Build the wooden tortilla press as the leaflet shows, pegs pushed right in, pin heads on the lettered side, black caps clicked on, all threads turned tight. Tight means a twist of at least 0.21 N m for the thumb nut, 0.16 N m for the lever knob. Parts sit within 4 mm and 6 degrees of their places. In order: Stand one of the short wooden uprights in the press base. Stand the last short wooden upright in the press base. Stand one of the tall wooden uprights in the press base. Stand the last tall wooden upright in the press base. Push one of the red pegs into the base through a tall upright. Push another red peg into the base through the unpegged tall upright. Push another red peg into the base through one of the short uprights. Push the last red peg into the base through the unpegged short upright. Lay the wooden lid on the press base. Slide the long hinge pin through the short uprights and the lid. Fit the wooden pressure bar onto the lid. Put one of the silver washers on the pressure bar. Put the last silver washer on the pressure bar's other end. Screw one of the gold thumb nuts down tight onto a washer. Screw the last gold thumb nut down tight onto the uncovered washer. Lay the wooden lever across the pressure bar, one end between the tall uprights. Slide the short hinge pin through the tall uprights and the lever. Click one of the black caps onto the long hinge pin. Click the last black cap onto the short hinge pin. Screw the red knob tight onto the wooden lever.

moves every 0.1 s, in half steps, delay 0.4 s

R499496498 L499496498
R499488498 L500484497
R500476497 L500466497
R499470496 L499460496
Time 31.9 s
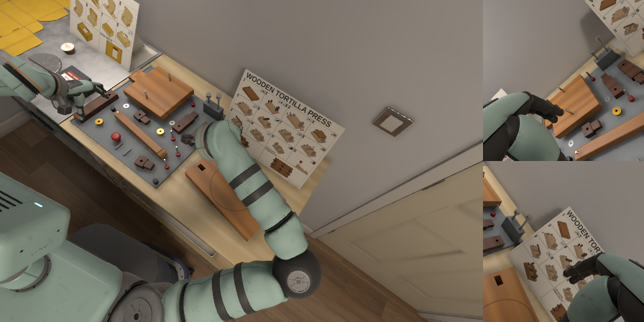C561 R511648338500600500542500591081t513490603i518589604m503590605e543620256 L412651368500600500458500409081t513510603i518411604m503410605e330629349

R498474497 L498460497
R499480498 L499466498
R500480497 L499472498
R500484497 L499480498
hold
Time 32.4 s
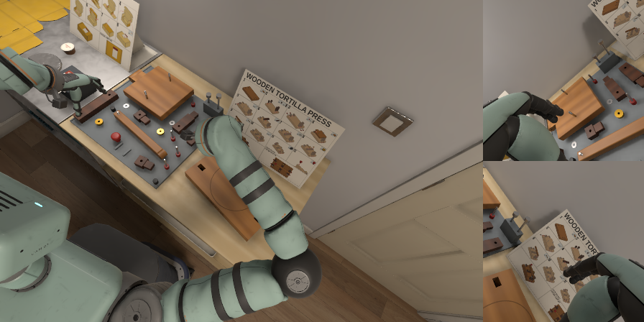C561 R511642338500600500542500591081t513490603i518589604m503590605e542618257 L412643368500600500458500409081t513510603i518411604m503410605e332626348

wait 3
L499496496
R498496497 L499494496
hold
R499496496
hold
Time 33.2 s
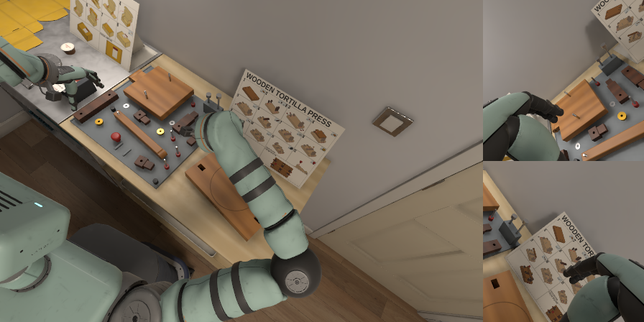C561 R511640338500600500542500591081t513490603i518589604m503590605e541617257 L412640368500600500458500409081t513510603i518411604m503410605e332624348

hold
R499496498 B499499498
B493494487
B484485470
B475478455
B471475448
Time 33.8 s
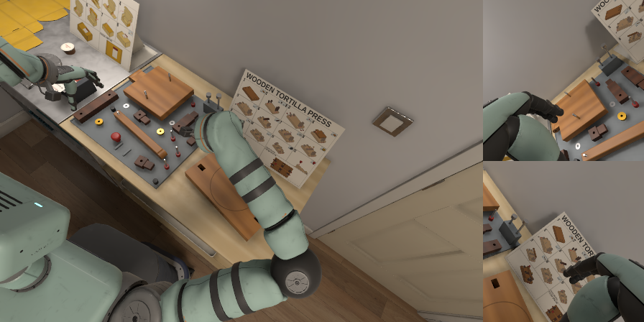C561 R511640337500600500542500591081t513490603i518589604m503590605e541617256 L412640367500600500458500409081t513510603i518411604m503410605e333624348

B473476451
B480482465
B490491483
hold
hold
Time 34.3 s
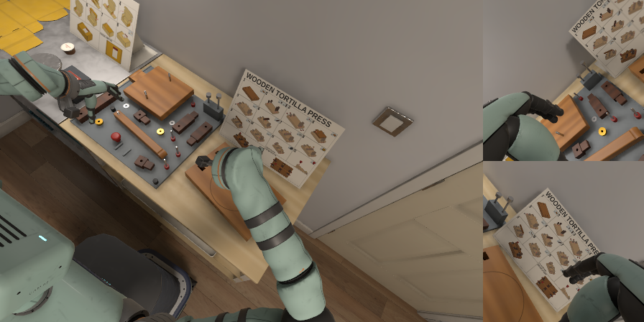C561 R529640303500600501556500583081t513490603i518589604m503590605e545617219 L436639348500600501444500417081t513510603i518411604m503410605e354623344

hold
hold
hold
hold
hold
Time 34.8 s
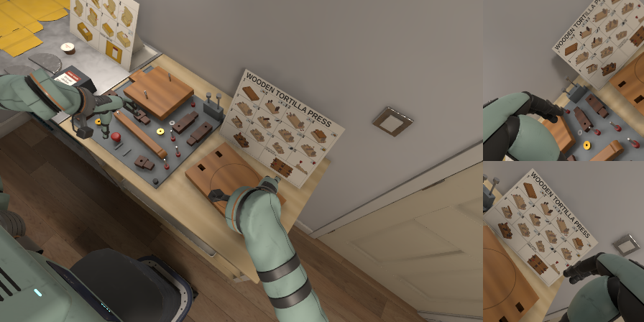C561 R530640300500600499558501581081t513490603i518589604m503590605e545617214 L439641348500600499442499419081t513510603i518411604m503410605e358624343

hold
R501528492500494500500 L491530512496498491500t500498501i500502501m500502500
R507558472500488500500 L484562515490494483500t500493501i500507501m500508500
R510578460500486500500 L478586517488492477500t500489501i500511501m500512500
R512586456500484500500 L473600520485490474500t500488500i500512500m500512500
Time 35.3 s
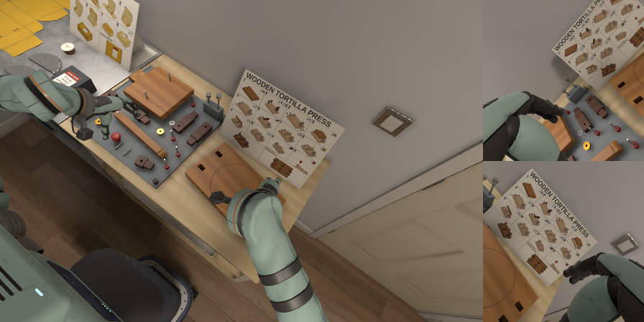C561 R531640298500600500558500581081t513490603i518589604m503590605e545617213 L440640346500600500442500419081t513510603i518411604m503410605e358624342

R510576463500486500500 L472608523483490470500t500496501i500501500m500501500
R508560471500488500500 L472610526483490470500t500485500i500508500m500504500
R506544481498492501500 L473612528483490470500t500497500i500503500m500504500
R505530486498494501500 L475612526483490470500t500488500i500509500
R504514492 L475612526484490469500t500503499i500499500m500501500
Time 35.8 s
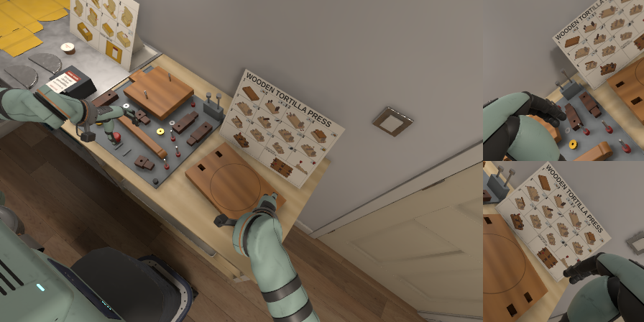C561 R533659290500600500548500588081t513490603i518589604m503590605e549627199 L435661351519598490447501415063t513499604i518423605m503422605e338634335

R499502496 L474608525484490469500i500499500m500501500
L477598520485490474500
L484586515489492478500
L495566506493496488500t500501500
L503544498496498495500
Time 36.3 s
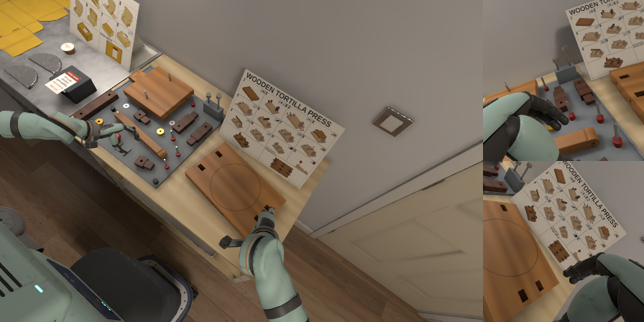C561 R535668286500600500543500590081t513490603i518589604m503590605e549629195 L429692359547586478456501410052t513491605i518428606m504426605e329637327

L505520496
hold
hold
hold
hold
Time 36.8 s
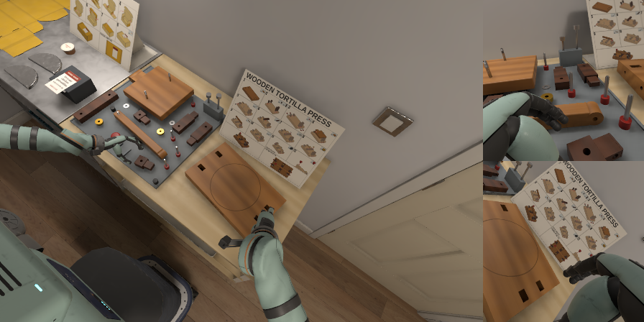C561 R535668287500600499543501590081t513490603i518589604m503590605e549629195 L427712361559576474460499408056t513495604i518426606m504426605e328648329

hold
L500496497
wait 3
L507514492502500499500
L516532488502502499500
L514534489
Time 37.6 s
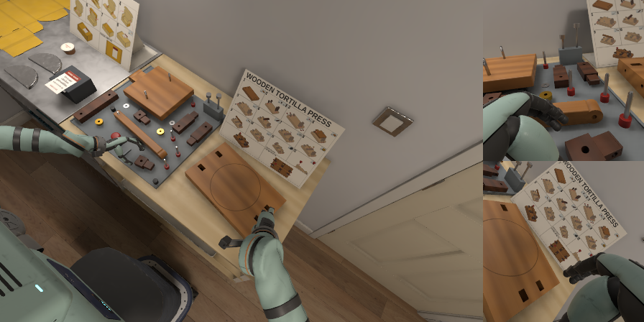C561 R535668286500600499543501590081t513490603i518589604m503590605e549629195 L428711361559577474460499408056t513495604i518426606m504426605e328648330

L510526493
L504514495
hold
hold
hold
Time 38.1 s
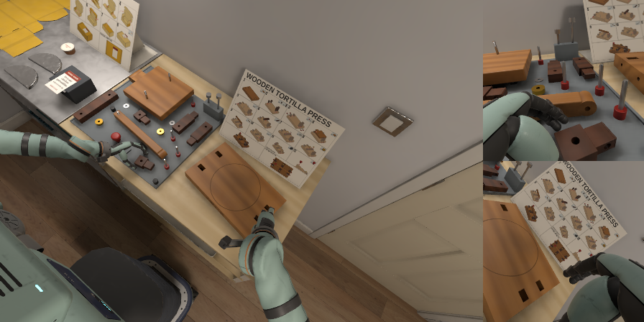C561 R535668287500600499543501590081t513490603i518589604m503590605e549629195 L431719359559576474459500409056t513495604i518426606m504426605e329657331

Lt500497500i500502500m499503500
Lt500491500i500507500m499508500
Lt500487500i500511500m500512500
Lt500488500i500511500m500512500
Lt500490500i500511500m500512500
Lt500497500i500503500m499500500
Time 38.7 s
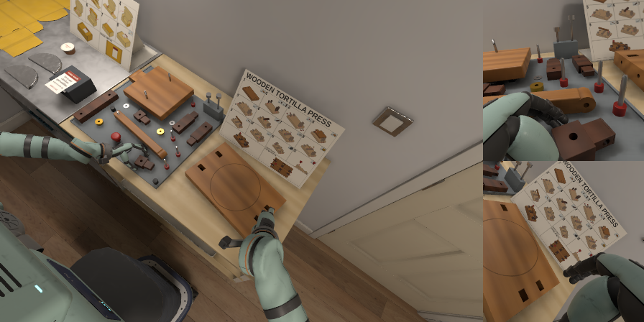C561 R535668286500600499543501590081t513490603i518589604m503590605e549629195 L431719359559576474459500409052t513492604i518428606m504427605e329658331

Lt501486497i500508498m499502499
Lt502476493i499513496m500504498
Lt502475493i499515496m500506498
Lt502474492i499519495m500510498
Lt502478494i500517496m500509498
Lt502481495i500515497m500508499
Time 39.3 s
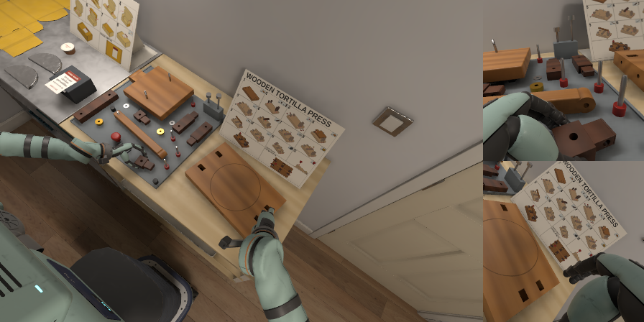C561 R535668286500600500543500590081t513490603i518589604m503590605e549629195 L431719359559576474459500409035t513484604i518436605m504436605e329658331

Lt502479494i500516496m500508498
L499494498t501481495i499514497m500507498
L502468499503502500500t501482496m499507499
L509436498506504501500
L524414499517514502500i500513498m500506499
L543400501529526506500
L557396503538532507500t502478494i500514497m500507498
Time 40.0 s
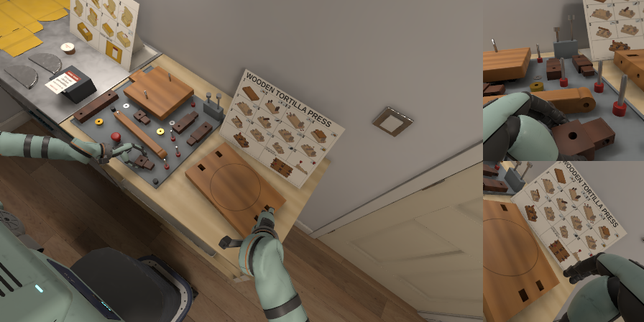C561 R535668286500600499543501590081t513490603i518589604m503590605e549629195 L431718359559576474459500409035t513484604i518437605m504436605e329656331

L562402503543534508500t502476493i499516496m500508498
L568424504546538508500t503473492i499518495
L571446505548540507500e557510540
L571468505549542509500m500509497
L572482503549542509500t502474492
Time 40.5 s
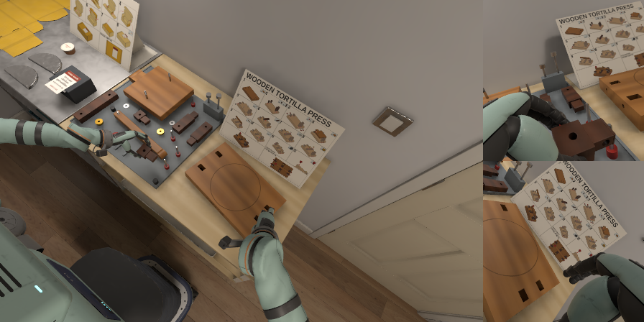C561 R535668286500600499543500590081t513490603i518589604m503590605e549629195 L441694360551585483441519421035t512484604i518437606m503436605e335646335

L572490503550542507500
L570496503550540507500
L570496503550540507500
L570498503549542509500
L570500503550542510500
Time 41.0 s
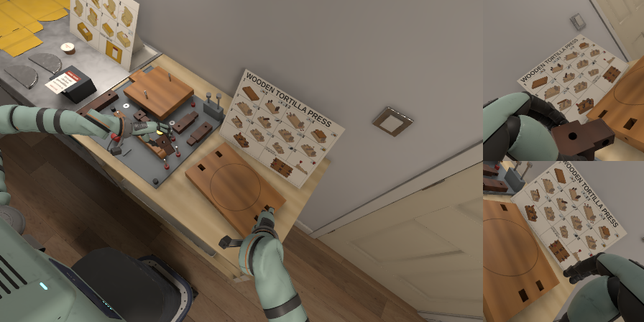C561 R535668287500600499543501590081t513490603i518589604m503590605e549630195 L463684363540591508414541470034t513484604i517437605m503437605e352650345

L568502504550540507500
L568506504550540507500
L568512504552542509500
L568520504552542509500
L566528505549540509500
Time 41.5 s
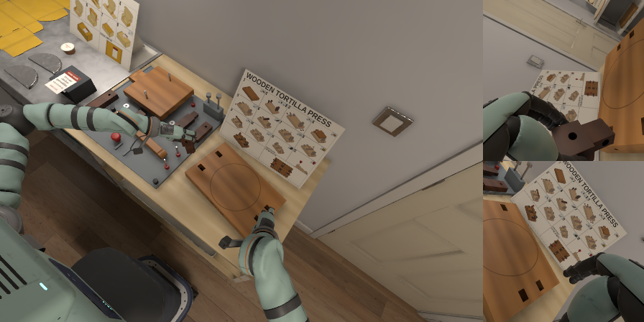C561 R535668286500600499543501590081t513490603i518589604m503590605e549630195 L481684365541586532409536519034t513484604i517437605m503437605e371652351

L556534505542534506500
L542540503534528505500
L523540500521516502500
L504536499508506501500
L497520500t501477493i500515496m501507498
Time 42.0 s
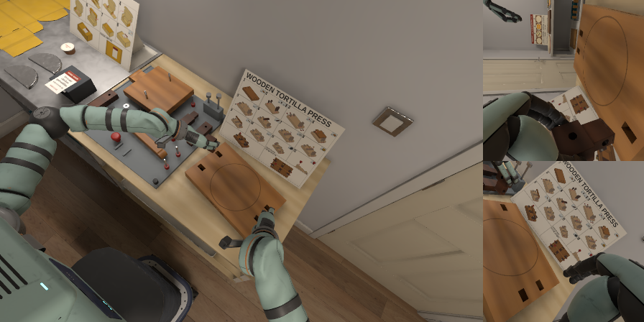C561 R535668286500600499543501590081t513490603i518589604m503590605e549630195 L500690367551570551423510563034t513484604i517437605m503437605e390657351

Lt500481496i500512498m501505499
hold
Lt501481496
Li500513497
hold
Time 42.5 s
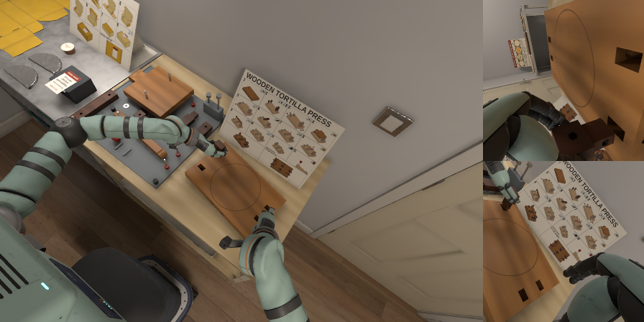C561 R535668286500600500543500590081t513490603i518589604m503590605e549630194 L505699368555564554430500572035t512484604i517437605m503437605e394663350

L496496498
hold
L496498498
L496498498
Lt503481495i499512497
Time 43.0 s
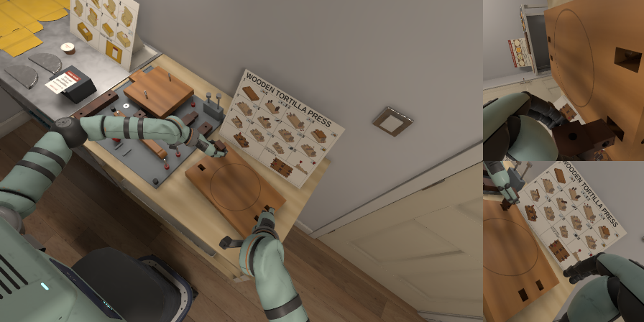C561 R535668286500600500543501590081t513490603i518589604m503590605e549630194 L505699368555564554430500572035t511484605i518438606m504436605e394662350

hold
L497498500500498497500
L497504500500498493500
L496508498498498491500
L496506498498496491500
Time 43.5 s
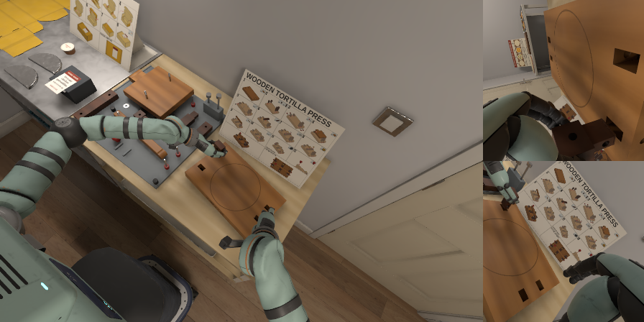C561 R535668286500600500543501590081t513490603i518589604m503590605e549630194 L505699368555564554430500572035t512484604i518437605m504436605e394663350

L496508501498498494500
L497508500
L498508497
L498510497
L498510497
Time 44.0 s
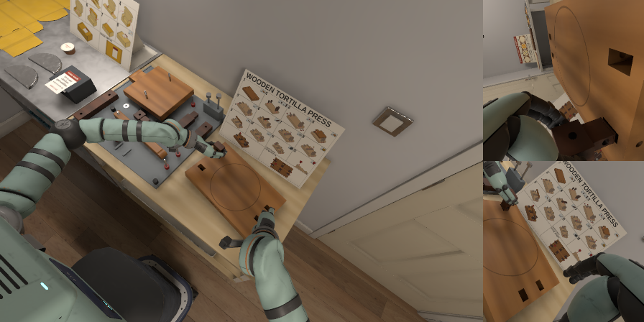C561 R535668286500600500543500590081t513490603i518589604m503590605e549630194 L505701368558561554429505570035t512484604i518437605m504436605e392666350

L499508496
L500506497
L499508498t503480495m500507498
L498508497t504477494i499515497m500508498e504502495
L498508497t504475493i499516496m500509498
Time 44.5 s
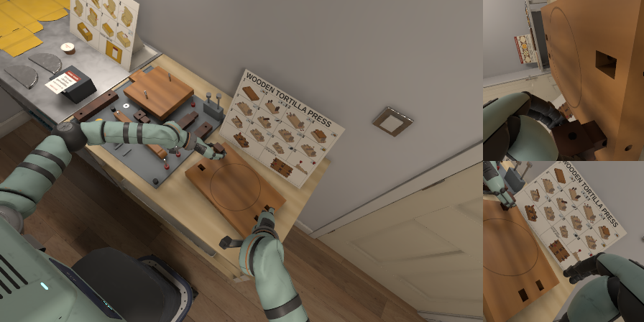C561 R535668286500600499543501590081t513490603i518589604m503590605e549630195 L505705368558561554429505570035t512484604i518437605m504436605e392668350

L498506497t503481496i500512498m500506499
L498510497t503478495i500514497m500507498
L499506498t504474493i500516496m500508498
Lt503480495i499513497m500506498
Lt503480495
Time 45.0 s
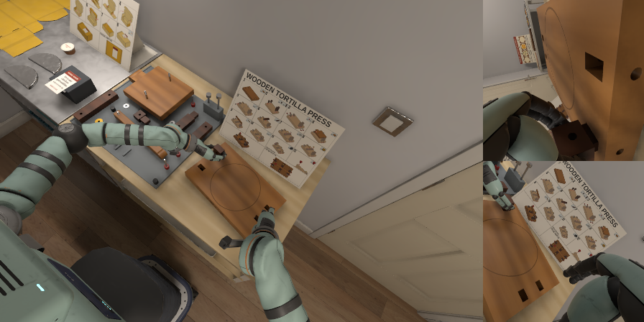C561 R535668286500600499543501590081t513490603i518589604m503590605e549629194 L505708368558562554429505570035t512484604i517438605m504437605e393669349

Lt504477494i499515497m500508498
Lt504474493i500516496
Lt502484497i500510498m500505499
Lt500497500i500502500m500501500
Lt500501500i499499500m500499500
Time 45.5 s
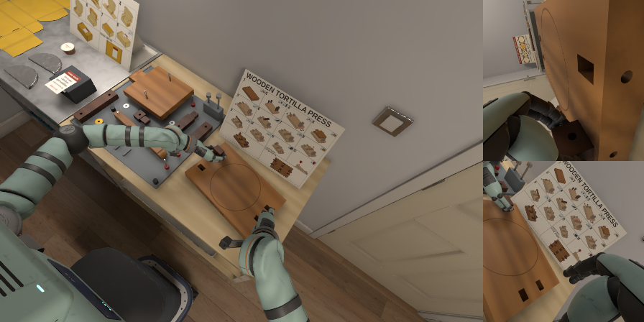C561 R535668286500600500543500590081t513490603i518589604m503590605e549629194 L505709368558561554429505570035t512484604i517437605m504436605e393670349

Lt500502500i500498500m500498500
Lt501502500i500498500m500498500
Lt501502500i500498500m500497500
Lt501507500i500493500m500493500
Lm500495500
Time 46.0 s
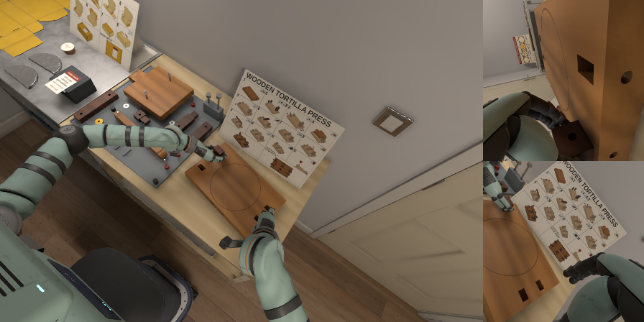C561 R535668286500600500543501590081t513490603i518589604m503590605e549629194 L505709368558562554429505570039t512486604i518436606m504435605e393670349

hold
Lt500502500
hold
hold
L488474487
L478448477
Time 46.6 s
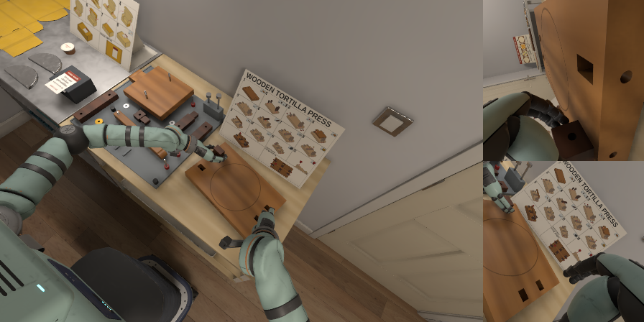C561 R535668286500600500543500590081t513490603i518589604m503590605e549629194 L505709368558562554429506570052t512493604i518428606m504429605e393670349

L476432478
L480428483
L487434490
L494444495
L496456495
L496466495
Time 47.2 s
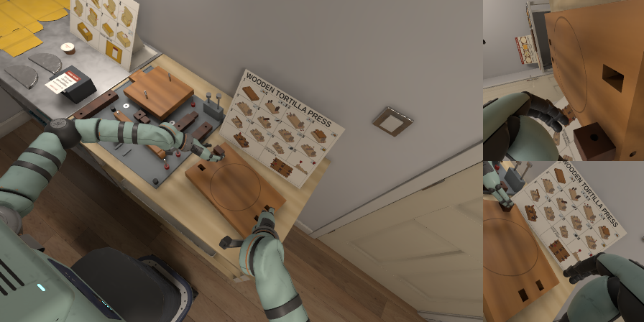C561 R535668286500600500543500590081t513490603i518589604m503590605e549629194 L501698365558561554429506570052t512493605i518428606m504429605e387661351

L498480497
hold
hold
hold
hold
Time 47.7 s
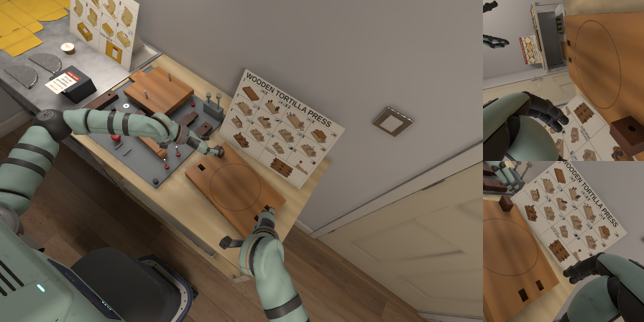C561 R535668286500600499543501590081t513490603i518589604m503590605e549629194 L500686364558561554429506570052t512493605i518428606m504429605e386656351

hold
B504507500
B512520500
B519533501
B524542502
B526546502
B526545501
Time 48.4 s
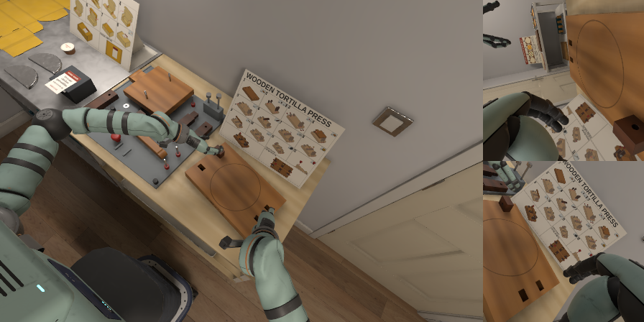C561 R535668287500600500543500590081t513490603i518589604m503590605e547629199 L499686364558561554429505570052t512493605i518428606m504429605e384656356

B522538501
B515526501
B507512500
hold
hold
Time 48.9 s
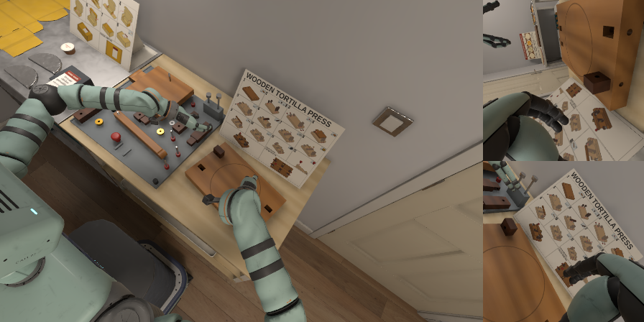C561 R522668315500600499543501590081t513490603i518589604m503590605e536629223 L486687392558562554429506570052t512493605i518428606m504429605e373656380

hold
hold
hold
hold
hold
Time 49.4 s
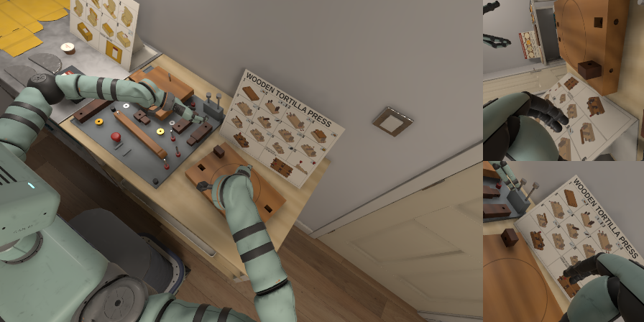C561 R521668317500600500543500590081t513490603i518589604m503590605e535629226 L485686394557561554429505570052t512493605i518428606m504429605e371656383

hold
hold
L469506506495500506500t500502500i500498500m500498500
L438514514487498512500t500507500i500493500m500492500
L414520519483498518500t500513500i500487500m500487500
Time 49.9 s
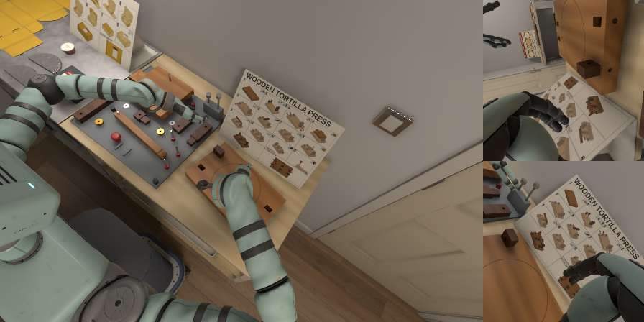C561 R520668318500600499543500591081t513490603i518589604m503590605e535629227 L485686396557561554428506570052t512493605i518428606m504429605e371656383

L400524520478498521500t500513500i500490500m500487500
L396526521478496524500i500492499
L397528522478496524500
L395528523478498524500
L394528525478498524500e454490489
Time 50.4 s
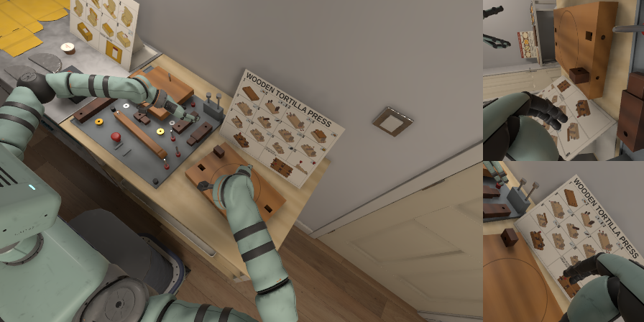C561 R520668318500600500543501591081t513490603i518589604m503590605e535629227 L470691399550572548427505568071t512502605i518418606m504420606e359654382

L394528525478496524500e459488488
L398528524478496524500e463492487
L410528520480498520500e477498492
L426528518483498518500
L457530512491498512500
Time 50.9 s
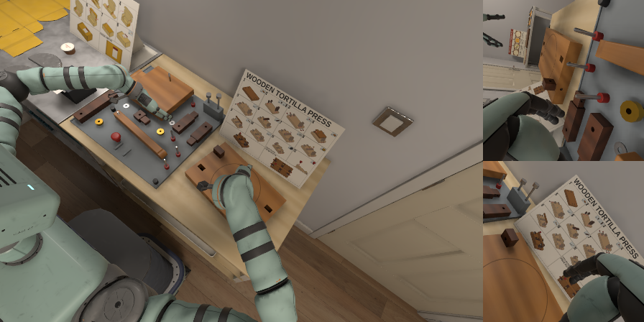C561 R520668318500600500543501591081t513490603i518589604m503590605e535629227 L438700405529591531424502565081t513508604i518414605m504414606e344652379

L485532504
L497520500500500503500
hold
hold
hold
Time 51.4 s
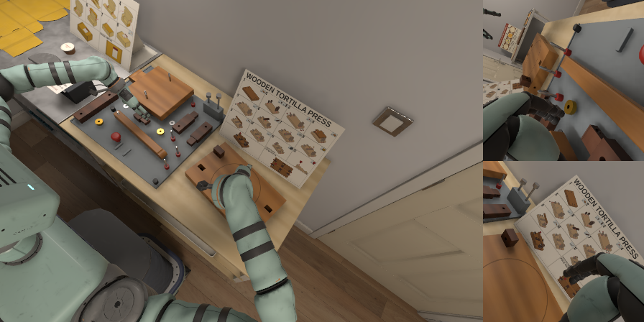C561 R520668318500600499543500590081t513490603i518589604m503590605e535629227 L422708409517596520423500563081t512508604i518414605m504414606e339653377

L500518500
L501538502
L500540503
L501530502
L500514500
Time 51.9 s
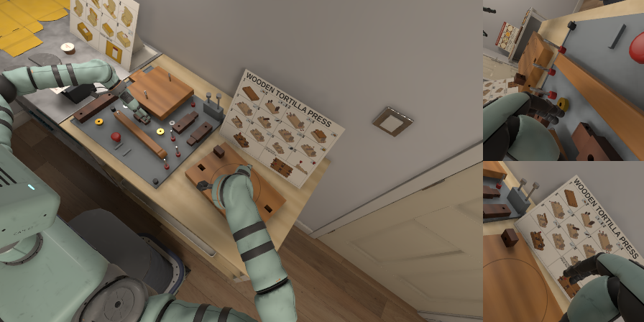C561 R520668318500600500543500591081t513490603i518589604m503590605e535629227 L422712410516597520423500564081t512508604i518414605m504414606e340655378

hold
hold
Lt500495500i500504500m500502499
Lt500490500i500509500m500508499
Lt500487500i500513500m500512500
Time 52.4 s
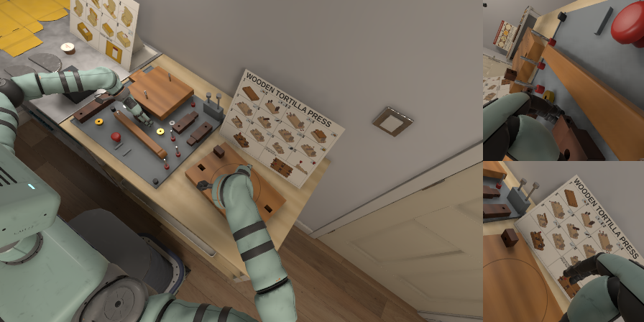C561 R520668318500600499543500591081t513490603i518589604m503590605e535629227 L423719410516597520423500563081t512508604i518414605m504414606e341659378

Lt500489500i500512500m500513500
Lt500495501i500503501m500501501
Lt501484501i500508501m500502500
Lt501473499i499514501m500505500
Lt501472498i499517500m500508499
Lt501473497i499518499m500509499
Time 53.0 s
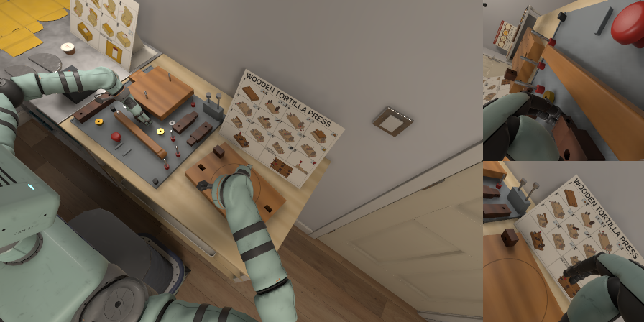C561 R520668318500600499543501590081t513490603i518589604m503590605e535629227 L423719410516597520423500563065t513500604i518423605m504423605e341659378

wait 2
Li500518500
hold
R499498498500502503500t500502501i500498501m500497500 L500492497
R492498503494516512500t500508501i500492501m500492500 L504466492497494500500
R486500505490530523500t500511501i500489501m500488500 L512442486496486501500
R482500509487542532500t500512500i500488500m500488500 L530442473489466506500e504456502
R480502510485548536500t500504500i500498500m500499500 L548454457482446509500
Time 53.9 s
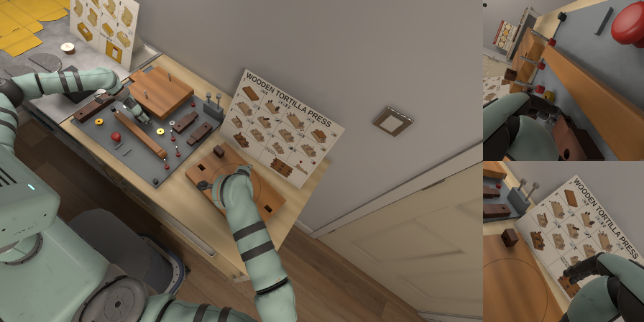C561 R520668318500600499543501590081t513490603i518589604m503590605e535629227 L423719410516597520423500563062t512497605i518423605m504422605e341659378

R480502510483548538500t500510501i500495501m500497500 L556460448478438511500
R480504510483548538500t500503500i500498500m500498500 L558462447477438510500
R480502510483550538500t500504500m500495500 L559462449477436510500
R479502508483550538500i500499499m500496500 L556464448477436510500
R478504507483550538500t500505500i500498500m500498500 L556464448477436510500
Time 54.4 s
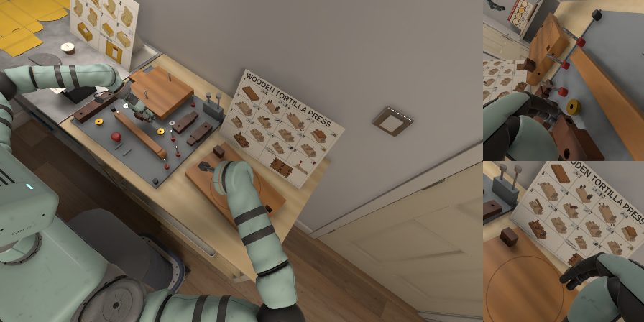C561 R514669321468594493569529566063t513502605i518577606m503579605e536629238 L432706402504599512405500531062t512497605i518422605m504422605e343648379

R479504506483548538500t501517499i500490500m500494500 L555464449477436510500
R479504506484548539500t500499500i500499500m500499500 L555464449477436510500
R478504507484550539500 L553464448476436511500
R476504505483550538500e503516510 L552466449477436510500e577452493
R476506505483550538500e505530506 L552466449477436510500
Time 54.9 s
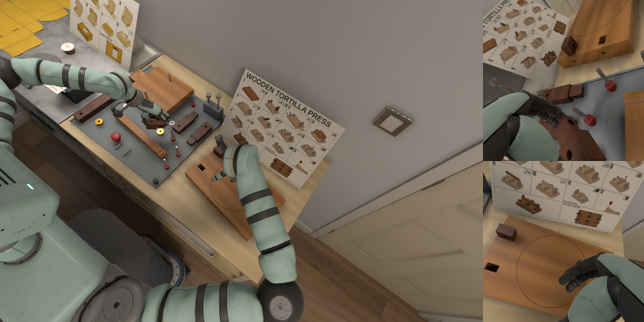C561 R508670324435576502574563522049t513511605i518572606m504573605e537633245 L447697387494599490404491473062t512497605i518423606m504422605e356636380

R475504504483548538500 L552464449478436511500
R474504505484548539500 L553464448478436511500
R472504506484550539500 L552464449477438510500
R472504506483550538500 L549468451477440510500
R472502506481550539500 L542470456482446509500
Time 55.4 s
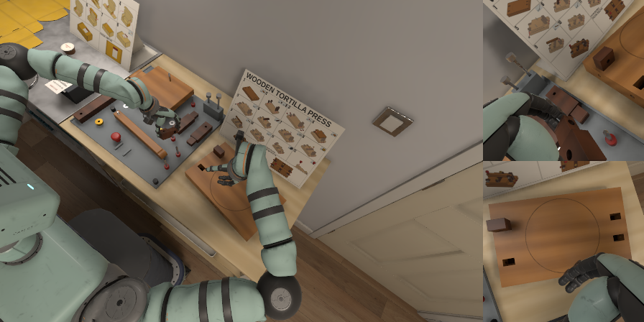C561 R502671327419553525550585484054t513506605i518572605m504573605e538640247 L461689374497594467433474431062t512497605i518423605m504422605e376623378

R472504506483550538500 L535474464485454506500t503474498
R471504504483550538500 L524480472488466504500
R469502506484550539500 L514486482492478503500
R468502507484550539500 L506490491497488502500
R466502508481548539500
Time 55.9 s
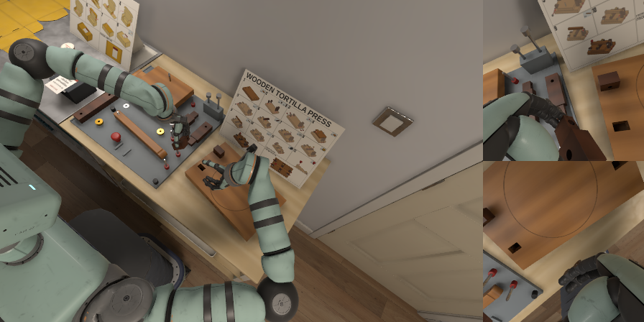C561 R494672330425528560497589455054t513506605i518573605m503573605e539649243 L476680360512586451485452413063t513497605i518423606m504422605e394614369

R468502507481548539500
R469502508483550538500
R467500510484550539500e499506486
R467500510484550539500e500498493 Lt501473497
R471500514484546535500
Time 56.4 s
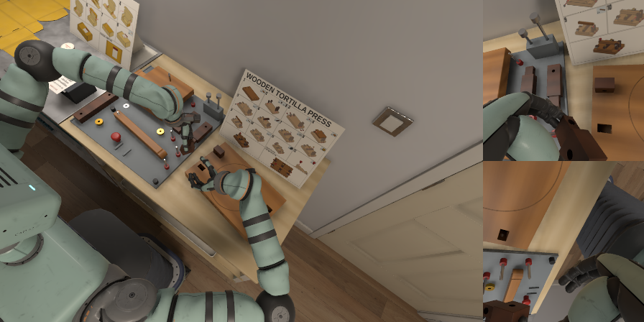C561 R488673333449517584449573454054t513506605i518573605m503573605e539657237 L479679358516585449496449414063t514497605i518423606m504422605e397612366

R472502523486538531500
R478504531492522519500
R487504532498508507500
R494502519
hold
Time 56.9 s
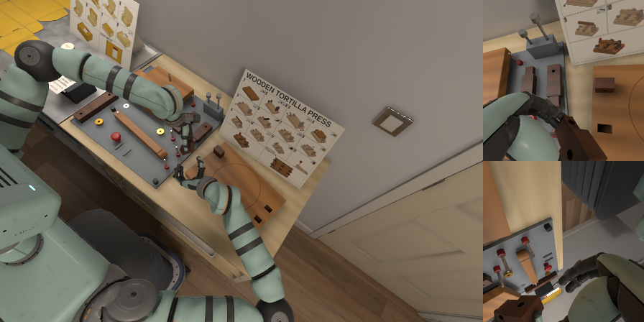C561 R481674337485520597413543478054t513506605i518573605m503573605e539656237 L479679358516585449495449414062t514497605i518423606m504422605e397612366

hold
R496496498
hold
Lt500474497
R496498501 L497498502
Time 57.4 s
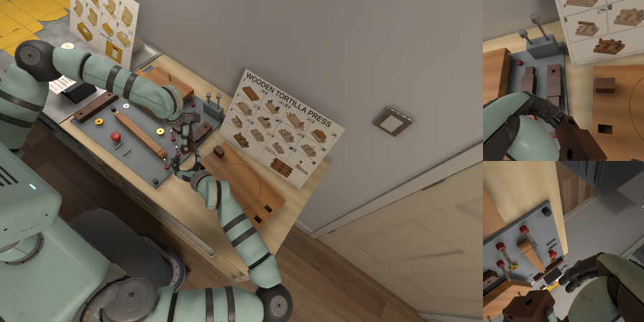C561 R480675342490521597409537483054t513506605i518573605m503573605e539657241 L479679358516585449495449414062t514497605i518422606m504422605e397612366

R496498501 L497498502
R496498501
hold
hold
R496502511498500497500
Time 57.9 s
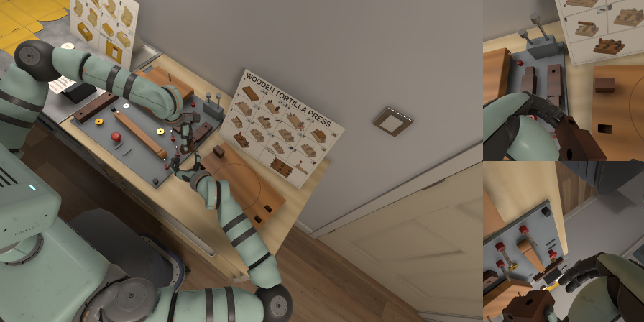C561 R479675343490521597409537483054t513506605i518573605m503573605e539657242 L479679358516585449495449414062t513497605i518423606m504422605e397612366

R495506524496502495500
R493506528
R494506525500500497500
R494502522
R495500516
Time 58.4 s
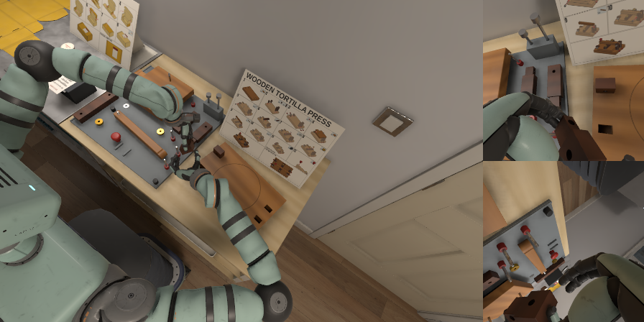C561 R479676345491523597409539483054t513506605i518573605m503573605e539657245 L479679358516585449495449414062t512497605i518423606m504422605e397612366

R496500508
R497498502
hold
hold
hold
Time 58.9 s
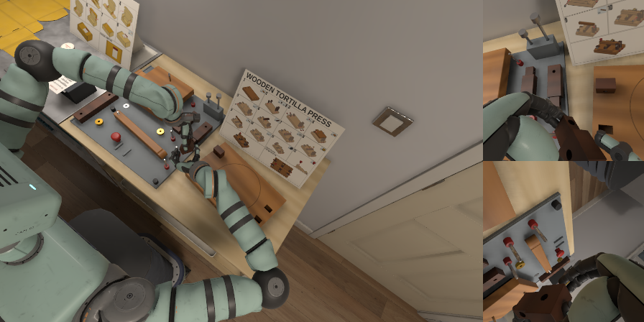C561 R478678351491523597410540483054t513506605i518573605m503573605e538659250 L479679358516585449495449414062t512497605i518423606m504422605e397612366

hold
hold
R498498497
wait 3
Rt500505500i500494500m500494500
Rt500510500i500489500m500489500
Rt500511500i500488500m500488500
Rt500511500i500489500m500489500
R497496500t500500499i500499500m500499500
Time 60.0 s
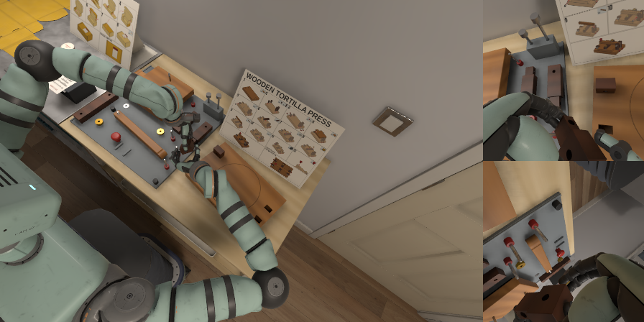C561 R479678351491523597410540483050t513508605i518570605m504570605e538659250 L479679358516585449495449414062t512497605i518423606m504422605e397612366

Rt501508499i500494499m500497499
Rt501519495i500489497m500494497
Rt502525494i499484496m500491497
Ri499484496
Rt502525493i499482495m500489497
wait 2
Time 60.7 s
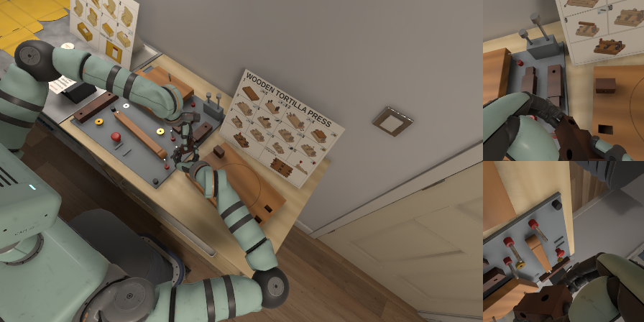C561 R479678351491523597410540483035t513515604i518563605m503563605e538659250 L479679358516585449495449414063t513497605i518423606m504422605e397612366

Rt501525493 Lt501486500i499509500m500504500
Lt499500500i500501500m500501500
Lt500501500i500499500m500499500
Lt500501500i500498500m500498500
Lt500501500i500498500m500497500
Lt500502500i500497500m500497500
L497498500t500508499i500496500m500494500
Lt500507500i500495500m500496500
Lt500505500i500497500
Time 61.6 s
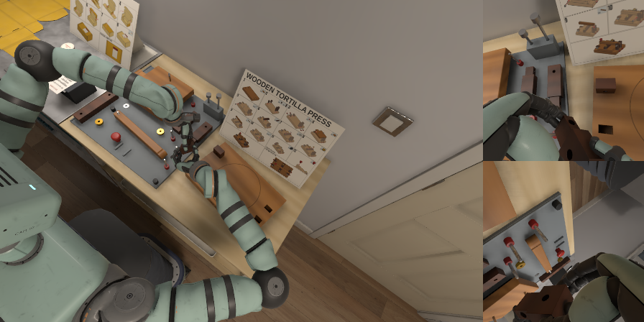C561 R479678351491523597410540483034t513515604i517562605m503563605e538659250 L479679358516585449495449414068t513500604i518420605m504419605e397612366

hold
Lt500499500
hold
hold
L494478509
L490462520
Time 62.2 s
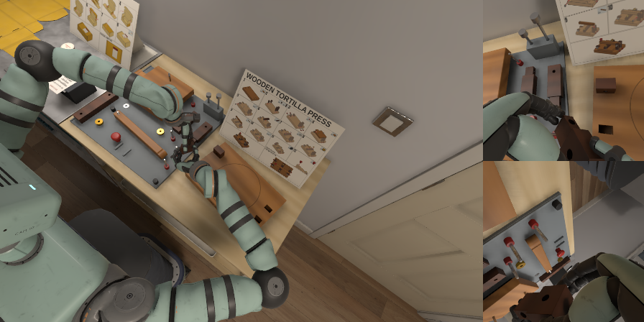C561 R479678351491523597410540483034t513515604i517562605m503563605e538659250 L479679358516585449495449414079t513506604i518415605m504415605e397612366

L488460521
L490462520
L492468516
L493476510
L496486505
hold
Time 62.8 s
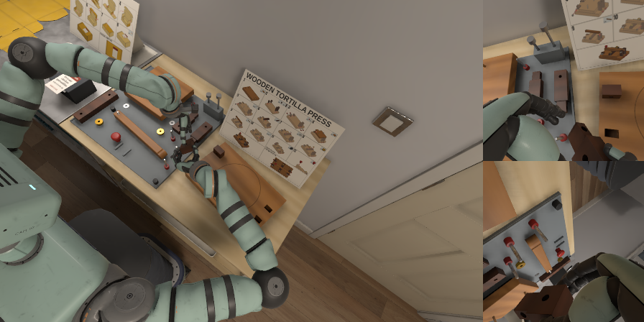C561 R479678351491523597410540483034t513515604i517562605m503563605e538659250 L477671363516585449495449414079t513506604i518415605m504415605e394610366

hold
hold
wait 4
R500500500489514508500 L473484508507510500500
R503506500479528516500 L446470518516522498500
R504508502473536520500 L424460525522530496500
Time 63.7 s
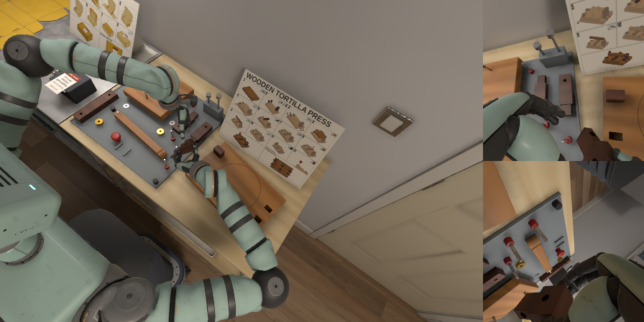C561 R479678351491523597410540483034t513515604i517562605m503563605e538659250 L477668364516585449495449414079t513506604i518415605m504415605e393609366

R505508504466542525500 L412454529525534496500
R505510504465544526500 L407452532526536498500
R508512504466546528500 L408452534529538498500e401496501
R512512506466546528500 L410450533529538498500
R514510505465546526500t500525492 L410452533529538498500
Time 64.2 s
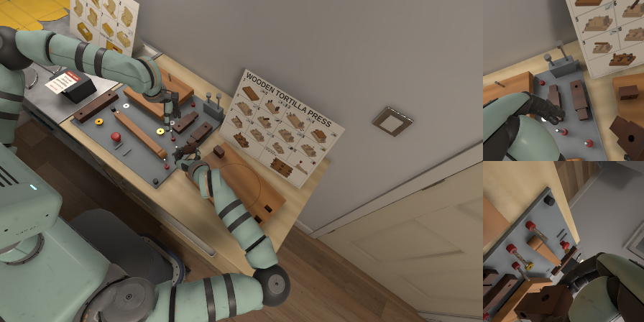C561 R481681351511542590403523501034t513515604i517562605m503563605e538656252 L462661370509591460476463410079t513506604i518415605m504415605e377606369

R512510503463546527500 L411454531527536500500
R511512504466546528500 L416458528524534499500
R512512506466546528500 L430464523520528500500
R515512506466544525500 L446470518517522500500
R514520505470538523500 L462478513513516500500
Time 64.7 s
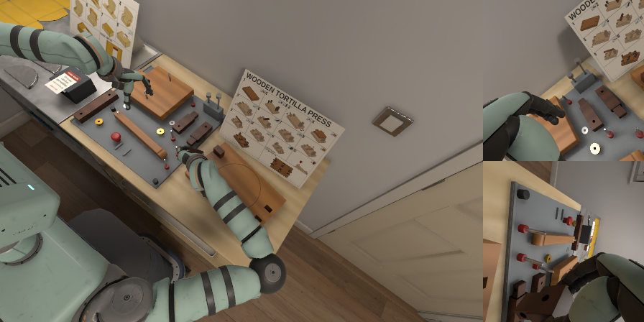C561 R485686352529574561408505538035t512515604i517562605m503563605e536657259 L437649380501599485444488418079t513506604i518415605m504415605e348608368

R512530503476532518500 L475486506508510501500
R508532501486518511500e496510511 L488490501
R503530498495506504500e498512501 L496494498
R499518496t503526493e499510498 L499496496500500500500
hold
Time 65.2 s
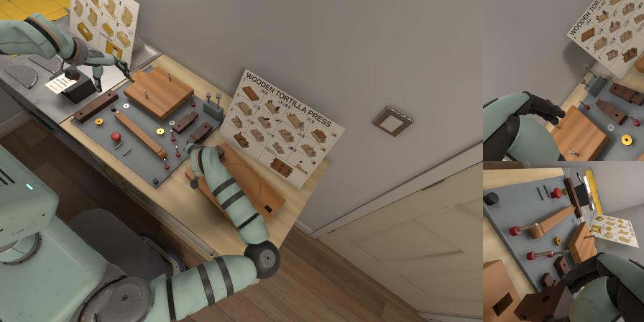C561 R489693353527593525428502570035t511515604i517562605m503563605e534658266 L423643386500600499429500429079t513506604i518415605m504415605e333614364

hold
hold
hold
hold
R502496499 L500496497
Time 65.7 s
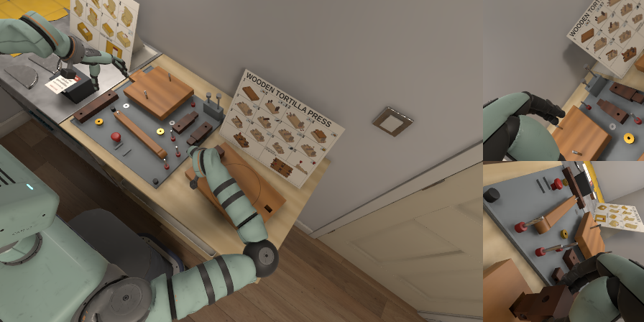C561 R489697353526594522430502572035t512515604i517562605m503563605e533660266 L422642386500600500429500430079t513506604i518415605m504415605e333614364

R503496498 L502496496
hold
hold
hold
R499500498
R496504498501502502500
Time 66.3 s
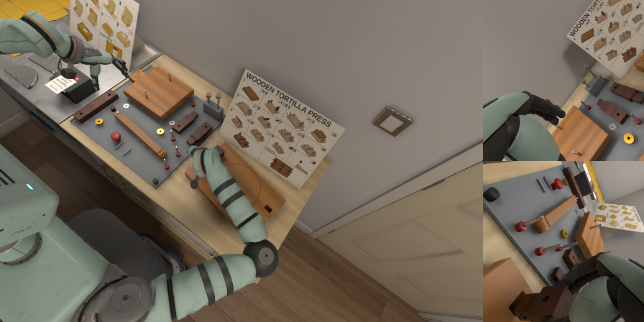C561 R489697353526594522430502572035t512515604i517562605m503563605e534660266 L423642386500600500429500430079t513506604i518415605m504415605e333613364

R496506498502502503500
R496508498 L500496497
R498508497501502502500
R498508497
R499508498500500500500
R499508498t504526493
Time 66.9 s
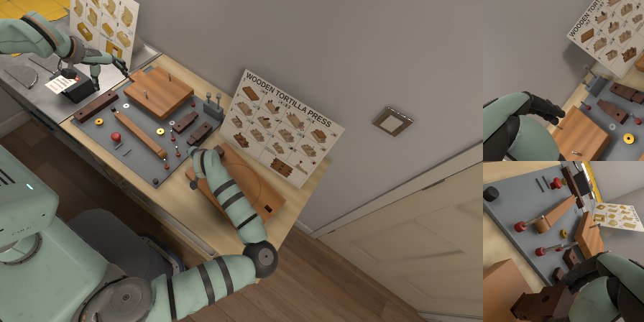C561 R489699353525594523431501572035t512515604i517562605m503563605e533662266 L423642386500600500429500430079t513506604i518415605m504415605e333613364

R500508497
R500508497
R499508498
R499508498
R499508498
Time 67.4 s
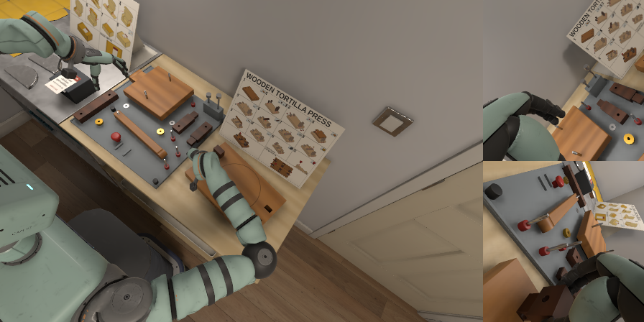C561 R489702353525594523431500573035t513515604i517562605m503562605e533664265 L423642386500600500429500430079t513506604i518415605m504415605e333613364

R499508498
R500508497
R500510497
R499508498
R499504498
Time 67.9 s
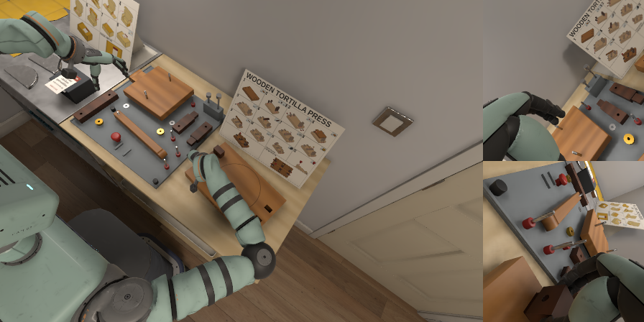C561 R489706353525594523431501573034t513515604i517562605m503562605e533666265 L423642386500600500429500430079t513506604i518415605m504415605e333613364

hold
hold
hold
Rt501515497i500490498m501494498
Rt500501500i500499500m500499500
Rt500499500i500501500m500501500
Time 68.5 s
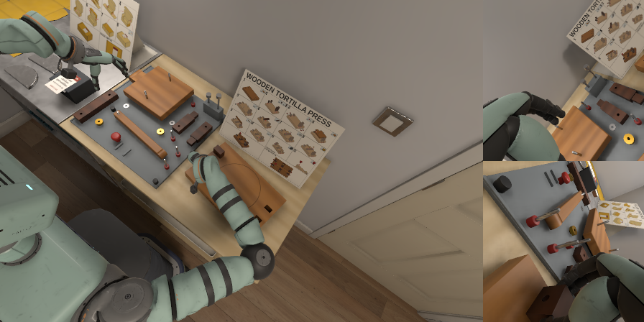C561 R489707353525594523431501573035t513515604i517562605m503562605e533667265 L423642386500600500429500430079t513506604i518415605m504415605e333613364

Rt500499500i500502500m500502500
Rt500499500i500502500m500502500
Rt500498500i500503500m500503500
Rt500492500i500508500m500507500
Rt500494500m500507500
Rt500496500i500505500
hold
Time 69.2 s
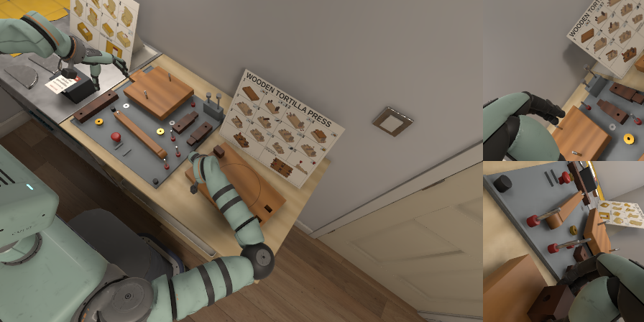C561 R489708353524594523431500573041t513512604i517565605m503565605e533667265 L423642386500600500429500430079t513506604i518415605m504415605e333613364

hold
hold
R495470494
R490440490
R490424490
R494422492e505452506
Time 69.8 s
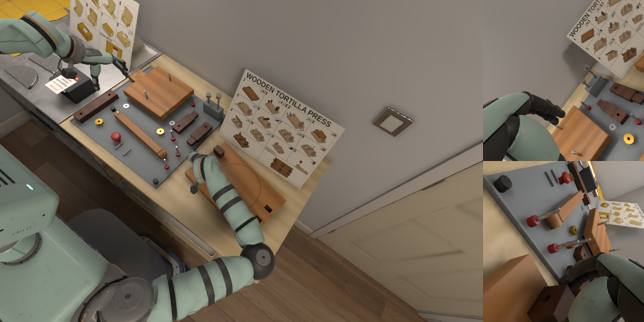C561 R489708353524594523431500573052t513507604i517571605m503572605e533667265 L423642386500600500429500430079t513506604i518415605m504415605e333613364

R495430494
R496444495
R500456497
R500466497
R498480497
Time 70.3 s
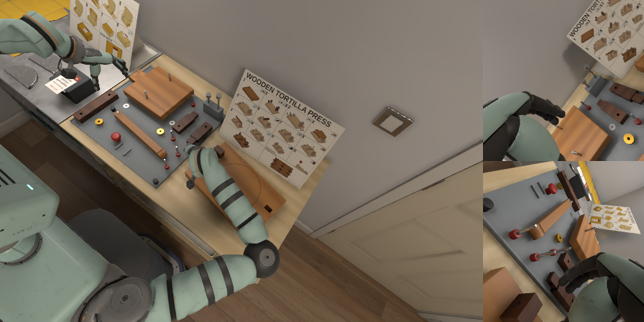C561 R487688351525594523431500573052t513507604i517571605m503572605e534656266 L423642386500600500429500430079t513506604i518415605m504415605e333614364

R499492498
hold
hold
hold
hold
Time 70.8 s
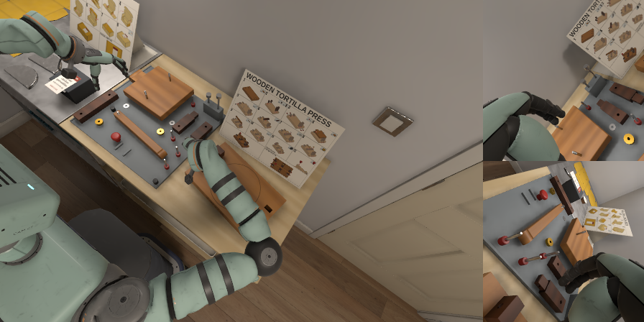C561 R487683351525594523431500573052t513507604i517571605m503572605e534653267 L423642386500600500429500430079t513506604i518415605m504415605e333614364

hold
R498498497
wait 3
B503503500
B513511500
B525520500
B533527501
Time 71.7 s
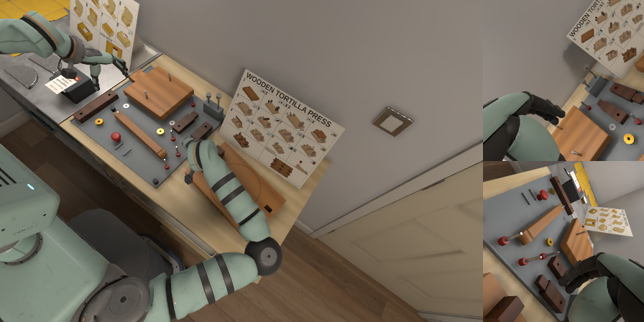C561 R486683351525594523431500573052t513507604i517571605m503572605e534653267 L423642386500600500429500430079t513506604i518415605m504415605e333614364

B534529501
B530525500
B520516500
hold
R504490475
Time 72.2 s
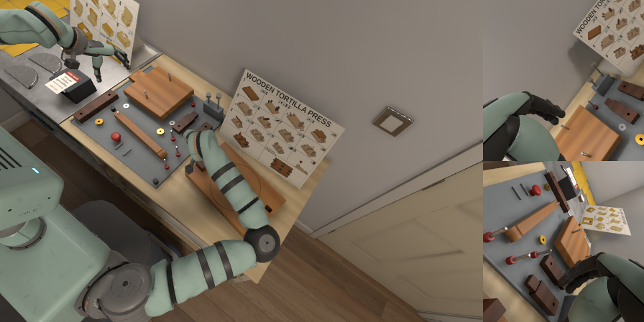C561 R485683366524594523431500572052t513507604i517571605m503572605e532653284 L422642400500600500429500430079t513506604i518415605m504415605e332614381

hold
hold
hold
hold
hold
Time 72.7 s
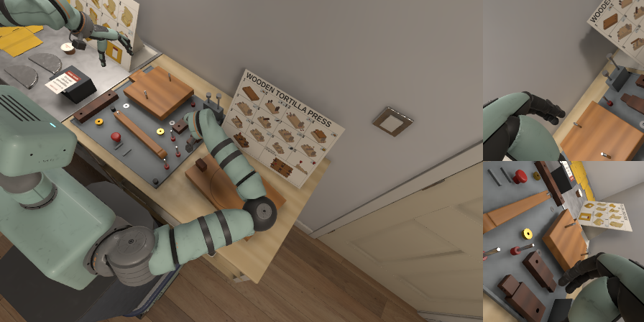C561 R485682374525594523431500573052t513507604i517571605m503572605e532652289 L421641408500600500429500430079t513506604i518415605m504415605e331613387

hold
hold
hold
R500502500 L500500500
R500514503e500534507 L502514503e508526514
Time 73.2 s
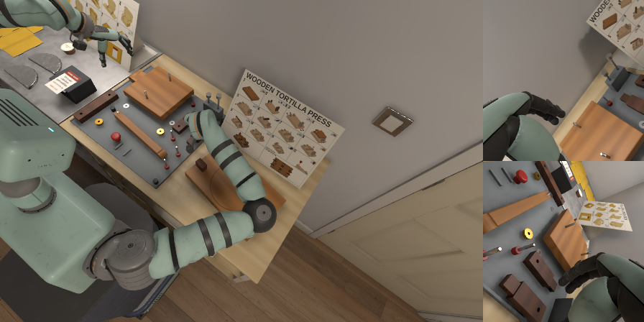C561 R485683376524594522431501572052t513507604i517571605m503572605e532653290 L421643410500600499429500430079t513506604i518415605m504415605e331614387

R501532502498500501500e502568513 L502532503498500501500e511554524
R503546500e506584515 L502548503e509568526
R502552499e506584515 L503552500e508572524
R500548497e506578515 L500546497e507570522
R498538497e506570515 L498538494e507564520
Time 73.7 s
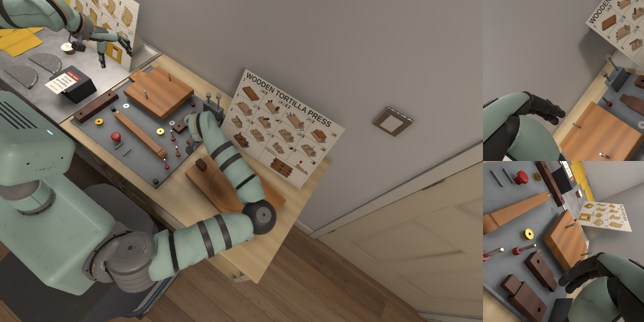C561 R485686375524594522431500572052t513507604i517571605m503572605e532660291 L421645409500600500429500430079t513506604i518415605m504415605e332619390

R496532495e506564518 L495532494e509558518
R496526495e507560520 L495526494e509556518
R499512496502500499500e506548521 L497512492e513548518
R499496496e502526513 L498496494502500499500e510526513
hold
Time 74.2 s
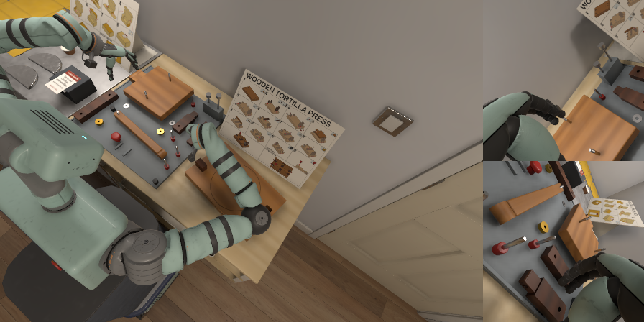C561 R485701375524595522431501573052t513507604i517571605m503572605e534681295 L422660410500600499429499430079t513506604i518415605m504415605e333637395

hold
hold
hold
R507506532485494514500t500498500i500502500m500502500
R513508565470490527500
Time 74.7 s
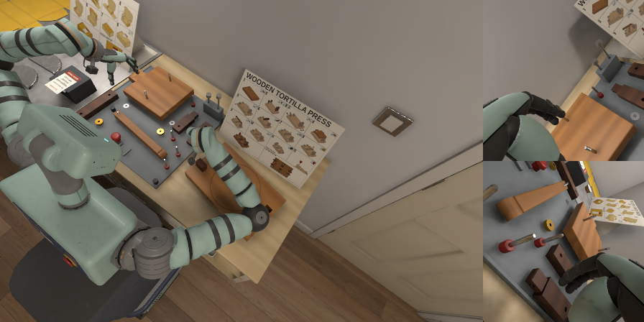C561 R485702375524594523431500573052t513507604i517571605m503572605e535687298 L421661409501600500429500429079t513506604i518415605m504415605e334644397

R517508582462488533500
R516508588459486538500
R513512585460486537500
R511516572467488532500
R505524541480492520500
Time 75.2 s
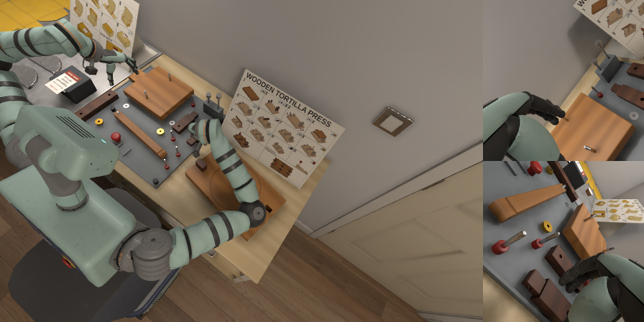C561 R486703384511599509427502569055t513505604i517573605m503573605e530686308 L421661409500600500429500429079t513506604i518415605m504415605e335644397

R500528513
R499518498
hold
hold
R500498497500500500500
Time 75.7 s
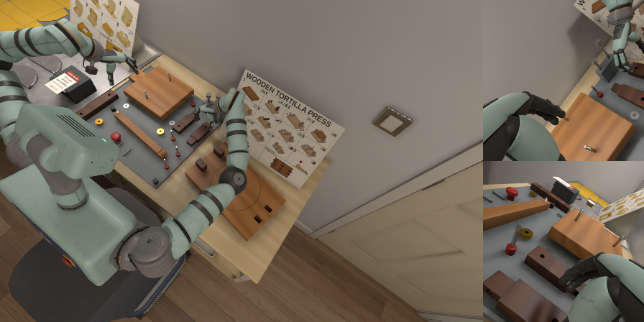C561 R488709401484596479420500560056t513505604i517573605m503573605e516681326 L421661410500600500429500430079t513506604i518415605m504415605e334644397

hold
hold
R497516492
R493534490
R494536492
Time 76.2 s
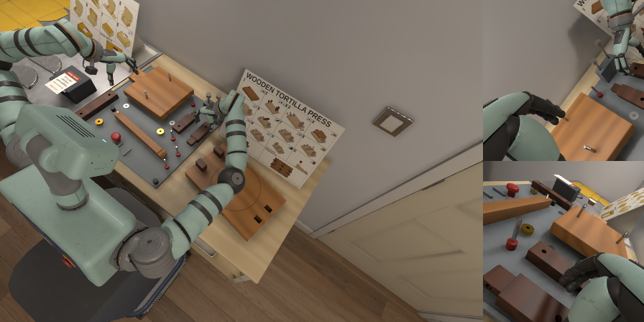C561 R488711401485597479420500560056t513505604i517573605m503573605e516682326 L421661409500600500429500430079t513506604i518415605m504415605e334644397

R498528494500502500500
R498514494
hold
hold
hold
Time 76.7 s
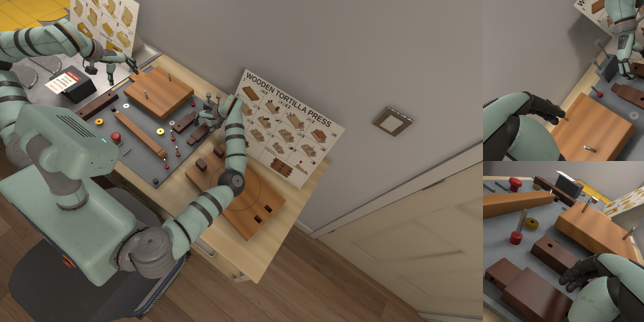C561 R487718400484597479420500561056t513505604i517573605m503573605e516687325 L421661409500600500429500430079t513506604i518415605m504415605e334644397

R500498497t500507500i500494500m500494500
Rt500512500i500489500m500489500
Rt500513500i500488500m500488500
Rt500511500i500488500m500488500
Rt500503500i500498500m500499500
Rt501513498i500493499m501498499
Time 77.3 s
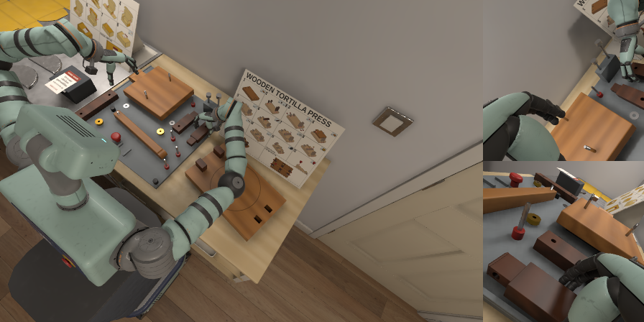C561 R487719400484597479421500561051t513507604i517571605m503571605e516687324 L421661409500600500429500430079t513506604i518415605m504415605e334644397

Rt502524494i500488497m501496498
Rt502525493i500485496m500493497
Rt502527492i499482495m500489497
Rt502526493i499481495
hold
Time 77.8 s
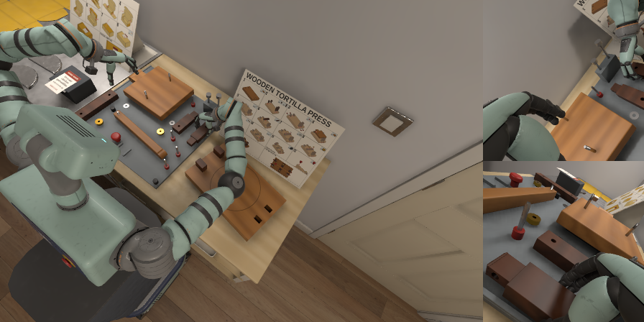C561 R487719400484597479421500561036t513515605i518563606m504564606e516687324 L421661409500600500429500430079t513506604i518415605m504415605e334644397

hold
hold
R500472497
R500448497
R499438496
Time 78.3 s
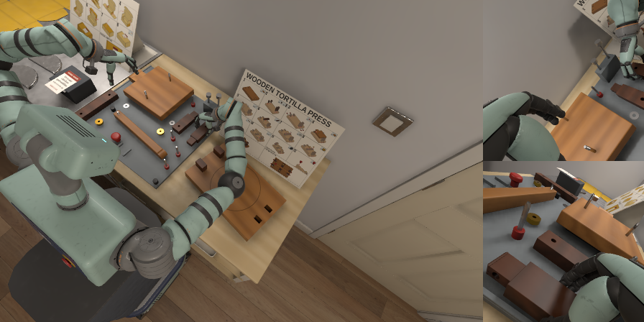C561 R487719400484597479421500561034t512516605i518562605m503563605e516687324 L421661409500600500429500430079t513506604i518415605m504415605e334644397

R499436496
R499444496
R500456497
R500464497
R499470496
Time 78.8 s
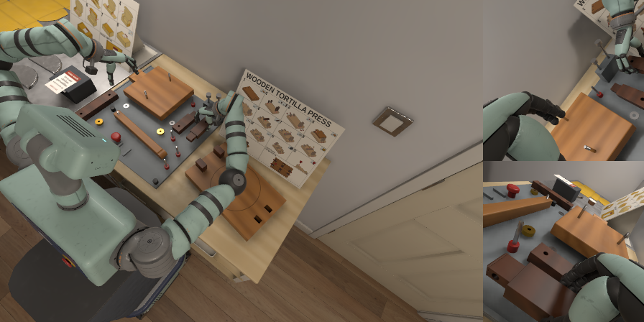C561 R487707400485597479421500561034t512516605i518562605m503563605e517680325 L421661409500600500429500430079t513506604i518415605m504415605e334644397

R499482496
hold
hold
hold
R499492496 L499492496
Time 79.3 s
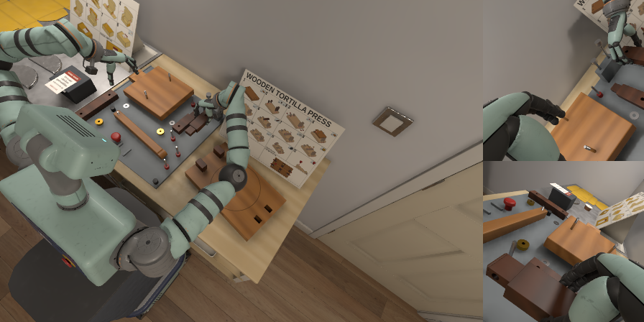C561 R487699400484597479421500561034t512516605i518562605m503563605e517675326 L421661409500600500429500430079t513506604i518415605m504415605e334644397

R498478494t503527492e487482502 L498478494e500482497
R498460494503500500500e477460500 L497460492502500499500e500462493
R497446492e470440497 L498448491e498448491
R497442492502500499500e468432501 L498442491e503444490
R499446496e468434504 L499444496e504448492
R502456499e468442504 L503456500e504456495
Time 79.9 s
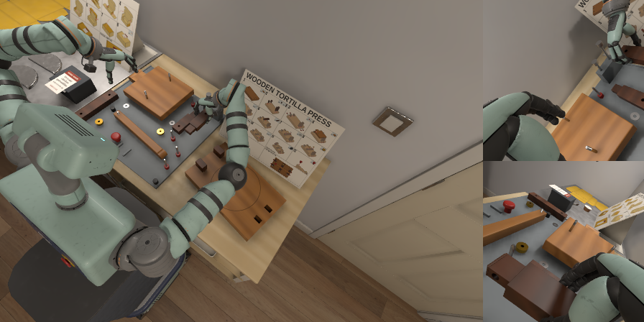C561 R487692400484597480421499561034t513516605i518562605m503563605e515671326 L421655409501600500429501430079t513506604i518415605m504415605e334640396

R502460499e468446504 L504460502e504458495
R500460497e466444505 L502458499e502458493
R502458496500500500500e462442506 L500458497e501456494
R501460494e459442508 L500460497e504456495
R499466496e453444510 L502464499e502458496
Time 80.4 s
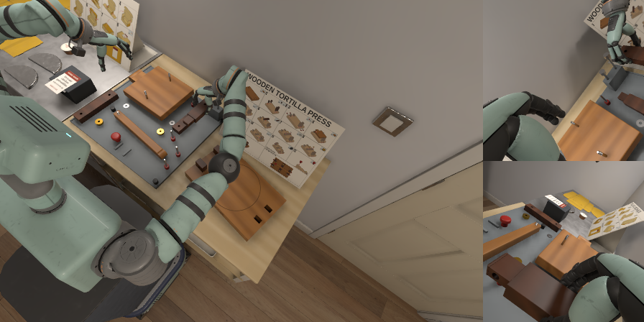C561 R487680400485597480420500561034t513516605i518562605m503563605e507654325 L421643409501600500429501430079t513506604i518415605m504415605e334625393

R500478497500500500500e452452513 L503476500500500500500e503466498
R500494497 L503492500e503486500
hold
hold
L502494496500500500500
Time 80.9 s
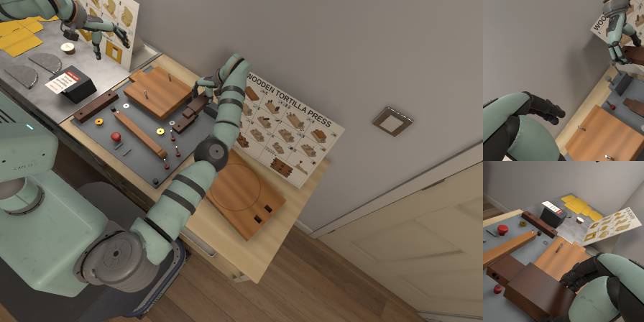C561 R487671400484597480420500560034t513516605i518562605m503563605e497639327 L421634409501600500429501430079t513506604i518415605m504415605e333614391

R500492493500500500500
R499494488
R510496473507500492500
R527500455515502486500
R539502441521502484500
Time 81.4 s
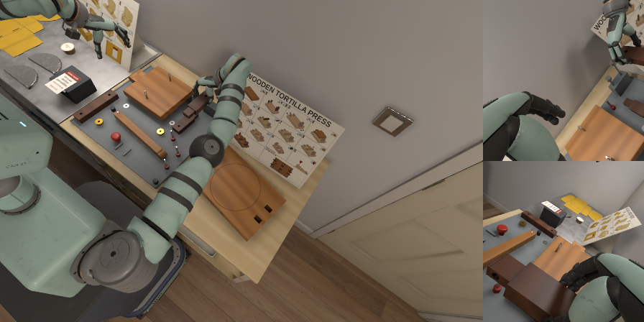C561 R487672400484597480420500560034t513516605i518562605m503563605e496638327 L421634410500600500429500430079t513506604i518415605m504415605e333614391

R551504422526502478500 L504494495
R561506402534504472500
R565508394537504470500
R567508393536504468500
R568510397535502466500
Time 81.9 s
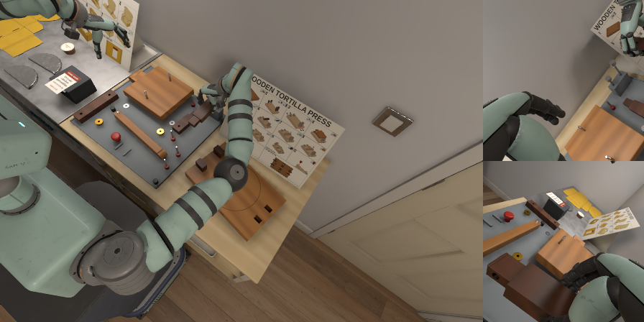C561 R496673389498600495421502562034t513516605i518562605m503563605e518648308 L421634409501600500429500430079t513506604i518415605m504415605e333614391

R569512399535502466500
R569514399536504468500
R569514399538504467500
R569512399538504467500
R566512398535502466500e461500347
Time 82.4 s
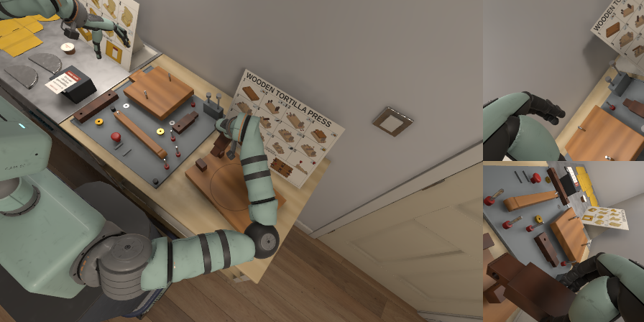C561 R517677359531589532425503566034t513516605i518562605m503563605e534656268 L421634409501600500429500430079t513506604i518415605m504415605e333614391

R566516401535502466500
R565518404536504468500
R567516405536504468500
R568518407533506468500
R561524417528506471500
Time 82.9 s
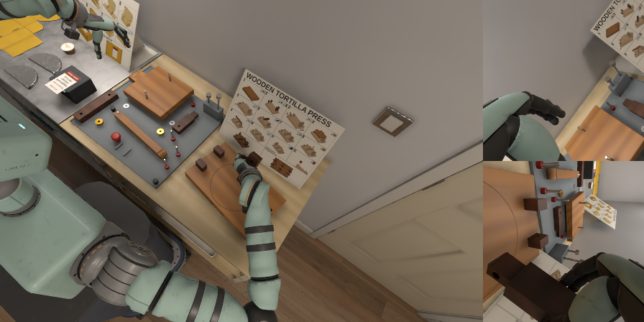C561 R535680336554563556427502568034t513516605i518562605m503563605e526657224 L421634409501600500429500430079t513506604i518415605m504415605e333614391

R547530435522506479500
R525536466513504490500
R506536491
R497520500
R497504500500500500500
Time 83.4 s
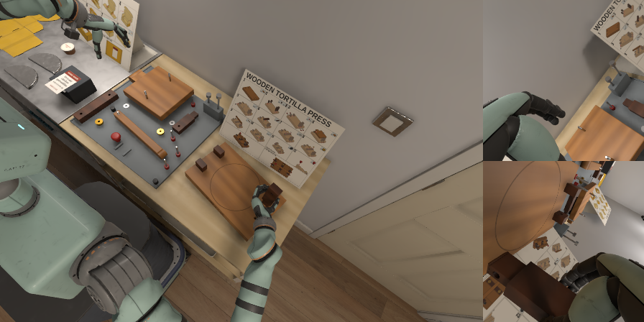C561 R551685314568528567430501571034t513516605i518562605m503563605e506675204 L421634409501600500429500430079t513506604i518415605m504415605e333614391

hold
hold
hold
hold
hold
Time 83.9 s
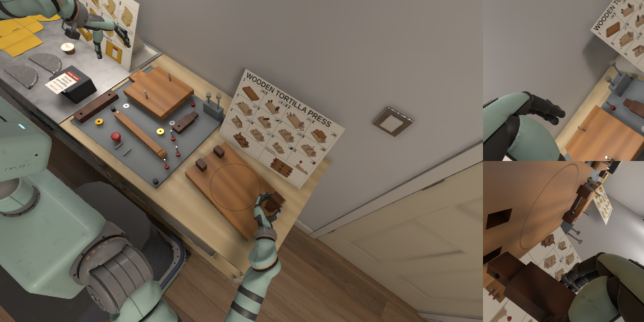C561 R552690313569526568430500571034t513516605i518562605m503563605e503681205 L421634409500600500429500430079t513506604i518415605m504415605e334614391

hold
R499496506
R497496510497500500500
R498496507
hold
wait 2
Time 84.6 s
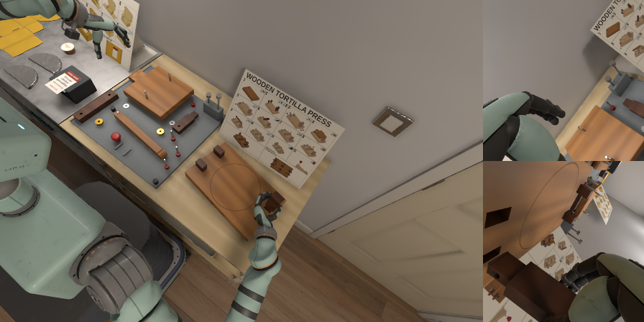C561 R552690314569527567430501571034t513516605i518562605m503563605e504680205 L421634409500600500429500430079t513506604i518415605m504415605e334614391

R498498497502498499500
R498504497
R499508498
R497508500
R496506498501498502500
R496508498
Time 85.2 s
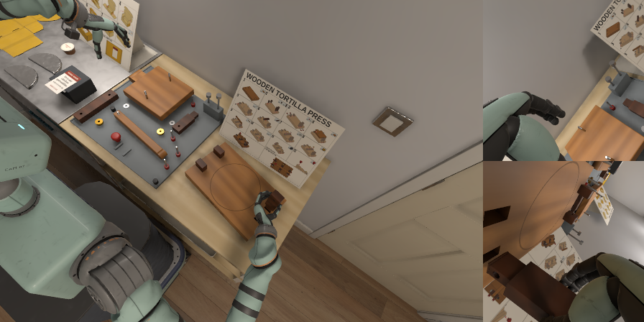C561 R552690314568526568429501571034t513516605i518562605m503563605e504681205 L421634409501600500429500430079t513506604i518415605m504415605e334614391

R499508498
R499508498
R497508500
R497508500
R499508498
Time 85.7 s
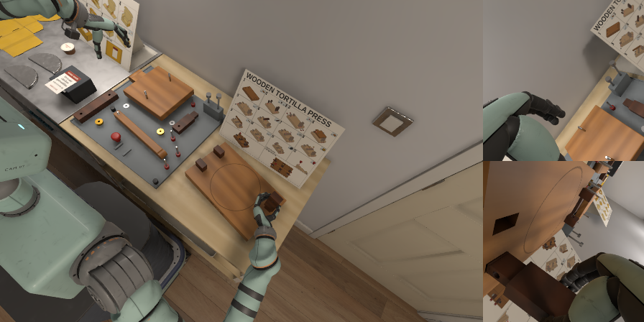C561 R552694314568526569429500570034t513516605i518562605m503563605e502683206 L421634409500600500429500430079t513506604i518415605m504415605e334614391

R499508498
R496508498
R496508498
R499508498
R499508498
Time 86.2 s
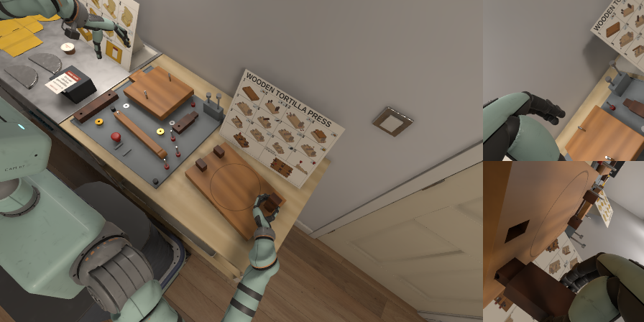C561 R552697314568526569429500570034t513516605i518562605m503563605e501685207 L421634409500600500429500430079t513506604i518415605m504415605e334614391

R497508500
R497506500
hold
hold
Rt501519495i500487497m500493498
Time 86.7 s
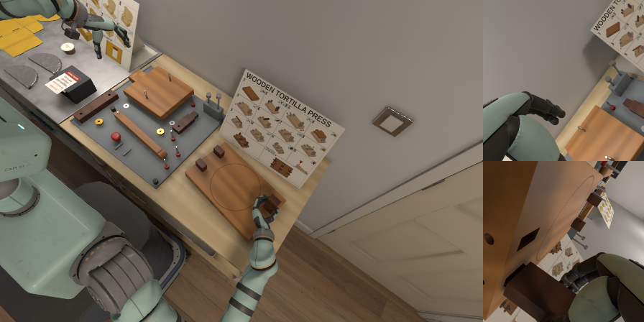C561 R552700314568526569429500570034t513516605i518562605m503563605e500687207 L421634409500600500429500430079t513506604i518415605m504415605e334614391

Rt500506499i500496499m500498499
Rt500499500i500501500m500501500
R499498498t500499500i500502500m500502500
Rt500499500i500502500m500502500
Rt500498500i500502500m500502500
Rt501494500i500506500m500506500
Rt501492500i500507500m500507500
Rt500495500m500505500
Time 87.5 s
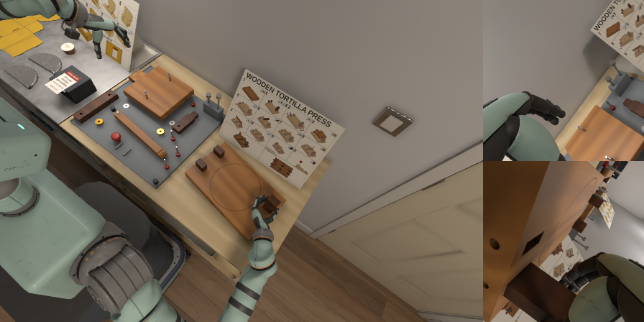C561 R552701314568527569429500570039t512513605i518564605m503565605e500688208 L421634409501600500429500430079t513506604i518415605m504415605e334614391

hold
hold
hold
R485478486
R471458472
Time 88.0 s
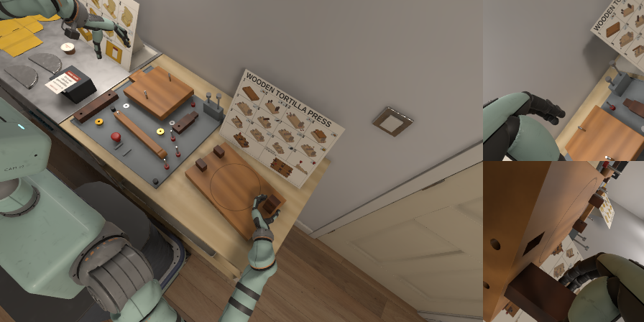C561 R552701314568527569429500570052t513507605i518572605m503571605e500688208 L421634409501600500429500430079t513506604i518415605m504415605e334614391

R470444470
R476434478
R485438486e501468482
R492448493
R496458495
R496468495
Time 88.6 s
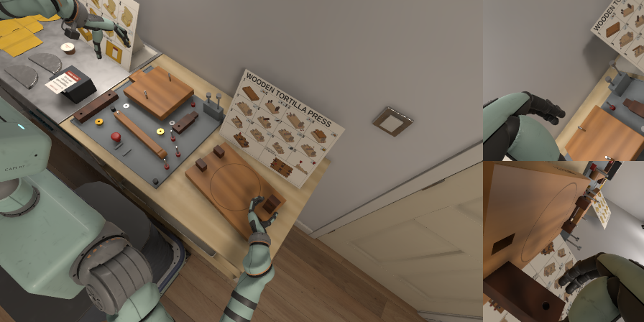C561 R547690308568527569429500570053t513507605i518572605m503571605e498679200 L421634409501600500429500430079t513506604i518415605m504415605e334614391

R496480498
R497490500
hold
hold
hold
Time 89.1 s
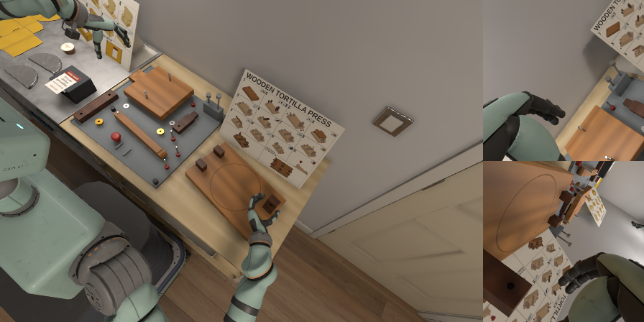C561 R546680307568527569429500570053t513507605i518572605m503571605e499674198 L421634409500600500429500430079t513506604i518415605m504415605e334613391

R497494500503500500500
R496484505507500502500
R497472512514500505500e509498506
R496458518519500508500e515492506
R494444522525500514500e516496511
R496432525532502516500e518498514
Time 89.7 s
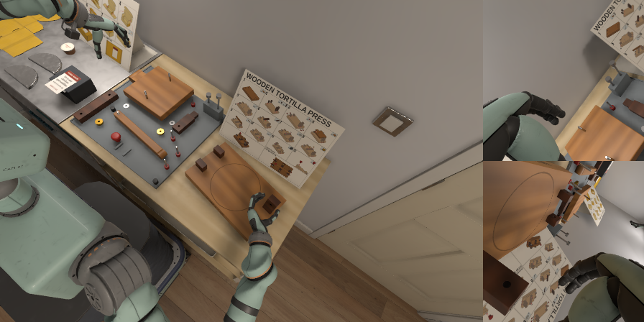C561 R545678308567525570429496570053t513507605i518572605m503571605e499675199 L421634409501600500429500430079t513506604i518415605m504415605e334613391

R499424526536504521500e520498517
R501418524540504527500e523498520
R506412521541506532500e524498522
R512414519540508537500e526500525
R516418515537510543500
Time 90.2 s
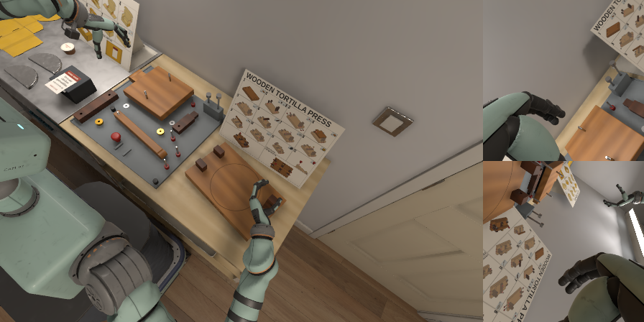C561 R545663315566517574432470567053t513507605i518572605m503571605e504673201 L421634409500600500429500430079t513506604i518415605m504415605e334614391

R522426513533510548500
R522438513529512553500e529492528
R521454514520512557500e528494531
R516474515511510559500e527488530
R512492516503510560500e526482528
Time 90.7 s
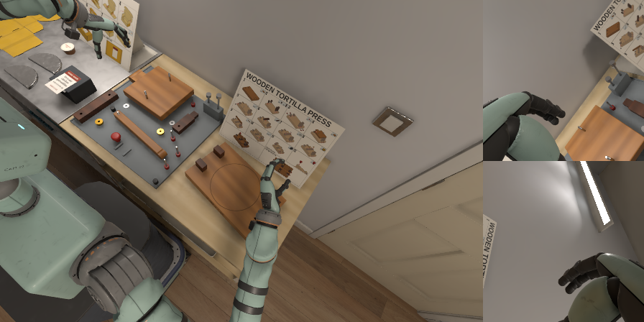C561 R550641320565516574457427553053t513507605i518572605m503571605e512669207 L421634409500600500429500430079t513506604i518415605m504415605e334614391

R508510514493510560500e525482526
R501528512481510559500e524480525
R488542507469508556500e522480523
R474550502463504550500e520478527
R459550495459498545500e518478524
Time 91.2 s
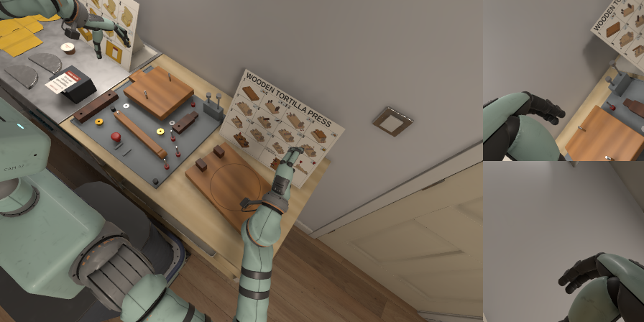C561 R554639325554550568515415551053t513507605i518572605m503571605e519665215 L421634409500600500429500430079t513506604i518415605m504415605e333613391

R449546488454492539500e517476520
R442540483454486532500e516474518
R440532477456482528500e514476515
R442524473460480523500e512478519
R447518469463480517500e509482516
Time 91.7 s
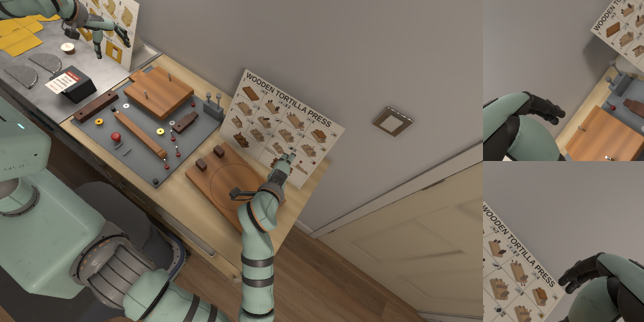C561 R544654323524588540544453577053t513507605i518572605m503571605e524660221 L421634409500600500429500430079t513506604i518415605m504415605e333614391

R453512470468482514500e508482511
R460506473473482510500e507484510
R470502477479484508500e506488511
R480500483486488505500e502492503
R486500488491494502500e502496503
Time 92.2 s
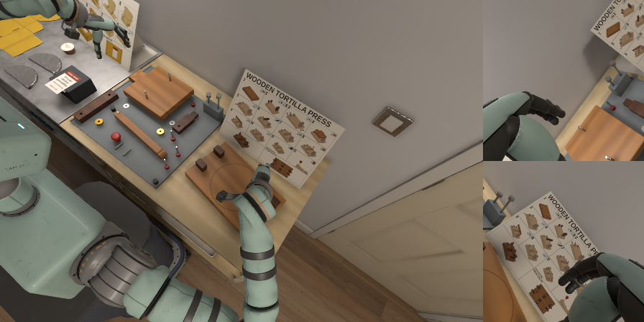C561 R531660316505599512535487593053t513507605i518572605m503571605e527655224 L421634409500600500429500430079t513506604i518415605m504415605e333614391

R492498493496498501500e502496506
hold
hold
hold
L514526495506516501500t500495500i500504500m500504500
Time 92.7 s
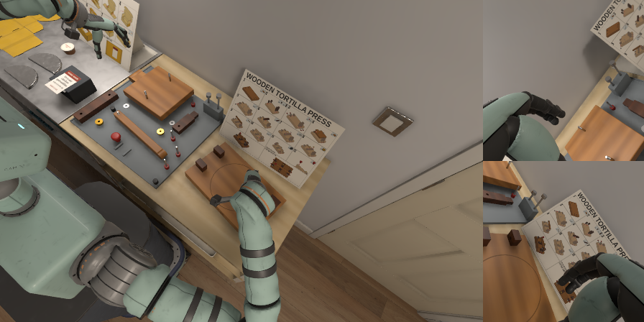C561 R526661312500600500527500596053t513507605i518572605m503571605e528654226 L421634409501600500429500430079t513506604i518415605m504415605e333614391

L533558490514534502500t500489500i500510500m500510500
L546582491518546501500t500496501i500503501m500501501
L553594491523554500500t500488501i499506501m500504500
L556598488523558500500t500497500i500502500m500503500
L555600487523558500500t500498499m500504499
L555600487523558500500t500500499i500499499m500505500
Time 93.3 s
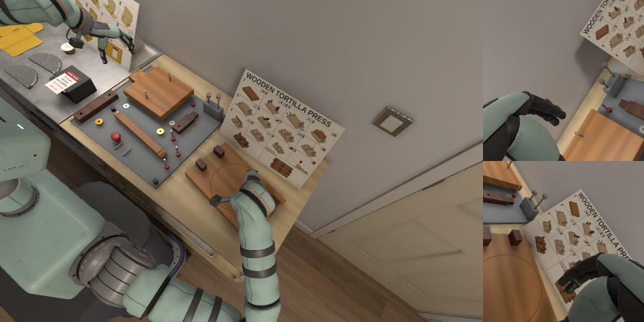C561 R526661312500600500527500596053t513507605i518572605m503571605e528654226 L426643408500600507418504443066t513500604i518421606m504421605e335619394

L555600487523558500500i500501499
L554600489524558499500i500502499
L554600489524558499500t500493500i500503500m500502500
L554602489523558500500t499500500m499500500
L553600491523556500500
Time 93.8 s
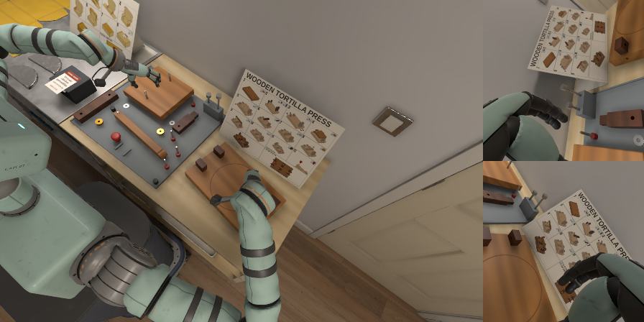C561 R526661312500600500527500596053t513507605i518572605m503571605e528654226 L444673406509596528400509501058t513495604i518423606m504425605e344637401

L546590491520550500500t500503500
L537578493517540500500t500502500
L524560499512524499500
L510542503506510501500
L501520502
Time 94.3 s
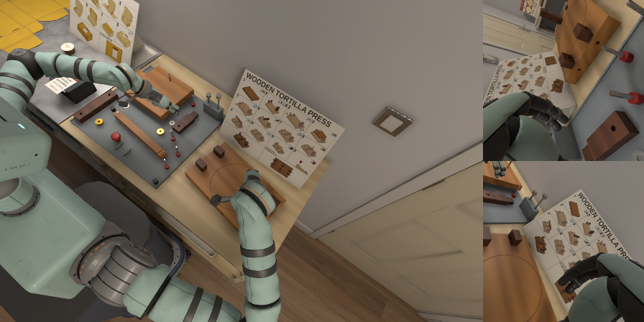C561 R526661312500600500527500596053t513507605i518572605m503571605e528654226 L458698404524589538413504548055t513494604i518426606m503426605e356656403

hold
L497498500
hold
hold
hold
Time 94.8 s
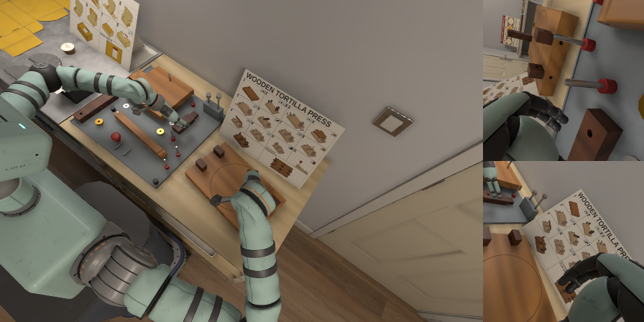C561 R526661312500600500527500596053t513507605i518572605m503571605e527654225 L463711404530587539421499562056t513495604i518426606m503426605e361663401

L497496502
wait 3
L501516502e506506498
L504536505500500497500e509518496
L504538505
L504528505
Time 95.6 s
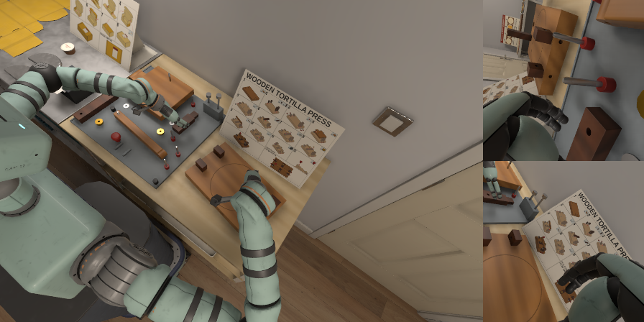C561 R526661312500600500527500596053t513507605i518572605m503571605e528654225 L463711404530587539421499561056t513495604i518426606m503426605e361663401

L501514502
hold
hold
hold
L497496500t500497500i500502500m500503500
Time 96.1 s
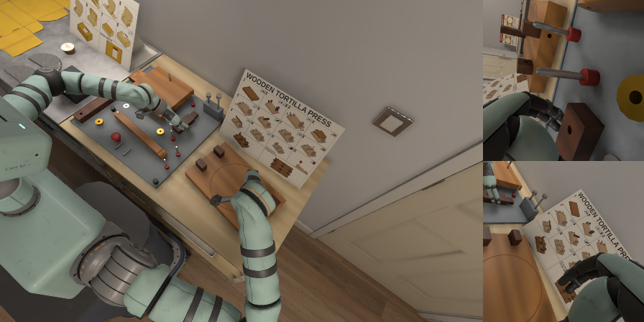C561 R526661312500600500527500596053t513507605i518572605m503571605e528654226 L465719406531587539421500561056t513495604i518426606m503426605e362667400

Lt500492500i500507500m500508500
Lt500488500i500511500m500512500
Lt500488500i500511500m500512500
Lt500489500i500511500m500511500
Lt500501500i500501500m500501500
Lt501491498i500506498m501503498
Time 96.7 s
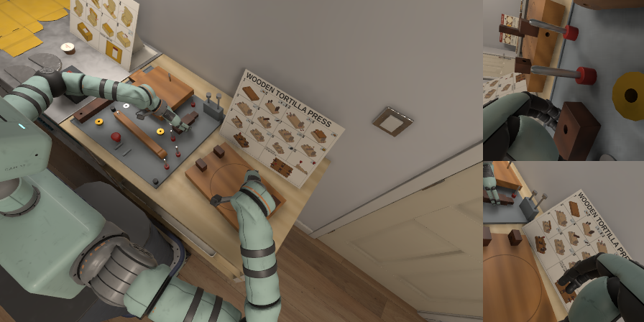C561 R526661312500600500527500596053t513507605i518572605m503571605e528654225 L465719406531586540421500561044t513489605i518432606m503433605e362667400

Lt502480495i500511497m501505497
Lt502473493i499516496m501508497
hold
Lt502474493i499517496m500510498
hold
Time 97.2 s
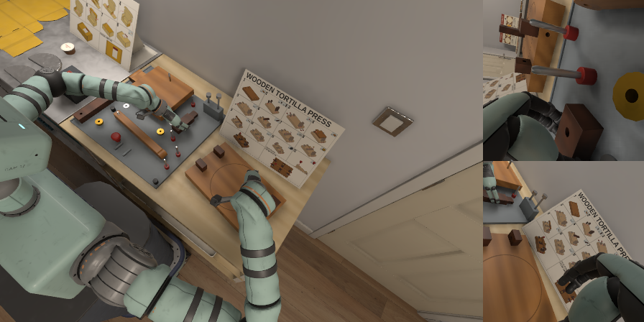C561 R526661312500600500527500596053t513507605i518572605m503571605e528654225 L465719406531586540421500561036t513486605i518438605m503437605e362667400

hold
L497474500
L497448500
L499436498
L499436498
L496446498
L497456500
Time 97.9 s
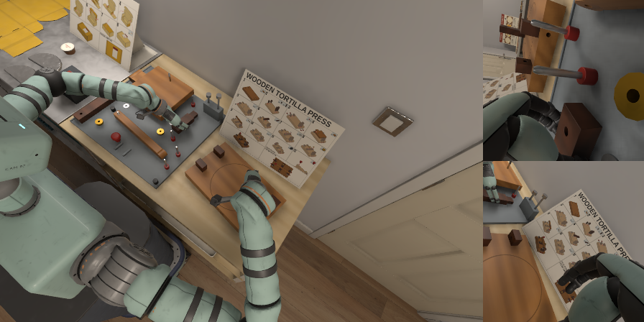C561 R526661312500600500527500596053t513507605i518572605m503571605e528654225 L465716406531586540421500562034t513485605i518438605m503438606e362664401

L497464500
L497472500
L499482498
hold
hold
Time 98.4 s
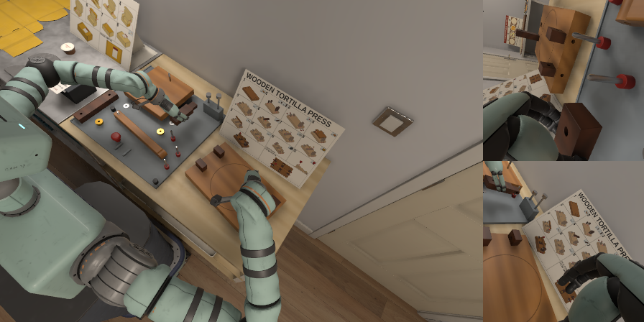C561 R526661312500600500527500596053t513507605i518572605m503571605e528654225 L464702406531586540421500561034t513485605i518438605m503438606e361656403

hold
L497472500
L497446500
L497432500
L497428500
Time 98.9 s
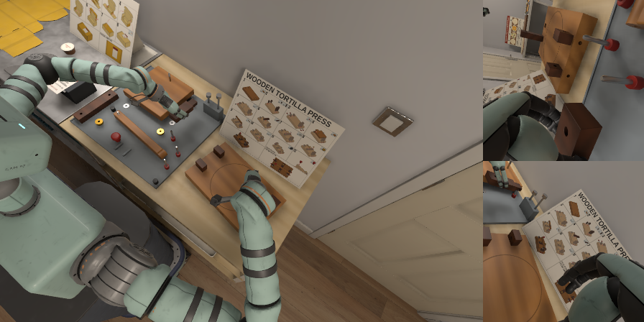C561 R526661312500600500527500596053t513507605i518572605m503571605e528654225 L465699406531586540421500561034t513485605i518438605m503438606e361655403

L499434498
L499446498
L497460500
L497470500
L497482500
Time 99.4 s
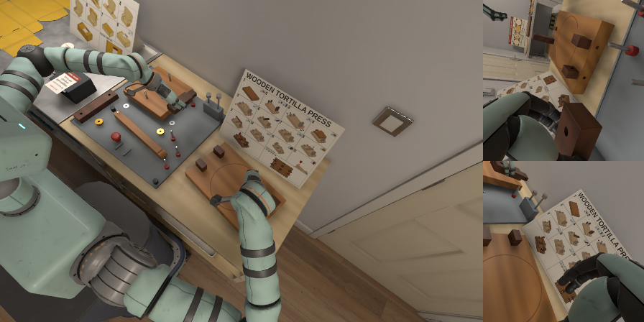C561 R526661312500600500527500596053t513507605i518572605m503571605e527654225 L465683406531586540421500561034t513485605i518438605m503438606e361646404

hold
hold
hold
hold
hold
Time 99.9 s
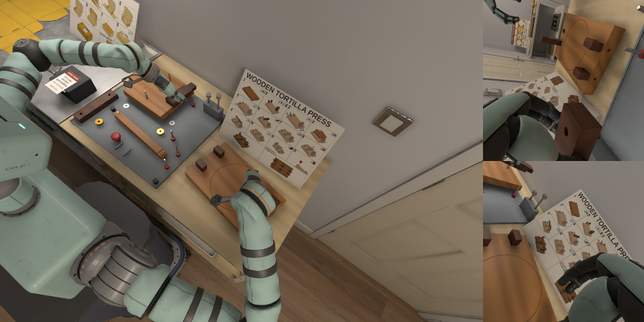C561 R526661312500600500527500596053t513507605i518572605m503571605e528654225 L464677406531586540421500561034t513485605i518438605m503438606e361643404

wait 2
B500498500
B498493500
B496486500
L501496492 B494479500
B493471500
L504496492 B491464500
B489458500
B487453500
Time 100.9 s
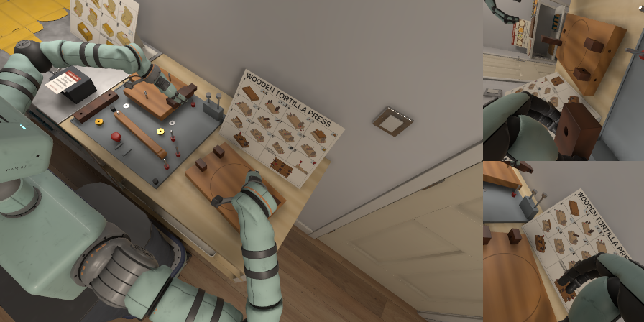C561 R528661309501600500527500596053t513507605i518572605m503571605e531654221 L466677403531586539421501561034t513485605i518438605m503438606e365643399

B486447500
B485443500
B484439500
B483436500
B482434500
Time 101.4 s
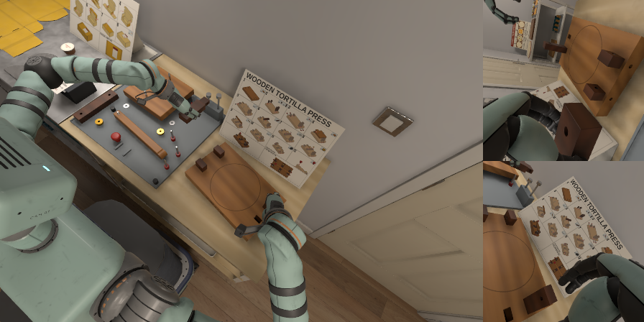C561 R545661289500600500527500596053t513507605i518572605m503571605e547654202 L484677383531586539421501561034t513485605i518438605m503438606e381643380

B482433499
B482432499
B482432500
B482433500
B482435500
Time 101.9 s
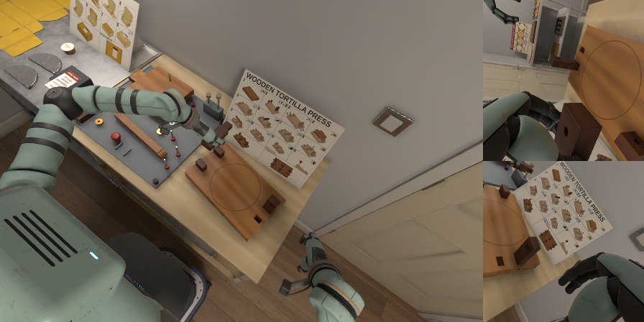C561 R566661263500600500527500596053t513507605i518572605m503571605e571654174 L505677357531586539421500561034t513485605i518438605m503438606e404643352

B483439500
B485442500
R494496502 B486446500
B487451500
B488457500
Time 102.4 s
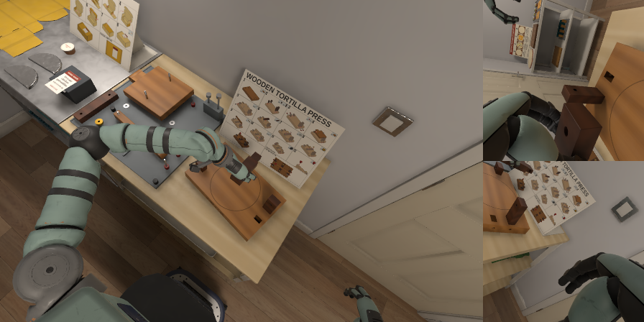C561 R593661230500600500527500596053t513507605i518572605m503571605e594654145 L532677324531586540421500562034t513485605i518438605m503438606e428643323

B490463500
B492469500
B494476500
B496484500
B498491500
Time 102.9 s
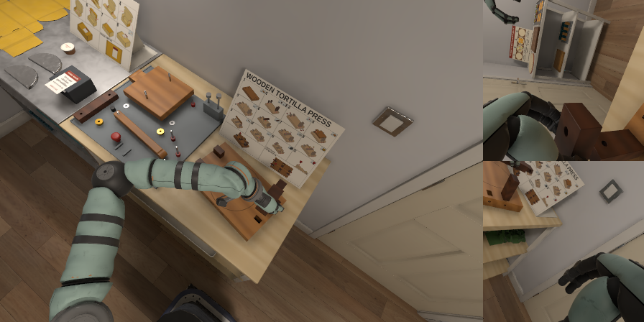C561 R610661210500600500527500596053t513507605i518572605m503571605e612653124 L549677304531586540421500561034t513485605i518438605m503438606e445643303

hold
hold
hold
hold
hold
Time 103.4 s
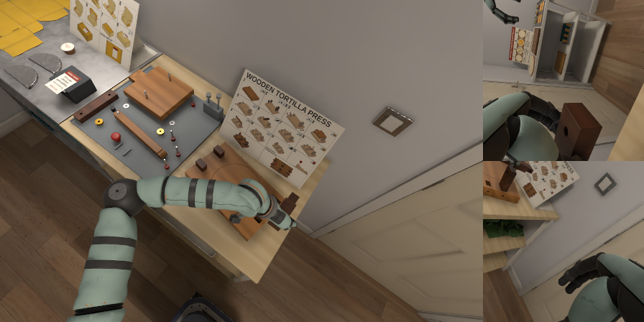C561 R616661204500600500527500596053t513507605i518572605m503571605e617653118 L554677298531586540421500561034t513485605i518438605m503438606e451643296

hold
hold
hold
hold
L494498499510516510500
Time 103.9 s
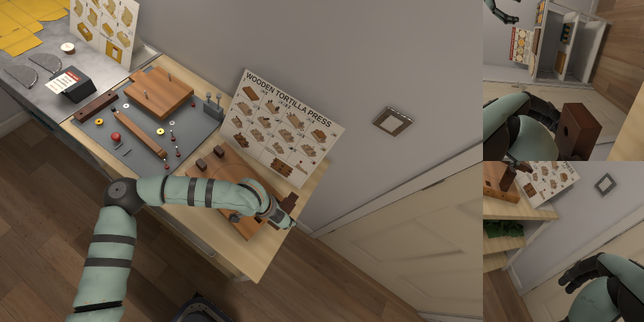C561 R615661204500600500527500596053t513507605i518572605m503571605e617654118 L554677298531586540421500562034t513485605i518438605m503438606e451643297

L493500500521532522500
L493500500528540531500
L493500500531544534500
L491500502532546536500
L490502503532546536500t501474492m500510496
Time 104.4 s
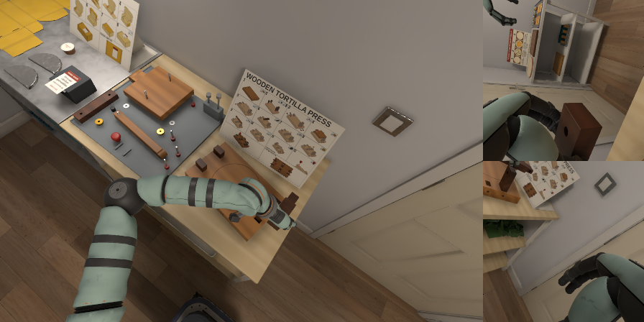C561 R615661204500600500527500596053t513507605i518572605m503571605e617654118 L553677298530586542427493568034t513485605i518438605m503438606e453642297

L488502501532546536500
L490502500532546536500
L490502500532548536500
L488502501532546536500
L488502501532546536500
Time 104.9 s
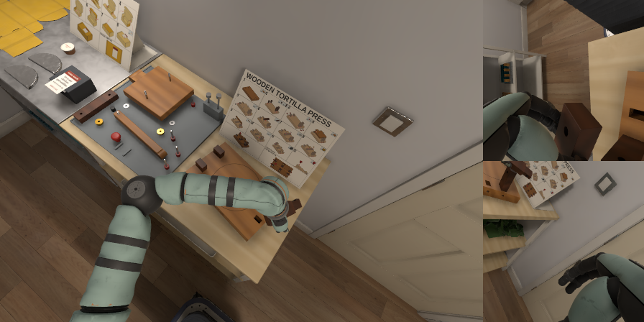C561 R615661204500600500527500596053t513507605i518572605m503571605e617654118 L552678300523580555469452582034t513485604i518438605m503438605e466635295

L490502503531546534500
L488504504531546534500
L487504502532546536500
L487504502532546536500
L487502502534548535500
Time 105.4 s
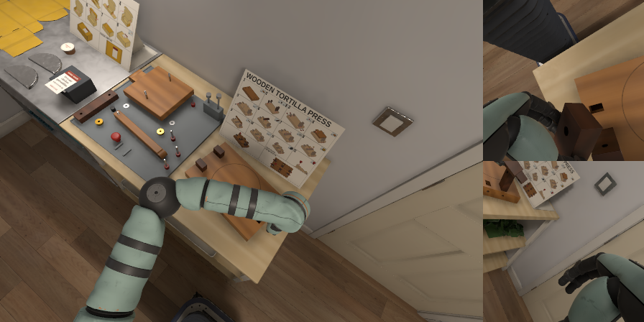C561 R615661204500600500527500596053t513507605i518572605m503571605e617654118 L549680301525570567526428565034t512485604i518438605m503438605e476631292

L487504502531548534500
L487502502531546534500
L485502504531546534500
L486502505532546536500
L486504505532546536500
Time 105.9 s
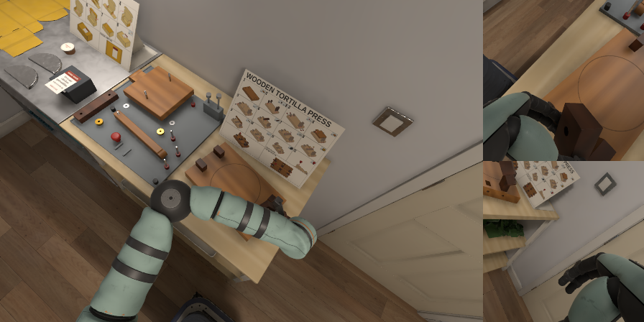C561 R615661204500600500527500596053t513507605i518572605m503571605e617654118 L547681302536558573570432519034t512485604i518438605m503438605e481629291

L488502504531546534500
L486502505532546533500
L486504505532546533500
L488512504528542531500
L488518504523536528500
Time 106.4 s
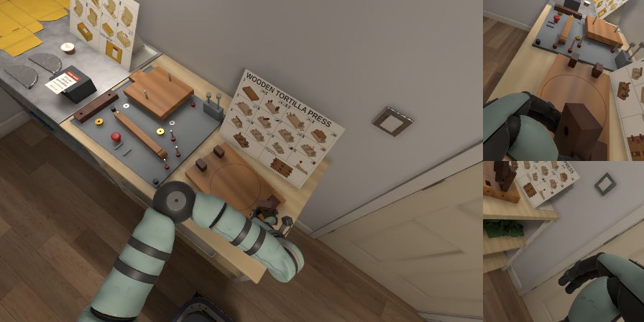C561 R615661204500600500527500596053t513507605i518572605m503571605e617654118 L545682303552551569586465462034t512485604i518438605m503438605e481631291

L491528502515522516500
L494532499
L499520498
hold
hold
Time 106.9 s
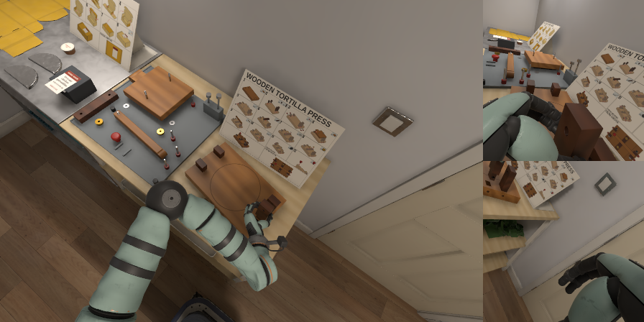C561 R615661204500600500527500596053t513507605i518572605m503571605e617654118 L543686305561550561571499430034t512485604i518438605m503438605e475637293

Lt503474493m500510498
hold
hold
L497500500
L497504500502500499500
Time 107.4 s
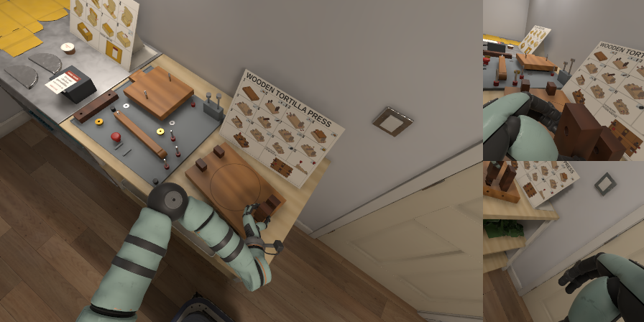C561 R615661204500600500527500596053t513507605i518572605m503571605e617654118 L543690304562550561570500429034t512485604i518438605m503438605e476639293

L496508498
L496508498500498497500
L496508498
L497508500
L497508500
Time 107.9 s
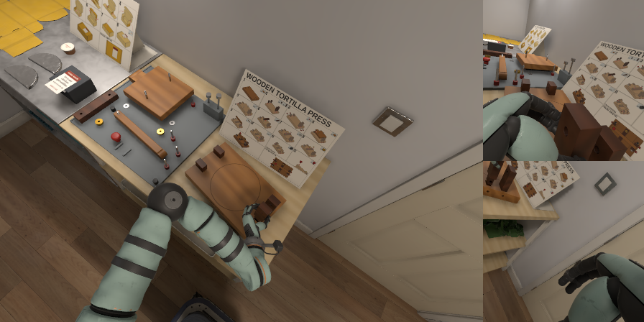C561 R615661204500600500527500596053t513507605i518572605m503571605e617654118 L543691305562549561570500429034t512485604i517438605m503438606e476640293

L499508498
L498508497
L496508498
L497508500
L497508500
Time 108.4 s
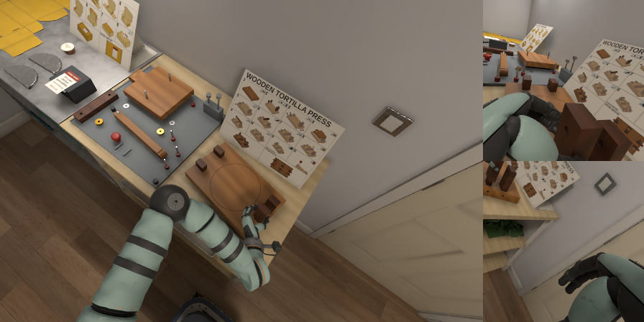C561 R615661204500600500527500596053t513507605i518572605m503571605e617654118 L543695304562549562571499430034t512485604i517438605m503438606e477643293

L497508500
L497508500
L496508498
L496508498
L497506500
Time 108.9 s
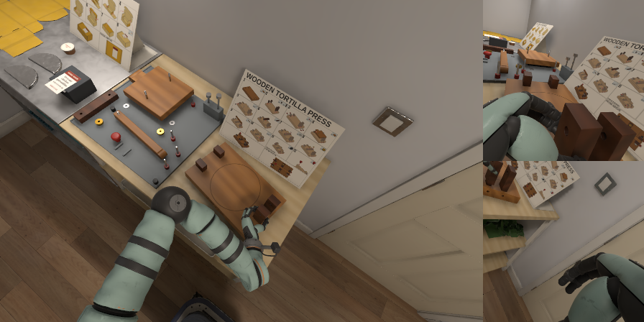C561 R615661204500600500527500596053t513507605i518572605m503571605e617654118 L543697304562549562571499430034t512485604i517438605m503438606e478645293

hold
hold
Lt502480495i500513497m500508497
Lt501493499i500504499m500503499
Lt500501500i500499500m500499500
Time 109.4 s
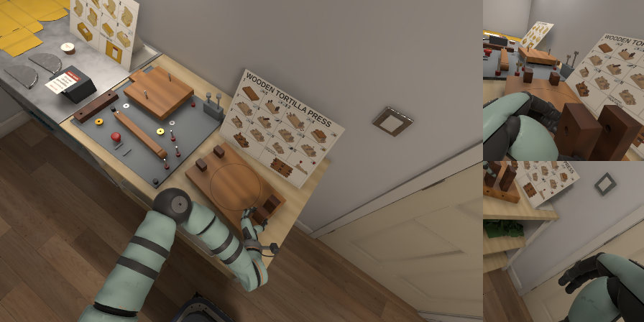C561 R615661204500600500527500596053t513507605i518572605m503571605e617654118 L543700304562549562571499430034t513485604i518438605m503438606e478646293

Lt500501500
Lt500501500i500498500m500498500
Lt500502500i500498500m500497500
Lt500505500i500494500m500494500
Lt500507500i500492500m500493500
Lt500505500i500494500m501494500
Lm501497500
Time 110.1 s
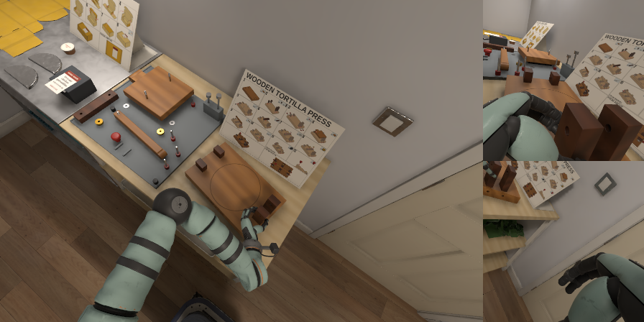C561 R615661204500600500527500596053t513507605i518572605m503571605e617654118 L543700304562549562571499430040t513488604i518436605m503435605e478646293

hold
hold
L485476486
L475452476t500499500
L475436476
L478430481
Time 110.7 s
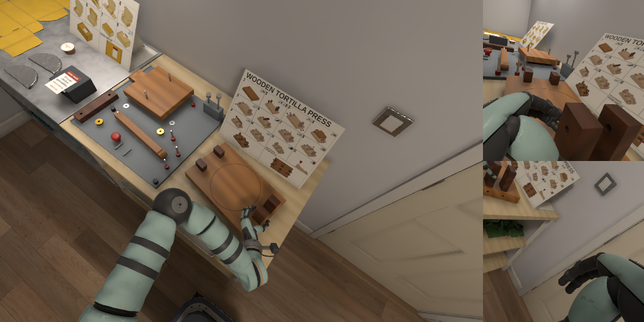C561 R615661204500600500527500596053t513507605i518572605m503571605e617654118 L543700304562549562571499430053t513494604i518429605m503428605e478646293

L486434488e496434495
L492444493e498440494
L495456496
L494468499
L494480499
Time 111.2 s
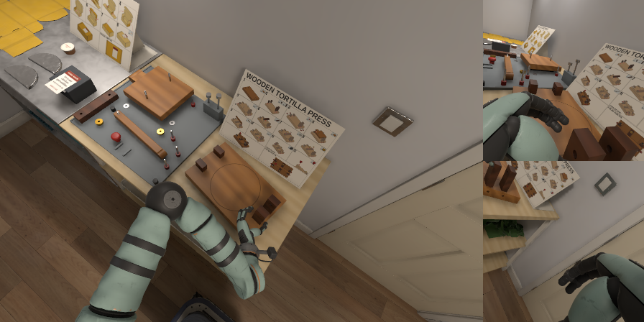C561 R615661204500600500527500596053t513507605i518572605m503571605e617653118 L538686299562549561571499429052t513493604i518429605m503428605e475633293

hold
hold
hold
hold
L496498501496498495500
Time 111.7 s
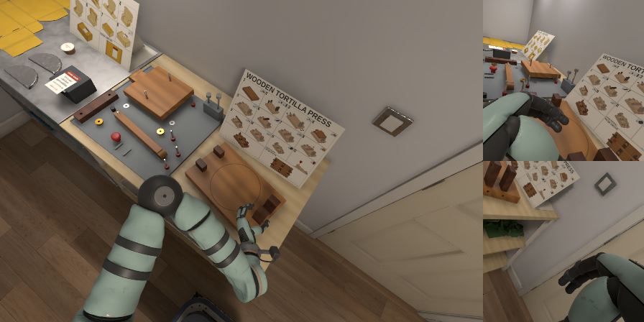C561 R615661204500600500527500596053t513507605i518572605m503571605e617653118 L537678299562549562571499430052t513493604i518429605m503428605e474626292

L488502504489488486500e488514507
L477508510478476474500e477524510
L469514516467462462500e461530514
L456516521457446449500e448536514
L442516523450430440500e431544514
L431516524445416433500e414548512
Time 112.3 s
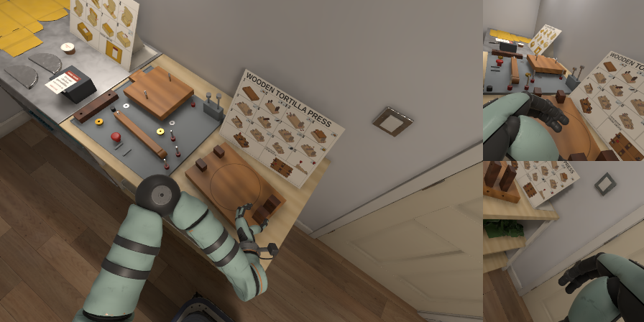C561 R615661204500600500527500596053t513507605i518572605m503571605e617654118 L535679300561548563576485437052t513493604i518429605m503428605e471629293

L421510524445402429500e404546505
L414504522445390429500e399542495
L408492517446380431500e394534485
L406474511447374435500e389524475
L408456507449372441500e392510466
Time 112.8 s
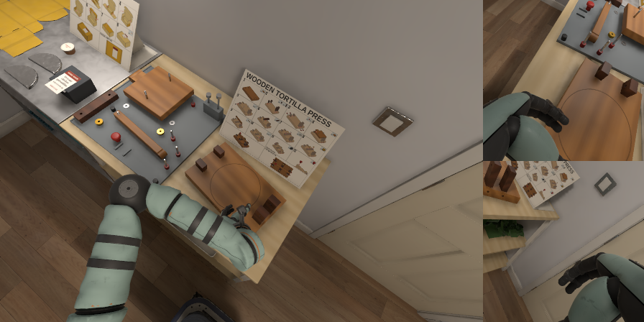C561 R615661204500600500527500596053t513507605i518572605m503571605e617654118 L516684307534553578559424527052t513493604i518429605m504428605e450640296

L416440501451376447500e400498460
L426424495454384452500e408484454
L440412490456394458500e419472451
L454402485460408463500e435466453
L467402480463422467500e448466457
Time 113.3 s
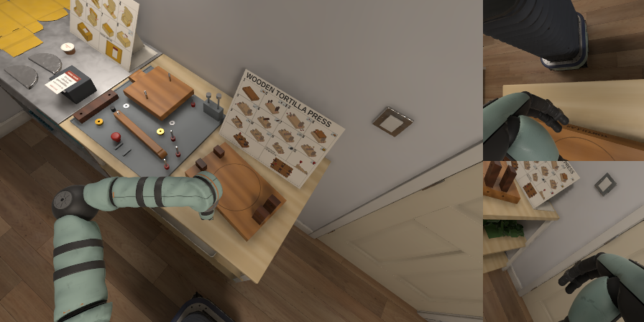C561 R615661204500600500527500596053t513507605i518572605m503571605e617654118 L492676309490581558456444570052t513493604i518429605m504428605e420644289

L479408476468436471500e463466463
L489418476473452478500e472468469
L494432479480464483500e482470476
L498452484486476488500
L499472488491488494500
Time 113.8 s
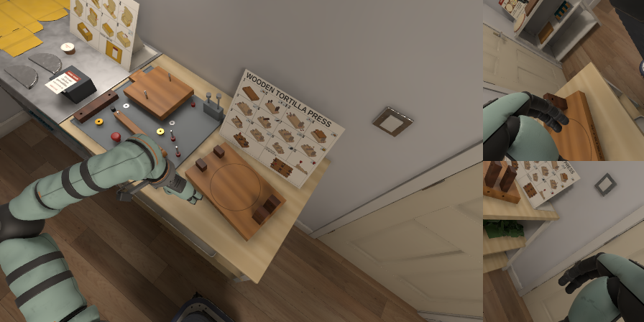C561 R615661204500600500527500596053t513507605i518572605m503571605e617654118 L481650302493599511402491516052t513493604i518429605m504428605e402635276

L498488494496496498500
hold
hold
B500501500
B503507500
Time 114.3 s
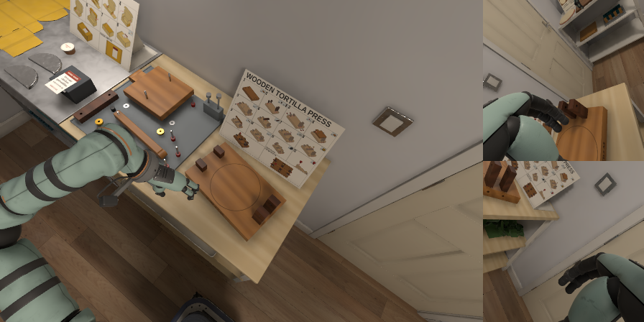C561 R615661204500600500527500596053t513507605i518572605m503571605e617654118 L481641299500600500400500501052t513493604i518429605m504428605e400629272

B508519500
B513532500
B517543500
B520551500
L492502506499500498500 B521554500
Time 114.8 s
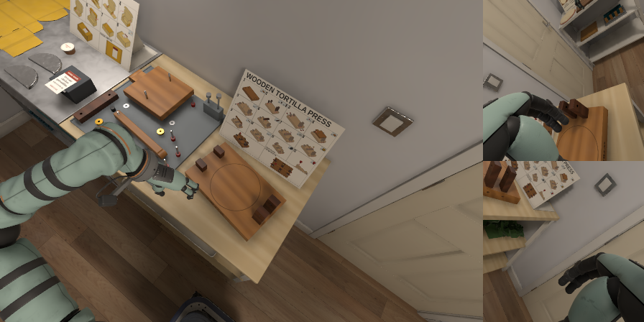C561 R614662206500600501527499596053t513507605i518572605m503571605e615654122 L480640301499600501400499501052t513493604i518429605m504428605e397629275

B521554500
B520550499
B517541499
B513531500
B507518500
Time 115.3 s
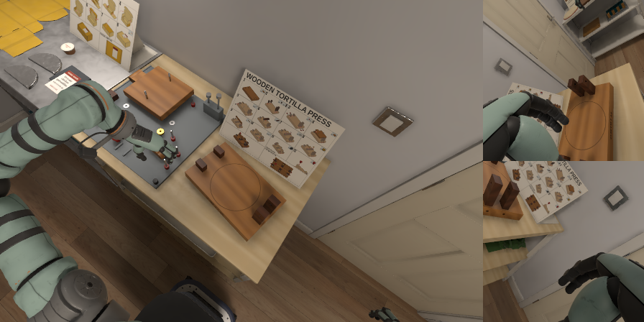C561 R596661233500600500527500596053t513507605i518572605m503571605e599654146 L462642328500600500400500501052t513493604i518429605m504428605e381629300

hold
hold
hold
hold
hold
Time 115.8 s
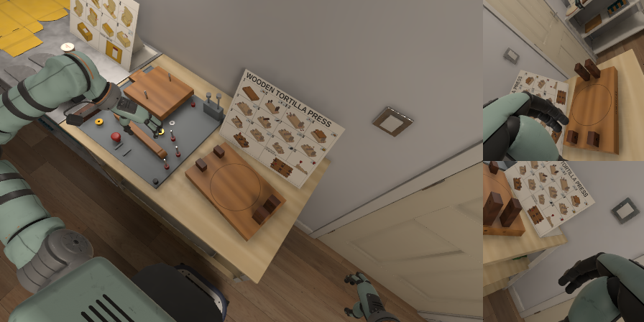C561 R588661246500600500527500596053t513507605i518572605m503571605e590654158 L454642341500600499400500501052t513493604i518429605m504428605e373629313

hold
hold
hold
hold
hold
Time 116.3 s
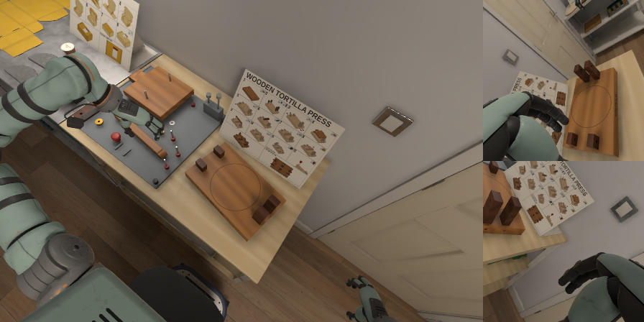C561 R589661245500600500527500596053t513507605i518572605m503571605e591654158 L455641340500600500400500501052t513493604i518429605m504428605e374629313

Li500499500
Lt500503501i499496501m500508497
Lt500509500i497490500m500525486
Lt500515499i496486499m501532471
Lt500515498i496487498m502525465
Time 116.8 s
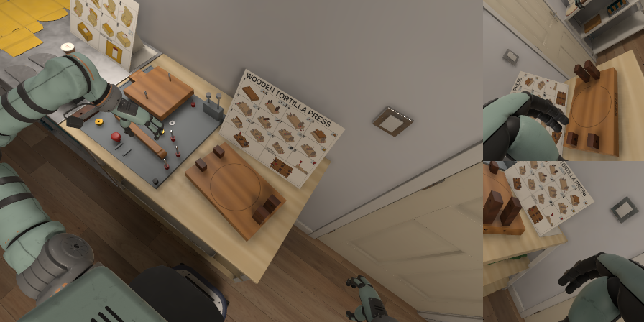C561 R589661244500600500527500596053t513507605i518572605m503571605e591654158 L455641340500600500400500501052t513493604i518429605m504428605e373629313

Lm502513473
Lm501504486
Lm500502494
Lm500500495
L500508503499496498500t500491501i499504501
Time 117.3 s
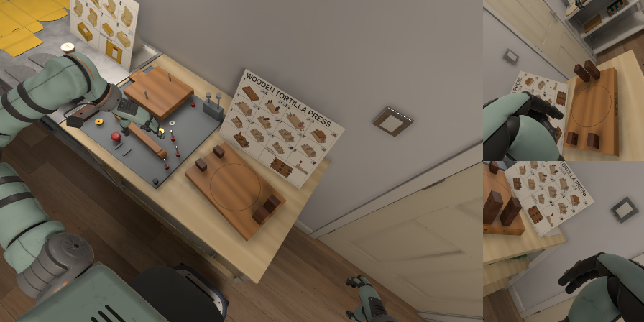C561 R589661245500600500527500596053t513507605i518572605m503571605e591654158 L455641340500600500400500501059t513509604i513412604m505462570e373629313

L503532518496490498500t500485501i499509501m500500498
L508556534493482498500t500484501i500511501
L512576546490474497500t500487500i500512500
L513588550488470497500t500487500i500512500
L512592553488470497500t500486500i500512500
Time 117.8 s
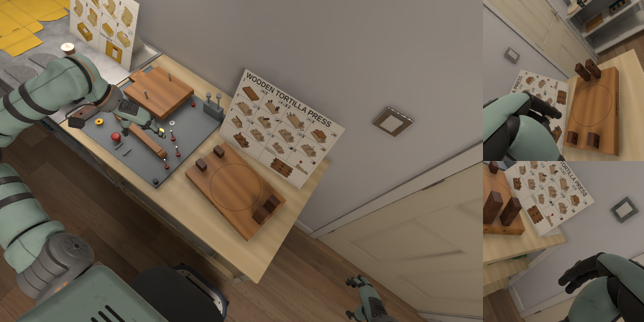C561 R589661244500600500527500596053t513507605i518572605m503571605e591654158 L455645342501600498400501497052t513504604i512415605m505463562e373632313

L513592555489470496500t500487500i500513500
L515592554489468496500t500495500i500512500
L514594552489468496500i500505500
L512592553489470496500t500498500i500505500
L513588550490472497500i501504499e528566511
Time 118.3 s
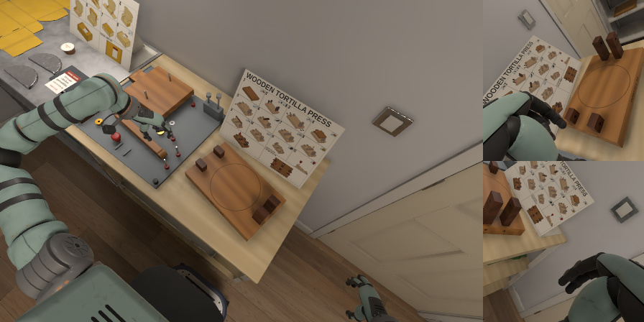C561 R589661245500600500527500596053t513507605i518572605m503571605e591654158 L459669356506599487404502471022t513483604i512434605m505464562e376645317

L512578543493474498500t500501500i500501500
L510564530496480498500t500497499i500503499
L505550514499490498500t501489497i501511497m500500498
L501534502t500499500i500500501m500499500
L500514497t501493499i501506499m500500499
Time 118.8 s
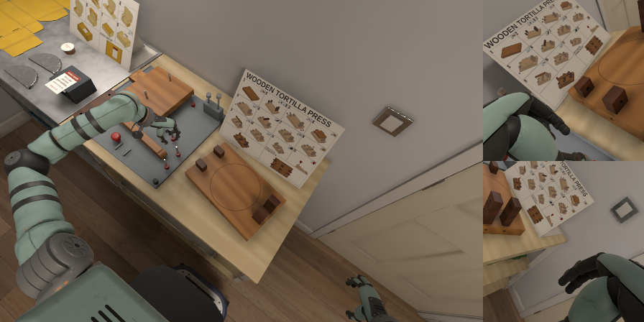C561 R589661245500600500527500596053t513507605i518572605m503571605e591654158 L463694369513597479416500446014t513480604i513443605m505464562e382661320

Lt499505502i499494502m500500501
Lt500503501
L499496498
Lt500502500
hold
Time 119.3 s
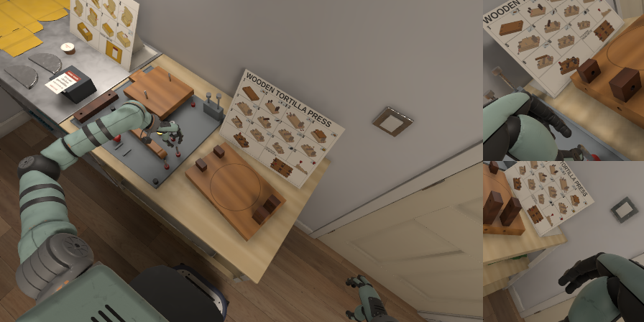C561 R589661245500600500527500596053t513507605i518572605m503571605e591654158 L464702371515597479418500443008t513476604i513446605m505464562e384666320

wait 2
L499516496
L500536493500498500500
L501536494
L502528496
L501514494
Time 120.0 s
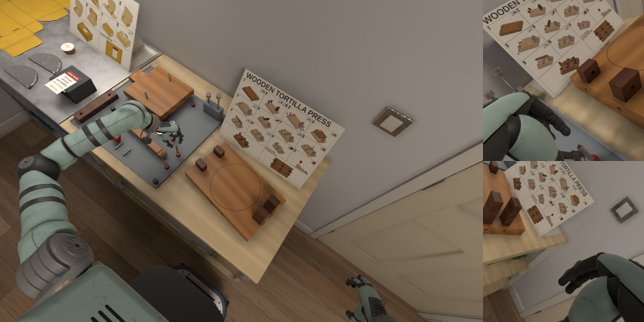C561 R589661245500600500527500596053t513507605i518572605m503571605e591654158 L464704371515597479418500443013t513479604i513443606m505464562e383667320

L499502496
hold
hold
hold
Rt500496500i499505500m500491498
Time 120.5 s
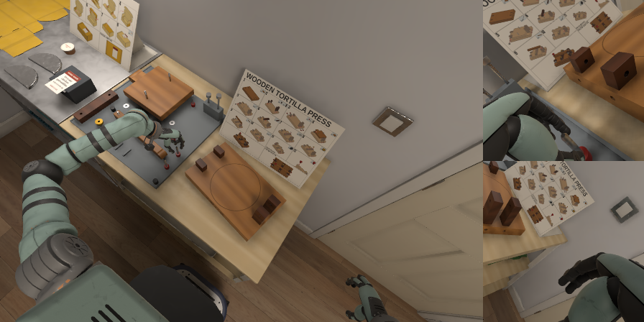C561 R589661245500600500527500596053t513507605i518572605m503571605e591654158 L465710370515597479418500442013t513479604i513443606m505464562e384671318

Rt500490500i497511500m501475484
Rt500485499i496515499m502469469
Rt500486498m502475465
Ri497507498m501488474
Ri499502499
Rm500498494
Rm500500496
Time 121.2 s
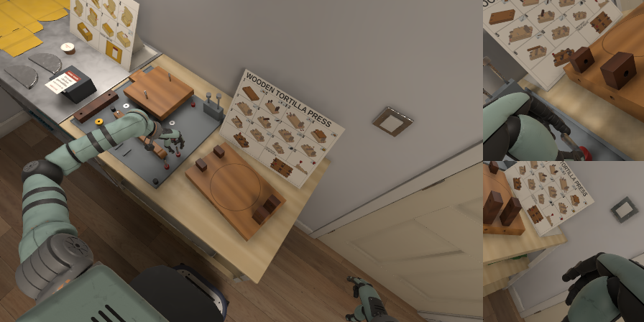C561 R589661245500600500527500596058t512494604i514587605m504541578e591654158 L465710370515597479418500442013t513479604i513443606m505464562e384671318

hold
hold
hold
hold
Lt500496500i500505500
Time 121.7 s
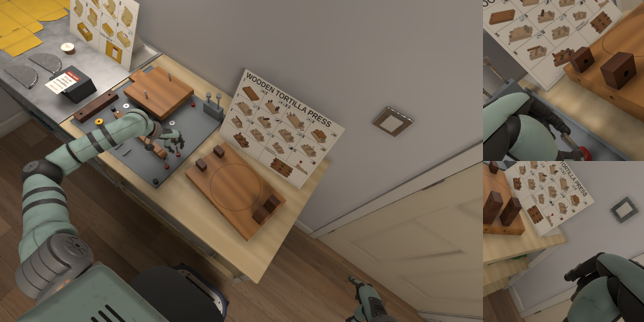C561 R589661245500600500527500596059t512489603i513586605m505537563e591654158 L465710370515597479418500442013t513479604i513443606m505464562e384671318

Lt500495500i500506500
Lt500495500i500507500
Lt500496500i501507500
Lt500496500i501507500
Lt500496500i501507500
Lt500496500i501507499
Li500503499
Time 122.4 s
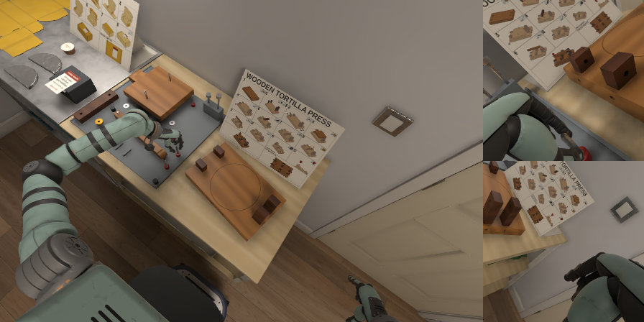C561 R589661245500600500527500596059t512489603i513586605m505537563e591654158 L465710370515597479418500442005t513474604i513449606m505464562e384671318

Lt500496499i501506498
Lt501492497i502509497m500500498
Ri500503499 Lt501490496i502511496m500500497
Lt501489496i502511496
Li501511496m500500497
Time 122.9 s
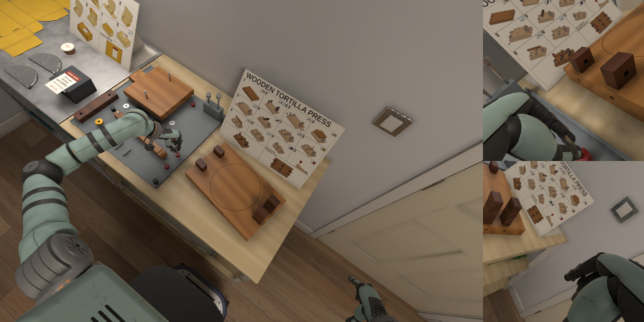C561 R589661245500600500527500596059t512489603i513586605m505537563e591654158 L465710370515597479418500442000t513471605i514454606m505464562e384671318

Lm500500497
hold
Lt502489497i502512496m500500497
hold
Lm500500498
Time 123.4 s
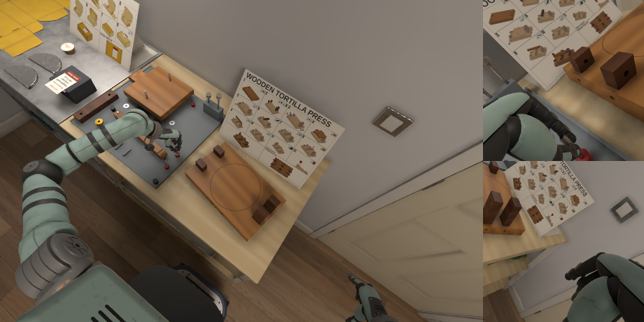C561 R589661245500600500527500596060t512489603i513588604m505537563e591654158 L465710370515597479418500442000t512470604i514456606m505463558e384671318

Lm500500498
hold
R491496512500504503500t500511502i500495501 L499484498t501490497i501508497m500499498
R475496536499510508500t500516502i500489501 L502454499497500500500t501489497i502509496
R470496547498512511500t500517502i500488501e518454534 L503442498494498499500m500499499
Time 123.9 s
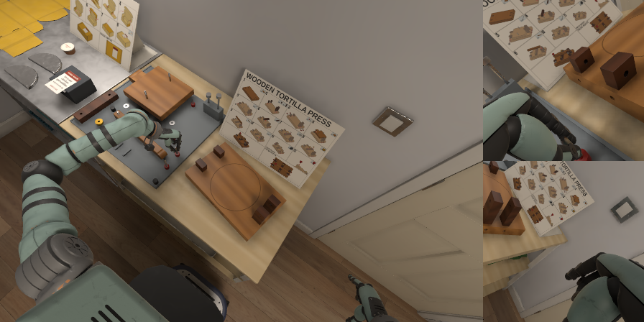C561 R589661245500600500527500596060t512489603i513588604m505537563e591654158 L465710370515597479418500442000t513468604i515460604m505463555e384671318

R482496529500508507500t500512500i500491499e511478524 L503464498
Rt500510500i500492499e503498508
Rt500511500i499490500
Rt500504500i499488500 Lt501494498i497505498m500499499
R499498496500500500500t500502500i500495500 Lt501497499i497502499m500500501
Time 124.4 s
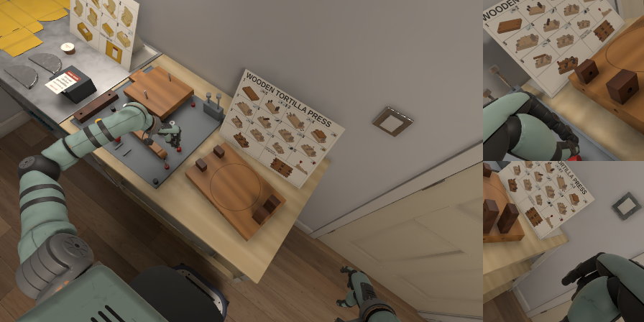C561 R584661252494600499534503594036t513507605i513574605m505537563e593645164 L466702370515596477419499441000t512466604i518460605m505462553e384666320

R499498498t500501500i500495500 Lt501498499i498502499m500501502
Rt500503500 Lt500498499m500501504
Rt500504500i500497500 L499496498i500502499
Rt500504499i500495499 Lm500500503
Rt501511498i502488498m500500498
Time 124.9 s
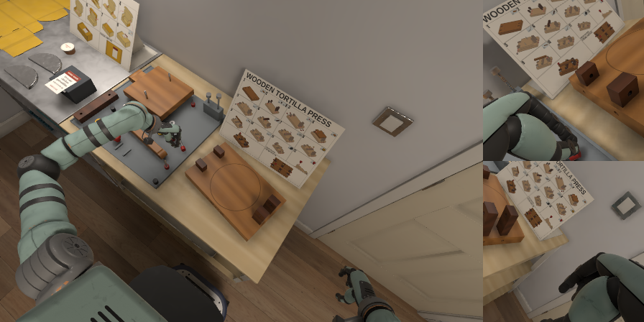C561 R584661252494600499534503594025t512513605i513564605m505537562e593646164 L466702370515596477419499441000t512467604i515459605m505462553e384666320

Rt500501500i500499500m501500500
Ri500503500
Ri499506501m500500501 Li501500500
hold
hold
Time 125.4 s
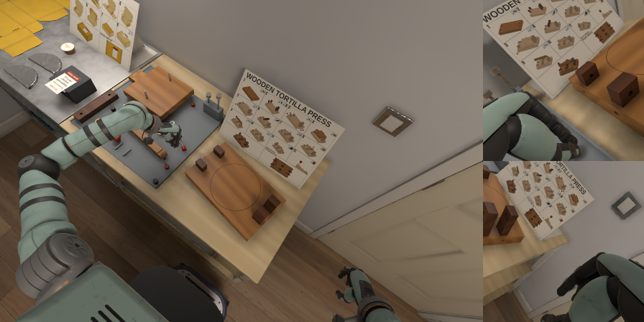C561 R584661252494600499534503594013t513521604i513556605m505537562e593646164 L466702370515596477419499441000t512469604i515461604m505463557e384666320

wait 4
Lt501496499
hold
hold
hold
Lt500497499i500500499
hold
Li500499500
Li500499500
L500490493503504500500i500499500
L502472476511514504500
L507452460518524507500
L509440448522530509500
L508438447523532510500
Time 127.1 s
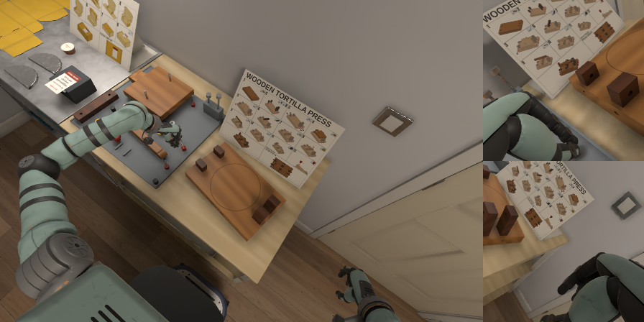C561 R584661252494600499534503594019t513518605i513561605m505537562e593646164 L466701370515596477419499442000t512469604i516460604m505463557e383665320

L507444452520530510500i500499500
L506454461515524506500
L504468472511518504500i500499500
L501476482507512502500
L500486490i500499500
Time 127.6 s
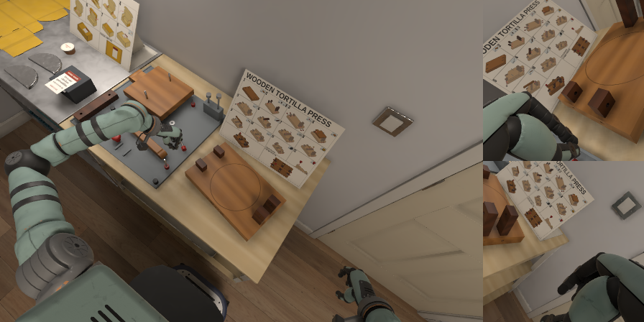C561 R584661252494600499534503594019t513518605i513561605m505537562e593646164 L467688359504600493407501463000t512469604i516460604m505463557e380656320

L499494496501502502500
hold
hold
B500501500
B500506500
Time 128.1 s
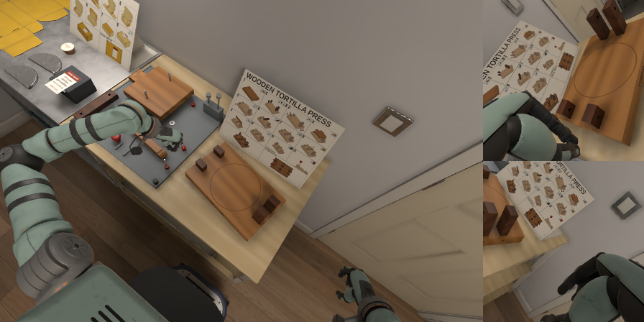C561 R584661252494600499534503594019t513518605i513561605m505537562e593646164 L468682354500600500403500475000t512469604i516460604m505463557e380653320

B500515500
B500525500
L488502504499500498500 B500534500
B500542500
L492500503 B500549500
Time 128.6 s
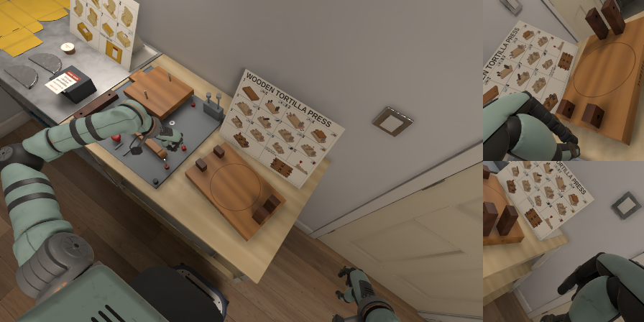C561 R583661253494600500534503594019t513518605i513561605m505537562e591646165 L467682354499600501403499475000t512469604i516460604m505463557e377653322

R497496500 B499556500
Li500498500 B499561500
Li500498500 B500564500
Li500499500 B500566500
Li500499500 B500568500
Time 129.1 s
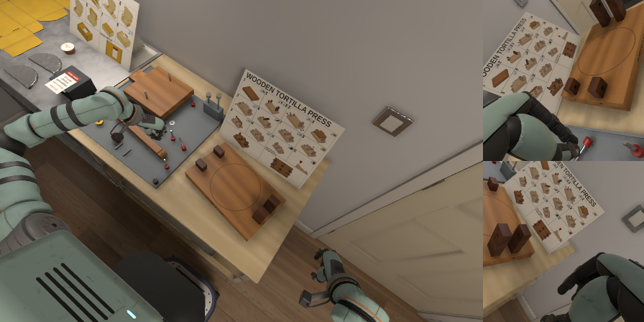C561 R565661266494600499534503594019t513518605i513561605m505537562e571645179 L449682368500600500403500475000t512469604i516460604m505463557e358653336

B500568500
Lt500498499 B500566500
B499563500
B499558500
B500552500
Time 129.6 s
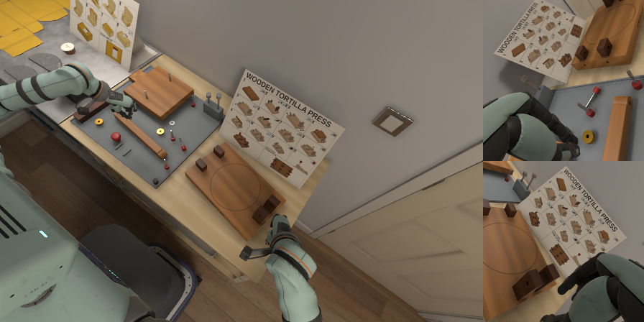C561 R535661287494600499534503594019t513518605i513561605m505537562e541646201 L419682389500600500403500475000t512469604i516460605m505463557e328653357

Lt500497499 B500546500
B500539500
B500530500
Li500499500 B500521500
B500511500
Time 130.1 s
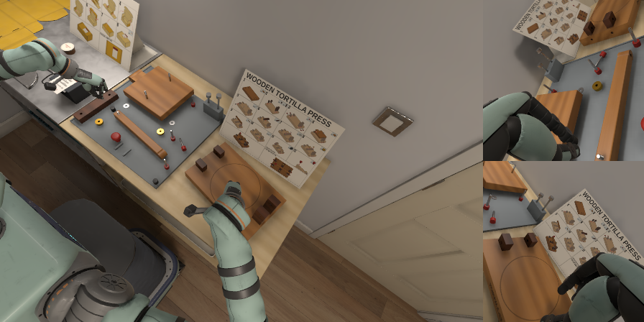C561 R508661306494600499534503594019t513518605i513561605m505537562e516646218 L392682407500600500403500475000t512469604i516460604m505463557e303653375

hold
hold
hold
hold
Li500499500
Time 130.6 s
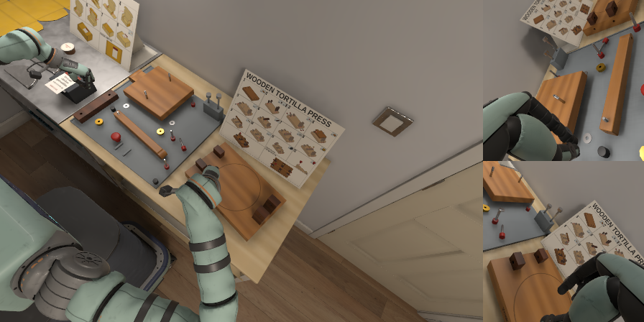C561 R498661313494600499534503594019t513518605i513561605m505537562e508646224 L382683415500600500403500475000t511469604i516460604m505463557e295653381

hold
Li500499500
hold
hold
R488516521501510502500
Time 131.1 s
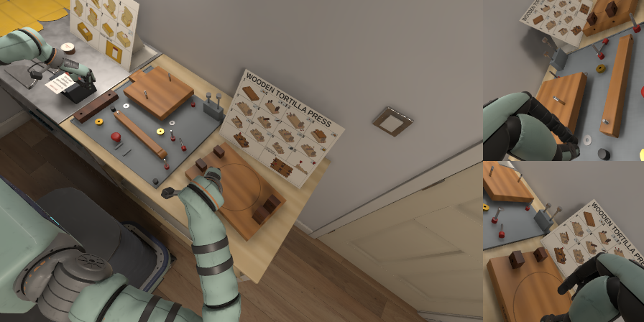C561 R498661313494600499534503594019t513518605i513561605m505537562e508645224 L382682414500600500403500475000t511469604i516460604m505463557e295653381

R475536551504520502500e517510550 Li500499500
R468548571505526504500e523534578
R462556583506532505500e521546599 Li500499500
R459560585508534504500e513552608 Li500499500
R457560587508534504500e502554613 Li500499500
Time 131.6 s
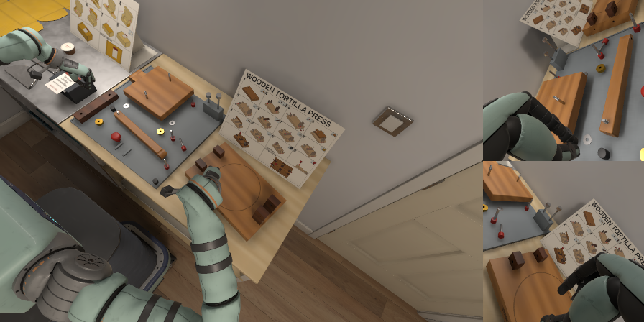C561 R497664316493600500539503592019t513518605i513561605m505537562e510646229 L383682414500600500403500475000t511469604i516460604m505463557e295653381

R457560587509534506500e491554612 Li500499500
R458560584508532504500e479554608 Li500499500
R458562584508532504500 Li500499500
R457562587508534504500 Li500499500
R459562585508534504500 Li500499500
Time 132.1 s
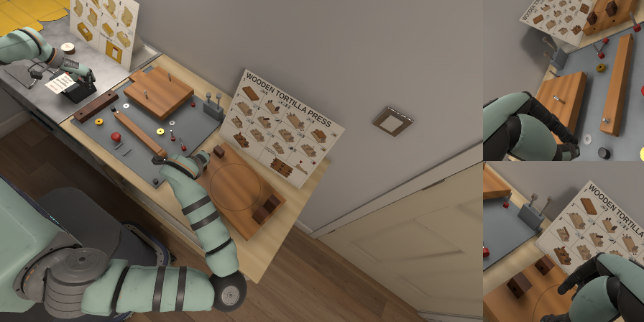C561 R486682342490599509567500575019t512518605i513561605m505537562e512659258 L383682414500600500403500475000t511469604i516461604m505463557e295653381

R461560584508534504500 Li500499500
R465556574508530504500 Li500499500
R471550559507524502500 Li500499500
R481544534506514501500 Li500499500
R491538512 Li500499500
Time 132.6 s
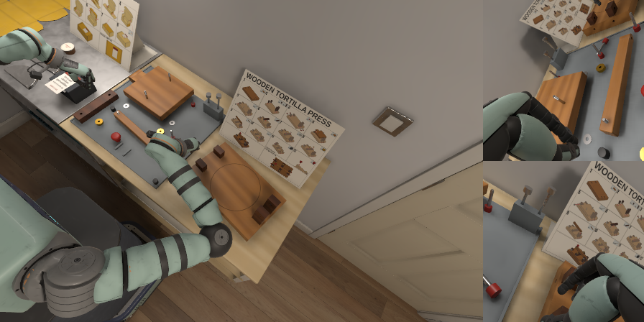C561 R476698364489598516585500553019t512518605i513561605m505537562e501671285 L383682414500600500403500475000t511469604i516461604m505463557e294653381

R498522501 Li500499500
Li500499500
Li500499500
Li500499500
Li500499500
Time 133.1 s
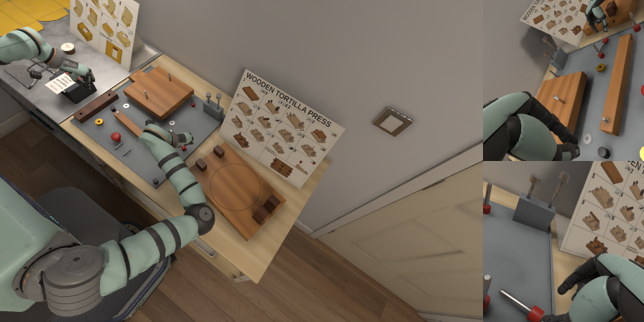C561 R471711375491597522591500541019t512518605i513561605m505537562e493678293 L382682414500600500403500475000t511469604i516461604m505463557e294653381

Li500499500
R502498496 Li500499500
Li500499500
R501496494 Li500499500
Li500499500
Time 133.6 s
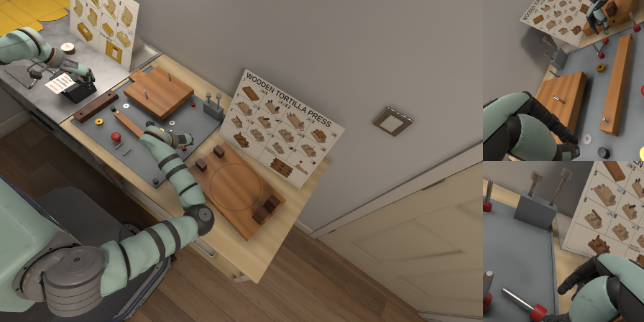C561 R471711375491597522591500541019t512518605i513561605m505537562e493678293 L382682414500600500403500475000t511469604i516461604m505463557e294653381

Li500499500
Li500499500
R500508500 Li500499500
R497530502500502503500 Li500499500
R497538502 Li500499500
R498534501 Li500499500
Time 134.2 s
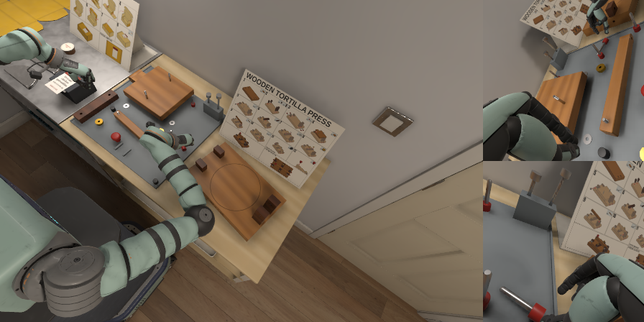C561 R471711375491597522591500541019t512518605i513561605m505537562e493678292 L382682414500600500403500475000t511469604i516461604m505463557e294653381

R497522500 Li500499500
R499508498 Li500499500
Lt501496499i500499500
Li500499500
hold
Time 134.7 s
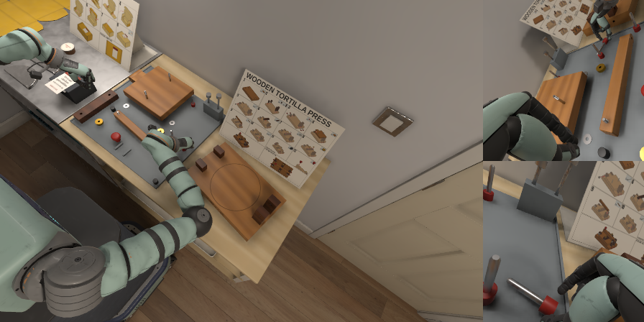C561 R470719376490597521592501540019t512518605i513561605m505537562e491681292 L383682414500600500403500475000t511469604i516461604m505463557e294653381

Rt500507500i500495500
hold
Ri500495500 Lt500497499
Rt500505500i500494500 Li500499500
Rt500505500i500495500
Rt500505500i500494500
Rt500504499i500496499
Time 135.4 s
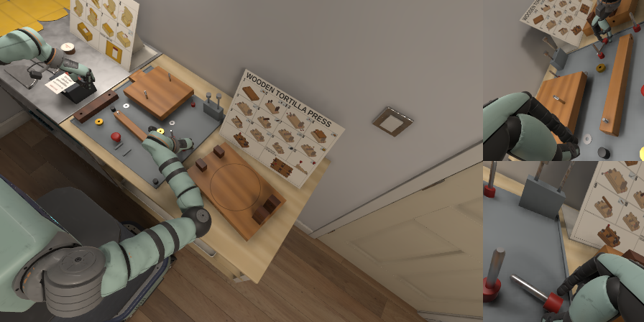C561 R470720376490597522592501540011t513523605i513557606m505537562e491681292 L382682414500600500403500475000t512469604i516461604m505463557e294653381

Rt501510496i502489496m500500498
Rt502516494i503483494m500500497
Rt502518493i503483493
Ri503483494m500500497
Rm500500497
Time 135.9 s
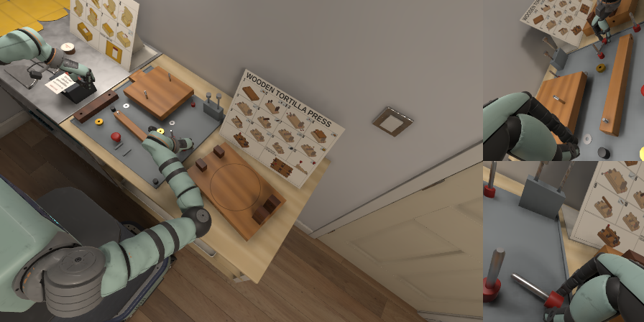C561 R470720376490597522592501540007t513526605i513554606m505537562e491681292 L382682414500600500403500475000t511469604i516461604m505463557e294653381

hold
Rm500500497
hold
R500480497
R500450497i501482493m500500498
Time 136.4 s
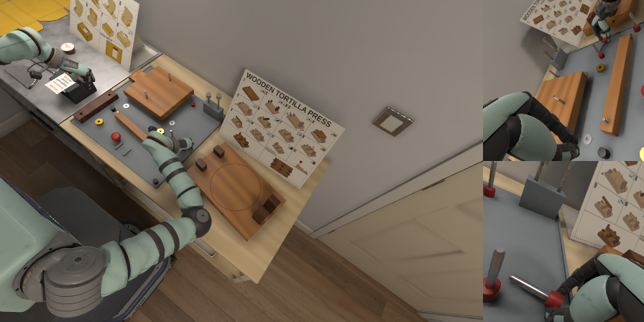C561 R470720376490597522592501540005t513528604i515553606m505537558e491681292 L383682414500600500403500475000t511469604i516461604m505463557e294653381

R500420497
R500394497500498500500e514454519
R502382496t503517494m500501498e518442521
R507380492500498500500e519436518
R520386483500496500500
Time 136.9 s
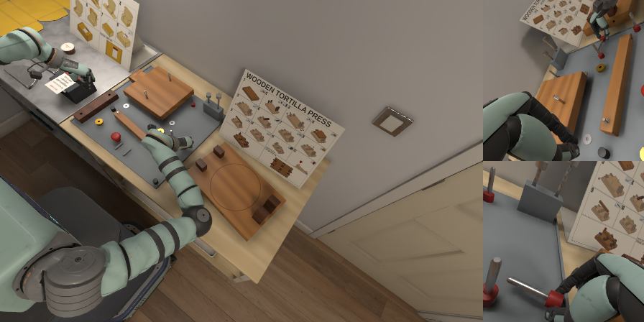C561 R470713376490597522592501540005t512528604i514553606m505537555e492678293 L383682414500600500403500475000t511469604i516461604m505463557e294653381

R539396466501494502500
R562420449501494502500 Li500499500
R581448435503492500500
R591472425503492500500e541512407
R594484422501492502500e531520402
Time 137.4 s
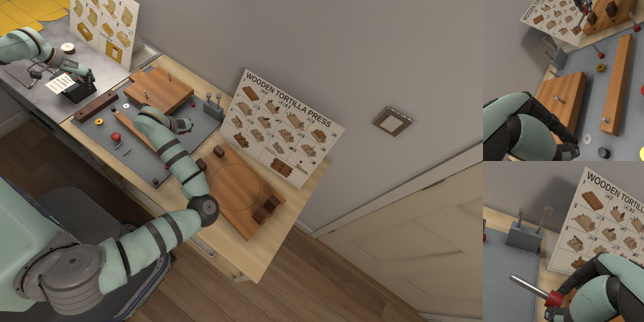C561 R475680373489597522590501543005t513528604i514553605m505538553e499662294 L382683415500600500403500475000t511469604i516460604m505463557e294653381

R594488425501492502500e526516401
R592488426501492502500e519512401
R591490425501492502500e509512406
R593490423503492500500e503512410
R595494424503492500500e498512417 Li500499500
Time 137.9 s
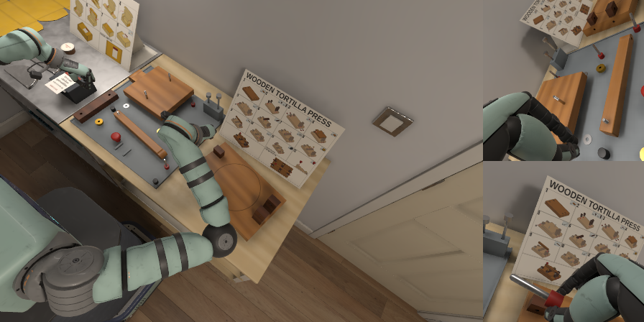C561 R497672356486596523587501549005t513528604i514553605m505538552e510662269 L383682414500600500403500475000t511469604i516460604m505463557e294653381

R594498425500492500500e493512428
R592500426500492500500e490512440
R591504425501492502500e487516450
R591508425503492500500e487516460
R592510426502492499500e490512470
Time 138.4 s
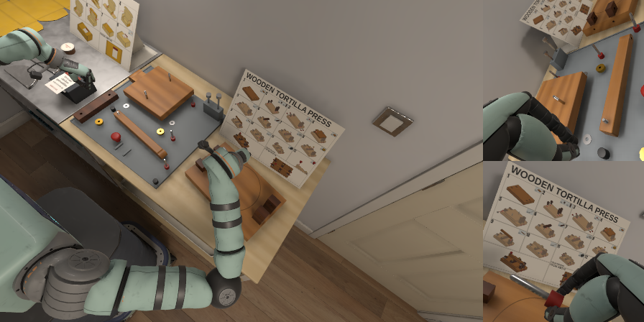C561 R522670335482595524583501556005t513528604i513553605m505538552e510665244 L383682414500600500403500475000t511469604i516460604m505463557e294653381

R592510426500492500500e494510485 Li500499500
R592510426500492500500e496504495
R589520429500492500500e500502503
R583536431500492500500e501506512
R568562444500494500500
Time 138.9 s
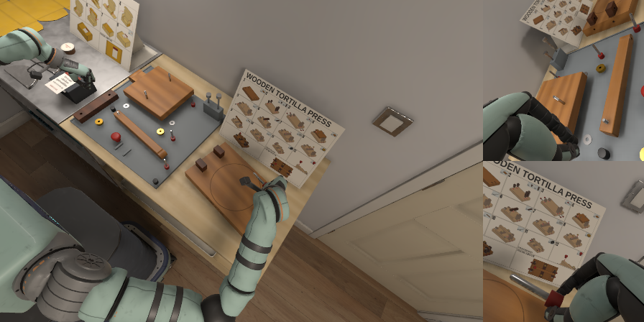C561 R551672313479595525577501563005t513528604i513553605m505538552e507668234 L383682414500600500403500475000t511469604i516460604m505463557e294653381

R549588461500496500500
R528606477500496500500
R508614491 Li500499500
R497610500499498498500
R494598502
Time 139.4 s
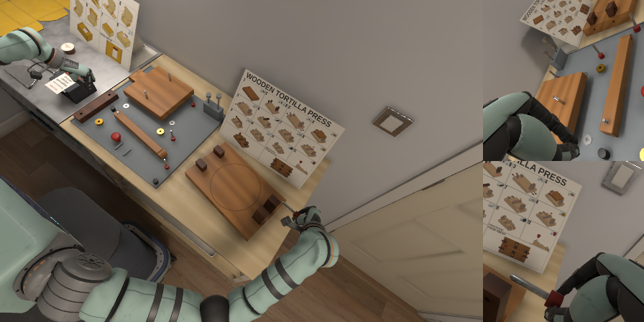C561 R571683297476594525573500568005t513528604i513553605m505538552e507672235 L383682414500600500403500475000t511469604i516460604m505463557e294653381

R490578507
R485552514500500500500
R486528511
R491508504 Li500499500
hold
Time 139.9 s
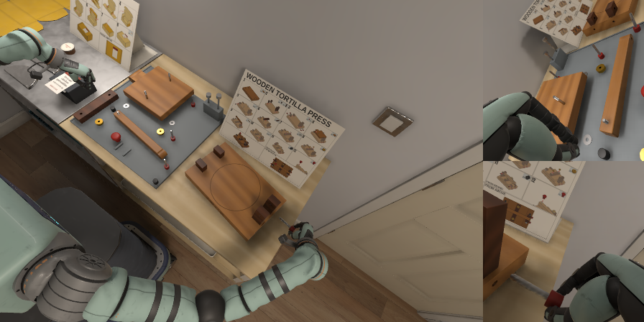C561 R573714295476594524572500570005t513528604i513553605m505538552e502684238 L383682414500600500403500475000t511469604i516460604m505463557e294653381

hold
hold
hold
hold
R497496502 Li500499500
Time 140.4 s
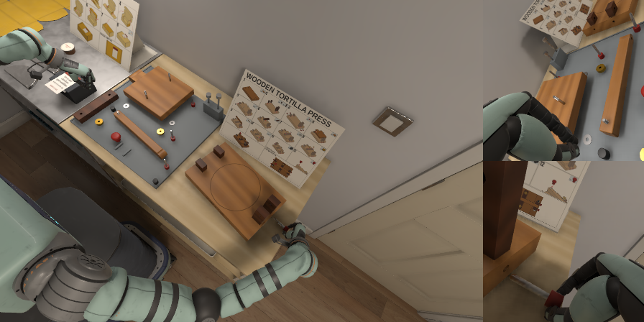C561 R571719297476594524572500570005t513528604i513553605m505538552e500686238 L383682414500600500403500475000t511469604i516460604m505463557e294653381

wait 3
R497496500501500502500
R494496502502502503500
R491498504505506504500 Li500499500
R491498504
R492496503501502502500
R494496502
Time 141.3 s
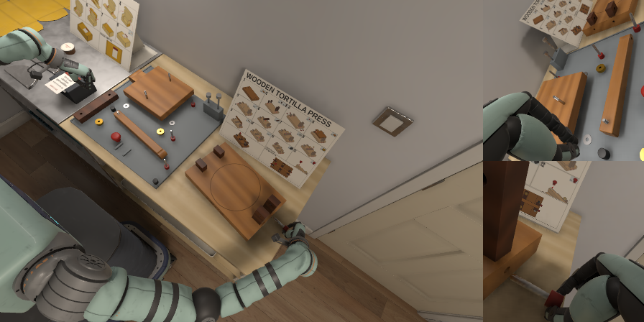C561 R570718298475593525572501569005t513528604i513553605m505538552e500686239 L383682414500600500403500475000t511469604i516460604m505463557e294653381

R495498504
R495498504
R494496502 Li500499500
hold
R496496501
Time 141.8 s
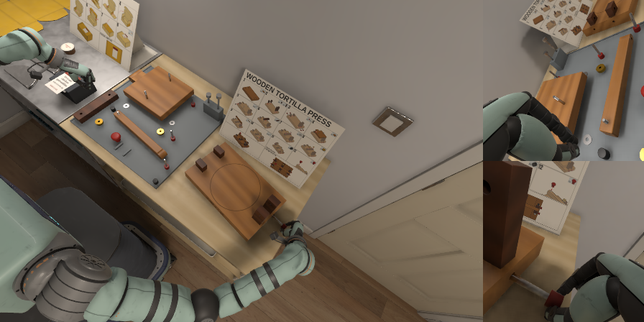C561 R569719299474593528574501567005t513528604i513553605m505538552e499687238 L383682414500600500403500475000t511469604i516460604m505463557e294653381

R494496505
R492496506
R490496507
R490496507 Li500499500
R489496506
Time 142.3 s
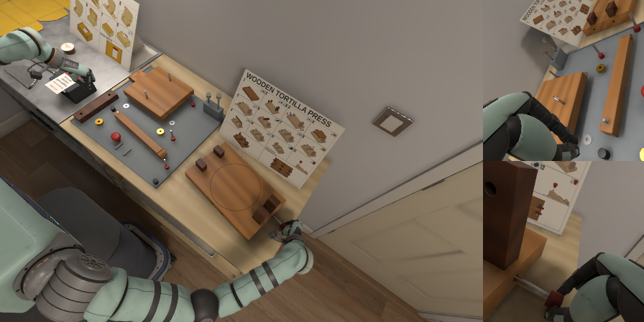C561 R568719300474593528574501567005t513528604i513553605m505538552e499688238 L383682414500600500403500475000t511469604i516460604m505463557e294653381

R489496506
R490498507
R490498507
R490496507
R492496506e496508508 Li500499500
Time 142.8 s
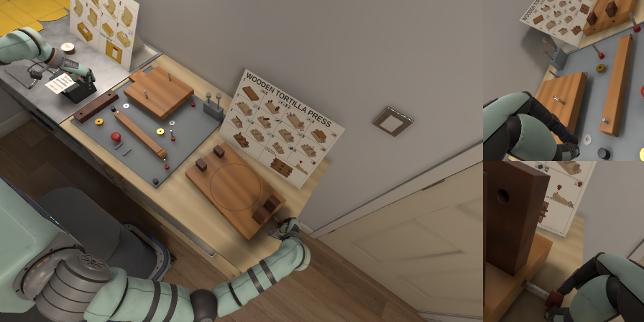C561 R565719302474593528574501568005t513528604i513553605m505538552e498689237 L383682414500600500403500475000t511469604i516460604m505463557e294653381

R492496506
R490496507t503516495
R489496506
R489496506
R490496507
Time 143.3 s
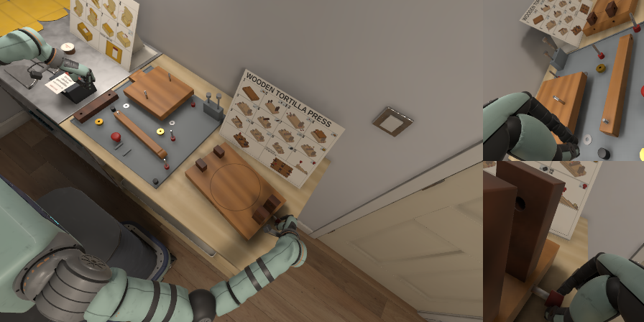C561 R563719305474593528574501568005t513528604i513553605m505538552e497690238 L383682414500600500403500475000t511469604i516460604m505463557e295653381

R490498507 Li500499500
R490498507
R492496506
R494496505
hold
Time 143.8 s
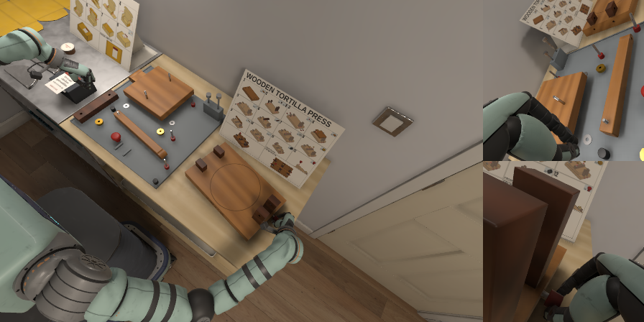C561 R561718307474593528574501568006t514527604i514552605m505538552e496691238 L383682414500600500403500475000t511469604i516460604m505463557e294653381

hold
Li500499500
Rt502515495i502484494
Rt501507498i501493498
Rt500499500i501500500
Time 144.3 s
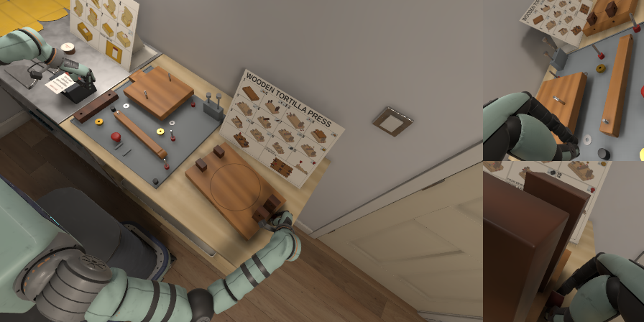C561 R560719308474593528574501567006t513527604i513552605m505538552e496692238 L383682414500600500403500475000t511469604i516460604m505463557e295653381

Ri500501500
Rt501498500i500502500
Rt501498500i500502500 Li500499500
Rt501496500i500504500
Rt500493500i500507500m500499504
Ri500505500m500498506
Rm500499507
Rm500500506
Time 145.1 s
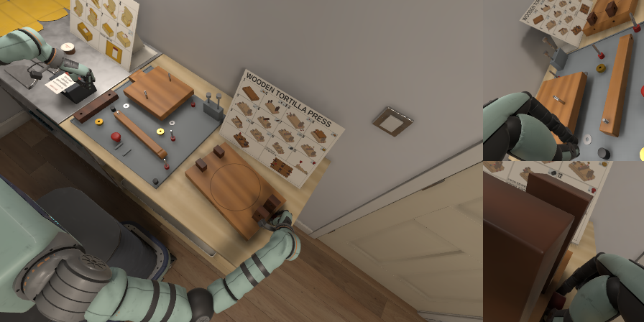C561 R560719308474593528574501568011t513524605i513556606m505538552e496692238 L383682414500600500403500475000t511469604i516460604m505463557e294653381

Li500499500
Rm500500503
hold
hold
R502470493
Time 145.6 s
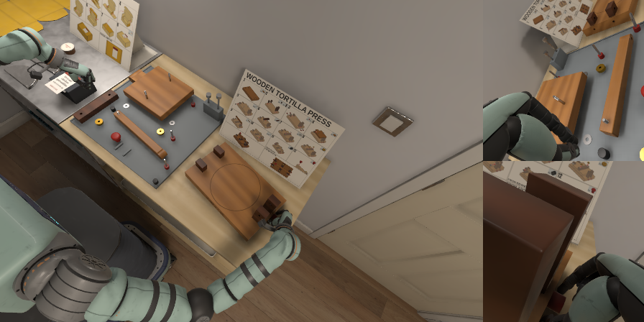C561 R560719308474593528574501568018t513518605i513561606m505536562e496692238 L383682414500600500403500475000t511469604i516460604m505463557e294653381

R507442490
R507426490 Li500499500
R506420491
R502430493
R499442496
R500454497
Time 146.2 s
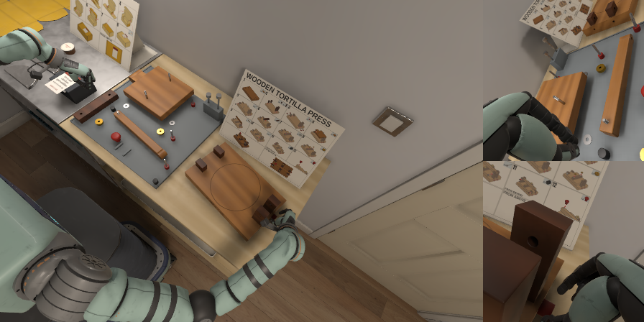C561 R561709307474593528574501567019t513518605i513561606m505536562e499687237 L383682414500600500403500475000t511469604i516460604m505463557e294653381

R499466498 Li500499500
R499480498
hold
hold
hold
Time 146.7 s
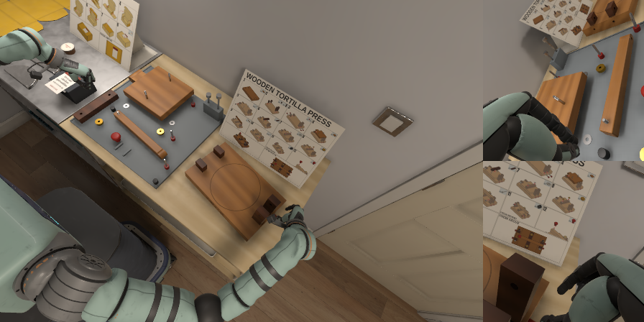C561 R562695306474593527574501567019t513518605i513561606m505536562e503680235 L383682414500600500403500475000t511469604i516460604m505463557e295653381

R488468501499498498500 L524502479497510500500t500498499i500497500
R479434506498496497500e510476500 L552508459494522502500t501504500i500491502m500501502
R473412508496494495500 L573512443492530503500t501511500i499481502m500501504
R472400509496494495500 L584514435491534502500t501513500i499480502m500500505
R466394511496492495500 L589514431490536500500t500509500i498485499
R458398511497490492500 L587514430490536500500i498493499
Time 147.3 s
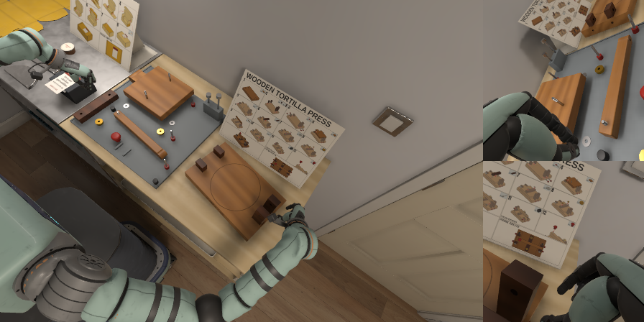C561 R560687306475593526573500569019t513518605i513561606m505536562e504677235 L388684410499600498401498483000t511469604i516460605m505463558e299655384

R436422521493486488500e511458502 L587514430491536502500i498498499e601536525
R412450529489482486500e507472502 L587514430491536502500t500500501i499500500e608534517
R398474534488478484500e504480502 L590514430490536500500t500499501i499501500e609528509
R395492536487476482500e505486506 L589516431490534500500e611524502
R401506534487476482500e504492512 L589516431491534502500e612520494
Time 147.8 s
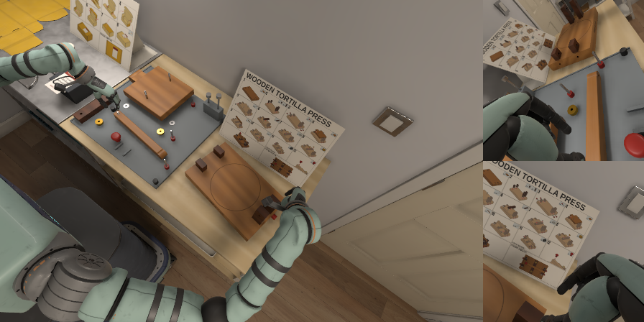C561 R549662310481596519567498575019t513518605i513561606m505536562e509662233 L413688391494599491402496517017t512481604i514440606m505463562e323664392

R408516531489478486500e505498516 L589514431491536502500e615516484
R425524526492482489500e503506518 L589514431490536500500
R442528519494488492500e501514514 L586516431490534500500
R460524513496492495500 L576516438493530500500
R472516509498494497500 L562516449494524499500
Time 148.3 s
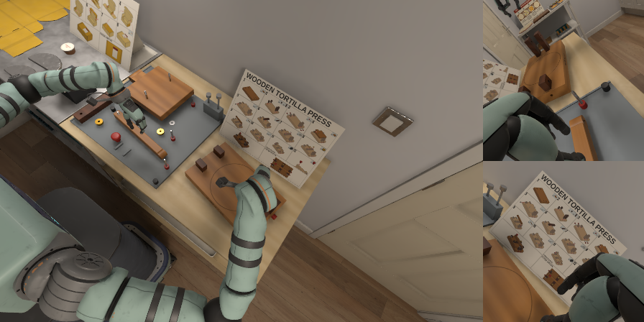C561 R526661318494600506552499586019t513518605i513561606m505536562e510658235 L435693374488598485411496546015t512480605i513441606m505463562e354670392

R482506503499496498500 L534524469496514498500t501499500
R491498502 L509530488
L496520498499500498500
hold
L497498500
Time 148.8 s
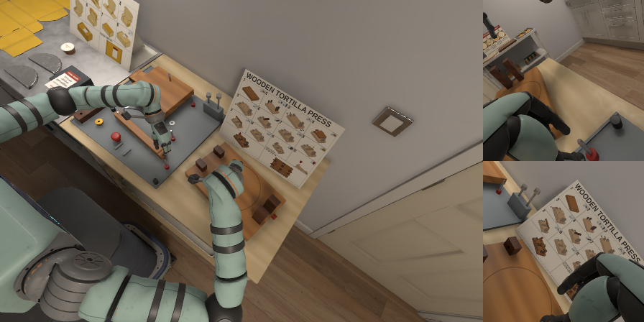C561 R514668322500600500544500590019t513518605i513561606m505536562e510660237 L456698357481597482429499570015t512480605i513441606m505463562e378671382

hold
hold
hold
hold
L496498501
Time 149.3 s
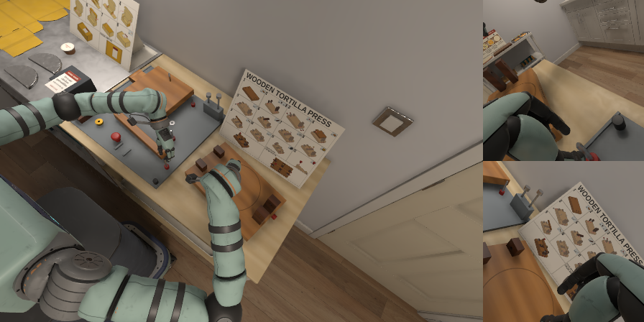C561 R514667323500600500543500590019t513518605i513561606m505536562e510660237 L456702357482597482429500571015t513479605i513441606m505463562e378673382

hold
hold
L497496500
hold
L496508498
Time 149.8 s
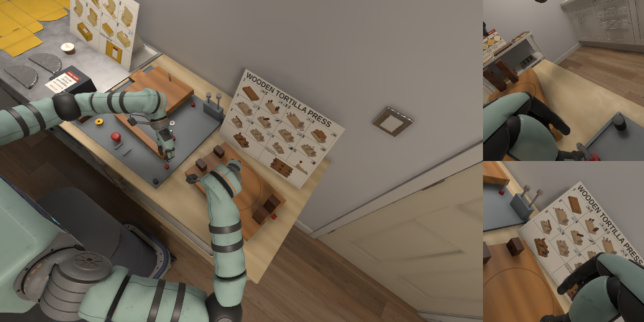C561 R514668323500600500543500590019t513518605i513561606m505536562e510660237 L456702357482597482429500570015t513479605i513441606m505463562e378673382

L495526496
L492536496
L493532498
L496522498
hold
hold
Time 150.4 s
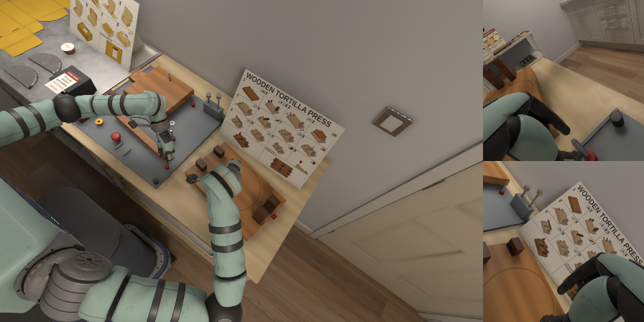C561 R514668323500600500543500590019t513518605i513561606m505536562e510660237 L456707356482597481429500570015t513479605i513441606m505463562e377676381

hold
Lt500495500i500506500
hold
Lt500495500i500506500
Lt500495500i501507500
L496498498t500495500i501506500
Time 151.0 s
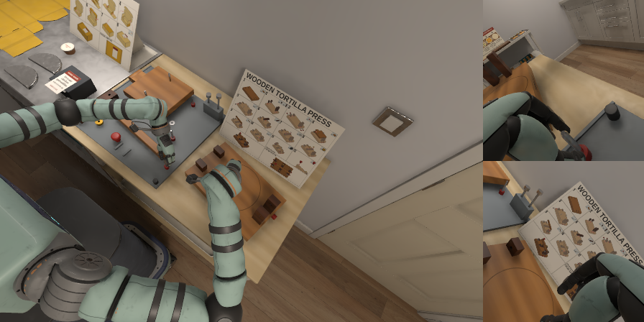C561 R514668323500600500543500590019t513518605i513561606m505536562e510660237 L456710356482597482429500570013t513478605i513442606m505463562e377677380

Lt500495500i501507500
Lt500495500i501507499
Lt499495500
Lt500496499i501506498
Lt501492497i501509497m500500498
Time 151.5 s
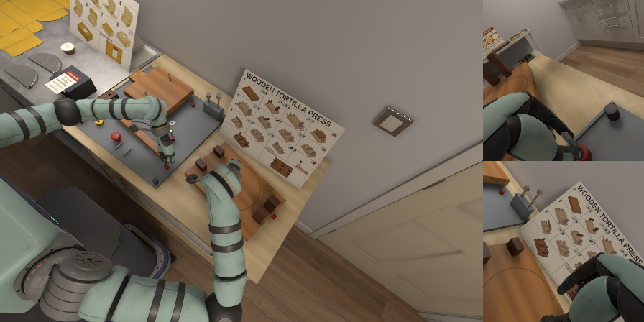C561 R514668323500600500543500590019t513518605i513561606m505536562e510660237 L455711356482597482429500570001t513471605i514451606m505463562e376678380

Lt502488495i502512495m500500497
hold
L497496500t501487495i502513495m500500497
Lt501488496m500500497
Lt501490497i501511496
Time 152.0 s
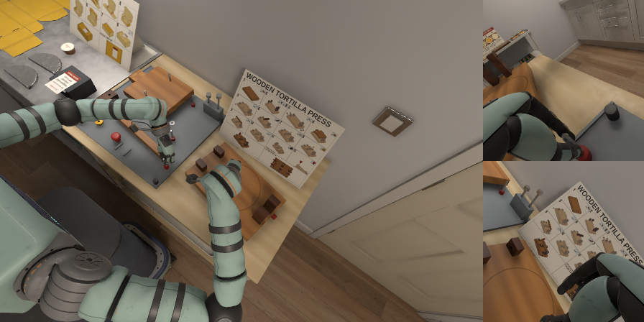C561 R514668323500600500543500590019t513518605i513561606m505536562e510660237 L455711356482597482429500570000t513470605i514454606m505463561e376678380

Lt501494498i501508497m500500497
Li501507498
Lt501497499i501503499m500500499
Lt500499500i501500500m500500501
Lt500501500i500499500m500500502
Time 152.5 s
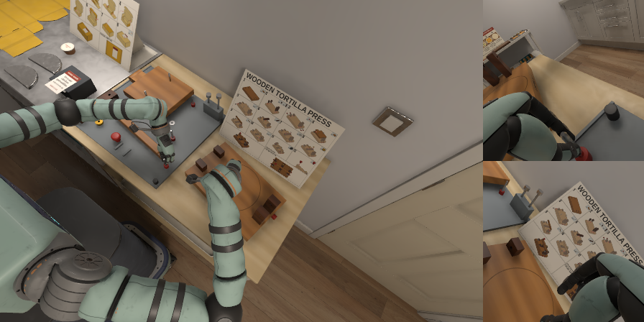C561 R514668323500600500543500590019t513518605i513561606m505536562e510660237 L455711356482597482429500570000t512469604i514454606m505463557e376678380

Lt500501500i499499500
Lt500502500i499498500
Lt500503500i499498500
Lt500503500i500497500
Lt501501500i500496500m500500501
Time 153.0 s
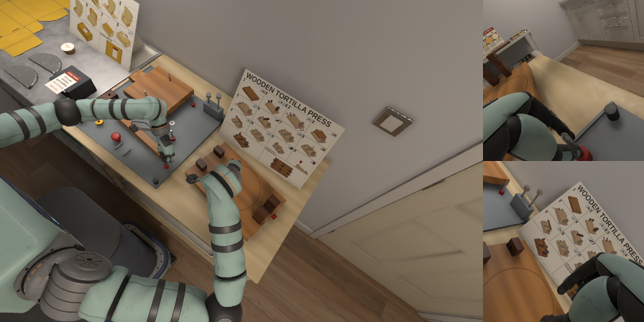C561 R514668323500600500543500590019t513518605i513561606m505536562e510660237 L455711356482597482429500570001t512471605i513452606m505463557e376678380

Li500497499m500501503
hold
Lm500501503
Lm500500502
hold
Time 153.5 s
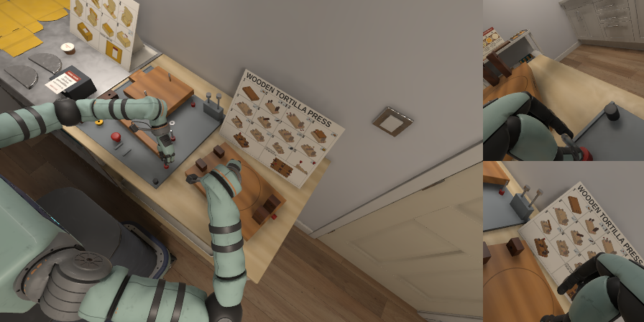C561 R514668323500600500543500590019t513518605i513561606m505536562e510660237 L455711356482597482429500570005t513474605i513448606m505463559e376678380

hold
Lt500494500i500504500
hold
Li500504500
Lt500494500i501505500
Lt500497499i500502499
Lt500493498i501506498m500500499
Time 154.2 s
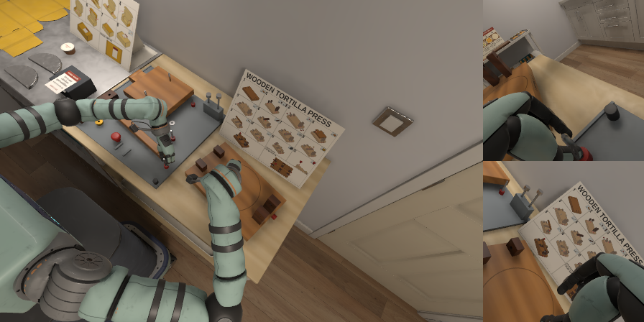C561 R514668323500600500543500590019t513518605i513561606m505536562e510660237 L455711356482597482429500570000t513469605i513450605m505464562e376678380

Lt500492497i501507497m500500497
Lt501491497i502509497
Lm500500497
Lm500500497
Lt501491497i501509497
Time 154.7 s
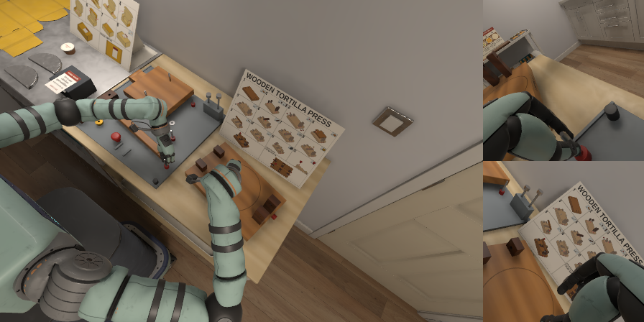C561 R514668323500600500543500590019t513518605i513561606m505536562e510660237 L455711356482597482429500570000t513468605i513451605m505464561e376678380

Lm500500497
hold
L497482502500498503500i501510497m500500497
L496454505496492505500t501490497
L492444513490480510500
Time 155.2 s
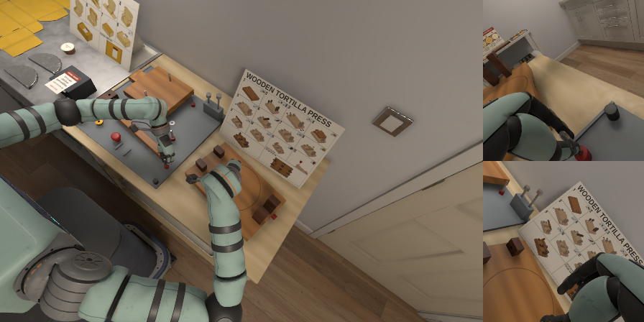C561 R514668323500600500543500590019t513518605i513561606m505536562e510660237 L455711356482597482429500570000t513467605i514452605m506463556e376678380

L487458522483462520500t502490496m500499498
R486498511501502504500 L484472532478450527500t502489496i502511496
R466498531504506512500 L484478535474448529500
R445498551504512519500e508500551 L482480536474448529500
R432498566505516526500e509502568 L482482536474448529500
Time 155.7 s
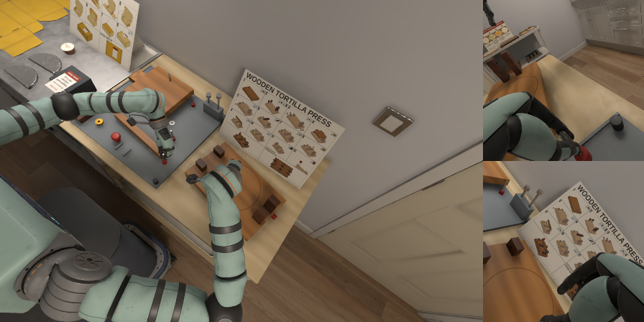C561 R514668323500600500543500590019t513518605i513561606m505536562e510660237 L454701359477593471419498558000t513467605i513452606m506463554e375672384

R425500573507518530500e503504578 L481480534474446529500
R423500575508518531500e499508578 L481480534476446528500
R422498573508516531500e493512580 L481480532476448528500
R422500573507516530500e489516578 L480482530474448529500
R422500573509518528500e481518579 L480480533476446528500
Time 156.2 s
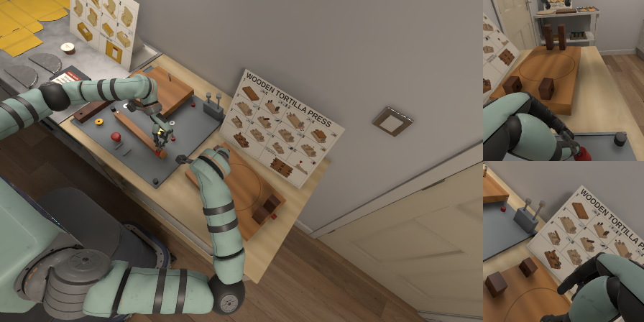C561 R499668337481598505553506584019t513518605i513561606m505536562e512659252 L450696368476575438403480514000t513467605i514452605m506462553e366668389

R422502573508518531500e477522577 L480480533476446528500
R422502573508518531500e472522576 L478480531474448529500
R422502573508518531500e467524572 L480480530474448529500
R424502572509518528500e463526570 L479480528476448531500
R425502571509518528500e457528567 L479480528476448531500
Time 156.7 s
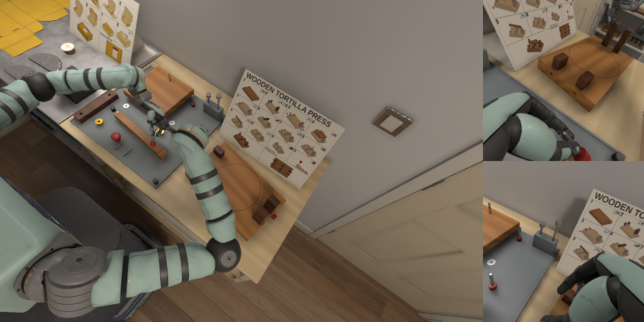C561 R478669358456588517563517576019t513518605i513561606m505536562e509662273 L446691376497553415416453474000t513467605i514452605m506462553e354663394

R432506563508516527500 L479480528476448528500
R443508550506512521500 L480478527476448528500
R454514535504508512500 L479478526474448529500
R467518520504504505500 L481478524476448531500
R480516507 L481478524477448530500
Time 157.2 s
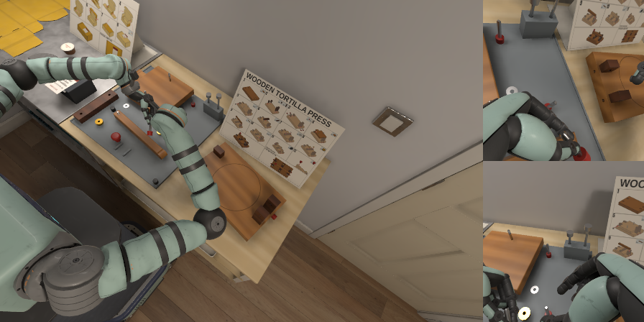C561 R455670380437571531568532566019t513518605i513561606m505536562e498668292 L441685386533534412456423454000t513467605i514452605m506462553e344655397

R493506500 L482478523477448530500
L484480519479454526500
L486482515483462520500
L491486512486472515500
L493488508490480513500
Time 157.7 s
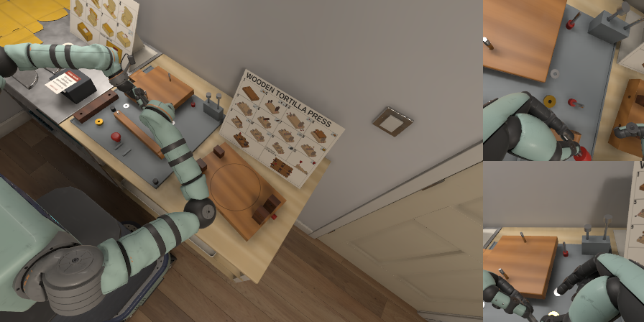C561 R449674385435568534569534564019t513518605i513561606m505536562e493671297 L437680394565529429502407464000t513467605i514452605m506462553e336643397

L495492504494486509500
L498494501498494504500
hold
hold
L499498496
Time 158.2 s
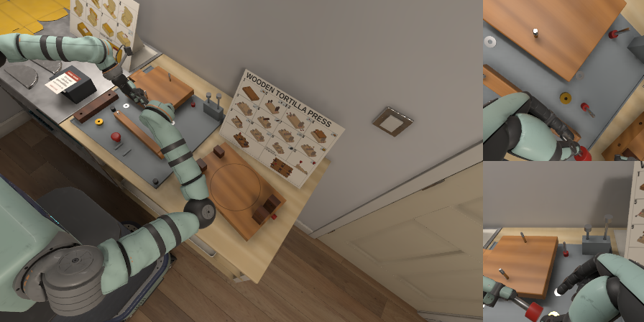C561 R449674385435568534569534564019t513518605i513561606m505536562e493672297 L435677397575531442520405476000t513467605i514452605m506462553e335637397

hold
R499498496
hold
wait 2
R491506502
R482514506497500500500
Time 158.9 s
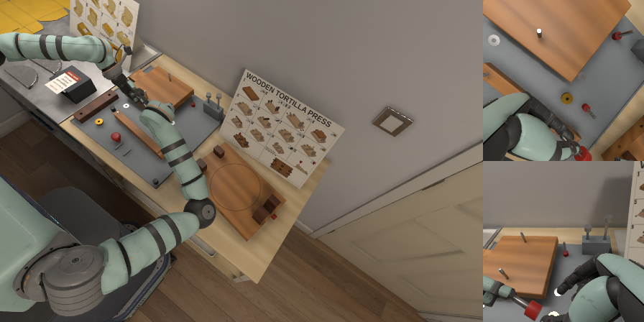C561 R449674385435568534569534564019t513518605i513561606m505536562e493672296 L435677397575531442520405476000t513467605i514452605m506462553e335637397

R480516507
R482516506499500498500
R484514505
R487512502 L500496497
R490506500
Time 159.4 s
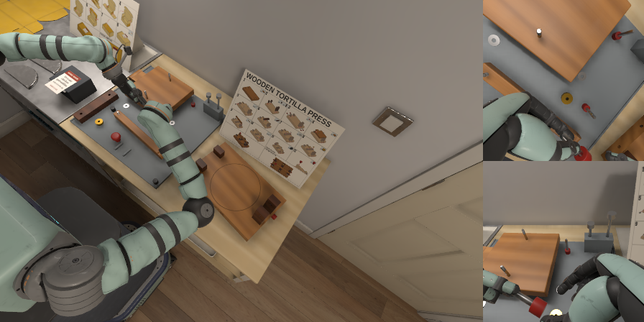C561 R446677386435568533569534564019t513518605i513561606m505536562e492673298 L435677397575531442520405476000t513467605i514452605m506462553e335637397

hold
hold
hold
Rt500505500i499495500
hold
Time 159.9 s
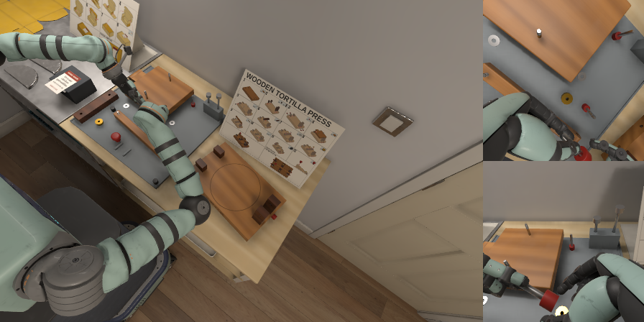C561 R443680387435569533569534564019t513518605i513561606m505536562e489674299 L435677397575531442520405476000t513467605i514452605m506462553e335637397

Rt500505500i500494500
Rt500505500i500494500
Rt500504500i501494500
Rt500504500i501494500
Rt500502499i500496499
Rt500509497i501490496m500500498
Rt501516495i502484494m500500497
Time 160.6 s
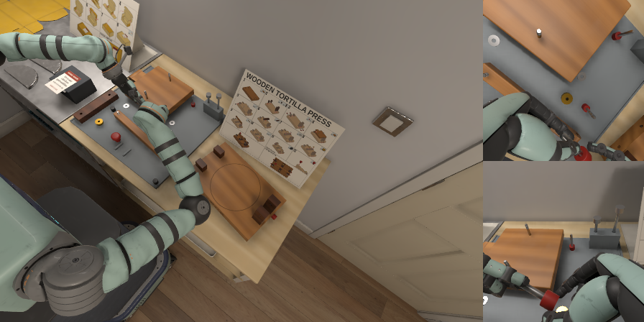C561 R443680387435569533569534564009t513524605i513554606m505536562e489674299 L435677397575531441520405476000t513467605i514452605m506462553e335637397

Rt502518494i503483493
Rt502518494m500500497
Rm500500497
hold
Rm500500497 Lt503489496
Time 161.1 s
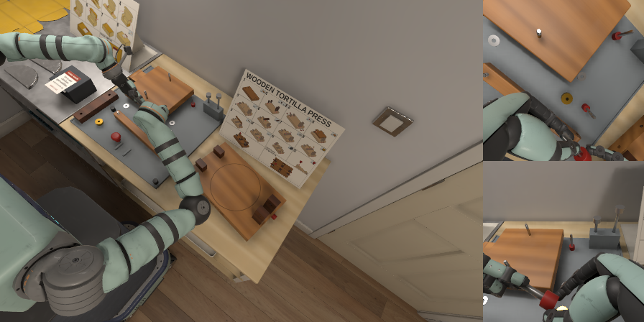C561 R443680387435569533569534564006t513525604i513551605m505537560e489674299 L435677397575531441520405476000t513467605i514452605m506462553e335637397

hold
Lt502495498i501506498
Rm500500498 Lt499500500i500501500
Lt499501500i500499500
Lt499501500i500498500
Rm500501498 Lt500502500i500498500
Lt500503500i500497500
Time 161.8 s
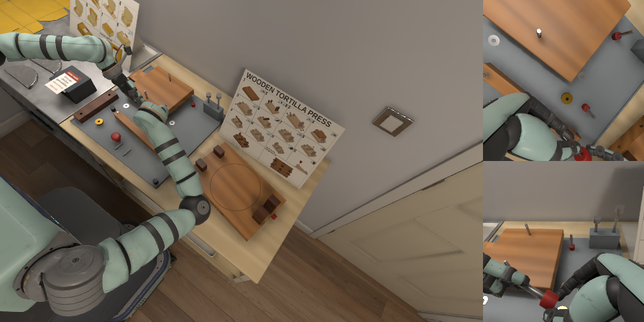C561 R443680387435569533569534564006t513525604i513551605m506537555e489674299 L435677397575531441520405476000t514468605i514452606m506462553e335637397

Lt500507500i499493500m500501504
Li499495500
Li499497500m500501507
hold
hold
Lm500499503
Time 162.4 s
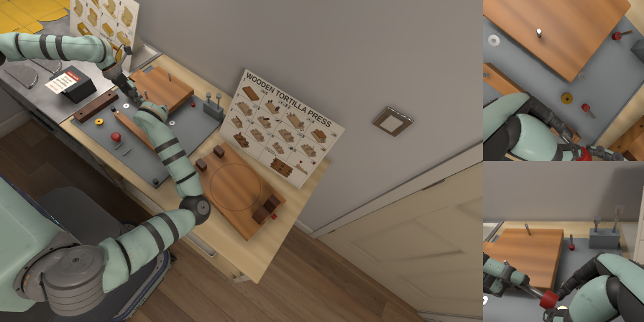C561 R443680387435569533569534564007t513525604i513551605m506538553e489674299 L435677397575531442520405476006t513473605i513446606m506463554e335637397

Lm500500502
hold
Lm500500501
hold
hold
hold
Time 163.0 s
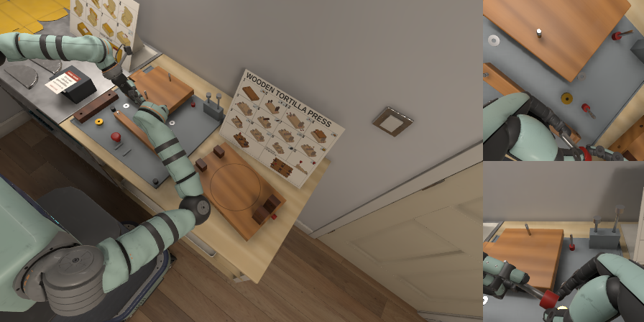C561 R443680387435569533569534564007t513525604i513551605m506538553e489674299 L435677397575531441520405476010t513476605i513444606m506463562e335637397

hold
L502498493
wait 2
L500496497
hold
L497496500
L483490510
L470484520
L467482522
L468484521
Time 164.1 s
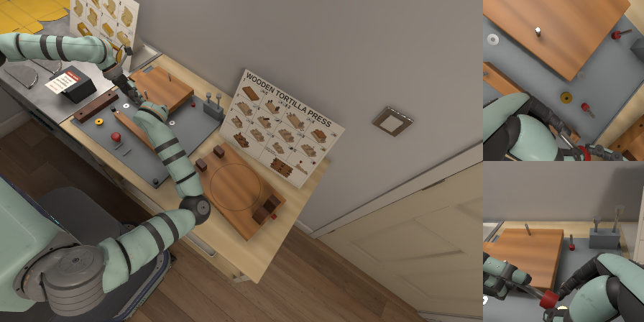C561 R443680387435569533569534564007t513525604i513551605m506538553e489674299 L436677397575531441520405476010t513476605i513445606m506463562e335637397

L475488516
L481490512
L489492506
hold
hold
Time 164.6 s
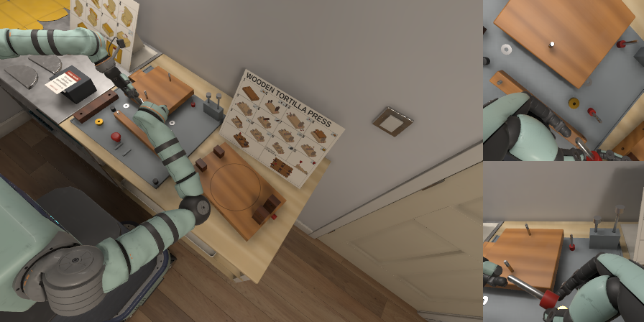C561 R443680387435569533569534564007t513525604i513551605m506538553e489674299 L428674403575530442520405476010t513476605i513445606m506463562e329636396

hold
R500464497 L485502496513512500500
R505432494499500498500 L469508498527526502500
R525426474498498497500e522456499 L456510498535534504500
R551436452499498496500e537466473 L449510498540540503500
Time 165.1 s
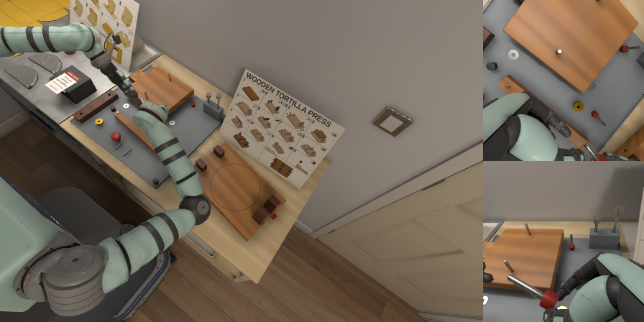C561 R443680387435569533569534564007t513525604i513551605m506538553e489674299 L426674404574531441520405474010t513476605i513445606m506463562e328635396

R574460435499498496500e549482446 L448512497541542505500
R588482424498496497500e552496426 L448512497542542506500
R591492422498496497500e548502417 L452512496539540506500
R590494420496498495500e541500412 L455510496535536504500
R590496420496498495500e535500409 L463508497530528503500
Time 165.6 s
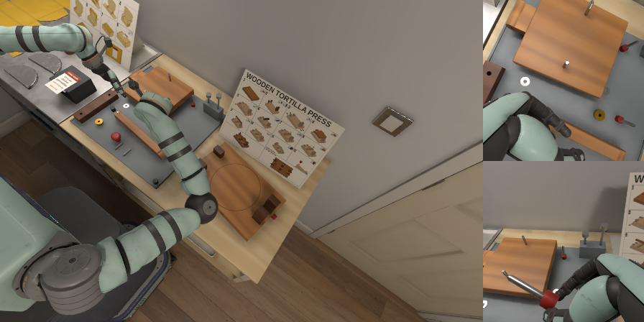C561 R455665377437571531569533564007t513525604i513551605m506538553e498665294 L412678404551556434507421438010t513476605i513445606m506463562e321634394

R590496420496496495500e529500408 L473504498521522502500
R590496420496496495500e523498410 L479504498517518502500
R591496422496496495500e516498411 L483502498512512503500
R593496421e508498414 L490500497506506501500
R590496420496498495500e503498420 L496498498
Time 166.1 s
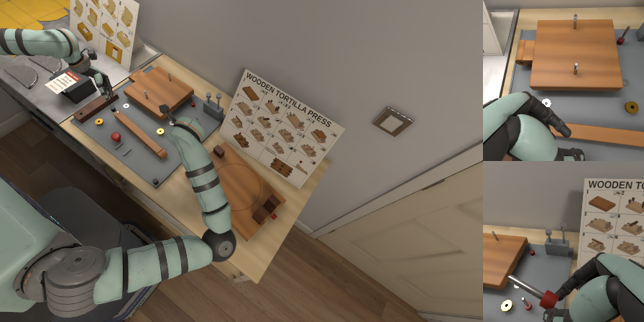C561 R480664356439574528569531566007t513525604i513551605m506538553e509665270 L401682404531575441488442420010t513476605i513445606m506463562e312633391

R590498420498498494500e499496428
R591500422498498494500e495496434 L499498498500500500500
R590500423496498495500e494496442
R589500421496496495500e493496450
R590502420496496495500e493498458
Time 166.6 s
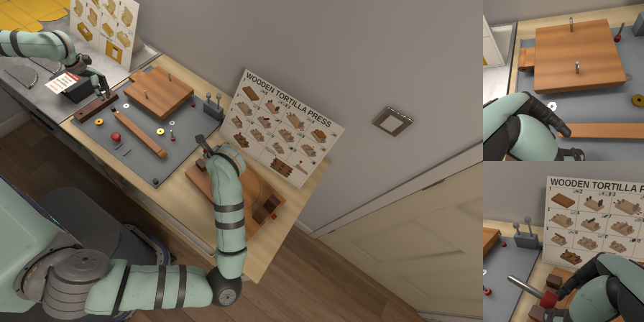C561 R503663336441577526568530567007t513525604i513551605m506538553e511664247 L399682404528577443485445418010t513476605i513445606m506463562e310633390

R590502420496498495500e494496465 L499496498
R589504421496498495500e495492474
R589502421498498494500e497490482
R590502420498498494500e498492491
R590506420496498495500e503486500
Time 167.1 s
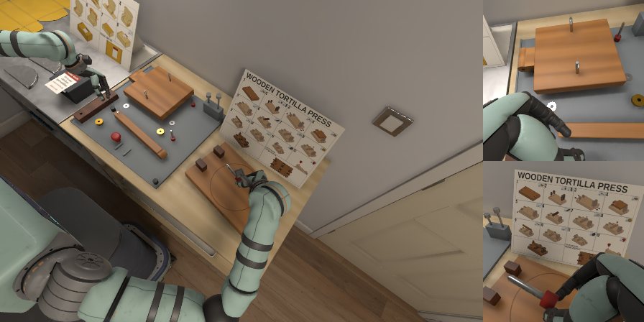C561 R530664313444580523568528568007t513525604i513551605m506538553e509663233 L399683404528577443485445418010t513476605i513445606m506463562e310633390

R587516423496498495500e505488506
R581530427495498494500e505494514
R566560441495498494500e500516517
R549586456
R527608472498500497500
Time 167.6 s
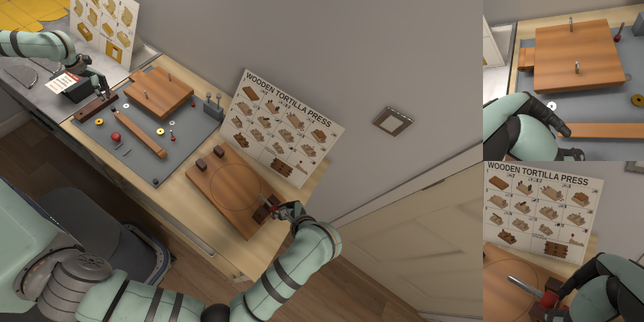C561 R552666294446582521567527569007t513525604i513551605m506538553e509660231 L399682404528577443485445418010t513476605i513445606m506463562e311633390

R509616488
R499618496498500497500
R496614498
R494602499
R494588502e486542521
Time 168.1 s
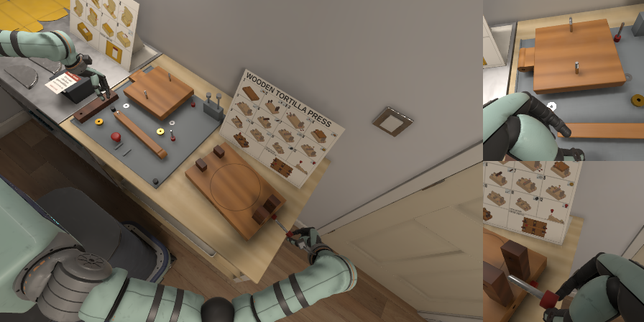C561 R564690285448583519567526570007t513525604i513551605m506538553e507669234 L400683404528577443485445418010t513476605i513445606m506463562e311633390

R490564507499498498500
R484538512
R486516508
R494502502
hold
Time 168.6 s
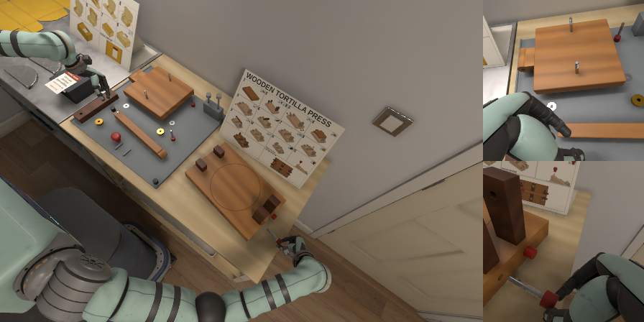C561 R563717285449584518567526570007t513525604i513551605m506538553e502682237 L400682404528577443485445418010t513476605i513445606m506463562e311633390

hold
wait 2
R496494501 L497498500
R497494502 L496498501
hold
R497496500
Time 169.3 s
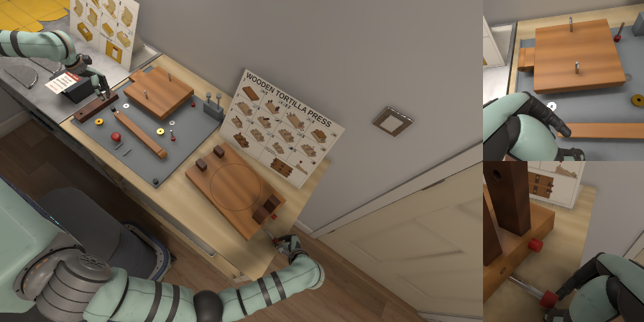C561 R562719286449584517567526570007t513525604i513551605m506538553e501684237 L399683404528577443485445418010t513476605i513445606m506463562e311633390

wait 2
R496496501
R494494505
R493492508499498498500
R492492509
R492492506
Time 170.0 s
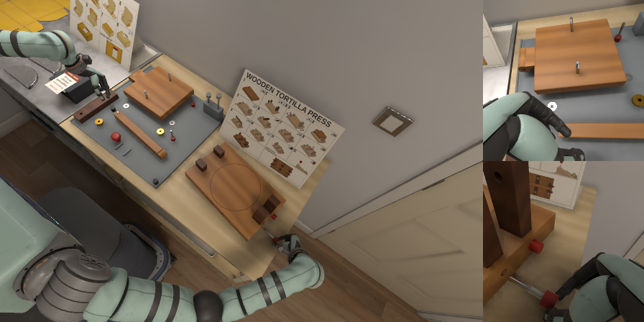C561 R561719287449584517567526570007t513525604i513551605m506538553e501684237 L399683405528577443485445418010t513476605i513445606m506463562e310633390

R494494502
R496496501
R494498502
R494496502
R495496504
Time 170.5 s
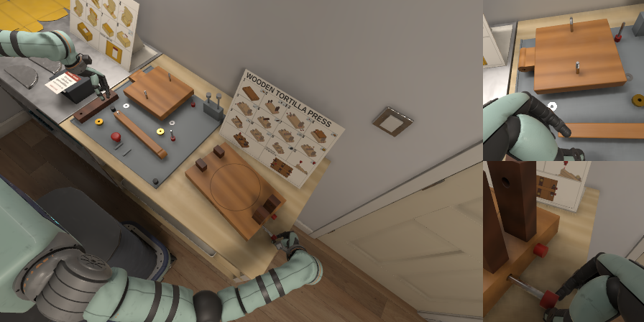C561 R560718289449585516566526570007t513525604i513551605m506538553e501684237 L399683405528577443485445418010t513476605i513445606m506463562e310633390

hold
R494496502
R494496502
R492496503
R492496506
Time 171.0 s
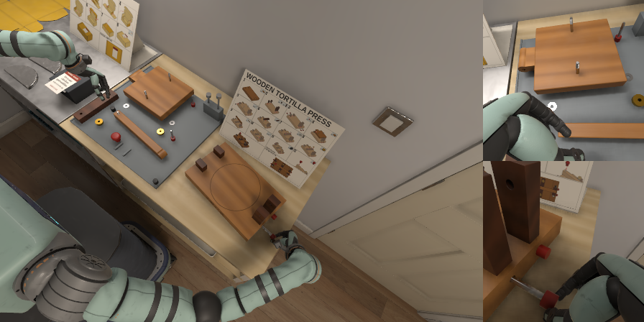C561 R559718290449585516566526570007t513525604i513551605m506538553e501685237 L399683405528577443485445418010t513476605i513445606m506463562e310633390

R490496507
R490496507
R490496507
R490496507
R489496506
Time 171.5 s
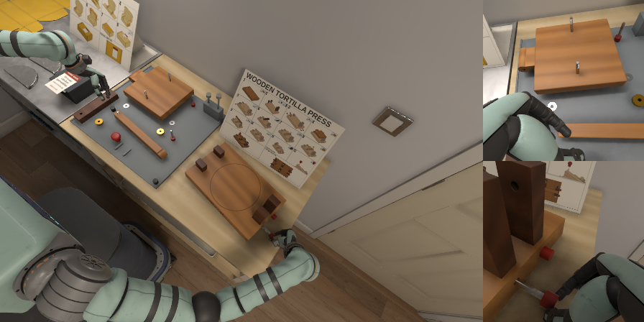C561 R558718291449585516566526570007t513525604i513551605m506538553e500686236 L399683404528577443485445418010t513476605i513445606m506463562e310633390

R489496506
R490496507
R490496507
R490496507
R490498507
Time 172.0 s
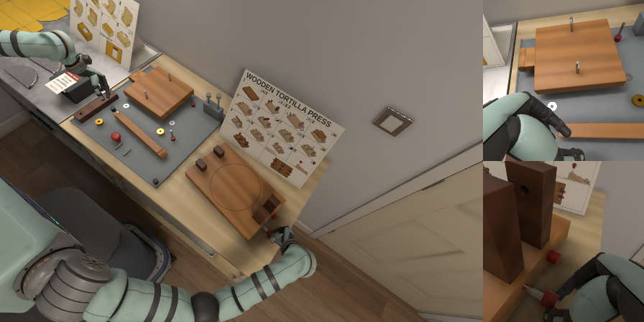C561 R556718293450585516566526570007t513525604i513551605m506538553e499687236 L399683405528577443485445418010t513476605i513445606m506463562e310633390

R490496507
R490496507
R490496507
R490496507
R490496507
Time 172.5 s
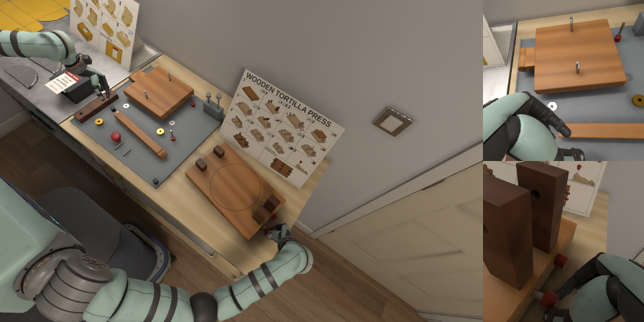C561 R554718295449585516566526570007t513525604i513551605m506538553e498688236 L399683405528577443485445418010t513476605i513445606m506463562e310633390

R489496506
R492496503
hold
R497496500
hold
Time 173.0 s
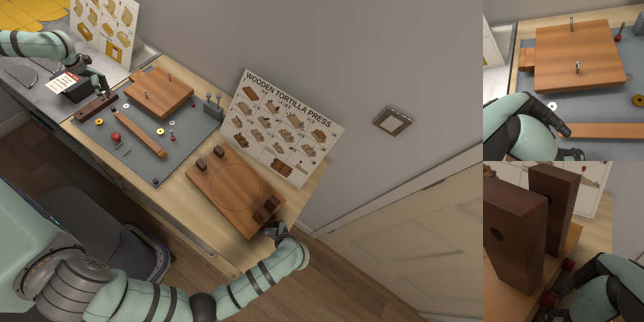C561 R552718298450585516566526570006t513526604i513551605m506538553e498689235 L399683404528577443485445418010t513476605i513445606m506463562e310633390

hold
hold
hold
hold
Rt501509498i502492498
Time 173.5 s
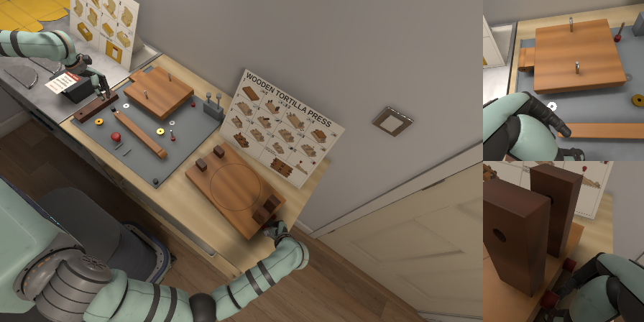C561 R552718298449585516566526570006t513526604i513551605m506538553e498689235 L399683404528577443485445418010t513476605i513445606m506463562e310633390

Rt500501500i500499500
Rt500499500i500501500
Rt500499500i499501500
Rt500498500i500502500
Rt500498500i500502500
Rt500493500i500508500m500499504
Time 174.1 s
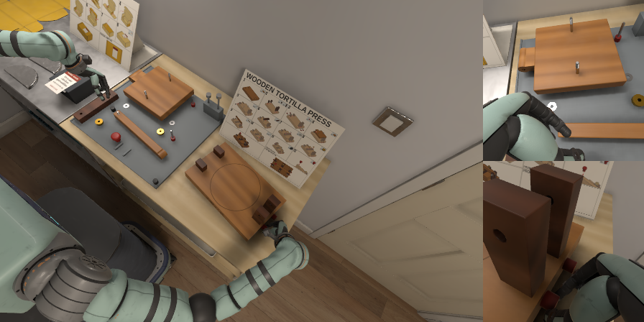C561 R552718298449585517566526570009t512524605i513553606m506538553e498689235 L399683404528577443485445418010t513476605i513445606m506463562e310633390

Rt500495500m500499503
Ri500505500m500498506
Rm500499506
Rm500500505
Rm500501504
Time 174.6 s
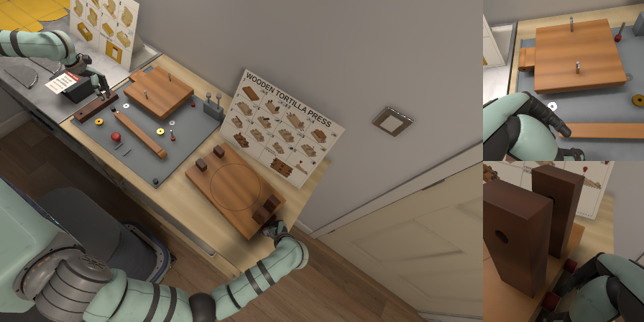C561 R551718298449585517566526570018t512518604i513560606m506537556e498689236 L399683405528577443485445418010t513476605i513445606m506463562e310633390

hold
hold
hold
hold
R499498498
hold
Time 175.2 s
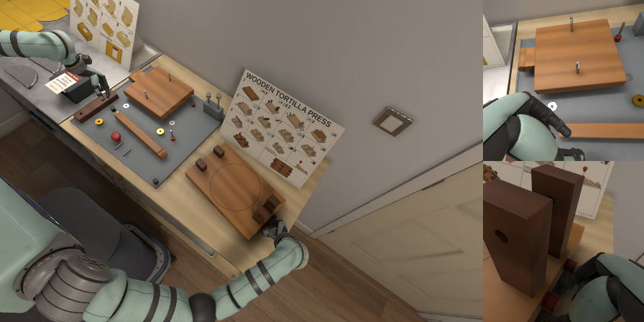C561 R551718298449585516566526570019t512518604i513561606m506537562e498689236 L399683405528577443485445418010t513476605i513445606m506463562e310633390

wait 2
R506470495
R515442494
R515428494
R511424494
R505430496
R502442496
R500454497
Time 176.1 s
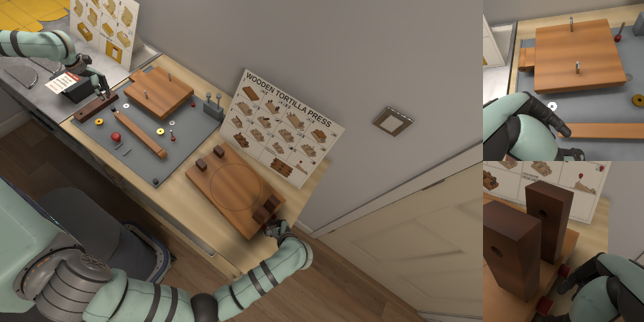C561 R554711297449585517566526570019t512518604i513561606m506537562e501683235 L399683405528577443485445418010t513476605i513445606m506463562e310633390

R499466498500498500500
R499480498
R497492500500500500500
R497496500
hold
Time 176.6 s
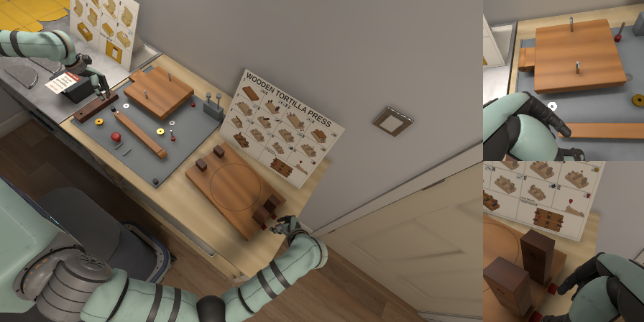C561 R556695296450585516566526571019t512518604i513561606m506537562e505675234 L399683405528577443485445418010t513476605i513445606m506463562e310633390

R499490498t501503500i500497500
R497464500500502497500i500495499e505490504
R492436503499504496500t501509499i501490498m500500498
R471428522499508496500t500502500i500497500m499500500
R447434542498510494500i500502500
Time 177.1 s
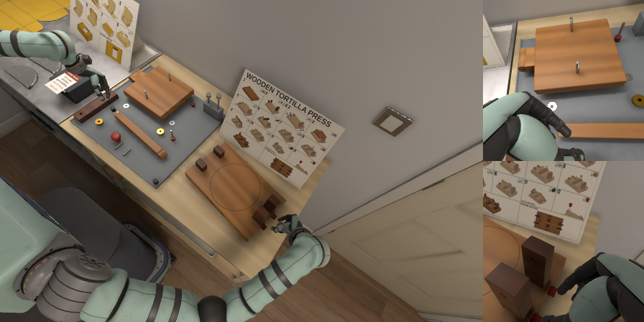C561 R556694296449585516566526571019t512518604i513561606m506537562e505674234 L399683405528577443485445418010t513476605i513445606m506463562e310633390

R427458562500512493500m500500501e500498497
R415480576500512493500t500498500e499510508
R410492580500510493500e502510519
R410492580500510493500e505504526
R410494580501512494500e509498538
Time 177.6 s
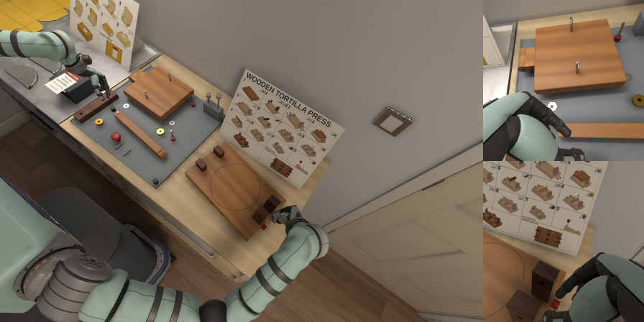C561 R548679303455588518572523566011t513522604i513556605m505537562e506670232 L399683404528577443485445418010t513476605i513445606m506463562e310633390

R410492580501512494500e511494549
R409492578500512493500e512492563
R409494578500512493500e511492574
R410496580500510493500e506490585
R410496580500510493500e502490596
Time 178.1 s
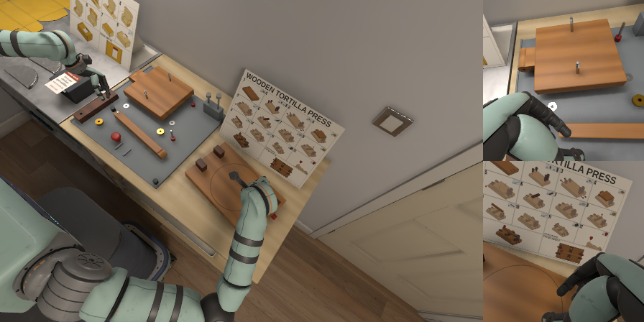C561 R525678325464591521580519557014t513521604i513558605m505537562e508669240 L399683405528577443485445418010t513476605i513445606m506463562e310633390

R411496579500512493500e495488604
R411498579500512493500e486488608
R410498577500512493500e477484610
R410500577501512494500e467484610
R412500576501510494500e457482609
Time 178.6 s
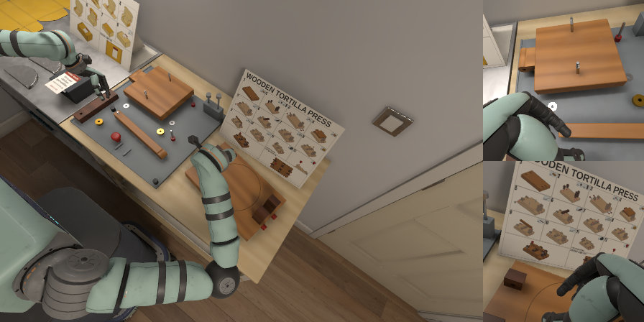C561 R500677347473593523587513547014t513521604i513558605m505537562e510666264 L399683405528577443485445418010t513476605i513445606m506463562e310633390

R412498576500510493500e447480607
R412500576500512493500e435478603
R415506573501512492500e426482595
R428534561501510492500
R446564545501510494500
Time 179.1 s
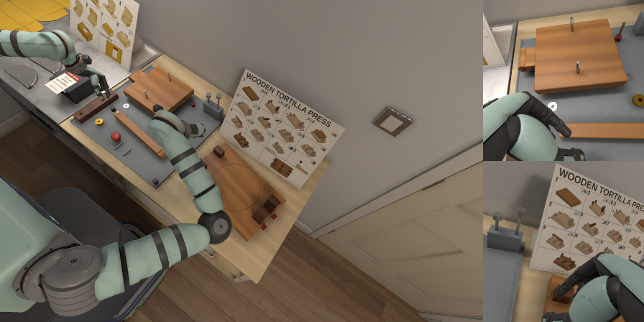C561 R474678372484596524593507536014t513521604i513558605m505537562e500660294 L399683405528577443485445418010t513476605i513445606m506463562e310633390

R472580523500508497500
R494582505500504497500
R500566497502502499500
R500546497
R500524497
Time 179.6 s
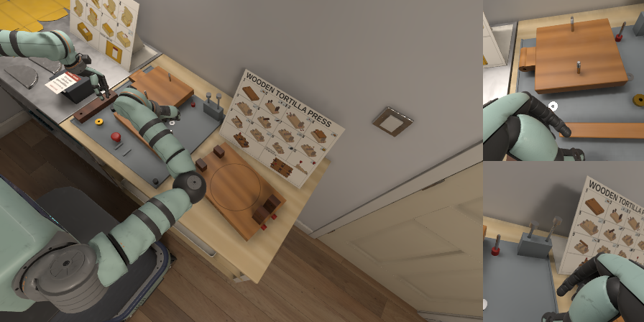C561 R458691387493597525596500527014t513521604i513558605m505537562e483662311 L399683405528577443485445418010t513476605i513445606m506463562e310633390

hold
hold
hold
hold
hold
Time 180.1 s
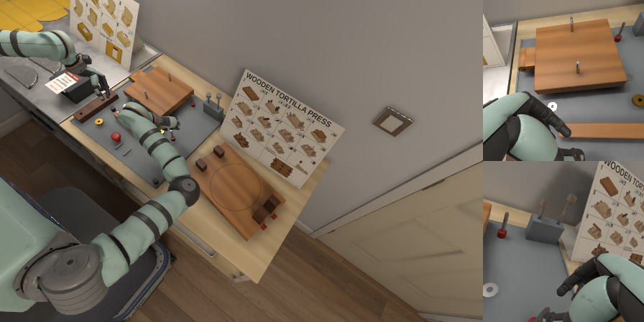C561 R458702388494597525597499526014t513521604i513558605m505537562e481668310 L399683405528577443485445418010t513476605i513445606m506463562e310633390

R502496496
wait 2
R499518496498500501500
R499538496
R499538498
R500528500
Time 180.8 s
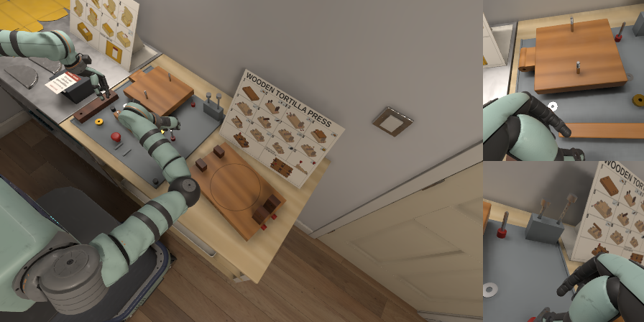C561 R458702388494597525597499526014t513521604i513558605m505537562e482668310 L399683405528577443485445418010t513476605i513445606m506463562e310633390

R499514498
R500502497
hold
hold
Rt500503500i500499500
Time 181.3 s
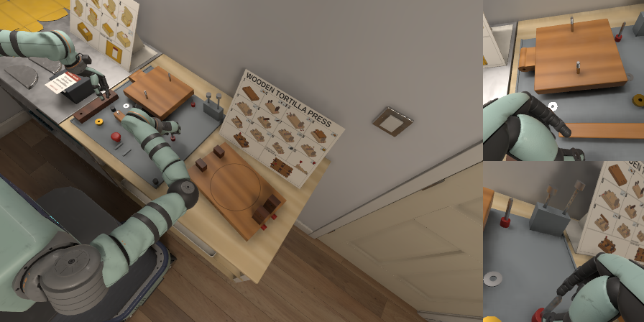C561 R458711388493597524597500526014t513521604i513558605m505537562e480672309 L399683405528577443485445418010t513476605i513445606m506463562e310633390

Rt500505500i500497500
hold
Rt500504500i500497500
Rt500504500i500497500
Ri500497500
Rt500504500i500497500
Rt500504500i500497500
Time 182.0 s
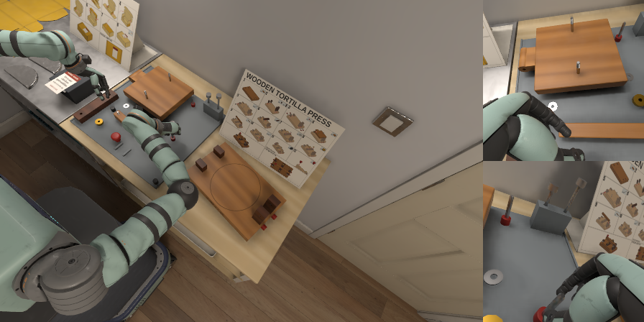C561 R458711388493597525597500526008t513525604i513555605m505537562e480672309 L399683405528577443485445418010t513476605i513445606m506463562e310633390

Rt500504500i500496500
Rt500504500
Rt499504500i500496500
Rt499500500i500499500
Rt500504499i501496499
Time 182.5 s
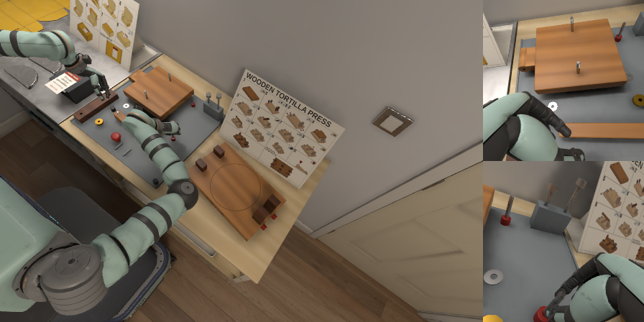C561 R458711388493597525597500526001t513531604i513551605m505537562e480672309 L399683405528577443485445418010t513476605i513445606m506463562e310633390

Rt501508497i501492497m500500497
Rt502511496i502490496
hold
Rt502511496i502490497m500500497
hold
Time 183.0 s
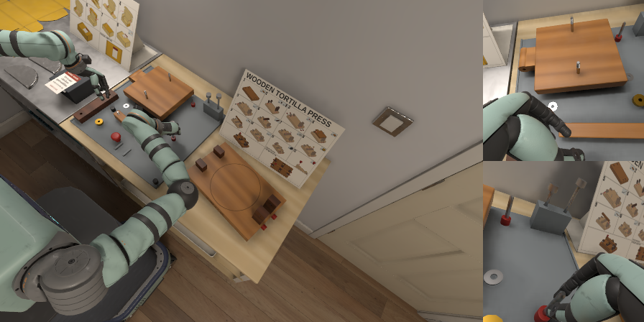C561 R458711388493597525597500526000t513532604i513549605m506537561e480672309 L399683405528577443485445418010t513476605i513445606m506463562e310633390

Rm500500497
R499492496501500502500m500500497 L504498499500502497500t500502500i500499500
R498466497505496504500 L525506506495510484500t500506500i500494500
R494444499512490506500 L546514515490520470500
R485450504526478515500i501490496m500500498 L564520522486526461500
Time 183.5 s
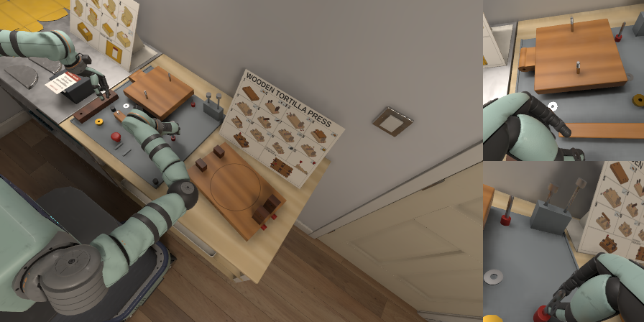C561 R458711388493597525597500526000t513533604i514549605m506537557e480672309 L399683405528577443484445418010t513476605i513445606m506463562e310633390

R479468506541466522500 L574524525484530455500
R478476507548458524500 L579526526485532449500
R475478506549458526500 L578526524485532449500
R473478508549458526500t502510497m500501499e533524440 L571526515487528455500
R474480509549458526500e525524446 L561524502489520466500
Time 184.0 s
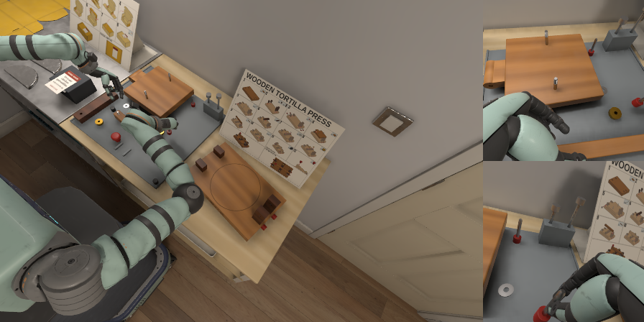C561 R454701390478589540591503542000t513533604i514548605m506537554e487672303 L412687410535561429454445430018t513482605i513439606m506463562e317645394

R476482508546460525500 L541518485494510479500
R479482506541464522500 L521512472498504491500
R482486503532472516500 L508504477
R487492502524480512500
R490494503518484511500 L500498497
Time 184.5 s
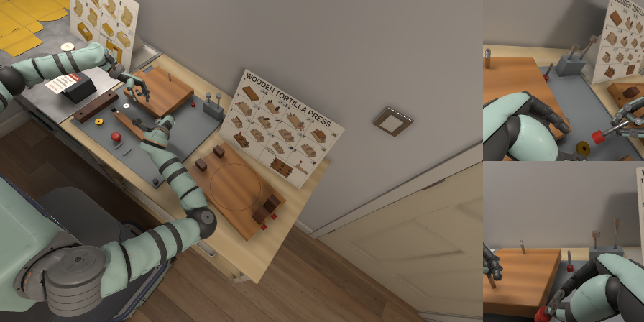C561 R446695393441557557568496573000t513533604i514548605m506538553e495679288 L429693412535540415424460449019t513482605i513439606m506463562e335665394

R492494503514488509500
R496494501509494506500
hold
hold
hold
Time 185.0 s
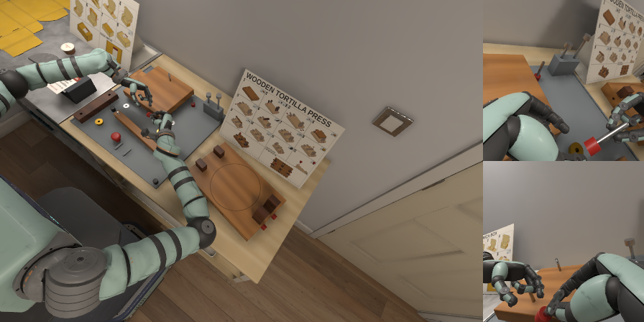C561 R442692395425536555553486583000t513533604i514548605m506538553e494683285 L431695410535539415423460450019t513482605i513439606m506463562e335666394

hold
R500498500 L500496497
L502496496
hold
R498496497
hold
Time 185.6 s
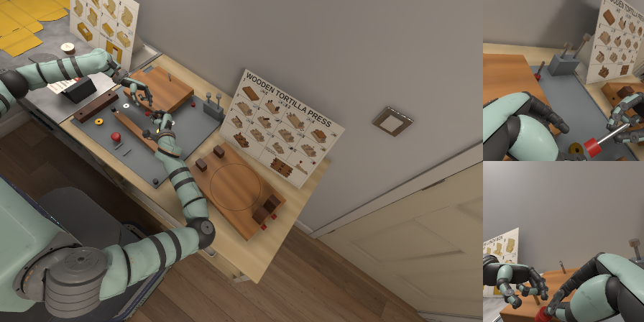C561 R442692395424536555553485583000t513533604i514548605m506538553e494684285 L431695409535539415423460450019t513482605i513439606m506463562e335666394

hold
L505502486498504494500
L508508477496508488500
L509510476497506490500
L509508476500504493500
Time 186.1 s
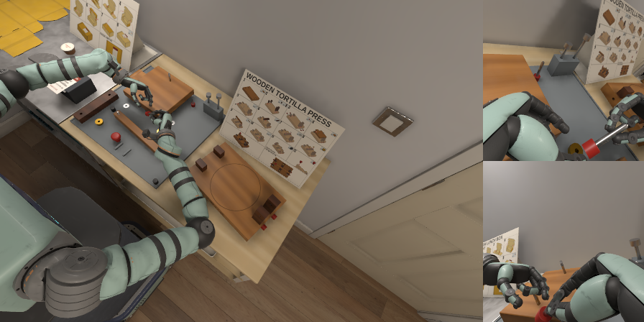C561 R441692395424536555553485583000t513533604i514548605m506538553e494684285 L431694409535539415423460450019t513482605i513439606m506463562e335666394

L508506477500502497500
L506504481
L503502488
hold
hold
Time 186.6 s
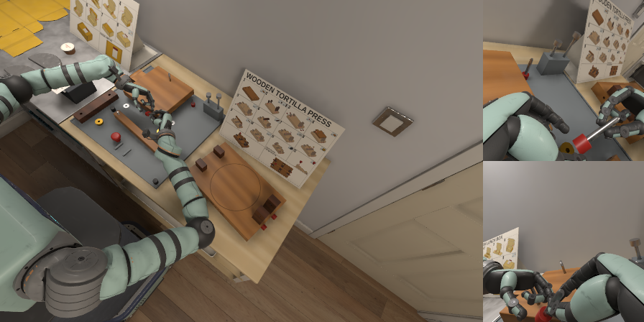C561 R441692395424536555553485583000t513533604i514548605m506538553e494684285 L433697404534535413418465454019t513482605i513439606m506463562e336671392

L500496497
hold
L501494494
L502492493
hold
hold
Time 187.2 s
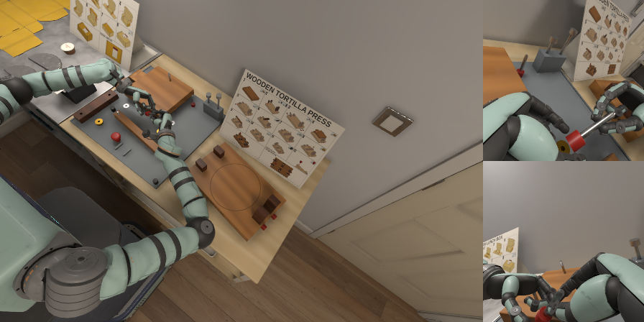C561 R441692395424536555553485583000t513533604i514548605m506538553e494684285 L434698402534535413418465454019t513482605i513439606m506463562e336671392

hold
Lt500493500i500507500
hold
Lt500493500i500507500
Lt500494500i501507500
Lt500495500i501507500
Lt499499499i500503499
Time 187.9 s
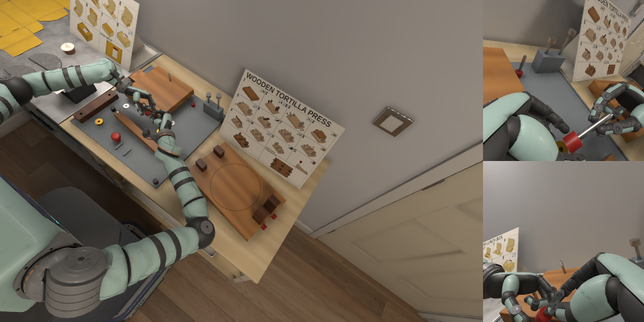C561 R441692395424536555553485583000t513533604i514548605m506538553e494684285 L434697402534535413418465454015t513480605i513441606m506463562e336671392

Lt500492497i501509497
Lt501485495i502515494m500500497
Lt502481493i503518493
hold
Lm500500497
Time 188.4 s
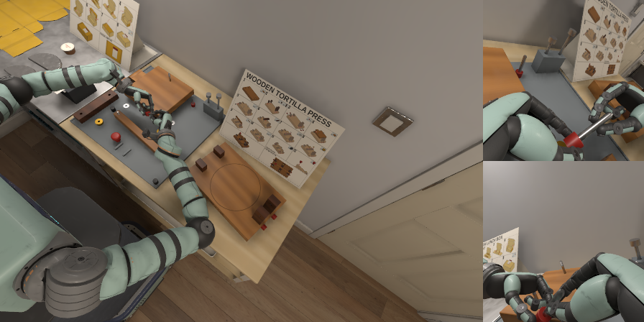C561 R441692395424536555553485583000t513533604i514548605m506538553e494684285 L434697402534535413418465454007t513475605i513447606m506463562e336671392

Li503518493
Lm500500497
hold
Lm500500497
Rt501505498i501495498
Rt501500500i500499500
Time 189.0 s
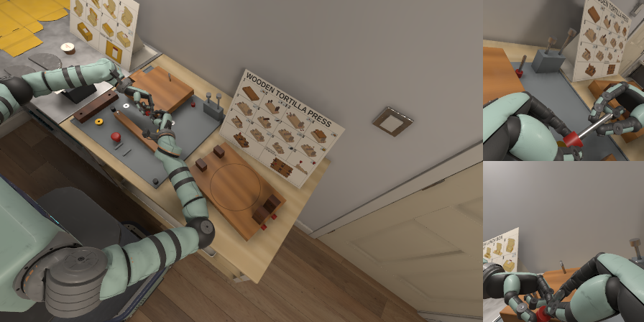C561 R441692395424536555553485583000t513533604i514548605m506538553e494684285 L434697402534535413418465454005t513474604i513448605m506463557e336671392

Rt500499500i500501500 Lt501483494m500499498
Rt500499500i500502500
Rt500498500i500502500
Rt500497500i500503500
Rt500493500i500506500m500499503
Ri499504500
Rm500499506
Rt499498500m500499506
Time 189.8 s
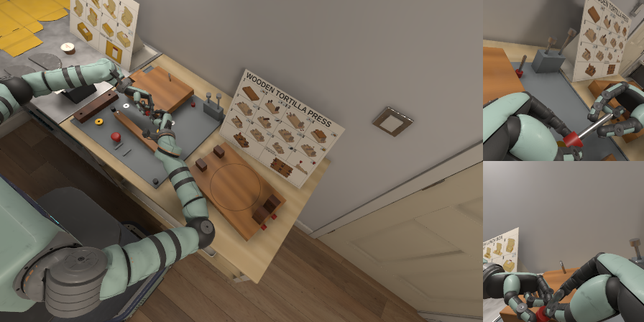C561 R441692395424536555553485583001t513530605i514551605m506538553e494684285 L434697402534535413418465454006t513474604i513448605m506462553e336671392

hold
Rm500500504
hold
hold
R516490485
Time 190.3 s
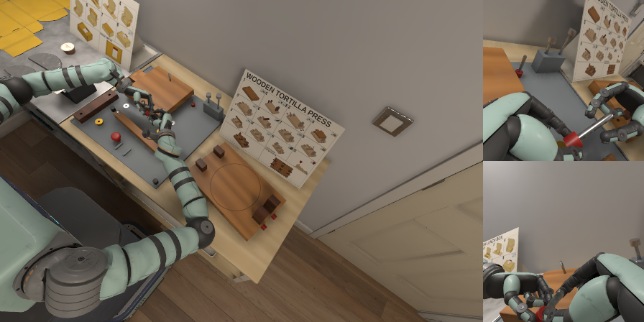C561 R441692395424536555553485583009t513524605i513555605m506536559e494684285 L434697402534535413418465454006t513474604i513448605m506462553e336671392

R531482474
R534480472
R532482476
R526484481500498500500
R518488484
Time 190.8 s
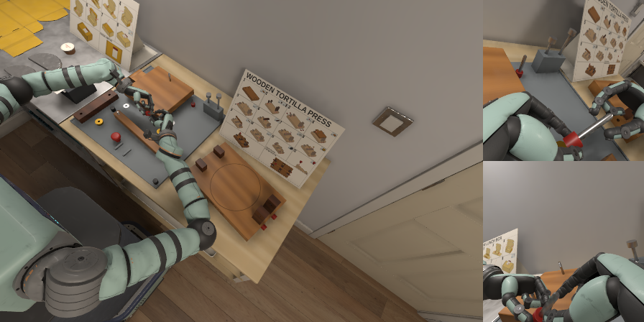C561 R445691393424536555553485583009t512524605i513555605m506536562e496682282 L434697402534535413418465454006t513474604i513448605m506462553e336671392

R510492490
hold
hold
R498498497
Re502494503
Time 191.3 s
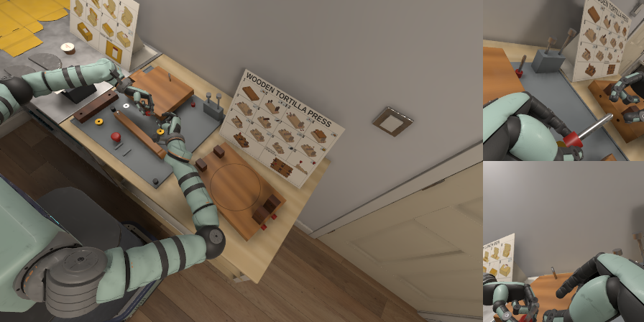C561 R451688388424536554553485584009t512524605i513555605m506536562e501677277 L434697402534535413418465454006t513474604i513448605m506462553e336671392

Re508478507
Re513462510
Re512456513
Re511458514
Re511458514
Re508460517
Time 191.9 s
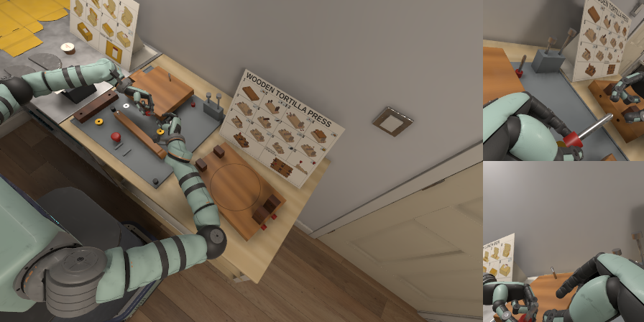C561 R451688388424535554553485584009t512524605i513555605m506536562e503673278 L434697402534535413418465454006t513474604i513448605m506462553e336671392

Re506460515
hold
hold
hold
B501498500
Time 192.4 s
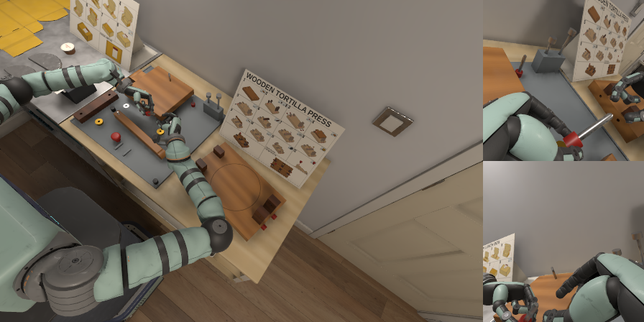C561 R451688388424536554553485584009t512524605i513555605m506536562e506662281 L434697402534535413418465454006t513474604i513448605m506462553e336671392

B504491500
B508478500
B513465500
B517455500
B520448500
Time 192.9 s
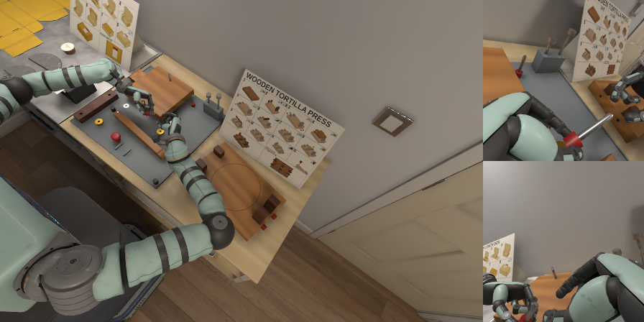C561 R451688388424536554553485584009t512524605i513555605m506536562e508661281 L434697402534535413418465454006t513474604i513448605m506462553e337671392

B521445500
B520447500
B518453500
B515462500
B511473500
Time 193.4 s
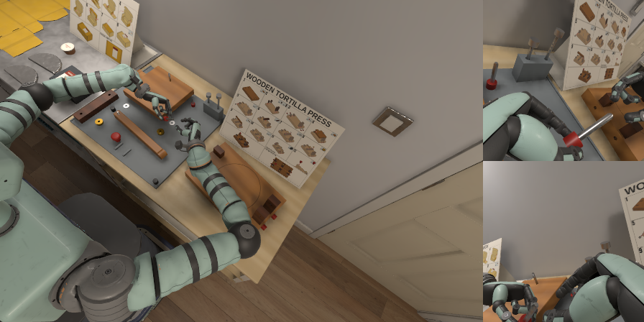C561 R476688382424535554553485584009t512524605i513555605m506536562e533661274 L459697395534535413418465454006t513474604i513448605m506462553e363671385

B505487500
hold
hold
hold
hold
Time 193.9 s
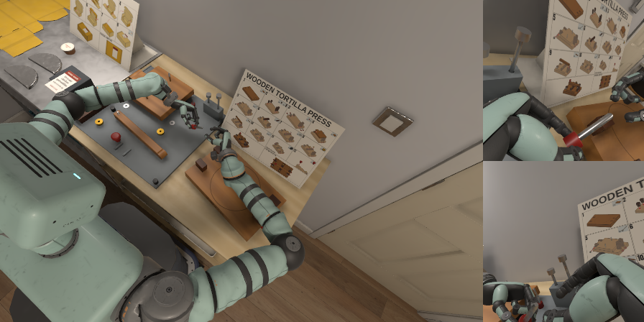C561 R498688376424535554553485584009t512524605i513555605m506536562e552661270 L481697389534535413418465454006t513474604i513448605m506462553e381671380

hold
hold
hold
hold
R515486476498488484500 L502508496515500506500
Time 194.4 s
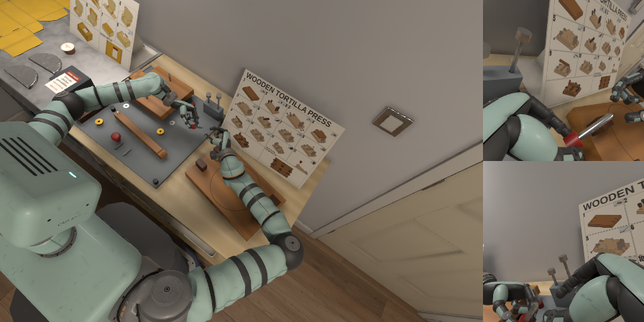C561 R496688376424536554553485584009t512524605i513555605m506536562e552661270 L479697390534535413418465454006t513474604i513448605m506462553e381671380

R540476453496476468500 L509522496531502514500
R553470438496470458500 L515528494541504522500
R559466429497464452500 L520532493548504524500
R559462426496462451500e508388454 L518536494551502525500
R559462426495462449500e499392456 L517536492548502524500
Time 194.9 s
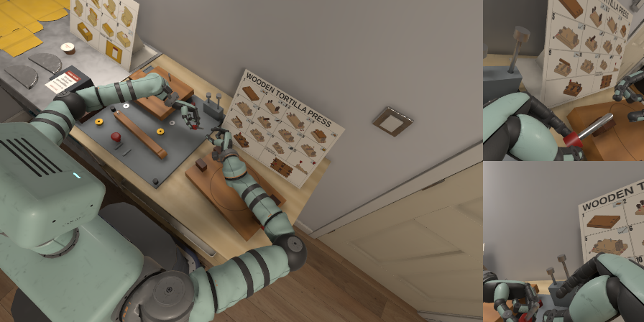C561 R499687373424542549546482587009t512524605i513555605m506536562e555653266 L480700390532543416419466452006t513474604i513448605m506462553e382669381

R558462427495462449500e491404457 L517534492543504521500
R558464427495462449500 L517534492536502518500
R558462427495462449500 L516530488523500510500
R557466425493462450500 L514524485
R555466427493462450500 L504512489503500500500
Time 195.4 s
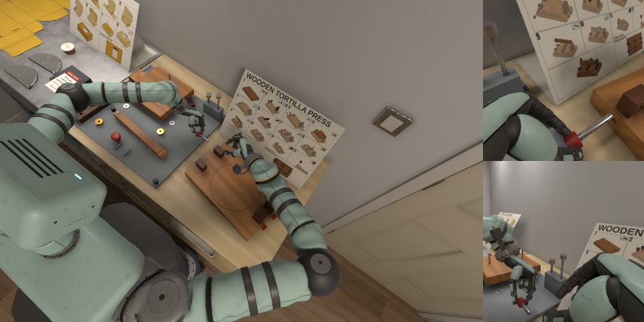C561 R516679354439575525506473596009t512524605i513555605m506536562e557625252 L485711389516580442425472441006t513474604i513448605m506462553e389662384

R553468431493464450500 L499502496
R545472439495468456500
R536476448495474464500
R526482461495482474500
R518488474497486482500
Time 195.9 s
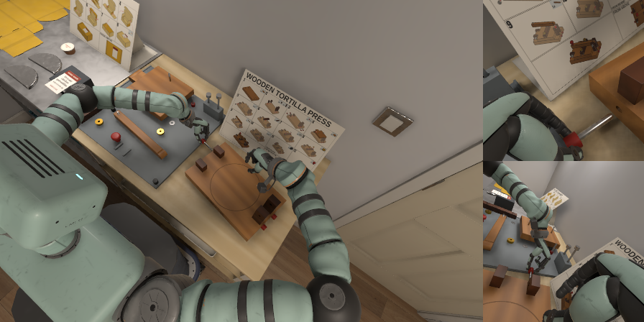C561 R533671333474597506462485591009t512524605i513555605m506536562e553612239 L488718387510588454426476437006t513474604i513448605m506462553e393663383

R509492486
R501496494498498497500
R497496500499500498500
R497496500
hold
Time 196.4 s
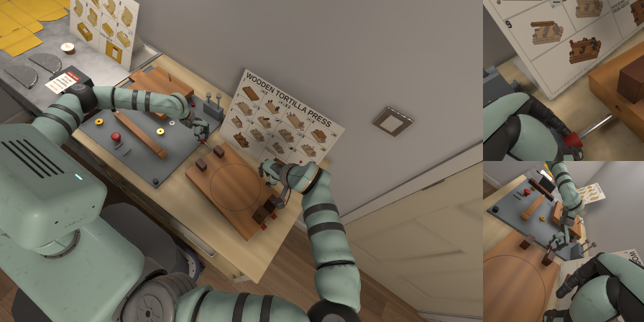C561 R542667323499600501443499582009t512524605i513555605m506536562e551609233 L488718387511588454426476437006t513474604i513448605m506462553e393663383

hold
hold
L497496500
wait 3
L499496496
L502496493
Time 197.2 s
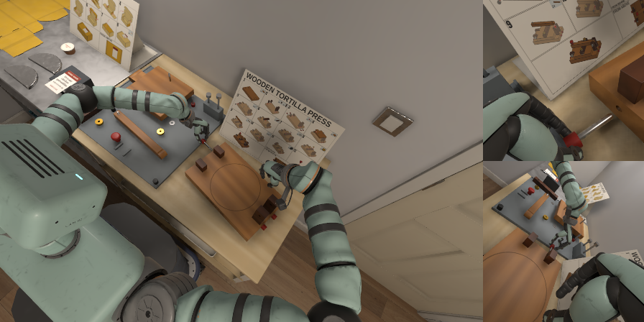C561 R542667323500600500443500582009t512524605i513555605m506536562e551609233 L488718387511588454426476437006t513474604i513448605m506462553e393663383

L506496491
L506494491499502498500
L504494492
L504496495
L502498496
L501498494
L501496494
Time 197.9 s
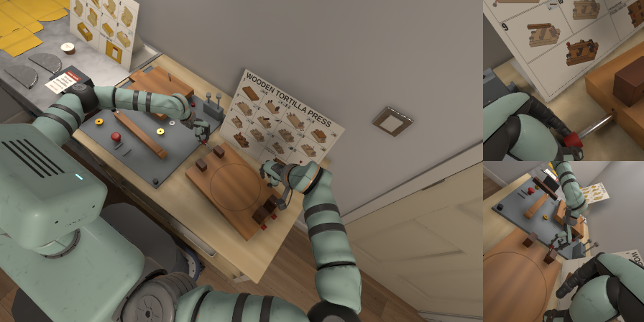C561 R542667322500600500443500582009t512524605i513555605m506536562e551609233 L490718386511588453425476438006t513474604i513448605m506462553e394663383

L502496496
L502496496
L501496494
L501498494
L502498496
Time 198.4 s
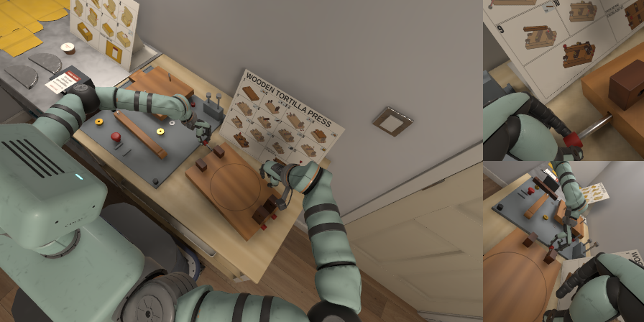C561 R542667322500600500443500582009t512524605i513555605m506536562e551609233 L491718385511588453425476438006t513474604i513448605m506462553e395663383

L504496495
L504496492
L506496491
L506496491
L506498491
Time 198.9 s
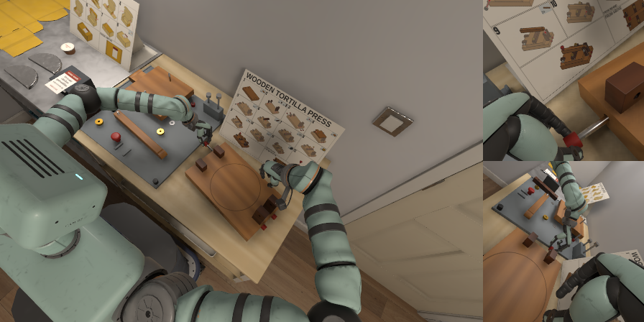C561 R542667322500600500443500582009t512524605i513555605m506536562e551609233 L492718384511588453425476438006t513474604i513448605m506462553e396663383

L506498491
L506496491
L506496491
L506496491
L506498491
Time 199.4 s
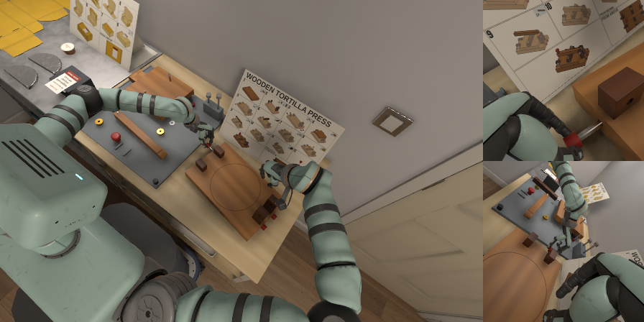C561 R542667322500600500443500582009t512524605i513555605m506536562e551609233 L494718382511588453425476438006t513474604i513448605m506462553e398664383

L504498489
L504496489
L506496491
L506498491
L506498491
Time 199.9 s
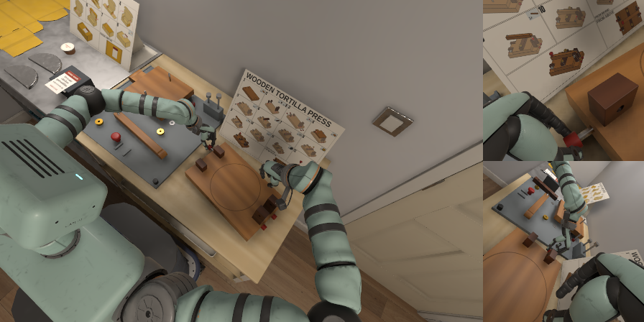C561 R542667322500600500443500582009t512524605i513555605m506536562e551609233 L496718380511588453425476438006t513474604i513448605m506462553e400664382

L506496491
L506496491
L504496492
hold
hold
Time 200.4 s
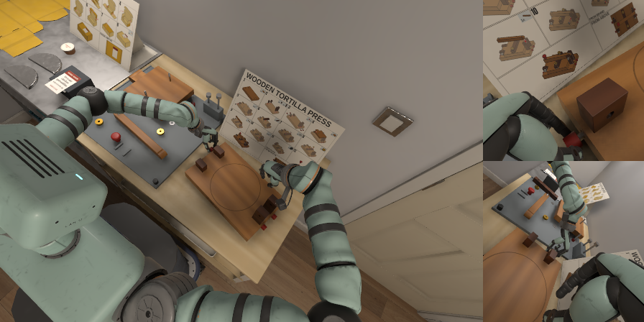C561 R542667322500600500443500582009t512524605i513555605m506536562e551609233 L498718377511588453425476438006t513474604i513448605m506462553e402664382

Lt501488497i502513496
Lt500497499i500504499
Lt500501500i500499500
Lt500501500i500499500
Lt500502500i500498500
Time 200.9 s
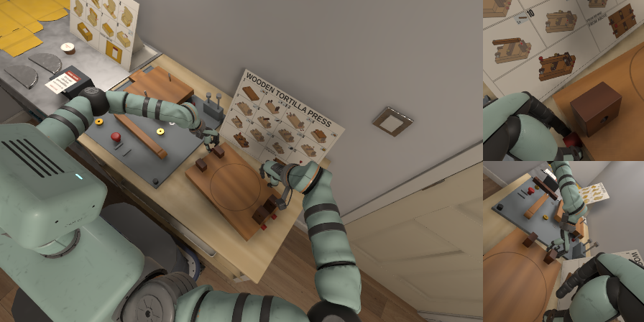C561 R542667323500600500443500582009t512524605i513555605m506536562e551609233 L499718376511588453425476438006t513474604i513448605m506462553e403664382

Lt500502500i500498500
Lt500506500i500494500m500500502
Lt500506500i500493500m500502503
Lm500500505
Li500498500m499500505
Lm499500505
Lm500500504
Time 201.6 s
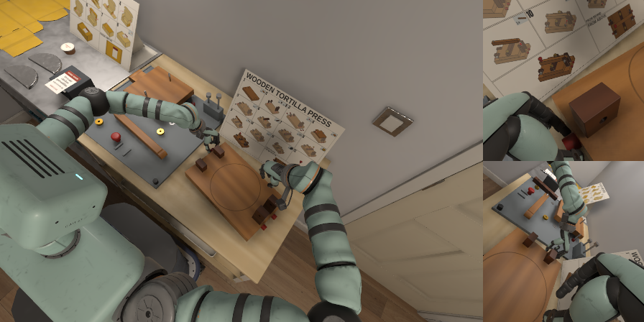C561 R542667322500600500443500582009t512524605i513555605m506536562e551609233 L499718376511588453425476438016t512480605i513441606m506463554e403664382

Lm500501503
Lm500500502
hold
hold
L496470508
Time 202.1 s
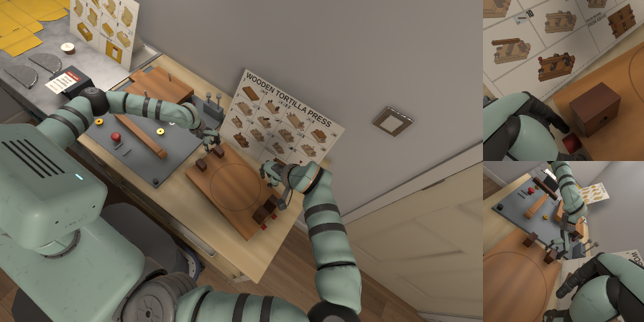C561 R542667322500600500443500582009t512524605i513555605m506536562e551609233 L499718376511588453425476438019t512482604i513439606m505464562e403664382

L495442516
L495428514
L494424509
L495432506
L498442504
L498456501
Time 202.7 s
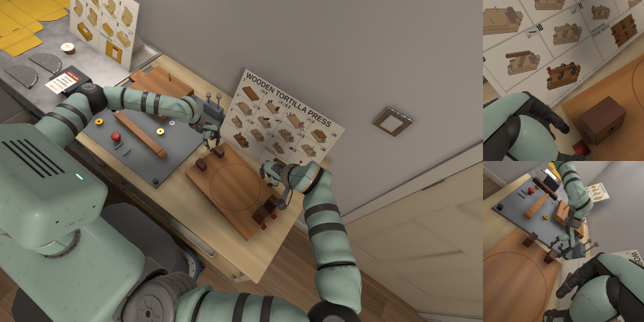C561 R542667323500600500443500582009t512524605i513555605m506536562e551609233 L499708379511588453425476438019t512482604i513439606m505463562e402659383

L497466500
L497480500
L497492500
L497496500
hold
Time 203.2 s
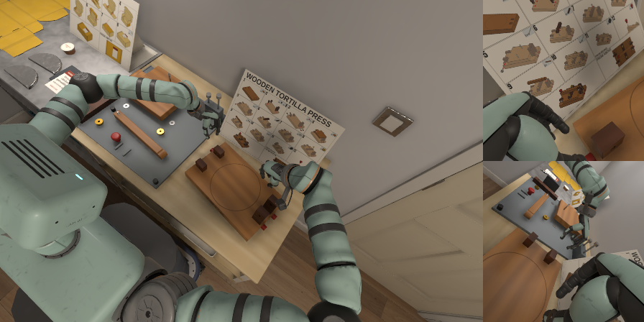C561 R542667322500600500443500582009t512524605i513555605m506536562e551609233 L499694380511588453425476438019t512482604i513439606m505463562e401651384

L495498504500498500500t500497500i500503499
L484498525503492500500i500505499
L473500550508484501500t501491499i501511498m500500499
L461502571513476500500t500499500i500501500m500500501
L452502586516472501500t501492499i501506499m500500499
L450502590516472501500t500502501i500496501m500500501e467486502
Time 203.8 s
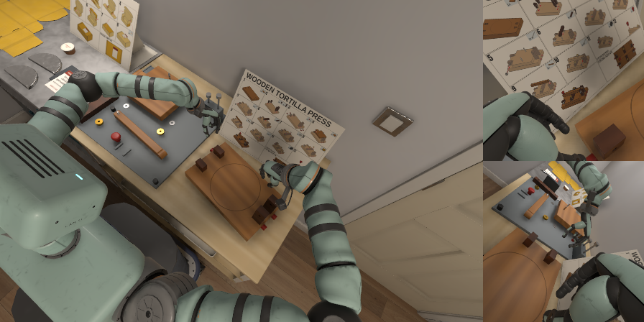C561 R542667322500600500443500582009t512524605i513555605m506536562e551609233 L497693383512588454427476436016t512481604i513441605m505463562e400650385

L451502591516472501500t500502500
L452502593516470501500i499496501
L451504591517470502500
L453502590517472502500
L453502587514472502500
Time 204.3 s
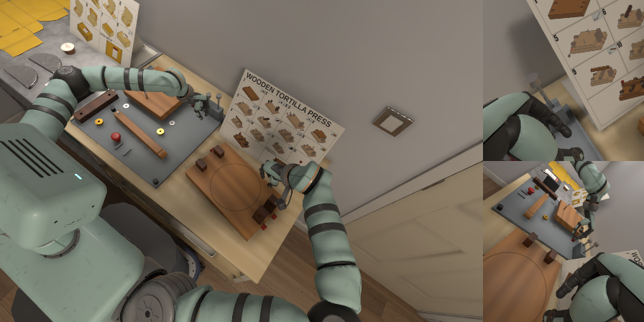C561 R542667323500600500443500582009t512524605i513555605m506536562e551608233 L486695406521593470445485418010t513477604i513444605m505463562e390647386

L459506575513474500500
L468510561513480500500
L484520535508488501500
L496526511
L500518500
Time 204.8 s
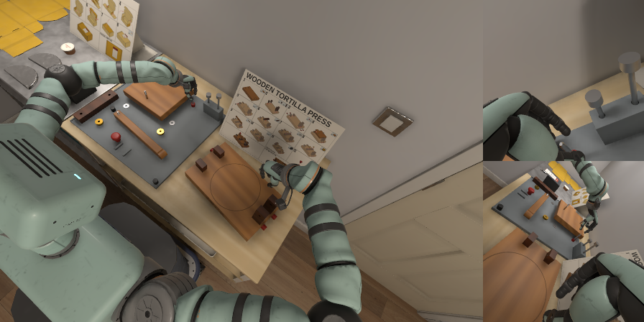C561 R542667323500600500443500582009t512524605i513555605m506536562e551608233 L474697431525596489470497405013t513479604i513443606m505463562e386648386

hold
hold
hold
L502516496
L506536495
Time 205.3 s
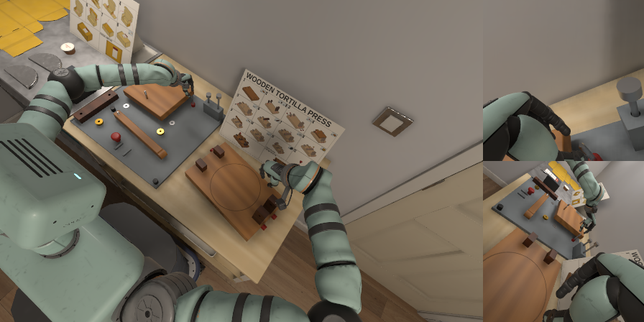C561 R542667323500600500443500582009t512524605i513555605m506536562e551608233 L472702436525597493475500403013t513479604i513443606m505463562e387651385

L508538497
L503528498
L500514497
hold
hold
hold
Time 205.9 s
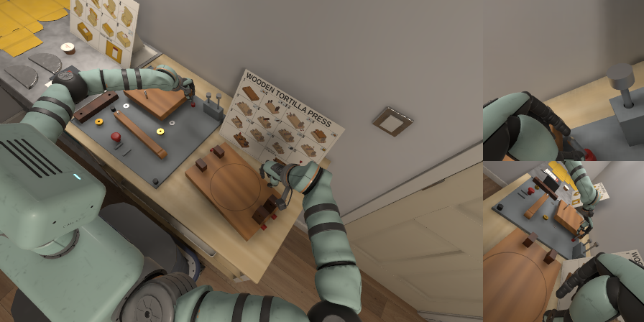C561 R542667323500600500443500582009t512524605i513555605m506536562e551608233 L474709436525597493475500403013t513479604i513443606m505463562e389655385

Lt500498501i500504500
Lt500495500i500506500
Li500506500
Lt500494500i501506500
Li501506500
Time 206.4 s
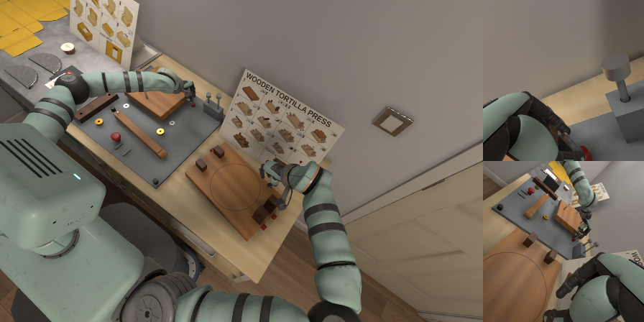C561 R542667322500600500443500582009t512524605i513555605m506536562e551608233 L474710436525597493475500403013t513479604i513443606m505463562e389655385

Lt500496500i501506500
Lt500495500i501506500
Lt500495500i501506499
Lt500498499i500504498
Lt501494498i501507497m500500499
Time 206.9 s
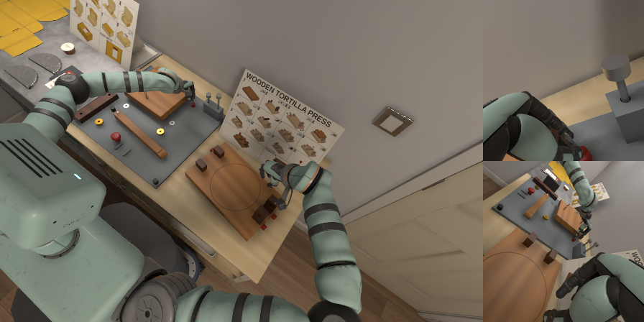C561 R542667323500600500443500582009t512524605i513555605m506536562e551608233 L474710436525597493475500403002t513472605i514452606m505463562e389655385

Lt501490496i502511496m500500497
Lt501488496i502511496
Lm500500497
Lt501493498i501508497m500500497
Lt501496499i500505499
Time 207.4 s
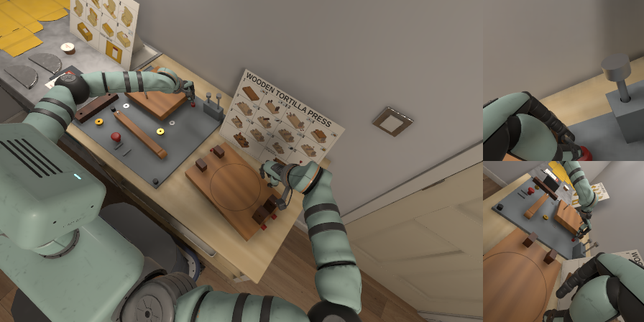C561 R542667323500600500443500582009t512524605i513555605m506536562e551608233 L474710436525597493475500403000t513470605i514455605m505463562e389655385

Lm500500497
Li500506498
Lt501497499i501505498m500500499
Lt500498500i500501500m500500501
Lt500499500i500499501
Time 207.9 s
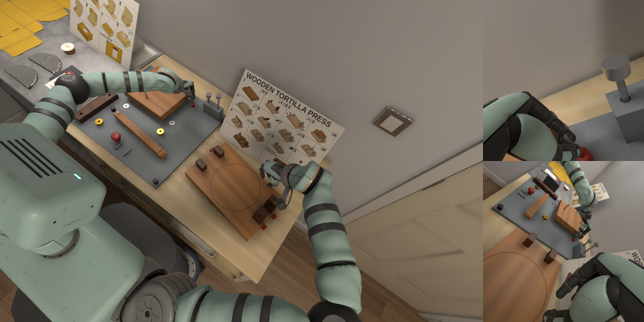C561 R542667323500600500443500582009t512524605i513555605m506536562e551608233 L474710436525597493475500403000t513470604i514454606m505463557e389655385

Lt500501500i500498500
Lt500502500i500498500
Lt500503500i500496500
Lt500504499i499492500
Li499491500
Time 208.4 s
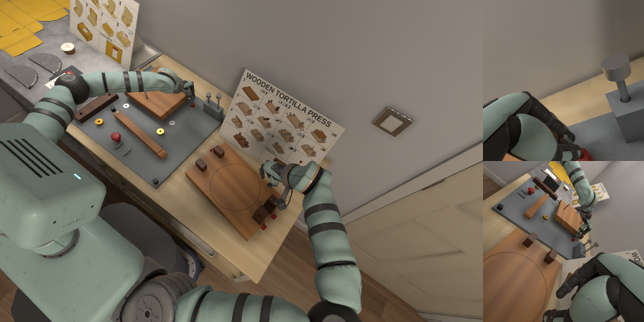C561 R542667323500600500443500582009t512524605i513555605m506536562e551608233 L474710436525597493475500403001t512472605i514454606m505463557e389655385

Lt500501500m500500502
Lt500499500m500500503
Lt501498500i500499499m500501503
Lm500501503
Lt500499500m500500502
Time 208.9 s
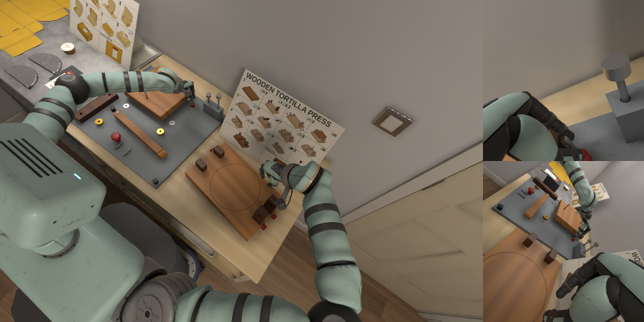C561 R542667323500600500443500582009t512524605i513555605m506536562e551608233 L474710436525597493475500403007t512476604i513448607m505463558e389655385

hold
Lm500499501
Li499501500
hold
Lt500498500i500503500
Lt500496500i501506500
Lt500496500i501506500
Lt500496500i501506500
Lt500496500i501506499
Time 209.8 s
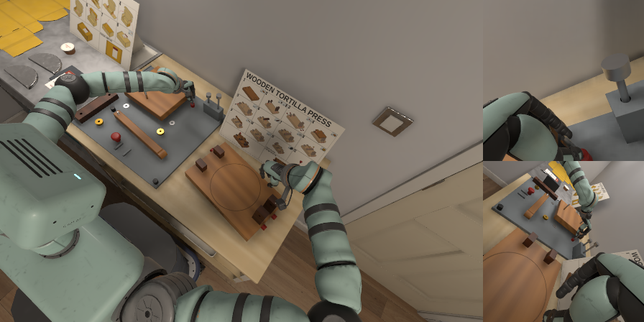C561 R542667323500600500443500582009t512524605i513555605m506536562e551608233 L474710436525597493475500403005t513473604i513448606m505463562e389655385

Lt500498499i500504498
Lt501494498i501507497m500500498
Lm500500497
Li501504499
Lm500500497
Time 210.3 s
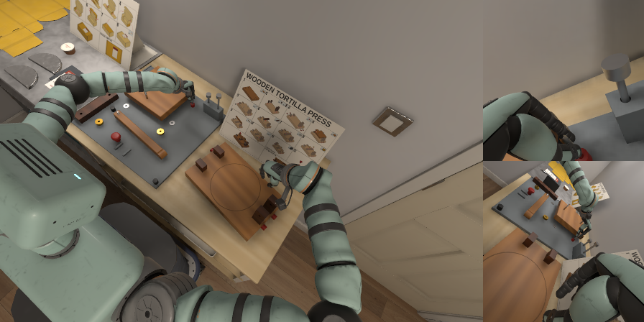C561 R542667323500600500443500582009t512524605i513555605m506536562e551608233 L474710436525597493475500403000t513470605i514456605m505463562e389655385

Lt500498501i500500501m500500503
hold
Lt500497500
L498498497502504499500t500501500i499496500m500500501
L499494496508518507500t500507500i499490500
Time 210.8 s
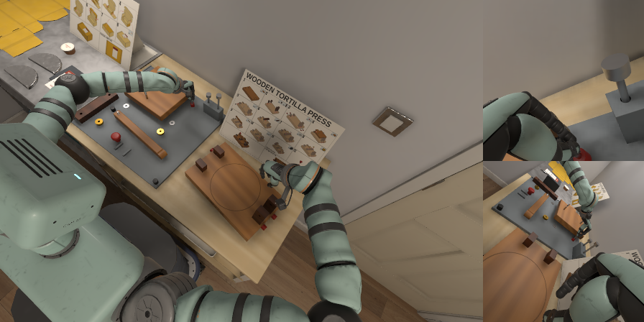C561 R542667323500600500443500582009t512524605i513555605m506536562e551608233 L474710436525597493475500403000t513468604i515458605m505463559e389655385

L501490494513534518500t500513500i498484501
L504486492518546524500t500514500i499484500
L504486492522554526500i500489499e508482501
L503486490522558526500i500495499
L503484490522558526500
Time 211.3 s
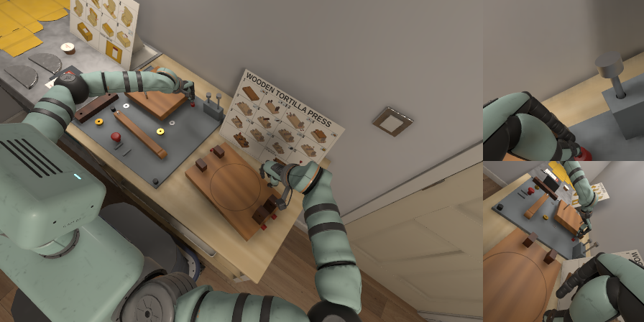C561 R542667323500600500443500582009t512524605i513555605m506536562e551608233 L474710436518598496462503408003t513472605i513450606m505463562e389654385

L503488490522556526500
L501494492521550524500
L498510494512532516500
L496524498506516508500
L497520500
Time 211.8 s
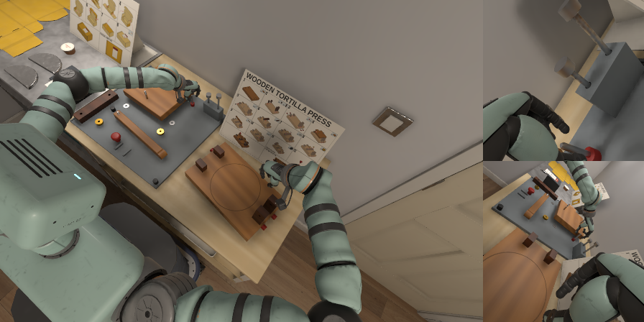C561 R542667323500600500443500582009t512524605i513555605m506536562e551608233 L474707434495599514419504441019t513482605i513439605m505463562e391651385

hold
hold
hold
L497516500
L498536501
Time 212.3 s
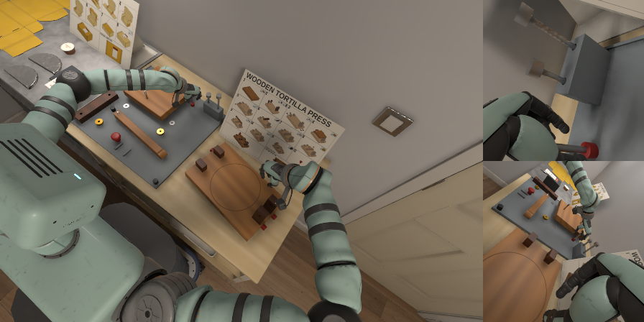C561 R542667323500600500443500582009t512524605i513555605m506536562e551608233 L474711434490597521411500455019t513482605i513439605m505463562e392652385

L498538501500502500500
L497528502
L497514500500500500500
hold
hold
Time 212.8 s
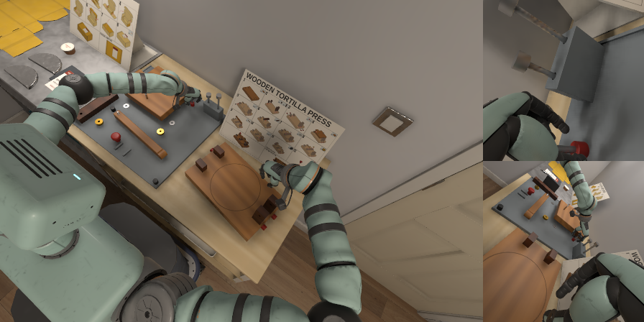C561 R542667323500600500443500582009t512524605i513555605m506536562e551608233 L474718435490597521410500456019t513482605i513439605m505463562e393656385

hold
Lt500496500i500503500
Lt500494500i500505500
Lt500494500i500505500
Lt500494500i500506500
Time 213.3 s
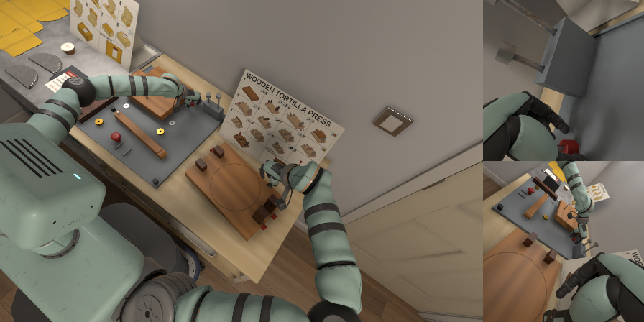C561 R542667322500600500443500582009t512524605i513555605m506536562e551608233 L474719435490597521410500456019t513482605i513439605m505463562e393657384

Lt500495500i500506500
Lt500495500i500506500
Lt500495500i501506500
Lt500495500i501506500
Lt500495500i501506500
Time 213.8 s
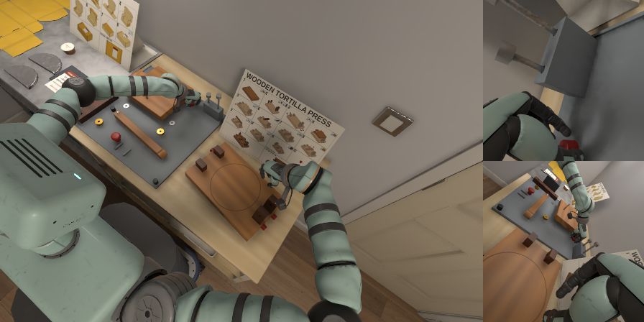C561 R542667323500600500443500582009t512524605i513555605m506536562e551608233 L474719435490597521410500456008t513475605i513446606m505463562e393657384

Lt499494500i500506500
Lt499494499i500506499
Lt500496499
Lt501489496i502511496m500500498
Lt502484493i503517492m500500497
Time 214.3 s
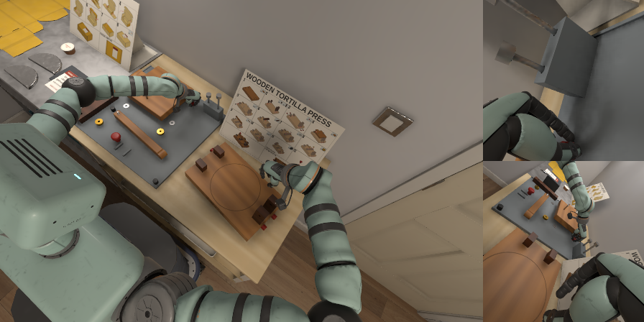C561 R542667323500600500443500582009t512524605i513555605m506536562e551608233 L474719435490597521410500456000t513468605i514454606m505463562e393657384

Lt502482492i503519491
Lm500500497
Lm500500497
Li502517492
Lt503492497i500509496m500500497
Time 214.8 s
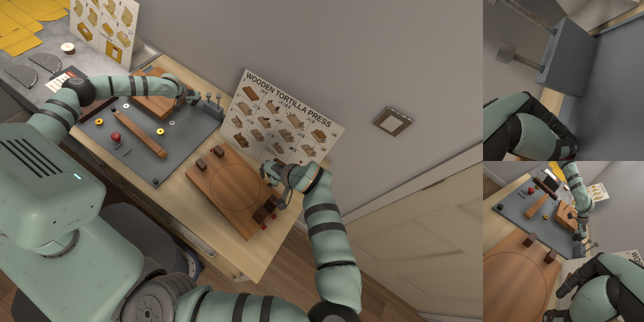C561 R542667323500600500443500582009t512524605i513555605m506536562e551608233 L474719435490597521410500456000t512464604i515458605m505463560e393657384

L494494495t503499499i500502499
L477480482497502500500m500500498
R496496498 L454462469493506498500i501502499
L436448458492508496500t501497499m500500501
L425440449489510496500e409450495
L419436445488510497500
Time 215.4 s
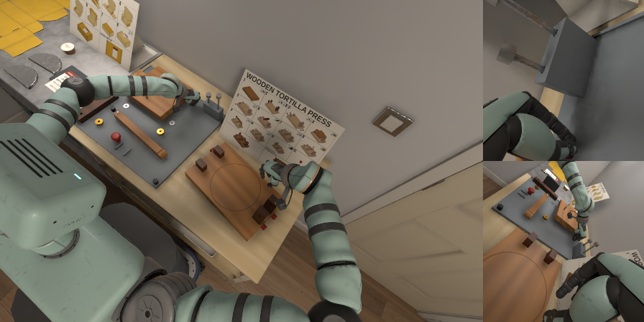C561 R542667323500600500443500582009t512524605i513555605m506536562e551608233 L472718433490597520410500456000t512466604i515457605m505463555e390656385

L419434445488510497500m500500501
L419434445486510495500
L421434447486510495500
L423438447486510498500
L427442449488510497500t501498499
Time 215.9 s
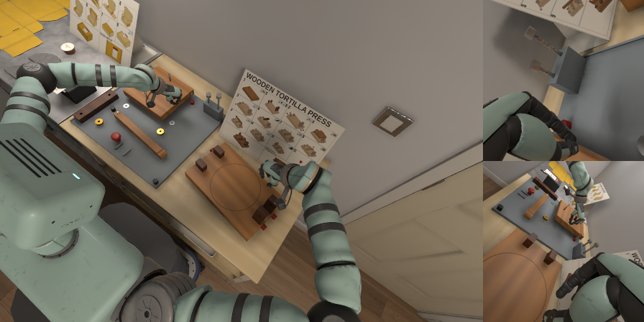C561 R541667322500600500443500582009t512524605i513555605m506536562e551608233 L453702420495599513407500464000t512466604i515457605m505463556e365643382

L439448458490508497500
L452458466492506499500
L466470475492506499500
L477480482
L487488490
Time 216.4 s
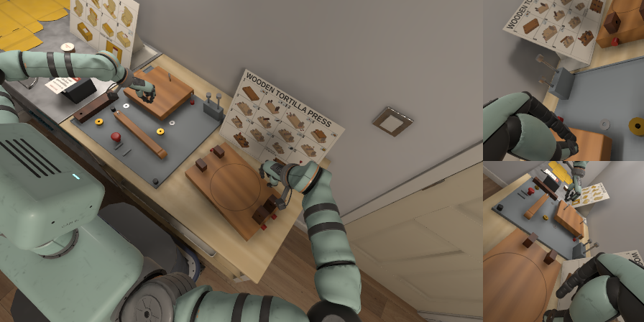C561 R541667322500600500443500582009t512524605i513555605m506536562e551608234 L433687407500600504404501472000t512466604i515457605m505463557e345631371

hold
hold
hold
L499496498
L503498500
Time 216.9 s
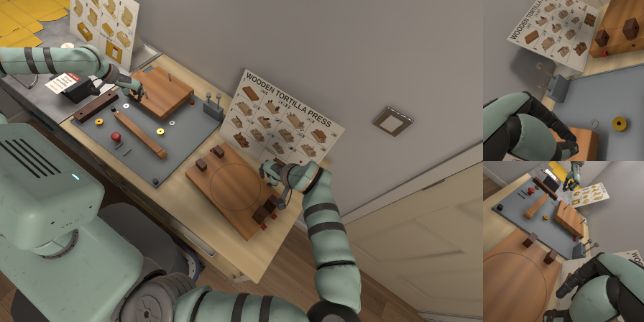C561 R542667323500600500443500582009t512524605i513555605m506536562e551608234 L428683403500600500403500474000t512466603i515457605m505463557e340627367

L524506519496490498500t500501500i500498501m500500502
L548514541491476494500t500509500i499490501m500500504
L567520560490468493500t500514501i498485501m500500505
L580524570490462493500m500500504
L587526573488458491500i499492499e590536550
L587526573490458490500e594530542
L587526573490458490500t501501500
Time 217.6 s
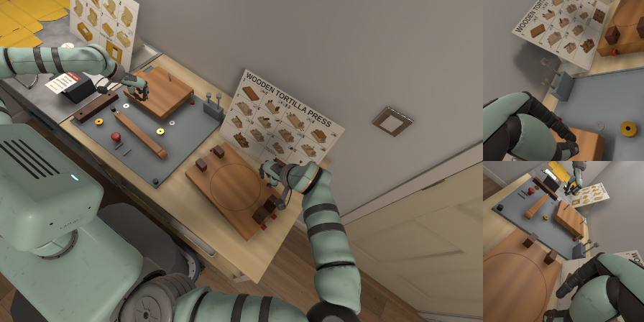C561 R541667322500600500443500582009t512524605i513555605m506536562e551608234 L435685410503600495407501463000t512470604i514452606m505463559e349633374

L585524571490458490500
L578526564491462492500
L565526554494468492500
L541530532496478495500
L518532511
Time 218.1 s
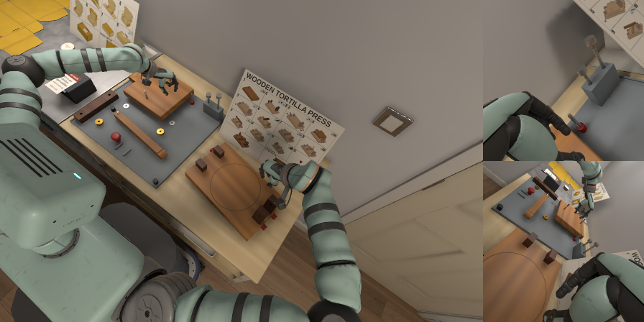C561 R542667323500600500443500582009t512524605i513555605m506536562e551608233 L459693430514598486427500431015t512480604i513442605m505463562e374642385

L503520500t500499500
hold
hold
hold
L502518499502498499500
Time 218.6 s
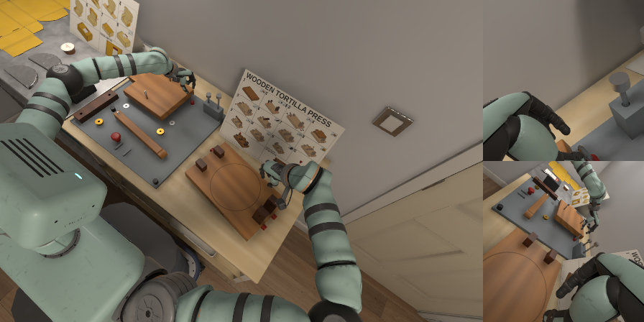C561 R542667323500600500443500582009t512524605i513555605m506536562e551608233 L472702439521596484442499418015t513480604i513442605m505463562e388648386

L504538499503498500500
L504538499
L502526499
L499514496
hold
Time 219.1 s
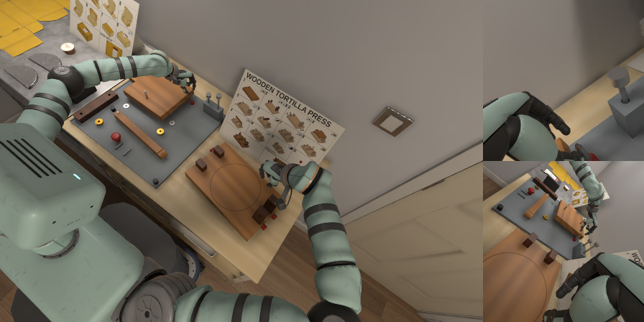C561 R542667322500600500443500582009t512524605i513555605m506536562e551608233 L472705439521597485443500418014t513479604i513442605m505463562e389650385

hold
hold
Lt500498500i500501500
Lt500495500i500503500
L499496498
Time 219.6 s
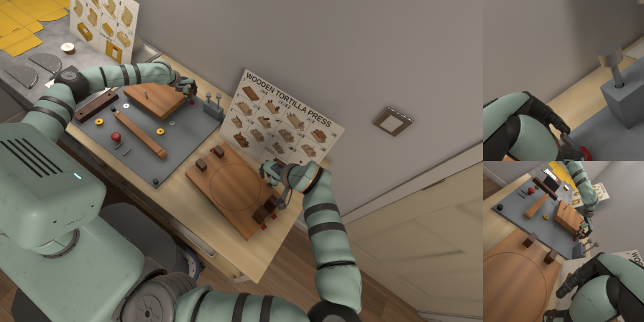C561 R542667322500600500443500582009t512524605i513555605m506536562e551608233 L473711439521597486443500418014t513479604i513442605m505463562e390653385

Lt500496500i500503500
Lt500496500i500503500
Lt500496500i500503500
Lt500496500i500503500
Lt500496500i500503500
Lt500496500i500503500
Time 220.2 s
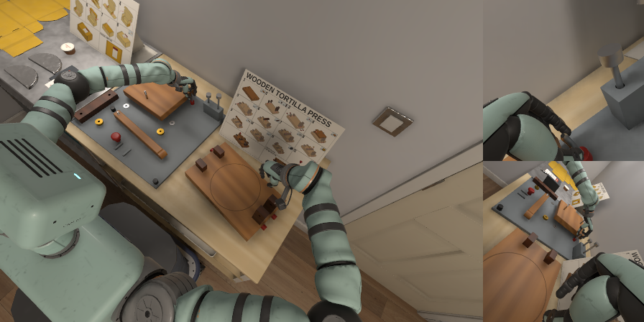C561 R542667323500600500443500582009t512524605i513555605m506536562e551608233 L473711440521597486443500418008t513474604i513445605m505463562e390653385

Lt500496500i500503500
Lt500496500i500504500
Lt499499500i500504500
Lt500497499i500503499
Lt500493497i501506497m500500498
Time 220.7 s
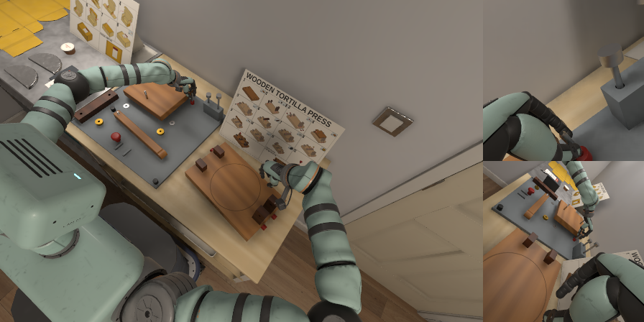C561 R542667323500600500443500582009t512524605i513555605m506536562e551608233 L473711440521597486443500418000t513468605i513449605m505463562e390653385

Lt501490496i501508496m500500497
hold
Lt501490497i501509497m500500497
Lm500500497
hold
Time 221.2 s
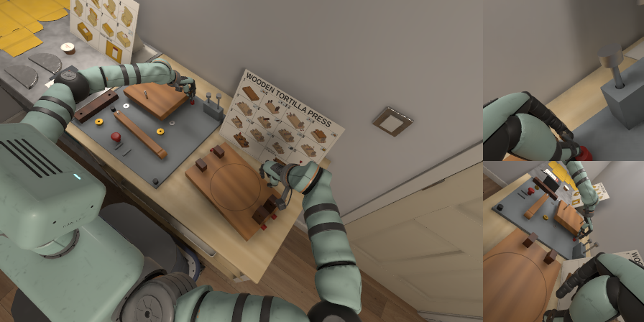C561 R542667323500600500443500582009t512524605i513555605m506536562e551608233 L473711440521597486443500418000t513467604i513451605m505463561e390653385

R494496502t500497500i500502500 L498492497502500499500i502510497m500500497
R479494526499504506500t500494500i500506500 L498468494505504496500
R459492553497510512500 L498444487512510496500m500500498
R443492577496514518500 L496446471526520491500m500500498e457472502
R431490591497516520500 L495462456541532485500t502491497i501508497m500500498
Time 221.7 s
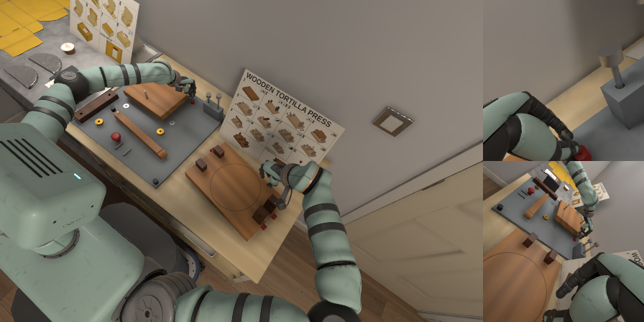C561 R541667323500600500443500582010t512524605i513555605m506536562e551608234 L473710439521597486443501418000t513466604i513451605m506463557e390653385

R427488597496516521500 L496472448547538483500i501509497m500500498
R427488597497516522500 L497476445548540481500t502490496m500499498
R429490595497518522500 L497476445548540481500
R429490595497518522500 L497476445548540481500i501510496
R429490595498518521500 L498478447548540481500
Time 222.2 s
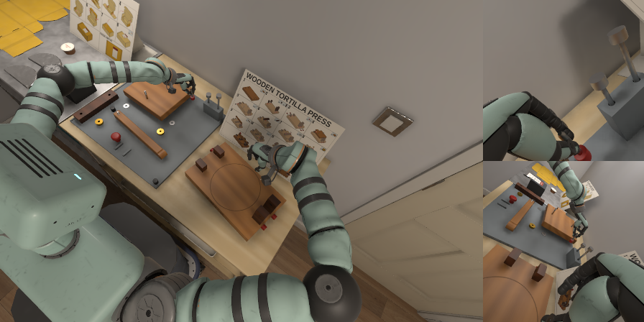C561 R526665344484599496454496589018t512518605i513561605m506536562e549606255 L472699432530595508428529437000t513466604i514451605m506463554e376648385

R429490595500516523500 L498480447550540483500
R431490594498516524500 L497480450550540483500
R431492591498518521500 L496478451548540481500
R437498579499516518500 L496478451550540480500
R445504561499512516500 L499480451550540480500
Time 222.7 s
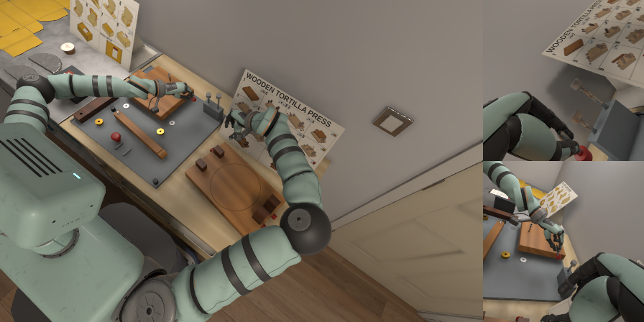C561 R508663368465594496468492594018t512518605i513561605m506536562e541609280 L473693420551580532421558481000t513466604i513451605m506462553e362659380

R461516534 L500480453548538481500
R476524508501504502500 L500478453548538481500
R488516497501502502500 L500478453550540483500
R498504497 L499478456550540483500
L501478457548538481500
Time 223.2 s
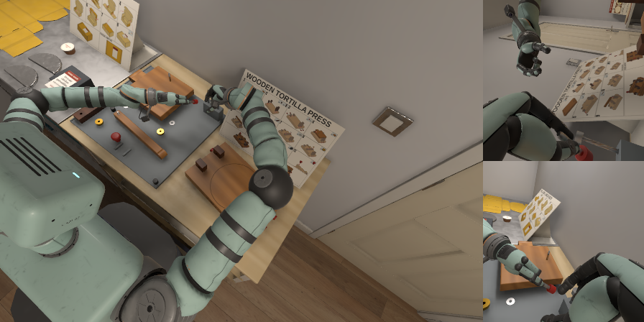C561 R491664390450586498481491598018t512518605i513561605m506536562e529616297 L472687407576551540435565539000t513466604i513452605m506462552e356667375

L500480460547536483500
L499482466538532487500
L500484473529526488500
R501496494 L502486479523518490500t502491497i501508498
L502490483516512495500t502495499i501504499
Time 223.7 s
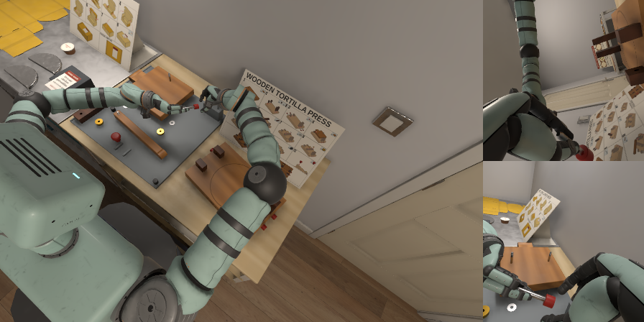C561 R488667391449586499482491598018t512518605i513561605m506536562e529617298 L473681395594521525468544584000t513466604i513452605m506462552e359668376

L502494489509506498500t502496499m500501502
Lt501496499
Li500504499m500501503
hold
hold
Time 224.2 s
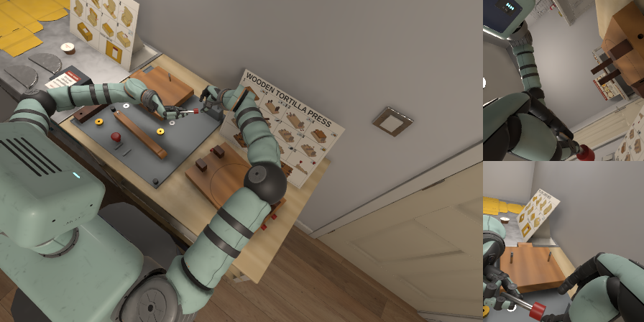C561 R488667391449586499483491598018t512518605i513561605m506536562e529617298 L473677389599509510488525596000t514466604i513451605m506462552e361667377

Lt499497499i501503499
L502496496t499496499i501504499
R502498496 Lt498499501i500502501m500500507
L501496494t499499501i500502501
R501496494 Li500504500
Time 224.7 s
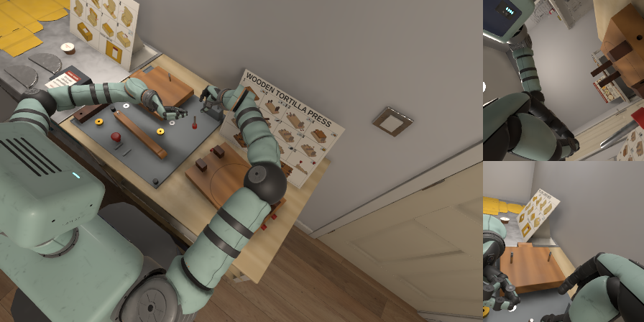C561 R488667391449586499482491598018t512518605i513561605m506536562e529617298 L473677389599509510488525596000t514464604i514454605m506463556e361667377

L500496497t500497499i501505499
Lt500493497i501508497m500500499
Lt500495498i501505498m500500497
Lt500494498i501505498
hold
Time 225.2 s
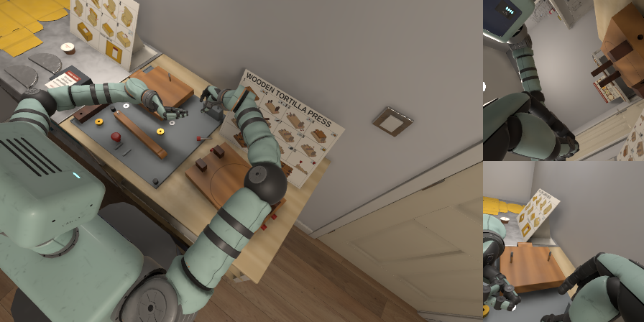C561 R489667390449586499483491598018t512518605i513561605m506536562e529617297 L473677389599509510488525596000t513464605i514455606m506463562e361667378

R515496476502496496500 L500502497512508499500t500498499i500503499
R536496448503492490500 L503508500526520498500t500506500i499495500m500500501
R555496427504488485500 L506512501539530499500t500514500i499488500m500500503
R569496411503486480500 L507516502549536499500t500515500i499487500
R573496403504484479500 L507516502550540497500t500511500
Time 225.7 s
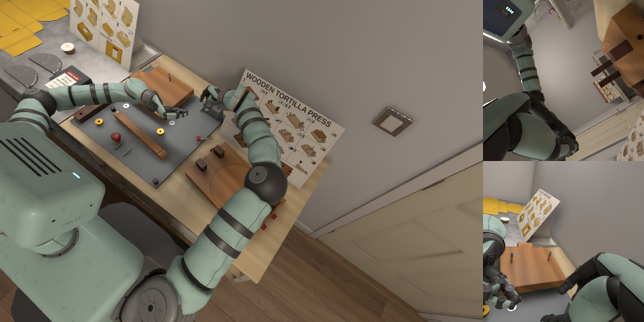C561 R491667387451587499480490598018t512518605i513561605m506536562e531616296 L473678389600507506493519598000t513464605i514455606m506463559e362667378

R573496401503484478500 L507516502550540497500
R571496402503484478500 L507516502552538499500
R571496402503482478500 L505516504552538499500
R571496402503482478500 L507514502550538497500
R571498402503484478500 L507514502550538497500
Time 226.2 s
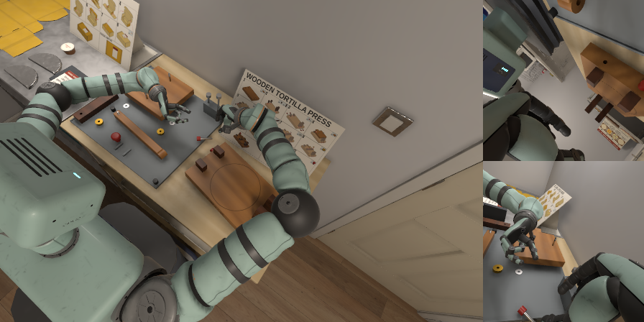C561 R510667363468595498466491594018t512518605i513561605m506536562e543609276 L475684389596509474527474593014t513479604i513442606m506463562e376662383

R571498405502484479500 L507514502552538499500
R568496407503484480500 L508514501552538499500
R559496416501486482500 L508514501550540497500
R550498430501488484500 L507514502550540497500
R538498447500490487500 L506514501552538496500
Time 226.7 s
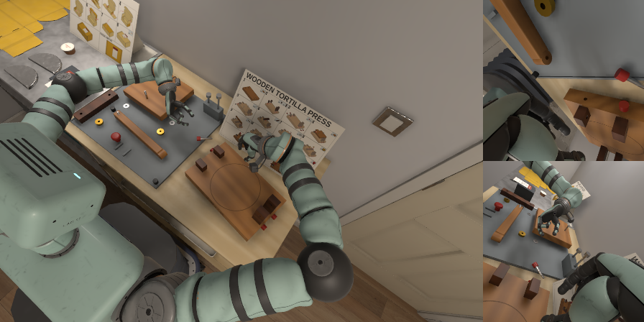C561 R528667340486599499453495588018t512518605i513561605m506536562e550607250 L476689390584523451552439560014t513479604i513442606m506463562e390653385

R525496464500494490500 L506514501552538496500
R513496480499496496500 L506514501550538497500
R504498492 L506514501550538497500
L506514501550538497500
L506512498550538497500
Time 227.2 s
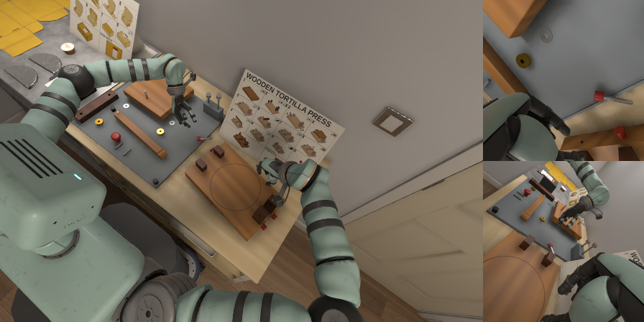C561 R541667323499600500444499583018t512518605i513561605m506536562e551609234 L478694390564548440562421502014t513479604i513442606m506463562e397644385

L505514496550538497500
L503514498552538496500
L505514496551538495500
L505516496549538496500
L505516496548538497500
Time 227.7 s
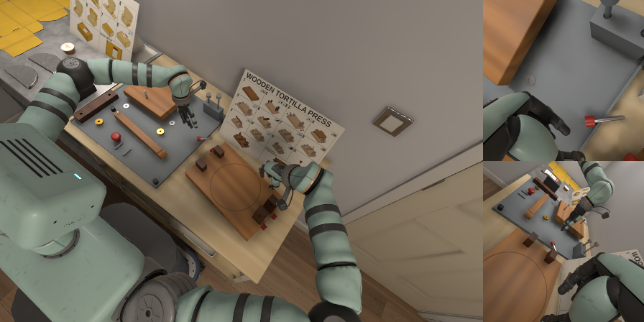C561 R542668322499600500443500582018t512518605i513561605m506536562e551609233 L479700391542577452547436439014t513479604i513442606m506463562e399638385

L505518496546534498500
L505526496533524498500
L504532495516512498500
L500524497
L499510498
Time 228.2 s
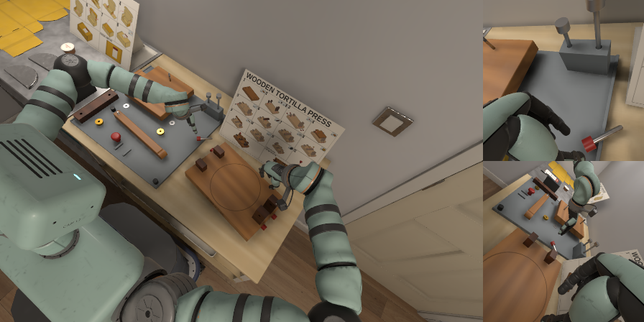C561 R542668322499600500443500582018t512518605i513561605m506536562e551609233 L481706391533591475520468408014t513479604i513442606m506463562e400635385

hold
L497496500500500500500
hold
hold
hold
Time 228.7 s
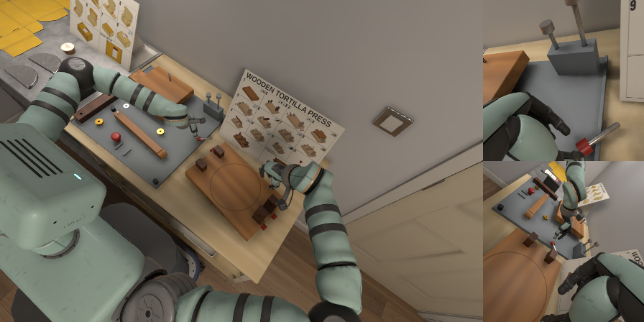C561 R542667322499600500443500582018t512518605i513561605m506536562e551609233 L481711391532593480514474404014t513479604i513442606m506463562e401638385

hold
R496496501 L496498501
R494496502
hold
L497496500
hold
L499500498
L503516498
L508532497
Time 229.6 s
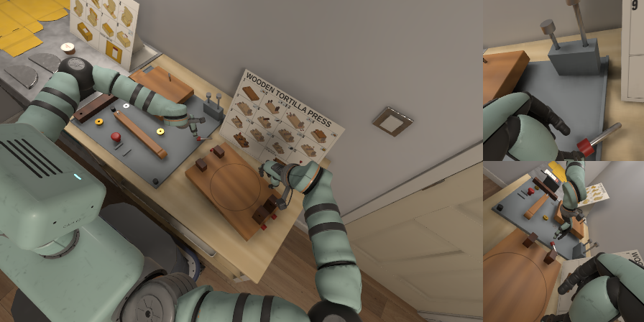C561 R542667323499600500443500582018t512518605i513561605m506536562e551609234 L481711391532593480515474405014t513479604i513442606m506463562e401638385

L506534495
L504528495500500500500
L499514498
hold
hold
hold
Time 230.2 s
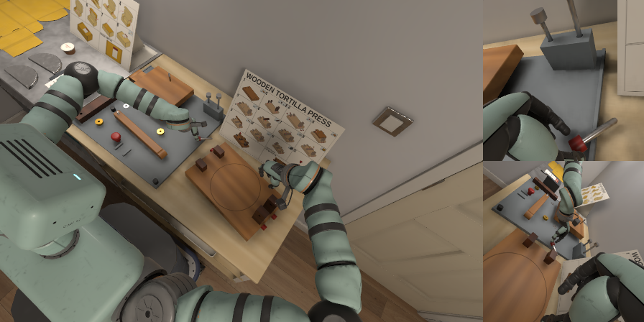C561 R542667323499600500443500582018t512518605i513561605m506536562e551609234 L483718391532593480515474405014t513479604i513442606m506463562e404643384

L499498498t500497500i500503500
Lt500494500i500505500
Li500505500
Lt500495500i500505500
Lt500499500i500502500
Lt501493498i501508498m500500499
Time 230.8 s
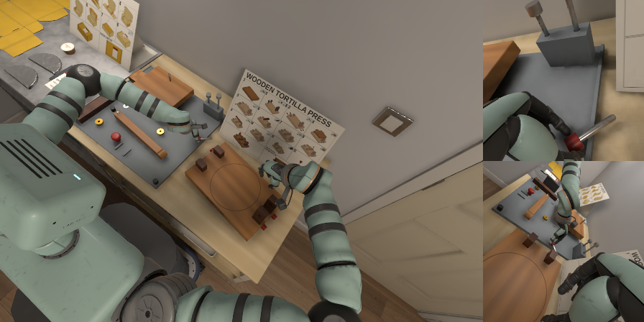C561 R542667323499600500443500582018t512518605i513561605m506536562e551609234 L483719390532593480515474405012t513478605i513443605m506463562e404643384

Lt501487496i502514495m500500497
Lt502482494i503518493
Lm500500497
Lt501482494i503517494m500500497
hold
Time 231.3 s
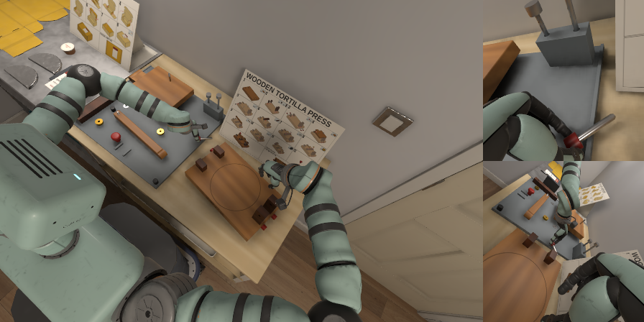C561 R542667323499600500443500582018t512518605i513561605m506536562e551609234 L483719390532593480515474405007t513474605i513447606m506463562e404643384

Lm500500497
hold
L497494500
L495472496500504500500t502482494i503518493m500500498
L493452490500512500500
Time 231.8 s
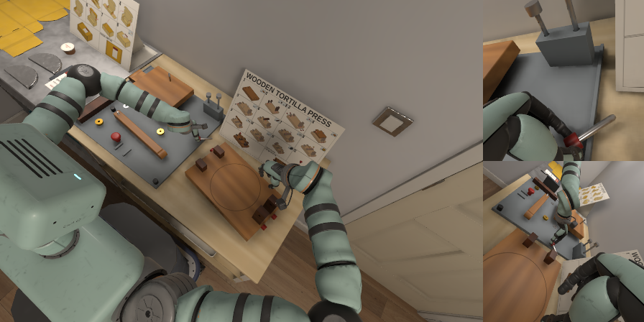C561 R542667323499600500443500582018t512518605i513561605m506536562e551609234 L483719390532593480515474405005t512473604i513448605m506463558e404643384

L484462479500532497500
L476484468499550496500m500500498
L472496466498558497500
L473500463498560497500
L474502462496560495500
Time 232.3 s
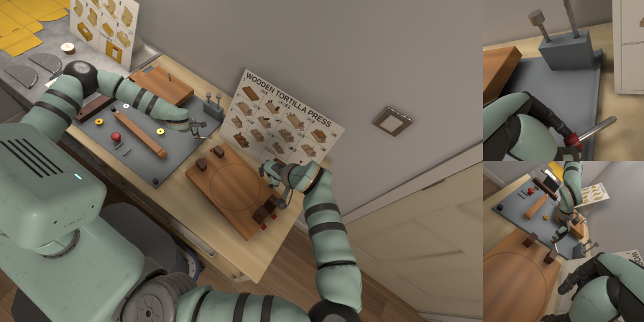C561 R542667323499600500443500582018t512518605i513561605m506536562e551609234 L481712388529593476503474403005t512473605i513448605m506463555e400639385

L474504462496558495500
L477504462499554496500
L482506466499548496500
L494516472499530498500
L506522478497512500500
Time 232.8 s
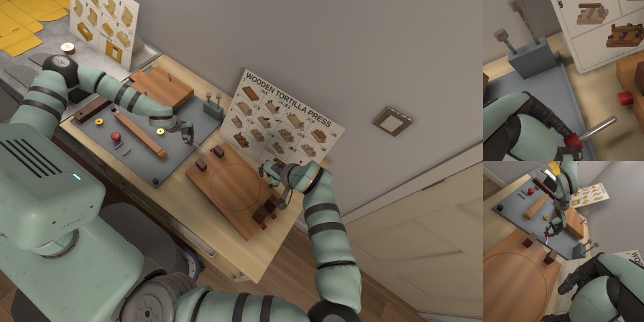C561 R542667323499600500443500582018t512518605i513561605m506536562e551609234 L474713378515591462450474417005t512473605i513448605m506463553e387639386

L506514488
hold
L499498498500500500500
hold
hold
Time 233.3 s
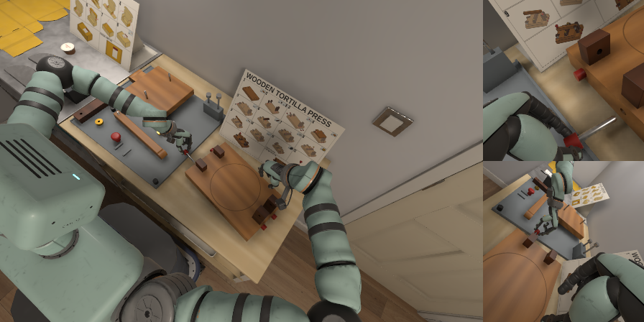C561 R542667323500600500443500582018t512518605i513561605m506536562e551609234 L473717371507591458431474432005t512473605i513448605m506463553e386641386

L501496494499498498500
L504496492498496497500
L506496491498496497500
L504496492498498497500
L504496495
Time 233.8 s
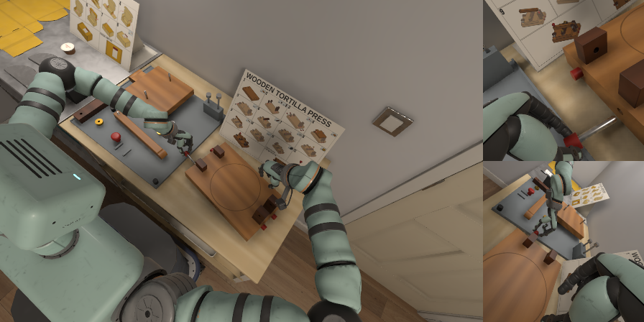C561 R542667323499600500443500582018t512518605i513561605m506536562e551609234 L473717371508590458432474432005t512473605i513448605m506463553e387641386

L502496496
L502496496t503482493i503517493m500499500
L502496496
L501498494
L501498494
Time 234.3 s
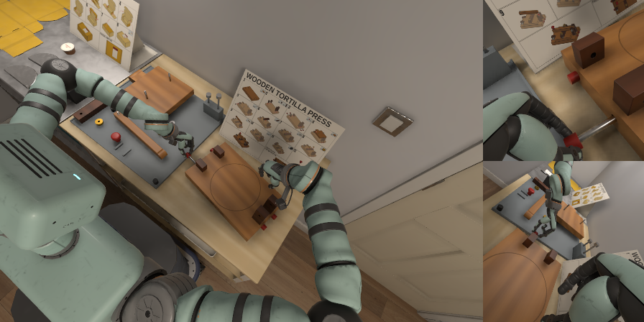C561 R542667323499600500443500582018t512518605i513561605m506536562e551609234 L475717369510589456432474431005t512473605i513448605m506463553e387642386

L501496494
L504496495
L506498491
L506498491
L506496491
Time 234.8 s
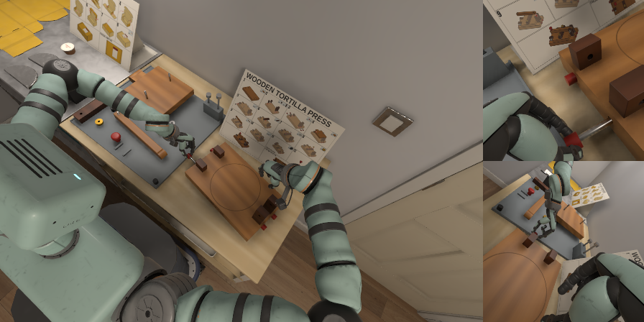C561 R542667323499600500443500582018t512518605i513561605m506536562e551609234 L476717368510590457432474431005t513473604i514448605m506462553e388642386

L506496491
L506498491
L506498491
L506496491
L506496491
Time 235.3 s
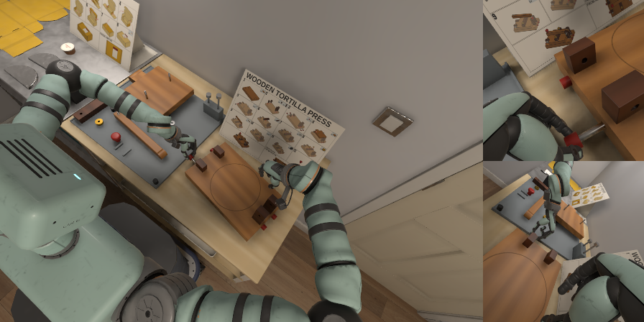C561 R542667323499600500443500582018t512518605i513561605m506536562e551609234 L478717366510590457432474431005t513473604i514448605m506462553e390643386

L506498491
L506498491t503483494i502518493
L506496491
L506496491
L506498491
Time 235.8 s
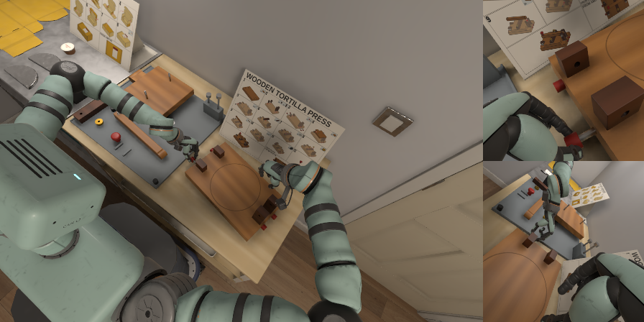C561 R542667323499600500443500582018t512518605i513561605m506536562e551609234 L480717364510590457432474431005t513473604i514448605m506462553e393644386

L506496491
L506496491
L507496490
L506496491
hold
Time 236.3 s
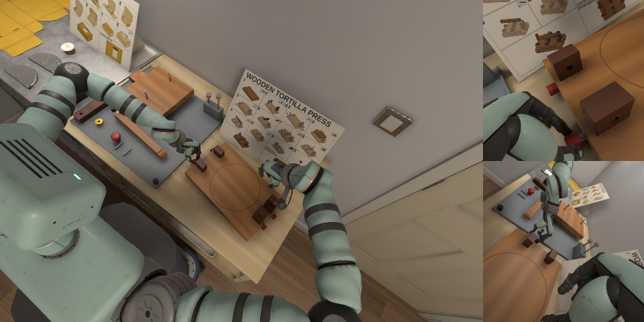C561 R542667323499600500443500582018t512518605i513561605m506536562e551609234 L482717362510590457432474431006t514473604i514448605m506462553e395644385

L497496500
hold
hold
hold
hold
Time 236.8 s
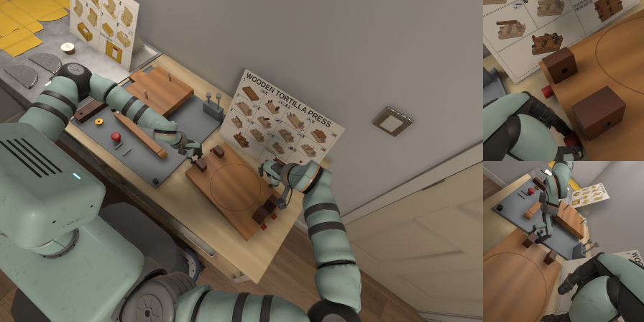C561 R542667323500600500443500582018t512518605i513561605m506536562e551609234 L483717361510590456432474431006t514473604i514448605m506462553e397644385

hold
L499498498t502488496i501513495
Lt500496499i500504499
Lt500501500i500499500
Lt500501500i501499500
Lt501502500i501498500
Lt500502500i500498500
Lt500506500i500494500m500501502
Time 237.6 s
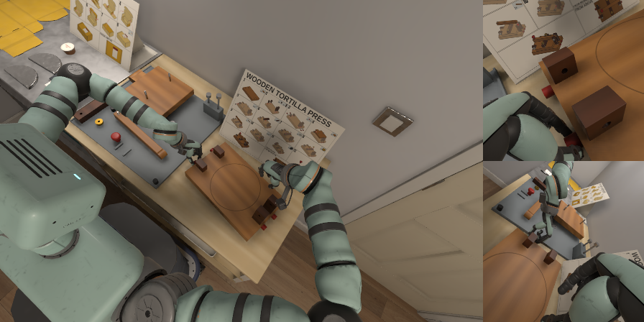C561 R542667323499600500443500582018t512518605i513561605m506536562e551609234 L483717361510590457432474431008t513474604i514446606m506462553e397644385

Lt499507500i499494500m500501505
hold
Lm499500505
Li499499500m499500505
hold
hold
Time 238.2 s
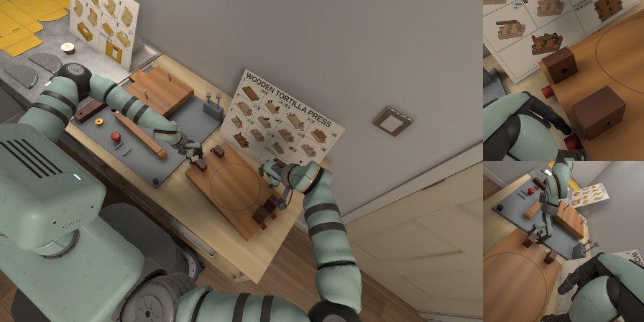C561 R542667323499600500443500582018t512518605i513561605m506536562e551609234 L483717361510590457432474431016t513480604i514440606m506463556e397644385

hold
L496470505m500500501
L494442512
L494426512
L496422511
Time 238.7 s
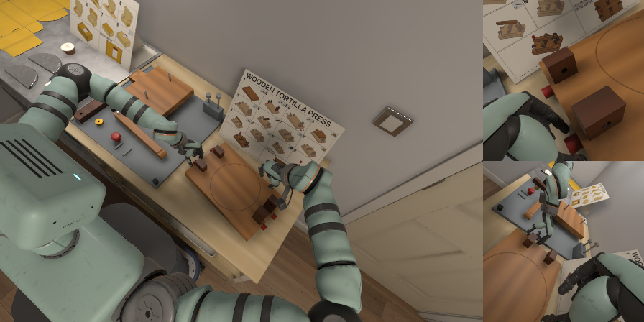C561 R542667323499600500443500582018t512518605i513561605m506536562e551609234 L483717361510590457432474431019t513482604i513439606m505463562e397644385

L496432505
L498444501
L498454501
L498466501
L497480500
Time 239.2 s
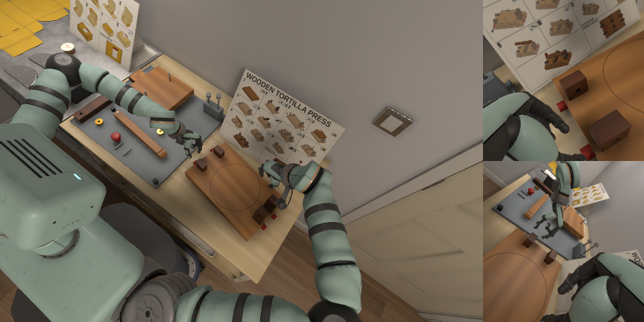C561 R542667323499600500443500582018t512518605i513561605m506536562e551609234 L482700364510590457432474431019t513483604i513439606m505463562e392633385

hold
hold
hold
B500503500
B500510500
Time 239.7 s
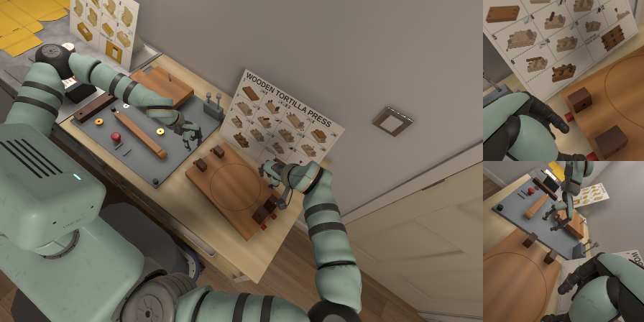C561 R542667323499600500443500582018t512518605i513561605m506536562e551609234 L482693364510590457432474431019t513483604i513439606m505463562e391629385

B500521500
B500532500
B501542500
B501550500
B501557499
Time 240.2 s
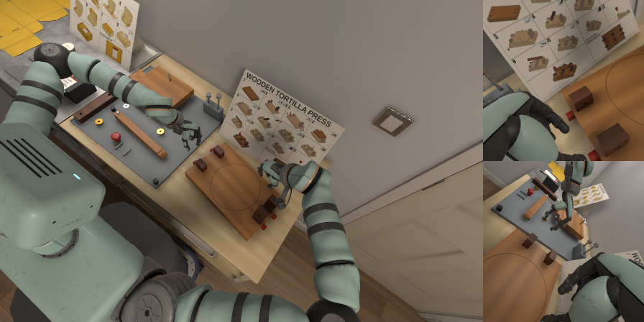C561 R540668324499600500443499582018t512518605i513561605m506536562e548609237 L480693366509590457432474431019t513483604i513439606m505463562e387629387

B500562499
L500496497 B500564500
B501565500
B501565500
B501561500
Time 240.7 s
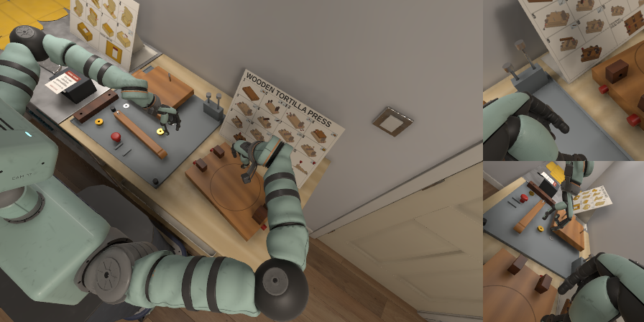C561 R515668342499600500443500582018t512518605i513561605m506536562e524609253 L456693384510589456432474431019t513483604i513439606m505463562e365629404

B501556500
B500550500
B500541500
B500532500
B500521500
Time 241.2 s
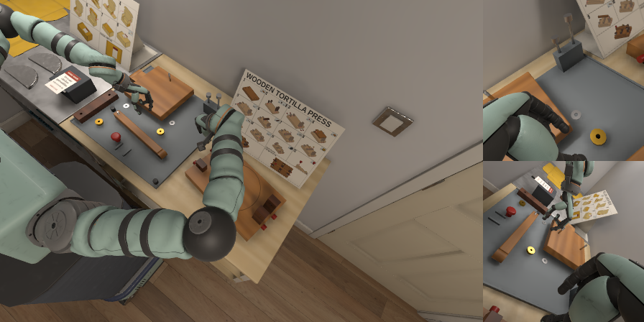C561 R485667365500600500443500582018t512518605i513561605m506536562e497609273 L425693406510589456432474431019t513483604i513439606m505463562e337629424

B500510500
hold
hold
hold
hold
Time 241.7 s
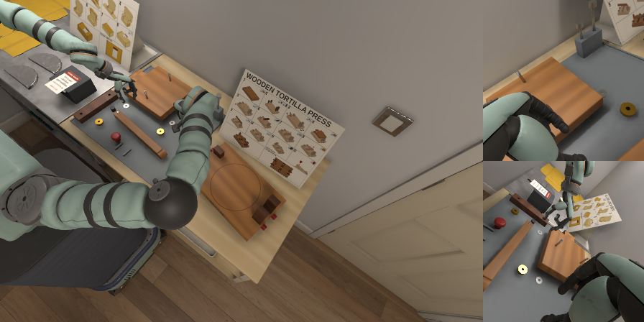C561 R474667372500600500443500582018t512518605i513561605m506536562e485609282 L415693413510589456432474431019t513483604i513439606m505463562e325629433

hold
hold
hold
hold
hold
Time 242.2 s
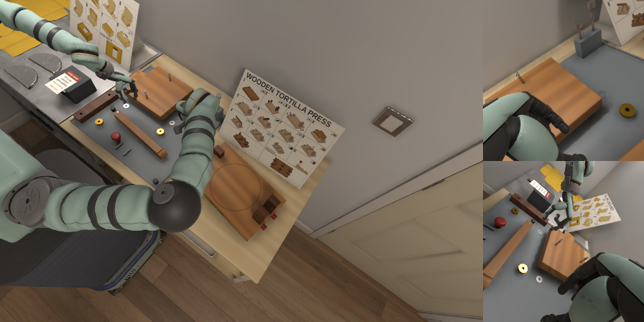C561 R475667371499600500443500582018t512518605i513561605m506536562e485609282 L416693413510590457432474431019t513483604i513439606m505463562e325629433

R499506498e508522504 L499506498e502516503
R497522500e518558501 L497522500e502540509
R498536501498500501500e524584499 L498538501498500501500e501560514
R498538501e523590498 L500538500e501562514
R499530498e519582496 L499528498e500552513
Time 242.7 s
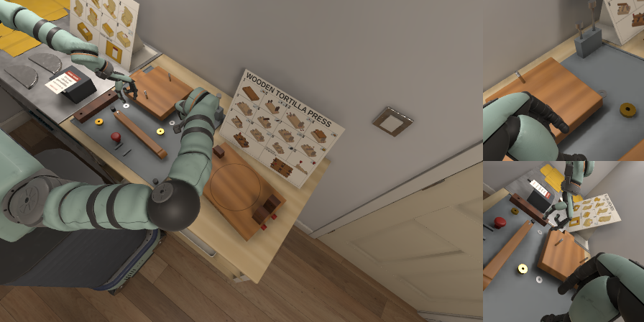C561 R475668371500600500443500582018t512518605i513561605m506536562e485611282 L416693413510590457432474431019t513483604i513439606m505463562e325630433

R498510497502500499500e515562496 L496510498502500499500e499534508
R494494495e509536498 L495496496
Re504512502
R496496498
hold
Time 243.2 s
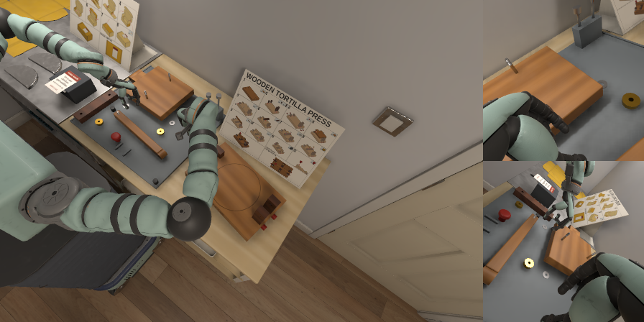C561 R476677371499600499443500582018t512518605i513561605m506536562e491632281 L416702413509589456432473431019t513483604i513439606m505463562e325644437

hold
Lt500501500i500498500m500500501
L499498498t500507501i501491501m500501510
Lt500517501i500481500m499488529
Lt500524499i504478499m498463540
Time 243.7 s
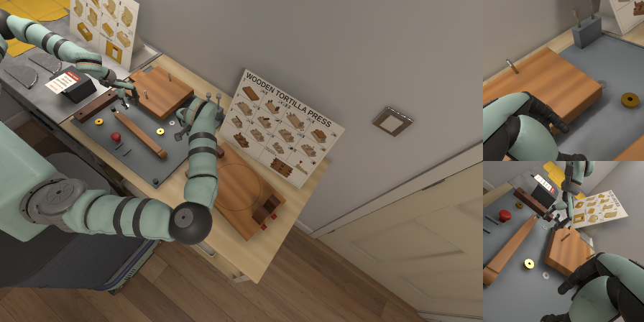C561 R475677371499600500443500582018t512518605i513561605m506536562e491633281 L416702413510590456432474431019t513483604i513439606m505463562e325644437

Lt500522498i503482498m499453533
Li504489498m500460516
Lm500475503
Lm500488499
hold
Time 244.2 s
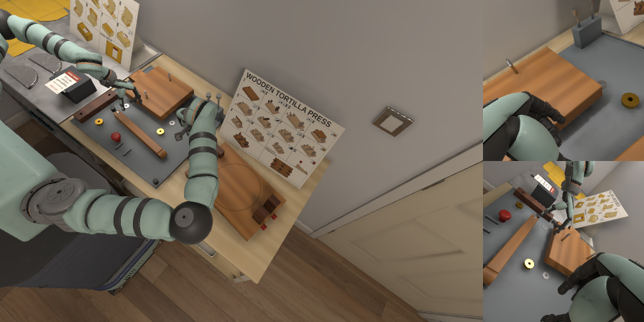C561 R475677371499600500443500582018t512518605i513561605m506536562e491633281 L416702413510590456432474431073t513507604i516414605m503428605e325644437

hold
Rt500498500i500502500m499500501 Lm500499500
Rt500492501i501509502m499501512
Rt500482501i502519501m498513530
Rt500476499i502521499m498540540
Rt501478497i503518497m499550531
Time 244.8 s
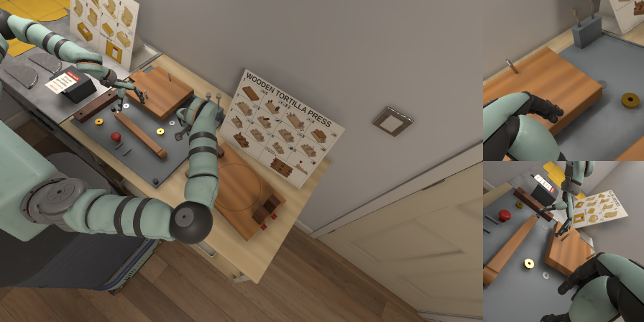C561 R475677371499600500443500582018t512518605i513561605m506536562e491633281 L416702413510590456432474431081t513510603i517411604m504411605e325644437

Ri504512497m500542514
Ri503506499m500520502
Ri502503500m500509500
Rt500499500m500504500
hold
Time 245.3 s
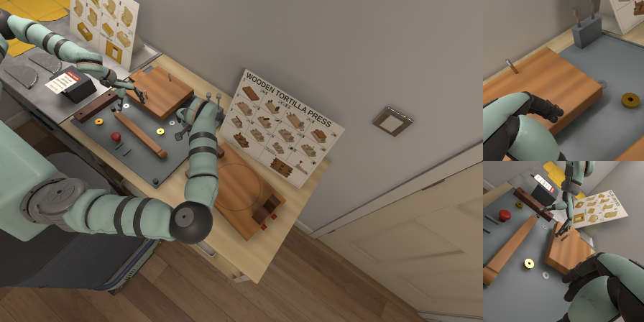C561 R475677371499600500443500582074t513494604i515585605m503575605e491633281 L416702413510590456432474431081t513510603i517411604m504410605e325644437

hold
hold
hold
R480504517508482497500t500501500i499500500m500499500 L497464500t500499500i500501500m500501500
R463512537512462493500i499500500 L500432503498498497500
R453516547516450491500i500501500 L507416520496496495500
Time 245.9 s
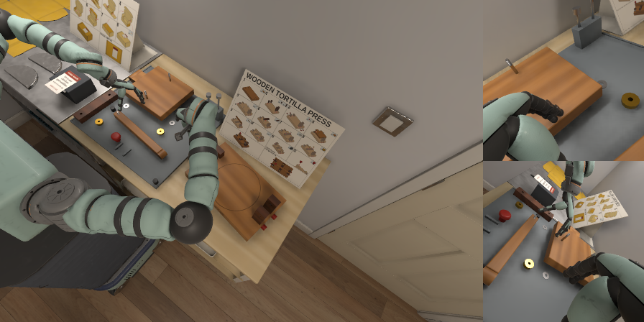C561 R475677371499600500443500582081t513489603i518588605m503590605e491633281 L416702413510590456432474431081t513510603i517411604m504410605e325644437

R448518554518444491500i501500500 L518412544494492492500
R447520557518442491500 L532438573492490489500
R447520557520442490500 L545472597489488486500
R447520557520442490500 L550490607489486486500
R446520555520444490500 L550498610489486486500
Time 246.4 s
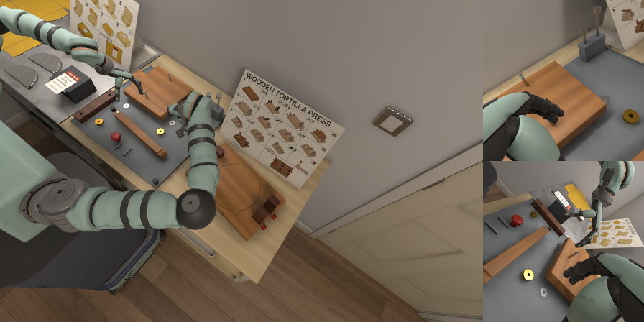C561 R466680381503599511418496557081t513490603i518588605m503589605e493637293 L418685418514588454434474430081t513509603i517412604m504411605e323637436

R448520554520444490500 L549502609489486486500
R448520554520442490500 L549510606491486484500
R449518555518442491500 L547528597491486484500
R449518555518442491500 L541548585492486486500
R449520555520442490500 L523570550496490491500
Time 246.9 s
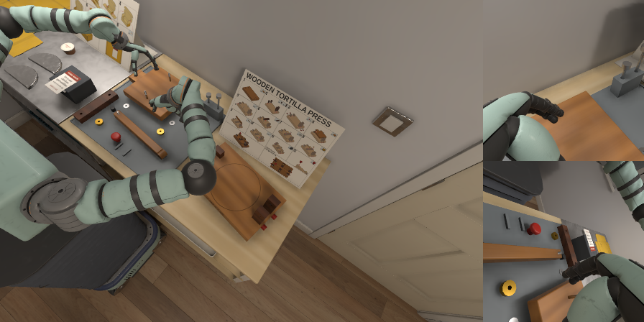C561 R451688400499595532400500499081t513490603i518587605m503589605e491644315 L434681449532578447439474425081t513509603i517412604m504411605e331644436

R449520555521442492500 L508582514498494494500
R449520555520444490500 L502570493
R451518554520444490500 L503548488
R454520549520448490500 L503524490
R461524544517454492500 L501506494
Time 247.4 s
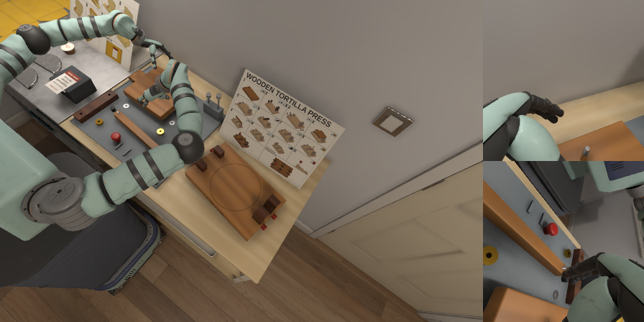C561 R438693415486589543413510451081t513490603i518587605m503589605e479648339 L442696464543572445443474422081t513509603i517412604m504411605e343657434

R476528531511472494500
R488528514506490498500
R497518502
hold
hold
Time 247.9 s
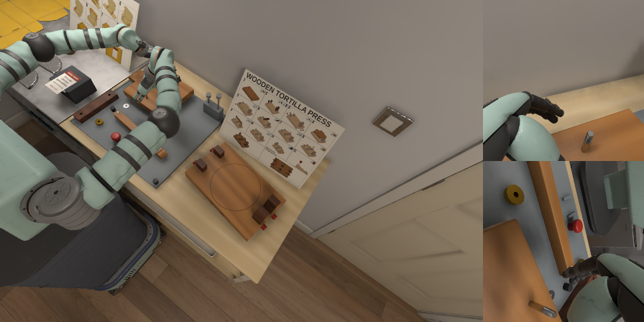C561 R427700428472584546443525422081t513490603i518587605m503589605e461650356 L443703463544572445443475422081t513509603i517412604m504411605e344661434

hold
hold
hold
R501496494
L501496494
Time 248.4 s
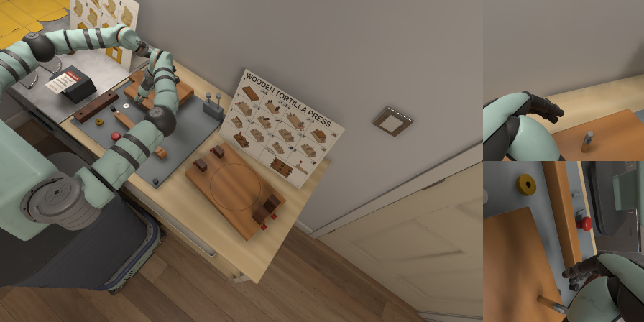C561 R426703429472584547444526422081t513490603i518587605m503589605e460651357 L443703463544572445443475422081t513509603i517412604m504411605e344661434

hold
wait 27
R496518498 L503516490
R491538502499500498500 L505536486
R492538503 L506538488
R494528502 L504526489
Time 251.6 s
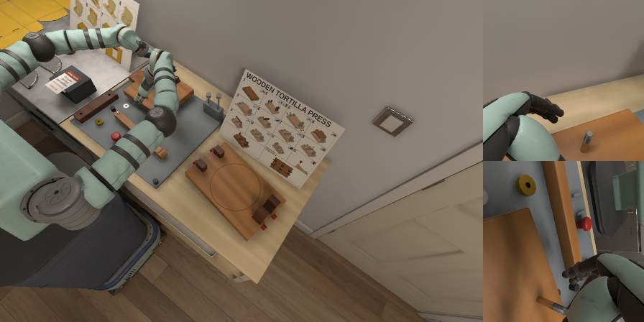C561 R426703429472584547444526422081t513490603i518587605m503589605e460651357 L443703463543572445443475422081t513509603i517412604m504411605e344661434

R497514500 L503512490
hold
hold
hold
hold
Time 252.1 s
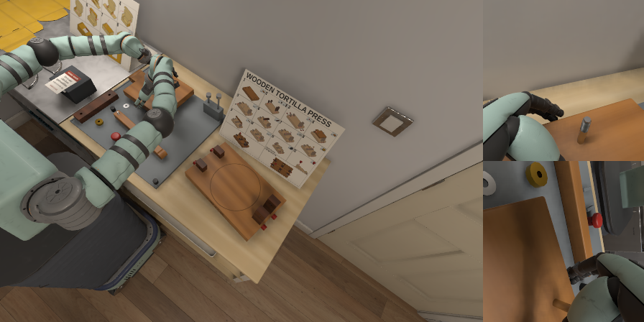C561 R425712430473584547444525421081t513490603i518587605m503589605e457656358 L444711461543572445443475422081t513509603i517412604m504411605e345666433

hold
R505498504 L494496489
R510496510 L488496481
R511496514 L484496479
R512498516 L486496481
Ri499494502 L491498482i500506502m500506501
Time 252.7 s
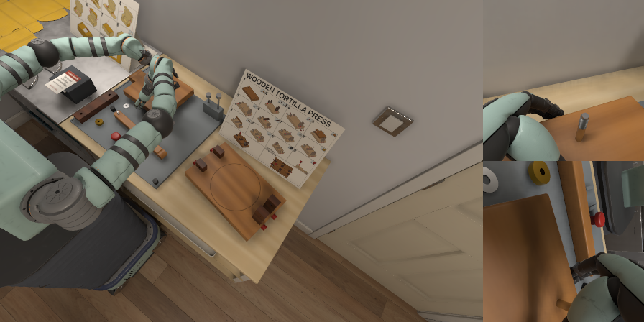C561 R425712431473584547444525421081t513490603i518587605m503589605e456656359 L444711460543572445443475422081t513509603i517412604m504411605e345666433

Ri499489504 Li500508504m500510503
Ri499486506m500497501 Li499511505m500514503
Ri500483507m500496501 Li499514506m500516503
R506498501i500482507 Li498518507m500519503
Ri500481507m500495501 Li498520508m500520504
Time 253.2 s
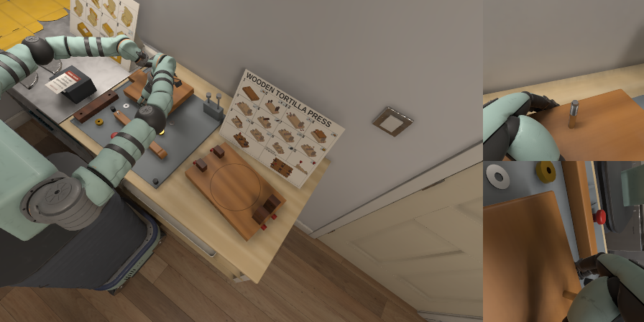C561 R427711434472584546444525421081t513490603i518599600m503591605e451656361 L442711458544572446444475421081t513510603i519401599m504401602e341665434

Ri500479507 Li498521508m500522504
Ri500477508m500494501 Li498522508m500524504
Ri500475508 Li498527508m500524503
Ri500474508m500493501 Li498528507m500525502
R507496500i500472508 Li498527507m500526502
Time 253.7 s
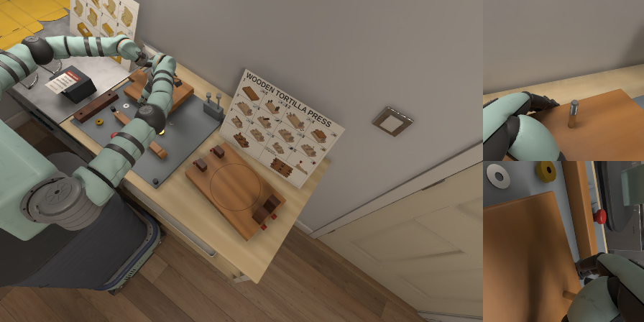C561 R427711434472584546443525421081t513490603i518597601m503591605e451656362 L442711458544572446444476421081t513510603i519401600m503403603e341665434

R507494500i500471508m500493501 L497496480m500527501
R508490501i500470507 L497492480m500527501
R510486503i499468507m500493501 L497488480i498523505m501528501
R510486500i499468507m500493501 L499488478i499522505m501529501
Ri499467506 L498490477i499521505m502531500
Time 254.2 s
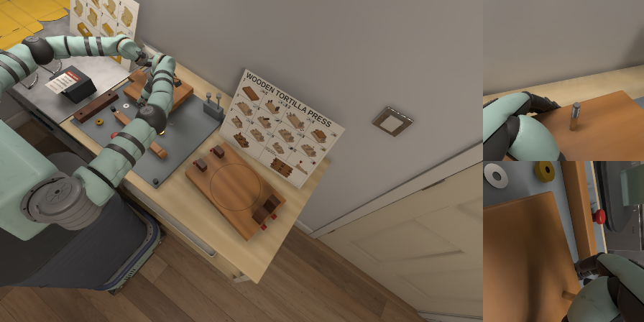C561 R426711434472584546443525421081t513490603i518595602m503590605e452656361 L442711459544572447444476421081t513509603i518406602m503406604e340665434

R510494500 Lm502532500
Li499521505m502533500
Rm500493500 Lm501534500
Rm500492500 Li499521505
Ri499470505 Li500521505m501535499
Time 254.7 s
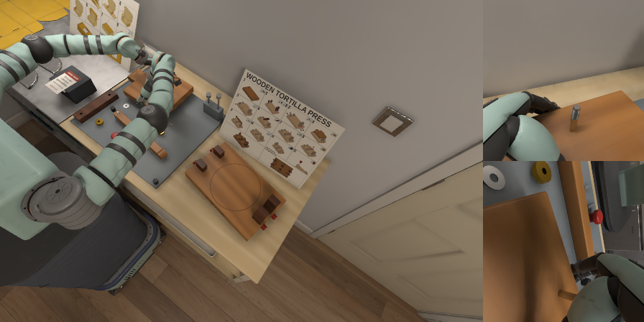C561 R426710434472584546443525421081t513490603i518591603m504589605e453655361 L442709459544572446444476421081t513509603i517407602m503406604e340664435

Ri498471506m500492501 Lm502536498
Lm502537498
R510492500 L498494477m501538498
R511480502i499471506m500491501 L498482477m501538498
R510466503 L496470478
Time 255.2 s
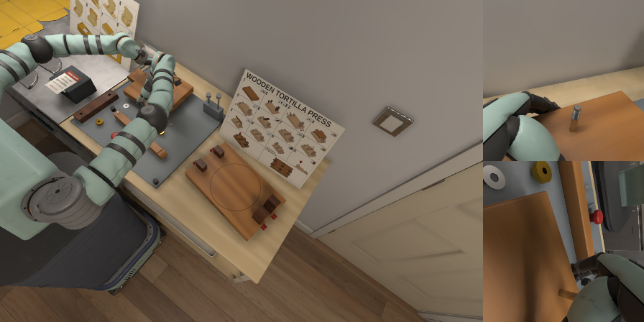C561 R426710434472584546444524421081t513490603i518592603m504589605e453655361 L442709459544572447444476421081t513509603i518408603m503406604e340664435

R508460501 L496464478
R508462497m500492501 L496460481
R505458494i501483502m500504500 L499456486i499496500m499523497
R505456486i501495501m500507500 L505456484i500487498m499485502
R512458469500504500500i501502500 L516458468500502503500t501504499i500486497m499472503
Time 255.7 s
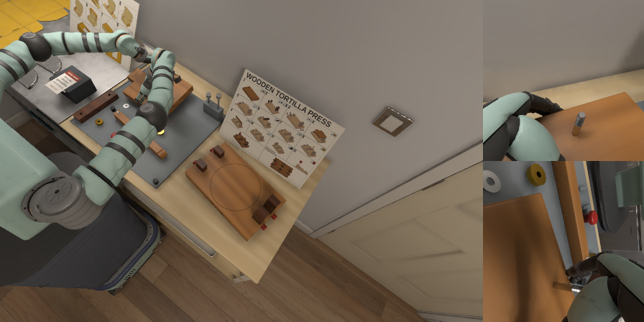C561 R427704434472584546444525421079t513491603i517581607m504583605e452652361 L442704457544572446444475421074t513509603i518423607m505421606e339661435

R520464450t499496499i501509499 L523464448500504500500m499470502
R525472434501504502500i500518497 L531472432500506500500t501504499m500477499
R527480425501506502500t499495498i500518496 L534480422500508500500t501505499m501485498
R528484424500506500500i500516497 L533484420500508500500t500505498
R528486427500506500500 L531486422500506500500t500505498m500499500
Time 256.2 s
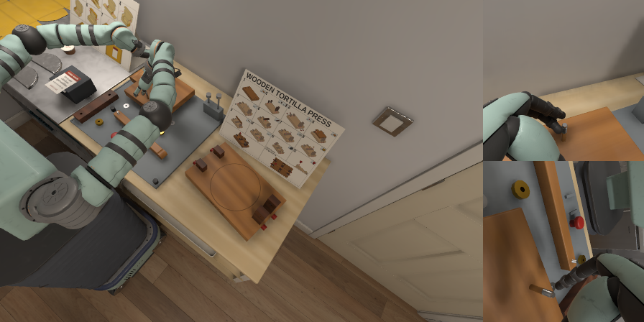C561 R430694429474584547442526423073t513493604i518569609m504588606e462646355 L444694451543572445443474422077t513507604i517415606m503420606e340655435

R525486426498506501500i500506498 L530486423500506500500m500504501
R525486426498504501500t499496499 L529486426500506500500m500505501
R526486428498504501500t499497499 L529486426500506500500t500504499
R526486428498506501500t500499500 L530486423500506500500t500502499
R525486426500506500500 L530484423499506498500
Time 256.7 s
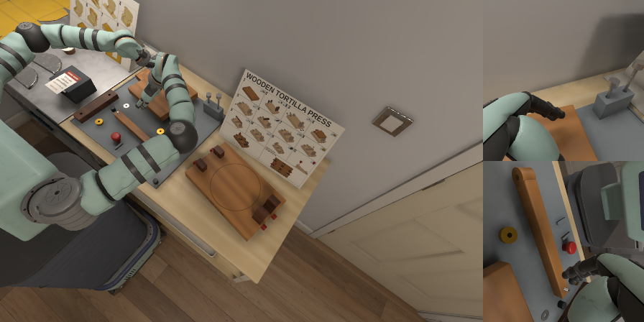C561 R437691409477584550437526427081t513493603i518587605m504588606e480643337 L453690430539572443438474426081t513508603i517415606m504408605e346651434

R525486426499504498500t500499499 L531486424499506498500t501501500
R523486430497504500500t500500499 L529486428502506499500t501500500
R521488437498504501500 L524488435500506500500t501499501
R517490450498504501500t500501500 L519488448500504500500t501498501
R511492464t500501501 L514492465t500499501
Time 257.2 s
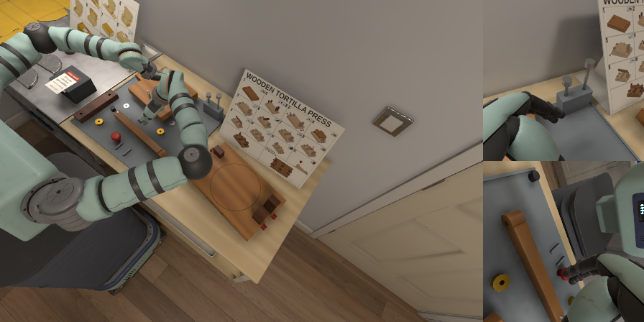C561 R445687388480584551433527430081t513494603i518588604m504588606e490641317 L462687408535572440434474430081t513508603i517415606m504411605e356649430

R503494480t500499501 L504494482499502498500t499501500
R498496494t500498501 Lt499502500
Rt500497500 L496496501500500500500
Lt499502499
Rt500496499 Lt499503499
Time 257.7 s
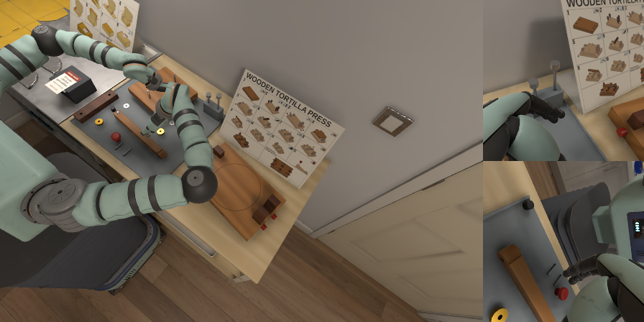C561 R449686378480584551431526432081t513494603i518588604m504588606e493640304 L467685398533572439431474432081t514507604i517415605m504411605e363647426

hold
Rt500495498 Lt499504499
R497496502502502499500 L494498499
Rt500495498
Rt500494498 Lt499505498
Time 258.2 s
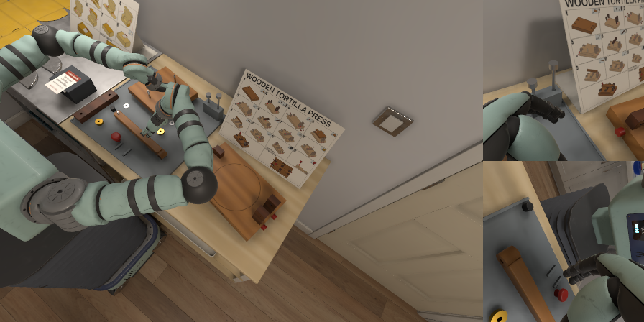C561 R449686378480584551432525432081t513493604i518588604m504588606e493640304 L467685398533572439431474432081t513508604i517414605m504411605e363647426

R497498500
Lt498505498
Rt500495498 Lt498506498
Lt498505498
R497494500t501496499e498492504 L496494498t498505498
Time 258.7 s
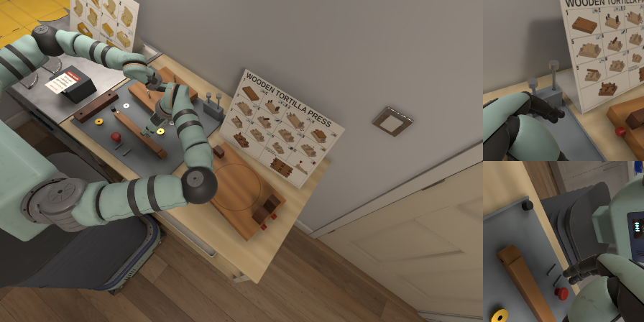C561 R449686378481584552431526432081t513493603i518588604m504588606e493640304 L467685398533572439432474432081t513508604i517414605m504411605e363647426

R497482500t501497499 L496484498t499505498
R497474500t501498500 L496476498
R497482500t501498500 Lt499504499
Rt501499500 L496492498t499502499
Rt501499500
Rt501499500 Lt499501499
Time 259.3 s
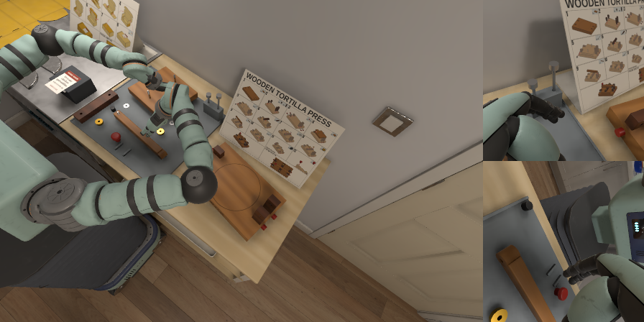C561 R449684378481584552431526432081t513494603i518588604m504588606e492637304 L467683398533572439432474432081t513509603i517414605m504411605e363645426

R497496500 Lt499500500
Lt499499500
Rt501500499 Lt500498501
R496496501 Lt500497501
Rt499497500 Lt501500501
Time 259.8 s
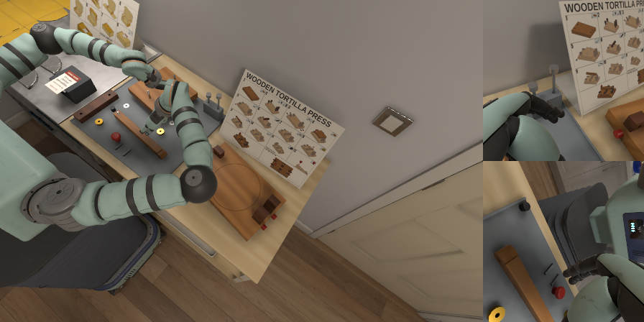C561 R449682378481584552431526432081t514494604i518588604m504588606e492637304 L466682398533572439431474432081t512508603i517414605m504411605e363645426

Rt499496500 Lt500501501
R496496498 Lt500502500
Rt499496499 Lt500504499
Rt499496499 B501497501
Rt499495498 Lt500504499 B504492502
Rt499495498 Lt500505499 B505489502
Rt499494498
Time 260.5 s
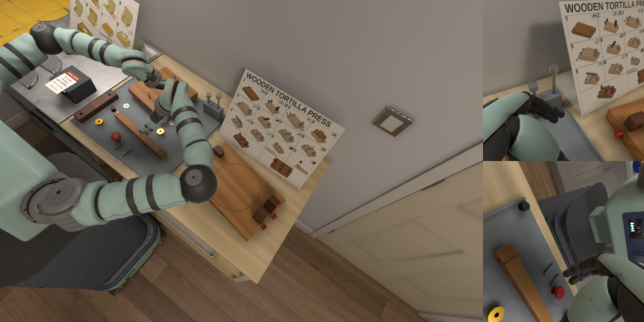C561 R449682378481584552431526432081t514493604i518588604m504588606e492637304 L467682398533572439431474432081t513507604i517414605m504411605e363645426

Rt499494498 Lt500505498
Lt499506498
Rt499493497
hold
Rt500493497 Lt500506498
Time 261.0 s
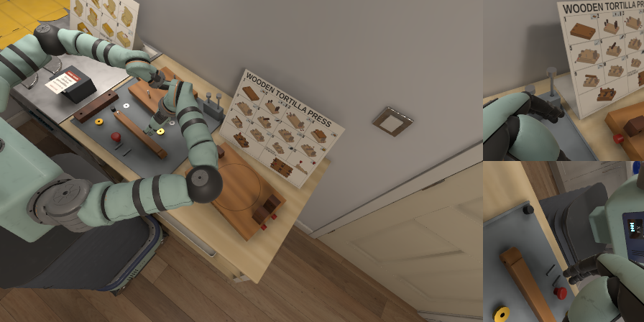C561 R453683377480583551431526432081t513493604i518588604m504588606e496637304 L471683398533572439432474432081t513507604i517414605m504411605e366645425

Rt502494498 Lt499506498
Rt503495499 Lt499507498
Rt502496499
Rt501497499
Rt500498499 Lt499507497
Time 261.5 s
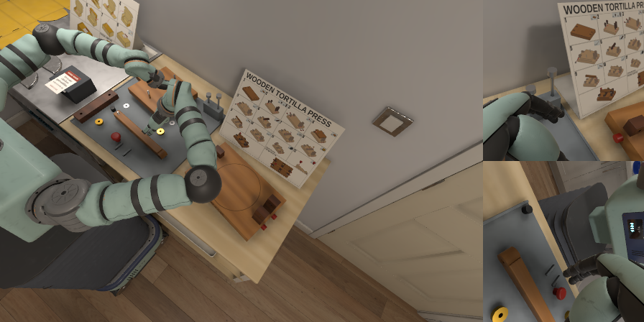C561 R452682378481584551431526432081t513492603i518588604m504588606e496637304 L470682398533572439432474432081t513508604i517414605m504411605e366645425

Rt500498500 Lt499507497
Rt501498500
Rt501498500
Rt502499500 L496496498t500506498
hold
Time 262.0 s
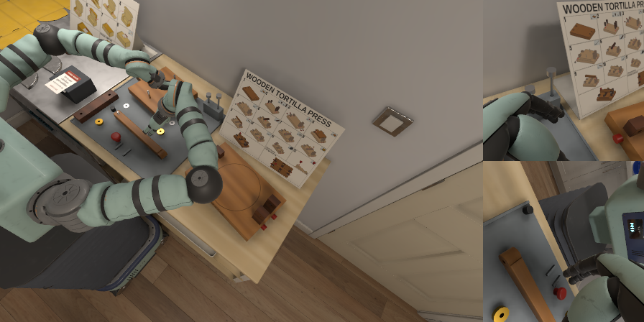C561 R452682378481584552431526432081t513495603i518588604m504588606e496637304 L469682398534572439432474432081t512510603i517414605m504411605e366645425

Lt501504499
Rt501497499 L488496504494488505500
Rt500496498 L477498512487474512500t501502499
Rt500498499 L468498521482460519500
Rt499497500 L462498526475452524500t500497501
Rt499497501 L458498527474448525500t500496502
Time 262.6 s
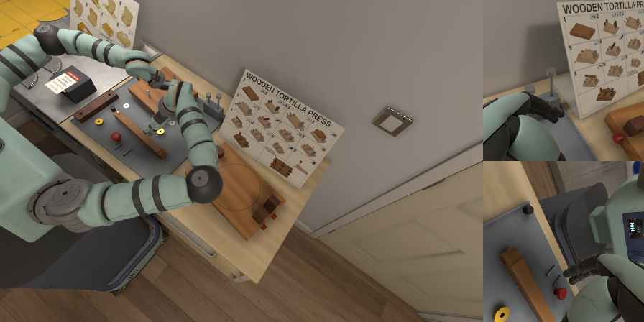C561 R452682378481584552431526432079t514497604i518588604m504588606e496637304 L469682398534572439433473431081t512512603i517414605m504411605e365645426

L458498527474448525500
Rt499498500 L459498525475448526500
L461498524473448528500
L462496526472448526500
L460496527474448525500
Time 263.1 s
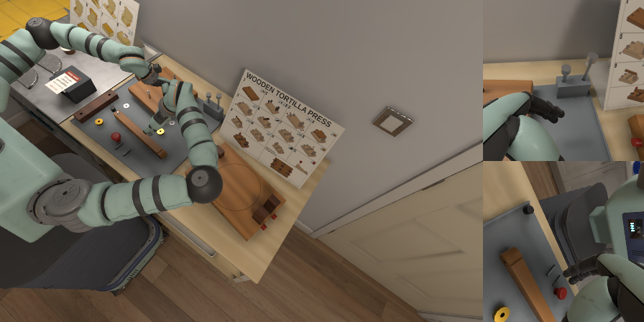C561 R452682378481584551431526432081t513492604i518588604m504588606e496637304 L461682404546567441473447419081t513512603i517414605m504411605e360639427

R498500514505488494500 L459496525475448526500
R498504531512472486500 L461496524475448526500
R501508544520458480500 L460498527474448525500
R501510554525452476500 L460498527474450525500
R501510559528448474500 L461498524473448528500
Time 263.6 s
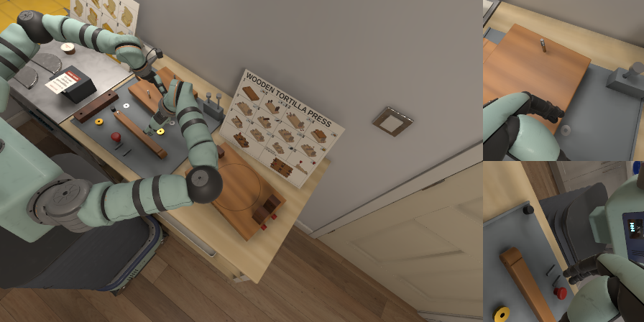C561 R452682378481583552432527431081t513490604i518588604m504588606e495637306 L451682412557565450526428436081t513510603i517414605m504411605e358636428

R500510557528448474500 L462498523475448526500
R500510557528448474500 L462502523474448525500
R503510558527448472500 L461506524474448525500
R503510558527448472500 L462516526474448525500
R501510559528448474500 L464526525474450525500
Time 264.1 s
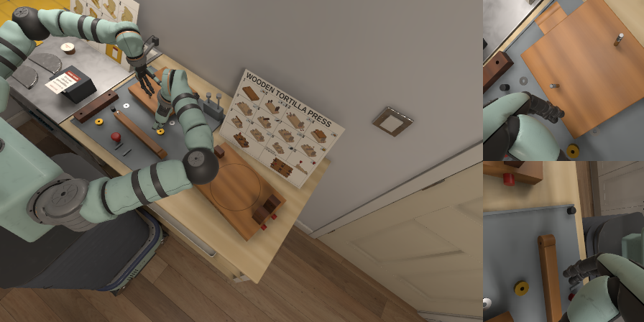C561 R453686394472576559479555419081t513490604i518588604m504588606e491636319 L440683421563570465570430485081t513510603i517414605m504411605e355635429

R503510560528448474500 L464532525474450525500
R504510559528448474500 L464538525473448528500
R503510558528448474500 L467542522474450525500
R501508559528448474500 L470546520477454522500
R503508560529448476500 L480544513485468516500
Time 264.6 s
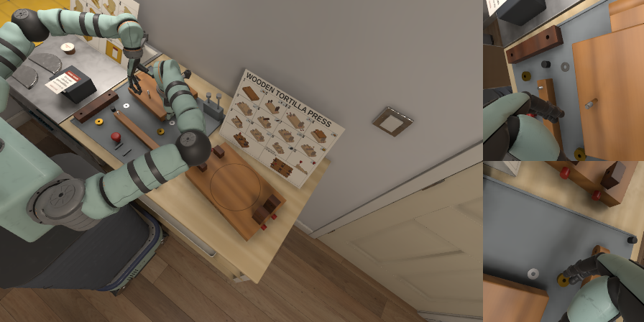C561 R453689411459569560532572439081t513490604i518588604m504588606e486635330 L430689429560577477578451539081t513510603i517414605m504411605e352640431

R504510559529448476500 L495540504493484508500
R506510558528448474500 L503526498
R506510558528448474500
R503510560531448474500
R503508560531448474500
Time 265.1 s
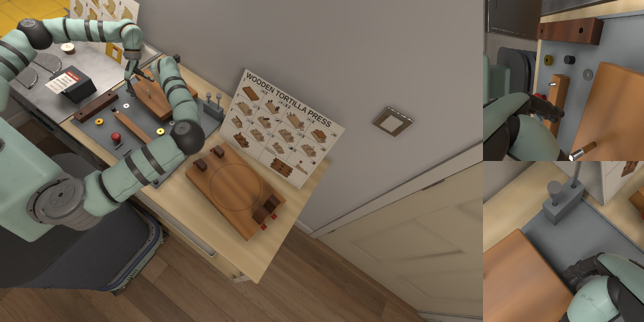C561 R454693428446566552569570484081t513490604i518588604m504588606e482638337 L424702434552583483565474571081t513510603i517414605m504411605e350649433

R503508560528448474500
R503510560528448474500
R501510559528450477500
R501514554526454478500
R497520540521468484500
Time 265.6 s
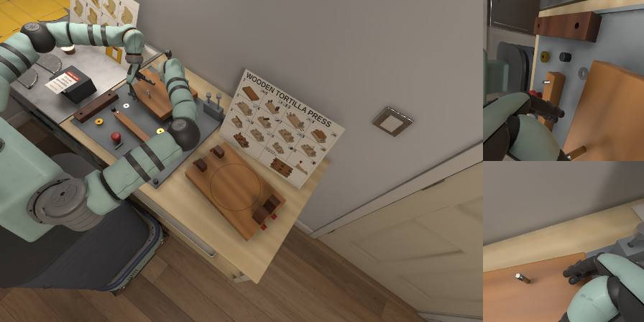C561 R455696443439568541579551533081t513490604i518588604m504588606e477646344 L424703434552583483565474571081t513510603i517414605m504411605e350650433

R493528520511484492500
R492522506
hold
hold
hold
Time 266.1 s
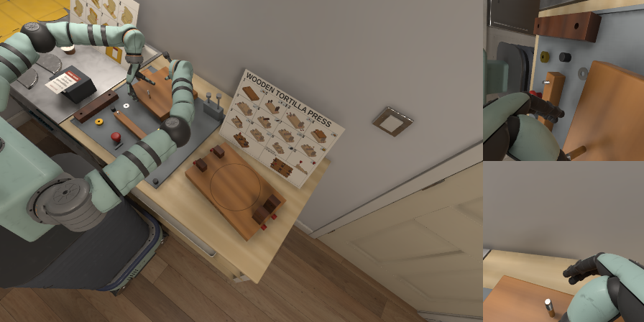C561 R454701457438572530566527571081t513490604i518588604m504588606e469657352 L424703434552583483565474571081t513510603i517414605m504411605e350650433

hold
hold
R501496494 L499498496
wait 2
R493516498501500502500 L505516496
R487534500 L508536497498498501500
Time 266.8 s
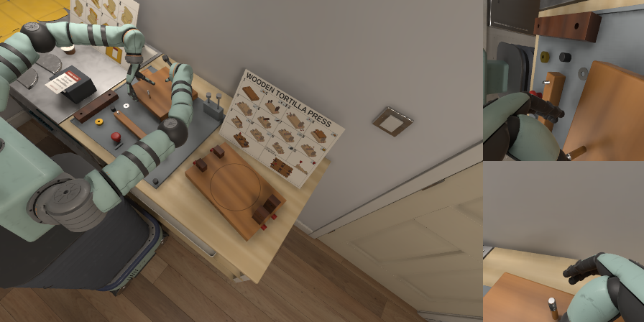C561 R454703457438572531565526571081t513490604i518588604m504588606e469658352 L424703434552583483565474571081t513510603i517414605m504411605e350650433

R486536501 L508538497
R488526501 L506528495
R493514498502498499500 L504512495
hold
hold
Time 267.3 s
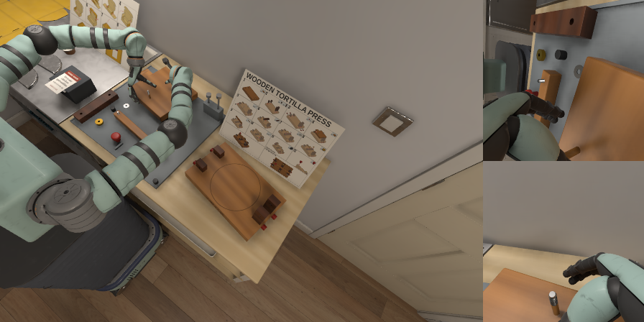C561 R453708458438572531565526571081t513490604i518588604m504588606e467661353 L426708433552584482565475572081t513510603i517414605m504411605e353654432

hold
R493496490 L504498505
R485496484 L511498512
R486496481 L515496514i501499500
R484496479m500498500 L515498514
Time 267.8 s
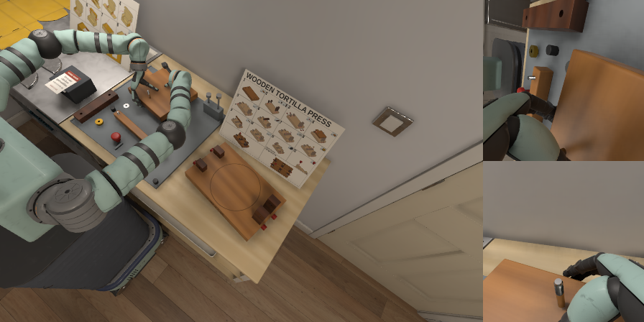C561 R452711458438572531564525572081t513490604i518588604m504588606e467663353 L426711433552584483565475572081t513510603i517413605m504411605e353655431

Ri499494503m500494501 L512498509i501506503
R487498490500500503500i499489505m499490502 Li501511505
Ri499485506m500487502 Li500515506m500505501
Ri498482507m500486502 Li500518507m499506501
Ri498480507m500484502 Li500519507m499507501
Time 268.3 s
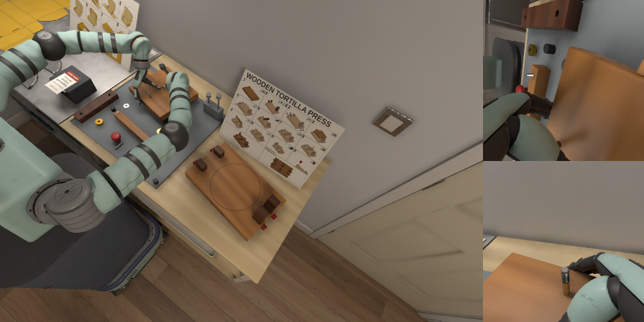C561 R450711455438572531565525572081t513490604i519598600m504597603e470661351 L429711436552584482565476572081t513510603i518402600m504408605e358655429

Ri498479507m500482502 Li500520507m499508501
Ri498477508m500481503 Li500522507m500508501
Ri498476507m500480503 Li500524507m500509501
Ri499475507m500479503 Li500525507m500509501
R482496493i499474507m500479502 L505494504i500525507m500510501
R481492492i499473507m501478502 L505490504i500526507m499510502
R481488492m501477502 L505486504i500527507m499511502
R480486490m501477502 L505486504i499529507m499511502
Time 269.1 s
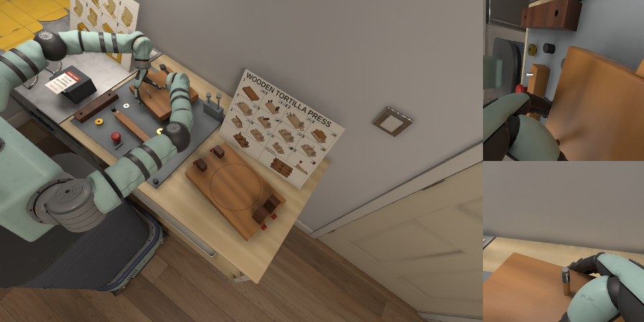C561 R451711455438572532565525572081t513490603i518595602m503595604e471661350 L429711436552584482565476572081t513510603i518405602m504408604e358655430

R477490490m501476501 L505488504m499511502
Lm499512502
Rm501476501
Rm501475501 Lm499513501
Li499526506m499514501
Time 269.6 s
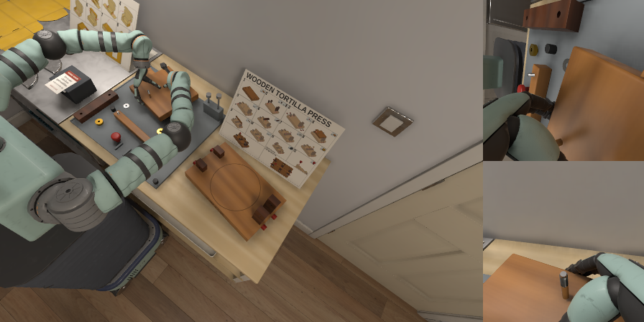C561 R451709455438572532565525571081t513490604i518592603m503592605e471660350 L429710436552584482564476573081t513510603i519406602m504409605e357654430

Rm501475500
R477494490m501474500 L507490502m499515501
R476482488 L507478502i499525506
R475468486m501474500 L506464501m500516501
R471456474 L502452489i499524506m500517501
R467450460m501473500 L496448475
R461450444 L490448460502502499500i499524506m499518501
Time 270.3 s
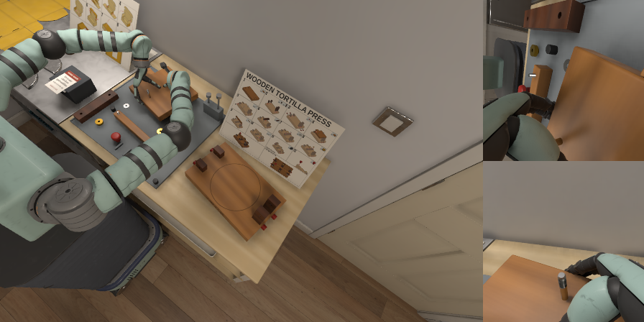C561 R451708455438572532565525571081t513490604i518591604m503591605e471659350 L429709436552584482565476572081t513510603i519406602m503408605e357653430

R457452432 L487450450i499523506
R456454428498498501500m501473499 L488448447m499519501
R459454428 L489450448i499522506
R468458427 L497454445m500520501
R478464424i499478504 L510460443i499521505
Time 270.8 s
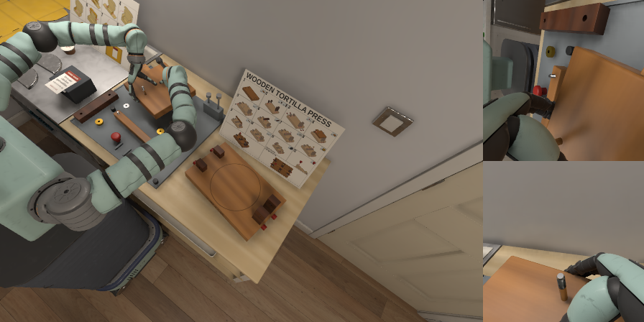C561 R448697446438572532566525571081t513490604i518589604m503590605e479650343 L425697427551584482565475572081t513510603i518406602m503409605e349647433

R501476424498498501500 L531472444500502500500
R519484426498500501500 L549482449m500521500
R530492430 L560488450500502497500m500522500
R533494433500498503500i499480504 L561490452502502496500i499519505
R533494433500500503500 L560492453m500523501
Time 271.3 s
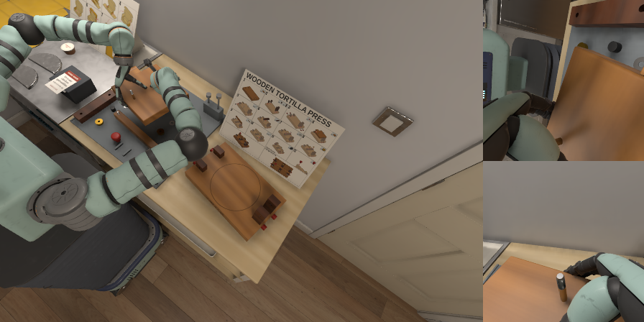C561 R446688431439572533566524571081t513490604i518588605m504589605e488641329 L423688411551584482566475571081t513510603i518406602m503408605e347644433

R533494433498500501500i499481504m501473499 L558492454500502497500m500524501
R533494433 L559492456500502497500
R534494435498500501500 L559492456m500525501
R531494437 L558492457502500496500
R527494442498500501500 L553492463m501526501
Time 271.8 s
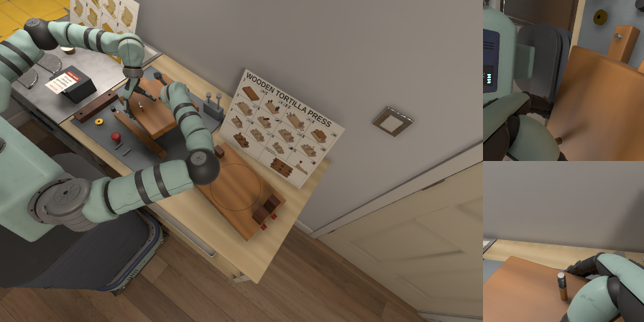C561 R459687415439571535568525569081t513490604i518589604m504589605e495640311 L436687396550584480568476570081t513510603i518406602m503408604e362644427

R517496452 L542492473502500496500m501527501
R505494464i498481504 L532492486
R493496478m500473499 L519494498500500497500m500528500
hold
Li500519505m500529500
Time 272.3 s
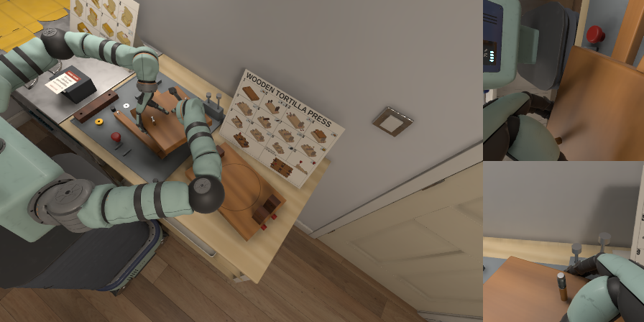C561 R473686400439571535569525568081t513490604i518589604m504589605e497639295 L450686381550584479569476568081t513510603i518406602m503408604e375644418

Ri499482504
Lm501530500
R481496492498500501500
R481496492
Lm500531499 B500498500
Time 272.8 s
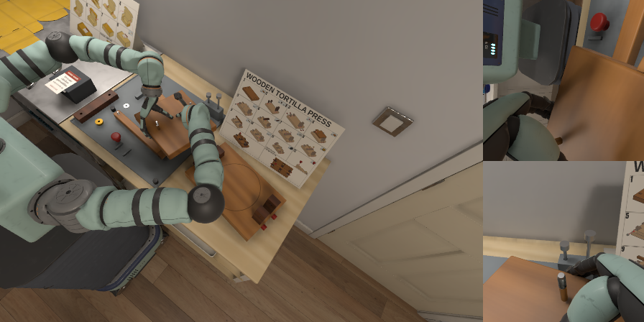C561 R475686398439571535569525568081t513490604i517589604m503589605e497639293 L451686379549584478570476567081t513510603i518407602m503409605e377644417

B500497500
Ri500482504 B499496500
Rm501472499 Lm500532499 B499494500
B500493500
Ri499483503 B500493500
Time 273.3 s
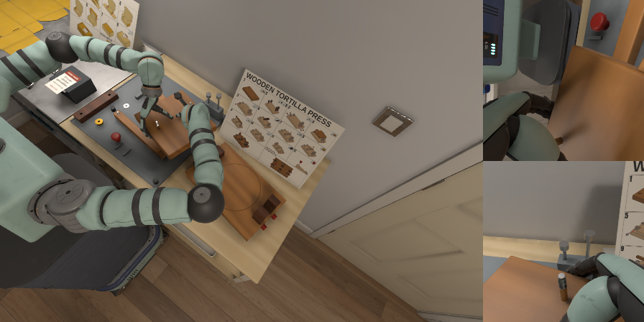C561 R475686398440572535569525568081t513490604i517589604m503589605e497639293 L452686379550584478570476567081t513510603i518407602m504409605e378644416

Lm500533499 B499492500
R480496493 B499491500
Ri499484503 Li499518505 B499490500
Ri499484503 Li499518505 B499490500
Li499519505m501533498 B499490500
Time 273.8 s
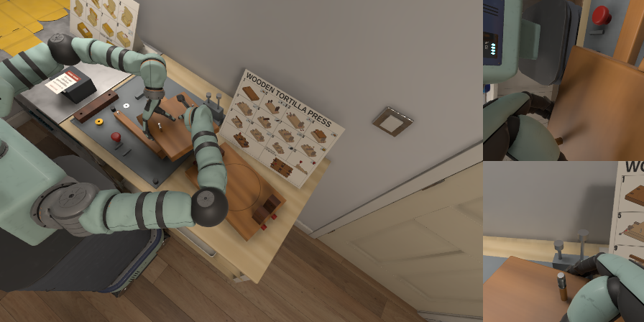C561 R478686395440571535569525568081t513490604i518588604m504590605e500639290 L455686376549584478570476567081t513510603i518408602m503410605e380644414

Rm500470499 Li500519505 B499490500
Rm500469499 B499490500
B499490500
Rm500468499 B499490500
B499490500
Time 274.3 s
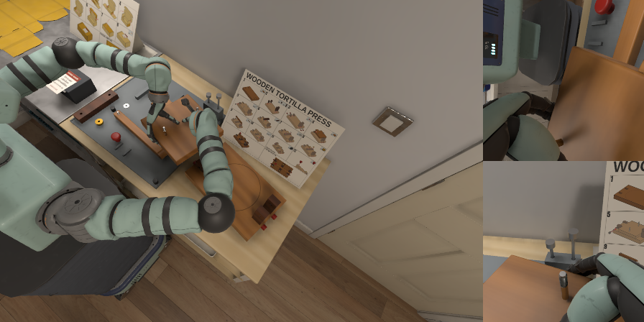C561 R483686391440572535569525568081t513490603i518590604m504591605e504639287 L459686372549584478570476567081t513510603i518409603m503411605e385644410

Rm501467499 B499491500
B499492500
Lm500531497 B499493500
Rm500466498 B499494500
B500495500
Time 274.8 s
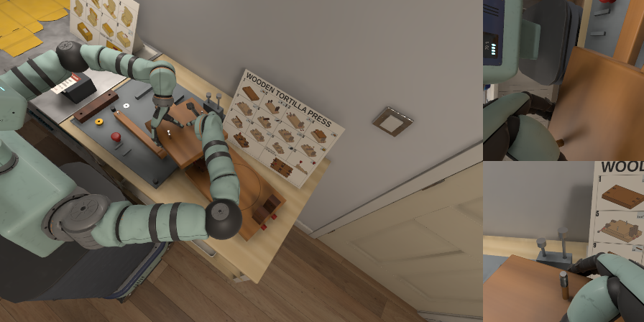C561 R486686388440572535569525568081t513490603i518590604m503591605e508639283 L463686369549584478570476567081t513510603i518409603m504412605e389644407

Rm500465498 B500496500
R481496492
hold
Rm501464497 B500499500
Lm501530497
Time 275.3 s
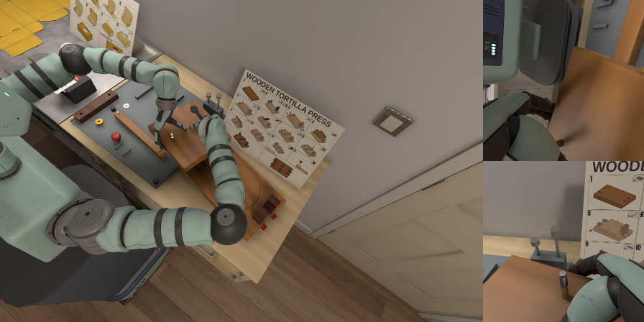C561 R489686386440572535569525568081t513490603i518590604m503591605e511639281 L465686367549584478570476567081t513510603i518409603m503412605e391644405

B500498500
B500498500
B499497500
B499496500
Lm500529498 B500495500
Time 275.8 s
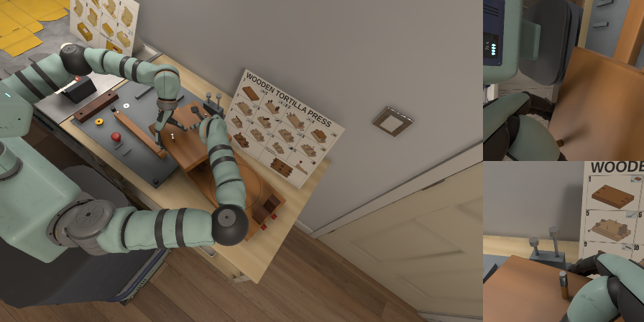C561 R489686386440572535569525568081t513490603i518590604m504591605e511639280 L466686366549584478570476567081t513510603i518409603m503412605e392644404

Li499518504 B500494500
Rm500464497 B499493500
B499493500
B499492500
B499491500
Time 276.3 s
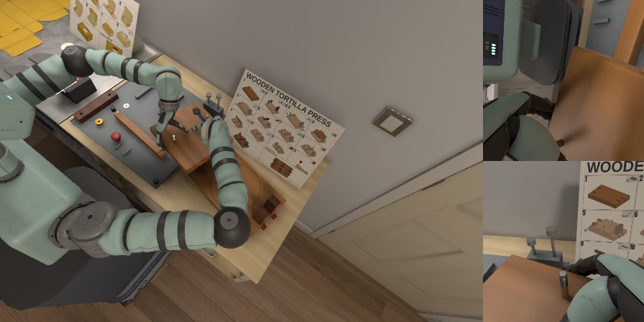C561 R491686384440572535569525568081t513490603i518590604m504591605e513639279 L467686365549584478570476567081t513510603i518409603m504412605e393644403

B499491500
Lm501528498 B499491500
B499490500
B499490500
B499490500
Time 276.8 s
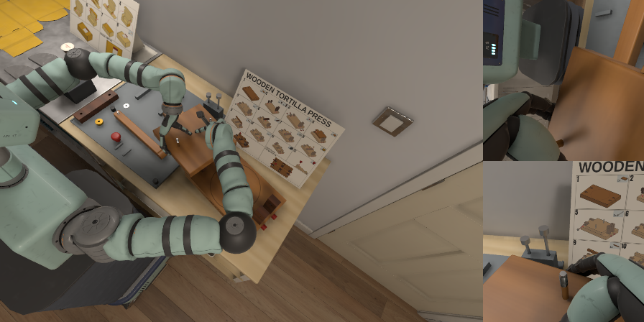C561 R494686381440572535569525568081t513490603i518590604m503591605e516639276 L471686362549584478570476567081t513510603i518410603m503412605e397644400

B499490500
B499489500
B499489500
B499489500
B499490500
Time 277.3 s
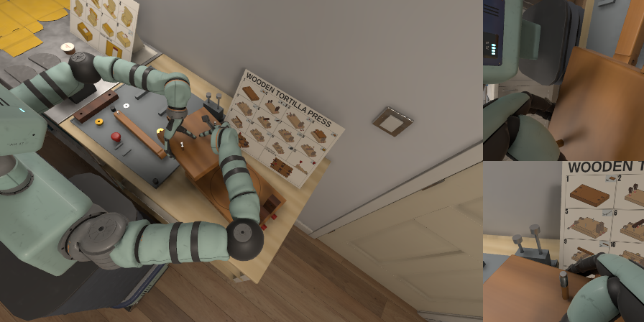C561 R499686377440572535569525568081t513490603i518590604m503591605e521639272 L475686358549584478570476567081t513510603i518410603m504412605e401644396

Lm500527498 B499490500
Li500517504 B499490500
B499490500
B499491500
B499491500
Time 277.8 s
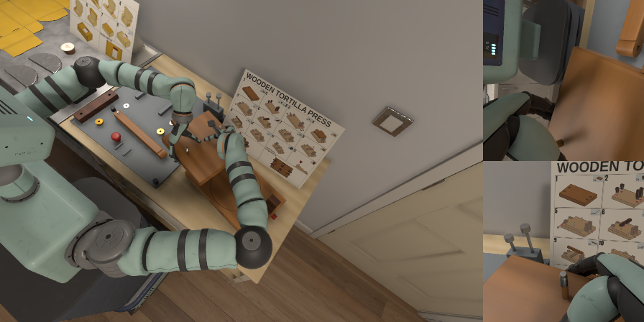C561 R503686374440572535569525568081t513490603i518589604m503591605e525639268 L479686354549584478570476567081t513510603i518410603m504412605e405644392

Lm501527498 B499492500
B500492500
B500493500
B499494500
B499495500
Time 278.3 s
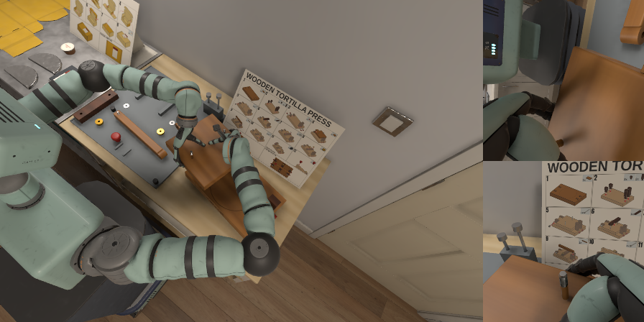C561 R507686370440572535569525568081t513490603i518589604m503591605e529639265 L483686351549584478570476567081t513510603i518409603m503412605e409644389

B500495500
B500496500
Ri500484504 L510496513 B499497500
B499497500
hold
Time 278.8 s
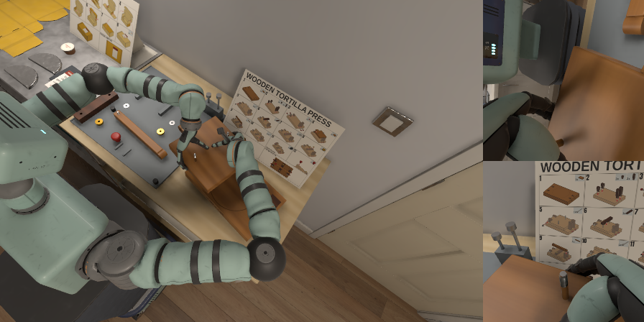C561 R509686368440572535569525568081t513490603i518589604m503591605e531639263 L486686349549584478570476567081t513510603i518409603m504411605e412644387

Li499518504 B500499500
Lm500527499 B500492500
B498477500
B496463500
B496457500
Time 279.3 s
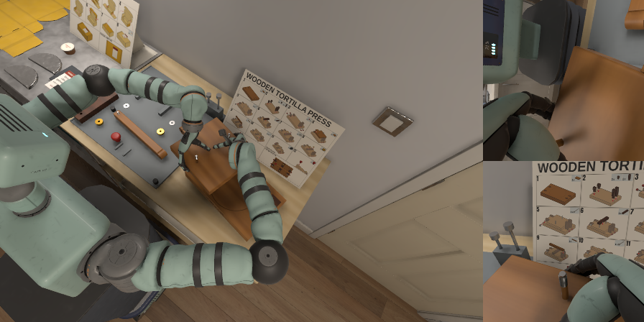C561 R511686367440572535569525568081t513490603i518590604m503591605e532639262 L487686348549584478570476567081t513510603i518409603m504411605e413644386

B496459499
B497469499
B499485500
hold
hold
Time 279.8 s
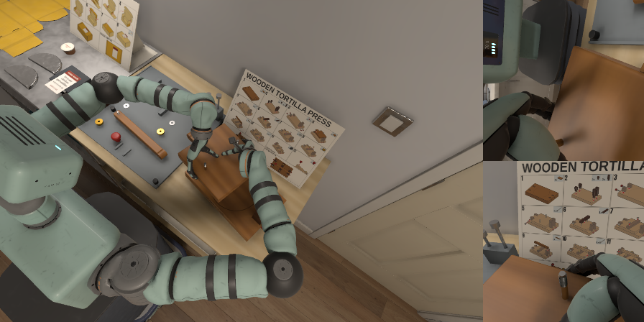C561 R523686356440571536569525568081t513490603i518590604m503591605e546639250 L500686337549584478570476567081t513510603i518409603m503411605e427644374

hold
hold
hold
hold
hold
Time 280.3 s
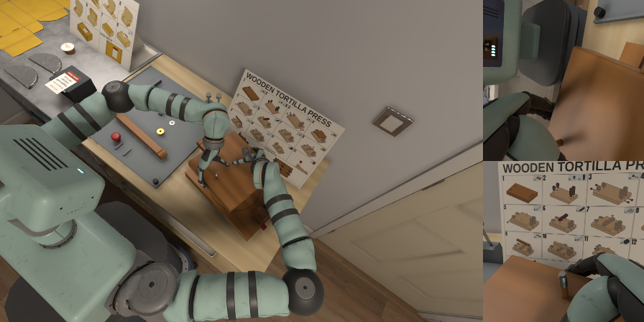C561 R526686354440572535569525568081t513490603i518590604m503591605e549639248 L502686335550584478570476568081t513510603i518409603m503411605e429644372

hold
Ri499483503
hold
hold
Ri499484504
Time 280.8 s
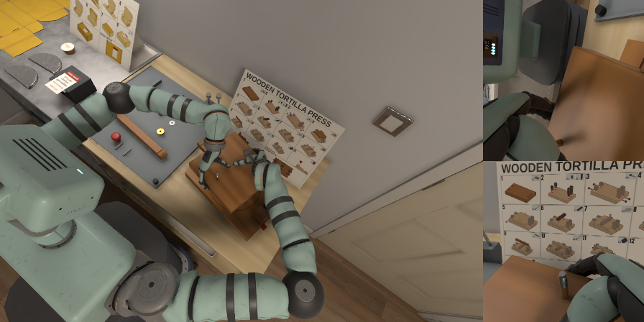C561 R528686352440571536569525568081t513490603i518590604m503591605e549639248 L504686333549584478570476567081t513510603i518409603m503411605e429644372

hold
R491502482494498505500 L518492504497498502500
R504510469487498512500 L532490493490498507500
R513520463485498516500 L541498485488498511500
R513530463485500516500 L541510485488498511500
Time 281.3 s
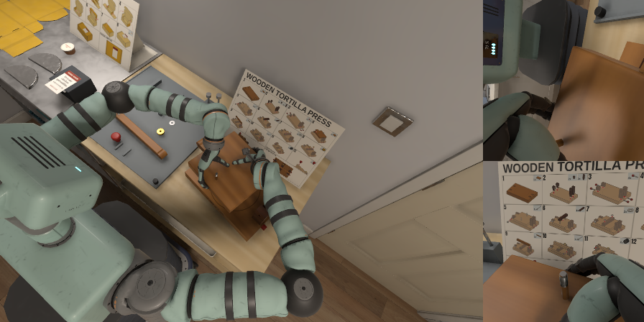C561 R528686352440572536569525568081t513490603i518590604m503591605e549639247 L504686333549584478570476567081t513510603i518409603m503411605e430644371

R501534472490500510500 L528524494494498505500
R486532485 L513532508
R478518494497498502500 L505522514
R477504492 L502508513
Lm501528499
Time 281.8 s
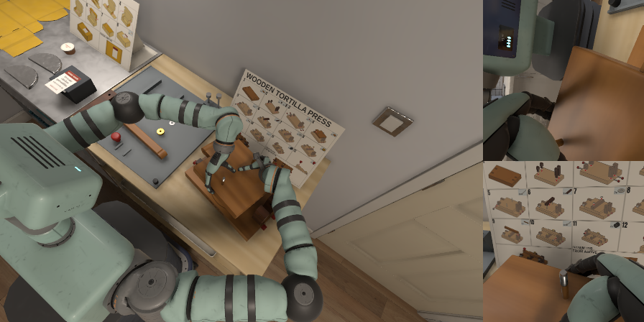C561 R534693346433568528566539564081t513490603i518591603m503591605e549641244 L511688327540586469572491569081t513510603i518409603m503411605e440646361

hold
hold
hold
Li500518505
hold
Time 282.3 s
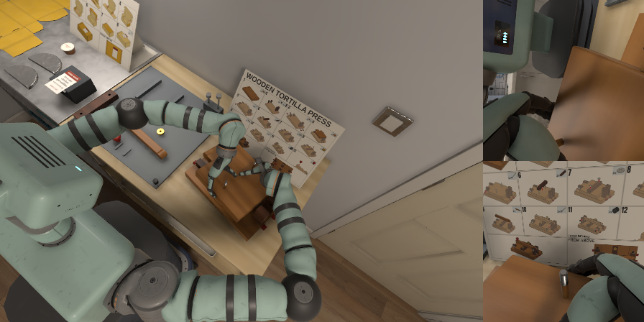C561 R534697346432568528566539564081t513490603i518591603m503591605e550643245 L511691327540586469572491569081t513510603i518409603m503411605e440648361

R476496495501498502500 L502504513503496498500m501529499
R473504498503496500500 L502514513506494498500
R474506499503494500500 L504516515508494497500
R479504498 L505512516508494497500m500529499
R483502498501498502500 L509508518
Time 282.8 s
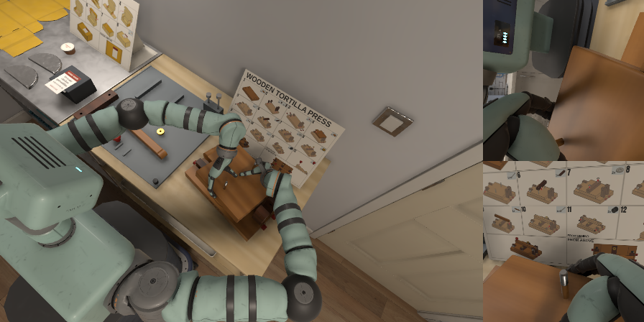C561 R534697346432568528566539564081t513490603i518591603m503591605e550643245 L511691327540586469572491569081t513510603i518407603m504411605e440648361

R485500496 L510506520
R484502495 L509508516
R481504492500498500500m501464497 L505514514504498495500i500520505m501530499
R480506490505498496500 L502520513508498491500
R479506488508500491500 L501524512513498488500
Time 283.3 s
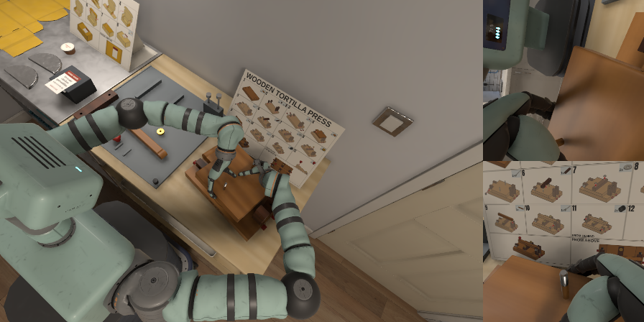C561 R534700348432568528565536567081t513490603i518591603m503591605e550645246 L511695328541587473570489571081t513510603i518407602m503411605e439650361

R479502488507500492500 L502518513512498489500
Li501520505
hold
L506498515
hold
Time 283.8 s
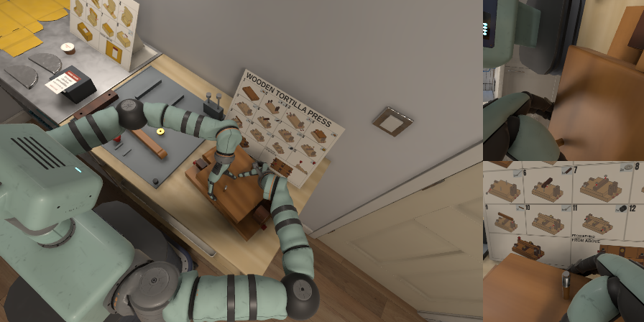C561 R533702348436569532566530569081t513490603i518590604m504591605e550646245 L511700328545586478569482570081t513510603i517408603m504411605e437652364

Lm499531498
hold
R483488490 L506488515
R483476490 L506478515502500496500
R483466490500500497500 L505474514504500492500
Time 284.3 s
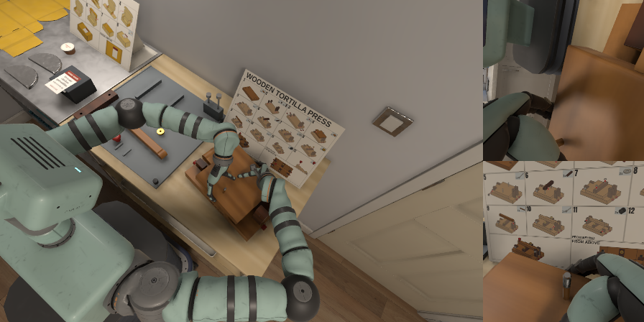C561 R533702348436570533566528569081t513490603i518590604m504591605e550646245 L511700328546586479569481570081t513510603i518408603m504411605e437652364

R482464489503500490500 L504476515506498485500
R480466490505500486500 L504482515508498481500
R480470490506500485500 L505490514510500480500m502531498
R483474488508500484500i498483503 L506494515510500480500
R483476488508502484500i497484503m501465497 L508496517510500480500
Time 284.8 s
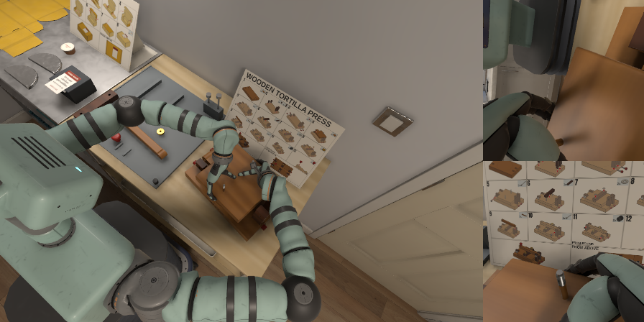C561 R533697348439572534567525570081t513490603i519590604m503591605e550643244 L511696328550584480568476569081t513510603i518408603m502411605e436650366

R484480489504502489500 L509496516508500484500
hold
R488496491499500498500
Li500520505m503531498
R487498490
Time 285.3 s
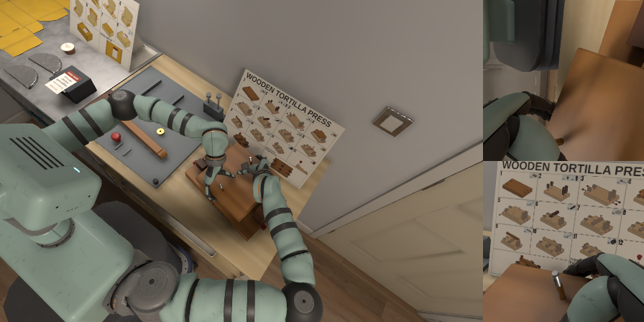C561 R532691347450577539570510570081t513490603i518588604m504590605e549641241 L510696327562577484564462567081t513510603i518408603m502411605e431651370

hold
hold
hold
hold
hold
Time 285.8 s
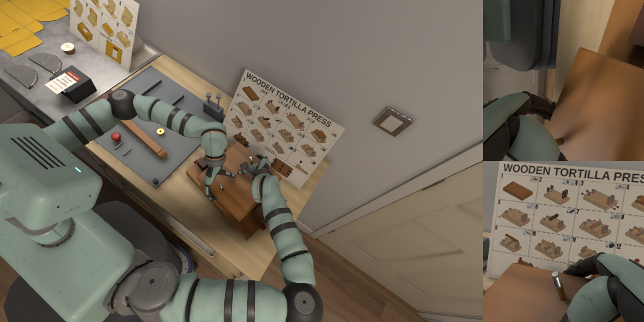C561 R533691347451578539570509570081t513490603i518588604m504590605e549641241 L511696327562577484564462567081t513510603i519408603m503411605e431651370

Li498520505
hold
hold
R484506492496500508500 L508492517501498502500i498519504
R485518494495502516500 L508494517500500510500
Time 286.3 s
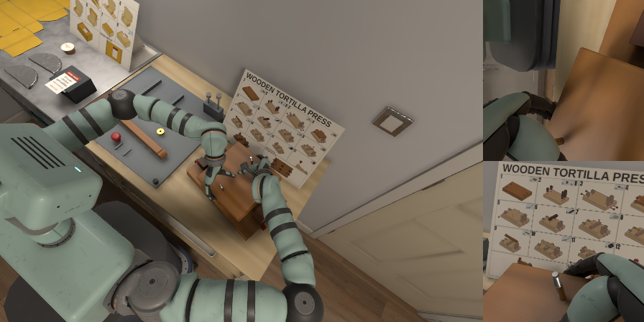C561 R533691347451578540571509570081t513490603i518588604m503590605e549641241 L511696328562577484564462566081t513510603i519408603m504411605e431651370

R487526492494502519500 L510500517498500514500
R488528491496500518500e502508509 L512506516500498513500i498520505
R487528490499500516500 L511508514503498510500
R484524489501500512500 L510510513506498508500
R484524489501500512500 L510510513506498505500i498519504
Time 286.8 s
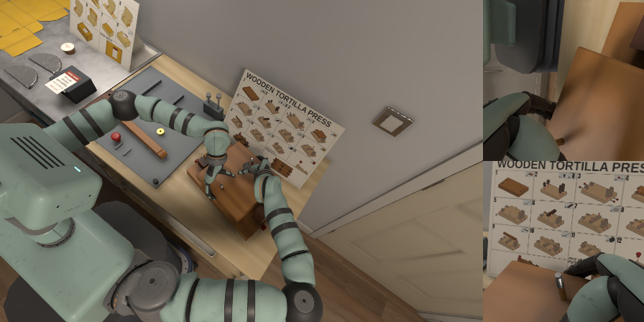C561 R534694348445574539571516569081t513490603i517589604m503590605e549642242 L510697328555581482568468566081t513510603i519409603m504411605e434650368

R483524490501498512500 L511512512506498505500m500531498
R483516490500498510500 L510508513505498504500
R483506490 Li499519504
Li499520505
Ri500484503 L506494515503498498500
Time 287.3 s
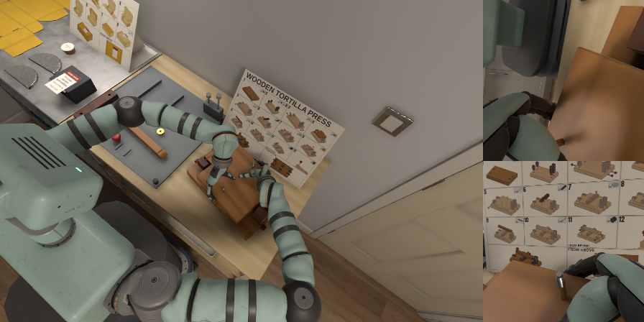C561 R534702347437566541569522569081t513490603i517589604m503590605e550646242 L511702328546587484571475566081t513510603i517409603m504411605e438650363

hold
Ri500484504 Li500519504
hold
R480500493498498501500 L508500514
R478506494 L505506514502496496500
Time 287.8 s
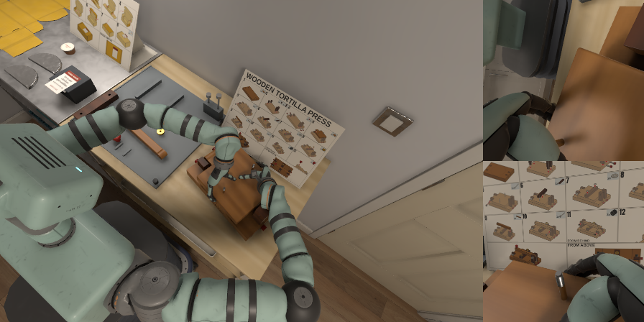C561 R535702347437566541569523569081t513490603i518589604m503591605e550646242 L511703328545588485571475566081t513510603i517408603m503411605e439650362

R477512492498496501500 L505510514
R477512492497496500500 L505510514m502531498
R478508491 L505504514502498496500
hold
Ri498483503
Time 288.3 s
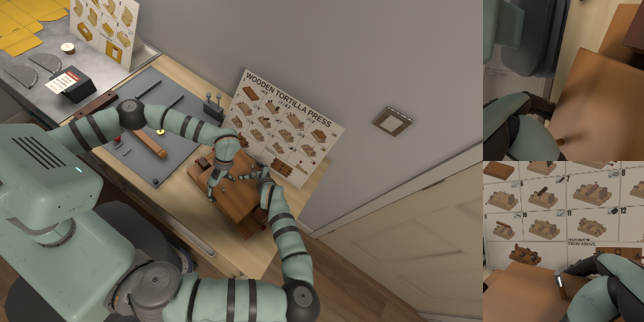C561 R534704347437566541568522570081t513490603i518590604m504591605e550647242 L511705328545588485571475566081t513510603i518409603m503411605e439652362

hold
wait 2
R482498493 L506498511
R491498502 L497498502
R502498509 L486496495
R508496514i500486503 L483496490m501528498
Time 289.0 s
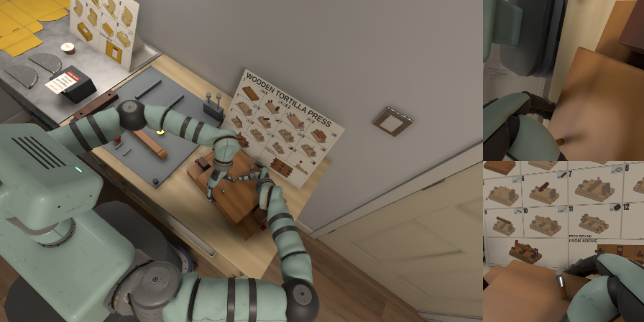C561 R534705347437567540568522570081t513490603i517589604m503591605e550648243 L511706328546588484571475566081t513510603i518409603m504411605e438653363

R509496516i500491502 L483496488502498496500m500523498
R502496509m500480497 L487496492i500506501m500517498
Ri500508499m500487498 Lm499510498
Ri501513498m500491498 Lm500506498
Ri501513497m500494499 L498494501i500492499m499503499
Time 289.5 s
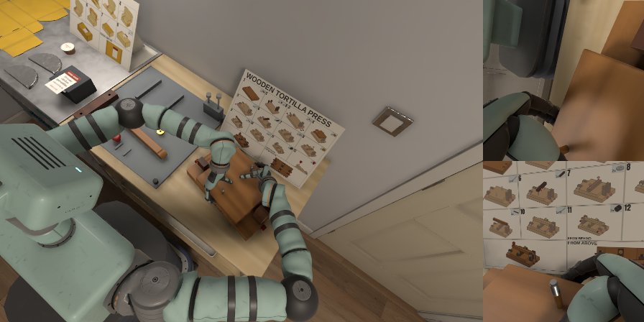C561 R537706350437567539567523570072t513490603i517575607m504575606e550649246 L508706326547587486570474566074t513510603i517423606m505425606e436653366

Rm500497500 Li500490498m499501499
Rm501501500 Li500489498m499500500
R496494498m501504501 Li500492498m500498500
R501496504i500501500m501507501 L494496495i500495499m500496500
R507496510m500510500 L487496490m500493500
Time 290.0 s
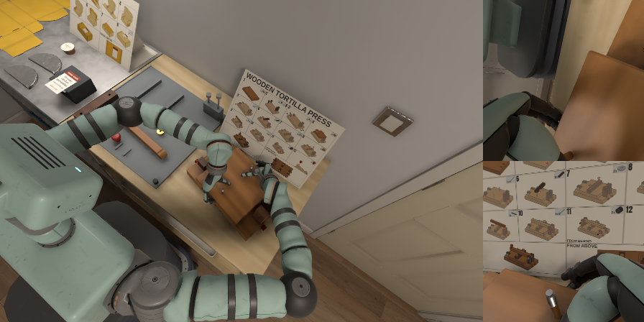C561 R537706351436566539567523570075t513490604i518586605m503571605e550649246 L507706325547587486569473567072t513510603i517423607m504428606e435653366

Rm500512499 L488496491m500488500
R500498503m500510499 Lm500489500
Rm500507499 Lm500492499
Lm500496499
hold
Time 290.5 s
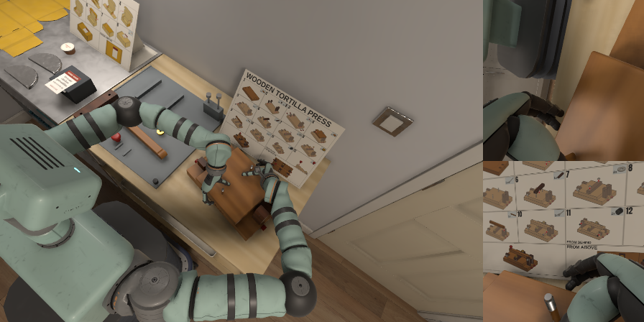C561 R538706352436566539567523570081t513490604i518589604m504580606e550650247 L506706324548587486569472567080t513510603i518412605m504422606e435653367

Lm500499500
L496498501
R496496501
L496496501
hold
hold
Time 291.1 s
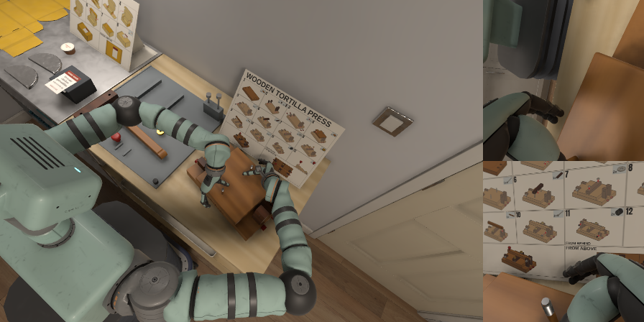C561 R539706352436566539567523570081t513490604i518588605m504588605e550650248 L506706324548587486569473567081t513510603i518412605m503412605e435653367

R494464499 L496466498
R497430500 L496436498
R496412498 L494418499
R492410493498496494500 L488416504498494501500
R484418472492486476500 L466436528495474506500
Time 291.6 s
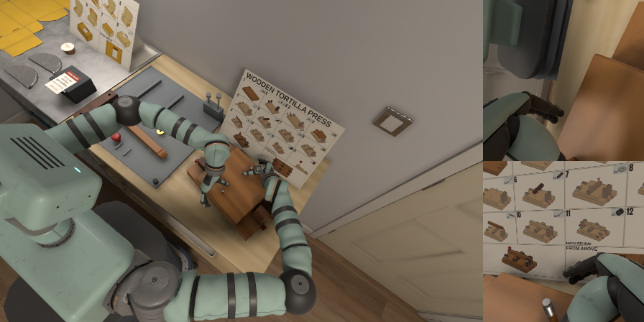C561 R538701353436567539567523570081t513490604i518588605m504588605e550649247 L506701324548587486569473567081t513510603i518412605m503411605e435652367

R476426451485478456500 L442462553490454510500
R470436440481474447500 L427480567486444511500
R468444437479472446500 L423490570486440511500
R469450436479472446500 L424494572487438512500
R473456438480472450500 L425494571485438514500
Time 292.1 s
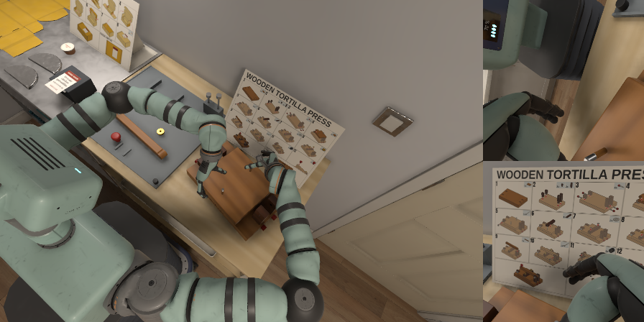C561 R537682346446579530564516575081t513490604i518588605m504588605e548637242 L499686330546588492556478580081t513510603i518412605m503411605e426643375

R477464450483478460500 L427494569485438514500
R481472462486482468500e490474493 L427494569485438514500
R484478472489486476500 L427494572485440514500
R488482477493490480500 L427494572487440512500
R492488486 L427494569488440514500
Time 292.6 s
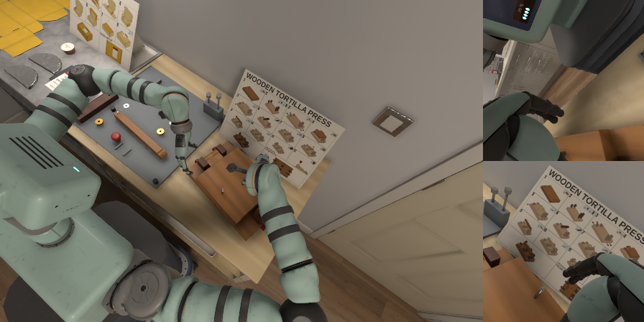C561 R531670330485599506549502587081t513490604i518588605m504588605e545627234 L479684350537593505503494600081t513510603i518412605m503411605e396647389

R496494495498498497500 L427494569486438515500
L428494571485438514500
L429494573487440512500
R499498498 L428494571487440512500
L430494570487440512500
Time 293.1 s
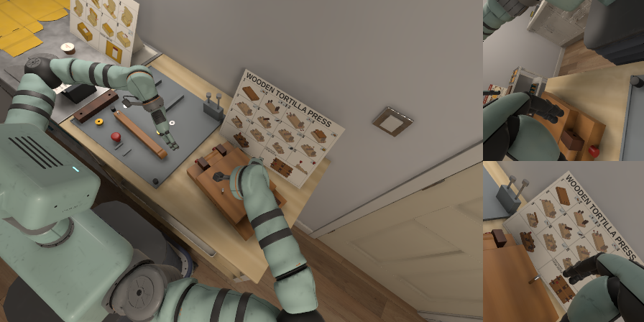C561 R529667325499600499542501591081t513490604i518588605m504588605e543624232 L456683373519598509442504581081t513510603i518412605m503411605e367646390

L438494561490448510500
L450494550493458510500
L463494537493468508500
L474496525496478505500
L486496511500488503500
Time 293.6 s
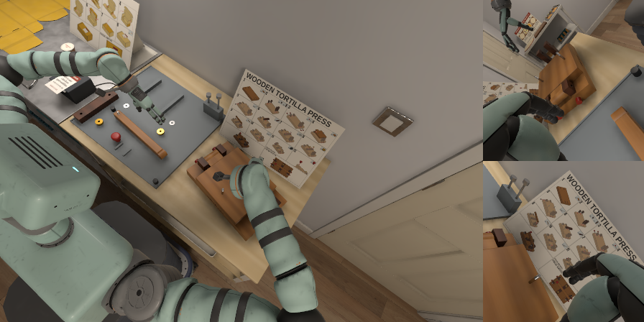C561 R529667325499600499542501591081t513490604i518588605m504588605e543624232 L439683390506600504410504543081t513510603i518412605m503411605e346642382

hold
L499498498500500500500
hold
hold
L500496497
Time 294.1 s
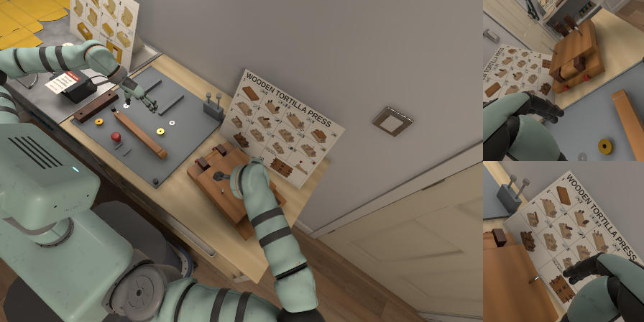C561 R529667325499600499542501591081t513490604i518588605m504588605e543624232 L433682396501600501403501525081t513510603i518412605m503411605e341640380

L502496496
R500498497 L504496495
hold
hold
hold
hold
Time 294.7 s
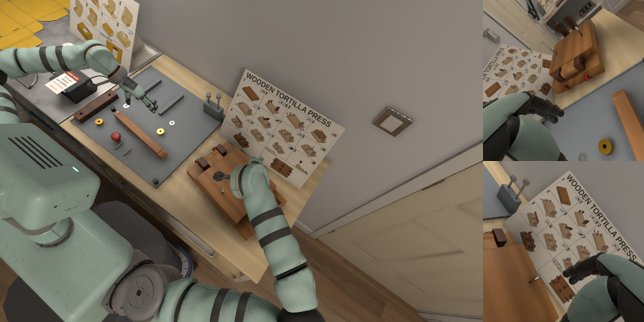C561 R529667325499600499542501591081t513490604i518588605m504588605e543624232 L433682396501600501403501525081t513510603i518412605m503411605e342640380

Li499499500m500510501
Li497499500m500537489
Lt500501500i496499500m501549469
Lm502540461
Li498500500m502519469
hold
Lm500502494
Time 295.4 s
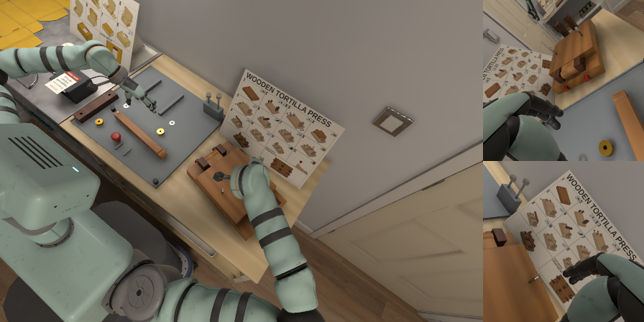C561 R529667325499600499542501591081t513490604i518588605m504588605e543624232 L433682396501600501403501525069t513510603i515411604m504445596e342640380

Lm500500496
L512502493496500498500t499491501i499505501
L542510483489500496500
L572520473481498492500
L594526465474498489500t500495500i500506500
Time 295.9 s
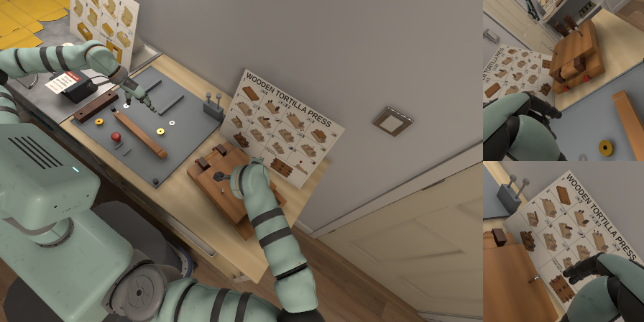C561 R529667325499600499542501591081t513490604i518588605m504588605e543624232 L433682396501600501403501525060t513511603i513412604m505464564e342640380

R500498497 L606530461472498489500t500495500
L609532459470498487500t500494500i500505500
L609532459472498486500t500494500i500505500
L606530458472498486500t500494500i500506500
L602532459473498488500t500495500
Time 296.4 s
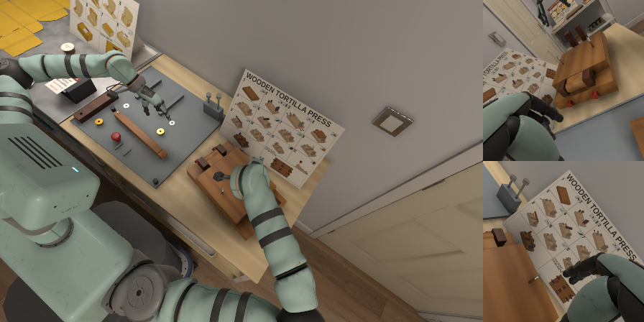C561 R529667325499600499542501591081t513490604i518588605m504588605e543624232 L454688388508598482403512523045t513500604i513421605m505464563e357649388

L596534461476498488500t500496500i500505500
L578536464480498490500t500497500i500505500
L552538469490498493500t500497500i500505500
L528538474496498495500t500497500i500505500
L515536476t500496500i500505500
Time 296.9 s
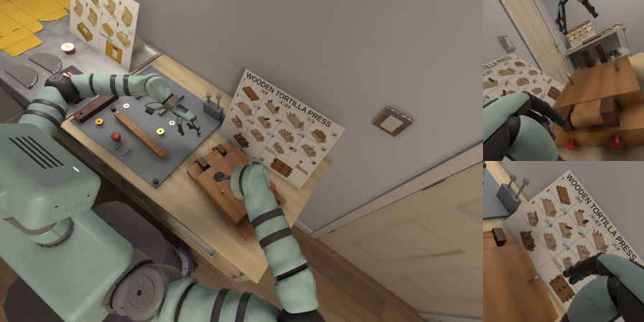C561 R529667324499600499542501591081t513490604i518588605m504588605e543624232 L483698377519588457405528517034t512492604i513428605m505464563e381665390

L510532480t500496500i500505500
L510520483t500496500i500505500
L508510484t500496500i500504500
L508506484t500496500i500503501
L503496490t500496500i500502501
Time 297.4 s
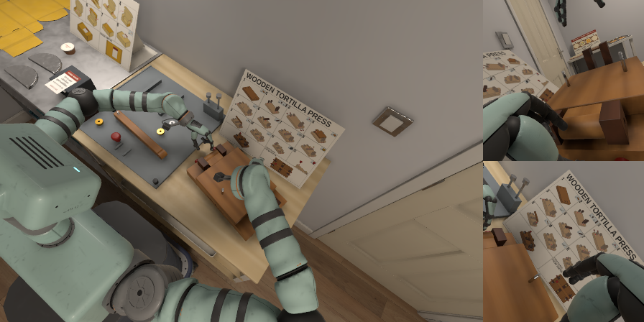C561 R529667324499600499542501591081t513490604i518588605m504588605e543624232 L492708370522585453406532514023t512487604i513439605m505464563e389674387

L492480503t500496500i500501501
L483462518t500496500i500503500
L479448526t500495500i500505500
L481448524t500495500
L486458521t500495500i500504500
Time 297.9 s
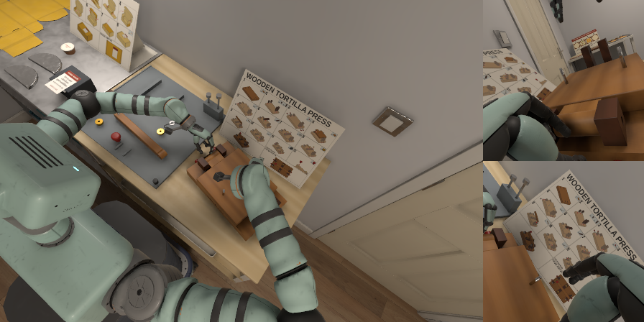C561 R529667324499600499542501591081t513490604i518588605m504588605e543624232 L493708369522585453406532514016t513482604i513444605m505464562e390674387

L491472512t500496500i501505500
L495486504t500496500
L497494500t500496500i501505500
Lt500495500i500505500
Lt500495500i500505500
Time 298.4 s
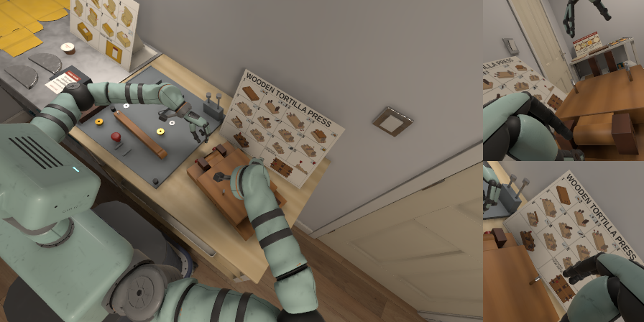C561 R529667324499600499542501591081t513490604i518588605m504588605e543624232 L489697375522585453406532514006t513476604i513450605m505464562e386668389

Lt500495500
Lt500495500
L497498500t500495500
L496498501t500495500
Lt500497499i501504499
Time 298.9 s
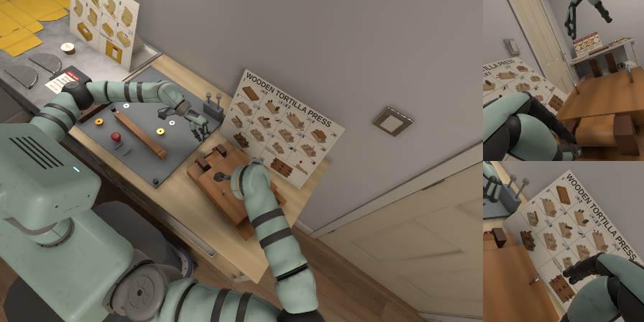C561 R529667324499600499542501591081t513490604i518588605m504588605e543624232 L489697375522585453406532514000t513469605i514457605m505464562e386668389

Lt500495498i501506498m500500498
hold
L494496499m500500497
L469488506507500502500m500500497
L438480517515500506500
L410472527523502510500m500500498
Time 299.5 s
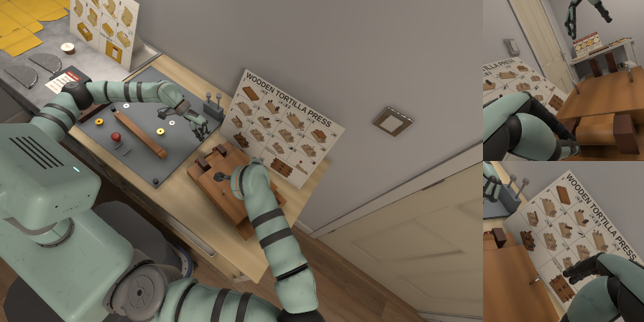C561 R529667324499600499542501591081t513490604i518588605m504588605e543624232 L489697375522585453406532514000t513467605i514458605m505464562e386668389

L394468532527504512500
L387466532528504514500i501504499
L385466533528504514500t501496499
L388468534528504514500
L392468533528504514500t500496499
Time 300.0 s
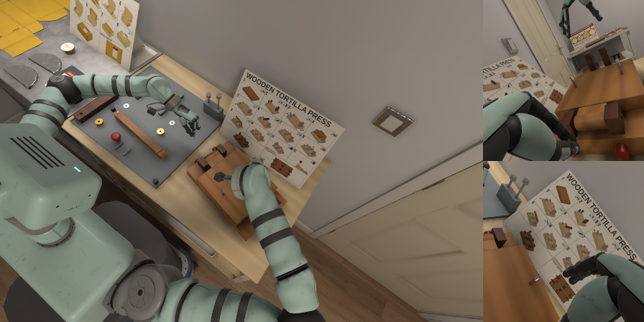C561 R529667324499600499542501591081t513490604i518588605m504588605e543624232 L474693380517592465405525518000t513467604i514458605m505463558e370658390

L408472527522502513500
L424476522518502511500t500496498
L443482517514502509500i500503499
L461488511509502506500
L479492506505502504500
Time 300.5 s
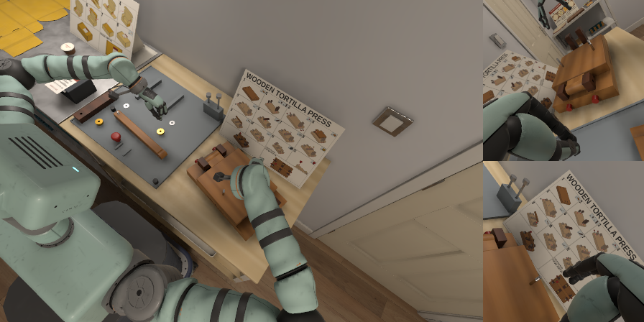C561 R529667324499600499542501591081t513490604i518588605m504588605e543624232 L444685390505599490403508525000t513467605i515458605m505464558e348644384

Li501503499
Lt500497499
hold
Li500502499
hold
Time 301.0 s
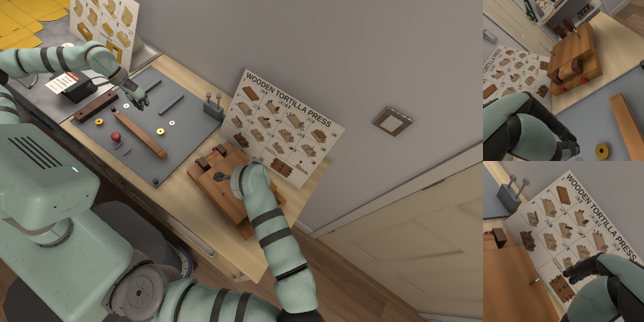C561 R529667325499600499542501591081t513490604i518588605m504588605e543624232 L433682394500600499404500527000t512467604i514458605m505464558e342640380

hold
Ri498500500m499490501 Li500500499
Ri497501500m500464490
Rt500499500i496501500m501451469 Lt500496499
Ri496501500m502461461
Rm501481469 Lt500497499
hold
Rm500498494 Li500499500
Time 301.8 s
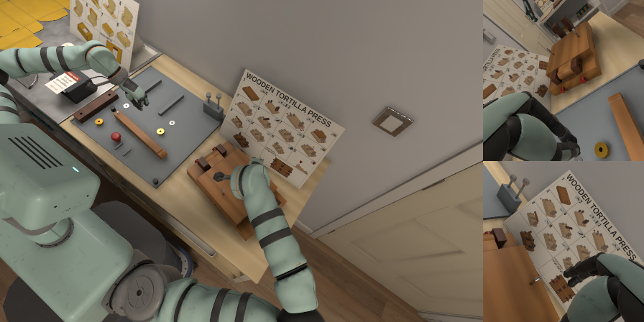C561 R529667325499600499542501591074t513490604i516588604m504566602e543624232 L433682394500600499404500527000t512468604i515460605m505464558e342640380

Rm500500496
Li501499500
hold
R503496498500506503500t500508501i500496501
R515496496496520511500t500509501i500495501 Lt500496498
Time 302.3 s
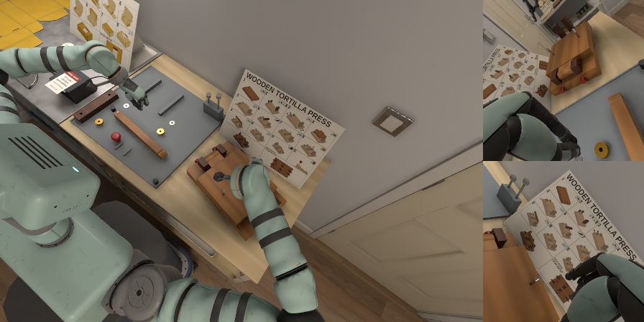C561 R529667324499600499542501591060t513490603i513588604m505536565e543624232 L433682394500600499404500527000t512469604i515460605m505464558e342640380

R526498495493536518500t500508501i500495501
R537498493490550523500t500506500i500498499
R541498492489556526500t500505500i500500499
R542498493489558526500t500505500i500502499
R544498492488558527500t500505500i500503498 Lt500497499
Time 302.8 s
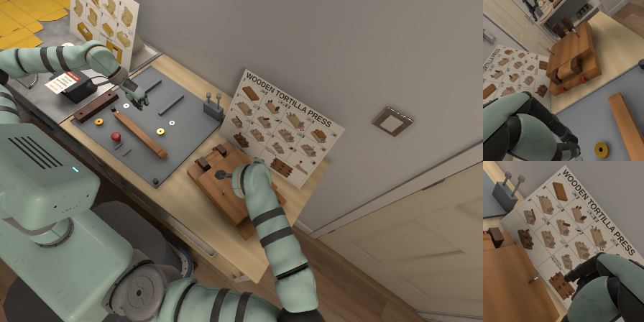C561 R531667324493600498551505586050t513497604i513581606m505537563e543624233 L433682394500600499404500527000t512468604i516460605m505464558e342640380

R543498491489558528500t500505500i500503498
R543500491488558527500t500505500i500507498
R543500491488558527500t500504500i500508498 Li500499500
R542500489489558526500t500504500
R542502489489558526500t500503500 Li500499500
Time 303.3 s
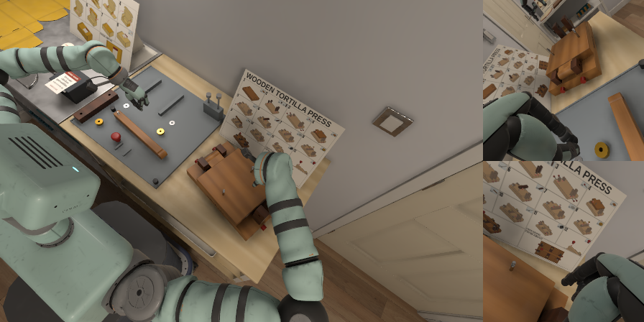C561 R543667322464593499585534541040t513505604i513577607m505537563e544624238 L433682394500600499404500527000t512469604i516460605m505464558e342640380

R540514490489558526500t500503500
R539540489489556526500t500503500
R539566489489554526500t500503500 Li500499500
R536590491490550523500t500503500
R530604493491546522500
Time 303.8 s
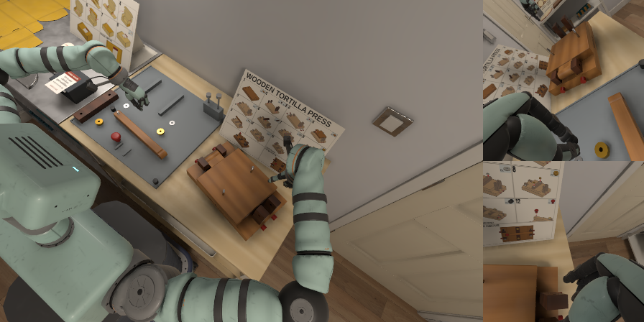C561 R554668321445583513583556493038t513509604i513583606m505537563e545625243 L433682394500600499404500527000t512469604i516460605m505464558e342640380

R522602493493540518500t500502500e512542519 Li500499500
R513588498494532515500
R496566505496520508500t500497500i500501500 L496498498
R483550510500510503500t500501500i500496501m500500499 L496498498i500499500
R476536515500504500500t500499500i500499500
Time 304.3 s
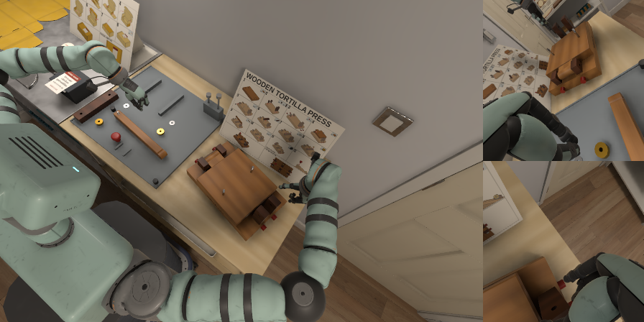C561 R564693320438570536552570451035t513513604i513583606m505537563e548635247 L433682394500600499404500527000t512469604i516460605m505464558e342640380

R478528517t500502500i500497500
R476522515i501502499 Li500499500
R472526519i502503499m500500501
R473526520t500501500i501503500
R501500504500500500500t500493500i502498501 Li500499500
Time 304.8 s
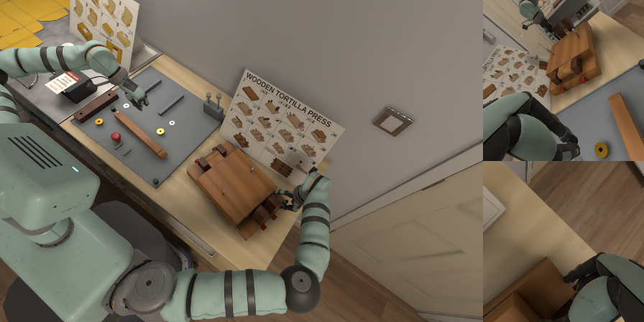C561 R562705322440569541544571444034t513513604i512582606m505537562e549641250 L433682394500600500404500527000t512469604i516460605m505464558e342639380

R501500502t500490500i503488501
Rt500490500i503488500
Ri504486500 Li500499500
Ri504485500
Ri504484500 L497498500
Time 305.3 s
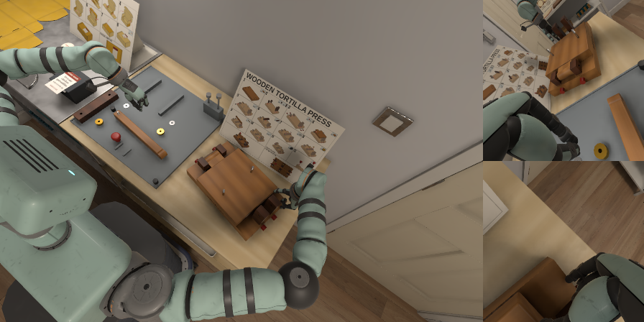C561 R562705323444574538548566442036t513512605i511583605m505537563e549640252 L433683394499600499404500527000t512469604i516460605m505464558e342640380

Ri503484500 Li500499500
R492494503i503483501
R494494502i503482501
R496494501i503481501 Li500499500
R496494501i503481501
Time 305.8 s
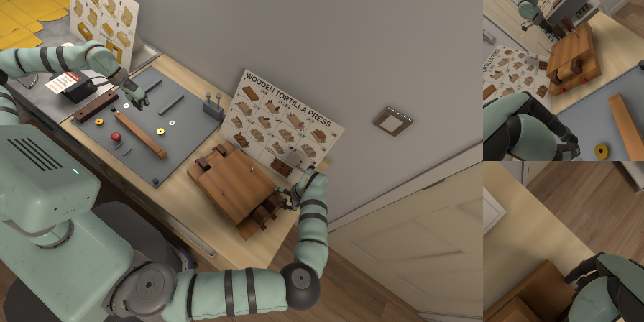C561 R562706322443572539546567442043t513503604i512581603m505537563e549641251 L433682394499600500404500527000t512469604i516460605m505464558e342640380

R496494501i502481501
R494494502i502481501 Li500499500
R494494502
R494494502
R494490502i501483500 Li500499500
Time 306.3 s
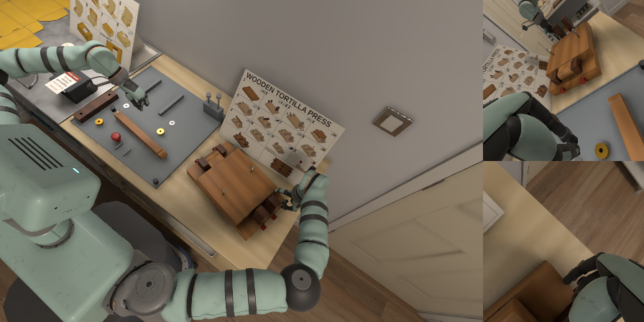C561 R563706322443572539546568442041t513503604i513577604m505537563e549641250 L433682394499600500404500527000t512469604i516460605m505464558e342640380

R496476501
R498462501
R500460497i499504500 Li500499500
R502462496i498513500
R502468493i498514500
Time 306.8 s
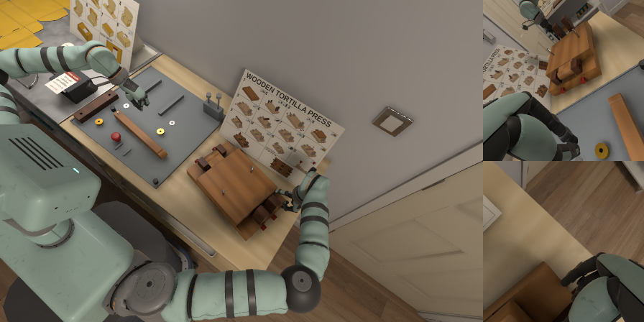C561 R563704321442572539546568443035t513504605i514564606m505537563e549640249 L433682394499600499404500527000t512469604i516460605m505464558e342640380

R504472495 Li500499500
hold
R499494498i500502500
Li500499500
hold
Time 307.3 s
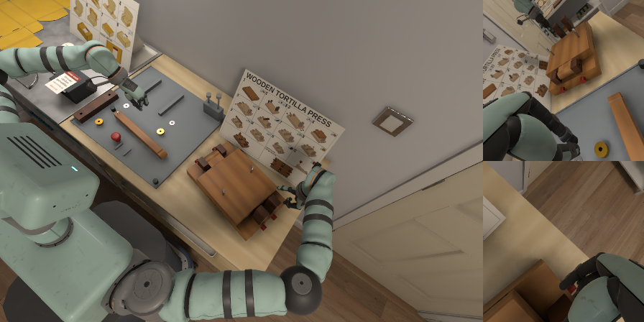C561 R564696321442572540546568443039t513504605i513572606m505537563e549636248 L433682394500600499404500527000t512469604i516460605m505464558e342640380

Rt500504500i500498500
Rt500505500i500497500 Li500499500
hold
Rt500504500i500497500
Rt500504500i500497500 Li500499500
hold
Rt500504500i500497500
Rt500504500i500496500 Li500499500
hold
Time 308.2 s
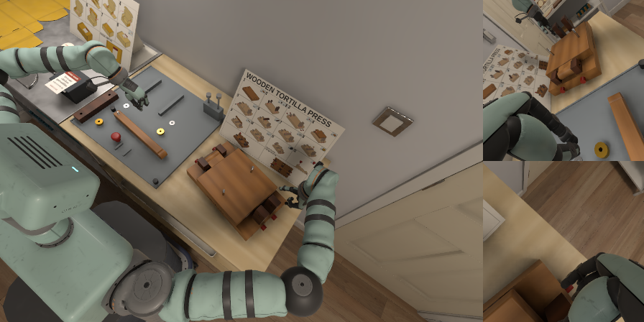C561 R564695321442571540546568443029t513512604i513569606m505537563e549636248 L433682394500600499404500527000t512469604i516460605m505464558e342640380

Rt500504500i500495500
Rt500504500i500495500 Li500499500
Ri500494500
Rt500504500i500493500
Rt500504500i500493500 Li500499500
Rt500504500i500493500
Rt500504500i500493500
Rt499504500i500493500 Li500499500
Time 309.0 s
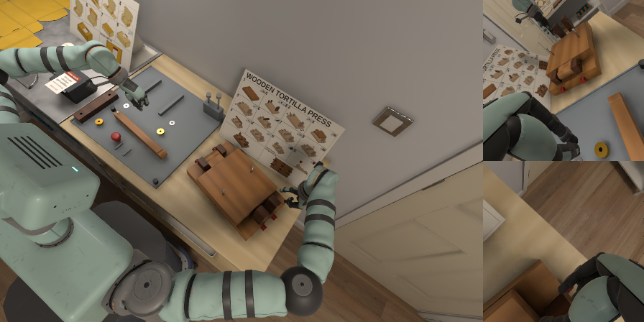C561 R564695321442571540546568443020t513517605i513561606m505537563e549636248 L433682394500600499404500527000t512469604i516460605m505464558e342640380

Rt499504500i500493500
Rt500505500i501493500
Rt500505500i501493499 Li500499500
Rt500505500i501493499
Rt500505500
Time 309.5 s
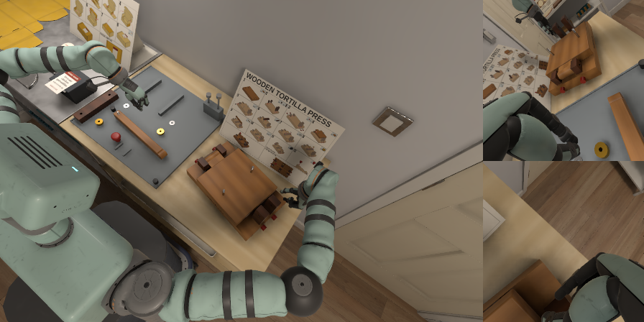C561 R564695321442571540546568443008t512523605i513550606m505537563e549636248 L433682394500600499404500527000t512469604i516460605m505464558e342640380

Rt500505500 Li500499500
Rt500505500
Rt500505500
Rt500506500 Li500499500
Rt500503499i500498499
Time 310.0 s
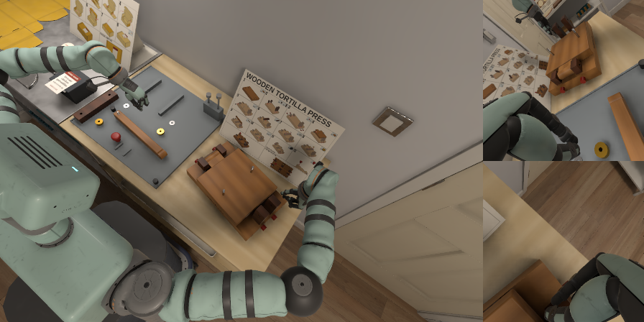C561 R564695321442571540546568443000t513530605i514543605m505537563e549636248 L433682394500600499404500527000t512469604i516460605m505464558e342640380

Rt501508497i502491497m500500498
Rt500505498i501494498m500500497 Li500499500
R500500497498504501500
R512514496495520506500m500500497
R520528497492532509500t501504499i500498499 Li500499500
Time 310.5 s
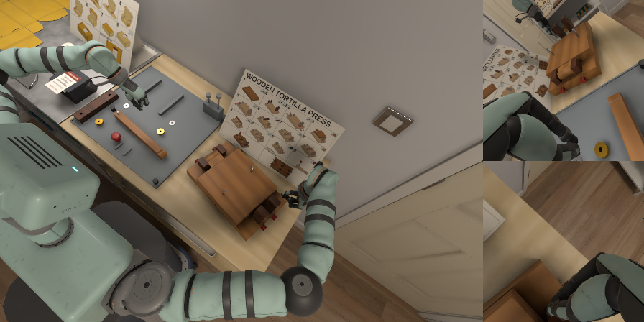C561 R564695321442571540546568443000t513534605i514543605m505537563e549636248 L433682394500600499404500527000t512469604i516460605m505464558e342640380

R506534505495524506500t500504499i500499500m500500499
R488534514497510502500t500503499i501500500m500500501
R478532517i500501500m500500502 Li500499500
R478528517t501505498i501498499
R479522516i500499500
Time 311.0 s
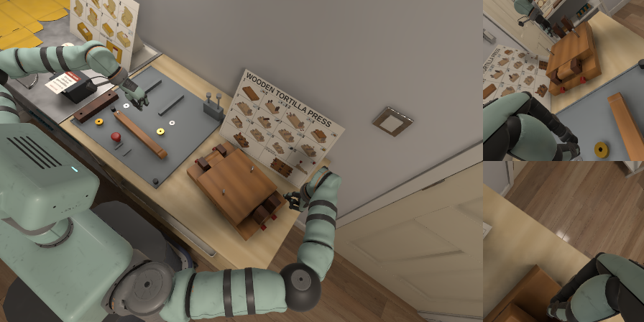C561 R567701321446570546532568434000t512532605i514541605m505537559e549640251 L433683394500600499404500527000t512469604i516460605m505464558e342640380

R482514513t500504499 Li500499500
R487506510
R495498504t500506499i500497499m500500499
R507482490t501505498m500500498 Li500499500
R520468477
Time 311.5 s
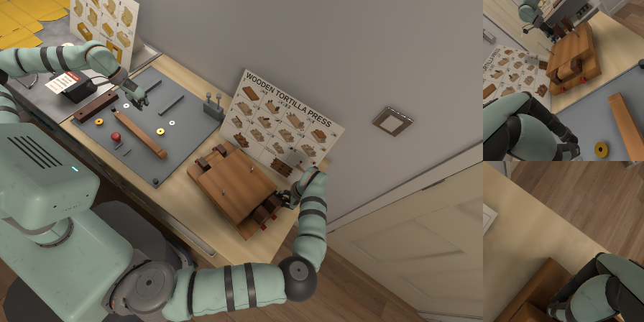C561 R561709326446571546531567433000t512533605i515542605m505537560e549643254 L433682394500600499404500527000t512469604i516460605m505464558e342640380

R526458471m500500498
R527452472i501497499 Li500499500
R520460477
R514472485
R507484492 Li500499500
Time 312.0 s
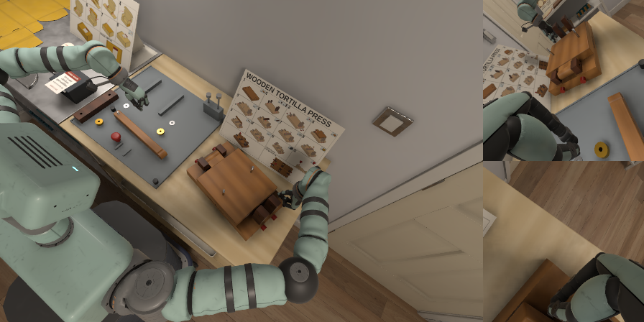C561 R565703323446571546531567433000t512533604i514542605m505537559e549641252 L433682394500600499404500527000t512469604i516460605m505464558e342640380

Ri500498499
Rt500504499
R498498497i500499499 Li500499500
Rt500503499i500501500
Rm500500501
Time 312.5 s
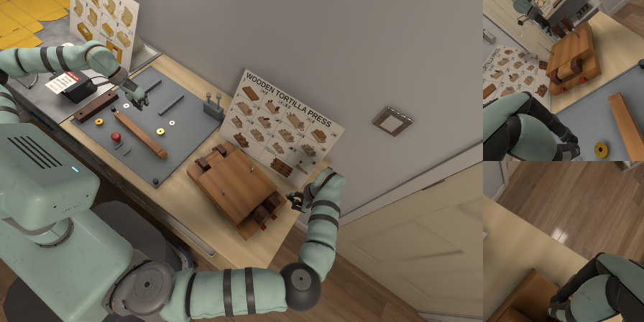C561 R569697320446571546531567433000t512533604i515541605m505537558e549638250 L433683394500600499404500527000t512469604i516460605m505464558e342640380

Li500499500
hold
hold
Li500499500
hold
hold
Li500499500
hold
hold
Li500499500
hold
Rt500503499
Li500499500
hold
hold
Li500499500
hold
hold
Li500499500
hold
hold
Li500499500
hold
hold
Li500499500
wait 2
Li500499500
R494504502503500500500i501502500
R487520510i501502500
R481532514i500502500 Li500499500
R479532518i500501500
R477530520
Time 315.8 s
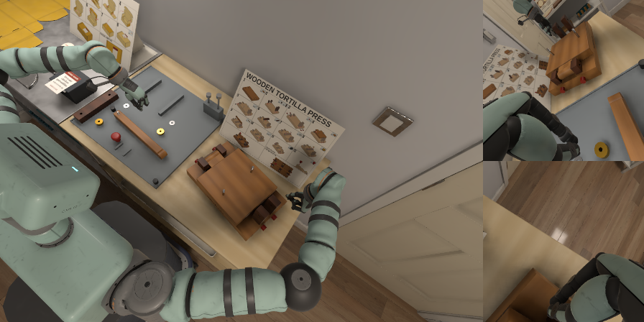C561 R568699320446570546531568434000t512532604i515541605m505537559e549639250 L433682394500600499404500527000t512469604i516460605m505464558e342640380

R478528517 Li500499500
R481522514
R486510511
R489500508 Li500499500
R492498506i500501500
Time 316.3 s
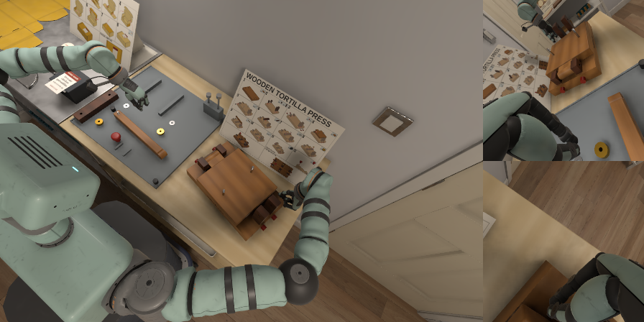C561 R562708326446570546531568434000t512532604i516541605m505537559e549643253 L433683394500600499404500527000t512469604i516460605m505464558e342640380

R500490497
R511476484t501507497i501496498 Li500499500
R522464476t501503499i500501500m500500498
R526456471
R525456474t501503499 Li500499500
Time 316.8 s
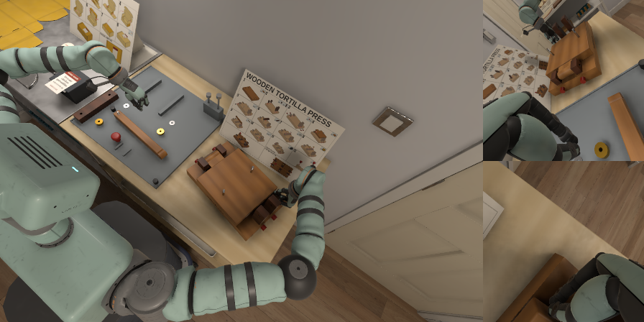C561 R561708327446570546531568434000t511532604i516541605m505537559e549644255 L433682394499600499404500527000t512469604i516460605m505464558e342640380

R519464478i500501500
R510476487
R505488494 Li500499500
hold
hold
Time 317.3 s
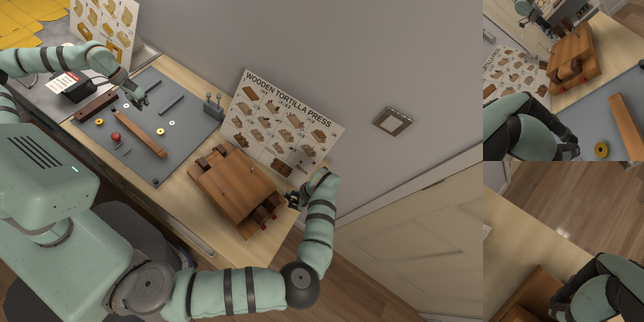C561 R567699321446570547531568434000t511532604i516541605m505537557e549639250 L433682394500600499404500527000t512469604i516460605m505464558e342640380

R490512503500502500500 Li500499500
R483528508i500501500
R483530510
R481526514 Li500499500
R479526516
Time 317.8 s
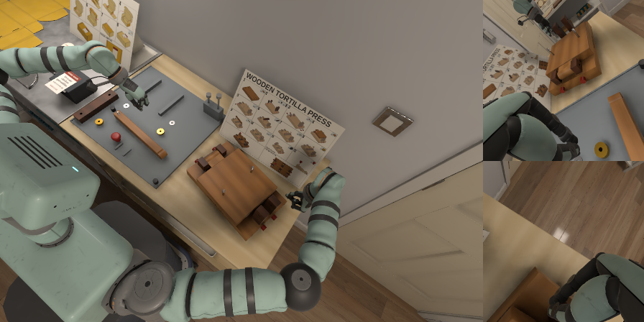C561 R568699321446570547531568433000t511532604i516540605m505537557e549639250 L433682394500600499404500527000t512469604i516460605m505464558e342640380

R481524514
R484518512 Li500499500
R486510511t501503499i500502500
R489504508i500502500
R490498507i500502500 Li500499500
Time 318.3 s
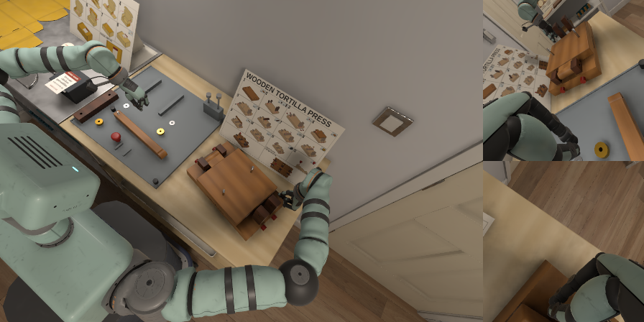C561 R563707325446570547531568433000t511532604i516541605m505537557e549643253 L433683394500600499404500527000t512469604i516460605m505464558e342640380

Ri500501500
Ri500501500
Rt500502499 Li500499500
hold
R497498500i500501500
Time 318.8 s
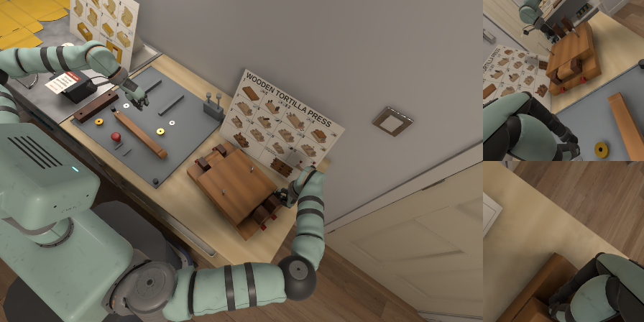C561 R561709327446570547531568433000t512533603i516541605m505537557e549644255 L433682394500600499404500527000t512469604i516460605m505464558e342640380

R496498501t500501499 Li500499500
R494498502500498500500
Rt501504498i501499498m500500501
Rt501510496i502493495m501500500 Li500499500
Rt502514494i502487492m500500498
Rt501506498i500495498
R499496498t500488502i497510503m500499506 Li500499500
R497496500t502491502i501507503
R496496501t502492502m500500506
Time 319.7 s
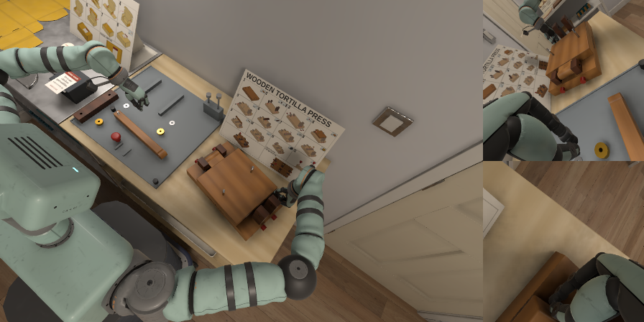C561 R560709328446570546531568434000t511537601i518540603m505537557e549644255 L433683394500600499404500527000t512469604i516460605m505464558e342640380

Rt501493502i500500501 Li500499500
Ri500498500
Rt500495502i499497499
Ri499497499 Li500499500
Rt500494501i500495498
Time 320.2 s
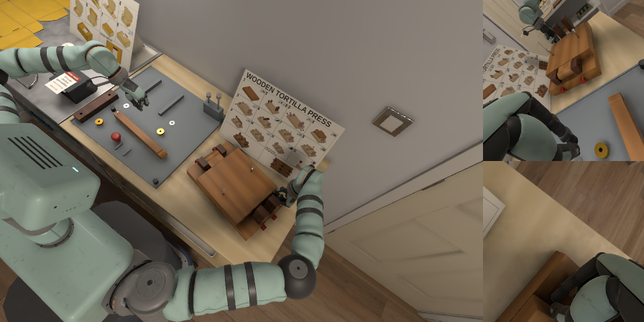C561 R560709328446570546531568434000t511533602i516548606m505536562e549644255 L433682394499600499404500527000t512469604i516460605m505464558e342640380

R497494500t500501499i501490496m500500498
R505488494t501508497i502484493m500500497 Li500499500
R512482486t501511497i502485493
R519472478500502500500t501504499i501495498m500500497
R522464476t501497501i500502501m500500497 Li500499500
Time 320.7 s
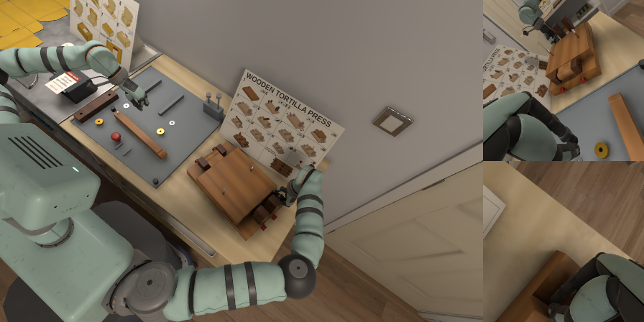C561 R560709328446570546531568434000t513531602i515540604m505537561e549644255 L433682394499600499404500527000t512469604i516460605m505464558e342640380

R520462477t501496502i500505502m500500503
R517466480t500499501
R514472482t500501501i499503501 Li500499500
R510478487t500503500
R505486494t500503500i499500500
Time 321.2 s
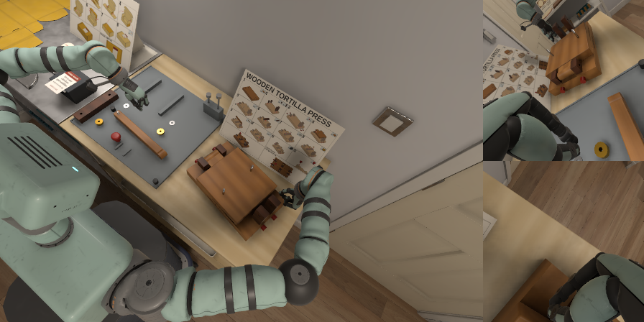C561 R565702323446570547531568433000t512529603i515541605m505537558e549641252 L433682394500600499404500527000t512469604i516460605m505464558e342640380

R500494497t500503500 Li500499500
Rt500503501
Ri500499500
R496492498502498499500t500504500 L504496499502500499500t500497499
R480468500502486493500t501504498i501495498 L530494507509502496500t500503500i499493501m500500501
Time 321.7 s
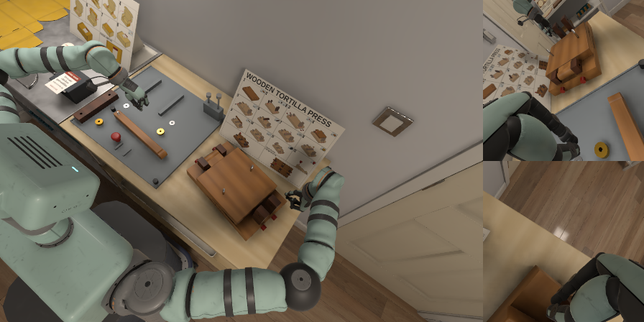C561 R568697321446570547530568433000t512531604i514543606m505537562e549639250 L433682394500600499404500527000t512469604i516460605m505464558e342640380

R464444502505472486500t502511496i502488496m500500498 L560490517520504493500t500513501i498481503m500500503
R449432505507458482500m500500497e490460487 L585486524527506490500t500519500i498476502m500500505
R436434508509450478500t501504499i501495499e489456488 L602486529532508489500i498477500
R429458508509446476500m500500497e492470489 L608486531533508488500t500509500
R426482508509442476500t501503499i501496499m500500497e496488495 L610484533535506486500i499494498
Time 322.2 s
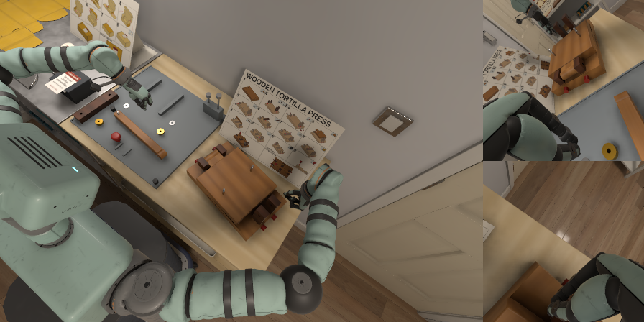C561 R562690321445573541545567441000t512534604i514542605m505537561e548635248 L442681398503600509404500529004t512475604i515452607m505464559e347641383

R426492508509442476500i500498499 L611484532535506486500
R428496507509444476500t500504499m501500500 L610486530536508485500t501499500i500501500
R435496506509450478500t500504499i500497499m500500501 L608486531536508485500i500501500
R444496505507458482500 L607486533535508486500
R455496503506468488500m499500500 L597490530530506487500t500499500
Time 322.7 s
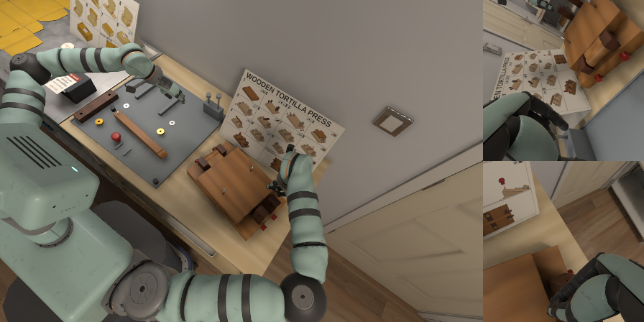C561 R545683323447582520579557476000t512533605i515542605m505537557e546628244 L470678407514593535406501535026t512487604i513434606m505464563e371643390

R470496503504478492500t501504498m500500499 L581494525526504488500t500499500i500501499
R484496499502488496500 L552510519518504491500i500501500
R494496499 L522524513509502496500
Rt501503499 L505518506
Ri501497499
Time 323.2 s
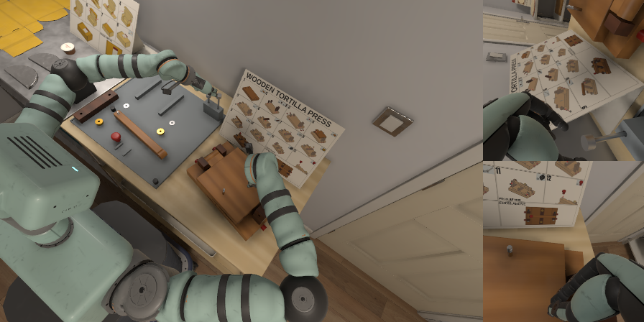C561 R532683324456589508590543510000t512533604i514542605m505537558e546627245 L498676416526577558409500541024t513486604i513436605m505464563e394646389

hold
hold
hold
L499516506
L502536513502500499500
L502536513
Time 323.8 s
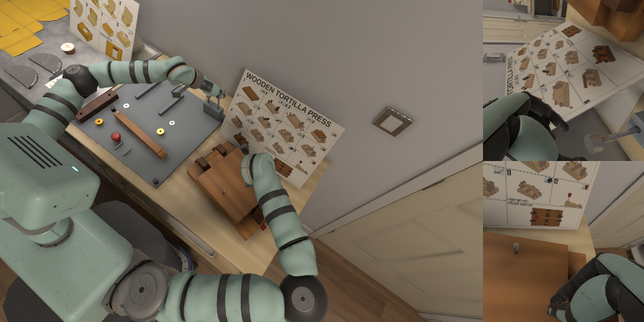C561 R531683324456590507589543512000t512533604i515542605m505537557e546627245 L501680418528575560409500542023t513486604i513436606m505464563e397649389

L500528507
L500514503
hold
hold
hold
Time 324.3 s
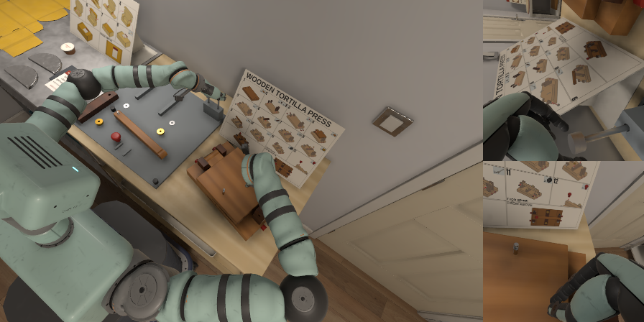C561 R531683324456589507589543512000t512533604i515542605m505537557e546627245 L502687421529574561409500542023t513486604i513436606m505464563e398653388

hold
Lt500496501i500506500
hold
Lt500496500i500506500
Lt500494500i500506500
Lt500494500i500506500
Lt500495500i500506500
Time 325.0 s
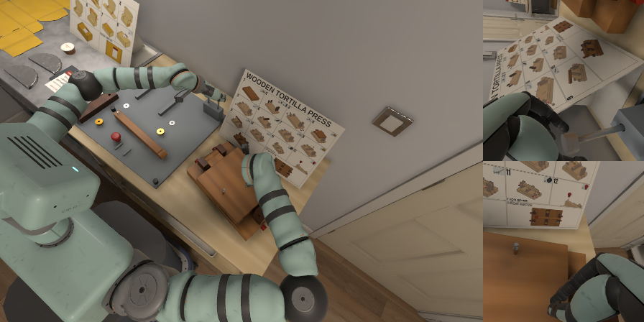C561 R531683324456589507589543512000t512533604i515542605m505537557e546627245 L502688421528574561409500542018t513483605i513441606m505464563e398654388

Lt500495500i500506500
Lt500494498i500507498
Ri500498499 Lt501482494i503518493m500500498
Lt503472488i506528486m500500497
Lt503468486i506530484
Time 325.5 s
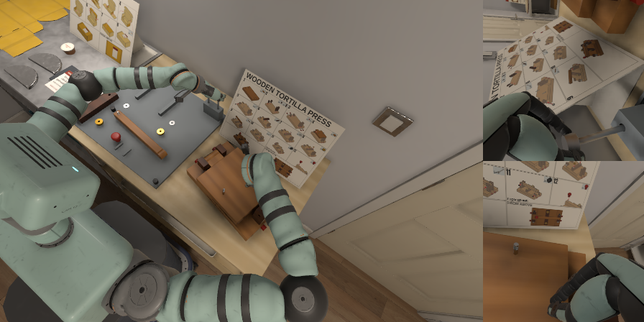C561 R531683324456589507589543512000t512533604i515542605m505537557e546627245 L502688421529574561409500542010t513478605i513447606m505464563e398654388

Lt503468486i506530484m500500497
Lm500500497
hold
Lm500500497
L496484498
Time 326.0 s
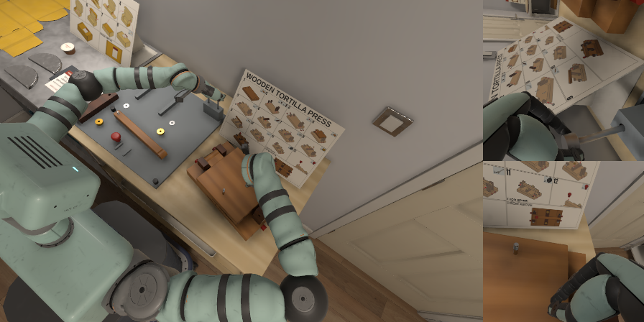C561 R531683324456589507589543512000t512534604i515543605m505537557e546627245 L502688421529574561409500542008t513476604i513448605m505463560e398654388

L496460498
L498442497m500500498
L498434497e508462497
L498432497
L498426497m500499498
L497430500
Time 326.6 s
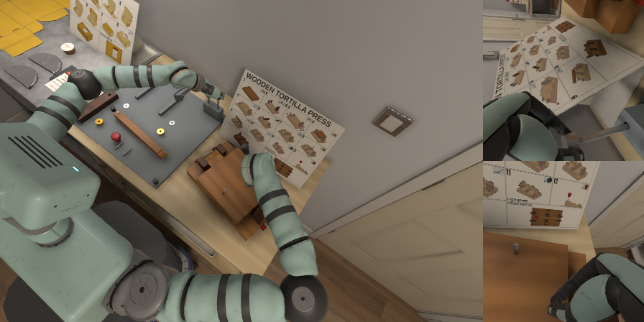C561 R531683324456589507589543512000t512534604i515543605m505537557e546627245 L502683421528574561409500542008t513476604i513448605m506463556e398650388

L497436500
L498448497
L498460497
L496474498
hold
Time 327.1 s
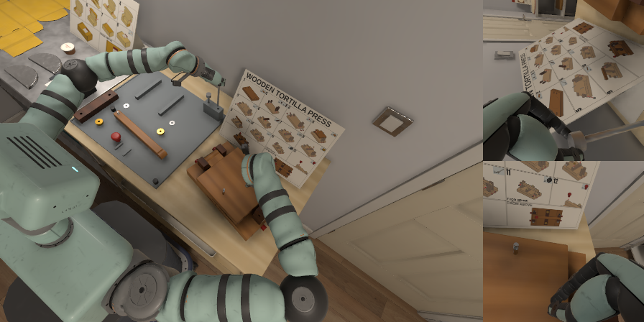C561 R531683324456589507589543512000t512534604i515543605m505537557e546626245 L502665421529574561409500542008t513476604i513448605m506462553e400640387

hold
hold
B496498499
L498496497 B486493499
L497492492 B472486499
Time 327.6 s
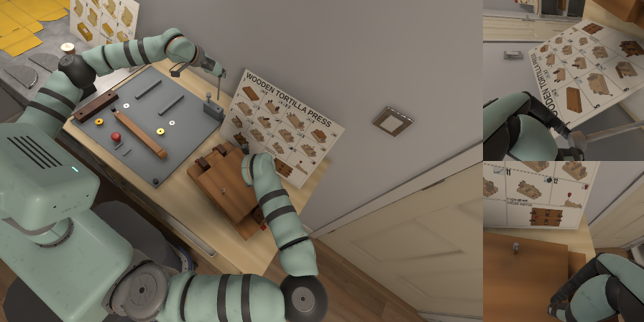C561 R531683324456589507589543512000t512534604i515543605m505537557e546626245 L502658421529574561409500542008t513476604i513448605m506462553e400637387

B461480499
R496492481 L496484478503500500500 B454477499
B453477499
B458479499
B469485499
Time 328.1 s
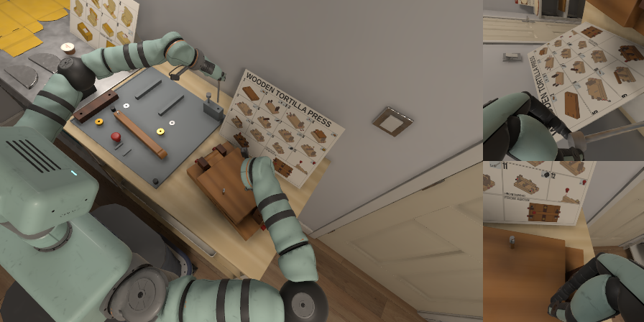C561 R530683313456590507590543511000t512534604i515543605m505537557e544626232 L501659410529574560409501542008t513476604i513448605m506462553e398637375

B483492499
hold
hold
L498500504
hold
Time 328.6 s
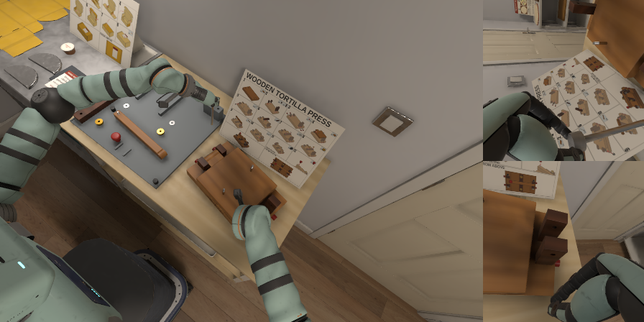C561 R526682289456589508589543512000t512534604i515543605m505537557e540627211 L498657386529574561410499543008t513476604i513448605m506462553e396638353

hold
hold
hold
hold
hold
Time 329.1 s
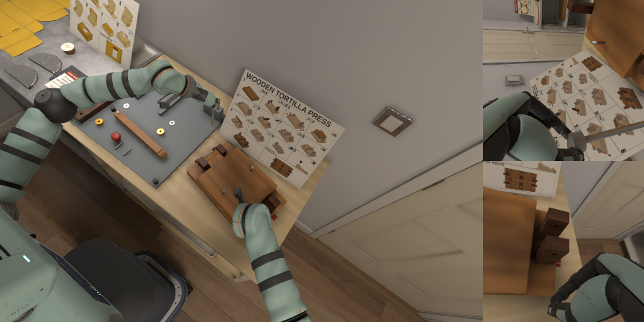C561 R526683290456589507590543511000t512534604i515543605m505537557e540626211 L498658387529574561410500543008t513476604i513448605m506462553e396637354

hold
L487506482511514512500
L478518467522528523500
L473526458530536530500
L471530454532542533500
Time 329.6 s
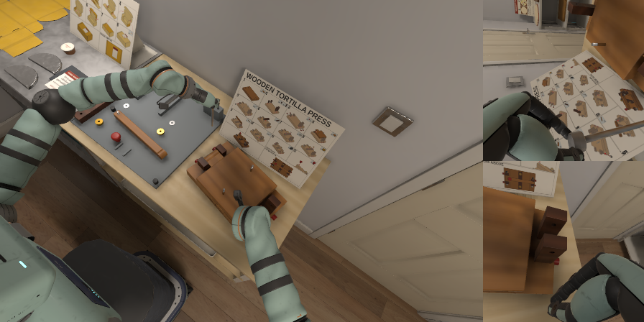C561 R526683291456589507589543511000t512534604i515543605m505537557e540627211 L498658388529574561410500543008t513476604i513448605m506462553e396637353

L469532456532544536500
L471534454533544538500
L471532454535542536500
L469530456535542536500
L468532454533542538500
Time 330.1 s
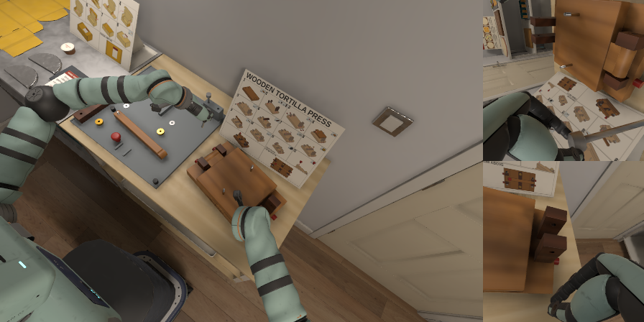C561 R526683290456589507590543511000t512534604i515543605m505537557e540626211 L491666377532564570434462565008t513476604i513448605m506462553e392634354

L470532453533542538500
L469532456532542536500
L471532457532544536500
L471532457535544536500
L469530456535542536500
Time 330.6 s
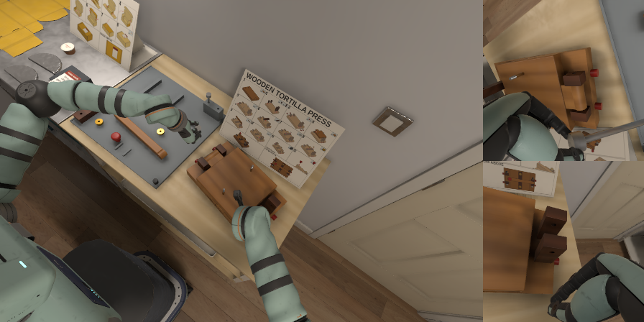C561 R526683290456589507590543511000t512534604i515543605m505537557e540626211 L485674366540553574476428565008t513476604i513448605m506462553e392628352

L468530457532542536500
L468532457533542538500
Ri500497499 L471532457535542536500e536474475
L471530457534542535500e542472469
L468530457534542535500
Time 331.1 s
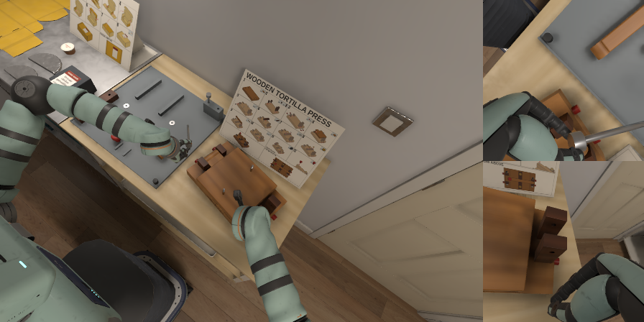C561 R526683290456589507590543511000t512534604i515543605m505537557e540626211 L477684354554545571527411537008t513476604i513448605m506462553e396621349

Ri501497499 L469530458535542536500
L469530458535542536500
L471530457534542535500
L471530457532542536500
Ri500497499 L472530459533542538500
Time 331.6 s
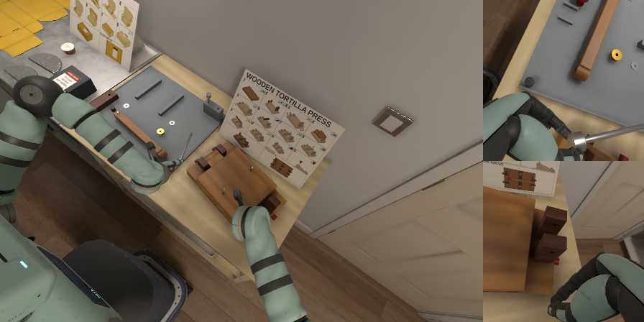C561 R526683290456589507590543511000t512534604i514543605m505537557e540627211 L470693343566544561562422489008t513476604i513448605m506462553e407614340

L473530460534540535500
L478528467530536530500
L491530484519522518500
L504528502509510508500
L503518508
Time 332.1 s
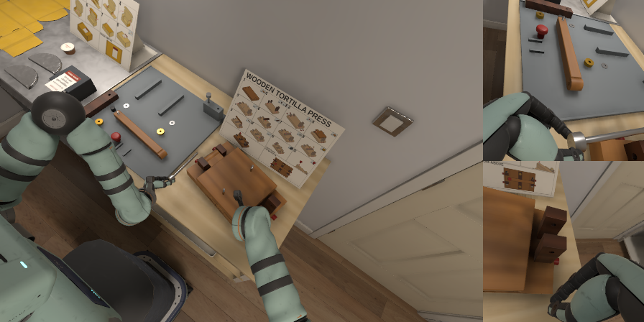C561 R526683290456589507590543511000t512534604i515543605m505537557e540627211 L462703330572552546568462437008t512476604i513448605m506462553e425613324

hold
hold
L498496497
L498496497500500500500
hold
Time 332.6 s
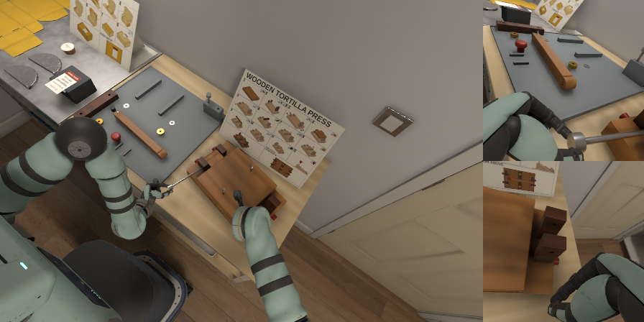C561 R526683290456589507590543511000t512534604i515543605m505537557e540627211 L462710329572554543563475426008t512476604i513448605m506462553e432617319

L496498498500496500500
L492500496500490500500
L491498494500490500500
L495496496
L499496498500498497500
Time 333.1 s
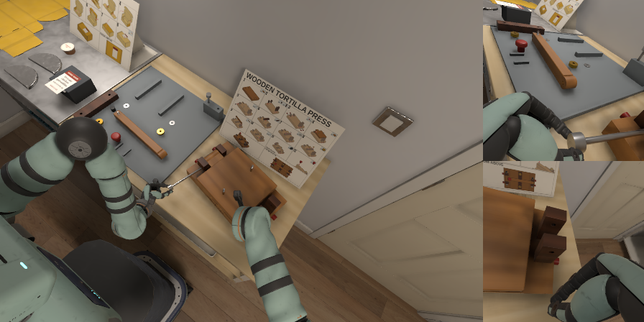C561 R526683290456589507590543511000t512534604i515543605m505537557e540627211 L462710328572554543563475427008t512476604i513448605m506462553e432617319

L497498500
L497498500500500500500
L498498501
L502496506502500499500
L503498508
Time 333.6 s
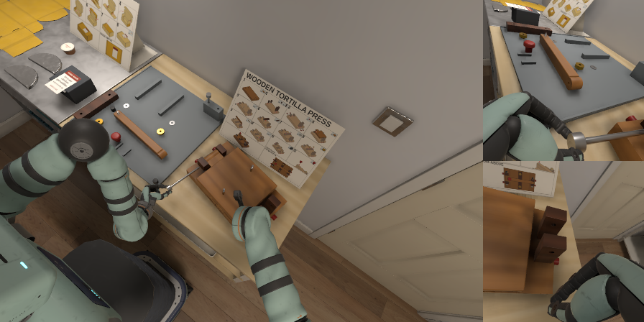C561 R526683290456589507590543511000t512534604i515543605m505537557e540627211 L461710328570554547567474431008t512476604i513448605m506462553e433618318

L503498508
L502498506
L501496502
L501496502
L501496502
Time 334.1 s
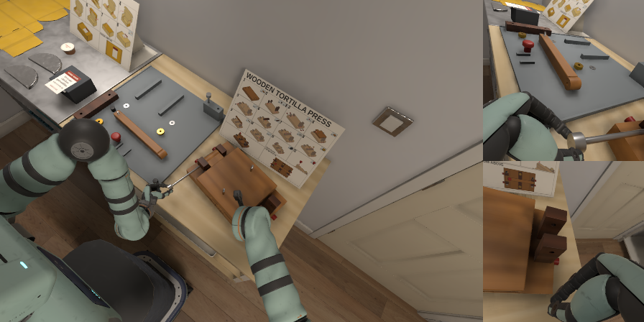C561 R526683290456589507590543511000t512534604i515543605m505537557e540627211 L462710329570554547567475430008t512476604i513448605m506462553e432618319

L500498503
L500498503
L501496502
L502496503
L504496505
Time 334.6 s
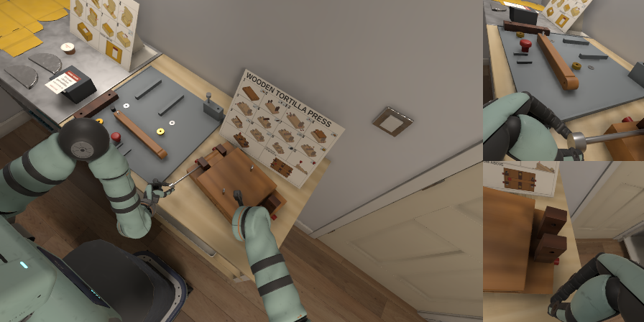C561 R526683290456589507590543511000t512534604i515543605m505537557e540627211 L463710330570554547567475430008t512476604i513448605m506462553e432618319

L505498506
L505498506
L505496506
L506496508
L506496508
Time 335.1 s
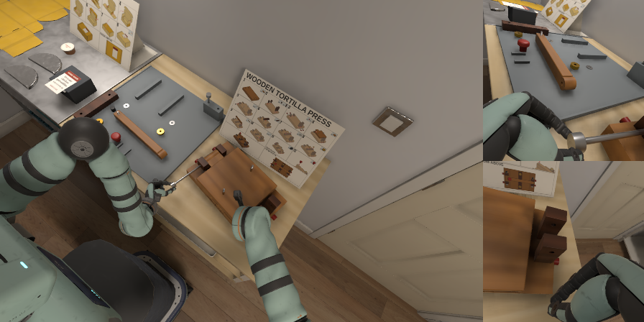C561 R526683290456589507590543511000t512534604i515543605m505537557e540627211 L464710331570554547567475430008t512476604i513448605m506462553e432619320

L505496506
L504498505
L501498504t505469486
L501496504
L501496504
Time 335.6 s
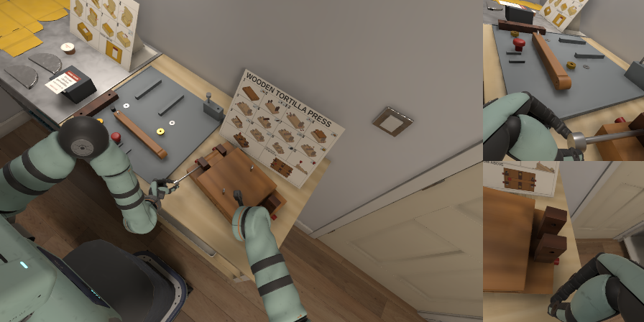C561 R526683290456589507590543511000t512534604i515543605m505537557e540627211 L467710334570554547567475430008t512476604i513448605m506462553e431619321

L501496502
L502496503
L504498505
L505498506
L505496506
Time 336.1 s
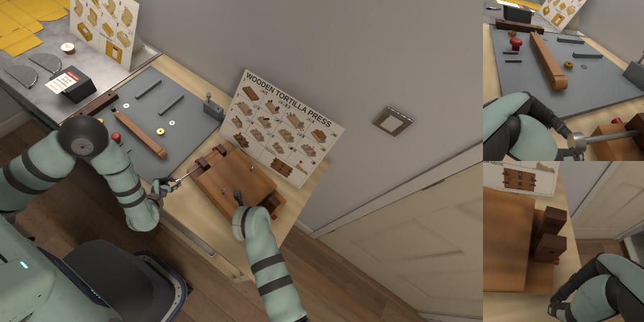C561 R526683290456589507590543511000t512534604i515543605m505537557e540627211 L468710335570554547567475430008t513476604i513448605m506462553e431619321

L503496508
L506496508
L506496508
L505498506
L505498506
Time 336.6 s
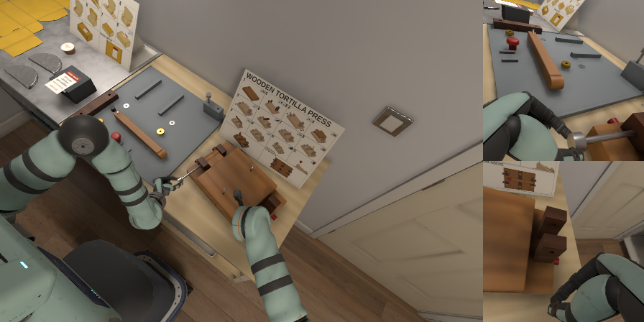C561 R526683290456589507590543511000t512534604i515543605m505537557e540627211 L470710336570554547567475430008t513476604i513448605m506462553e431619322

L505496506
L505496506
L506496508
L506496508
L505496506
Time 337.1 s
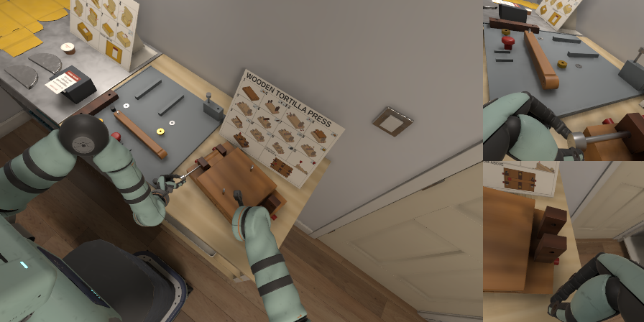C561 R526683290456589507590543511000t512534604i515543605m505537557e540627211 L472710339570554547567475430008t513476604i513448605m506462553e431620323

L505498506
L505498506
L506496505
L506496508
L506496508
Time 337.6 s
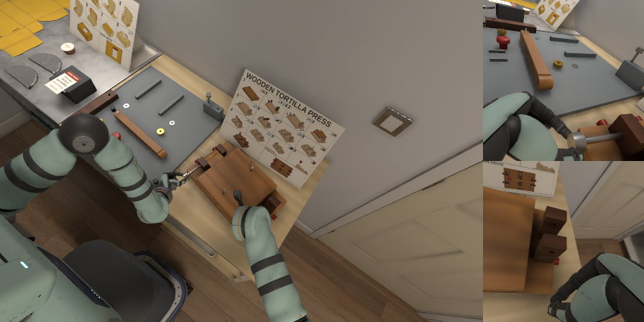C561 R526683290456589507590543511000t512534604i515543605m505537557e540627211 L474710341570554547567475430008t513476604i513448605m506462553e430620323

L505496506
L505496506
L505498506
L505498506
L506496508
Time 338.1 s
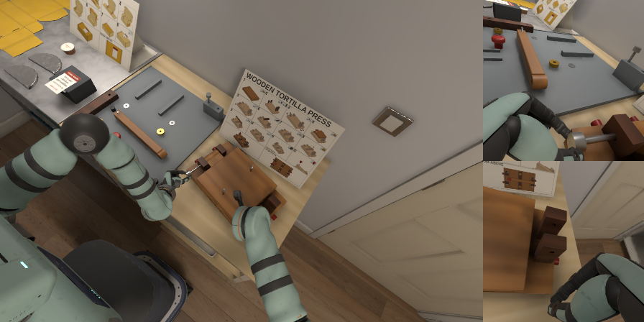C561 R526683290456589507590543511000t512534604i515543605m505537557e540627211 L477710343570554547567475430008t513476604i513448605m506462553e430621324

L506496508
L505496506
L505496506
L505496506
L505498506
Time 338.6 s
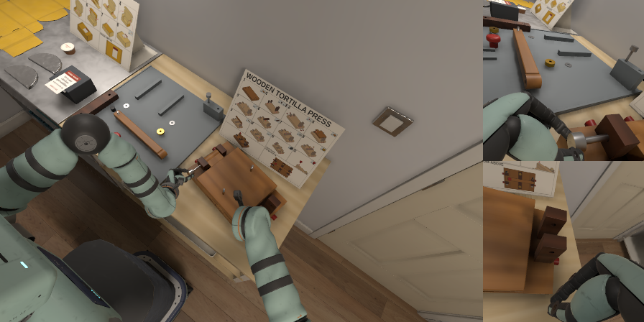C561 R526683290456589507590543511000t512534604i515543605m505537557e540627211 L479710345570554547567475430008t513476604i513448605m506462553e430622325

L505498506
L506496508
L506496508
L505496506
L505496506
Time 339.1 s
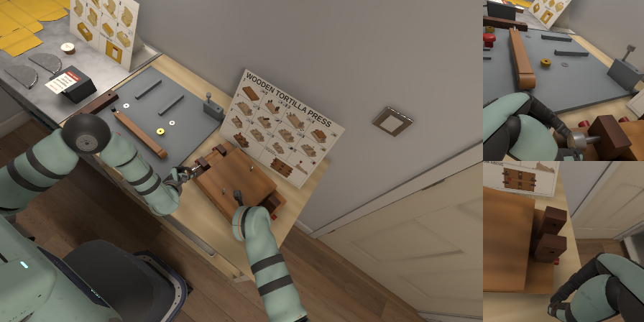C561 R526683290456589507590543511000t512534604i515543605m505537557e540627211 L482710347570554547567475430008t513476604i513448605m506462553e430623325

L505496506
L505496506
L506496508
L506496508
L504498505
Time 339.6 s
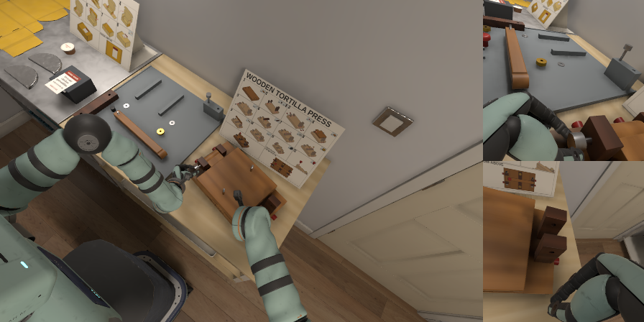C561 R526683290456589507590543511000t512534604i515543605m505537557e540627211 L484710349570554547567475430008t513476604i513448605m506462553e430623326

hold
hold
hold
Lt503480493i504519492
Lt500497499i500504499
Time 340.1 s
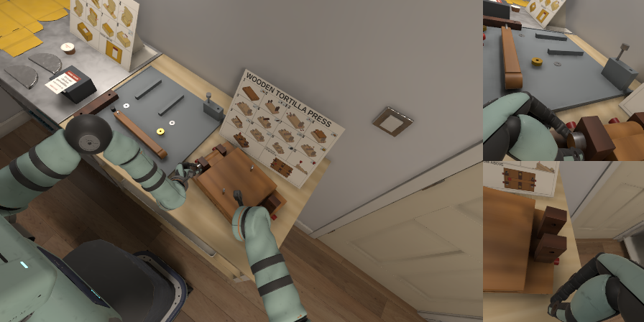C561 R526683290456589507590543511000t512534604i515543605m505537557e540627211 L486710351570554547567475430008t513476604i513448605m506462553e430624326

Lt500501500i499499500
Lt500501500i496498500
Lt500502500i498498500
Li499498500
Lt500506499i499493499m500501502
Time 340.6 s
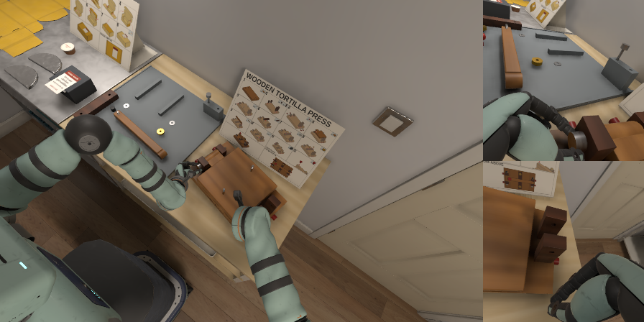C561 R526683290456589507590543511000t512534604i515543605m505537557e540627211 L486710351570554548567475430011t512478605i514446606m506462553e430624326

L497496500t501506500i500493499m500502504
Lt501504500m500501507
Lm500501506
Lm500500505
Lt500499500
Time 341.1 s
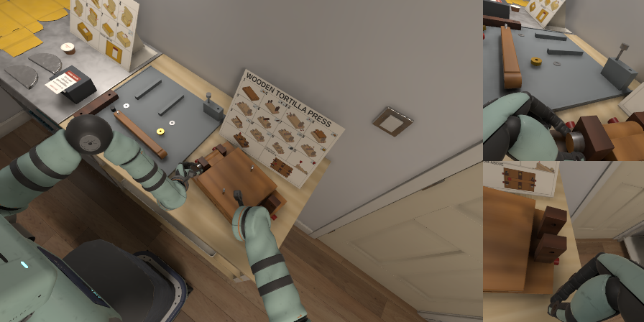C561 R526683290456589507590543511000t512534604i515543605m505537557e540627211 L486710351570554547567475430018t512482604i512441605m506463555e430624326

Lm500499502
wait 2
L484476489
L471452482
L471434482
L478428487
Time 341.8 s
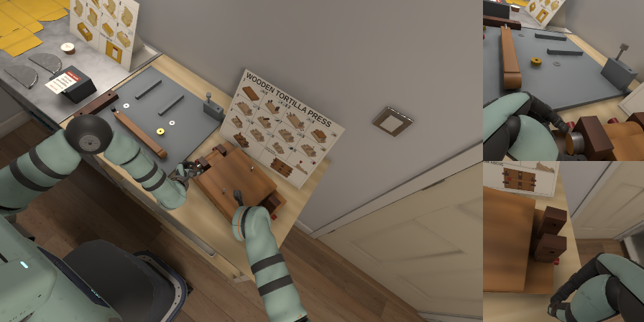C561 R526683290456589507590543511000t512534604i515543605m505537557e540627211 L486710351570554547567475430020t513483604i513438605m506463562e430624326

L486436491
L492446496
L494456499
L496466498
L496480498
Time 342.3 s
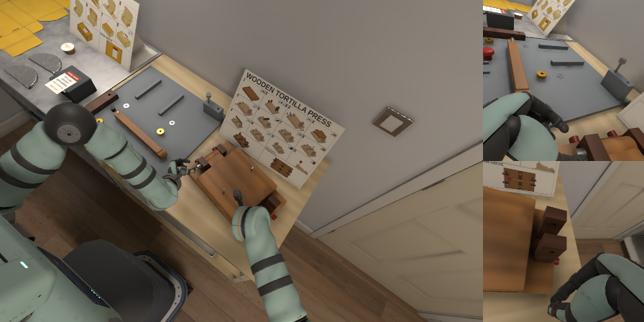C561 R526683290456589507590543511000t512534604i515543605m505537557e540627211 L480696347570554547567474430020t513483604i513438605m506463562e423610324

hold
hold
hold
hold
hold
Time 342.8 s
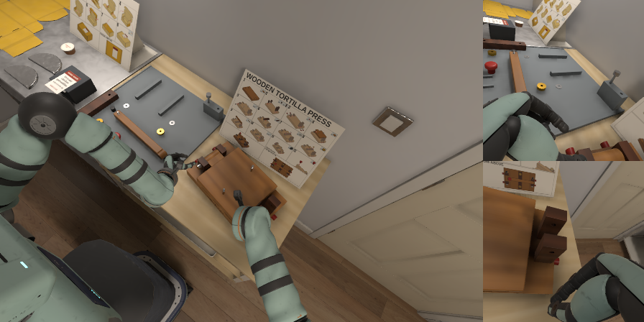C561 R526683290456589507590543511000t512534604i515543605m505537557e540627211 L480688347570554547567475430020t513483604i513438605m506463562e420605323

hold
L496498501
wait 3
R497478500
R497462500
R496462498 L496496498
R496470498
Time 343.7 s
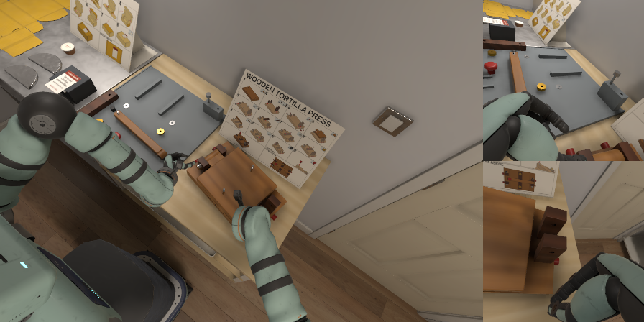C561 R526683290456589507590543511000t512534604i515543605m505537557e540627211 L480688347570554547567475430020t513483604i513438605m506463562e420606323

R497480500
hold
hold
hold
hold
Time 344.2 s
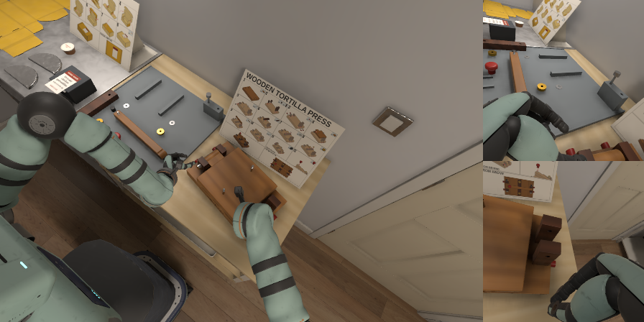C561 R526675290456589508590543511000t512534604i515543605m505537557e539624210 L480688347570554548567475430020t513483604i513438605m506463562e420605323

R494498499
hold
R496496501
hold
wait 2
B503500500
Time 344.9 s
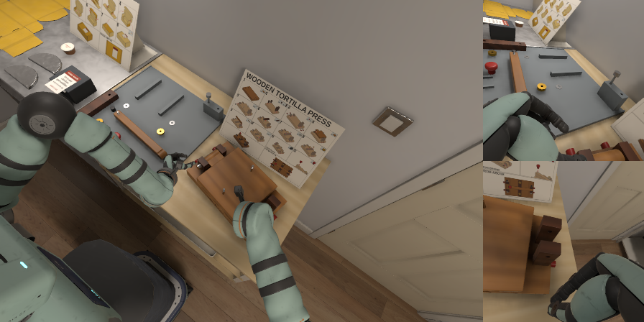C561 R526675290456589507590543511000t512534604i515543605m505537557e539624211 L480688347570554547567475430020t513483604i513438605m506463562e420605323

B514500500
B528500501
B540501502
B547501502
B551500502
B549500502
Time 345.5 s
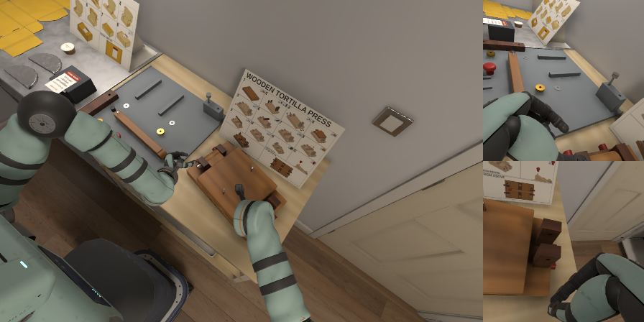C561 R530674296456590508590543512000t512534604i515543605m505537557e543624216 L483687352570553548567475430020t513483604i513438605m506463562e423606329

B541501502
B529501501
B515500501
hold
hold
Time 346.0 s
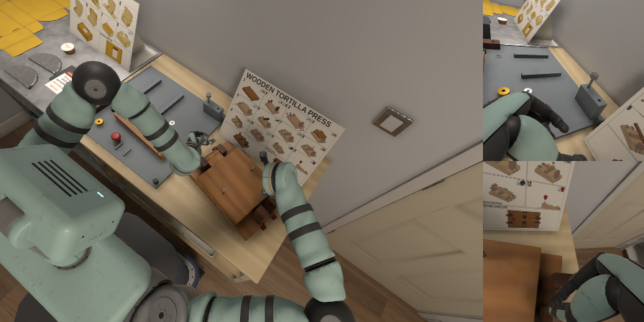C561 R545676318456589507589544512000t512534604i515543605m505537557e558624238 L498689375569554548568475431020t513483604i513438605m506463562e437605349

hold
hold
hold
hold
hold
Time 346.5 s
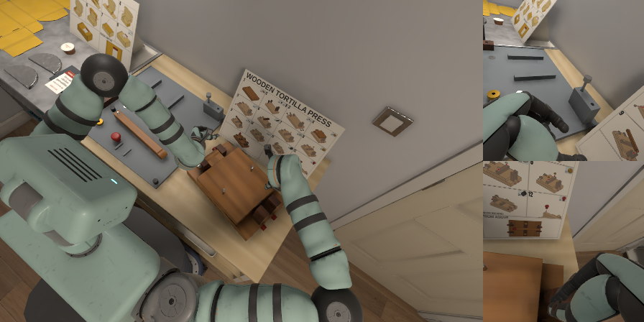C561 R545675319456590507590543512000t512534604i515543605m505537557e560624241 L498687376569553548568475431020t513483604i513438605m506463562e439605352

hold
hold
Lt500504501i500496502m499500505
Lt500512501i502486502m499497519
Lt500521501i504481501m498478537
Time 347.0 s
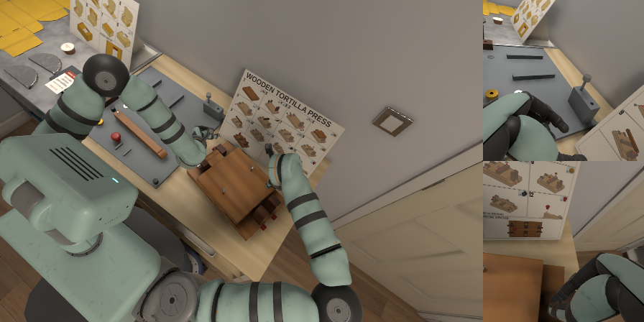C561 R546675321456589507589543512000t512534604i515543605m505537557e560624241 L499688377569554548568475431020t513483604i513438605m506463562e439605352

Lt500523498i504481498m497458537
Lt500518497i504485497m499450524
Lm500469508
Lt500504499i501495499m501482501
hold
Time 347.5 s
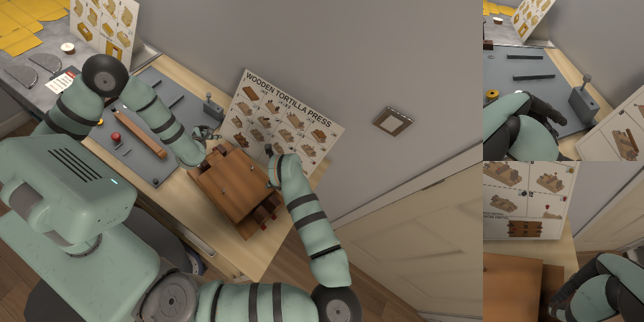C561 R546675321456589507589543512000t512534604i515543605m505537557e560624241 L499688377569554548568475431055t513501606i516420607m503447597e439605352

hold
hold
L467502510491482492500t500492501i500503501m500503499
L436506521480464483500t500487501i500509501m500508499
L419508525474454479500t500486501i500512501m500511500
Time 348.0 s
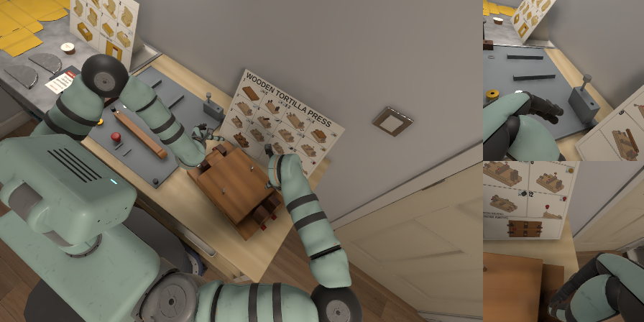C561 R546675321456589507589543512000t512534604i515543605m505537557e560624241 L499688377569554548568475431081t513511603i518411604m503411606e439605352

L412510529472450479500t500495500i500511500m500512500
L409510528470448477500t500496500i500503499m500505500
L409508528470448477500i500503500m500505500
L412508529470448477500t500491500i500503500m500501500
L410510530470448477500t500498500i500503500m500502500
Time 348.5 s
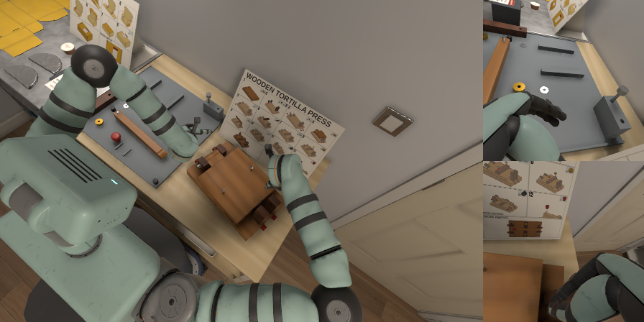C561 R546675321456589507589543512000t512534604i515543605m505537557e560624241 L480690383558554561581451467062t513498605i518424606m503423605e427606363

L410510530470448477500t500494500i500504500m500502500
L410508530470448477500t500503500i501500500m500501500
L410508530470448477500i500499500
L411508531470448477500e394528502
L411508531472448479500
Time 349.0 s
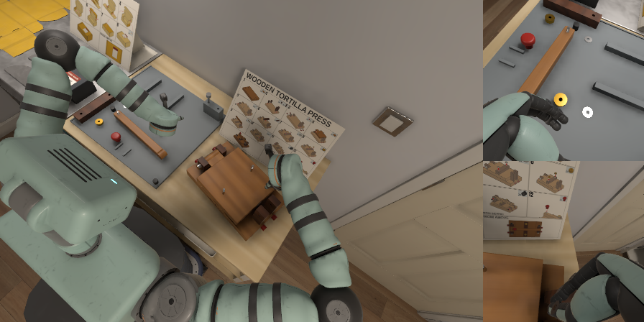C561 R546675321456589507589543512000t512534604i515543605m505537557e560624241 L458693391541561568572433517054t513492605i518427605m504426605e400611375

R499498498 L411508531472448479500
L411508531472448476500
L411508531472448476500
L411508531470448477500
L411508531472448479500
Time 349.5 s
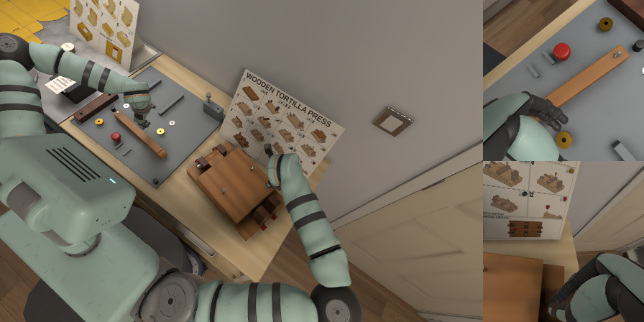C561 R546675321456589507589543512000t512534604i515543605m505537557e560624241 L430697401521575563531434568056t513495605i518426605m504426605e369620375

L411508531472448479500
L411508531470448477500
L411508531470448477500
L410508533473450478500
L410508533473450478500
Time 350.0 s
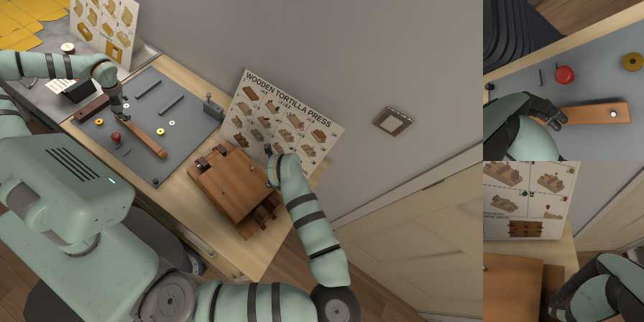C561 R545675321456589507589543512000t512534604i515543605m505537557e560624241 L408700409511586550483452586056t513495605i518426605m504426605e347628365

L410508530472448479500
L416510528473452480500
L426514525477458482500
L458522517487474490500
L486530508496490495500
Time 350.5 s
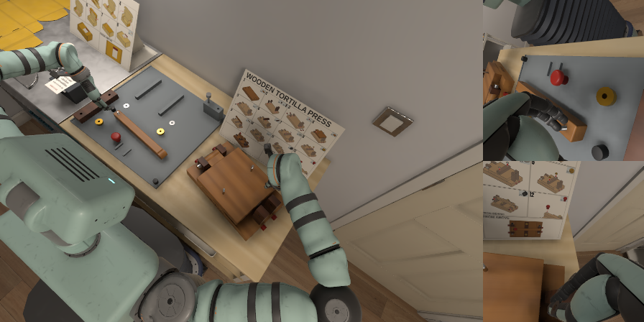C561 R545675321456590507589543512000t512534604i515543605m505537557e560624241 L380704418512596527431489571056t513495605i518426605m504426605e340632361

L498520501500498500500
hold
hold
hold
hold
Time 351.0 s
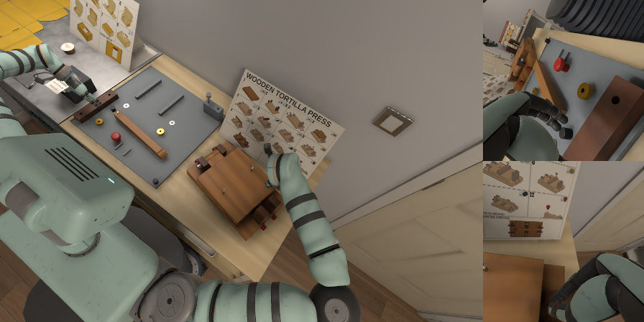C561 R545675321456590507589543512000t512534604i515543605m505537557e560624241 L372710422516597520420501560056t513495605i518426605m504426605e343635364

hold
L505494496
hold
hold
hold
L500518497
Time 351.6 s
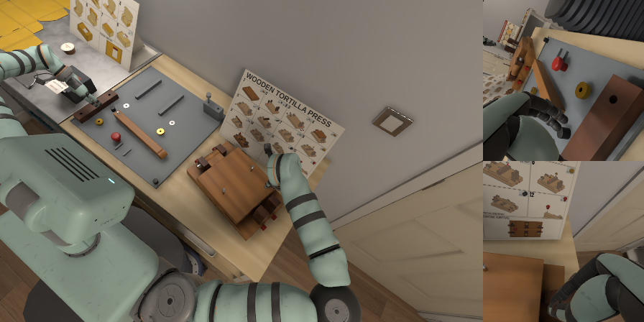C561 R545675321456590507589543512000t512534604i515543605m505537557e560624241 L373710421515597521420500560056t513495605i518426605m504426605e343635364

L502536499
L502538499
L502528499
L502512499502498499500
L500500497
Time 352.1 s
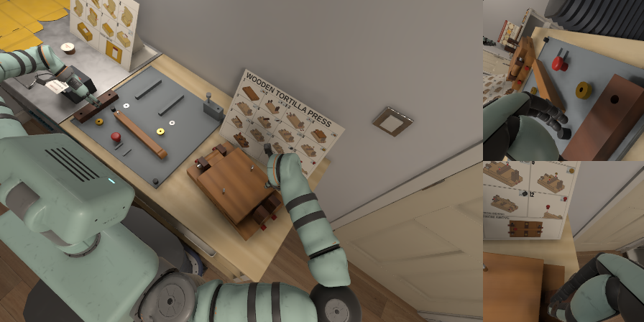C561 R545675321456590507589543512000t512534604i515543605m505537557e560624241 L373713421515597521420500560056t513495605i518426605m504426605e344636366

L500496497500500500500
L500496497
hold
Lt500498500i500503500m500503500
Lt500492500i500509500m500508500
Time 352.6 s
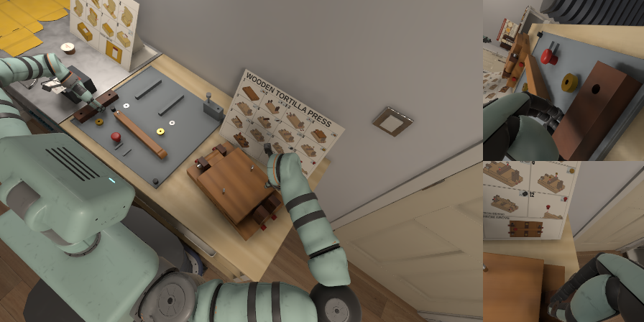C561 R545675321456590507589543512000t512534604i515543605m505537557e560624241 L373719422516596521419500559056t513495605i518426605m504426605e346637367

Lt500488500i500512500m500512500
Lt500489500i500512500m500512500
Lt500489500m500510500
Lt500501500i500501500m500500499
Lt500490498i500505499m500502499
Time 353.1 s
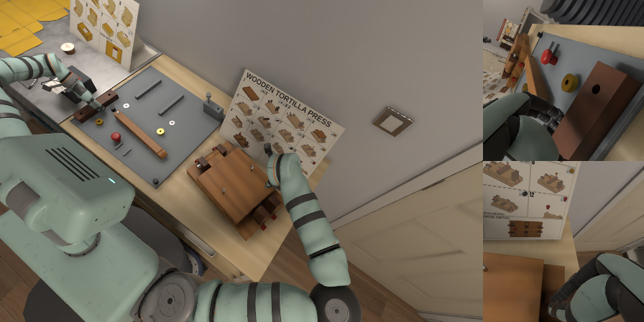C561 R545675321456590507589543512000t512534604i515543605m505537557e560624241 L373719422516597521420500559044t513489605i518433605m504433605e346637367

Lt501480495i500511497m500505498
Lt502473493i499516496m500508498
Lt502475494
Lt502474492i499518495m500511497
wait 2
L505466494
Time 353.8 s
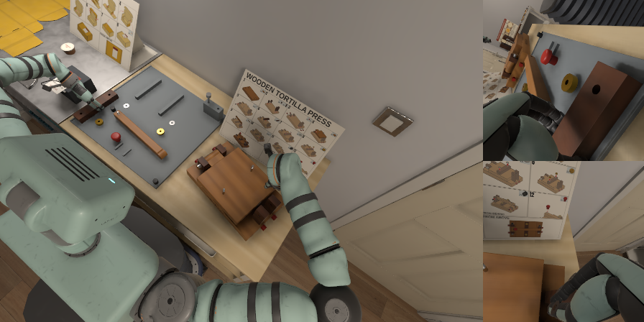C561 R545675321456590507589543512000t512534604i515543605m505537557e560624241 L373719422516597521420500559035t513485604i517438605m503437605e346637367

L514434489
L542422473500502500500
L571424457
L583424451500502500500
L587426450500504500500
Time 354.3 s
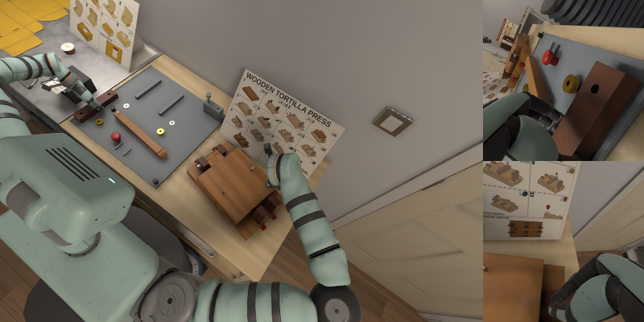C561 R545675321456590507589543512000t512534604i515543605m505537557e560624241 L374714421515597521420500559034t513484604i517438605m503438605e343635364

L589430449
L591434447499504498500
L594440445
L597450443499504498500
L600462440499504498500
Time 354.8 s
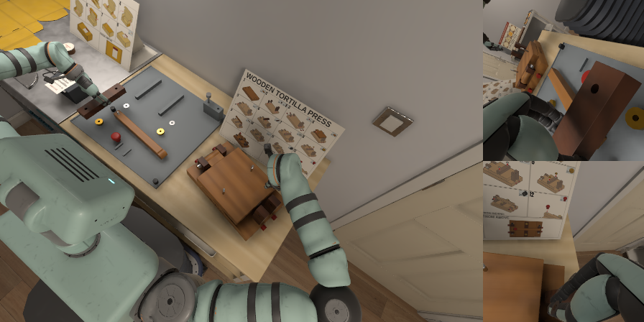C561 R545675321456590507589543512000t512534604i515543605m505537557e560624241 L394695410515597521421499561034t513485604i517438605m503438605e337631356

L603474438499504498500
L605484439499504498500
L606492438499504498500t501474493e555482544
L608496437499504498500
L606496438500504497500
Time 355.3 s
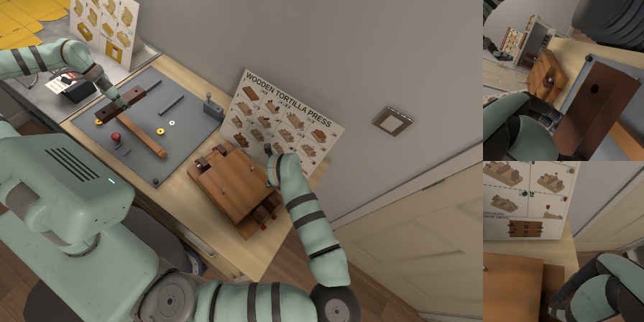C561 R545675321456590507589543512000t512534604i515543605m505537557e560624241 L423682394516597520423499564034t513485604i517438605m503438605e341629360

L605496437500504497500
L605496437499504498500
L605498437499504498500
L605498437499504498500e612476529
L606498438499504498500e617474520
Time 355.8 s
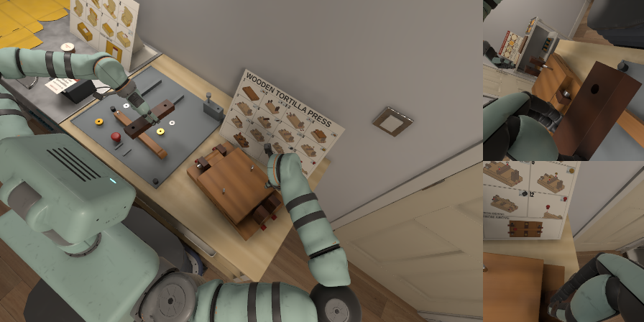C561 R546675321456590507589543512000t512534604i515543605m505537557e560624241 L449681379516597520425499566034t513485604i517438605m503438605e359624372

L606496438499504498500
L605496437500504497500
L605498437500504497500
L605498437499504498500
L603498438499504498500
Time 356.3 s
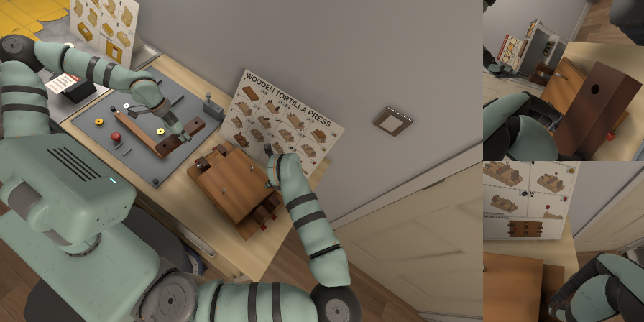C561 R546675321456590507589543512000t512534604i515543605m505537557e560624241 L478681363517597519427499569034t513485604i517438605m503438605e388617378

L603498438
L600500440500502497500
L585506449500504497500
L566516461
L536526478
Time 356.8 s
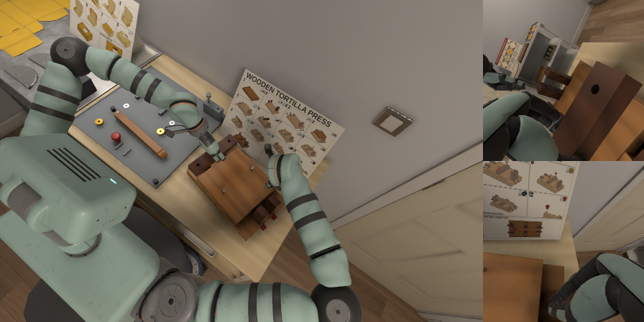C561 R546675321456590507589543512000t512534604i515543605m505537557e560624241 L506681347517597518430499571034t513485604i517438605m503438605e419616373

L508532491
L497522500
L497506500500500500500
hold
L498496497
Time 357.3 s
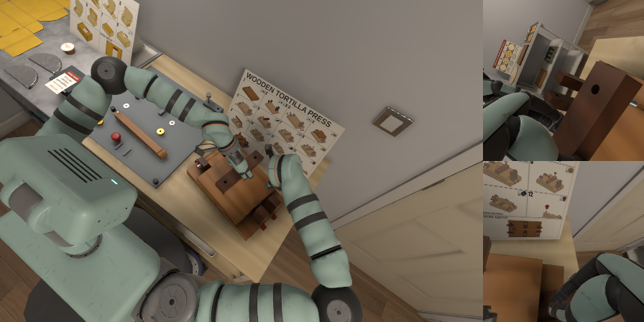C561 R546675321456589507589543512000t512534604i515543605m505537557e560624241 L524685337518597518431499573034t513485604i517438605m503438605e435620367

Lt500474493
hold
L494496502
L491498502
hold
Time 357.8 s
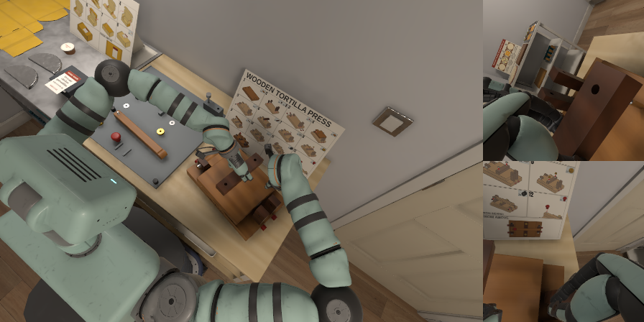C561 R546675321456589507589543512000t512534604i515543605m505537557e560624241 L524688336518597518431499573034t513485604i517438605m503438605e436621367

hold
L498496494
L497496490500498497500
hold
L496496498500498500500t503473493i500517496
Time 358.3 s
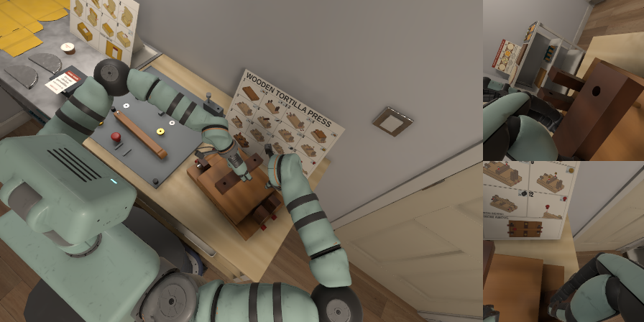C561 R546675321456589507589543512000t512534604i515543605m505537557e560624241 L524688337518597518431500573034t511485604i517439605m503438605e435621367

hold
hold
hold
L496500498
L496506498
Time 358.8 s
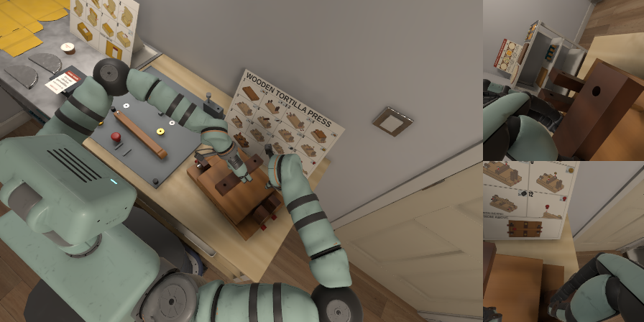C561 R546675321456589507589543512000t512534604i515543605m505537557e560624241 L524688336519597518430500572034t511485604i517439605m503438605e435620366

L496508498
L496506498
L497506500
L497508500
L497508500
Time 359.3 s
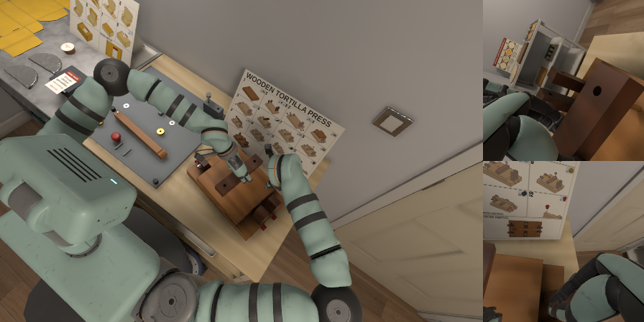C561 R546675321456589507589543512000t512534604i515543605m505537557e560624241 L524689336519597518430500572034t512485605i517439605m503438605e436620366

L496508498
L496508498
L497506500
L497506500
L496508498
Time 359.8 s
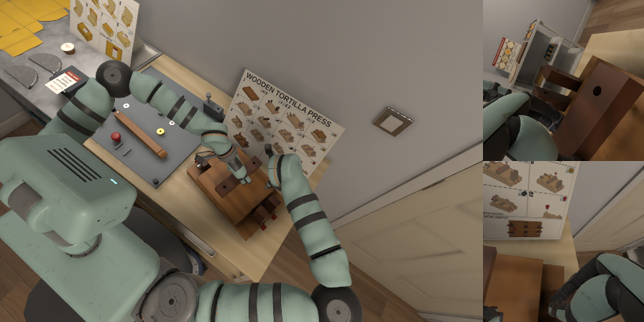C561 R546675321456589507589543512000t512534604i515543605m505537557e560624241 L524692336519597518430500572034t512485605i517439605m503438605e436622367

L496508498t504473492
L496506498
L497506500
L497508500
L496508498
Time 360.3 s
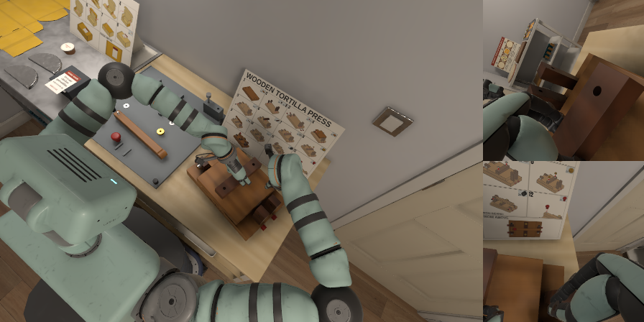C561 R546675321456589507589543512000t512534604i515543605m505537557e560624241 L524696336519597518430500572034t512485605i517439605m503438605e437623367

L496508498
L496508498
L497508500
L497508500
L496506498
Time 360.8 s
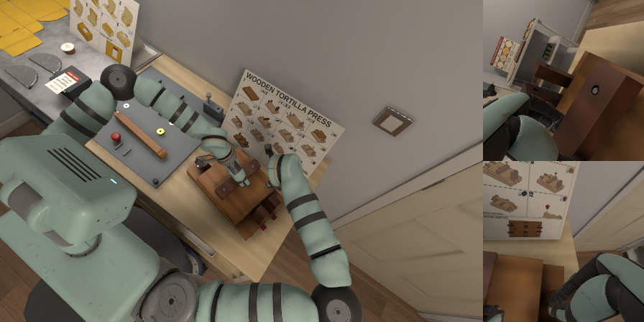C561 R546675321456589507589543512000t512534604i515543605m505537557e560624241 L524698336519597518430500572034t512485605i517439605m503438605e438624367

L496506498
hold
hold
Lt503475493i500516496m501509498
Lt501488498i500508499m500504499
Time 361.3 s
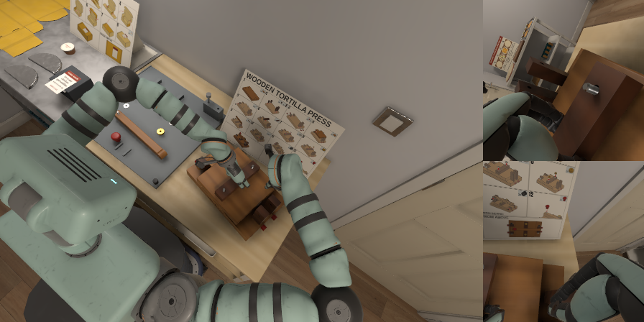C561 R546675321456589507589543512000t512534604i515543605m505537557e560624241 L524702336519597518430500572034t513485605i517439605m503438605e439626367

Lt500501500i499500500m499500500
Li500499500m500499500
Lt500501500i500498500m500498500
L497498500t500501500i500498500m500498500
Lt500503500i500497500m500497500
Lt500508500i500492500m500492500
Lt500506500m500493500
Lt500504500
Lt501500500
hold
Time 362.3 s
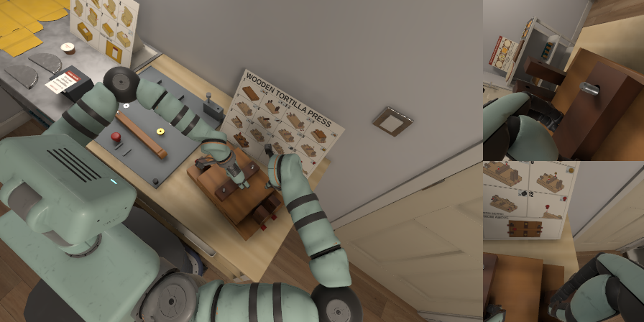C561 R546675321456589507589543512000t512534604i515543605m505537557e560624241 L524702336519597518430500572048t512492605i517432606m503432605e439626367

Lt500499500
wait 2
L494470495
L490442493
L490426493
L491420494
L495430496
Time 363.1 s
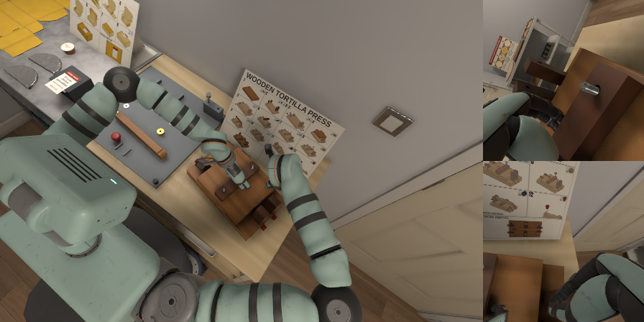C561 R546675321456589507589543512000t512534604i515543605m505537557e560624241 L523698335519597518430500572052t513493605i517428606m503428605e438624366

L496444498
L497456500
L496466498
L496480498
hold
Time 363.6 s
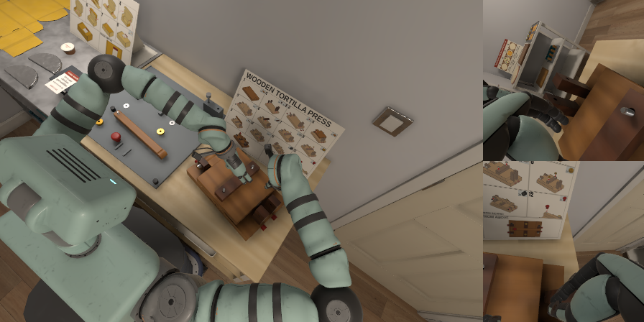C561 R546675321456589507589543512000t512534604i515543605m505537557e560624241 L522680334519596519430500572052t512493605i517428606m503428605e433616365

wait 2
Li500499500m501501500
Lt500504500i499495500m501510497
Lt500510500i497489500m501528482
Lt500515499i496485499m501532467
Lt500514498i496487498m501524463
Lm501510474
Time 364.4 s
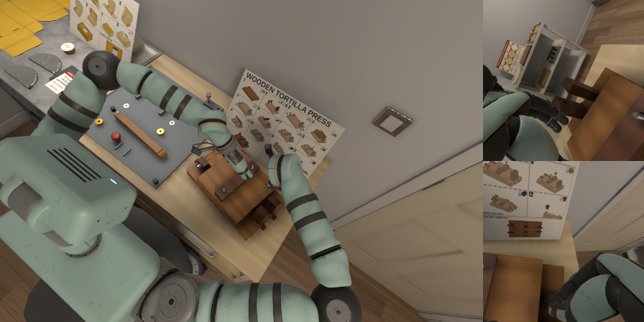C561 R546675321456589507589543512000t512534604i515543605m505537557e560624241 L522677334519597518430500572052t512493605i517428606m503429605e432614365

Rt500502499
Lm500501495
Lm500500498
hold
hold
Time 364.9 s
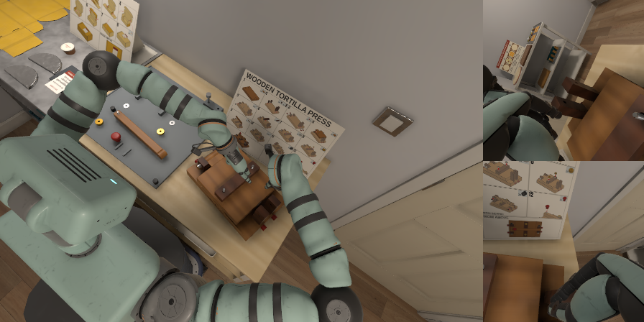C561 R546675321456589507589543512000t512534604i515543605m505537557e560624241 L522677334519597518430500572060t512509603i513411604m505463566e432614365

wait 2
L475506524497496500500t500495501i500502501
L453518547496492501500t501490499i500508502
Rt501503499 L436526568495490504500t501485493i500512497
L426530578494490505500t500485487i500511494
L423534580492490506500t500489489i500511487
L425534581492490506500t500489493i500510489
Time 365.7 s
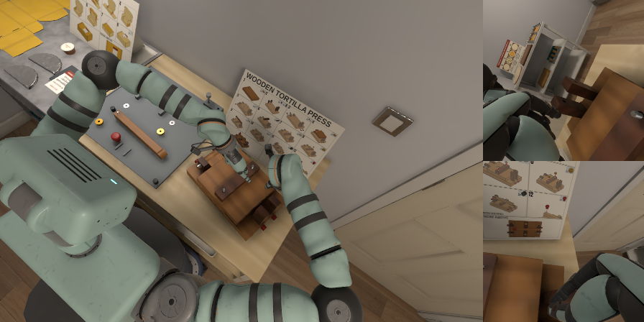C561 R546675320456589507589543512000t512533604i515542605m505537557e560624241 L519679338518597518429501570058t512508603i513412604m505463563e427615369

Rt500503499 L427532579494488505500t501496497i501510492
L426532578495488506500i500503497
L424532579495488506500i500503499
L424534579494490505500t500498499i500501500
L425534581494490505500t500493499i500505499m500500499
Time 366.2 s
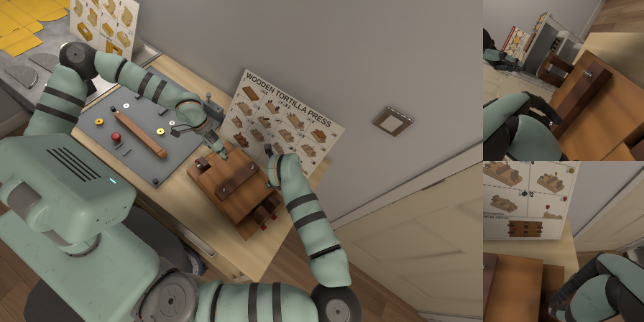C561 R546675321456589507589543512000t512533604i515542605m505537557e560624241 L500688359513598512422502563028t513488592i513431593m505463563e407622380

L425532581493488508500t500498500i500502500m501500500
L425532581495488506500t500498500i500503500
L427532579494488505500t500494499i501508498m500500498
L427532579494490505500t500501500i500501500m499500500
L427532577495490506500t501501500i500498500
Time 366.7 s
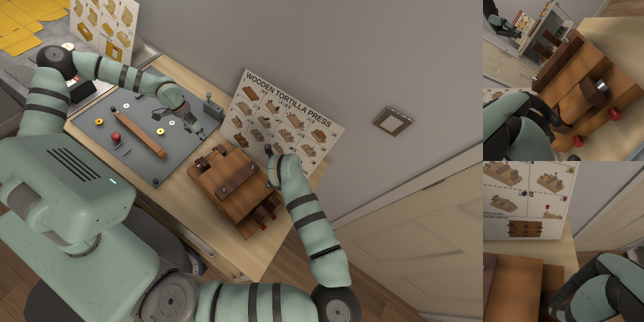C561 R546675321456589507589543512000t512533604i515542605m505537557e560624241 L479698381507599507416502554022t513484590i514437591m505463562e388631384

L436530568496490505500t500503501m500500501
L449530555495492504500
L470532533
L488532511501498502500i500500501
L497520500
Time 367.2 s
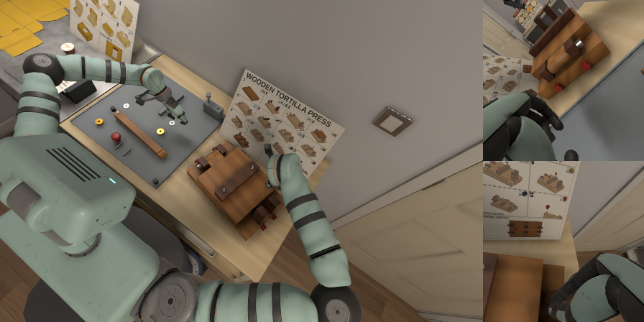C561 R546675321456590507589543512000t512533604i515542605m505537557e560624241 L459708403502600501411501545020t514483590i514439591m505463562e378639384

hold
hold
hold
hold
hold
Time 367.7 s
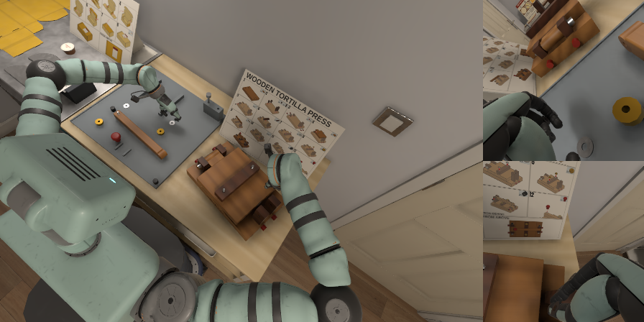C561 R546675321456590507589543512000t512533604i515542605m505537557e560624241 L453716410501600500409501542021t513484591i514437592m505463562e378643384

L500496497
L502496496
hold
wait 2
L500518500
L498536501498500501500
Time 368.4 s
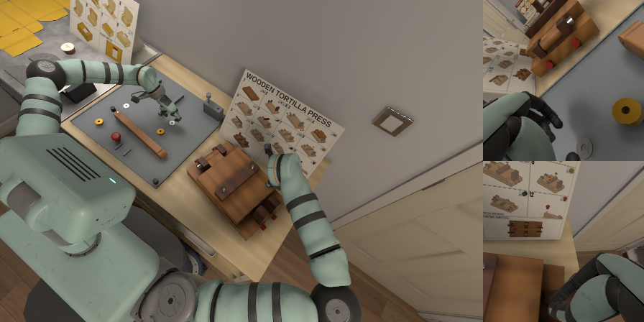C561 R546675321456590507589543512000t512533604i515542605m505537557e560624241 L454716409500600500409500542021t513484591i514437592m505463562e378643384

L497536500
L497528500
L499514498
hold
hold
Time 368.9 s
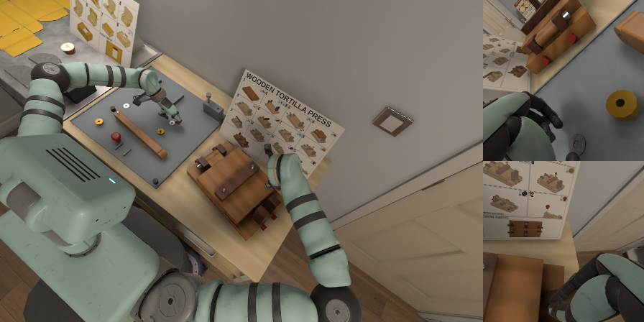C561 R546675321456590507589543512000t512533604i515542605m505537557e560624241 L454722410500600499409500542021t513484591i514437592m505463562e379647385

hold
Lt501497500i500502500
Lt501495500i500505500
hold
L499498498i501504501
Lt500498500i500504501
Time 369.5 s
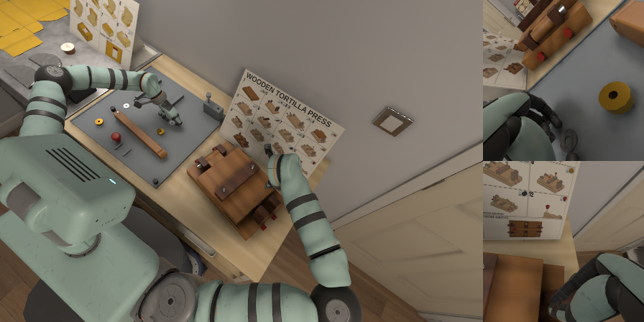C561 R546675321456590507589543512000t512533604i515542605m505537557e560624241 L454724410500600499409500542021t513484591i514438591m505463562e380648385

Lt500498500i500504501
Lt500498500i500505500
L497500500t501497500i501505500
Lt501497500i501505500
Lt500500499i500501500
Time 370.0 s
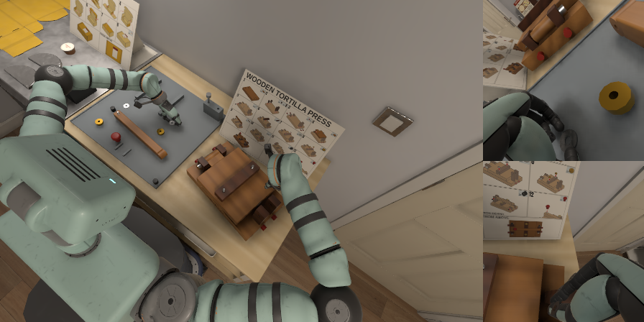C561 R546675321456589507589543512000t512533604i515542605m505537557e560624241 L454724410500600499409500542012t514479591i514444591m505463562e380648385

L496498498t500498499i500503499m500500498
Lt500497498i500503498m500500497
L499498498t501496499i501504499
Lm500500497
Lm500500497
Lt500496498
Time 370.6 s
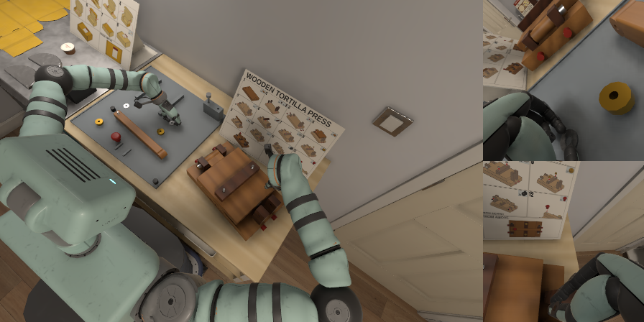C561 R546675321456589507589543512000t512533604i515542605m505537557e560624241 L454724410500600499409500542010t514478591i515447591m505463561e380648385

hold
L499496498m500500497
L499488498
L503476498503500500500
L515460486
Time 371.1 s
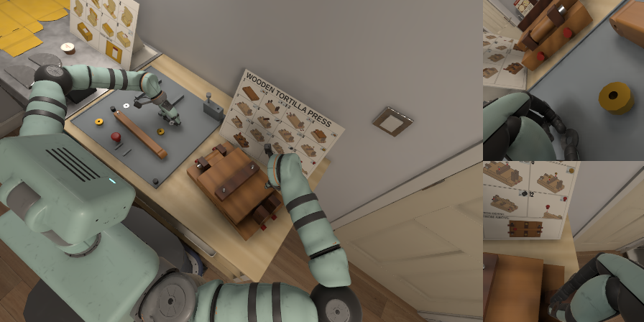C561 R546675321456590507589543512000t512533604i515542605m505537557e560624241 L454724410500600499409500542010t515477591i515447592m505463557e380648385

L534450472
L560452453500498500500
L583460438500496500500
L593464431500494500500
L595464429
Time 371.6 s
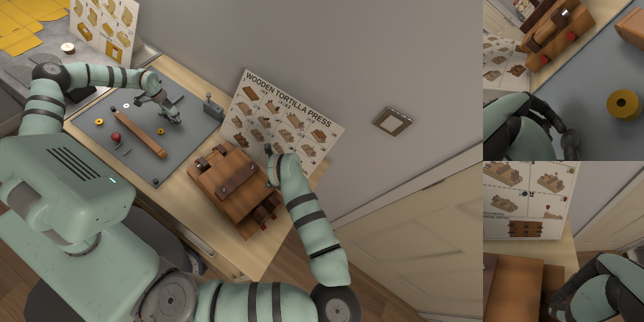C561 R545675321456590507589543512000t512533604i515542605m505537557e560624241 L456718408500600500409500542009t515477591i515446592m505463554e380643385

L593464428499496498500
L592464429499494498500
L592464429
L592464429502496499500
L593464431502496499500
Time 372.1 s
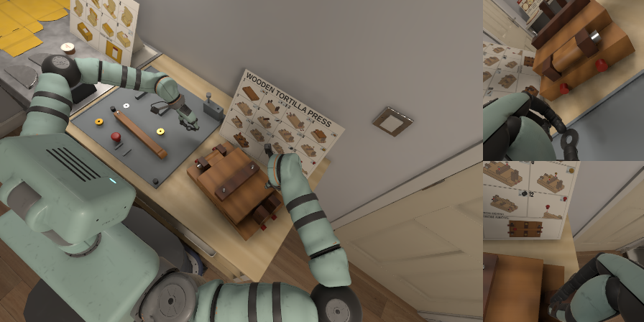C561 R546675321456590507589543512000t512533604i515542605m505537557e560624241 L480708391499600500408499539009t515477591i515446592m505463554e396636385

L593464431499496498500
L590464430499494498500
L589464431
L590464433500496497500
L588466434500496497500
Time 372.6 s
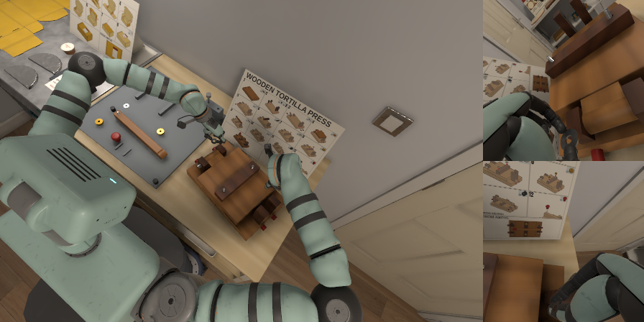C561 R546675321456590507589543512000t512533604i515542605m505537557e560624241 L506699372499600501406499535009t515477591i515446592m505463554e419628378

L574478442500496497500
L558492454500496497500t500498499i501505497m500499500
L531512474
L507528492
L496520501
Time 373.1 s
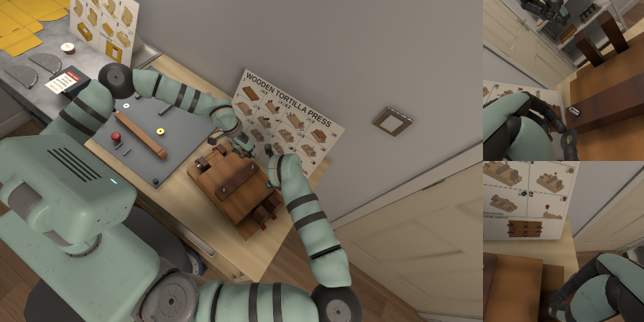C561 R546675321456589507589543512000t512533604i515542605m505537557e560624241 L531690353499600500405499531009t515477591i515446592m505463554e441626365

L496506501
hold
hold
L497496500
hold
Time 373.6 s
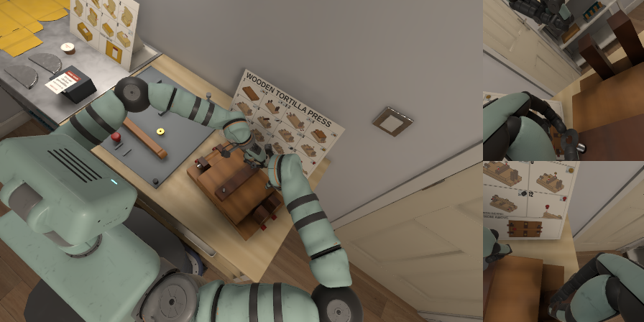C561 R546675321456589507589543512000t512533604i515542605m505537557e560624241 L538694349500600500405500530010t515477591i516447592m505462554e446629362

L496498501497500502500
L495502504489500506500
L495506504486500505500
L497508502
L497508500
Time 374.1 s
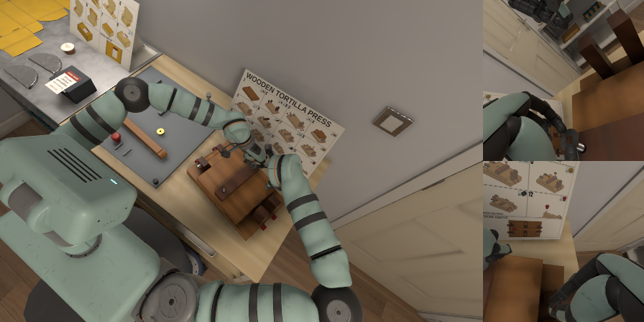C561 R546675321456589507589543512000t512533604i515542605m505537557e560624241 L538694349500600500405500530010t515477591i516447592m505462554e446629362

L496506498
L496508498
L496508501
L496508501
L497508500
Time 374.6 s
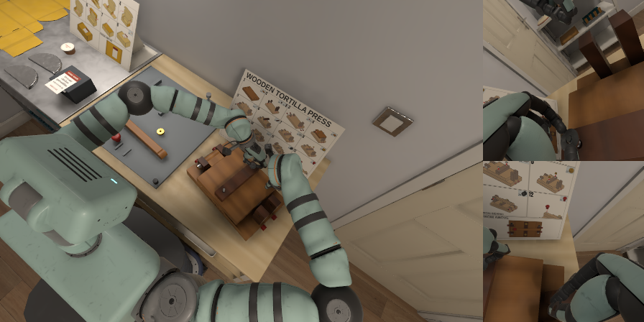C561 R546675321456589507589543512000t512533604i515542605m505537557e560624241 L537697349497600493405499530010t515477591i516447592m505462554e446634363

hold
L496498498
hold
hold
hold
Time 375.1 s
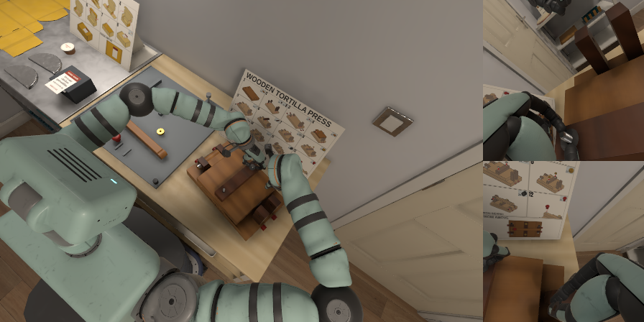C561 R546675321456589507589543512000t512533604i515542605m505537557e560624241 L537700349497600493405499530010t515477591i516447592m505462554e447635363

hold
L496496501
L494496502
hold
L494498499
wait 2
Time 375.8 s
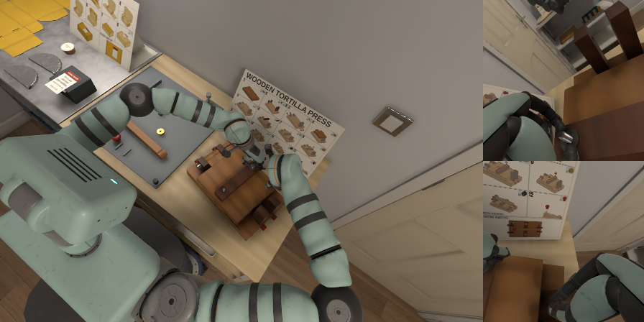C561 R546675321456589507589543512000t512533604i515542605m505537557e560624241 L537700349497600494405499530010t515477591i516447592m505462554e447635363

Lt500498499i500503499
Lt500499500i500501500
Lt500501500i500499500
Lt500502500i500498500
Lt500503500i500497500
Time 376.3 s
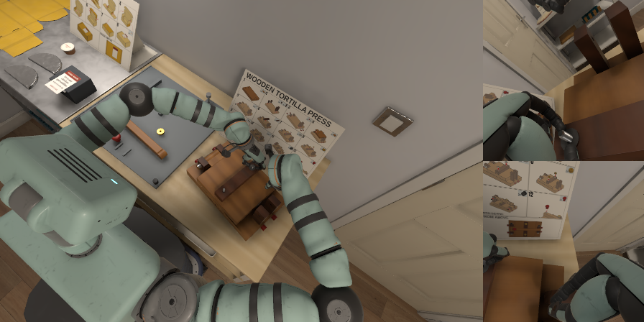C561 R546675321456589507589543512000t512533604i515542605m505537557e560624241 L537700350497600494405499530010t515477591i516447592m505462554e446635363

Lt500504500i500497500
Lt499507500i499493500m500501503
Lt499505500m500500505
Lm500501506
Li498497500m500500505
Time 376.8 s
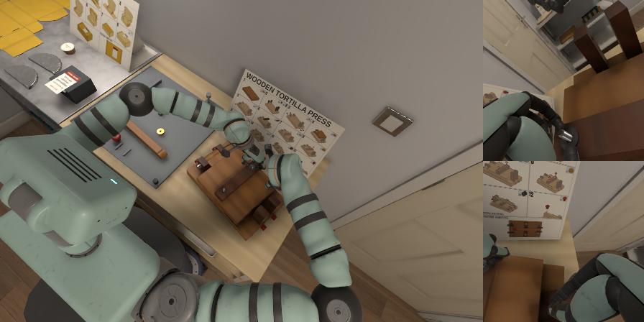C561 R546675321456589507589543512000t512533604i515542605m505537557e560624241 L537700350497600494405499530014t515479591i515444592m505462554e446635363

hold
Li499498500m500500502
hold
Li499499500
hold
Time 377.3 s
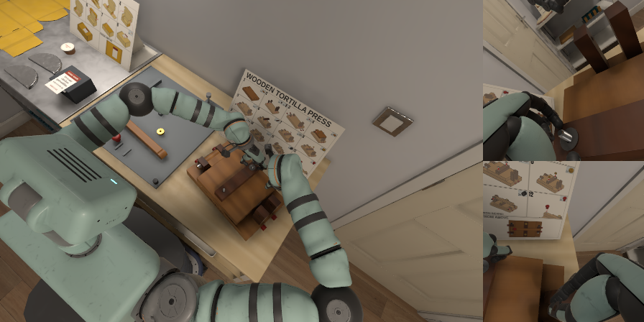C561 R546675321456589507589543512000t512533604i515542605m505537557e560624241 L537700350497600494405499530021t514484591i514438592m505463561e446635363

L497484500
L498458501
L498434501i500501500
L497422500
L497422500
L496434501
L496450498
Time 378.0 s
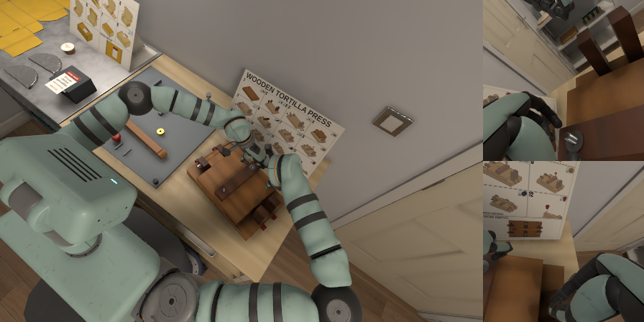C561 R546675321456589507589543512000t512533604i515542605m505537557e560624241 L537694350497600493405499530022t514484591i513436592m505463562e446631363

L497460500
L497470500
hold
hold
hold
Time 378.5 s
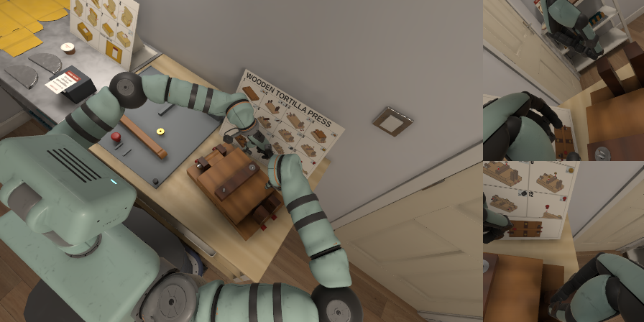C561 R546675321456589507589543512000t512533604i515542605m505537557e560624241 L537678350497600494405499530022t514484591i514437592m505463562e444623361

hold
L466504515
L435512533500498500500
L413516547502498499500
L401520554502498499500
L397522557500498500500
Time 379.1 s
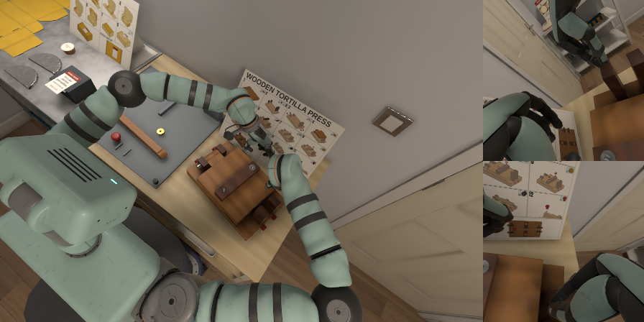C561 R546675321456589507589543512000t512533604i515542605m505537557e560624241 L537675350497600494405499530022t514484591i514437592m505463562e442622362

L399524555501496502500
L399524555
L397522557501498502500
L397522557501498502500
L397522557501498502500
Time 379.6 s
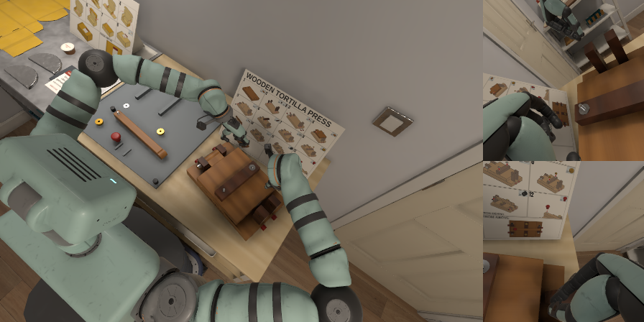C561 R546675321456589507589543512000t512533604i515542605m505537557e560624241 L512681364498600494404500527022t514484591i514437592m505463562e418619375

L396524558501498502500
L397524557503498500500
L399524555503498500500
L399524555501496502500
L399522555
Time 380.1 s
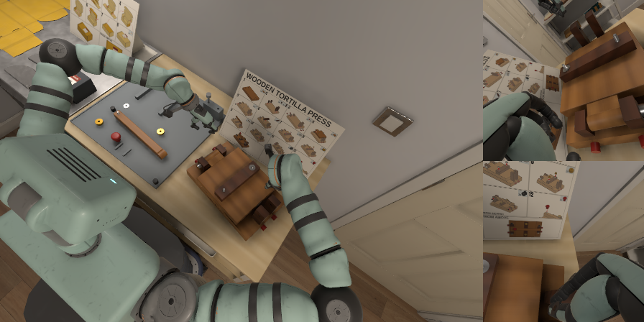C561 R546675321456589507589543512000t512533604i515542605m505537557e560624241 L485688380499600496403500525022t514484591i514437592m505463562e392623381

L399522555500498500500
L401522554502498499500
L401522554503498500500
L402522556501496502500
L401524554501496502500
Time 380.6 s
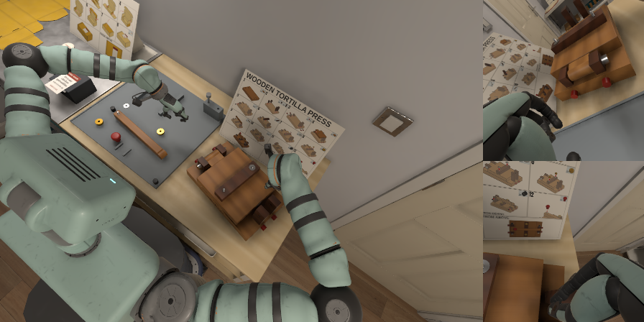C561 R546675321456589507589543512000t512533604i515542605m505537557e560624241 L458695396499600497403500522022t514484591i514437592m505463562e369629379

L401524554
L401522554503498500500
L402522553e486512495
L405522553503498500500e496512501
L415520546503496500500e501512504
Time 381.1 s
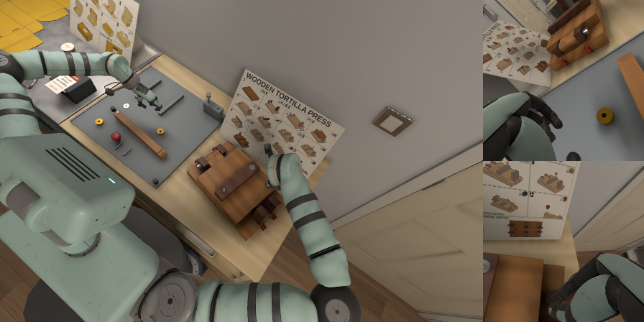C561 R545675321456589507589543512000t512533604i515542605m505537557e560624241 L430703412500600498402500520022t514484591i514437592m505463562e356634374

L430522537e506516508
L458528521e507520510
L483532508
L497518500
hold
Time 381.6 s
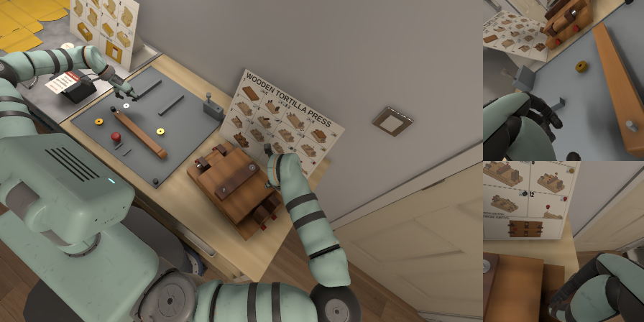C561 R545675321456590507589543512000t512533604i515542605m505537557e560624241 L405709426501600499402501517022t514484591i514437592m505463562e353637373

hold
L500496497
hold
hold
L502496496
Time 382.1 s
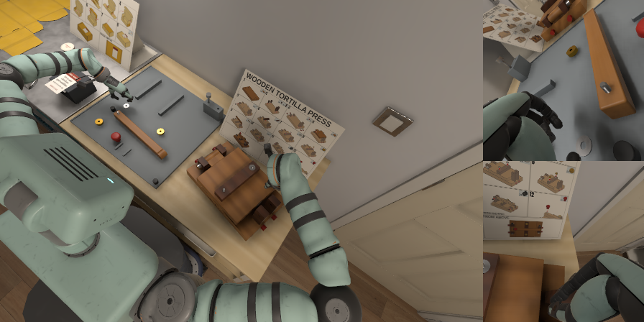C561 R545675321456590507589543512000t512533604i515542605m505537557e560624241 L401715428500600500402500517022t514484591i514437592m505463562e354640374

L504496495
hold
hold
hold
L502516499
L503536500
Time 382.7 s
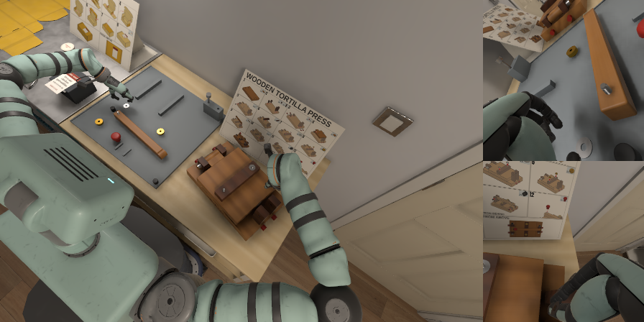C561 R545675321456590507589543512000t512533604i515542605m505537557e560624241 L401715428500600500401500517022t514484591i514437592m505463562e354640374

L503540500
L502530499
L500514497
hold
L498498497501500502500
hold
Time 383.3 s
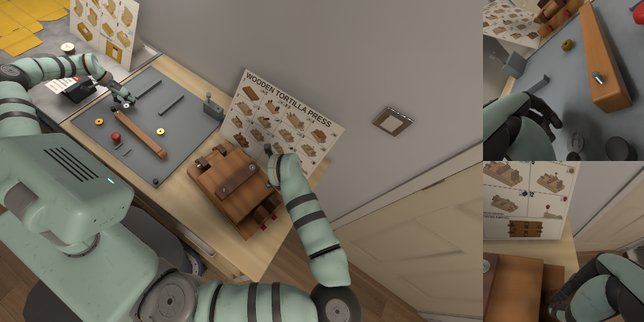C561 R545675321456590507589543512000t512533604i515542605m505537557e560624241 L402723429500600499401500517022t514484591i514437592m505463562e356644376

Lt500497500i500503501
Lt500495500i500505501
hold
Li500505500
Lt501498500i501505500
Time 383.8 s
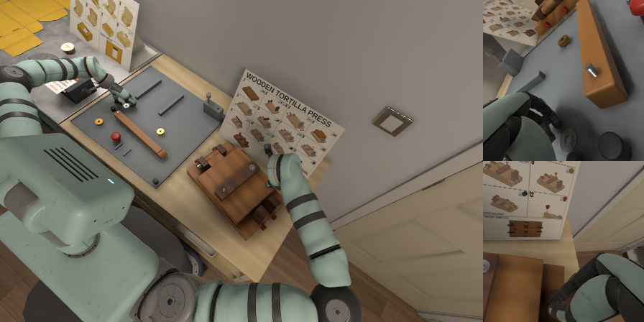C561 R546675321456590507589543512000t512533604i515542605m505537557e560624241 L402724428500600500401500517021t514484591i514437591m505463562e357644376

Li501505500
Lt500498500i500505500
Lt500497500i500505501
Lt500496500i500505501
Lt500500499i500501499
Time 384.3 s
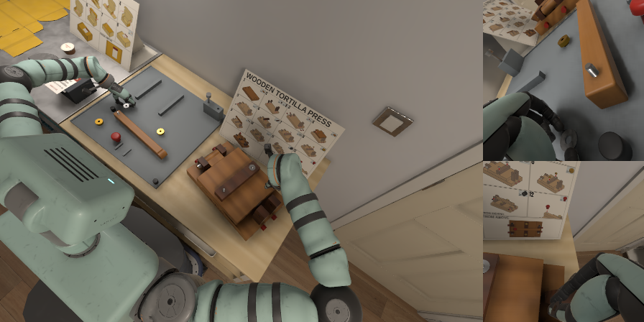C561 R545675321456590507589543512000t512533604i515542605m505537557e560624241 L402724429500600500401500517012t515479591i515445591m505463562e357644376

Lt500497498i501503498m500500499
Lm500500497
Lt500495498i500504498
Lm500500497
Lm500500497
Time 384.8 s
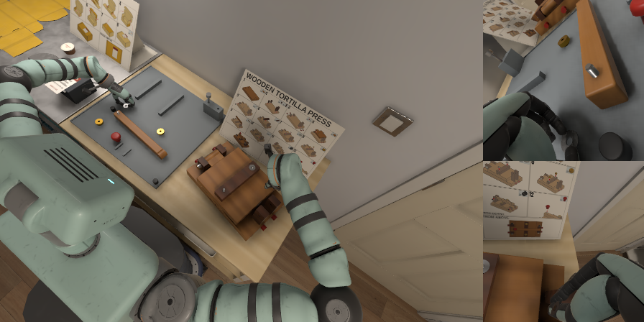C561 R546675321456590507589543512000t512533604i515542605m505537557e560624241 L402724428500600500401500517010t514478591i515448591m505463562e357644376

Li501505498
hold
Lm500500497
hold
L500496497
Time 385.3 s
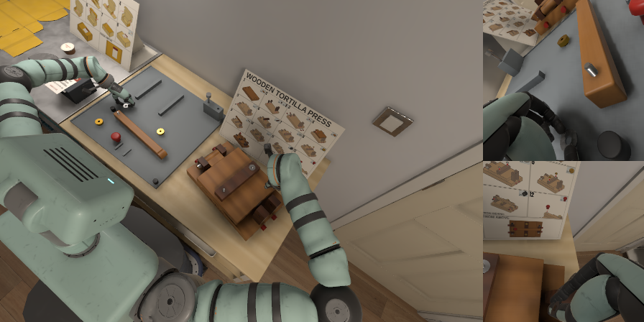C561 R545675321456590507589543512000t512533604i515542605m505537557e560624241 L402724429499600500401500517010t514477591i515447591m505463557e357644376

L502488496
L505478494502500499500
L514464485502502499500
L527452472499504498500
L550456450500508500500
L573468431500512500500
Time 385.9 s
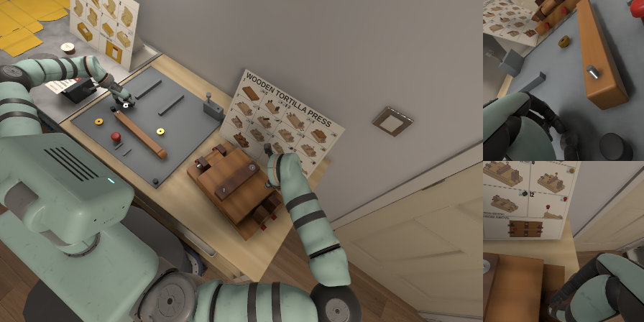C561 R545675321456590507589543512000t512533604i515542605m505537557e560624241 L403721428500600500402500517010t514477591i515447592m505463554e356643376

L585474419500514500500
L586474418499516498500
L585474419499516498500
L585476419499514498500
L583474418497514500500e535486516
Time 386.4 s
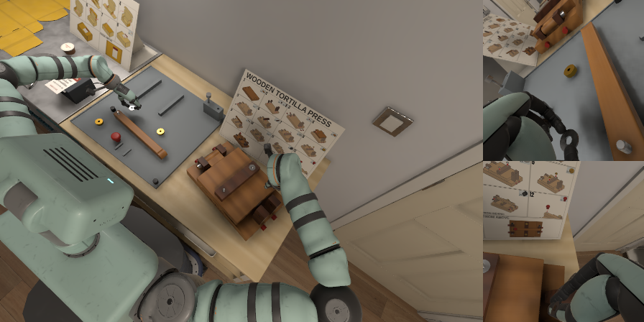C561 R545675321456590507589543512000t512533604i515542605m505537557e560624241 L420712412500600501404500527010t514477591i515447592m505463554e353636373

L583474418498514501500e544480519
L583474421500514500500
L585474419499514498500
L583476418499514498500
L582476419499516498500
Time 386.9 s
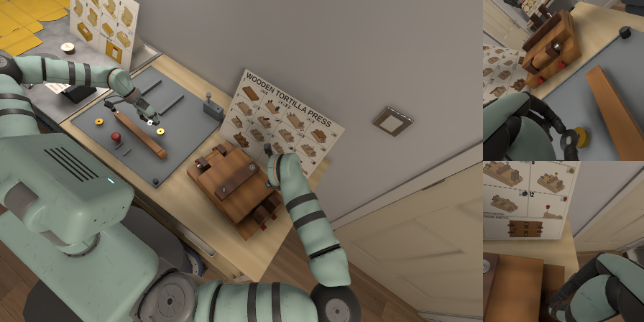C561 R545675321456590507589543512000t512533604i515542605m505537557e560624241 L443706390499600501408499540010t514477591i515447592m505463554e360632376

L583474421499516498500
L583474421500514500500
L582474419502514499500
L582474419500514497500
L583474421499514498500e598484494
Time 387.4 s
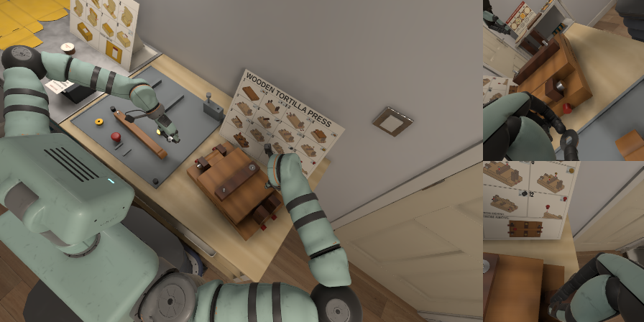C561 R546675321456590507589543512000t512533604i515542605m505537557e560624241 L466700368499600500415499553010t514477591i515447592m505463554e378628381

L583474421499514498500e604484485
L583476421499514498500
L581476422499514498500
L580474423500514497500
L577476425500512497500
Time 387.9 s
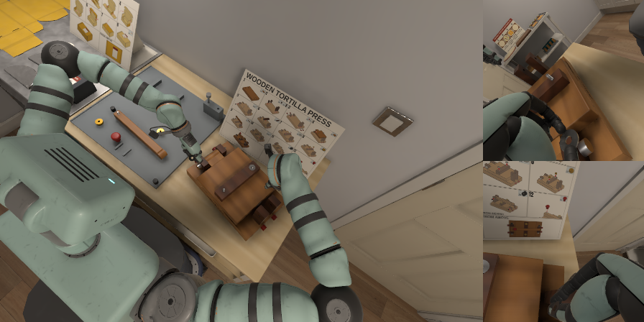C561 R546675321456590507589543512000t512533604i515542605m505537557e560624241 L490693346499600501423499564010t514477591i515447592m505463554e405622380

L567488435499510498500
L550502450499508498500
L526518475500506497500
L506526495
L497518502499500498500
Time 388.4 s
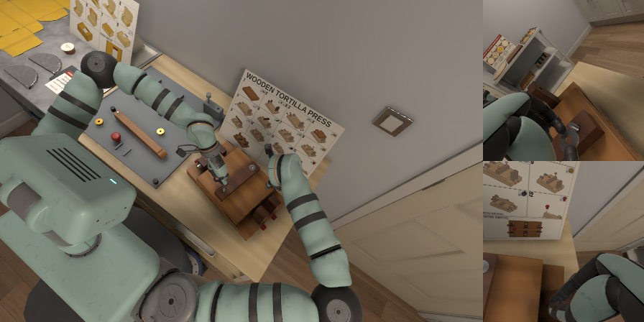C561 R546675321456589507589543512000t512533604i515542605m505537557e560624241 L509689328499600501430499572010t514477591i515447592m505463554e430621371

hold
hold
L498496497
L498498497
L496502501495500504500
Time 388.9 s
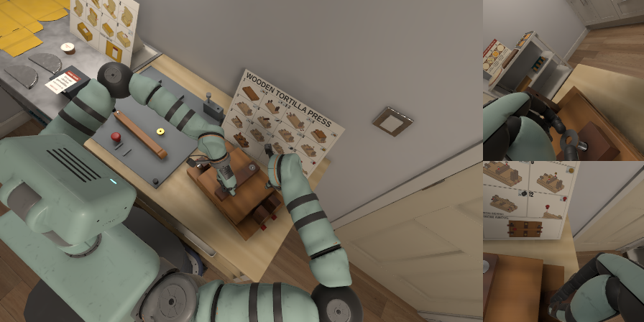C561 R546675321456589507589543512000t512533604i515542605m505537557e560624241 L513694325500600500432500574010t514477591i515447592m505463554e435625369

L494506502492500509500
L493508500492500509500
L496508501
L497506500
L496508498
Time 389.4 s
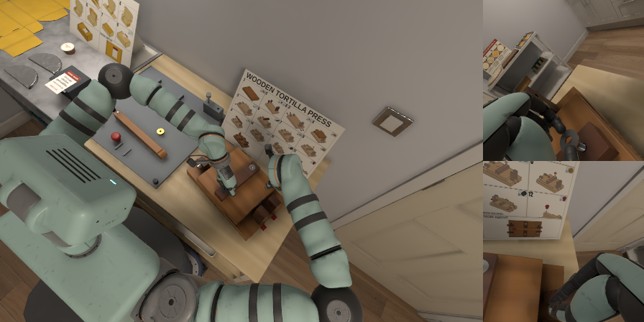C561 R546675321456589507589543512000t512533604i515542605m505537557e560624241 L512695325496600496432500574010t514477591i515447592m505463554e435627370

L496508498
L497508500
L497510500
L497508500
L497504500
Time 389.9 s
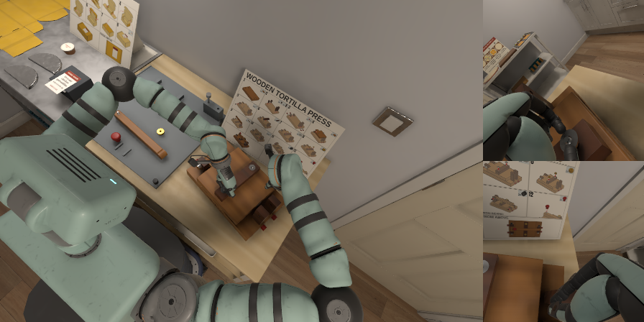C561 R546675321456589507589543512000t512533604i515542605m505537557e560624241 L512698325495600495432500574010t514477591i515447592m505463554e436630370

hold
hold
hold
hold
hold
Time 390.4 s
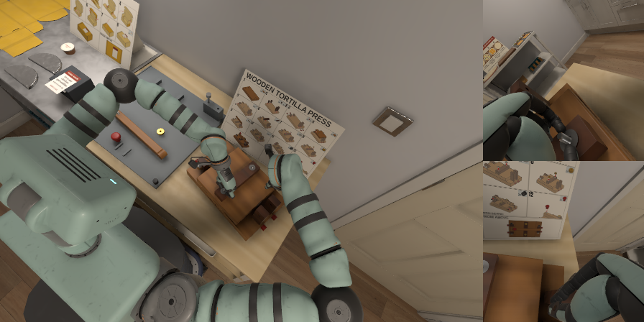C561 R546675321456589507589543512000t512533604i515542605m505537557e560624241 L512700325495600495432500574010t514477591i515447592m505463554e436631370

L496498501
hold
L494498499
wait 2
Lt500498499i500504499
Lt500499500i500501500
Lt500501500i500499500
Lt500502500i500498500
L497498500t500503501i500497500
Lt500504501i500497500
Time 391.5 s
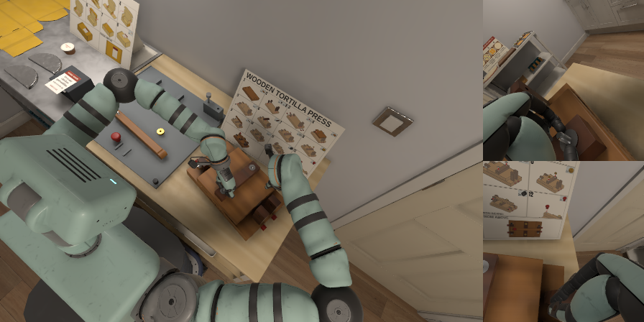C561 R546675321456589507589543512000t512533604i515542605m505537557e560624241 L512700325495600495432500574010t514477591i515447592m505463554e436631370

Lt499508501i499492500m500500502
Lt499509501m500500505
Lt499509501m500500505
Lt499506499m500500505
Lm500500504
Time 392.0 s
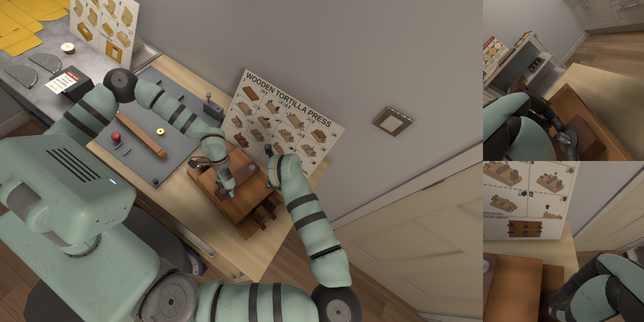C561 R546675321456589507589543512000t512533604i515542605m505537557e560624241 L512700325495600495432500574017t514482591i514441592m505463555e436631370

Lt500497499
Lt501496500
Lt501496500
hold
L497488500
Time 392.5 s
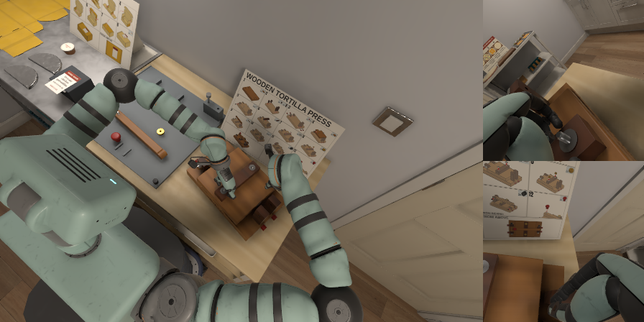C561 R546675321456589507589543512000t512533604i515542605m505537557e560624241 L512700325495600495432500574025t513487591i514437592m505464562e436631370

L498464501
L498438501t500499500
L497424500
L497422500
L497434500
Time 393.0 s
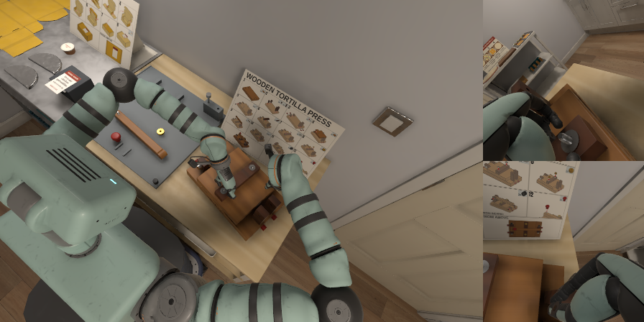C561 R546675321456589507589543512000t512533604i515542605m505537557e560624241 L512695325495600495432500574022t514485591i514437592m505463562e436629370

L497446500
L497458500
L497468500
L497482500
hold
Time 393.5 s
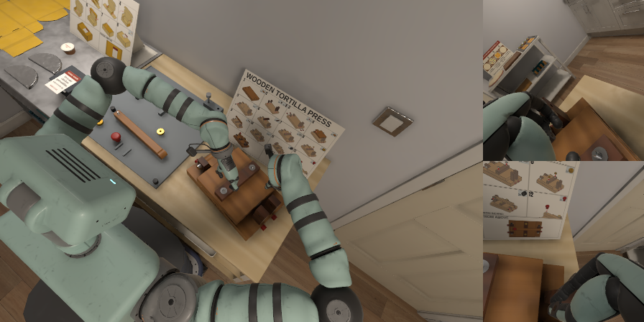C561 R546675321456589507589543512000t512533604i515542605m505537557e560624241 L512678325495600495432500573021t514484591i514437592m505463562e432620368

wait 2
Lt500503505i500496506m500500506
Lt501510511i501487512m499496521
Lt500520513i504478512m499476538
Lt500522509i505480507m499456536
Lt500518503i505490502m499454523
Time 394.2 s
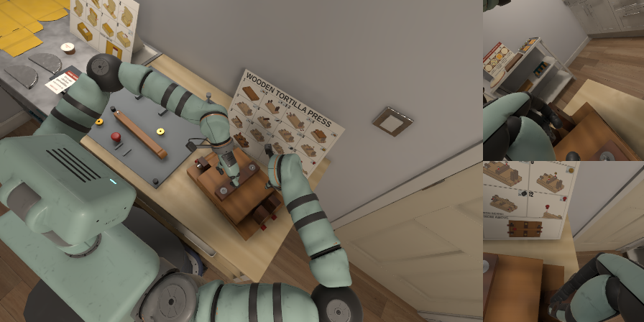C561 R546675321456589507589543512000t512533604i515542605m505537557e560624241 L512675325495600495432500574022t514484591i514436593m505464563e432618368

Lt499509499i503497500m502467507
Lt499504499i502498499m502482500
Li501497499
hold
L491500504500498500500t500495501i500507501m500505500
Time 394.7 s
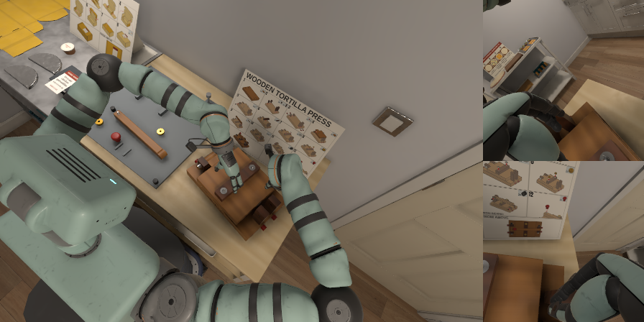C561 R546675321456589507589543512000t512533604i515542605m505537557e560624241 L512675325495600495432500574081t514510603i519413605m504416606e432618368

L471508524500496500500t500489501i500514501m500511500
L450518547502492499500t500488501i500515501m500513500
L435524563502490499500t500487500i500512500m500512500
L425528571502490499500t500489500i500511500m500512500
L423530575503488500500t500490500i500505500m500511500
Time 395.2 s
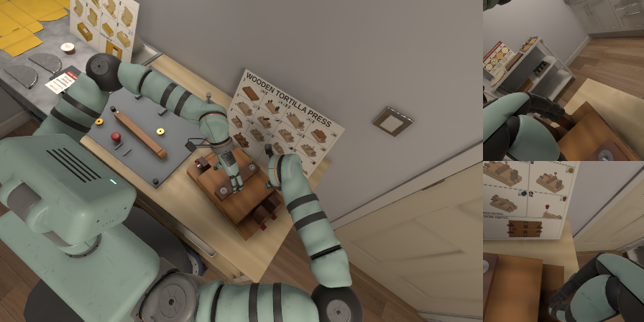C561 R546675320456589507589543512000t512533604i515542605m505537557e560624241 L510676327495600495431500572077t513506604i520418605m506415605e429618370

L423530575503488500500t500494500i500504500m500505500
L422530573503488500500t500499500i500501500m499500500
L425528573502488499500t500495500i500504500m500501500
L423530575502488499500t500498500i500501500m500502500
L423530575503488500500t500497500i500501500
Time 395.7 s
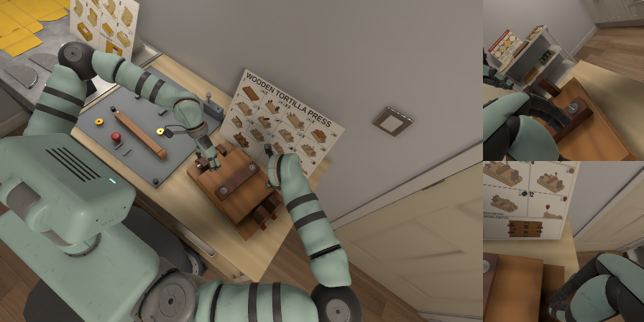C561 R546675321456589507589543512000t512533604i515542605m505537557e560624241 L489686349497600496423500564045t513489605i520432605m506432605e407621379

L423530575503488500500t499500500
L425530573503488500500t500501500
L425530573503488500500
L425530573503488500500
L427530572503488500500
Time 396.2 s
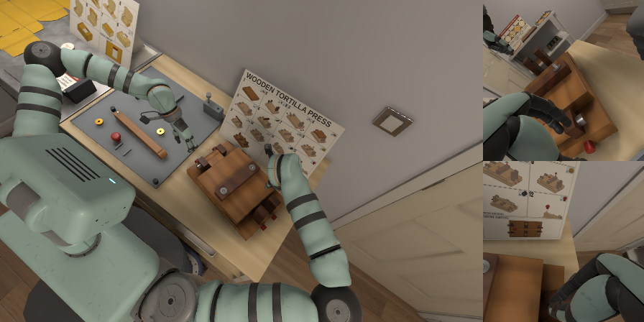C561 R546675321456589507589543512000t512533604i515542605m505537557e560624241 L470694368499600498417500555041t513487605i520434605m505433605e384627382

L430528570502488499500
L440526560502490499500
L453528545503494500500
L475532524503496500500
L492528506
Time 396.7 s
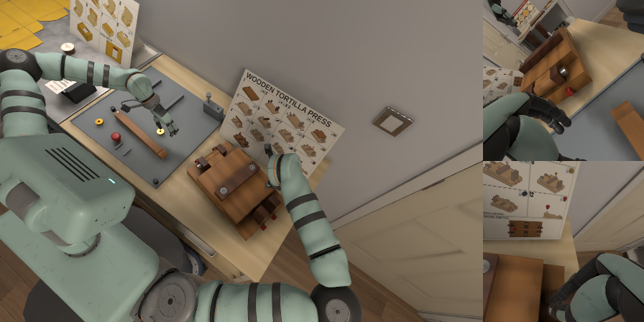C561 R546675321456589507589543512000t512533604i515542605m505537557e560624241 L450703389500600499411500545042t513488605i520434605m505434605e367633379

L499514498
L500502497
hold
hold
hold
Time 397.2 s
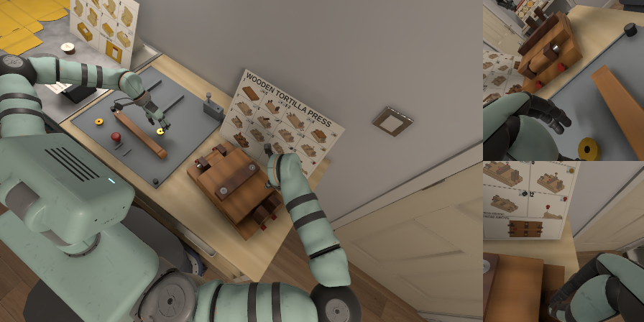C561 R546675321456590507589543512000t512533604i515542605m505537557e560624241 L444710395500600500409500542042t513488605i520434605m505434605e364636379

hold
L500496497
hold
L500498497
L500498497
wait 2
L499512498
L497532500
L497540500
L499534498
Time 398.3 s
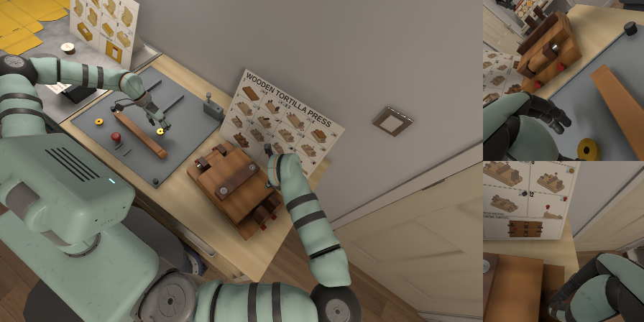C561 R546675321456590507589543512000t512533604i515542605m505537557e560624241 L444711395500600500409500542042t513488605i520434605m505434605e364636379

L500518497500500500500
L499504498
L499498498
hold
Lt500499500i500501500m500501500
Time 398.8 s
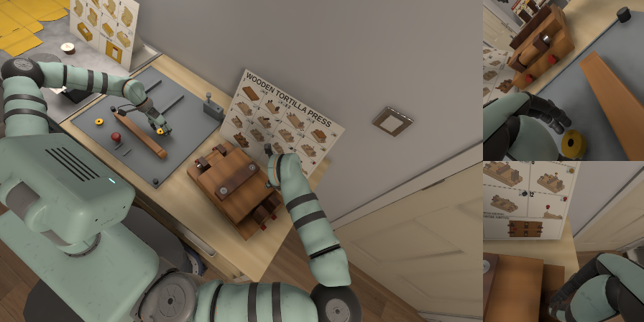C561 R546675321456590507589543512000t512533604i515542605m505537557e560624241 L444719395500600500409500542042t513488605i520434605m505434605e366640380

Lt500493500i500507500m500507500
Lt500488500i500512500m500512500
Lt500488500i500512500m500512500
Lt500494500i500503500m500505500
Lt500493498i500502499m500501499
Lt501484495i499506498m500505497
Lt502478492i499511496m499509495
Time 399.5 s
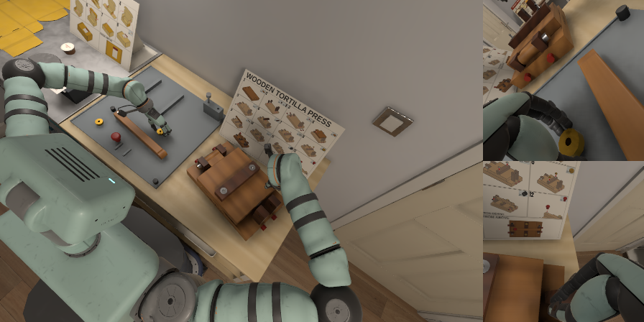C561 R546675321456590507589543512000t512533604i515542605m505537557e560624241 L444720395500600500409500542025t513480605i520443606m505443605e366640380

Lm499510496
Lt502478492i498514496m499513495
hold
Lt502478492
Lt502477491
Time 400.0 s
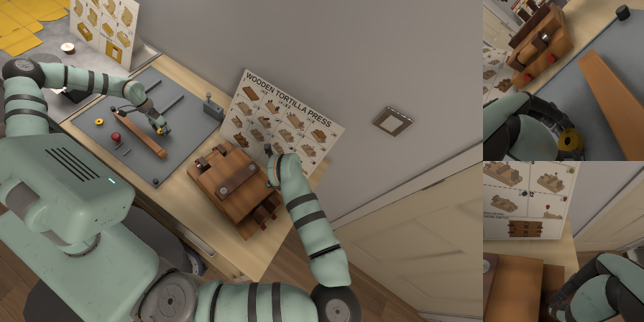C561 R546675321456590507589543512000t512533604i515542605m505537557e560624241 L444720395500600500409500542021t513477604i520443605m505443605e366640380

hold
L499480498
L500456497
L500440497
L500436497
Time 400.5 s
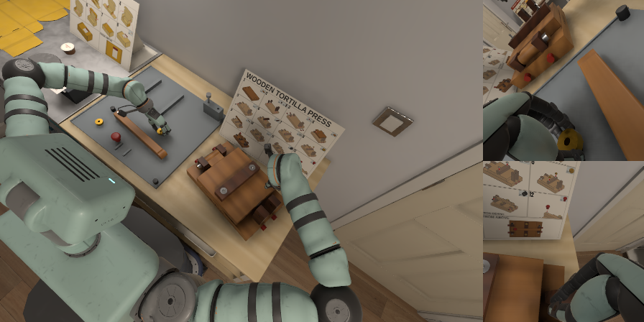C561 R546675321456590507589543512000t512533604i515542605m505537557e560624241 L444720395500600500409500542021t513477604i520445605m504443605e366640380

L499442498
L499452498
L499462498e502482496
L500470497
L500478497
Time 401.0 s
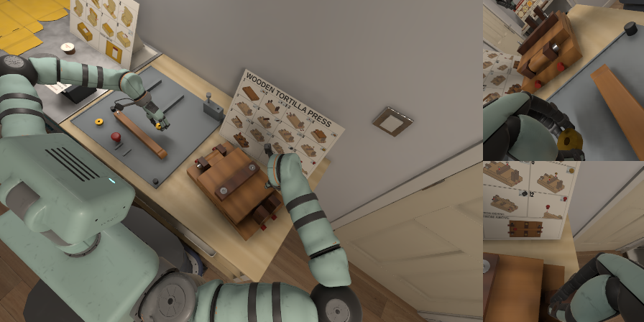C561 R546675321456590507589543512000t512533604i515542605m505537557e560624241 L444707395500600500409500542021t513477604i520444605m504443605e363635378

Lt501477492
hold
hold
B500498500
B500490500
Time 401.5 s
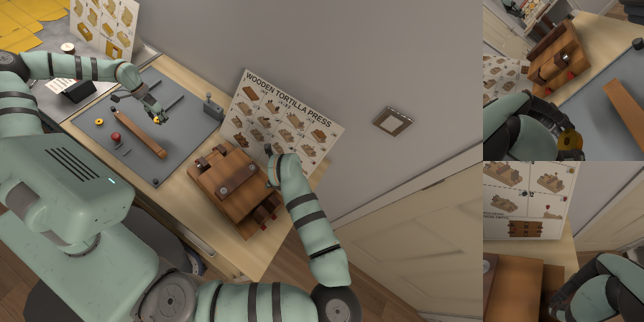C561 R546675321456590507589543512000t512533604i515542605m505537557e560624241 L444699395500600500409500542021t513477604i520444605m504443605e362631377

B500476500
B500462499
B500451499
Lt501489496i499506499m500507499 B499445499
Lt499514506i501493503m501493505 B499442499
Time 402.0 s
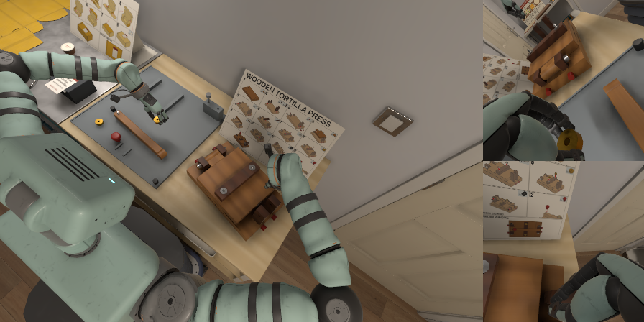C561 R547675320456590507590543512000t512533604i515542605m505537557e564624238 L445700394500600499409501542021t513477604i520445605m504444605e367631374

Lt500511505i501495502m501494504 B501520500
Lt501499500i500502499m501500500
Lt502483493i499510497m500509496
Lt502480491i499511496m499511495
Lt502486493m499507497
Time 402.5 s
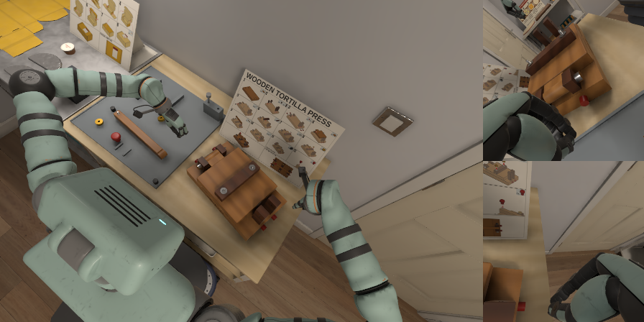C561 R572676302455589508589544513000t512533604i515542605m505537557e581624227 L470699376499600500409499542000t513464601i519452604m505452603e382632361

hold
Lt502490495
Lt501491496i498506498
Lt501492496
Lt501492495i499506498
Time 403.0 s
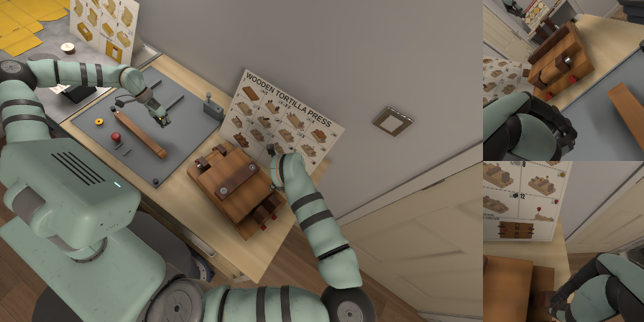C561 R556675314457590506590542511000t512533604i515542605m505537557e572624230 L455701389501600499409501543000t514458600i520454604m504457602e376631369

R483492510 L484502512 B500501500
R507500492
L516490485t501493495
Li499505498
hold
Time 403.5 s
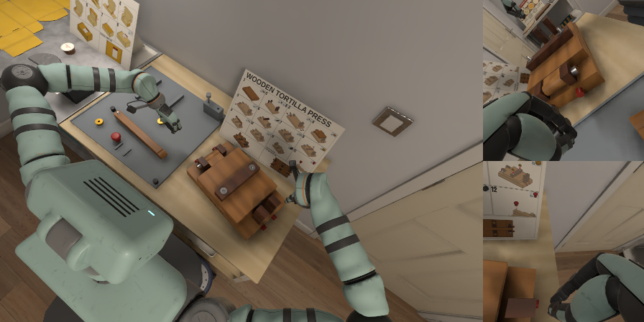C561 R558675312457590507590543512000t512533604i515542605m505537557e574624231 L457700386500600499409501542000t514458599i520453604m504457601e377632367

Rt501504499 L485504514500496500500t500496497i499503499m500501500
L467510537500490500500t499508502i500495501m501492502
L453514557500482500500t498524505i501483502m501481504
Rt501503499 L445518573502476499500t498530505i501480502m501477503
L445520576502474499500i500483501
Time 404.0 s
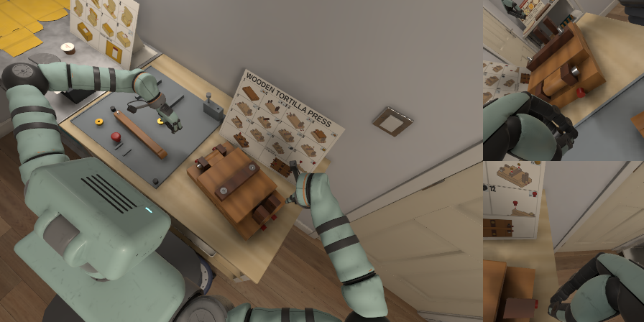C561 R561675310456589507589543512000t512533604i515542605m505537557e574624230 L459699386499600500409499541000t514458598i520454604m504458601e377631367

L447522569500476500500
L459524553501482502500
L479530526i500499500
L493528508503496500500t501500501
L499512498t501499501i499501499
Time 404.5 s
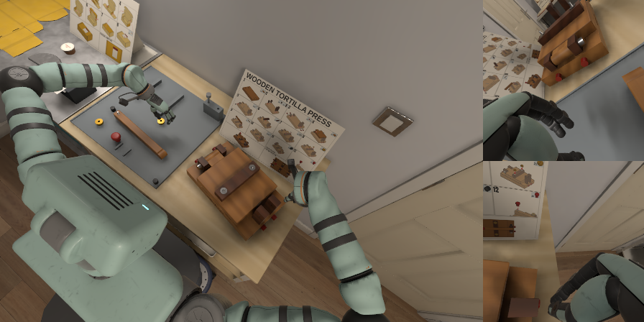C561 R560675310456590507589543512000t512534604i515543605m505537557e574624230 L446705403500600500403500524038t512486604i521434606m505435605e373635366

hold
hold
hold
hold
hold
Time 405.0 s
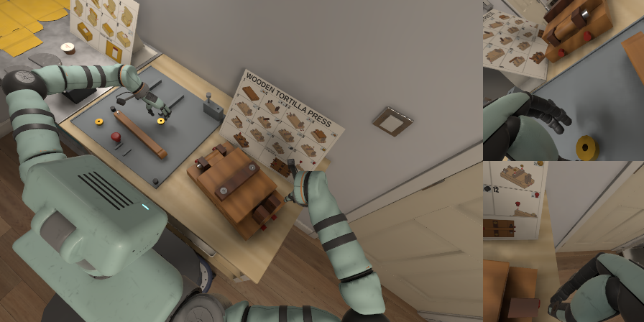C561 R560675310456590507589543512000t512534604i515543605m505537557e574624230 L442711409500600500401500517043t512488604i520433605m505434605e373638367

L502498499
hold
L500496497
hold
hold
L500518497
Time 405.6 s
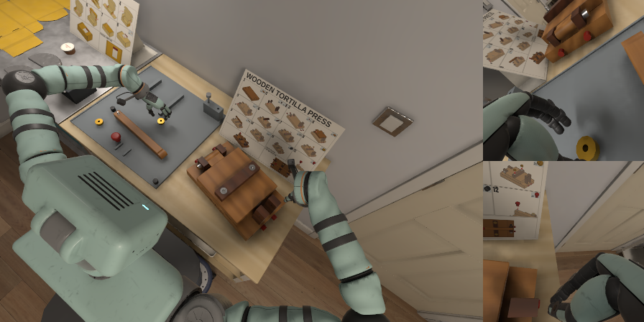C561 R560675310456590507589543512000t512534604i515543605m505537557e574624230 L442711409500600501401500517042t513488604i520434605m505434605e373638367

L500536497497500500500
L500538497
L500528497
L499514498
hold
hold
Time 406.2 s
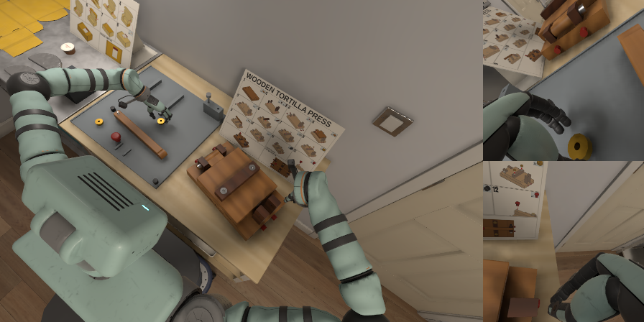C561 R560675310456590507589543512000t512534604i515543605m505537557e574624230 L442717409500600499402500517042t513488604i520434605m505434605e375641369

hold
Lt500497500i500502500m500502500
Rt500502499 Lt500492500i500508500m500508500
Lt500488500i500511500m500511500
Lt500489500i500511500m500511500
Lt500499500i500501500m500500501
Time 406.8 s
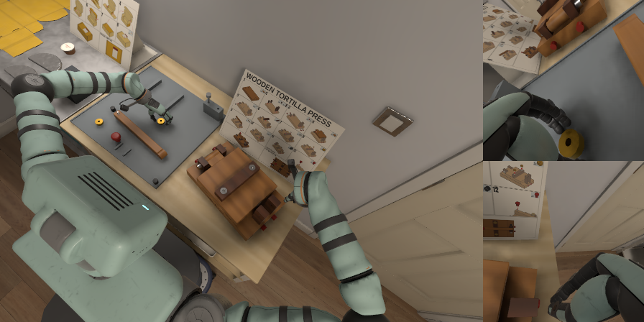C561 R560675310456590507589543512000t512534604i515543605m505537557e574624230 L442720409500600499401500517041t513487604i520434605m505434605e375642369

Lt501491498i500503499m500503499
Rt501503499 Lt502481494i499507498m499507497
L500498497t503475491i499511497m499511495
Lt502478492
Lt502477492i498513496m500513495
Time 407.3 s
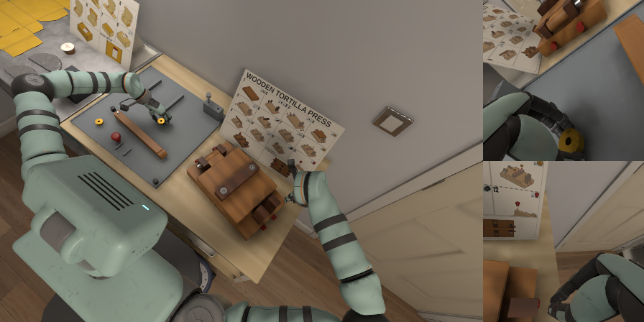C561 R560675310456590507589543512000t512533603i515542605m505537557e574624230 L442720409500600499401500517024t513479605i520442605m505442605e375642369

Lt501485496i498510498m500510497
Li499509498
Lt501484495m500509497
L499492498
L499472498
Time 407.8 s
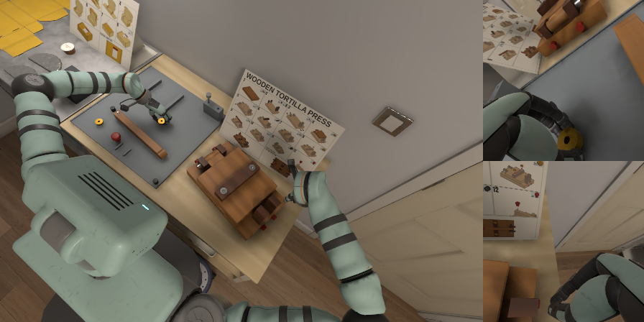C561 R560675310456590507589543512000t512533603i515542605m505537557e574624230 L442720409500600499401500517022t513477604i520443605m505443605e375642369

L500450497
L499438496
L500436497t501481493i498509497m500510496
L499446498t501478492i498510497m500511496
L499456498t502476491i498512496m499512495
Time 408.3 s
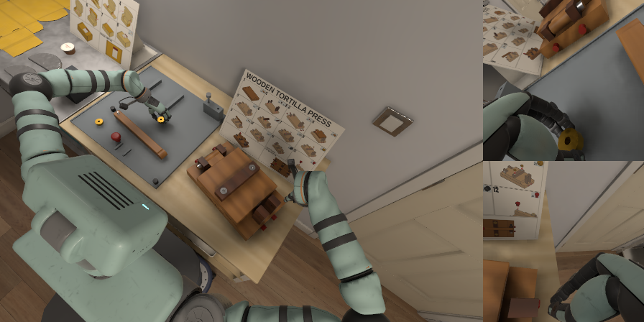C561 R560675310456590507589543512000t512533603i515542605m505537557e574624230 L442713409500600499401500517022t513478604i521444605m505443605e374639368

L500464497e503484498
L500472497
L500482497m500512495
hold
hold
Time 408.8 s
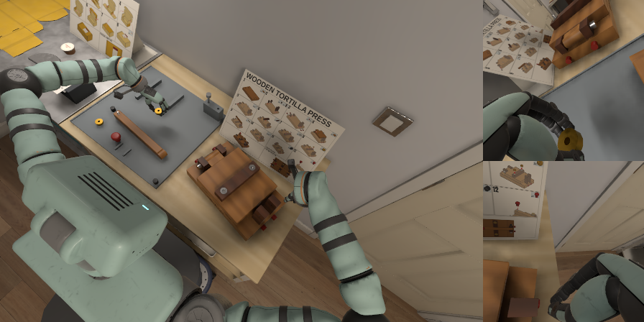C561 R560675310456590507589543512000t512533603i515542605m505537557e574624230 L442701409500600499401500517021t512477604i520444605m505443605e372634366

hold
B500496499
B500484499
B500469499
B500456499
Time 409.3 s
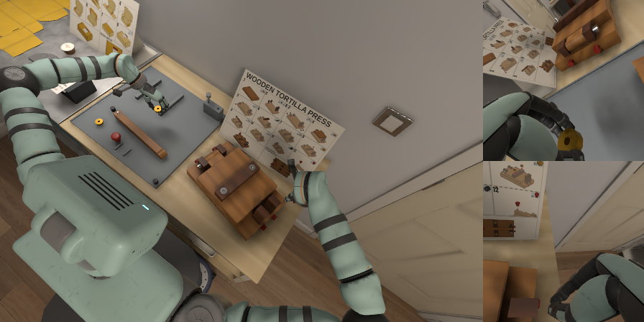C561 R560675310456590507589543512000t512533603i515542605m505537557e574624230 L442700409500600499401500517021t512477604i520444605m505443605e372633365

B500450498
Lt502479493i498510497m500511496 B500451498
Lt502484495i498508498m500509497 B500460499
B500473499
Li499508498
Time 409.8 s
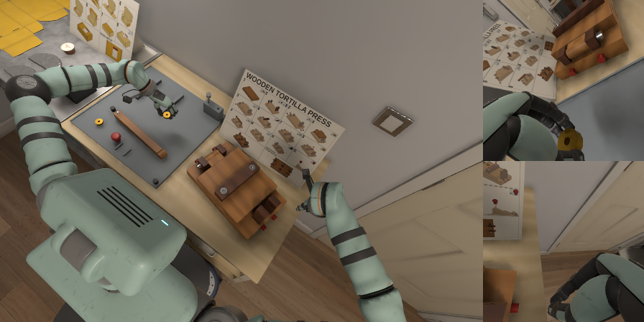C561 R576675299456589507589543511000t512533603i515542605m505537557e588624218 L458699398500600499402500518021t512477604i520444605m505443605e387633355

hold
hold
hold
hold
hold
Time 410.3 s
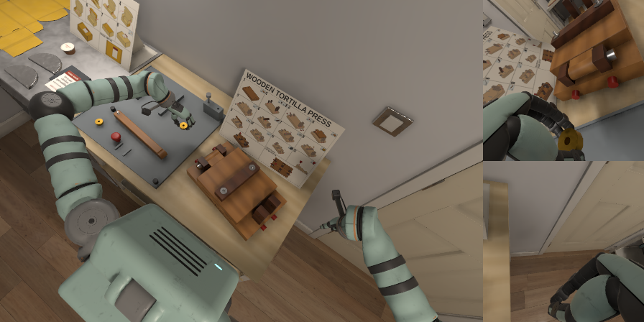C561 R585675292456590507590543511000t512533603i515542605m505537557e598624212 L468700392500600499402500518022t513478604i520444605m505443605e397634349

hold
hold
hold
hold
R477498502502482499500 L529488478500502500500
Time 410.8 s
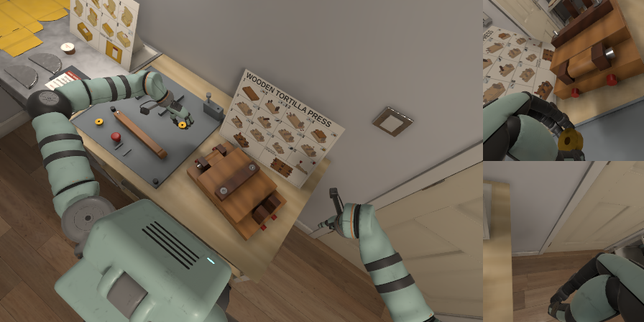C561 R586676292456589508589543511000t512533603i515542605m505537557e598624212 L469699391500600499402500518022t513477604i520444605m505443605e397633349

R454498509502462496500 L562480459
R441498514505448494500 L582476446500504500500
R432496516505440494500 L593474441500506500500
R426496515505438494500 L598472437t501482495i498509497
R423496517505438494500 L598472437502504499500t501480494i498510497m500511496
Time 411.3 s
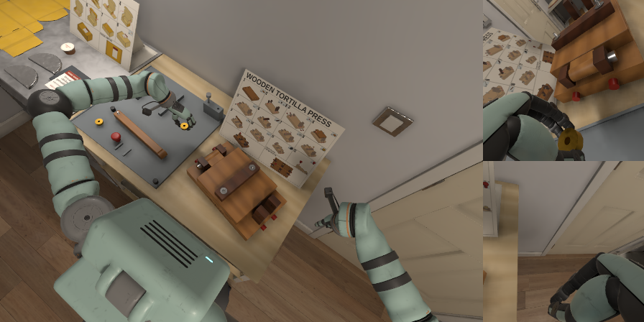C561 R578675294457590500587541528000t512533603i515542605m505537557e598624214 L477697386500600499402500519022t513478604i520444605m505443605e399632349

R425498516504438495500 L598472437502506499500t501477492i498511496m500512495e569480516
R425498516504438495500 L599472436499506498500t502476492i499512497e577476513
R425496516505438494500 L599472436499504498500m499512495e582478509
R425498516505438494500 L598472437502504499500e582484506
R422504516504438495500 L598472437502506499500e588486501
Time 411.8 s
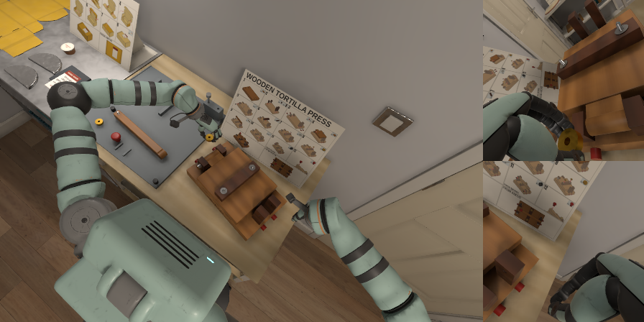C561 R561675298468593483562534571000t512533603i515542605m505537557e597623223 L501692371499600500403499524022t512478604i519444605m506443605e414628354

R422514516504440495500 L592474439
R424536515506440495500 L581486447500504497500
R425556513506438495500 L565498459500504497500
R431570511504444495500 L535516476
R440572510504454495500 L508528491
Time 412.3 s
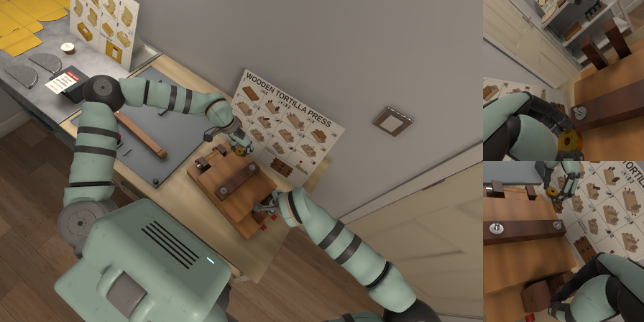C561 R540677302488595473514529595000t512533603i515542605m505537557e594623238 L528685354499600500404499528021t512477604i520445605m505443605e437622354

R461568501503470498500 L496520498t503479493i498510497m500511496
R484560495 Lt503484495i498507497m500509496
R497544492501496502500
R501530492
R502520496 Li499508498m499508497
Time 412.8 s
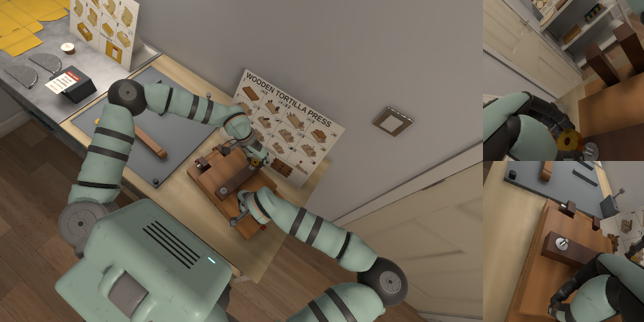C561 R525695306505596474471526592000t512533603i515542605m505537557e590632254 L537689349500600500404500530021t512477604i520445605m505443605e446624354

R499514498
R499508498
hold
hold
hold
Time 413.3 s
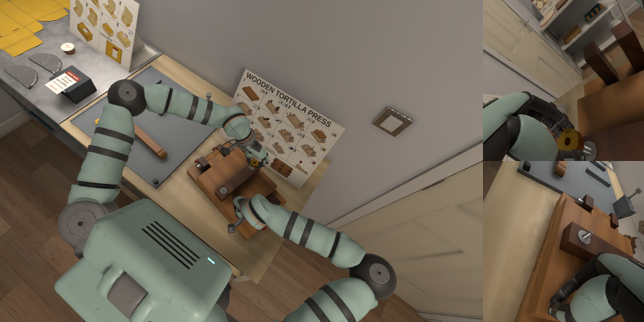C561 R524704305505597475469525592000t512533604i515541605m505537557e590637255 L537689349500600500404500530022t513478604i520444605m505444605e446624354

hold
Ri500501500 Lt500483495
hold
Rt500504499
hold
Rt500503499
Rt501503499i501501501
L499498496
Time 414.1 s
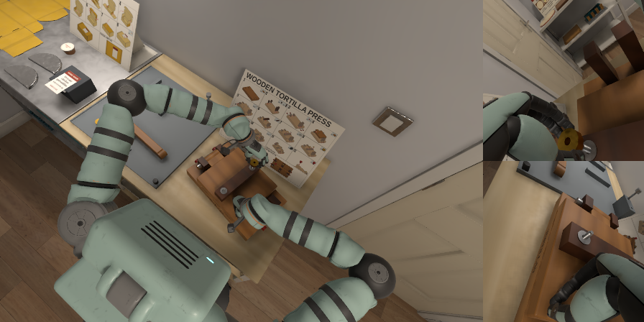C561 R524704305505597475469525592000t512532604i515540604m505537557e590637255 L537689349500600500404500530022t513478604i520444605m505443605e446624354

L499502496498500501500
Ri500502500 L498506497
L498506497496500501500
L498506497
L498508497
L498510497
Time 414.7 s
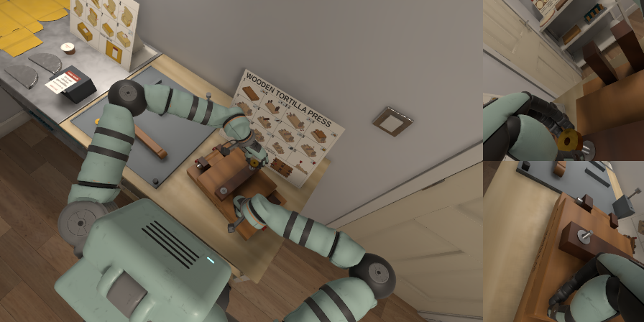C561 R525704305505597475469525592000t512531604i516540604m505537557e590637255 L537691348500600499404500530022t512478604i520444605m505443605e446624354

L498508497
L500506497
L500506497
L499504498
Ri500502501 Lt502482495m500509497
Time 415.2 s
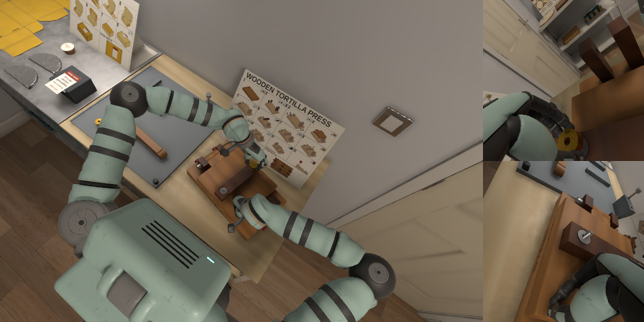C561 R524704305505597475469525592000t512532604i516540604m505537557e590637255 L537694348499600497404500530022t512478604i520444605m505443605e446626355

L499500498t502480493i498510497m500511496
Rt500502499 Lt502477492i498511496m500512495
Lt503476491i498512496
hold
L499500498498504501500
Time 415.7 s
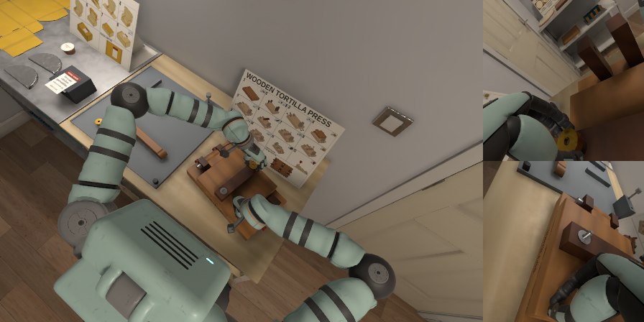C561 R524704305505597475469525592000t512532604i516540604m505537557e590637255 L537695348500600498404500530022t512478604i520444605m505443605e446627355

L499500498500522500500
L500500500502542499500
L500500500502564499500
L499500498502582499500
L499500498502582499500
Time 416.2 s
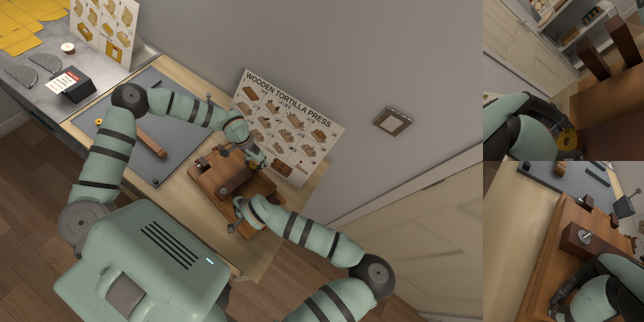C561 R524704305505597475469525592000t511531603i516540604m505537557e590638255 L537695348499600498408500540021t513477604i519444605m505444604e447629355

L500502497502574499500t500477492
L500502497502562499500
L499500498500548500500
L499500498500534500500
L499502498502524499500
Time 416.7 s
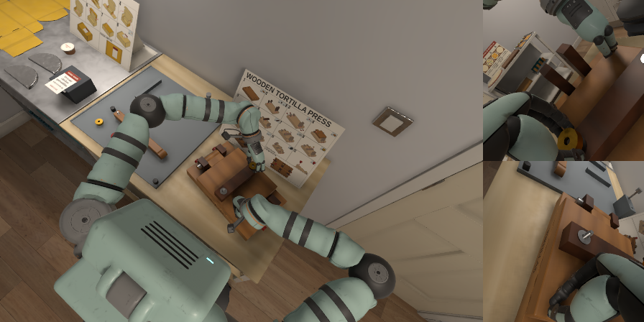C561 R524704305505597475469525592000t511531603i516540604m505537557e590638255 L537695348500600499455500589021t514477604i519444605m505444604e458638354

L499502498502514499500
L499500498
hold
hold
L499500496t500488497i499506499m500506498
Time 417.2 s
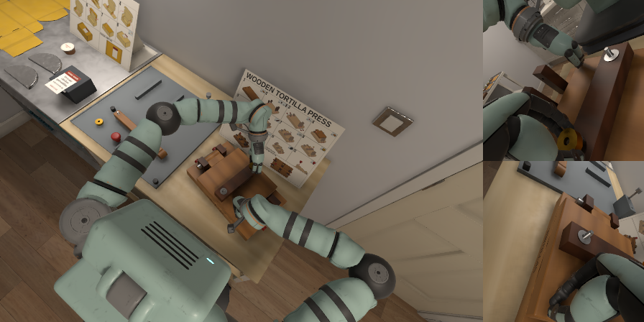C561 R524704305505597475469525592000t511531603i516540604m505537557e590638255 L537695348500600500478500597021t513478604i519444605m505444604e466639351

L501500492t500501500i500501500m500501500
L503498490i500499500m500499500
L502498489t500500499i500498500m500498500
L502496489t500500499i500497500m500497500
L503496488t500500499i500496500m500496500
L503496488t500505500i500490501m500491501
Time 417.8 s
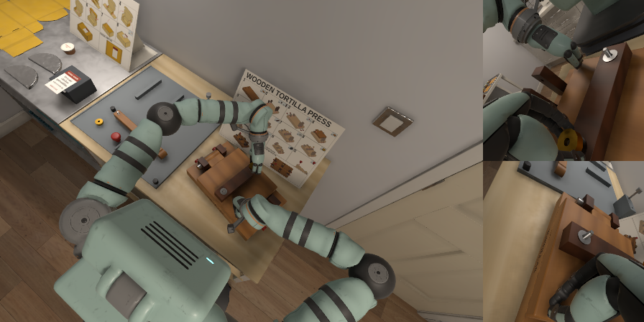C561 R524704305505597475469525592000t511531603i516539603m505537557e590638255 L537695348500600500478500597024t513480605i519445605m505444604e466639351

L504494489t500506500i500490501m500491501
L510496490t500505500
L517498492t499503500m500496500
Ri500504502 L517498490
L515498486t499498500
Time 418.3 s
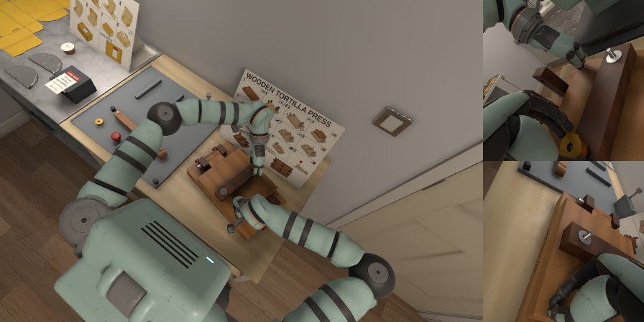C561 R524704305505597475469525591000t511531603i516539603m505537557e590638255 L538694346500600500478500597039t513489604i519437605m505437605e466638351

Ri500504501 L511498482i501499500
L503496478t500495500
L496496475t500493500
L492496476t502492500
Rt501502499i500504502 L484496479t505491500
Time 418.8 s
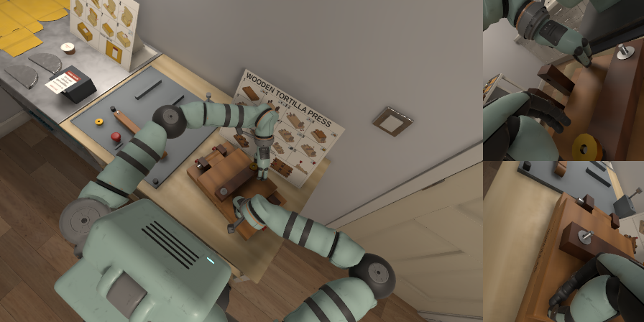C561 R524704305505597475469525592000t511531603i516539604m505537557e590638255 L542694343500600500478500598051t512496604i519432606m505432605e470639349

L478498484t508491500
L474498492t510493501
L473498500t512498501
L476500511t510503501
L479500516t508506501
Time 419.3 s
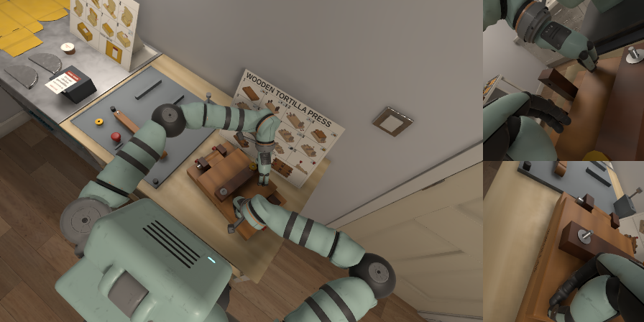C561 R525704305505597475469525592000t511531603i516540603m505537557e590638255 L541694338500600500479500598044t506487603i520431606m505432605e467638350

L484500519t504509501
L491500522t501510501
Rt501503499 L498500521t498511501
L506500521t496511500
L512500516t495509500
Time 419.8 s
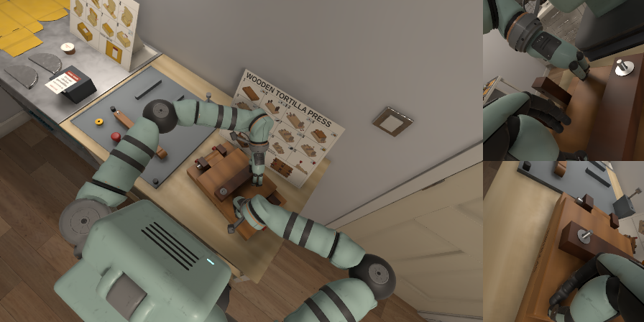C561 R524704305505597475469525592000t512531603i516540603m505537557e590638255 L536694339500600500478500598038t518481604i520431606m505432605e463637352

L514498509t494505500
L517496502t494501500
L519496498t496496500
L518498491t498495500
L515498486t500495500
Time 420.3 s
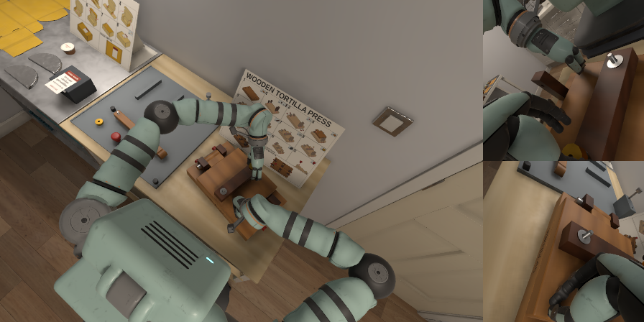C561 R524704305505597475469525592000t512531603i516539603m505537557e590638255 L537695344500600500478500597051t517495605i520431606m505432605e466638351

L508498481
L503498478t501496500
L496498475t501494500
L490496477t503493500
L486496481t505493500
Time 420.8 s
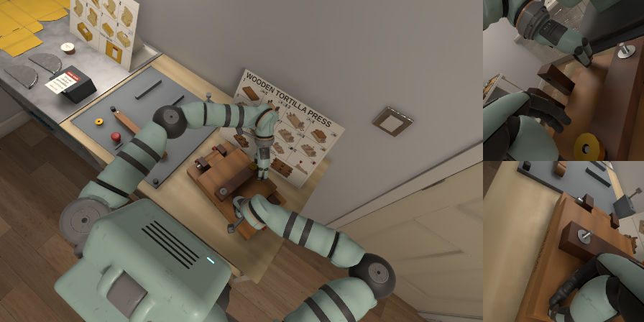C561 R524704305505597475469525592000t512531603i516539603m505537557e590638255 L542695343500600500478500598050t512493605i520431606m505432605e470639349

Rt500502499 L478498484t508494500
L474498492t510496500
L473498500t511500500
L476500508t509504501
Rt501502500 L479502516t507507501
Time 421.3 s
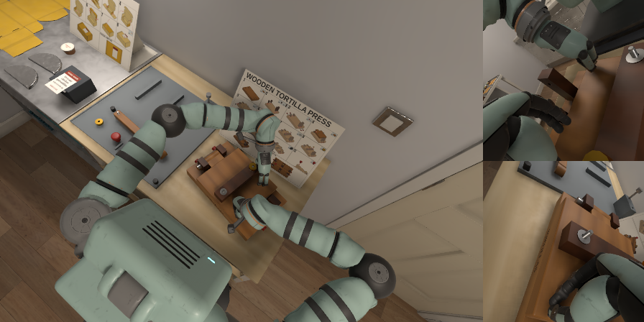C561 R524704305505597475469525592000t512531603i516539603m505537557e590638255 L541694338500600500478500598044t506488604i520431606m505432605e467638350

L486500521t504509501
L491500522t501511501
L498500521t497511501
Ri500503501 L506498521t496510501
Rt501503499 L512498516t495506500
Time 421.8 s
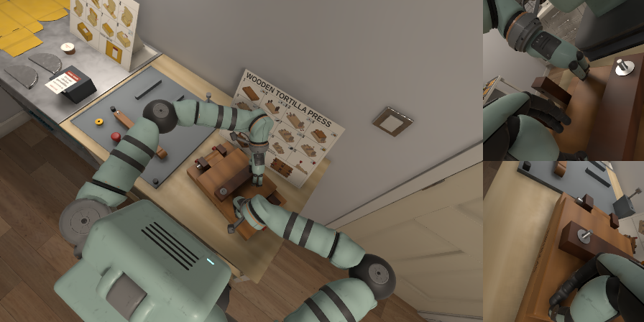C561 R524704305505597475469525592000t511531603i516540604m505537557e590638255 L535694340500600500478500598039t520483604i520431606m505432605e463637352

L514498509t494503500
L517498502t495499500
L518496497t497496500
L517498490
L515498486t500495500
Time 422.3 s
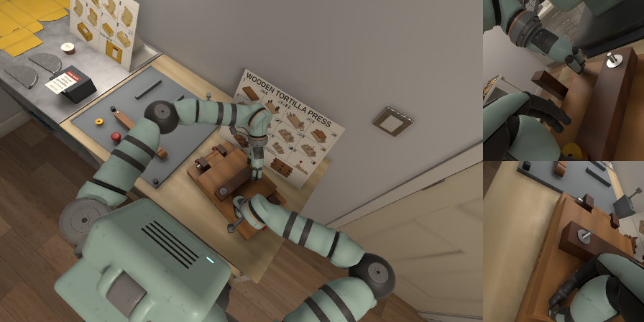C561 R524704305505597475469525592000t511531603i516539603m505537557e590638255 L537695345500600500478500598051t517494605i520431606m505432605e466639351

L511498482
L503498478t500494499
L496496475
L492496476t502493499
L484496479t505493500
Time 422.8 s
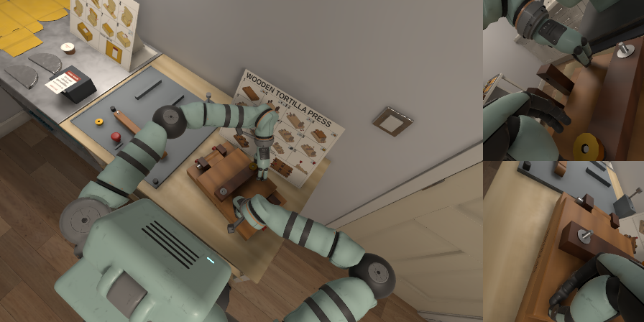C561 R524704305505597475469525592000t511531603i516539603m505537557e590638255 L542695343500600500478500598050t512494605i520431606m505432605e470640349

L478496484t507494500
L475498494t509497501
L474500499t509501501
L482500503t508505501
Lt506508501
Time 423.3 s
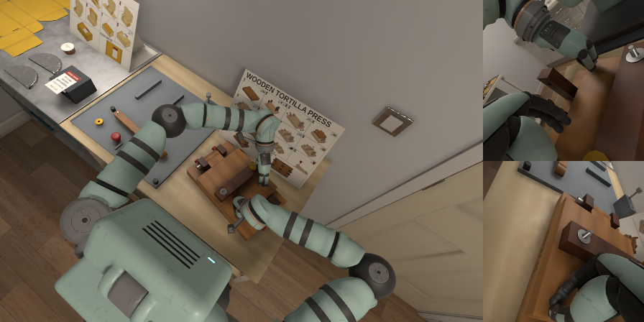C561 R524704305505597475469525592000t511531603i516540603m505537557e590638255 L541695338500600500478500598043t507487603i520431606m505432605e467638350

Lt504509501
Lt502510501
Lt500511501
Lt498511500
Lt497512500
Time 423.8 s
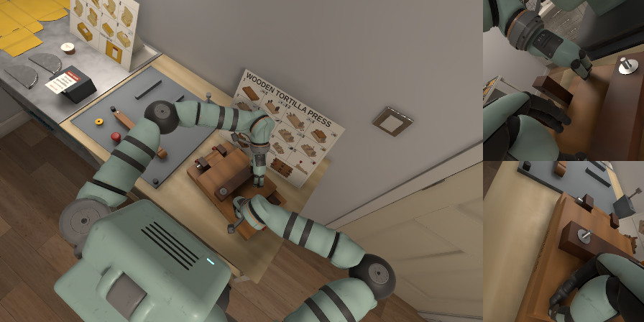C561 R524704305505597475469525592000t511532603i516540603m505537557e590638255 L537694337500600500478500598039t517483604i520431606m505432605e464638352

Ri500502501 Lt496512500
Lt495512500
Lt494512499
Lt493512499
Lt493512499
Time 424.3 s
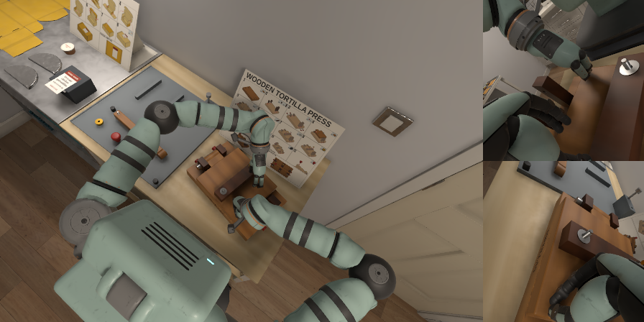C561 R524704305505597475469525592000t511532603i516540603m505537557e590638255 L537694337500600500478500598043t518487605i520431606m505432605e464638352

L498500504t492512499
Lt492512499
Lt492512499
Rt501503500 Lt492511499
Lt491511499
hold
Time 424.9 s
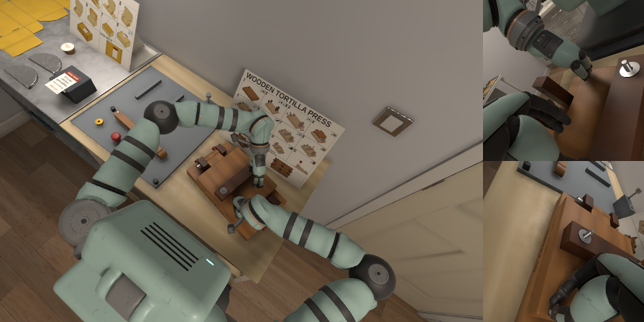C561 R524704305505597475469525592000t511532603i516540603m505537557e590638255 L537694337500600500478500597046t515490605i520431606m505432605e464638352

Lt491510498
hold
L499500506
L497500510t492509498
L495502516
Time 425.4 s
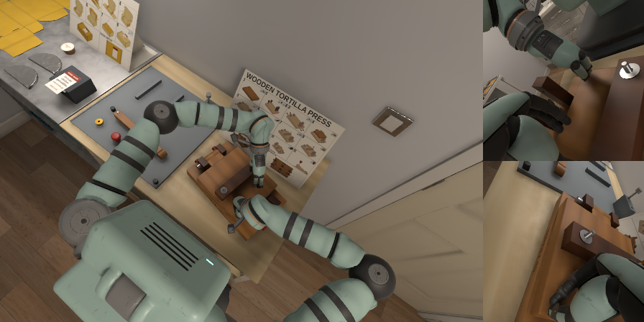C561 R525704305505597475469525592000t511532603i516540603m505537557e590638255 L537695337500600500477500597047t513491605i520431606m505432605e464638352

L490502520
L485502524
L486502528
L492502529t494514499
L500502527t493512499
L507498520
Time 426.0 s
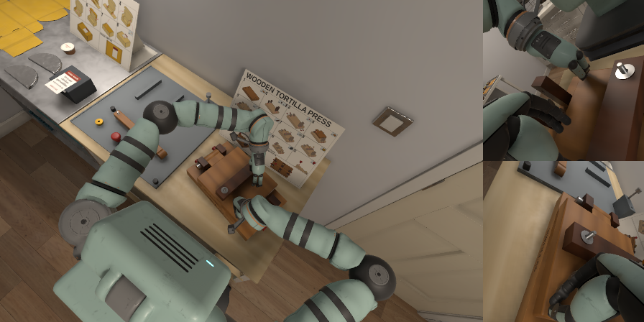C561 R525704304505597475469525592000t511532603i516540603m505537557e590638255 L536695339500600500478500597043t512486604i520431606m505432605e463638352

Rt501503499 L511496512t498498500
L513496508t504493501
L517498502t506492501
L519498498t505494501
L517498492t503494501
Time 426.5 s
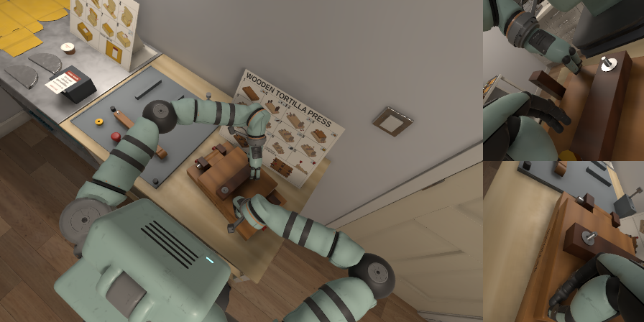C561 R524704305505597475469526591000t511531604i516538603m505537557e590638255 L536695345500600500478500597055t507499603i520431606m505432605e464639352

L514498485t502493501
Rt501503499 L510498480t501492500
L505498476t501490500
Rt501502499i500505502 L498498474t503488500
L490498473t505487500
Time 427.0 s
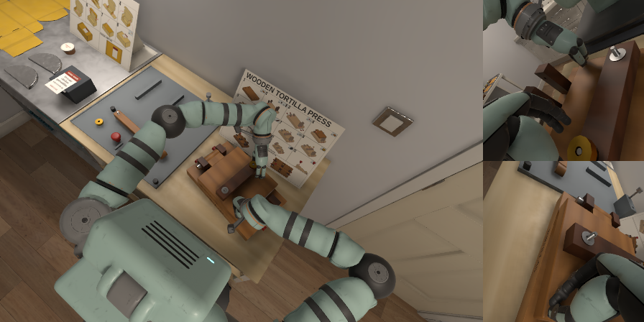C561 R524704305505597475469526591000t511531604i516538603m505537557e590638255 L541695345500600500478500597053t512496604i520431606m505432605e470640349

L483496478t508486500
L477496482t511488500
L473498490t512494500
L473500500t510500501
Rt501502499 L477500510t507504501
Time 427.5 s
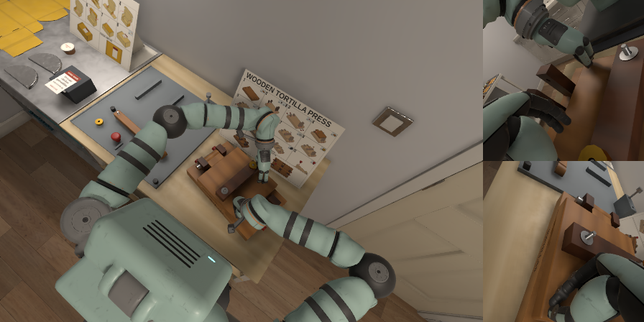C561 R525704305505597475469525592000t511531603i516539603m505537557e590638255 L541695340500600500479500598044t506487604i520431606m505432605e468639350

L482498513t500507501
L486498515t497509501
Ri500504502 L492498516t495507500
L499498518t495506500
Rt501503500 L506498518t494505500
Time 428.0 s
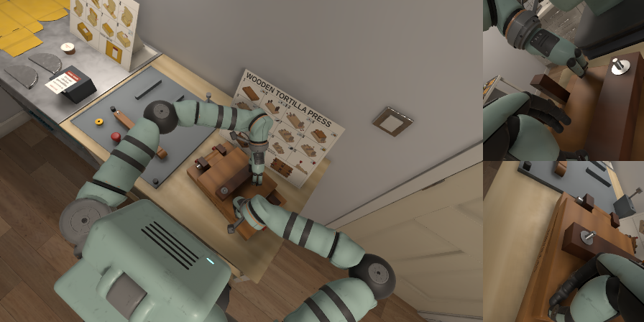C561 R524704305505597475469525592000t511531603i516539603m505537557e590638255 L536695340500600500478500598038t519481604i520431606m505432605e463638353

L512498513
L517498510t496502499
Rt501503499 L520498503t497500499
L518498497
L517498490t499498500
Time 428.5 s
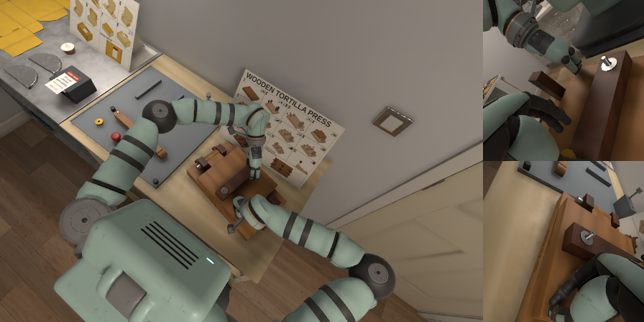C561 R524704305505597475469525592000t511531603i516539603m505537557e590638255 L536695346500600500478500597048t513492605i520431606m505432605e464639352

L515498486t500497500
L508498481t500496500
L503496478t501495500
L499496476t502493501
L492496476t505492501
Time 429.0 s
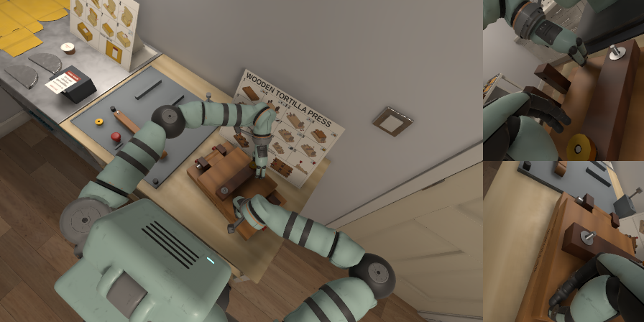C561 R524704305505597475469525592000t511531603i516539603m505537557e590638255 L541696345500600500478500598050t510494604i520431606m505432605e470640349

L484496479t507491501
L478498484t510491501
L473498490t512494501e482492509
L470500500t514499501
L473500510t512504500
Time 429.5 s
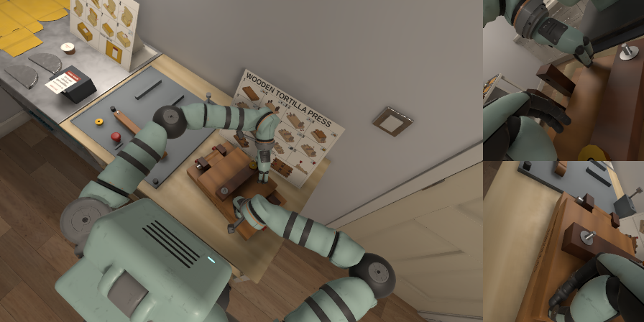C561 R525704305505597475469525591000t511531603i517538603m505537557e590638255 L541695341500600500478500598049t505492604i520431606m505432605e468639350

L479500516t508507500
L484500519t504509500
L490500520t499509500
L499498518t495505500
L505498516t493502500
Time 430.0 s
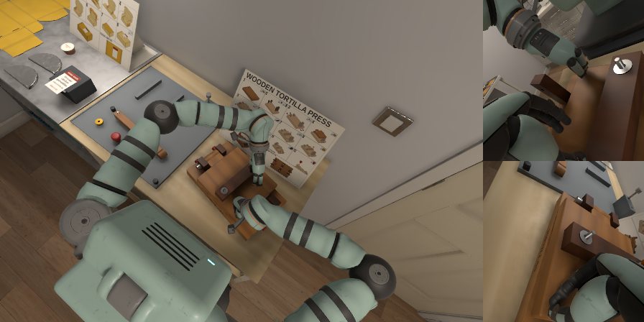C561 R524704305505597475469525592000t511531603i516539603m505537557e590638255 L536695340500600500478500598037t518481604i520431606m505432605e463637352

L511498512
L514498509
L518498504t496499500
Rt501502499 L520498497t497499500
L520496490t497498500
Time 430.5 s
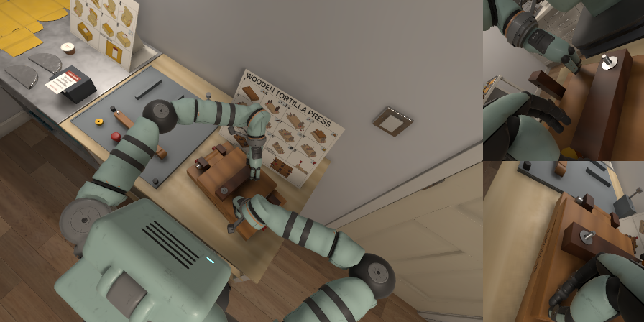C561 R524704305505597475469525592000t511531603i516539603m505537557e590638255 L535696345500600500478500598047t516490604i520431606m505432605e464639352

L516496485
L510498480t499496500
L503498478
L496498475t502494501
L490498477
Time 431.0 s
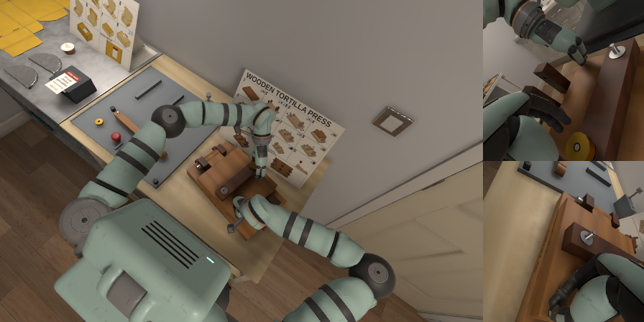C561 R524704305505597475469525591000t511531603i516538603m505537557e590638255 L541696345500600500478500598049t511492604i520431606m505432605e470640349

L483496480t507492501
L480498483t509492501
L483498490t513494501
Lt514499501
Lt512503500
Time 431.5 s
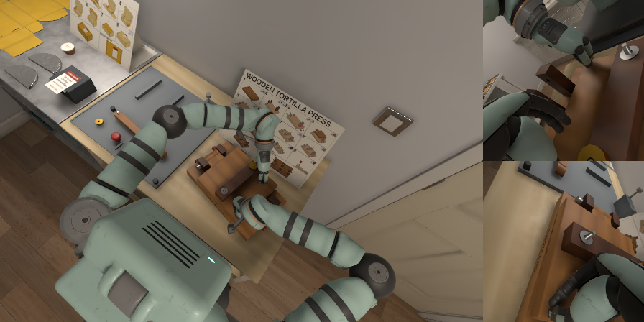C561 R525704305505597475469525591000t511531603i517538603m505537557e590638255 L541696340500600500479500598047t503491604i520431606m505432605e468639350

Lt509506500
Lt506509500
Lt504511500
Rt501503500 Lt502512500
Lt500513500
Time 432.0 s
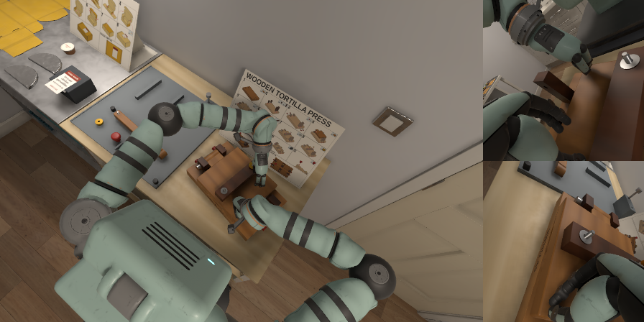C561 R525704305505597475469525592000t511531603i516539603m505537557e590638255 L539695338500600500478500598037t515481604i520431606m505432605e467638351

Ri500503501 Lt499514500
Lt498515500
Lt497516500
Lt496516500
L493500508500500500500t495517500
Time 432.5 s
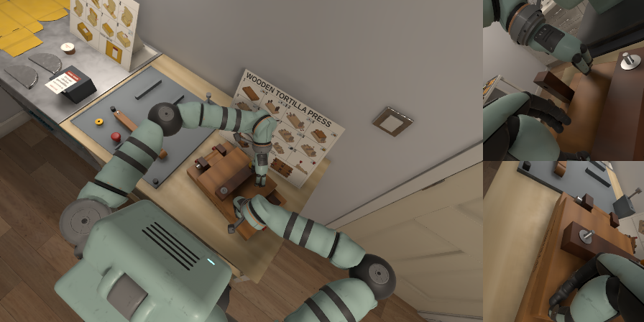C561 R525704305505597475469525592000t511531603i516540604m505537557e590638255 L539695338500600500478500598040t518483604i520431606m505432605e467638351

L488500511t495517500
L481500512t495518499
L475500514t496519499
L474500519t497520498
L481500524t496521498
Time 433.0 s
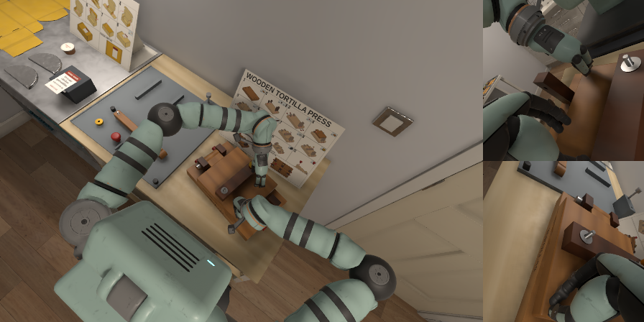C561 R525704304505597475469525592000t511532603i516540603m505537557e590638255 L539695338500600500478500598041t515485604i520431606m505432605e466638351

L489500528
L497500522
L502498516t500493501
L508496514t502486502
L511496512t502486502
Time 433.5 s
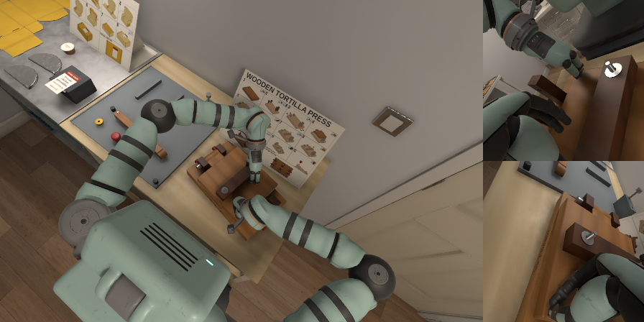C561 R524704305505597475469526591000t511531603i516538603m505537557e590638255 L534695343500600500478500597059t512503603i520431606m505432605e462638353

L515498506
L518498501t501496500
L518498494t501497500
L516498488
L514498482t499495499
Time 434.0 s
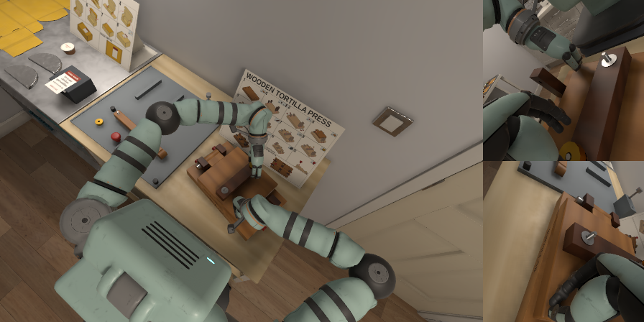C561 R524704305505597475469525592000t511531603i516539603m505537557e590638255 L537696347500600500478500598049t512493605i520431606m505432605e466639351

L510498477t499493499
L502498473t499491499
L494496472t501489500
L486496475t504488500
L480496480t508487500
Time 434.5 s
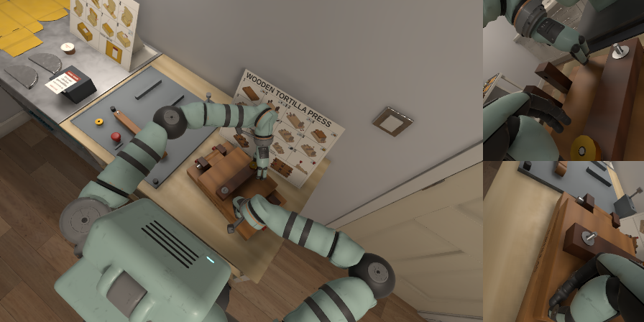C561 R524704305505597475469526591000t511531603i516538603m505537557e590638255 L541696344500600500478500598053t511497604i520431606m505432605e470640349

L475496484t512488501
L471498492t515490501
L470500503t516495501
L471502512t516501502
L481502514t512507502
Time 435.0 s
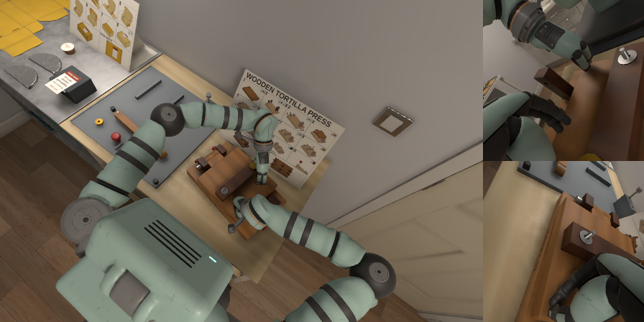C561 R525704305505597475469525592000t511531603i517539603m505537557e590638255 L540695339500600500479500598042t501486602i520431606m505432605e467638351

L490500507t506508501
Lt499508501
Lt493506500
Lt492504500
R499504498
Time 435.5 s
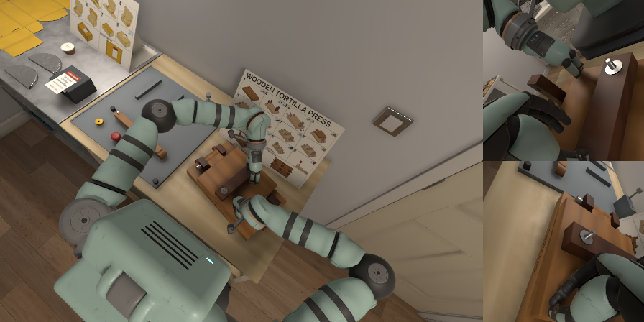C561 R524704305505597475469525591000t511531603i516539603m505537557e590638255 L534696341500600500478500598039t521483604i520431606m505432605e462638353

Lt496502500
R500506497t501502499 Lt496502500
R500508497i500505502 Lt496502500
Lt496502500
Rt502506498i500502501 Lt496503499
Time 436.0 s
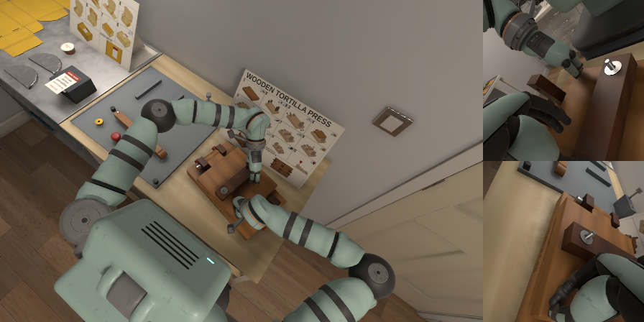C561 R524704305505597475469525592000t511531603i516538603m505537557e590638255 L534696341500600500478500598045t515489605i520431606m505432605e462638353

Rt503514496i501495499 Lt495503499
Rt503519494i501490496m500500498
hold
Rt504519493m500500498 L502496506500490500500t498500500i500501500m500501500
Ri502490495m500500498 L506498515500470500500t499493500i499503500m500503500
R503510500 L510498523500454500500t500484498i499508499m500508499
Rm500501498 L510498527500446500500t501477495i499513498m500513497
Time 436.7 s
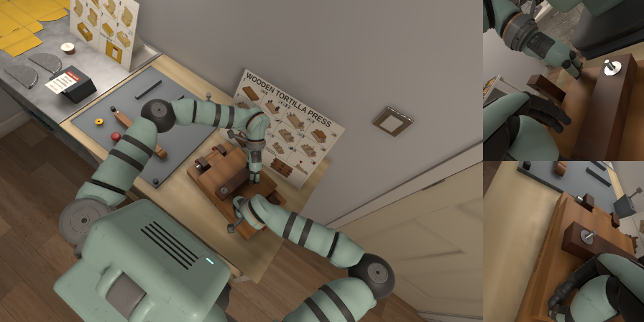C561 R524704305505597475469525592000t510532603i516536603m505537556e590638255 L534696341500600500478500597045t514489604i520431606m505432605e462638353

L509498526500448500500t497505501i500501500m500501500
Rt506519494i502490495 L510496520500458500500t495512502
R503508498 L509496516502468499500t492517502
L507498512502474499500t491513500
Rt506519493i502489494 L505498506500482500500t497504500
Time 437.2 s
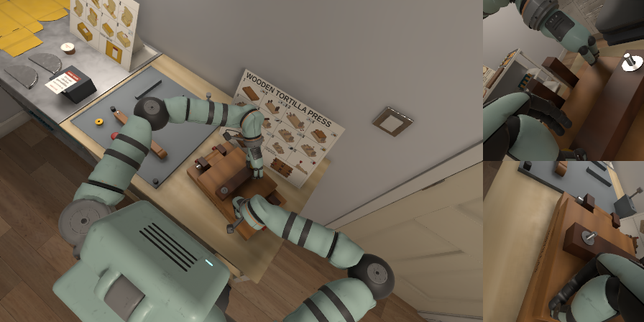C561 R524704305505597475469526591000t508533603i515535602m505537553e590638256 L536696346499600500445500584020t518473602i519441605m505441604e455638355

Lt501498500
hold
hold
hold
hold
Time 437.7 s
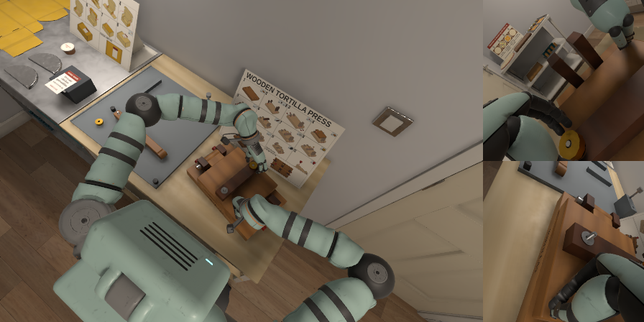C561 R524704305505597474469526591000t508534604i515536603m505538553e590638256 L538695349500600500426500567042t510490605i520435606m505436605e452637356

hold
Lt500496500i500504500m500504500
Lt500490500i500510500m500509500
Rt505518493i502490495 Lt500488500i500513500m500512500
Rt505517493i503490495 Lt500488500i500511500m500511500
Ri503491495 Lt501494498i500501499m500500499
Rt503504499i501504501m500500502 Lt502483494i499505497m500503497
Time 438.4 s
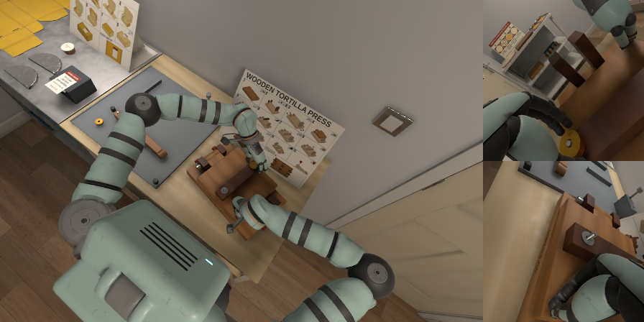C561 R524704304505597475469526591000t508534604i516535603m505538553e590638256 L538695349500600500426500567032t512483605i520439606m505439605e452637356

Rt503505499i501503501m500499504 Lt503471488i498510495m499509494
Rt504517493i504491495m500499503 L502496499t502476492i498510497m499509496
Rt504519492m500499500 L502480499t500493499i500503500m500503500
Rt505519492i503490495m500500498 L503466498t500503501i500499501m501499501
L503460498t500504501m501499501
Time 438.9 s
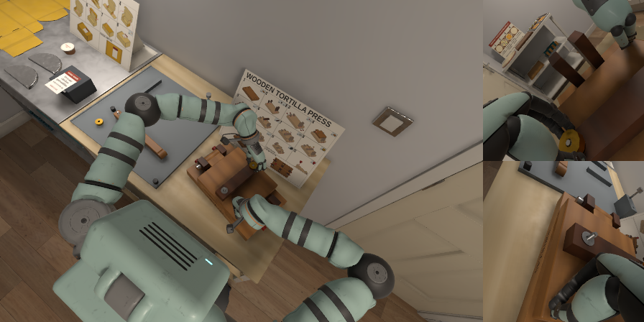C561 R524704305505597475469526591000t508533604i516537603m505537554e590638256 L537696349500600500426500567022t513478604i520445605m505444604e452637356

Rt506518493m500501498 L502468499t499506500i500495500m500496500
Rt506518493i503490495 L500482500t500509500i500490500m500491500
Li500490500m500491500
Lt500505500
Rt506519493i502490495
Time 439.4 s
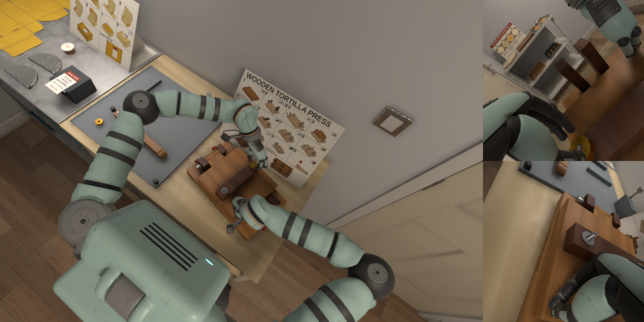C561 R524704304505597475469526591000t508534604i515535603m505537554e590638256 L537689349500600500426500567027t513482605i520442606m505442605e452633355

Rt506518493i503491495
hold
Rt504507498i501501500m500500501 L500500500
Rt505517493i503492495 L501500502
Ri504491495m500500501
Rm500500499
Rt505518493i503491496
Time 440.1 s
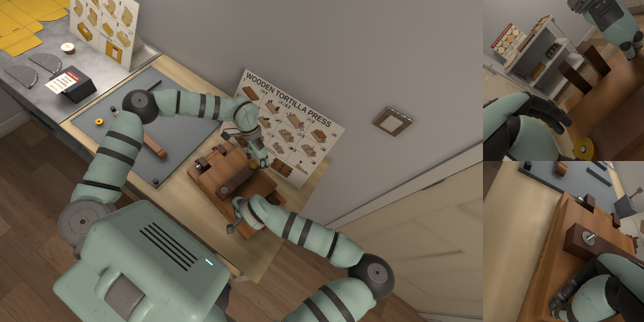C561 R524704304505597475469526591000t508534604i515535602m505538553e590638256 L537688349500600500426500567042t513488605i520434606m506434605e452633355

Rt506518493i503491495
Ri503490495 L498502501
L498508501
L497508500
hold
Ri503491495
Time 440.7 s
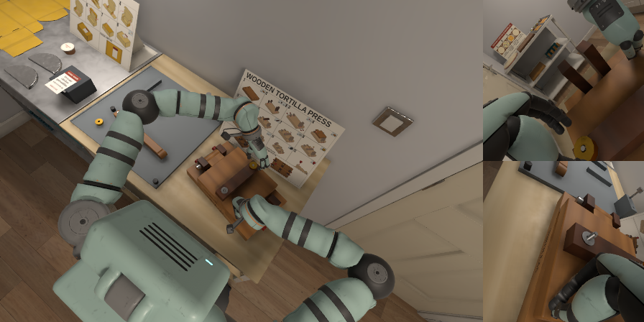C561 R524704304505597475469526591000t508534604i515535602m505538553e590638256 L537689349500600500426500567042t513488605i520434606m506434605e452633355

Rt505518493
Rt505517493i504492495
L501504502
L501514502
Rt504516493 L500522500
Ri504492496 L502524499
L502518499
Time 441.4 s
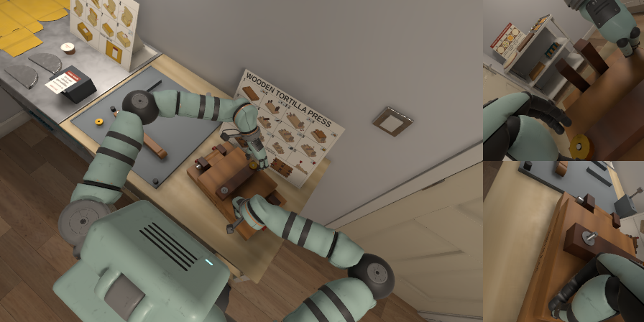C561 R524704304505597475469526591000t508534604i515535602m505538553e590638256 L537690349500600500426500567042t513488605i520434606m506434605e451634356

Rt504516493i504493496 L500508500
Ri504493495
Rt503515493
L500498500
Rt504512494 Lt500498500i500502500m500502500
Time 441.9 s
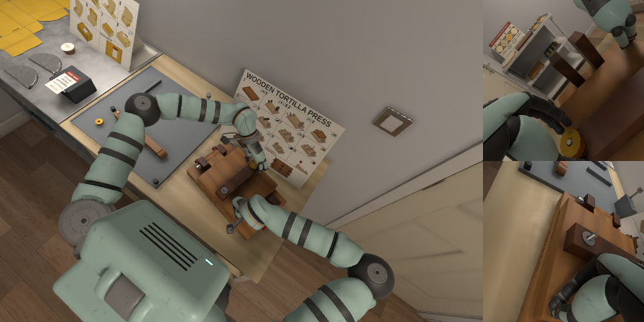C561 R524704304505597474469526591000t508534603i515535602m505538553e590638256 L537696349500600500426500568042t513488605i520434606m506434605e452637356

Rt504510495i503496497
Ri502498499
R500508500t503508497
hold
hold
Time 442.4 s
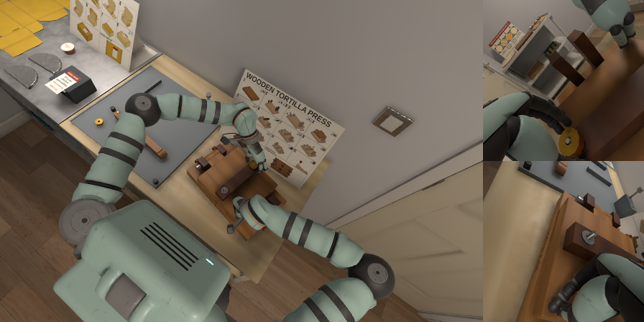C561 R524705304505597475469526592000t507540600i517530599m505538553e590638255 L537696349500600500426500567040t513487605i520434606m506435605e452637356

hold
Rt503508497 Lt500497500i500504500m500503500
Lt500491500i500510500m500508500
Lt500488500i500513500m500512500
Ri502498499 Lt500488500i500507500m500511500
Rt502508497 Lt500500499i500502499m500503500
Lt501487496i499508497m500505497
Lt502475490i498514495m499510494
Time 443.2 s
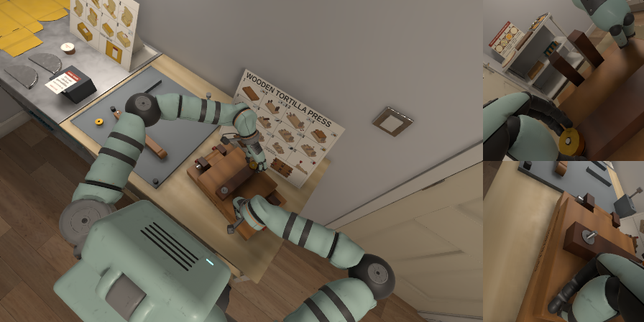C561 R524705304505597475469525592000t507540600i517530599m505538553e590638255 L537696349500600500426500567025t513480605i520443606m506442605e452637356

Lt502473491m499511495
Lt502476492m499510496
hold
L500498500500502500500m500511496
L500498500500522500500t502475491i498514496m500511495
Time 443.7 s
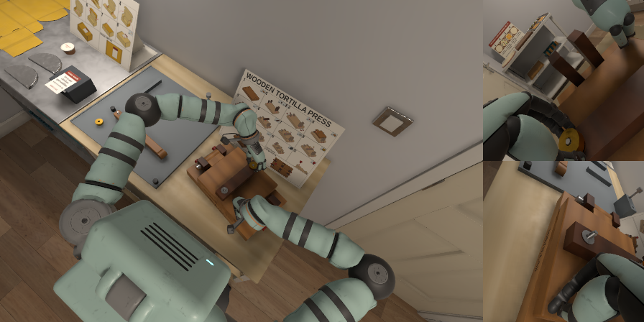C561 R524705304505597475469525592000t507540600i517530599m505538553e590638255 L537696349500600500426500567021t513478604i521445605m505444605e452637356

L500498500500542500500
L500498500500552500500t501474490i497514495
L500498500500554500500t500472488i497516494m500512494
Rt502508496 L499496498500554500500t498470486i497518493m500513494
L499496498500550500500t497470487
Ri502498499 L499496498500532500500t496470487
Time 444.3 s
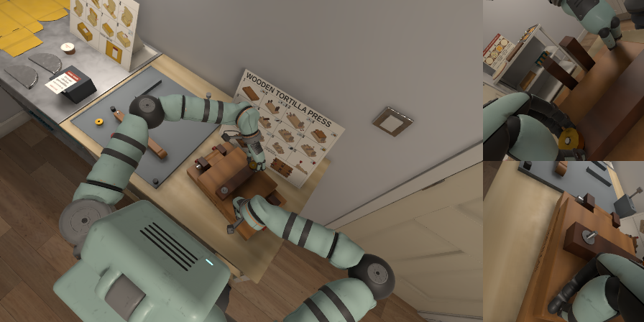C561 R524705304505597475469525592000t507540600i517530599m505538553e590638255 L537696350500600500442500581021t516478604i521445606m505445605e458639355

R500508500t501508497 Lt494470487m499512495
hold
hold
hold
L497496500t492470487
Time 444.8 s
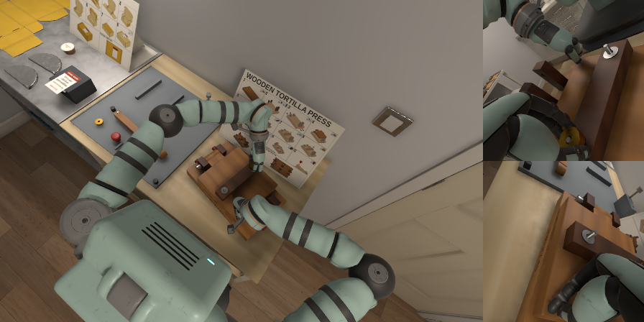C561 R524705304505597475469525592000t507540599i517530598m505538553e590638255 L538696350500600500477500597020t520477604i521445606m505446604e467640351

hold
L496496501
hold
L497496500t491470487
hold
Lt497477492i497514496m501509496
Lt497492498i499505499m501503499
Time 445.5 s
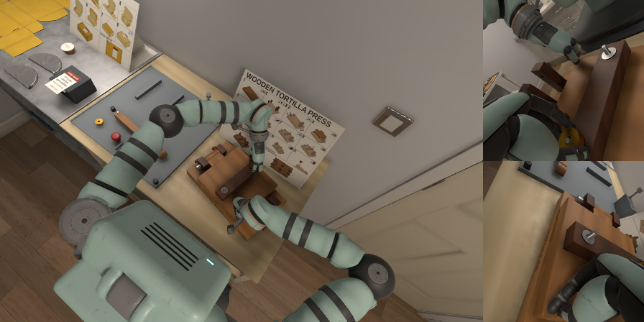C561 R524705304505597475469525592000t507540600i517529598m505538553e590638255 L537696350500600500477500597019t518477604i521445606m504446605e467640351

Lt501500500i500499500m500500499
Lt500501500i500499500m500499500
Lt500502500i500498500m500498500
Lt499502500i500498500m500498500
Lt499505500i500494500m500495500
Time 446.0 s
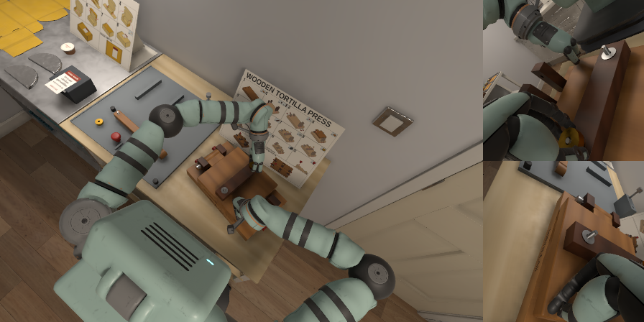C561 R524705304505597475469525592000t507540600i517529598m505538553e590638255 L537696350500600500477500597022t518478605i521443606m504445605e467640351

Lt496507500i500493500m501491500
Lt496505500i499495499m501493500
Lt496503500m501496500
hold
Lt498500500
Lm501500500
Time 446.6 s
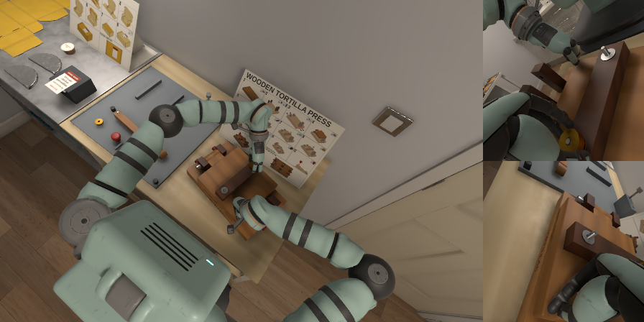C561 R524705304505597475469525592000t507540600i517529598m505538553e590638255 L537695350500600500477500597037t516485605i521436606m504436605e467640351

hold
L498498501500498500500
L498498501500480500500
L499498498500462500500
L497498500500450500500
L497498500499444498500
L498498501499450498500
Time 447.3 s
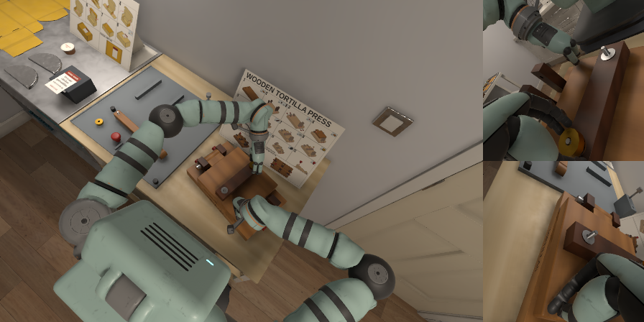C561 R524705304505597475469525592000t507540600i517529598m505538553e590638255 L537695350500600500475500597038t513486605i520436605m506435605e465640352

Ri502499499 L498498501500462500500
L500498500500472500500
L500498500499480498500
Ri505505503 L500498500498490501500
L497498500498496501500
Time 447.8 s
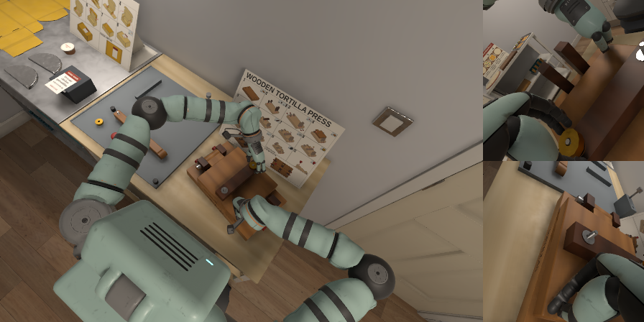C561 R524705304505597475469525592000t506540600i517529598m505538553e590638255 L537695350500600500435500576038t513486605i520436605m506435605e454638356

Ri502498499
Ri504500501
Rt502508497i500495498
Ri503495498
Ri501495497 L501500502
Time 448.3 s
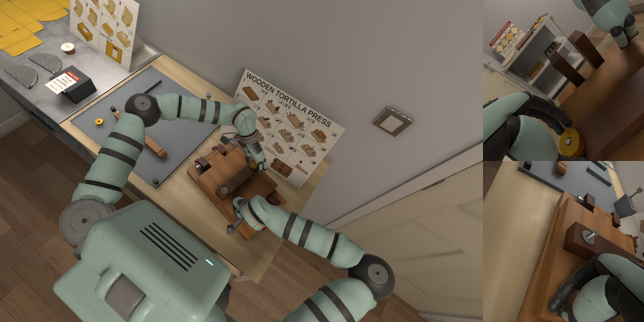C561 R524705304505597475469525592000t507540600i519534601m505538553e590638255 L537695349500600500426500567038t513486605i520436605m506435605e451637356

Ri503496498
L500500500
hold
hold
hold
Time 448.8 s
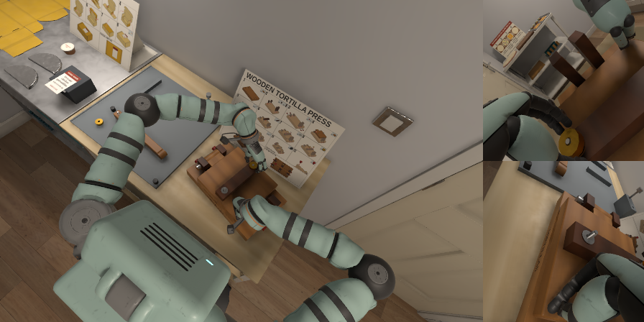C561 R524705304505597475469525592000t507540600i517530599m505538553e590638255 L537696350500600500426500567038t513486605i520436605m506435605e452637356

Lt500494500i500505500m500505500
Lt500488500i500510500m500511500
Lt500488500i500511500m500512500
Li500509500
Lt501492497i499502499m499502498
Lt502480493i498507498m499507496
Lt503469486i497512495m499512493
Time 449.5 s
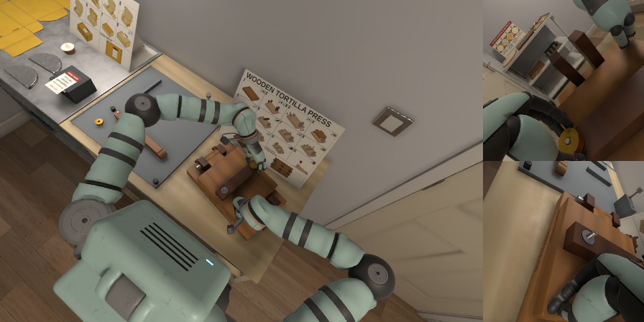C561 R524705304505597475469525592000t507540600i517529599m505538553e590638255 L537696349500600500426500567024t513479605i521443606m506443606e452637356

Li498514495
Lt503470487i498517494m500515494
Rt502509496 Lm500514495
L499496498502512499500i498517495
L499498498500534500500
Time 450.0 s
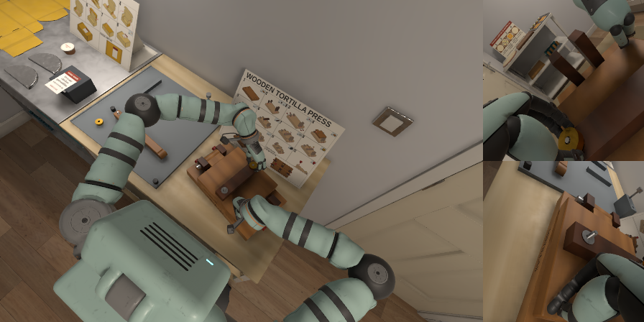C561 R524705304505597475469526592000t507540600i517529599m505538553e590638255 L537696350500600500426500567021t513476604i520442605m505444604e452638356

L499498498500550500500
L499498498500554500500
L499498498500554500500
L499498498500554500500t497470487
L499496498500542500500
L500496500500520500500
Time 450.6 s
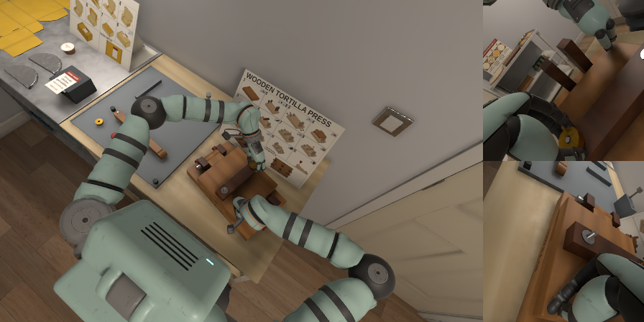C561 R524705304505597475469526592000t507540600i517529599m505538553e590638255 L537696350500600500450500587020t517476604i520444605m505444605e459640354

Rt501508497 Lt492471487i498515495
L497498500
Lt490471487
hold
hold
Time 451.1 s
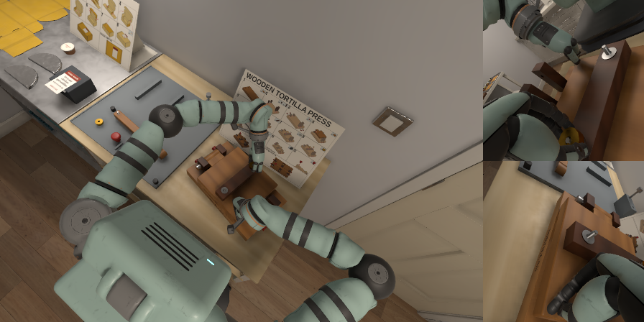C561 R524705304505597475469525592000t507540600i517529599m505538553e590638255 L537696350500600500477500597018t521475604i520444605m505445604e467641351

Lt496485496i499508498m500506498
Lt501500500i500501500m500501500
Lt500501500i500499500m500499500
Lt499501500i500498500m500498500
Lt499501500i500498500m500497500
Lt499502500i500497500m500497500
Lt496509500i500493500m501492500
Lt493509500i500494500
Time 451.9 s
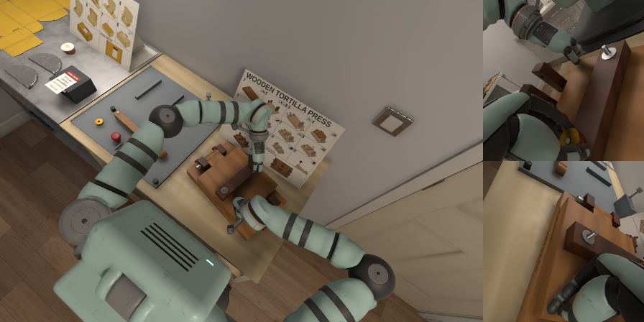C561 R524705304505597475469525592000t507540600i517529599m505538553e590638255 L537696350500600500477500597024t522478604i520441605m504442605e467641351

Lt493506500i500497500m501495500
Ri503498499 Lt495502500
Lt497500500
hold
hold
R502484503 L498474501
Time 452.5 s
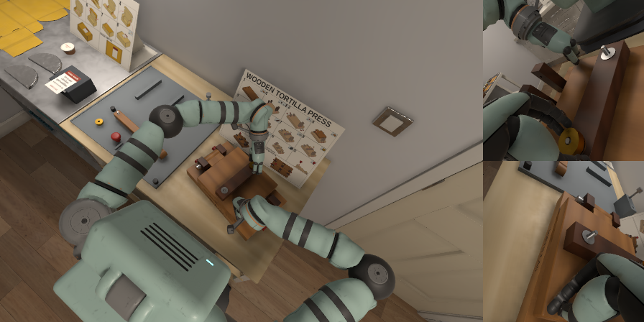C561 R524705304505597475469525592000t507540600i517529599m505538553e590638255 L537696350500600500477500597038t514486604i520436605m505436605e467641351

R505458506500502500500 L498450501
R506430505502504499500t501503499i505505503m500501499 L498434497
R511412502502506499500t500494503i505511506m500501498 L495428494
R528404494504512499500t500492504i505512506m500500501 L496434495
R549402489506518498500t501493504i502507503m500499503 L499444496
R565408484506522498500t503502500i499498499m500499504 L500458497
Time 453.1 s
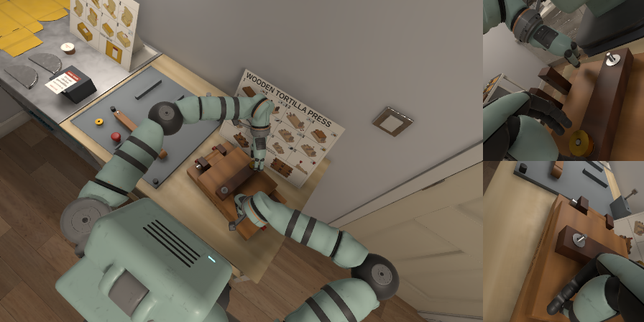C561 R526697306505597475470525592000t506544598i517529599m505538553e590633253 L538687350500600500477500597038t513486604i520436605m505436605e466636350

R574418482509526498500t504511496i497488494m500499502 L499472498
R587444480510532497500t504514495i499487494m500500499 L499484498
R600472477512538496500t503510496i501490495
R606490475513540498500t504501500i503499500m500500498
R608496474513540498500t503494503i502506503m500500498
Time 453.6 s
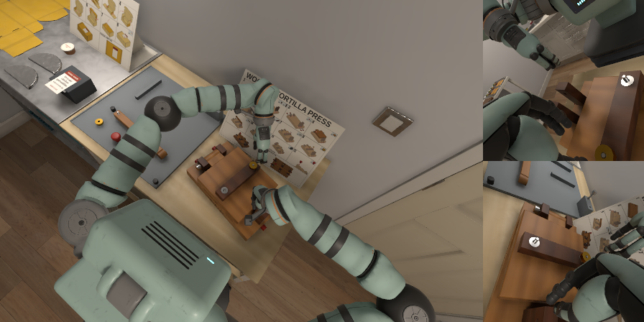C561 R540672303502598481487519597000t508541601i518537603m505537555e594621235 L537674350500600500477500597038t513486604i520436605m505436605e467629348

R602498476512538496500m500499500
R593498481511536494500t502496502m500500502 L496498498
R575500484509530496500t501496502i500504501m500499504
R558500487508522497500t501495501i500504501m500500505
R543498491505516496500t501497501i500503501m500500505
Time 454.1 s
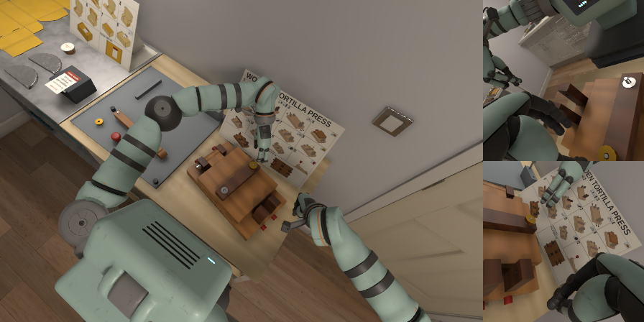C561 R569668297499600493523507597000t508540602i518537604m505537553e597623211 L538673350500600500477500597038t513486604i520436605m505436605e467629348

R528498494503512498500t502499500i501501500m500500502
R512498496
R502498499m500500499
Rm500500499
Ri500501501m500500499
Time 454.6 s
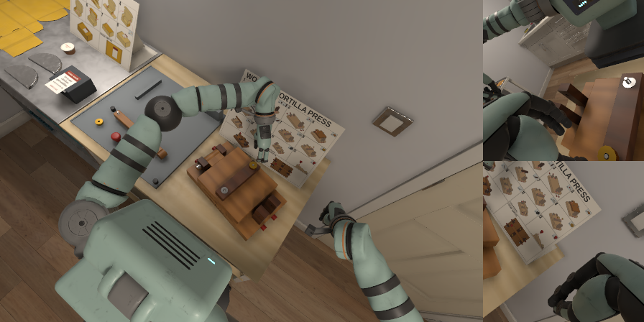C561 R584668294500600499542501591000t508538602i518539604m505537559e597625202 L538673350500600500477500597038t513486604i520436605m505436605e467629348

hold
hold
hold
Rt502499501 L495496496
hold
hold
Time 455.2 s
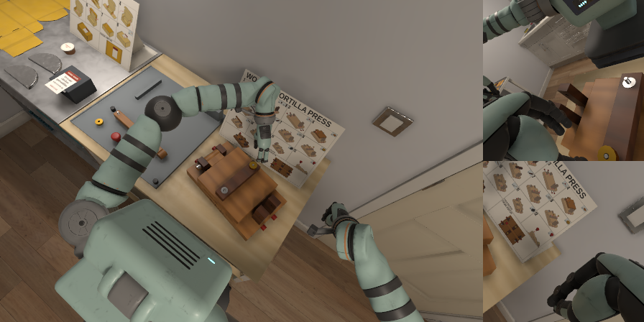C561 R585669294500600499543500590000t508539602i518538604m505537558e597625202 L538673350500600500477500597038t513486604i520436605m505436605e467629348

hold
L463506510500488500500t499502500i500498500m500498500
L425512523500476500500
L398516531500468500500
Re501500504 L385520536500462500500t500501500e370496527
R496496498 L382520536500460500500
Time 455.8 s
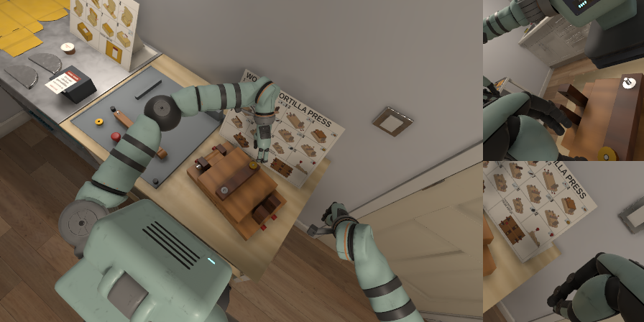C561 R585669294500600500543500590000t509539603i518538604m505537558e597625202 L535674350500600500474500596038t513486604i520436605m505435605e463629350

L385520536498460501500
L386520538498460501500
L386520538498460501500
L385520536501460502500
Ri499500500 L385520536501460502500
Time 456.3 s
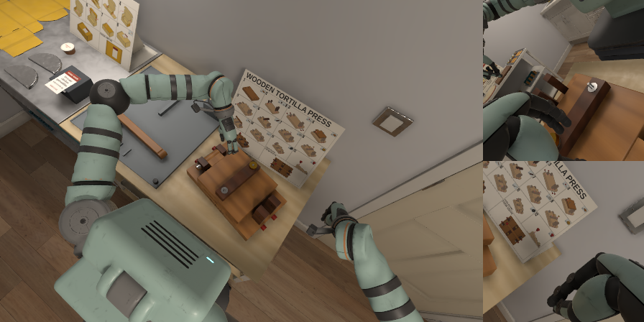C561 R585668294500600499543500590000t509539603i518538604m505537558e597625202 L502680362500600500439500579041t513488604i520434605m505434605e426628356

L387520536498460501500
L387520536498460501500
L387520536501460502500
L387520536501460502500
L387520536500460500500
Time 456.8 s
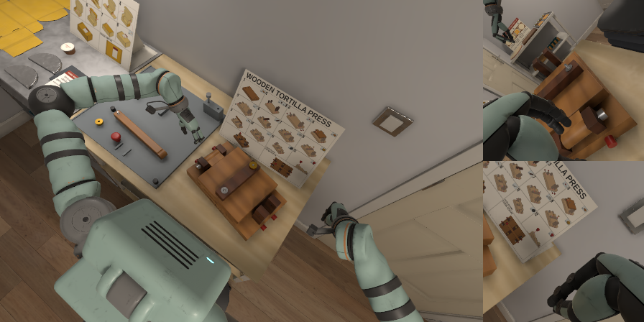C561 R584668294500600499543500590000t508539603i517538604m505537558e597625202 L474686371500600500415500553041t513488604i520434605m505434605e395630347

Ri501501500 L387520536500460500500
L387520536501460502500
L387520536500460503500
L387520536501460502500
L387520536501460502500
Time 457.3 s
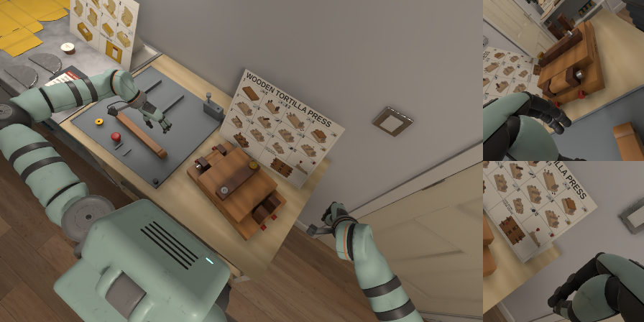C561 R584668294500600499543500590000t508539603i518538604m505537558e597625202 L439693383501600500401501513041t513488604i520434605m505434605e378631332

L386520535501460502500e487504482
L388520534501460502500e490508490
L389520535501458502500e497506500
L392520536501460502500e504506509
L400520533501464502500
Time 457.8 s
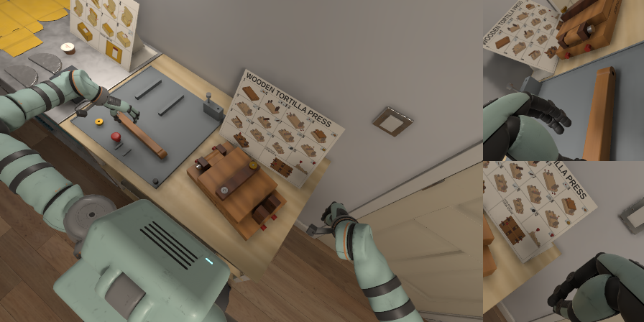C561 R584668294500600499543500590000t508539603i518539604m505537558e597625202 L408700394500600500403500474041t513488604i520434605m505434605e372630324

L419520528501470502500
L450526517501480502500
L482532506
L497520500
L500504497
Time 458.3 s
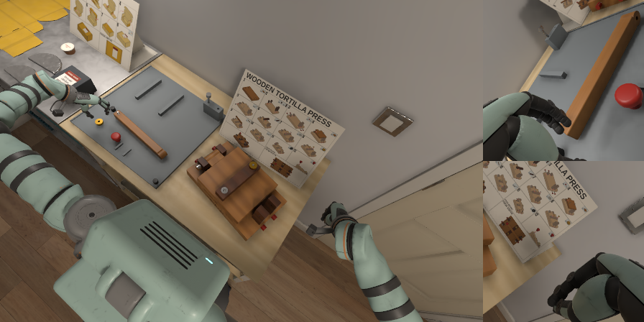C561 R584668294500600499543500590000t508539603i518539604m505537558e597625202 L383706402500600500416500446041t513488604i520434605m505434605e373633326

hold
hold
hold
L502496499
L505508496
L507528492499498498500
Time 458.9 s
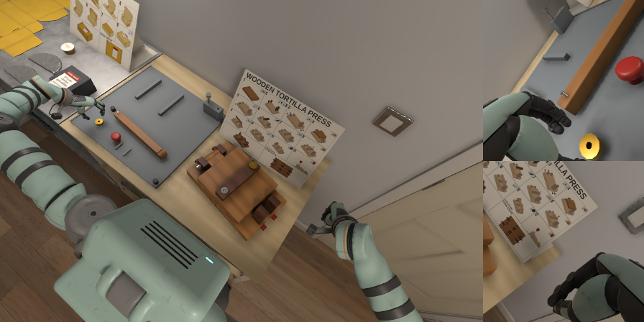C561 R584668294500600499543500590000t508539603i518539604m505537558e597625202 L380710403499600500418500443041t513488604i520434605m505434605e374634329

L506538491
L504534495
L502522496
L500508497
hold
hold
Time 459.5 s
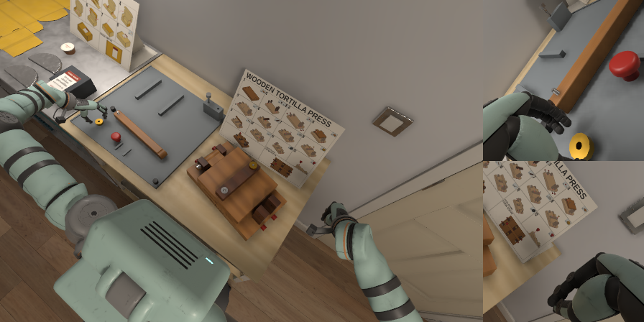C561 R584668294500600499543500590000t508539603i518539604m505537558e597625202 L381717402500600499418500442041t513488604i520434605m505434605e376636332

hold
hold
L503496498
L505494496
hold
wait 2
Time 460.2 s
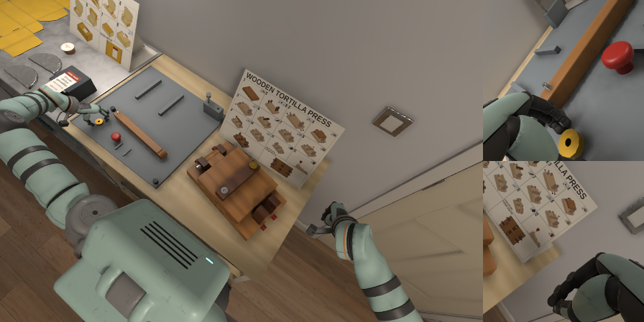C561 R584668294500600499543500590000t508539603i518539604m505537558e597625202 L381720402500600500418500442041t513488604i520434605m505434605e376636333

Lt500496500i500504500m500503500
Lt500490500i500510500m500509500
Lt500488500i500512500m500512500
Lt500488500i500511500m500512500
Lt500496500i500506500m500505500
Ri499500500 Lt500494498i500503499m500502499
Lt501484495i499506498m500506497
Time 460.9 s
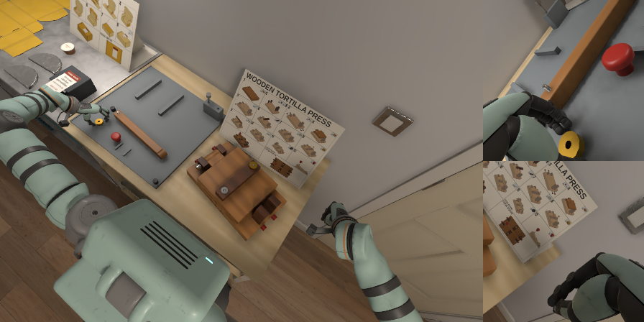C561 R584668294500600499543500590000t508539603i518539604m505537558e597625202 L382719402500600500418500442031t513483605i520440606m505439605e376636332

Lt503474490i498510496m499510495
Li498511496m499511495
Lt502475491i498513496m499514495
Ri501500500 Li499514495
hold
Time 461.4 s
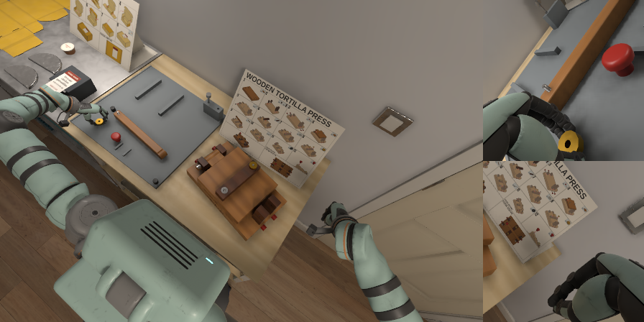C561 R584668294500600499543500590000t508539603i517539604m505537558e597625202 L382719402500600500418500442022t513478604i520445606m506443605e376636332

hold
R484510522506494501500 L508466494500502500500
R465524546508486501500 L520440487500504500500
R453534565511480502500 L552446469500512500500
R445542576516478501500e510518577 L583462448500522500500
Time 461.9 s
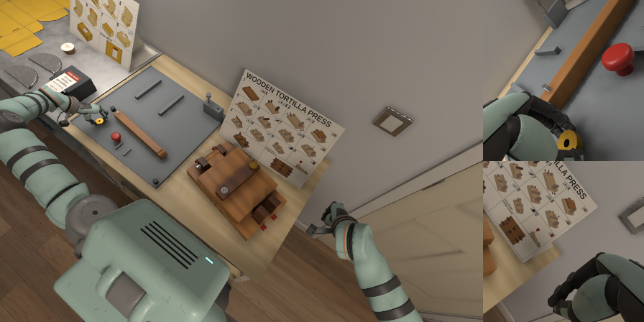C561 R584668294500600499543500590000t508539603i518538604m505537558e597625202 L382719402500600500418500442020t513477604i521447605m505443605e376636332

R441546581517476502500 L599470439500526500500
R439544583517474502500 L603472438499526498500
R439546583517474502500 L603474438499526498500
R439546583518474504500 L603474438499528498500
R441544579517476502500 L603472438499528498500
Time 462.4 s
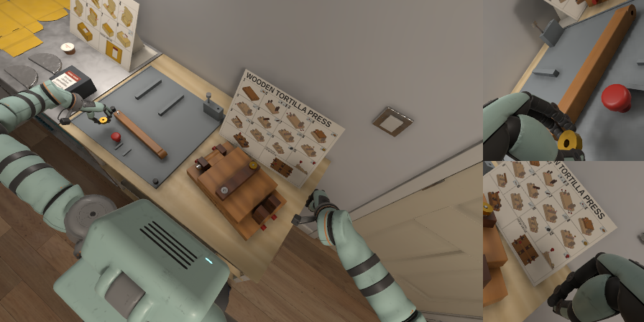C561 R573677311499600509528492596000t509539603i518538604m505537558e600630220 L395709394499600500412499452020t513477604i521447605m505443606e370630321

R448546571516480501500 L604472435499526498500
R464552549511486502500 L604474435499526498500e504504509
R482554526507492502500 L604474435498528497500
R493546510 L605472437498528497500
R500532503 L604474435499526498500
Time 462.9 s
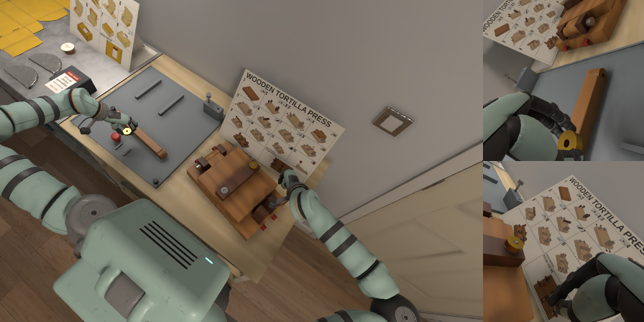C561 R555692336493597522504478598000t509539603i518538604m505537558e598643242 L426702377499600500402499478020t513477604i521447605m505443606e369627317

R502522499 L604474435499526498500
R500516497 L602474436499528498500
R500508497 L603474438499528498500
Rt502505499i500495498 L605474437499526498500
Rt503510496i501488494m500500498 L603476438499526498500m500514494e569514573
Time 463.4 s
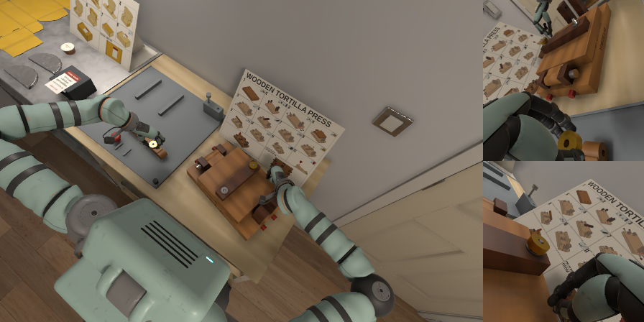C561 R553703341491597524501476597000t509539603i518538604m505537558e597652246 L451696362499600500400499500019t513477604i521447605m505443606e373628325

Rt503511495i501488494 L603476441499526498500e581508572
Ri502489494m500500497 L603474438499526498500e593506568
Rt506508496 L602474436499526498500
Rt506508497i503492496m500500498 L601474437499526498500
Rm500500498 L599476439499526498500
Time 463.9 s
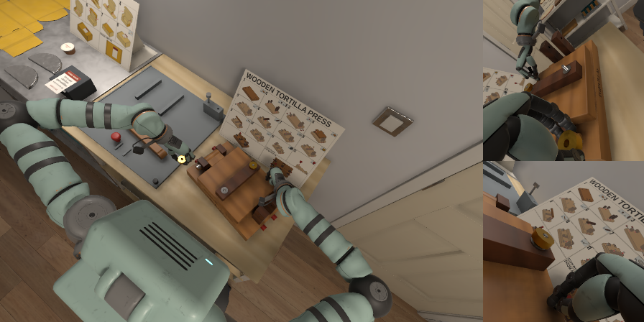C561 R553704341491596525501475597000t508543601i516536603m505537557e597653246 L479689345500600500403500526019t513477604i521447605m505443605e390632343

Rm500500498 L585486447499522498500
Rt506508497i502492496m500500498 L566500458500516500500
L536518475502510499500
L513528490
Rt505501501i501499499m500500498 L500520497499500498500
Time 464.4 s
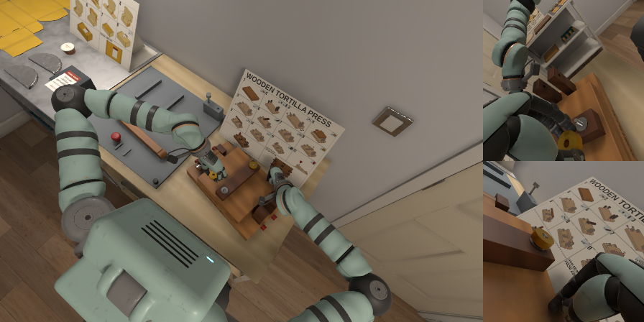C561 R553704341491596525501475597000t507544601i516533602m505538555e597653246 L506684329500600500412500548020t513477604i521447605m505443605e418633356

Rt504492504i500508502m500500501
Rt504495504i500505501m500499503
Rt504498502i500502500m500499504
Rt505504499i501493497 L499498498
Rt506509496i502488495m500499500
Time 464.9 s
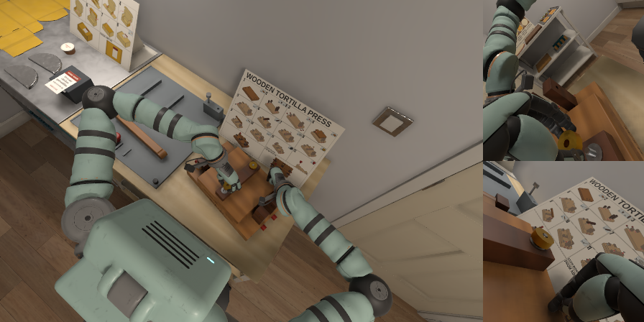C561 R553704341491596525501475597000t508543601i516534602m505538553e597653246 L513689325500600500415500553020t513477604i521447605m505443605e425636358

Ri502489495m500500499
Rt508508496i502491496m500500498 L498500501
Rt507509496
hold
Rt505492503i498509503
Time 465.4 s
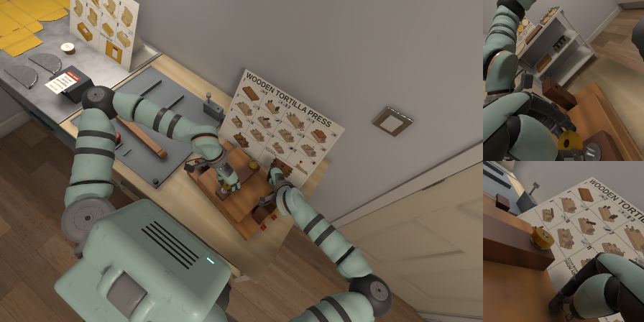C561 R553704341491596525501475597000t507544601i516533602m505538555e597653246 L513689325500600500415500553020t513477604i521447605m505443605e425636358

Rm500499503
Rt507510496i502492496m500499505 L496496495502500499500
Rm500499502 L490496493502500496500
Rm500500499 L490498493502500496500
Rt505492503i498509503m500500499 L494498495
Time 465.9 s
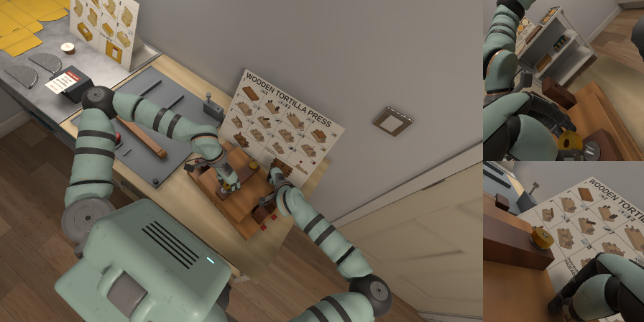C561 R553704341491596525501475597000t507543601i516533601m505537554e597653246 L513689325500600500415500553020t513477604i521447605m505443605e425636358

Rm500500502
Rm500499505 Lt501475491i497512496m500515493
Rt507510496i502492496m500500502
Rm500500499 L500500500502500499500
L500504500
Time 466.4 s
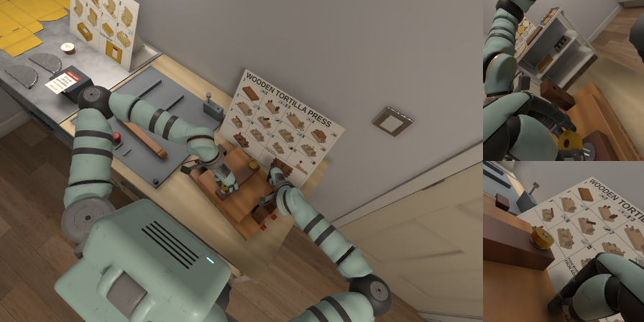C561 R553704341491596525501475597000t507543601i516533601m505537555e597653246 L511689324502600501415501553020t513477604i521447605m505443605e423636358

Rm500500498 L500506500502500499500
Rt505494503i498508503 L499508498
Rm500499501 L499508498
Rt507510496i502493496m500499503 L499508498
Rt507510496m500499500 L499508498
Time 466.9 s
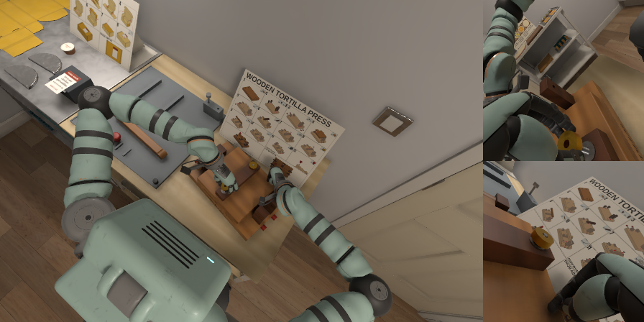C561 R553704341491596525501475597000t508544601i516532601m505538556e597653246 L512691325503600502415501553020t513478604i520447605m505444605e423636358

Rm500500498 L499510498
L499510498
Rm500500498 L499506498
Rm500500498 L500502500
Rm500500498
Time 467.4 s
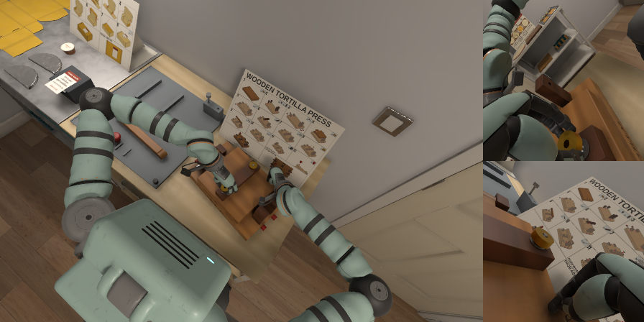C561 R553704341491596525501475597000t508544601i516532601m505537557e597653246 L511693325503600502415502553020t513477604i520447605m505444605e423638358

Rm500500498
Rm500500498
Rt506505499i500498499m500500498
R499506498t505496503i500506502m500500498
R499508498
R500510497t505502500i500500499m500499501
Rt506508497i502492496
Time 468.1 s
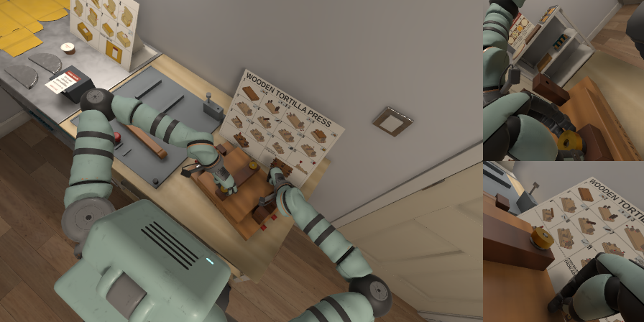C561 R553704341491596525501475597000t508544601i516532601m505538554e597653246 L511694324503600502415501553020t513477604i520447605m505444605e423638358

Rt506508496m500499500
Ri502491497
Rt507509496m500500499
hold
Rt505492504i498510504m500499502 L500500500500504500500
R499512498m500498505 L500500500500524500500
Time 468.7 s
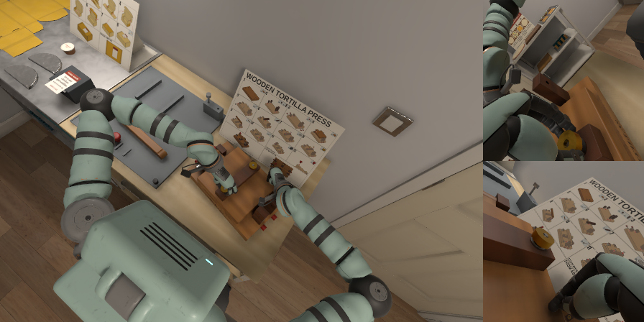C561 R553704341491596525501475597000t507544601i516532601m505538554e597653246 L511694324503600502415501553020t513477604i520447605m505444605e423638358

Rt505492503m500498506 L500502500501546502500
Rm500499506 L501502502500568503500
R500512500 L501502502500580503500
Rm500500504 L503502500500580503500
Rt506494503i499508503 L502502499500574503500
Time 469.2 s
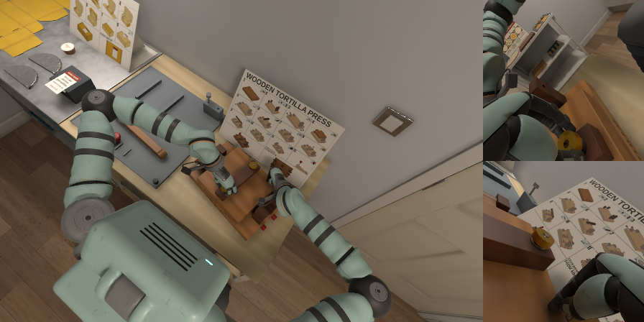C561 R553704340491596525501475597000t507544601i516533602m505537557e597653246 L511694324503600502426501567020t513478604i520447605m505444605e425640359

Rt506495503i499507503 L502502499500560503500
R502510499 L503502498500548503500
Rt507511496i502492496m500500498 L502502499501536502500t501474490m500513494
Rt505493503i498509503m500500499 L500502497501524502500
R500510500
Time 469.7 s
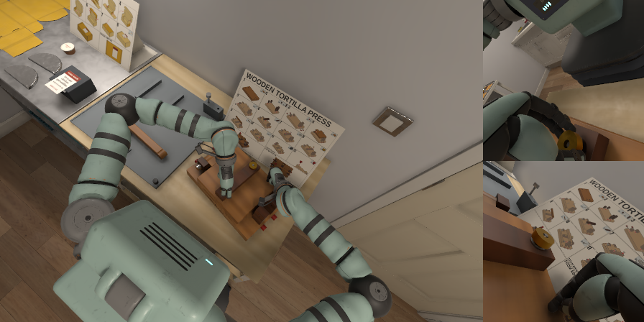C561 R553704340491596525501475597000t507543601i516533602m505536562e597653246 L511695325501600500485500599020t514478605i520447605m505445604e439642359

Rm500500501 Lm499511495
Rt507510496i502492496m500500498
hold
Lt500481494i498507498m500508497
Rm500500497 L501500494t500495499i499502499m500503499
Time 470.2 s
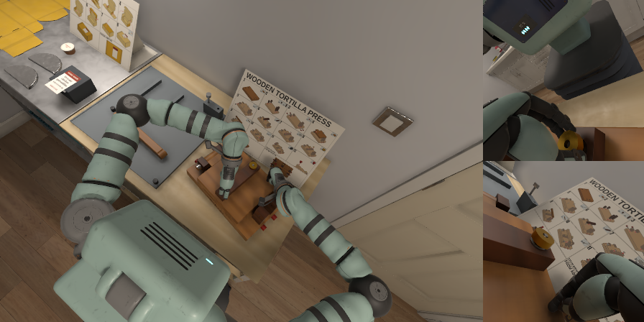C561 R553704340491596525501475597000t507543601i516533601m505537561e597653246 L511695325500600501503499600020t514479605i520448605m506445604e445641358

Rt505492503i498510504 L501500492t500501500i500499500m501500500
Rm500499499 L503500490t500501500m500499500
Rm500499502 L502498489t500501500i500497500m500497500
R500510497t505495503i498508503m500499503 L500496490i500497500m500496500
Rt506497503i499506503 L500496490t499501499i500492500m500493500
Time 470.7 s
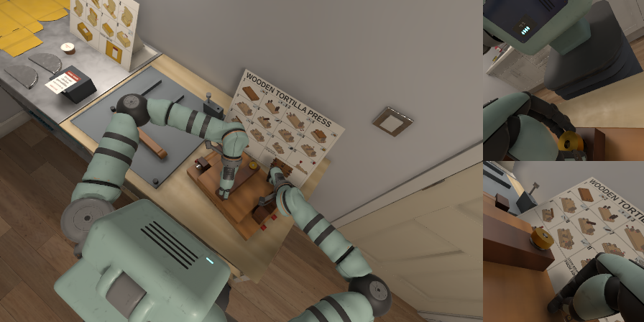C561 R553704341491596525501475597000t508544601i516532601m505538558e597653246 L511695324500600501503499600022t514481605i520447605m506445604e445641358

Rt506496503i499507503 L500498490t498505499i500487501m500488501
Rt507510496i502492496m500500498 L503496490t497505499m499491501
Rt505492503i498509503m500500499 L510496490i500492500m499494501
Rm500499500 L517498490
Rm500499502 L516498485t497498500e519498496
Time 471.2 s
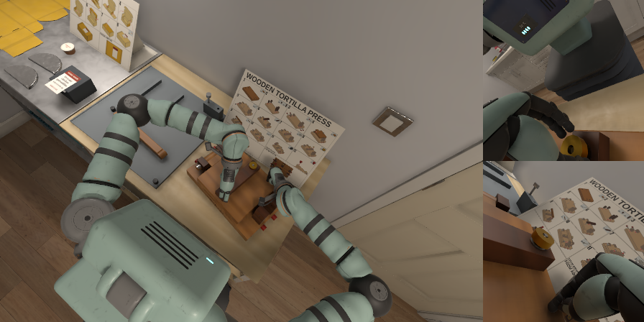C561 R553704340491596525501475597000t507544601i516533602m505537560e597653246 L511694322500600501503499600042t514491604i520437605m506435605e445641358

Rt507510496i502492496m500499500 L513498480t497495500e516494495
Rm500500497 L506498478t499493500e510498497
Rm500500497 L499498478t501493500
Rt505492504i498509504 L492498479t502492500
Rt505492503 L486498481t504491500
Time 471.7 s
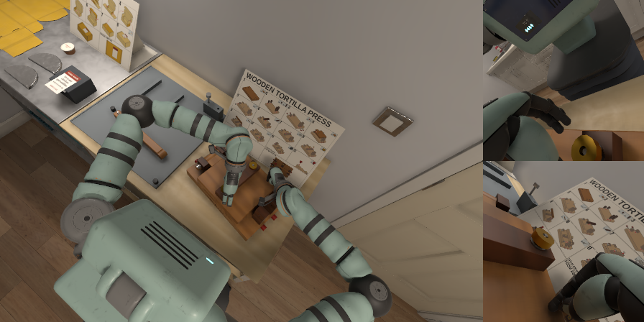C561 R553704341491596525501475597000t507544601i516533602m505536560e597653246 L515694319500600501503499600051t510495604i520432605m505432605e449640357

Rm500499501 L482498486t506492500
Rt507509496i502493496 L477498492t509494501
Rt507510496i502491495m501500498 L476500501t509498501
L476500508t509501501
L481500514t508504501
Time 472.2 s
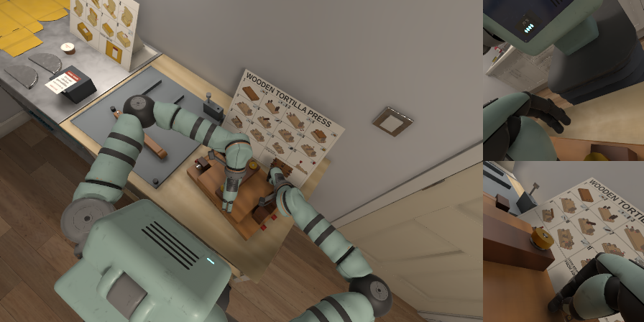C561 R553704340491596525501475597000t507544601i516534602m505537559e597653246 L513694314500600501504499600043t507487603i520432605m505432605e448641358

Rm500500497 L486500518t506507501
L494500522t503509501
L500500523t500509501
Rm500500498 L506498518t496505500
Rm500500498 L511498514t495503500
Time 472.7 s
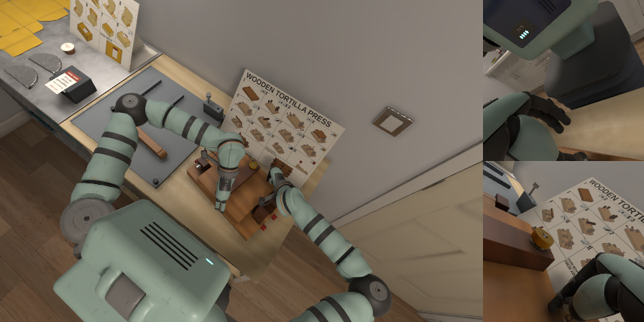C561 R553704341491596525501475597000t508545601i516532601m506538557e597653246 L508694317500600501503499600041t518485604i520432605m505432605e443640358

Rt505501501i500501499m500500498 L517498510t495500499
Rt505495504i500506502m500500498 L521498504t496499499
Ri500506501m500499499 L520496497t495499499
Rt505502501i501499499m500498500 L520496490t494498500
Rt505500500i500498499 L516498485t494496500
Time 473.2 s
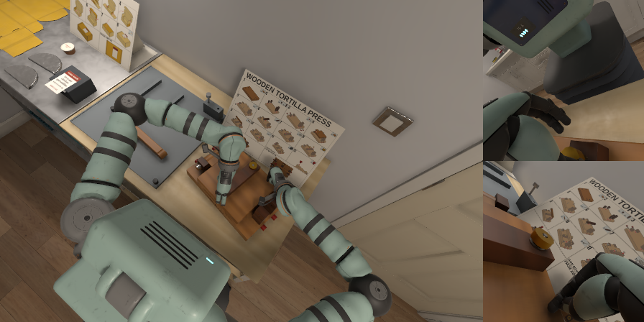C561 R553704341491596525501475597000t507544601i516532601m505539556e597653246 L510695321500600501503500600047t517492605i520432605m505432605e444640358

Rt506503498i500495498m500498500 L514498482t495494500
Rt506501499i500497499 L506498478t497492500
Rt506508496i501491496 L498498477t499492500
Ri501492497m500499499 L492498479t502493500
L487498482t504494500
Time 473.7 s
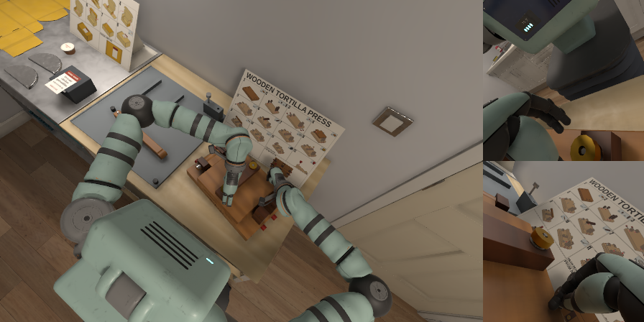C561 R553704341491596525501475597000t508546601i516534601m505539556e597653246 L515695319500600501503499600051t510495604i520432605m505432605e449641357

Rm500500498 L482498486t506495500
Rt505492503i498510504m500499499 L478498491t508497501
Rm500498503 L476500501t508499501
Rm500498505 L476500508t509502501
Rm500499505 L481500514t508505501
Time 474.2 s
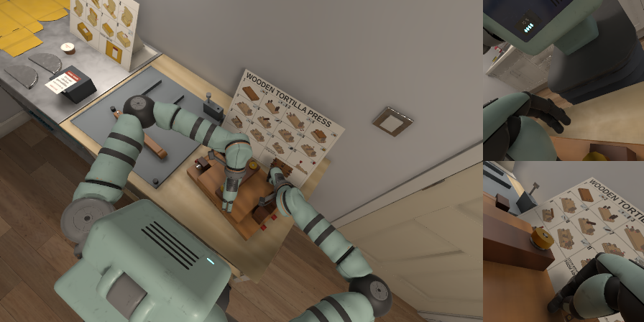C561 R553704340491596525501475597000t508545601i516532601m505539555e597653246 L513694314500600501504499600042t507486604i520432605m505432605e448641358

Rm500500505 L487500520t506508501
L492500523t503509500
L500500523t500509500
Rm500500502 L507500520t498506500
L513498518t496504500
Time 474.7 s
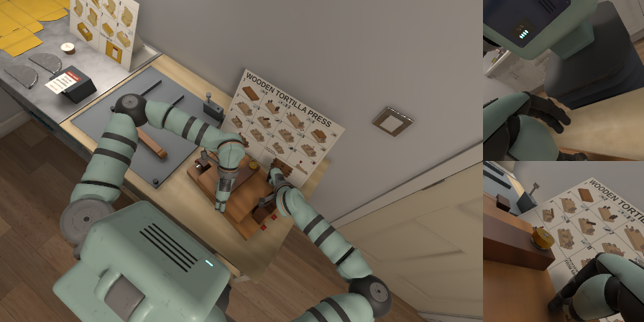C561 R553704340491596525501475597000t507543601i516533602m505537560e597653246 L508694317500600501503499600041t518485605i520432605m505432605e443641358

L517498512t495502500
L519498506t495501500
L520498500t495499500
L520498493t496497500
L516498488
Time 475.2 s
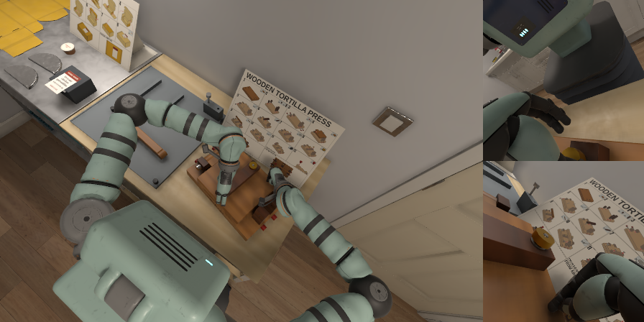C561 R553704340491596525501475597000t507543601i516533602m505537562e597653246 L510695321500600501503499600049t517493605i520432605m505432605e444641358

L511500482t498494499
L504500479
L497498480t501493500
L493498480t502492500
L487498482t504492500
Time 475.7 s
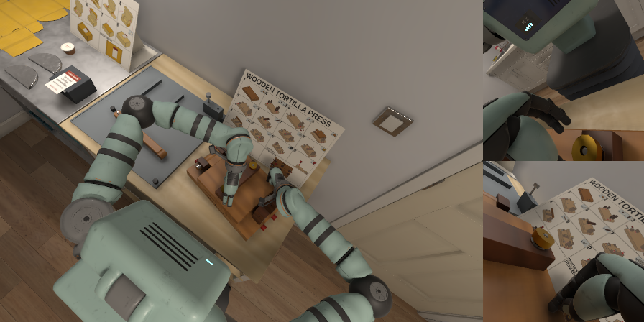C561 R553704340491596525501475597000t507543601i516533602m505537562e597653246 L515695319500600501503499600051t510495604i520432605m505432605e449641357

L480498487t506493500
L475498494t508495500
L474500502t509498501
L478500507t509502501
Lt507505501
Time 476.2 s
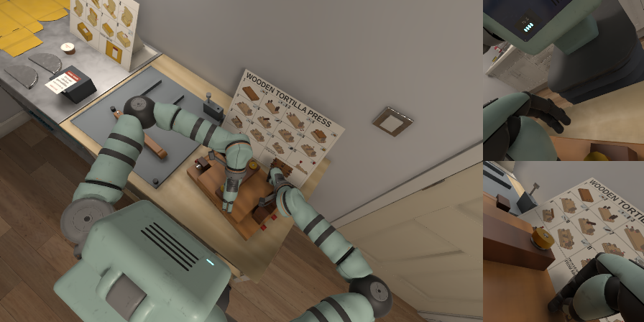C561 R553704340491596525501475597000t507543601i516533602m505537562e597653246 L513695314500600501504499600043t507487603i520432605m505432605e448641358

L495500504t505507501
Lt502508501
Lt500509501
Lt498509501
L498500504t496509500
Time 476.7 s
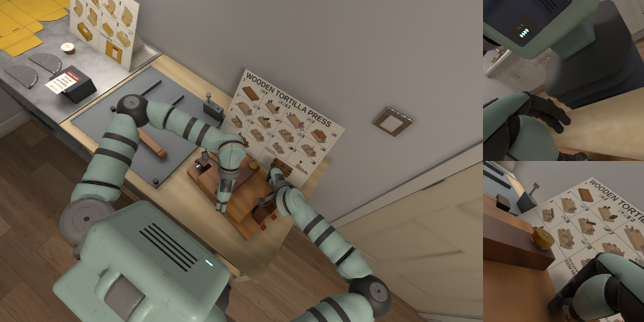C561 R553704340491596525501475597000t507543601i516533602m505537562e597653246 L509695315500600501504499600039t517483604i520432605m505432605e445641358

L498500507t495508500
L495500514t494508499
L493498520t493508499
L495498524t493508499
L500500523t492507499
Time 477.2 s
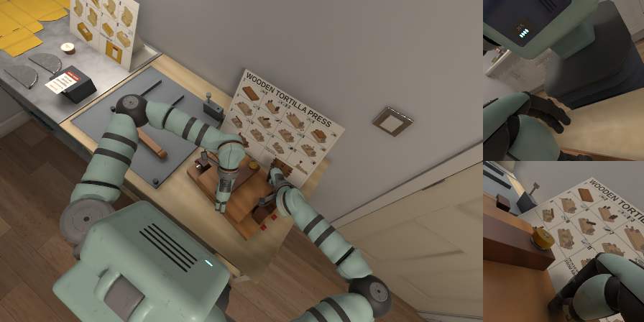C561 R553704340491596525501475597000t507543601i516533602m505537562e597653246 L509695315500600501503499600044t518488605i520432605m505432605e444641358

L507500520
L513498518t494503500
L517498512500502500500t497500500
L519500506t502495500
L519500498t504494500
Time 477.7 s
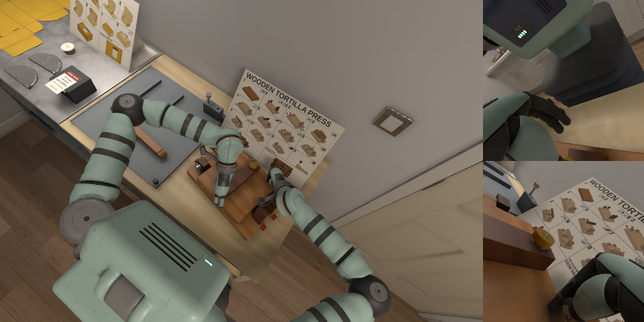C561 R553704340491596525501475597000t507543601i516533602m505537562e597653246 L508695320500600501503499600051t512496604i520432605m505432605e442641359

L518498494
L514498489
L510498483t501496500
L506498478t500494501
L500498477t500492501
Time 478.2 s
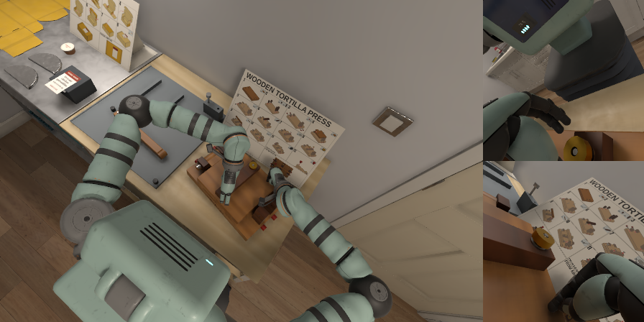C561 R553704340491596525501475597000t507543601i516533602m505537562e597653246 L514695321500600501504499600049t513494604i520432605m505432605e447641358

L492498479t502490501
L486498481t504489500
L479498486t507489500
L474498492t510491500
L473500500t512495500
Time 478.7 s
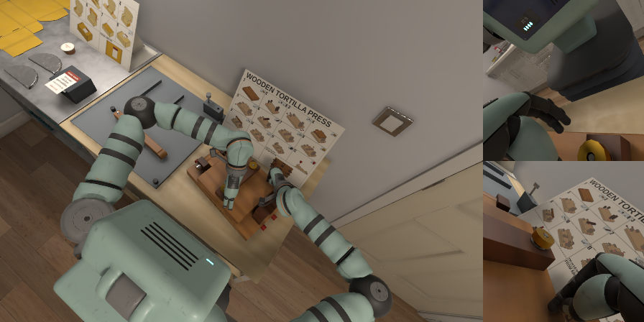C561 R553704340491596525501475597000t507543601i516533602m505537562e597653246 L515695317500600501504499600051t507495604i520432605m505432605e449642357

L476502508t511501501
L482500516t508505501
L486500518t505508501
L491500522t502508501
L498500521t496506500
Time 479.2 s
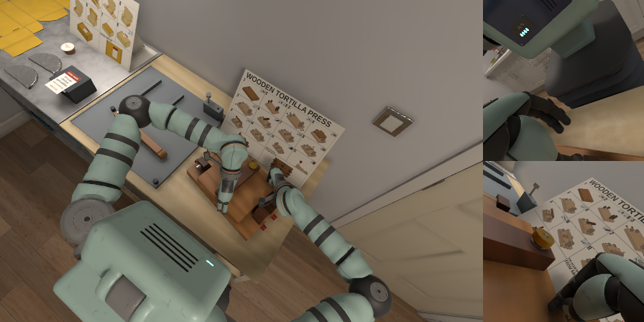C561 R553704340491596525501475597000t507543601i516533602m505537562e597653246 L510695315500600501504499600036t514480604i520432605m505432605e445641358

L506500518t494504500
L512498516
L517498512t496501500
L520498507t495501500
L522498499t495500500
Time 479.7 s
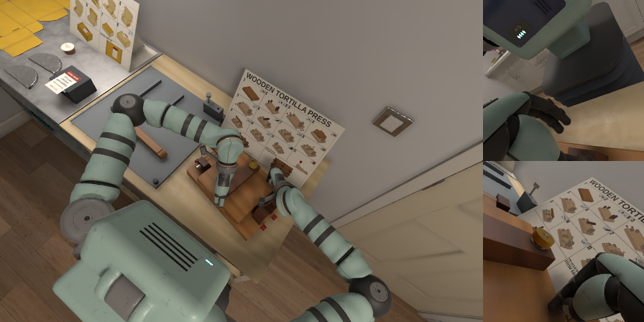C561 R553704340491596525501475597000t507543601i516533602m505537562e597653246 L508695320500600501504499600045t517489605i520432605m505432605e442641359

L518498491t496499499
L515498486
L512498483t496496499
L507498480t498494500
L500498477t499493500
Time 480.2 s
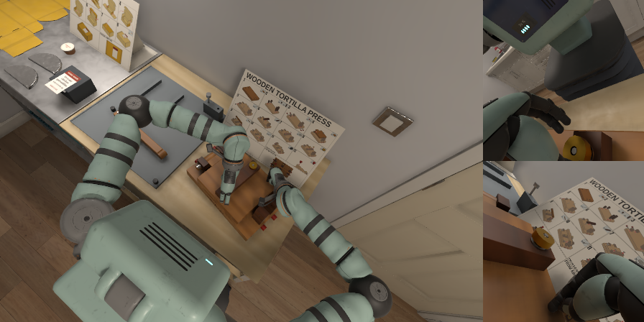C561 R553704340491596525501475597000t507543601i516533602m505537562e597653246 L513695321500600501504499600050t513494604i520432605m505432605e447642358

L493498478t501492500
L486498481t503491500
L479498486t506491501
L476498491t509493501
L474498499t511496501
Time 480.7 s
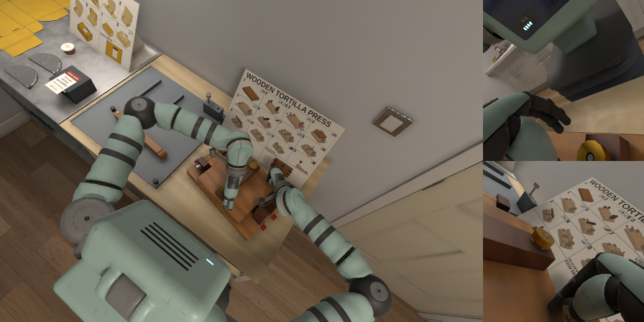C561 R553704340491596525501475597000t507543601i516533602m505537562e597653246 L515695317500600501504499600049t506494604i520432605m505432605e449642358

L476500508t512501501
L480500517t510505501
L486500521t507508501
L494500522t504510501
L498500521t500510501
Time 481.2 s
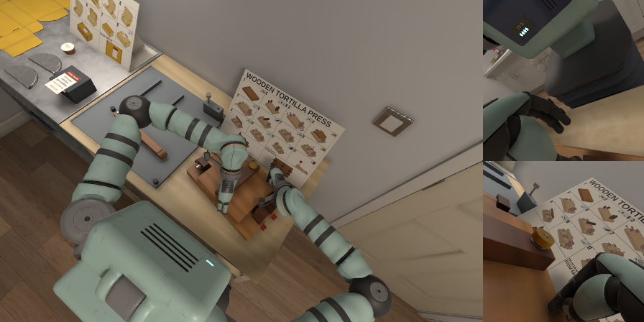C561 R553704340491596525501475597000t507543601i516533602m505537562e597653246 L510695315500600501504499600036t512480604i520432605m505432605e445642358

L504500519t496505500
L512500516t494501500
L516498511
L519498506
L520498500
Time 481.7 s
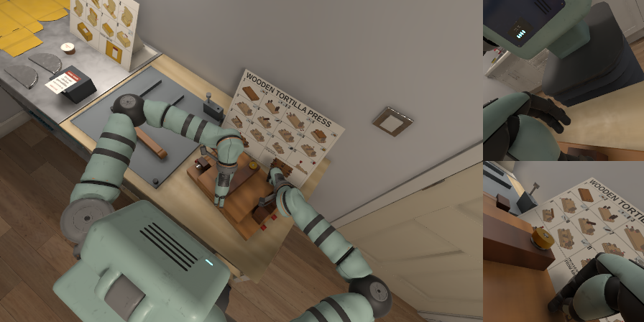C561 R553704340491596525501475597000t507543601i516533602m505537562e597653246 L509696321500600501504499600047t517491605i520432605m505432605e442642359

L520498493t496498499
L518498487t495497499
L513498480
L506498478t496494499
L500498477t499492500
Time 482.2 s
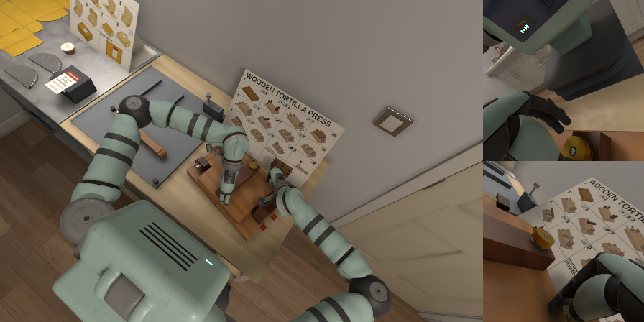C561 R553704340491596525501475597000t507543601i516533602m505537562e597653246 L513696322500600501504499600049t515493605i520432605m505432605e447642358

L493498478
L486496481t504491500
L479496486
L478498491t509494501
L483500498t511498501
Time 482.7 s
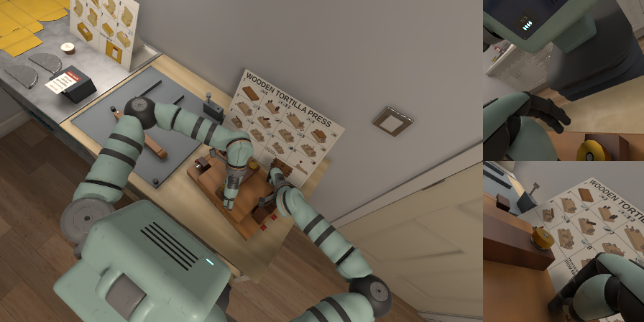C561 R553704340491596525501475597000t507543601i516533602m505537562e597653246 L514696316500600501504499600048t505492604i520432605m505432605e449642358

Lt511502501
L497500502t510505501
Lt508507501
Lt505509501
Lt503511501
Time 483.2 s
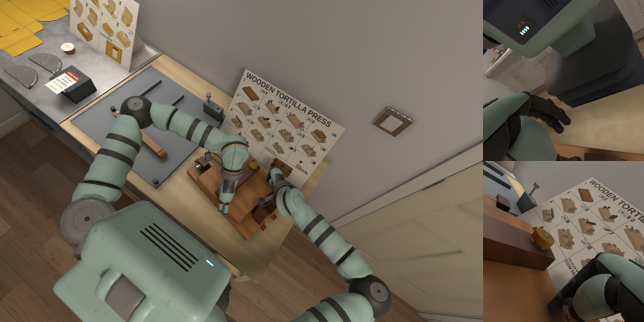C561 R553704340491596525501475597000t507543601i516533602m505537562e597653246 L511695314500600501504499600037t511481604i520432605m505432605e447642358

L495500504t501512501
L488500507t500513501
L483500510t499514500
L483500518t498514500
L488500521t496513499
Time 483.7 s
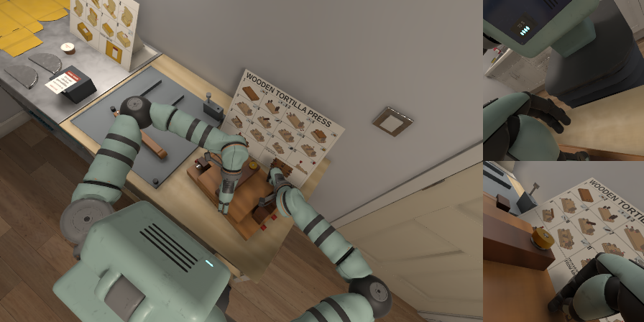C561 R553704340491596525501475597000t507543601i516533602m505537562e597653246 L511695314500600501504499600039t517483604i520432605m505432605e446642358

L494500522t495511499
L501500522t494507499
L506498518t496499500
L512498516t499493500
L516498511t500492500
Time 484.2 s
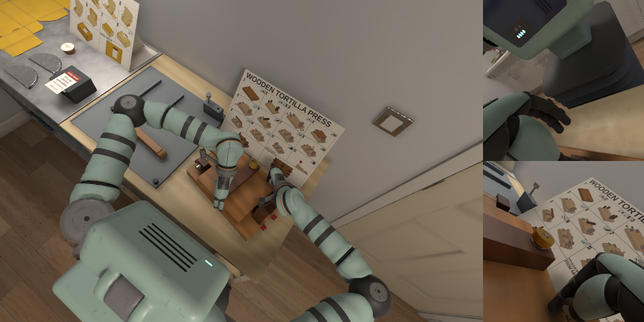C561 R553704340491596525501475597000t507543601i516533602m505537562e597653246 L508696319500600501504499600054t515498604i520432605m505432605e442642359

L518498507
L520498500t500496500
L520498493
L515498486t499496500e519496496
L511498482
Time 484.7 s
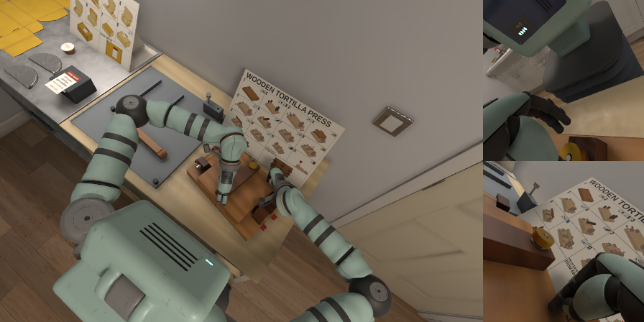C561 R553704340491596525501475597000t507543601i516533602m505537562e597653246 L511696322500600501504499600048t513493604i520432605m505432605e445642358

L506498478t498493500
L499498476t499491501
L492498476t500488501
L486498481t503486501
L481498484t506483501
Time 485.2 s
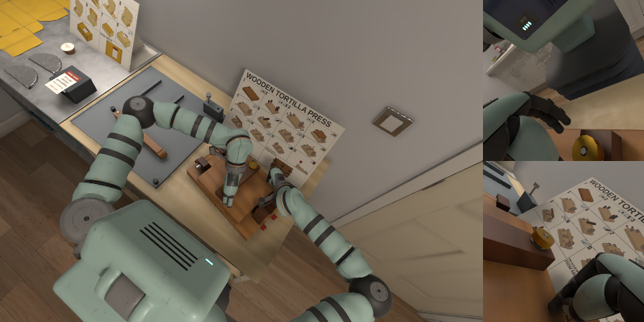C561 R553704340491596525501475597000t507543601i516533602m505537562e597653246 L515696319500600501504499600053t512497604i520432605m505432605e449642357

R500508500 L478498487t510481500
L480498490t514479500
Lt518478500
Lt520477500
L490498493t521478499
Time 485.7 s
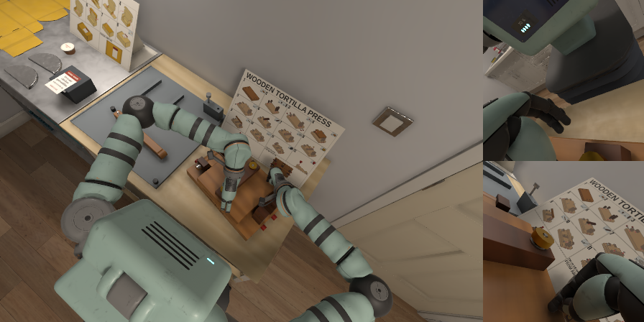C561 R553704340491596525501475597000t507543601i516533602m505537562e597653246 L513696316500600501504499600055t500499603i520432605m505432605e447642358

L491496494t522478499
L489484496t523479498
L492476503t516492498
R500510500 L499474508t497510502
L501480514t490516503
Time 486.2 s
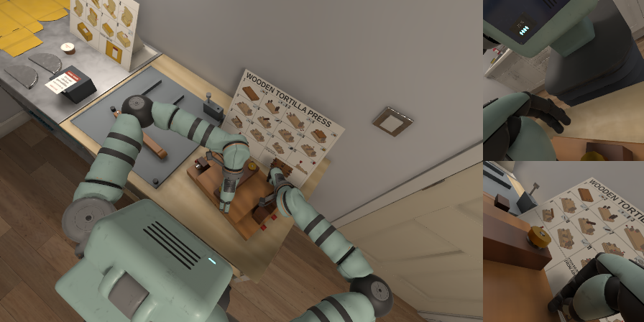C561 R553704340491596525501475597000t507543601i516533602m505537562e597653246 L512695314500600501505499600036t511480603i520432605m505432605e447641358

R500512500 L501488522t488516502
L500496527
L500498530
L500500530
L500500527
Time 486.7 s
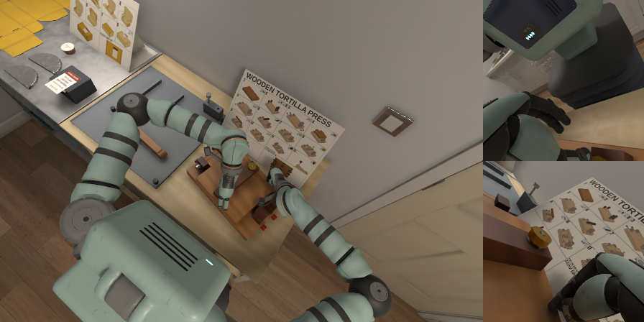C561 R553704340491596525501475597000t507543601i516534602m505537562e597653246 L511690317500600501504499600042t516486605i520432605m505432605e445639358

R500510500 L501498524
L501498514
hold
hold
L499504498500480500500t500496500i500504500m500503500
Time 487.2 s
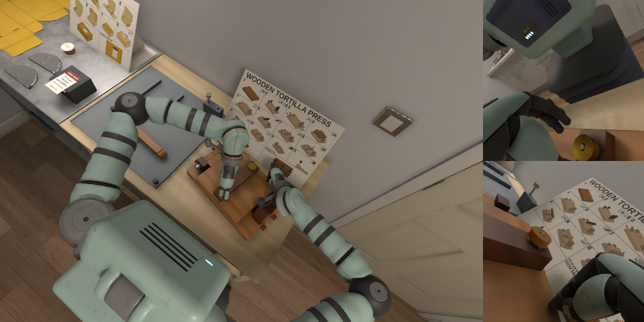C561 R553704340491596525501475597000t507543601i516534602m505537562e597653246 L511690325500600500504500600045t513490604i520432605m505432605e444639358

L499510498500460500500t500495500i500502500m500502499
L496514498500448500500t501487499i499506500m500506499
L496516498499444498500t500498500i500501500m500501500
L498514497497452500500t500491499i499505500m500505500
L498510497498462501500t499504500i500499500m500499500
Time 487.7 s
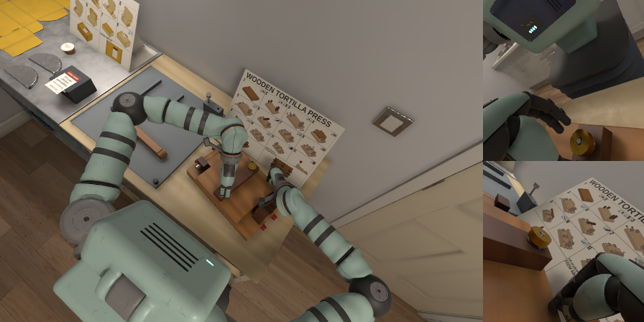C561 R553704340491596525501475597000t507543601i516534602m505537562e597653246 L511692325500600501489499599041t513487604i520434605m505434605e441640359

L499506498500472500500m500499500
L499504498500480500500t500506501i501498500
L497502500500488500500
Lt500501500
hold
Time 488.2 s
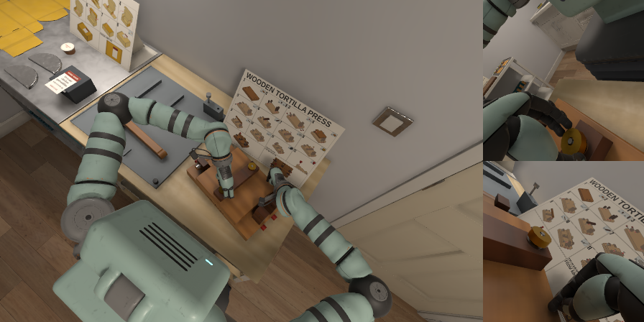C561 R553704340491596525501475597000t507543601i516534602m505537562e597653246 L511695325500600500449500586036t512484604i520436605m505436605e431642359

hold
Lt500494500i500505500m500505500
Lt500489500i500511500m500511500
Lt500489500i500512500m500511500
Lt500490500i500511500m500511500
Lt501494498i499501499m500500499
Lt502482494i498505497m500506496
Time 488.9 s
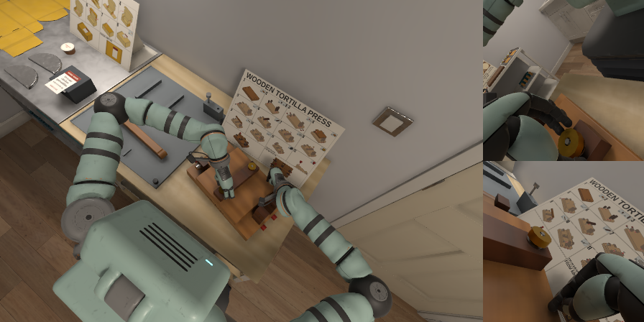C561 R553704340491596525501475597000t507543601i516534602m505537562e597653246 L510696325500600500446500584034t513483604i520438605m505437605e430642359

Lt503470487i497511495m499511493
hold
Lt503470487i498515495m499515494
Lt503471488
L504498499500512500500t502471488
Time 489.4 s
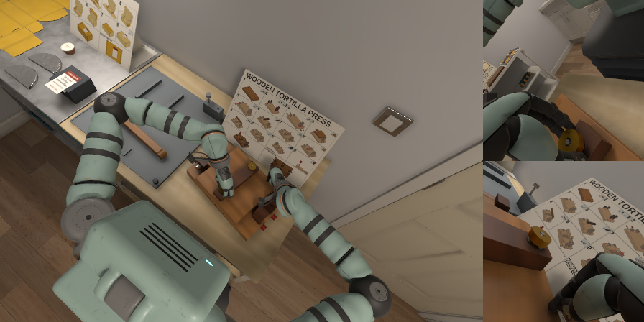C561 R553704340491596525501475597000t507543601i516534602m505537562e597653246 L510696325500600500446500584022t513478604i520444605m506443605e430642359

L503498500500534500500
L502498499500548500500
L502498499500554500500
L500498500500554500500t498470487m500512495
L499498498500554500500
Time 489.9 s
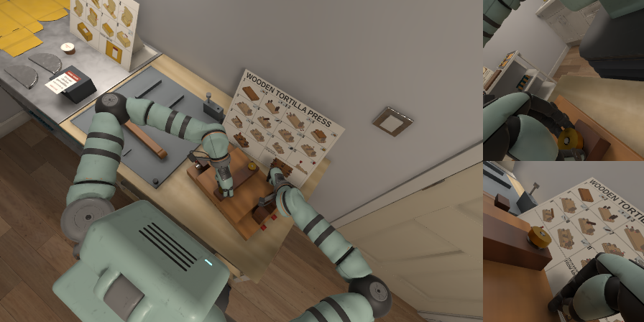C561 R553704340491596525501475597000t507543601i516534602m505537562e597653246 L510696325500600500456500590020t515477604i520444605m505444604e432643359

L499498498500542500500t494471487
L499496498500522500500
Lt491471487
hold
hold
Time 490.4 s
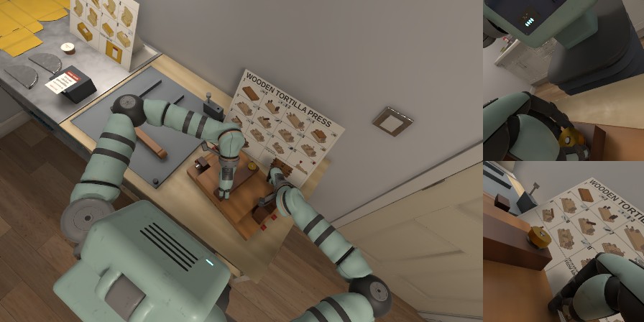C561 R553704340491596525501475597000t507543601i516534602m505537562e597653246 L511696325500600500501500600019t520477604i520444605m504446604e443642359

Lt496485496i499508498m501505498
Lt501500500i500500501m500501500
Lt500501500i500499500m500499500
Lt499501500i500498500m500498500
Lt499501499i500498499m500498499
Lt499502500i500497500m500497500
Lt496507500i500494500m500492500
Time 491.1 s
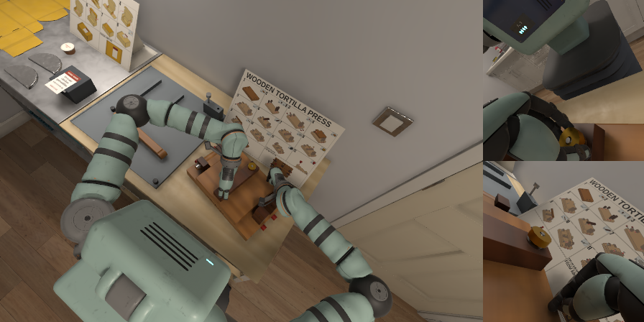C561 R553704340491596525501475597000t507543601i516534602m505537562e597653246 L511696324500600500504500600023t521479604i519442606m504445605e444642358

Lt493508500i500495500m501491501
Lt493505500m501494501
Lt495501500
Lm501500500
hold
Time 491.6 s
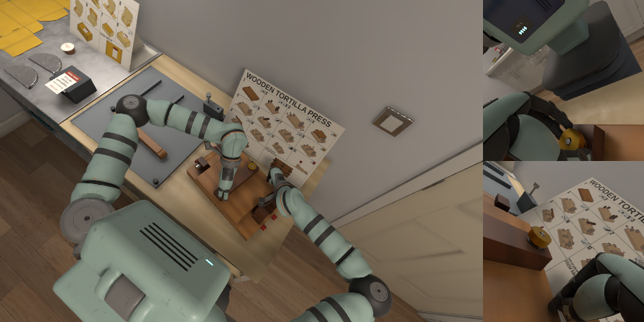C561 R553704340491596525501475597000t507543601i516534602m505537562e597653246 L511696324500600500504500600035t518485604i519437605m504438605e444642358

hold
R500486497 L496500501t499494500i501505500m500505500
R502462493499502498500 L493500500t500489500i501510500m500511500
R512440479499504498500 Lt500488500i500511500m500512500
R522432459497506500500 Lt500498500i499500500m500501500
R543448438492512499500 L496496495t501494498i499501499m500503498
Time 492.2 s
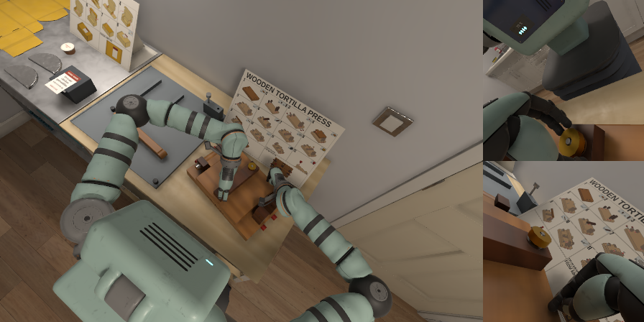C561 R553702340491597525501475597000t507542602i515535603m505537562e597652246 L510696325500600500504500600033t513483604i520438605m505438605e444642358

R561472425489516498500 Lt501485495i499504498m500506496
R568484417489518498500 Lt502480493i499508498m500508496
R569484416487520500500 Lt502482494i499507498
R568484414487520500500 Lt503480494i499509498m500511497
R568484414486520498500 Lt502483495i499508498m500510497
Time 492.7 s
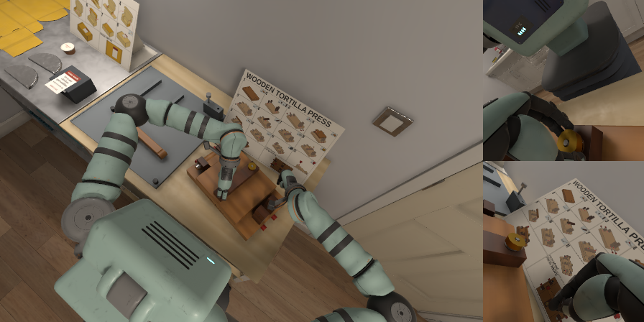C561 R563691328494598521509480598000t507542602i515535603m505537562e600641232 L510696325500600500504500600024t512478604i520442605m505441605e443642359

R568484414486518498500t505494502i499507502 Lt503480494i499509498m499511497
R569484416488518497500i500507502 Lm499510497
R567484420489518498500 Lt503479493
R564486425489518498500t505499501i501503502m500500498
R552488436489516498500m500500497
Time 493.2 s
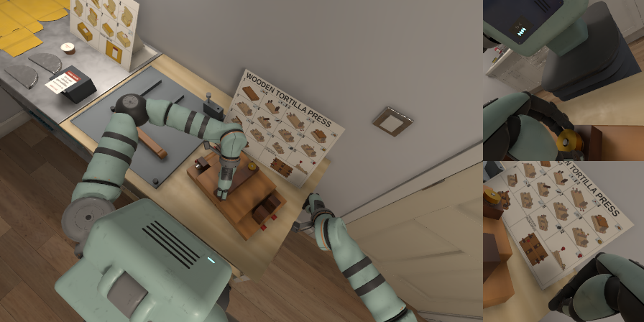C561 R582687305498599511527490596000t507542602i515535603m505537562e601634208 L510696325500600500504500600022t512478604i520444605m506442605e443642359

R541488447492512499500t504499501
R530490463494508499500t503496502i500505502m500500497
R520494473494506499500t503495502i500506502m500499500
R509496486t503495502m500499502
hold
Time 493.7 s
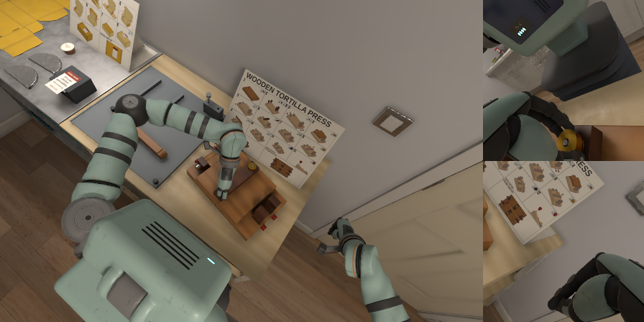C561 R598684286500600502541498591000t508542602i516536603m505537560e595630190 L510696325500600500504500600022t512478604i520444605m505442605e443642359

Rm500500502
Rt503496501
Rm500500501
Ri501505502
Rt503498501i501504502
Rt502498501
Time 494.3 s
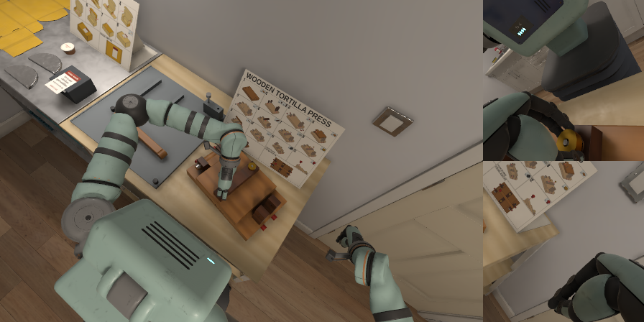C561 R601684283500600499543500590000t507540602i516537604m505536562e594630188 L510696325500600500504500600022t512478604i520444605m505442605e443642359

hold
Rt502500500i501501500m500501498 Lt503482494i499507498m500508497
Rm500500498 Lt501492498i500503499m500503499
Rm500500497 Lt500501500i500499500m500499500
Rm500500497 Lt500501500
Lt500501500i500498500m500498500
Ri500502501 Lt500501500i500498500m500498500
Lt500504500i500495500m500495500
Lt500507500i500494500m500495500
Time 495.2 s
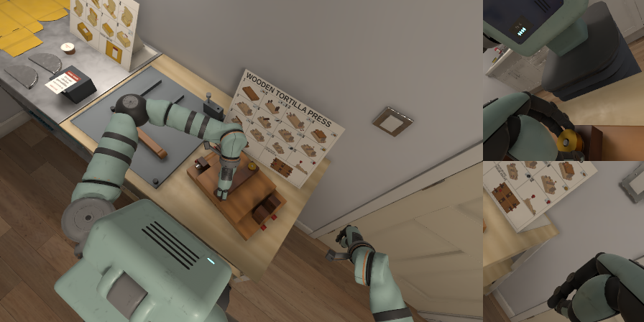C561 R601684283500600500543500590000t508541601i518537603m505536559e594630188 L510696325500600500504500600025t512480604i520443605m505441605e443642359

Lt500505500
hold
hold
hold
Li500499501
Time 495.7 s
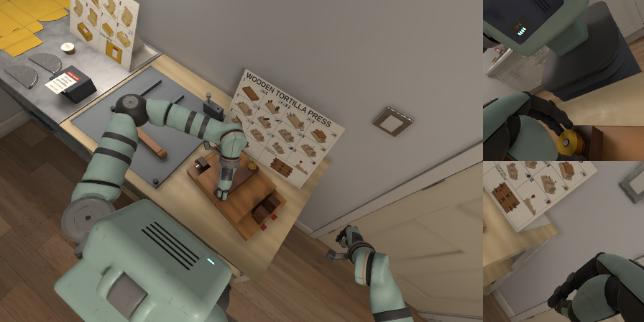C561 R601684283500600500543500590000t508541601i518538604m505537558e594630188 L510696324500600500504500600037t512486604i520437605m505436605e443642359

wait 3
L494496499
hold
hold
L499474498
L499450498
L497434500
L497430500
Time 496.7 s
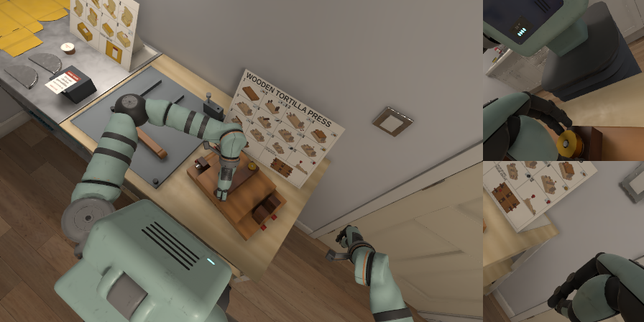C561 R601684283500600500543500590000t508541601i518538604m505537558e594630188 L510696325500600500504500600039t512486604i520435606m505435605e443642359

L497436500
L497446500
L499458498
L499468498
L497482500
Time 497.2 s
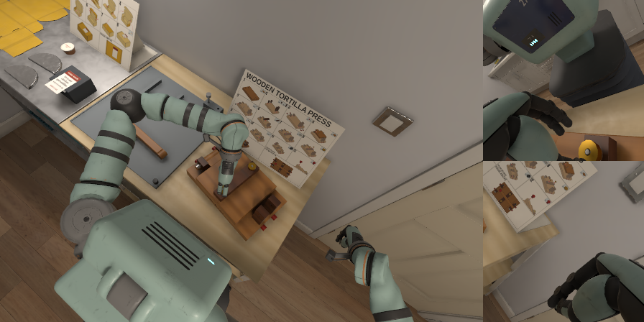C561 R601684282500600500543500590000t508541601i518538604m505537558e594630188 L510681324500600500504500600039t512486604i520435606m505435605e442634357

hold
Ri501501501
hold
hold
Lt501502500i500497500m500499500
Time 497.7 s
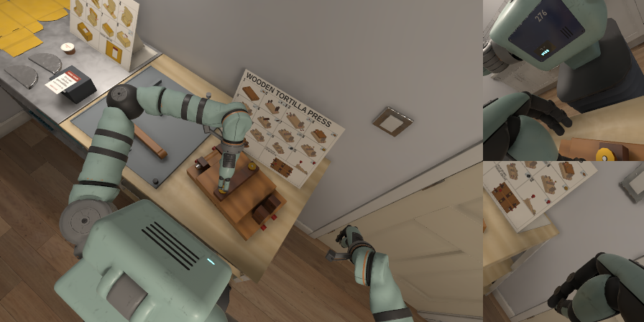C561 R601684283500600500543500590000t508541601i518538604m505537558e594630188 L510673325500600500504500600039t512486604i520435606m505435605e442631357

Rt501497501i499503501 Lt500509501i499489501m500492501
Rm500500501 Lt500518500i498481500m499484501
Rm500500502 Lt500520499i498480498m499478500
Lt501517498i498487498m498482499
Rt502499501m500500502 Li499493498m499489499
hold
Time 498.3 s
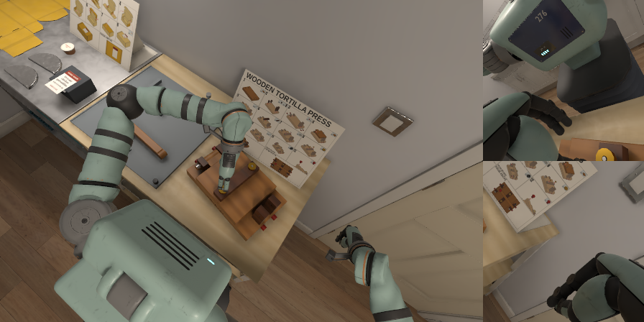C561 R601684283500600500543500590000t508540602i518538604m505537558e594630188 L510673325500600500504500600048t512491605i520429607m505431606e442631357

hold
Rt502498501
hold
Ri501503501m500500501
hold
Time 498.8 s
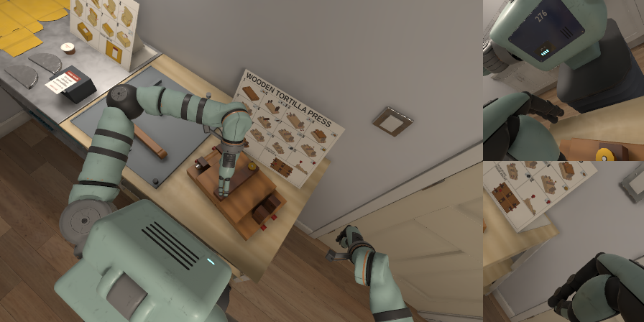C561 R601684283500600500543500590000t508539602i517539604m505537560e594630188 L510673325500600500504500600081t513511603i518413605m503411606e442631357

Lt500499501i500499500m500501500
L477504512499504498500t500493501i500505500m500507499
L449514535498510497500t500488501i500510500m500512500
L425522553498514494500t500487501i500511500m500512500e431504504
L409528565497518492500i500510499m500512500e423502500
L403530570497522492500t500493500i500504500m500511500
L403530570497522492500t499496498i500505500m500505500
L403532570498520494500t499496499i500501500m500501500
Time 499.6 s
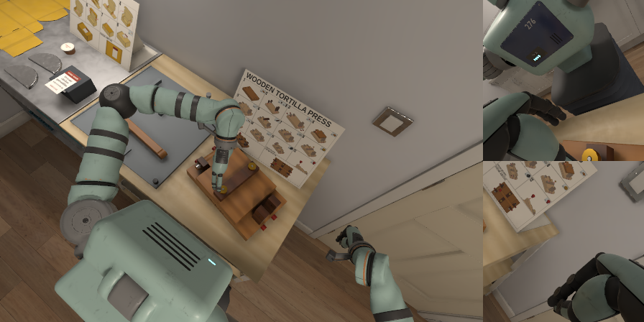C561 R601684283500600500543500590000t508539602i518539604m505537561e594630188 L501677331502600499510501599068t513502605i518423606m504421605e432631357

Ri500502501 L403532570498520494500t500497500i500507500m500502500
L403530570500522493500t500499500i500502500
R499496498 L403532570500522493500t500497500i500502500m500501500
Rt501500500i500501500 L403532570498520494500t501488499i500506499m500504499
Rt502500500i501500500m500500499 L404530572498520494500t500498500i500499500m500501500
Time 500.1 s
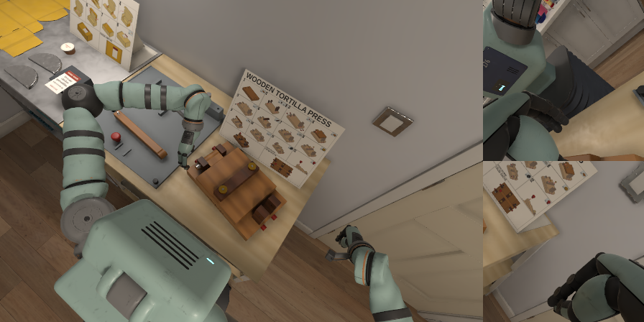C561 R601684283500600500543500590000t508539602i518539604m505537561e594630188 L475686351510599494529503596051t512493605i518430605m504429605e412633355

Rt502501500m500500498 L404530572498522494500i500499500
Rm500500497 L403532570501522494500
L404532569501522494500m500499500
Ri499500500m500500498 L404530569498520494500
L412528566498518494500
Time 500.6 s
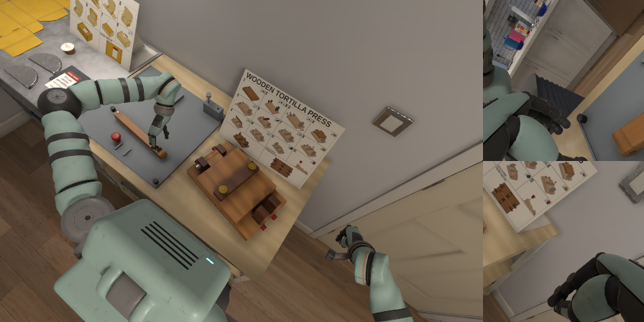C561 R601683283500600500543500590000t508540602i518539604m505537560e594630188 L449695371516598488548503588043t513488605i518433605m504432605e402634351

L421528559501518494500
L447532537502514499500
L478536514
L495526504503502500500
hold
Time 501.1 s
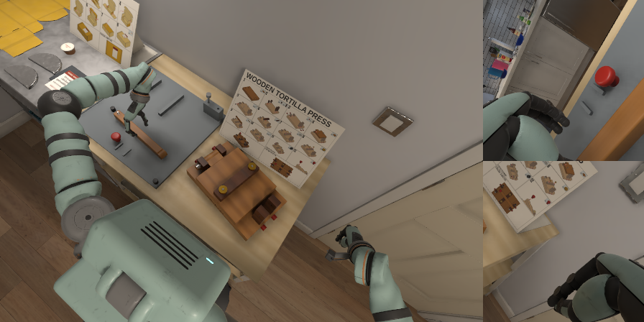C561 R601684283500600499543500590000t508540602i518539604m505537558e594630188 L423705390521596483563500577046t513490605i518432605m504431605e402637352

hold
hold
Ri501500500
hold
L500496497
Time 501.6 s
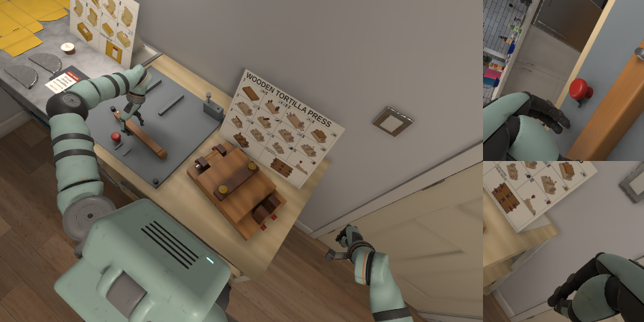C561 R601683283500600499543500590000t508540602i518539604m505537558e594630188 L422709391520597483565500576046t513490605i518432605m504431605e403640353

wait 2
Ri499500500 L502518496
L503536498
L503536498
L503528498
L500514497
hold
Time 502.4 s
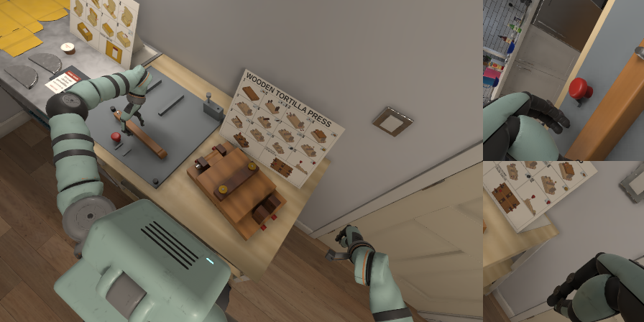C561 R601684283500600499543500590000t508540602i518539604m505537558e594630188 L423714390520597483565500576046t513490605i518432605m504431605e404642354

hold
Lt500497500i500503500m500503500
Lt500492500i500508500m500508500
Lt500488500i500512500m500512500
Lt500488500i500512500m500512500
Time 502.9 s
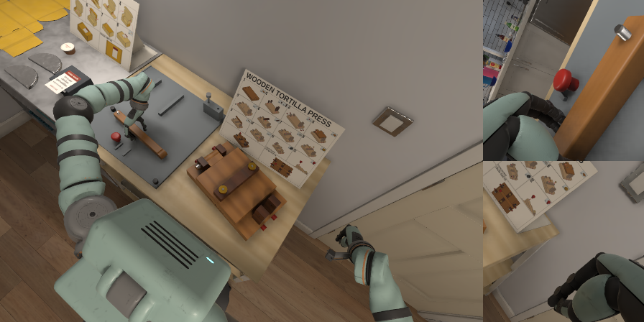C561 R601683283500600499543500590000t508540602i518539604m505537558e594630188 L423718391520597483565500576046t513490605i518432605m504431605e405644354

Lt500489500i500510500m500511500
Lt501494498i500503499m500501499
Lt502484495i500508497m500502498
Ri501500500 Lt503474490i499513494m500505496
Li499515495
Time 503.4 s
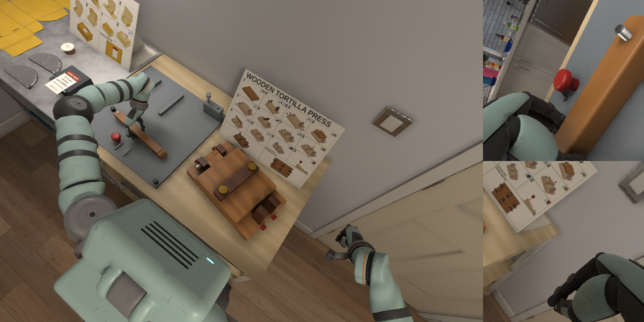C561 R601684283500600499543500590000t508540602i518539604m505537558e594630188 L423718391520597483565500576026t513481605i518443606m504442606e405644354

Lt502475492i499518495m500510497
Lt502476492
hold
hold
L500470497
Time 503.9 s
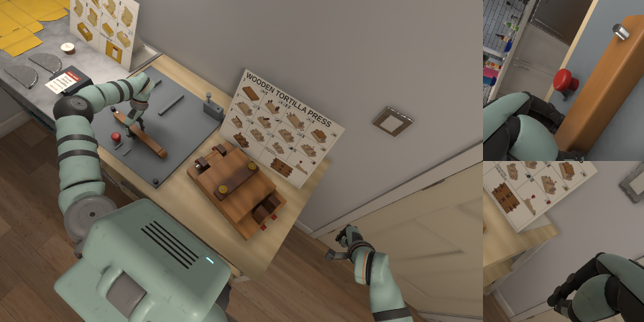C561 R601684283500600499543500590000t508540602i518539604m505537558e594630188 L423718391520597483565500576025t513478604i517442605m503441605e405644354

Ri499500500 L502442496e500466497
L511424492
L524416485498502501500
L544414472
L563414463497502502500
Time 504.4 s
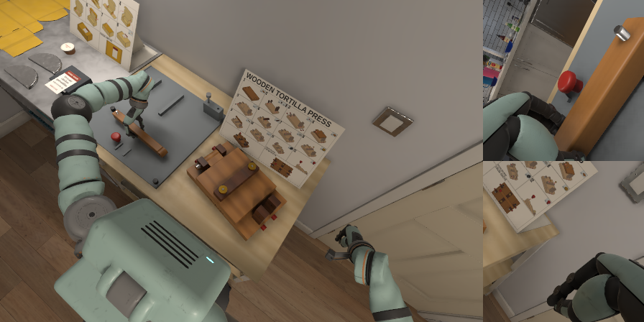C561 R601683283500600499543500590000t509540602i518539604m505537558e594630188 L423712391520597483565500576024t513479604i517443606m503442605e404640353

L570414460495502504500
L575416459495502504500
L581424455497502502500
L587436450497504502500t501475491i500517494e542468503
L592456446495504504500e553476508
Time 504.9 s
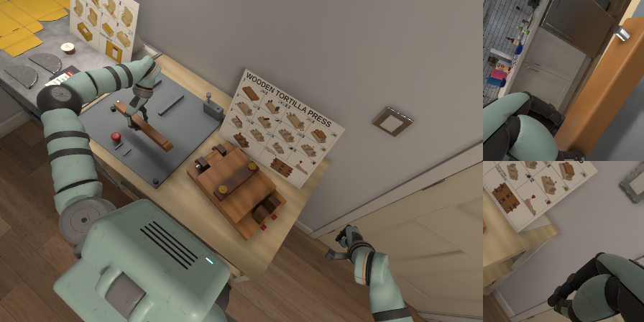C561 R601684283500600499543500590000t508540602i518539605m505537558e594630188 L436690383518597482566502575024t513479604i517443606m503442605e405629351

L598474444495502504500
L601486442494502502500
L601494442494504502500
L601498442494504502500
L603498441494502502500
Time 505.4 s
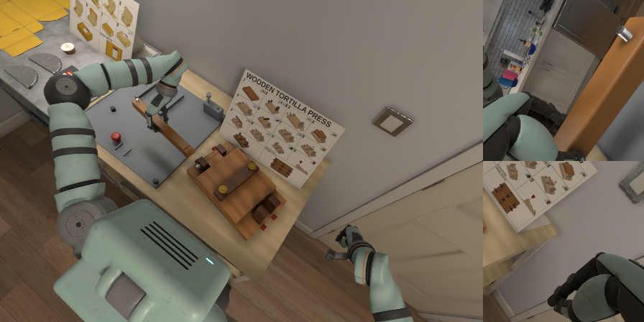C561 R601684283500600499543500590000t508540602i518539605m505537558e594630188 L460676370514597479568507573024t512479604i518443605m503442605e416622352

L603498441495502504500
L603498441495502504500
L601498442494502502500
L601498442496502501500
Rt501499500i501500500 L601498442496504501500
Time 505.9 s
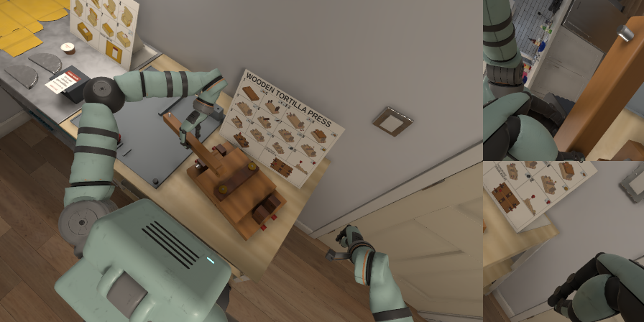C561 R601684283500600499543500590000t508540602i518539605m505537558e594630188 L491675353508596474570513570024t512479604i518443605m503442605e436626356

L595500444496504501500
L580506453496502501500
Rt501500500 L560516463
L532528479
Ri499500500 L508532494
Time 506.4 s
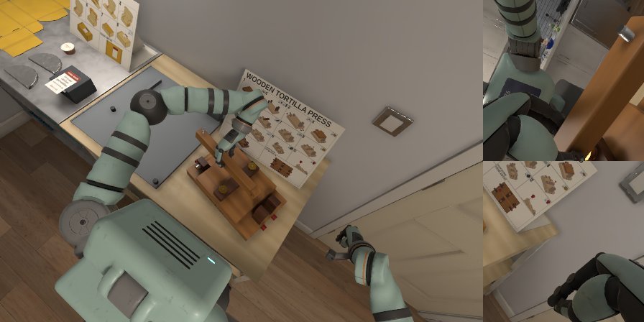C561 R601684283500600499543500590000t508540602i518539604m505537558e594630188 L516675339504595470572518567024t512479604i518443605m503442605e463630351

L497520500499500498500
Rt502500500
hold
hold
hold
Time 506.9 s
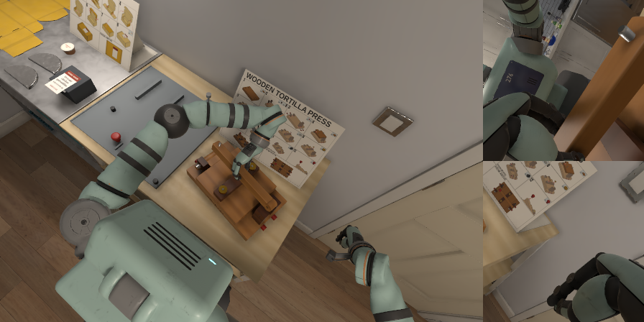C561 R601684283500600499543500590000t508540602i518539604m505537558e594630188 L524682335504595468572519566024t512479604i518443605m503442605e471636348

hold
L492498499
hold
hold
Lt504475491m501509497
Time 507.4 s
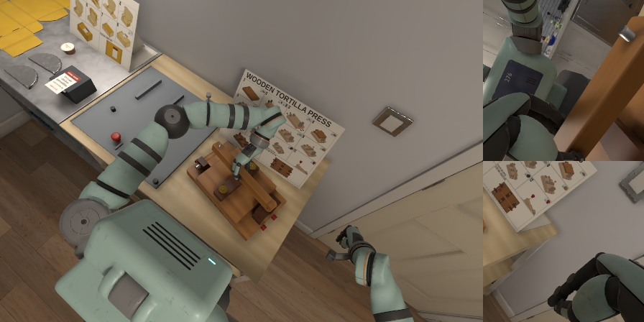C561 R601684282500600500543500590000t508540602i518539604m505537558e594630187 L525682334504595468572519566024t512479604i518443605m503442605e472636348

hold
hold
L496498501496496505500
L496498501494494509500
L497498500498496507500
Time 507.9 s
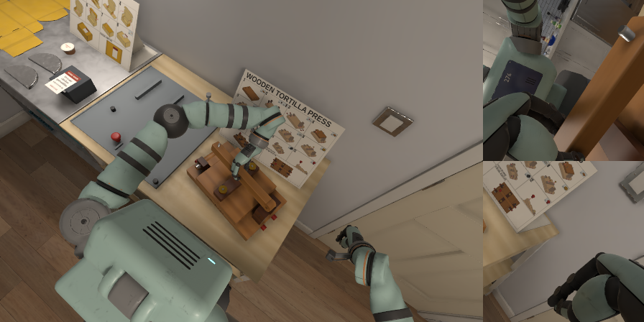C561 R601684282500600500543500590000t508540602i518539604m505537558e594630188 L524682334504595468572519567024t513480604i518443605m504442605e471636348

hold
L496496498500500500500
L495496496
Rt501500500 L495498496
L495504496
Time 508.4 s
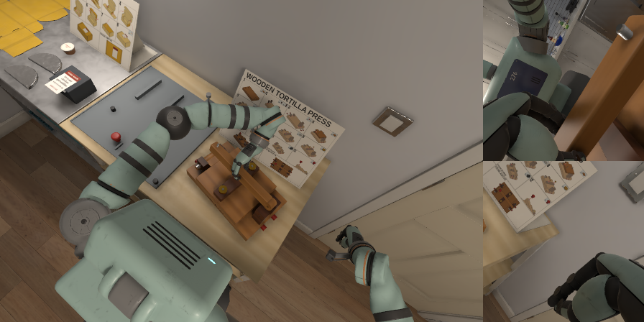C561 R601684283500600500543500590000t508540602i518539604m505537558e594630188 L524682335500594466569524568024t513480604i518443605m504442605e473637347

L495508496
L497508500
L500508503
L498510501504502495500
L497512500506502491500
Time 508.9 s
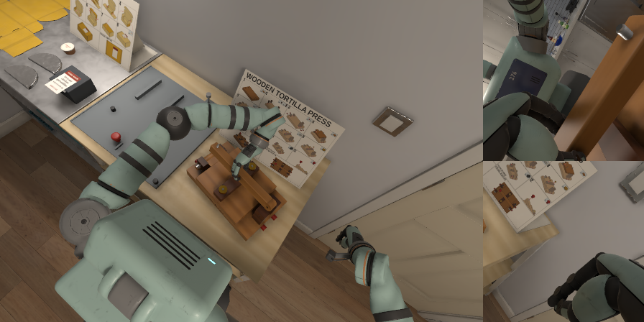C561 R601684283500600500543500590000t508540602i518539604m505537558e594630188 L524684334500594466569524568024t513480604i518443605m504442605e473638347

L497512500507502490500
L496512498510502487500
L495516496510502487500
L492516496509500488500
L493514498507500490500
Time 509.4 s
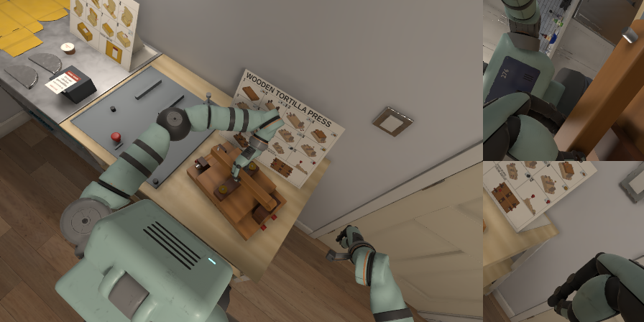C561 R601684282500600500543500590000t508540602i518539604m505537558e594630188 L525688335505595470571518568024t513480604i518443605m504442605e471640348

L496512498505500494500
L496510498
L496508498
Rt502500501 L496504498
hold
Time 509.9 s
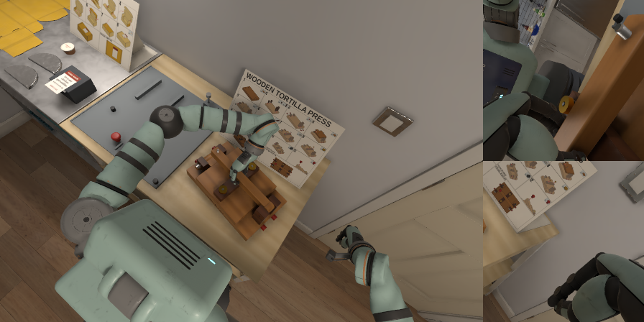C561 R601684283500600500543500590000t508540602i518539604m505537558e594630187 L525693335514596477573505568024t513480604i519443605m504442605e466642351

hold
L497496500
hold
Rt502500500
hold
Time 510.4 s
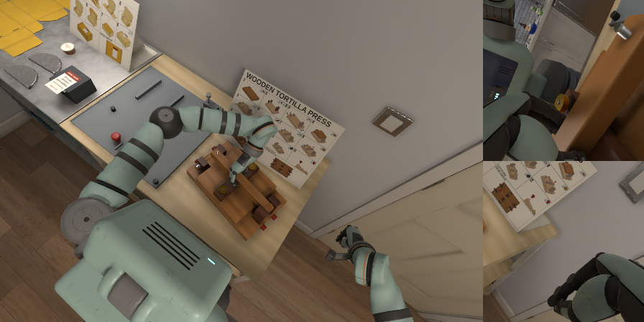C561 R601684282500600500543500590000t508540602i518539604m505537558e594630188 L525694335514596477573505568024t513479604i519443605m504442605e466643352

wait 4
Lt501482495i499512496m500506498
Lt500495499i499504499m500502499
Lt500501500i500499500m500499500
Lt500501500i500499500m500499500
Lt500501500i500498500m500498500
Lt500502500i500498500m500498500
Lt500506500i500494500m500494500
Lt500507500i500493500m500493500
Lm499495500
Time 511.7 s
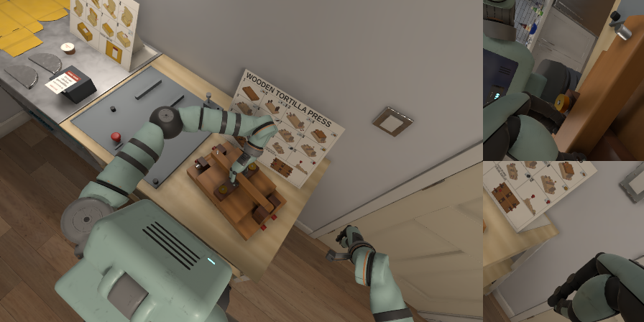C561 R601684282500600500543500590000t508540602i518539604m505537558e594630188 L525694335514596477573505568028t513482605i518441605m504440605e466643352

Lt500503500
Lt500501500
hold
hold
Lt500499500
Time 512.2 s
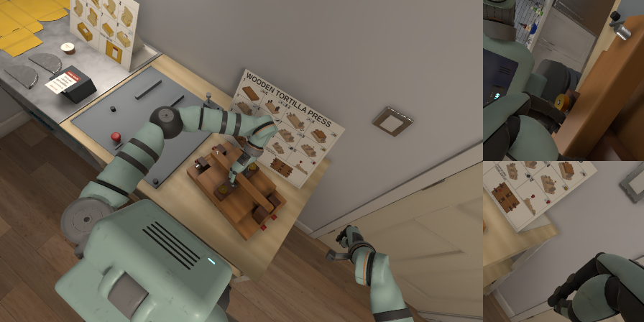C561 R601684282500600500543500590000t508540602i518539604m505537558e594630188 L525694335514596477573506568043t513488605i518433605m503433605e466643352

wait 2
L494472502
L492444506
L492428506
L492422503
L494432502
L496446501
L497456500
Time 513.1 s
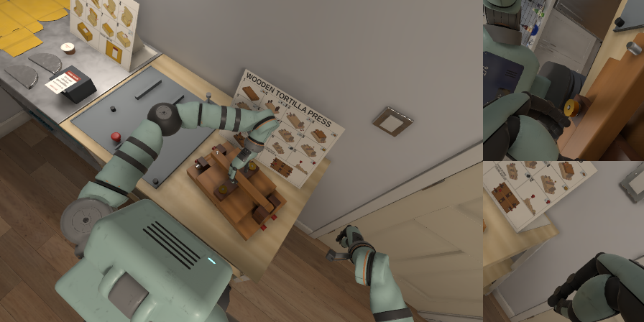C561 R601684283500600500543500590000t508540602i518539604m505537558e594630188 L524684336514596477573505568042t513488605i518433605m503433605e465637351

L497466500
L496482498
hold
hold
hold
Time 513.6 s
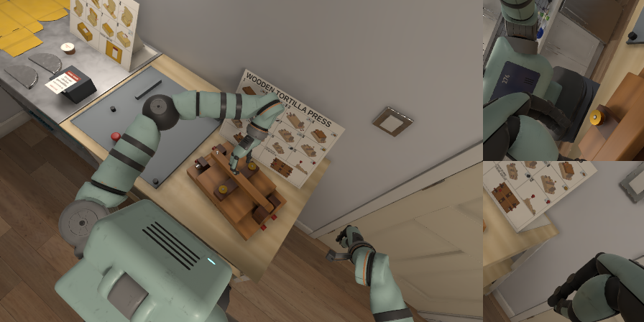C561 R601684282500600500543500590000t508540602i518539604m505537558e594630188 L524670337514596477573505568042t513488605i518433605m503433605e465628349

Lt500501500i499499500
Lt499505501i498494501m500509496
Lt500513501i497486501m501522483
Lt500519499i496482499m502528467
Lt500518498i496484497m502520463
Lm501509474
hold
Lm500501495
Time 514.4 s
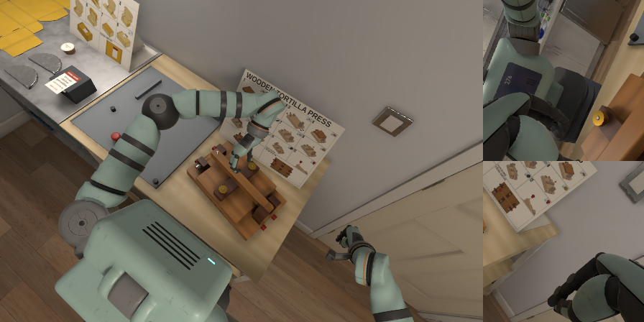C561 R601684282500600500543500590000t508540602i518539604m505537558e594630188 L524670337514596477573506568049t513499606i515420606m504454590e465628349

hold
hold
hold
hold
hold
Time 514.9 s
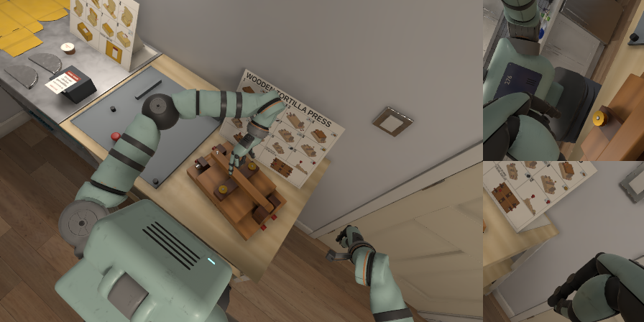C561 R601684282500600500543500590000t508540602i518539604m505537558e594630188 L524670337514596477573506568061t512510603i513411604m505463562e465628349

L483500528501482492500t500492501i500509501
L469506558505464484500t500487501i500515501
L457510577504452479500t500485501i500516501
L455512586505444476500t500488500i500514500
L456514588506442475500t500488500i500512500
L459512585506444475500t500493500i500506500
L459512585506444475500t500495500i500505500
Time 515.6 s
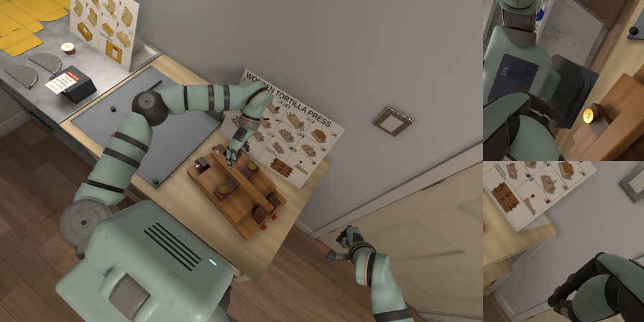C561 R601684282500600500543500590000t508540602i518539604m505537558e594630188 L519672348528595484555497583043t513499605i513424605m505464562e452632355

L459514585506442475500t500497500
L459514585505442476500t500497500
L460512587506444475500t500496500
L462512586506444475500t501495500i501506500
L462514583506442475500t500499500i500500501
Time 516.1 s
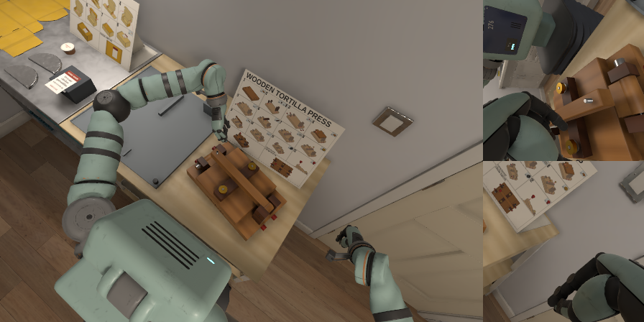C561 R601684282500600500543500590000t508540602i518539604m505537558e594630187 L509676373551585512501485599026t512489604i513436605m505464562e425641359

L463514585506442475500i500499500
L465514586506442475500t500501500
L465514586508442477500
L465514584508444477500
L470516577508448477500
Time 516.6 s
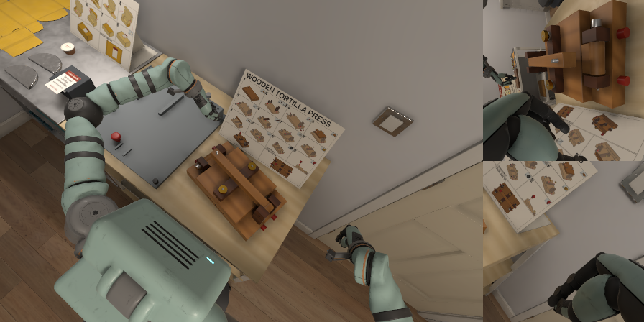C561 R601684283500600500543500590000t508540602i518539604m505537558e594630188 L498680401552570549441488580022t513485605i513437605m505464562e407648355

L477518567507456480500
L491524544504474489500
L500528523502490496500
L503518508
hold
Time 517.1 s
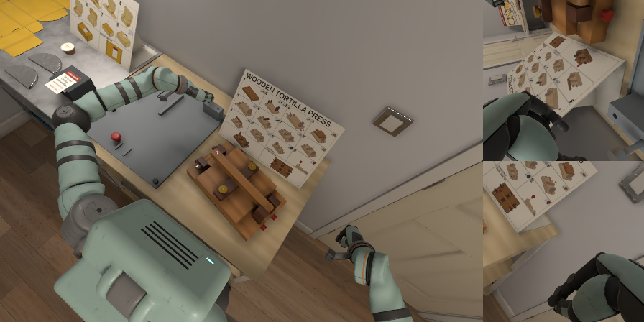C561 R601683283500600499543500590000t508540602i518539604m505537558e594630188 L489685423536558573410500544023t513485605i513436605m505464562e400653353

hold
hold
hold
hold
L502496499
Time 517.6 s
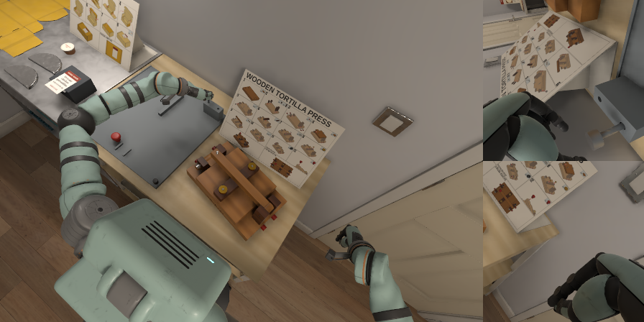C561 R601684283500600499543500590000t508540602i518539604m505537558e594630188 L490688425535557574409501542023t513485605i513436605m505464562e402656353

L503496498
L503496498
hold
hold
L501516504
L501536512501500502500
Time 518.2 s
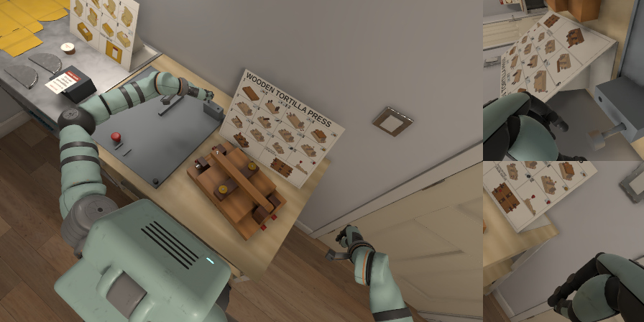C561 R601684283500600499543500590000t508540602i518539604m505537558e594630188 L490688425535557574409501542023t513485605i513436605m505464562e402656354

L502536513
L503528510
hold
L500502497
hold
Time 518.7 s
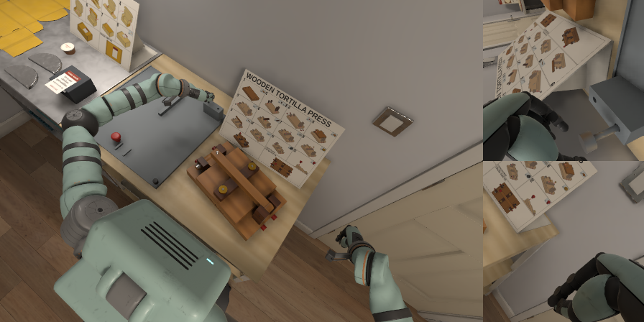C561 R601684283500600499543500590000t508540602i518539604m505537558e594630188 L491694428535557574410500543023t513485605i513436605m505464562e405660354

hold
L499496498t500497500i500502500
Lt500495500i500504500
Lt500495500
Lt500495500i500504500
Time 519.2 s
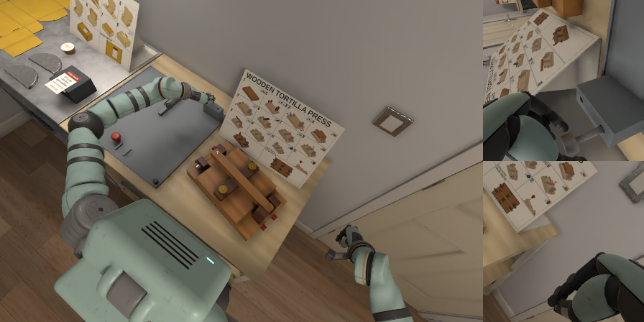C561 R601683283500600500543500590000t508540602i518539604m505537558e594630188 L491696428535557574409500542023t513485605i513436605m505464562e406661355

Lt500496500i500504500
Lt500496500i500504500
Lt500496500i500504500
Lt500496500i500504500
Lt500496500i500504500
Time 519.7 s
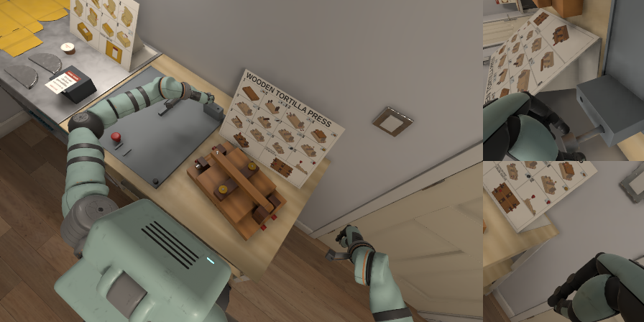C561 R601684283500600499543500590000t508540602i518539604m505537558e594630188 L491696428535557574409500542014t513479605i513442605m505464562e406661355

Lt500496499i500504499
Lt501485495i502514495m500500498
Lt503475490i504524490m500500497
Lt503473488i505526488
Lt503472488i505527488m500500497
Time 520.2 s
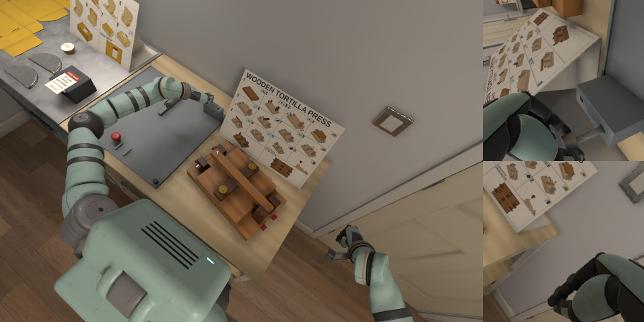C561 R601684283500600499543500590000t508540602i518539604m505537558e594630188 L491696428535557574409500542009t513476605i513445605m505464562e406661355

Lm500500497
hold
Lm500500497
L499492498
L499472498
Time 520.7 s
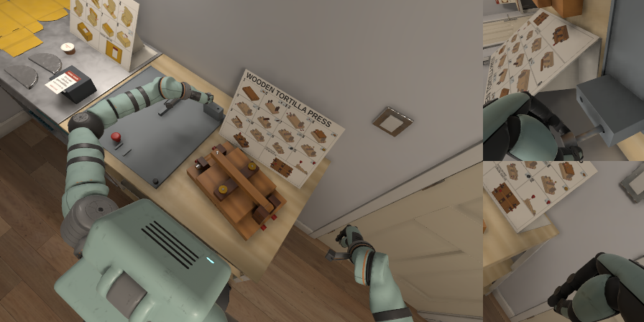C561 R601684283500600499543500590000t508540602i518539604m505537558e594630188 L491696428535557574409500542007t513474604i513446605m505463558e406661355

L498448497m500500498
L499438496
L499434496
L500430497m500499499
L499426498
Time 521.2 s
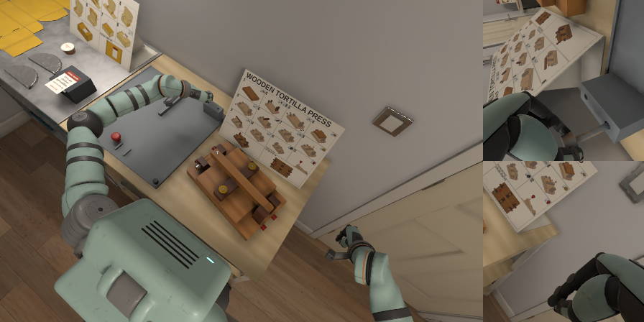C561 R601684283500600499543500590000t508540602i518539604m505537558e594630188 L491691429534557574409500542007t513474604i513446605m505463555e405658355

L499432498
L499442498
L498454497
L498466497
L500480497
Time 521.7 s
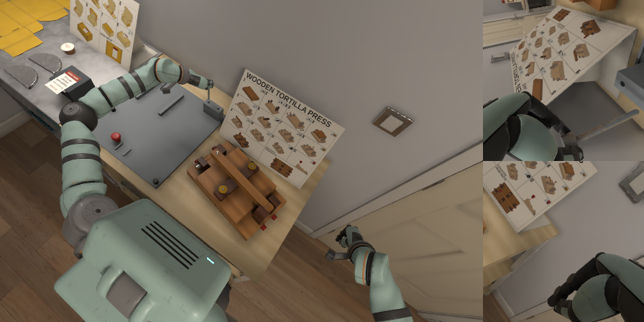C561 R601684283500600499543500590000t508540602i518539604m505537558e594630188 L491673428534557574409500542007t513474604i513446605m505463553e405649355

hold
hold
hold
B497498500
B489491500
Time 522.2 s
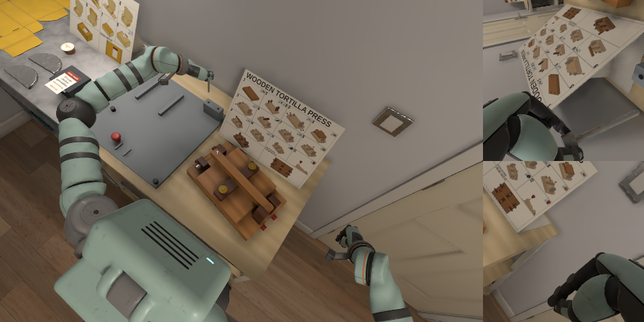C561 R601684283500600499543500590000t508540602i518539604m505537558e594630188 L491666428534557574409500542007t513474604i513446605m505462553e406646355

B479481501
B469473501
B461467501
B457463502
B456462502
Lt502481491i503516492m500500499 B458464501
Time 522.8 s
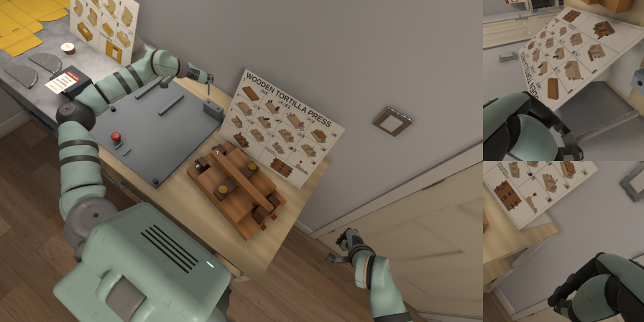C561 R601684276501600499543501590000t508540602i518539604m505537558e595630176 L491668422535558574409500542007t513474604i513446605m505462553e406646343

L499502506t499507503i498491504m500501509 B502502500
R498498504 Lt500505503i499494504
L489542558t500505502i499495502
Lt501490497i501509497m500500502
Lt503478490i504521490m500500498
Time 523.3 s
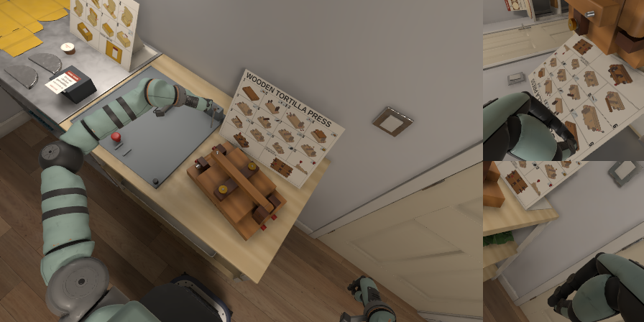C561 R604683244500600500542499591000t508540602i518539604m505537558e598630155 L493665389534557575409499542000t513463602i515457602m505463553e407647320

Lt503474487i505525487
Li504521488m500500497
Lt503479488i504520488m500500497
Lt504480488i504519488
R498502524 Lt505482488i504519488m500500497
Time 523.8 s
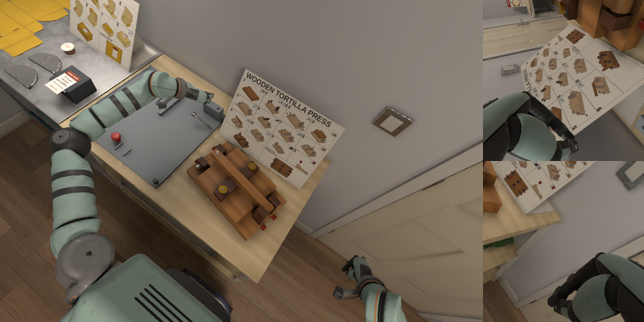C561 R603683254501600500543500591000t508540602i518539604m505537558e596630158 L492666400534557575409500542000t513463602i514456603m506464560e406645325

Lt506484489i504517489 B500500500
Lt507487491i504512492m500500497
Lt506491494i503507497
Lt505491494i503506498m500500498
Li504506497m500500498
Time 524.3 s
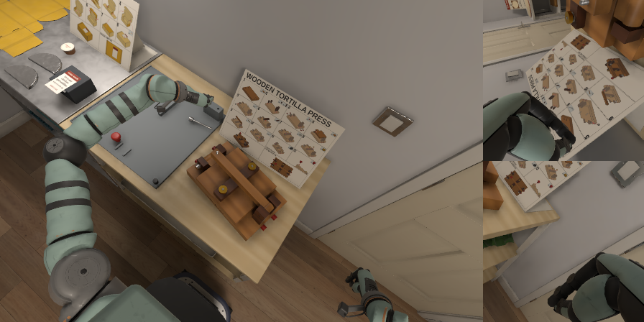C561 R603684256500600499542501591000t508540602i518539604m505537558e597630159 L493668401534558574409500542000t508456598i516464599m506463556e407646325

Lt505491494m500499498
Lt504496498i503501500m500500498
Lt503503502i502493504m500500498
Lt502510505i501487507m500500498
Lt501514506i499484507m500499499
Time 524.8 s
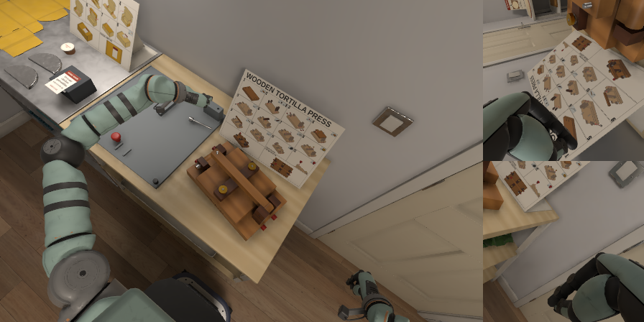C561 R603684253500600500542500591000t508540602i518539604m505537558e597630159 L493666399534557575409500542000t508455596i516467598m506463554e407646325

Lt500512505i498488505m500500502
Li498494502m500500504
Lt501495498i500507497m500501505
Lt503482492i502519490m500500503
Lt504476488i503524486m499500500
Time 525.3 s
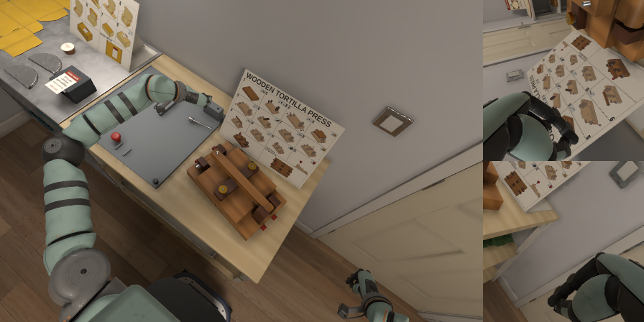C561 R603683253500600500542500591000t508540602i518539604m505537558e597630159 L492666399534557575409500542000t510463600i518455605m506462551e407646325

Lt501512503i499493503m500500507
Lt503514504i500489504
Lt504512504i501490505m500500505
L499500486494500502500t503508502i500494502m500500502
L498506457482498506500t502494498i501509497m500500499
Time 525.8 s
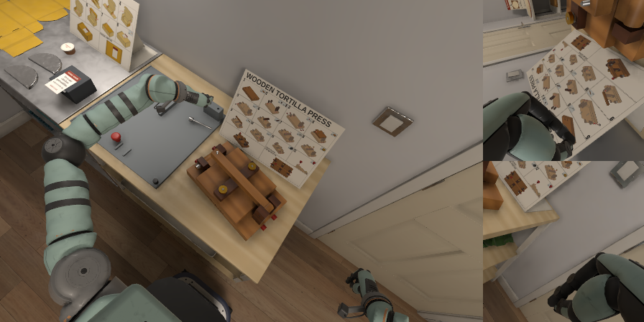C561 R603683254500600499542500591000t508540602i518539604m505537558e597630159 L492666399534557574409500542000t507459599i515462601m505463556e407646325

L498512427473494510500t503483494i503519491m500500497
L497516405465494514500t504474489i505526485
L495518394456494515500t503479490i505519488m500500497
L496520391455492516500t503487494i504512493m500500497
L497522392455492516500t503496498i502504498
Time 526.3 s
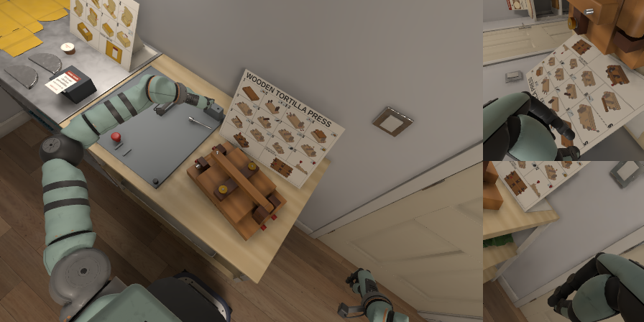C561 R603684254500600499542500591000t508540602i518539604m505537558e597630159 L492669390530567568408501540000t512467601i515459603m505463561e404643323

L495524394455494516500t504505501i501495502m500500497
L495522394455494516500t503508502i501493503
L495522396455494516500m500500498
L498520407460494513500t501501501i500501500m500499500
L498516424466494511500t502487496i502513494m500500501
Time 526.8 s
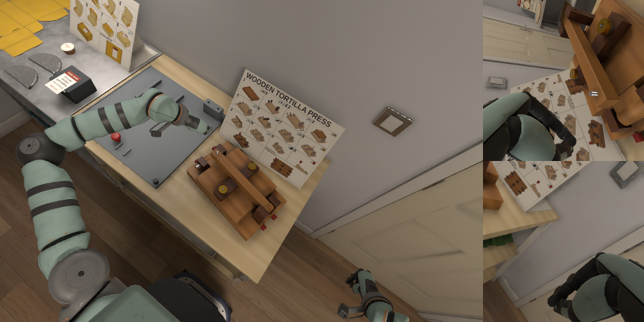C561 R603684254500600499542500591000t508540602i518539604m505537558e597630159 L491675363516590541406502533000t509465600i515459603m505463557e399638320

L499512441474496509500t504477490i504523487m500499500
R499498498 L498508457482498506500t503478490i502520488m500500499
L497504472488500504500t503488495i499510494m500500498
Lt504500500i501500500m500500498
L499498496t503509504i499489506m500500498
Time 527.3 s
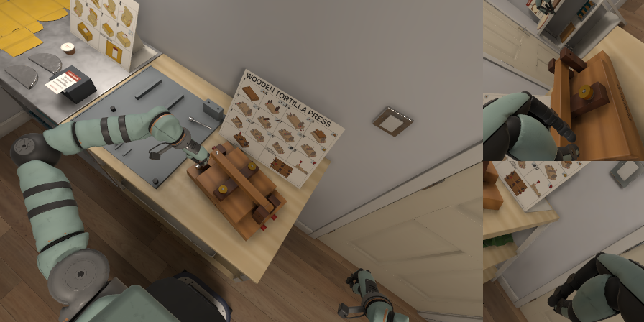C561 R603683254500600499542500591000t508540602i518539604m505537558e597630159 L490682337502600505404500527000t512464601i519461602m505463556e398637319

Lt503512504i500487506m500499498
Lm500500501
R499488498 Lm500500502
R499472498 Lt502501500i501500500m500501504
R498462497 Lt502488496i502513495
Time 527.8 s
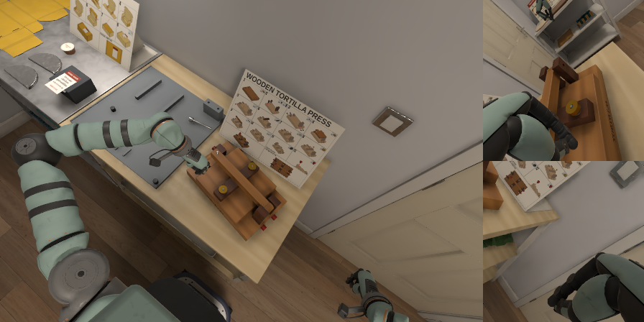C561 R603684254500600499542500591000t508540602i518539604m505537558e597630159 L490683333500600500404500527000t508462600i516462602m505462553e399638320

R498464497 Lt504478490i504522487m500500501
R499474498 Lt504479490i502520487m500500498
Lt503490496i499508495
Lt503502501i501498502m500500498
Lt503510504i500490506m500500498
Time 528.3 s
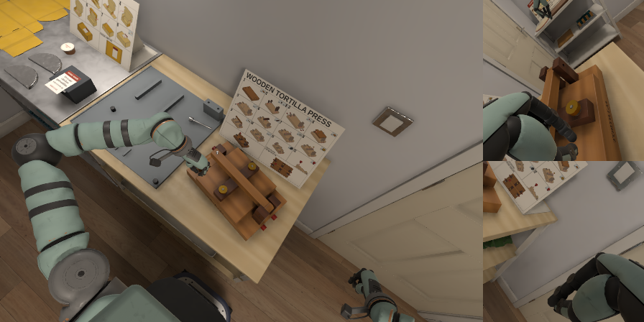C561 R603678253500600499542500591000t508540602i518539604m505537558e596629158 L490683333500600500404500527000t511464600i520461603m505463556e399638320

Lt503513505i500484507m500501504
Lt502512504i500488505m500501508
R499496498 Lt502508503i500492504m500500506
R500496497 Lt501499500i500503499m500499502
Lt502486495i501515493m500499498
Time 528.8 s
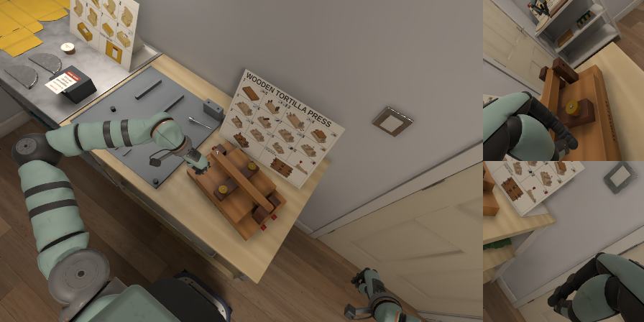C561 R603676254500600499542500591000t508540602i518539604m505537558e596629158 L490683333500600500404500527000t509461599i517464601m505463553e399638320

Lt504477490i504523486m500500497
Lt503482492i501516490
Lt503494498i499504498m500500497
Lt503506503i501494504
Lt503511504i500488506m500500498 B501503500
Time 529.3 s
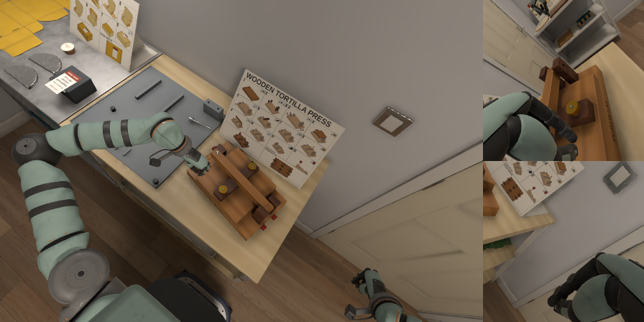C561 R603676253500600499542500591000t508540602i518539604m505537558e596629158 L490683333500600500404500527000t510461600i519464601m505463558e399638320

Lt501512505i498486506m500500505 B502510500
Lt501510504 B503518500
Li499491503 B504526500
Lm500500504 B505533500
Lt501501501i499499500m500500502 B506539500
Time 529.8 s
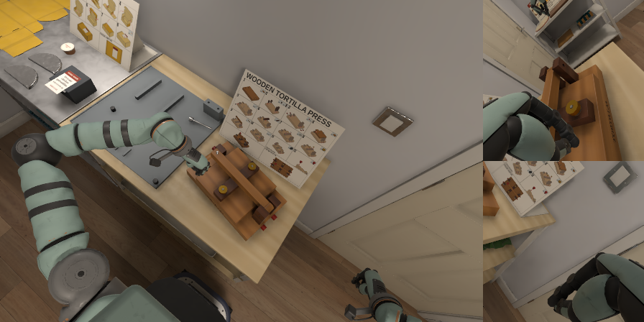C561 R603676254500600500542500591000t508540602i518539604m505537558e595629159 L489682333500600500404500527000t509461600i517462602m505463555e397638321

Li499500500 B507545501
B508551501
Lt501499500i499501499 B509556500
B509561500
Lt502499500i499501499 B510564500
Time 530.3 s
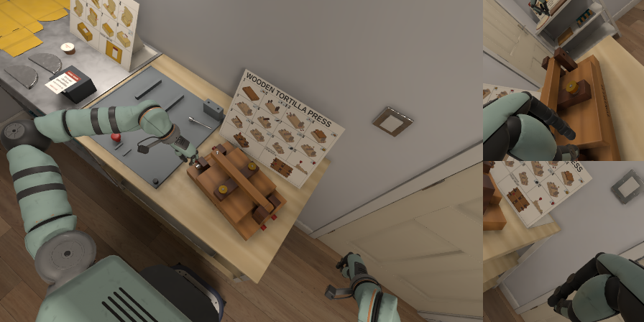C561 R590676266500600500542500591000t508540602i518539604m505537558e581629173 L477682346500600500404500527000t511470604i515451606m505463562e383638334

R496496501 Li499500500 B511567501
B511569501
B511569500
B511569500
B510568501
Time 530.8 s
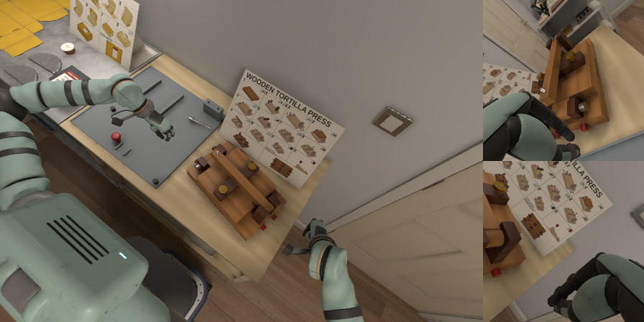C561 R564676293500600500542500591000t508540602i518539604m505537558e557629197 L450682372500600500404500527000t513469604i514452605m505463562e359638358

B510567501
B510564500
B510561500
Ri501500500 B509557500
B508552501
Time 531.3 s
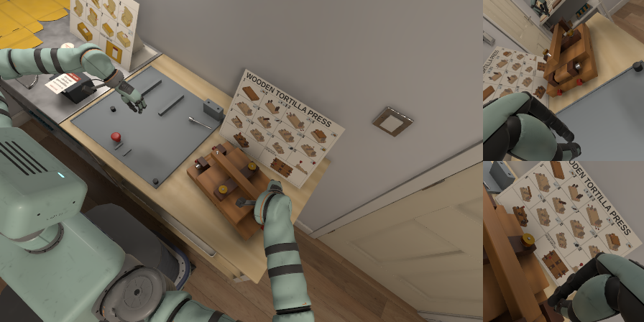C561 R539676317500600499542500591000t508540602i518539604m505537558e529629224 L425683397500600500404500526000t513469604i513452606m505463562e331638385

B507546501
B507540500
Ri499500500 B505533500
B504526500
B503518500
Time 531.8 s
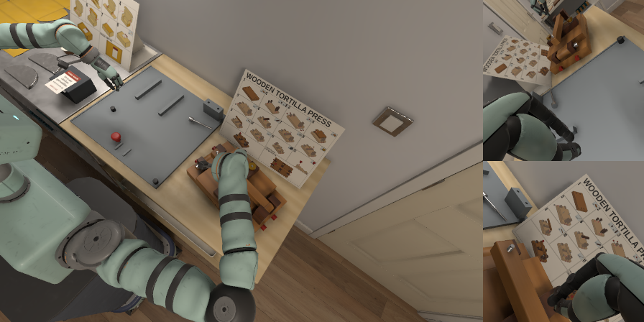C561 R514676342501600499542500591000t509540602i519539604m505537558e508629246 L400683421500600500404500526000t513469604i513452606m505463562e309638406

B502510500
hold
hold
hold
hold
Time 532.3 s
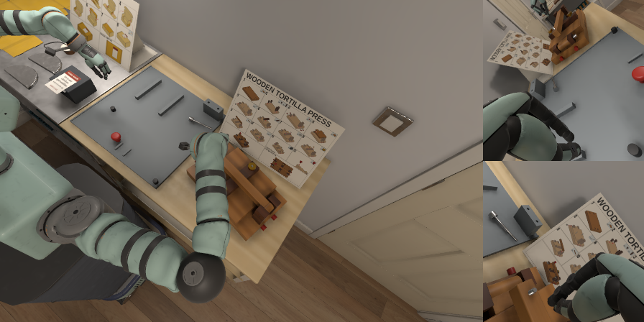C561 R504676351501600499542500591000t509540602i518539605m505537558e498629255 L390683430500600500404500526000t513469604i513452606m505463562e300638416

hold
hold
hold
hold
hold
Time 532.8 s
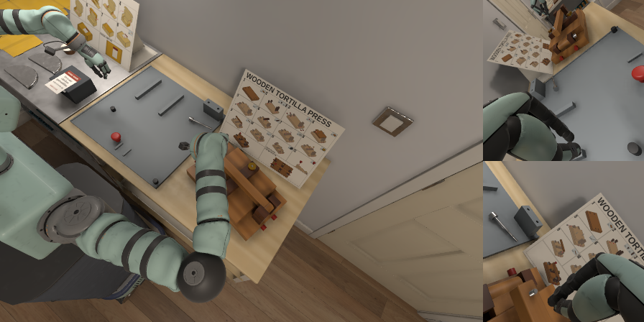C561 R505676350500600500542500591000t508540602i518539605m505537558e498629255 L391682430500600500404500526000t513469604i513452606m505463562e300638415

hold
hold
R485508524498500497500t501497500i501501500m500500501
R471522552498500494500t501488502i500509503m500500502
R461532574497500492500t501478501i500520503m500500504
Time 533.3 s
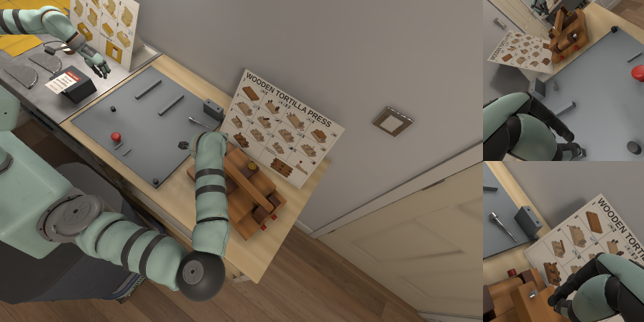C561 R505676351500600499542500591000t508540602i518539605m505537558e498629255 L391682430500600500404500526000t513469604i513452606m505463562e300638415

R452536586496498491500t501476501i499525503m500500504
R450538590497498490500t501483500i499518500
R450538590497498490500i498509499
R450538590497498490500t501497500
R451538589497500490500t502499501i498501499
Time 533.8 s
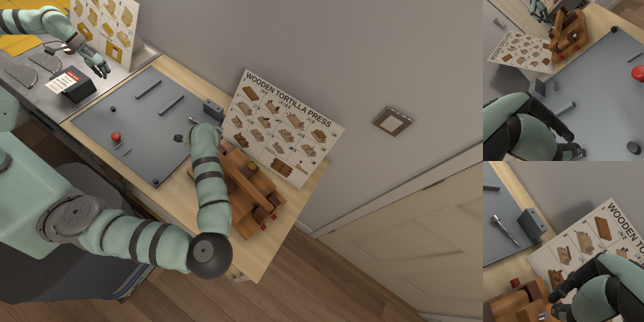C561 R497683366506600496541501591010t509523604i518555608m505536561e504632274 L391683430500600500404500526000t513469604i513452606m505463562e300638416

R450538590498500487500i498500499
R450540590498498487500i498500499
R451540589497498490500t501501500
R455538586497498490500i499500500
R459534575498498491500t501501500i498500500
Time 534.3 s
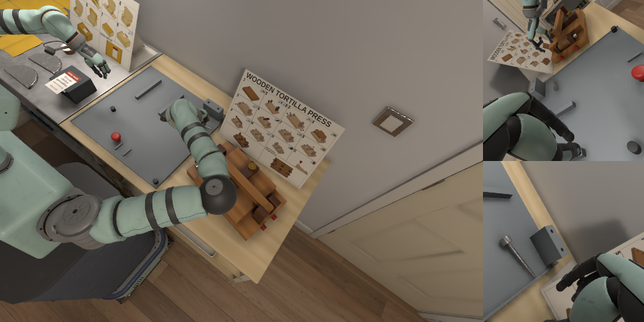C561 R484695391516598492541501591024t511514604i515564606m505537562e502637307 L391683430500600500404500526000t513469604i513452606m505463562e300638415

R467534560500498493500i499500500
R484534532e467516542
R497532510e483506520
R504518499502500499500
hold
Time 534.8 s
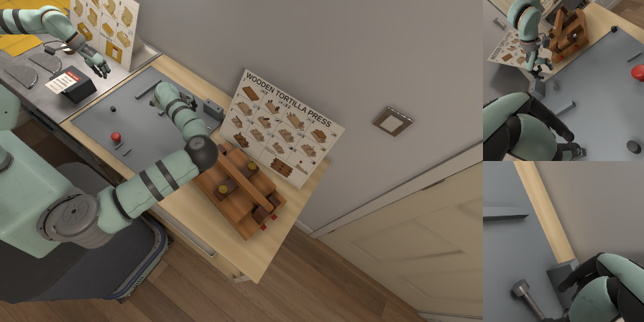C561 R473706413524596489540501592023t512515604i513564606m505537562e489644332 L391683430500600500404500526000t513469604i513452606m505463562e300638415

hold
hold
hold
hold
R502496496
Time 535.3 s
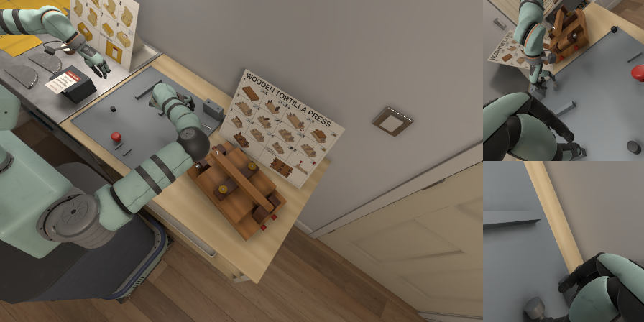C561 R473710415525596489539500592023t512515604i513564606m505537562e487644335 L391683430500600500404500526000t513469604i513452606m505463562e300638415

hold
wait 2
R501518494
R501538494500502503500
R502538496
R505528496500500500500
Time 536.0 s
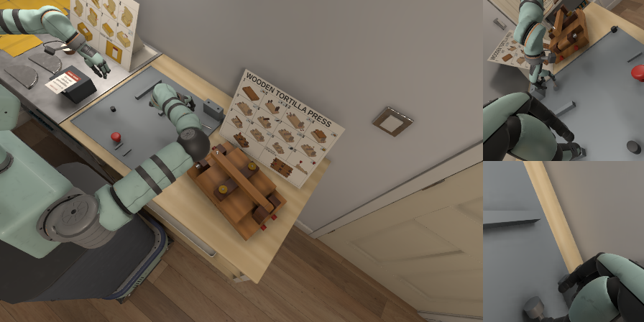C561 R473710415525596489539500592023t512515604i513564606m505537562e487644335 L391683430500600500404500526000t513469604i513452606m505463562e300638415

R502516496
hold
hold
R500496497
Rt500502500i499497500
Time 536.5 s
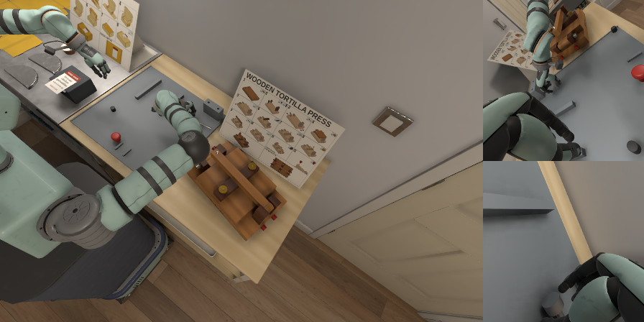C561 R473719414524596489540501592023t512515604i513564606m505537562e486649335 L391683430500600500404500526000t513469604i513452606m505463562e300638415

Rt500505500i499494500
Ri500494500
Rt500504500i500494500
Rt500504500i500493500
Ri500494500
Rt500504500i501493499
Rt500504500i500497499
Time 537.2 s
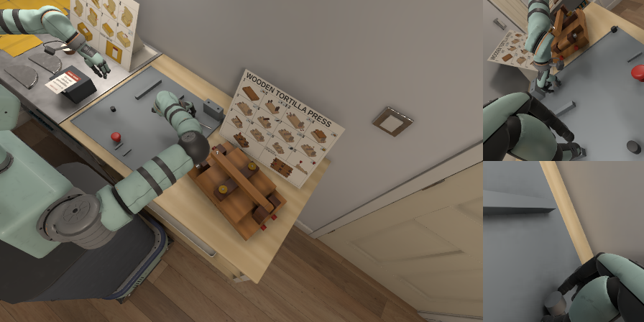C561 R473719414524596489540501592015t513519604i513558606m505537562e486649335 L391683430500600500404500526000t513469604i513452606m505463562e300638415

Rt500505499i501493498
Rt502516495i503483494m500500498
Rt503526490i505473488m500500497
Rt503528488i505472486
Rt503528488i505472486m500500497
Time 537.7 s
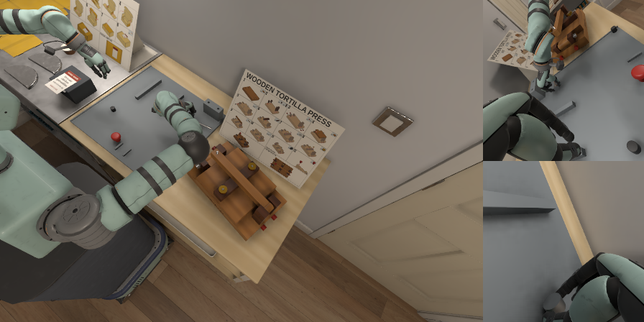C561 R473719414524596489540501592011t513522605i513553606m505537562e486649335 L391683430500600500404500526000t513469604i513452606m505463562e300638415

Ri505472486m500500497
hold
Rm500500497
hold
R500492497
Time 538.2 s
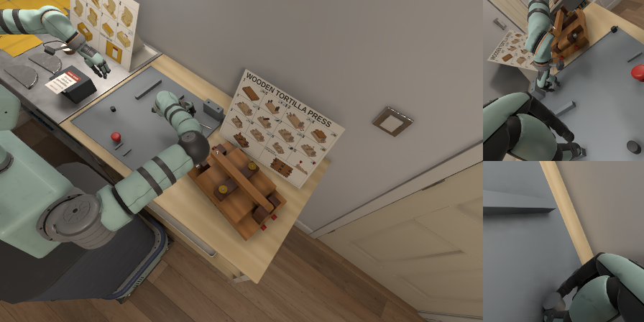C561 R473719414524596489540501592008t513524604i513552605m505537558e486649335 L391683430500600500404500526000t513469604i513452606m505463562e300638415

R500472497m500500498
R500450497
R500438497
R500434497m500501498
R500430497
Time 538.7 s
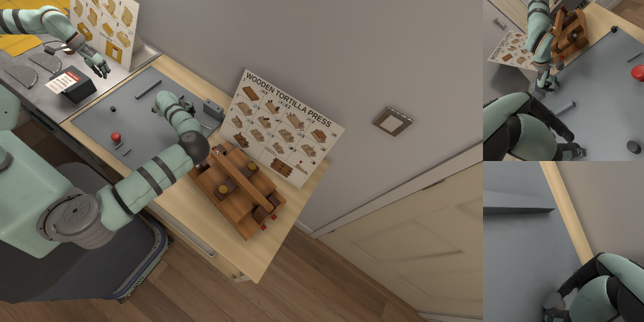C561 R473717414525596489540500592008t513524604i513552605m505537555e487648335 L391683430500600500404500526000t513469604i513452606m505463562e300638415

R502428496
R500432497
R500442497
R500454497
R500466497
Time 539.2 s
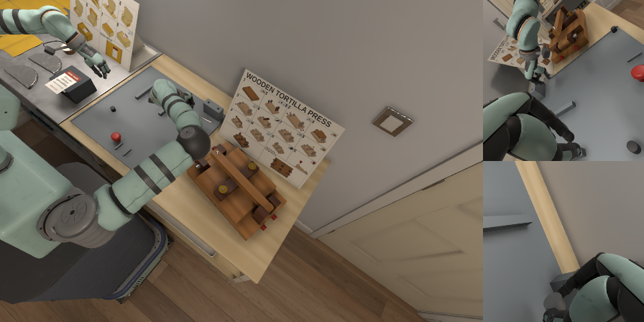C561 R473701414524596489540500592008t513524604i513552605m505538553e487637333 L391683430500600500404500526000t513469604i513452606m505463562e300638415

R500482497
R500492497
hold
hold
R500470497e500496497
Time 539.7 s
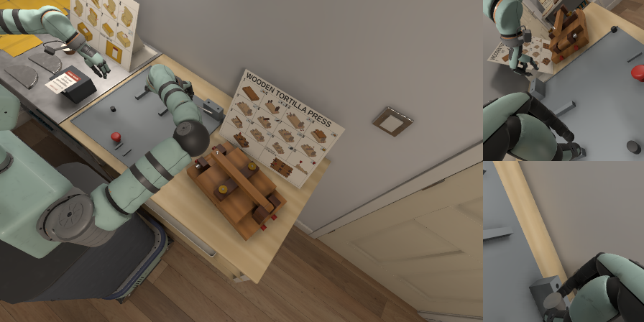C561 R473689414524596489540501592008t513524604i513552605m505538552e486631331 L391683430500600500404500526000t513469604i513452606m505463562e300638415

R500446497
R499442496
R499448496
R500456497
R500468497
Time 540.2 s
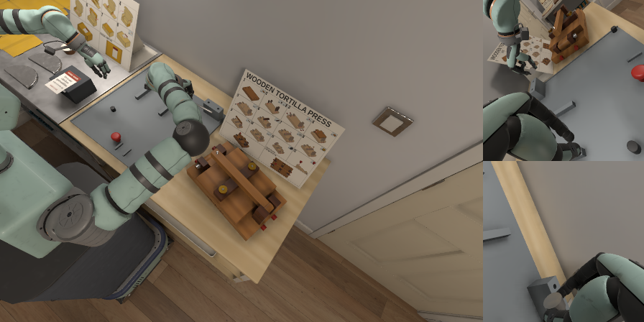C561 R473684414524596489540500592008t513524604i513552605m505538552e486629331 L391683430500600500404500526000t513469604i513452606m505463562e300638415

R500482497
hold
hold
hold
B499498500
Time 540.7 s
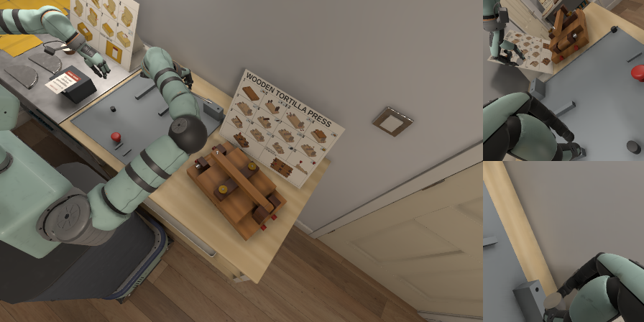C561 R473674414524596489540501592008t513524604i513552605m505538552e485624330 L391683430500600500404500526000t513469604i513452606m505463562e300638415

B494490500
B488480500
B483470500
R507492482 B478461500
B474453501
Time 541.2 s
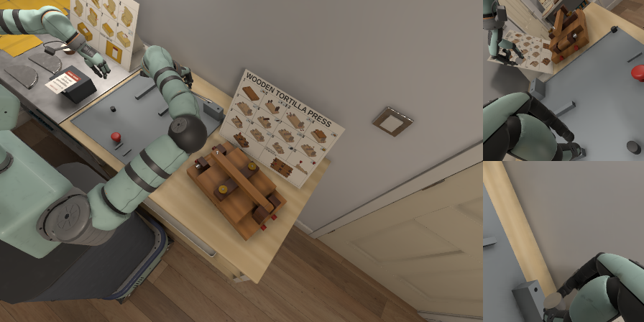C561 R474675414525596488540501592008t513524604i513552605m505538552e486624328 L391683429500600500404500526000t513469604i513452606m505463562e300638414

B471448501
B470446500
B469445500
B470446500
B472450500
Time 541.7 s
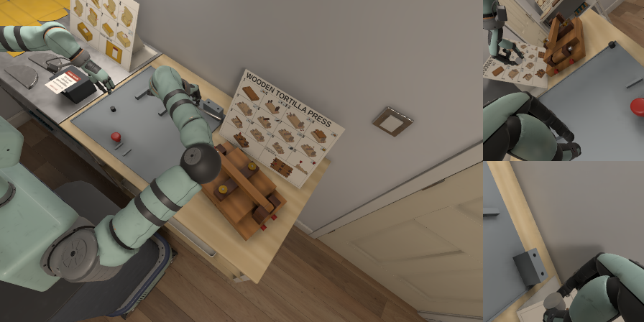C561 R485674389524596489540500592008t513524604i513552605m505538552e497623304 L402682404500600500403500526000t513469604i513452606m505463562e311638390

B475456500
B479462500
B484471500
B489482500
B495493500
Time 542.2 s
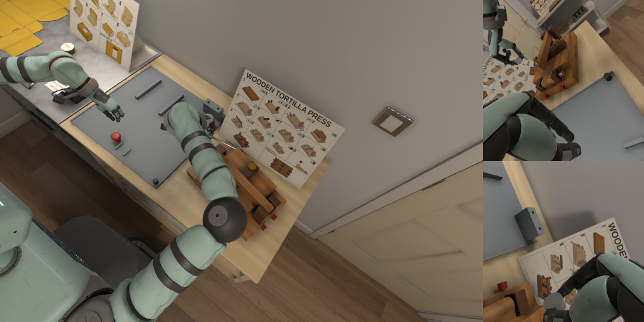C561 R499674359524596489540500592008t513524604i513552605m505538552e511624276 L417682375500600500403500526000t513469604i513452606m505463562e325638361

hold
hold
hold
hold
hold
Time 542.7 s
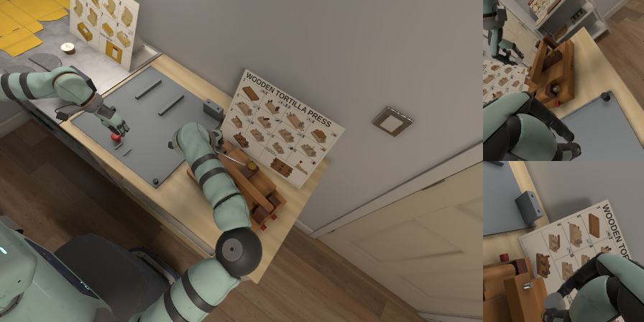C561 R503674351524596489540500592008t513524604i513552605m505538552e515624267 L421682366500600500403500526000t513469604i513452606m505463562e330638352

hold
hold
hold
hold
hold
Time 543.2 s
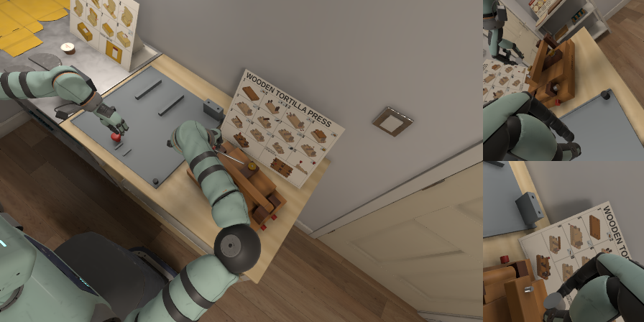C561 R503674351524596489540500592008t513524604i513552605m505538552e515623266 L420682366500600500403500526000t513469604i513452606m505463562e329638352

Re487478502
Re471450502
Re462438499
Re457442502
Re451446504
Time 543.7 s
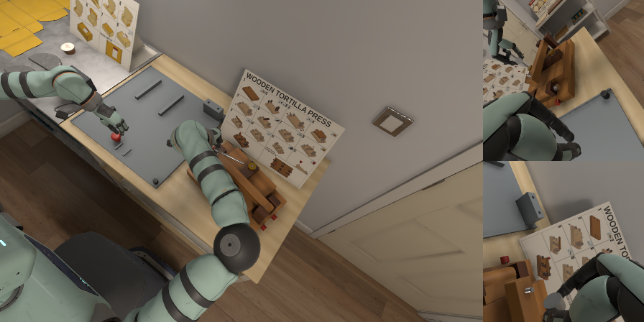C561 R503674351525596489540501592008t513524604i513552605m505538552e514621266 L420683367500600500403500526000t513469604i513452606m505463562e329638352

R500496497e446450505
R505490486504496499500e461454491
R510474460513484500500e505456449
R518464427523472500500
R523462398532460499500
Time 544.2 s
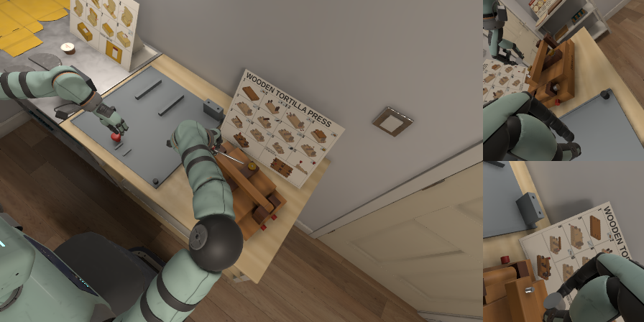C561 R503674351525596489539500592008t513524604i513552605m505538552e502605266 L420683367500600500403500526000t513469604i513452606m505463562e329638352

R526468381536452501500e602520332
R527482375538448501500t504527488e606566314
R531492374540448500500
R531500374539448499500
R526504388534454499500
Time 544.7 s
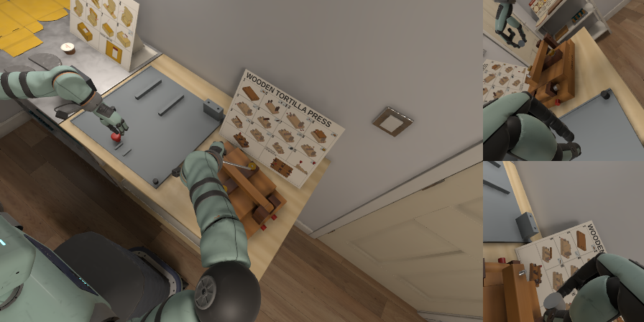C561 R508667332523595519511478597008t513524604i513552605m505538552e516599236 L420682366500600500403500526000t513469604i513452606m505463562e329638352

R515506426524470499500
R510506463517482500500
R509512476512486499500
R508514474507488500500e497532472
R506510468507488500500e496542468
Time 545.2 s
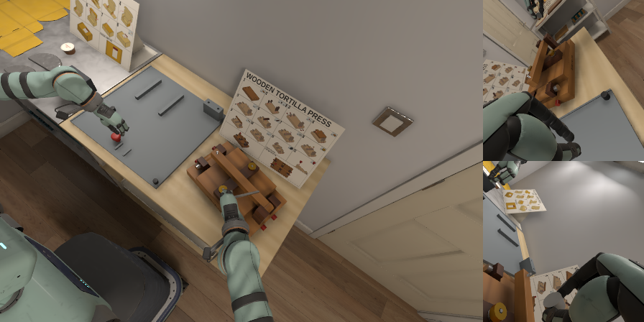C561 R514667303507582556473448581008t515524604i513552605m505538552e525622191 L421682366500600500403500526000t513469604i513452606m505463562e329638352

R507510462507486500500e492540466
R509508461509486498500e491522472
R511534452513482500500e490514480
R513568440520476500500e496508491
R517584440522476499500e509502516
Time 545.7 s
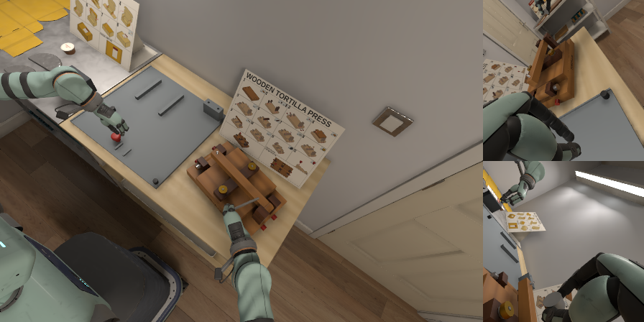C561 R516671295499576564462440570008t515524604i513552605m505538552e524630182 L421682366500600500403500526000t513469604i513452606m505463562e329638352

R517582450517478500500t501527489e522498536
R517568472512484499500e531502544
R516548498e529510546
R509528506e520508533
R503510500500500500500e509506516
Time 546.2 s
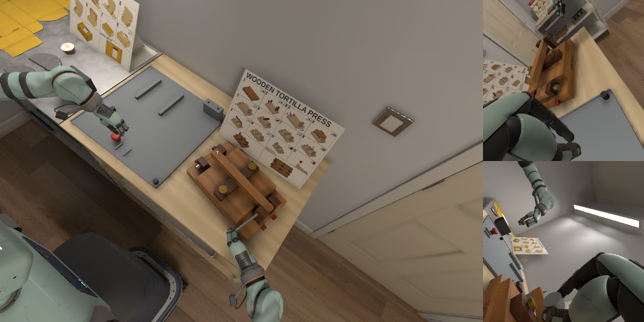C561 R519687283486566574450431552008t515524604i513552605m505538552e524633182 L420683366500600500403500526000t513469604i513452606m505463562e330638352

hold
hold
hold
hold
Rt500527489
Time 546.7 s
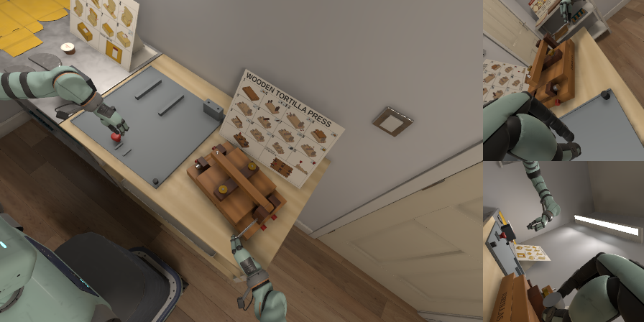C561 R521695283483564575448429548008t515524604i513552605m505538552e528634188 L420682366500600500403500526000t513469604i513452606m505463562e329638352

R496496501
R496496501
hold
hold
R496498501498504501500
R492498503498508501500
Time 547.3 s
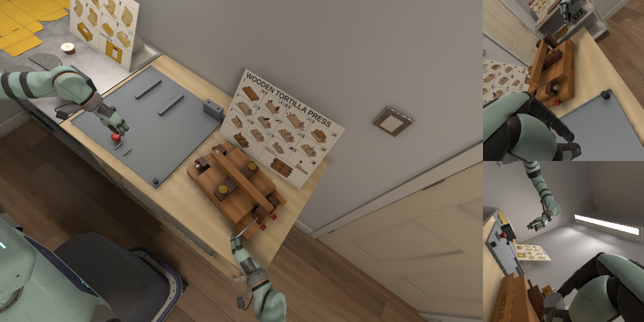C561 R521695283484564575448430549008t514524604i513552605m505538552e528634188 L420683366500600500403500526000t513469604i513452606m505463562e329638352

R494498502
hold
hold
hold
R501496502
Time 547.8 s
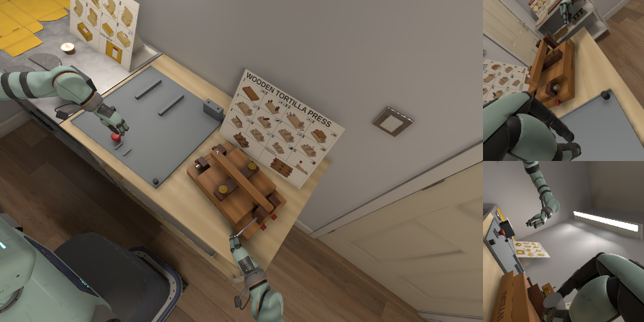C561 R521695284486564575450430551008t514524604i513552605m505538552e528634187 L420682366500600500403500526000t513469604i513452606m505463562e329638352

R505496506
R508494507498500501500
R506496505
R502496503
R501496502
R501496502
R501498502
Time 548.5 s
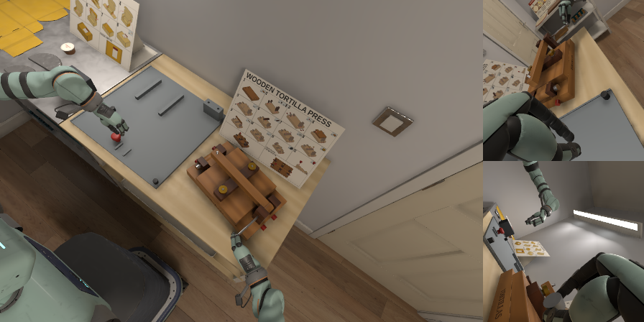C561 R522695285485565575451430551008t514524604i513552605m505538552e529634189 L421683366500600500403500526000t513469604i513452606m505463562e329638352

R504498502
R504496502
R501496502
R501496502
R504496505
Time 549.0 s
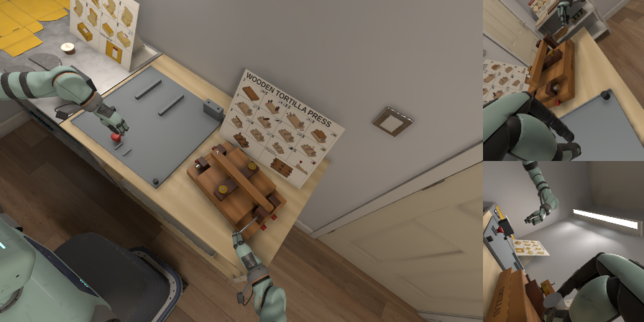C561 R523695286485565575451430551008t514524604i513552605m505538552e529634190 L420682366500600500403500526000t513469604i513452606m505463562e329638352

R505496506
R508496507
R508496507
R506496505t500527488
R506496505
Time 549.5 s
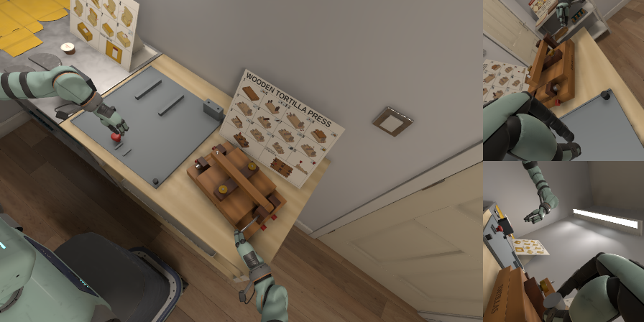C561 R524695287485565575451430551008t514524604i513552605m505538552e530634191 L420682366500600500403500526000t513469604i513452606m505463562e329638352

R506496505
R505498506
R504498505
R504496502
R501496502
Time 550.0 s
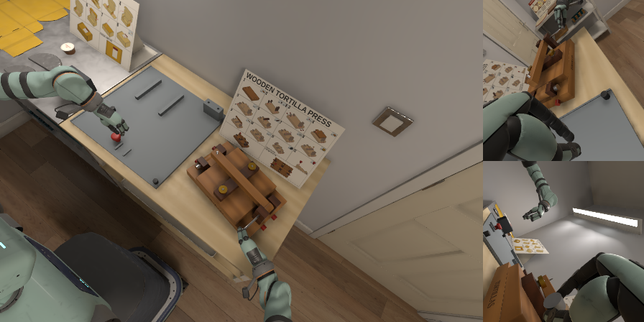C561 R527695289485565575451430551008t513524604i513552605m505538552e531635194 L421682366500600500403500526000t513469604i513452606m505463562e329638352

R501496502
R504496505
R505496506
R506496505
R506496505
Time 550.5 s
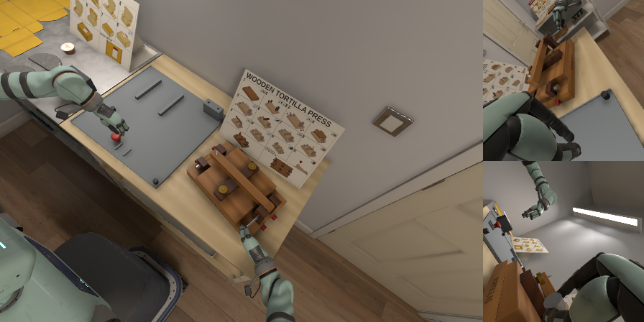C561 R528695291485565575451430552008t513524604i513552605m505538552e531635195 L421682366500600500403500526000t513469604i513452606m505463562e329638352

R506496505
R508496507
R506496508
R505496506502500499500
R506496505
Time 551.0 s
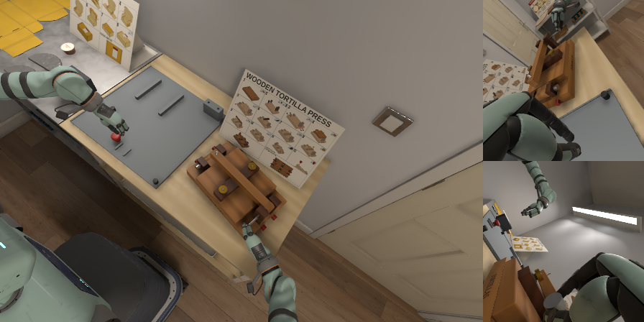C561 R530695293485565575451430552008t513524604i513552605m505538552e532635197 L421683366500600500403500526000t513469604i513452606m505463562e329638352

R506496505
R505496506
R505496506
R508496507
R508496507
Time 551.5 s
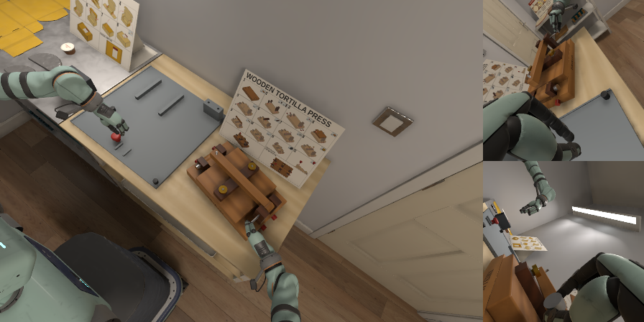C561 R533695295485565575451430551008t513524604i513552605m505538552e533636199 L421682366500600500403500526000t513469604i513452606m505463562e329638352

R506496505
R506496505
R505496506
R505496506
R508496507
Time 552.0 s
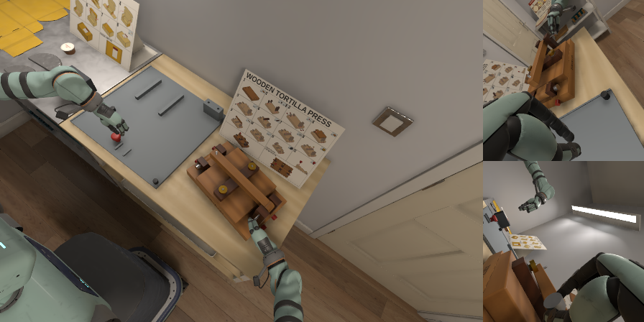C561 R535695297485565575451430551008t513524604i513552605m505538552e534636201 L421683366500600500403500526000t513469604i513452606m505463562e329638352

R508496507
R506496505
R506496505
R505496506
R505496506
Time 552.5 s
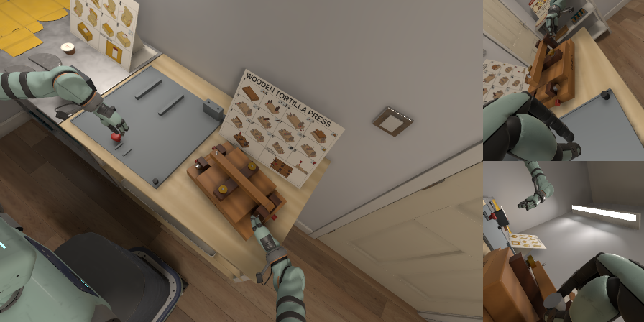C561 R538695299485565575451430551008t513524604i513552605m505538552e534637204 L421682366500600500403500526000t513469604i513452606m505463562e329638352

R508496507
hold
hold
hold
hold
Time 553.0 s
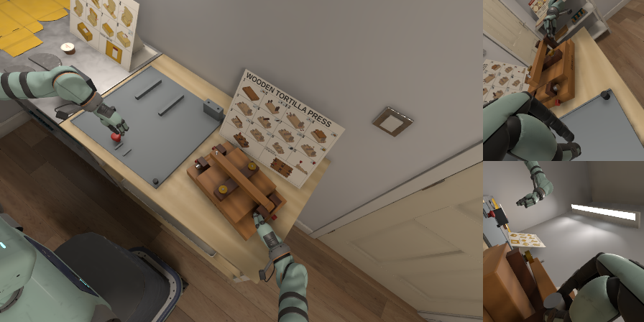C561 R540695301485565575451430551008t513524604i513552605m505538552e535638206 L421682366500600500403500526000t513469604i513452606m505463562e329638352

Rt501516495i503483494
Rt500501500i500498500
Rt500499500i500501500
Rt500498500i500501500
R499498498t500498499i500502499
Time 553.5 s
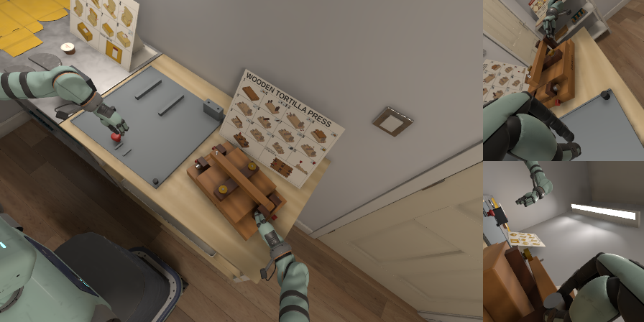C561 R540695302486565575451430551008t513524604i513552605m505538552e535638206 L420682366500600500403500526000t513469604i513452606m505463562e329638352

Rt500498500
Rt499493500i500508499m500500502
Rt499493501i500507500m500499506
Rt499493500m500499507
Rt499495500m500499506
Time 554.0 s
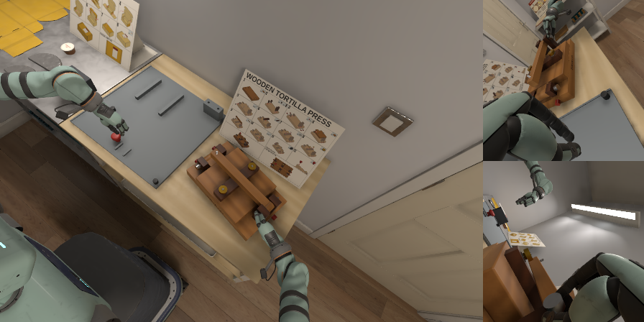C561 R540695302486565575451430551013t513521604i513555605m505538552e535638206 L420682366500600500403500526000t513469604i513452606m505463562e329638352

Rm500500505
hold
Rt499499501
hold
Rt499500501
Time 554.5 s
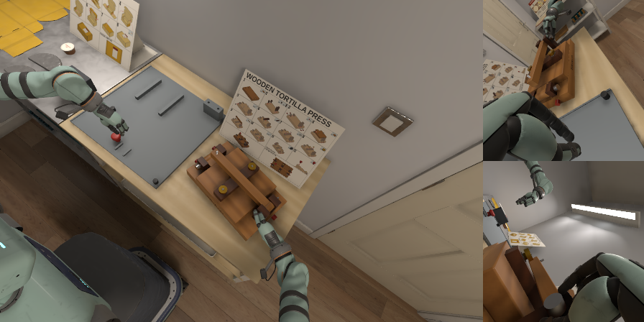C561 R540695301486565575451430551023t513514604i513562605m505536560e535638206 L420683366500600500403500526000t513469604i513452606m505463562e329638352

R500486493t499501500
R503464480
R504444472t499502500e487474470
R502428473t500502500
R500428480t500502500
R499438488
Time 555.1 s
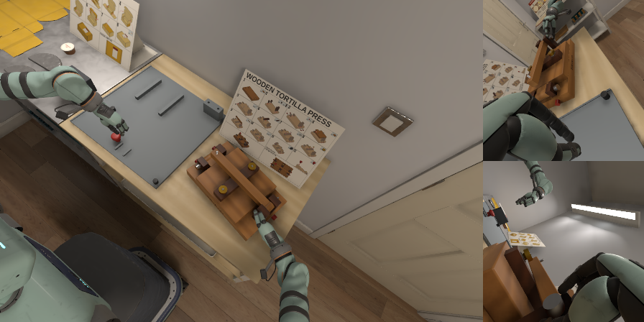C561 R540693301486565575451430551023t513514605i513562605m505537562e534636203 L421683367500600500403500526000t513469604i513452606m505463562e329638352

R499450496
R500460497
R500472497
R498484497501500502500
hold
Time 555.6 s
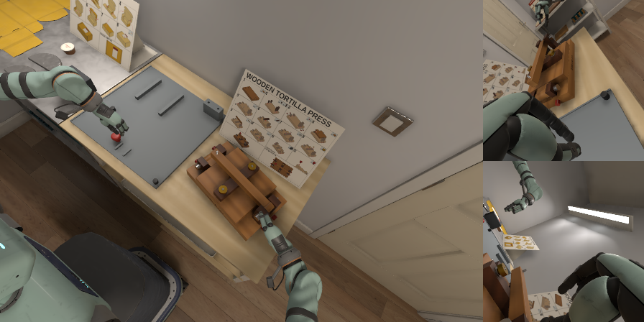C561 R541676295486565575451430551021t512516605i513562605m505537562e530631194 L420682366500600500403500526000t513469604i513452606m505463562e329638352

hold
hold
hold
R496492501501500504500
R492484506502502513500
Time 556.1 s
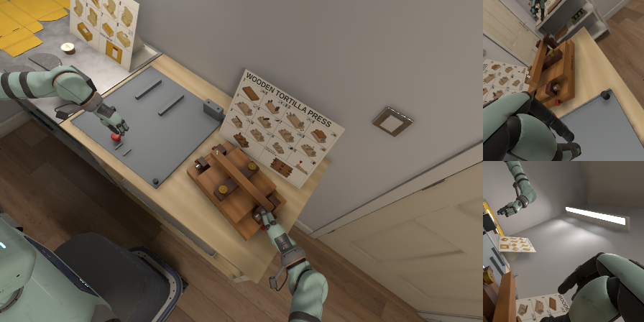C561 R541671295485564575451429551021t512516605i513562605m505537562e529630193 L420682366500600500403500526000t513469604i513452606m505463562e329638352

R486474511502502523500
R480466517505502534500
R476456521508502544500
R474446522508500554500
R477436522508498564500
R480428523509498576500e508510514
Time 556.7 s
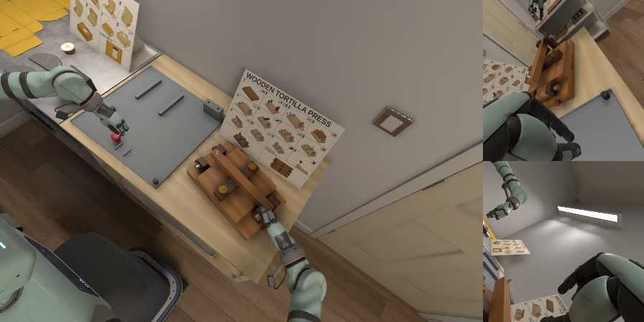C561 R539668297478561576462423551021t512516605i513562605m505537562e530630194 L421682366500600500403500526000t513469604i513452606m505463562e329638352

R484422522511496584500e509514516
R490420520512492593500e509514516
R501420514512488603500e509516516
R513424510514484612500e510522517
R528432507517480617500
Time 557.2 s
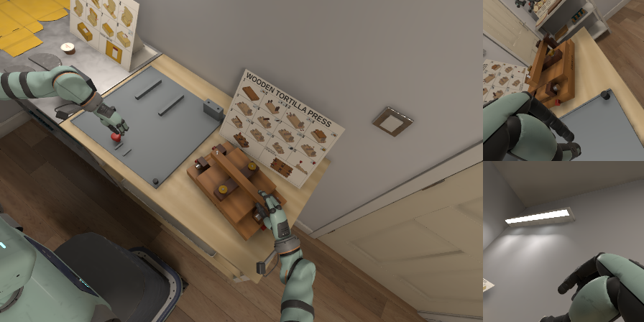C561 R533651304448532579513411545021t512516605i513562605m505537562e531632197 L420682366500600500403500526000t513469604i513452606m505463562e329638352

R541446502520478624500
R552464499522476630500e510526513
R559488496526474632500e510530513
R564512492530476634500e510534513
R563534491534478636500e510534507
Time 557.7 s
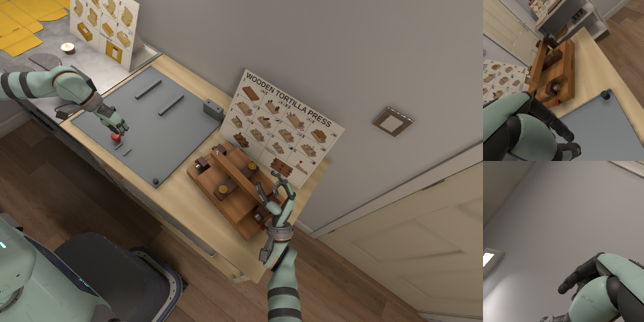C561 R538627307445451567583468545021t512516605i513562605m505537562e533636200 L420683366500600500403500526000t513469604i513452606m505463562e329638352

R560550483540480637500e504534502
R552562476543488635500e503532498
R542566469548496631500e502528499
R530568463552504626500e500528490
R518564457552512621500e498526487
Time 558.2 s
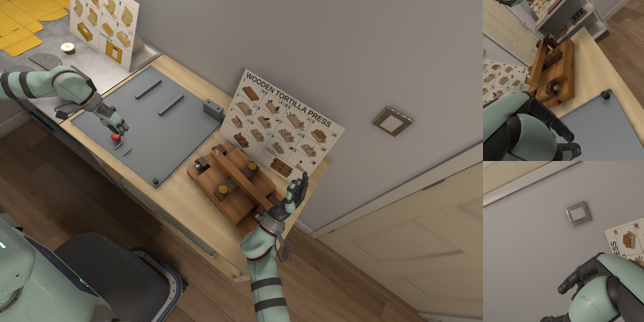C561 R558631304531413539554550568021t512516605i513562605m505537562e535645202 L420683367500600500403500526000t513469604i513452606m505463562e329638352

R501560452553520615500e498526487
R483560453550522610500e497528482
R466552458543522605500e495526484
R452542459539524599500e494520482
R440534460533524590500e494520482
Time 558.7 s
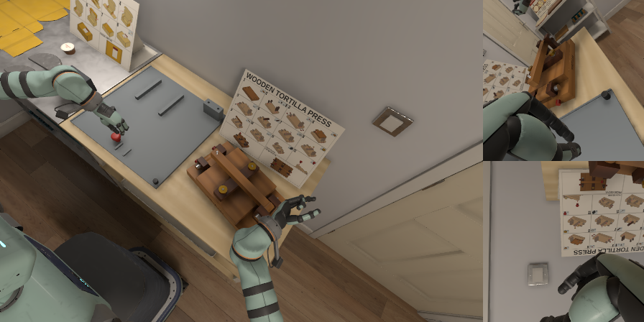C561 R567650294597478509501541591021t512516605i513562605m505537562e534651198 L420682367500600500403500526000t513469604i513452606m505463562e329638352

R434522462528522584500e493516480
R433514463523522578500e493514480
R433504463517520570500e492512483
R434498465512516563500e492508486
R438492467509514556500e492504483
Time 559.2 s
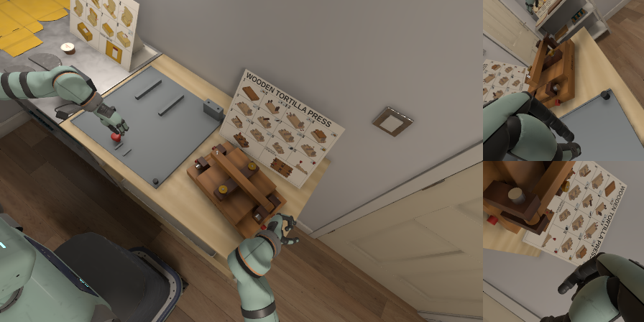C561 R555666283576565497502503600021t512516605i513562605m505537562e532656191 L420683366500600500403500526000t513469604i513452606m505463562e329638352

R443490467506512548500e492504483
R451488471503510540500e494502489
R459486475501508532500e496500491
R468490481501506524500e497502492
R476492485500504517500
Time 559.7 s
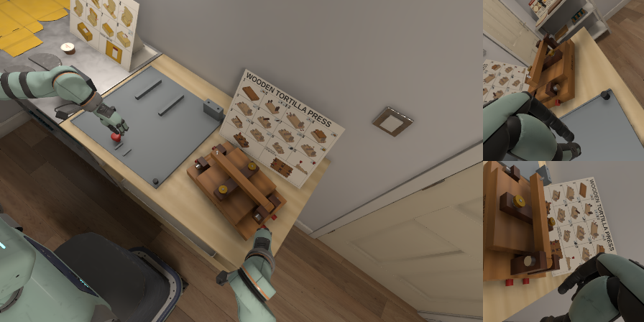C561 R534668273522598500521496598021t512516605i513562605m505537562e530659185 L420683366500600500403500526000t513469604i513452606m505463562e329638352

R486494491501502512500
R492494496
hold
R499496498
hold
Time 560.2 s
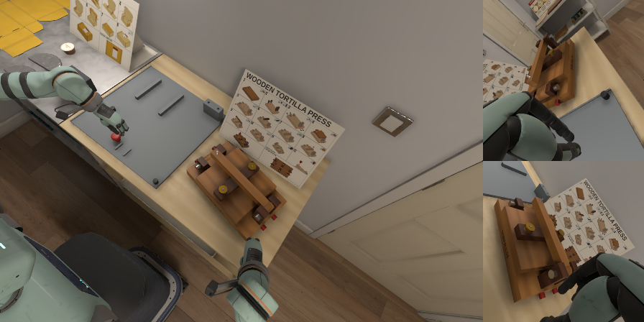C561 R526666268501600500526500596021t512516605i513562605m505537562e529660183 L420683366500600500403500526000t513469604i513452606m505463562e329638352

hold
Le501514504
Re500498500 Le500534507
Le503548508
Le504556509
Le510562510
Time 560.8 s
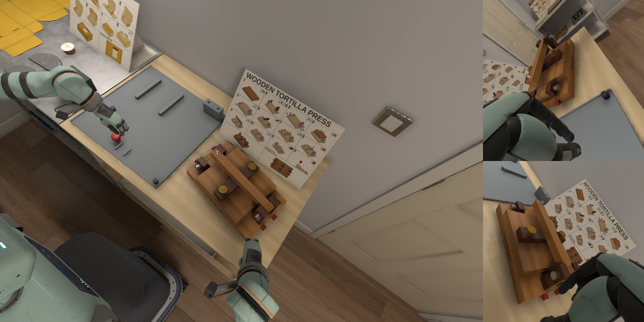C561 R525666268500600500526500596021t512516605i513562605m505537562e529660183 L420682366500600500403500526000t513469604i513452606m505463562e329639352

Le512566509
Le515566506
Le522568506
Le528572504
Le534572502
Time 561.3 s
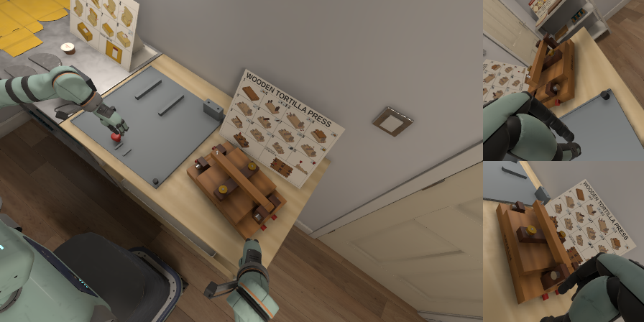C561 R525666268500600500526500596021t512516605i513562605m505537562e529659183 L420683366500600500403500526000t513469604i513452606m505463562e331654354

L500498497501502502500t500503501i500498500e537562503
L506504491504516512500t499508501i499492500
L512508483508534521500t499513500i499487499
L518510477512546529500t500511500i499489500
L518514471512552533500
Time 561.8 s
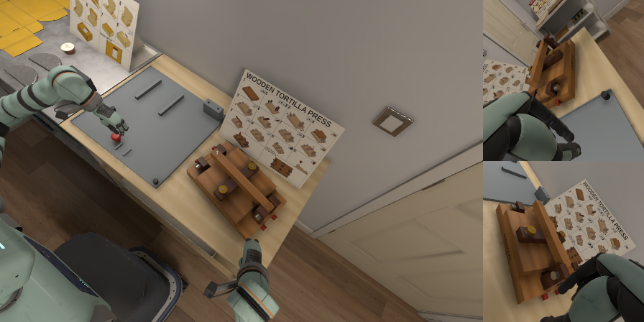C561 R525666268500600500526500596021t512516605i513562605m505537562e529659183 L420682366500600500403500526000t513469604i513452606m505463562e338673355

L518514471514554535500i500497500
L518516471514554535500
L518516471511556534500
L516516471511556534500
L516516471514554535500
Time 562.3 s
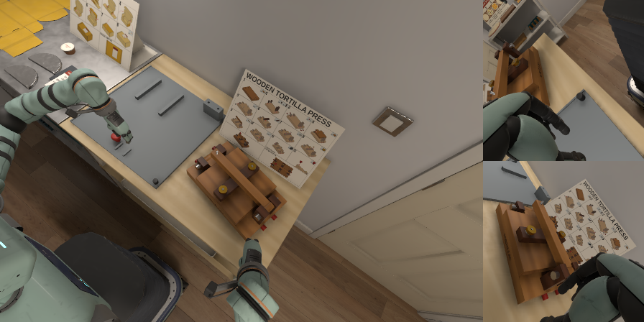C561 R525666268500600500526500596021t512516605i513562605m505537562e529659183 L424686362478597513423474558017t513481605i513440605m505463562e352662361

L516516471514554535500
L516518471514556535500
L514518469512556533500
L513518470511554534500
L513518470512554536500
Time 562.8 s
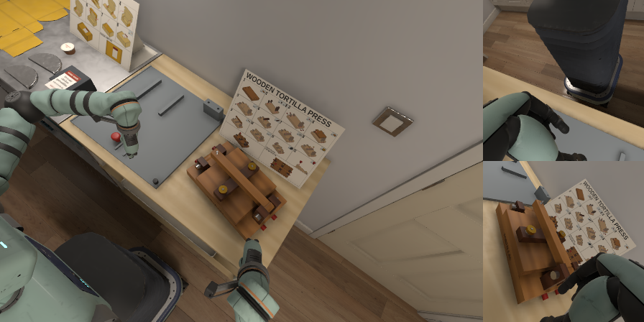C561 R525666268500600500526500596021t512516605i513562605m505537562e529659183 L429691355461582541475448581018t513482605i513439605m505463562e373649363

L513518470514556535500
L511518472512554533500
L510518473512554533500
L510516473511556534500
L510516473511556534500e574474442
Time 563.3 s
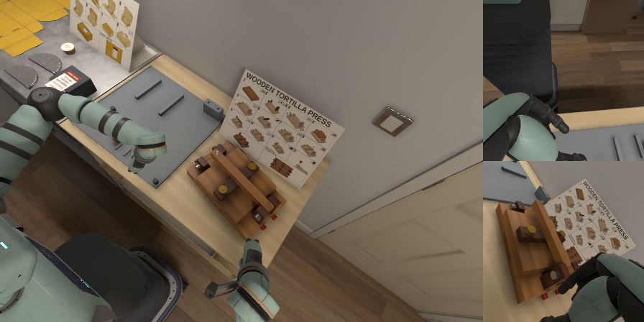C561 R526666268500600500526500596021t512516605i513562605m505537562e529659183 L434697347468560573543441568018t513482605i513439605m505463562e395640356

L510518473512554533500e572482439
L510516473512554533500e565490439
L508518474512556536500e561498437
L509516476511556534500e553500438
L509516476512554533500
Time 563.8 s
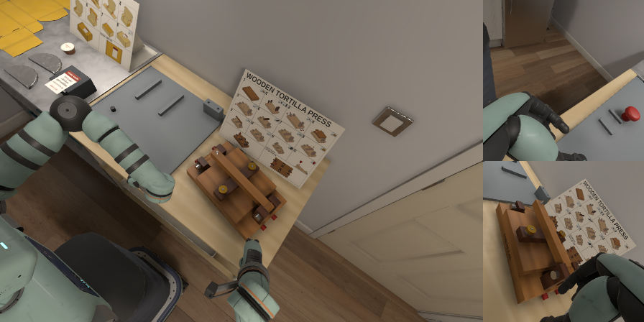C561 R526666268500600500526500596021t512516605i513562605m505537562e529659183 L438701341492545589584455531018t513482605i513439605m505463562e415633342

L509516478512552533500
L508516481510548530500e531514454
L508524494506532521500e517524480
L506530508503514510500e510530493
L503520510501506502500
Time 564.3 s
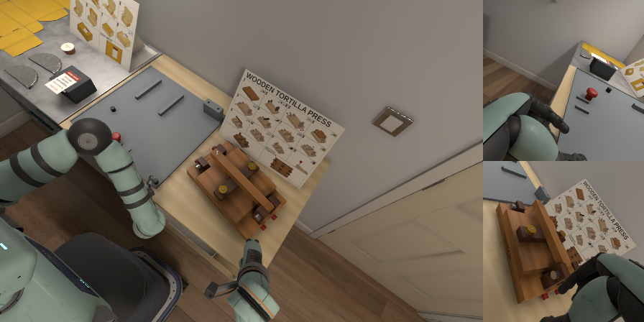C561 R526666268500600500526500596021t512516605i513562605m505537562e529659183 L442706335526537589597486478018t513482605i513439605m505463562e430633324

L500506503
hold
hold
hold
hold
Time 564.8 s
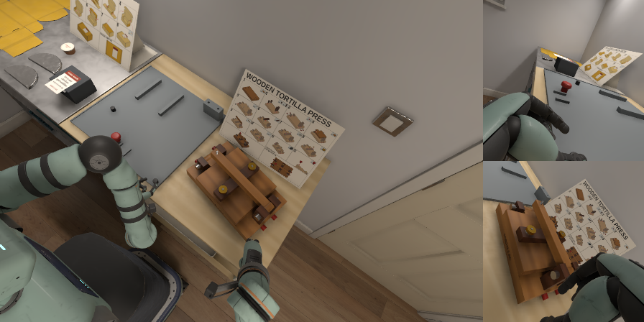C561 R526666268500600500526500596021t512516605i513562605m505537562e529659183 L445712335539537584591500458018t513482605i513439605m505463562e433638321

L496498501
L494498502
hold
hold
hold
L504514509
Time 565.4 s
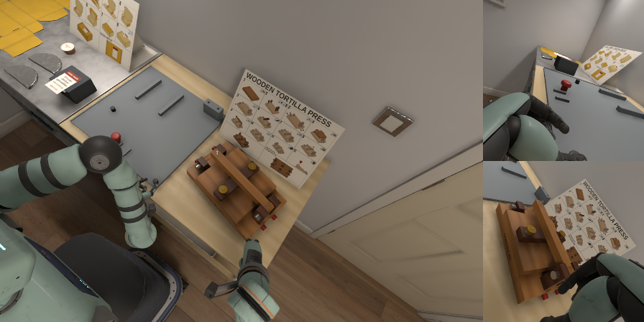C561 R526666268500600500526500596021t512516605i513562605m505537562e529659183 L445713334539537584591500458018t513482605i513439605m505463562e433638322

L510532517
L508532517
L505524514
L500512507
hold
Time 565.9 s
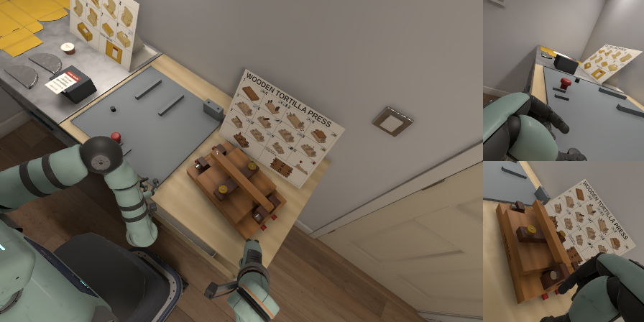C561 R526666268500600500526500596021t512516605i513562605m505537562e529659183 L446716337539537584591500458018t513482605i513439605m505463562e433641322

hold
hold
Lt500496500i500502500
Lt500493500i500504500
Li500504500
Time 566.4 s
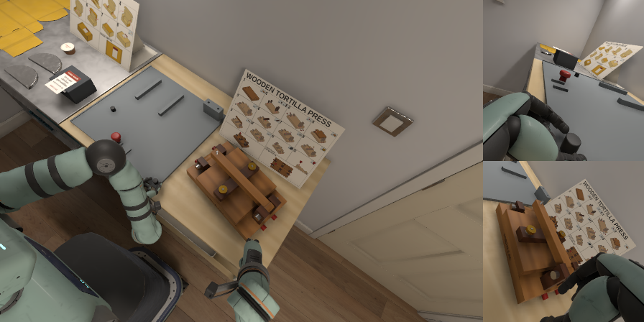C561 R526666268500600500526500596021t512516605i513562605m505537562e529659183 L447720338539537584591500458018t513482605i513439605m505463562e433644323

Lt500494500i500504500
Lt500495500i500504500
Lt500495500i500504500
Lt500495500i500505500
Lt500496499i500504499
Lt501490496i502510497m500500498
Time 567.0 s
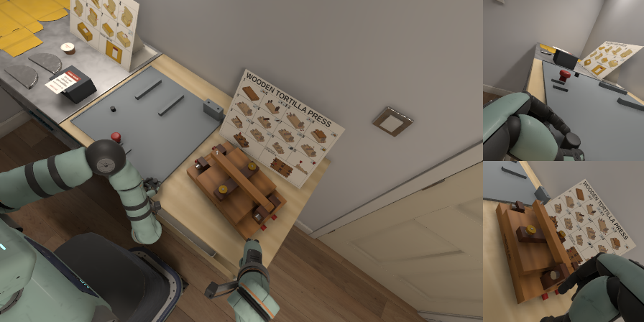C561 R526666268500600500526500596021t512516605i513562605m505537562e529659183 L447720338539537584591500458009t513475605i513443605m505463562e433644323

Lt502484493i503516494m500500497
Lt501485494i502514495
Lt501492498i501508498m500500497
Lt500494498i500506498m500500497
hold
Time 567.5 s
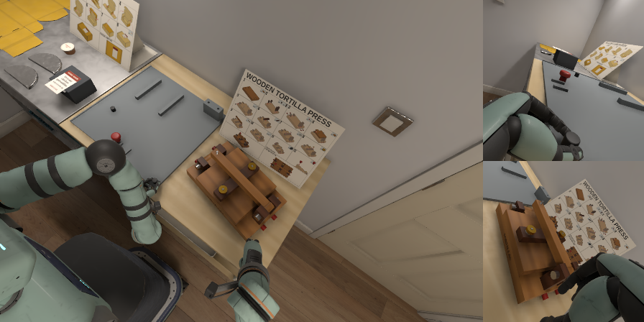C561 R526666268500600500526500596021t512516605i513562605m505537562e529659183 L447720338539537584591500458005t513472604i513446605m506463561e433644323

Lm500500497
Lt500495499i501505499
Lt500498500i500502500m500500501
Lt500501500i500499500
Lt500501500i500499500
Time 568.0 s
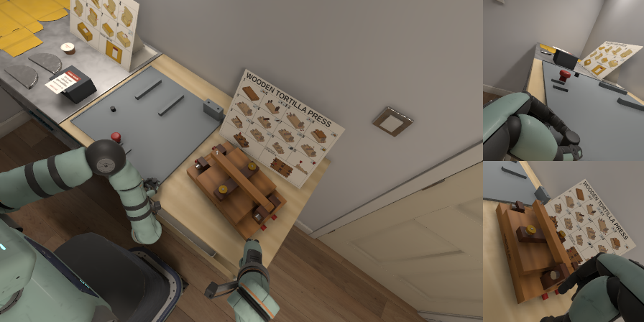C561 R526666268500600500526500596021t512516605i513562605m505537562e529659183 L447720338539537584591500458005t513472604i513446605m506463557e433644323

Lt500502500i500498500
Lt500502500
hold
Lt500503500m500500501
Lt500503500i500501500m500501503
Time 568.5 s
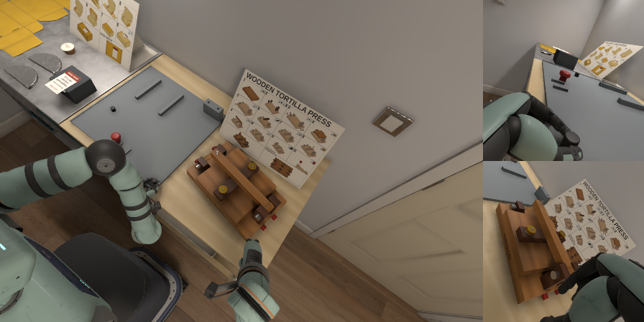C561 R526666268500600500526500596021t512516605i513562605m505537562e529659183 L447720338539537584591500458008t513474604i513443605m506463558e433644323

hold
Lt500502500m500501503
Lm500500502
hold
Lt500497500i500503500
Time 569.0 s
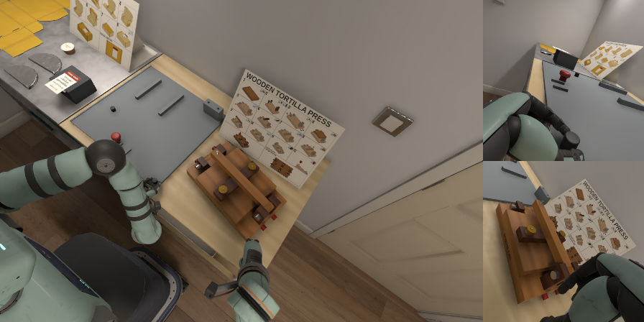C561 R526666268500600500526500596021t512516605i513562605m505537562e529659183 L447720338539537584591500458011t512478604i513443605m506464560e433644323

Lt500495500i500505500
Li500505500
Lt500496500i500505500
Li501504499
Lt501490497i502511496m500499499
Lt502484494i503516493m500500497
Lt502483494i503516494
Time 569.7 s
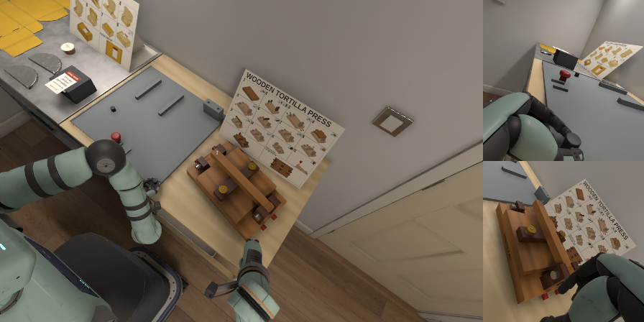C561 R526666268500600500526500596021t512516605i513562605m505537562e529659183 L447720338539537584591500458007t513475605i513447606m506464562e433644323

Lt502482494i503516494m500500497
Lm500500497
hold
Li501517494m500500497
hold
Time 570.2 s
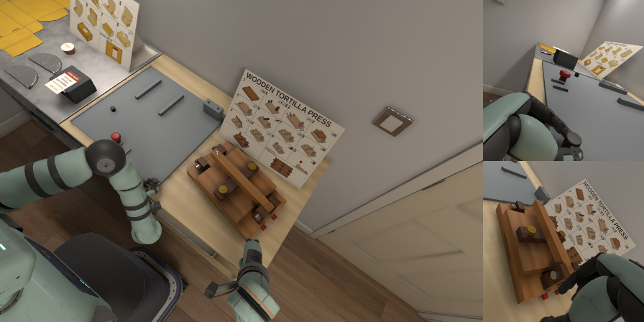C561 R526666268500600500526500596021t512516605i513562605m505537562e529659183 L447720338539537584591500458005t513473604i515448605m506464558e433644323

L499494498
L499474498m500500498
L497452500
L497440500
L497438500m500499499
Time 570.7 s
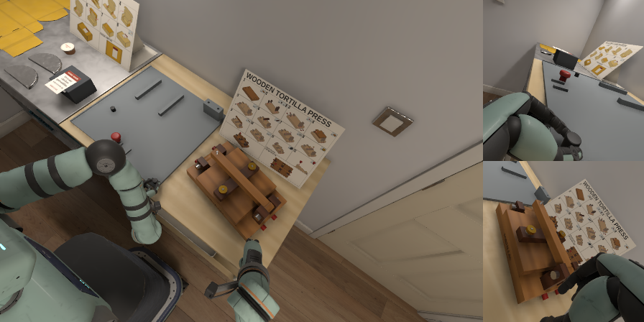C561 R526666268500600500526500596021t512516605i513562605m505537562e529659183 L447719338539537584591500458005t513473604i513448605m506464555e433644323

L497446500
L498456501
L498464501
L497472500e492482503
L497482500
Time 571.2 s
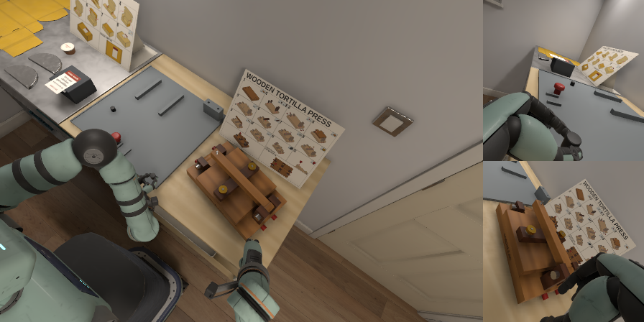C561 R526666268500600500526500596021t512516605i513562605m505537562e529659183 L447704338539538584591500458005t513473604i513448605m506463553e430631323

hold
hold
hold
L497474500
L497446500
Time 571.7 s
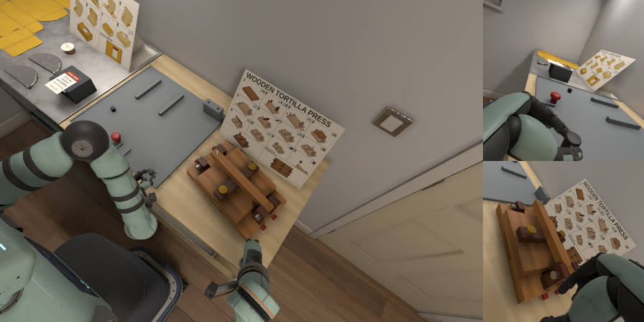C561 R526666268500600500526500596021t512516605i513562605m505537562e529659183 L447700338539537584591500458005t513473604i513448605m506463553e428626323

L496432501
L497428500
L497436500
L497448500
L497460500
L497470500
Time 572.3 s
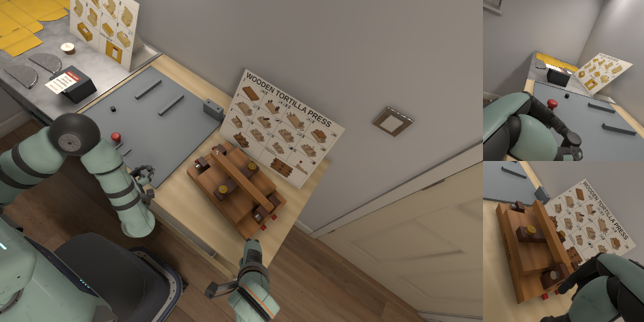C561 R526666268500600500526500596021t512516605i513562605m505537562e529659183 L447689338539538584591500458005t513473604i513448605m506463553e424614322

L497484500
hold
hold
B501497500
L497496500 B506490500
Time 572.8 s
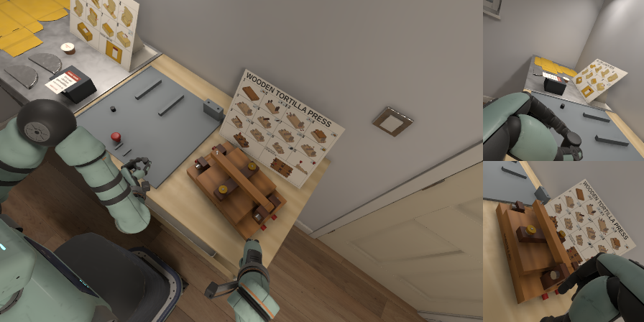C561 R526666268500600500526500596021t512516605i513562605m505537562e529659183 L447678338539538584591500458005t513473604i513448605m506463553e419606321

B512480500
B517470500
B522460500
B527453500
B530448499
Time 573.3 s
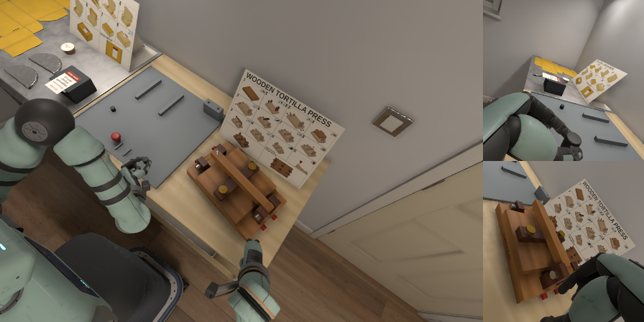C561 R527665268501600500526499596021t512516605i513562605m505537562e534659182 L449677338539537584591499458005t513473604i513448605m506463553e424606320

B531446499
B531445500
L494498499500500500500 B530447500
B528451500
B525456500
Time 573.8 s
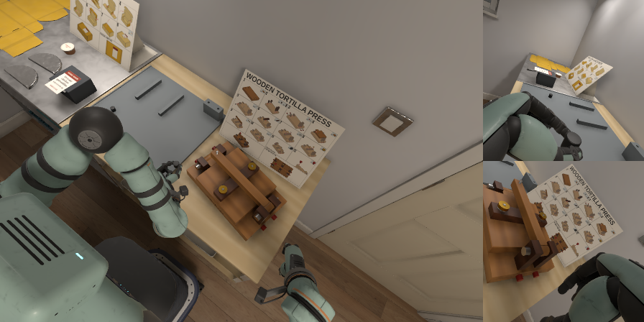C561 R561666265500600500527500596021t512516605i513562605m505537562e563659179 L482677335539537584591500458005t513473604i513448605m506463553e454606317

B521463500
B515473499
B509484499
R487492500499500498500
hold
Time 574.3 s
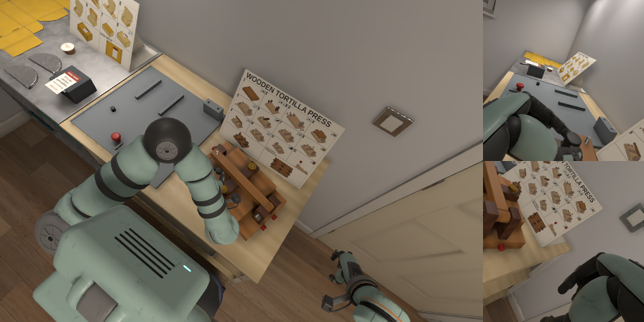C561 R591666262500600500526500596021t512516605i513562605m505537562e593659176 L512678332539538584591500458005t513473604i513448605m506463553e483606314

hold
hold
hold
hold
R499498498
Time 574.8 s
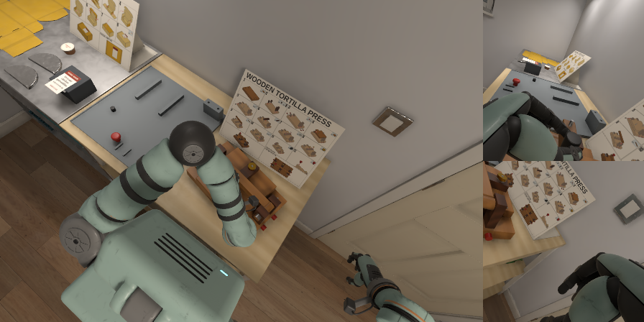C561 R594665261500600500527500596021t512516605i513562605m505537562e597658176 L516677332539537584591500458005t513473604i513448605m506463553e488606314

L493496500
hold
hold
R472488519498486494500t500497500i500503500
R447480539498470487500t500492500i500509500
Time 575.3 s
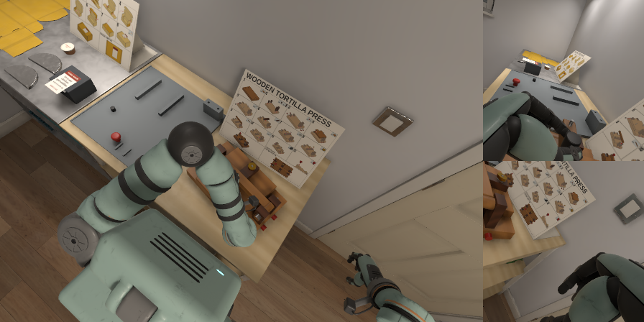C561 R595666261500600500527500596021t512516605i513562605m505537562e597659176 L517678331539538584591500457005t513473604i513448605m506463553e488606314

R433476550497462482500e517434542
R425474553496458481500e520440560
R419474558496454481500e530472597
R411476564497450480500e535504634
R404480569496446478500e523504658
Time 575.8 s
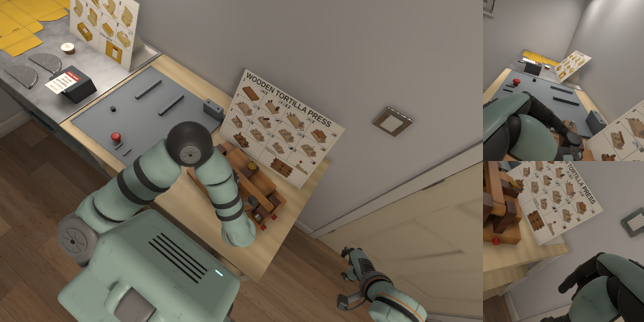C561 R586663268509600498509501600029t512511605i513568605m505537562e600648181 L516677331539537584591500458005t513473604i513448605m506463553e488606314

R401486571495444476500e508502658
R398490571494442475500e488496658
R399494568494442475500e472498650
R399494568496444475500
R400496570498444477500
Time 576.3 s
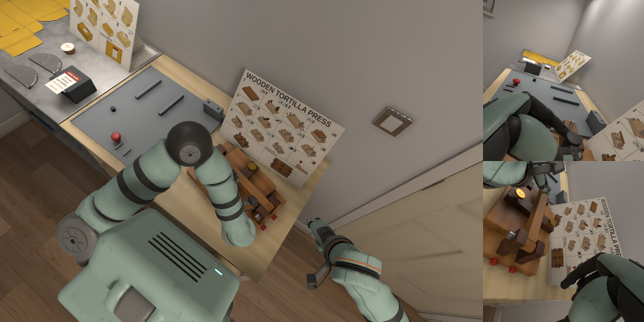C561 R566659284527596501468508594033t512508605i513571605m505537562e606644217 L516677331539538584591500458005t513473604i513448605m506463553e488606313

R401498569495442476500e435502621
R403498567495442476500e423510615
R417500557497452480500
R453500530499474488500
hold
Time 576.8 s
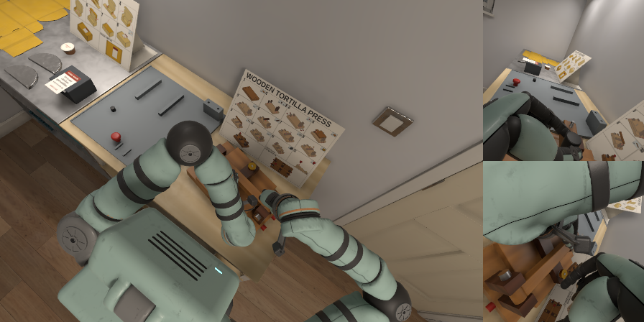C561 R537658306546587517425528561033t512508605i513571605m505537562e593641254 L516677332539538584591500458005t513473604i513448605m506463553e488606313

hold
hold
Lt503484494
hold
hold
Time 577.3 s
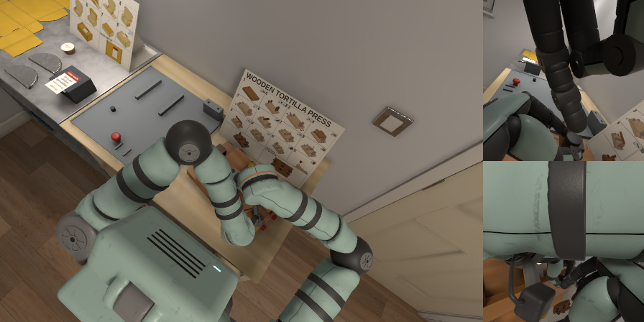C561 R527658314550583526417537542033t512508605i513571605m505537562e583642266 L516677332539537584591500457005t513473604i513448605m506463553e488606313

hold
hold
R496498498
hold
R497496500
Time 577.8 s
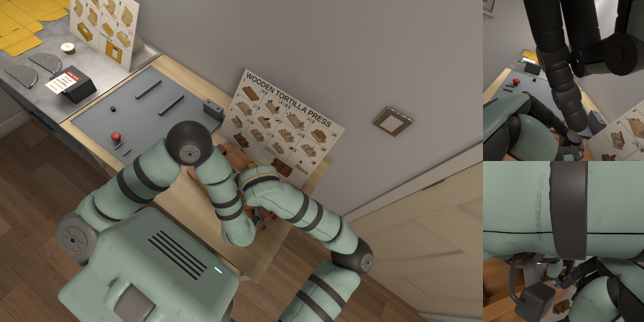C561 R527658314550583526417536542033t512508605i513571605m505537562e584642266 L516677332539538584591500457005t514473604i513448605m506463553e488606313

hold
R502496496
R521490484
R543484471
R562480459e547504445
R573476453e549506436
R573476453e545506434
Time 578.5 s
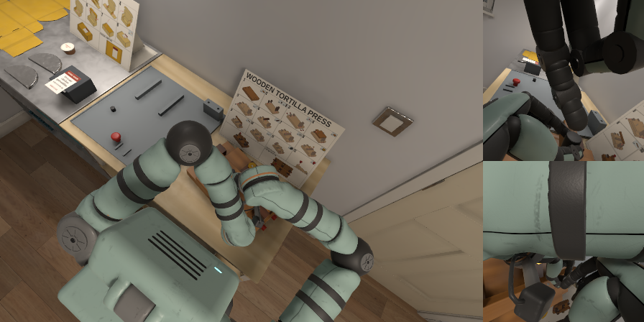C561 R527657313550583526417536542033t512508605i513571605m505537562e585641264 L516677332539538584591500457005t514473604i513448605m506463553e488606313

R568476457 L497498502498500501500
R557480463 L497494522483506508500
R547482470 L498492544466514515500t500484495i503518493
R532486479 L497492560454520522500
R519490486 L497492567449522525500
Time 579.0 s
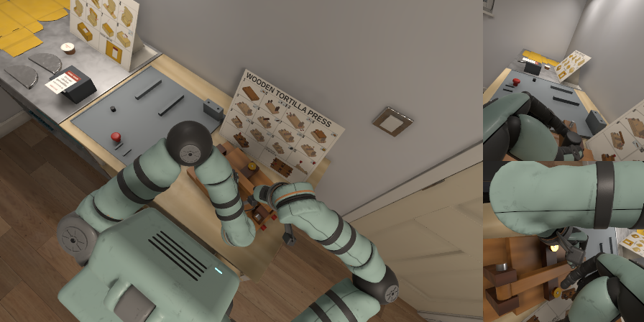C561 R546652302549583527417536542033t512508605i513571605m505537562e597642247 L516677332539538584590500457005t514473604i513448605m506463553e488606314

R510494493 L500492570446522525500
L500492570446522525500
R499496498 L503492570448524527500
L503492570448524527500
L503494570446524525500
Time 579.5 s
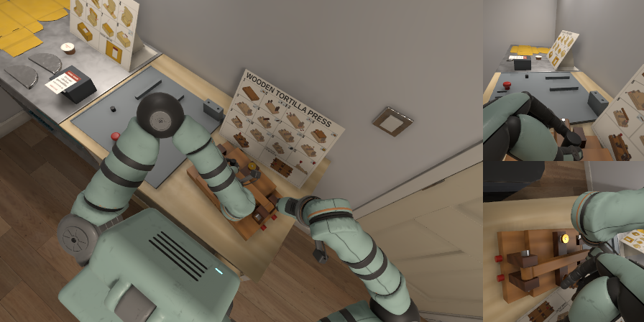C561 R556649295550583527417536542033t512508605i513571605m505537562e601642237 L517677345540572557583498444005t513473604i513448605m506463553e465602332

L504504569446522525500
L504528569449522525500
L505556564451522524500
L505582556457520522500
L504596549462518519500
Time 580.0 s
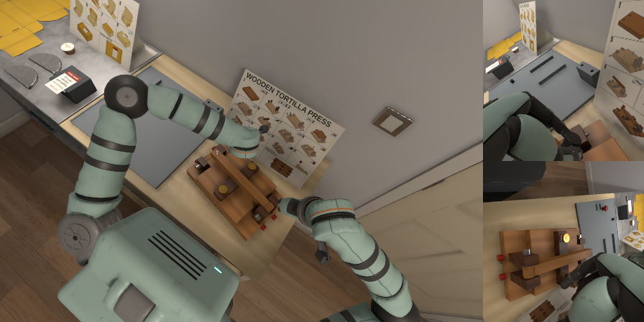C561 R556649295550583526417536542033t512508605i513571605m505537562e601641237 L517677363525597504572485432005t513473604i513448605m506463553e455608340

L501594542468516517500
L499584528475512514500
L492562506486508508500
L484540489
L488518487
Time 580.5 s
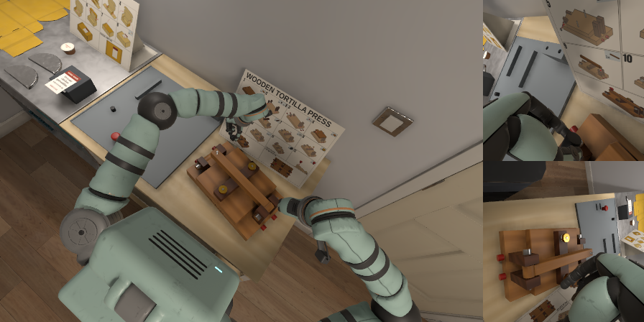C561 R557649296550583526417536542033t512508605i513571605m505537562e601641237 L518697379501592460564469430005t513473604i513448605m506463553e471631344

hold
L498498497500500500500
hold
hold
hold
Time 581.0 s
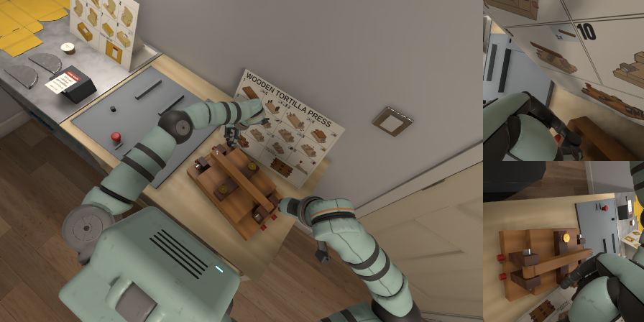C561 R556649295550583526417536543033t512508605i513571605m505537562e601641237 L516709380495587452563465430005t513473604i513448605m506463553e474638345

hold
hold
L496496495
hold
hold
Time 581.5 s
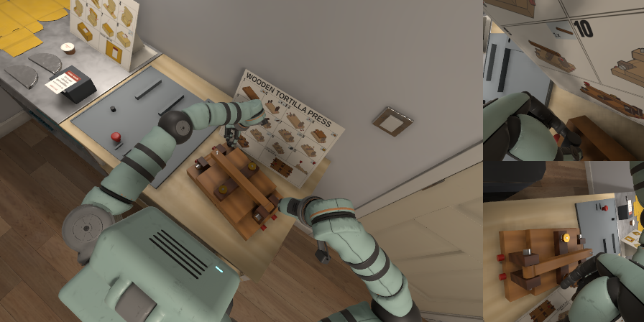C561 R556649295550583526417536542033t512508605i513571605m505537562e601641237 L517709380494587451563465430005t513473604i513448605m506463553e474639345

hold
R471498514506494495500e486508535
R441498531512486489500e473506565
R417498547514482485500e461498581
R406500555516480481500e448502594
R400500557518478481500
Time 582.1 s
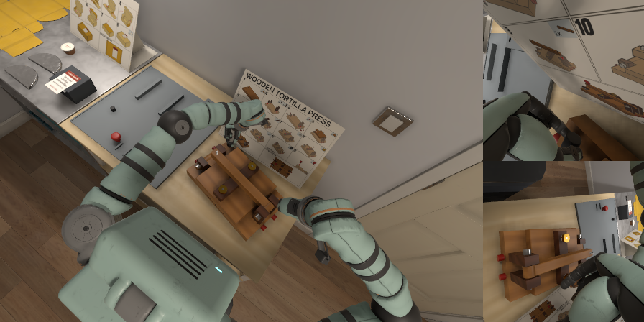C561 R554649297550582529417537542033t512508605i513571605m505537562e600642240 L517709379494587451563465430005t513473604i513448605m506463553e474638345

R400498557518476481500
R400498557518476481500e422510583 L498496497
R402500556520476480500e416520578
R402504556520476480500e414528569
R403512555518478481500e414538559
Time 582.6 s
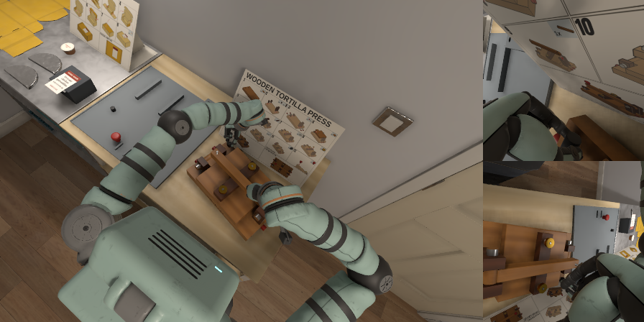C561 R530649313556567549417546532033t512508605i513571605m505537562e585640264 L516709380494587451563465430005t513473604i513448605m506463553e474638345

R416536548518480484500e426558545
R430564540515482486500e452556526
R446588531512486489500e480532510
R460600523510490493500e492528503
R466606518508490494500e490556503
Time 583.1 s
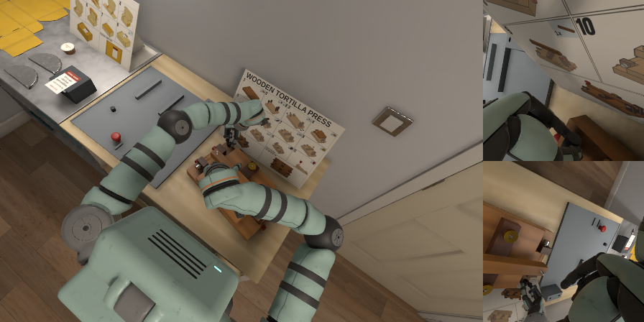C561 R506651327554549568420555524033t512508605i513571605m505537562e563647281 L516709380494587451563465430005t513473604i513448605m506463553e474638345

R469608518506490495500
R467608520505490494500
R466606518505490494500
R470598517506492495500
R482584519506494495500
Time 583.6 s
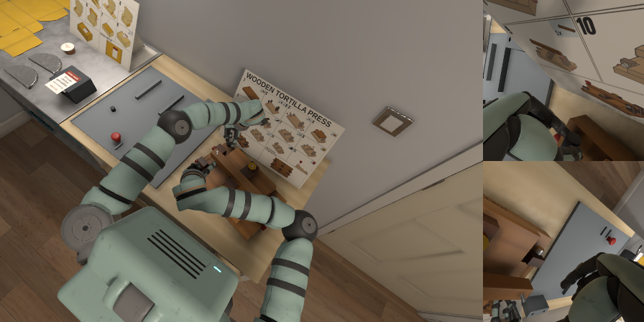C561 R492680337550536579423561521033t512508605i513571605m505537562e556659284 L516709380494587451563465430005t513473604i513448605m506463553e474638345

R502556526
R520528533502496499500
R524512529
R522504519
R512498506
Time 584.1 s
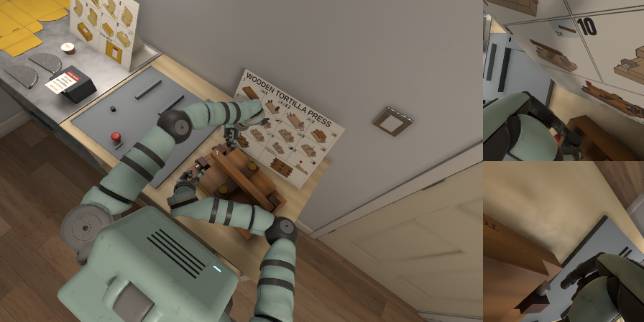C561 R486703342547530583425564519033t512508605i513571605m505537562e551672283 L516709380494587451563465430005t513473604i513448605m506463553e474638345

R506496501
Ri500499500
hold
Ri500498500 L499498498500500503500
L499498498493494510500
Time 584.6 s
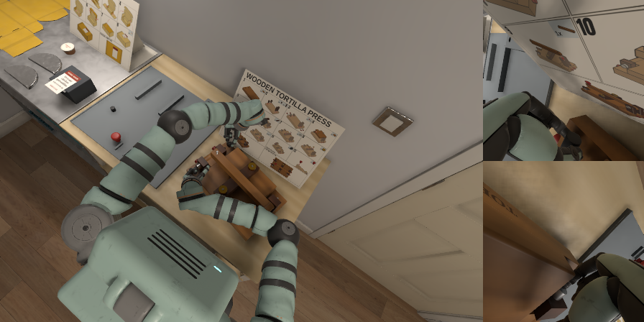C561 R490705348546530584425564518033t512508605i513572605m505537562e553672282 L516709380494587451563465430005t513473604i513448605m506463553e474638345

L500498497486490515500
L502498496486490515500
L502498493492494509500e554596455
hold
Ri501497501 L497498492e508522491
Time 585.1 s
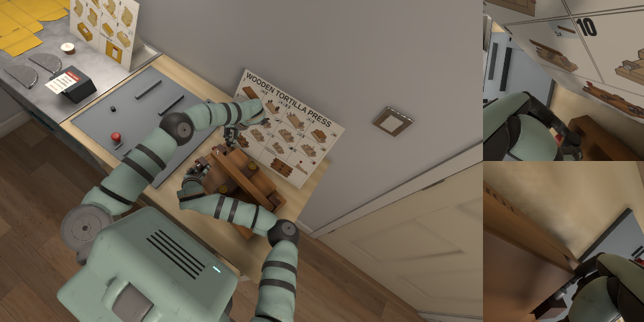C561 R490705348546530584425564518033t512508605i513571605m505537562e553672282 L516709380492585448566466434005t513473604i513448605m506463553e480645341

L495496494
hold
hold
hold
R502498499i500497500
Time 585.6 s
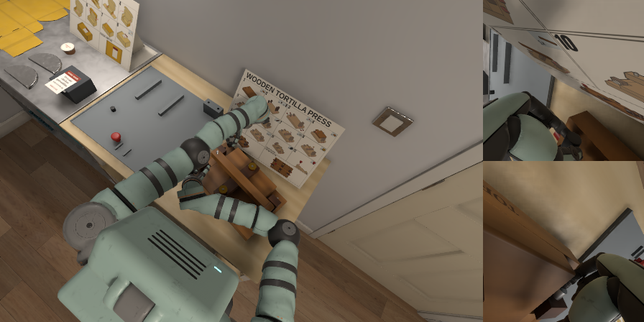C561 R490705348546530584425564518033t512508605i513571605m505537562e553672282 L517710380489581443571466438005t513473604i513448605m506463553e487658335

L495496496e494492505
L487498500506504498500e470438533
L486498488510506490500e437392549
L488494477509504486500
Ri500497500 L492496479507504490500
Ri500497499 L497498490504502495500
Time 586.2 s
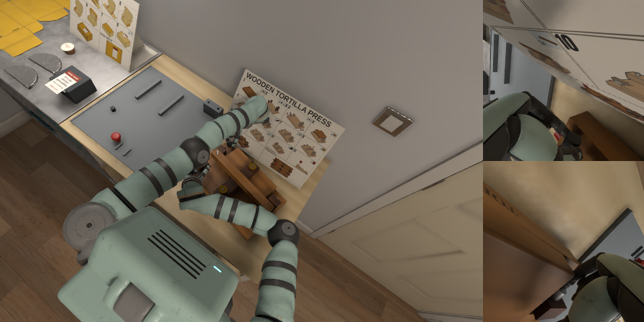C561 R490705348546530584425564518033t512508605i513571606m505537562e553672282 L516710381488582444570467437005t513473604i513448605m506463553e484651338

Ri500498499
hold
L499496496
hold
L498496497
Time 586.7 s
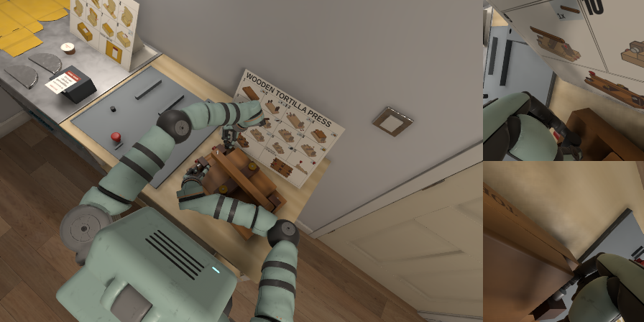C561 R490705348546530584425564518033t512508605i512570605m505537562e553672282 L515710378494586449565465433005t513473604i513448605m506463553e474638344

L495496496
hold
Ri501497501 L495496494
hold
L497496492
L494496492
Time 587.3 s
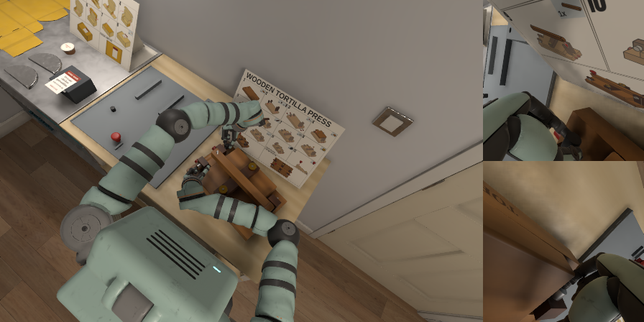C561 R490705348546530584425564518033t512508605i512571605m505537562e553672282 L514710378494586449565465433005t513473604i513448605m506463553e473637345

L493498490
L493498490
L492496489
Ri500498500
hold
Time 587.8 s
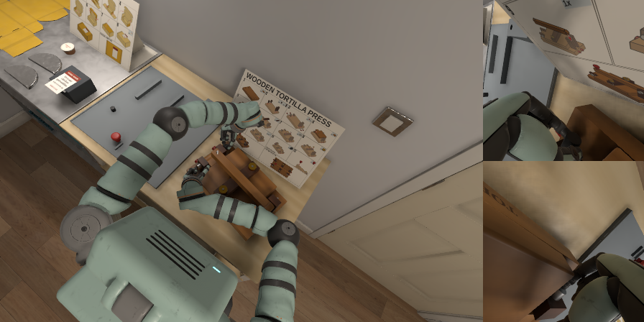C561 R490705348546530584425564518033t512508605i513570606m505537562e553672282 L513710376494586449565465433005t513473604i513448605m506463553e471635345

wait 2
Lt501490497i502509497
Lt500499500i500501500
Lt500501500i500499500
Lt499502500i499499500
Lt500502500i500498500
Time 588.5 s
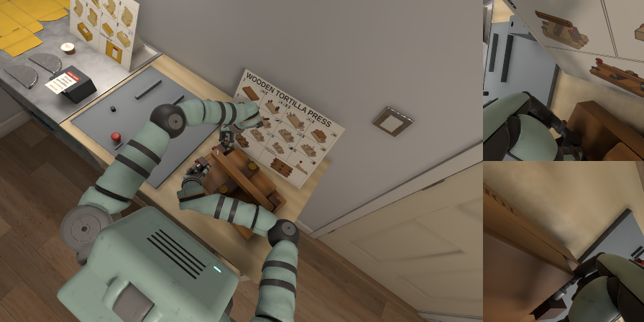C561 R490705348546530584425564518033t512508605i513571606m505537562e553672282 L512709376494586449565465433005t513474604i513449605m506463553e470634346

Lt500502500i500498500
Ri501498500 Lt500507500i500492500m500501502
Ri501498499 Lm500501506
Lm500501506
Lt500502500m499500505
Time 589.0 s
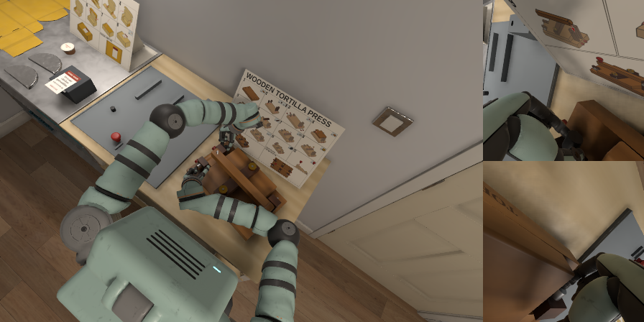C561 R490705348546530584425564518033t512508605i513570606m505537562e553672282 L511710375494586449565465433010t513477605i513446606m506463553e470634346

Ri500498500 Lm499500504
hold
Li500498500
Lm500499501
hold
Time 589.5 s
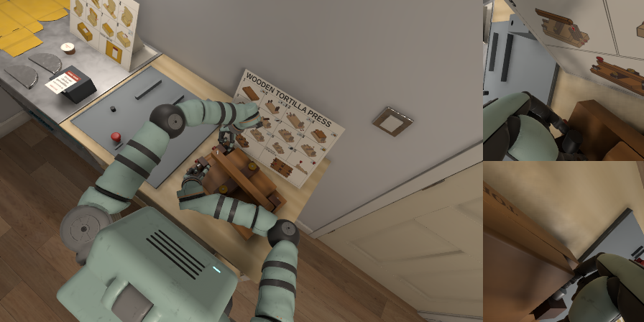C561 R490705348546530584425564518033t512508605i513571605m505537562e553672282 L511709375494586449565465433018t513483605i513440605m505464560e470634346

Ri500497501
Lm500500501
hold
hold
L500498497
L503500498
Ri500498500
L500498497i500498500
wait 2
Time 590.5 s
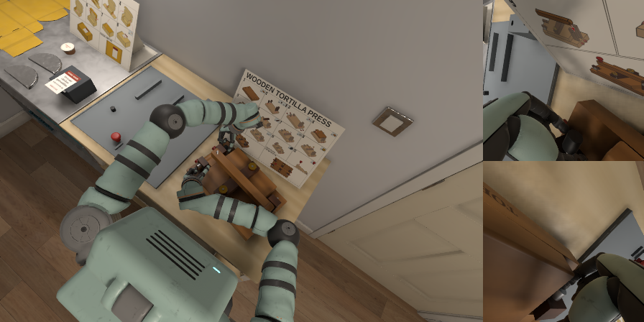C561 R490705348546530584425564518033t512508605i513570606m505537562e553672282 L512710375494586449565465433019t513483605i513439605m505464562e470635346

Ri500499500 L503480508500508500500t500502500i500496500
L506464515498518501500t500508500i500489500
L512472506494538505500t500509500i500491500
L515486496493556508500i500494500
L516494491492562509500i500499500
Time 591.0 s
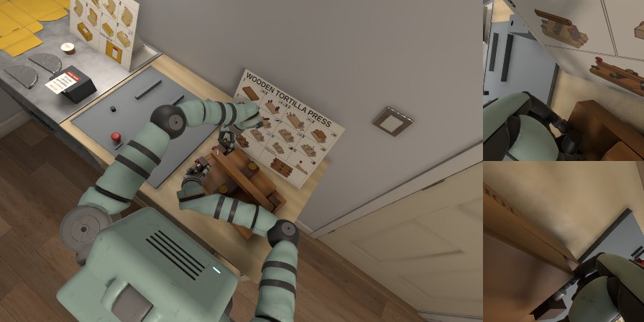C561 R490705348546530584425564518033t512508605i513570606m505537562e553672282 L512708376492586449564465431020t513483605i513437605m505463562e470634345

L514496489492562509500
L514496489490564507500
L514494489490564507500
L514494489492562509500
L513496488492562509500
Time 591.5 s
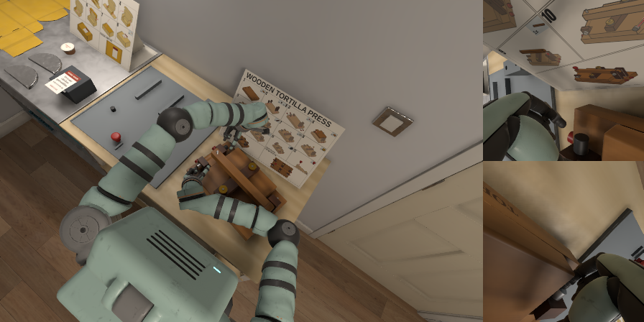C561 R490705348546530584425564518033t512508605i513571605m505537562e553672282 L515705377462581454527462411033t513492605i513429605m505463562e476633342

L512496486490562507500
L508498487492558506500
L490504483494540505500
L473510478497522502500
L472508476498510501500
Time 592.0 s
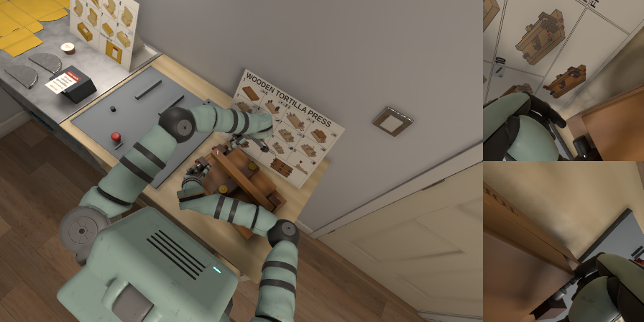C561 R490705348546530584425564518033t512508605i513571605m505537562e553672282 L518704375435573479476454415033t513492605i513429605m505463562e476629340

L478504481
Ri500498500 L487500490
Ri500498499
hold
hold
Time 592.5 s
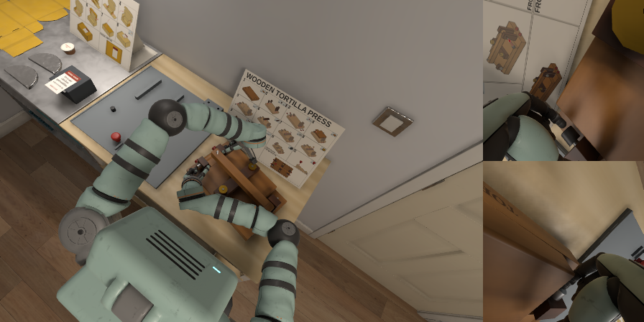C561 R490705348546530584425564518033t512508605i513571605m505537562e553672282 L512706371430571492459451423033t513492605i512428605m505463562e471625342

R505496504 L492498493i501503501
R510496507 L489498488
R516498511i500497501 L486498485i501505501
R516498515i500495501 L485500486i501509501
R520500520 L482502489i501513501
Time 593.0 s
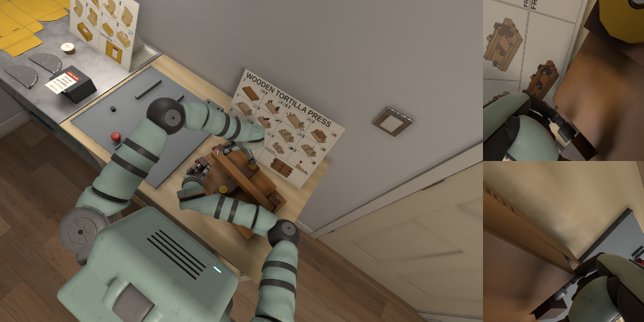C561 R490705348545530584425564518034t512508605i512572604m505537562e553672282 L512706370430571492459451423034t513492605i512426605m505463562e470624342

R521500522i501489501 L480504487i501518501
Ri502487502 Li501522501
R516500518502506496500i503484502 L488504494i501527501
Ri503482502 Li501531501
Ri503481502 Li502534500
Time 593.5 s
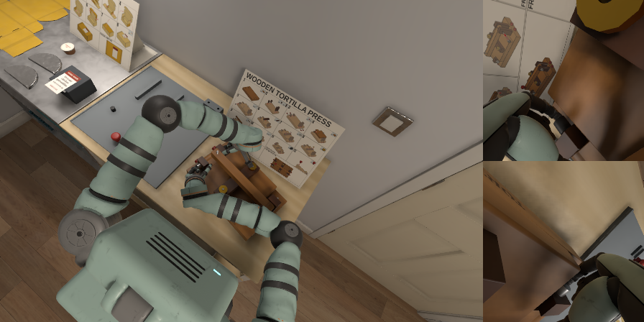C561 R492705349543531584424563516037t512508605i511579604m505537562e555671281 L510705367431572493458452423041t513492605i513414603m505463562e468622343

Ri503479501 Li502536499
Ri503478501 Li503539498
Ri503477500 Li503541497
Ri503476500 Li503542496
R522500519i503475499 L486504491i503544495
R524500522i503474499 L482504486i503544494
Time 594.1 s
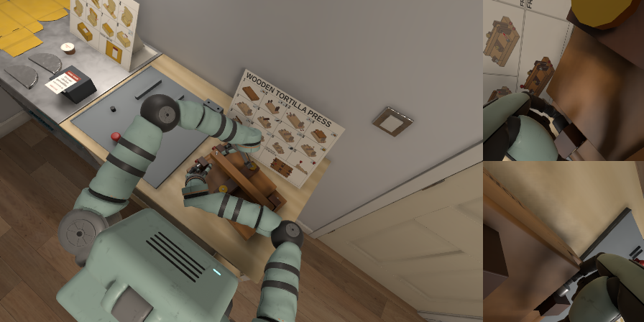C561 R491705349543533584423562515037t512508605i512578605m505537562e555671281 L510705368431572494457452423040t513492605i512416603m505463562e468622343

R528500524i503473499 L478504484
R529498526i503472498 L478504484
Ri503470498
Ri503469498
Ri503467497
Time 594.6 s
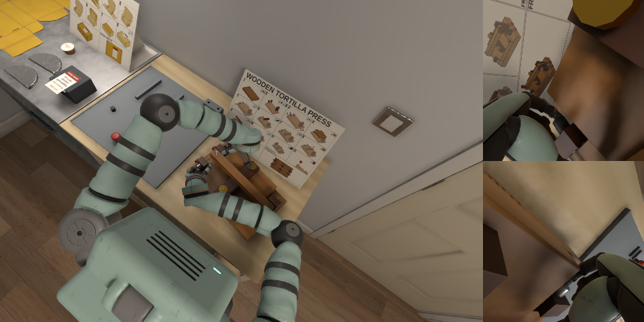C561 R491705350542533585423562514036t512508605i512578605m505537562e556671281 L509705368432573494457453423040t513492605i513415603m505463562e467621343

Ri503466497
Ri503465496
Ri503464496
hold
R528500524 Li502548495
Ri503464495
hold
R524500522508514491500i504464495 L487506492
R519498518510516490500 L490504497
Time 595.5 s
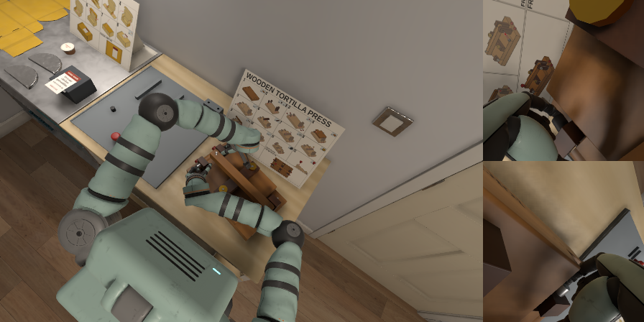C561 R491705350541534585423562513036t512508605i512577605m505537562e556671281 L509705367432573494456453423041t513492605i511413602m505463562e467621343

R516498515512516489500 L492504499
R515500514510514490500 L493502498
R518498514508512491500 L494502495i506543494
Ri503469494
hold
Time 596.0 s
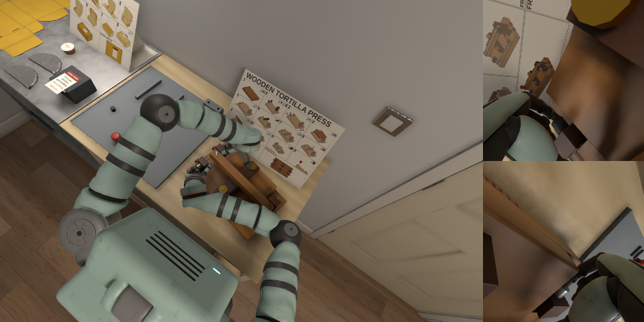C561 R490706349545531584425563517034t512508605i513573605m505537562e554672282 L510706368431572494457452424039t513492605i509418603m505463562e468622343

hold
hold
hold
Ri504470495
hold
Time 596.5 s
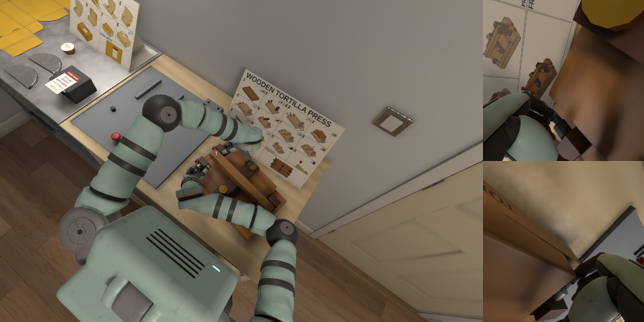C561 R490706349547529583426564520033t512508605i512571605m505537562e552672282 L511706369431572494457452423036t513492605i510423604m505463562e468622343

Li506538494
Ri503470495
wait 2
L488502487i503539493
Li502539493
Ri501471495
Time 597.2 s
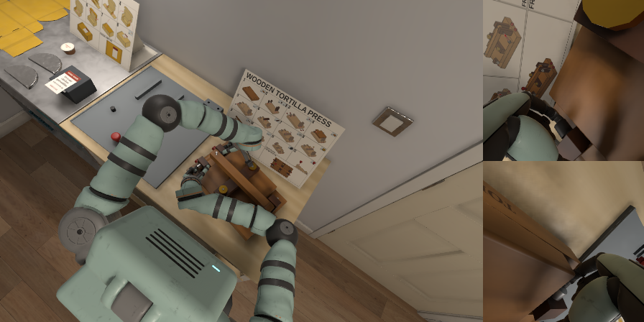C561 R490706349547529583426564520033t512508605i514570605m505537562e552672282 L511706369431572494457452423036t513492605i514422605m505463562e469622343

hold
hold
Ri503472495
hold
Ri503473495
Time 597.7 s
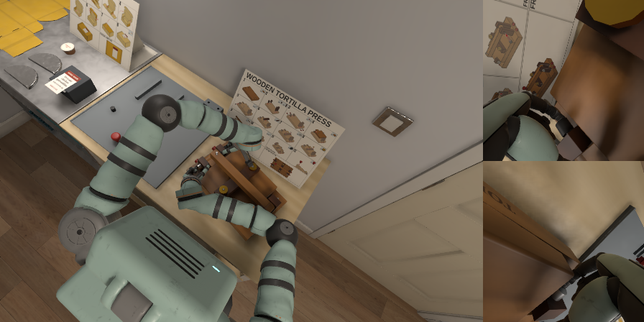C561 R490706349547529583426564520032t512508605i513570605m505537562e552672282 L511706369431572494457453423036t513492605i514422605m505463562e468622342

R521494514 L490502490
R518494511504506495500 L492502493
R515494506 L495502496495494506500
R511494504505504496500i504474496 L498502497
R510494503i504475496 L499500496496496505500
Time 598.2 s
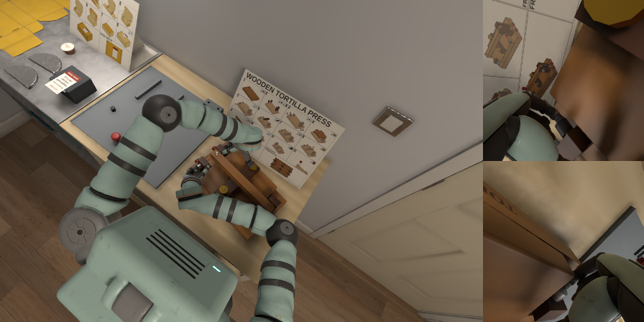C561 R490706349547529583426564520032t512508605i512569605m505537562e552672282 L511706369431572494457453423036t513492605i513423605m505463562e469622342

R511494504503504498500i503477496
Ri502478496 Li502528493
Ri502480497 Li502527493
Ri502481497 Li502526494
R514492505i502482497 Li503525494
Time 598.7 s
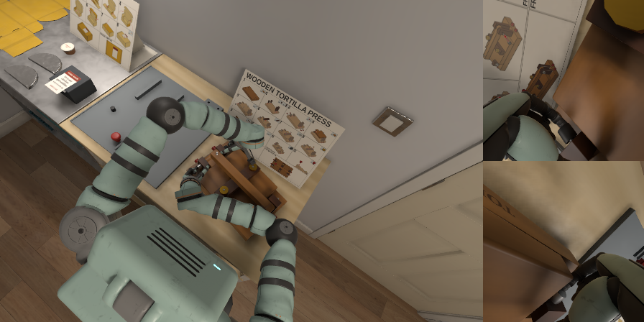C561 R489706349547529583426564520031t512508605i513566605m505537562e552673282 L512706371430571491459450424031t513492605i514433605m505463562e471624342

Ri502482497 Li502524495
Ri502483497
Ri502484498 L492498489i502523496
Ri502485498
R509490498 L497494492i502522496
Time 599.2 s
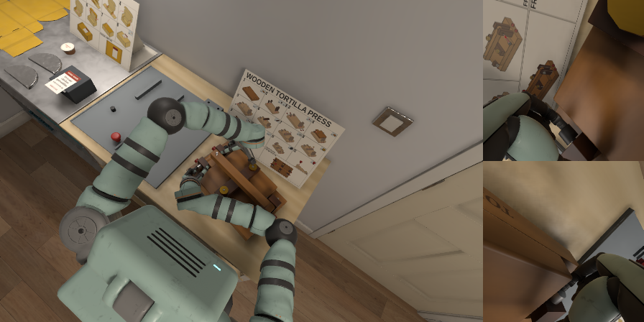C561 R489706348547529583426564520031t512508605i513566606m505537562e552673282 L512706371430571491459450423031t513492605i513433605m505463562e471624342

R496480478502502499500i502485498 L511486502
R491462457501502502500i501485498 L519472508500498497500i501520496
R505434444497508510500 L502450506504502485500i501511497
R525416444492514516500i499508501 L470438503502504473500i499491502
R547410453490518520500i498515502 L430444500503504463500i499480504
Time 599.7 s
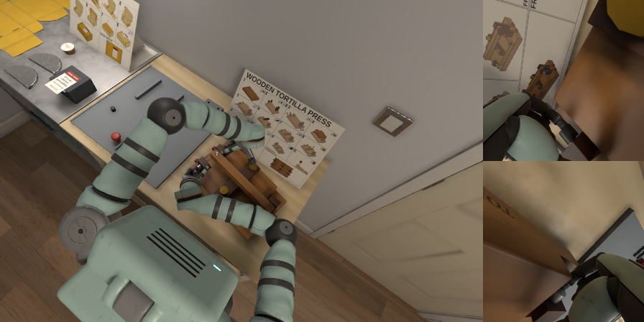C561 R489705347548529583426564520031t512508605i514566606m505537562e552673282 L513706372429570490460449424027t513492605i513441605m505463562e472625342

R566410461488522524500i498515501 L402454496502506456500i499479503
R580418460488526527500i499509500 L394458492503508453500
R588432454486528531500 L397458489503506453500
R599448449485530534500 L403460487502506456500i500497500
R607464445484532535500 L413464487501506462500
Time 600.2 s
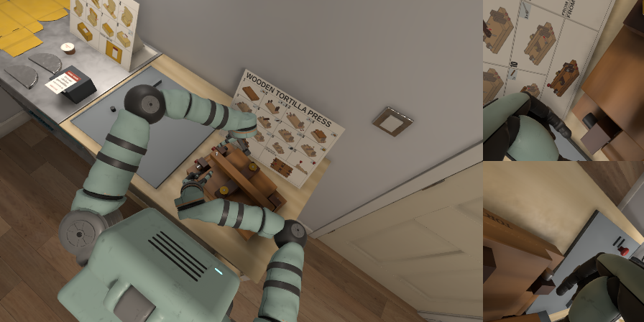C561 R496687334551540576420555524030t512508605i514564606m505537562e562666280 L505694373447585494447462424028t513492605i513440605m505463563e444613346

R611478445482532536500 L427470489500504467500
R612486446480532537500e583506408 L441476494501504474500
R612490446480532537500e575514399 L458484497500502483500
R612494446480532537500e566514391 L473488498500502490500
R612496446482532536500e557512385 L488492497
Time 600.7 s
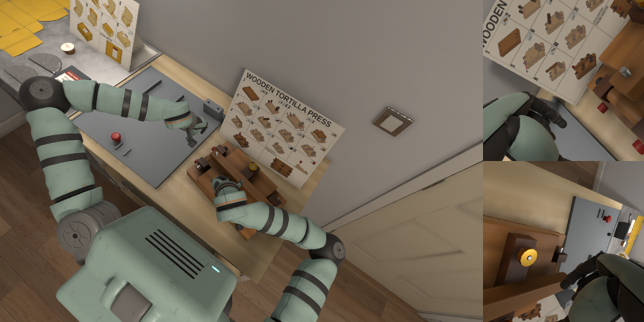C561 R522674321552566555415534540033t512508605i513570605m505537562e586660264 L480685370486599499432490428033t513492605i513429605m505463563e397619338

R614498445482534536500e544510382 L496496498500500500500
R612504446482534536500e533510383
R611508448482532536500e520510390
R605516449484528535500
R594520455484526529500
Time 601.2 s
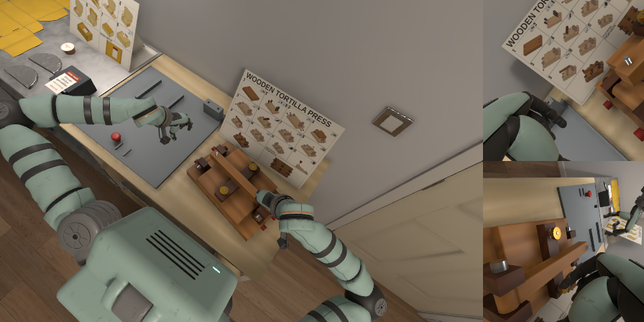C561 R555674305534591525423512563033t512508605i513570605m505537562e602663234 L472682370499600500429499429033t513492605i513429605m505463563e386624332

R577520463488522524500
R560516470490518520500
R542512479492512513500
R526508485495508506500
R511502492497504502500
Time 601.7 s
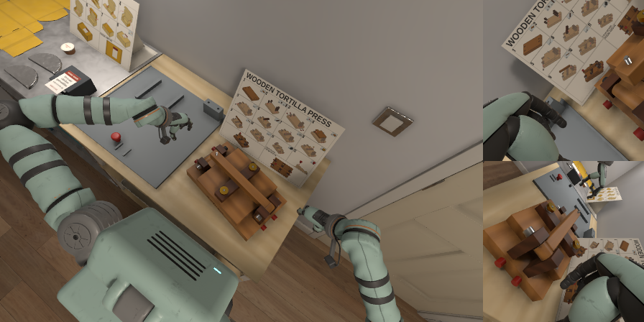C561 R579678293511599507438501578033t512508605i513570605m505537562e605666208 L472682370499600499430499429033t513492605i513429605m505463563e386624332

R502498496
hold
hold
hold
hold
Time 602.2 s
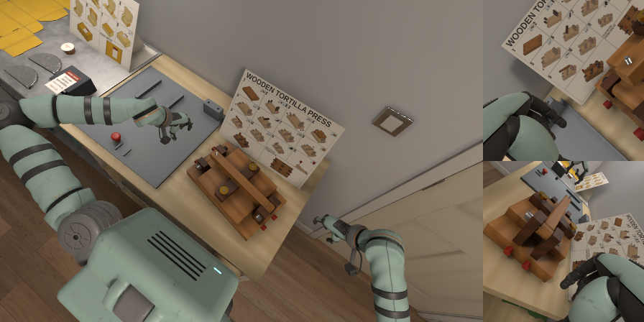C561 R587681289501600501445500583033t512508605i513570605m505537562e605665203 L472682370498600499430499429033t513492605i513429605m505463563e386624332

hold
R500498497
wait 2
R499478498
R499462498
R499462498
R499470498
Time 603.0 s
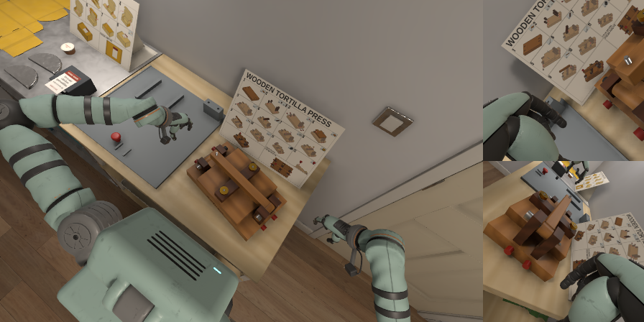C561 R587681289502600501445500583033t512508605i513570605m505537562e605665203 L472682370498600499430499429033t513492605i513429605m505463563e386624332

R499482498
hold
hold
hold
R498496497 B500503500
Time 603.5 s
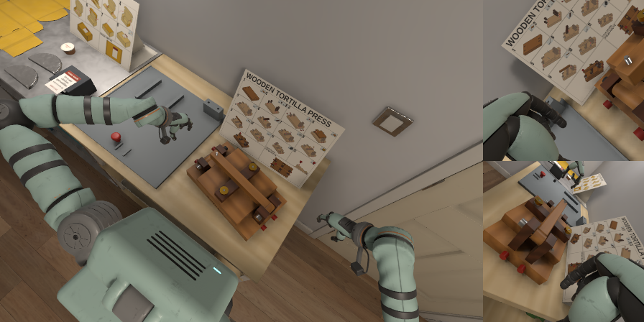C561 R587674289502600501445500583033t512508605i513570605m505537562e605661204 L472682370498600499430499429033t513492605i513429605m505463563e386624332

B499508500
B499513500
B499519500
B498525500
B497530500
L494498499 B497535500
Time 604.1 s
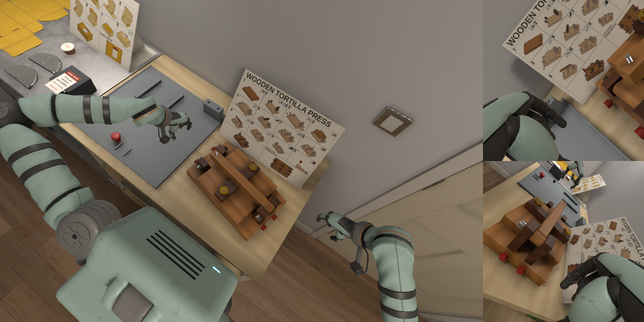C561 R585674290501600501445500583033t512508605i513570605m505537562e603660206 L470682371498600500430498429033t513492605i513429605m505463563e383624333

B497540500
B497544500
B496548500
B496552500
B495556499
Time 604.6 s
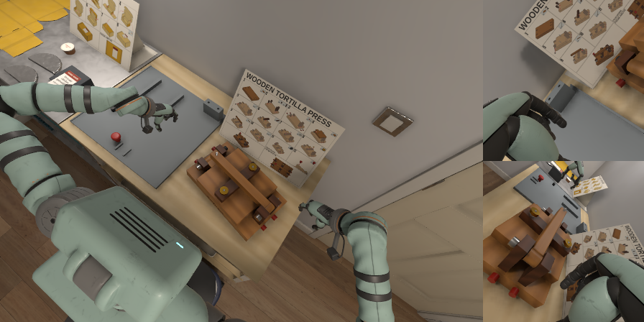C561 R570674299501600501445500583033t512508605i513570605m505537562e588660215 L455682380498600500430499429033t513492605i513429605m505463563e368624342

B495560499
B495563500
B495565500
B494568500
B494570500
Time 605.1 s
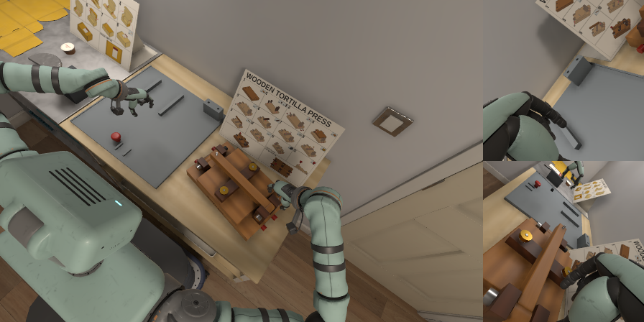C561 R541674316501600501445500583033t512508605i513570605m505537562e562660230 L426682397498600500429499429033t513492605i513429605m505463563e343624358

B495571500
B495572500
B494573500
B494572500
B494572499
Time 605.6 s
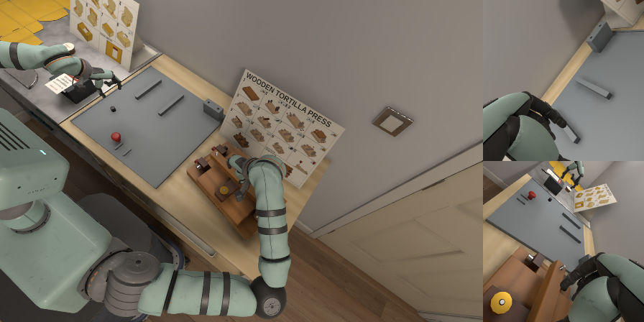C561 R508674336502600501445500583033t512508605i513570605m505537562e530660249 L393682417498600500429499429033t513492605i513429605m505463563e311624377

B494571499
B494571500
B494570500
B495567500
B495565500
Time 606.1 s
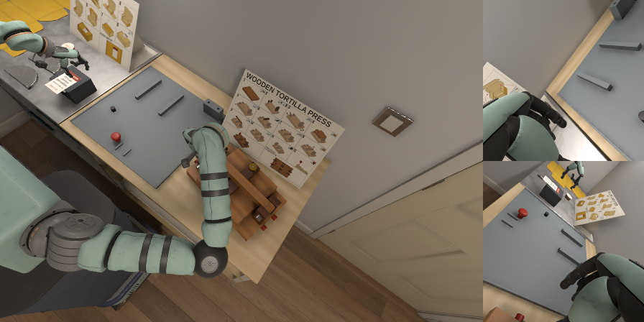C561 R474674356502600501445500584033t512508605i513570605m505537562e495660270 L359682438498600499429499429033t513492605i513429605m505463563e276624398

B495562500
B495559500
B496555500
R502498496 B496552500
Re499510506 B496548500
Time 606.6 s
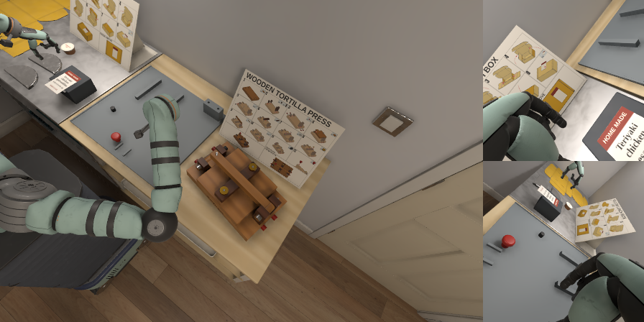C561 R442674375502600501445500584033t512508605i513570605m505537562e464660289 L328682457499600499429498429033t513492605i513429605m505463563e245624417

B496543499
B497538499
B497533500
B498529500
B498523500
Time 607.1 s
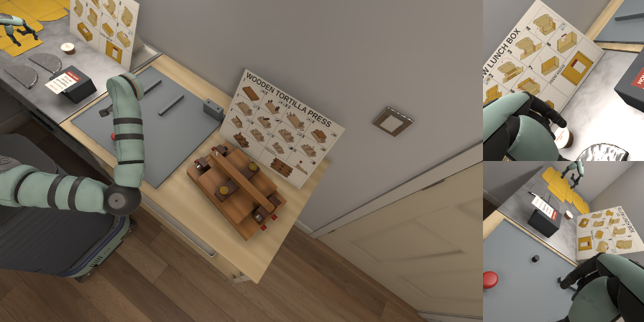C561 R419674389502600501445500584033t512508605i513570605m505537562e439661303 L305682471499600499429499429033t513492605i513429605m505463563e221624431

B499518500
B499512500
B499507500
hold
hold
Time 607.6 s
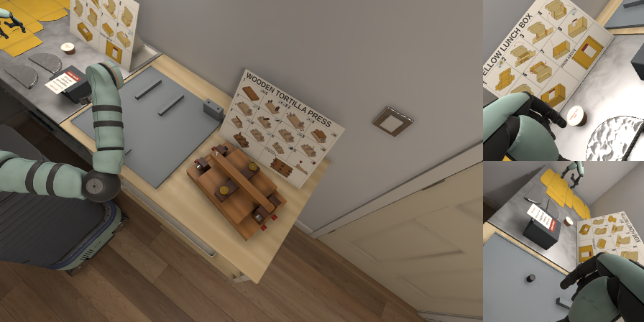C561 R409674395502600501445500584033t512508605i513570605m505537562e427661311 L294682477499600499429499429033t513492605i513429605m505463563e208624439

hold
hold
hold
hold
hold
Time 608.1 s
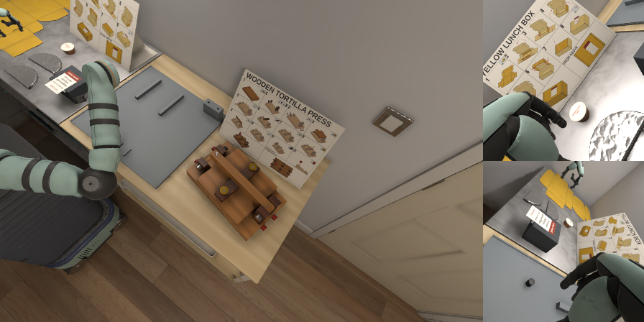C561 R408674396502600501445500584033t512508605i513570605m505537562e425661312 L293682477498600500429499429033t513492605i513429605m505463563e207624440

hold
R486514511502512486500t501502500i500498500
R471532524504524472500t501505500i500495500
R461542534507530462500
R455548541508534457500t500505500i500495500
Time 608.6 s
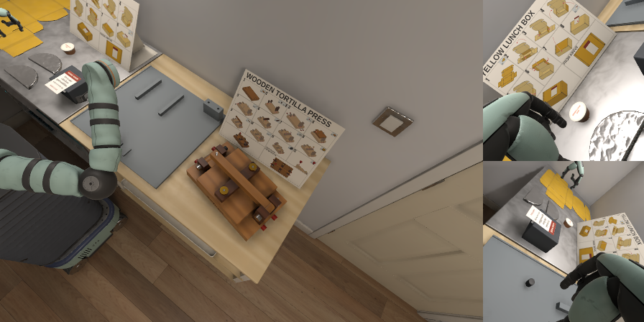C561 R407674396502600501445500584033t512508605i513570605m505537562e425661312 L293682478498600499429499429033t513492605i513429605m505463563e207624440

R454552542507536455500t500504500i500495500e496520578
R454554542508536454500t500504500e489528598
R453554545509536456500t500502500e478528614
R453552545509536456500t500511498i501488498m500500499e463528625
R455552543508538454500t500503499i500497499m500500501e448530628
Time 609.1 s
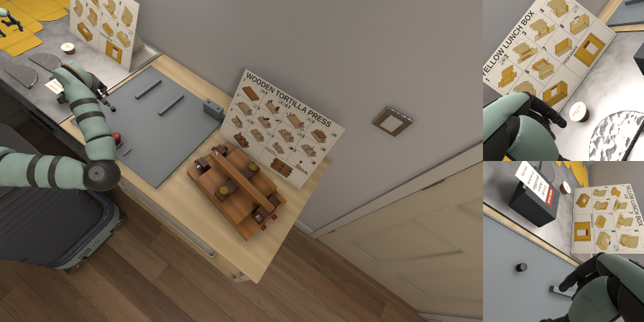C561 R398688407540591499477511597023t513514605i513563605m505537562e425664323 L293682478498600500429499429033t513492605i513429605m505463563e207624440

R457554542508536454500t499500500i500501500e434528626
R459554538508532457500m500500501e430508614
R467550532505528464500t500497501e434482599
R488540517503516478500t500499500e459478558
R503532500503506490500e487492520
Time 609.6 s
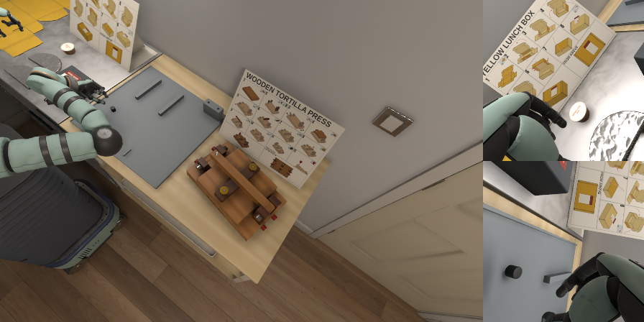C561 R388701417570571487512506599015t513520604i513558605m505537562e414672356 L293682478498600499429498429033t513492605i513429605m505463563e207624440

R507516492
hold
hold
R499498498
hold
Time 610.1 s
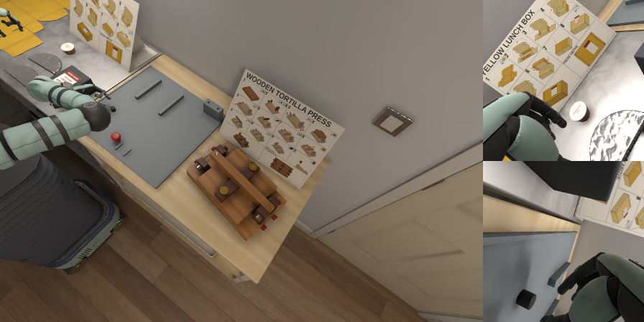C561 R385712422580557479526500597019t513517604i513561605m505537563e405668369 L293682478498600499429499429033t513492605i513429605m505463563e207624440

hold
R499496496
hold
R504506495e502498499
R511526492e505494496
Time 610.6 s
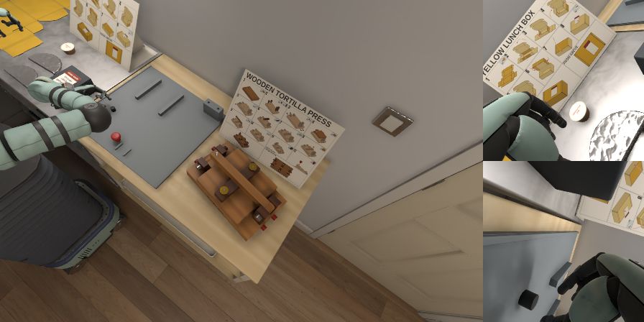C561 R385712422579557479526500597019t513517604i513561605m505537563e405669369 L293682478499600499429499429033t513492605i513429605m505463563e207624440

R516534491501500502500e505500494
R514530492
R509518496
R505506496
hold
hold
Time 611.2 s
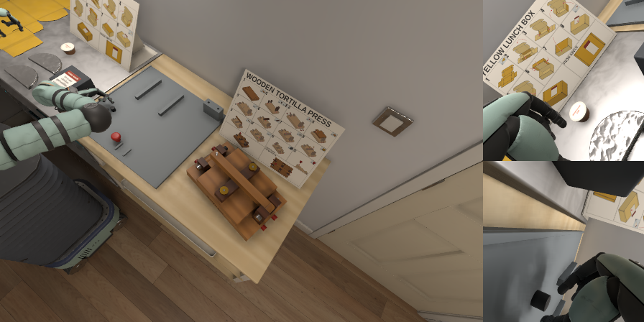C561 R388717421579557479526500597019t513517604i513561605m505537563e406669368 L293682478499600499429499429033t513492605i513429605m505463563e207624440

Rt500503500i499498500
Rt500505500i499496500
Rt500505500i500495500
Rt500505500i500495500
Rt500504500i500495500
Rt500504500i500495500
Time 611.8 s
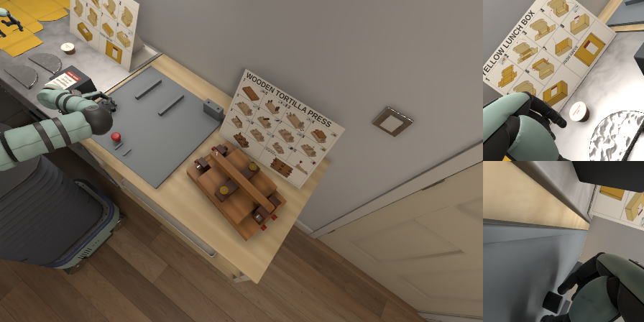C561 R389719421579558479526500597015t513520604i512559605m505537563e407669367 L293682478499600499429499429033t513492605i513429605m505463563e207624440

Rt500504500i500495500
Rt500500499i500499500
Rt500506498i501493498m500500499
Rt501513496i502487495m500500497
Rt502517494i503483493
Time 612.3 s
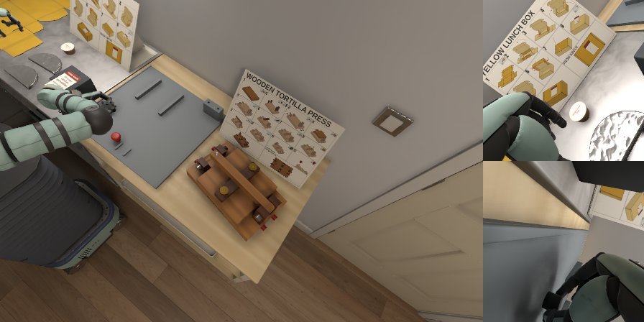C561 R389719421579558479526500597008t513525605i513554606m505537563e407669367 L293682478499600499429499429033t513492605i513429605m505463563e207624440

Ri503484494m500500497
Rt502517494m500500497
hold
Rm500500497
R498494497
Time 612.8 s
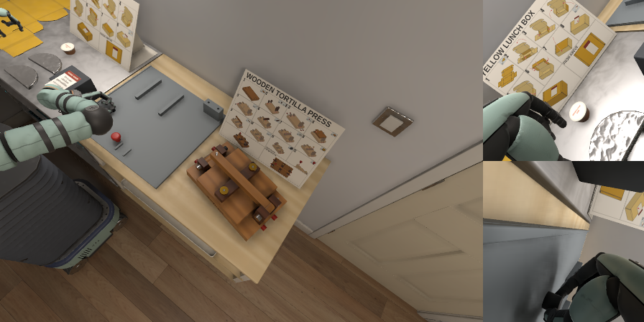C561 R389719421579558479526500597006t513526604i513551605m505537560e407669367 L293682478499600499429499429033t513492605i513429605m505463563e207624440

R498474497
R500452497t502516495m500500498
R500440497e506442508
R500436497500500500500e501416514
R500444497m500500498e497422512
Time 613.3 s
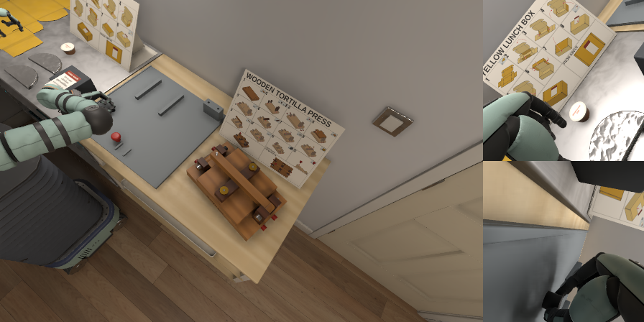C561 R389716421579558479526500597006t513526604i514552605m506537556e407668368 L293682478499600499429499429033t513492605i513429605m505463563e207624440

R500456497e498446507
R500464497e500464503
R500470497e498472501
R500482497e498482501
hold
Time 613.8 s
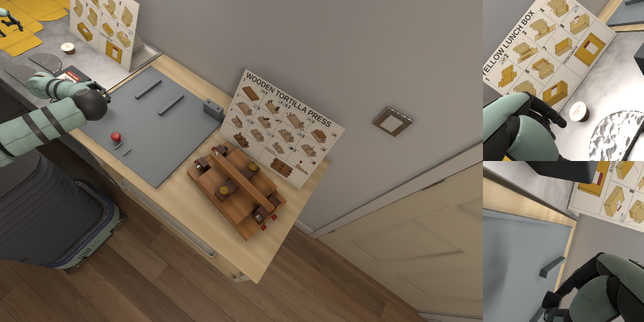C561 R389702421579558479526500597006t513526604i514552605m506537554e407651370 L292682478499600499429499429033t513492605i513429605m505463563e207624440

hold
hold
R500472497
R500446497
R500432497
R499428496e491434492
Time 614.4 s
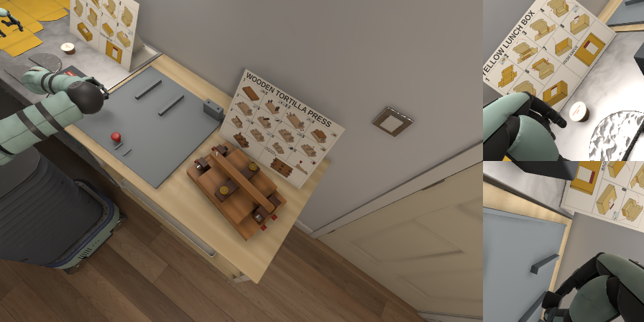C561 R389699421579558479526500597006t513526604i514552605m506537553e407646370 L293682478499600499429499429033t513492605i513429605m505463563e207624440

R499434496
R499446498
R502460499
R500470497
R500484497
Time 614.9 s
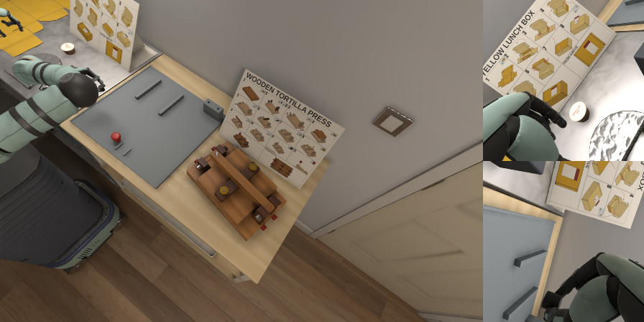C561 R389683421579558479526500597006t513526604i514552605m506537553e406632367 L293682478499600499429499429033t513492605i513429605m505463563e207624440

hold
hold
hold
hold
hold
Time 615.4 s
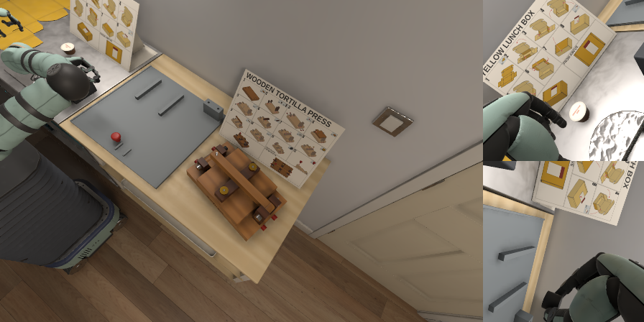C561 R389677421579558479526500597006t513526604i514552605m506537553e406628366 L293682478499600499429499429033t513492605i513429605m505463563e207624440

R502496496
hold
R501498494
Rt503516494m500501499
hold
B500499500
B500495500
B501490500
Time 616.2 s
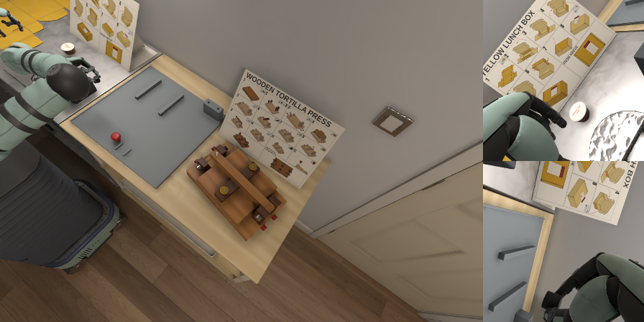C561 R389677421579558479526500597006t513526604i514552605m506537553e406627366 L293682478499600499429499429033t513492605i513429605m505463563e207624440

R504498495 B501485500
B502480500
B502474500
B502469500
B503465500
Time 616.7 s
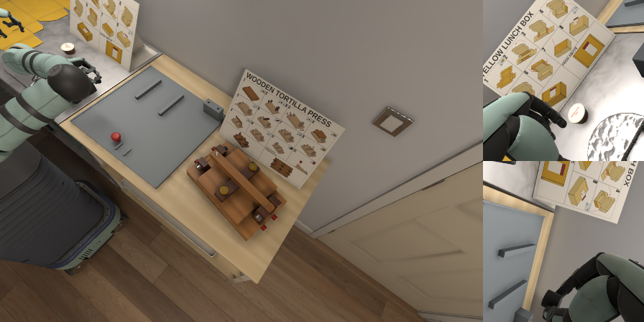C561 R392677419579558479526500597006t515526604i514552605m506538552e410628364 L296682476499600499429499429033t513492605i513429605m505463563e210624438

B503461500
B503456500
B504452500
Rt500515495 B504448500
B504445500
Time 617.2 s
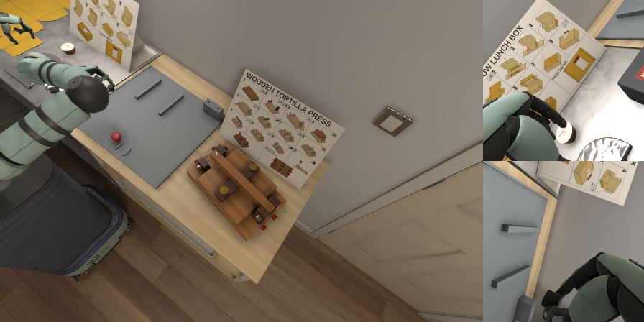C561 R407677410579558479526500597006t515526604i514552605m506538552e425628354 L311682467499600499429499429033t513492605i513429605m505463563e225624429

B505441500
B505438500
B505436500
B505434500
B505432500
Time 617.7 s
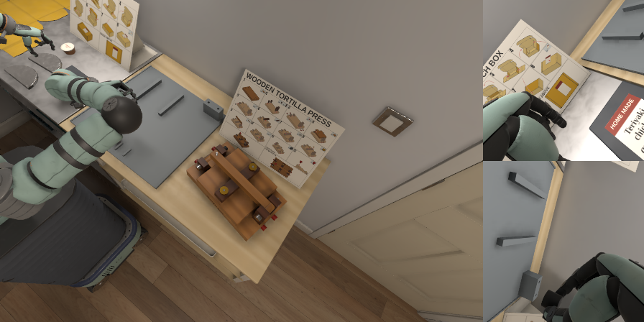C561 R435677393579558479526500597006t514526604i514552605m506538552e450628339 L339682450499600499429499429033t513492605i513429605m505463563e251624413

B506429500
B506428500
B506428501
B505427501
B505426500
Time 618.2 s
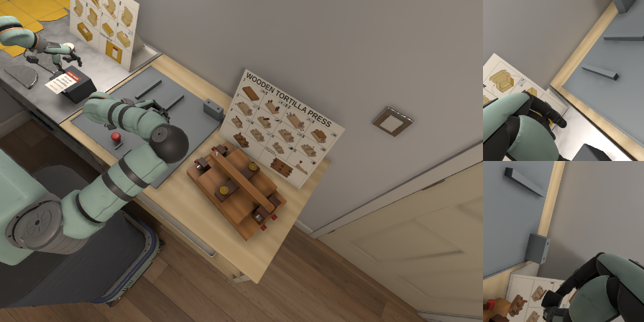C561 R468677373579558479526500597006t514526604i514552605m506538552e482628320 L371682430499600499429499429033t513492605i513429605m505463563e282624394

B506427500
B506428500
B505429500
B505430500
B506432500
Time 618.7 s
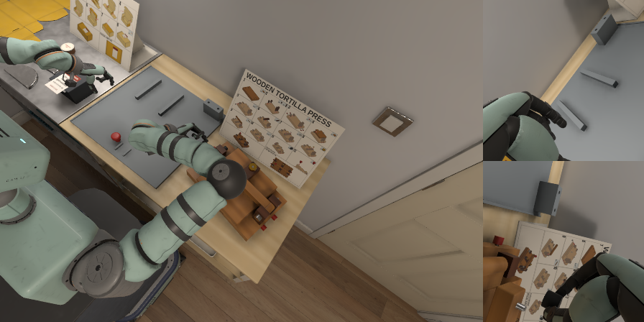C561 R499677354579558479526500597006t514526604i514552605m506538552e516627299 L402682411499600499429499429033t513492605i513429605m505463563e317624373

B505434500
B505436500
B505439500
B505442500
B504445500
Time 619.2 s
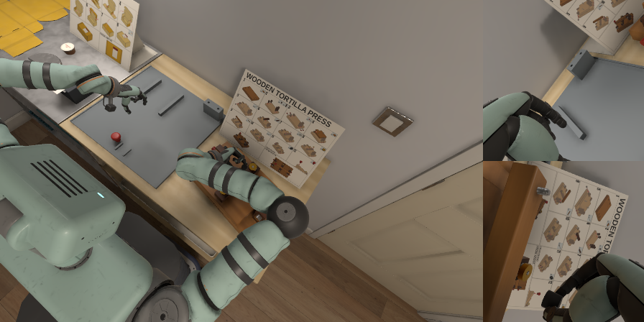C561 R535677332579558479526500597006t514526604i514552605m506538552e549627280 L439682389498600499429498429033t513492605i513429605m505463563e349624353

B504449500
B504453500
B503457500
B503462500
B503467500
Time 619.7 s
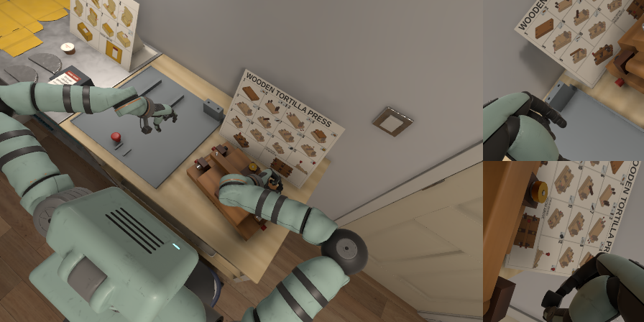C561 R559677318579558479526500597006t514526604i514552605m506538552e576627263 L463682375498600499429498429033t513492605i513429605m505463563e377624337

B502471500
B501475500
B501481500
B501486500
B501491500
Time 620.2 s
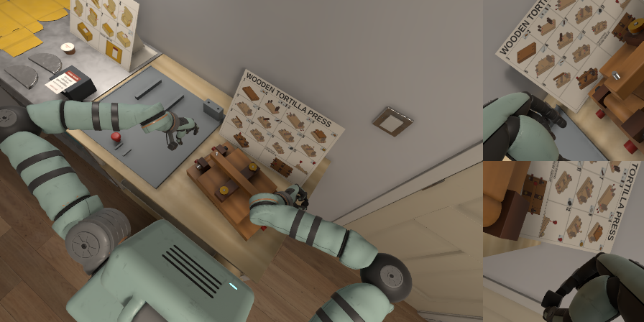C561 R577677307579558479526500597006t514526604i514552605m506538552e594627253 L480682364498600499429498429033t513492605i513429605m505463563e394624326

hold
hold
hold
hold
hold
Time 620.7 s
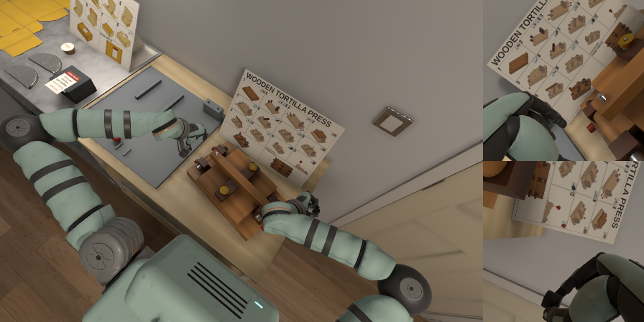C561 R583677304579558479526500597006t514526604i514552605m506538552e599628249 L486682360498600500429498429033t513492605i513429605m505463563e400624323

hold
hold
hold
hold
R494502505495494516500t499515495i502484494 L511496484496480495500
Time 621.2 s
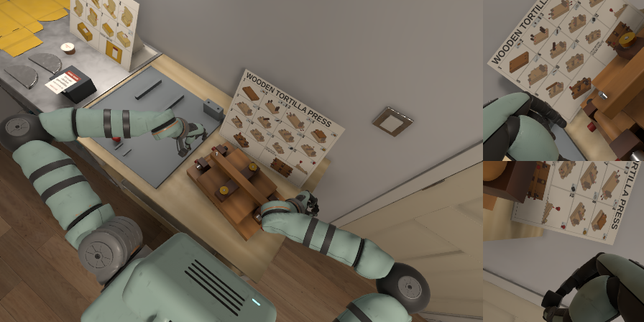C561 R582677304579558479526500597006t514526604i514552605m506538552e599628249 L486682361499600499429499429033t513492605i513429605m505463563e400624323

R490506513488486534500 L523496468491460492500
R489508518483478548500 L533496458489448488500
R486512521482476556500 L538496454488440487500
R484512525481474559500 L537498453486436488500
R483512528481474559500 L536498451485434486500
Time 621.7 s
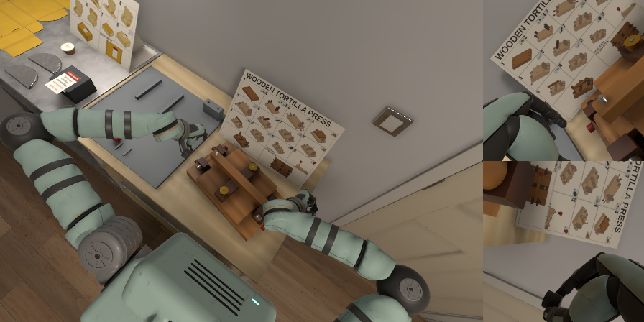C561 R580678306572566480520508598006t513526604i513552605m506538552e603632247 L488682358502600496441498419033t513492605i513429605m505463563e402623324

R482514529480474560500 L536498451486434485500e574464525
R480516527480474560500 L536498451486436485500e578466521
R482516526481474562500 L536496451486436485500e582472519
R483516528481474562500 L536498451485434486500
R482518529481474559500e472552536 L536498451485434486500
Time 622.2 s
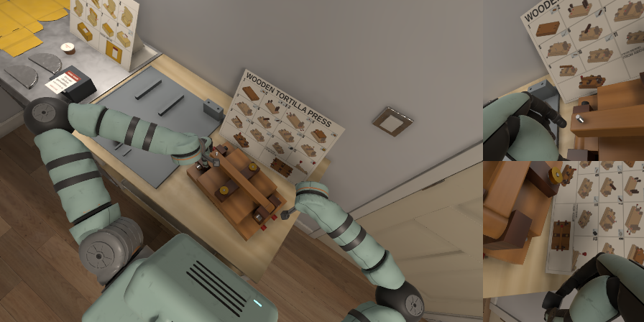C561 R575683313533592477486529595006t512526604i513552605m506538552e608647243 L499682345520598490496490401033t513492605i513429605m505463563e418615331

R480520527480476557500e461548544 L535498449486436485500
R480520527482476556500t502516495 L535498449486436485500
R480520523484478552500 L537498450484436485500
R479526506490486533500 L536498448484436485500
R480528493495494514500 L536498448486436485500
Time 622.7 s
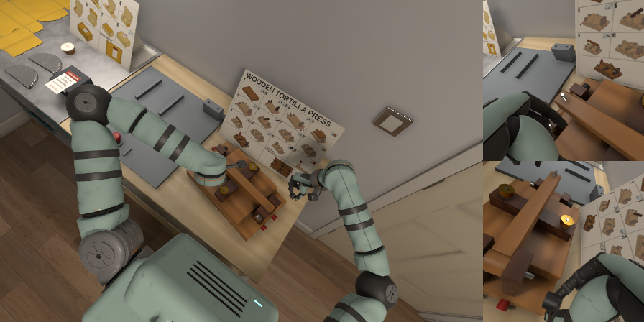C561 R568689321486591461448527581006t512526604i513552605m506538552e602660251 L509682332538593495552475418033t513492605i513429605m505463563e439610335

R487516490498498504500 L536500448486436485500
R497502492 L537500450486436485500
L537504450485434486500
L537506450484434485500
L537510450485436484500e550532500
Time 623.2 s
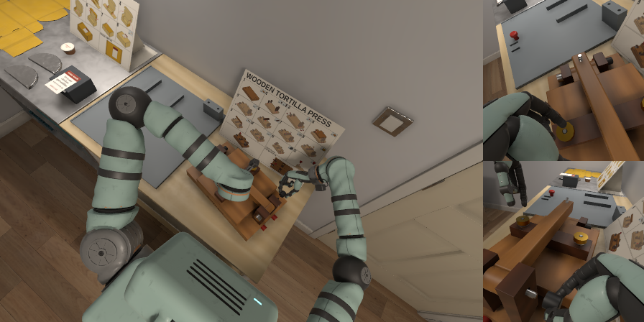C561 R563695323468581450432518572006t513526604i513552605m506538552e595666257 L520682319549587510584457466033t513492605i513429605m505463563e458613337

L537512450486436485500e546534501
L539512451486436485500
L539514456486440485500
L539516479490456490500
L538520501494474492500
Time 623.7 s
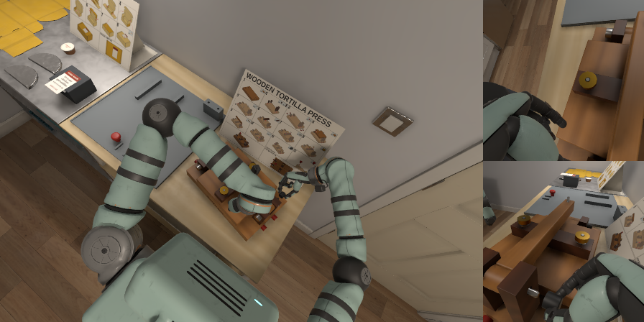C561 R563695323468581450433518572006t513526604i513552605m506538552e595666257 L532685305547583532577445532033t513492605i513429605m505463563e473621337

L531514514496488495500
L520508517
L508502511
hold
Li500501500
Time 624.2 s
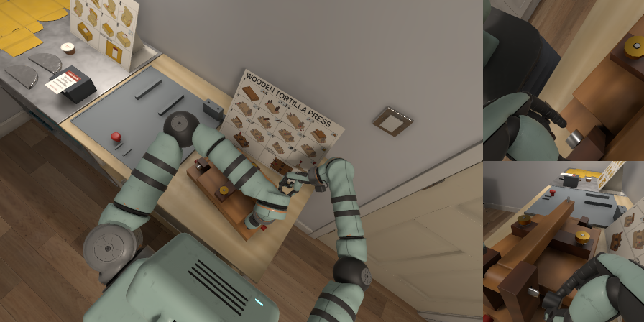C561 R563695323468581450433518572006t513526604i513552605m506538552e595666257 L541690302541582539560443556033t513492605i513429605m505463563e481630337

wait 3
R497496500
hold
R496498498
Li500502500
hold
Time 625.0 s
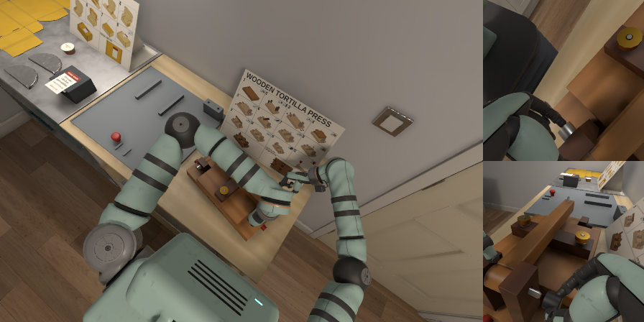C561 R563695323468581450433518572006t513526604i513552605m506538552e595666257 L542690304542582539560443556034t513492605i513429605m505463563e481630337

hold
R498496497
R494496492
R491498492
R492498493
R494496495
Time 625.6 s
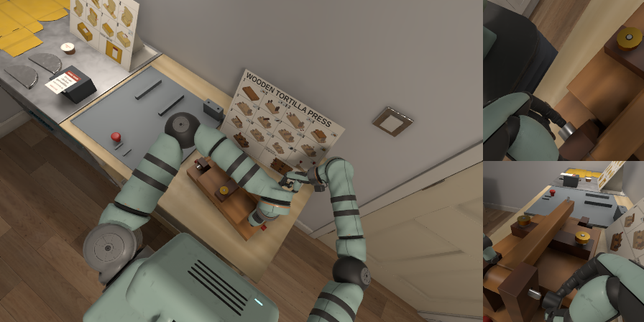C561 R562695323468581450433518572006t513526604i513552605m506538552e595666257 L542690304542582539560443556033t513492605i513429605m505463563e481630337

R496496495
R495498494
R492498493
R492496493
R491496492
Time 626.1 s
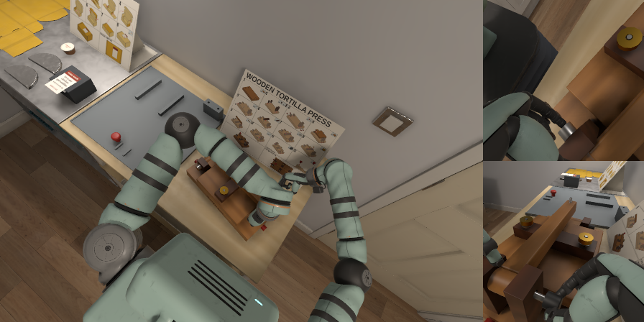C561 R561695322468581450433518572006t513526604i513552605m506538552e596667256 L542690304542582539560443556033t513492605i513429605m505463563e481630337

R491496492 Li500502500
hold
hold
hold
R498498497
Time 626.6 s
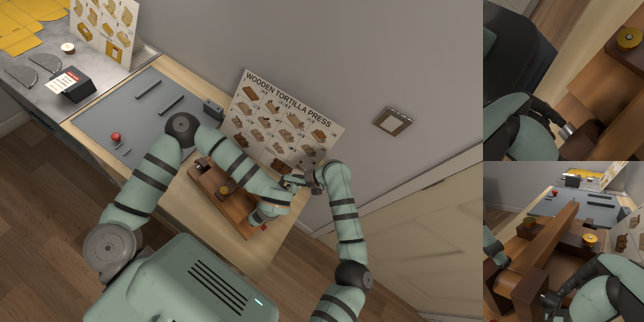C561 R560695320468581450433518572006t513526604i513552605m506538552e597668255 L542690304542582539560443556033t513492605i513429605m505463563e481630337

Rt501509497i501491497
Rt500501500i500499500
Rt500499500i500501500
Rt500498500i500501500
Rt500498500i500502500
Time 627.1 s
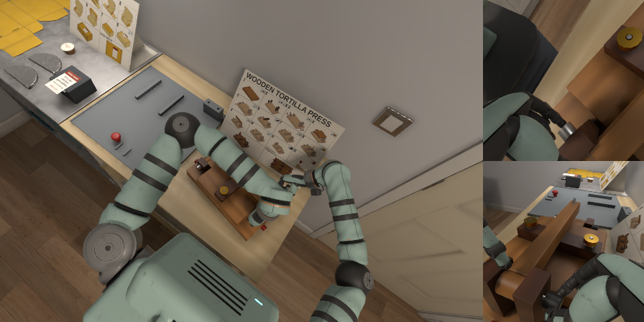C561 R560695320468581450433518572007t513526604i513552605m506538552e597668255 L542690304542582539560443556033t513492605i513429605m505463563e481630337

Rt500498500i500502500
Rt500494500i500507500m500500502
Ri500506500m500499505
hold
Rm500500505
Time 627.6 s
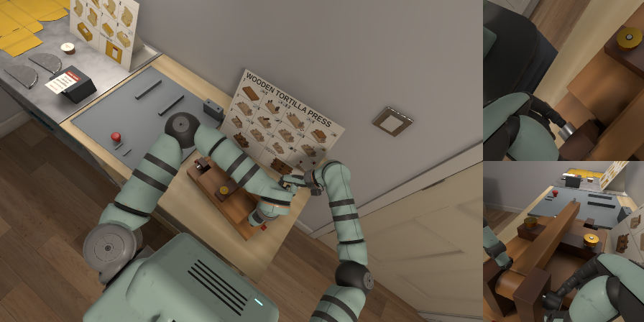C561 R559695320468581450433518572011t512523604i513555605m506538552e597668255 L542690304542582539560443556033t513492605i513430605m505463563e481630337

Rm500500505
Rm500500505
hold
hold
R509480508497506502500t500495500i500505500
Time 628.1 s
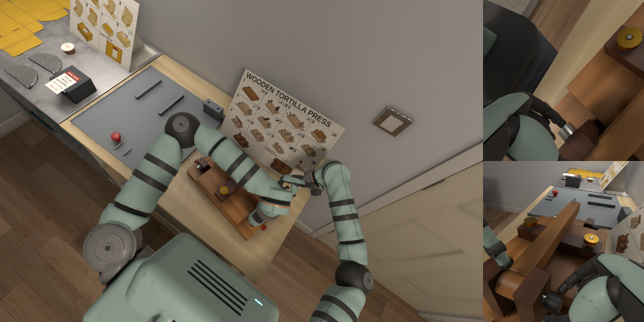C561 R559695320468581450433518572019t512518604i513561605m506537559e597668255 L542690304542582539560443556033t513492605i513430605m505463563e481630337

R516466515491516504500t500490500i500510500
R519474508480532507500i500509500
R518490497471548512500
R518496491468554514500
R519498488466554515500 Li500501500
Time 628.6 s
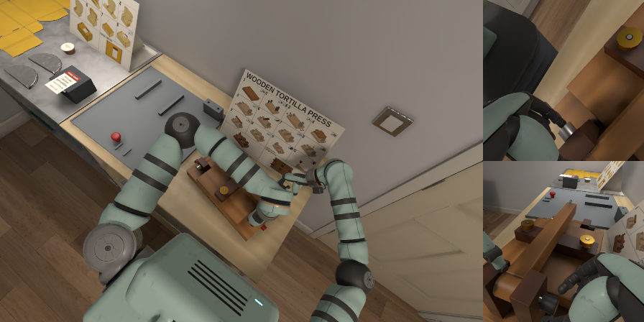C561 R561691322464578449436519575024t512514604i513565605m506537562e597665256 L542690304542582539560443556033t513492605i513430605m505463563e481630337

R517498490466554515500 L499496498
R514498489468554514500
R513496488468552514500
R509498486470550513500
R490502480479534508500
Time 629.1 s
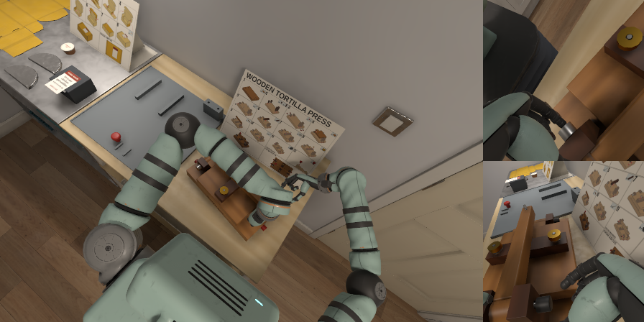C561 R566690321431556455474539588033t512508604i513570605m506537562e604666247 L542690304542582539560443556033t513492605i513430605m505463563e481630337

R471506474488518504500
R468504477494508502500
R474502482498502501500
R486498491
hold
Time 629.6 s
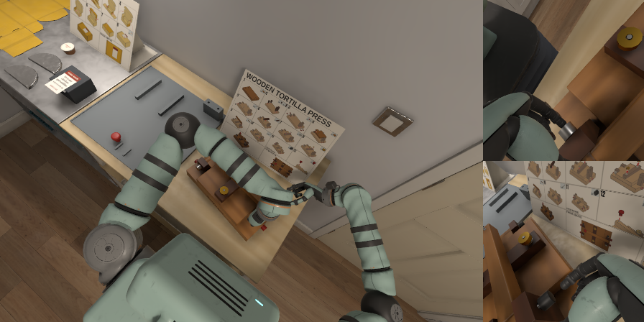C561 R564690317413541473502557582033t512508604i513570605m506537562e611666235 L542690304542582539560443556033t513492605i513429605m505463563e481630337

R496498498 Li500503500
hold
Ri500498500 Li500504500
R495498496 L498498501
R491498494 L504498505
R487498490 L509498508i501505500
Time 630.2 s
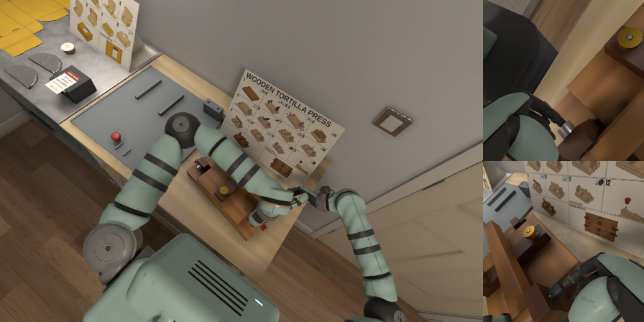C561 R561691315412540474502558582034t512508604i513572605m506537562e612667233 L542690304542582539560443556034t513492605i512428605m505463563e481630337

R485498486i500496500 L511498512502500499500
R481500484 L512498513i501509501
R478502484i500490501 L514500515i501513501
R476502485i500487501 L515502516i502517501
R479502488i501482502 Li502522501
Ri501478502 Li502526502
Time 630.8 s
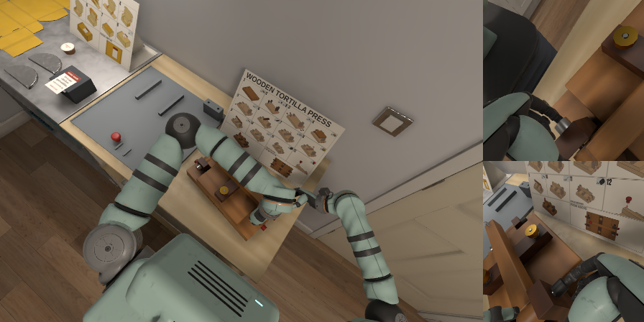C561 R560690313412541475504557582038t512508604i512579604m506537562e612667232 L544690305541583538561444556038t513492605i512420604m505463563e481630336

Ri501475502 Li503530501
Ri501472501 Li503533501
Ri502470501 Li503535500
Ri502468500 Li503538499
Ri503467499 L508502511i504540498
Ri503465498 Li504542497
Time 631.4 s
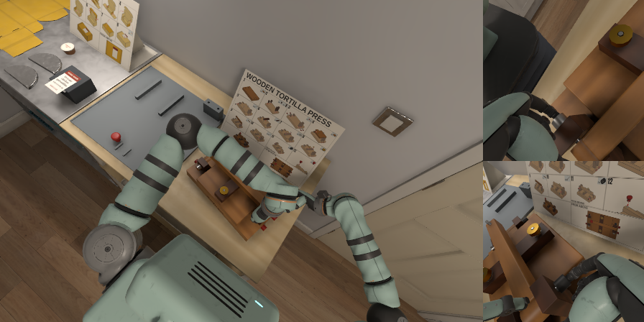C561 R559690312412542477505556582040t512508604i512583604m506537562e613667230 L545690306540584538561445557040t513492605i512415603m505463563e482630336

Ri503463497 Li505543496
R476502485i503462497 L514502515i504543495
R474500482i504461496 L516502518
Ri505460496 L516502518i504544494
R474502485
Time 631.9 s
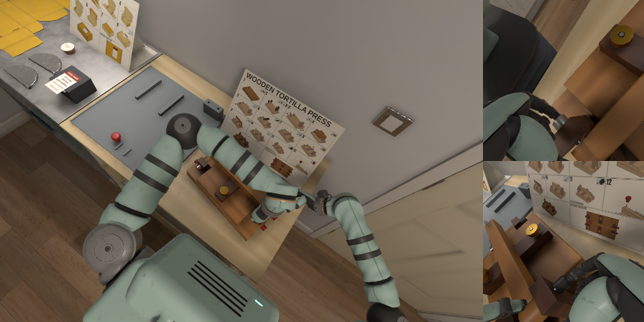C561 R560690312412542477505556582039t512508604i512581604m506537562e613667230 L544690306540584537562446557039t513492605i512417604m505463563e482630336

Ri504459495
Ri503458494
Ri503458494
hold
Ri505459494 Li501548495
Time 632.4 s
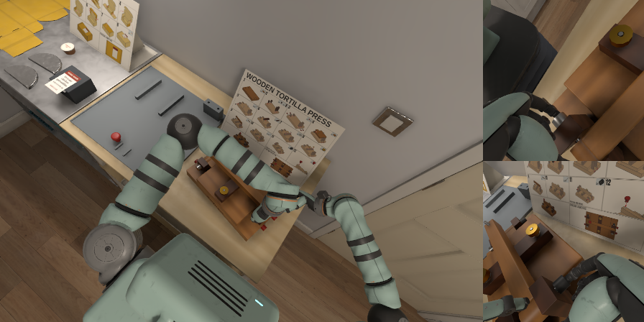C561 R559690312412542478506556583039t512508604i513581604m506537562e613667230 L545689306539584537562446557041t513492605i514414603m505463563e482630336

hold
Li502548495
hold
hold
R479502488 L511502512
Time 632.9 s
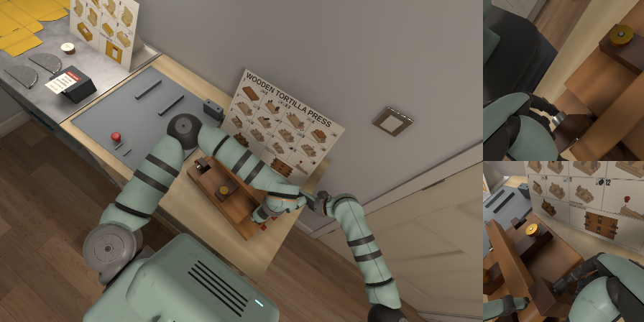C561 R559690312412543478506556583038t512508604i512579604m506537562e613667230 L545690306539584537562446558041t513492605i511413602m505463563e482630336

R485502494 L505502506
R488502497i503461493 L502502503
R490502497 L500502500
R492500499 L499500498
R493498500 L499498498
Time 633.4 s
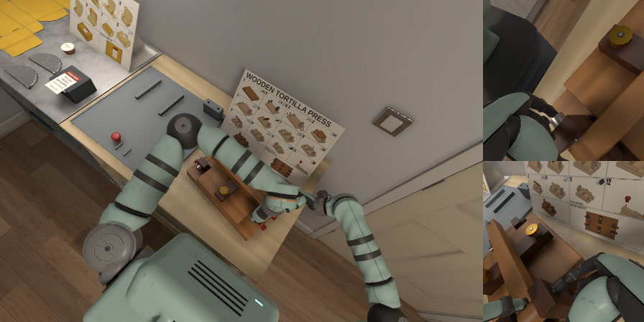C561 R560690313412542477506556582036t512508604i513575605m506537562e613667230 L544690306540584537562446557040t513492605i511415603m505463563e482630336

R492496496i505470493 L500498500
Ri505472494
hold
Ri504474494 Li504529493
Ri503475494 Li504528493
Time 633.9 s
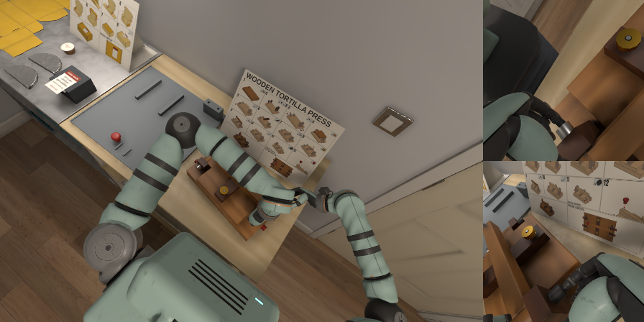C561 R561691315412541476504558582032t512508604i511567605m506537562e612667233 L542690304541583538561444557032t513492605i512432605m505463563e481630337

Ri502476495
Ri502476495 Li502527494
Ri502477496 Li501527494
Li501526494
R487498492i503478496
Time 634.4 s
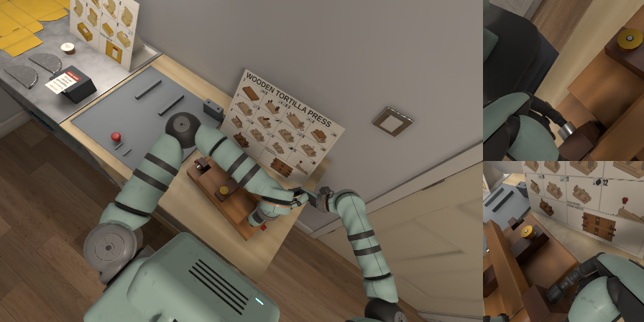C561 R562691315412541475504558582032t512508604i513567605m506537562e612667233 L542690304541583538561444557032t513492605i515432605m505463563e481630337

R487500492i503479496 L508500507i501525495
Li500525495
Ri502480497
Ri502481497 Li501524496
Ri502482497 Li502524496
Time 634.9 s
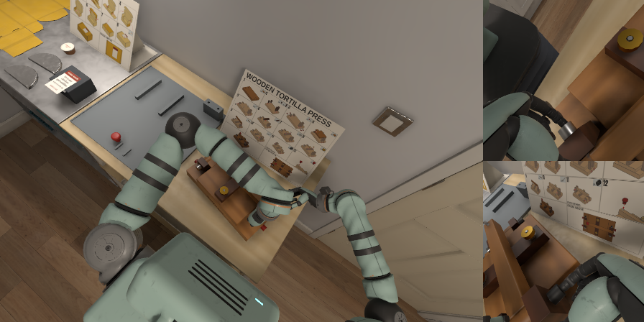C561 R562691315412541476504557582031t512508604i513567605m506537562e612667233 L542691304541583538561444557032t513492605i515432605m505463563e481630337

Ri502482497
Ri502483497 Li503524496
Ri502484498 Li503523497
R482498489 L510498510
R476498485i502485498 L514498515
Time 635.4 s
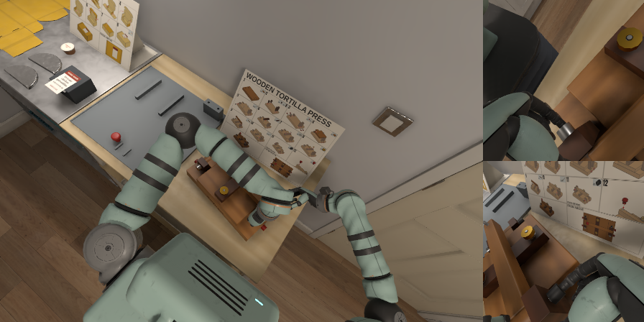C561 R562691315412541476504557582032t512508604i513567605m506537562e612667233 L542691304541583538561444556032t513492605i512431605m505463563e481630337

R474500482i501484498 L518498517504500495500
R472500479498494504500i501482498 L520498520i503527496
R470500477 L523500520
R469502478i502474499 L524502522i504533496
R471504482495492504500i502470499 L520502520i505537496
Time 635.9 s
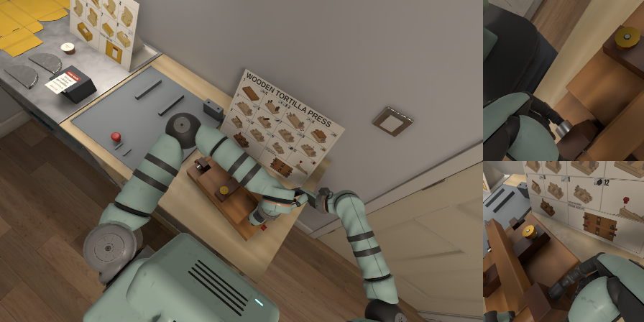C561 R561691314412541476505557582035t512508604i514574605m506537562e612667232 L543690305541583538561444556035t513492605i511425605m505463563e481630336

Ri501465499 L516504518506498491500i505542496
Ri501462498 Li505545495
Ri501460497 Li504545494
Ri502458497
Ri503458496 Li503545494
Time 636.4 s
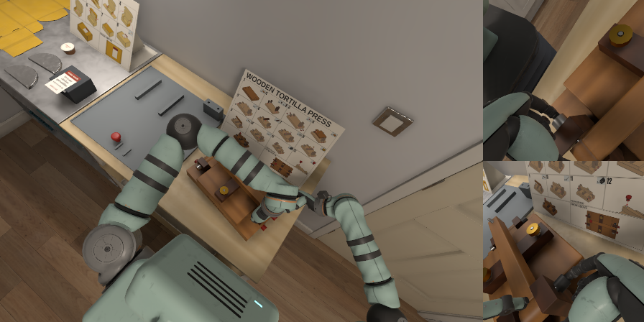C561 R559690312412542477505556582040t512508604i513583603m506537562e613667230 L545690306540584537561445557040t513492605i512416603m505463563e482630336

hold
hold
Ri503458495
hold
R474502485
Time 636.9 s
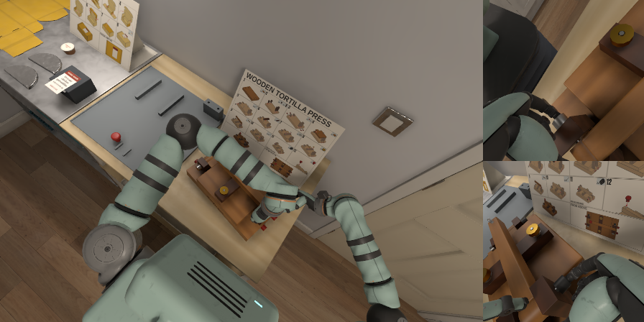C561 R559691312412542477505556583040t512508604i513582604m506537562e613667230 L545690306540584537561446557040t513492605i511416603m505463563e482630336

hold
R474502485i503458494
R474500485
Ri503457494
Ri503458494
R475504484
hold
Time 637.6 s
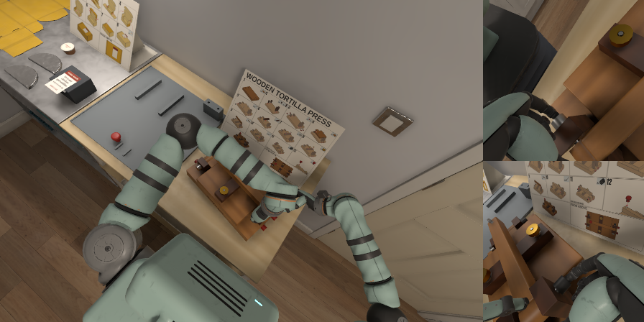C561 R559690312412542477505556582039t512508604i513581604m506537562e613667230 L545690306540584537561445557040t513492605i511415603m505463563e482630336

hold
hold
hold
hold
R474502485
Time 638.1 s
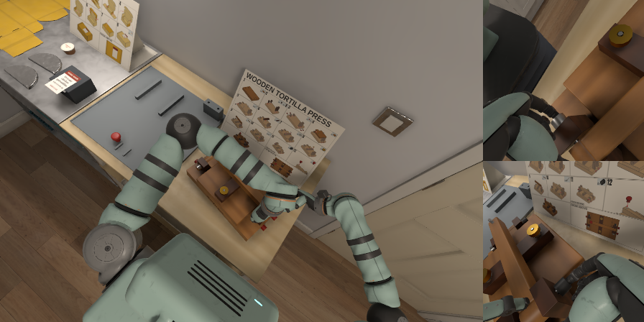C561 R559690312412542477505556582038t512508604i510580603m506537562e613667230 L545690306540584537561445557041t513492605i511415603m505463563e482630336

hold
hold
Ri506459494
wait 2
Li505547495
hold
Ri505460494
Ri505460495
hold
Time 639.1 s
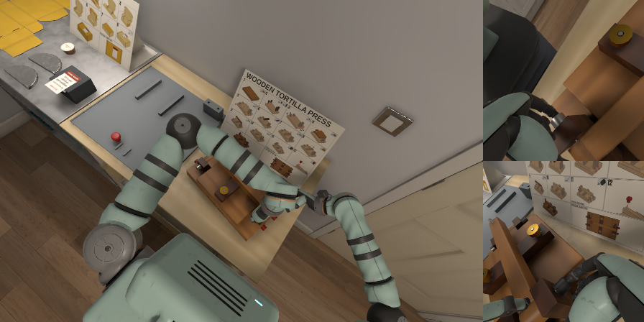C561 R559690312412542477505556582038t512508604i511579603m506537562e613667230 L545690306540584537561445557041t513492605i511414602m505463563e482630336

hold
Ri502460495
hold
Ri501460495
hold
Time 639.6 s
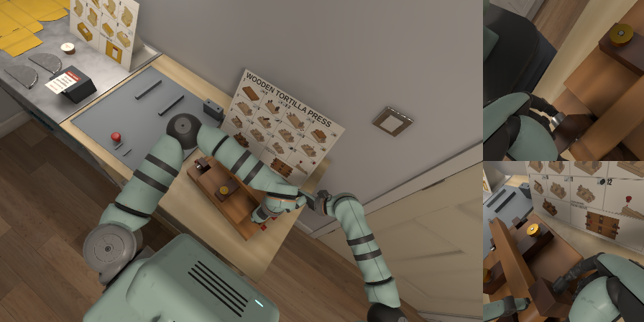C561 R559690312412542477505557582038t512508604i515580604m506537562e613667230 L545690306540584537561445557041t513492605i512414602m505463563e482630336

hold
Ri501460495
hold
Ri501460495
hold
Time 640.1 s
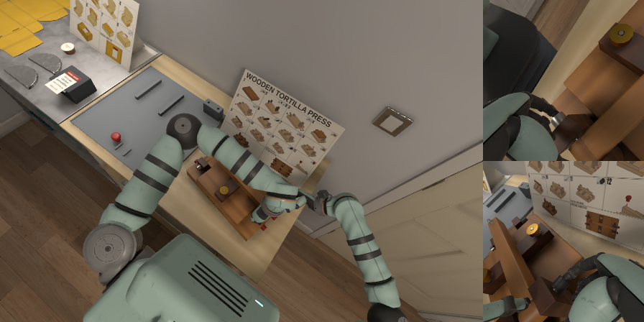C561 R559690312412542477505557582038t512508604i515580604m506537562e613667230 L545690306540584537561445557041t513492605i512414602m505463563e482630336

hold
hold
hold
hold
hold
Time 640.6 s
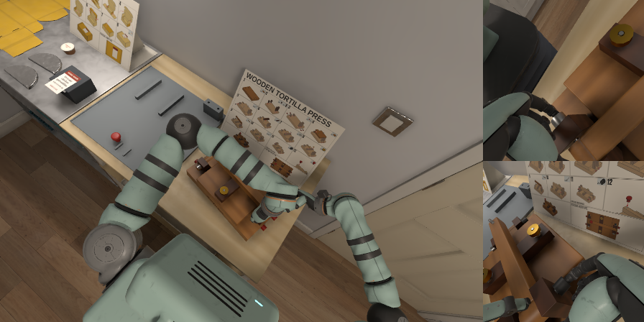C561 R559690312412542477505557582038t512508604i512580603m506537562e613667230 L545690306540584537561445557041t513492605i512414602m505463563e482630336

hold
Ri504461496
hold
hold
hold
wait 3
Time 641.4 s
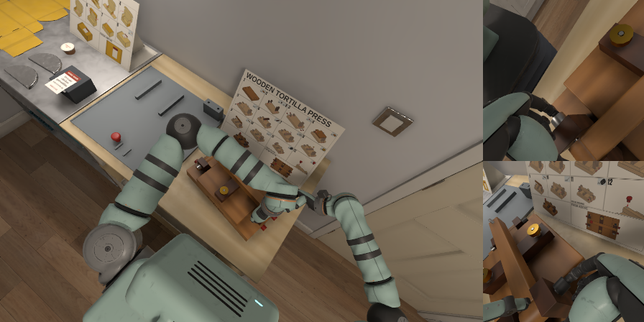C561 R559690312412542477505557582038t512508604i513580604m506537562e613667230 L545690306540584537561446557041t513492605i512414602m505463563e482630336

hold
hold
Ri502460495
hold
Ri503460495
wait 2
Ri506461495
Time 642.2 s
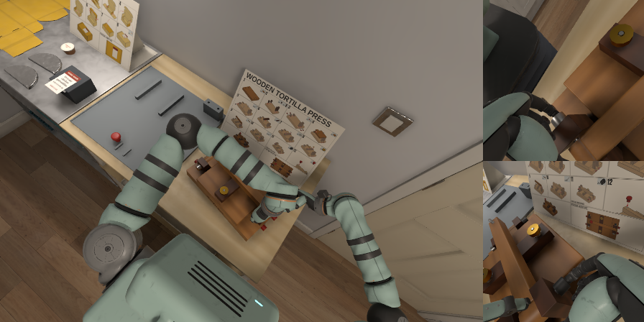C561 R559690312412542477505557582038t512508604i510579603m506537562e613667230 L545690306540584537561446557041t513492605i513414602m505463563e482630336

hold
hold
Li503548495
hold
Ri504460494
hold
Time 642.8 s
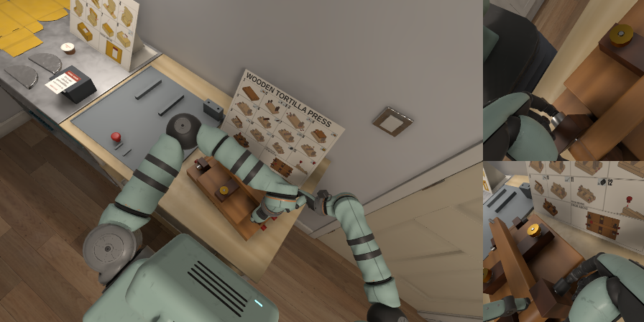C561 R559690312412542477505556582038t512508604i512579604m506537562e613667230 L545690306540584537561446557041t513492605i513413602m505463563e482630336

hold
hold
hold
hold
hold
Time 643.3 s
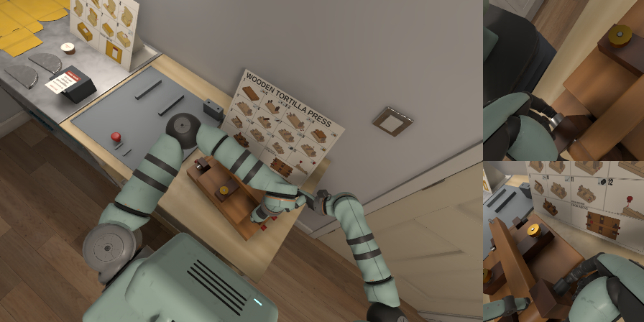C561 R559690312412542477505557582038t512508604i511579604m506537562e613667230 L545690306540584537561446557041t513492605i510413602m505463563e482630336

Li507548496
hold
hold
hold
hold
hold
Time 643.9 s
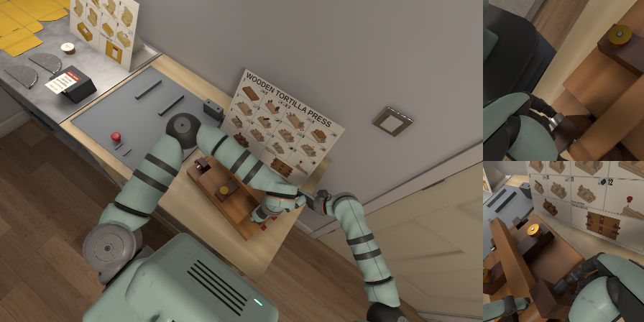C561 R559690312412542477505556582037t512508604i511578604m506537562e613667230 L545690306540584537561445557041t513492605i512413602m505463563e482630336

Ri505461495
hold
hold
Li502549495
hold
hold
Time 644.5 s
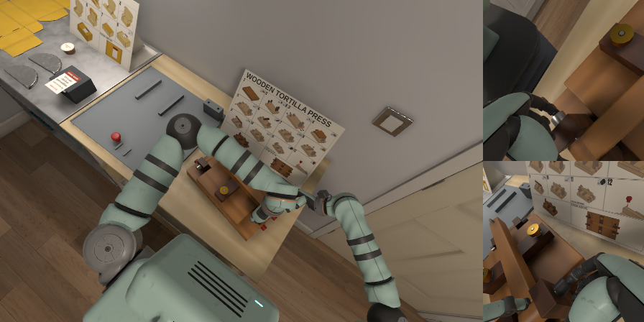C561 R559690312412542477505556582037t512508604i512578604m506537562e613667230 L545690306540584537561446558042t513492605i514412602m505463563e482630336

hold
hold
hold
hold
hold
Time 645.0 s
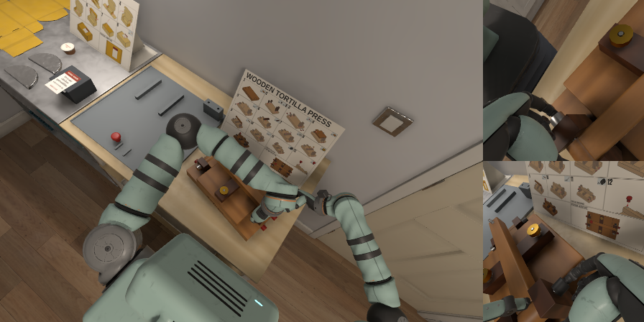C561 R559690312412542477505557582037t512508604i513578604m506537562e613667230 L545690306540584537561446557042t513492605i511412602m505463563e482630336

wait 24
Li506549496
hold
hold
R476502485
Ri502462494
R475502486
Li500549495
R476502485
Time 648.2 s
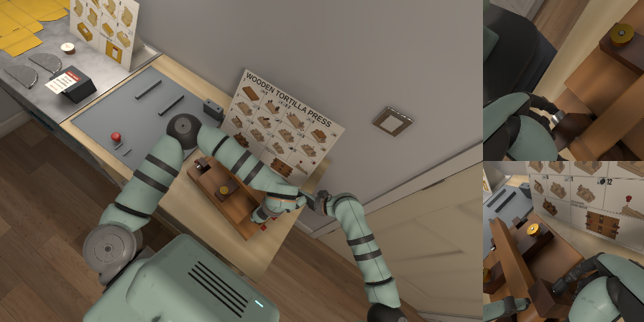C561 R560690312412542477505557582037t512508604i513578604m506537562e613667230 L545690306540584537561446558042t513492605i516412602m505463563e482630336

hold
hold
Ri506463495
hold
hold
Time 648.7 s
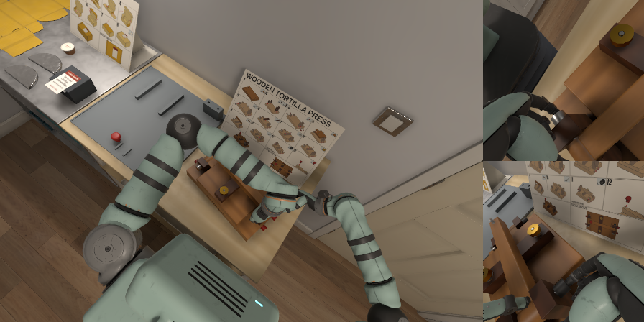C561 R560690312412542477505557582037t512508604i510578604m506537562e613666230 L545690306540584537561446558042t513492605i513412602m505463563e482630336

R475502486496492505500
hold
hold
hold
hold
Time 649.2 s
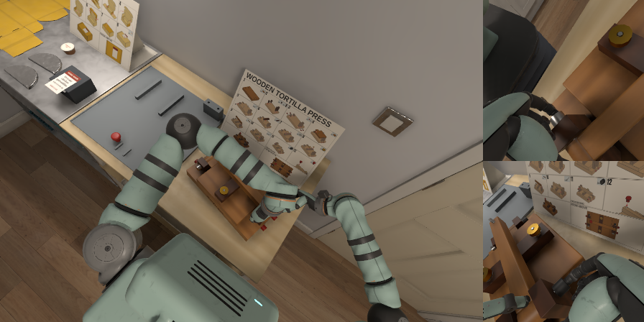C561 R559690312412542477505557582037t512508604i512578604m506537562e613667230 L545690306540584537561445557042t513492605i512412602m505463563e482630336

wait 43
R478502484
R478500484
R478500484
R478500484
R478500484
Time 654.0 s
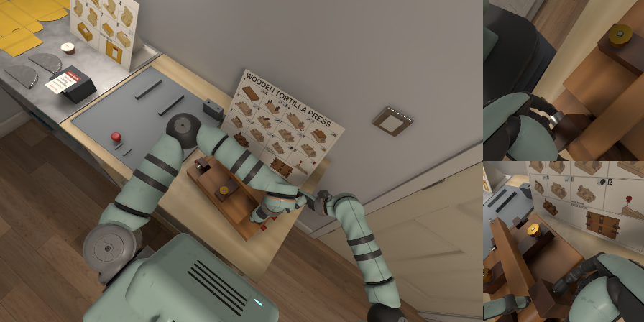C561 R559690312412542477505557582037t512508604i512578604m506537562e613667230 L545690306540584537561445557042t513492605i512412602m505463563e482630336

hold
hold
Li503550496
hold
hold
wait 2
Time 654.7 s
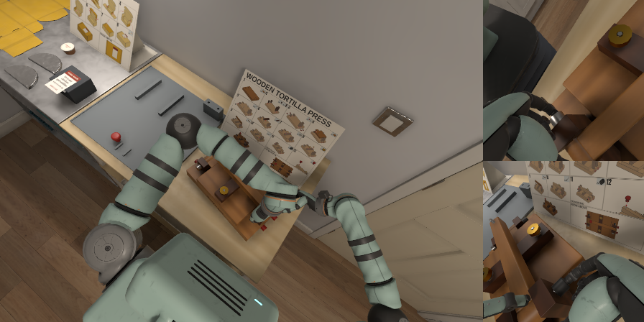C561 R560690312412541477505557582037t512508604i512578604m506537562e613666230 L545690306540584537561445557042t513492605i512412602m505463563e482630336

hold
Li507549496
hold
hold
hold
hold
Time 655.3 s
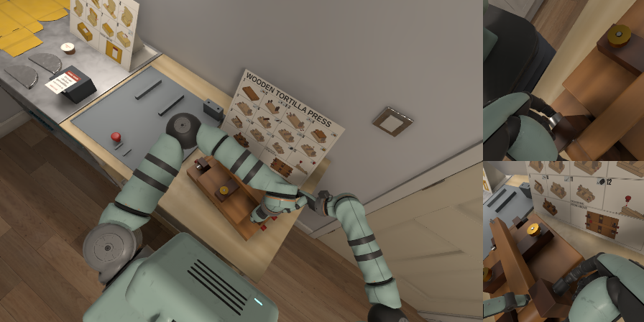C561 R560690312412542477505557582037t512508604i512578604m506537562e613666230 L545690306540584537562445557042t513492605i510412601m505463563e482630336

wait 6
Ri504462495
hold
hold
hold
Ri502461494
hold
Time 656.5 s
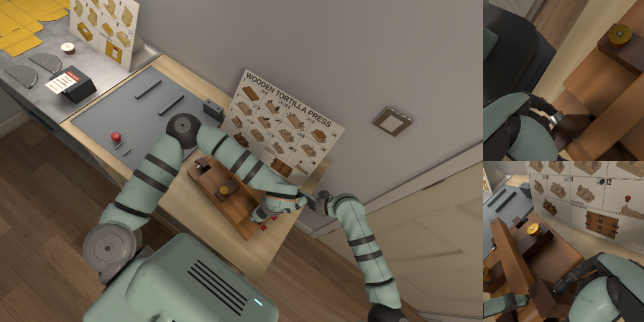C561 R560690312412541477505557582037t512508604i513578604m506537562e613666230 L545690306540584537561445557042t513492605i512412602m505463563e482630336

hold
hold
hold
Ri505461494
hold
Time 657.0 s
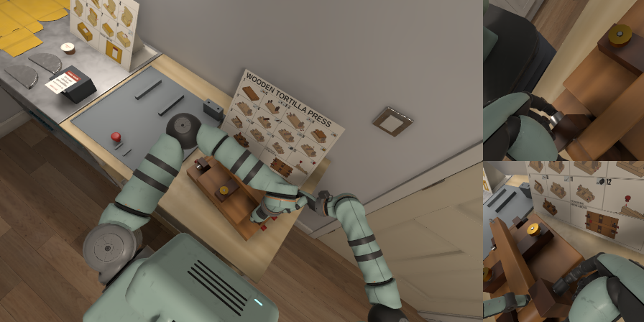C561 R560689312412541477505557582037t512508604i511578604m506537562e613666230 L545690306540584537561445557042t513492605i512412602m505463563e482630336

hold
Ri505461494
hold
hold
hold
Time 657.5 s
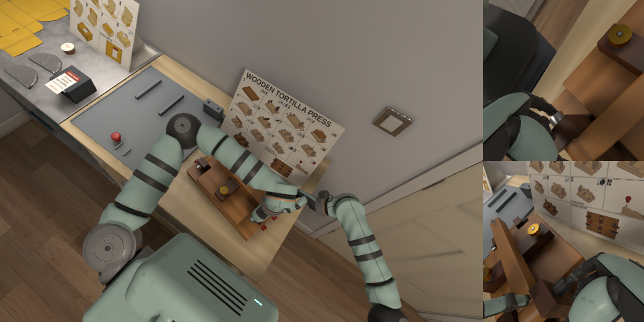C561 R560690312412542477505556582037t512508604i511578604m506537562e613666230 L545690306540584537561445557042t513492605i512412602m505463563e482630336

hold
hold
hold
hold
hold
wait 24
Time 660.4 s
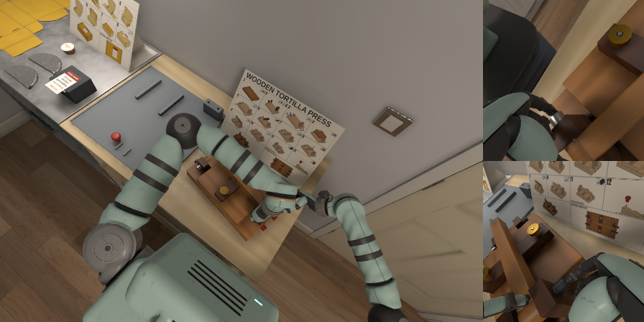C561 R560690312412542477505557582037t512508604i512578604m506537562e613666230 L545690306540584537561445557042t513492605i512412602m505463563e482630336

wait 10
Ri505460493
hold
R476500485
hold
hold
hold
hold
Ri500460493
hold
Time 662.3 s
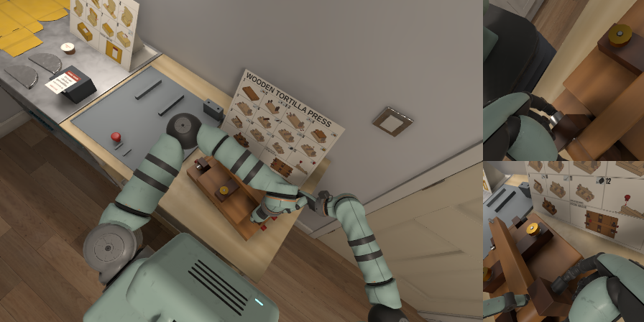C561 R560690312412541477505557582038t512508604i516579604m506537562e613666230 L545690306540584537561445557042t513492605i512411601m505463563e482630336

hold
hold
hold
hold
hold
hold
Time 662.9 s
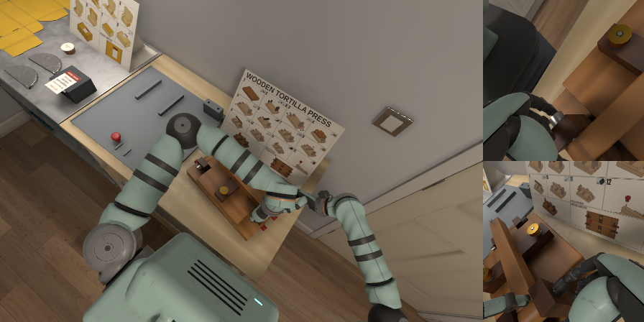C561 R560690312412541477505557582037t512508604i513578604m506537562e613666230 L545690306540584537561445557042t513492605i512411601m505463563e482630336

hold
R479500486 L514502512
R480500487
R480500487 L513504510
R482500489 L512504509
R484498489 L512502509
R484498489 L512502509
R484498489 L510502507
L510502507
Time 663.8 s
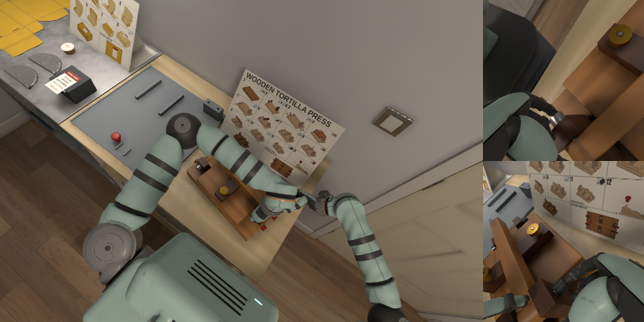C561 R560690312412541476504557582037t512508604i513578604m506537562e613667230 L544690306540584537561445557041t513492605i512413602m505463563e482630336

R483498488i503463493
hold
R483498488 L513500510
hold
hold
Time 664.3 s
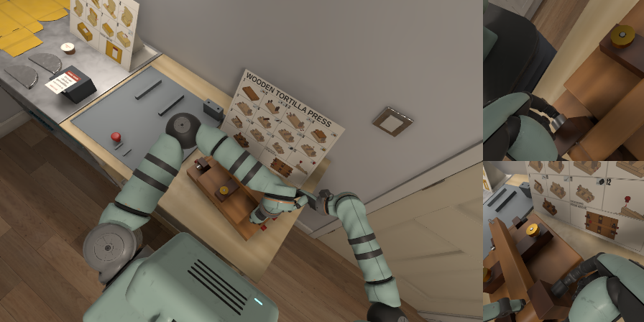C561 R560690312412541476504557582036t512508604i513576605m506537562e613666230 L544690305541583538561445557039t513492605i512417603m505463563e481630336

hold
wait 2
R483498488 L512500509
R484498489i506464493 L510500507
R484500489 L510500507i503542494
R487500490 L510500507
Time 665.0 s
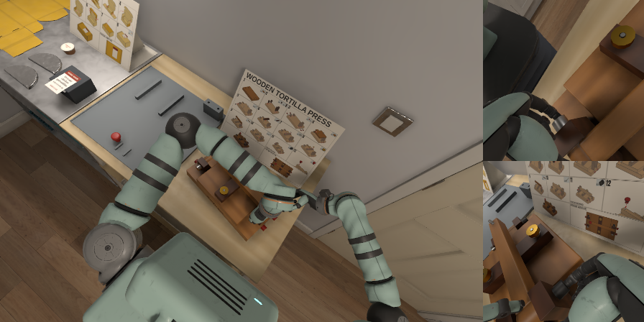C561 R561690312412541476504557582036t512508604i510575604m506537562e613666230 L544690306541583538561444557038t513492605i512418603m505463563e481630336

L509500506
R486496491
Ri504465494 L509498506
R488496491 L509498506
hold
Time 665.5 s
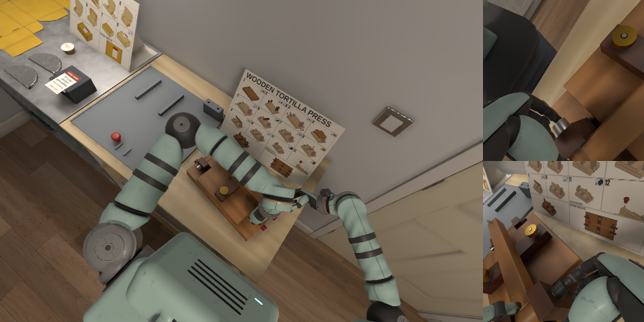C561 R561690313412541475504557582035t512508604i512574604m506537562e613667231 L543691305541583538561444557036t513492605i510423604m505463563e481630337

hold
Ri504467494 Li506535494
hold
hold
L510498507
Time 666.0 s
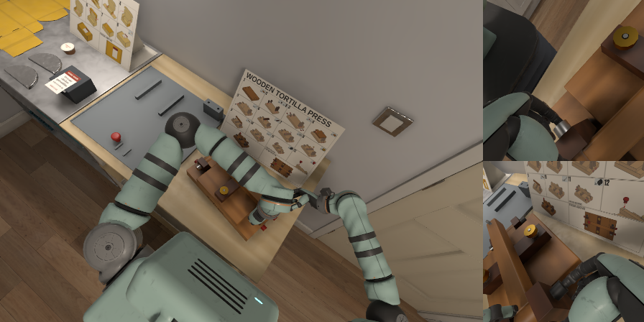C561 R561690313412541475503558582035t512508604i512573605m506537562e613667231 L543691305541583538560444556035t513492605i510426604m505463563e481630337

hold
R483494490
R483494488 L512498509
R484494485 L513496510
R482494483 L514496512
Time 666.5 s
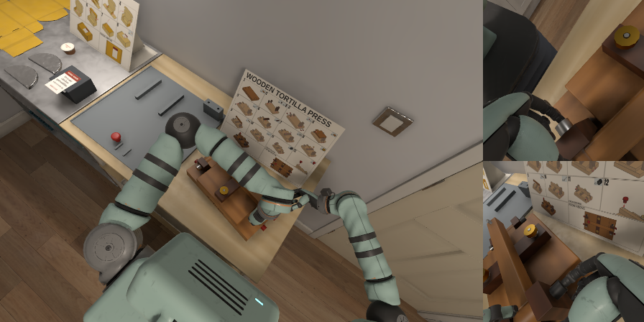C561 R562690313412541475503558582035t512508604i514573605m506537562e613666231 L543691305541583538560444557035t513492605i514425605m505463563e481630337

R481494484 L515498514
R480494483 L515498514
Ri502464493 L515498514
Ri503463493 Li501538493
hold
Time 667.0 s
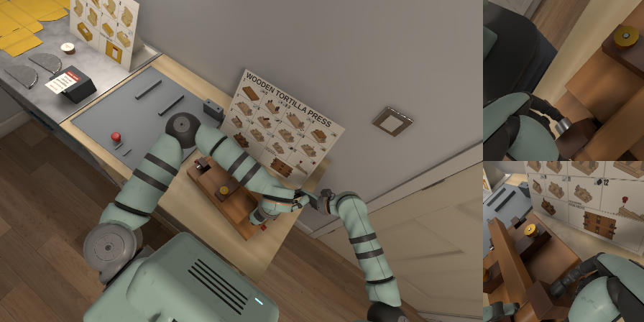C561 R562690312412541476504557582036t512508604i514576605m506537562e613666230 L543690305541583538560444557036t513492605i514423605m505463563e481630337

Li502539493
hold
hold
Ri502462492
hold
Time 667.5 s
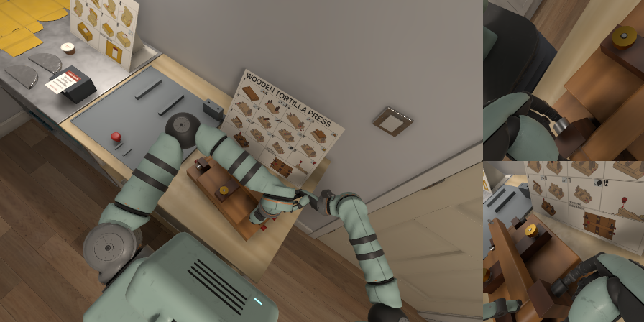C561 R562689312412541476505557582037t512508604i514577605m506537562e613666230 L543690305541583538561444557037t513492605i511422604m505463563e481630337

hold
hold
hold
Ri506463493
hold
hold
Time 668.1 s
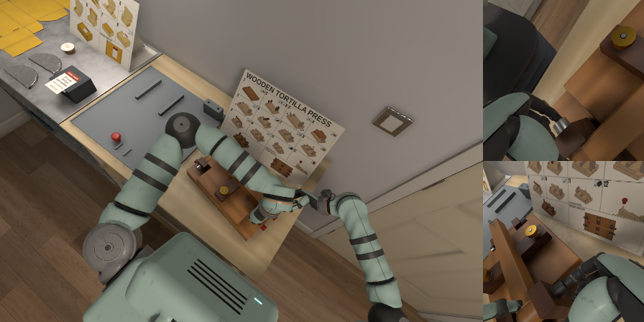C561 R561689312412541476504557582037t512508604i510576605m506537562e613666230 L543690305541583538561444557037t513492605i512422604m505463563e481630337

hold
hold
hold
hold
hold
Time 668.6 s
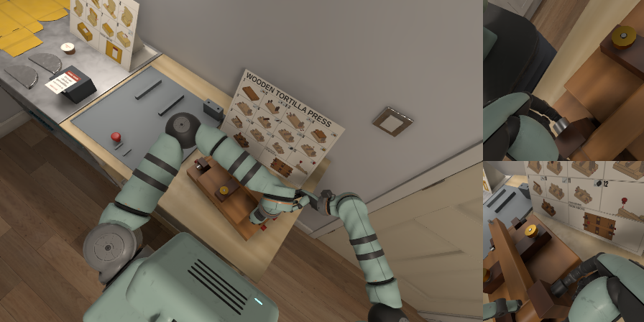C561 R562689312412541476504557582037t512508604i513576605m506537562e613666230 L543690305541583538561444557037t513492605i512422604m505463563e481630337

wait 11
R487502502 L500498497
R497502520496490505500 L487492482
R519484526500490503500 L473470478i504535493
R540466517502492496500 L461448484
R556466485513488478500i499506502 L444458522i501504499
R561474455526480458500i497524507 L435480566502500499500i498479506
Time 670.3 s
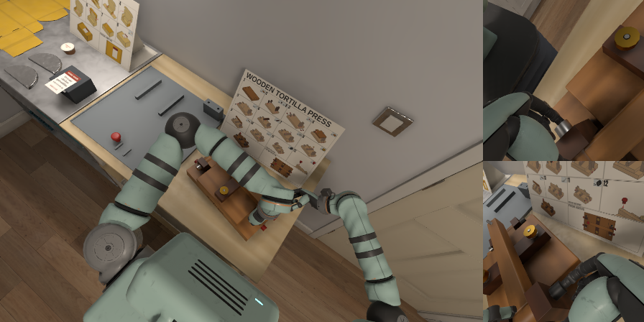C561 R563690315412540474503558582030t512508604i514563605m506537562e612667233 L542690303542582539560443556031t513492605i513434605m505463563e481630337

R556480438532478449500i497527506 L434492592i497473507
R553484431533478448500i498519502 L434496599i498477504
R551486427532476446500i499510500 L434498599
R549488426532476446500 L436498598
R549490426532478449500 L436498595i500498500
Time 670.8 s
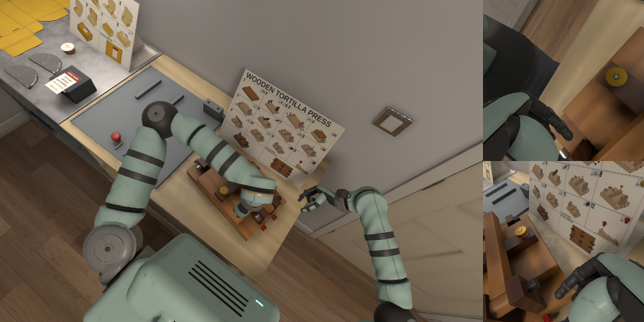C561 R578684309430566472504543590029t512508604i514561605m506537562e615659227 L528682314544581540559441555027t513492605i514442605m505463563e462625341

R547490430530478450500 L441498591
R539492441525480456500 L449498578
R530494453519486466500 L458498564
R524494465514490475500 L469498548
R516496475510492483500 L478498531
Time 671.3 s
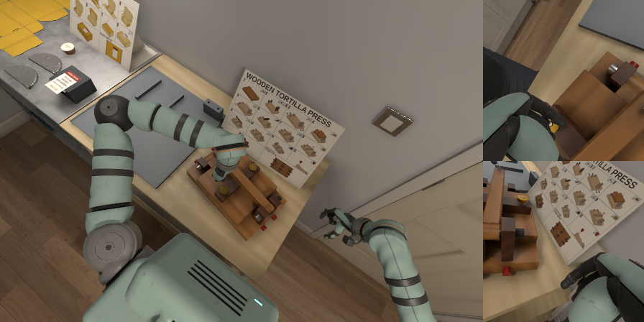C561 R593683290477597488498511599034t512508604i513571605m506537562e620654201 L511682340544581539559441556033t513492605i513430605m505463563e437626342

R509496486 L489498516
R501496494500498497500
R499498498
hold
hold
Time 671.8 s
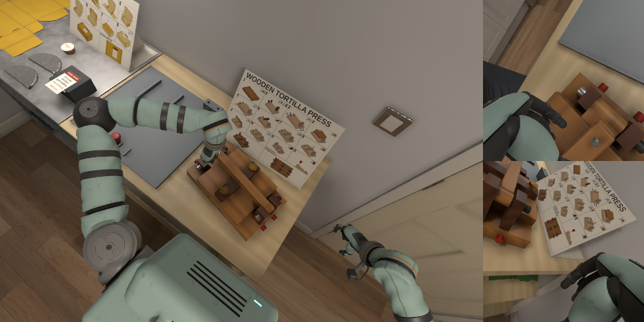C561 R600682282498600500490500599034t512508604i513571605m506537562e618651188 L504683352543581540559441556033t513492605i513430605m505463563e429626340

Lt500502500i500497500m500500503
Lt500508500i502491500m499499517
Lt500514499i503487500m499481535
Lt500516499i504484499m499454539
Lt500512499m499454527
Lt500507499i502494499m499466509
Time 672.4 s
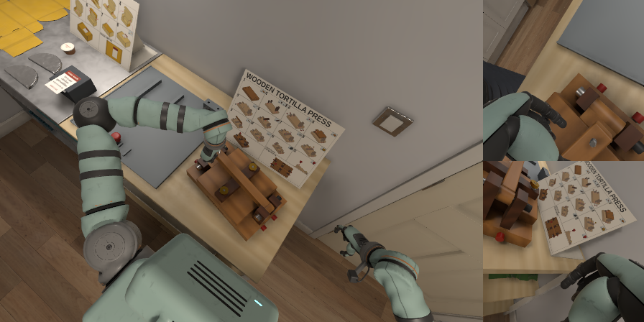C561 R600683281499600499489500599034t512508604i513571605m506537562e618651188 L504682352543581540559441555039t513496605i514425606m504464572e429626340

Lm500481500
hold
R498494497
R499478498
R499464498
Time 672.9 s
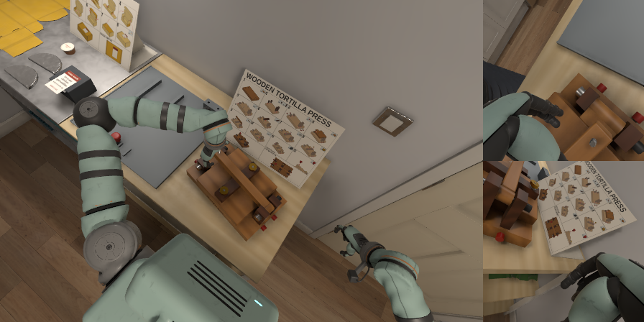C561 R600683282499600499489500599034t512508604i513571605m506537562e618651188 L504682352543581540559441555081t513511603i517411604m503416606e429626340

R497464500
R499470498
R499482498
hold
R498496497
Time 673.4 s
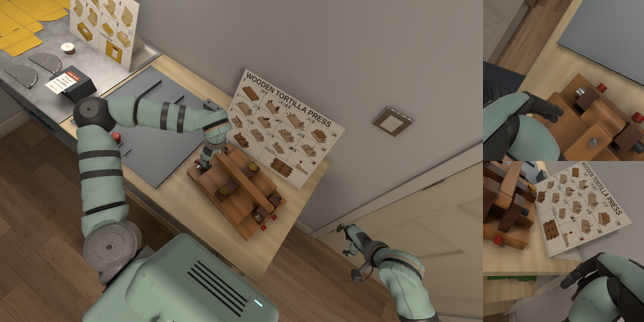C561 R600676281499600499489500599034t512508604i513571605m506537562e618649188 L504682352543581540559441555081t513511603i518411604m504410605e429626340

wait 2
B499504500
B498510500
B496517500
B494524500
B493531500
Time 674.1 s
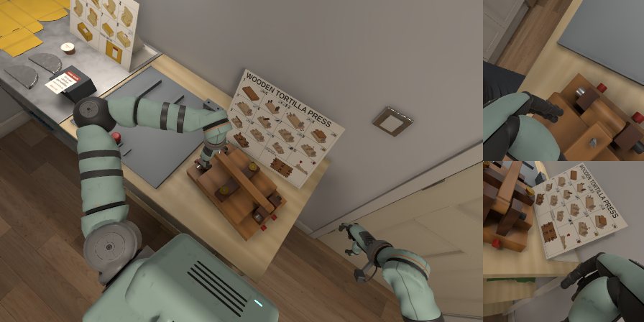C561 R600675281499600499489500599034t512508604i513571605m506537562e617648189 L504682352543581540559441555081t513511603i518411604m504410605e429626341

B491537500
B490542500
B489548500
B488553500
B486557500
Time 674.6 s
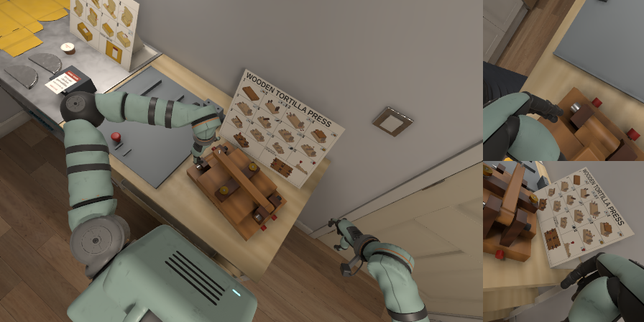C561 R588675286499600500489500599034t512508604i513571605m506537562e604648194 L492682357543581540559441555081t513511603i518411604m504410605e415626346

B485561500
B485564500
B484566500
B484569500
B484569501
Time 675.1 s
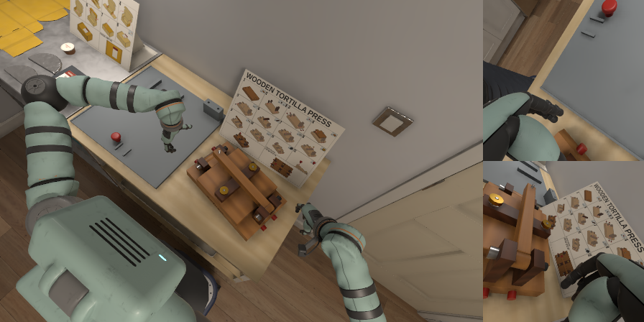C561 R561675297499600499490500599034t512508604i513571605m506537562e575648206 L465683368543581540559441555081t513511603i518411604m504410605e387626358

B484569501
B483569500
B484568500
B485565500
B485562500
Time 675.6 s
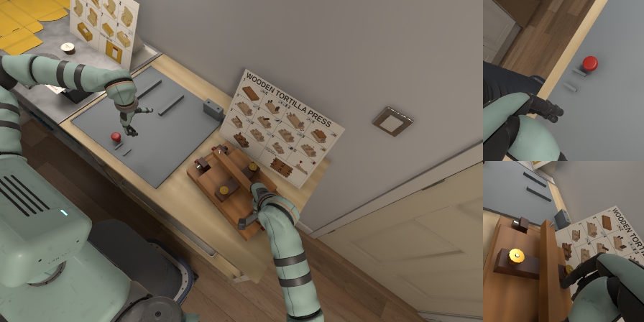C561 R522675314499600499489501599034t512508604i513571605m506537562e540648221 L425683384543581540559441556081t513511603i518411604m504410605e351626372

B486559500
B487556500
B488551500
B489545500
B490540500
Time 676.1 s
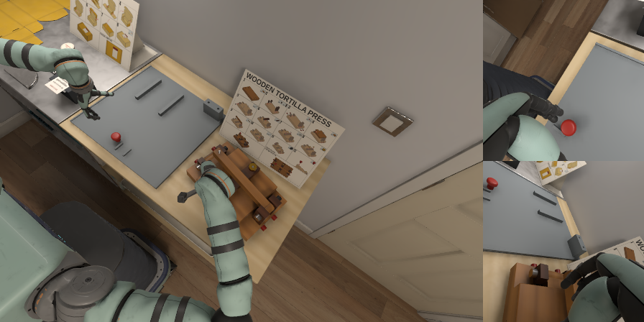C561 R490675326499600499489501599034t512508604i513571605m506537562e506648234 L394683397543581540559441556081t513511603i518411604m504410605e317626386

B492534500
B494528500
B495521500
B496514500
B498507500
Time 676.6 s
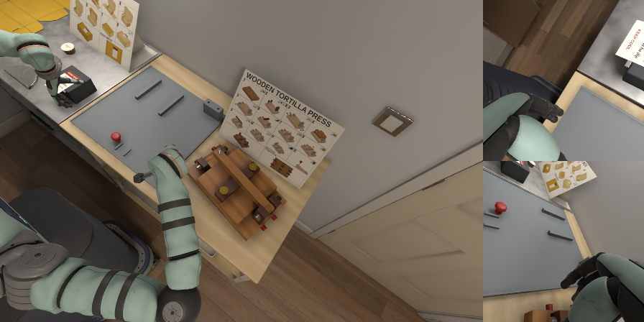C561 R464675337499600499489501599034t512508604i513571605m506537562e483648244 L368683407543581540559441556081t513511603i518411604m504410605e294626395

R504498495
hold
hold
hold
hold
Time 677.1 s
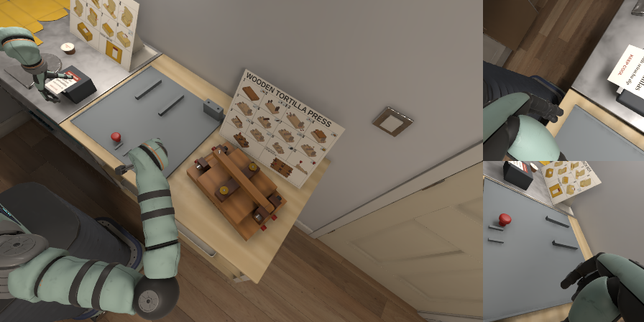C561 R458675339499600499489501599034t512508604i513571605m506537562e476648246 L362683410543581540559441556081t513511603i518411604m504410605e288626398

hold
Rt500498501i501503501m499500505
Rt500492501i503510501m499502520
Rt500486500i504512501m499521537
Rt501485498i505512499m500548537
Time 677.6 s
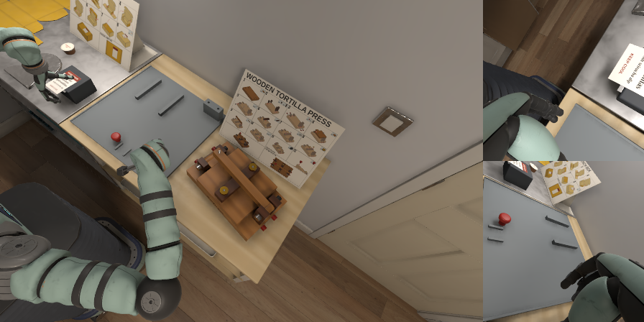C561 R458675339499600499489500599034t512508604i513571605m506537562e477648246 L362683410543581540559441556081t513511603i518411604m504410605e288626398

Rt501489498i505509498m500550524
Rm502530508
Rm501516500
hold
hold
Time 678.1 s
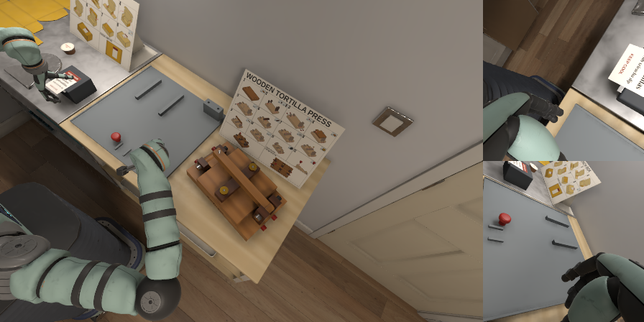C561 R459675339499600499489500599068t513494604i517584606m504564603e477648246 L362682410543581540559441556081t513511603i518411604m504410605e288626398

hold
hold
hold
hold
R476508515t500511502i500497500m500494500
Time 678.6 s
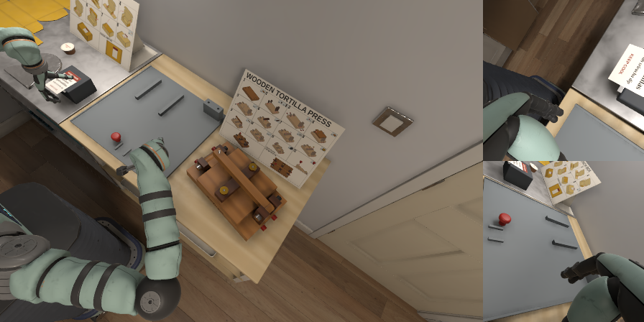C561 R459675339499600499489500599081t513490603i520585606m505590605e477648246 L362682410543581540559441556081t513511603i518411604m504410605e288626398

R452520536t500516502i500491500m500489500
R434528552t500516501i500491500m500488500
R423532557t499511500m500488500
R418534561502502499500t499503500i501494499m500490500
R417536562t500502500i500499499m500495500
R418536561t500501500i500498500m500496500
R418536561i500501500m500499500
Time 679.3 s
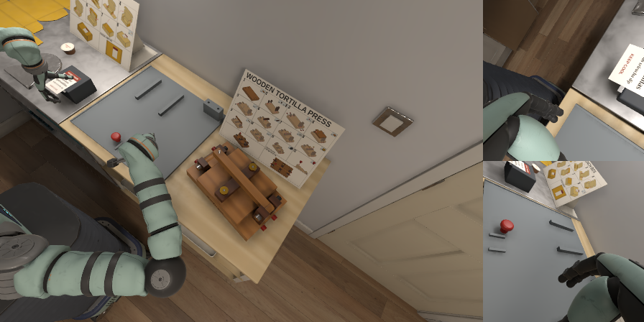C561 R446681350499600499489501599058t513506605i520575606m505578605e478654261 L362683410543581540559441556081t513511603i518411604m504410605e288626398

R418534561t500507499i500498500m500497499
R418536561t500500499i500501500m500499500e457538592
R418536561502502499500t500507500i500496500m500496500e450538587
R423536557t500497500i500498500m500501500e447532579
R433532550m500501500
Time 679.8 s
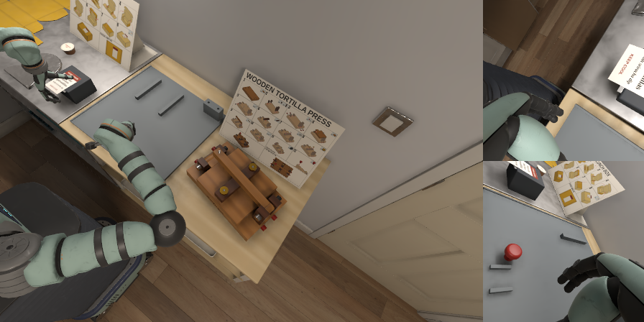C561 R423692367499600499490501600051t513509605i520573606m505571605e472662288 L362683410543581540559441556081t513511603i518411604m504410605e288626398

R447532539
R470534523
R489532506
R500518497
R502504496
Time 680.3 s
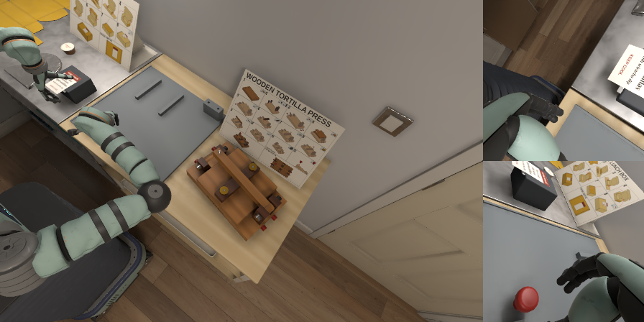C561 R403703383500600499491501600049t513509604i520570606m505570605e459669308 L362683410543581540559441556081t513511603i518411604m504410605e288626398

hold
hold
hold
hold
hold
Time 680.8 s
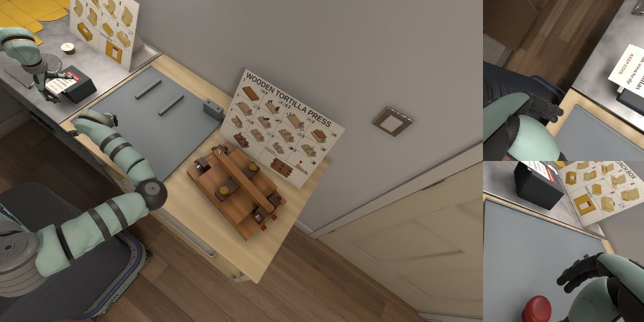C561 R403707384500600500491500600050t513508604i520570606m505570605e458673308 L362683410543581540559441556081t513511603i518411604m504410605e288626398

R502496496
hold
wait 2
R500518497
R500538500
R499540498
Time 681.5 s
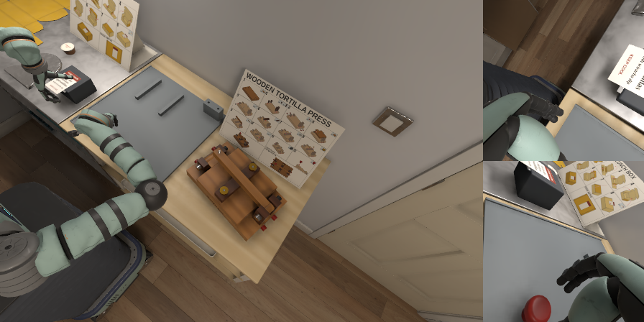C561 R403707384500600500491500600050t513508604i520570606m505570605e458672308 L362683410543581540559441556081t513511603i518411604m504410605e288626398

R500530497
R500514497
R500502497
hold
hold
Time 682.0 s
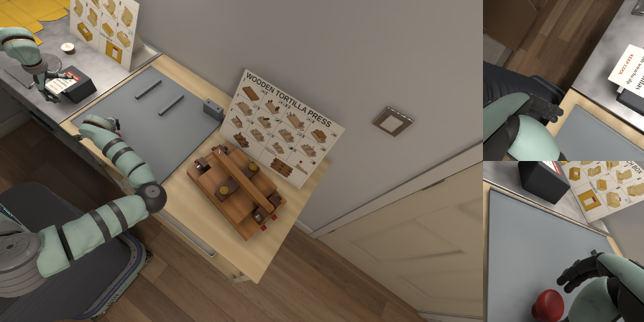C561 R403715384500600500491500600050t513508604i520570606m505571605e457678307 L362683410543581540559441556081t513511603i518411604m504410605e288626398

Rt500503500i500498500m500497500
Rt500509500i500492500m500492500
Rt500512500i500489500m500488500
Rt500512500i500488500m500488500
Rt500504500i500497500m500495500
Rt501506499i500497499m500498499
Rt502516496i499493498m500495497
Rt502525492i499488496m500490495
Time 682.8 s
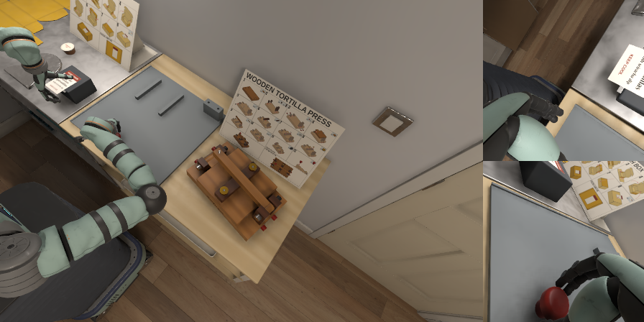C561 R403716384500600500491500600033t513517604i520562606m505562605e457678307 L362683410543581540559441556081t513511603i518411604m504410605e288626398

hold
Rt502524492i498486496m500488496
Ri498486497
hold
hold
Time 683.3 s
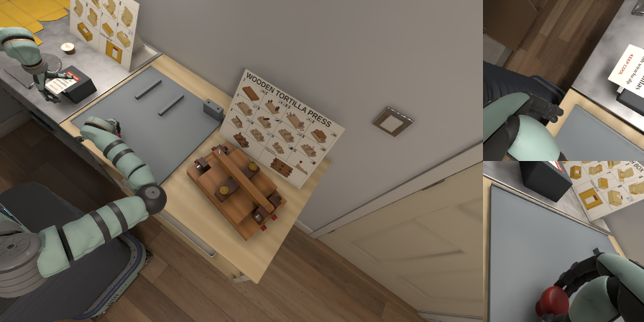C561 R403716384500600500491500600028t513520604i520560605m505559604e457678307 L362683410543581540559441556081t513511603i518411604m504410605e288626398

R500474497
R500450497
R500438497
R499436496
R498444497
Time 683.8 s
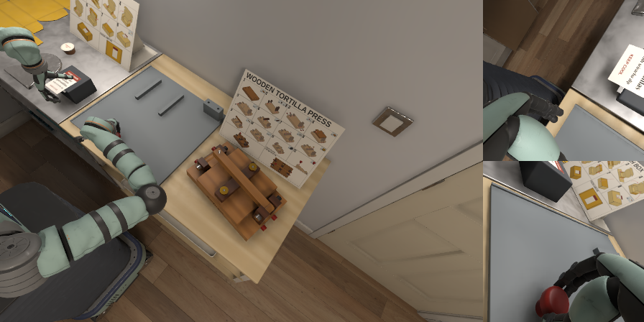C561 R403714384500600500491500600027t513520604i520560605m506559605e457677307 L362683410543581540559441556081t513511603i518411604m504410605e288626398

R499454498
R502464499
R502472496
R500482497
hold
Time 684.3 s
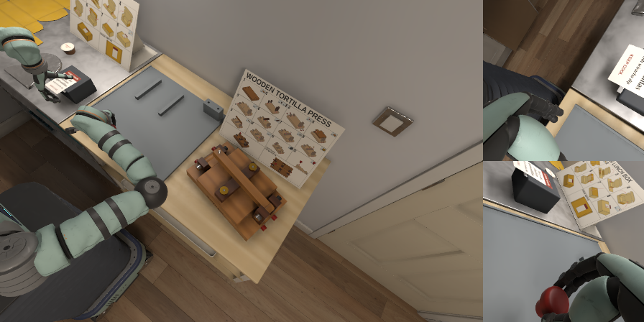C561 R403699384500600500491500600027t513520604i520560605m506559605e458667310 L362683410543581540559441556081t513511603i518411604m504410605e288626398

hold
hold
B501498500
B504491500
B509481500
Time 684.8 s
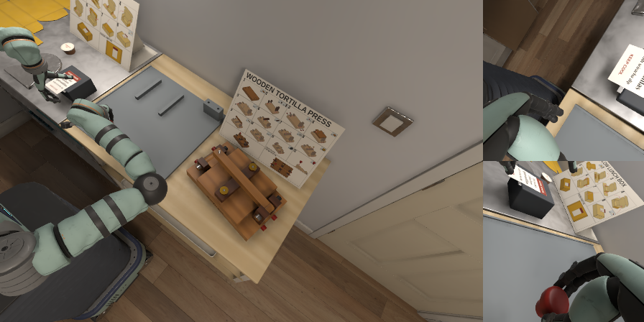C561 R403696384500600500491500600027t513520604i520560605m506559605e458665310 L362683410543581540559441556081t513511603i518411604m504410605e288626398

B514471500
R511498494501500502500 B518462500
B522454500
B524448500
B526444500
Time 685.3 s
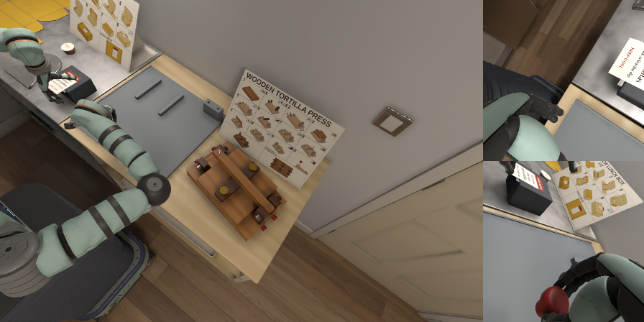C561 R410696382501600500491500600027t513520604i520560605m506559605e467665308 L369683409544581540558441556081t513511603i518411604m504410605e297626397

B528442500
B528441500
R502498499 B527442500
B526445500
B524450500
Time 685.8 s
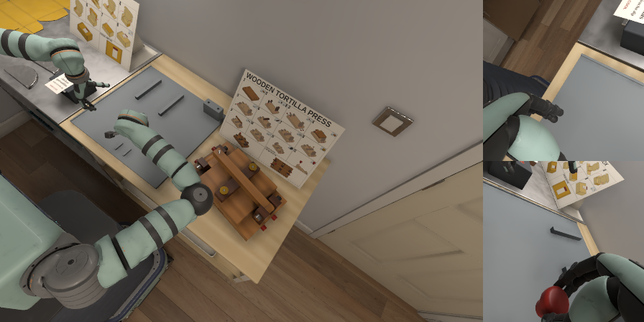C561 R442696376500600500491500600027t513520604i520560605m506559605e498665303 L402682403543581540559441556081t513511603i518411604m504410605e327626391

B521455500
Rt504524492 B517463500
B513472500
B509482500
B504491500
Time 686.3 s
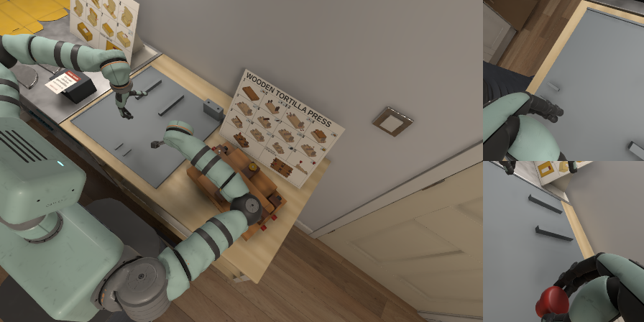C561 R475696371500600500491500600027t513520604i520560605m506559605e530665297 L434683397543581540559441556081t513511603i518411604m504410605e359626385

hold
hold
hold
hold
hold
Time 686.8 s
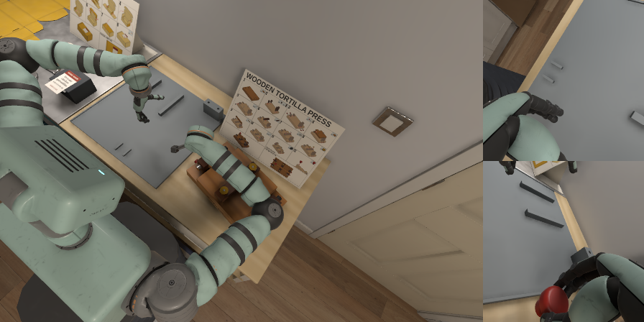C561 R484696369500600500491500600027t514520604i520560605m506559605e539665295 L443683395543581540559441556081t513511603i518411604m504410605e368626383

hold
hold
hold
hold
R513482490500482500500t501524492m499489497 L526500485481504492500t500498501i500502501m500502500
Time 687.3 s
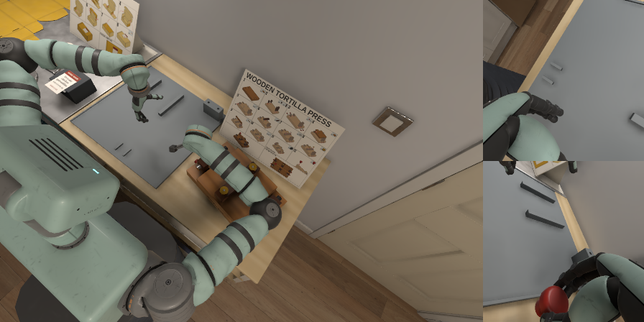C561 R484696369500600500491500600027t514520604i520560605m506559605e539665295 L443683395543581540559441556081t513511603i518411604m504410605e368626383

R528468484500460500500 L554506472461510481500t500493501i500507501m500508500
R540458480500446500500 L570510463451514474500t500488501i500512501m500512500
R545452477500438500500 L576512461446514471500t500488501i500512500m500512500
R545448474500434500500 L577512460443514470500i500511500m500512500
R544446475500432500500e510494487 L576512458442514469500t500493499i500505500m500511500
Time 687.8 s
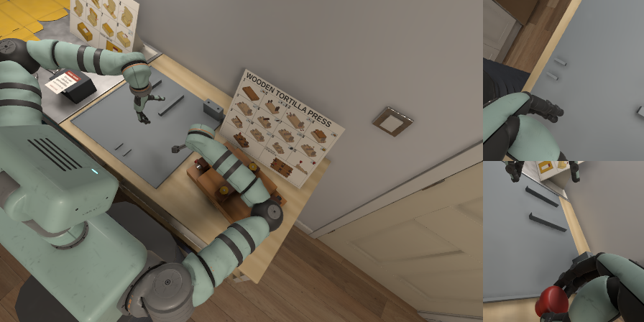C561 R486693368500600500477500597027t513520604i520560605m505559605e542664292 L448683392550583527557446562081t513509604i518413605m504412605e371629385

R544446475500432500500 L576514458443514467500t500496498i500505500m500505500
R544450475498432501500 L579516459443514467500t500494499i500504500m500504500
R542460476498438501500 L579516459442516469500t500498500i500505500m500503500
R534474479500446500500 L579518456443514470500t500498500i500502500m500502500
R520502487499468498500 L579518456446512471500t500497500i500502500
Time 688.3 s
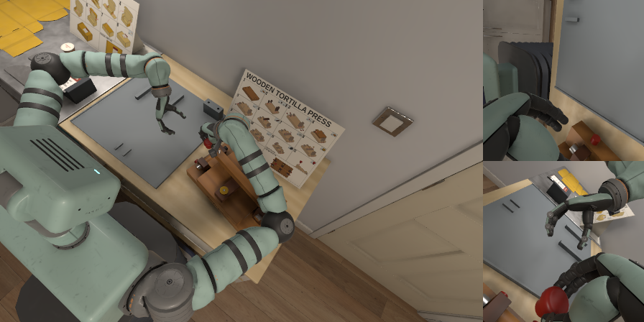C561 R499679362500600501425500566027t513520604i520560605m505559605e547661286 L470687380571567477555469578054t513495605i517428605m504430605e383644390

R508524494499488498500 L577518455448512471500t500489499i500506499m500503499
R502520496 L567518455462510479500t500498500i500501500m499500500
L555516459479504488500i500498500
L541514465491500494500m500498500
L530512470m500499500
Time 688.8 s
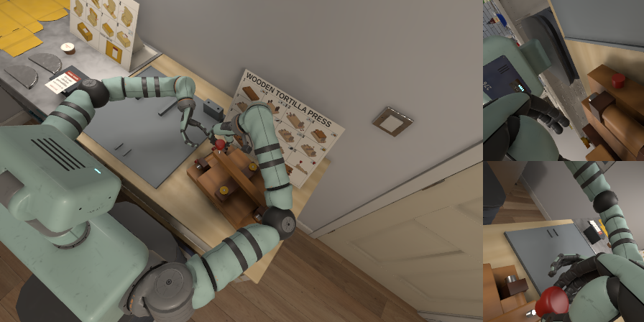C561 R506678358500600500405500532027t513520604i520560605m505559605e546660287 L494692367577521440562497579041t513487604i517435605m504433605e406666386

R496498498 L525508476499500498500
L520506480
L510504487
hold
L498496497
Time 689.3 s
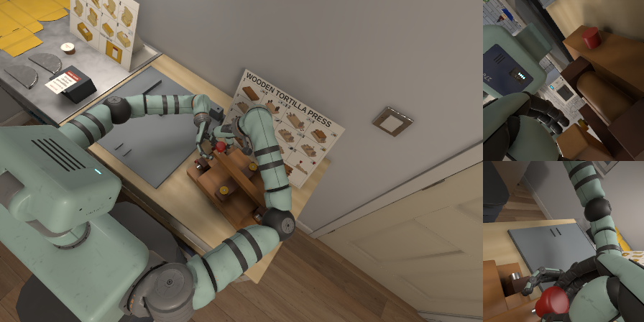C561 R506678358500600500405500532027t513520604i520560605m505559605e546660287 L504695359577514438563500578046t513489604i517431605m503432605e419673380

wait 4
R497496500 L496496498
hold
hold
hold
R498498497 Lt500494500i500506500m500505500
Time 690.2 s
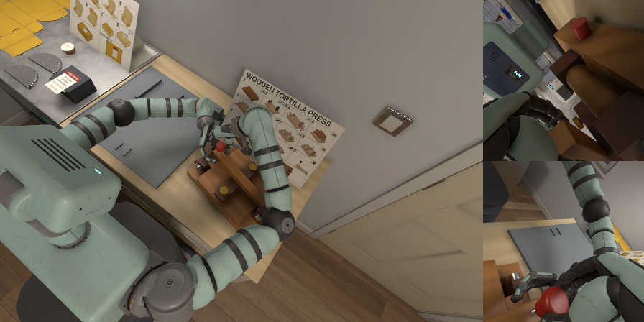C561 R506678358500600500405500532027t513520604i520560605m505559605e546660287 L506696358577514438563500578046t513489604i517431605m503431605e420673379

Lt500488500i500511500m500511500
Lt500488500i500512500m500512500
Lt500489500i500512500m500512500
Lt500500499i500500499m500499500
Lt501491497i500504498m500501498
Lt501481494i500508497m500503497
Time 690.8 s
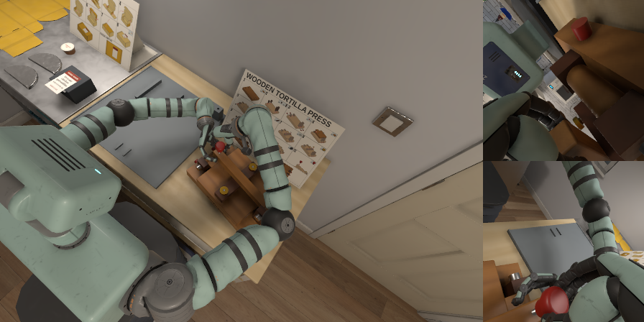C561 R506678358500600500405500532027t513520604i520560605m505559605e546660287 L506696358577514438563500578029t513481605i517440605m503440605e420673379

Lt502478493i500512496m500506497
Lt501481494
Lt502480494i499515496m501508498
hold
hold
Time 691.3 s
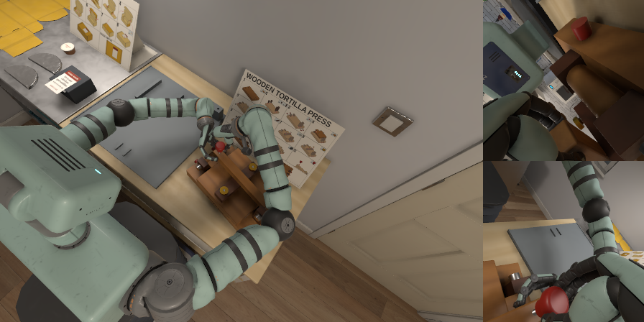C561 R506678358500600500405500532027t513520604i520560605m505559605e546660287 L506696358577514438563500578026t513479604i518441605m503440605e420673379

hold
L494496495
L490496493
L490496493
L490498493
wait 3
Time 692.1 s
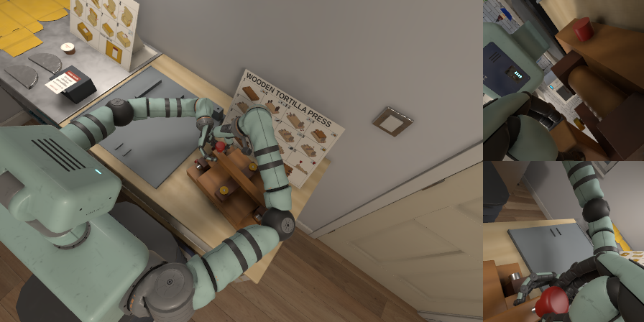C561 R506678358500600500405500532027t513520604i520560605m505559605e546660287 L504696357577514438563500578025t513479604i517442605m504441605e418674380

hold
R490496497
R485496494
R488496494
hold
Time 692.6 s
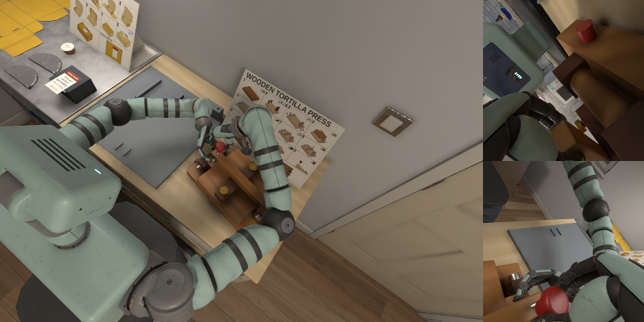C561 R506678358500600500405500532027t513520604i520560605m505559605e546660287 L504696357577514438563500578025t513479604i517442605m504441605e417674380

hold
R499498498
R499502498502500499500
R499506498
R499508498
R497508500
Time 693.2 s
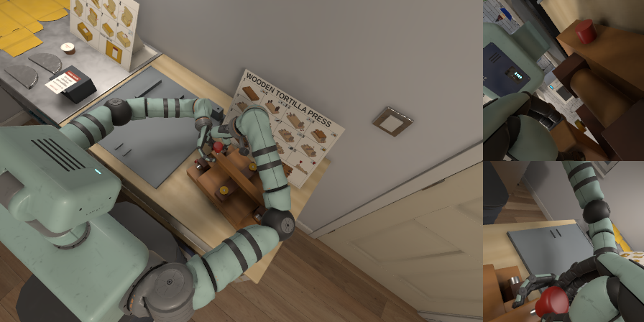C561 R504678357500600500405500532027t513520604i520560605m505559605e546660287 L504696357577514438563500578025t513479604i517442605m504441605e417674380

R496508498t501524492
R498508497
R499508498
R499508498
R499504498
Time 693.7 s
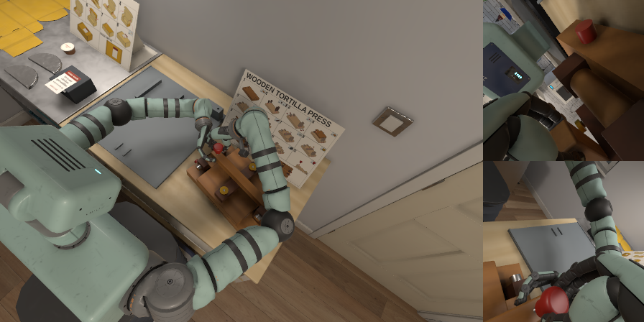C561 R504681357500600501405500532027t513520604i520560605m505559605e546662287 L504696357577514438563500578025t513479604i517442605m504441605e417674380

hold
hold
hold
R499498498499520498500
R499498498499544498500
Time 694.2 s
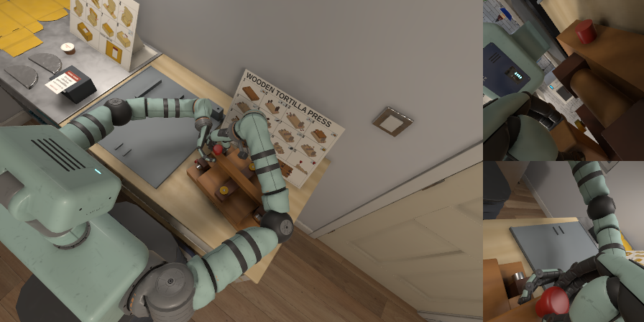C561 R504683357500600501405500532027t512520604i520560605m505559605e546664287 L504696357577514438563500578025t513479604i517442605m504441605e417674380

R500498497502566499500
R500498497502582499500e520500463
R499498498501590502500
R499500498501594502500
R499500498500594500500
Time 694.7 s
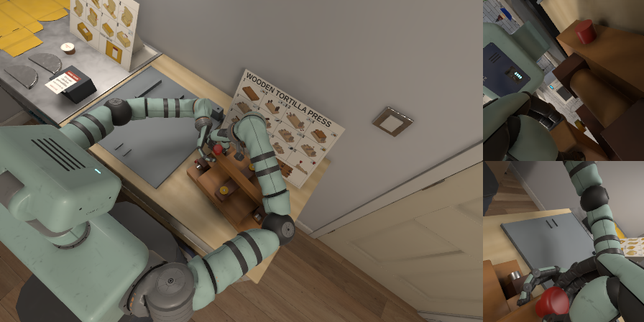C561 R504683357501600500415501552027t511520604i520560605m505559605e549663282 L504696357577514438563500578025t513479604i517442605m504441605e417674380

R499498498500594500500e497462512
R499498498501594502500t504524492
R499500498501592502500
R497498500502584499500
R497498500502572499500
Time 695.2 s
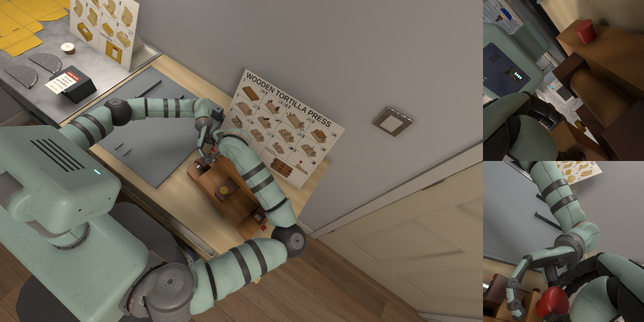C561 R504683357501600499485501599027t511520604i520560605m505559605e552655278 L504696357577514438563500578025t513480604i517442605m504442605e418674380

R500498500501558502500
R499498498501546502500 Lt502478493i500513496m499506498
R499498498500534500500
R499498498500524500500
hold
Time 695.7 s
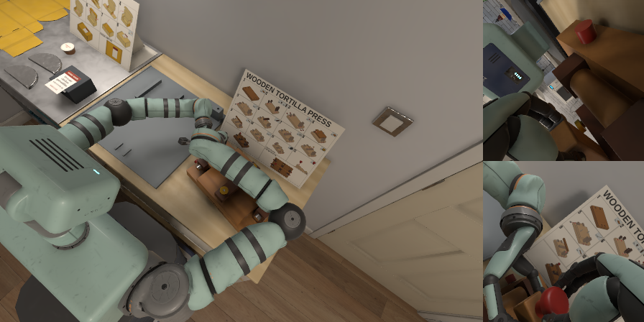C561 R504683357501600500557499582027t512520604i520559605m505559605e545641288 L504696357577514438563500578025t513480604i517442605m504442605e418674380

hold
hold
R501500502t502513497i499493498m500494498
R502500503t499500500i500499500m500499500
R502498503t500499500i500501500m500501500
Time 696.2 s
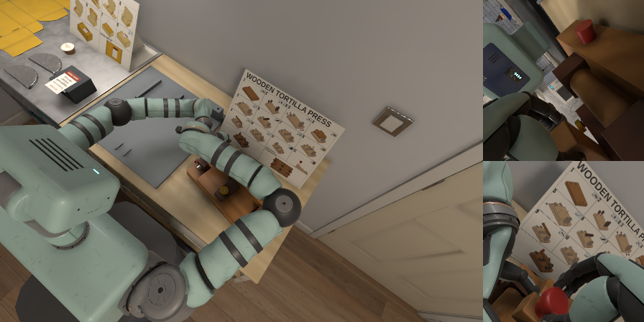C561 R504683357501600501575499566027t512519604i520559605m505559605e542636291 L504696357577514438563500578025t513480604i517443605m503442605e418674380

R504498502t501500500i500503500m500503500
R505500504t500501500i500504500m500504500
R504500505t500501500i500504500m500504500
R502498503t500497499i500508500m500508500
R504500505
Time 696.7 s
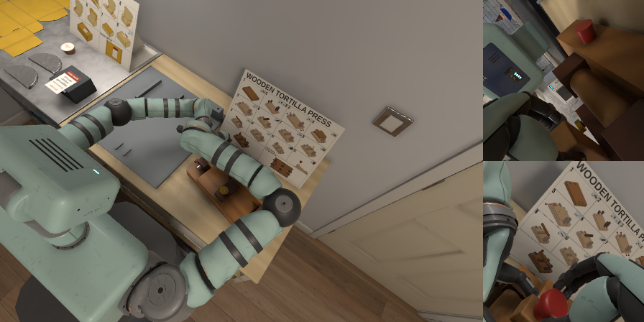C561 R505683358501600500575499566033t512514605i520560605m505559605e542636291 L504696357577514438563500578025t514480604i517443605m503442605e418674380

R497500512
R493498520t501502500 Lt500478493
R498498524t502504501e490518517
R506498525t503506501e496520511
R517500520t503509501e501520504
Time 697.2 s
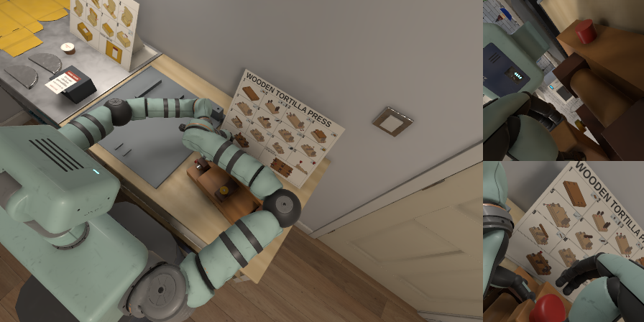C561 R506683360501600500575499566050t510506604i520569605m505568605e542637292 L504696357577514438562500578025t514480604i517443605m503442605e418674380

R524500509t501512500e508518494
R528500497t498514500e512516489
R529500488500500500500t494515500
R523502478t490513500 L496498498
R513500470t488508500
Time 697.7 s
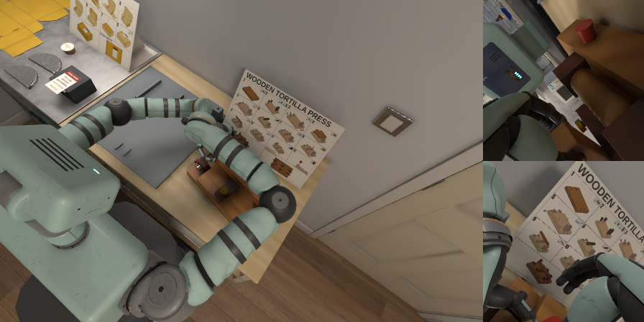C561 R509683366501600500575499566055t520502604i520569605m505569605e541640294 L504696357577514438563500578025t513480604i517443605m503443604e418674380

R499500468t489501500
R487498472t492497500
R478498481t494494500
R473498490t498492500 Lt505479494m501508498
R470498500t501490500
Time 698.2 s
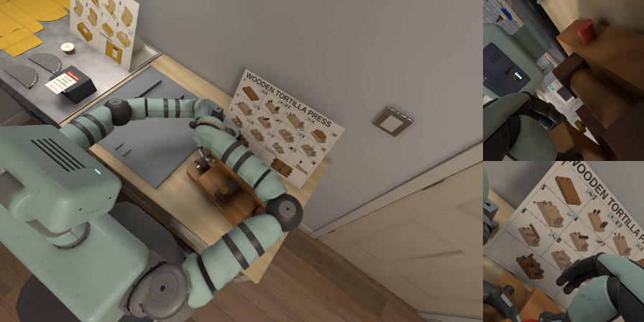C561 R513683360501600500575499566036t513520604i520569605m505569605e545640288 L504696357577514438563500578025t510479604i518442605m503440605e417674380

R470498507t504490501
R478498517t506491501
R485496524t509494501
R496498525t512498501
R508498524t512503501 Lt502477492i500512497m500505499
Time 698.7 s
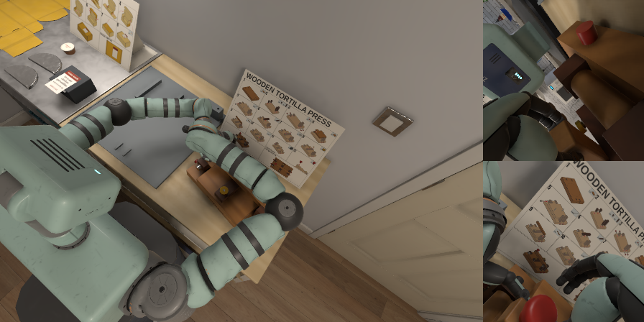C561 R507684359501600500575499566044t503513603i520569605m505569605e543638291 L503696357577514438563500578025t513479604i518442605m504441605e417674381

R519498518t510506501
R526500511t506509500
R529500498t500511500
R529498488t498513500
R523498480t494513501
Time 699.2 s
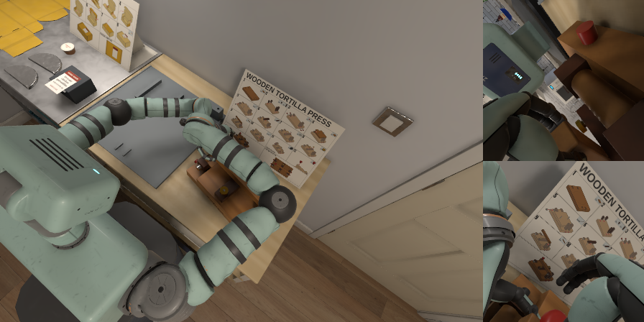C561 R508683365500600500575500566056t519501604i520569605m505569605e541639294 L504696357577514438563500578025t514480604i518443605m503443605e417674380

R517500472t490510501
R504500469t488504501e514508482
R490500470t487498501e509506488 Lt503480494i499514496m500509497
R479502478t487493501
R472502486t486488501
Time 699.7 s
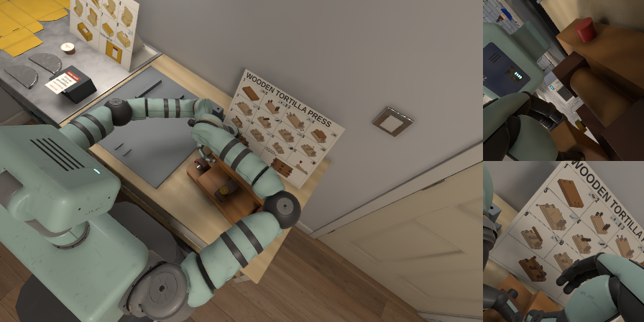C561 R513683362501600501576499566037t525519604i520569605m505569605e544639290 L504696356577514438563500578025t512478604i519441605m504440606e418674380

R468502497t490483501
R468502507t497480501
R474500519t501482500 Lt506481494
R484498525t506486500
R496496525t509493501
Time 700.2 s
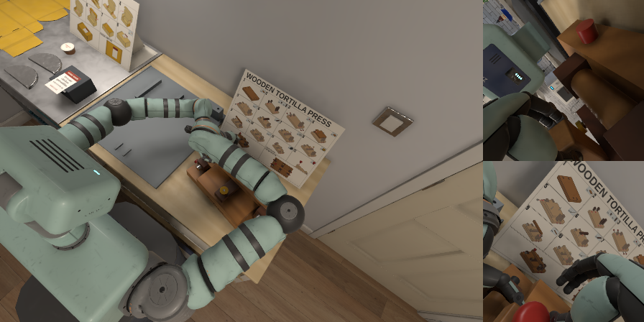C561 R509683358501600500575499566035t503522603i520569605m505569605e544638289 L503696357577514438563500578025t511477604i519441605m504439605e417674380

R506498525t512499501
R517498520t514503501 Lt502478492m500505498
R526500511t513507501
R530500500t508511501
R531500492t501513500
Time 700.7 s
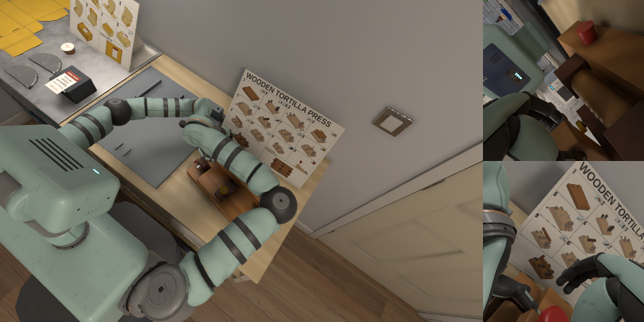C561 R506684364501600500575500566058t504498603i520569605m505569605e541639294 L504696357577514438563500578025t515481605i518443605m503443605e418673380

R526500481t495515500
R517500472t489516500
R506500468t485514501
R497500470t481510501
R490500473t478503502
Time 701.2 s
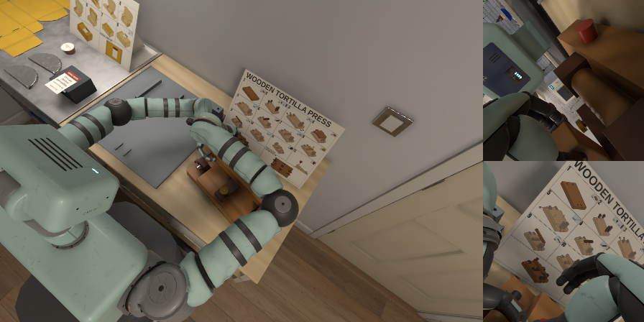C561 R512683364500600500575500566053t530503603i520569605m505569605e543640291 L504696357577513438563500578025t514481604i518443605m503443604e418673380

R480502480t478494502 Lt503481494i498515495m500509497
R472504493t482486502
R468504504t485479502e487512522
R472504513t490473503e485514524 Lt504484495i499518495m500512497
R480504520t493468503
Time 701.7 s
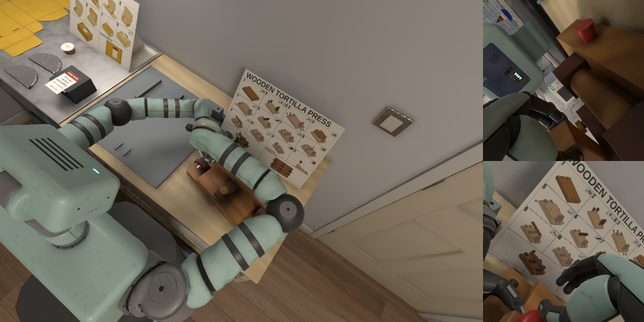C561 R510683358501600501576499565025t515532601i520569605m505569605e544638289 L504696356577514438563500578025t512476603i518440606m503438605e417674380

R491502522t498464503
R497504520t504463502
R497504512t509463501
Rt513465500
Rt517467499 Lt506485495m500514496
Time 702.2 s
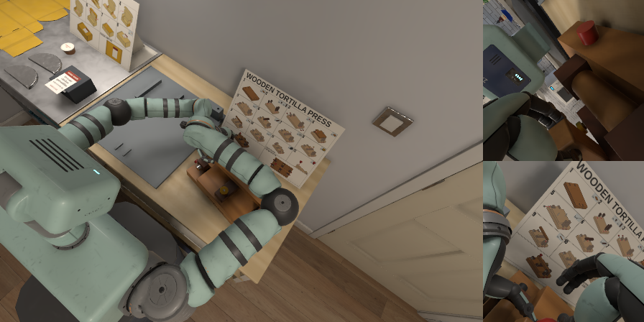C561 R507683363501600500575499566031t496525600i520569605m505569605e541639293 L503696356577514437563500577025t512475603i518439606m503437605e417674380

Rt520467498
Rt523468498
Rt521471497
Rt518474495
R499492496t503499499 Lt503481494i499516495m501509498
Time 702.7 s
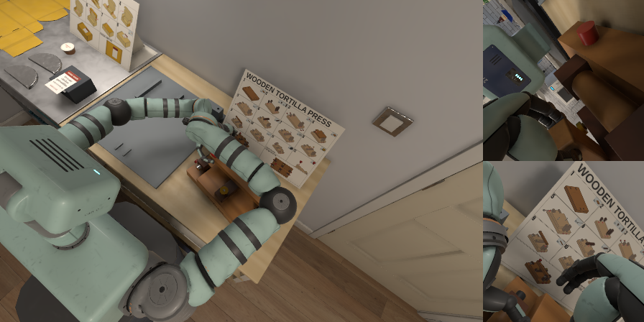C561 R508682365501600500574499567042t505514604i520569605m505569605e541640294 L503696356577514437563500577025t512475603i518438606m503437605e417674380

R499476498t495515503
R496470495t490519504 Li499514496m501506499
R496472488t493516502
R493480480t495510500
R491488474
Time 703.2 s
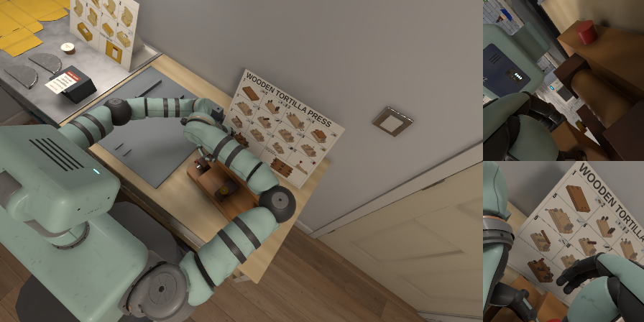C561 R507681365501600500575499566059t519497604i520569605m505569605e540639294 L504696357577514438563500578025t515479604i517442605m503442605e417673380

R490494470
R490496470
R492496479
Lt501479494
R499498496
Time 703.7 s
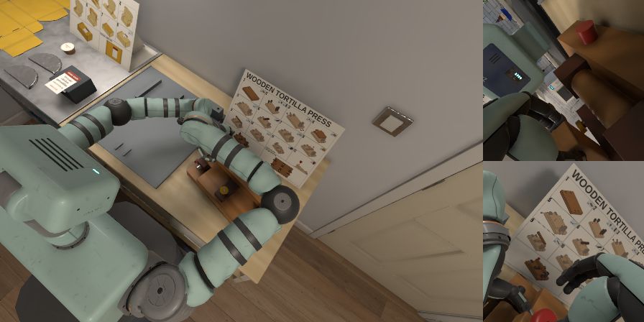C561 R505678359501600500575499566046t513510604i520569605m505569605e541634292 L504696357577514438563500578025t515479604i517442605m503442605e417673380

hold
hold
R499498498500480500500t500502500i500499500m500499500
R499500498500456500500t500507500i499496500m500496499e527556480
R500504497500436500500t500502500i500498500m500499500
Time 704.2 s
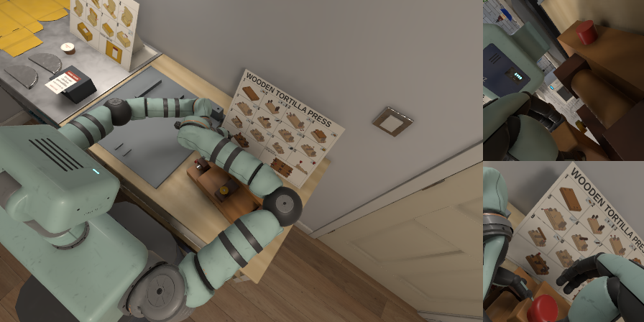C561 R504678357501600500575499566046t513510604i520569605m505569605e542633291 L504696357577514438563500578025t514479604i517442605m503441605e417673380

R502506496500420500500t500499500
R502506496500410500500i500501500
R500508497500404500500
R500508497501402502500e511574472
R500506497501402502500e500564487
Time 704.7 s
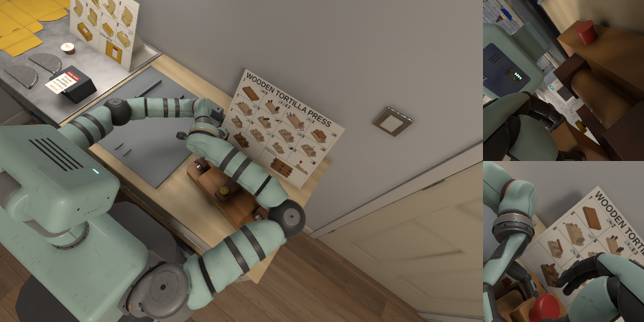C561 R504679357500600500538500593041t513513604i520566605m505567605e549646284 L504696357577514438563500578025t514479604i517442605m503441605e417673380

R500506500500404500500
R499506498502408499500
R498508497502416499500
R499504498502430499500 L498496497
R499502498500444500500
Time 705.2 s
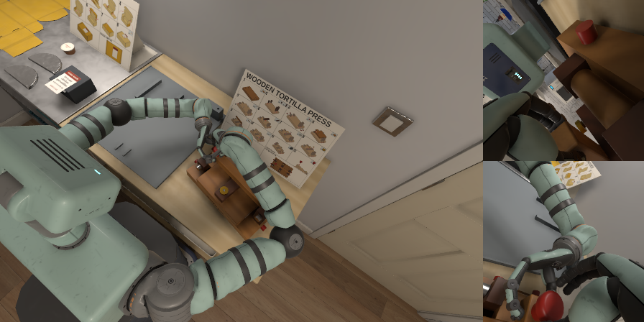C561 R505681357500600500450500587044t513511604i520567605m505567605e551663278 L504696357577514438563500578025t514479604i517442605m503441605e417674380

R499500498500458500500
R499500498500470497500
R499500498500478497500
R498498497500488500500
hold
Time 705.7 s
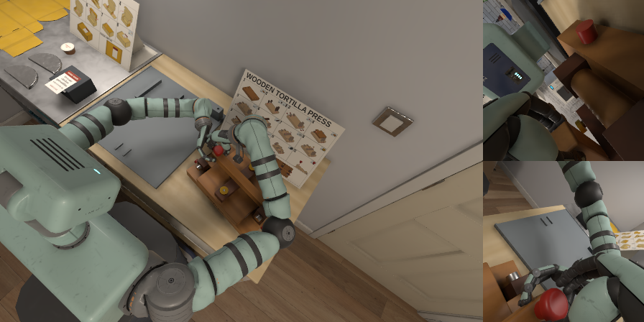C561 R505683357499600500408499539044t513511604i520567605m505567605e547665284 L504696357577514438563500578025t514479604i517442605m503441605e417674380

hold
hold
Rt500506500i500494500m500494500
Rt500511500i500489500m500489500 Lt501479493i500514496m500507498
Rt500512500i500488500m500488500
Rt500508500m500495500
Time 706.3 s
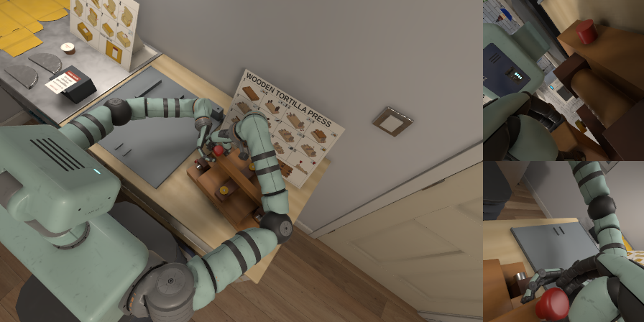C561 R505684357500600500405500532044t513511604i520567605m505567605e546665286 L504696357577514438563500578025t514479604i517442605m503441605e417674380

Rt501507498i499497499m500497498
Rt502520494i499492497m500492496
Rt503530488i498486495m499486493
hold
Rt503531488i498483495m499484494
hold
R499498498500520500500e502510493
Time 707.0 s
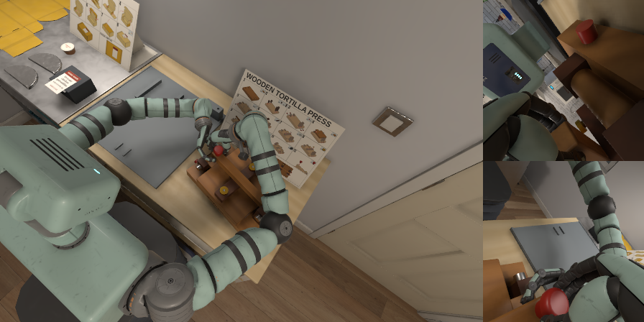C561 R505684357500600500405500532027t513520604i520559605m505559605e546665286 L504696357577514438563500578025t513479604i518442605m503441605e417674380

R499498498500558500500
R499498498500584500500
R500496497500590500500e521496462
R499498498500592500500
R497498500500592500500
R497498500500592500500e506466501
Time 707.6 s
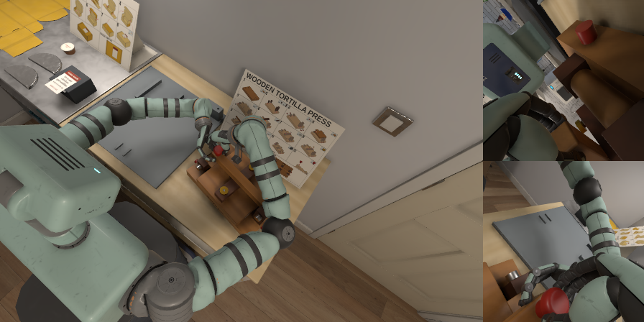C561 R505684357500600500424500565026t512520604i521558605m505558605e549666281 L504696357577514438563500578025t513479604i518442605m503442605e417674380

R499498498500592500500
R499496498500592500500
R497496500501592502500
R497498500501592502500
R499498498500592500500
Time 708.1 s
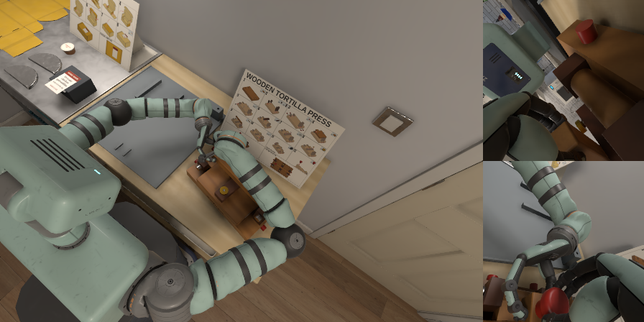C561 R505684356500600499500501600026t512520604i521558605m505558605e552657278 L504696357577514438563500578025t514479604i518442605m503442605e417674380

R499496498502572499500e462446546
R499496498502534499500
hold
R500496497500502500500
Lt500479493
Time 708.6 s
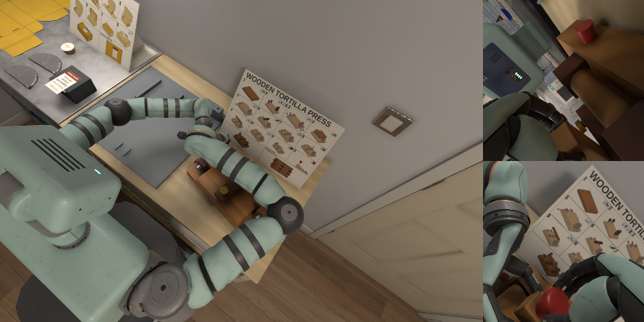C561 R505684357500600500573500569026t512520604i521558605m505558605e544639290 L504696357577514438563500578025t513480604i518442605m503442605e417674380

hold
hold
Rt502516496i498492498m500492498
Rt500501500i500499500m500499500
Rt500499500i500501500m500501500
Rt500499500i500502500m500502500
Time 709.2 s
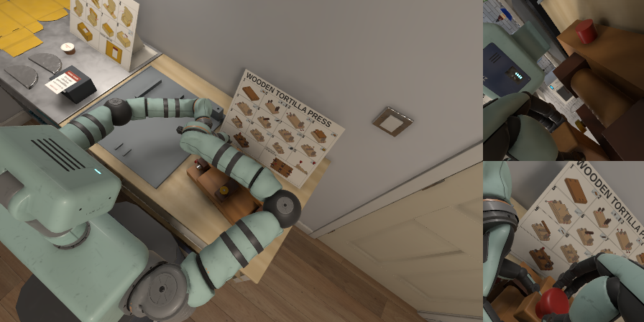C561 R505684357500600500575500566026t512520604i521558605m505558605e543638291 L504696357577514438563500578025t513480604i517442605m503442605e417674380

R499498498t500499500i500502500m500502500
Rt500498500i500503500m500503500
Rt501492500i500508500m500508500
Ri500506500m500506500
Rt501495500
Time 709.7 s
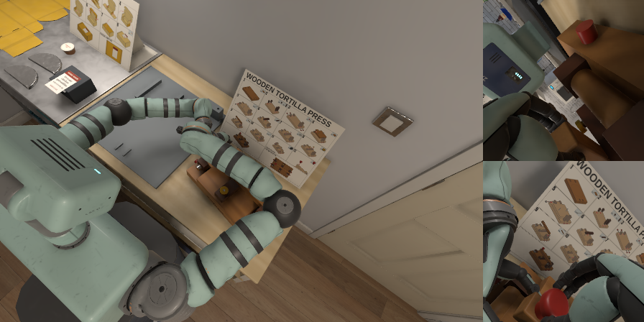C561 R505684357500600500575500566032t512516605i521561605m505561605e543638291 L504696357577514438563500578025t513480604i518442605m503442605e417674380

Rt500499500i499501500
Rt500501500
hold
R498496497500488500500t500501500
R498496497500470500500t500501500
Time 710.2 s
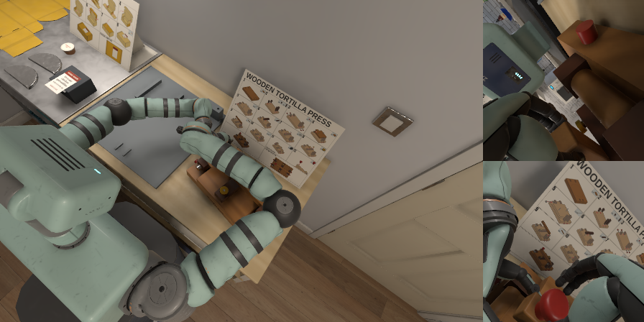C561 R505684357500600500575500566045t513510605i520567605m505567606e543638291 L504696357577514438563500578025t513480604i518442605m503442605e417674381

R500498497500448500500
R500498497500428500500
R500498497501414502500
R500498497501406502500
R500498497502402499500e514566462
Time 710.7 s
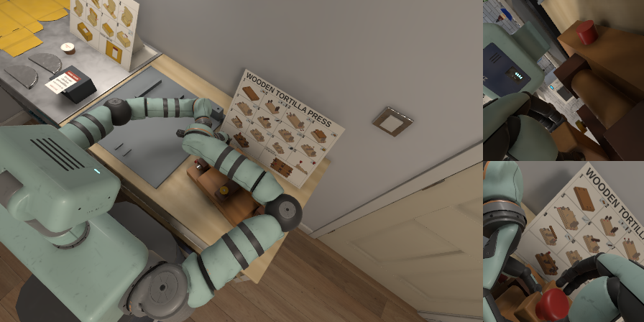C561 R504684357500600499553501585044t513511605i520567605m505567606e546644287 L504696357577514438563500578025t513480604i518442605m503442605e417674381

R499498498502400499500
R499498498500402500500
R497498500500406500500e488536514
R497498500502414499500
R499498498502424499500
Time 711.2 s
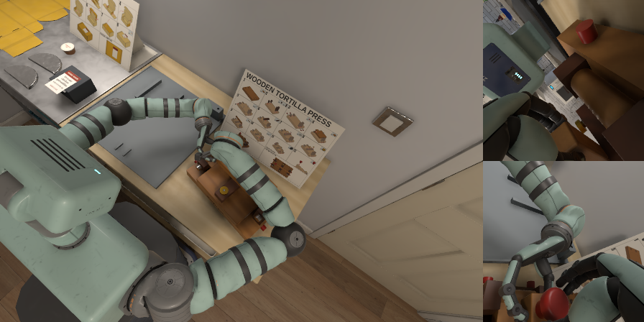C561 R505684356500600500475500597044t513511605i520567605m505567606e552661277 L504696357577514438563500578025t513480604i518442605m503442605e417673380

R499498498500436500500
R496498498500450500500
R498496497502462499500
R499496498502474499500
R499498498500484500500
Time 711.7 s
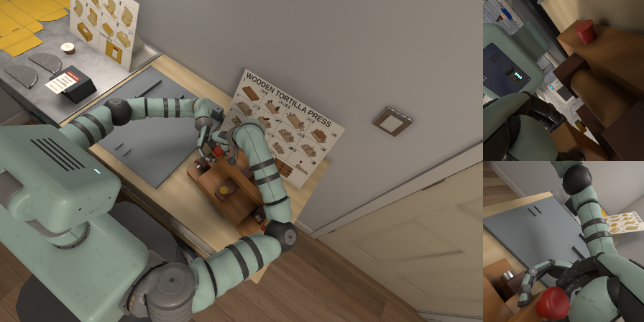C561 R505684357499600500415500552044t513511605i520567605m505567606e548666283 L504696357577514438563500578025t513480604i518442605m503442605e417674380

hold
hold
hold
hold
Rt500502500i500498500m501497500
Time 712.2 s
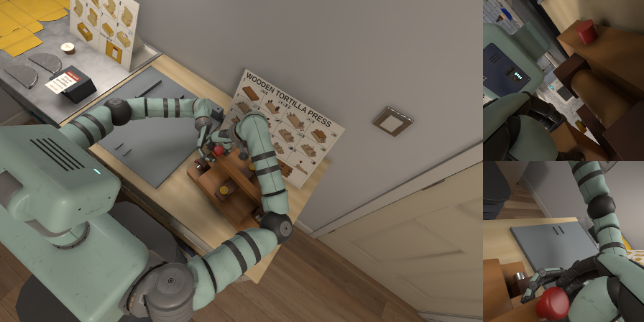C561 R505684357499600500405499532044t513511605i520567605m505567606e546665286 L504696357577514438563500578025t513480604i518442605m503442605e417674380

Rt500508500i500492500m501492500
Rt500512500i500488500m500488500
Rt500512500i500488500m500488500
Rt500504500i500499500m500499500
Rt501510497i499495498m500496497
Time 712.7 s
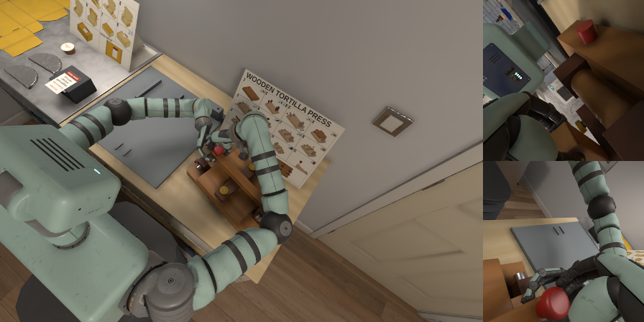C561 R505684357499600500405499532036t513515605i520563605m506563606e546665286 L504696357577514438563500578025t513480604i518442605m503442605e417674380

Rt502523493i498490497m499490495
Rt503532488i498483495m499484493
Rt503530489m499485494
Rt504531488i498482495m500484494
R499496498500504500500
R499496498499534498500
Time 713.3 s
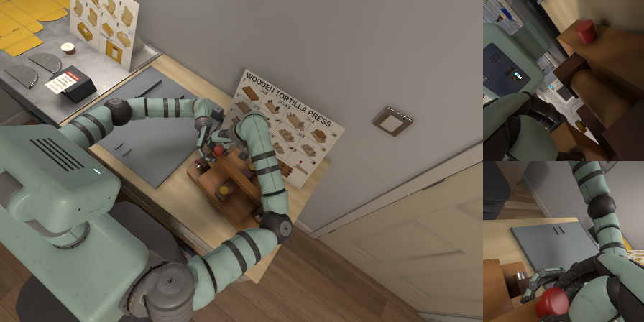C561 R505684357499600500405499532028t512519604i520560605m505559605e546665286 L504696357577514438563500578025t513480604i518442605m503442605e417674380

R498498497499570498500
R499498496502588499500e523504458
R499496496502592499500 Lt502479494
R499496498501592502500
R499498498501592502500e507472492
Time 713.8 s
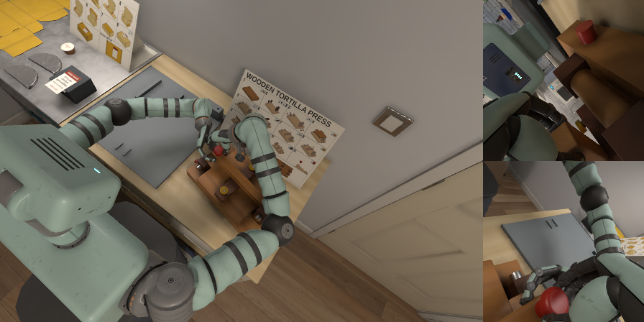C561 R505684357500600499417501556027t512519604i520559605m506558605e548665282 L504696357577514438563500578025t513480604i518442605m503442605e417674380

R496498498500592500500
R496496498500592500500
R497496500500592500500
R497496500500592500500
R497496500500592500500
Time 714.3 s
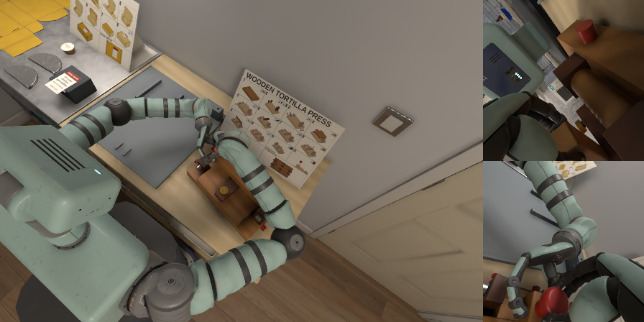C561 R505684356500600500490500600027t512519604i520559605m506558605e552658277 L504696357577514438563500578025t513480604i518442605m503442605e417674380

R497496500500588500500
R497496500500556500500
R499496498499522498500t506532487i497483494
hold
hold
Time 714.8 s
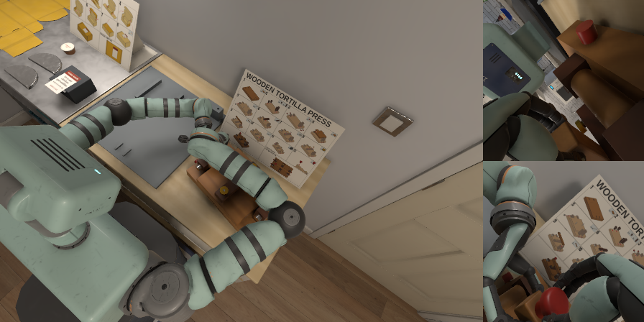C561 R505684357500600501572500569027t511519604i520559605m506558605e545640289 L504696357577514438563500578025t513480604i518443605m503442605e417674380

hold
hold
Rt505526491i499486496m499487495
Rt502510498i500495499m500495499
Rt500499500i500501500m500501500
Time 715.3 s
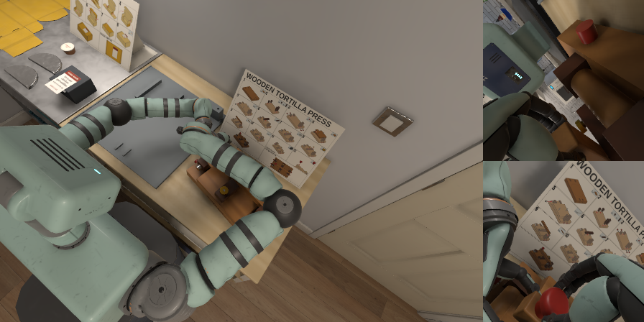C561 R505684357500600500575500566027t512519604i519559605m506558605e543637291 L504696357577514438563500578025t513480604i518443605m503442605e417674380

Rt500499500
Rt500499500i499502500m500502500
Rt500499500i499502500m500502500
Rt500495500i500505500m500505500
Rt501492500i500508500m500508500
Rt501494500i501505500m500506500
Rt501498500
hold
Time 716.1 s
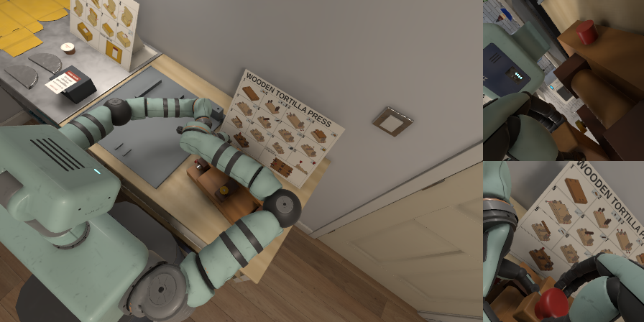C561 R505684357500600500575500566034t511515605i519562605m506562606e543637291 L504696357577514438563500578025t513480604i518443605m503442605e417674380

hold
R498496497500498500500t500501500e503516500
R498496497500482500500e513532490
R499498498500460500500
R500500497501438502500
R500498497501422502500
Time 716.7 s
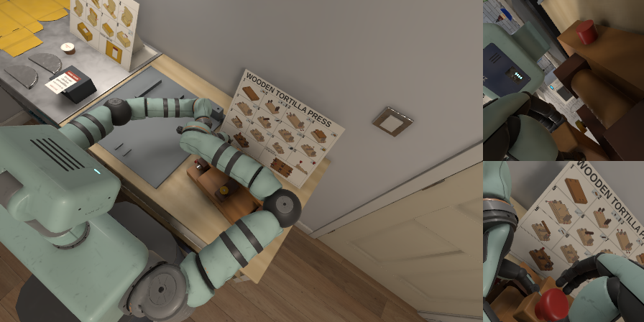C561 R505684357500600500575500566044t512510605i520567606m506567606e543638291 L504696357577514438563500578025t513480604i518443605m503442605e417674380

R500498497500410500500
R500498497500404500500
R500498497500402500500
R499498498502402499500
R497498500503404500500e492544503
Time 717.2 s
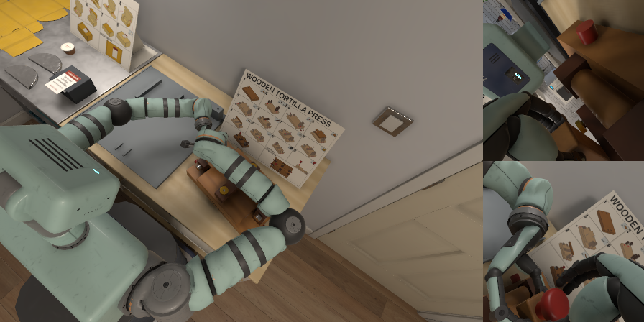C561 R505684357500600499514501599044t512511605i520567606m506567606e550653281 L504696357577514438563500578025t513480604i518443605m503442605e417673380

R497498500501406502500
R499498498500416500500
R499496498502428499500
R498496497502442499500
R498496497502456499500
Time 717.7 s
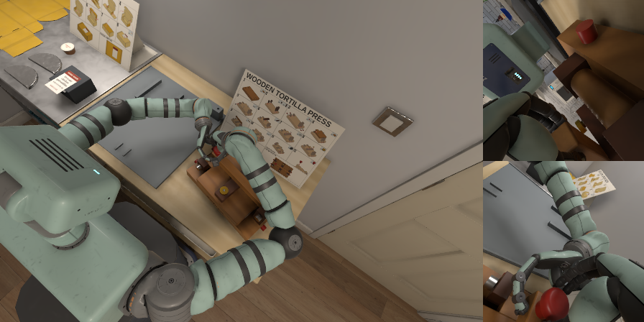C561 R505684357499600500437500578044t512511605i520567606m506567606e550664278 L504696357577514438563500578025t513480604i518443605m503442605e417673380

R499498498500468500500
R499498498499476498500
hold
R499496498500496500500
R498498497
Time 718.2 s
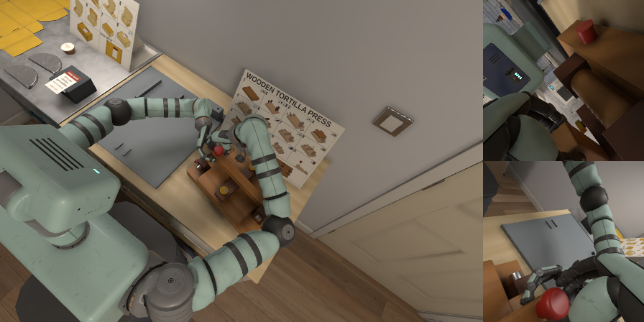C561 R505684357499600500406499535044t512511605i520567606m506567606e547665285 L504696357577514438563500578025t513480604i518443605m503442605e417673380

hold
Rt500502500i500497500m500497500
Rt500508500i500492500m500491500
Rt500512500i500488500m500487500
R499496498t500512500i500488500m500488500
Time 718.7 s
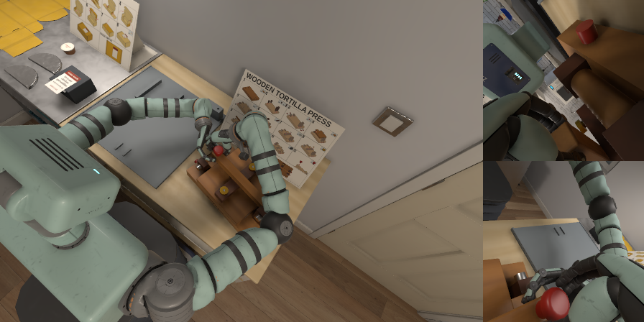C561 R505684357499600500405499532044t512511605i520567606m506567606e546664286 L504696357577514438563500578025t513480604i518443605m503442605e417673380

Rt500507500i500496500m500499499
Rt501510497i499495498m499494497
Rt502523492i498489496m499489494
Rt503532487i497483494m499483493
hold
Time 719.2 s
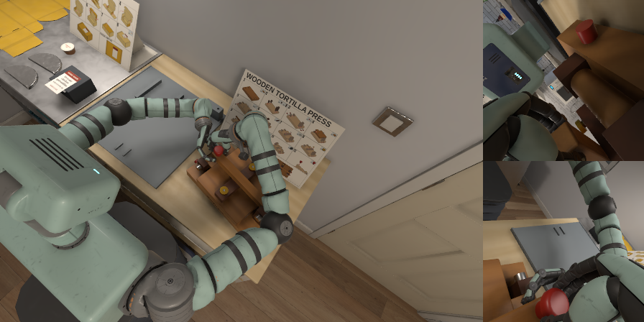C561 R504684357499600500405500532030t512517605i521559606m506560606e546664286 L504696357577514438563500578025t513480604i518443605m503442605e417673380

Ri498482495m499483494
R499498498502504499500
R499498498500536500500e508512484
R499498498500572500500 Lt501478493m501506498
R500496497500588500500
R499496496500592500500
R499498498500592500500e514478479
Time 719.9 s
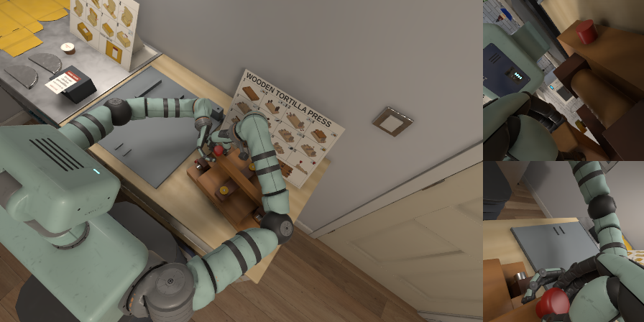C561 R505684357500600500407500537026t512519604i521558606m505558605e547665284 L504696357577514438563500578025t513480604i517443605m503442605e417673380

R499498498500590500500
R499498498500592500500
R499496498500592500500e491456524
R497496500500592500500t505531488
R497498500500592500500
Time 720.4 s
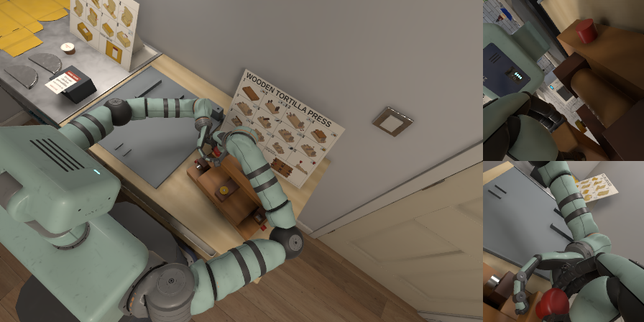C561 R505684356500600500464500593026t511519604i521558606m505558606e552660276 L504696357577514438563500578025t513480604i518443605m504442605e417674380

R497498500500592500500
R499496498500588500500
R499496498500558500500
R499496498500522500500
hold
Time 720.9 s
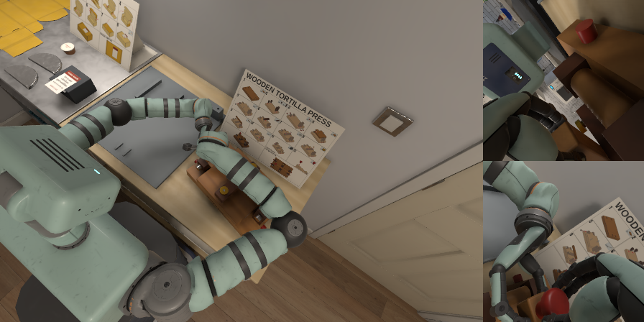C561 R505684357500600500556500583026t512519604i521558606m505558606e547644286 L504696357577514438563500578025t513480604i518443605m504442605e417674380

hold
hold
hold
hold
Rt504526492i497486496m500487495
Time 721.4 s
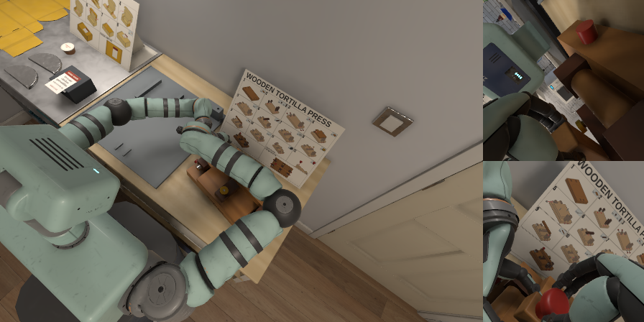C561 R505684357500600500575500566026t512519604i521558606m505558606e543637291 L504696357577514438563500578025t513480604i518443605m504442605e417674380

Rt501510498i499495499m500495499
Rt500499500i500501500m500501500
Rt500499500
Rt500499500i500502500m500502500
Rt500499500i500502500m500502500
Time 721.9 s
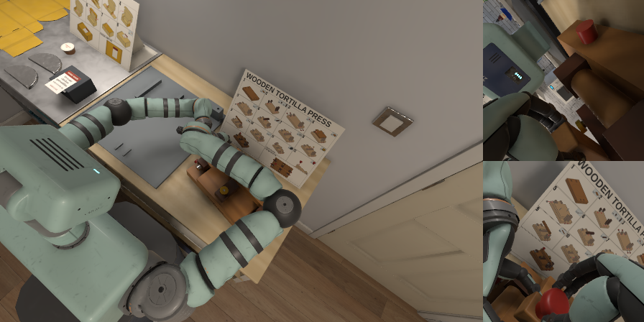C561 R505684357500600500575500566027t512518605i521558606m505558606e543637291 L504696357577514438563500578025t513480604i518443605m504442605e417674380

Rt500496500i500505500m500505500
Rt500492499i500508499m500508499
Rt501494499i499507499m500506499
Rt501498500
Ri499501500
Rm501500500
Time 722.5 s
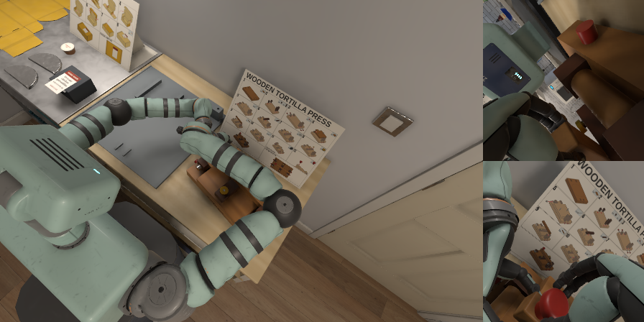C561 R505684357500600500575500566041t512511604i521565605m505565605e543637291 L504696357577514438563500578025t513480604i518443605m504442605e417674380

R498496497502498499500t500501500
R498496497500482500500
R499498498500462500500
R500498497501438502500
R500498497501420502500e534578455
R500498497500410500500
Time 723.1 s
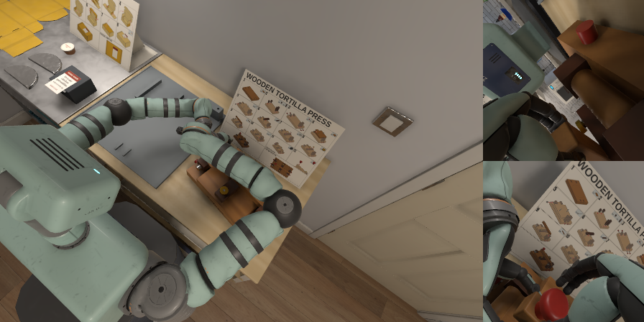C561 R504684357500600500571500570044t513511604i520567605m506567605e544638290 L504696357577514438563500578025t513480604i518443605m504442605e417674380

R500498497500406500500
R499496498500402500500
R499496498503402500500e501552484
R499496498503404500500
R499498498500408500500
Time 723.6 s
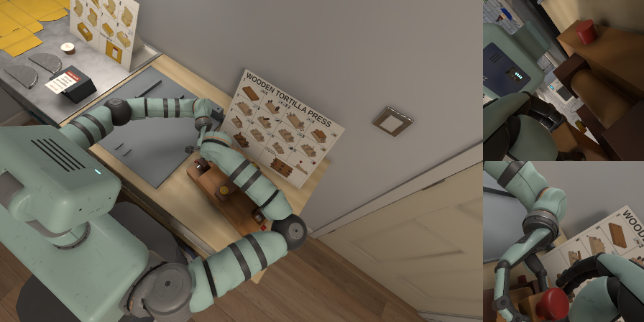C561 R505684357500600499505501600044t513511604i520567605m506567605e552655279 L504696357577514438563500578025t513480604i518443605m504442605e417674381

R499498498500418500500
R497498500502428499500
R497498500502442499500
R498496497500454500500
R498496497500466500500
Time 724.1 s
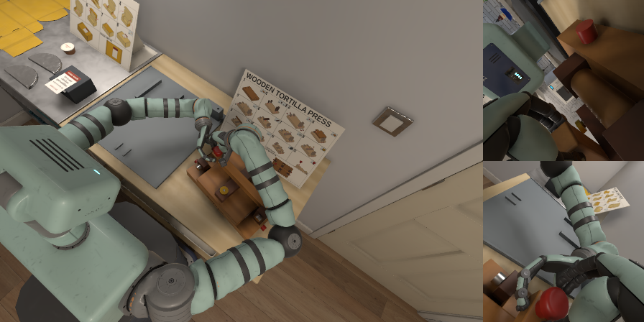C561 R505684357499600499427500568044t513511604i520567605m506567605e550664279 L504696357577514438563500578025t513480604i518443605m504442605e417674380

R499498498502478499500
R499498498502488499500
hold
hold
Rt500502500i500498500m500498500
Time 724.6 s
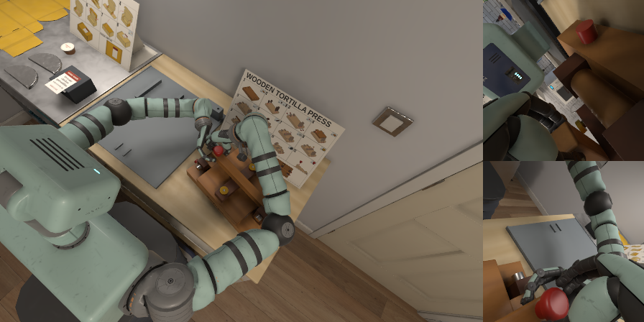C561 R505684357499600500406499534044t513511604i520567605m506567605e547664285 L504696357577514438563500578025t513480604i518443605m504442605e417674380

Rt500508500i500492500m500493500
Rt500512500i500488500m500488500 Lt503478493m500506498
Rt500512500i500488500m500488500
Rt500501500i499500500m499500500
Rt501511497i499496498m499497498
Rt502524492i498490496m499491495
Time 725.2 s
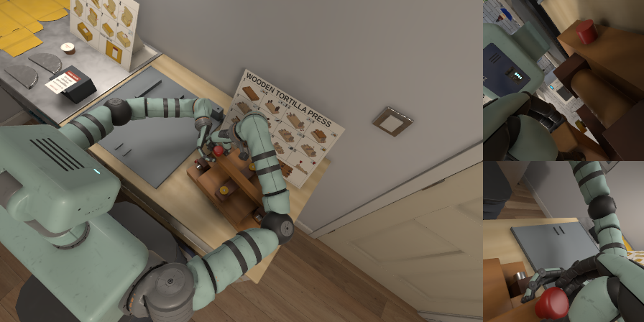C561 R505684357500600501405499532032t513517604i520561605m506561605e546664286 L504696357577514438563500578025t513480604i518443605m504442605e417674380

Rt503530488i498485495m500487494
Rt503528489
Rt503530489i498483496m500485495
R498496497500504500500t503529489i498483495
R498496497499536498500e508510484
R499498498499572498500
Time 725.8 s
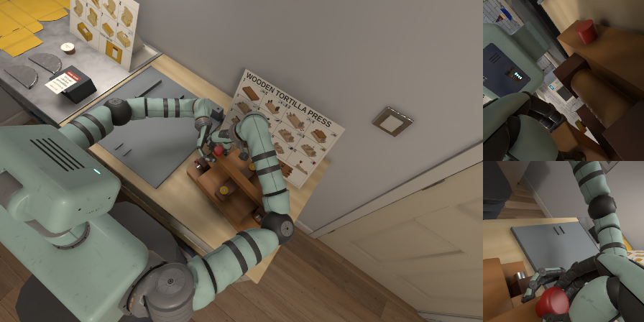C561 R505684357500600500405499532026t513520604i520560605m505559604e546664286 L504696357577514438563500578025t514480604i518443605m504442605e417674380

R499498498500588500500
R500496497501590502500
R498496497500590500500e515478476
R496498498500592500500
R497498500500592500500t505530488
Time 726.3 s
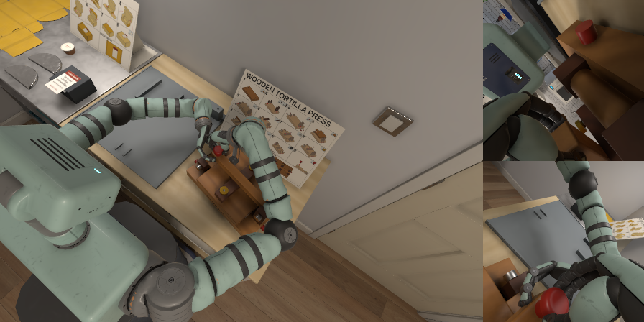C561 R505684357500600500435500576026t512520604i520559605m505558605e550664279 L504696357577514438563500578025t514480604i518443605m504442605e417674380

R499498498500592500500
R497496500500592500500e483454538
R497496500501592502500
R497496500501592502500
R497498500500588500500
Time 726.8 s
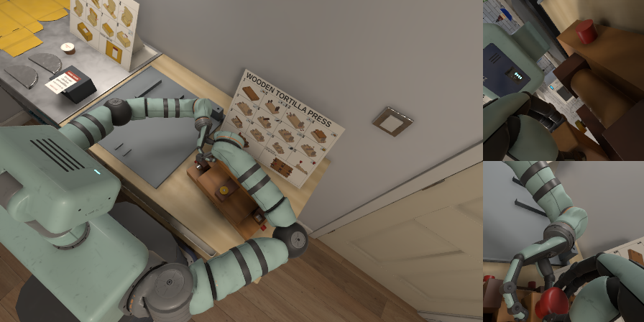C561 R505684356500600499507501600026t512520604i520559605m506559605e552653278 L504696357577514438563500578025t514480604i518443605m504442605e417674380

R499496498499558498500
R499496498502524499500t510530488
Lt501478493m500505499
Rt513530488
hold
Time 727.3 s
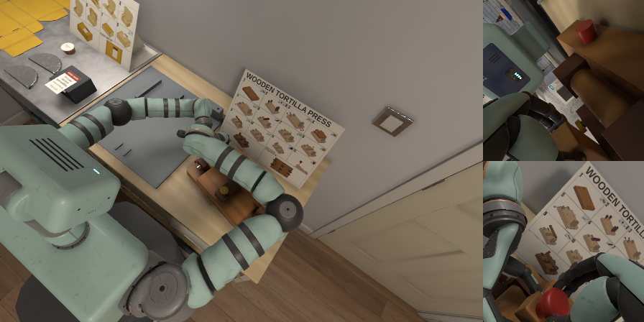C561 R504684357500600500574500567026t507521604i521558605m506559605e543637290 L504696357577513438563500578025t514480604i518443605m504442605e418673380

Rt514530488m498484494
Rt512525492i498488497m498487495
Rt504510498i499495499m499495498
Rt499500500i500501500m501500500
Rt499499500m501502500
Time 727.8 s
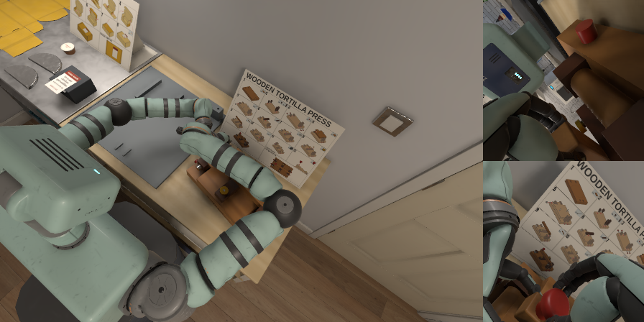C561 R505684357500600501575500566026t507520604i521558605m506559605e543637291 L504696357577514438563500578025t513480604i518443605m504442605e418673380

Rt500499500i500502500m501502500
Rt500499500i500502500m500503500
Rt501495499i500506500m500505500
Rt504491500i499508500m500507500
Rt506492500i499506500m500505500
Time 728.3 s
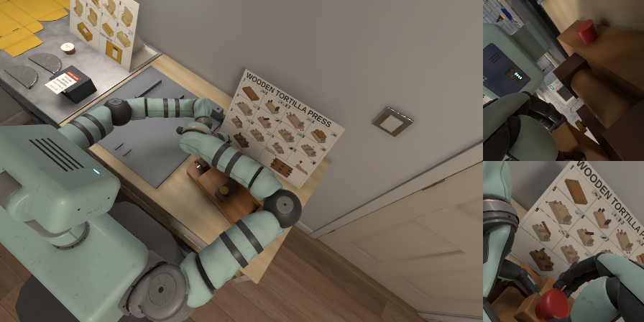C561 R505684357500600501575500566031t507517604i521560605m506561605e543637291 L504696357577514438563500578025t513480604i518442605m504442605e417673380

Rt505497501
Rm499500500
Rm499500500
R500496497500498500500
R499496498498482501500t500501500
R498498497498462501500
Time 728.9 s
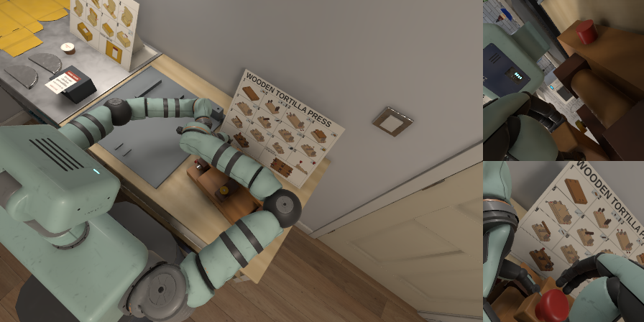C561 R505684357500600501575500566045t512510604i520567605m506567605e543637291 L504696357577514438563500578025t513480604i518442605m504441605e417673380

R499498496500450500500
R500498497502444499500
R500498497502450499500
R499496498500462500500
R499496498500472500500e509530486
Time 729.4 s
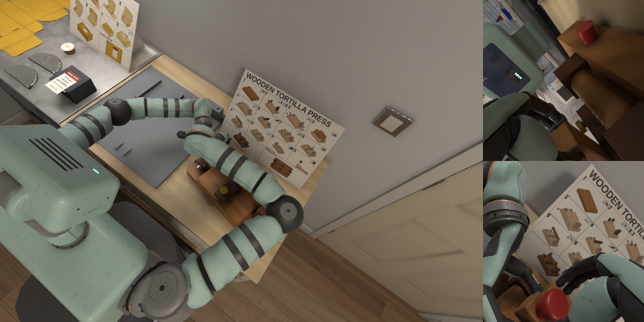C561 R504684357500600500557500582044t512511605i520567605m505567605e547643287 L504696357577514438563500578025t513480604i518442605m504441605e417673380

R499498498500478500500
R499498498500488500500
R499496498500496500500
hold
hold
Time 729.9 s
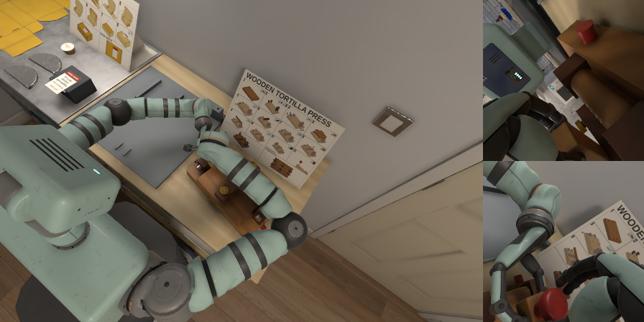C561 R505684357500600500526500597044t512511605i520567605m505567605e550651281 L504696357577514438563500578025t513480604i518442605m504441605e417674380

Rt500502500i500498500m500498500
Rt500508500i500492500m500492500
Rt500512500i500488500m500488500
Rt500512500i500489500m500488500
Rt500501500i500501500m500500499
Rt501513497i499497499m500498498
R498498497t503525492i498491497m500492496
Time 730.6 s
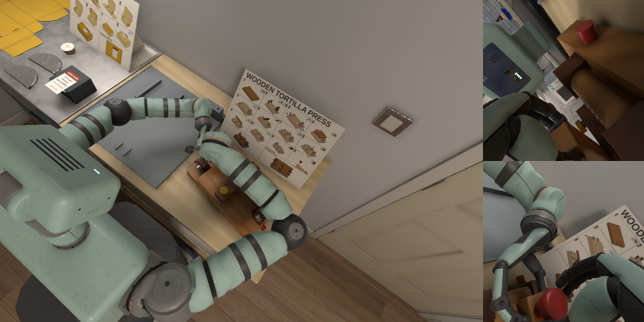C561 R505684357500600500524500597036t512515605i520563605m505563605e551652281 L504696357577514438563500578025t513480604i518442605m504441605e417674380

Rt503531488i498486496m500487495
Rt503528489
Rt504530488i498482495m499484494
R497498500500502500500
R497498500500520500500
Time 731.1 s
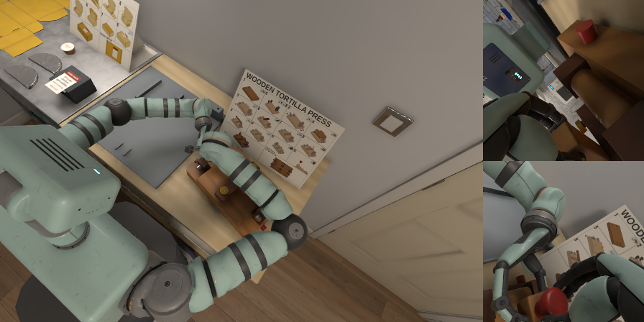C561 R505684356500600500524500597026t512520604i520560605m506559605e551652281 L504696357577514438563500578025t513480604i518442605m504442605e417674380

R499498498500542500500
R499498498500552500500
R499498498500554500500
R499496498500554500500t511531488i497485495
R500496497502552499500
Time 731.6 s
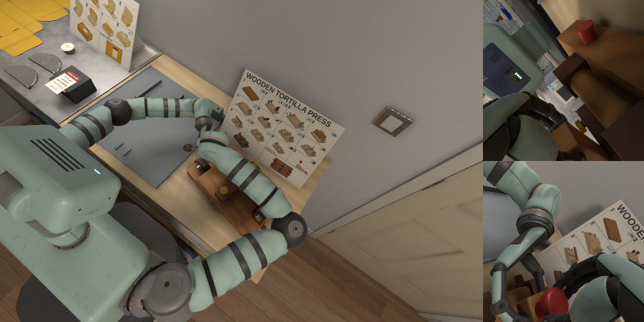C561 R505684357500600500539500592026t509520604i521558605m505558605e549648283 L504696357577514438563500578025t513480604i518442605m504442605e417674380

R500496497502534499500t515531488m499484494
R499498496500514500500
R499498496t517531488
hold
Rt518531487
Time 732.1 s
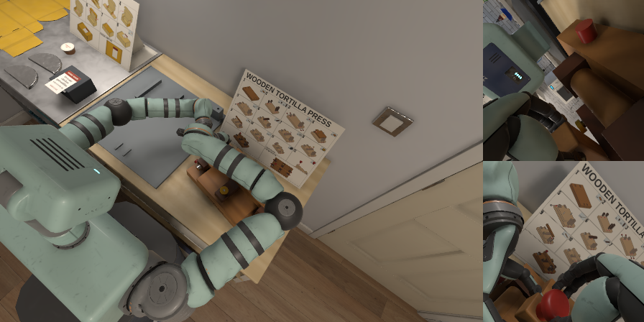C561 R505684357500600501574499567024t504521603i521556605m505559605e543637290 L504696357577514438563500578025t513480604i517442605m504442605e418674380

hold
Rt514526491i497488496m500487495
Rt506510499i499495499m500495499
Rt499499500i499500500m500501500
Rt500499500i500501500
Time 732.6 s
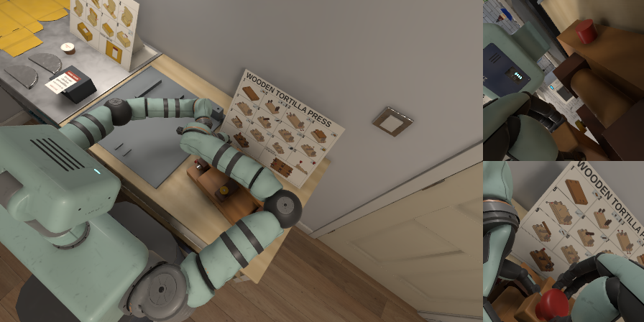C561 R505684357500600501575500567024t505521603i521557605m505558605e543637291 L504696357577514438563500578025t513480604i518442605m504442605e417674380

Rt500499500i500502500m500502500
Rt501498500i500502500m500502500
Rt502495500i500505500m500505500
Rt506490500i499510500m500509500
Rt507493500i499508500m500507500
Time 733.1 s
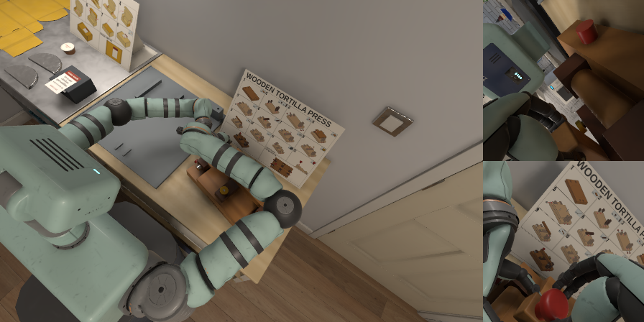C561 R505684357500600500575500566029t504518604i521559605m505560605e543637291 L504696357577514438563500578025t513480604i518442605m504442605e417674380

Ri499504500m500503500
Rt504500500
Rt502501501
hold
Rm501500500
hold
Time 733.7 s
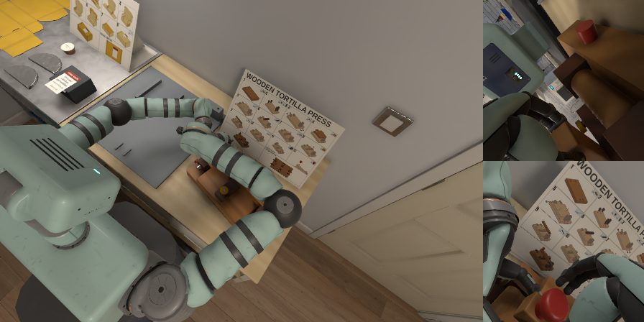C561 R505684357500600500575500566044t512511604i520567605m505567605e543637291 L504696357577514438563500578025t513480604i518442605m504442605e417674380

hold
L497496500
L497496502
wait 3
Lt501488497i500507498m500503499
Lt500499500i500501500m500501500
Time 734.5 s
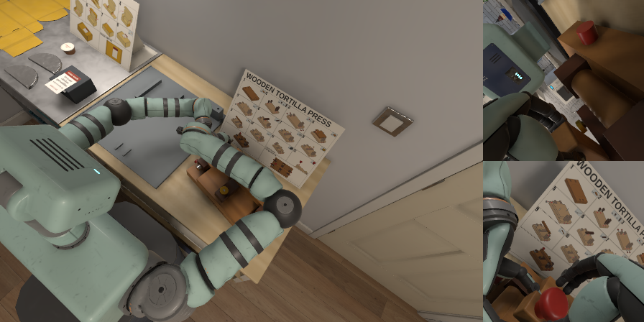C561 R505684357500600500575500566044t512511605i520567605m506567605e543637291 L504696358577514438563500578025t513480604i518442605m504441605e417673380

Lt500501500i500499500m500499500
Lt500502500i500499500m500498500
Lt500501500i500498500m500497500
Lt500502500i500497500m500497500
Lt500507500i500493500m500493500
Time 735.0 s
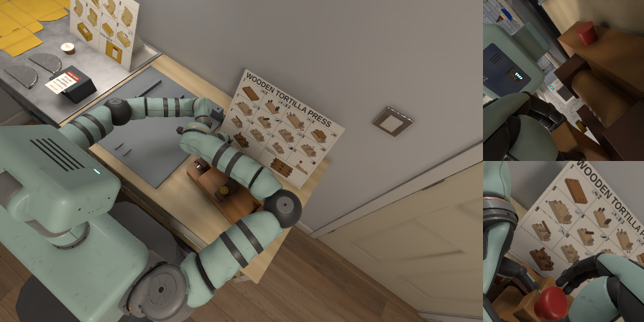C561 R505684357500600500575500566044t512511605i520567605m506567605e543637291 L503696358577514438563500578028t513481605i518441605m504441605e417673380

Lt500506500i500494500m500495500
hold
hold
hold
hold
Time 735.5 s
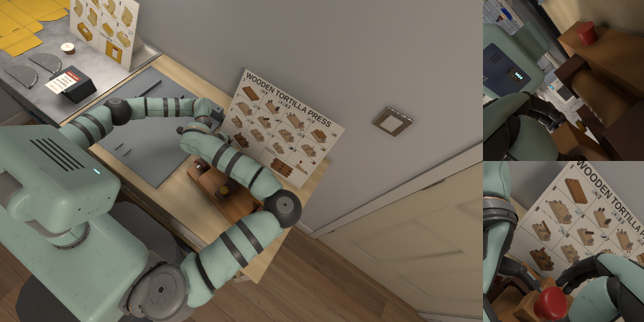C561 R505684357500600500575500566044t512511605i520567605m506567605e543637291 L503696358577514438563500578040t513487605i518435605m503434605e417673380

R499466498 L477492512
R502434496e498468491 L457484529
R516420481499494498500e513470470 L442480536495494506500
R536420461499486498500 L436480538489484516500
R557426443500480500500 L435480533482474529500e414494522
R570432433500478500500 L438482527475466536500e405492516
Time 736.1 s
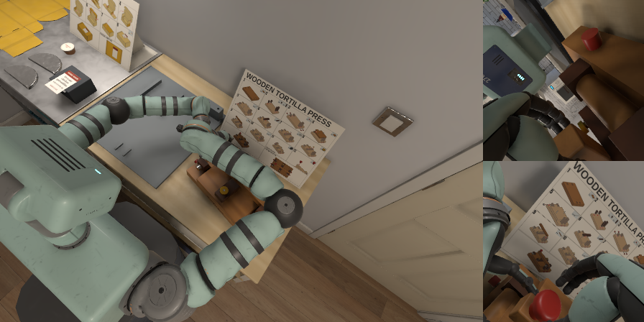C561 R505677356500600501575500566044t512511605i520567605m506567605e543633290 L499695361577514438562500578042t513488605i518434605m503433605e413672382

R575436429498476501500 L441482524471464539500
R573438428497476500500 L441482524470462540500
R571440432499478498500 L442484526470462540500
R565442437499478498500 L442482526470462540500
R555450447499482498500e507510432 L442482526470462540500
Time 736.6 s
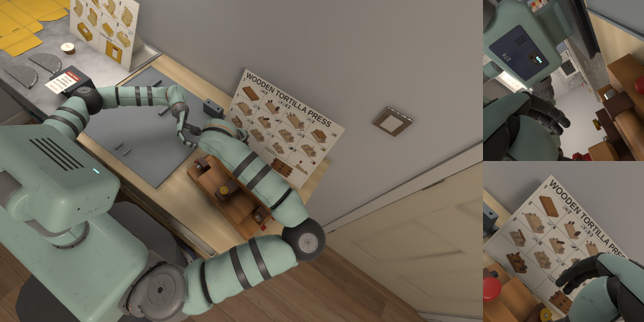C561 R523656340500600500560500580044t512511605i520567605m506567605e553629266 L481690372586529459532533589042t513488605i518434605m503433605e387670388

R545460457500486500500 L442482526473462540500
R532472469498490501500 L445484526473462540500
R522480479499492498500 L446482528470462540500
R510490490499496498500 L444482529470462540500
L446482528471464539500
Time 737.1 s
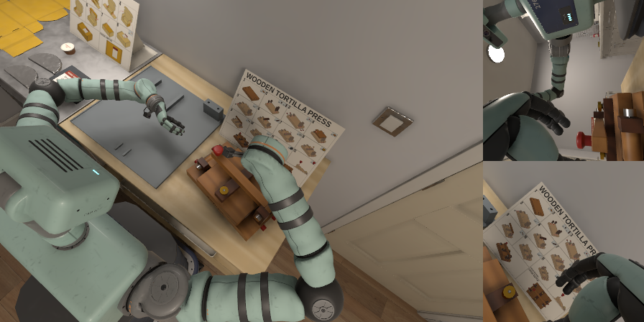C561 R538643325500600500545500589044t512511605i520567605m506567605e556631244 L465687381582554480480559578042t513488605i518434605m503433605e362661385

L448482527471464539500
L449484525473464538500
L457486522478470531500
L468488517484476525500
L477490512487482520500
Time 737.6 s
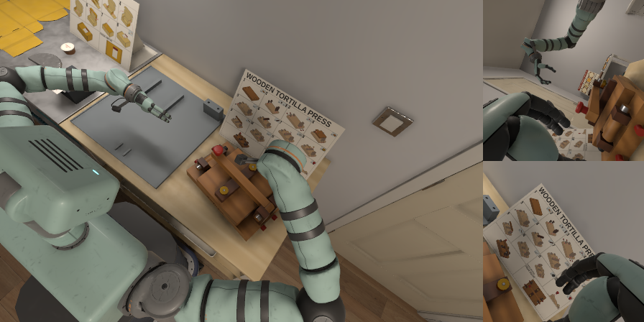C561 R540642324500600500543500590044t512511605i520567605m506567605e556630241 L450684389562577488434560545042t513488605i518434605m503433605e346645378

L482492509491488514500
L490496503493494508500
hold
hold
hold
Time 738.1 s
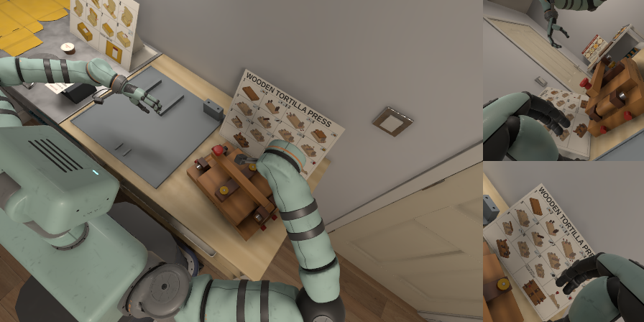C561 R540642324500600499543500590044t512511605i520567605m506567605e556630241 L442682393549586488417550524042t513488605i518434605m503433605e341637372

hold
hold
L502498499
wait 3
Li500499500m500501500
Lt500505501i499493501m500509496
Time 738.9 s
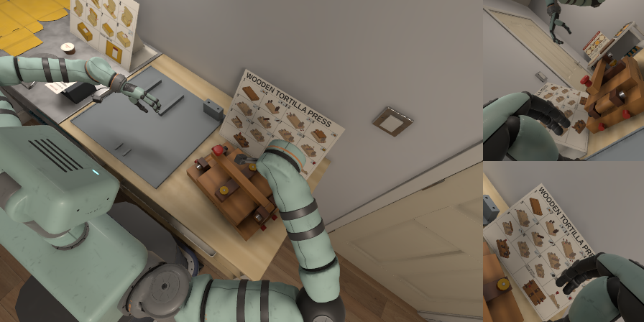C561 R540642324500600499543500590044t512511605i520567605m506567605e556630241 L442682393548587487416550523042t513488605i518434605m503433605e341637372

Lt500513501i497485501m501522483
Lt500519499i496481499m501528467
Lt500517498i496484498m501520463
Lm501509474
Lm501503490
Lt500502499m501501495
hold
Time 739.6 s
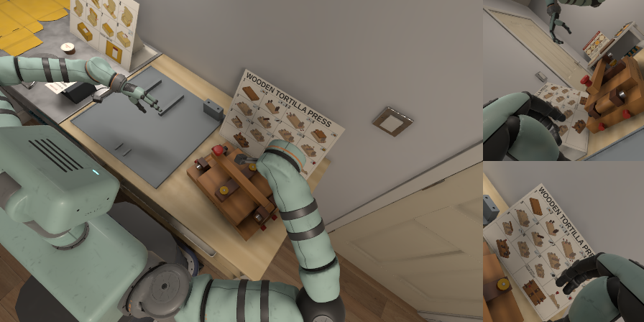C561 R540642324500600500543500590044t512511605i520567605m506567605e556630241 L442682393548587487416550523057t513507604i514413605m504462570e341637372

hold
hold
L528510494494500505500t500490501i500505501
L561526492487500510500
L586538491482500513500t500491501i500505500
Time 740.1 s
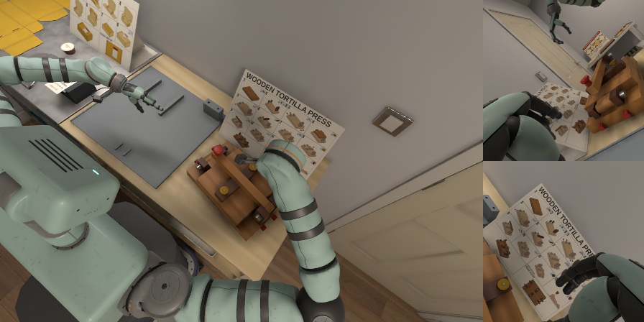C561 R540642324500600499543500590044t512511605i520567605m506567605e556630241 L442682393548587487416550523060t513510603i513412604m506464562e341637372

L599544489480500517500t500493500i500502499e599520556
L605546487479498518500t500493500i500499499
L605546487478498517500t500493500i500498498
L600546487478498517500t500493500
L596544488479498516500t500494500
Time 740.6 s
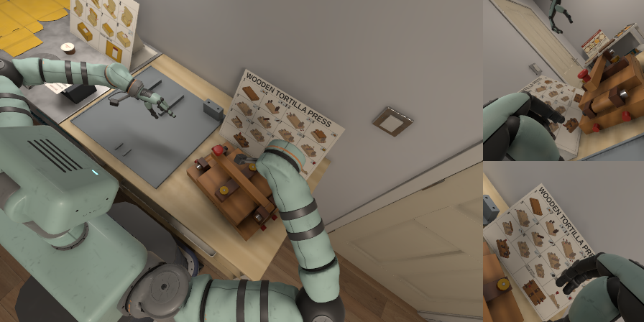C561 R540642324500600499543500590044t512511605i520567605m506567605e556630241 L459691391539589475412544517045t513500604i513421607m506464562e357642383

L580536490484498512500i500502499
L564528492487498510500t500496500i500506500
R498496497 L545518494490500507500t500496500i500507500
L529512496494500505500i500506500
L513504498t499497500i499506500
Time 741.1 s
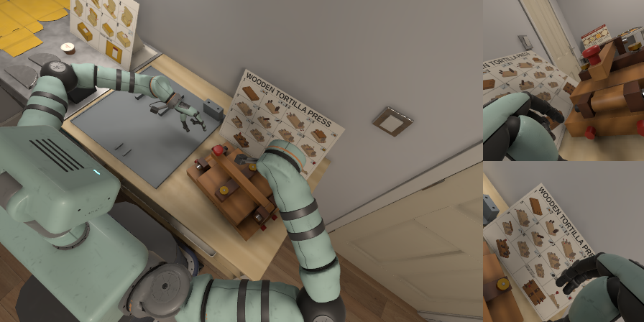C561 R540642324500600499543500590044t512511605i520567605m506567605e556630241 L485704388526587457406532509036t513491604i513420605m506464562e387650390

Li499506500
Lt500498500i500506500
Lt500497500i500505500
L499498498t500497500i500505500
Lt500497500i500505500
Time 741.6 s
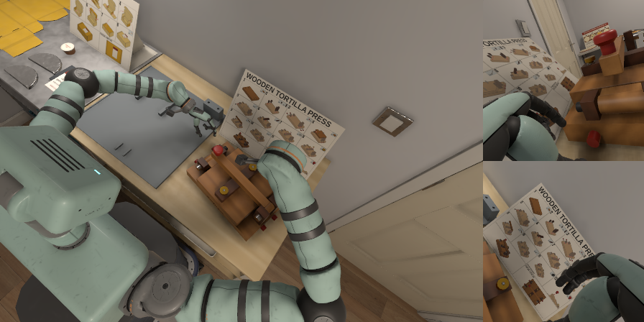C561 R540642323500600500543500590044t512511605i520567605m506567605e555630240 L492707387522585452404529507027t513486604i513430605m506464562e396652390

Lt500497500i500505500
Lt500497500i500505500
Lt500497500i500504500
Lt500497500i500504500
Lt500497500i500504500
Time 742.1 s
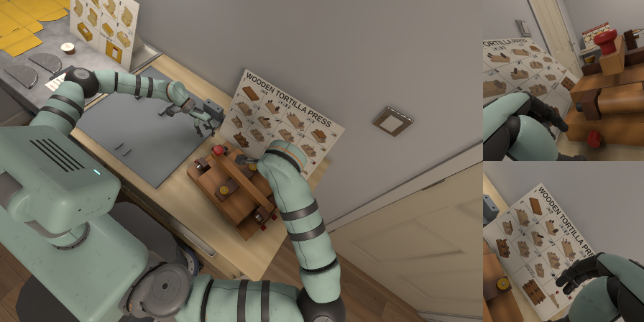C561 R540642324500600500543500590044t512511605i520567605m506567605e555630240 L493707387522585453405529507020t513483604i513438605m506464562e396652390

Lt500496500i500504500
Li500504500
Lt500496500i500504500
Lt500496500i500505500
hold
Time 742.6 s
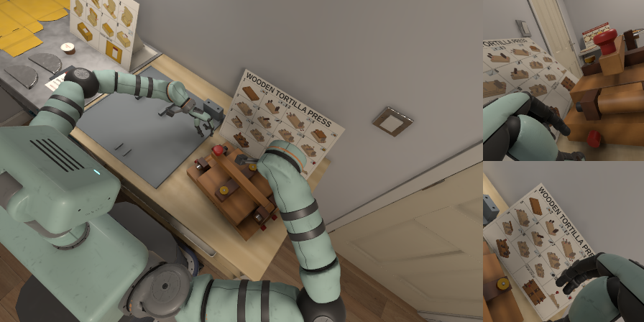C561 R540642324500600500543500590044t512511605i520567605m506567605e555630240 L493707387522585453405529507013t513479604i513444605m506464562e396652390

Lt500496500i501505500
L497496500t500496500i501505500
Lt500496500i501505500
Lt499496500i500505500
Lt499496500i500505500
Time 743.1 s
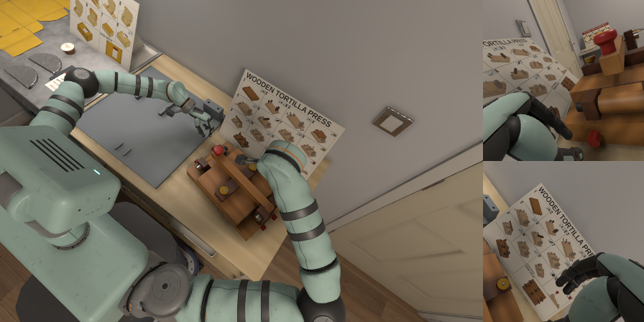C561 R540642324500600500543500590044t512511605i520567605m506567605e555630240 L493707387522585453405529507005t513474604i513450605m506464562e396652390

Lt500496500
L498500497t500496500
L501512492t500496500
L505524484t500498500i500503499
L508530481t501494498i502508497
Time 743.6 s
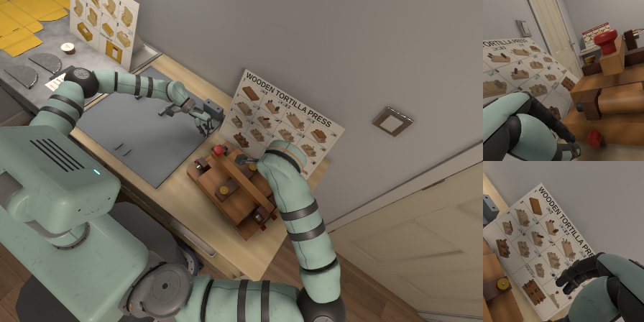C561 R540642324500600500543500590044t512511605i520567605m506567605e555630240 L492707387522585453405529507000t513468604i514457606m506464562e396652390

L508530481m500500497
L508528481t501496498i501505498
L508524481
L508514484m500500498
L506502488i500504499m500500498
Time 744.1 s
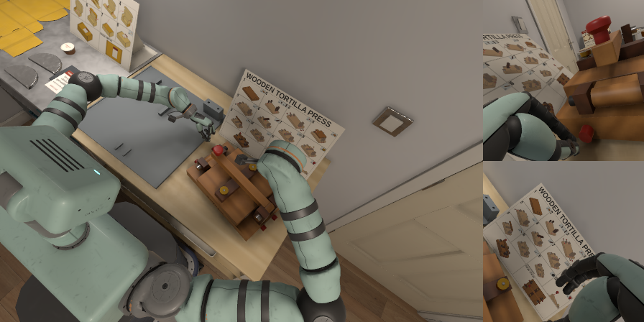C561 R540642324500600500543500590044t512511605i520567605m506567605e555630240 L494714384522585453405529507000t513467605i515458605m506464562e398657389

L506498491t500496499
L506496491
L504496495
Li501503499
hold
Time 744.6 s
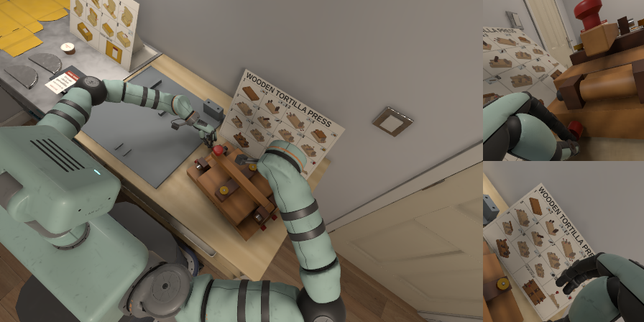C561 R540642324500600500543500590044t512511605i520567605m506567605e555630240 L497718380522585453405529507000t513467604i514458605m506464558e400659389

Lt501496499
hold
L498496497i500502499
L496496495498500501500
Lt500496499i500501500
Lt500497499i500499500m500500501
L499498498m500500502
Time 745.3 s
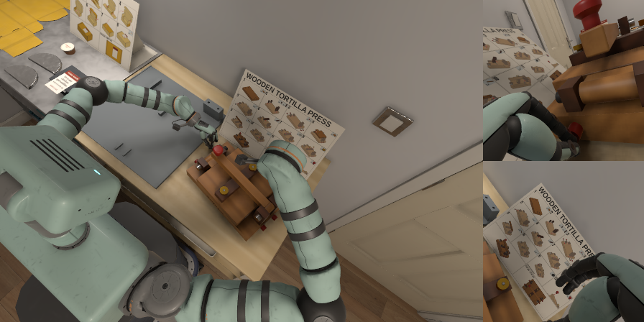C561 R540642324500600500543500590044t512511605i520567605m506567605e555630240 L498718380522585453405529507000t512468605i515459605m506464558e401659388

Lt500496498i500500499
Lt500496499
hold
Lt501496499
hold
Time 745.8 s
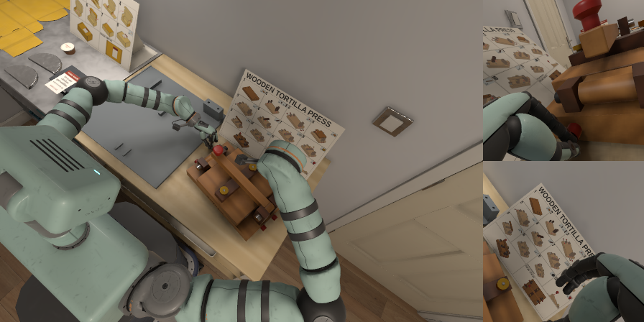C561 R540642324500600500543500590044t512511605i520567605m506567605e555630240 L498718379522585452404528507000t512468604i515459605m506464559e401659388

Lt500497499i500499500
Lt500497499
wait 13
Li501498500
hold
hold
Li500498500
hold
hold
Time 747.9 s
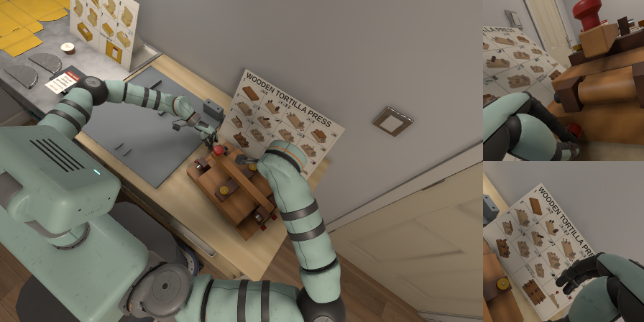C561 R540642324500600500543500590044t512511605i520567605m506567605e555630240 L498718380522585452404528507000t512468605i516460605m506464559e401659388

hold
Li500498500
Li500498500
Li500498500
Li500498500
Li500498500
Li500498500
Li500498500
Li500498500
Li500498500
Li500498500
Li500498500
Li500498500
Li500498500
Li500498500
Li500498500
Li500498500
Li500498500
Lt500497498i500498500
Li500498500
Li500498500
Lt500496499i500499500m500500499
L497494500i500499500
L492488506502498499500i500499500m500500498
L485478514
L483466520
L483458520
L484458519i500499500
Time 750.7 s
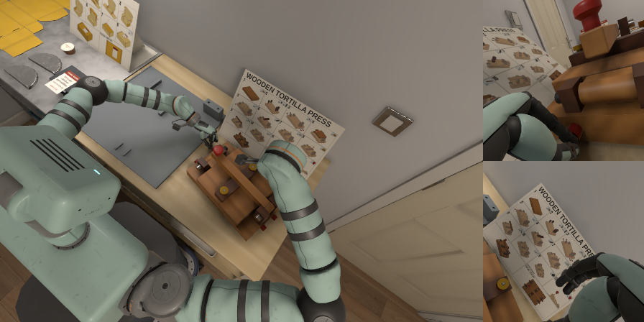C561 R540642324500600500543500590044t512511605i520567605m506567605e555630240 L497717380522585452404529507000t512469604i516460605m506464558e400658389

L488462517
L490468513
L493476508
L495488504
hold
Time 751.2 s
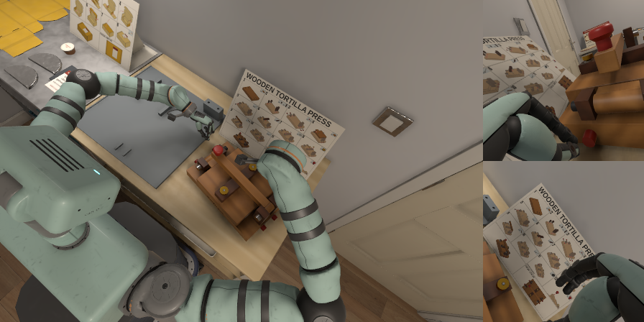C561 R540642324500600500543500590044t512511605i520567605m506567605e556630240 L493707386523585453404529506000t512468604i516460605m506464557e396652390

hold
R506508468500494500500t501499500i500501500m500501500 L486470505i501498500
R515522434500488500500t501497500i500503500m500503500 L474446512503502500500t500501499i500494501
R521530404500484500500 L453440510510504503500t500513501i499481503m500500503
R523536390500480500500 L430444507518504507500t500524500i499471502m499500505
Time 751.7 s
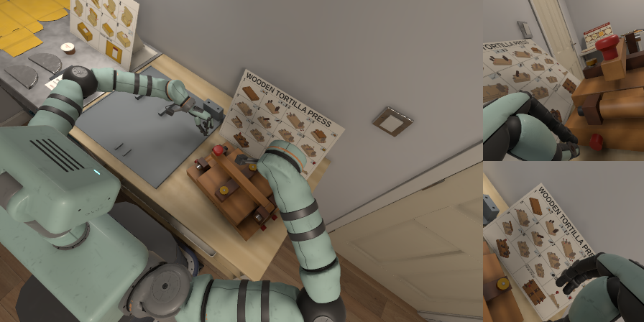C561 R540642324500600500543500590044t512511605i520567605m506567605e555630240 L493705387523585453404529506000t512468604i516460605m506464557e396651390

R522538386498478501500e384424347 L411454504524506512500t500525500i497471500
R522534389500480500500e370426380 L401462504530508513500t501517500i498478499
R524532395502482499500 L398468507530510513500t500507500i498487498
R527534400499482498500 L399470505531510514500i499496498
R525530414497484500500e451520451 L408474504530508513500
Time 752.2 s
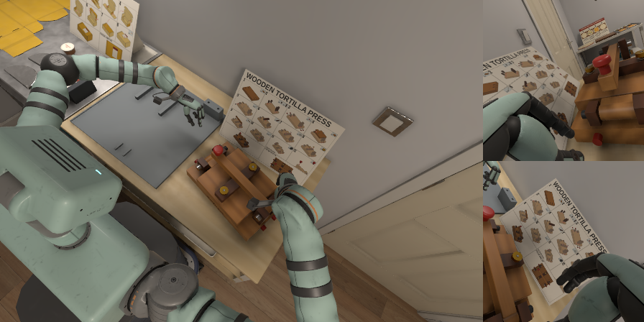C561 R546652299500600499528501596049t513509605i520570605m506570605e538622204 L478692390517591463403523512024t512487605i515437609m505464562e382637388

R517522430498486501500e475536464 L420476503527508512500t501499500i500502499
R512516449497488500500e488534474 L436478501521506512500t501499500
R506510465497492500500 L448482501516504508500i500501500
R502504483 L460488500512504506500
L470490500509504506500t500499500i500501500
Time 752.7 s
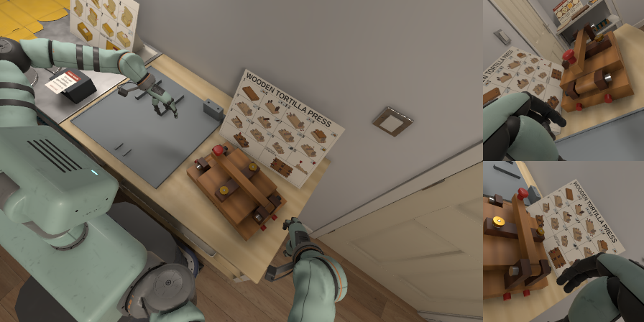C561 R552660274500600501513499599049t513509605i520570605m506570605e517621186 L452685393505599489403508524035t512494605i513428606m505464562e362624380

L483494500
hold
hold
hold
hold
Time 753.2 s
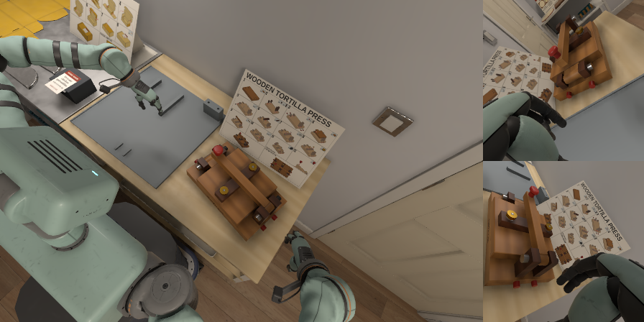C561 R554662270500600500510500600049t513509605i520570605m506570605e516624184 L442682393500600500404500527034t513493604i513429606m505464562e354622376

R499496498
hold
hold
hold
hold
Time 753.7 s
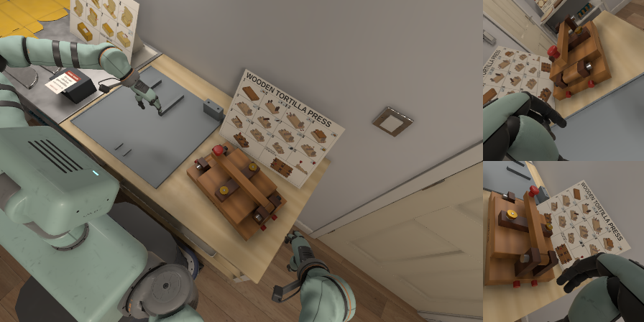C561 R554662270500600500510500600049t513509605i520570605m506570605e516624184 L442682393500600500404500527034t513492604i513429606m505464562e354622376

hold
hold
hold
hold
hold
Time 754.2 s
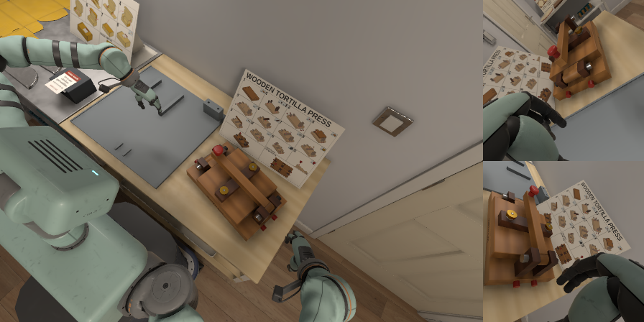C561 R554662270500600500510501600049t513509605i520570605m506570605e516624184 L442682393500600500404500527034t513492604i513429606m505464562e354622376

done
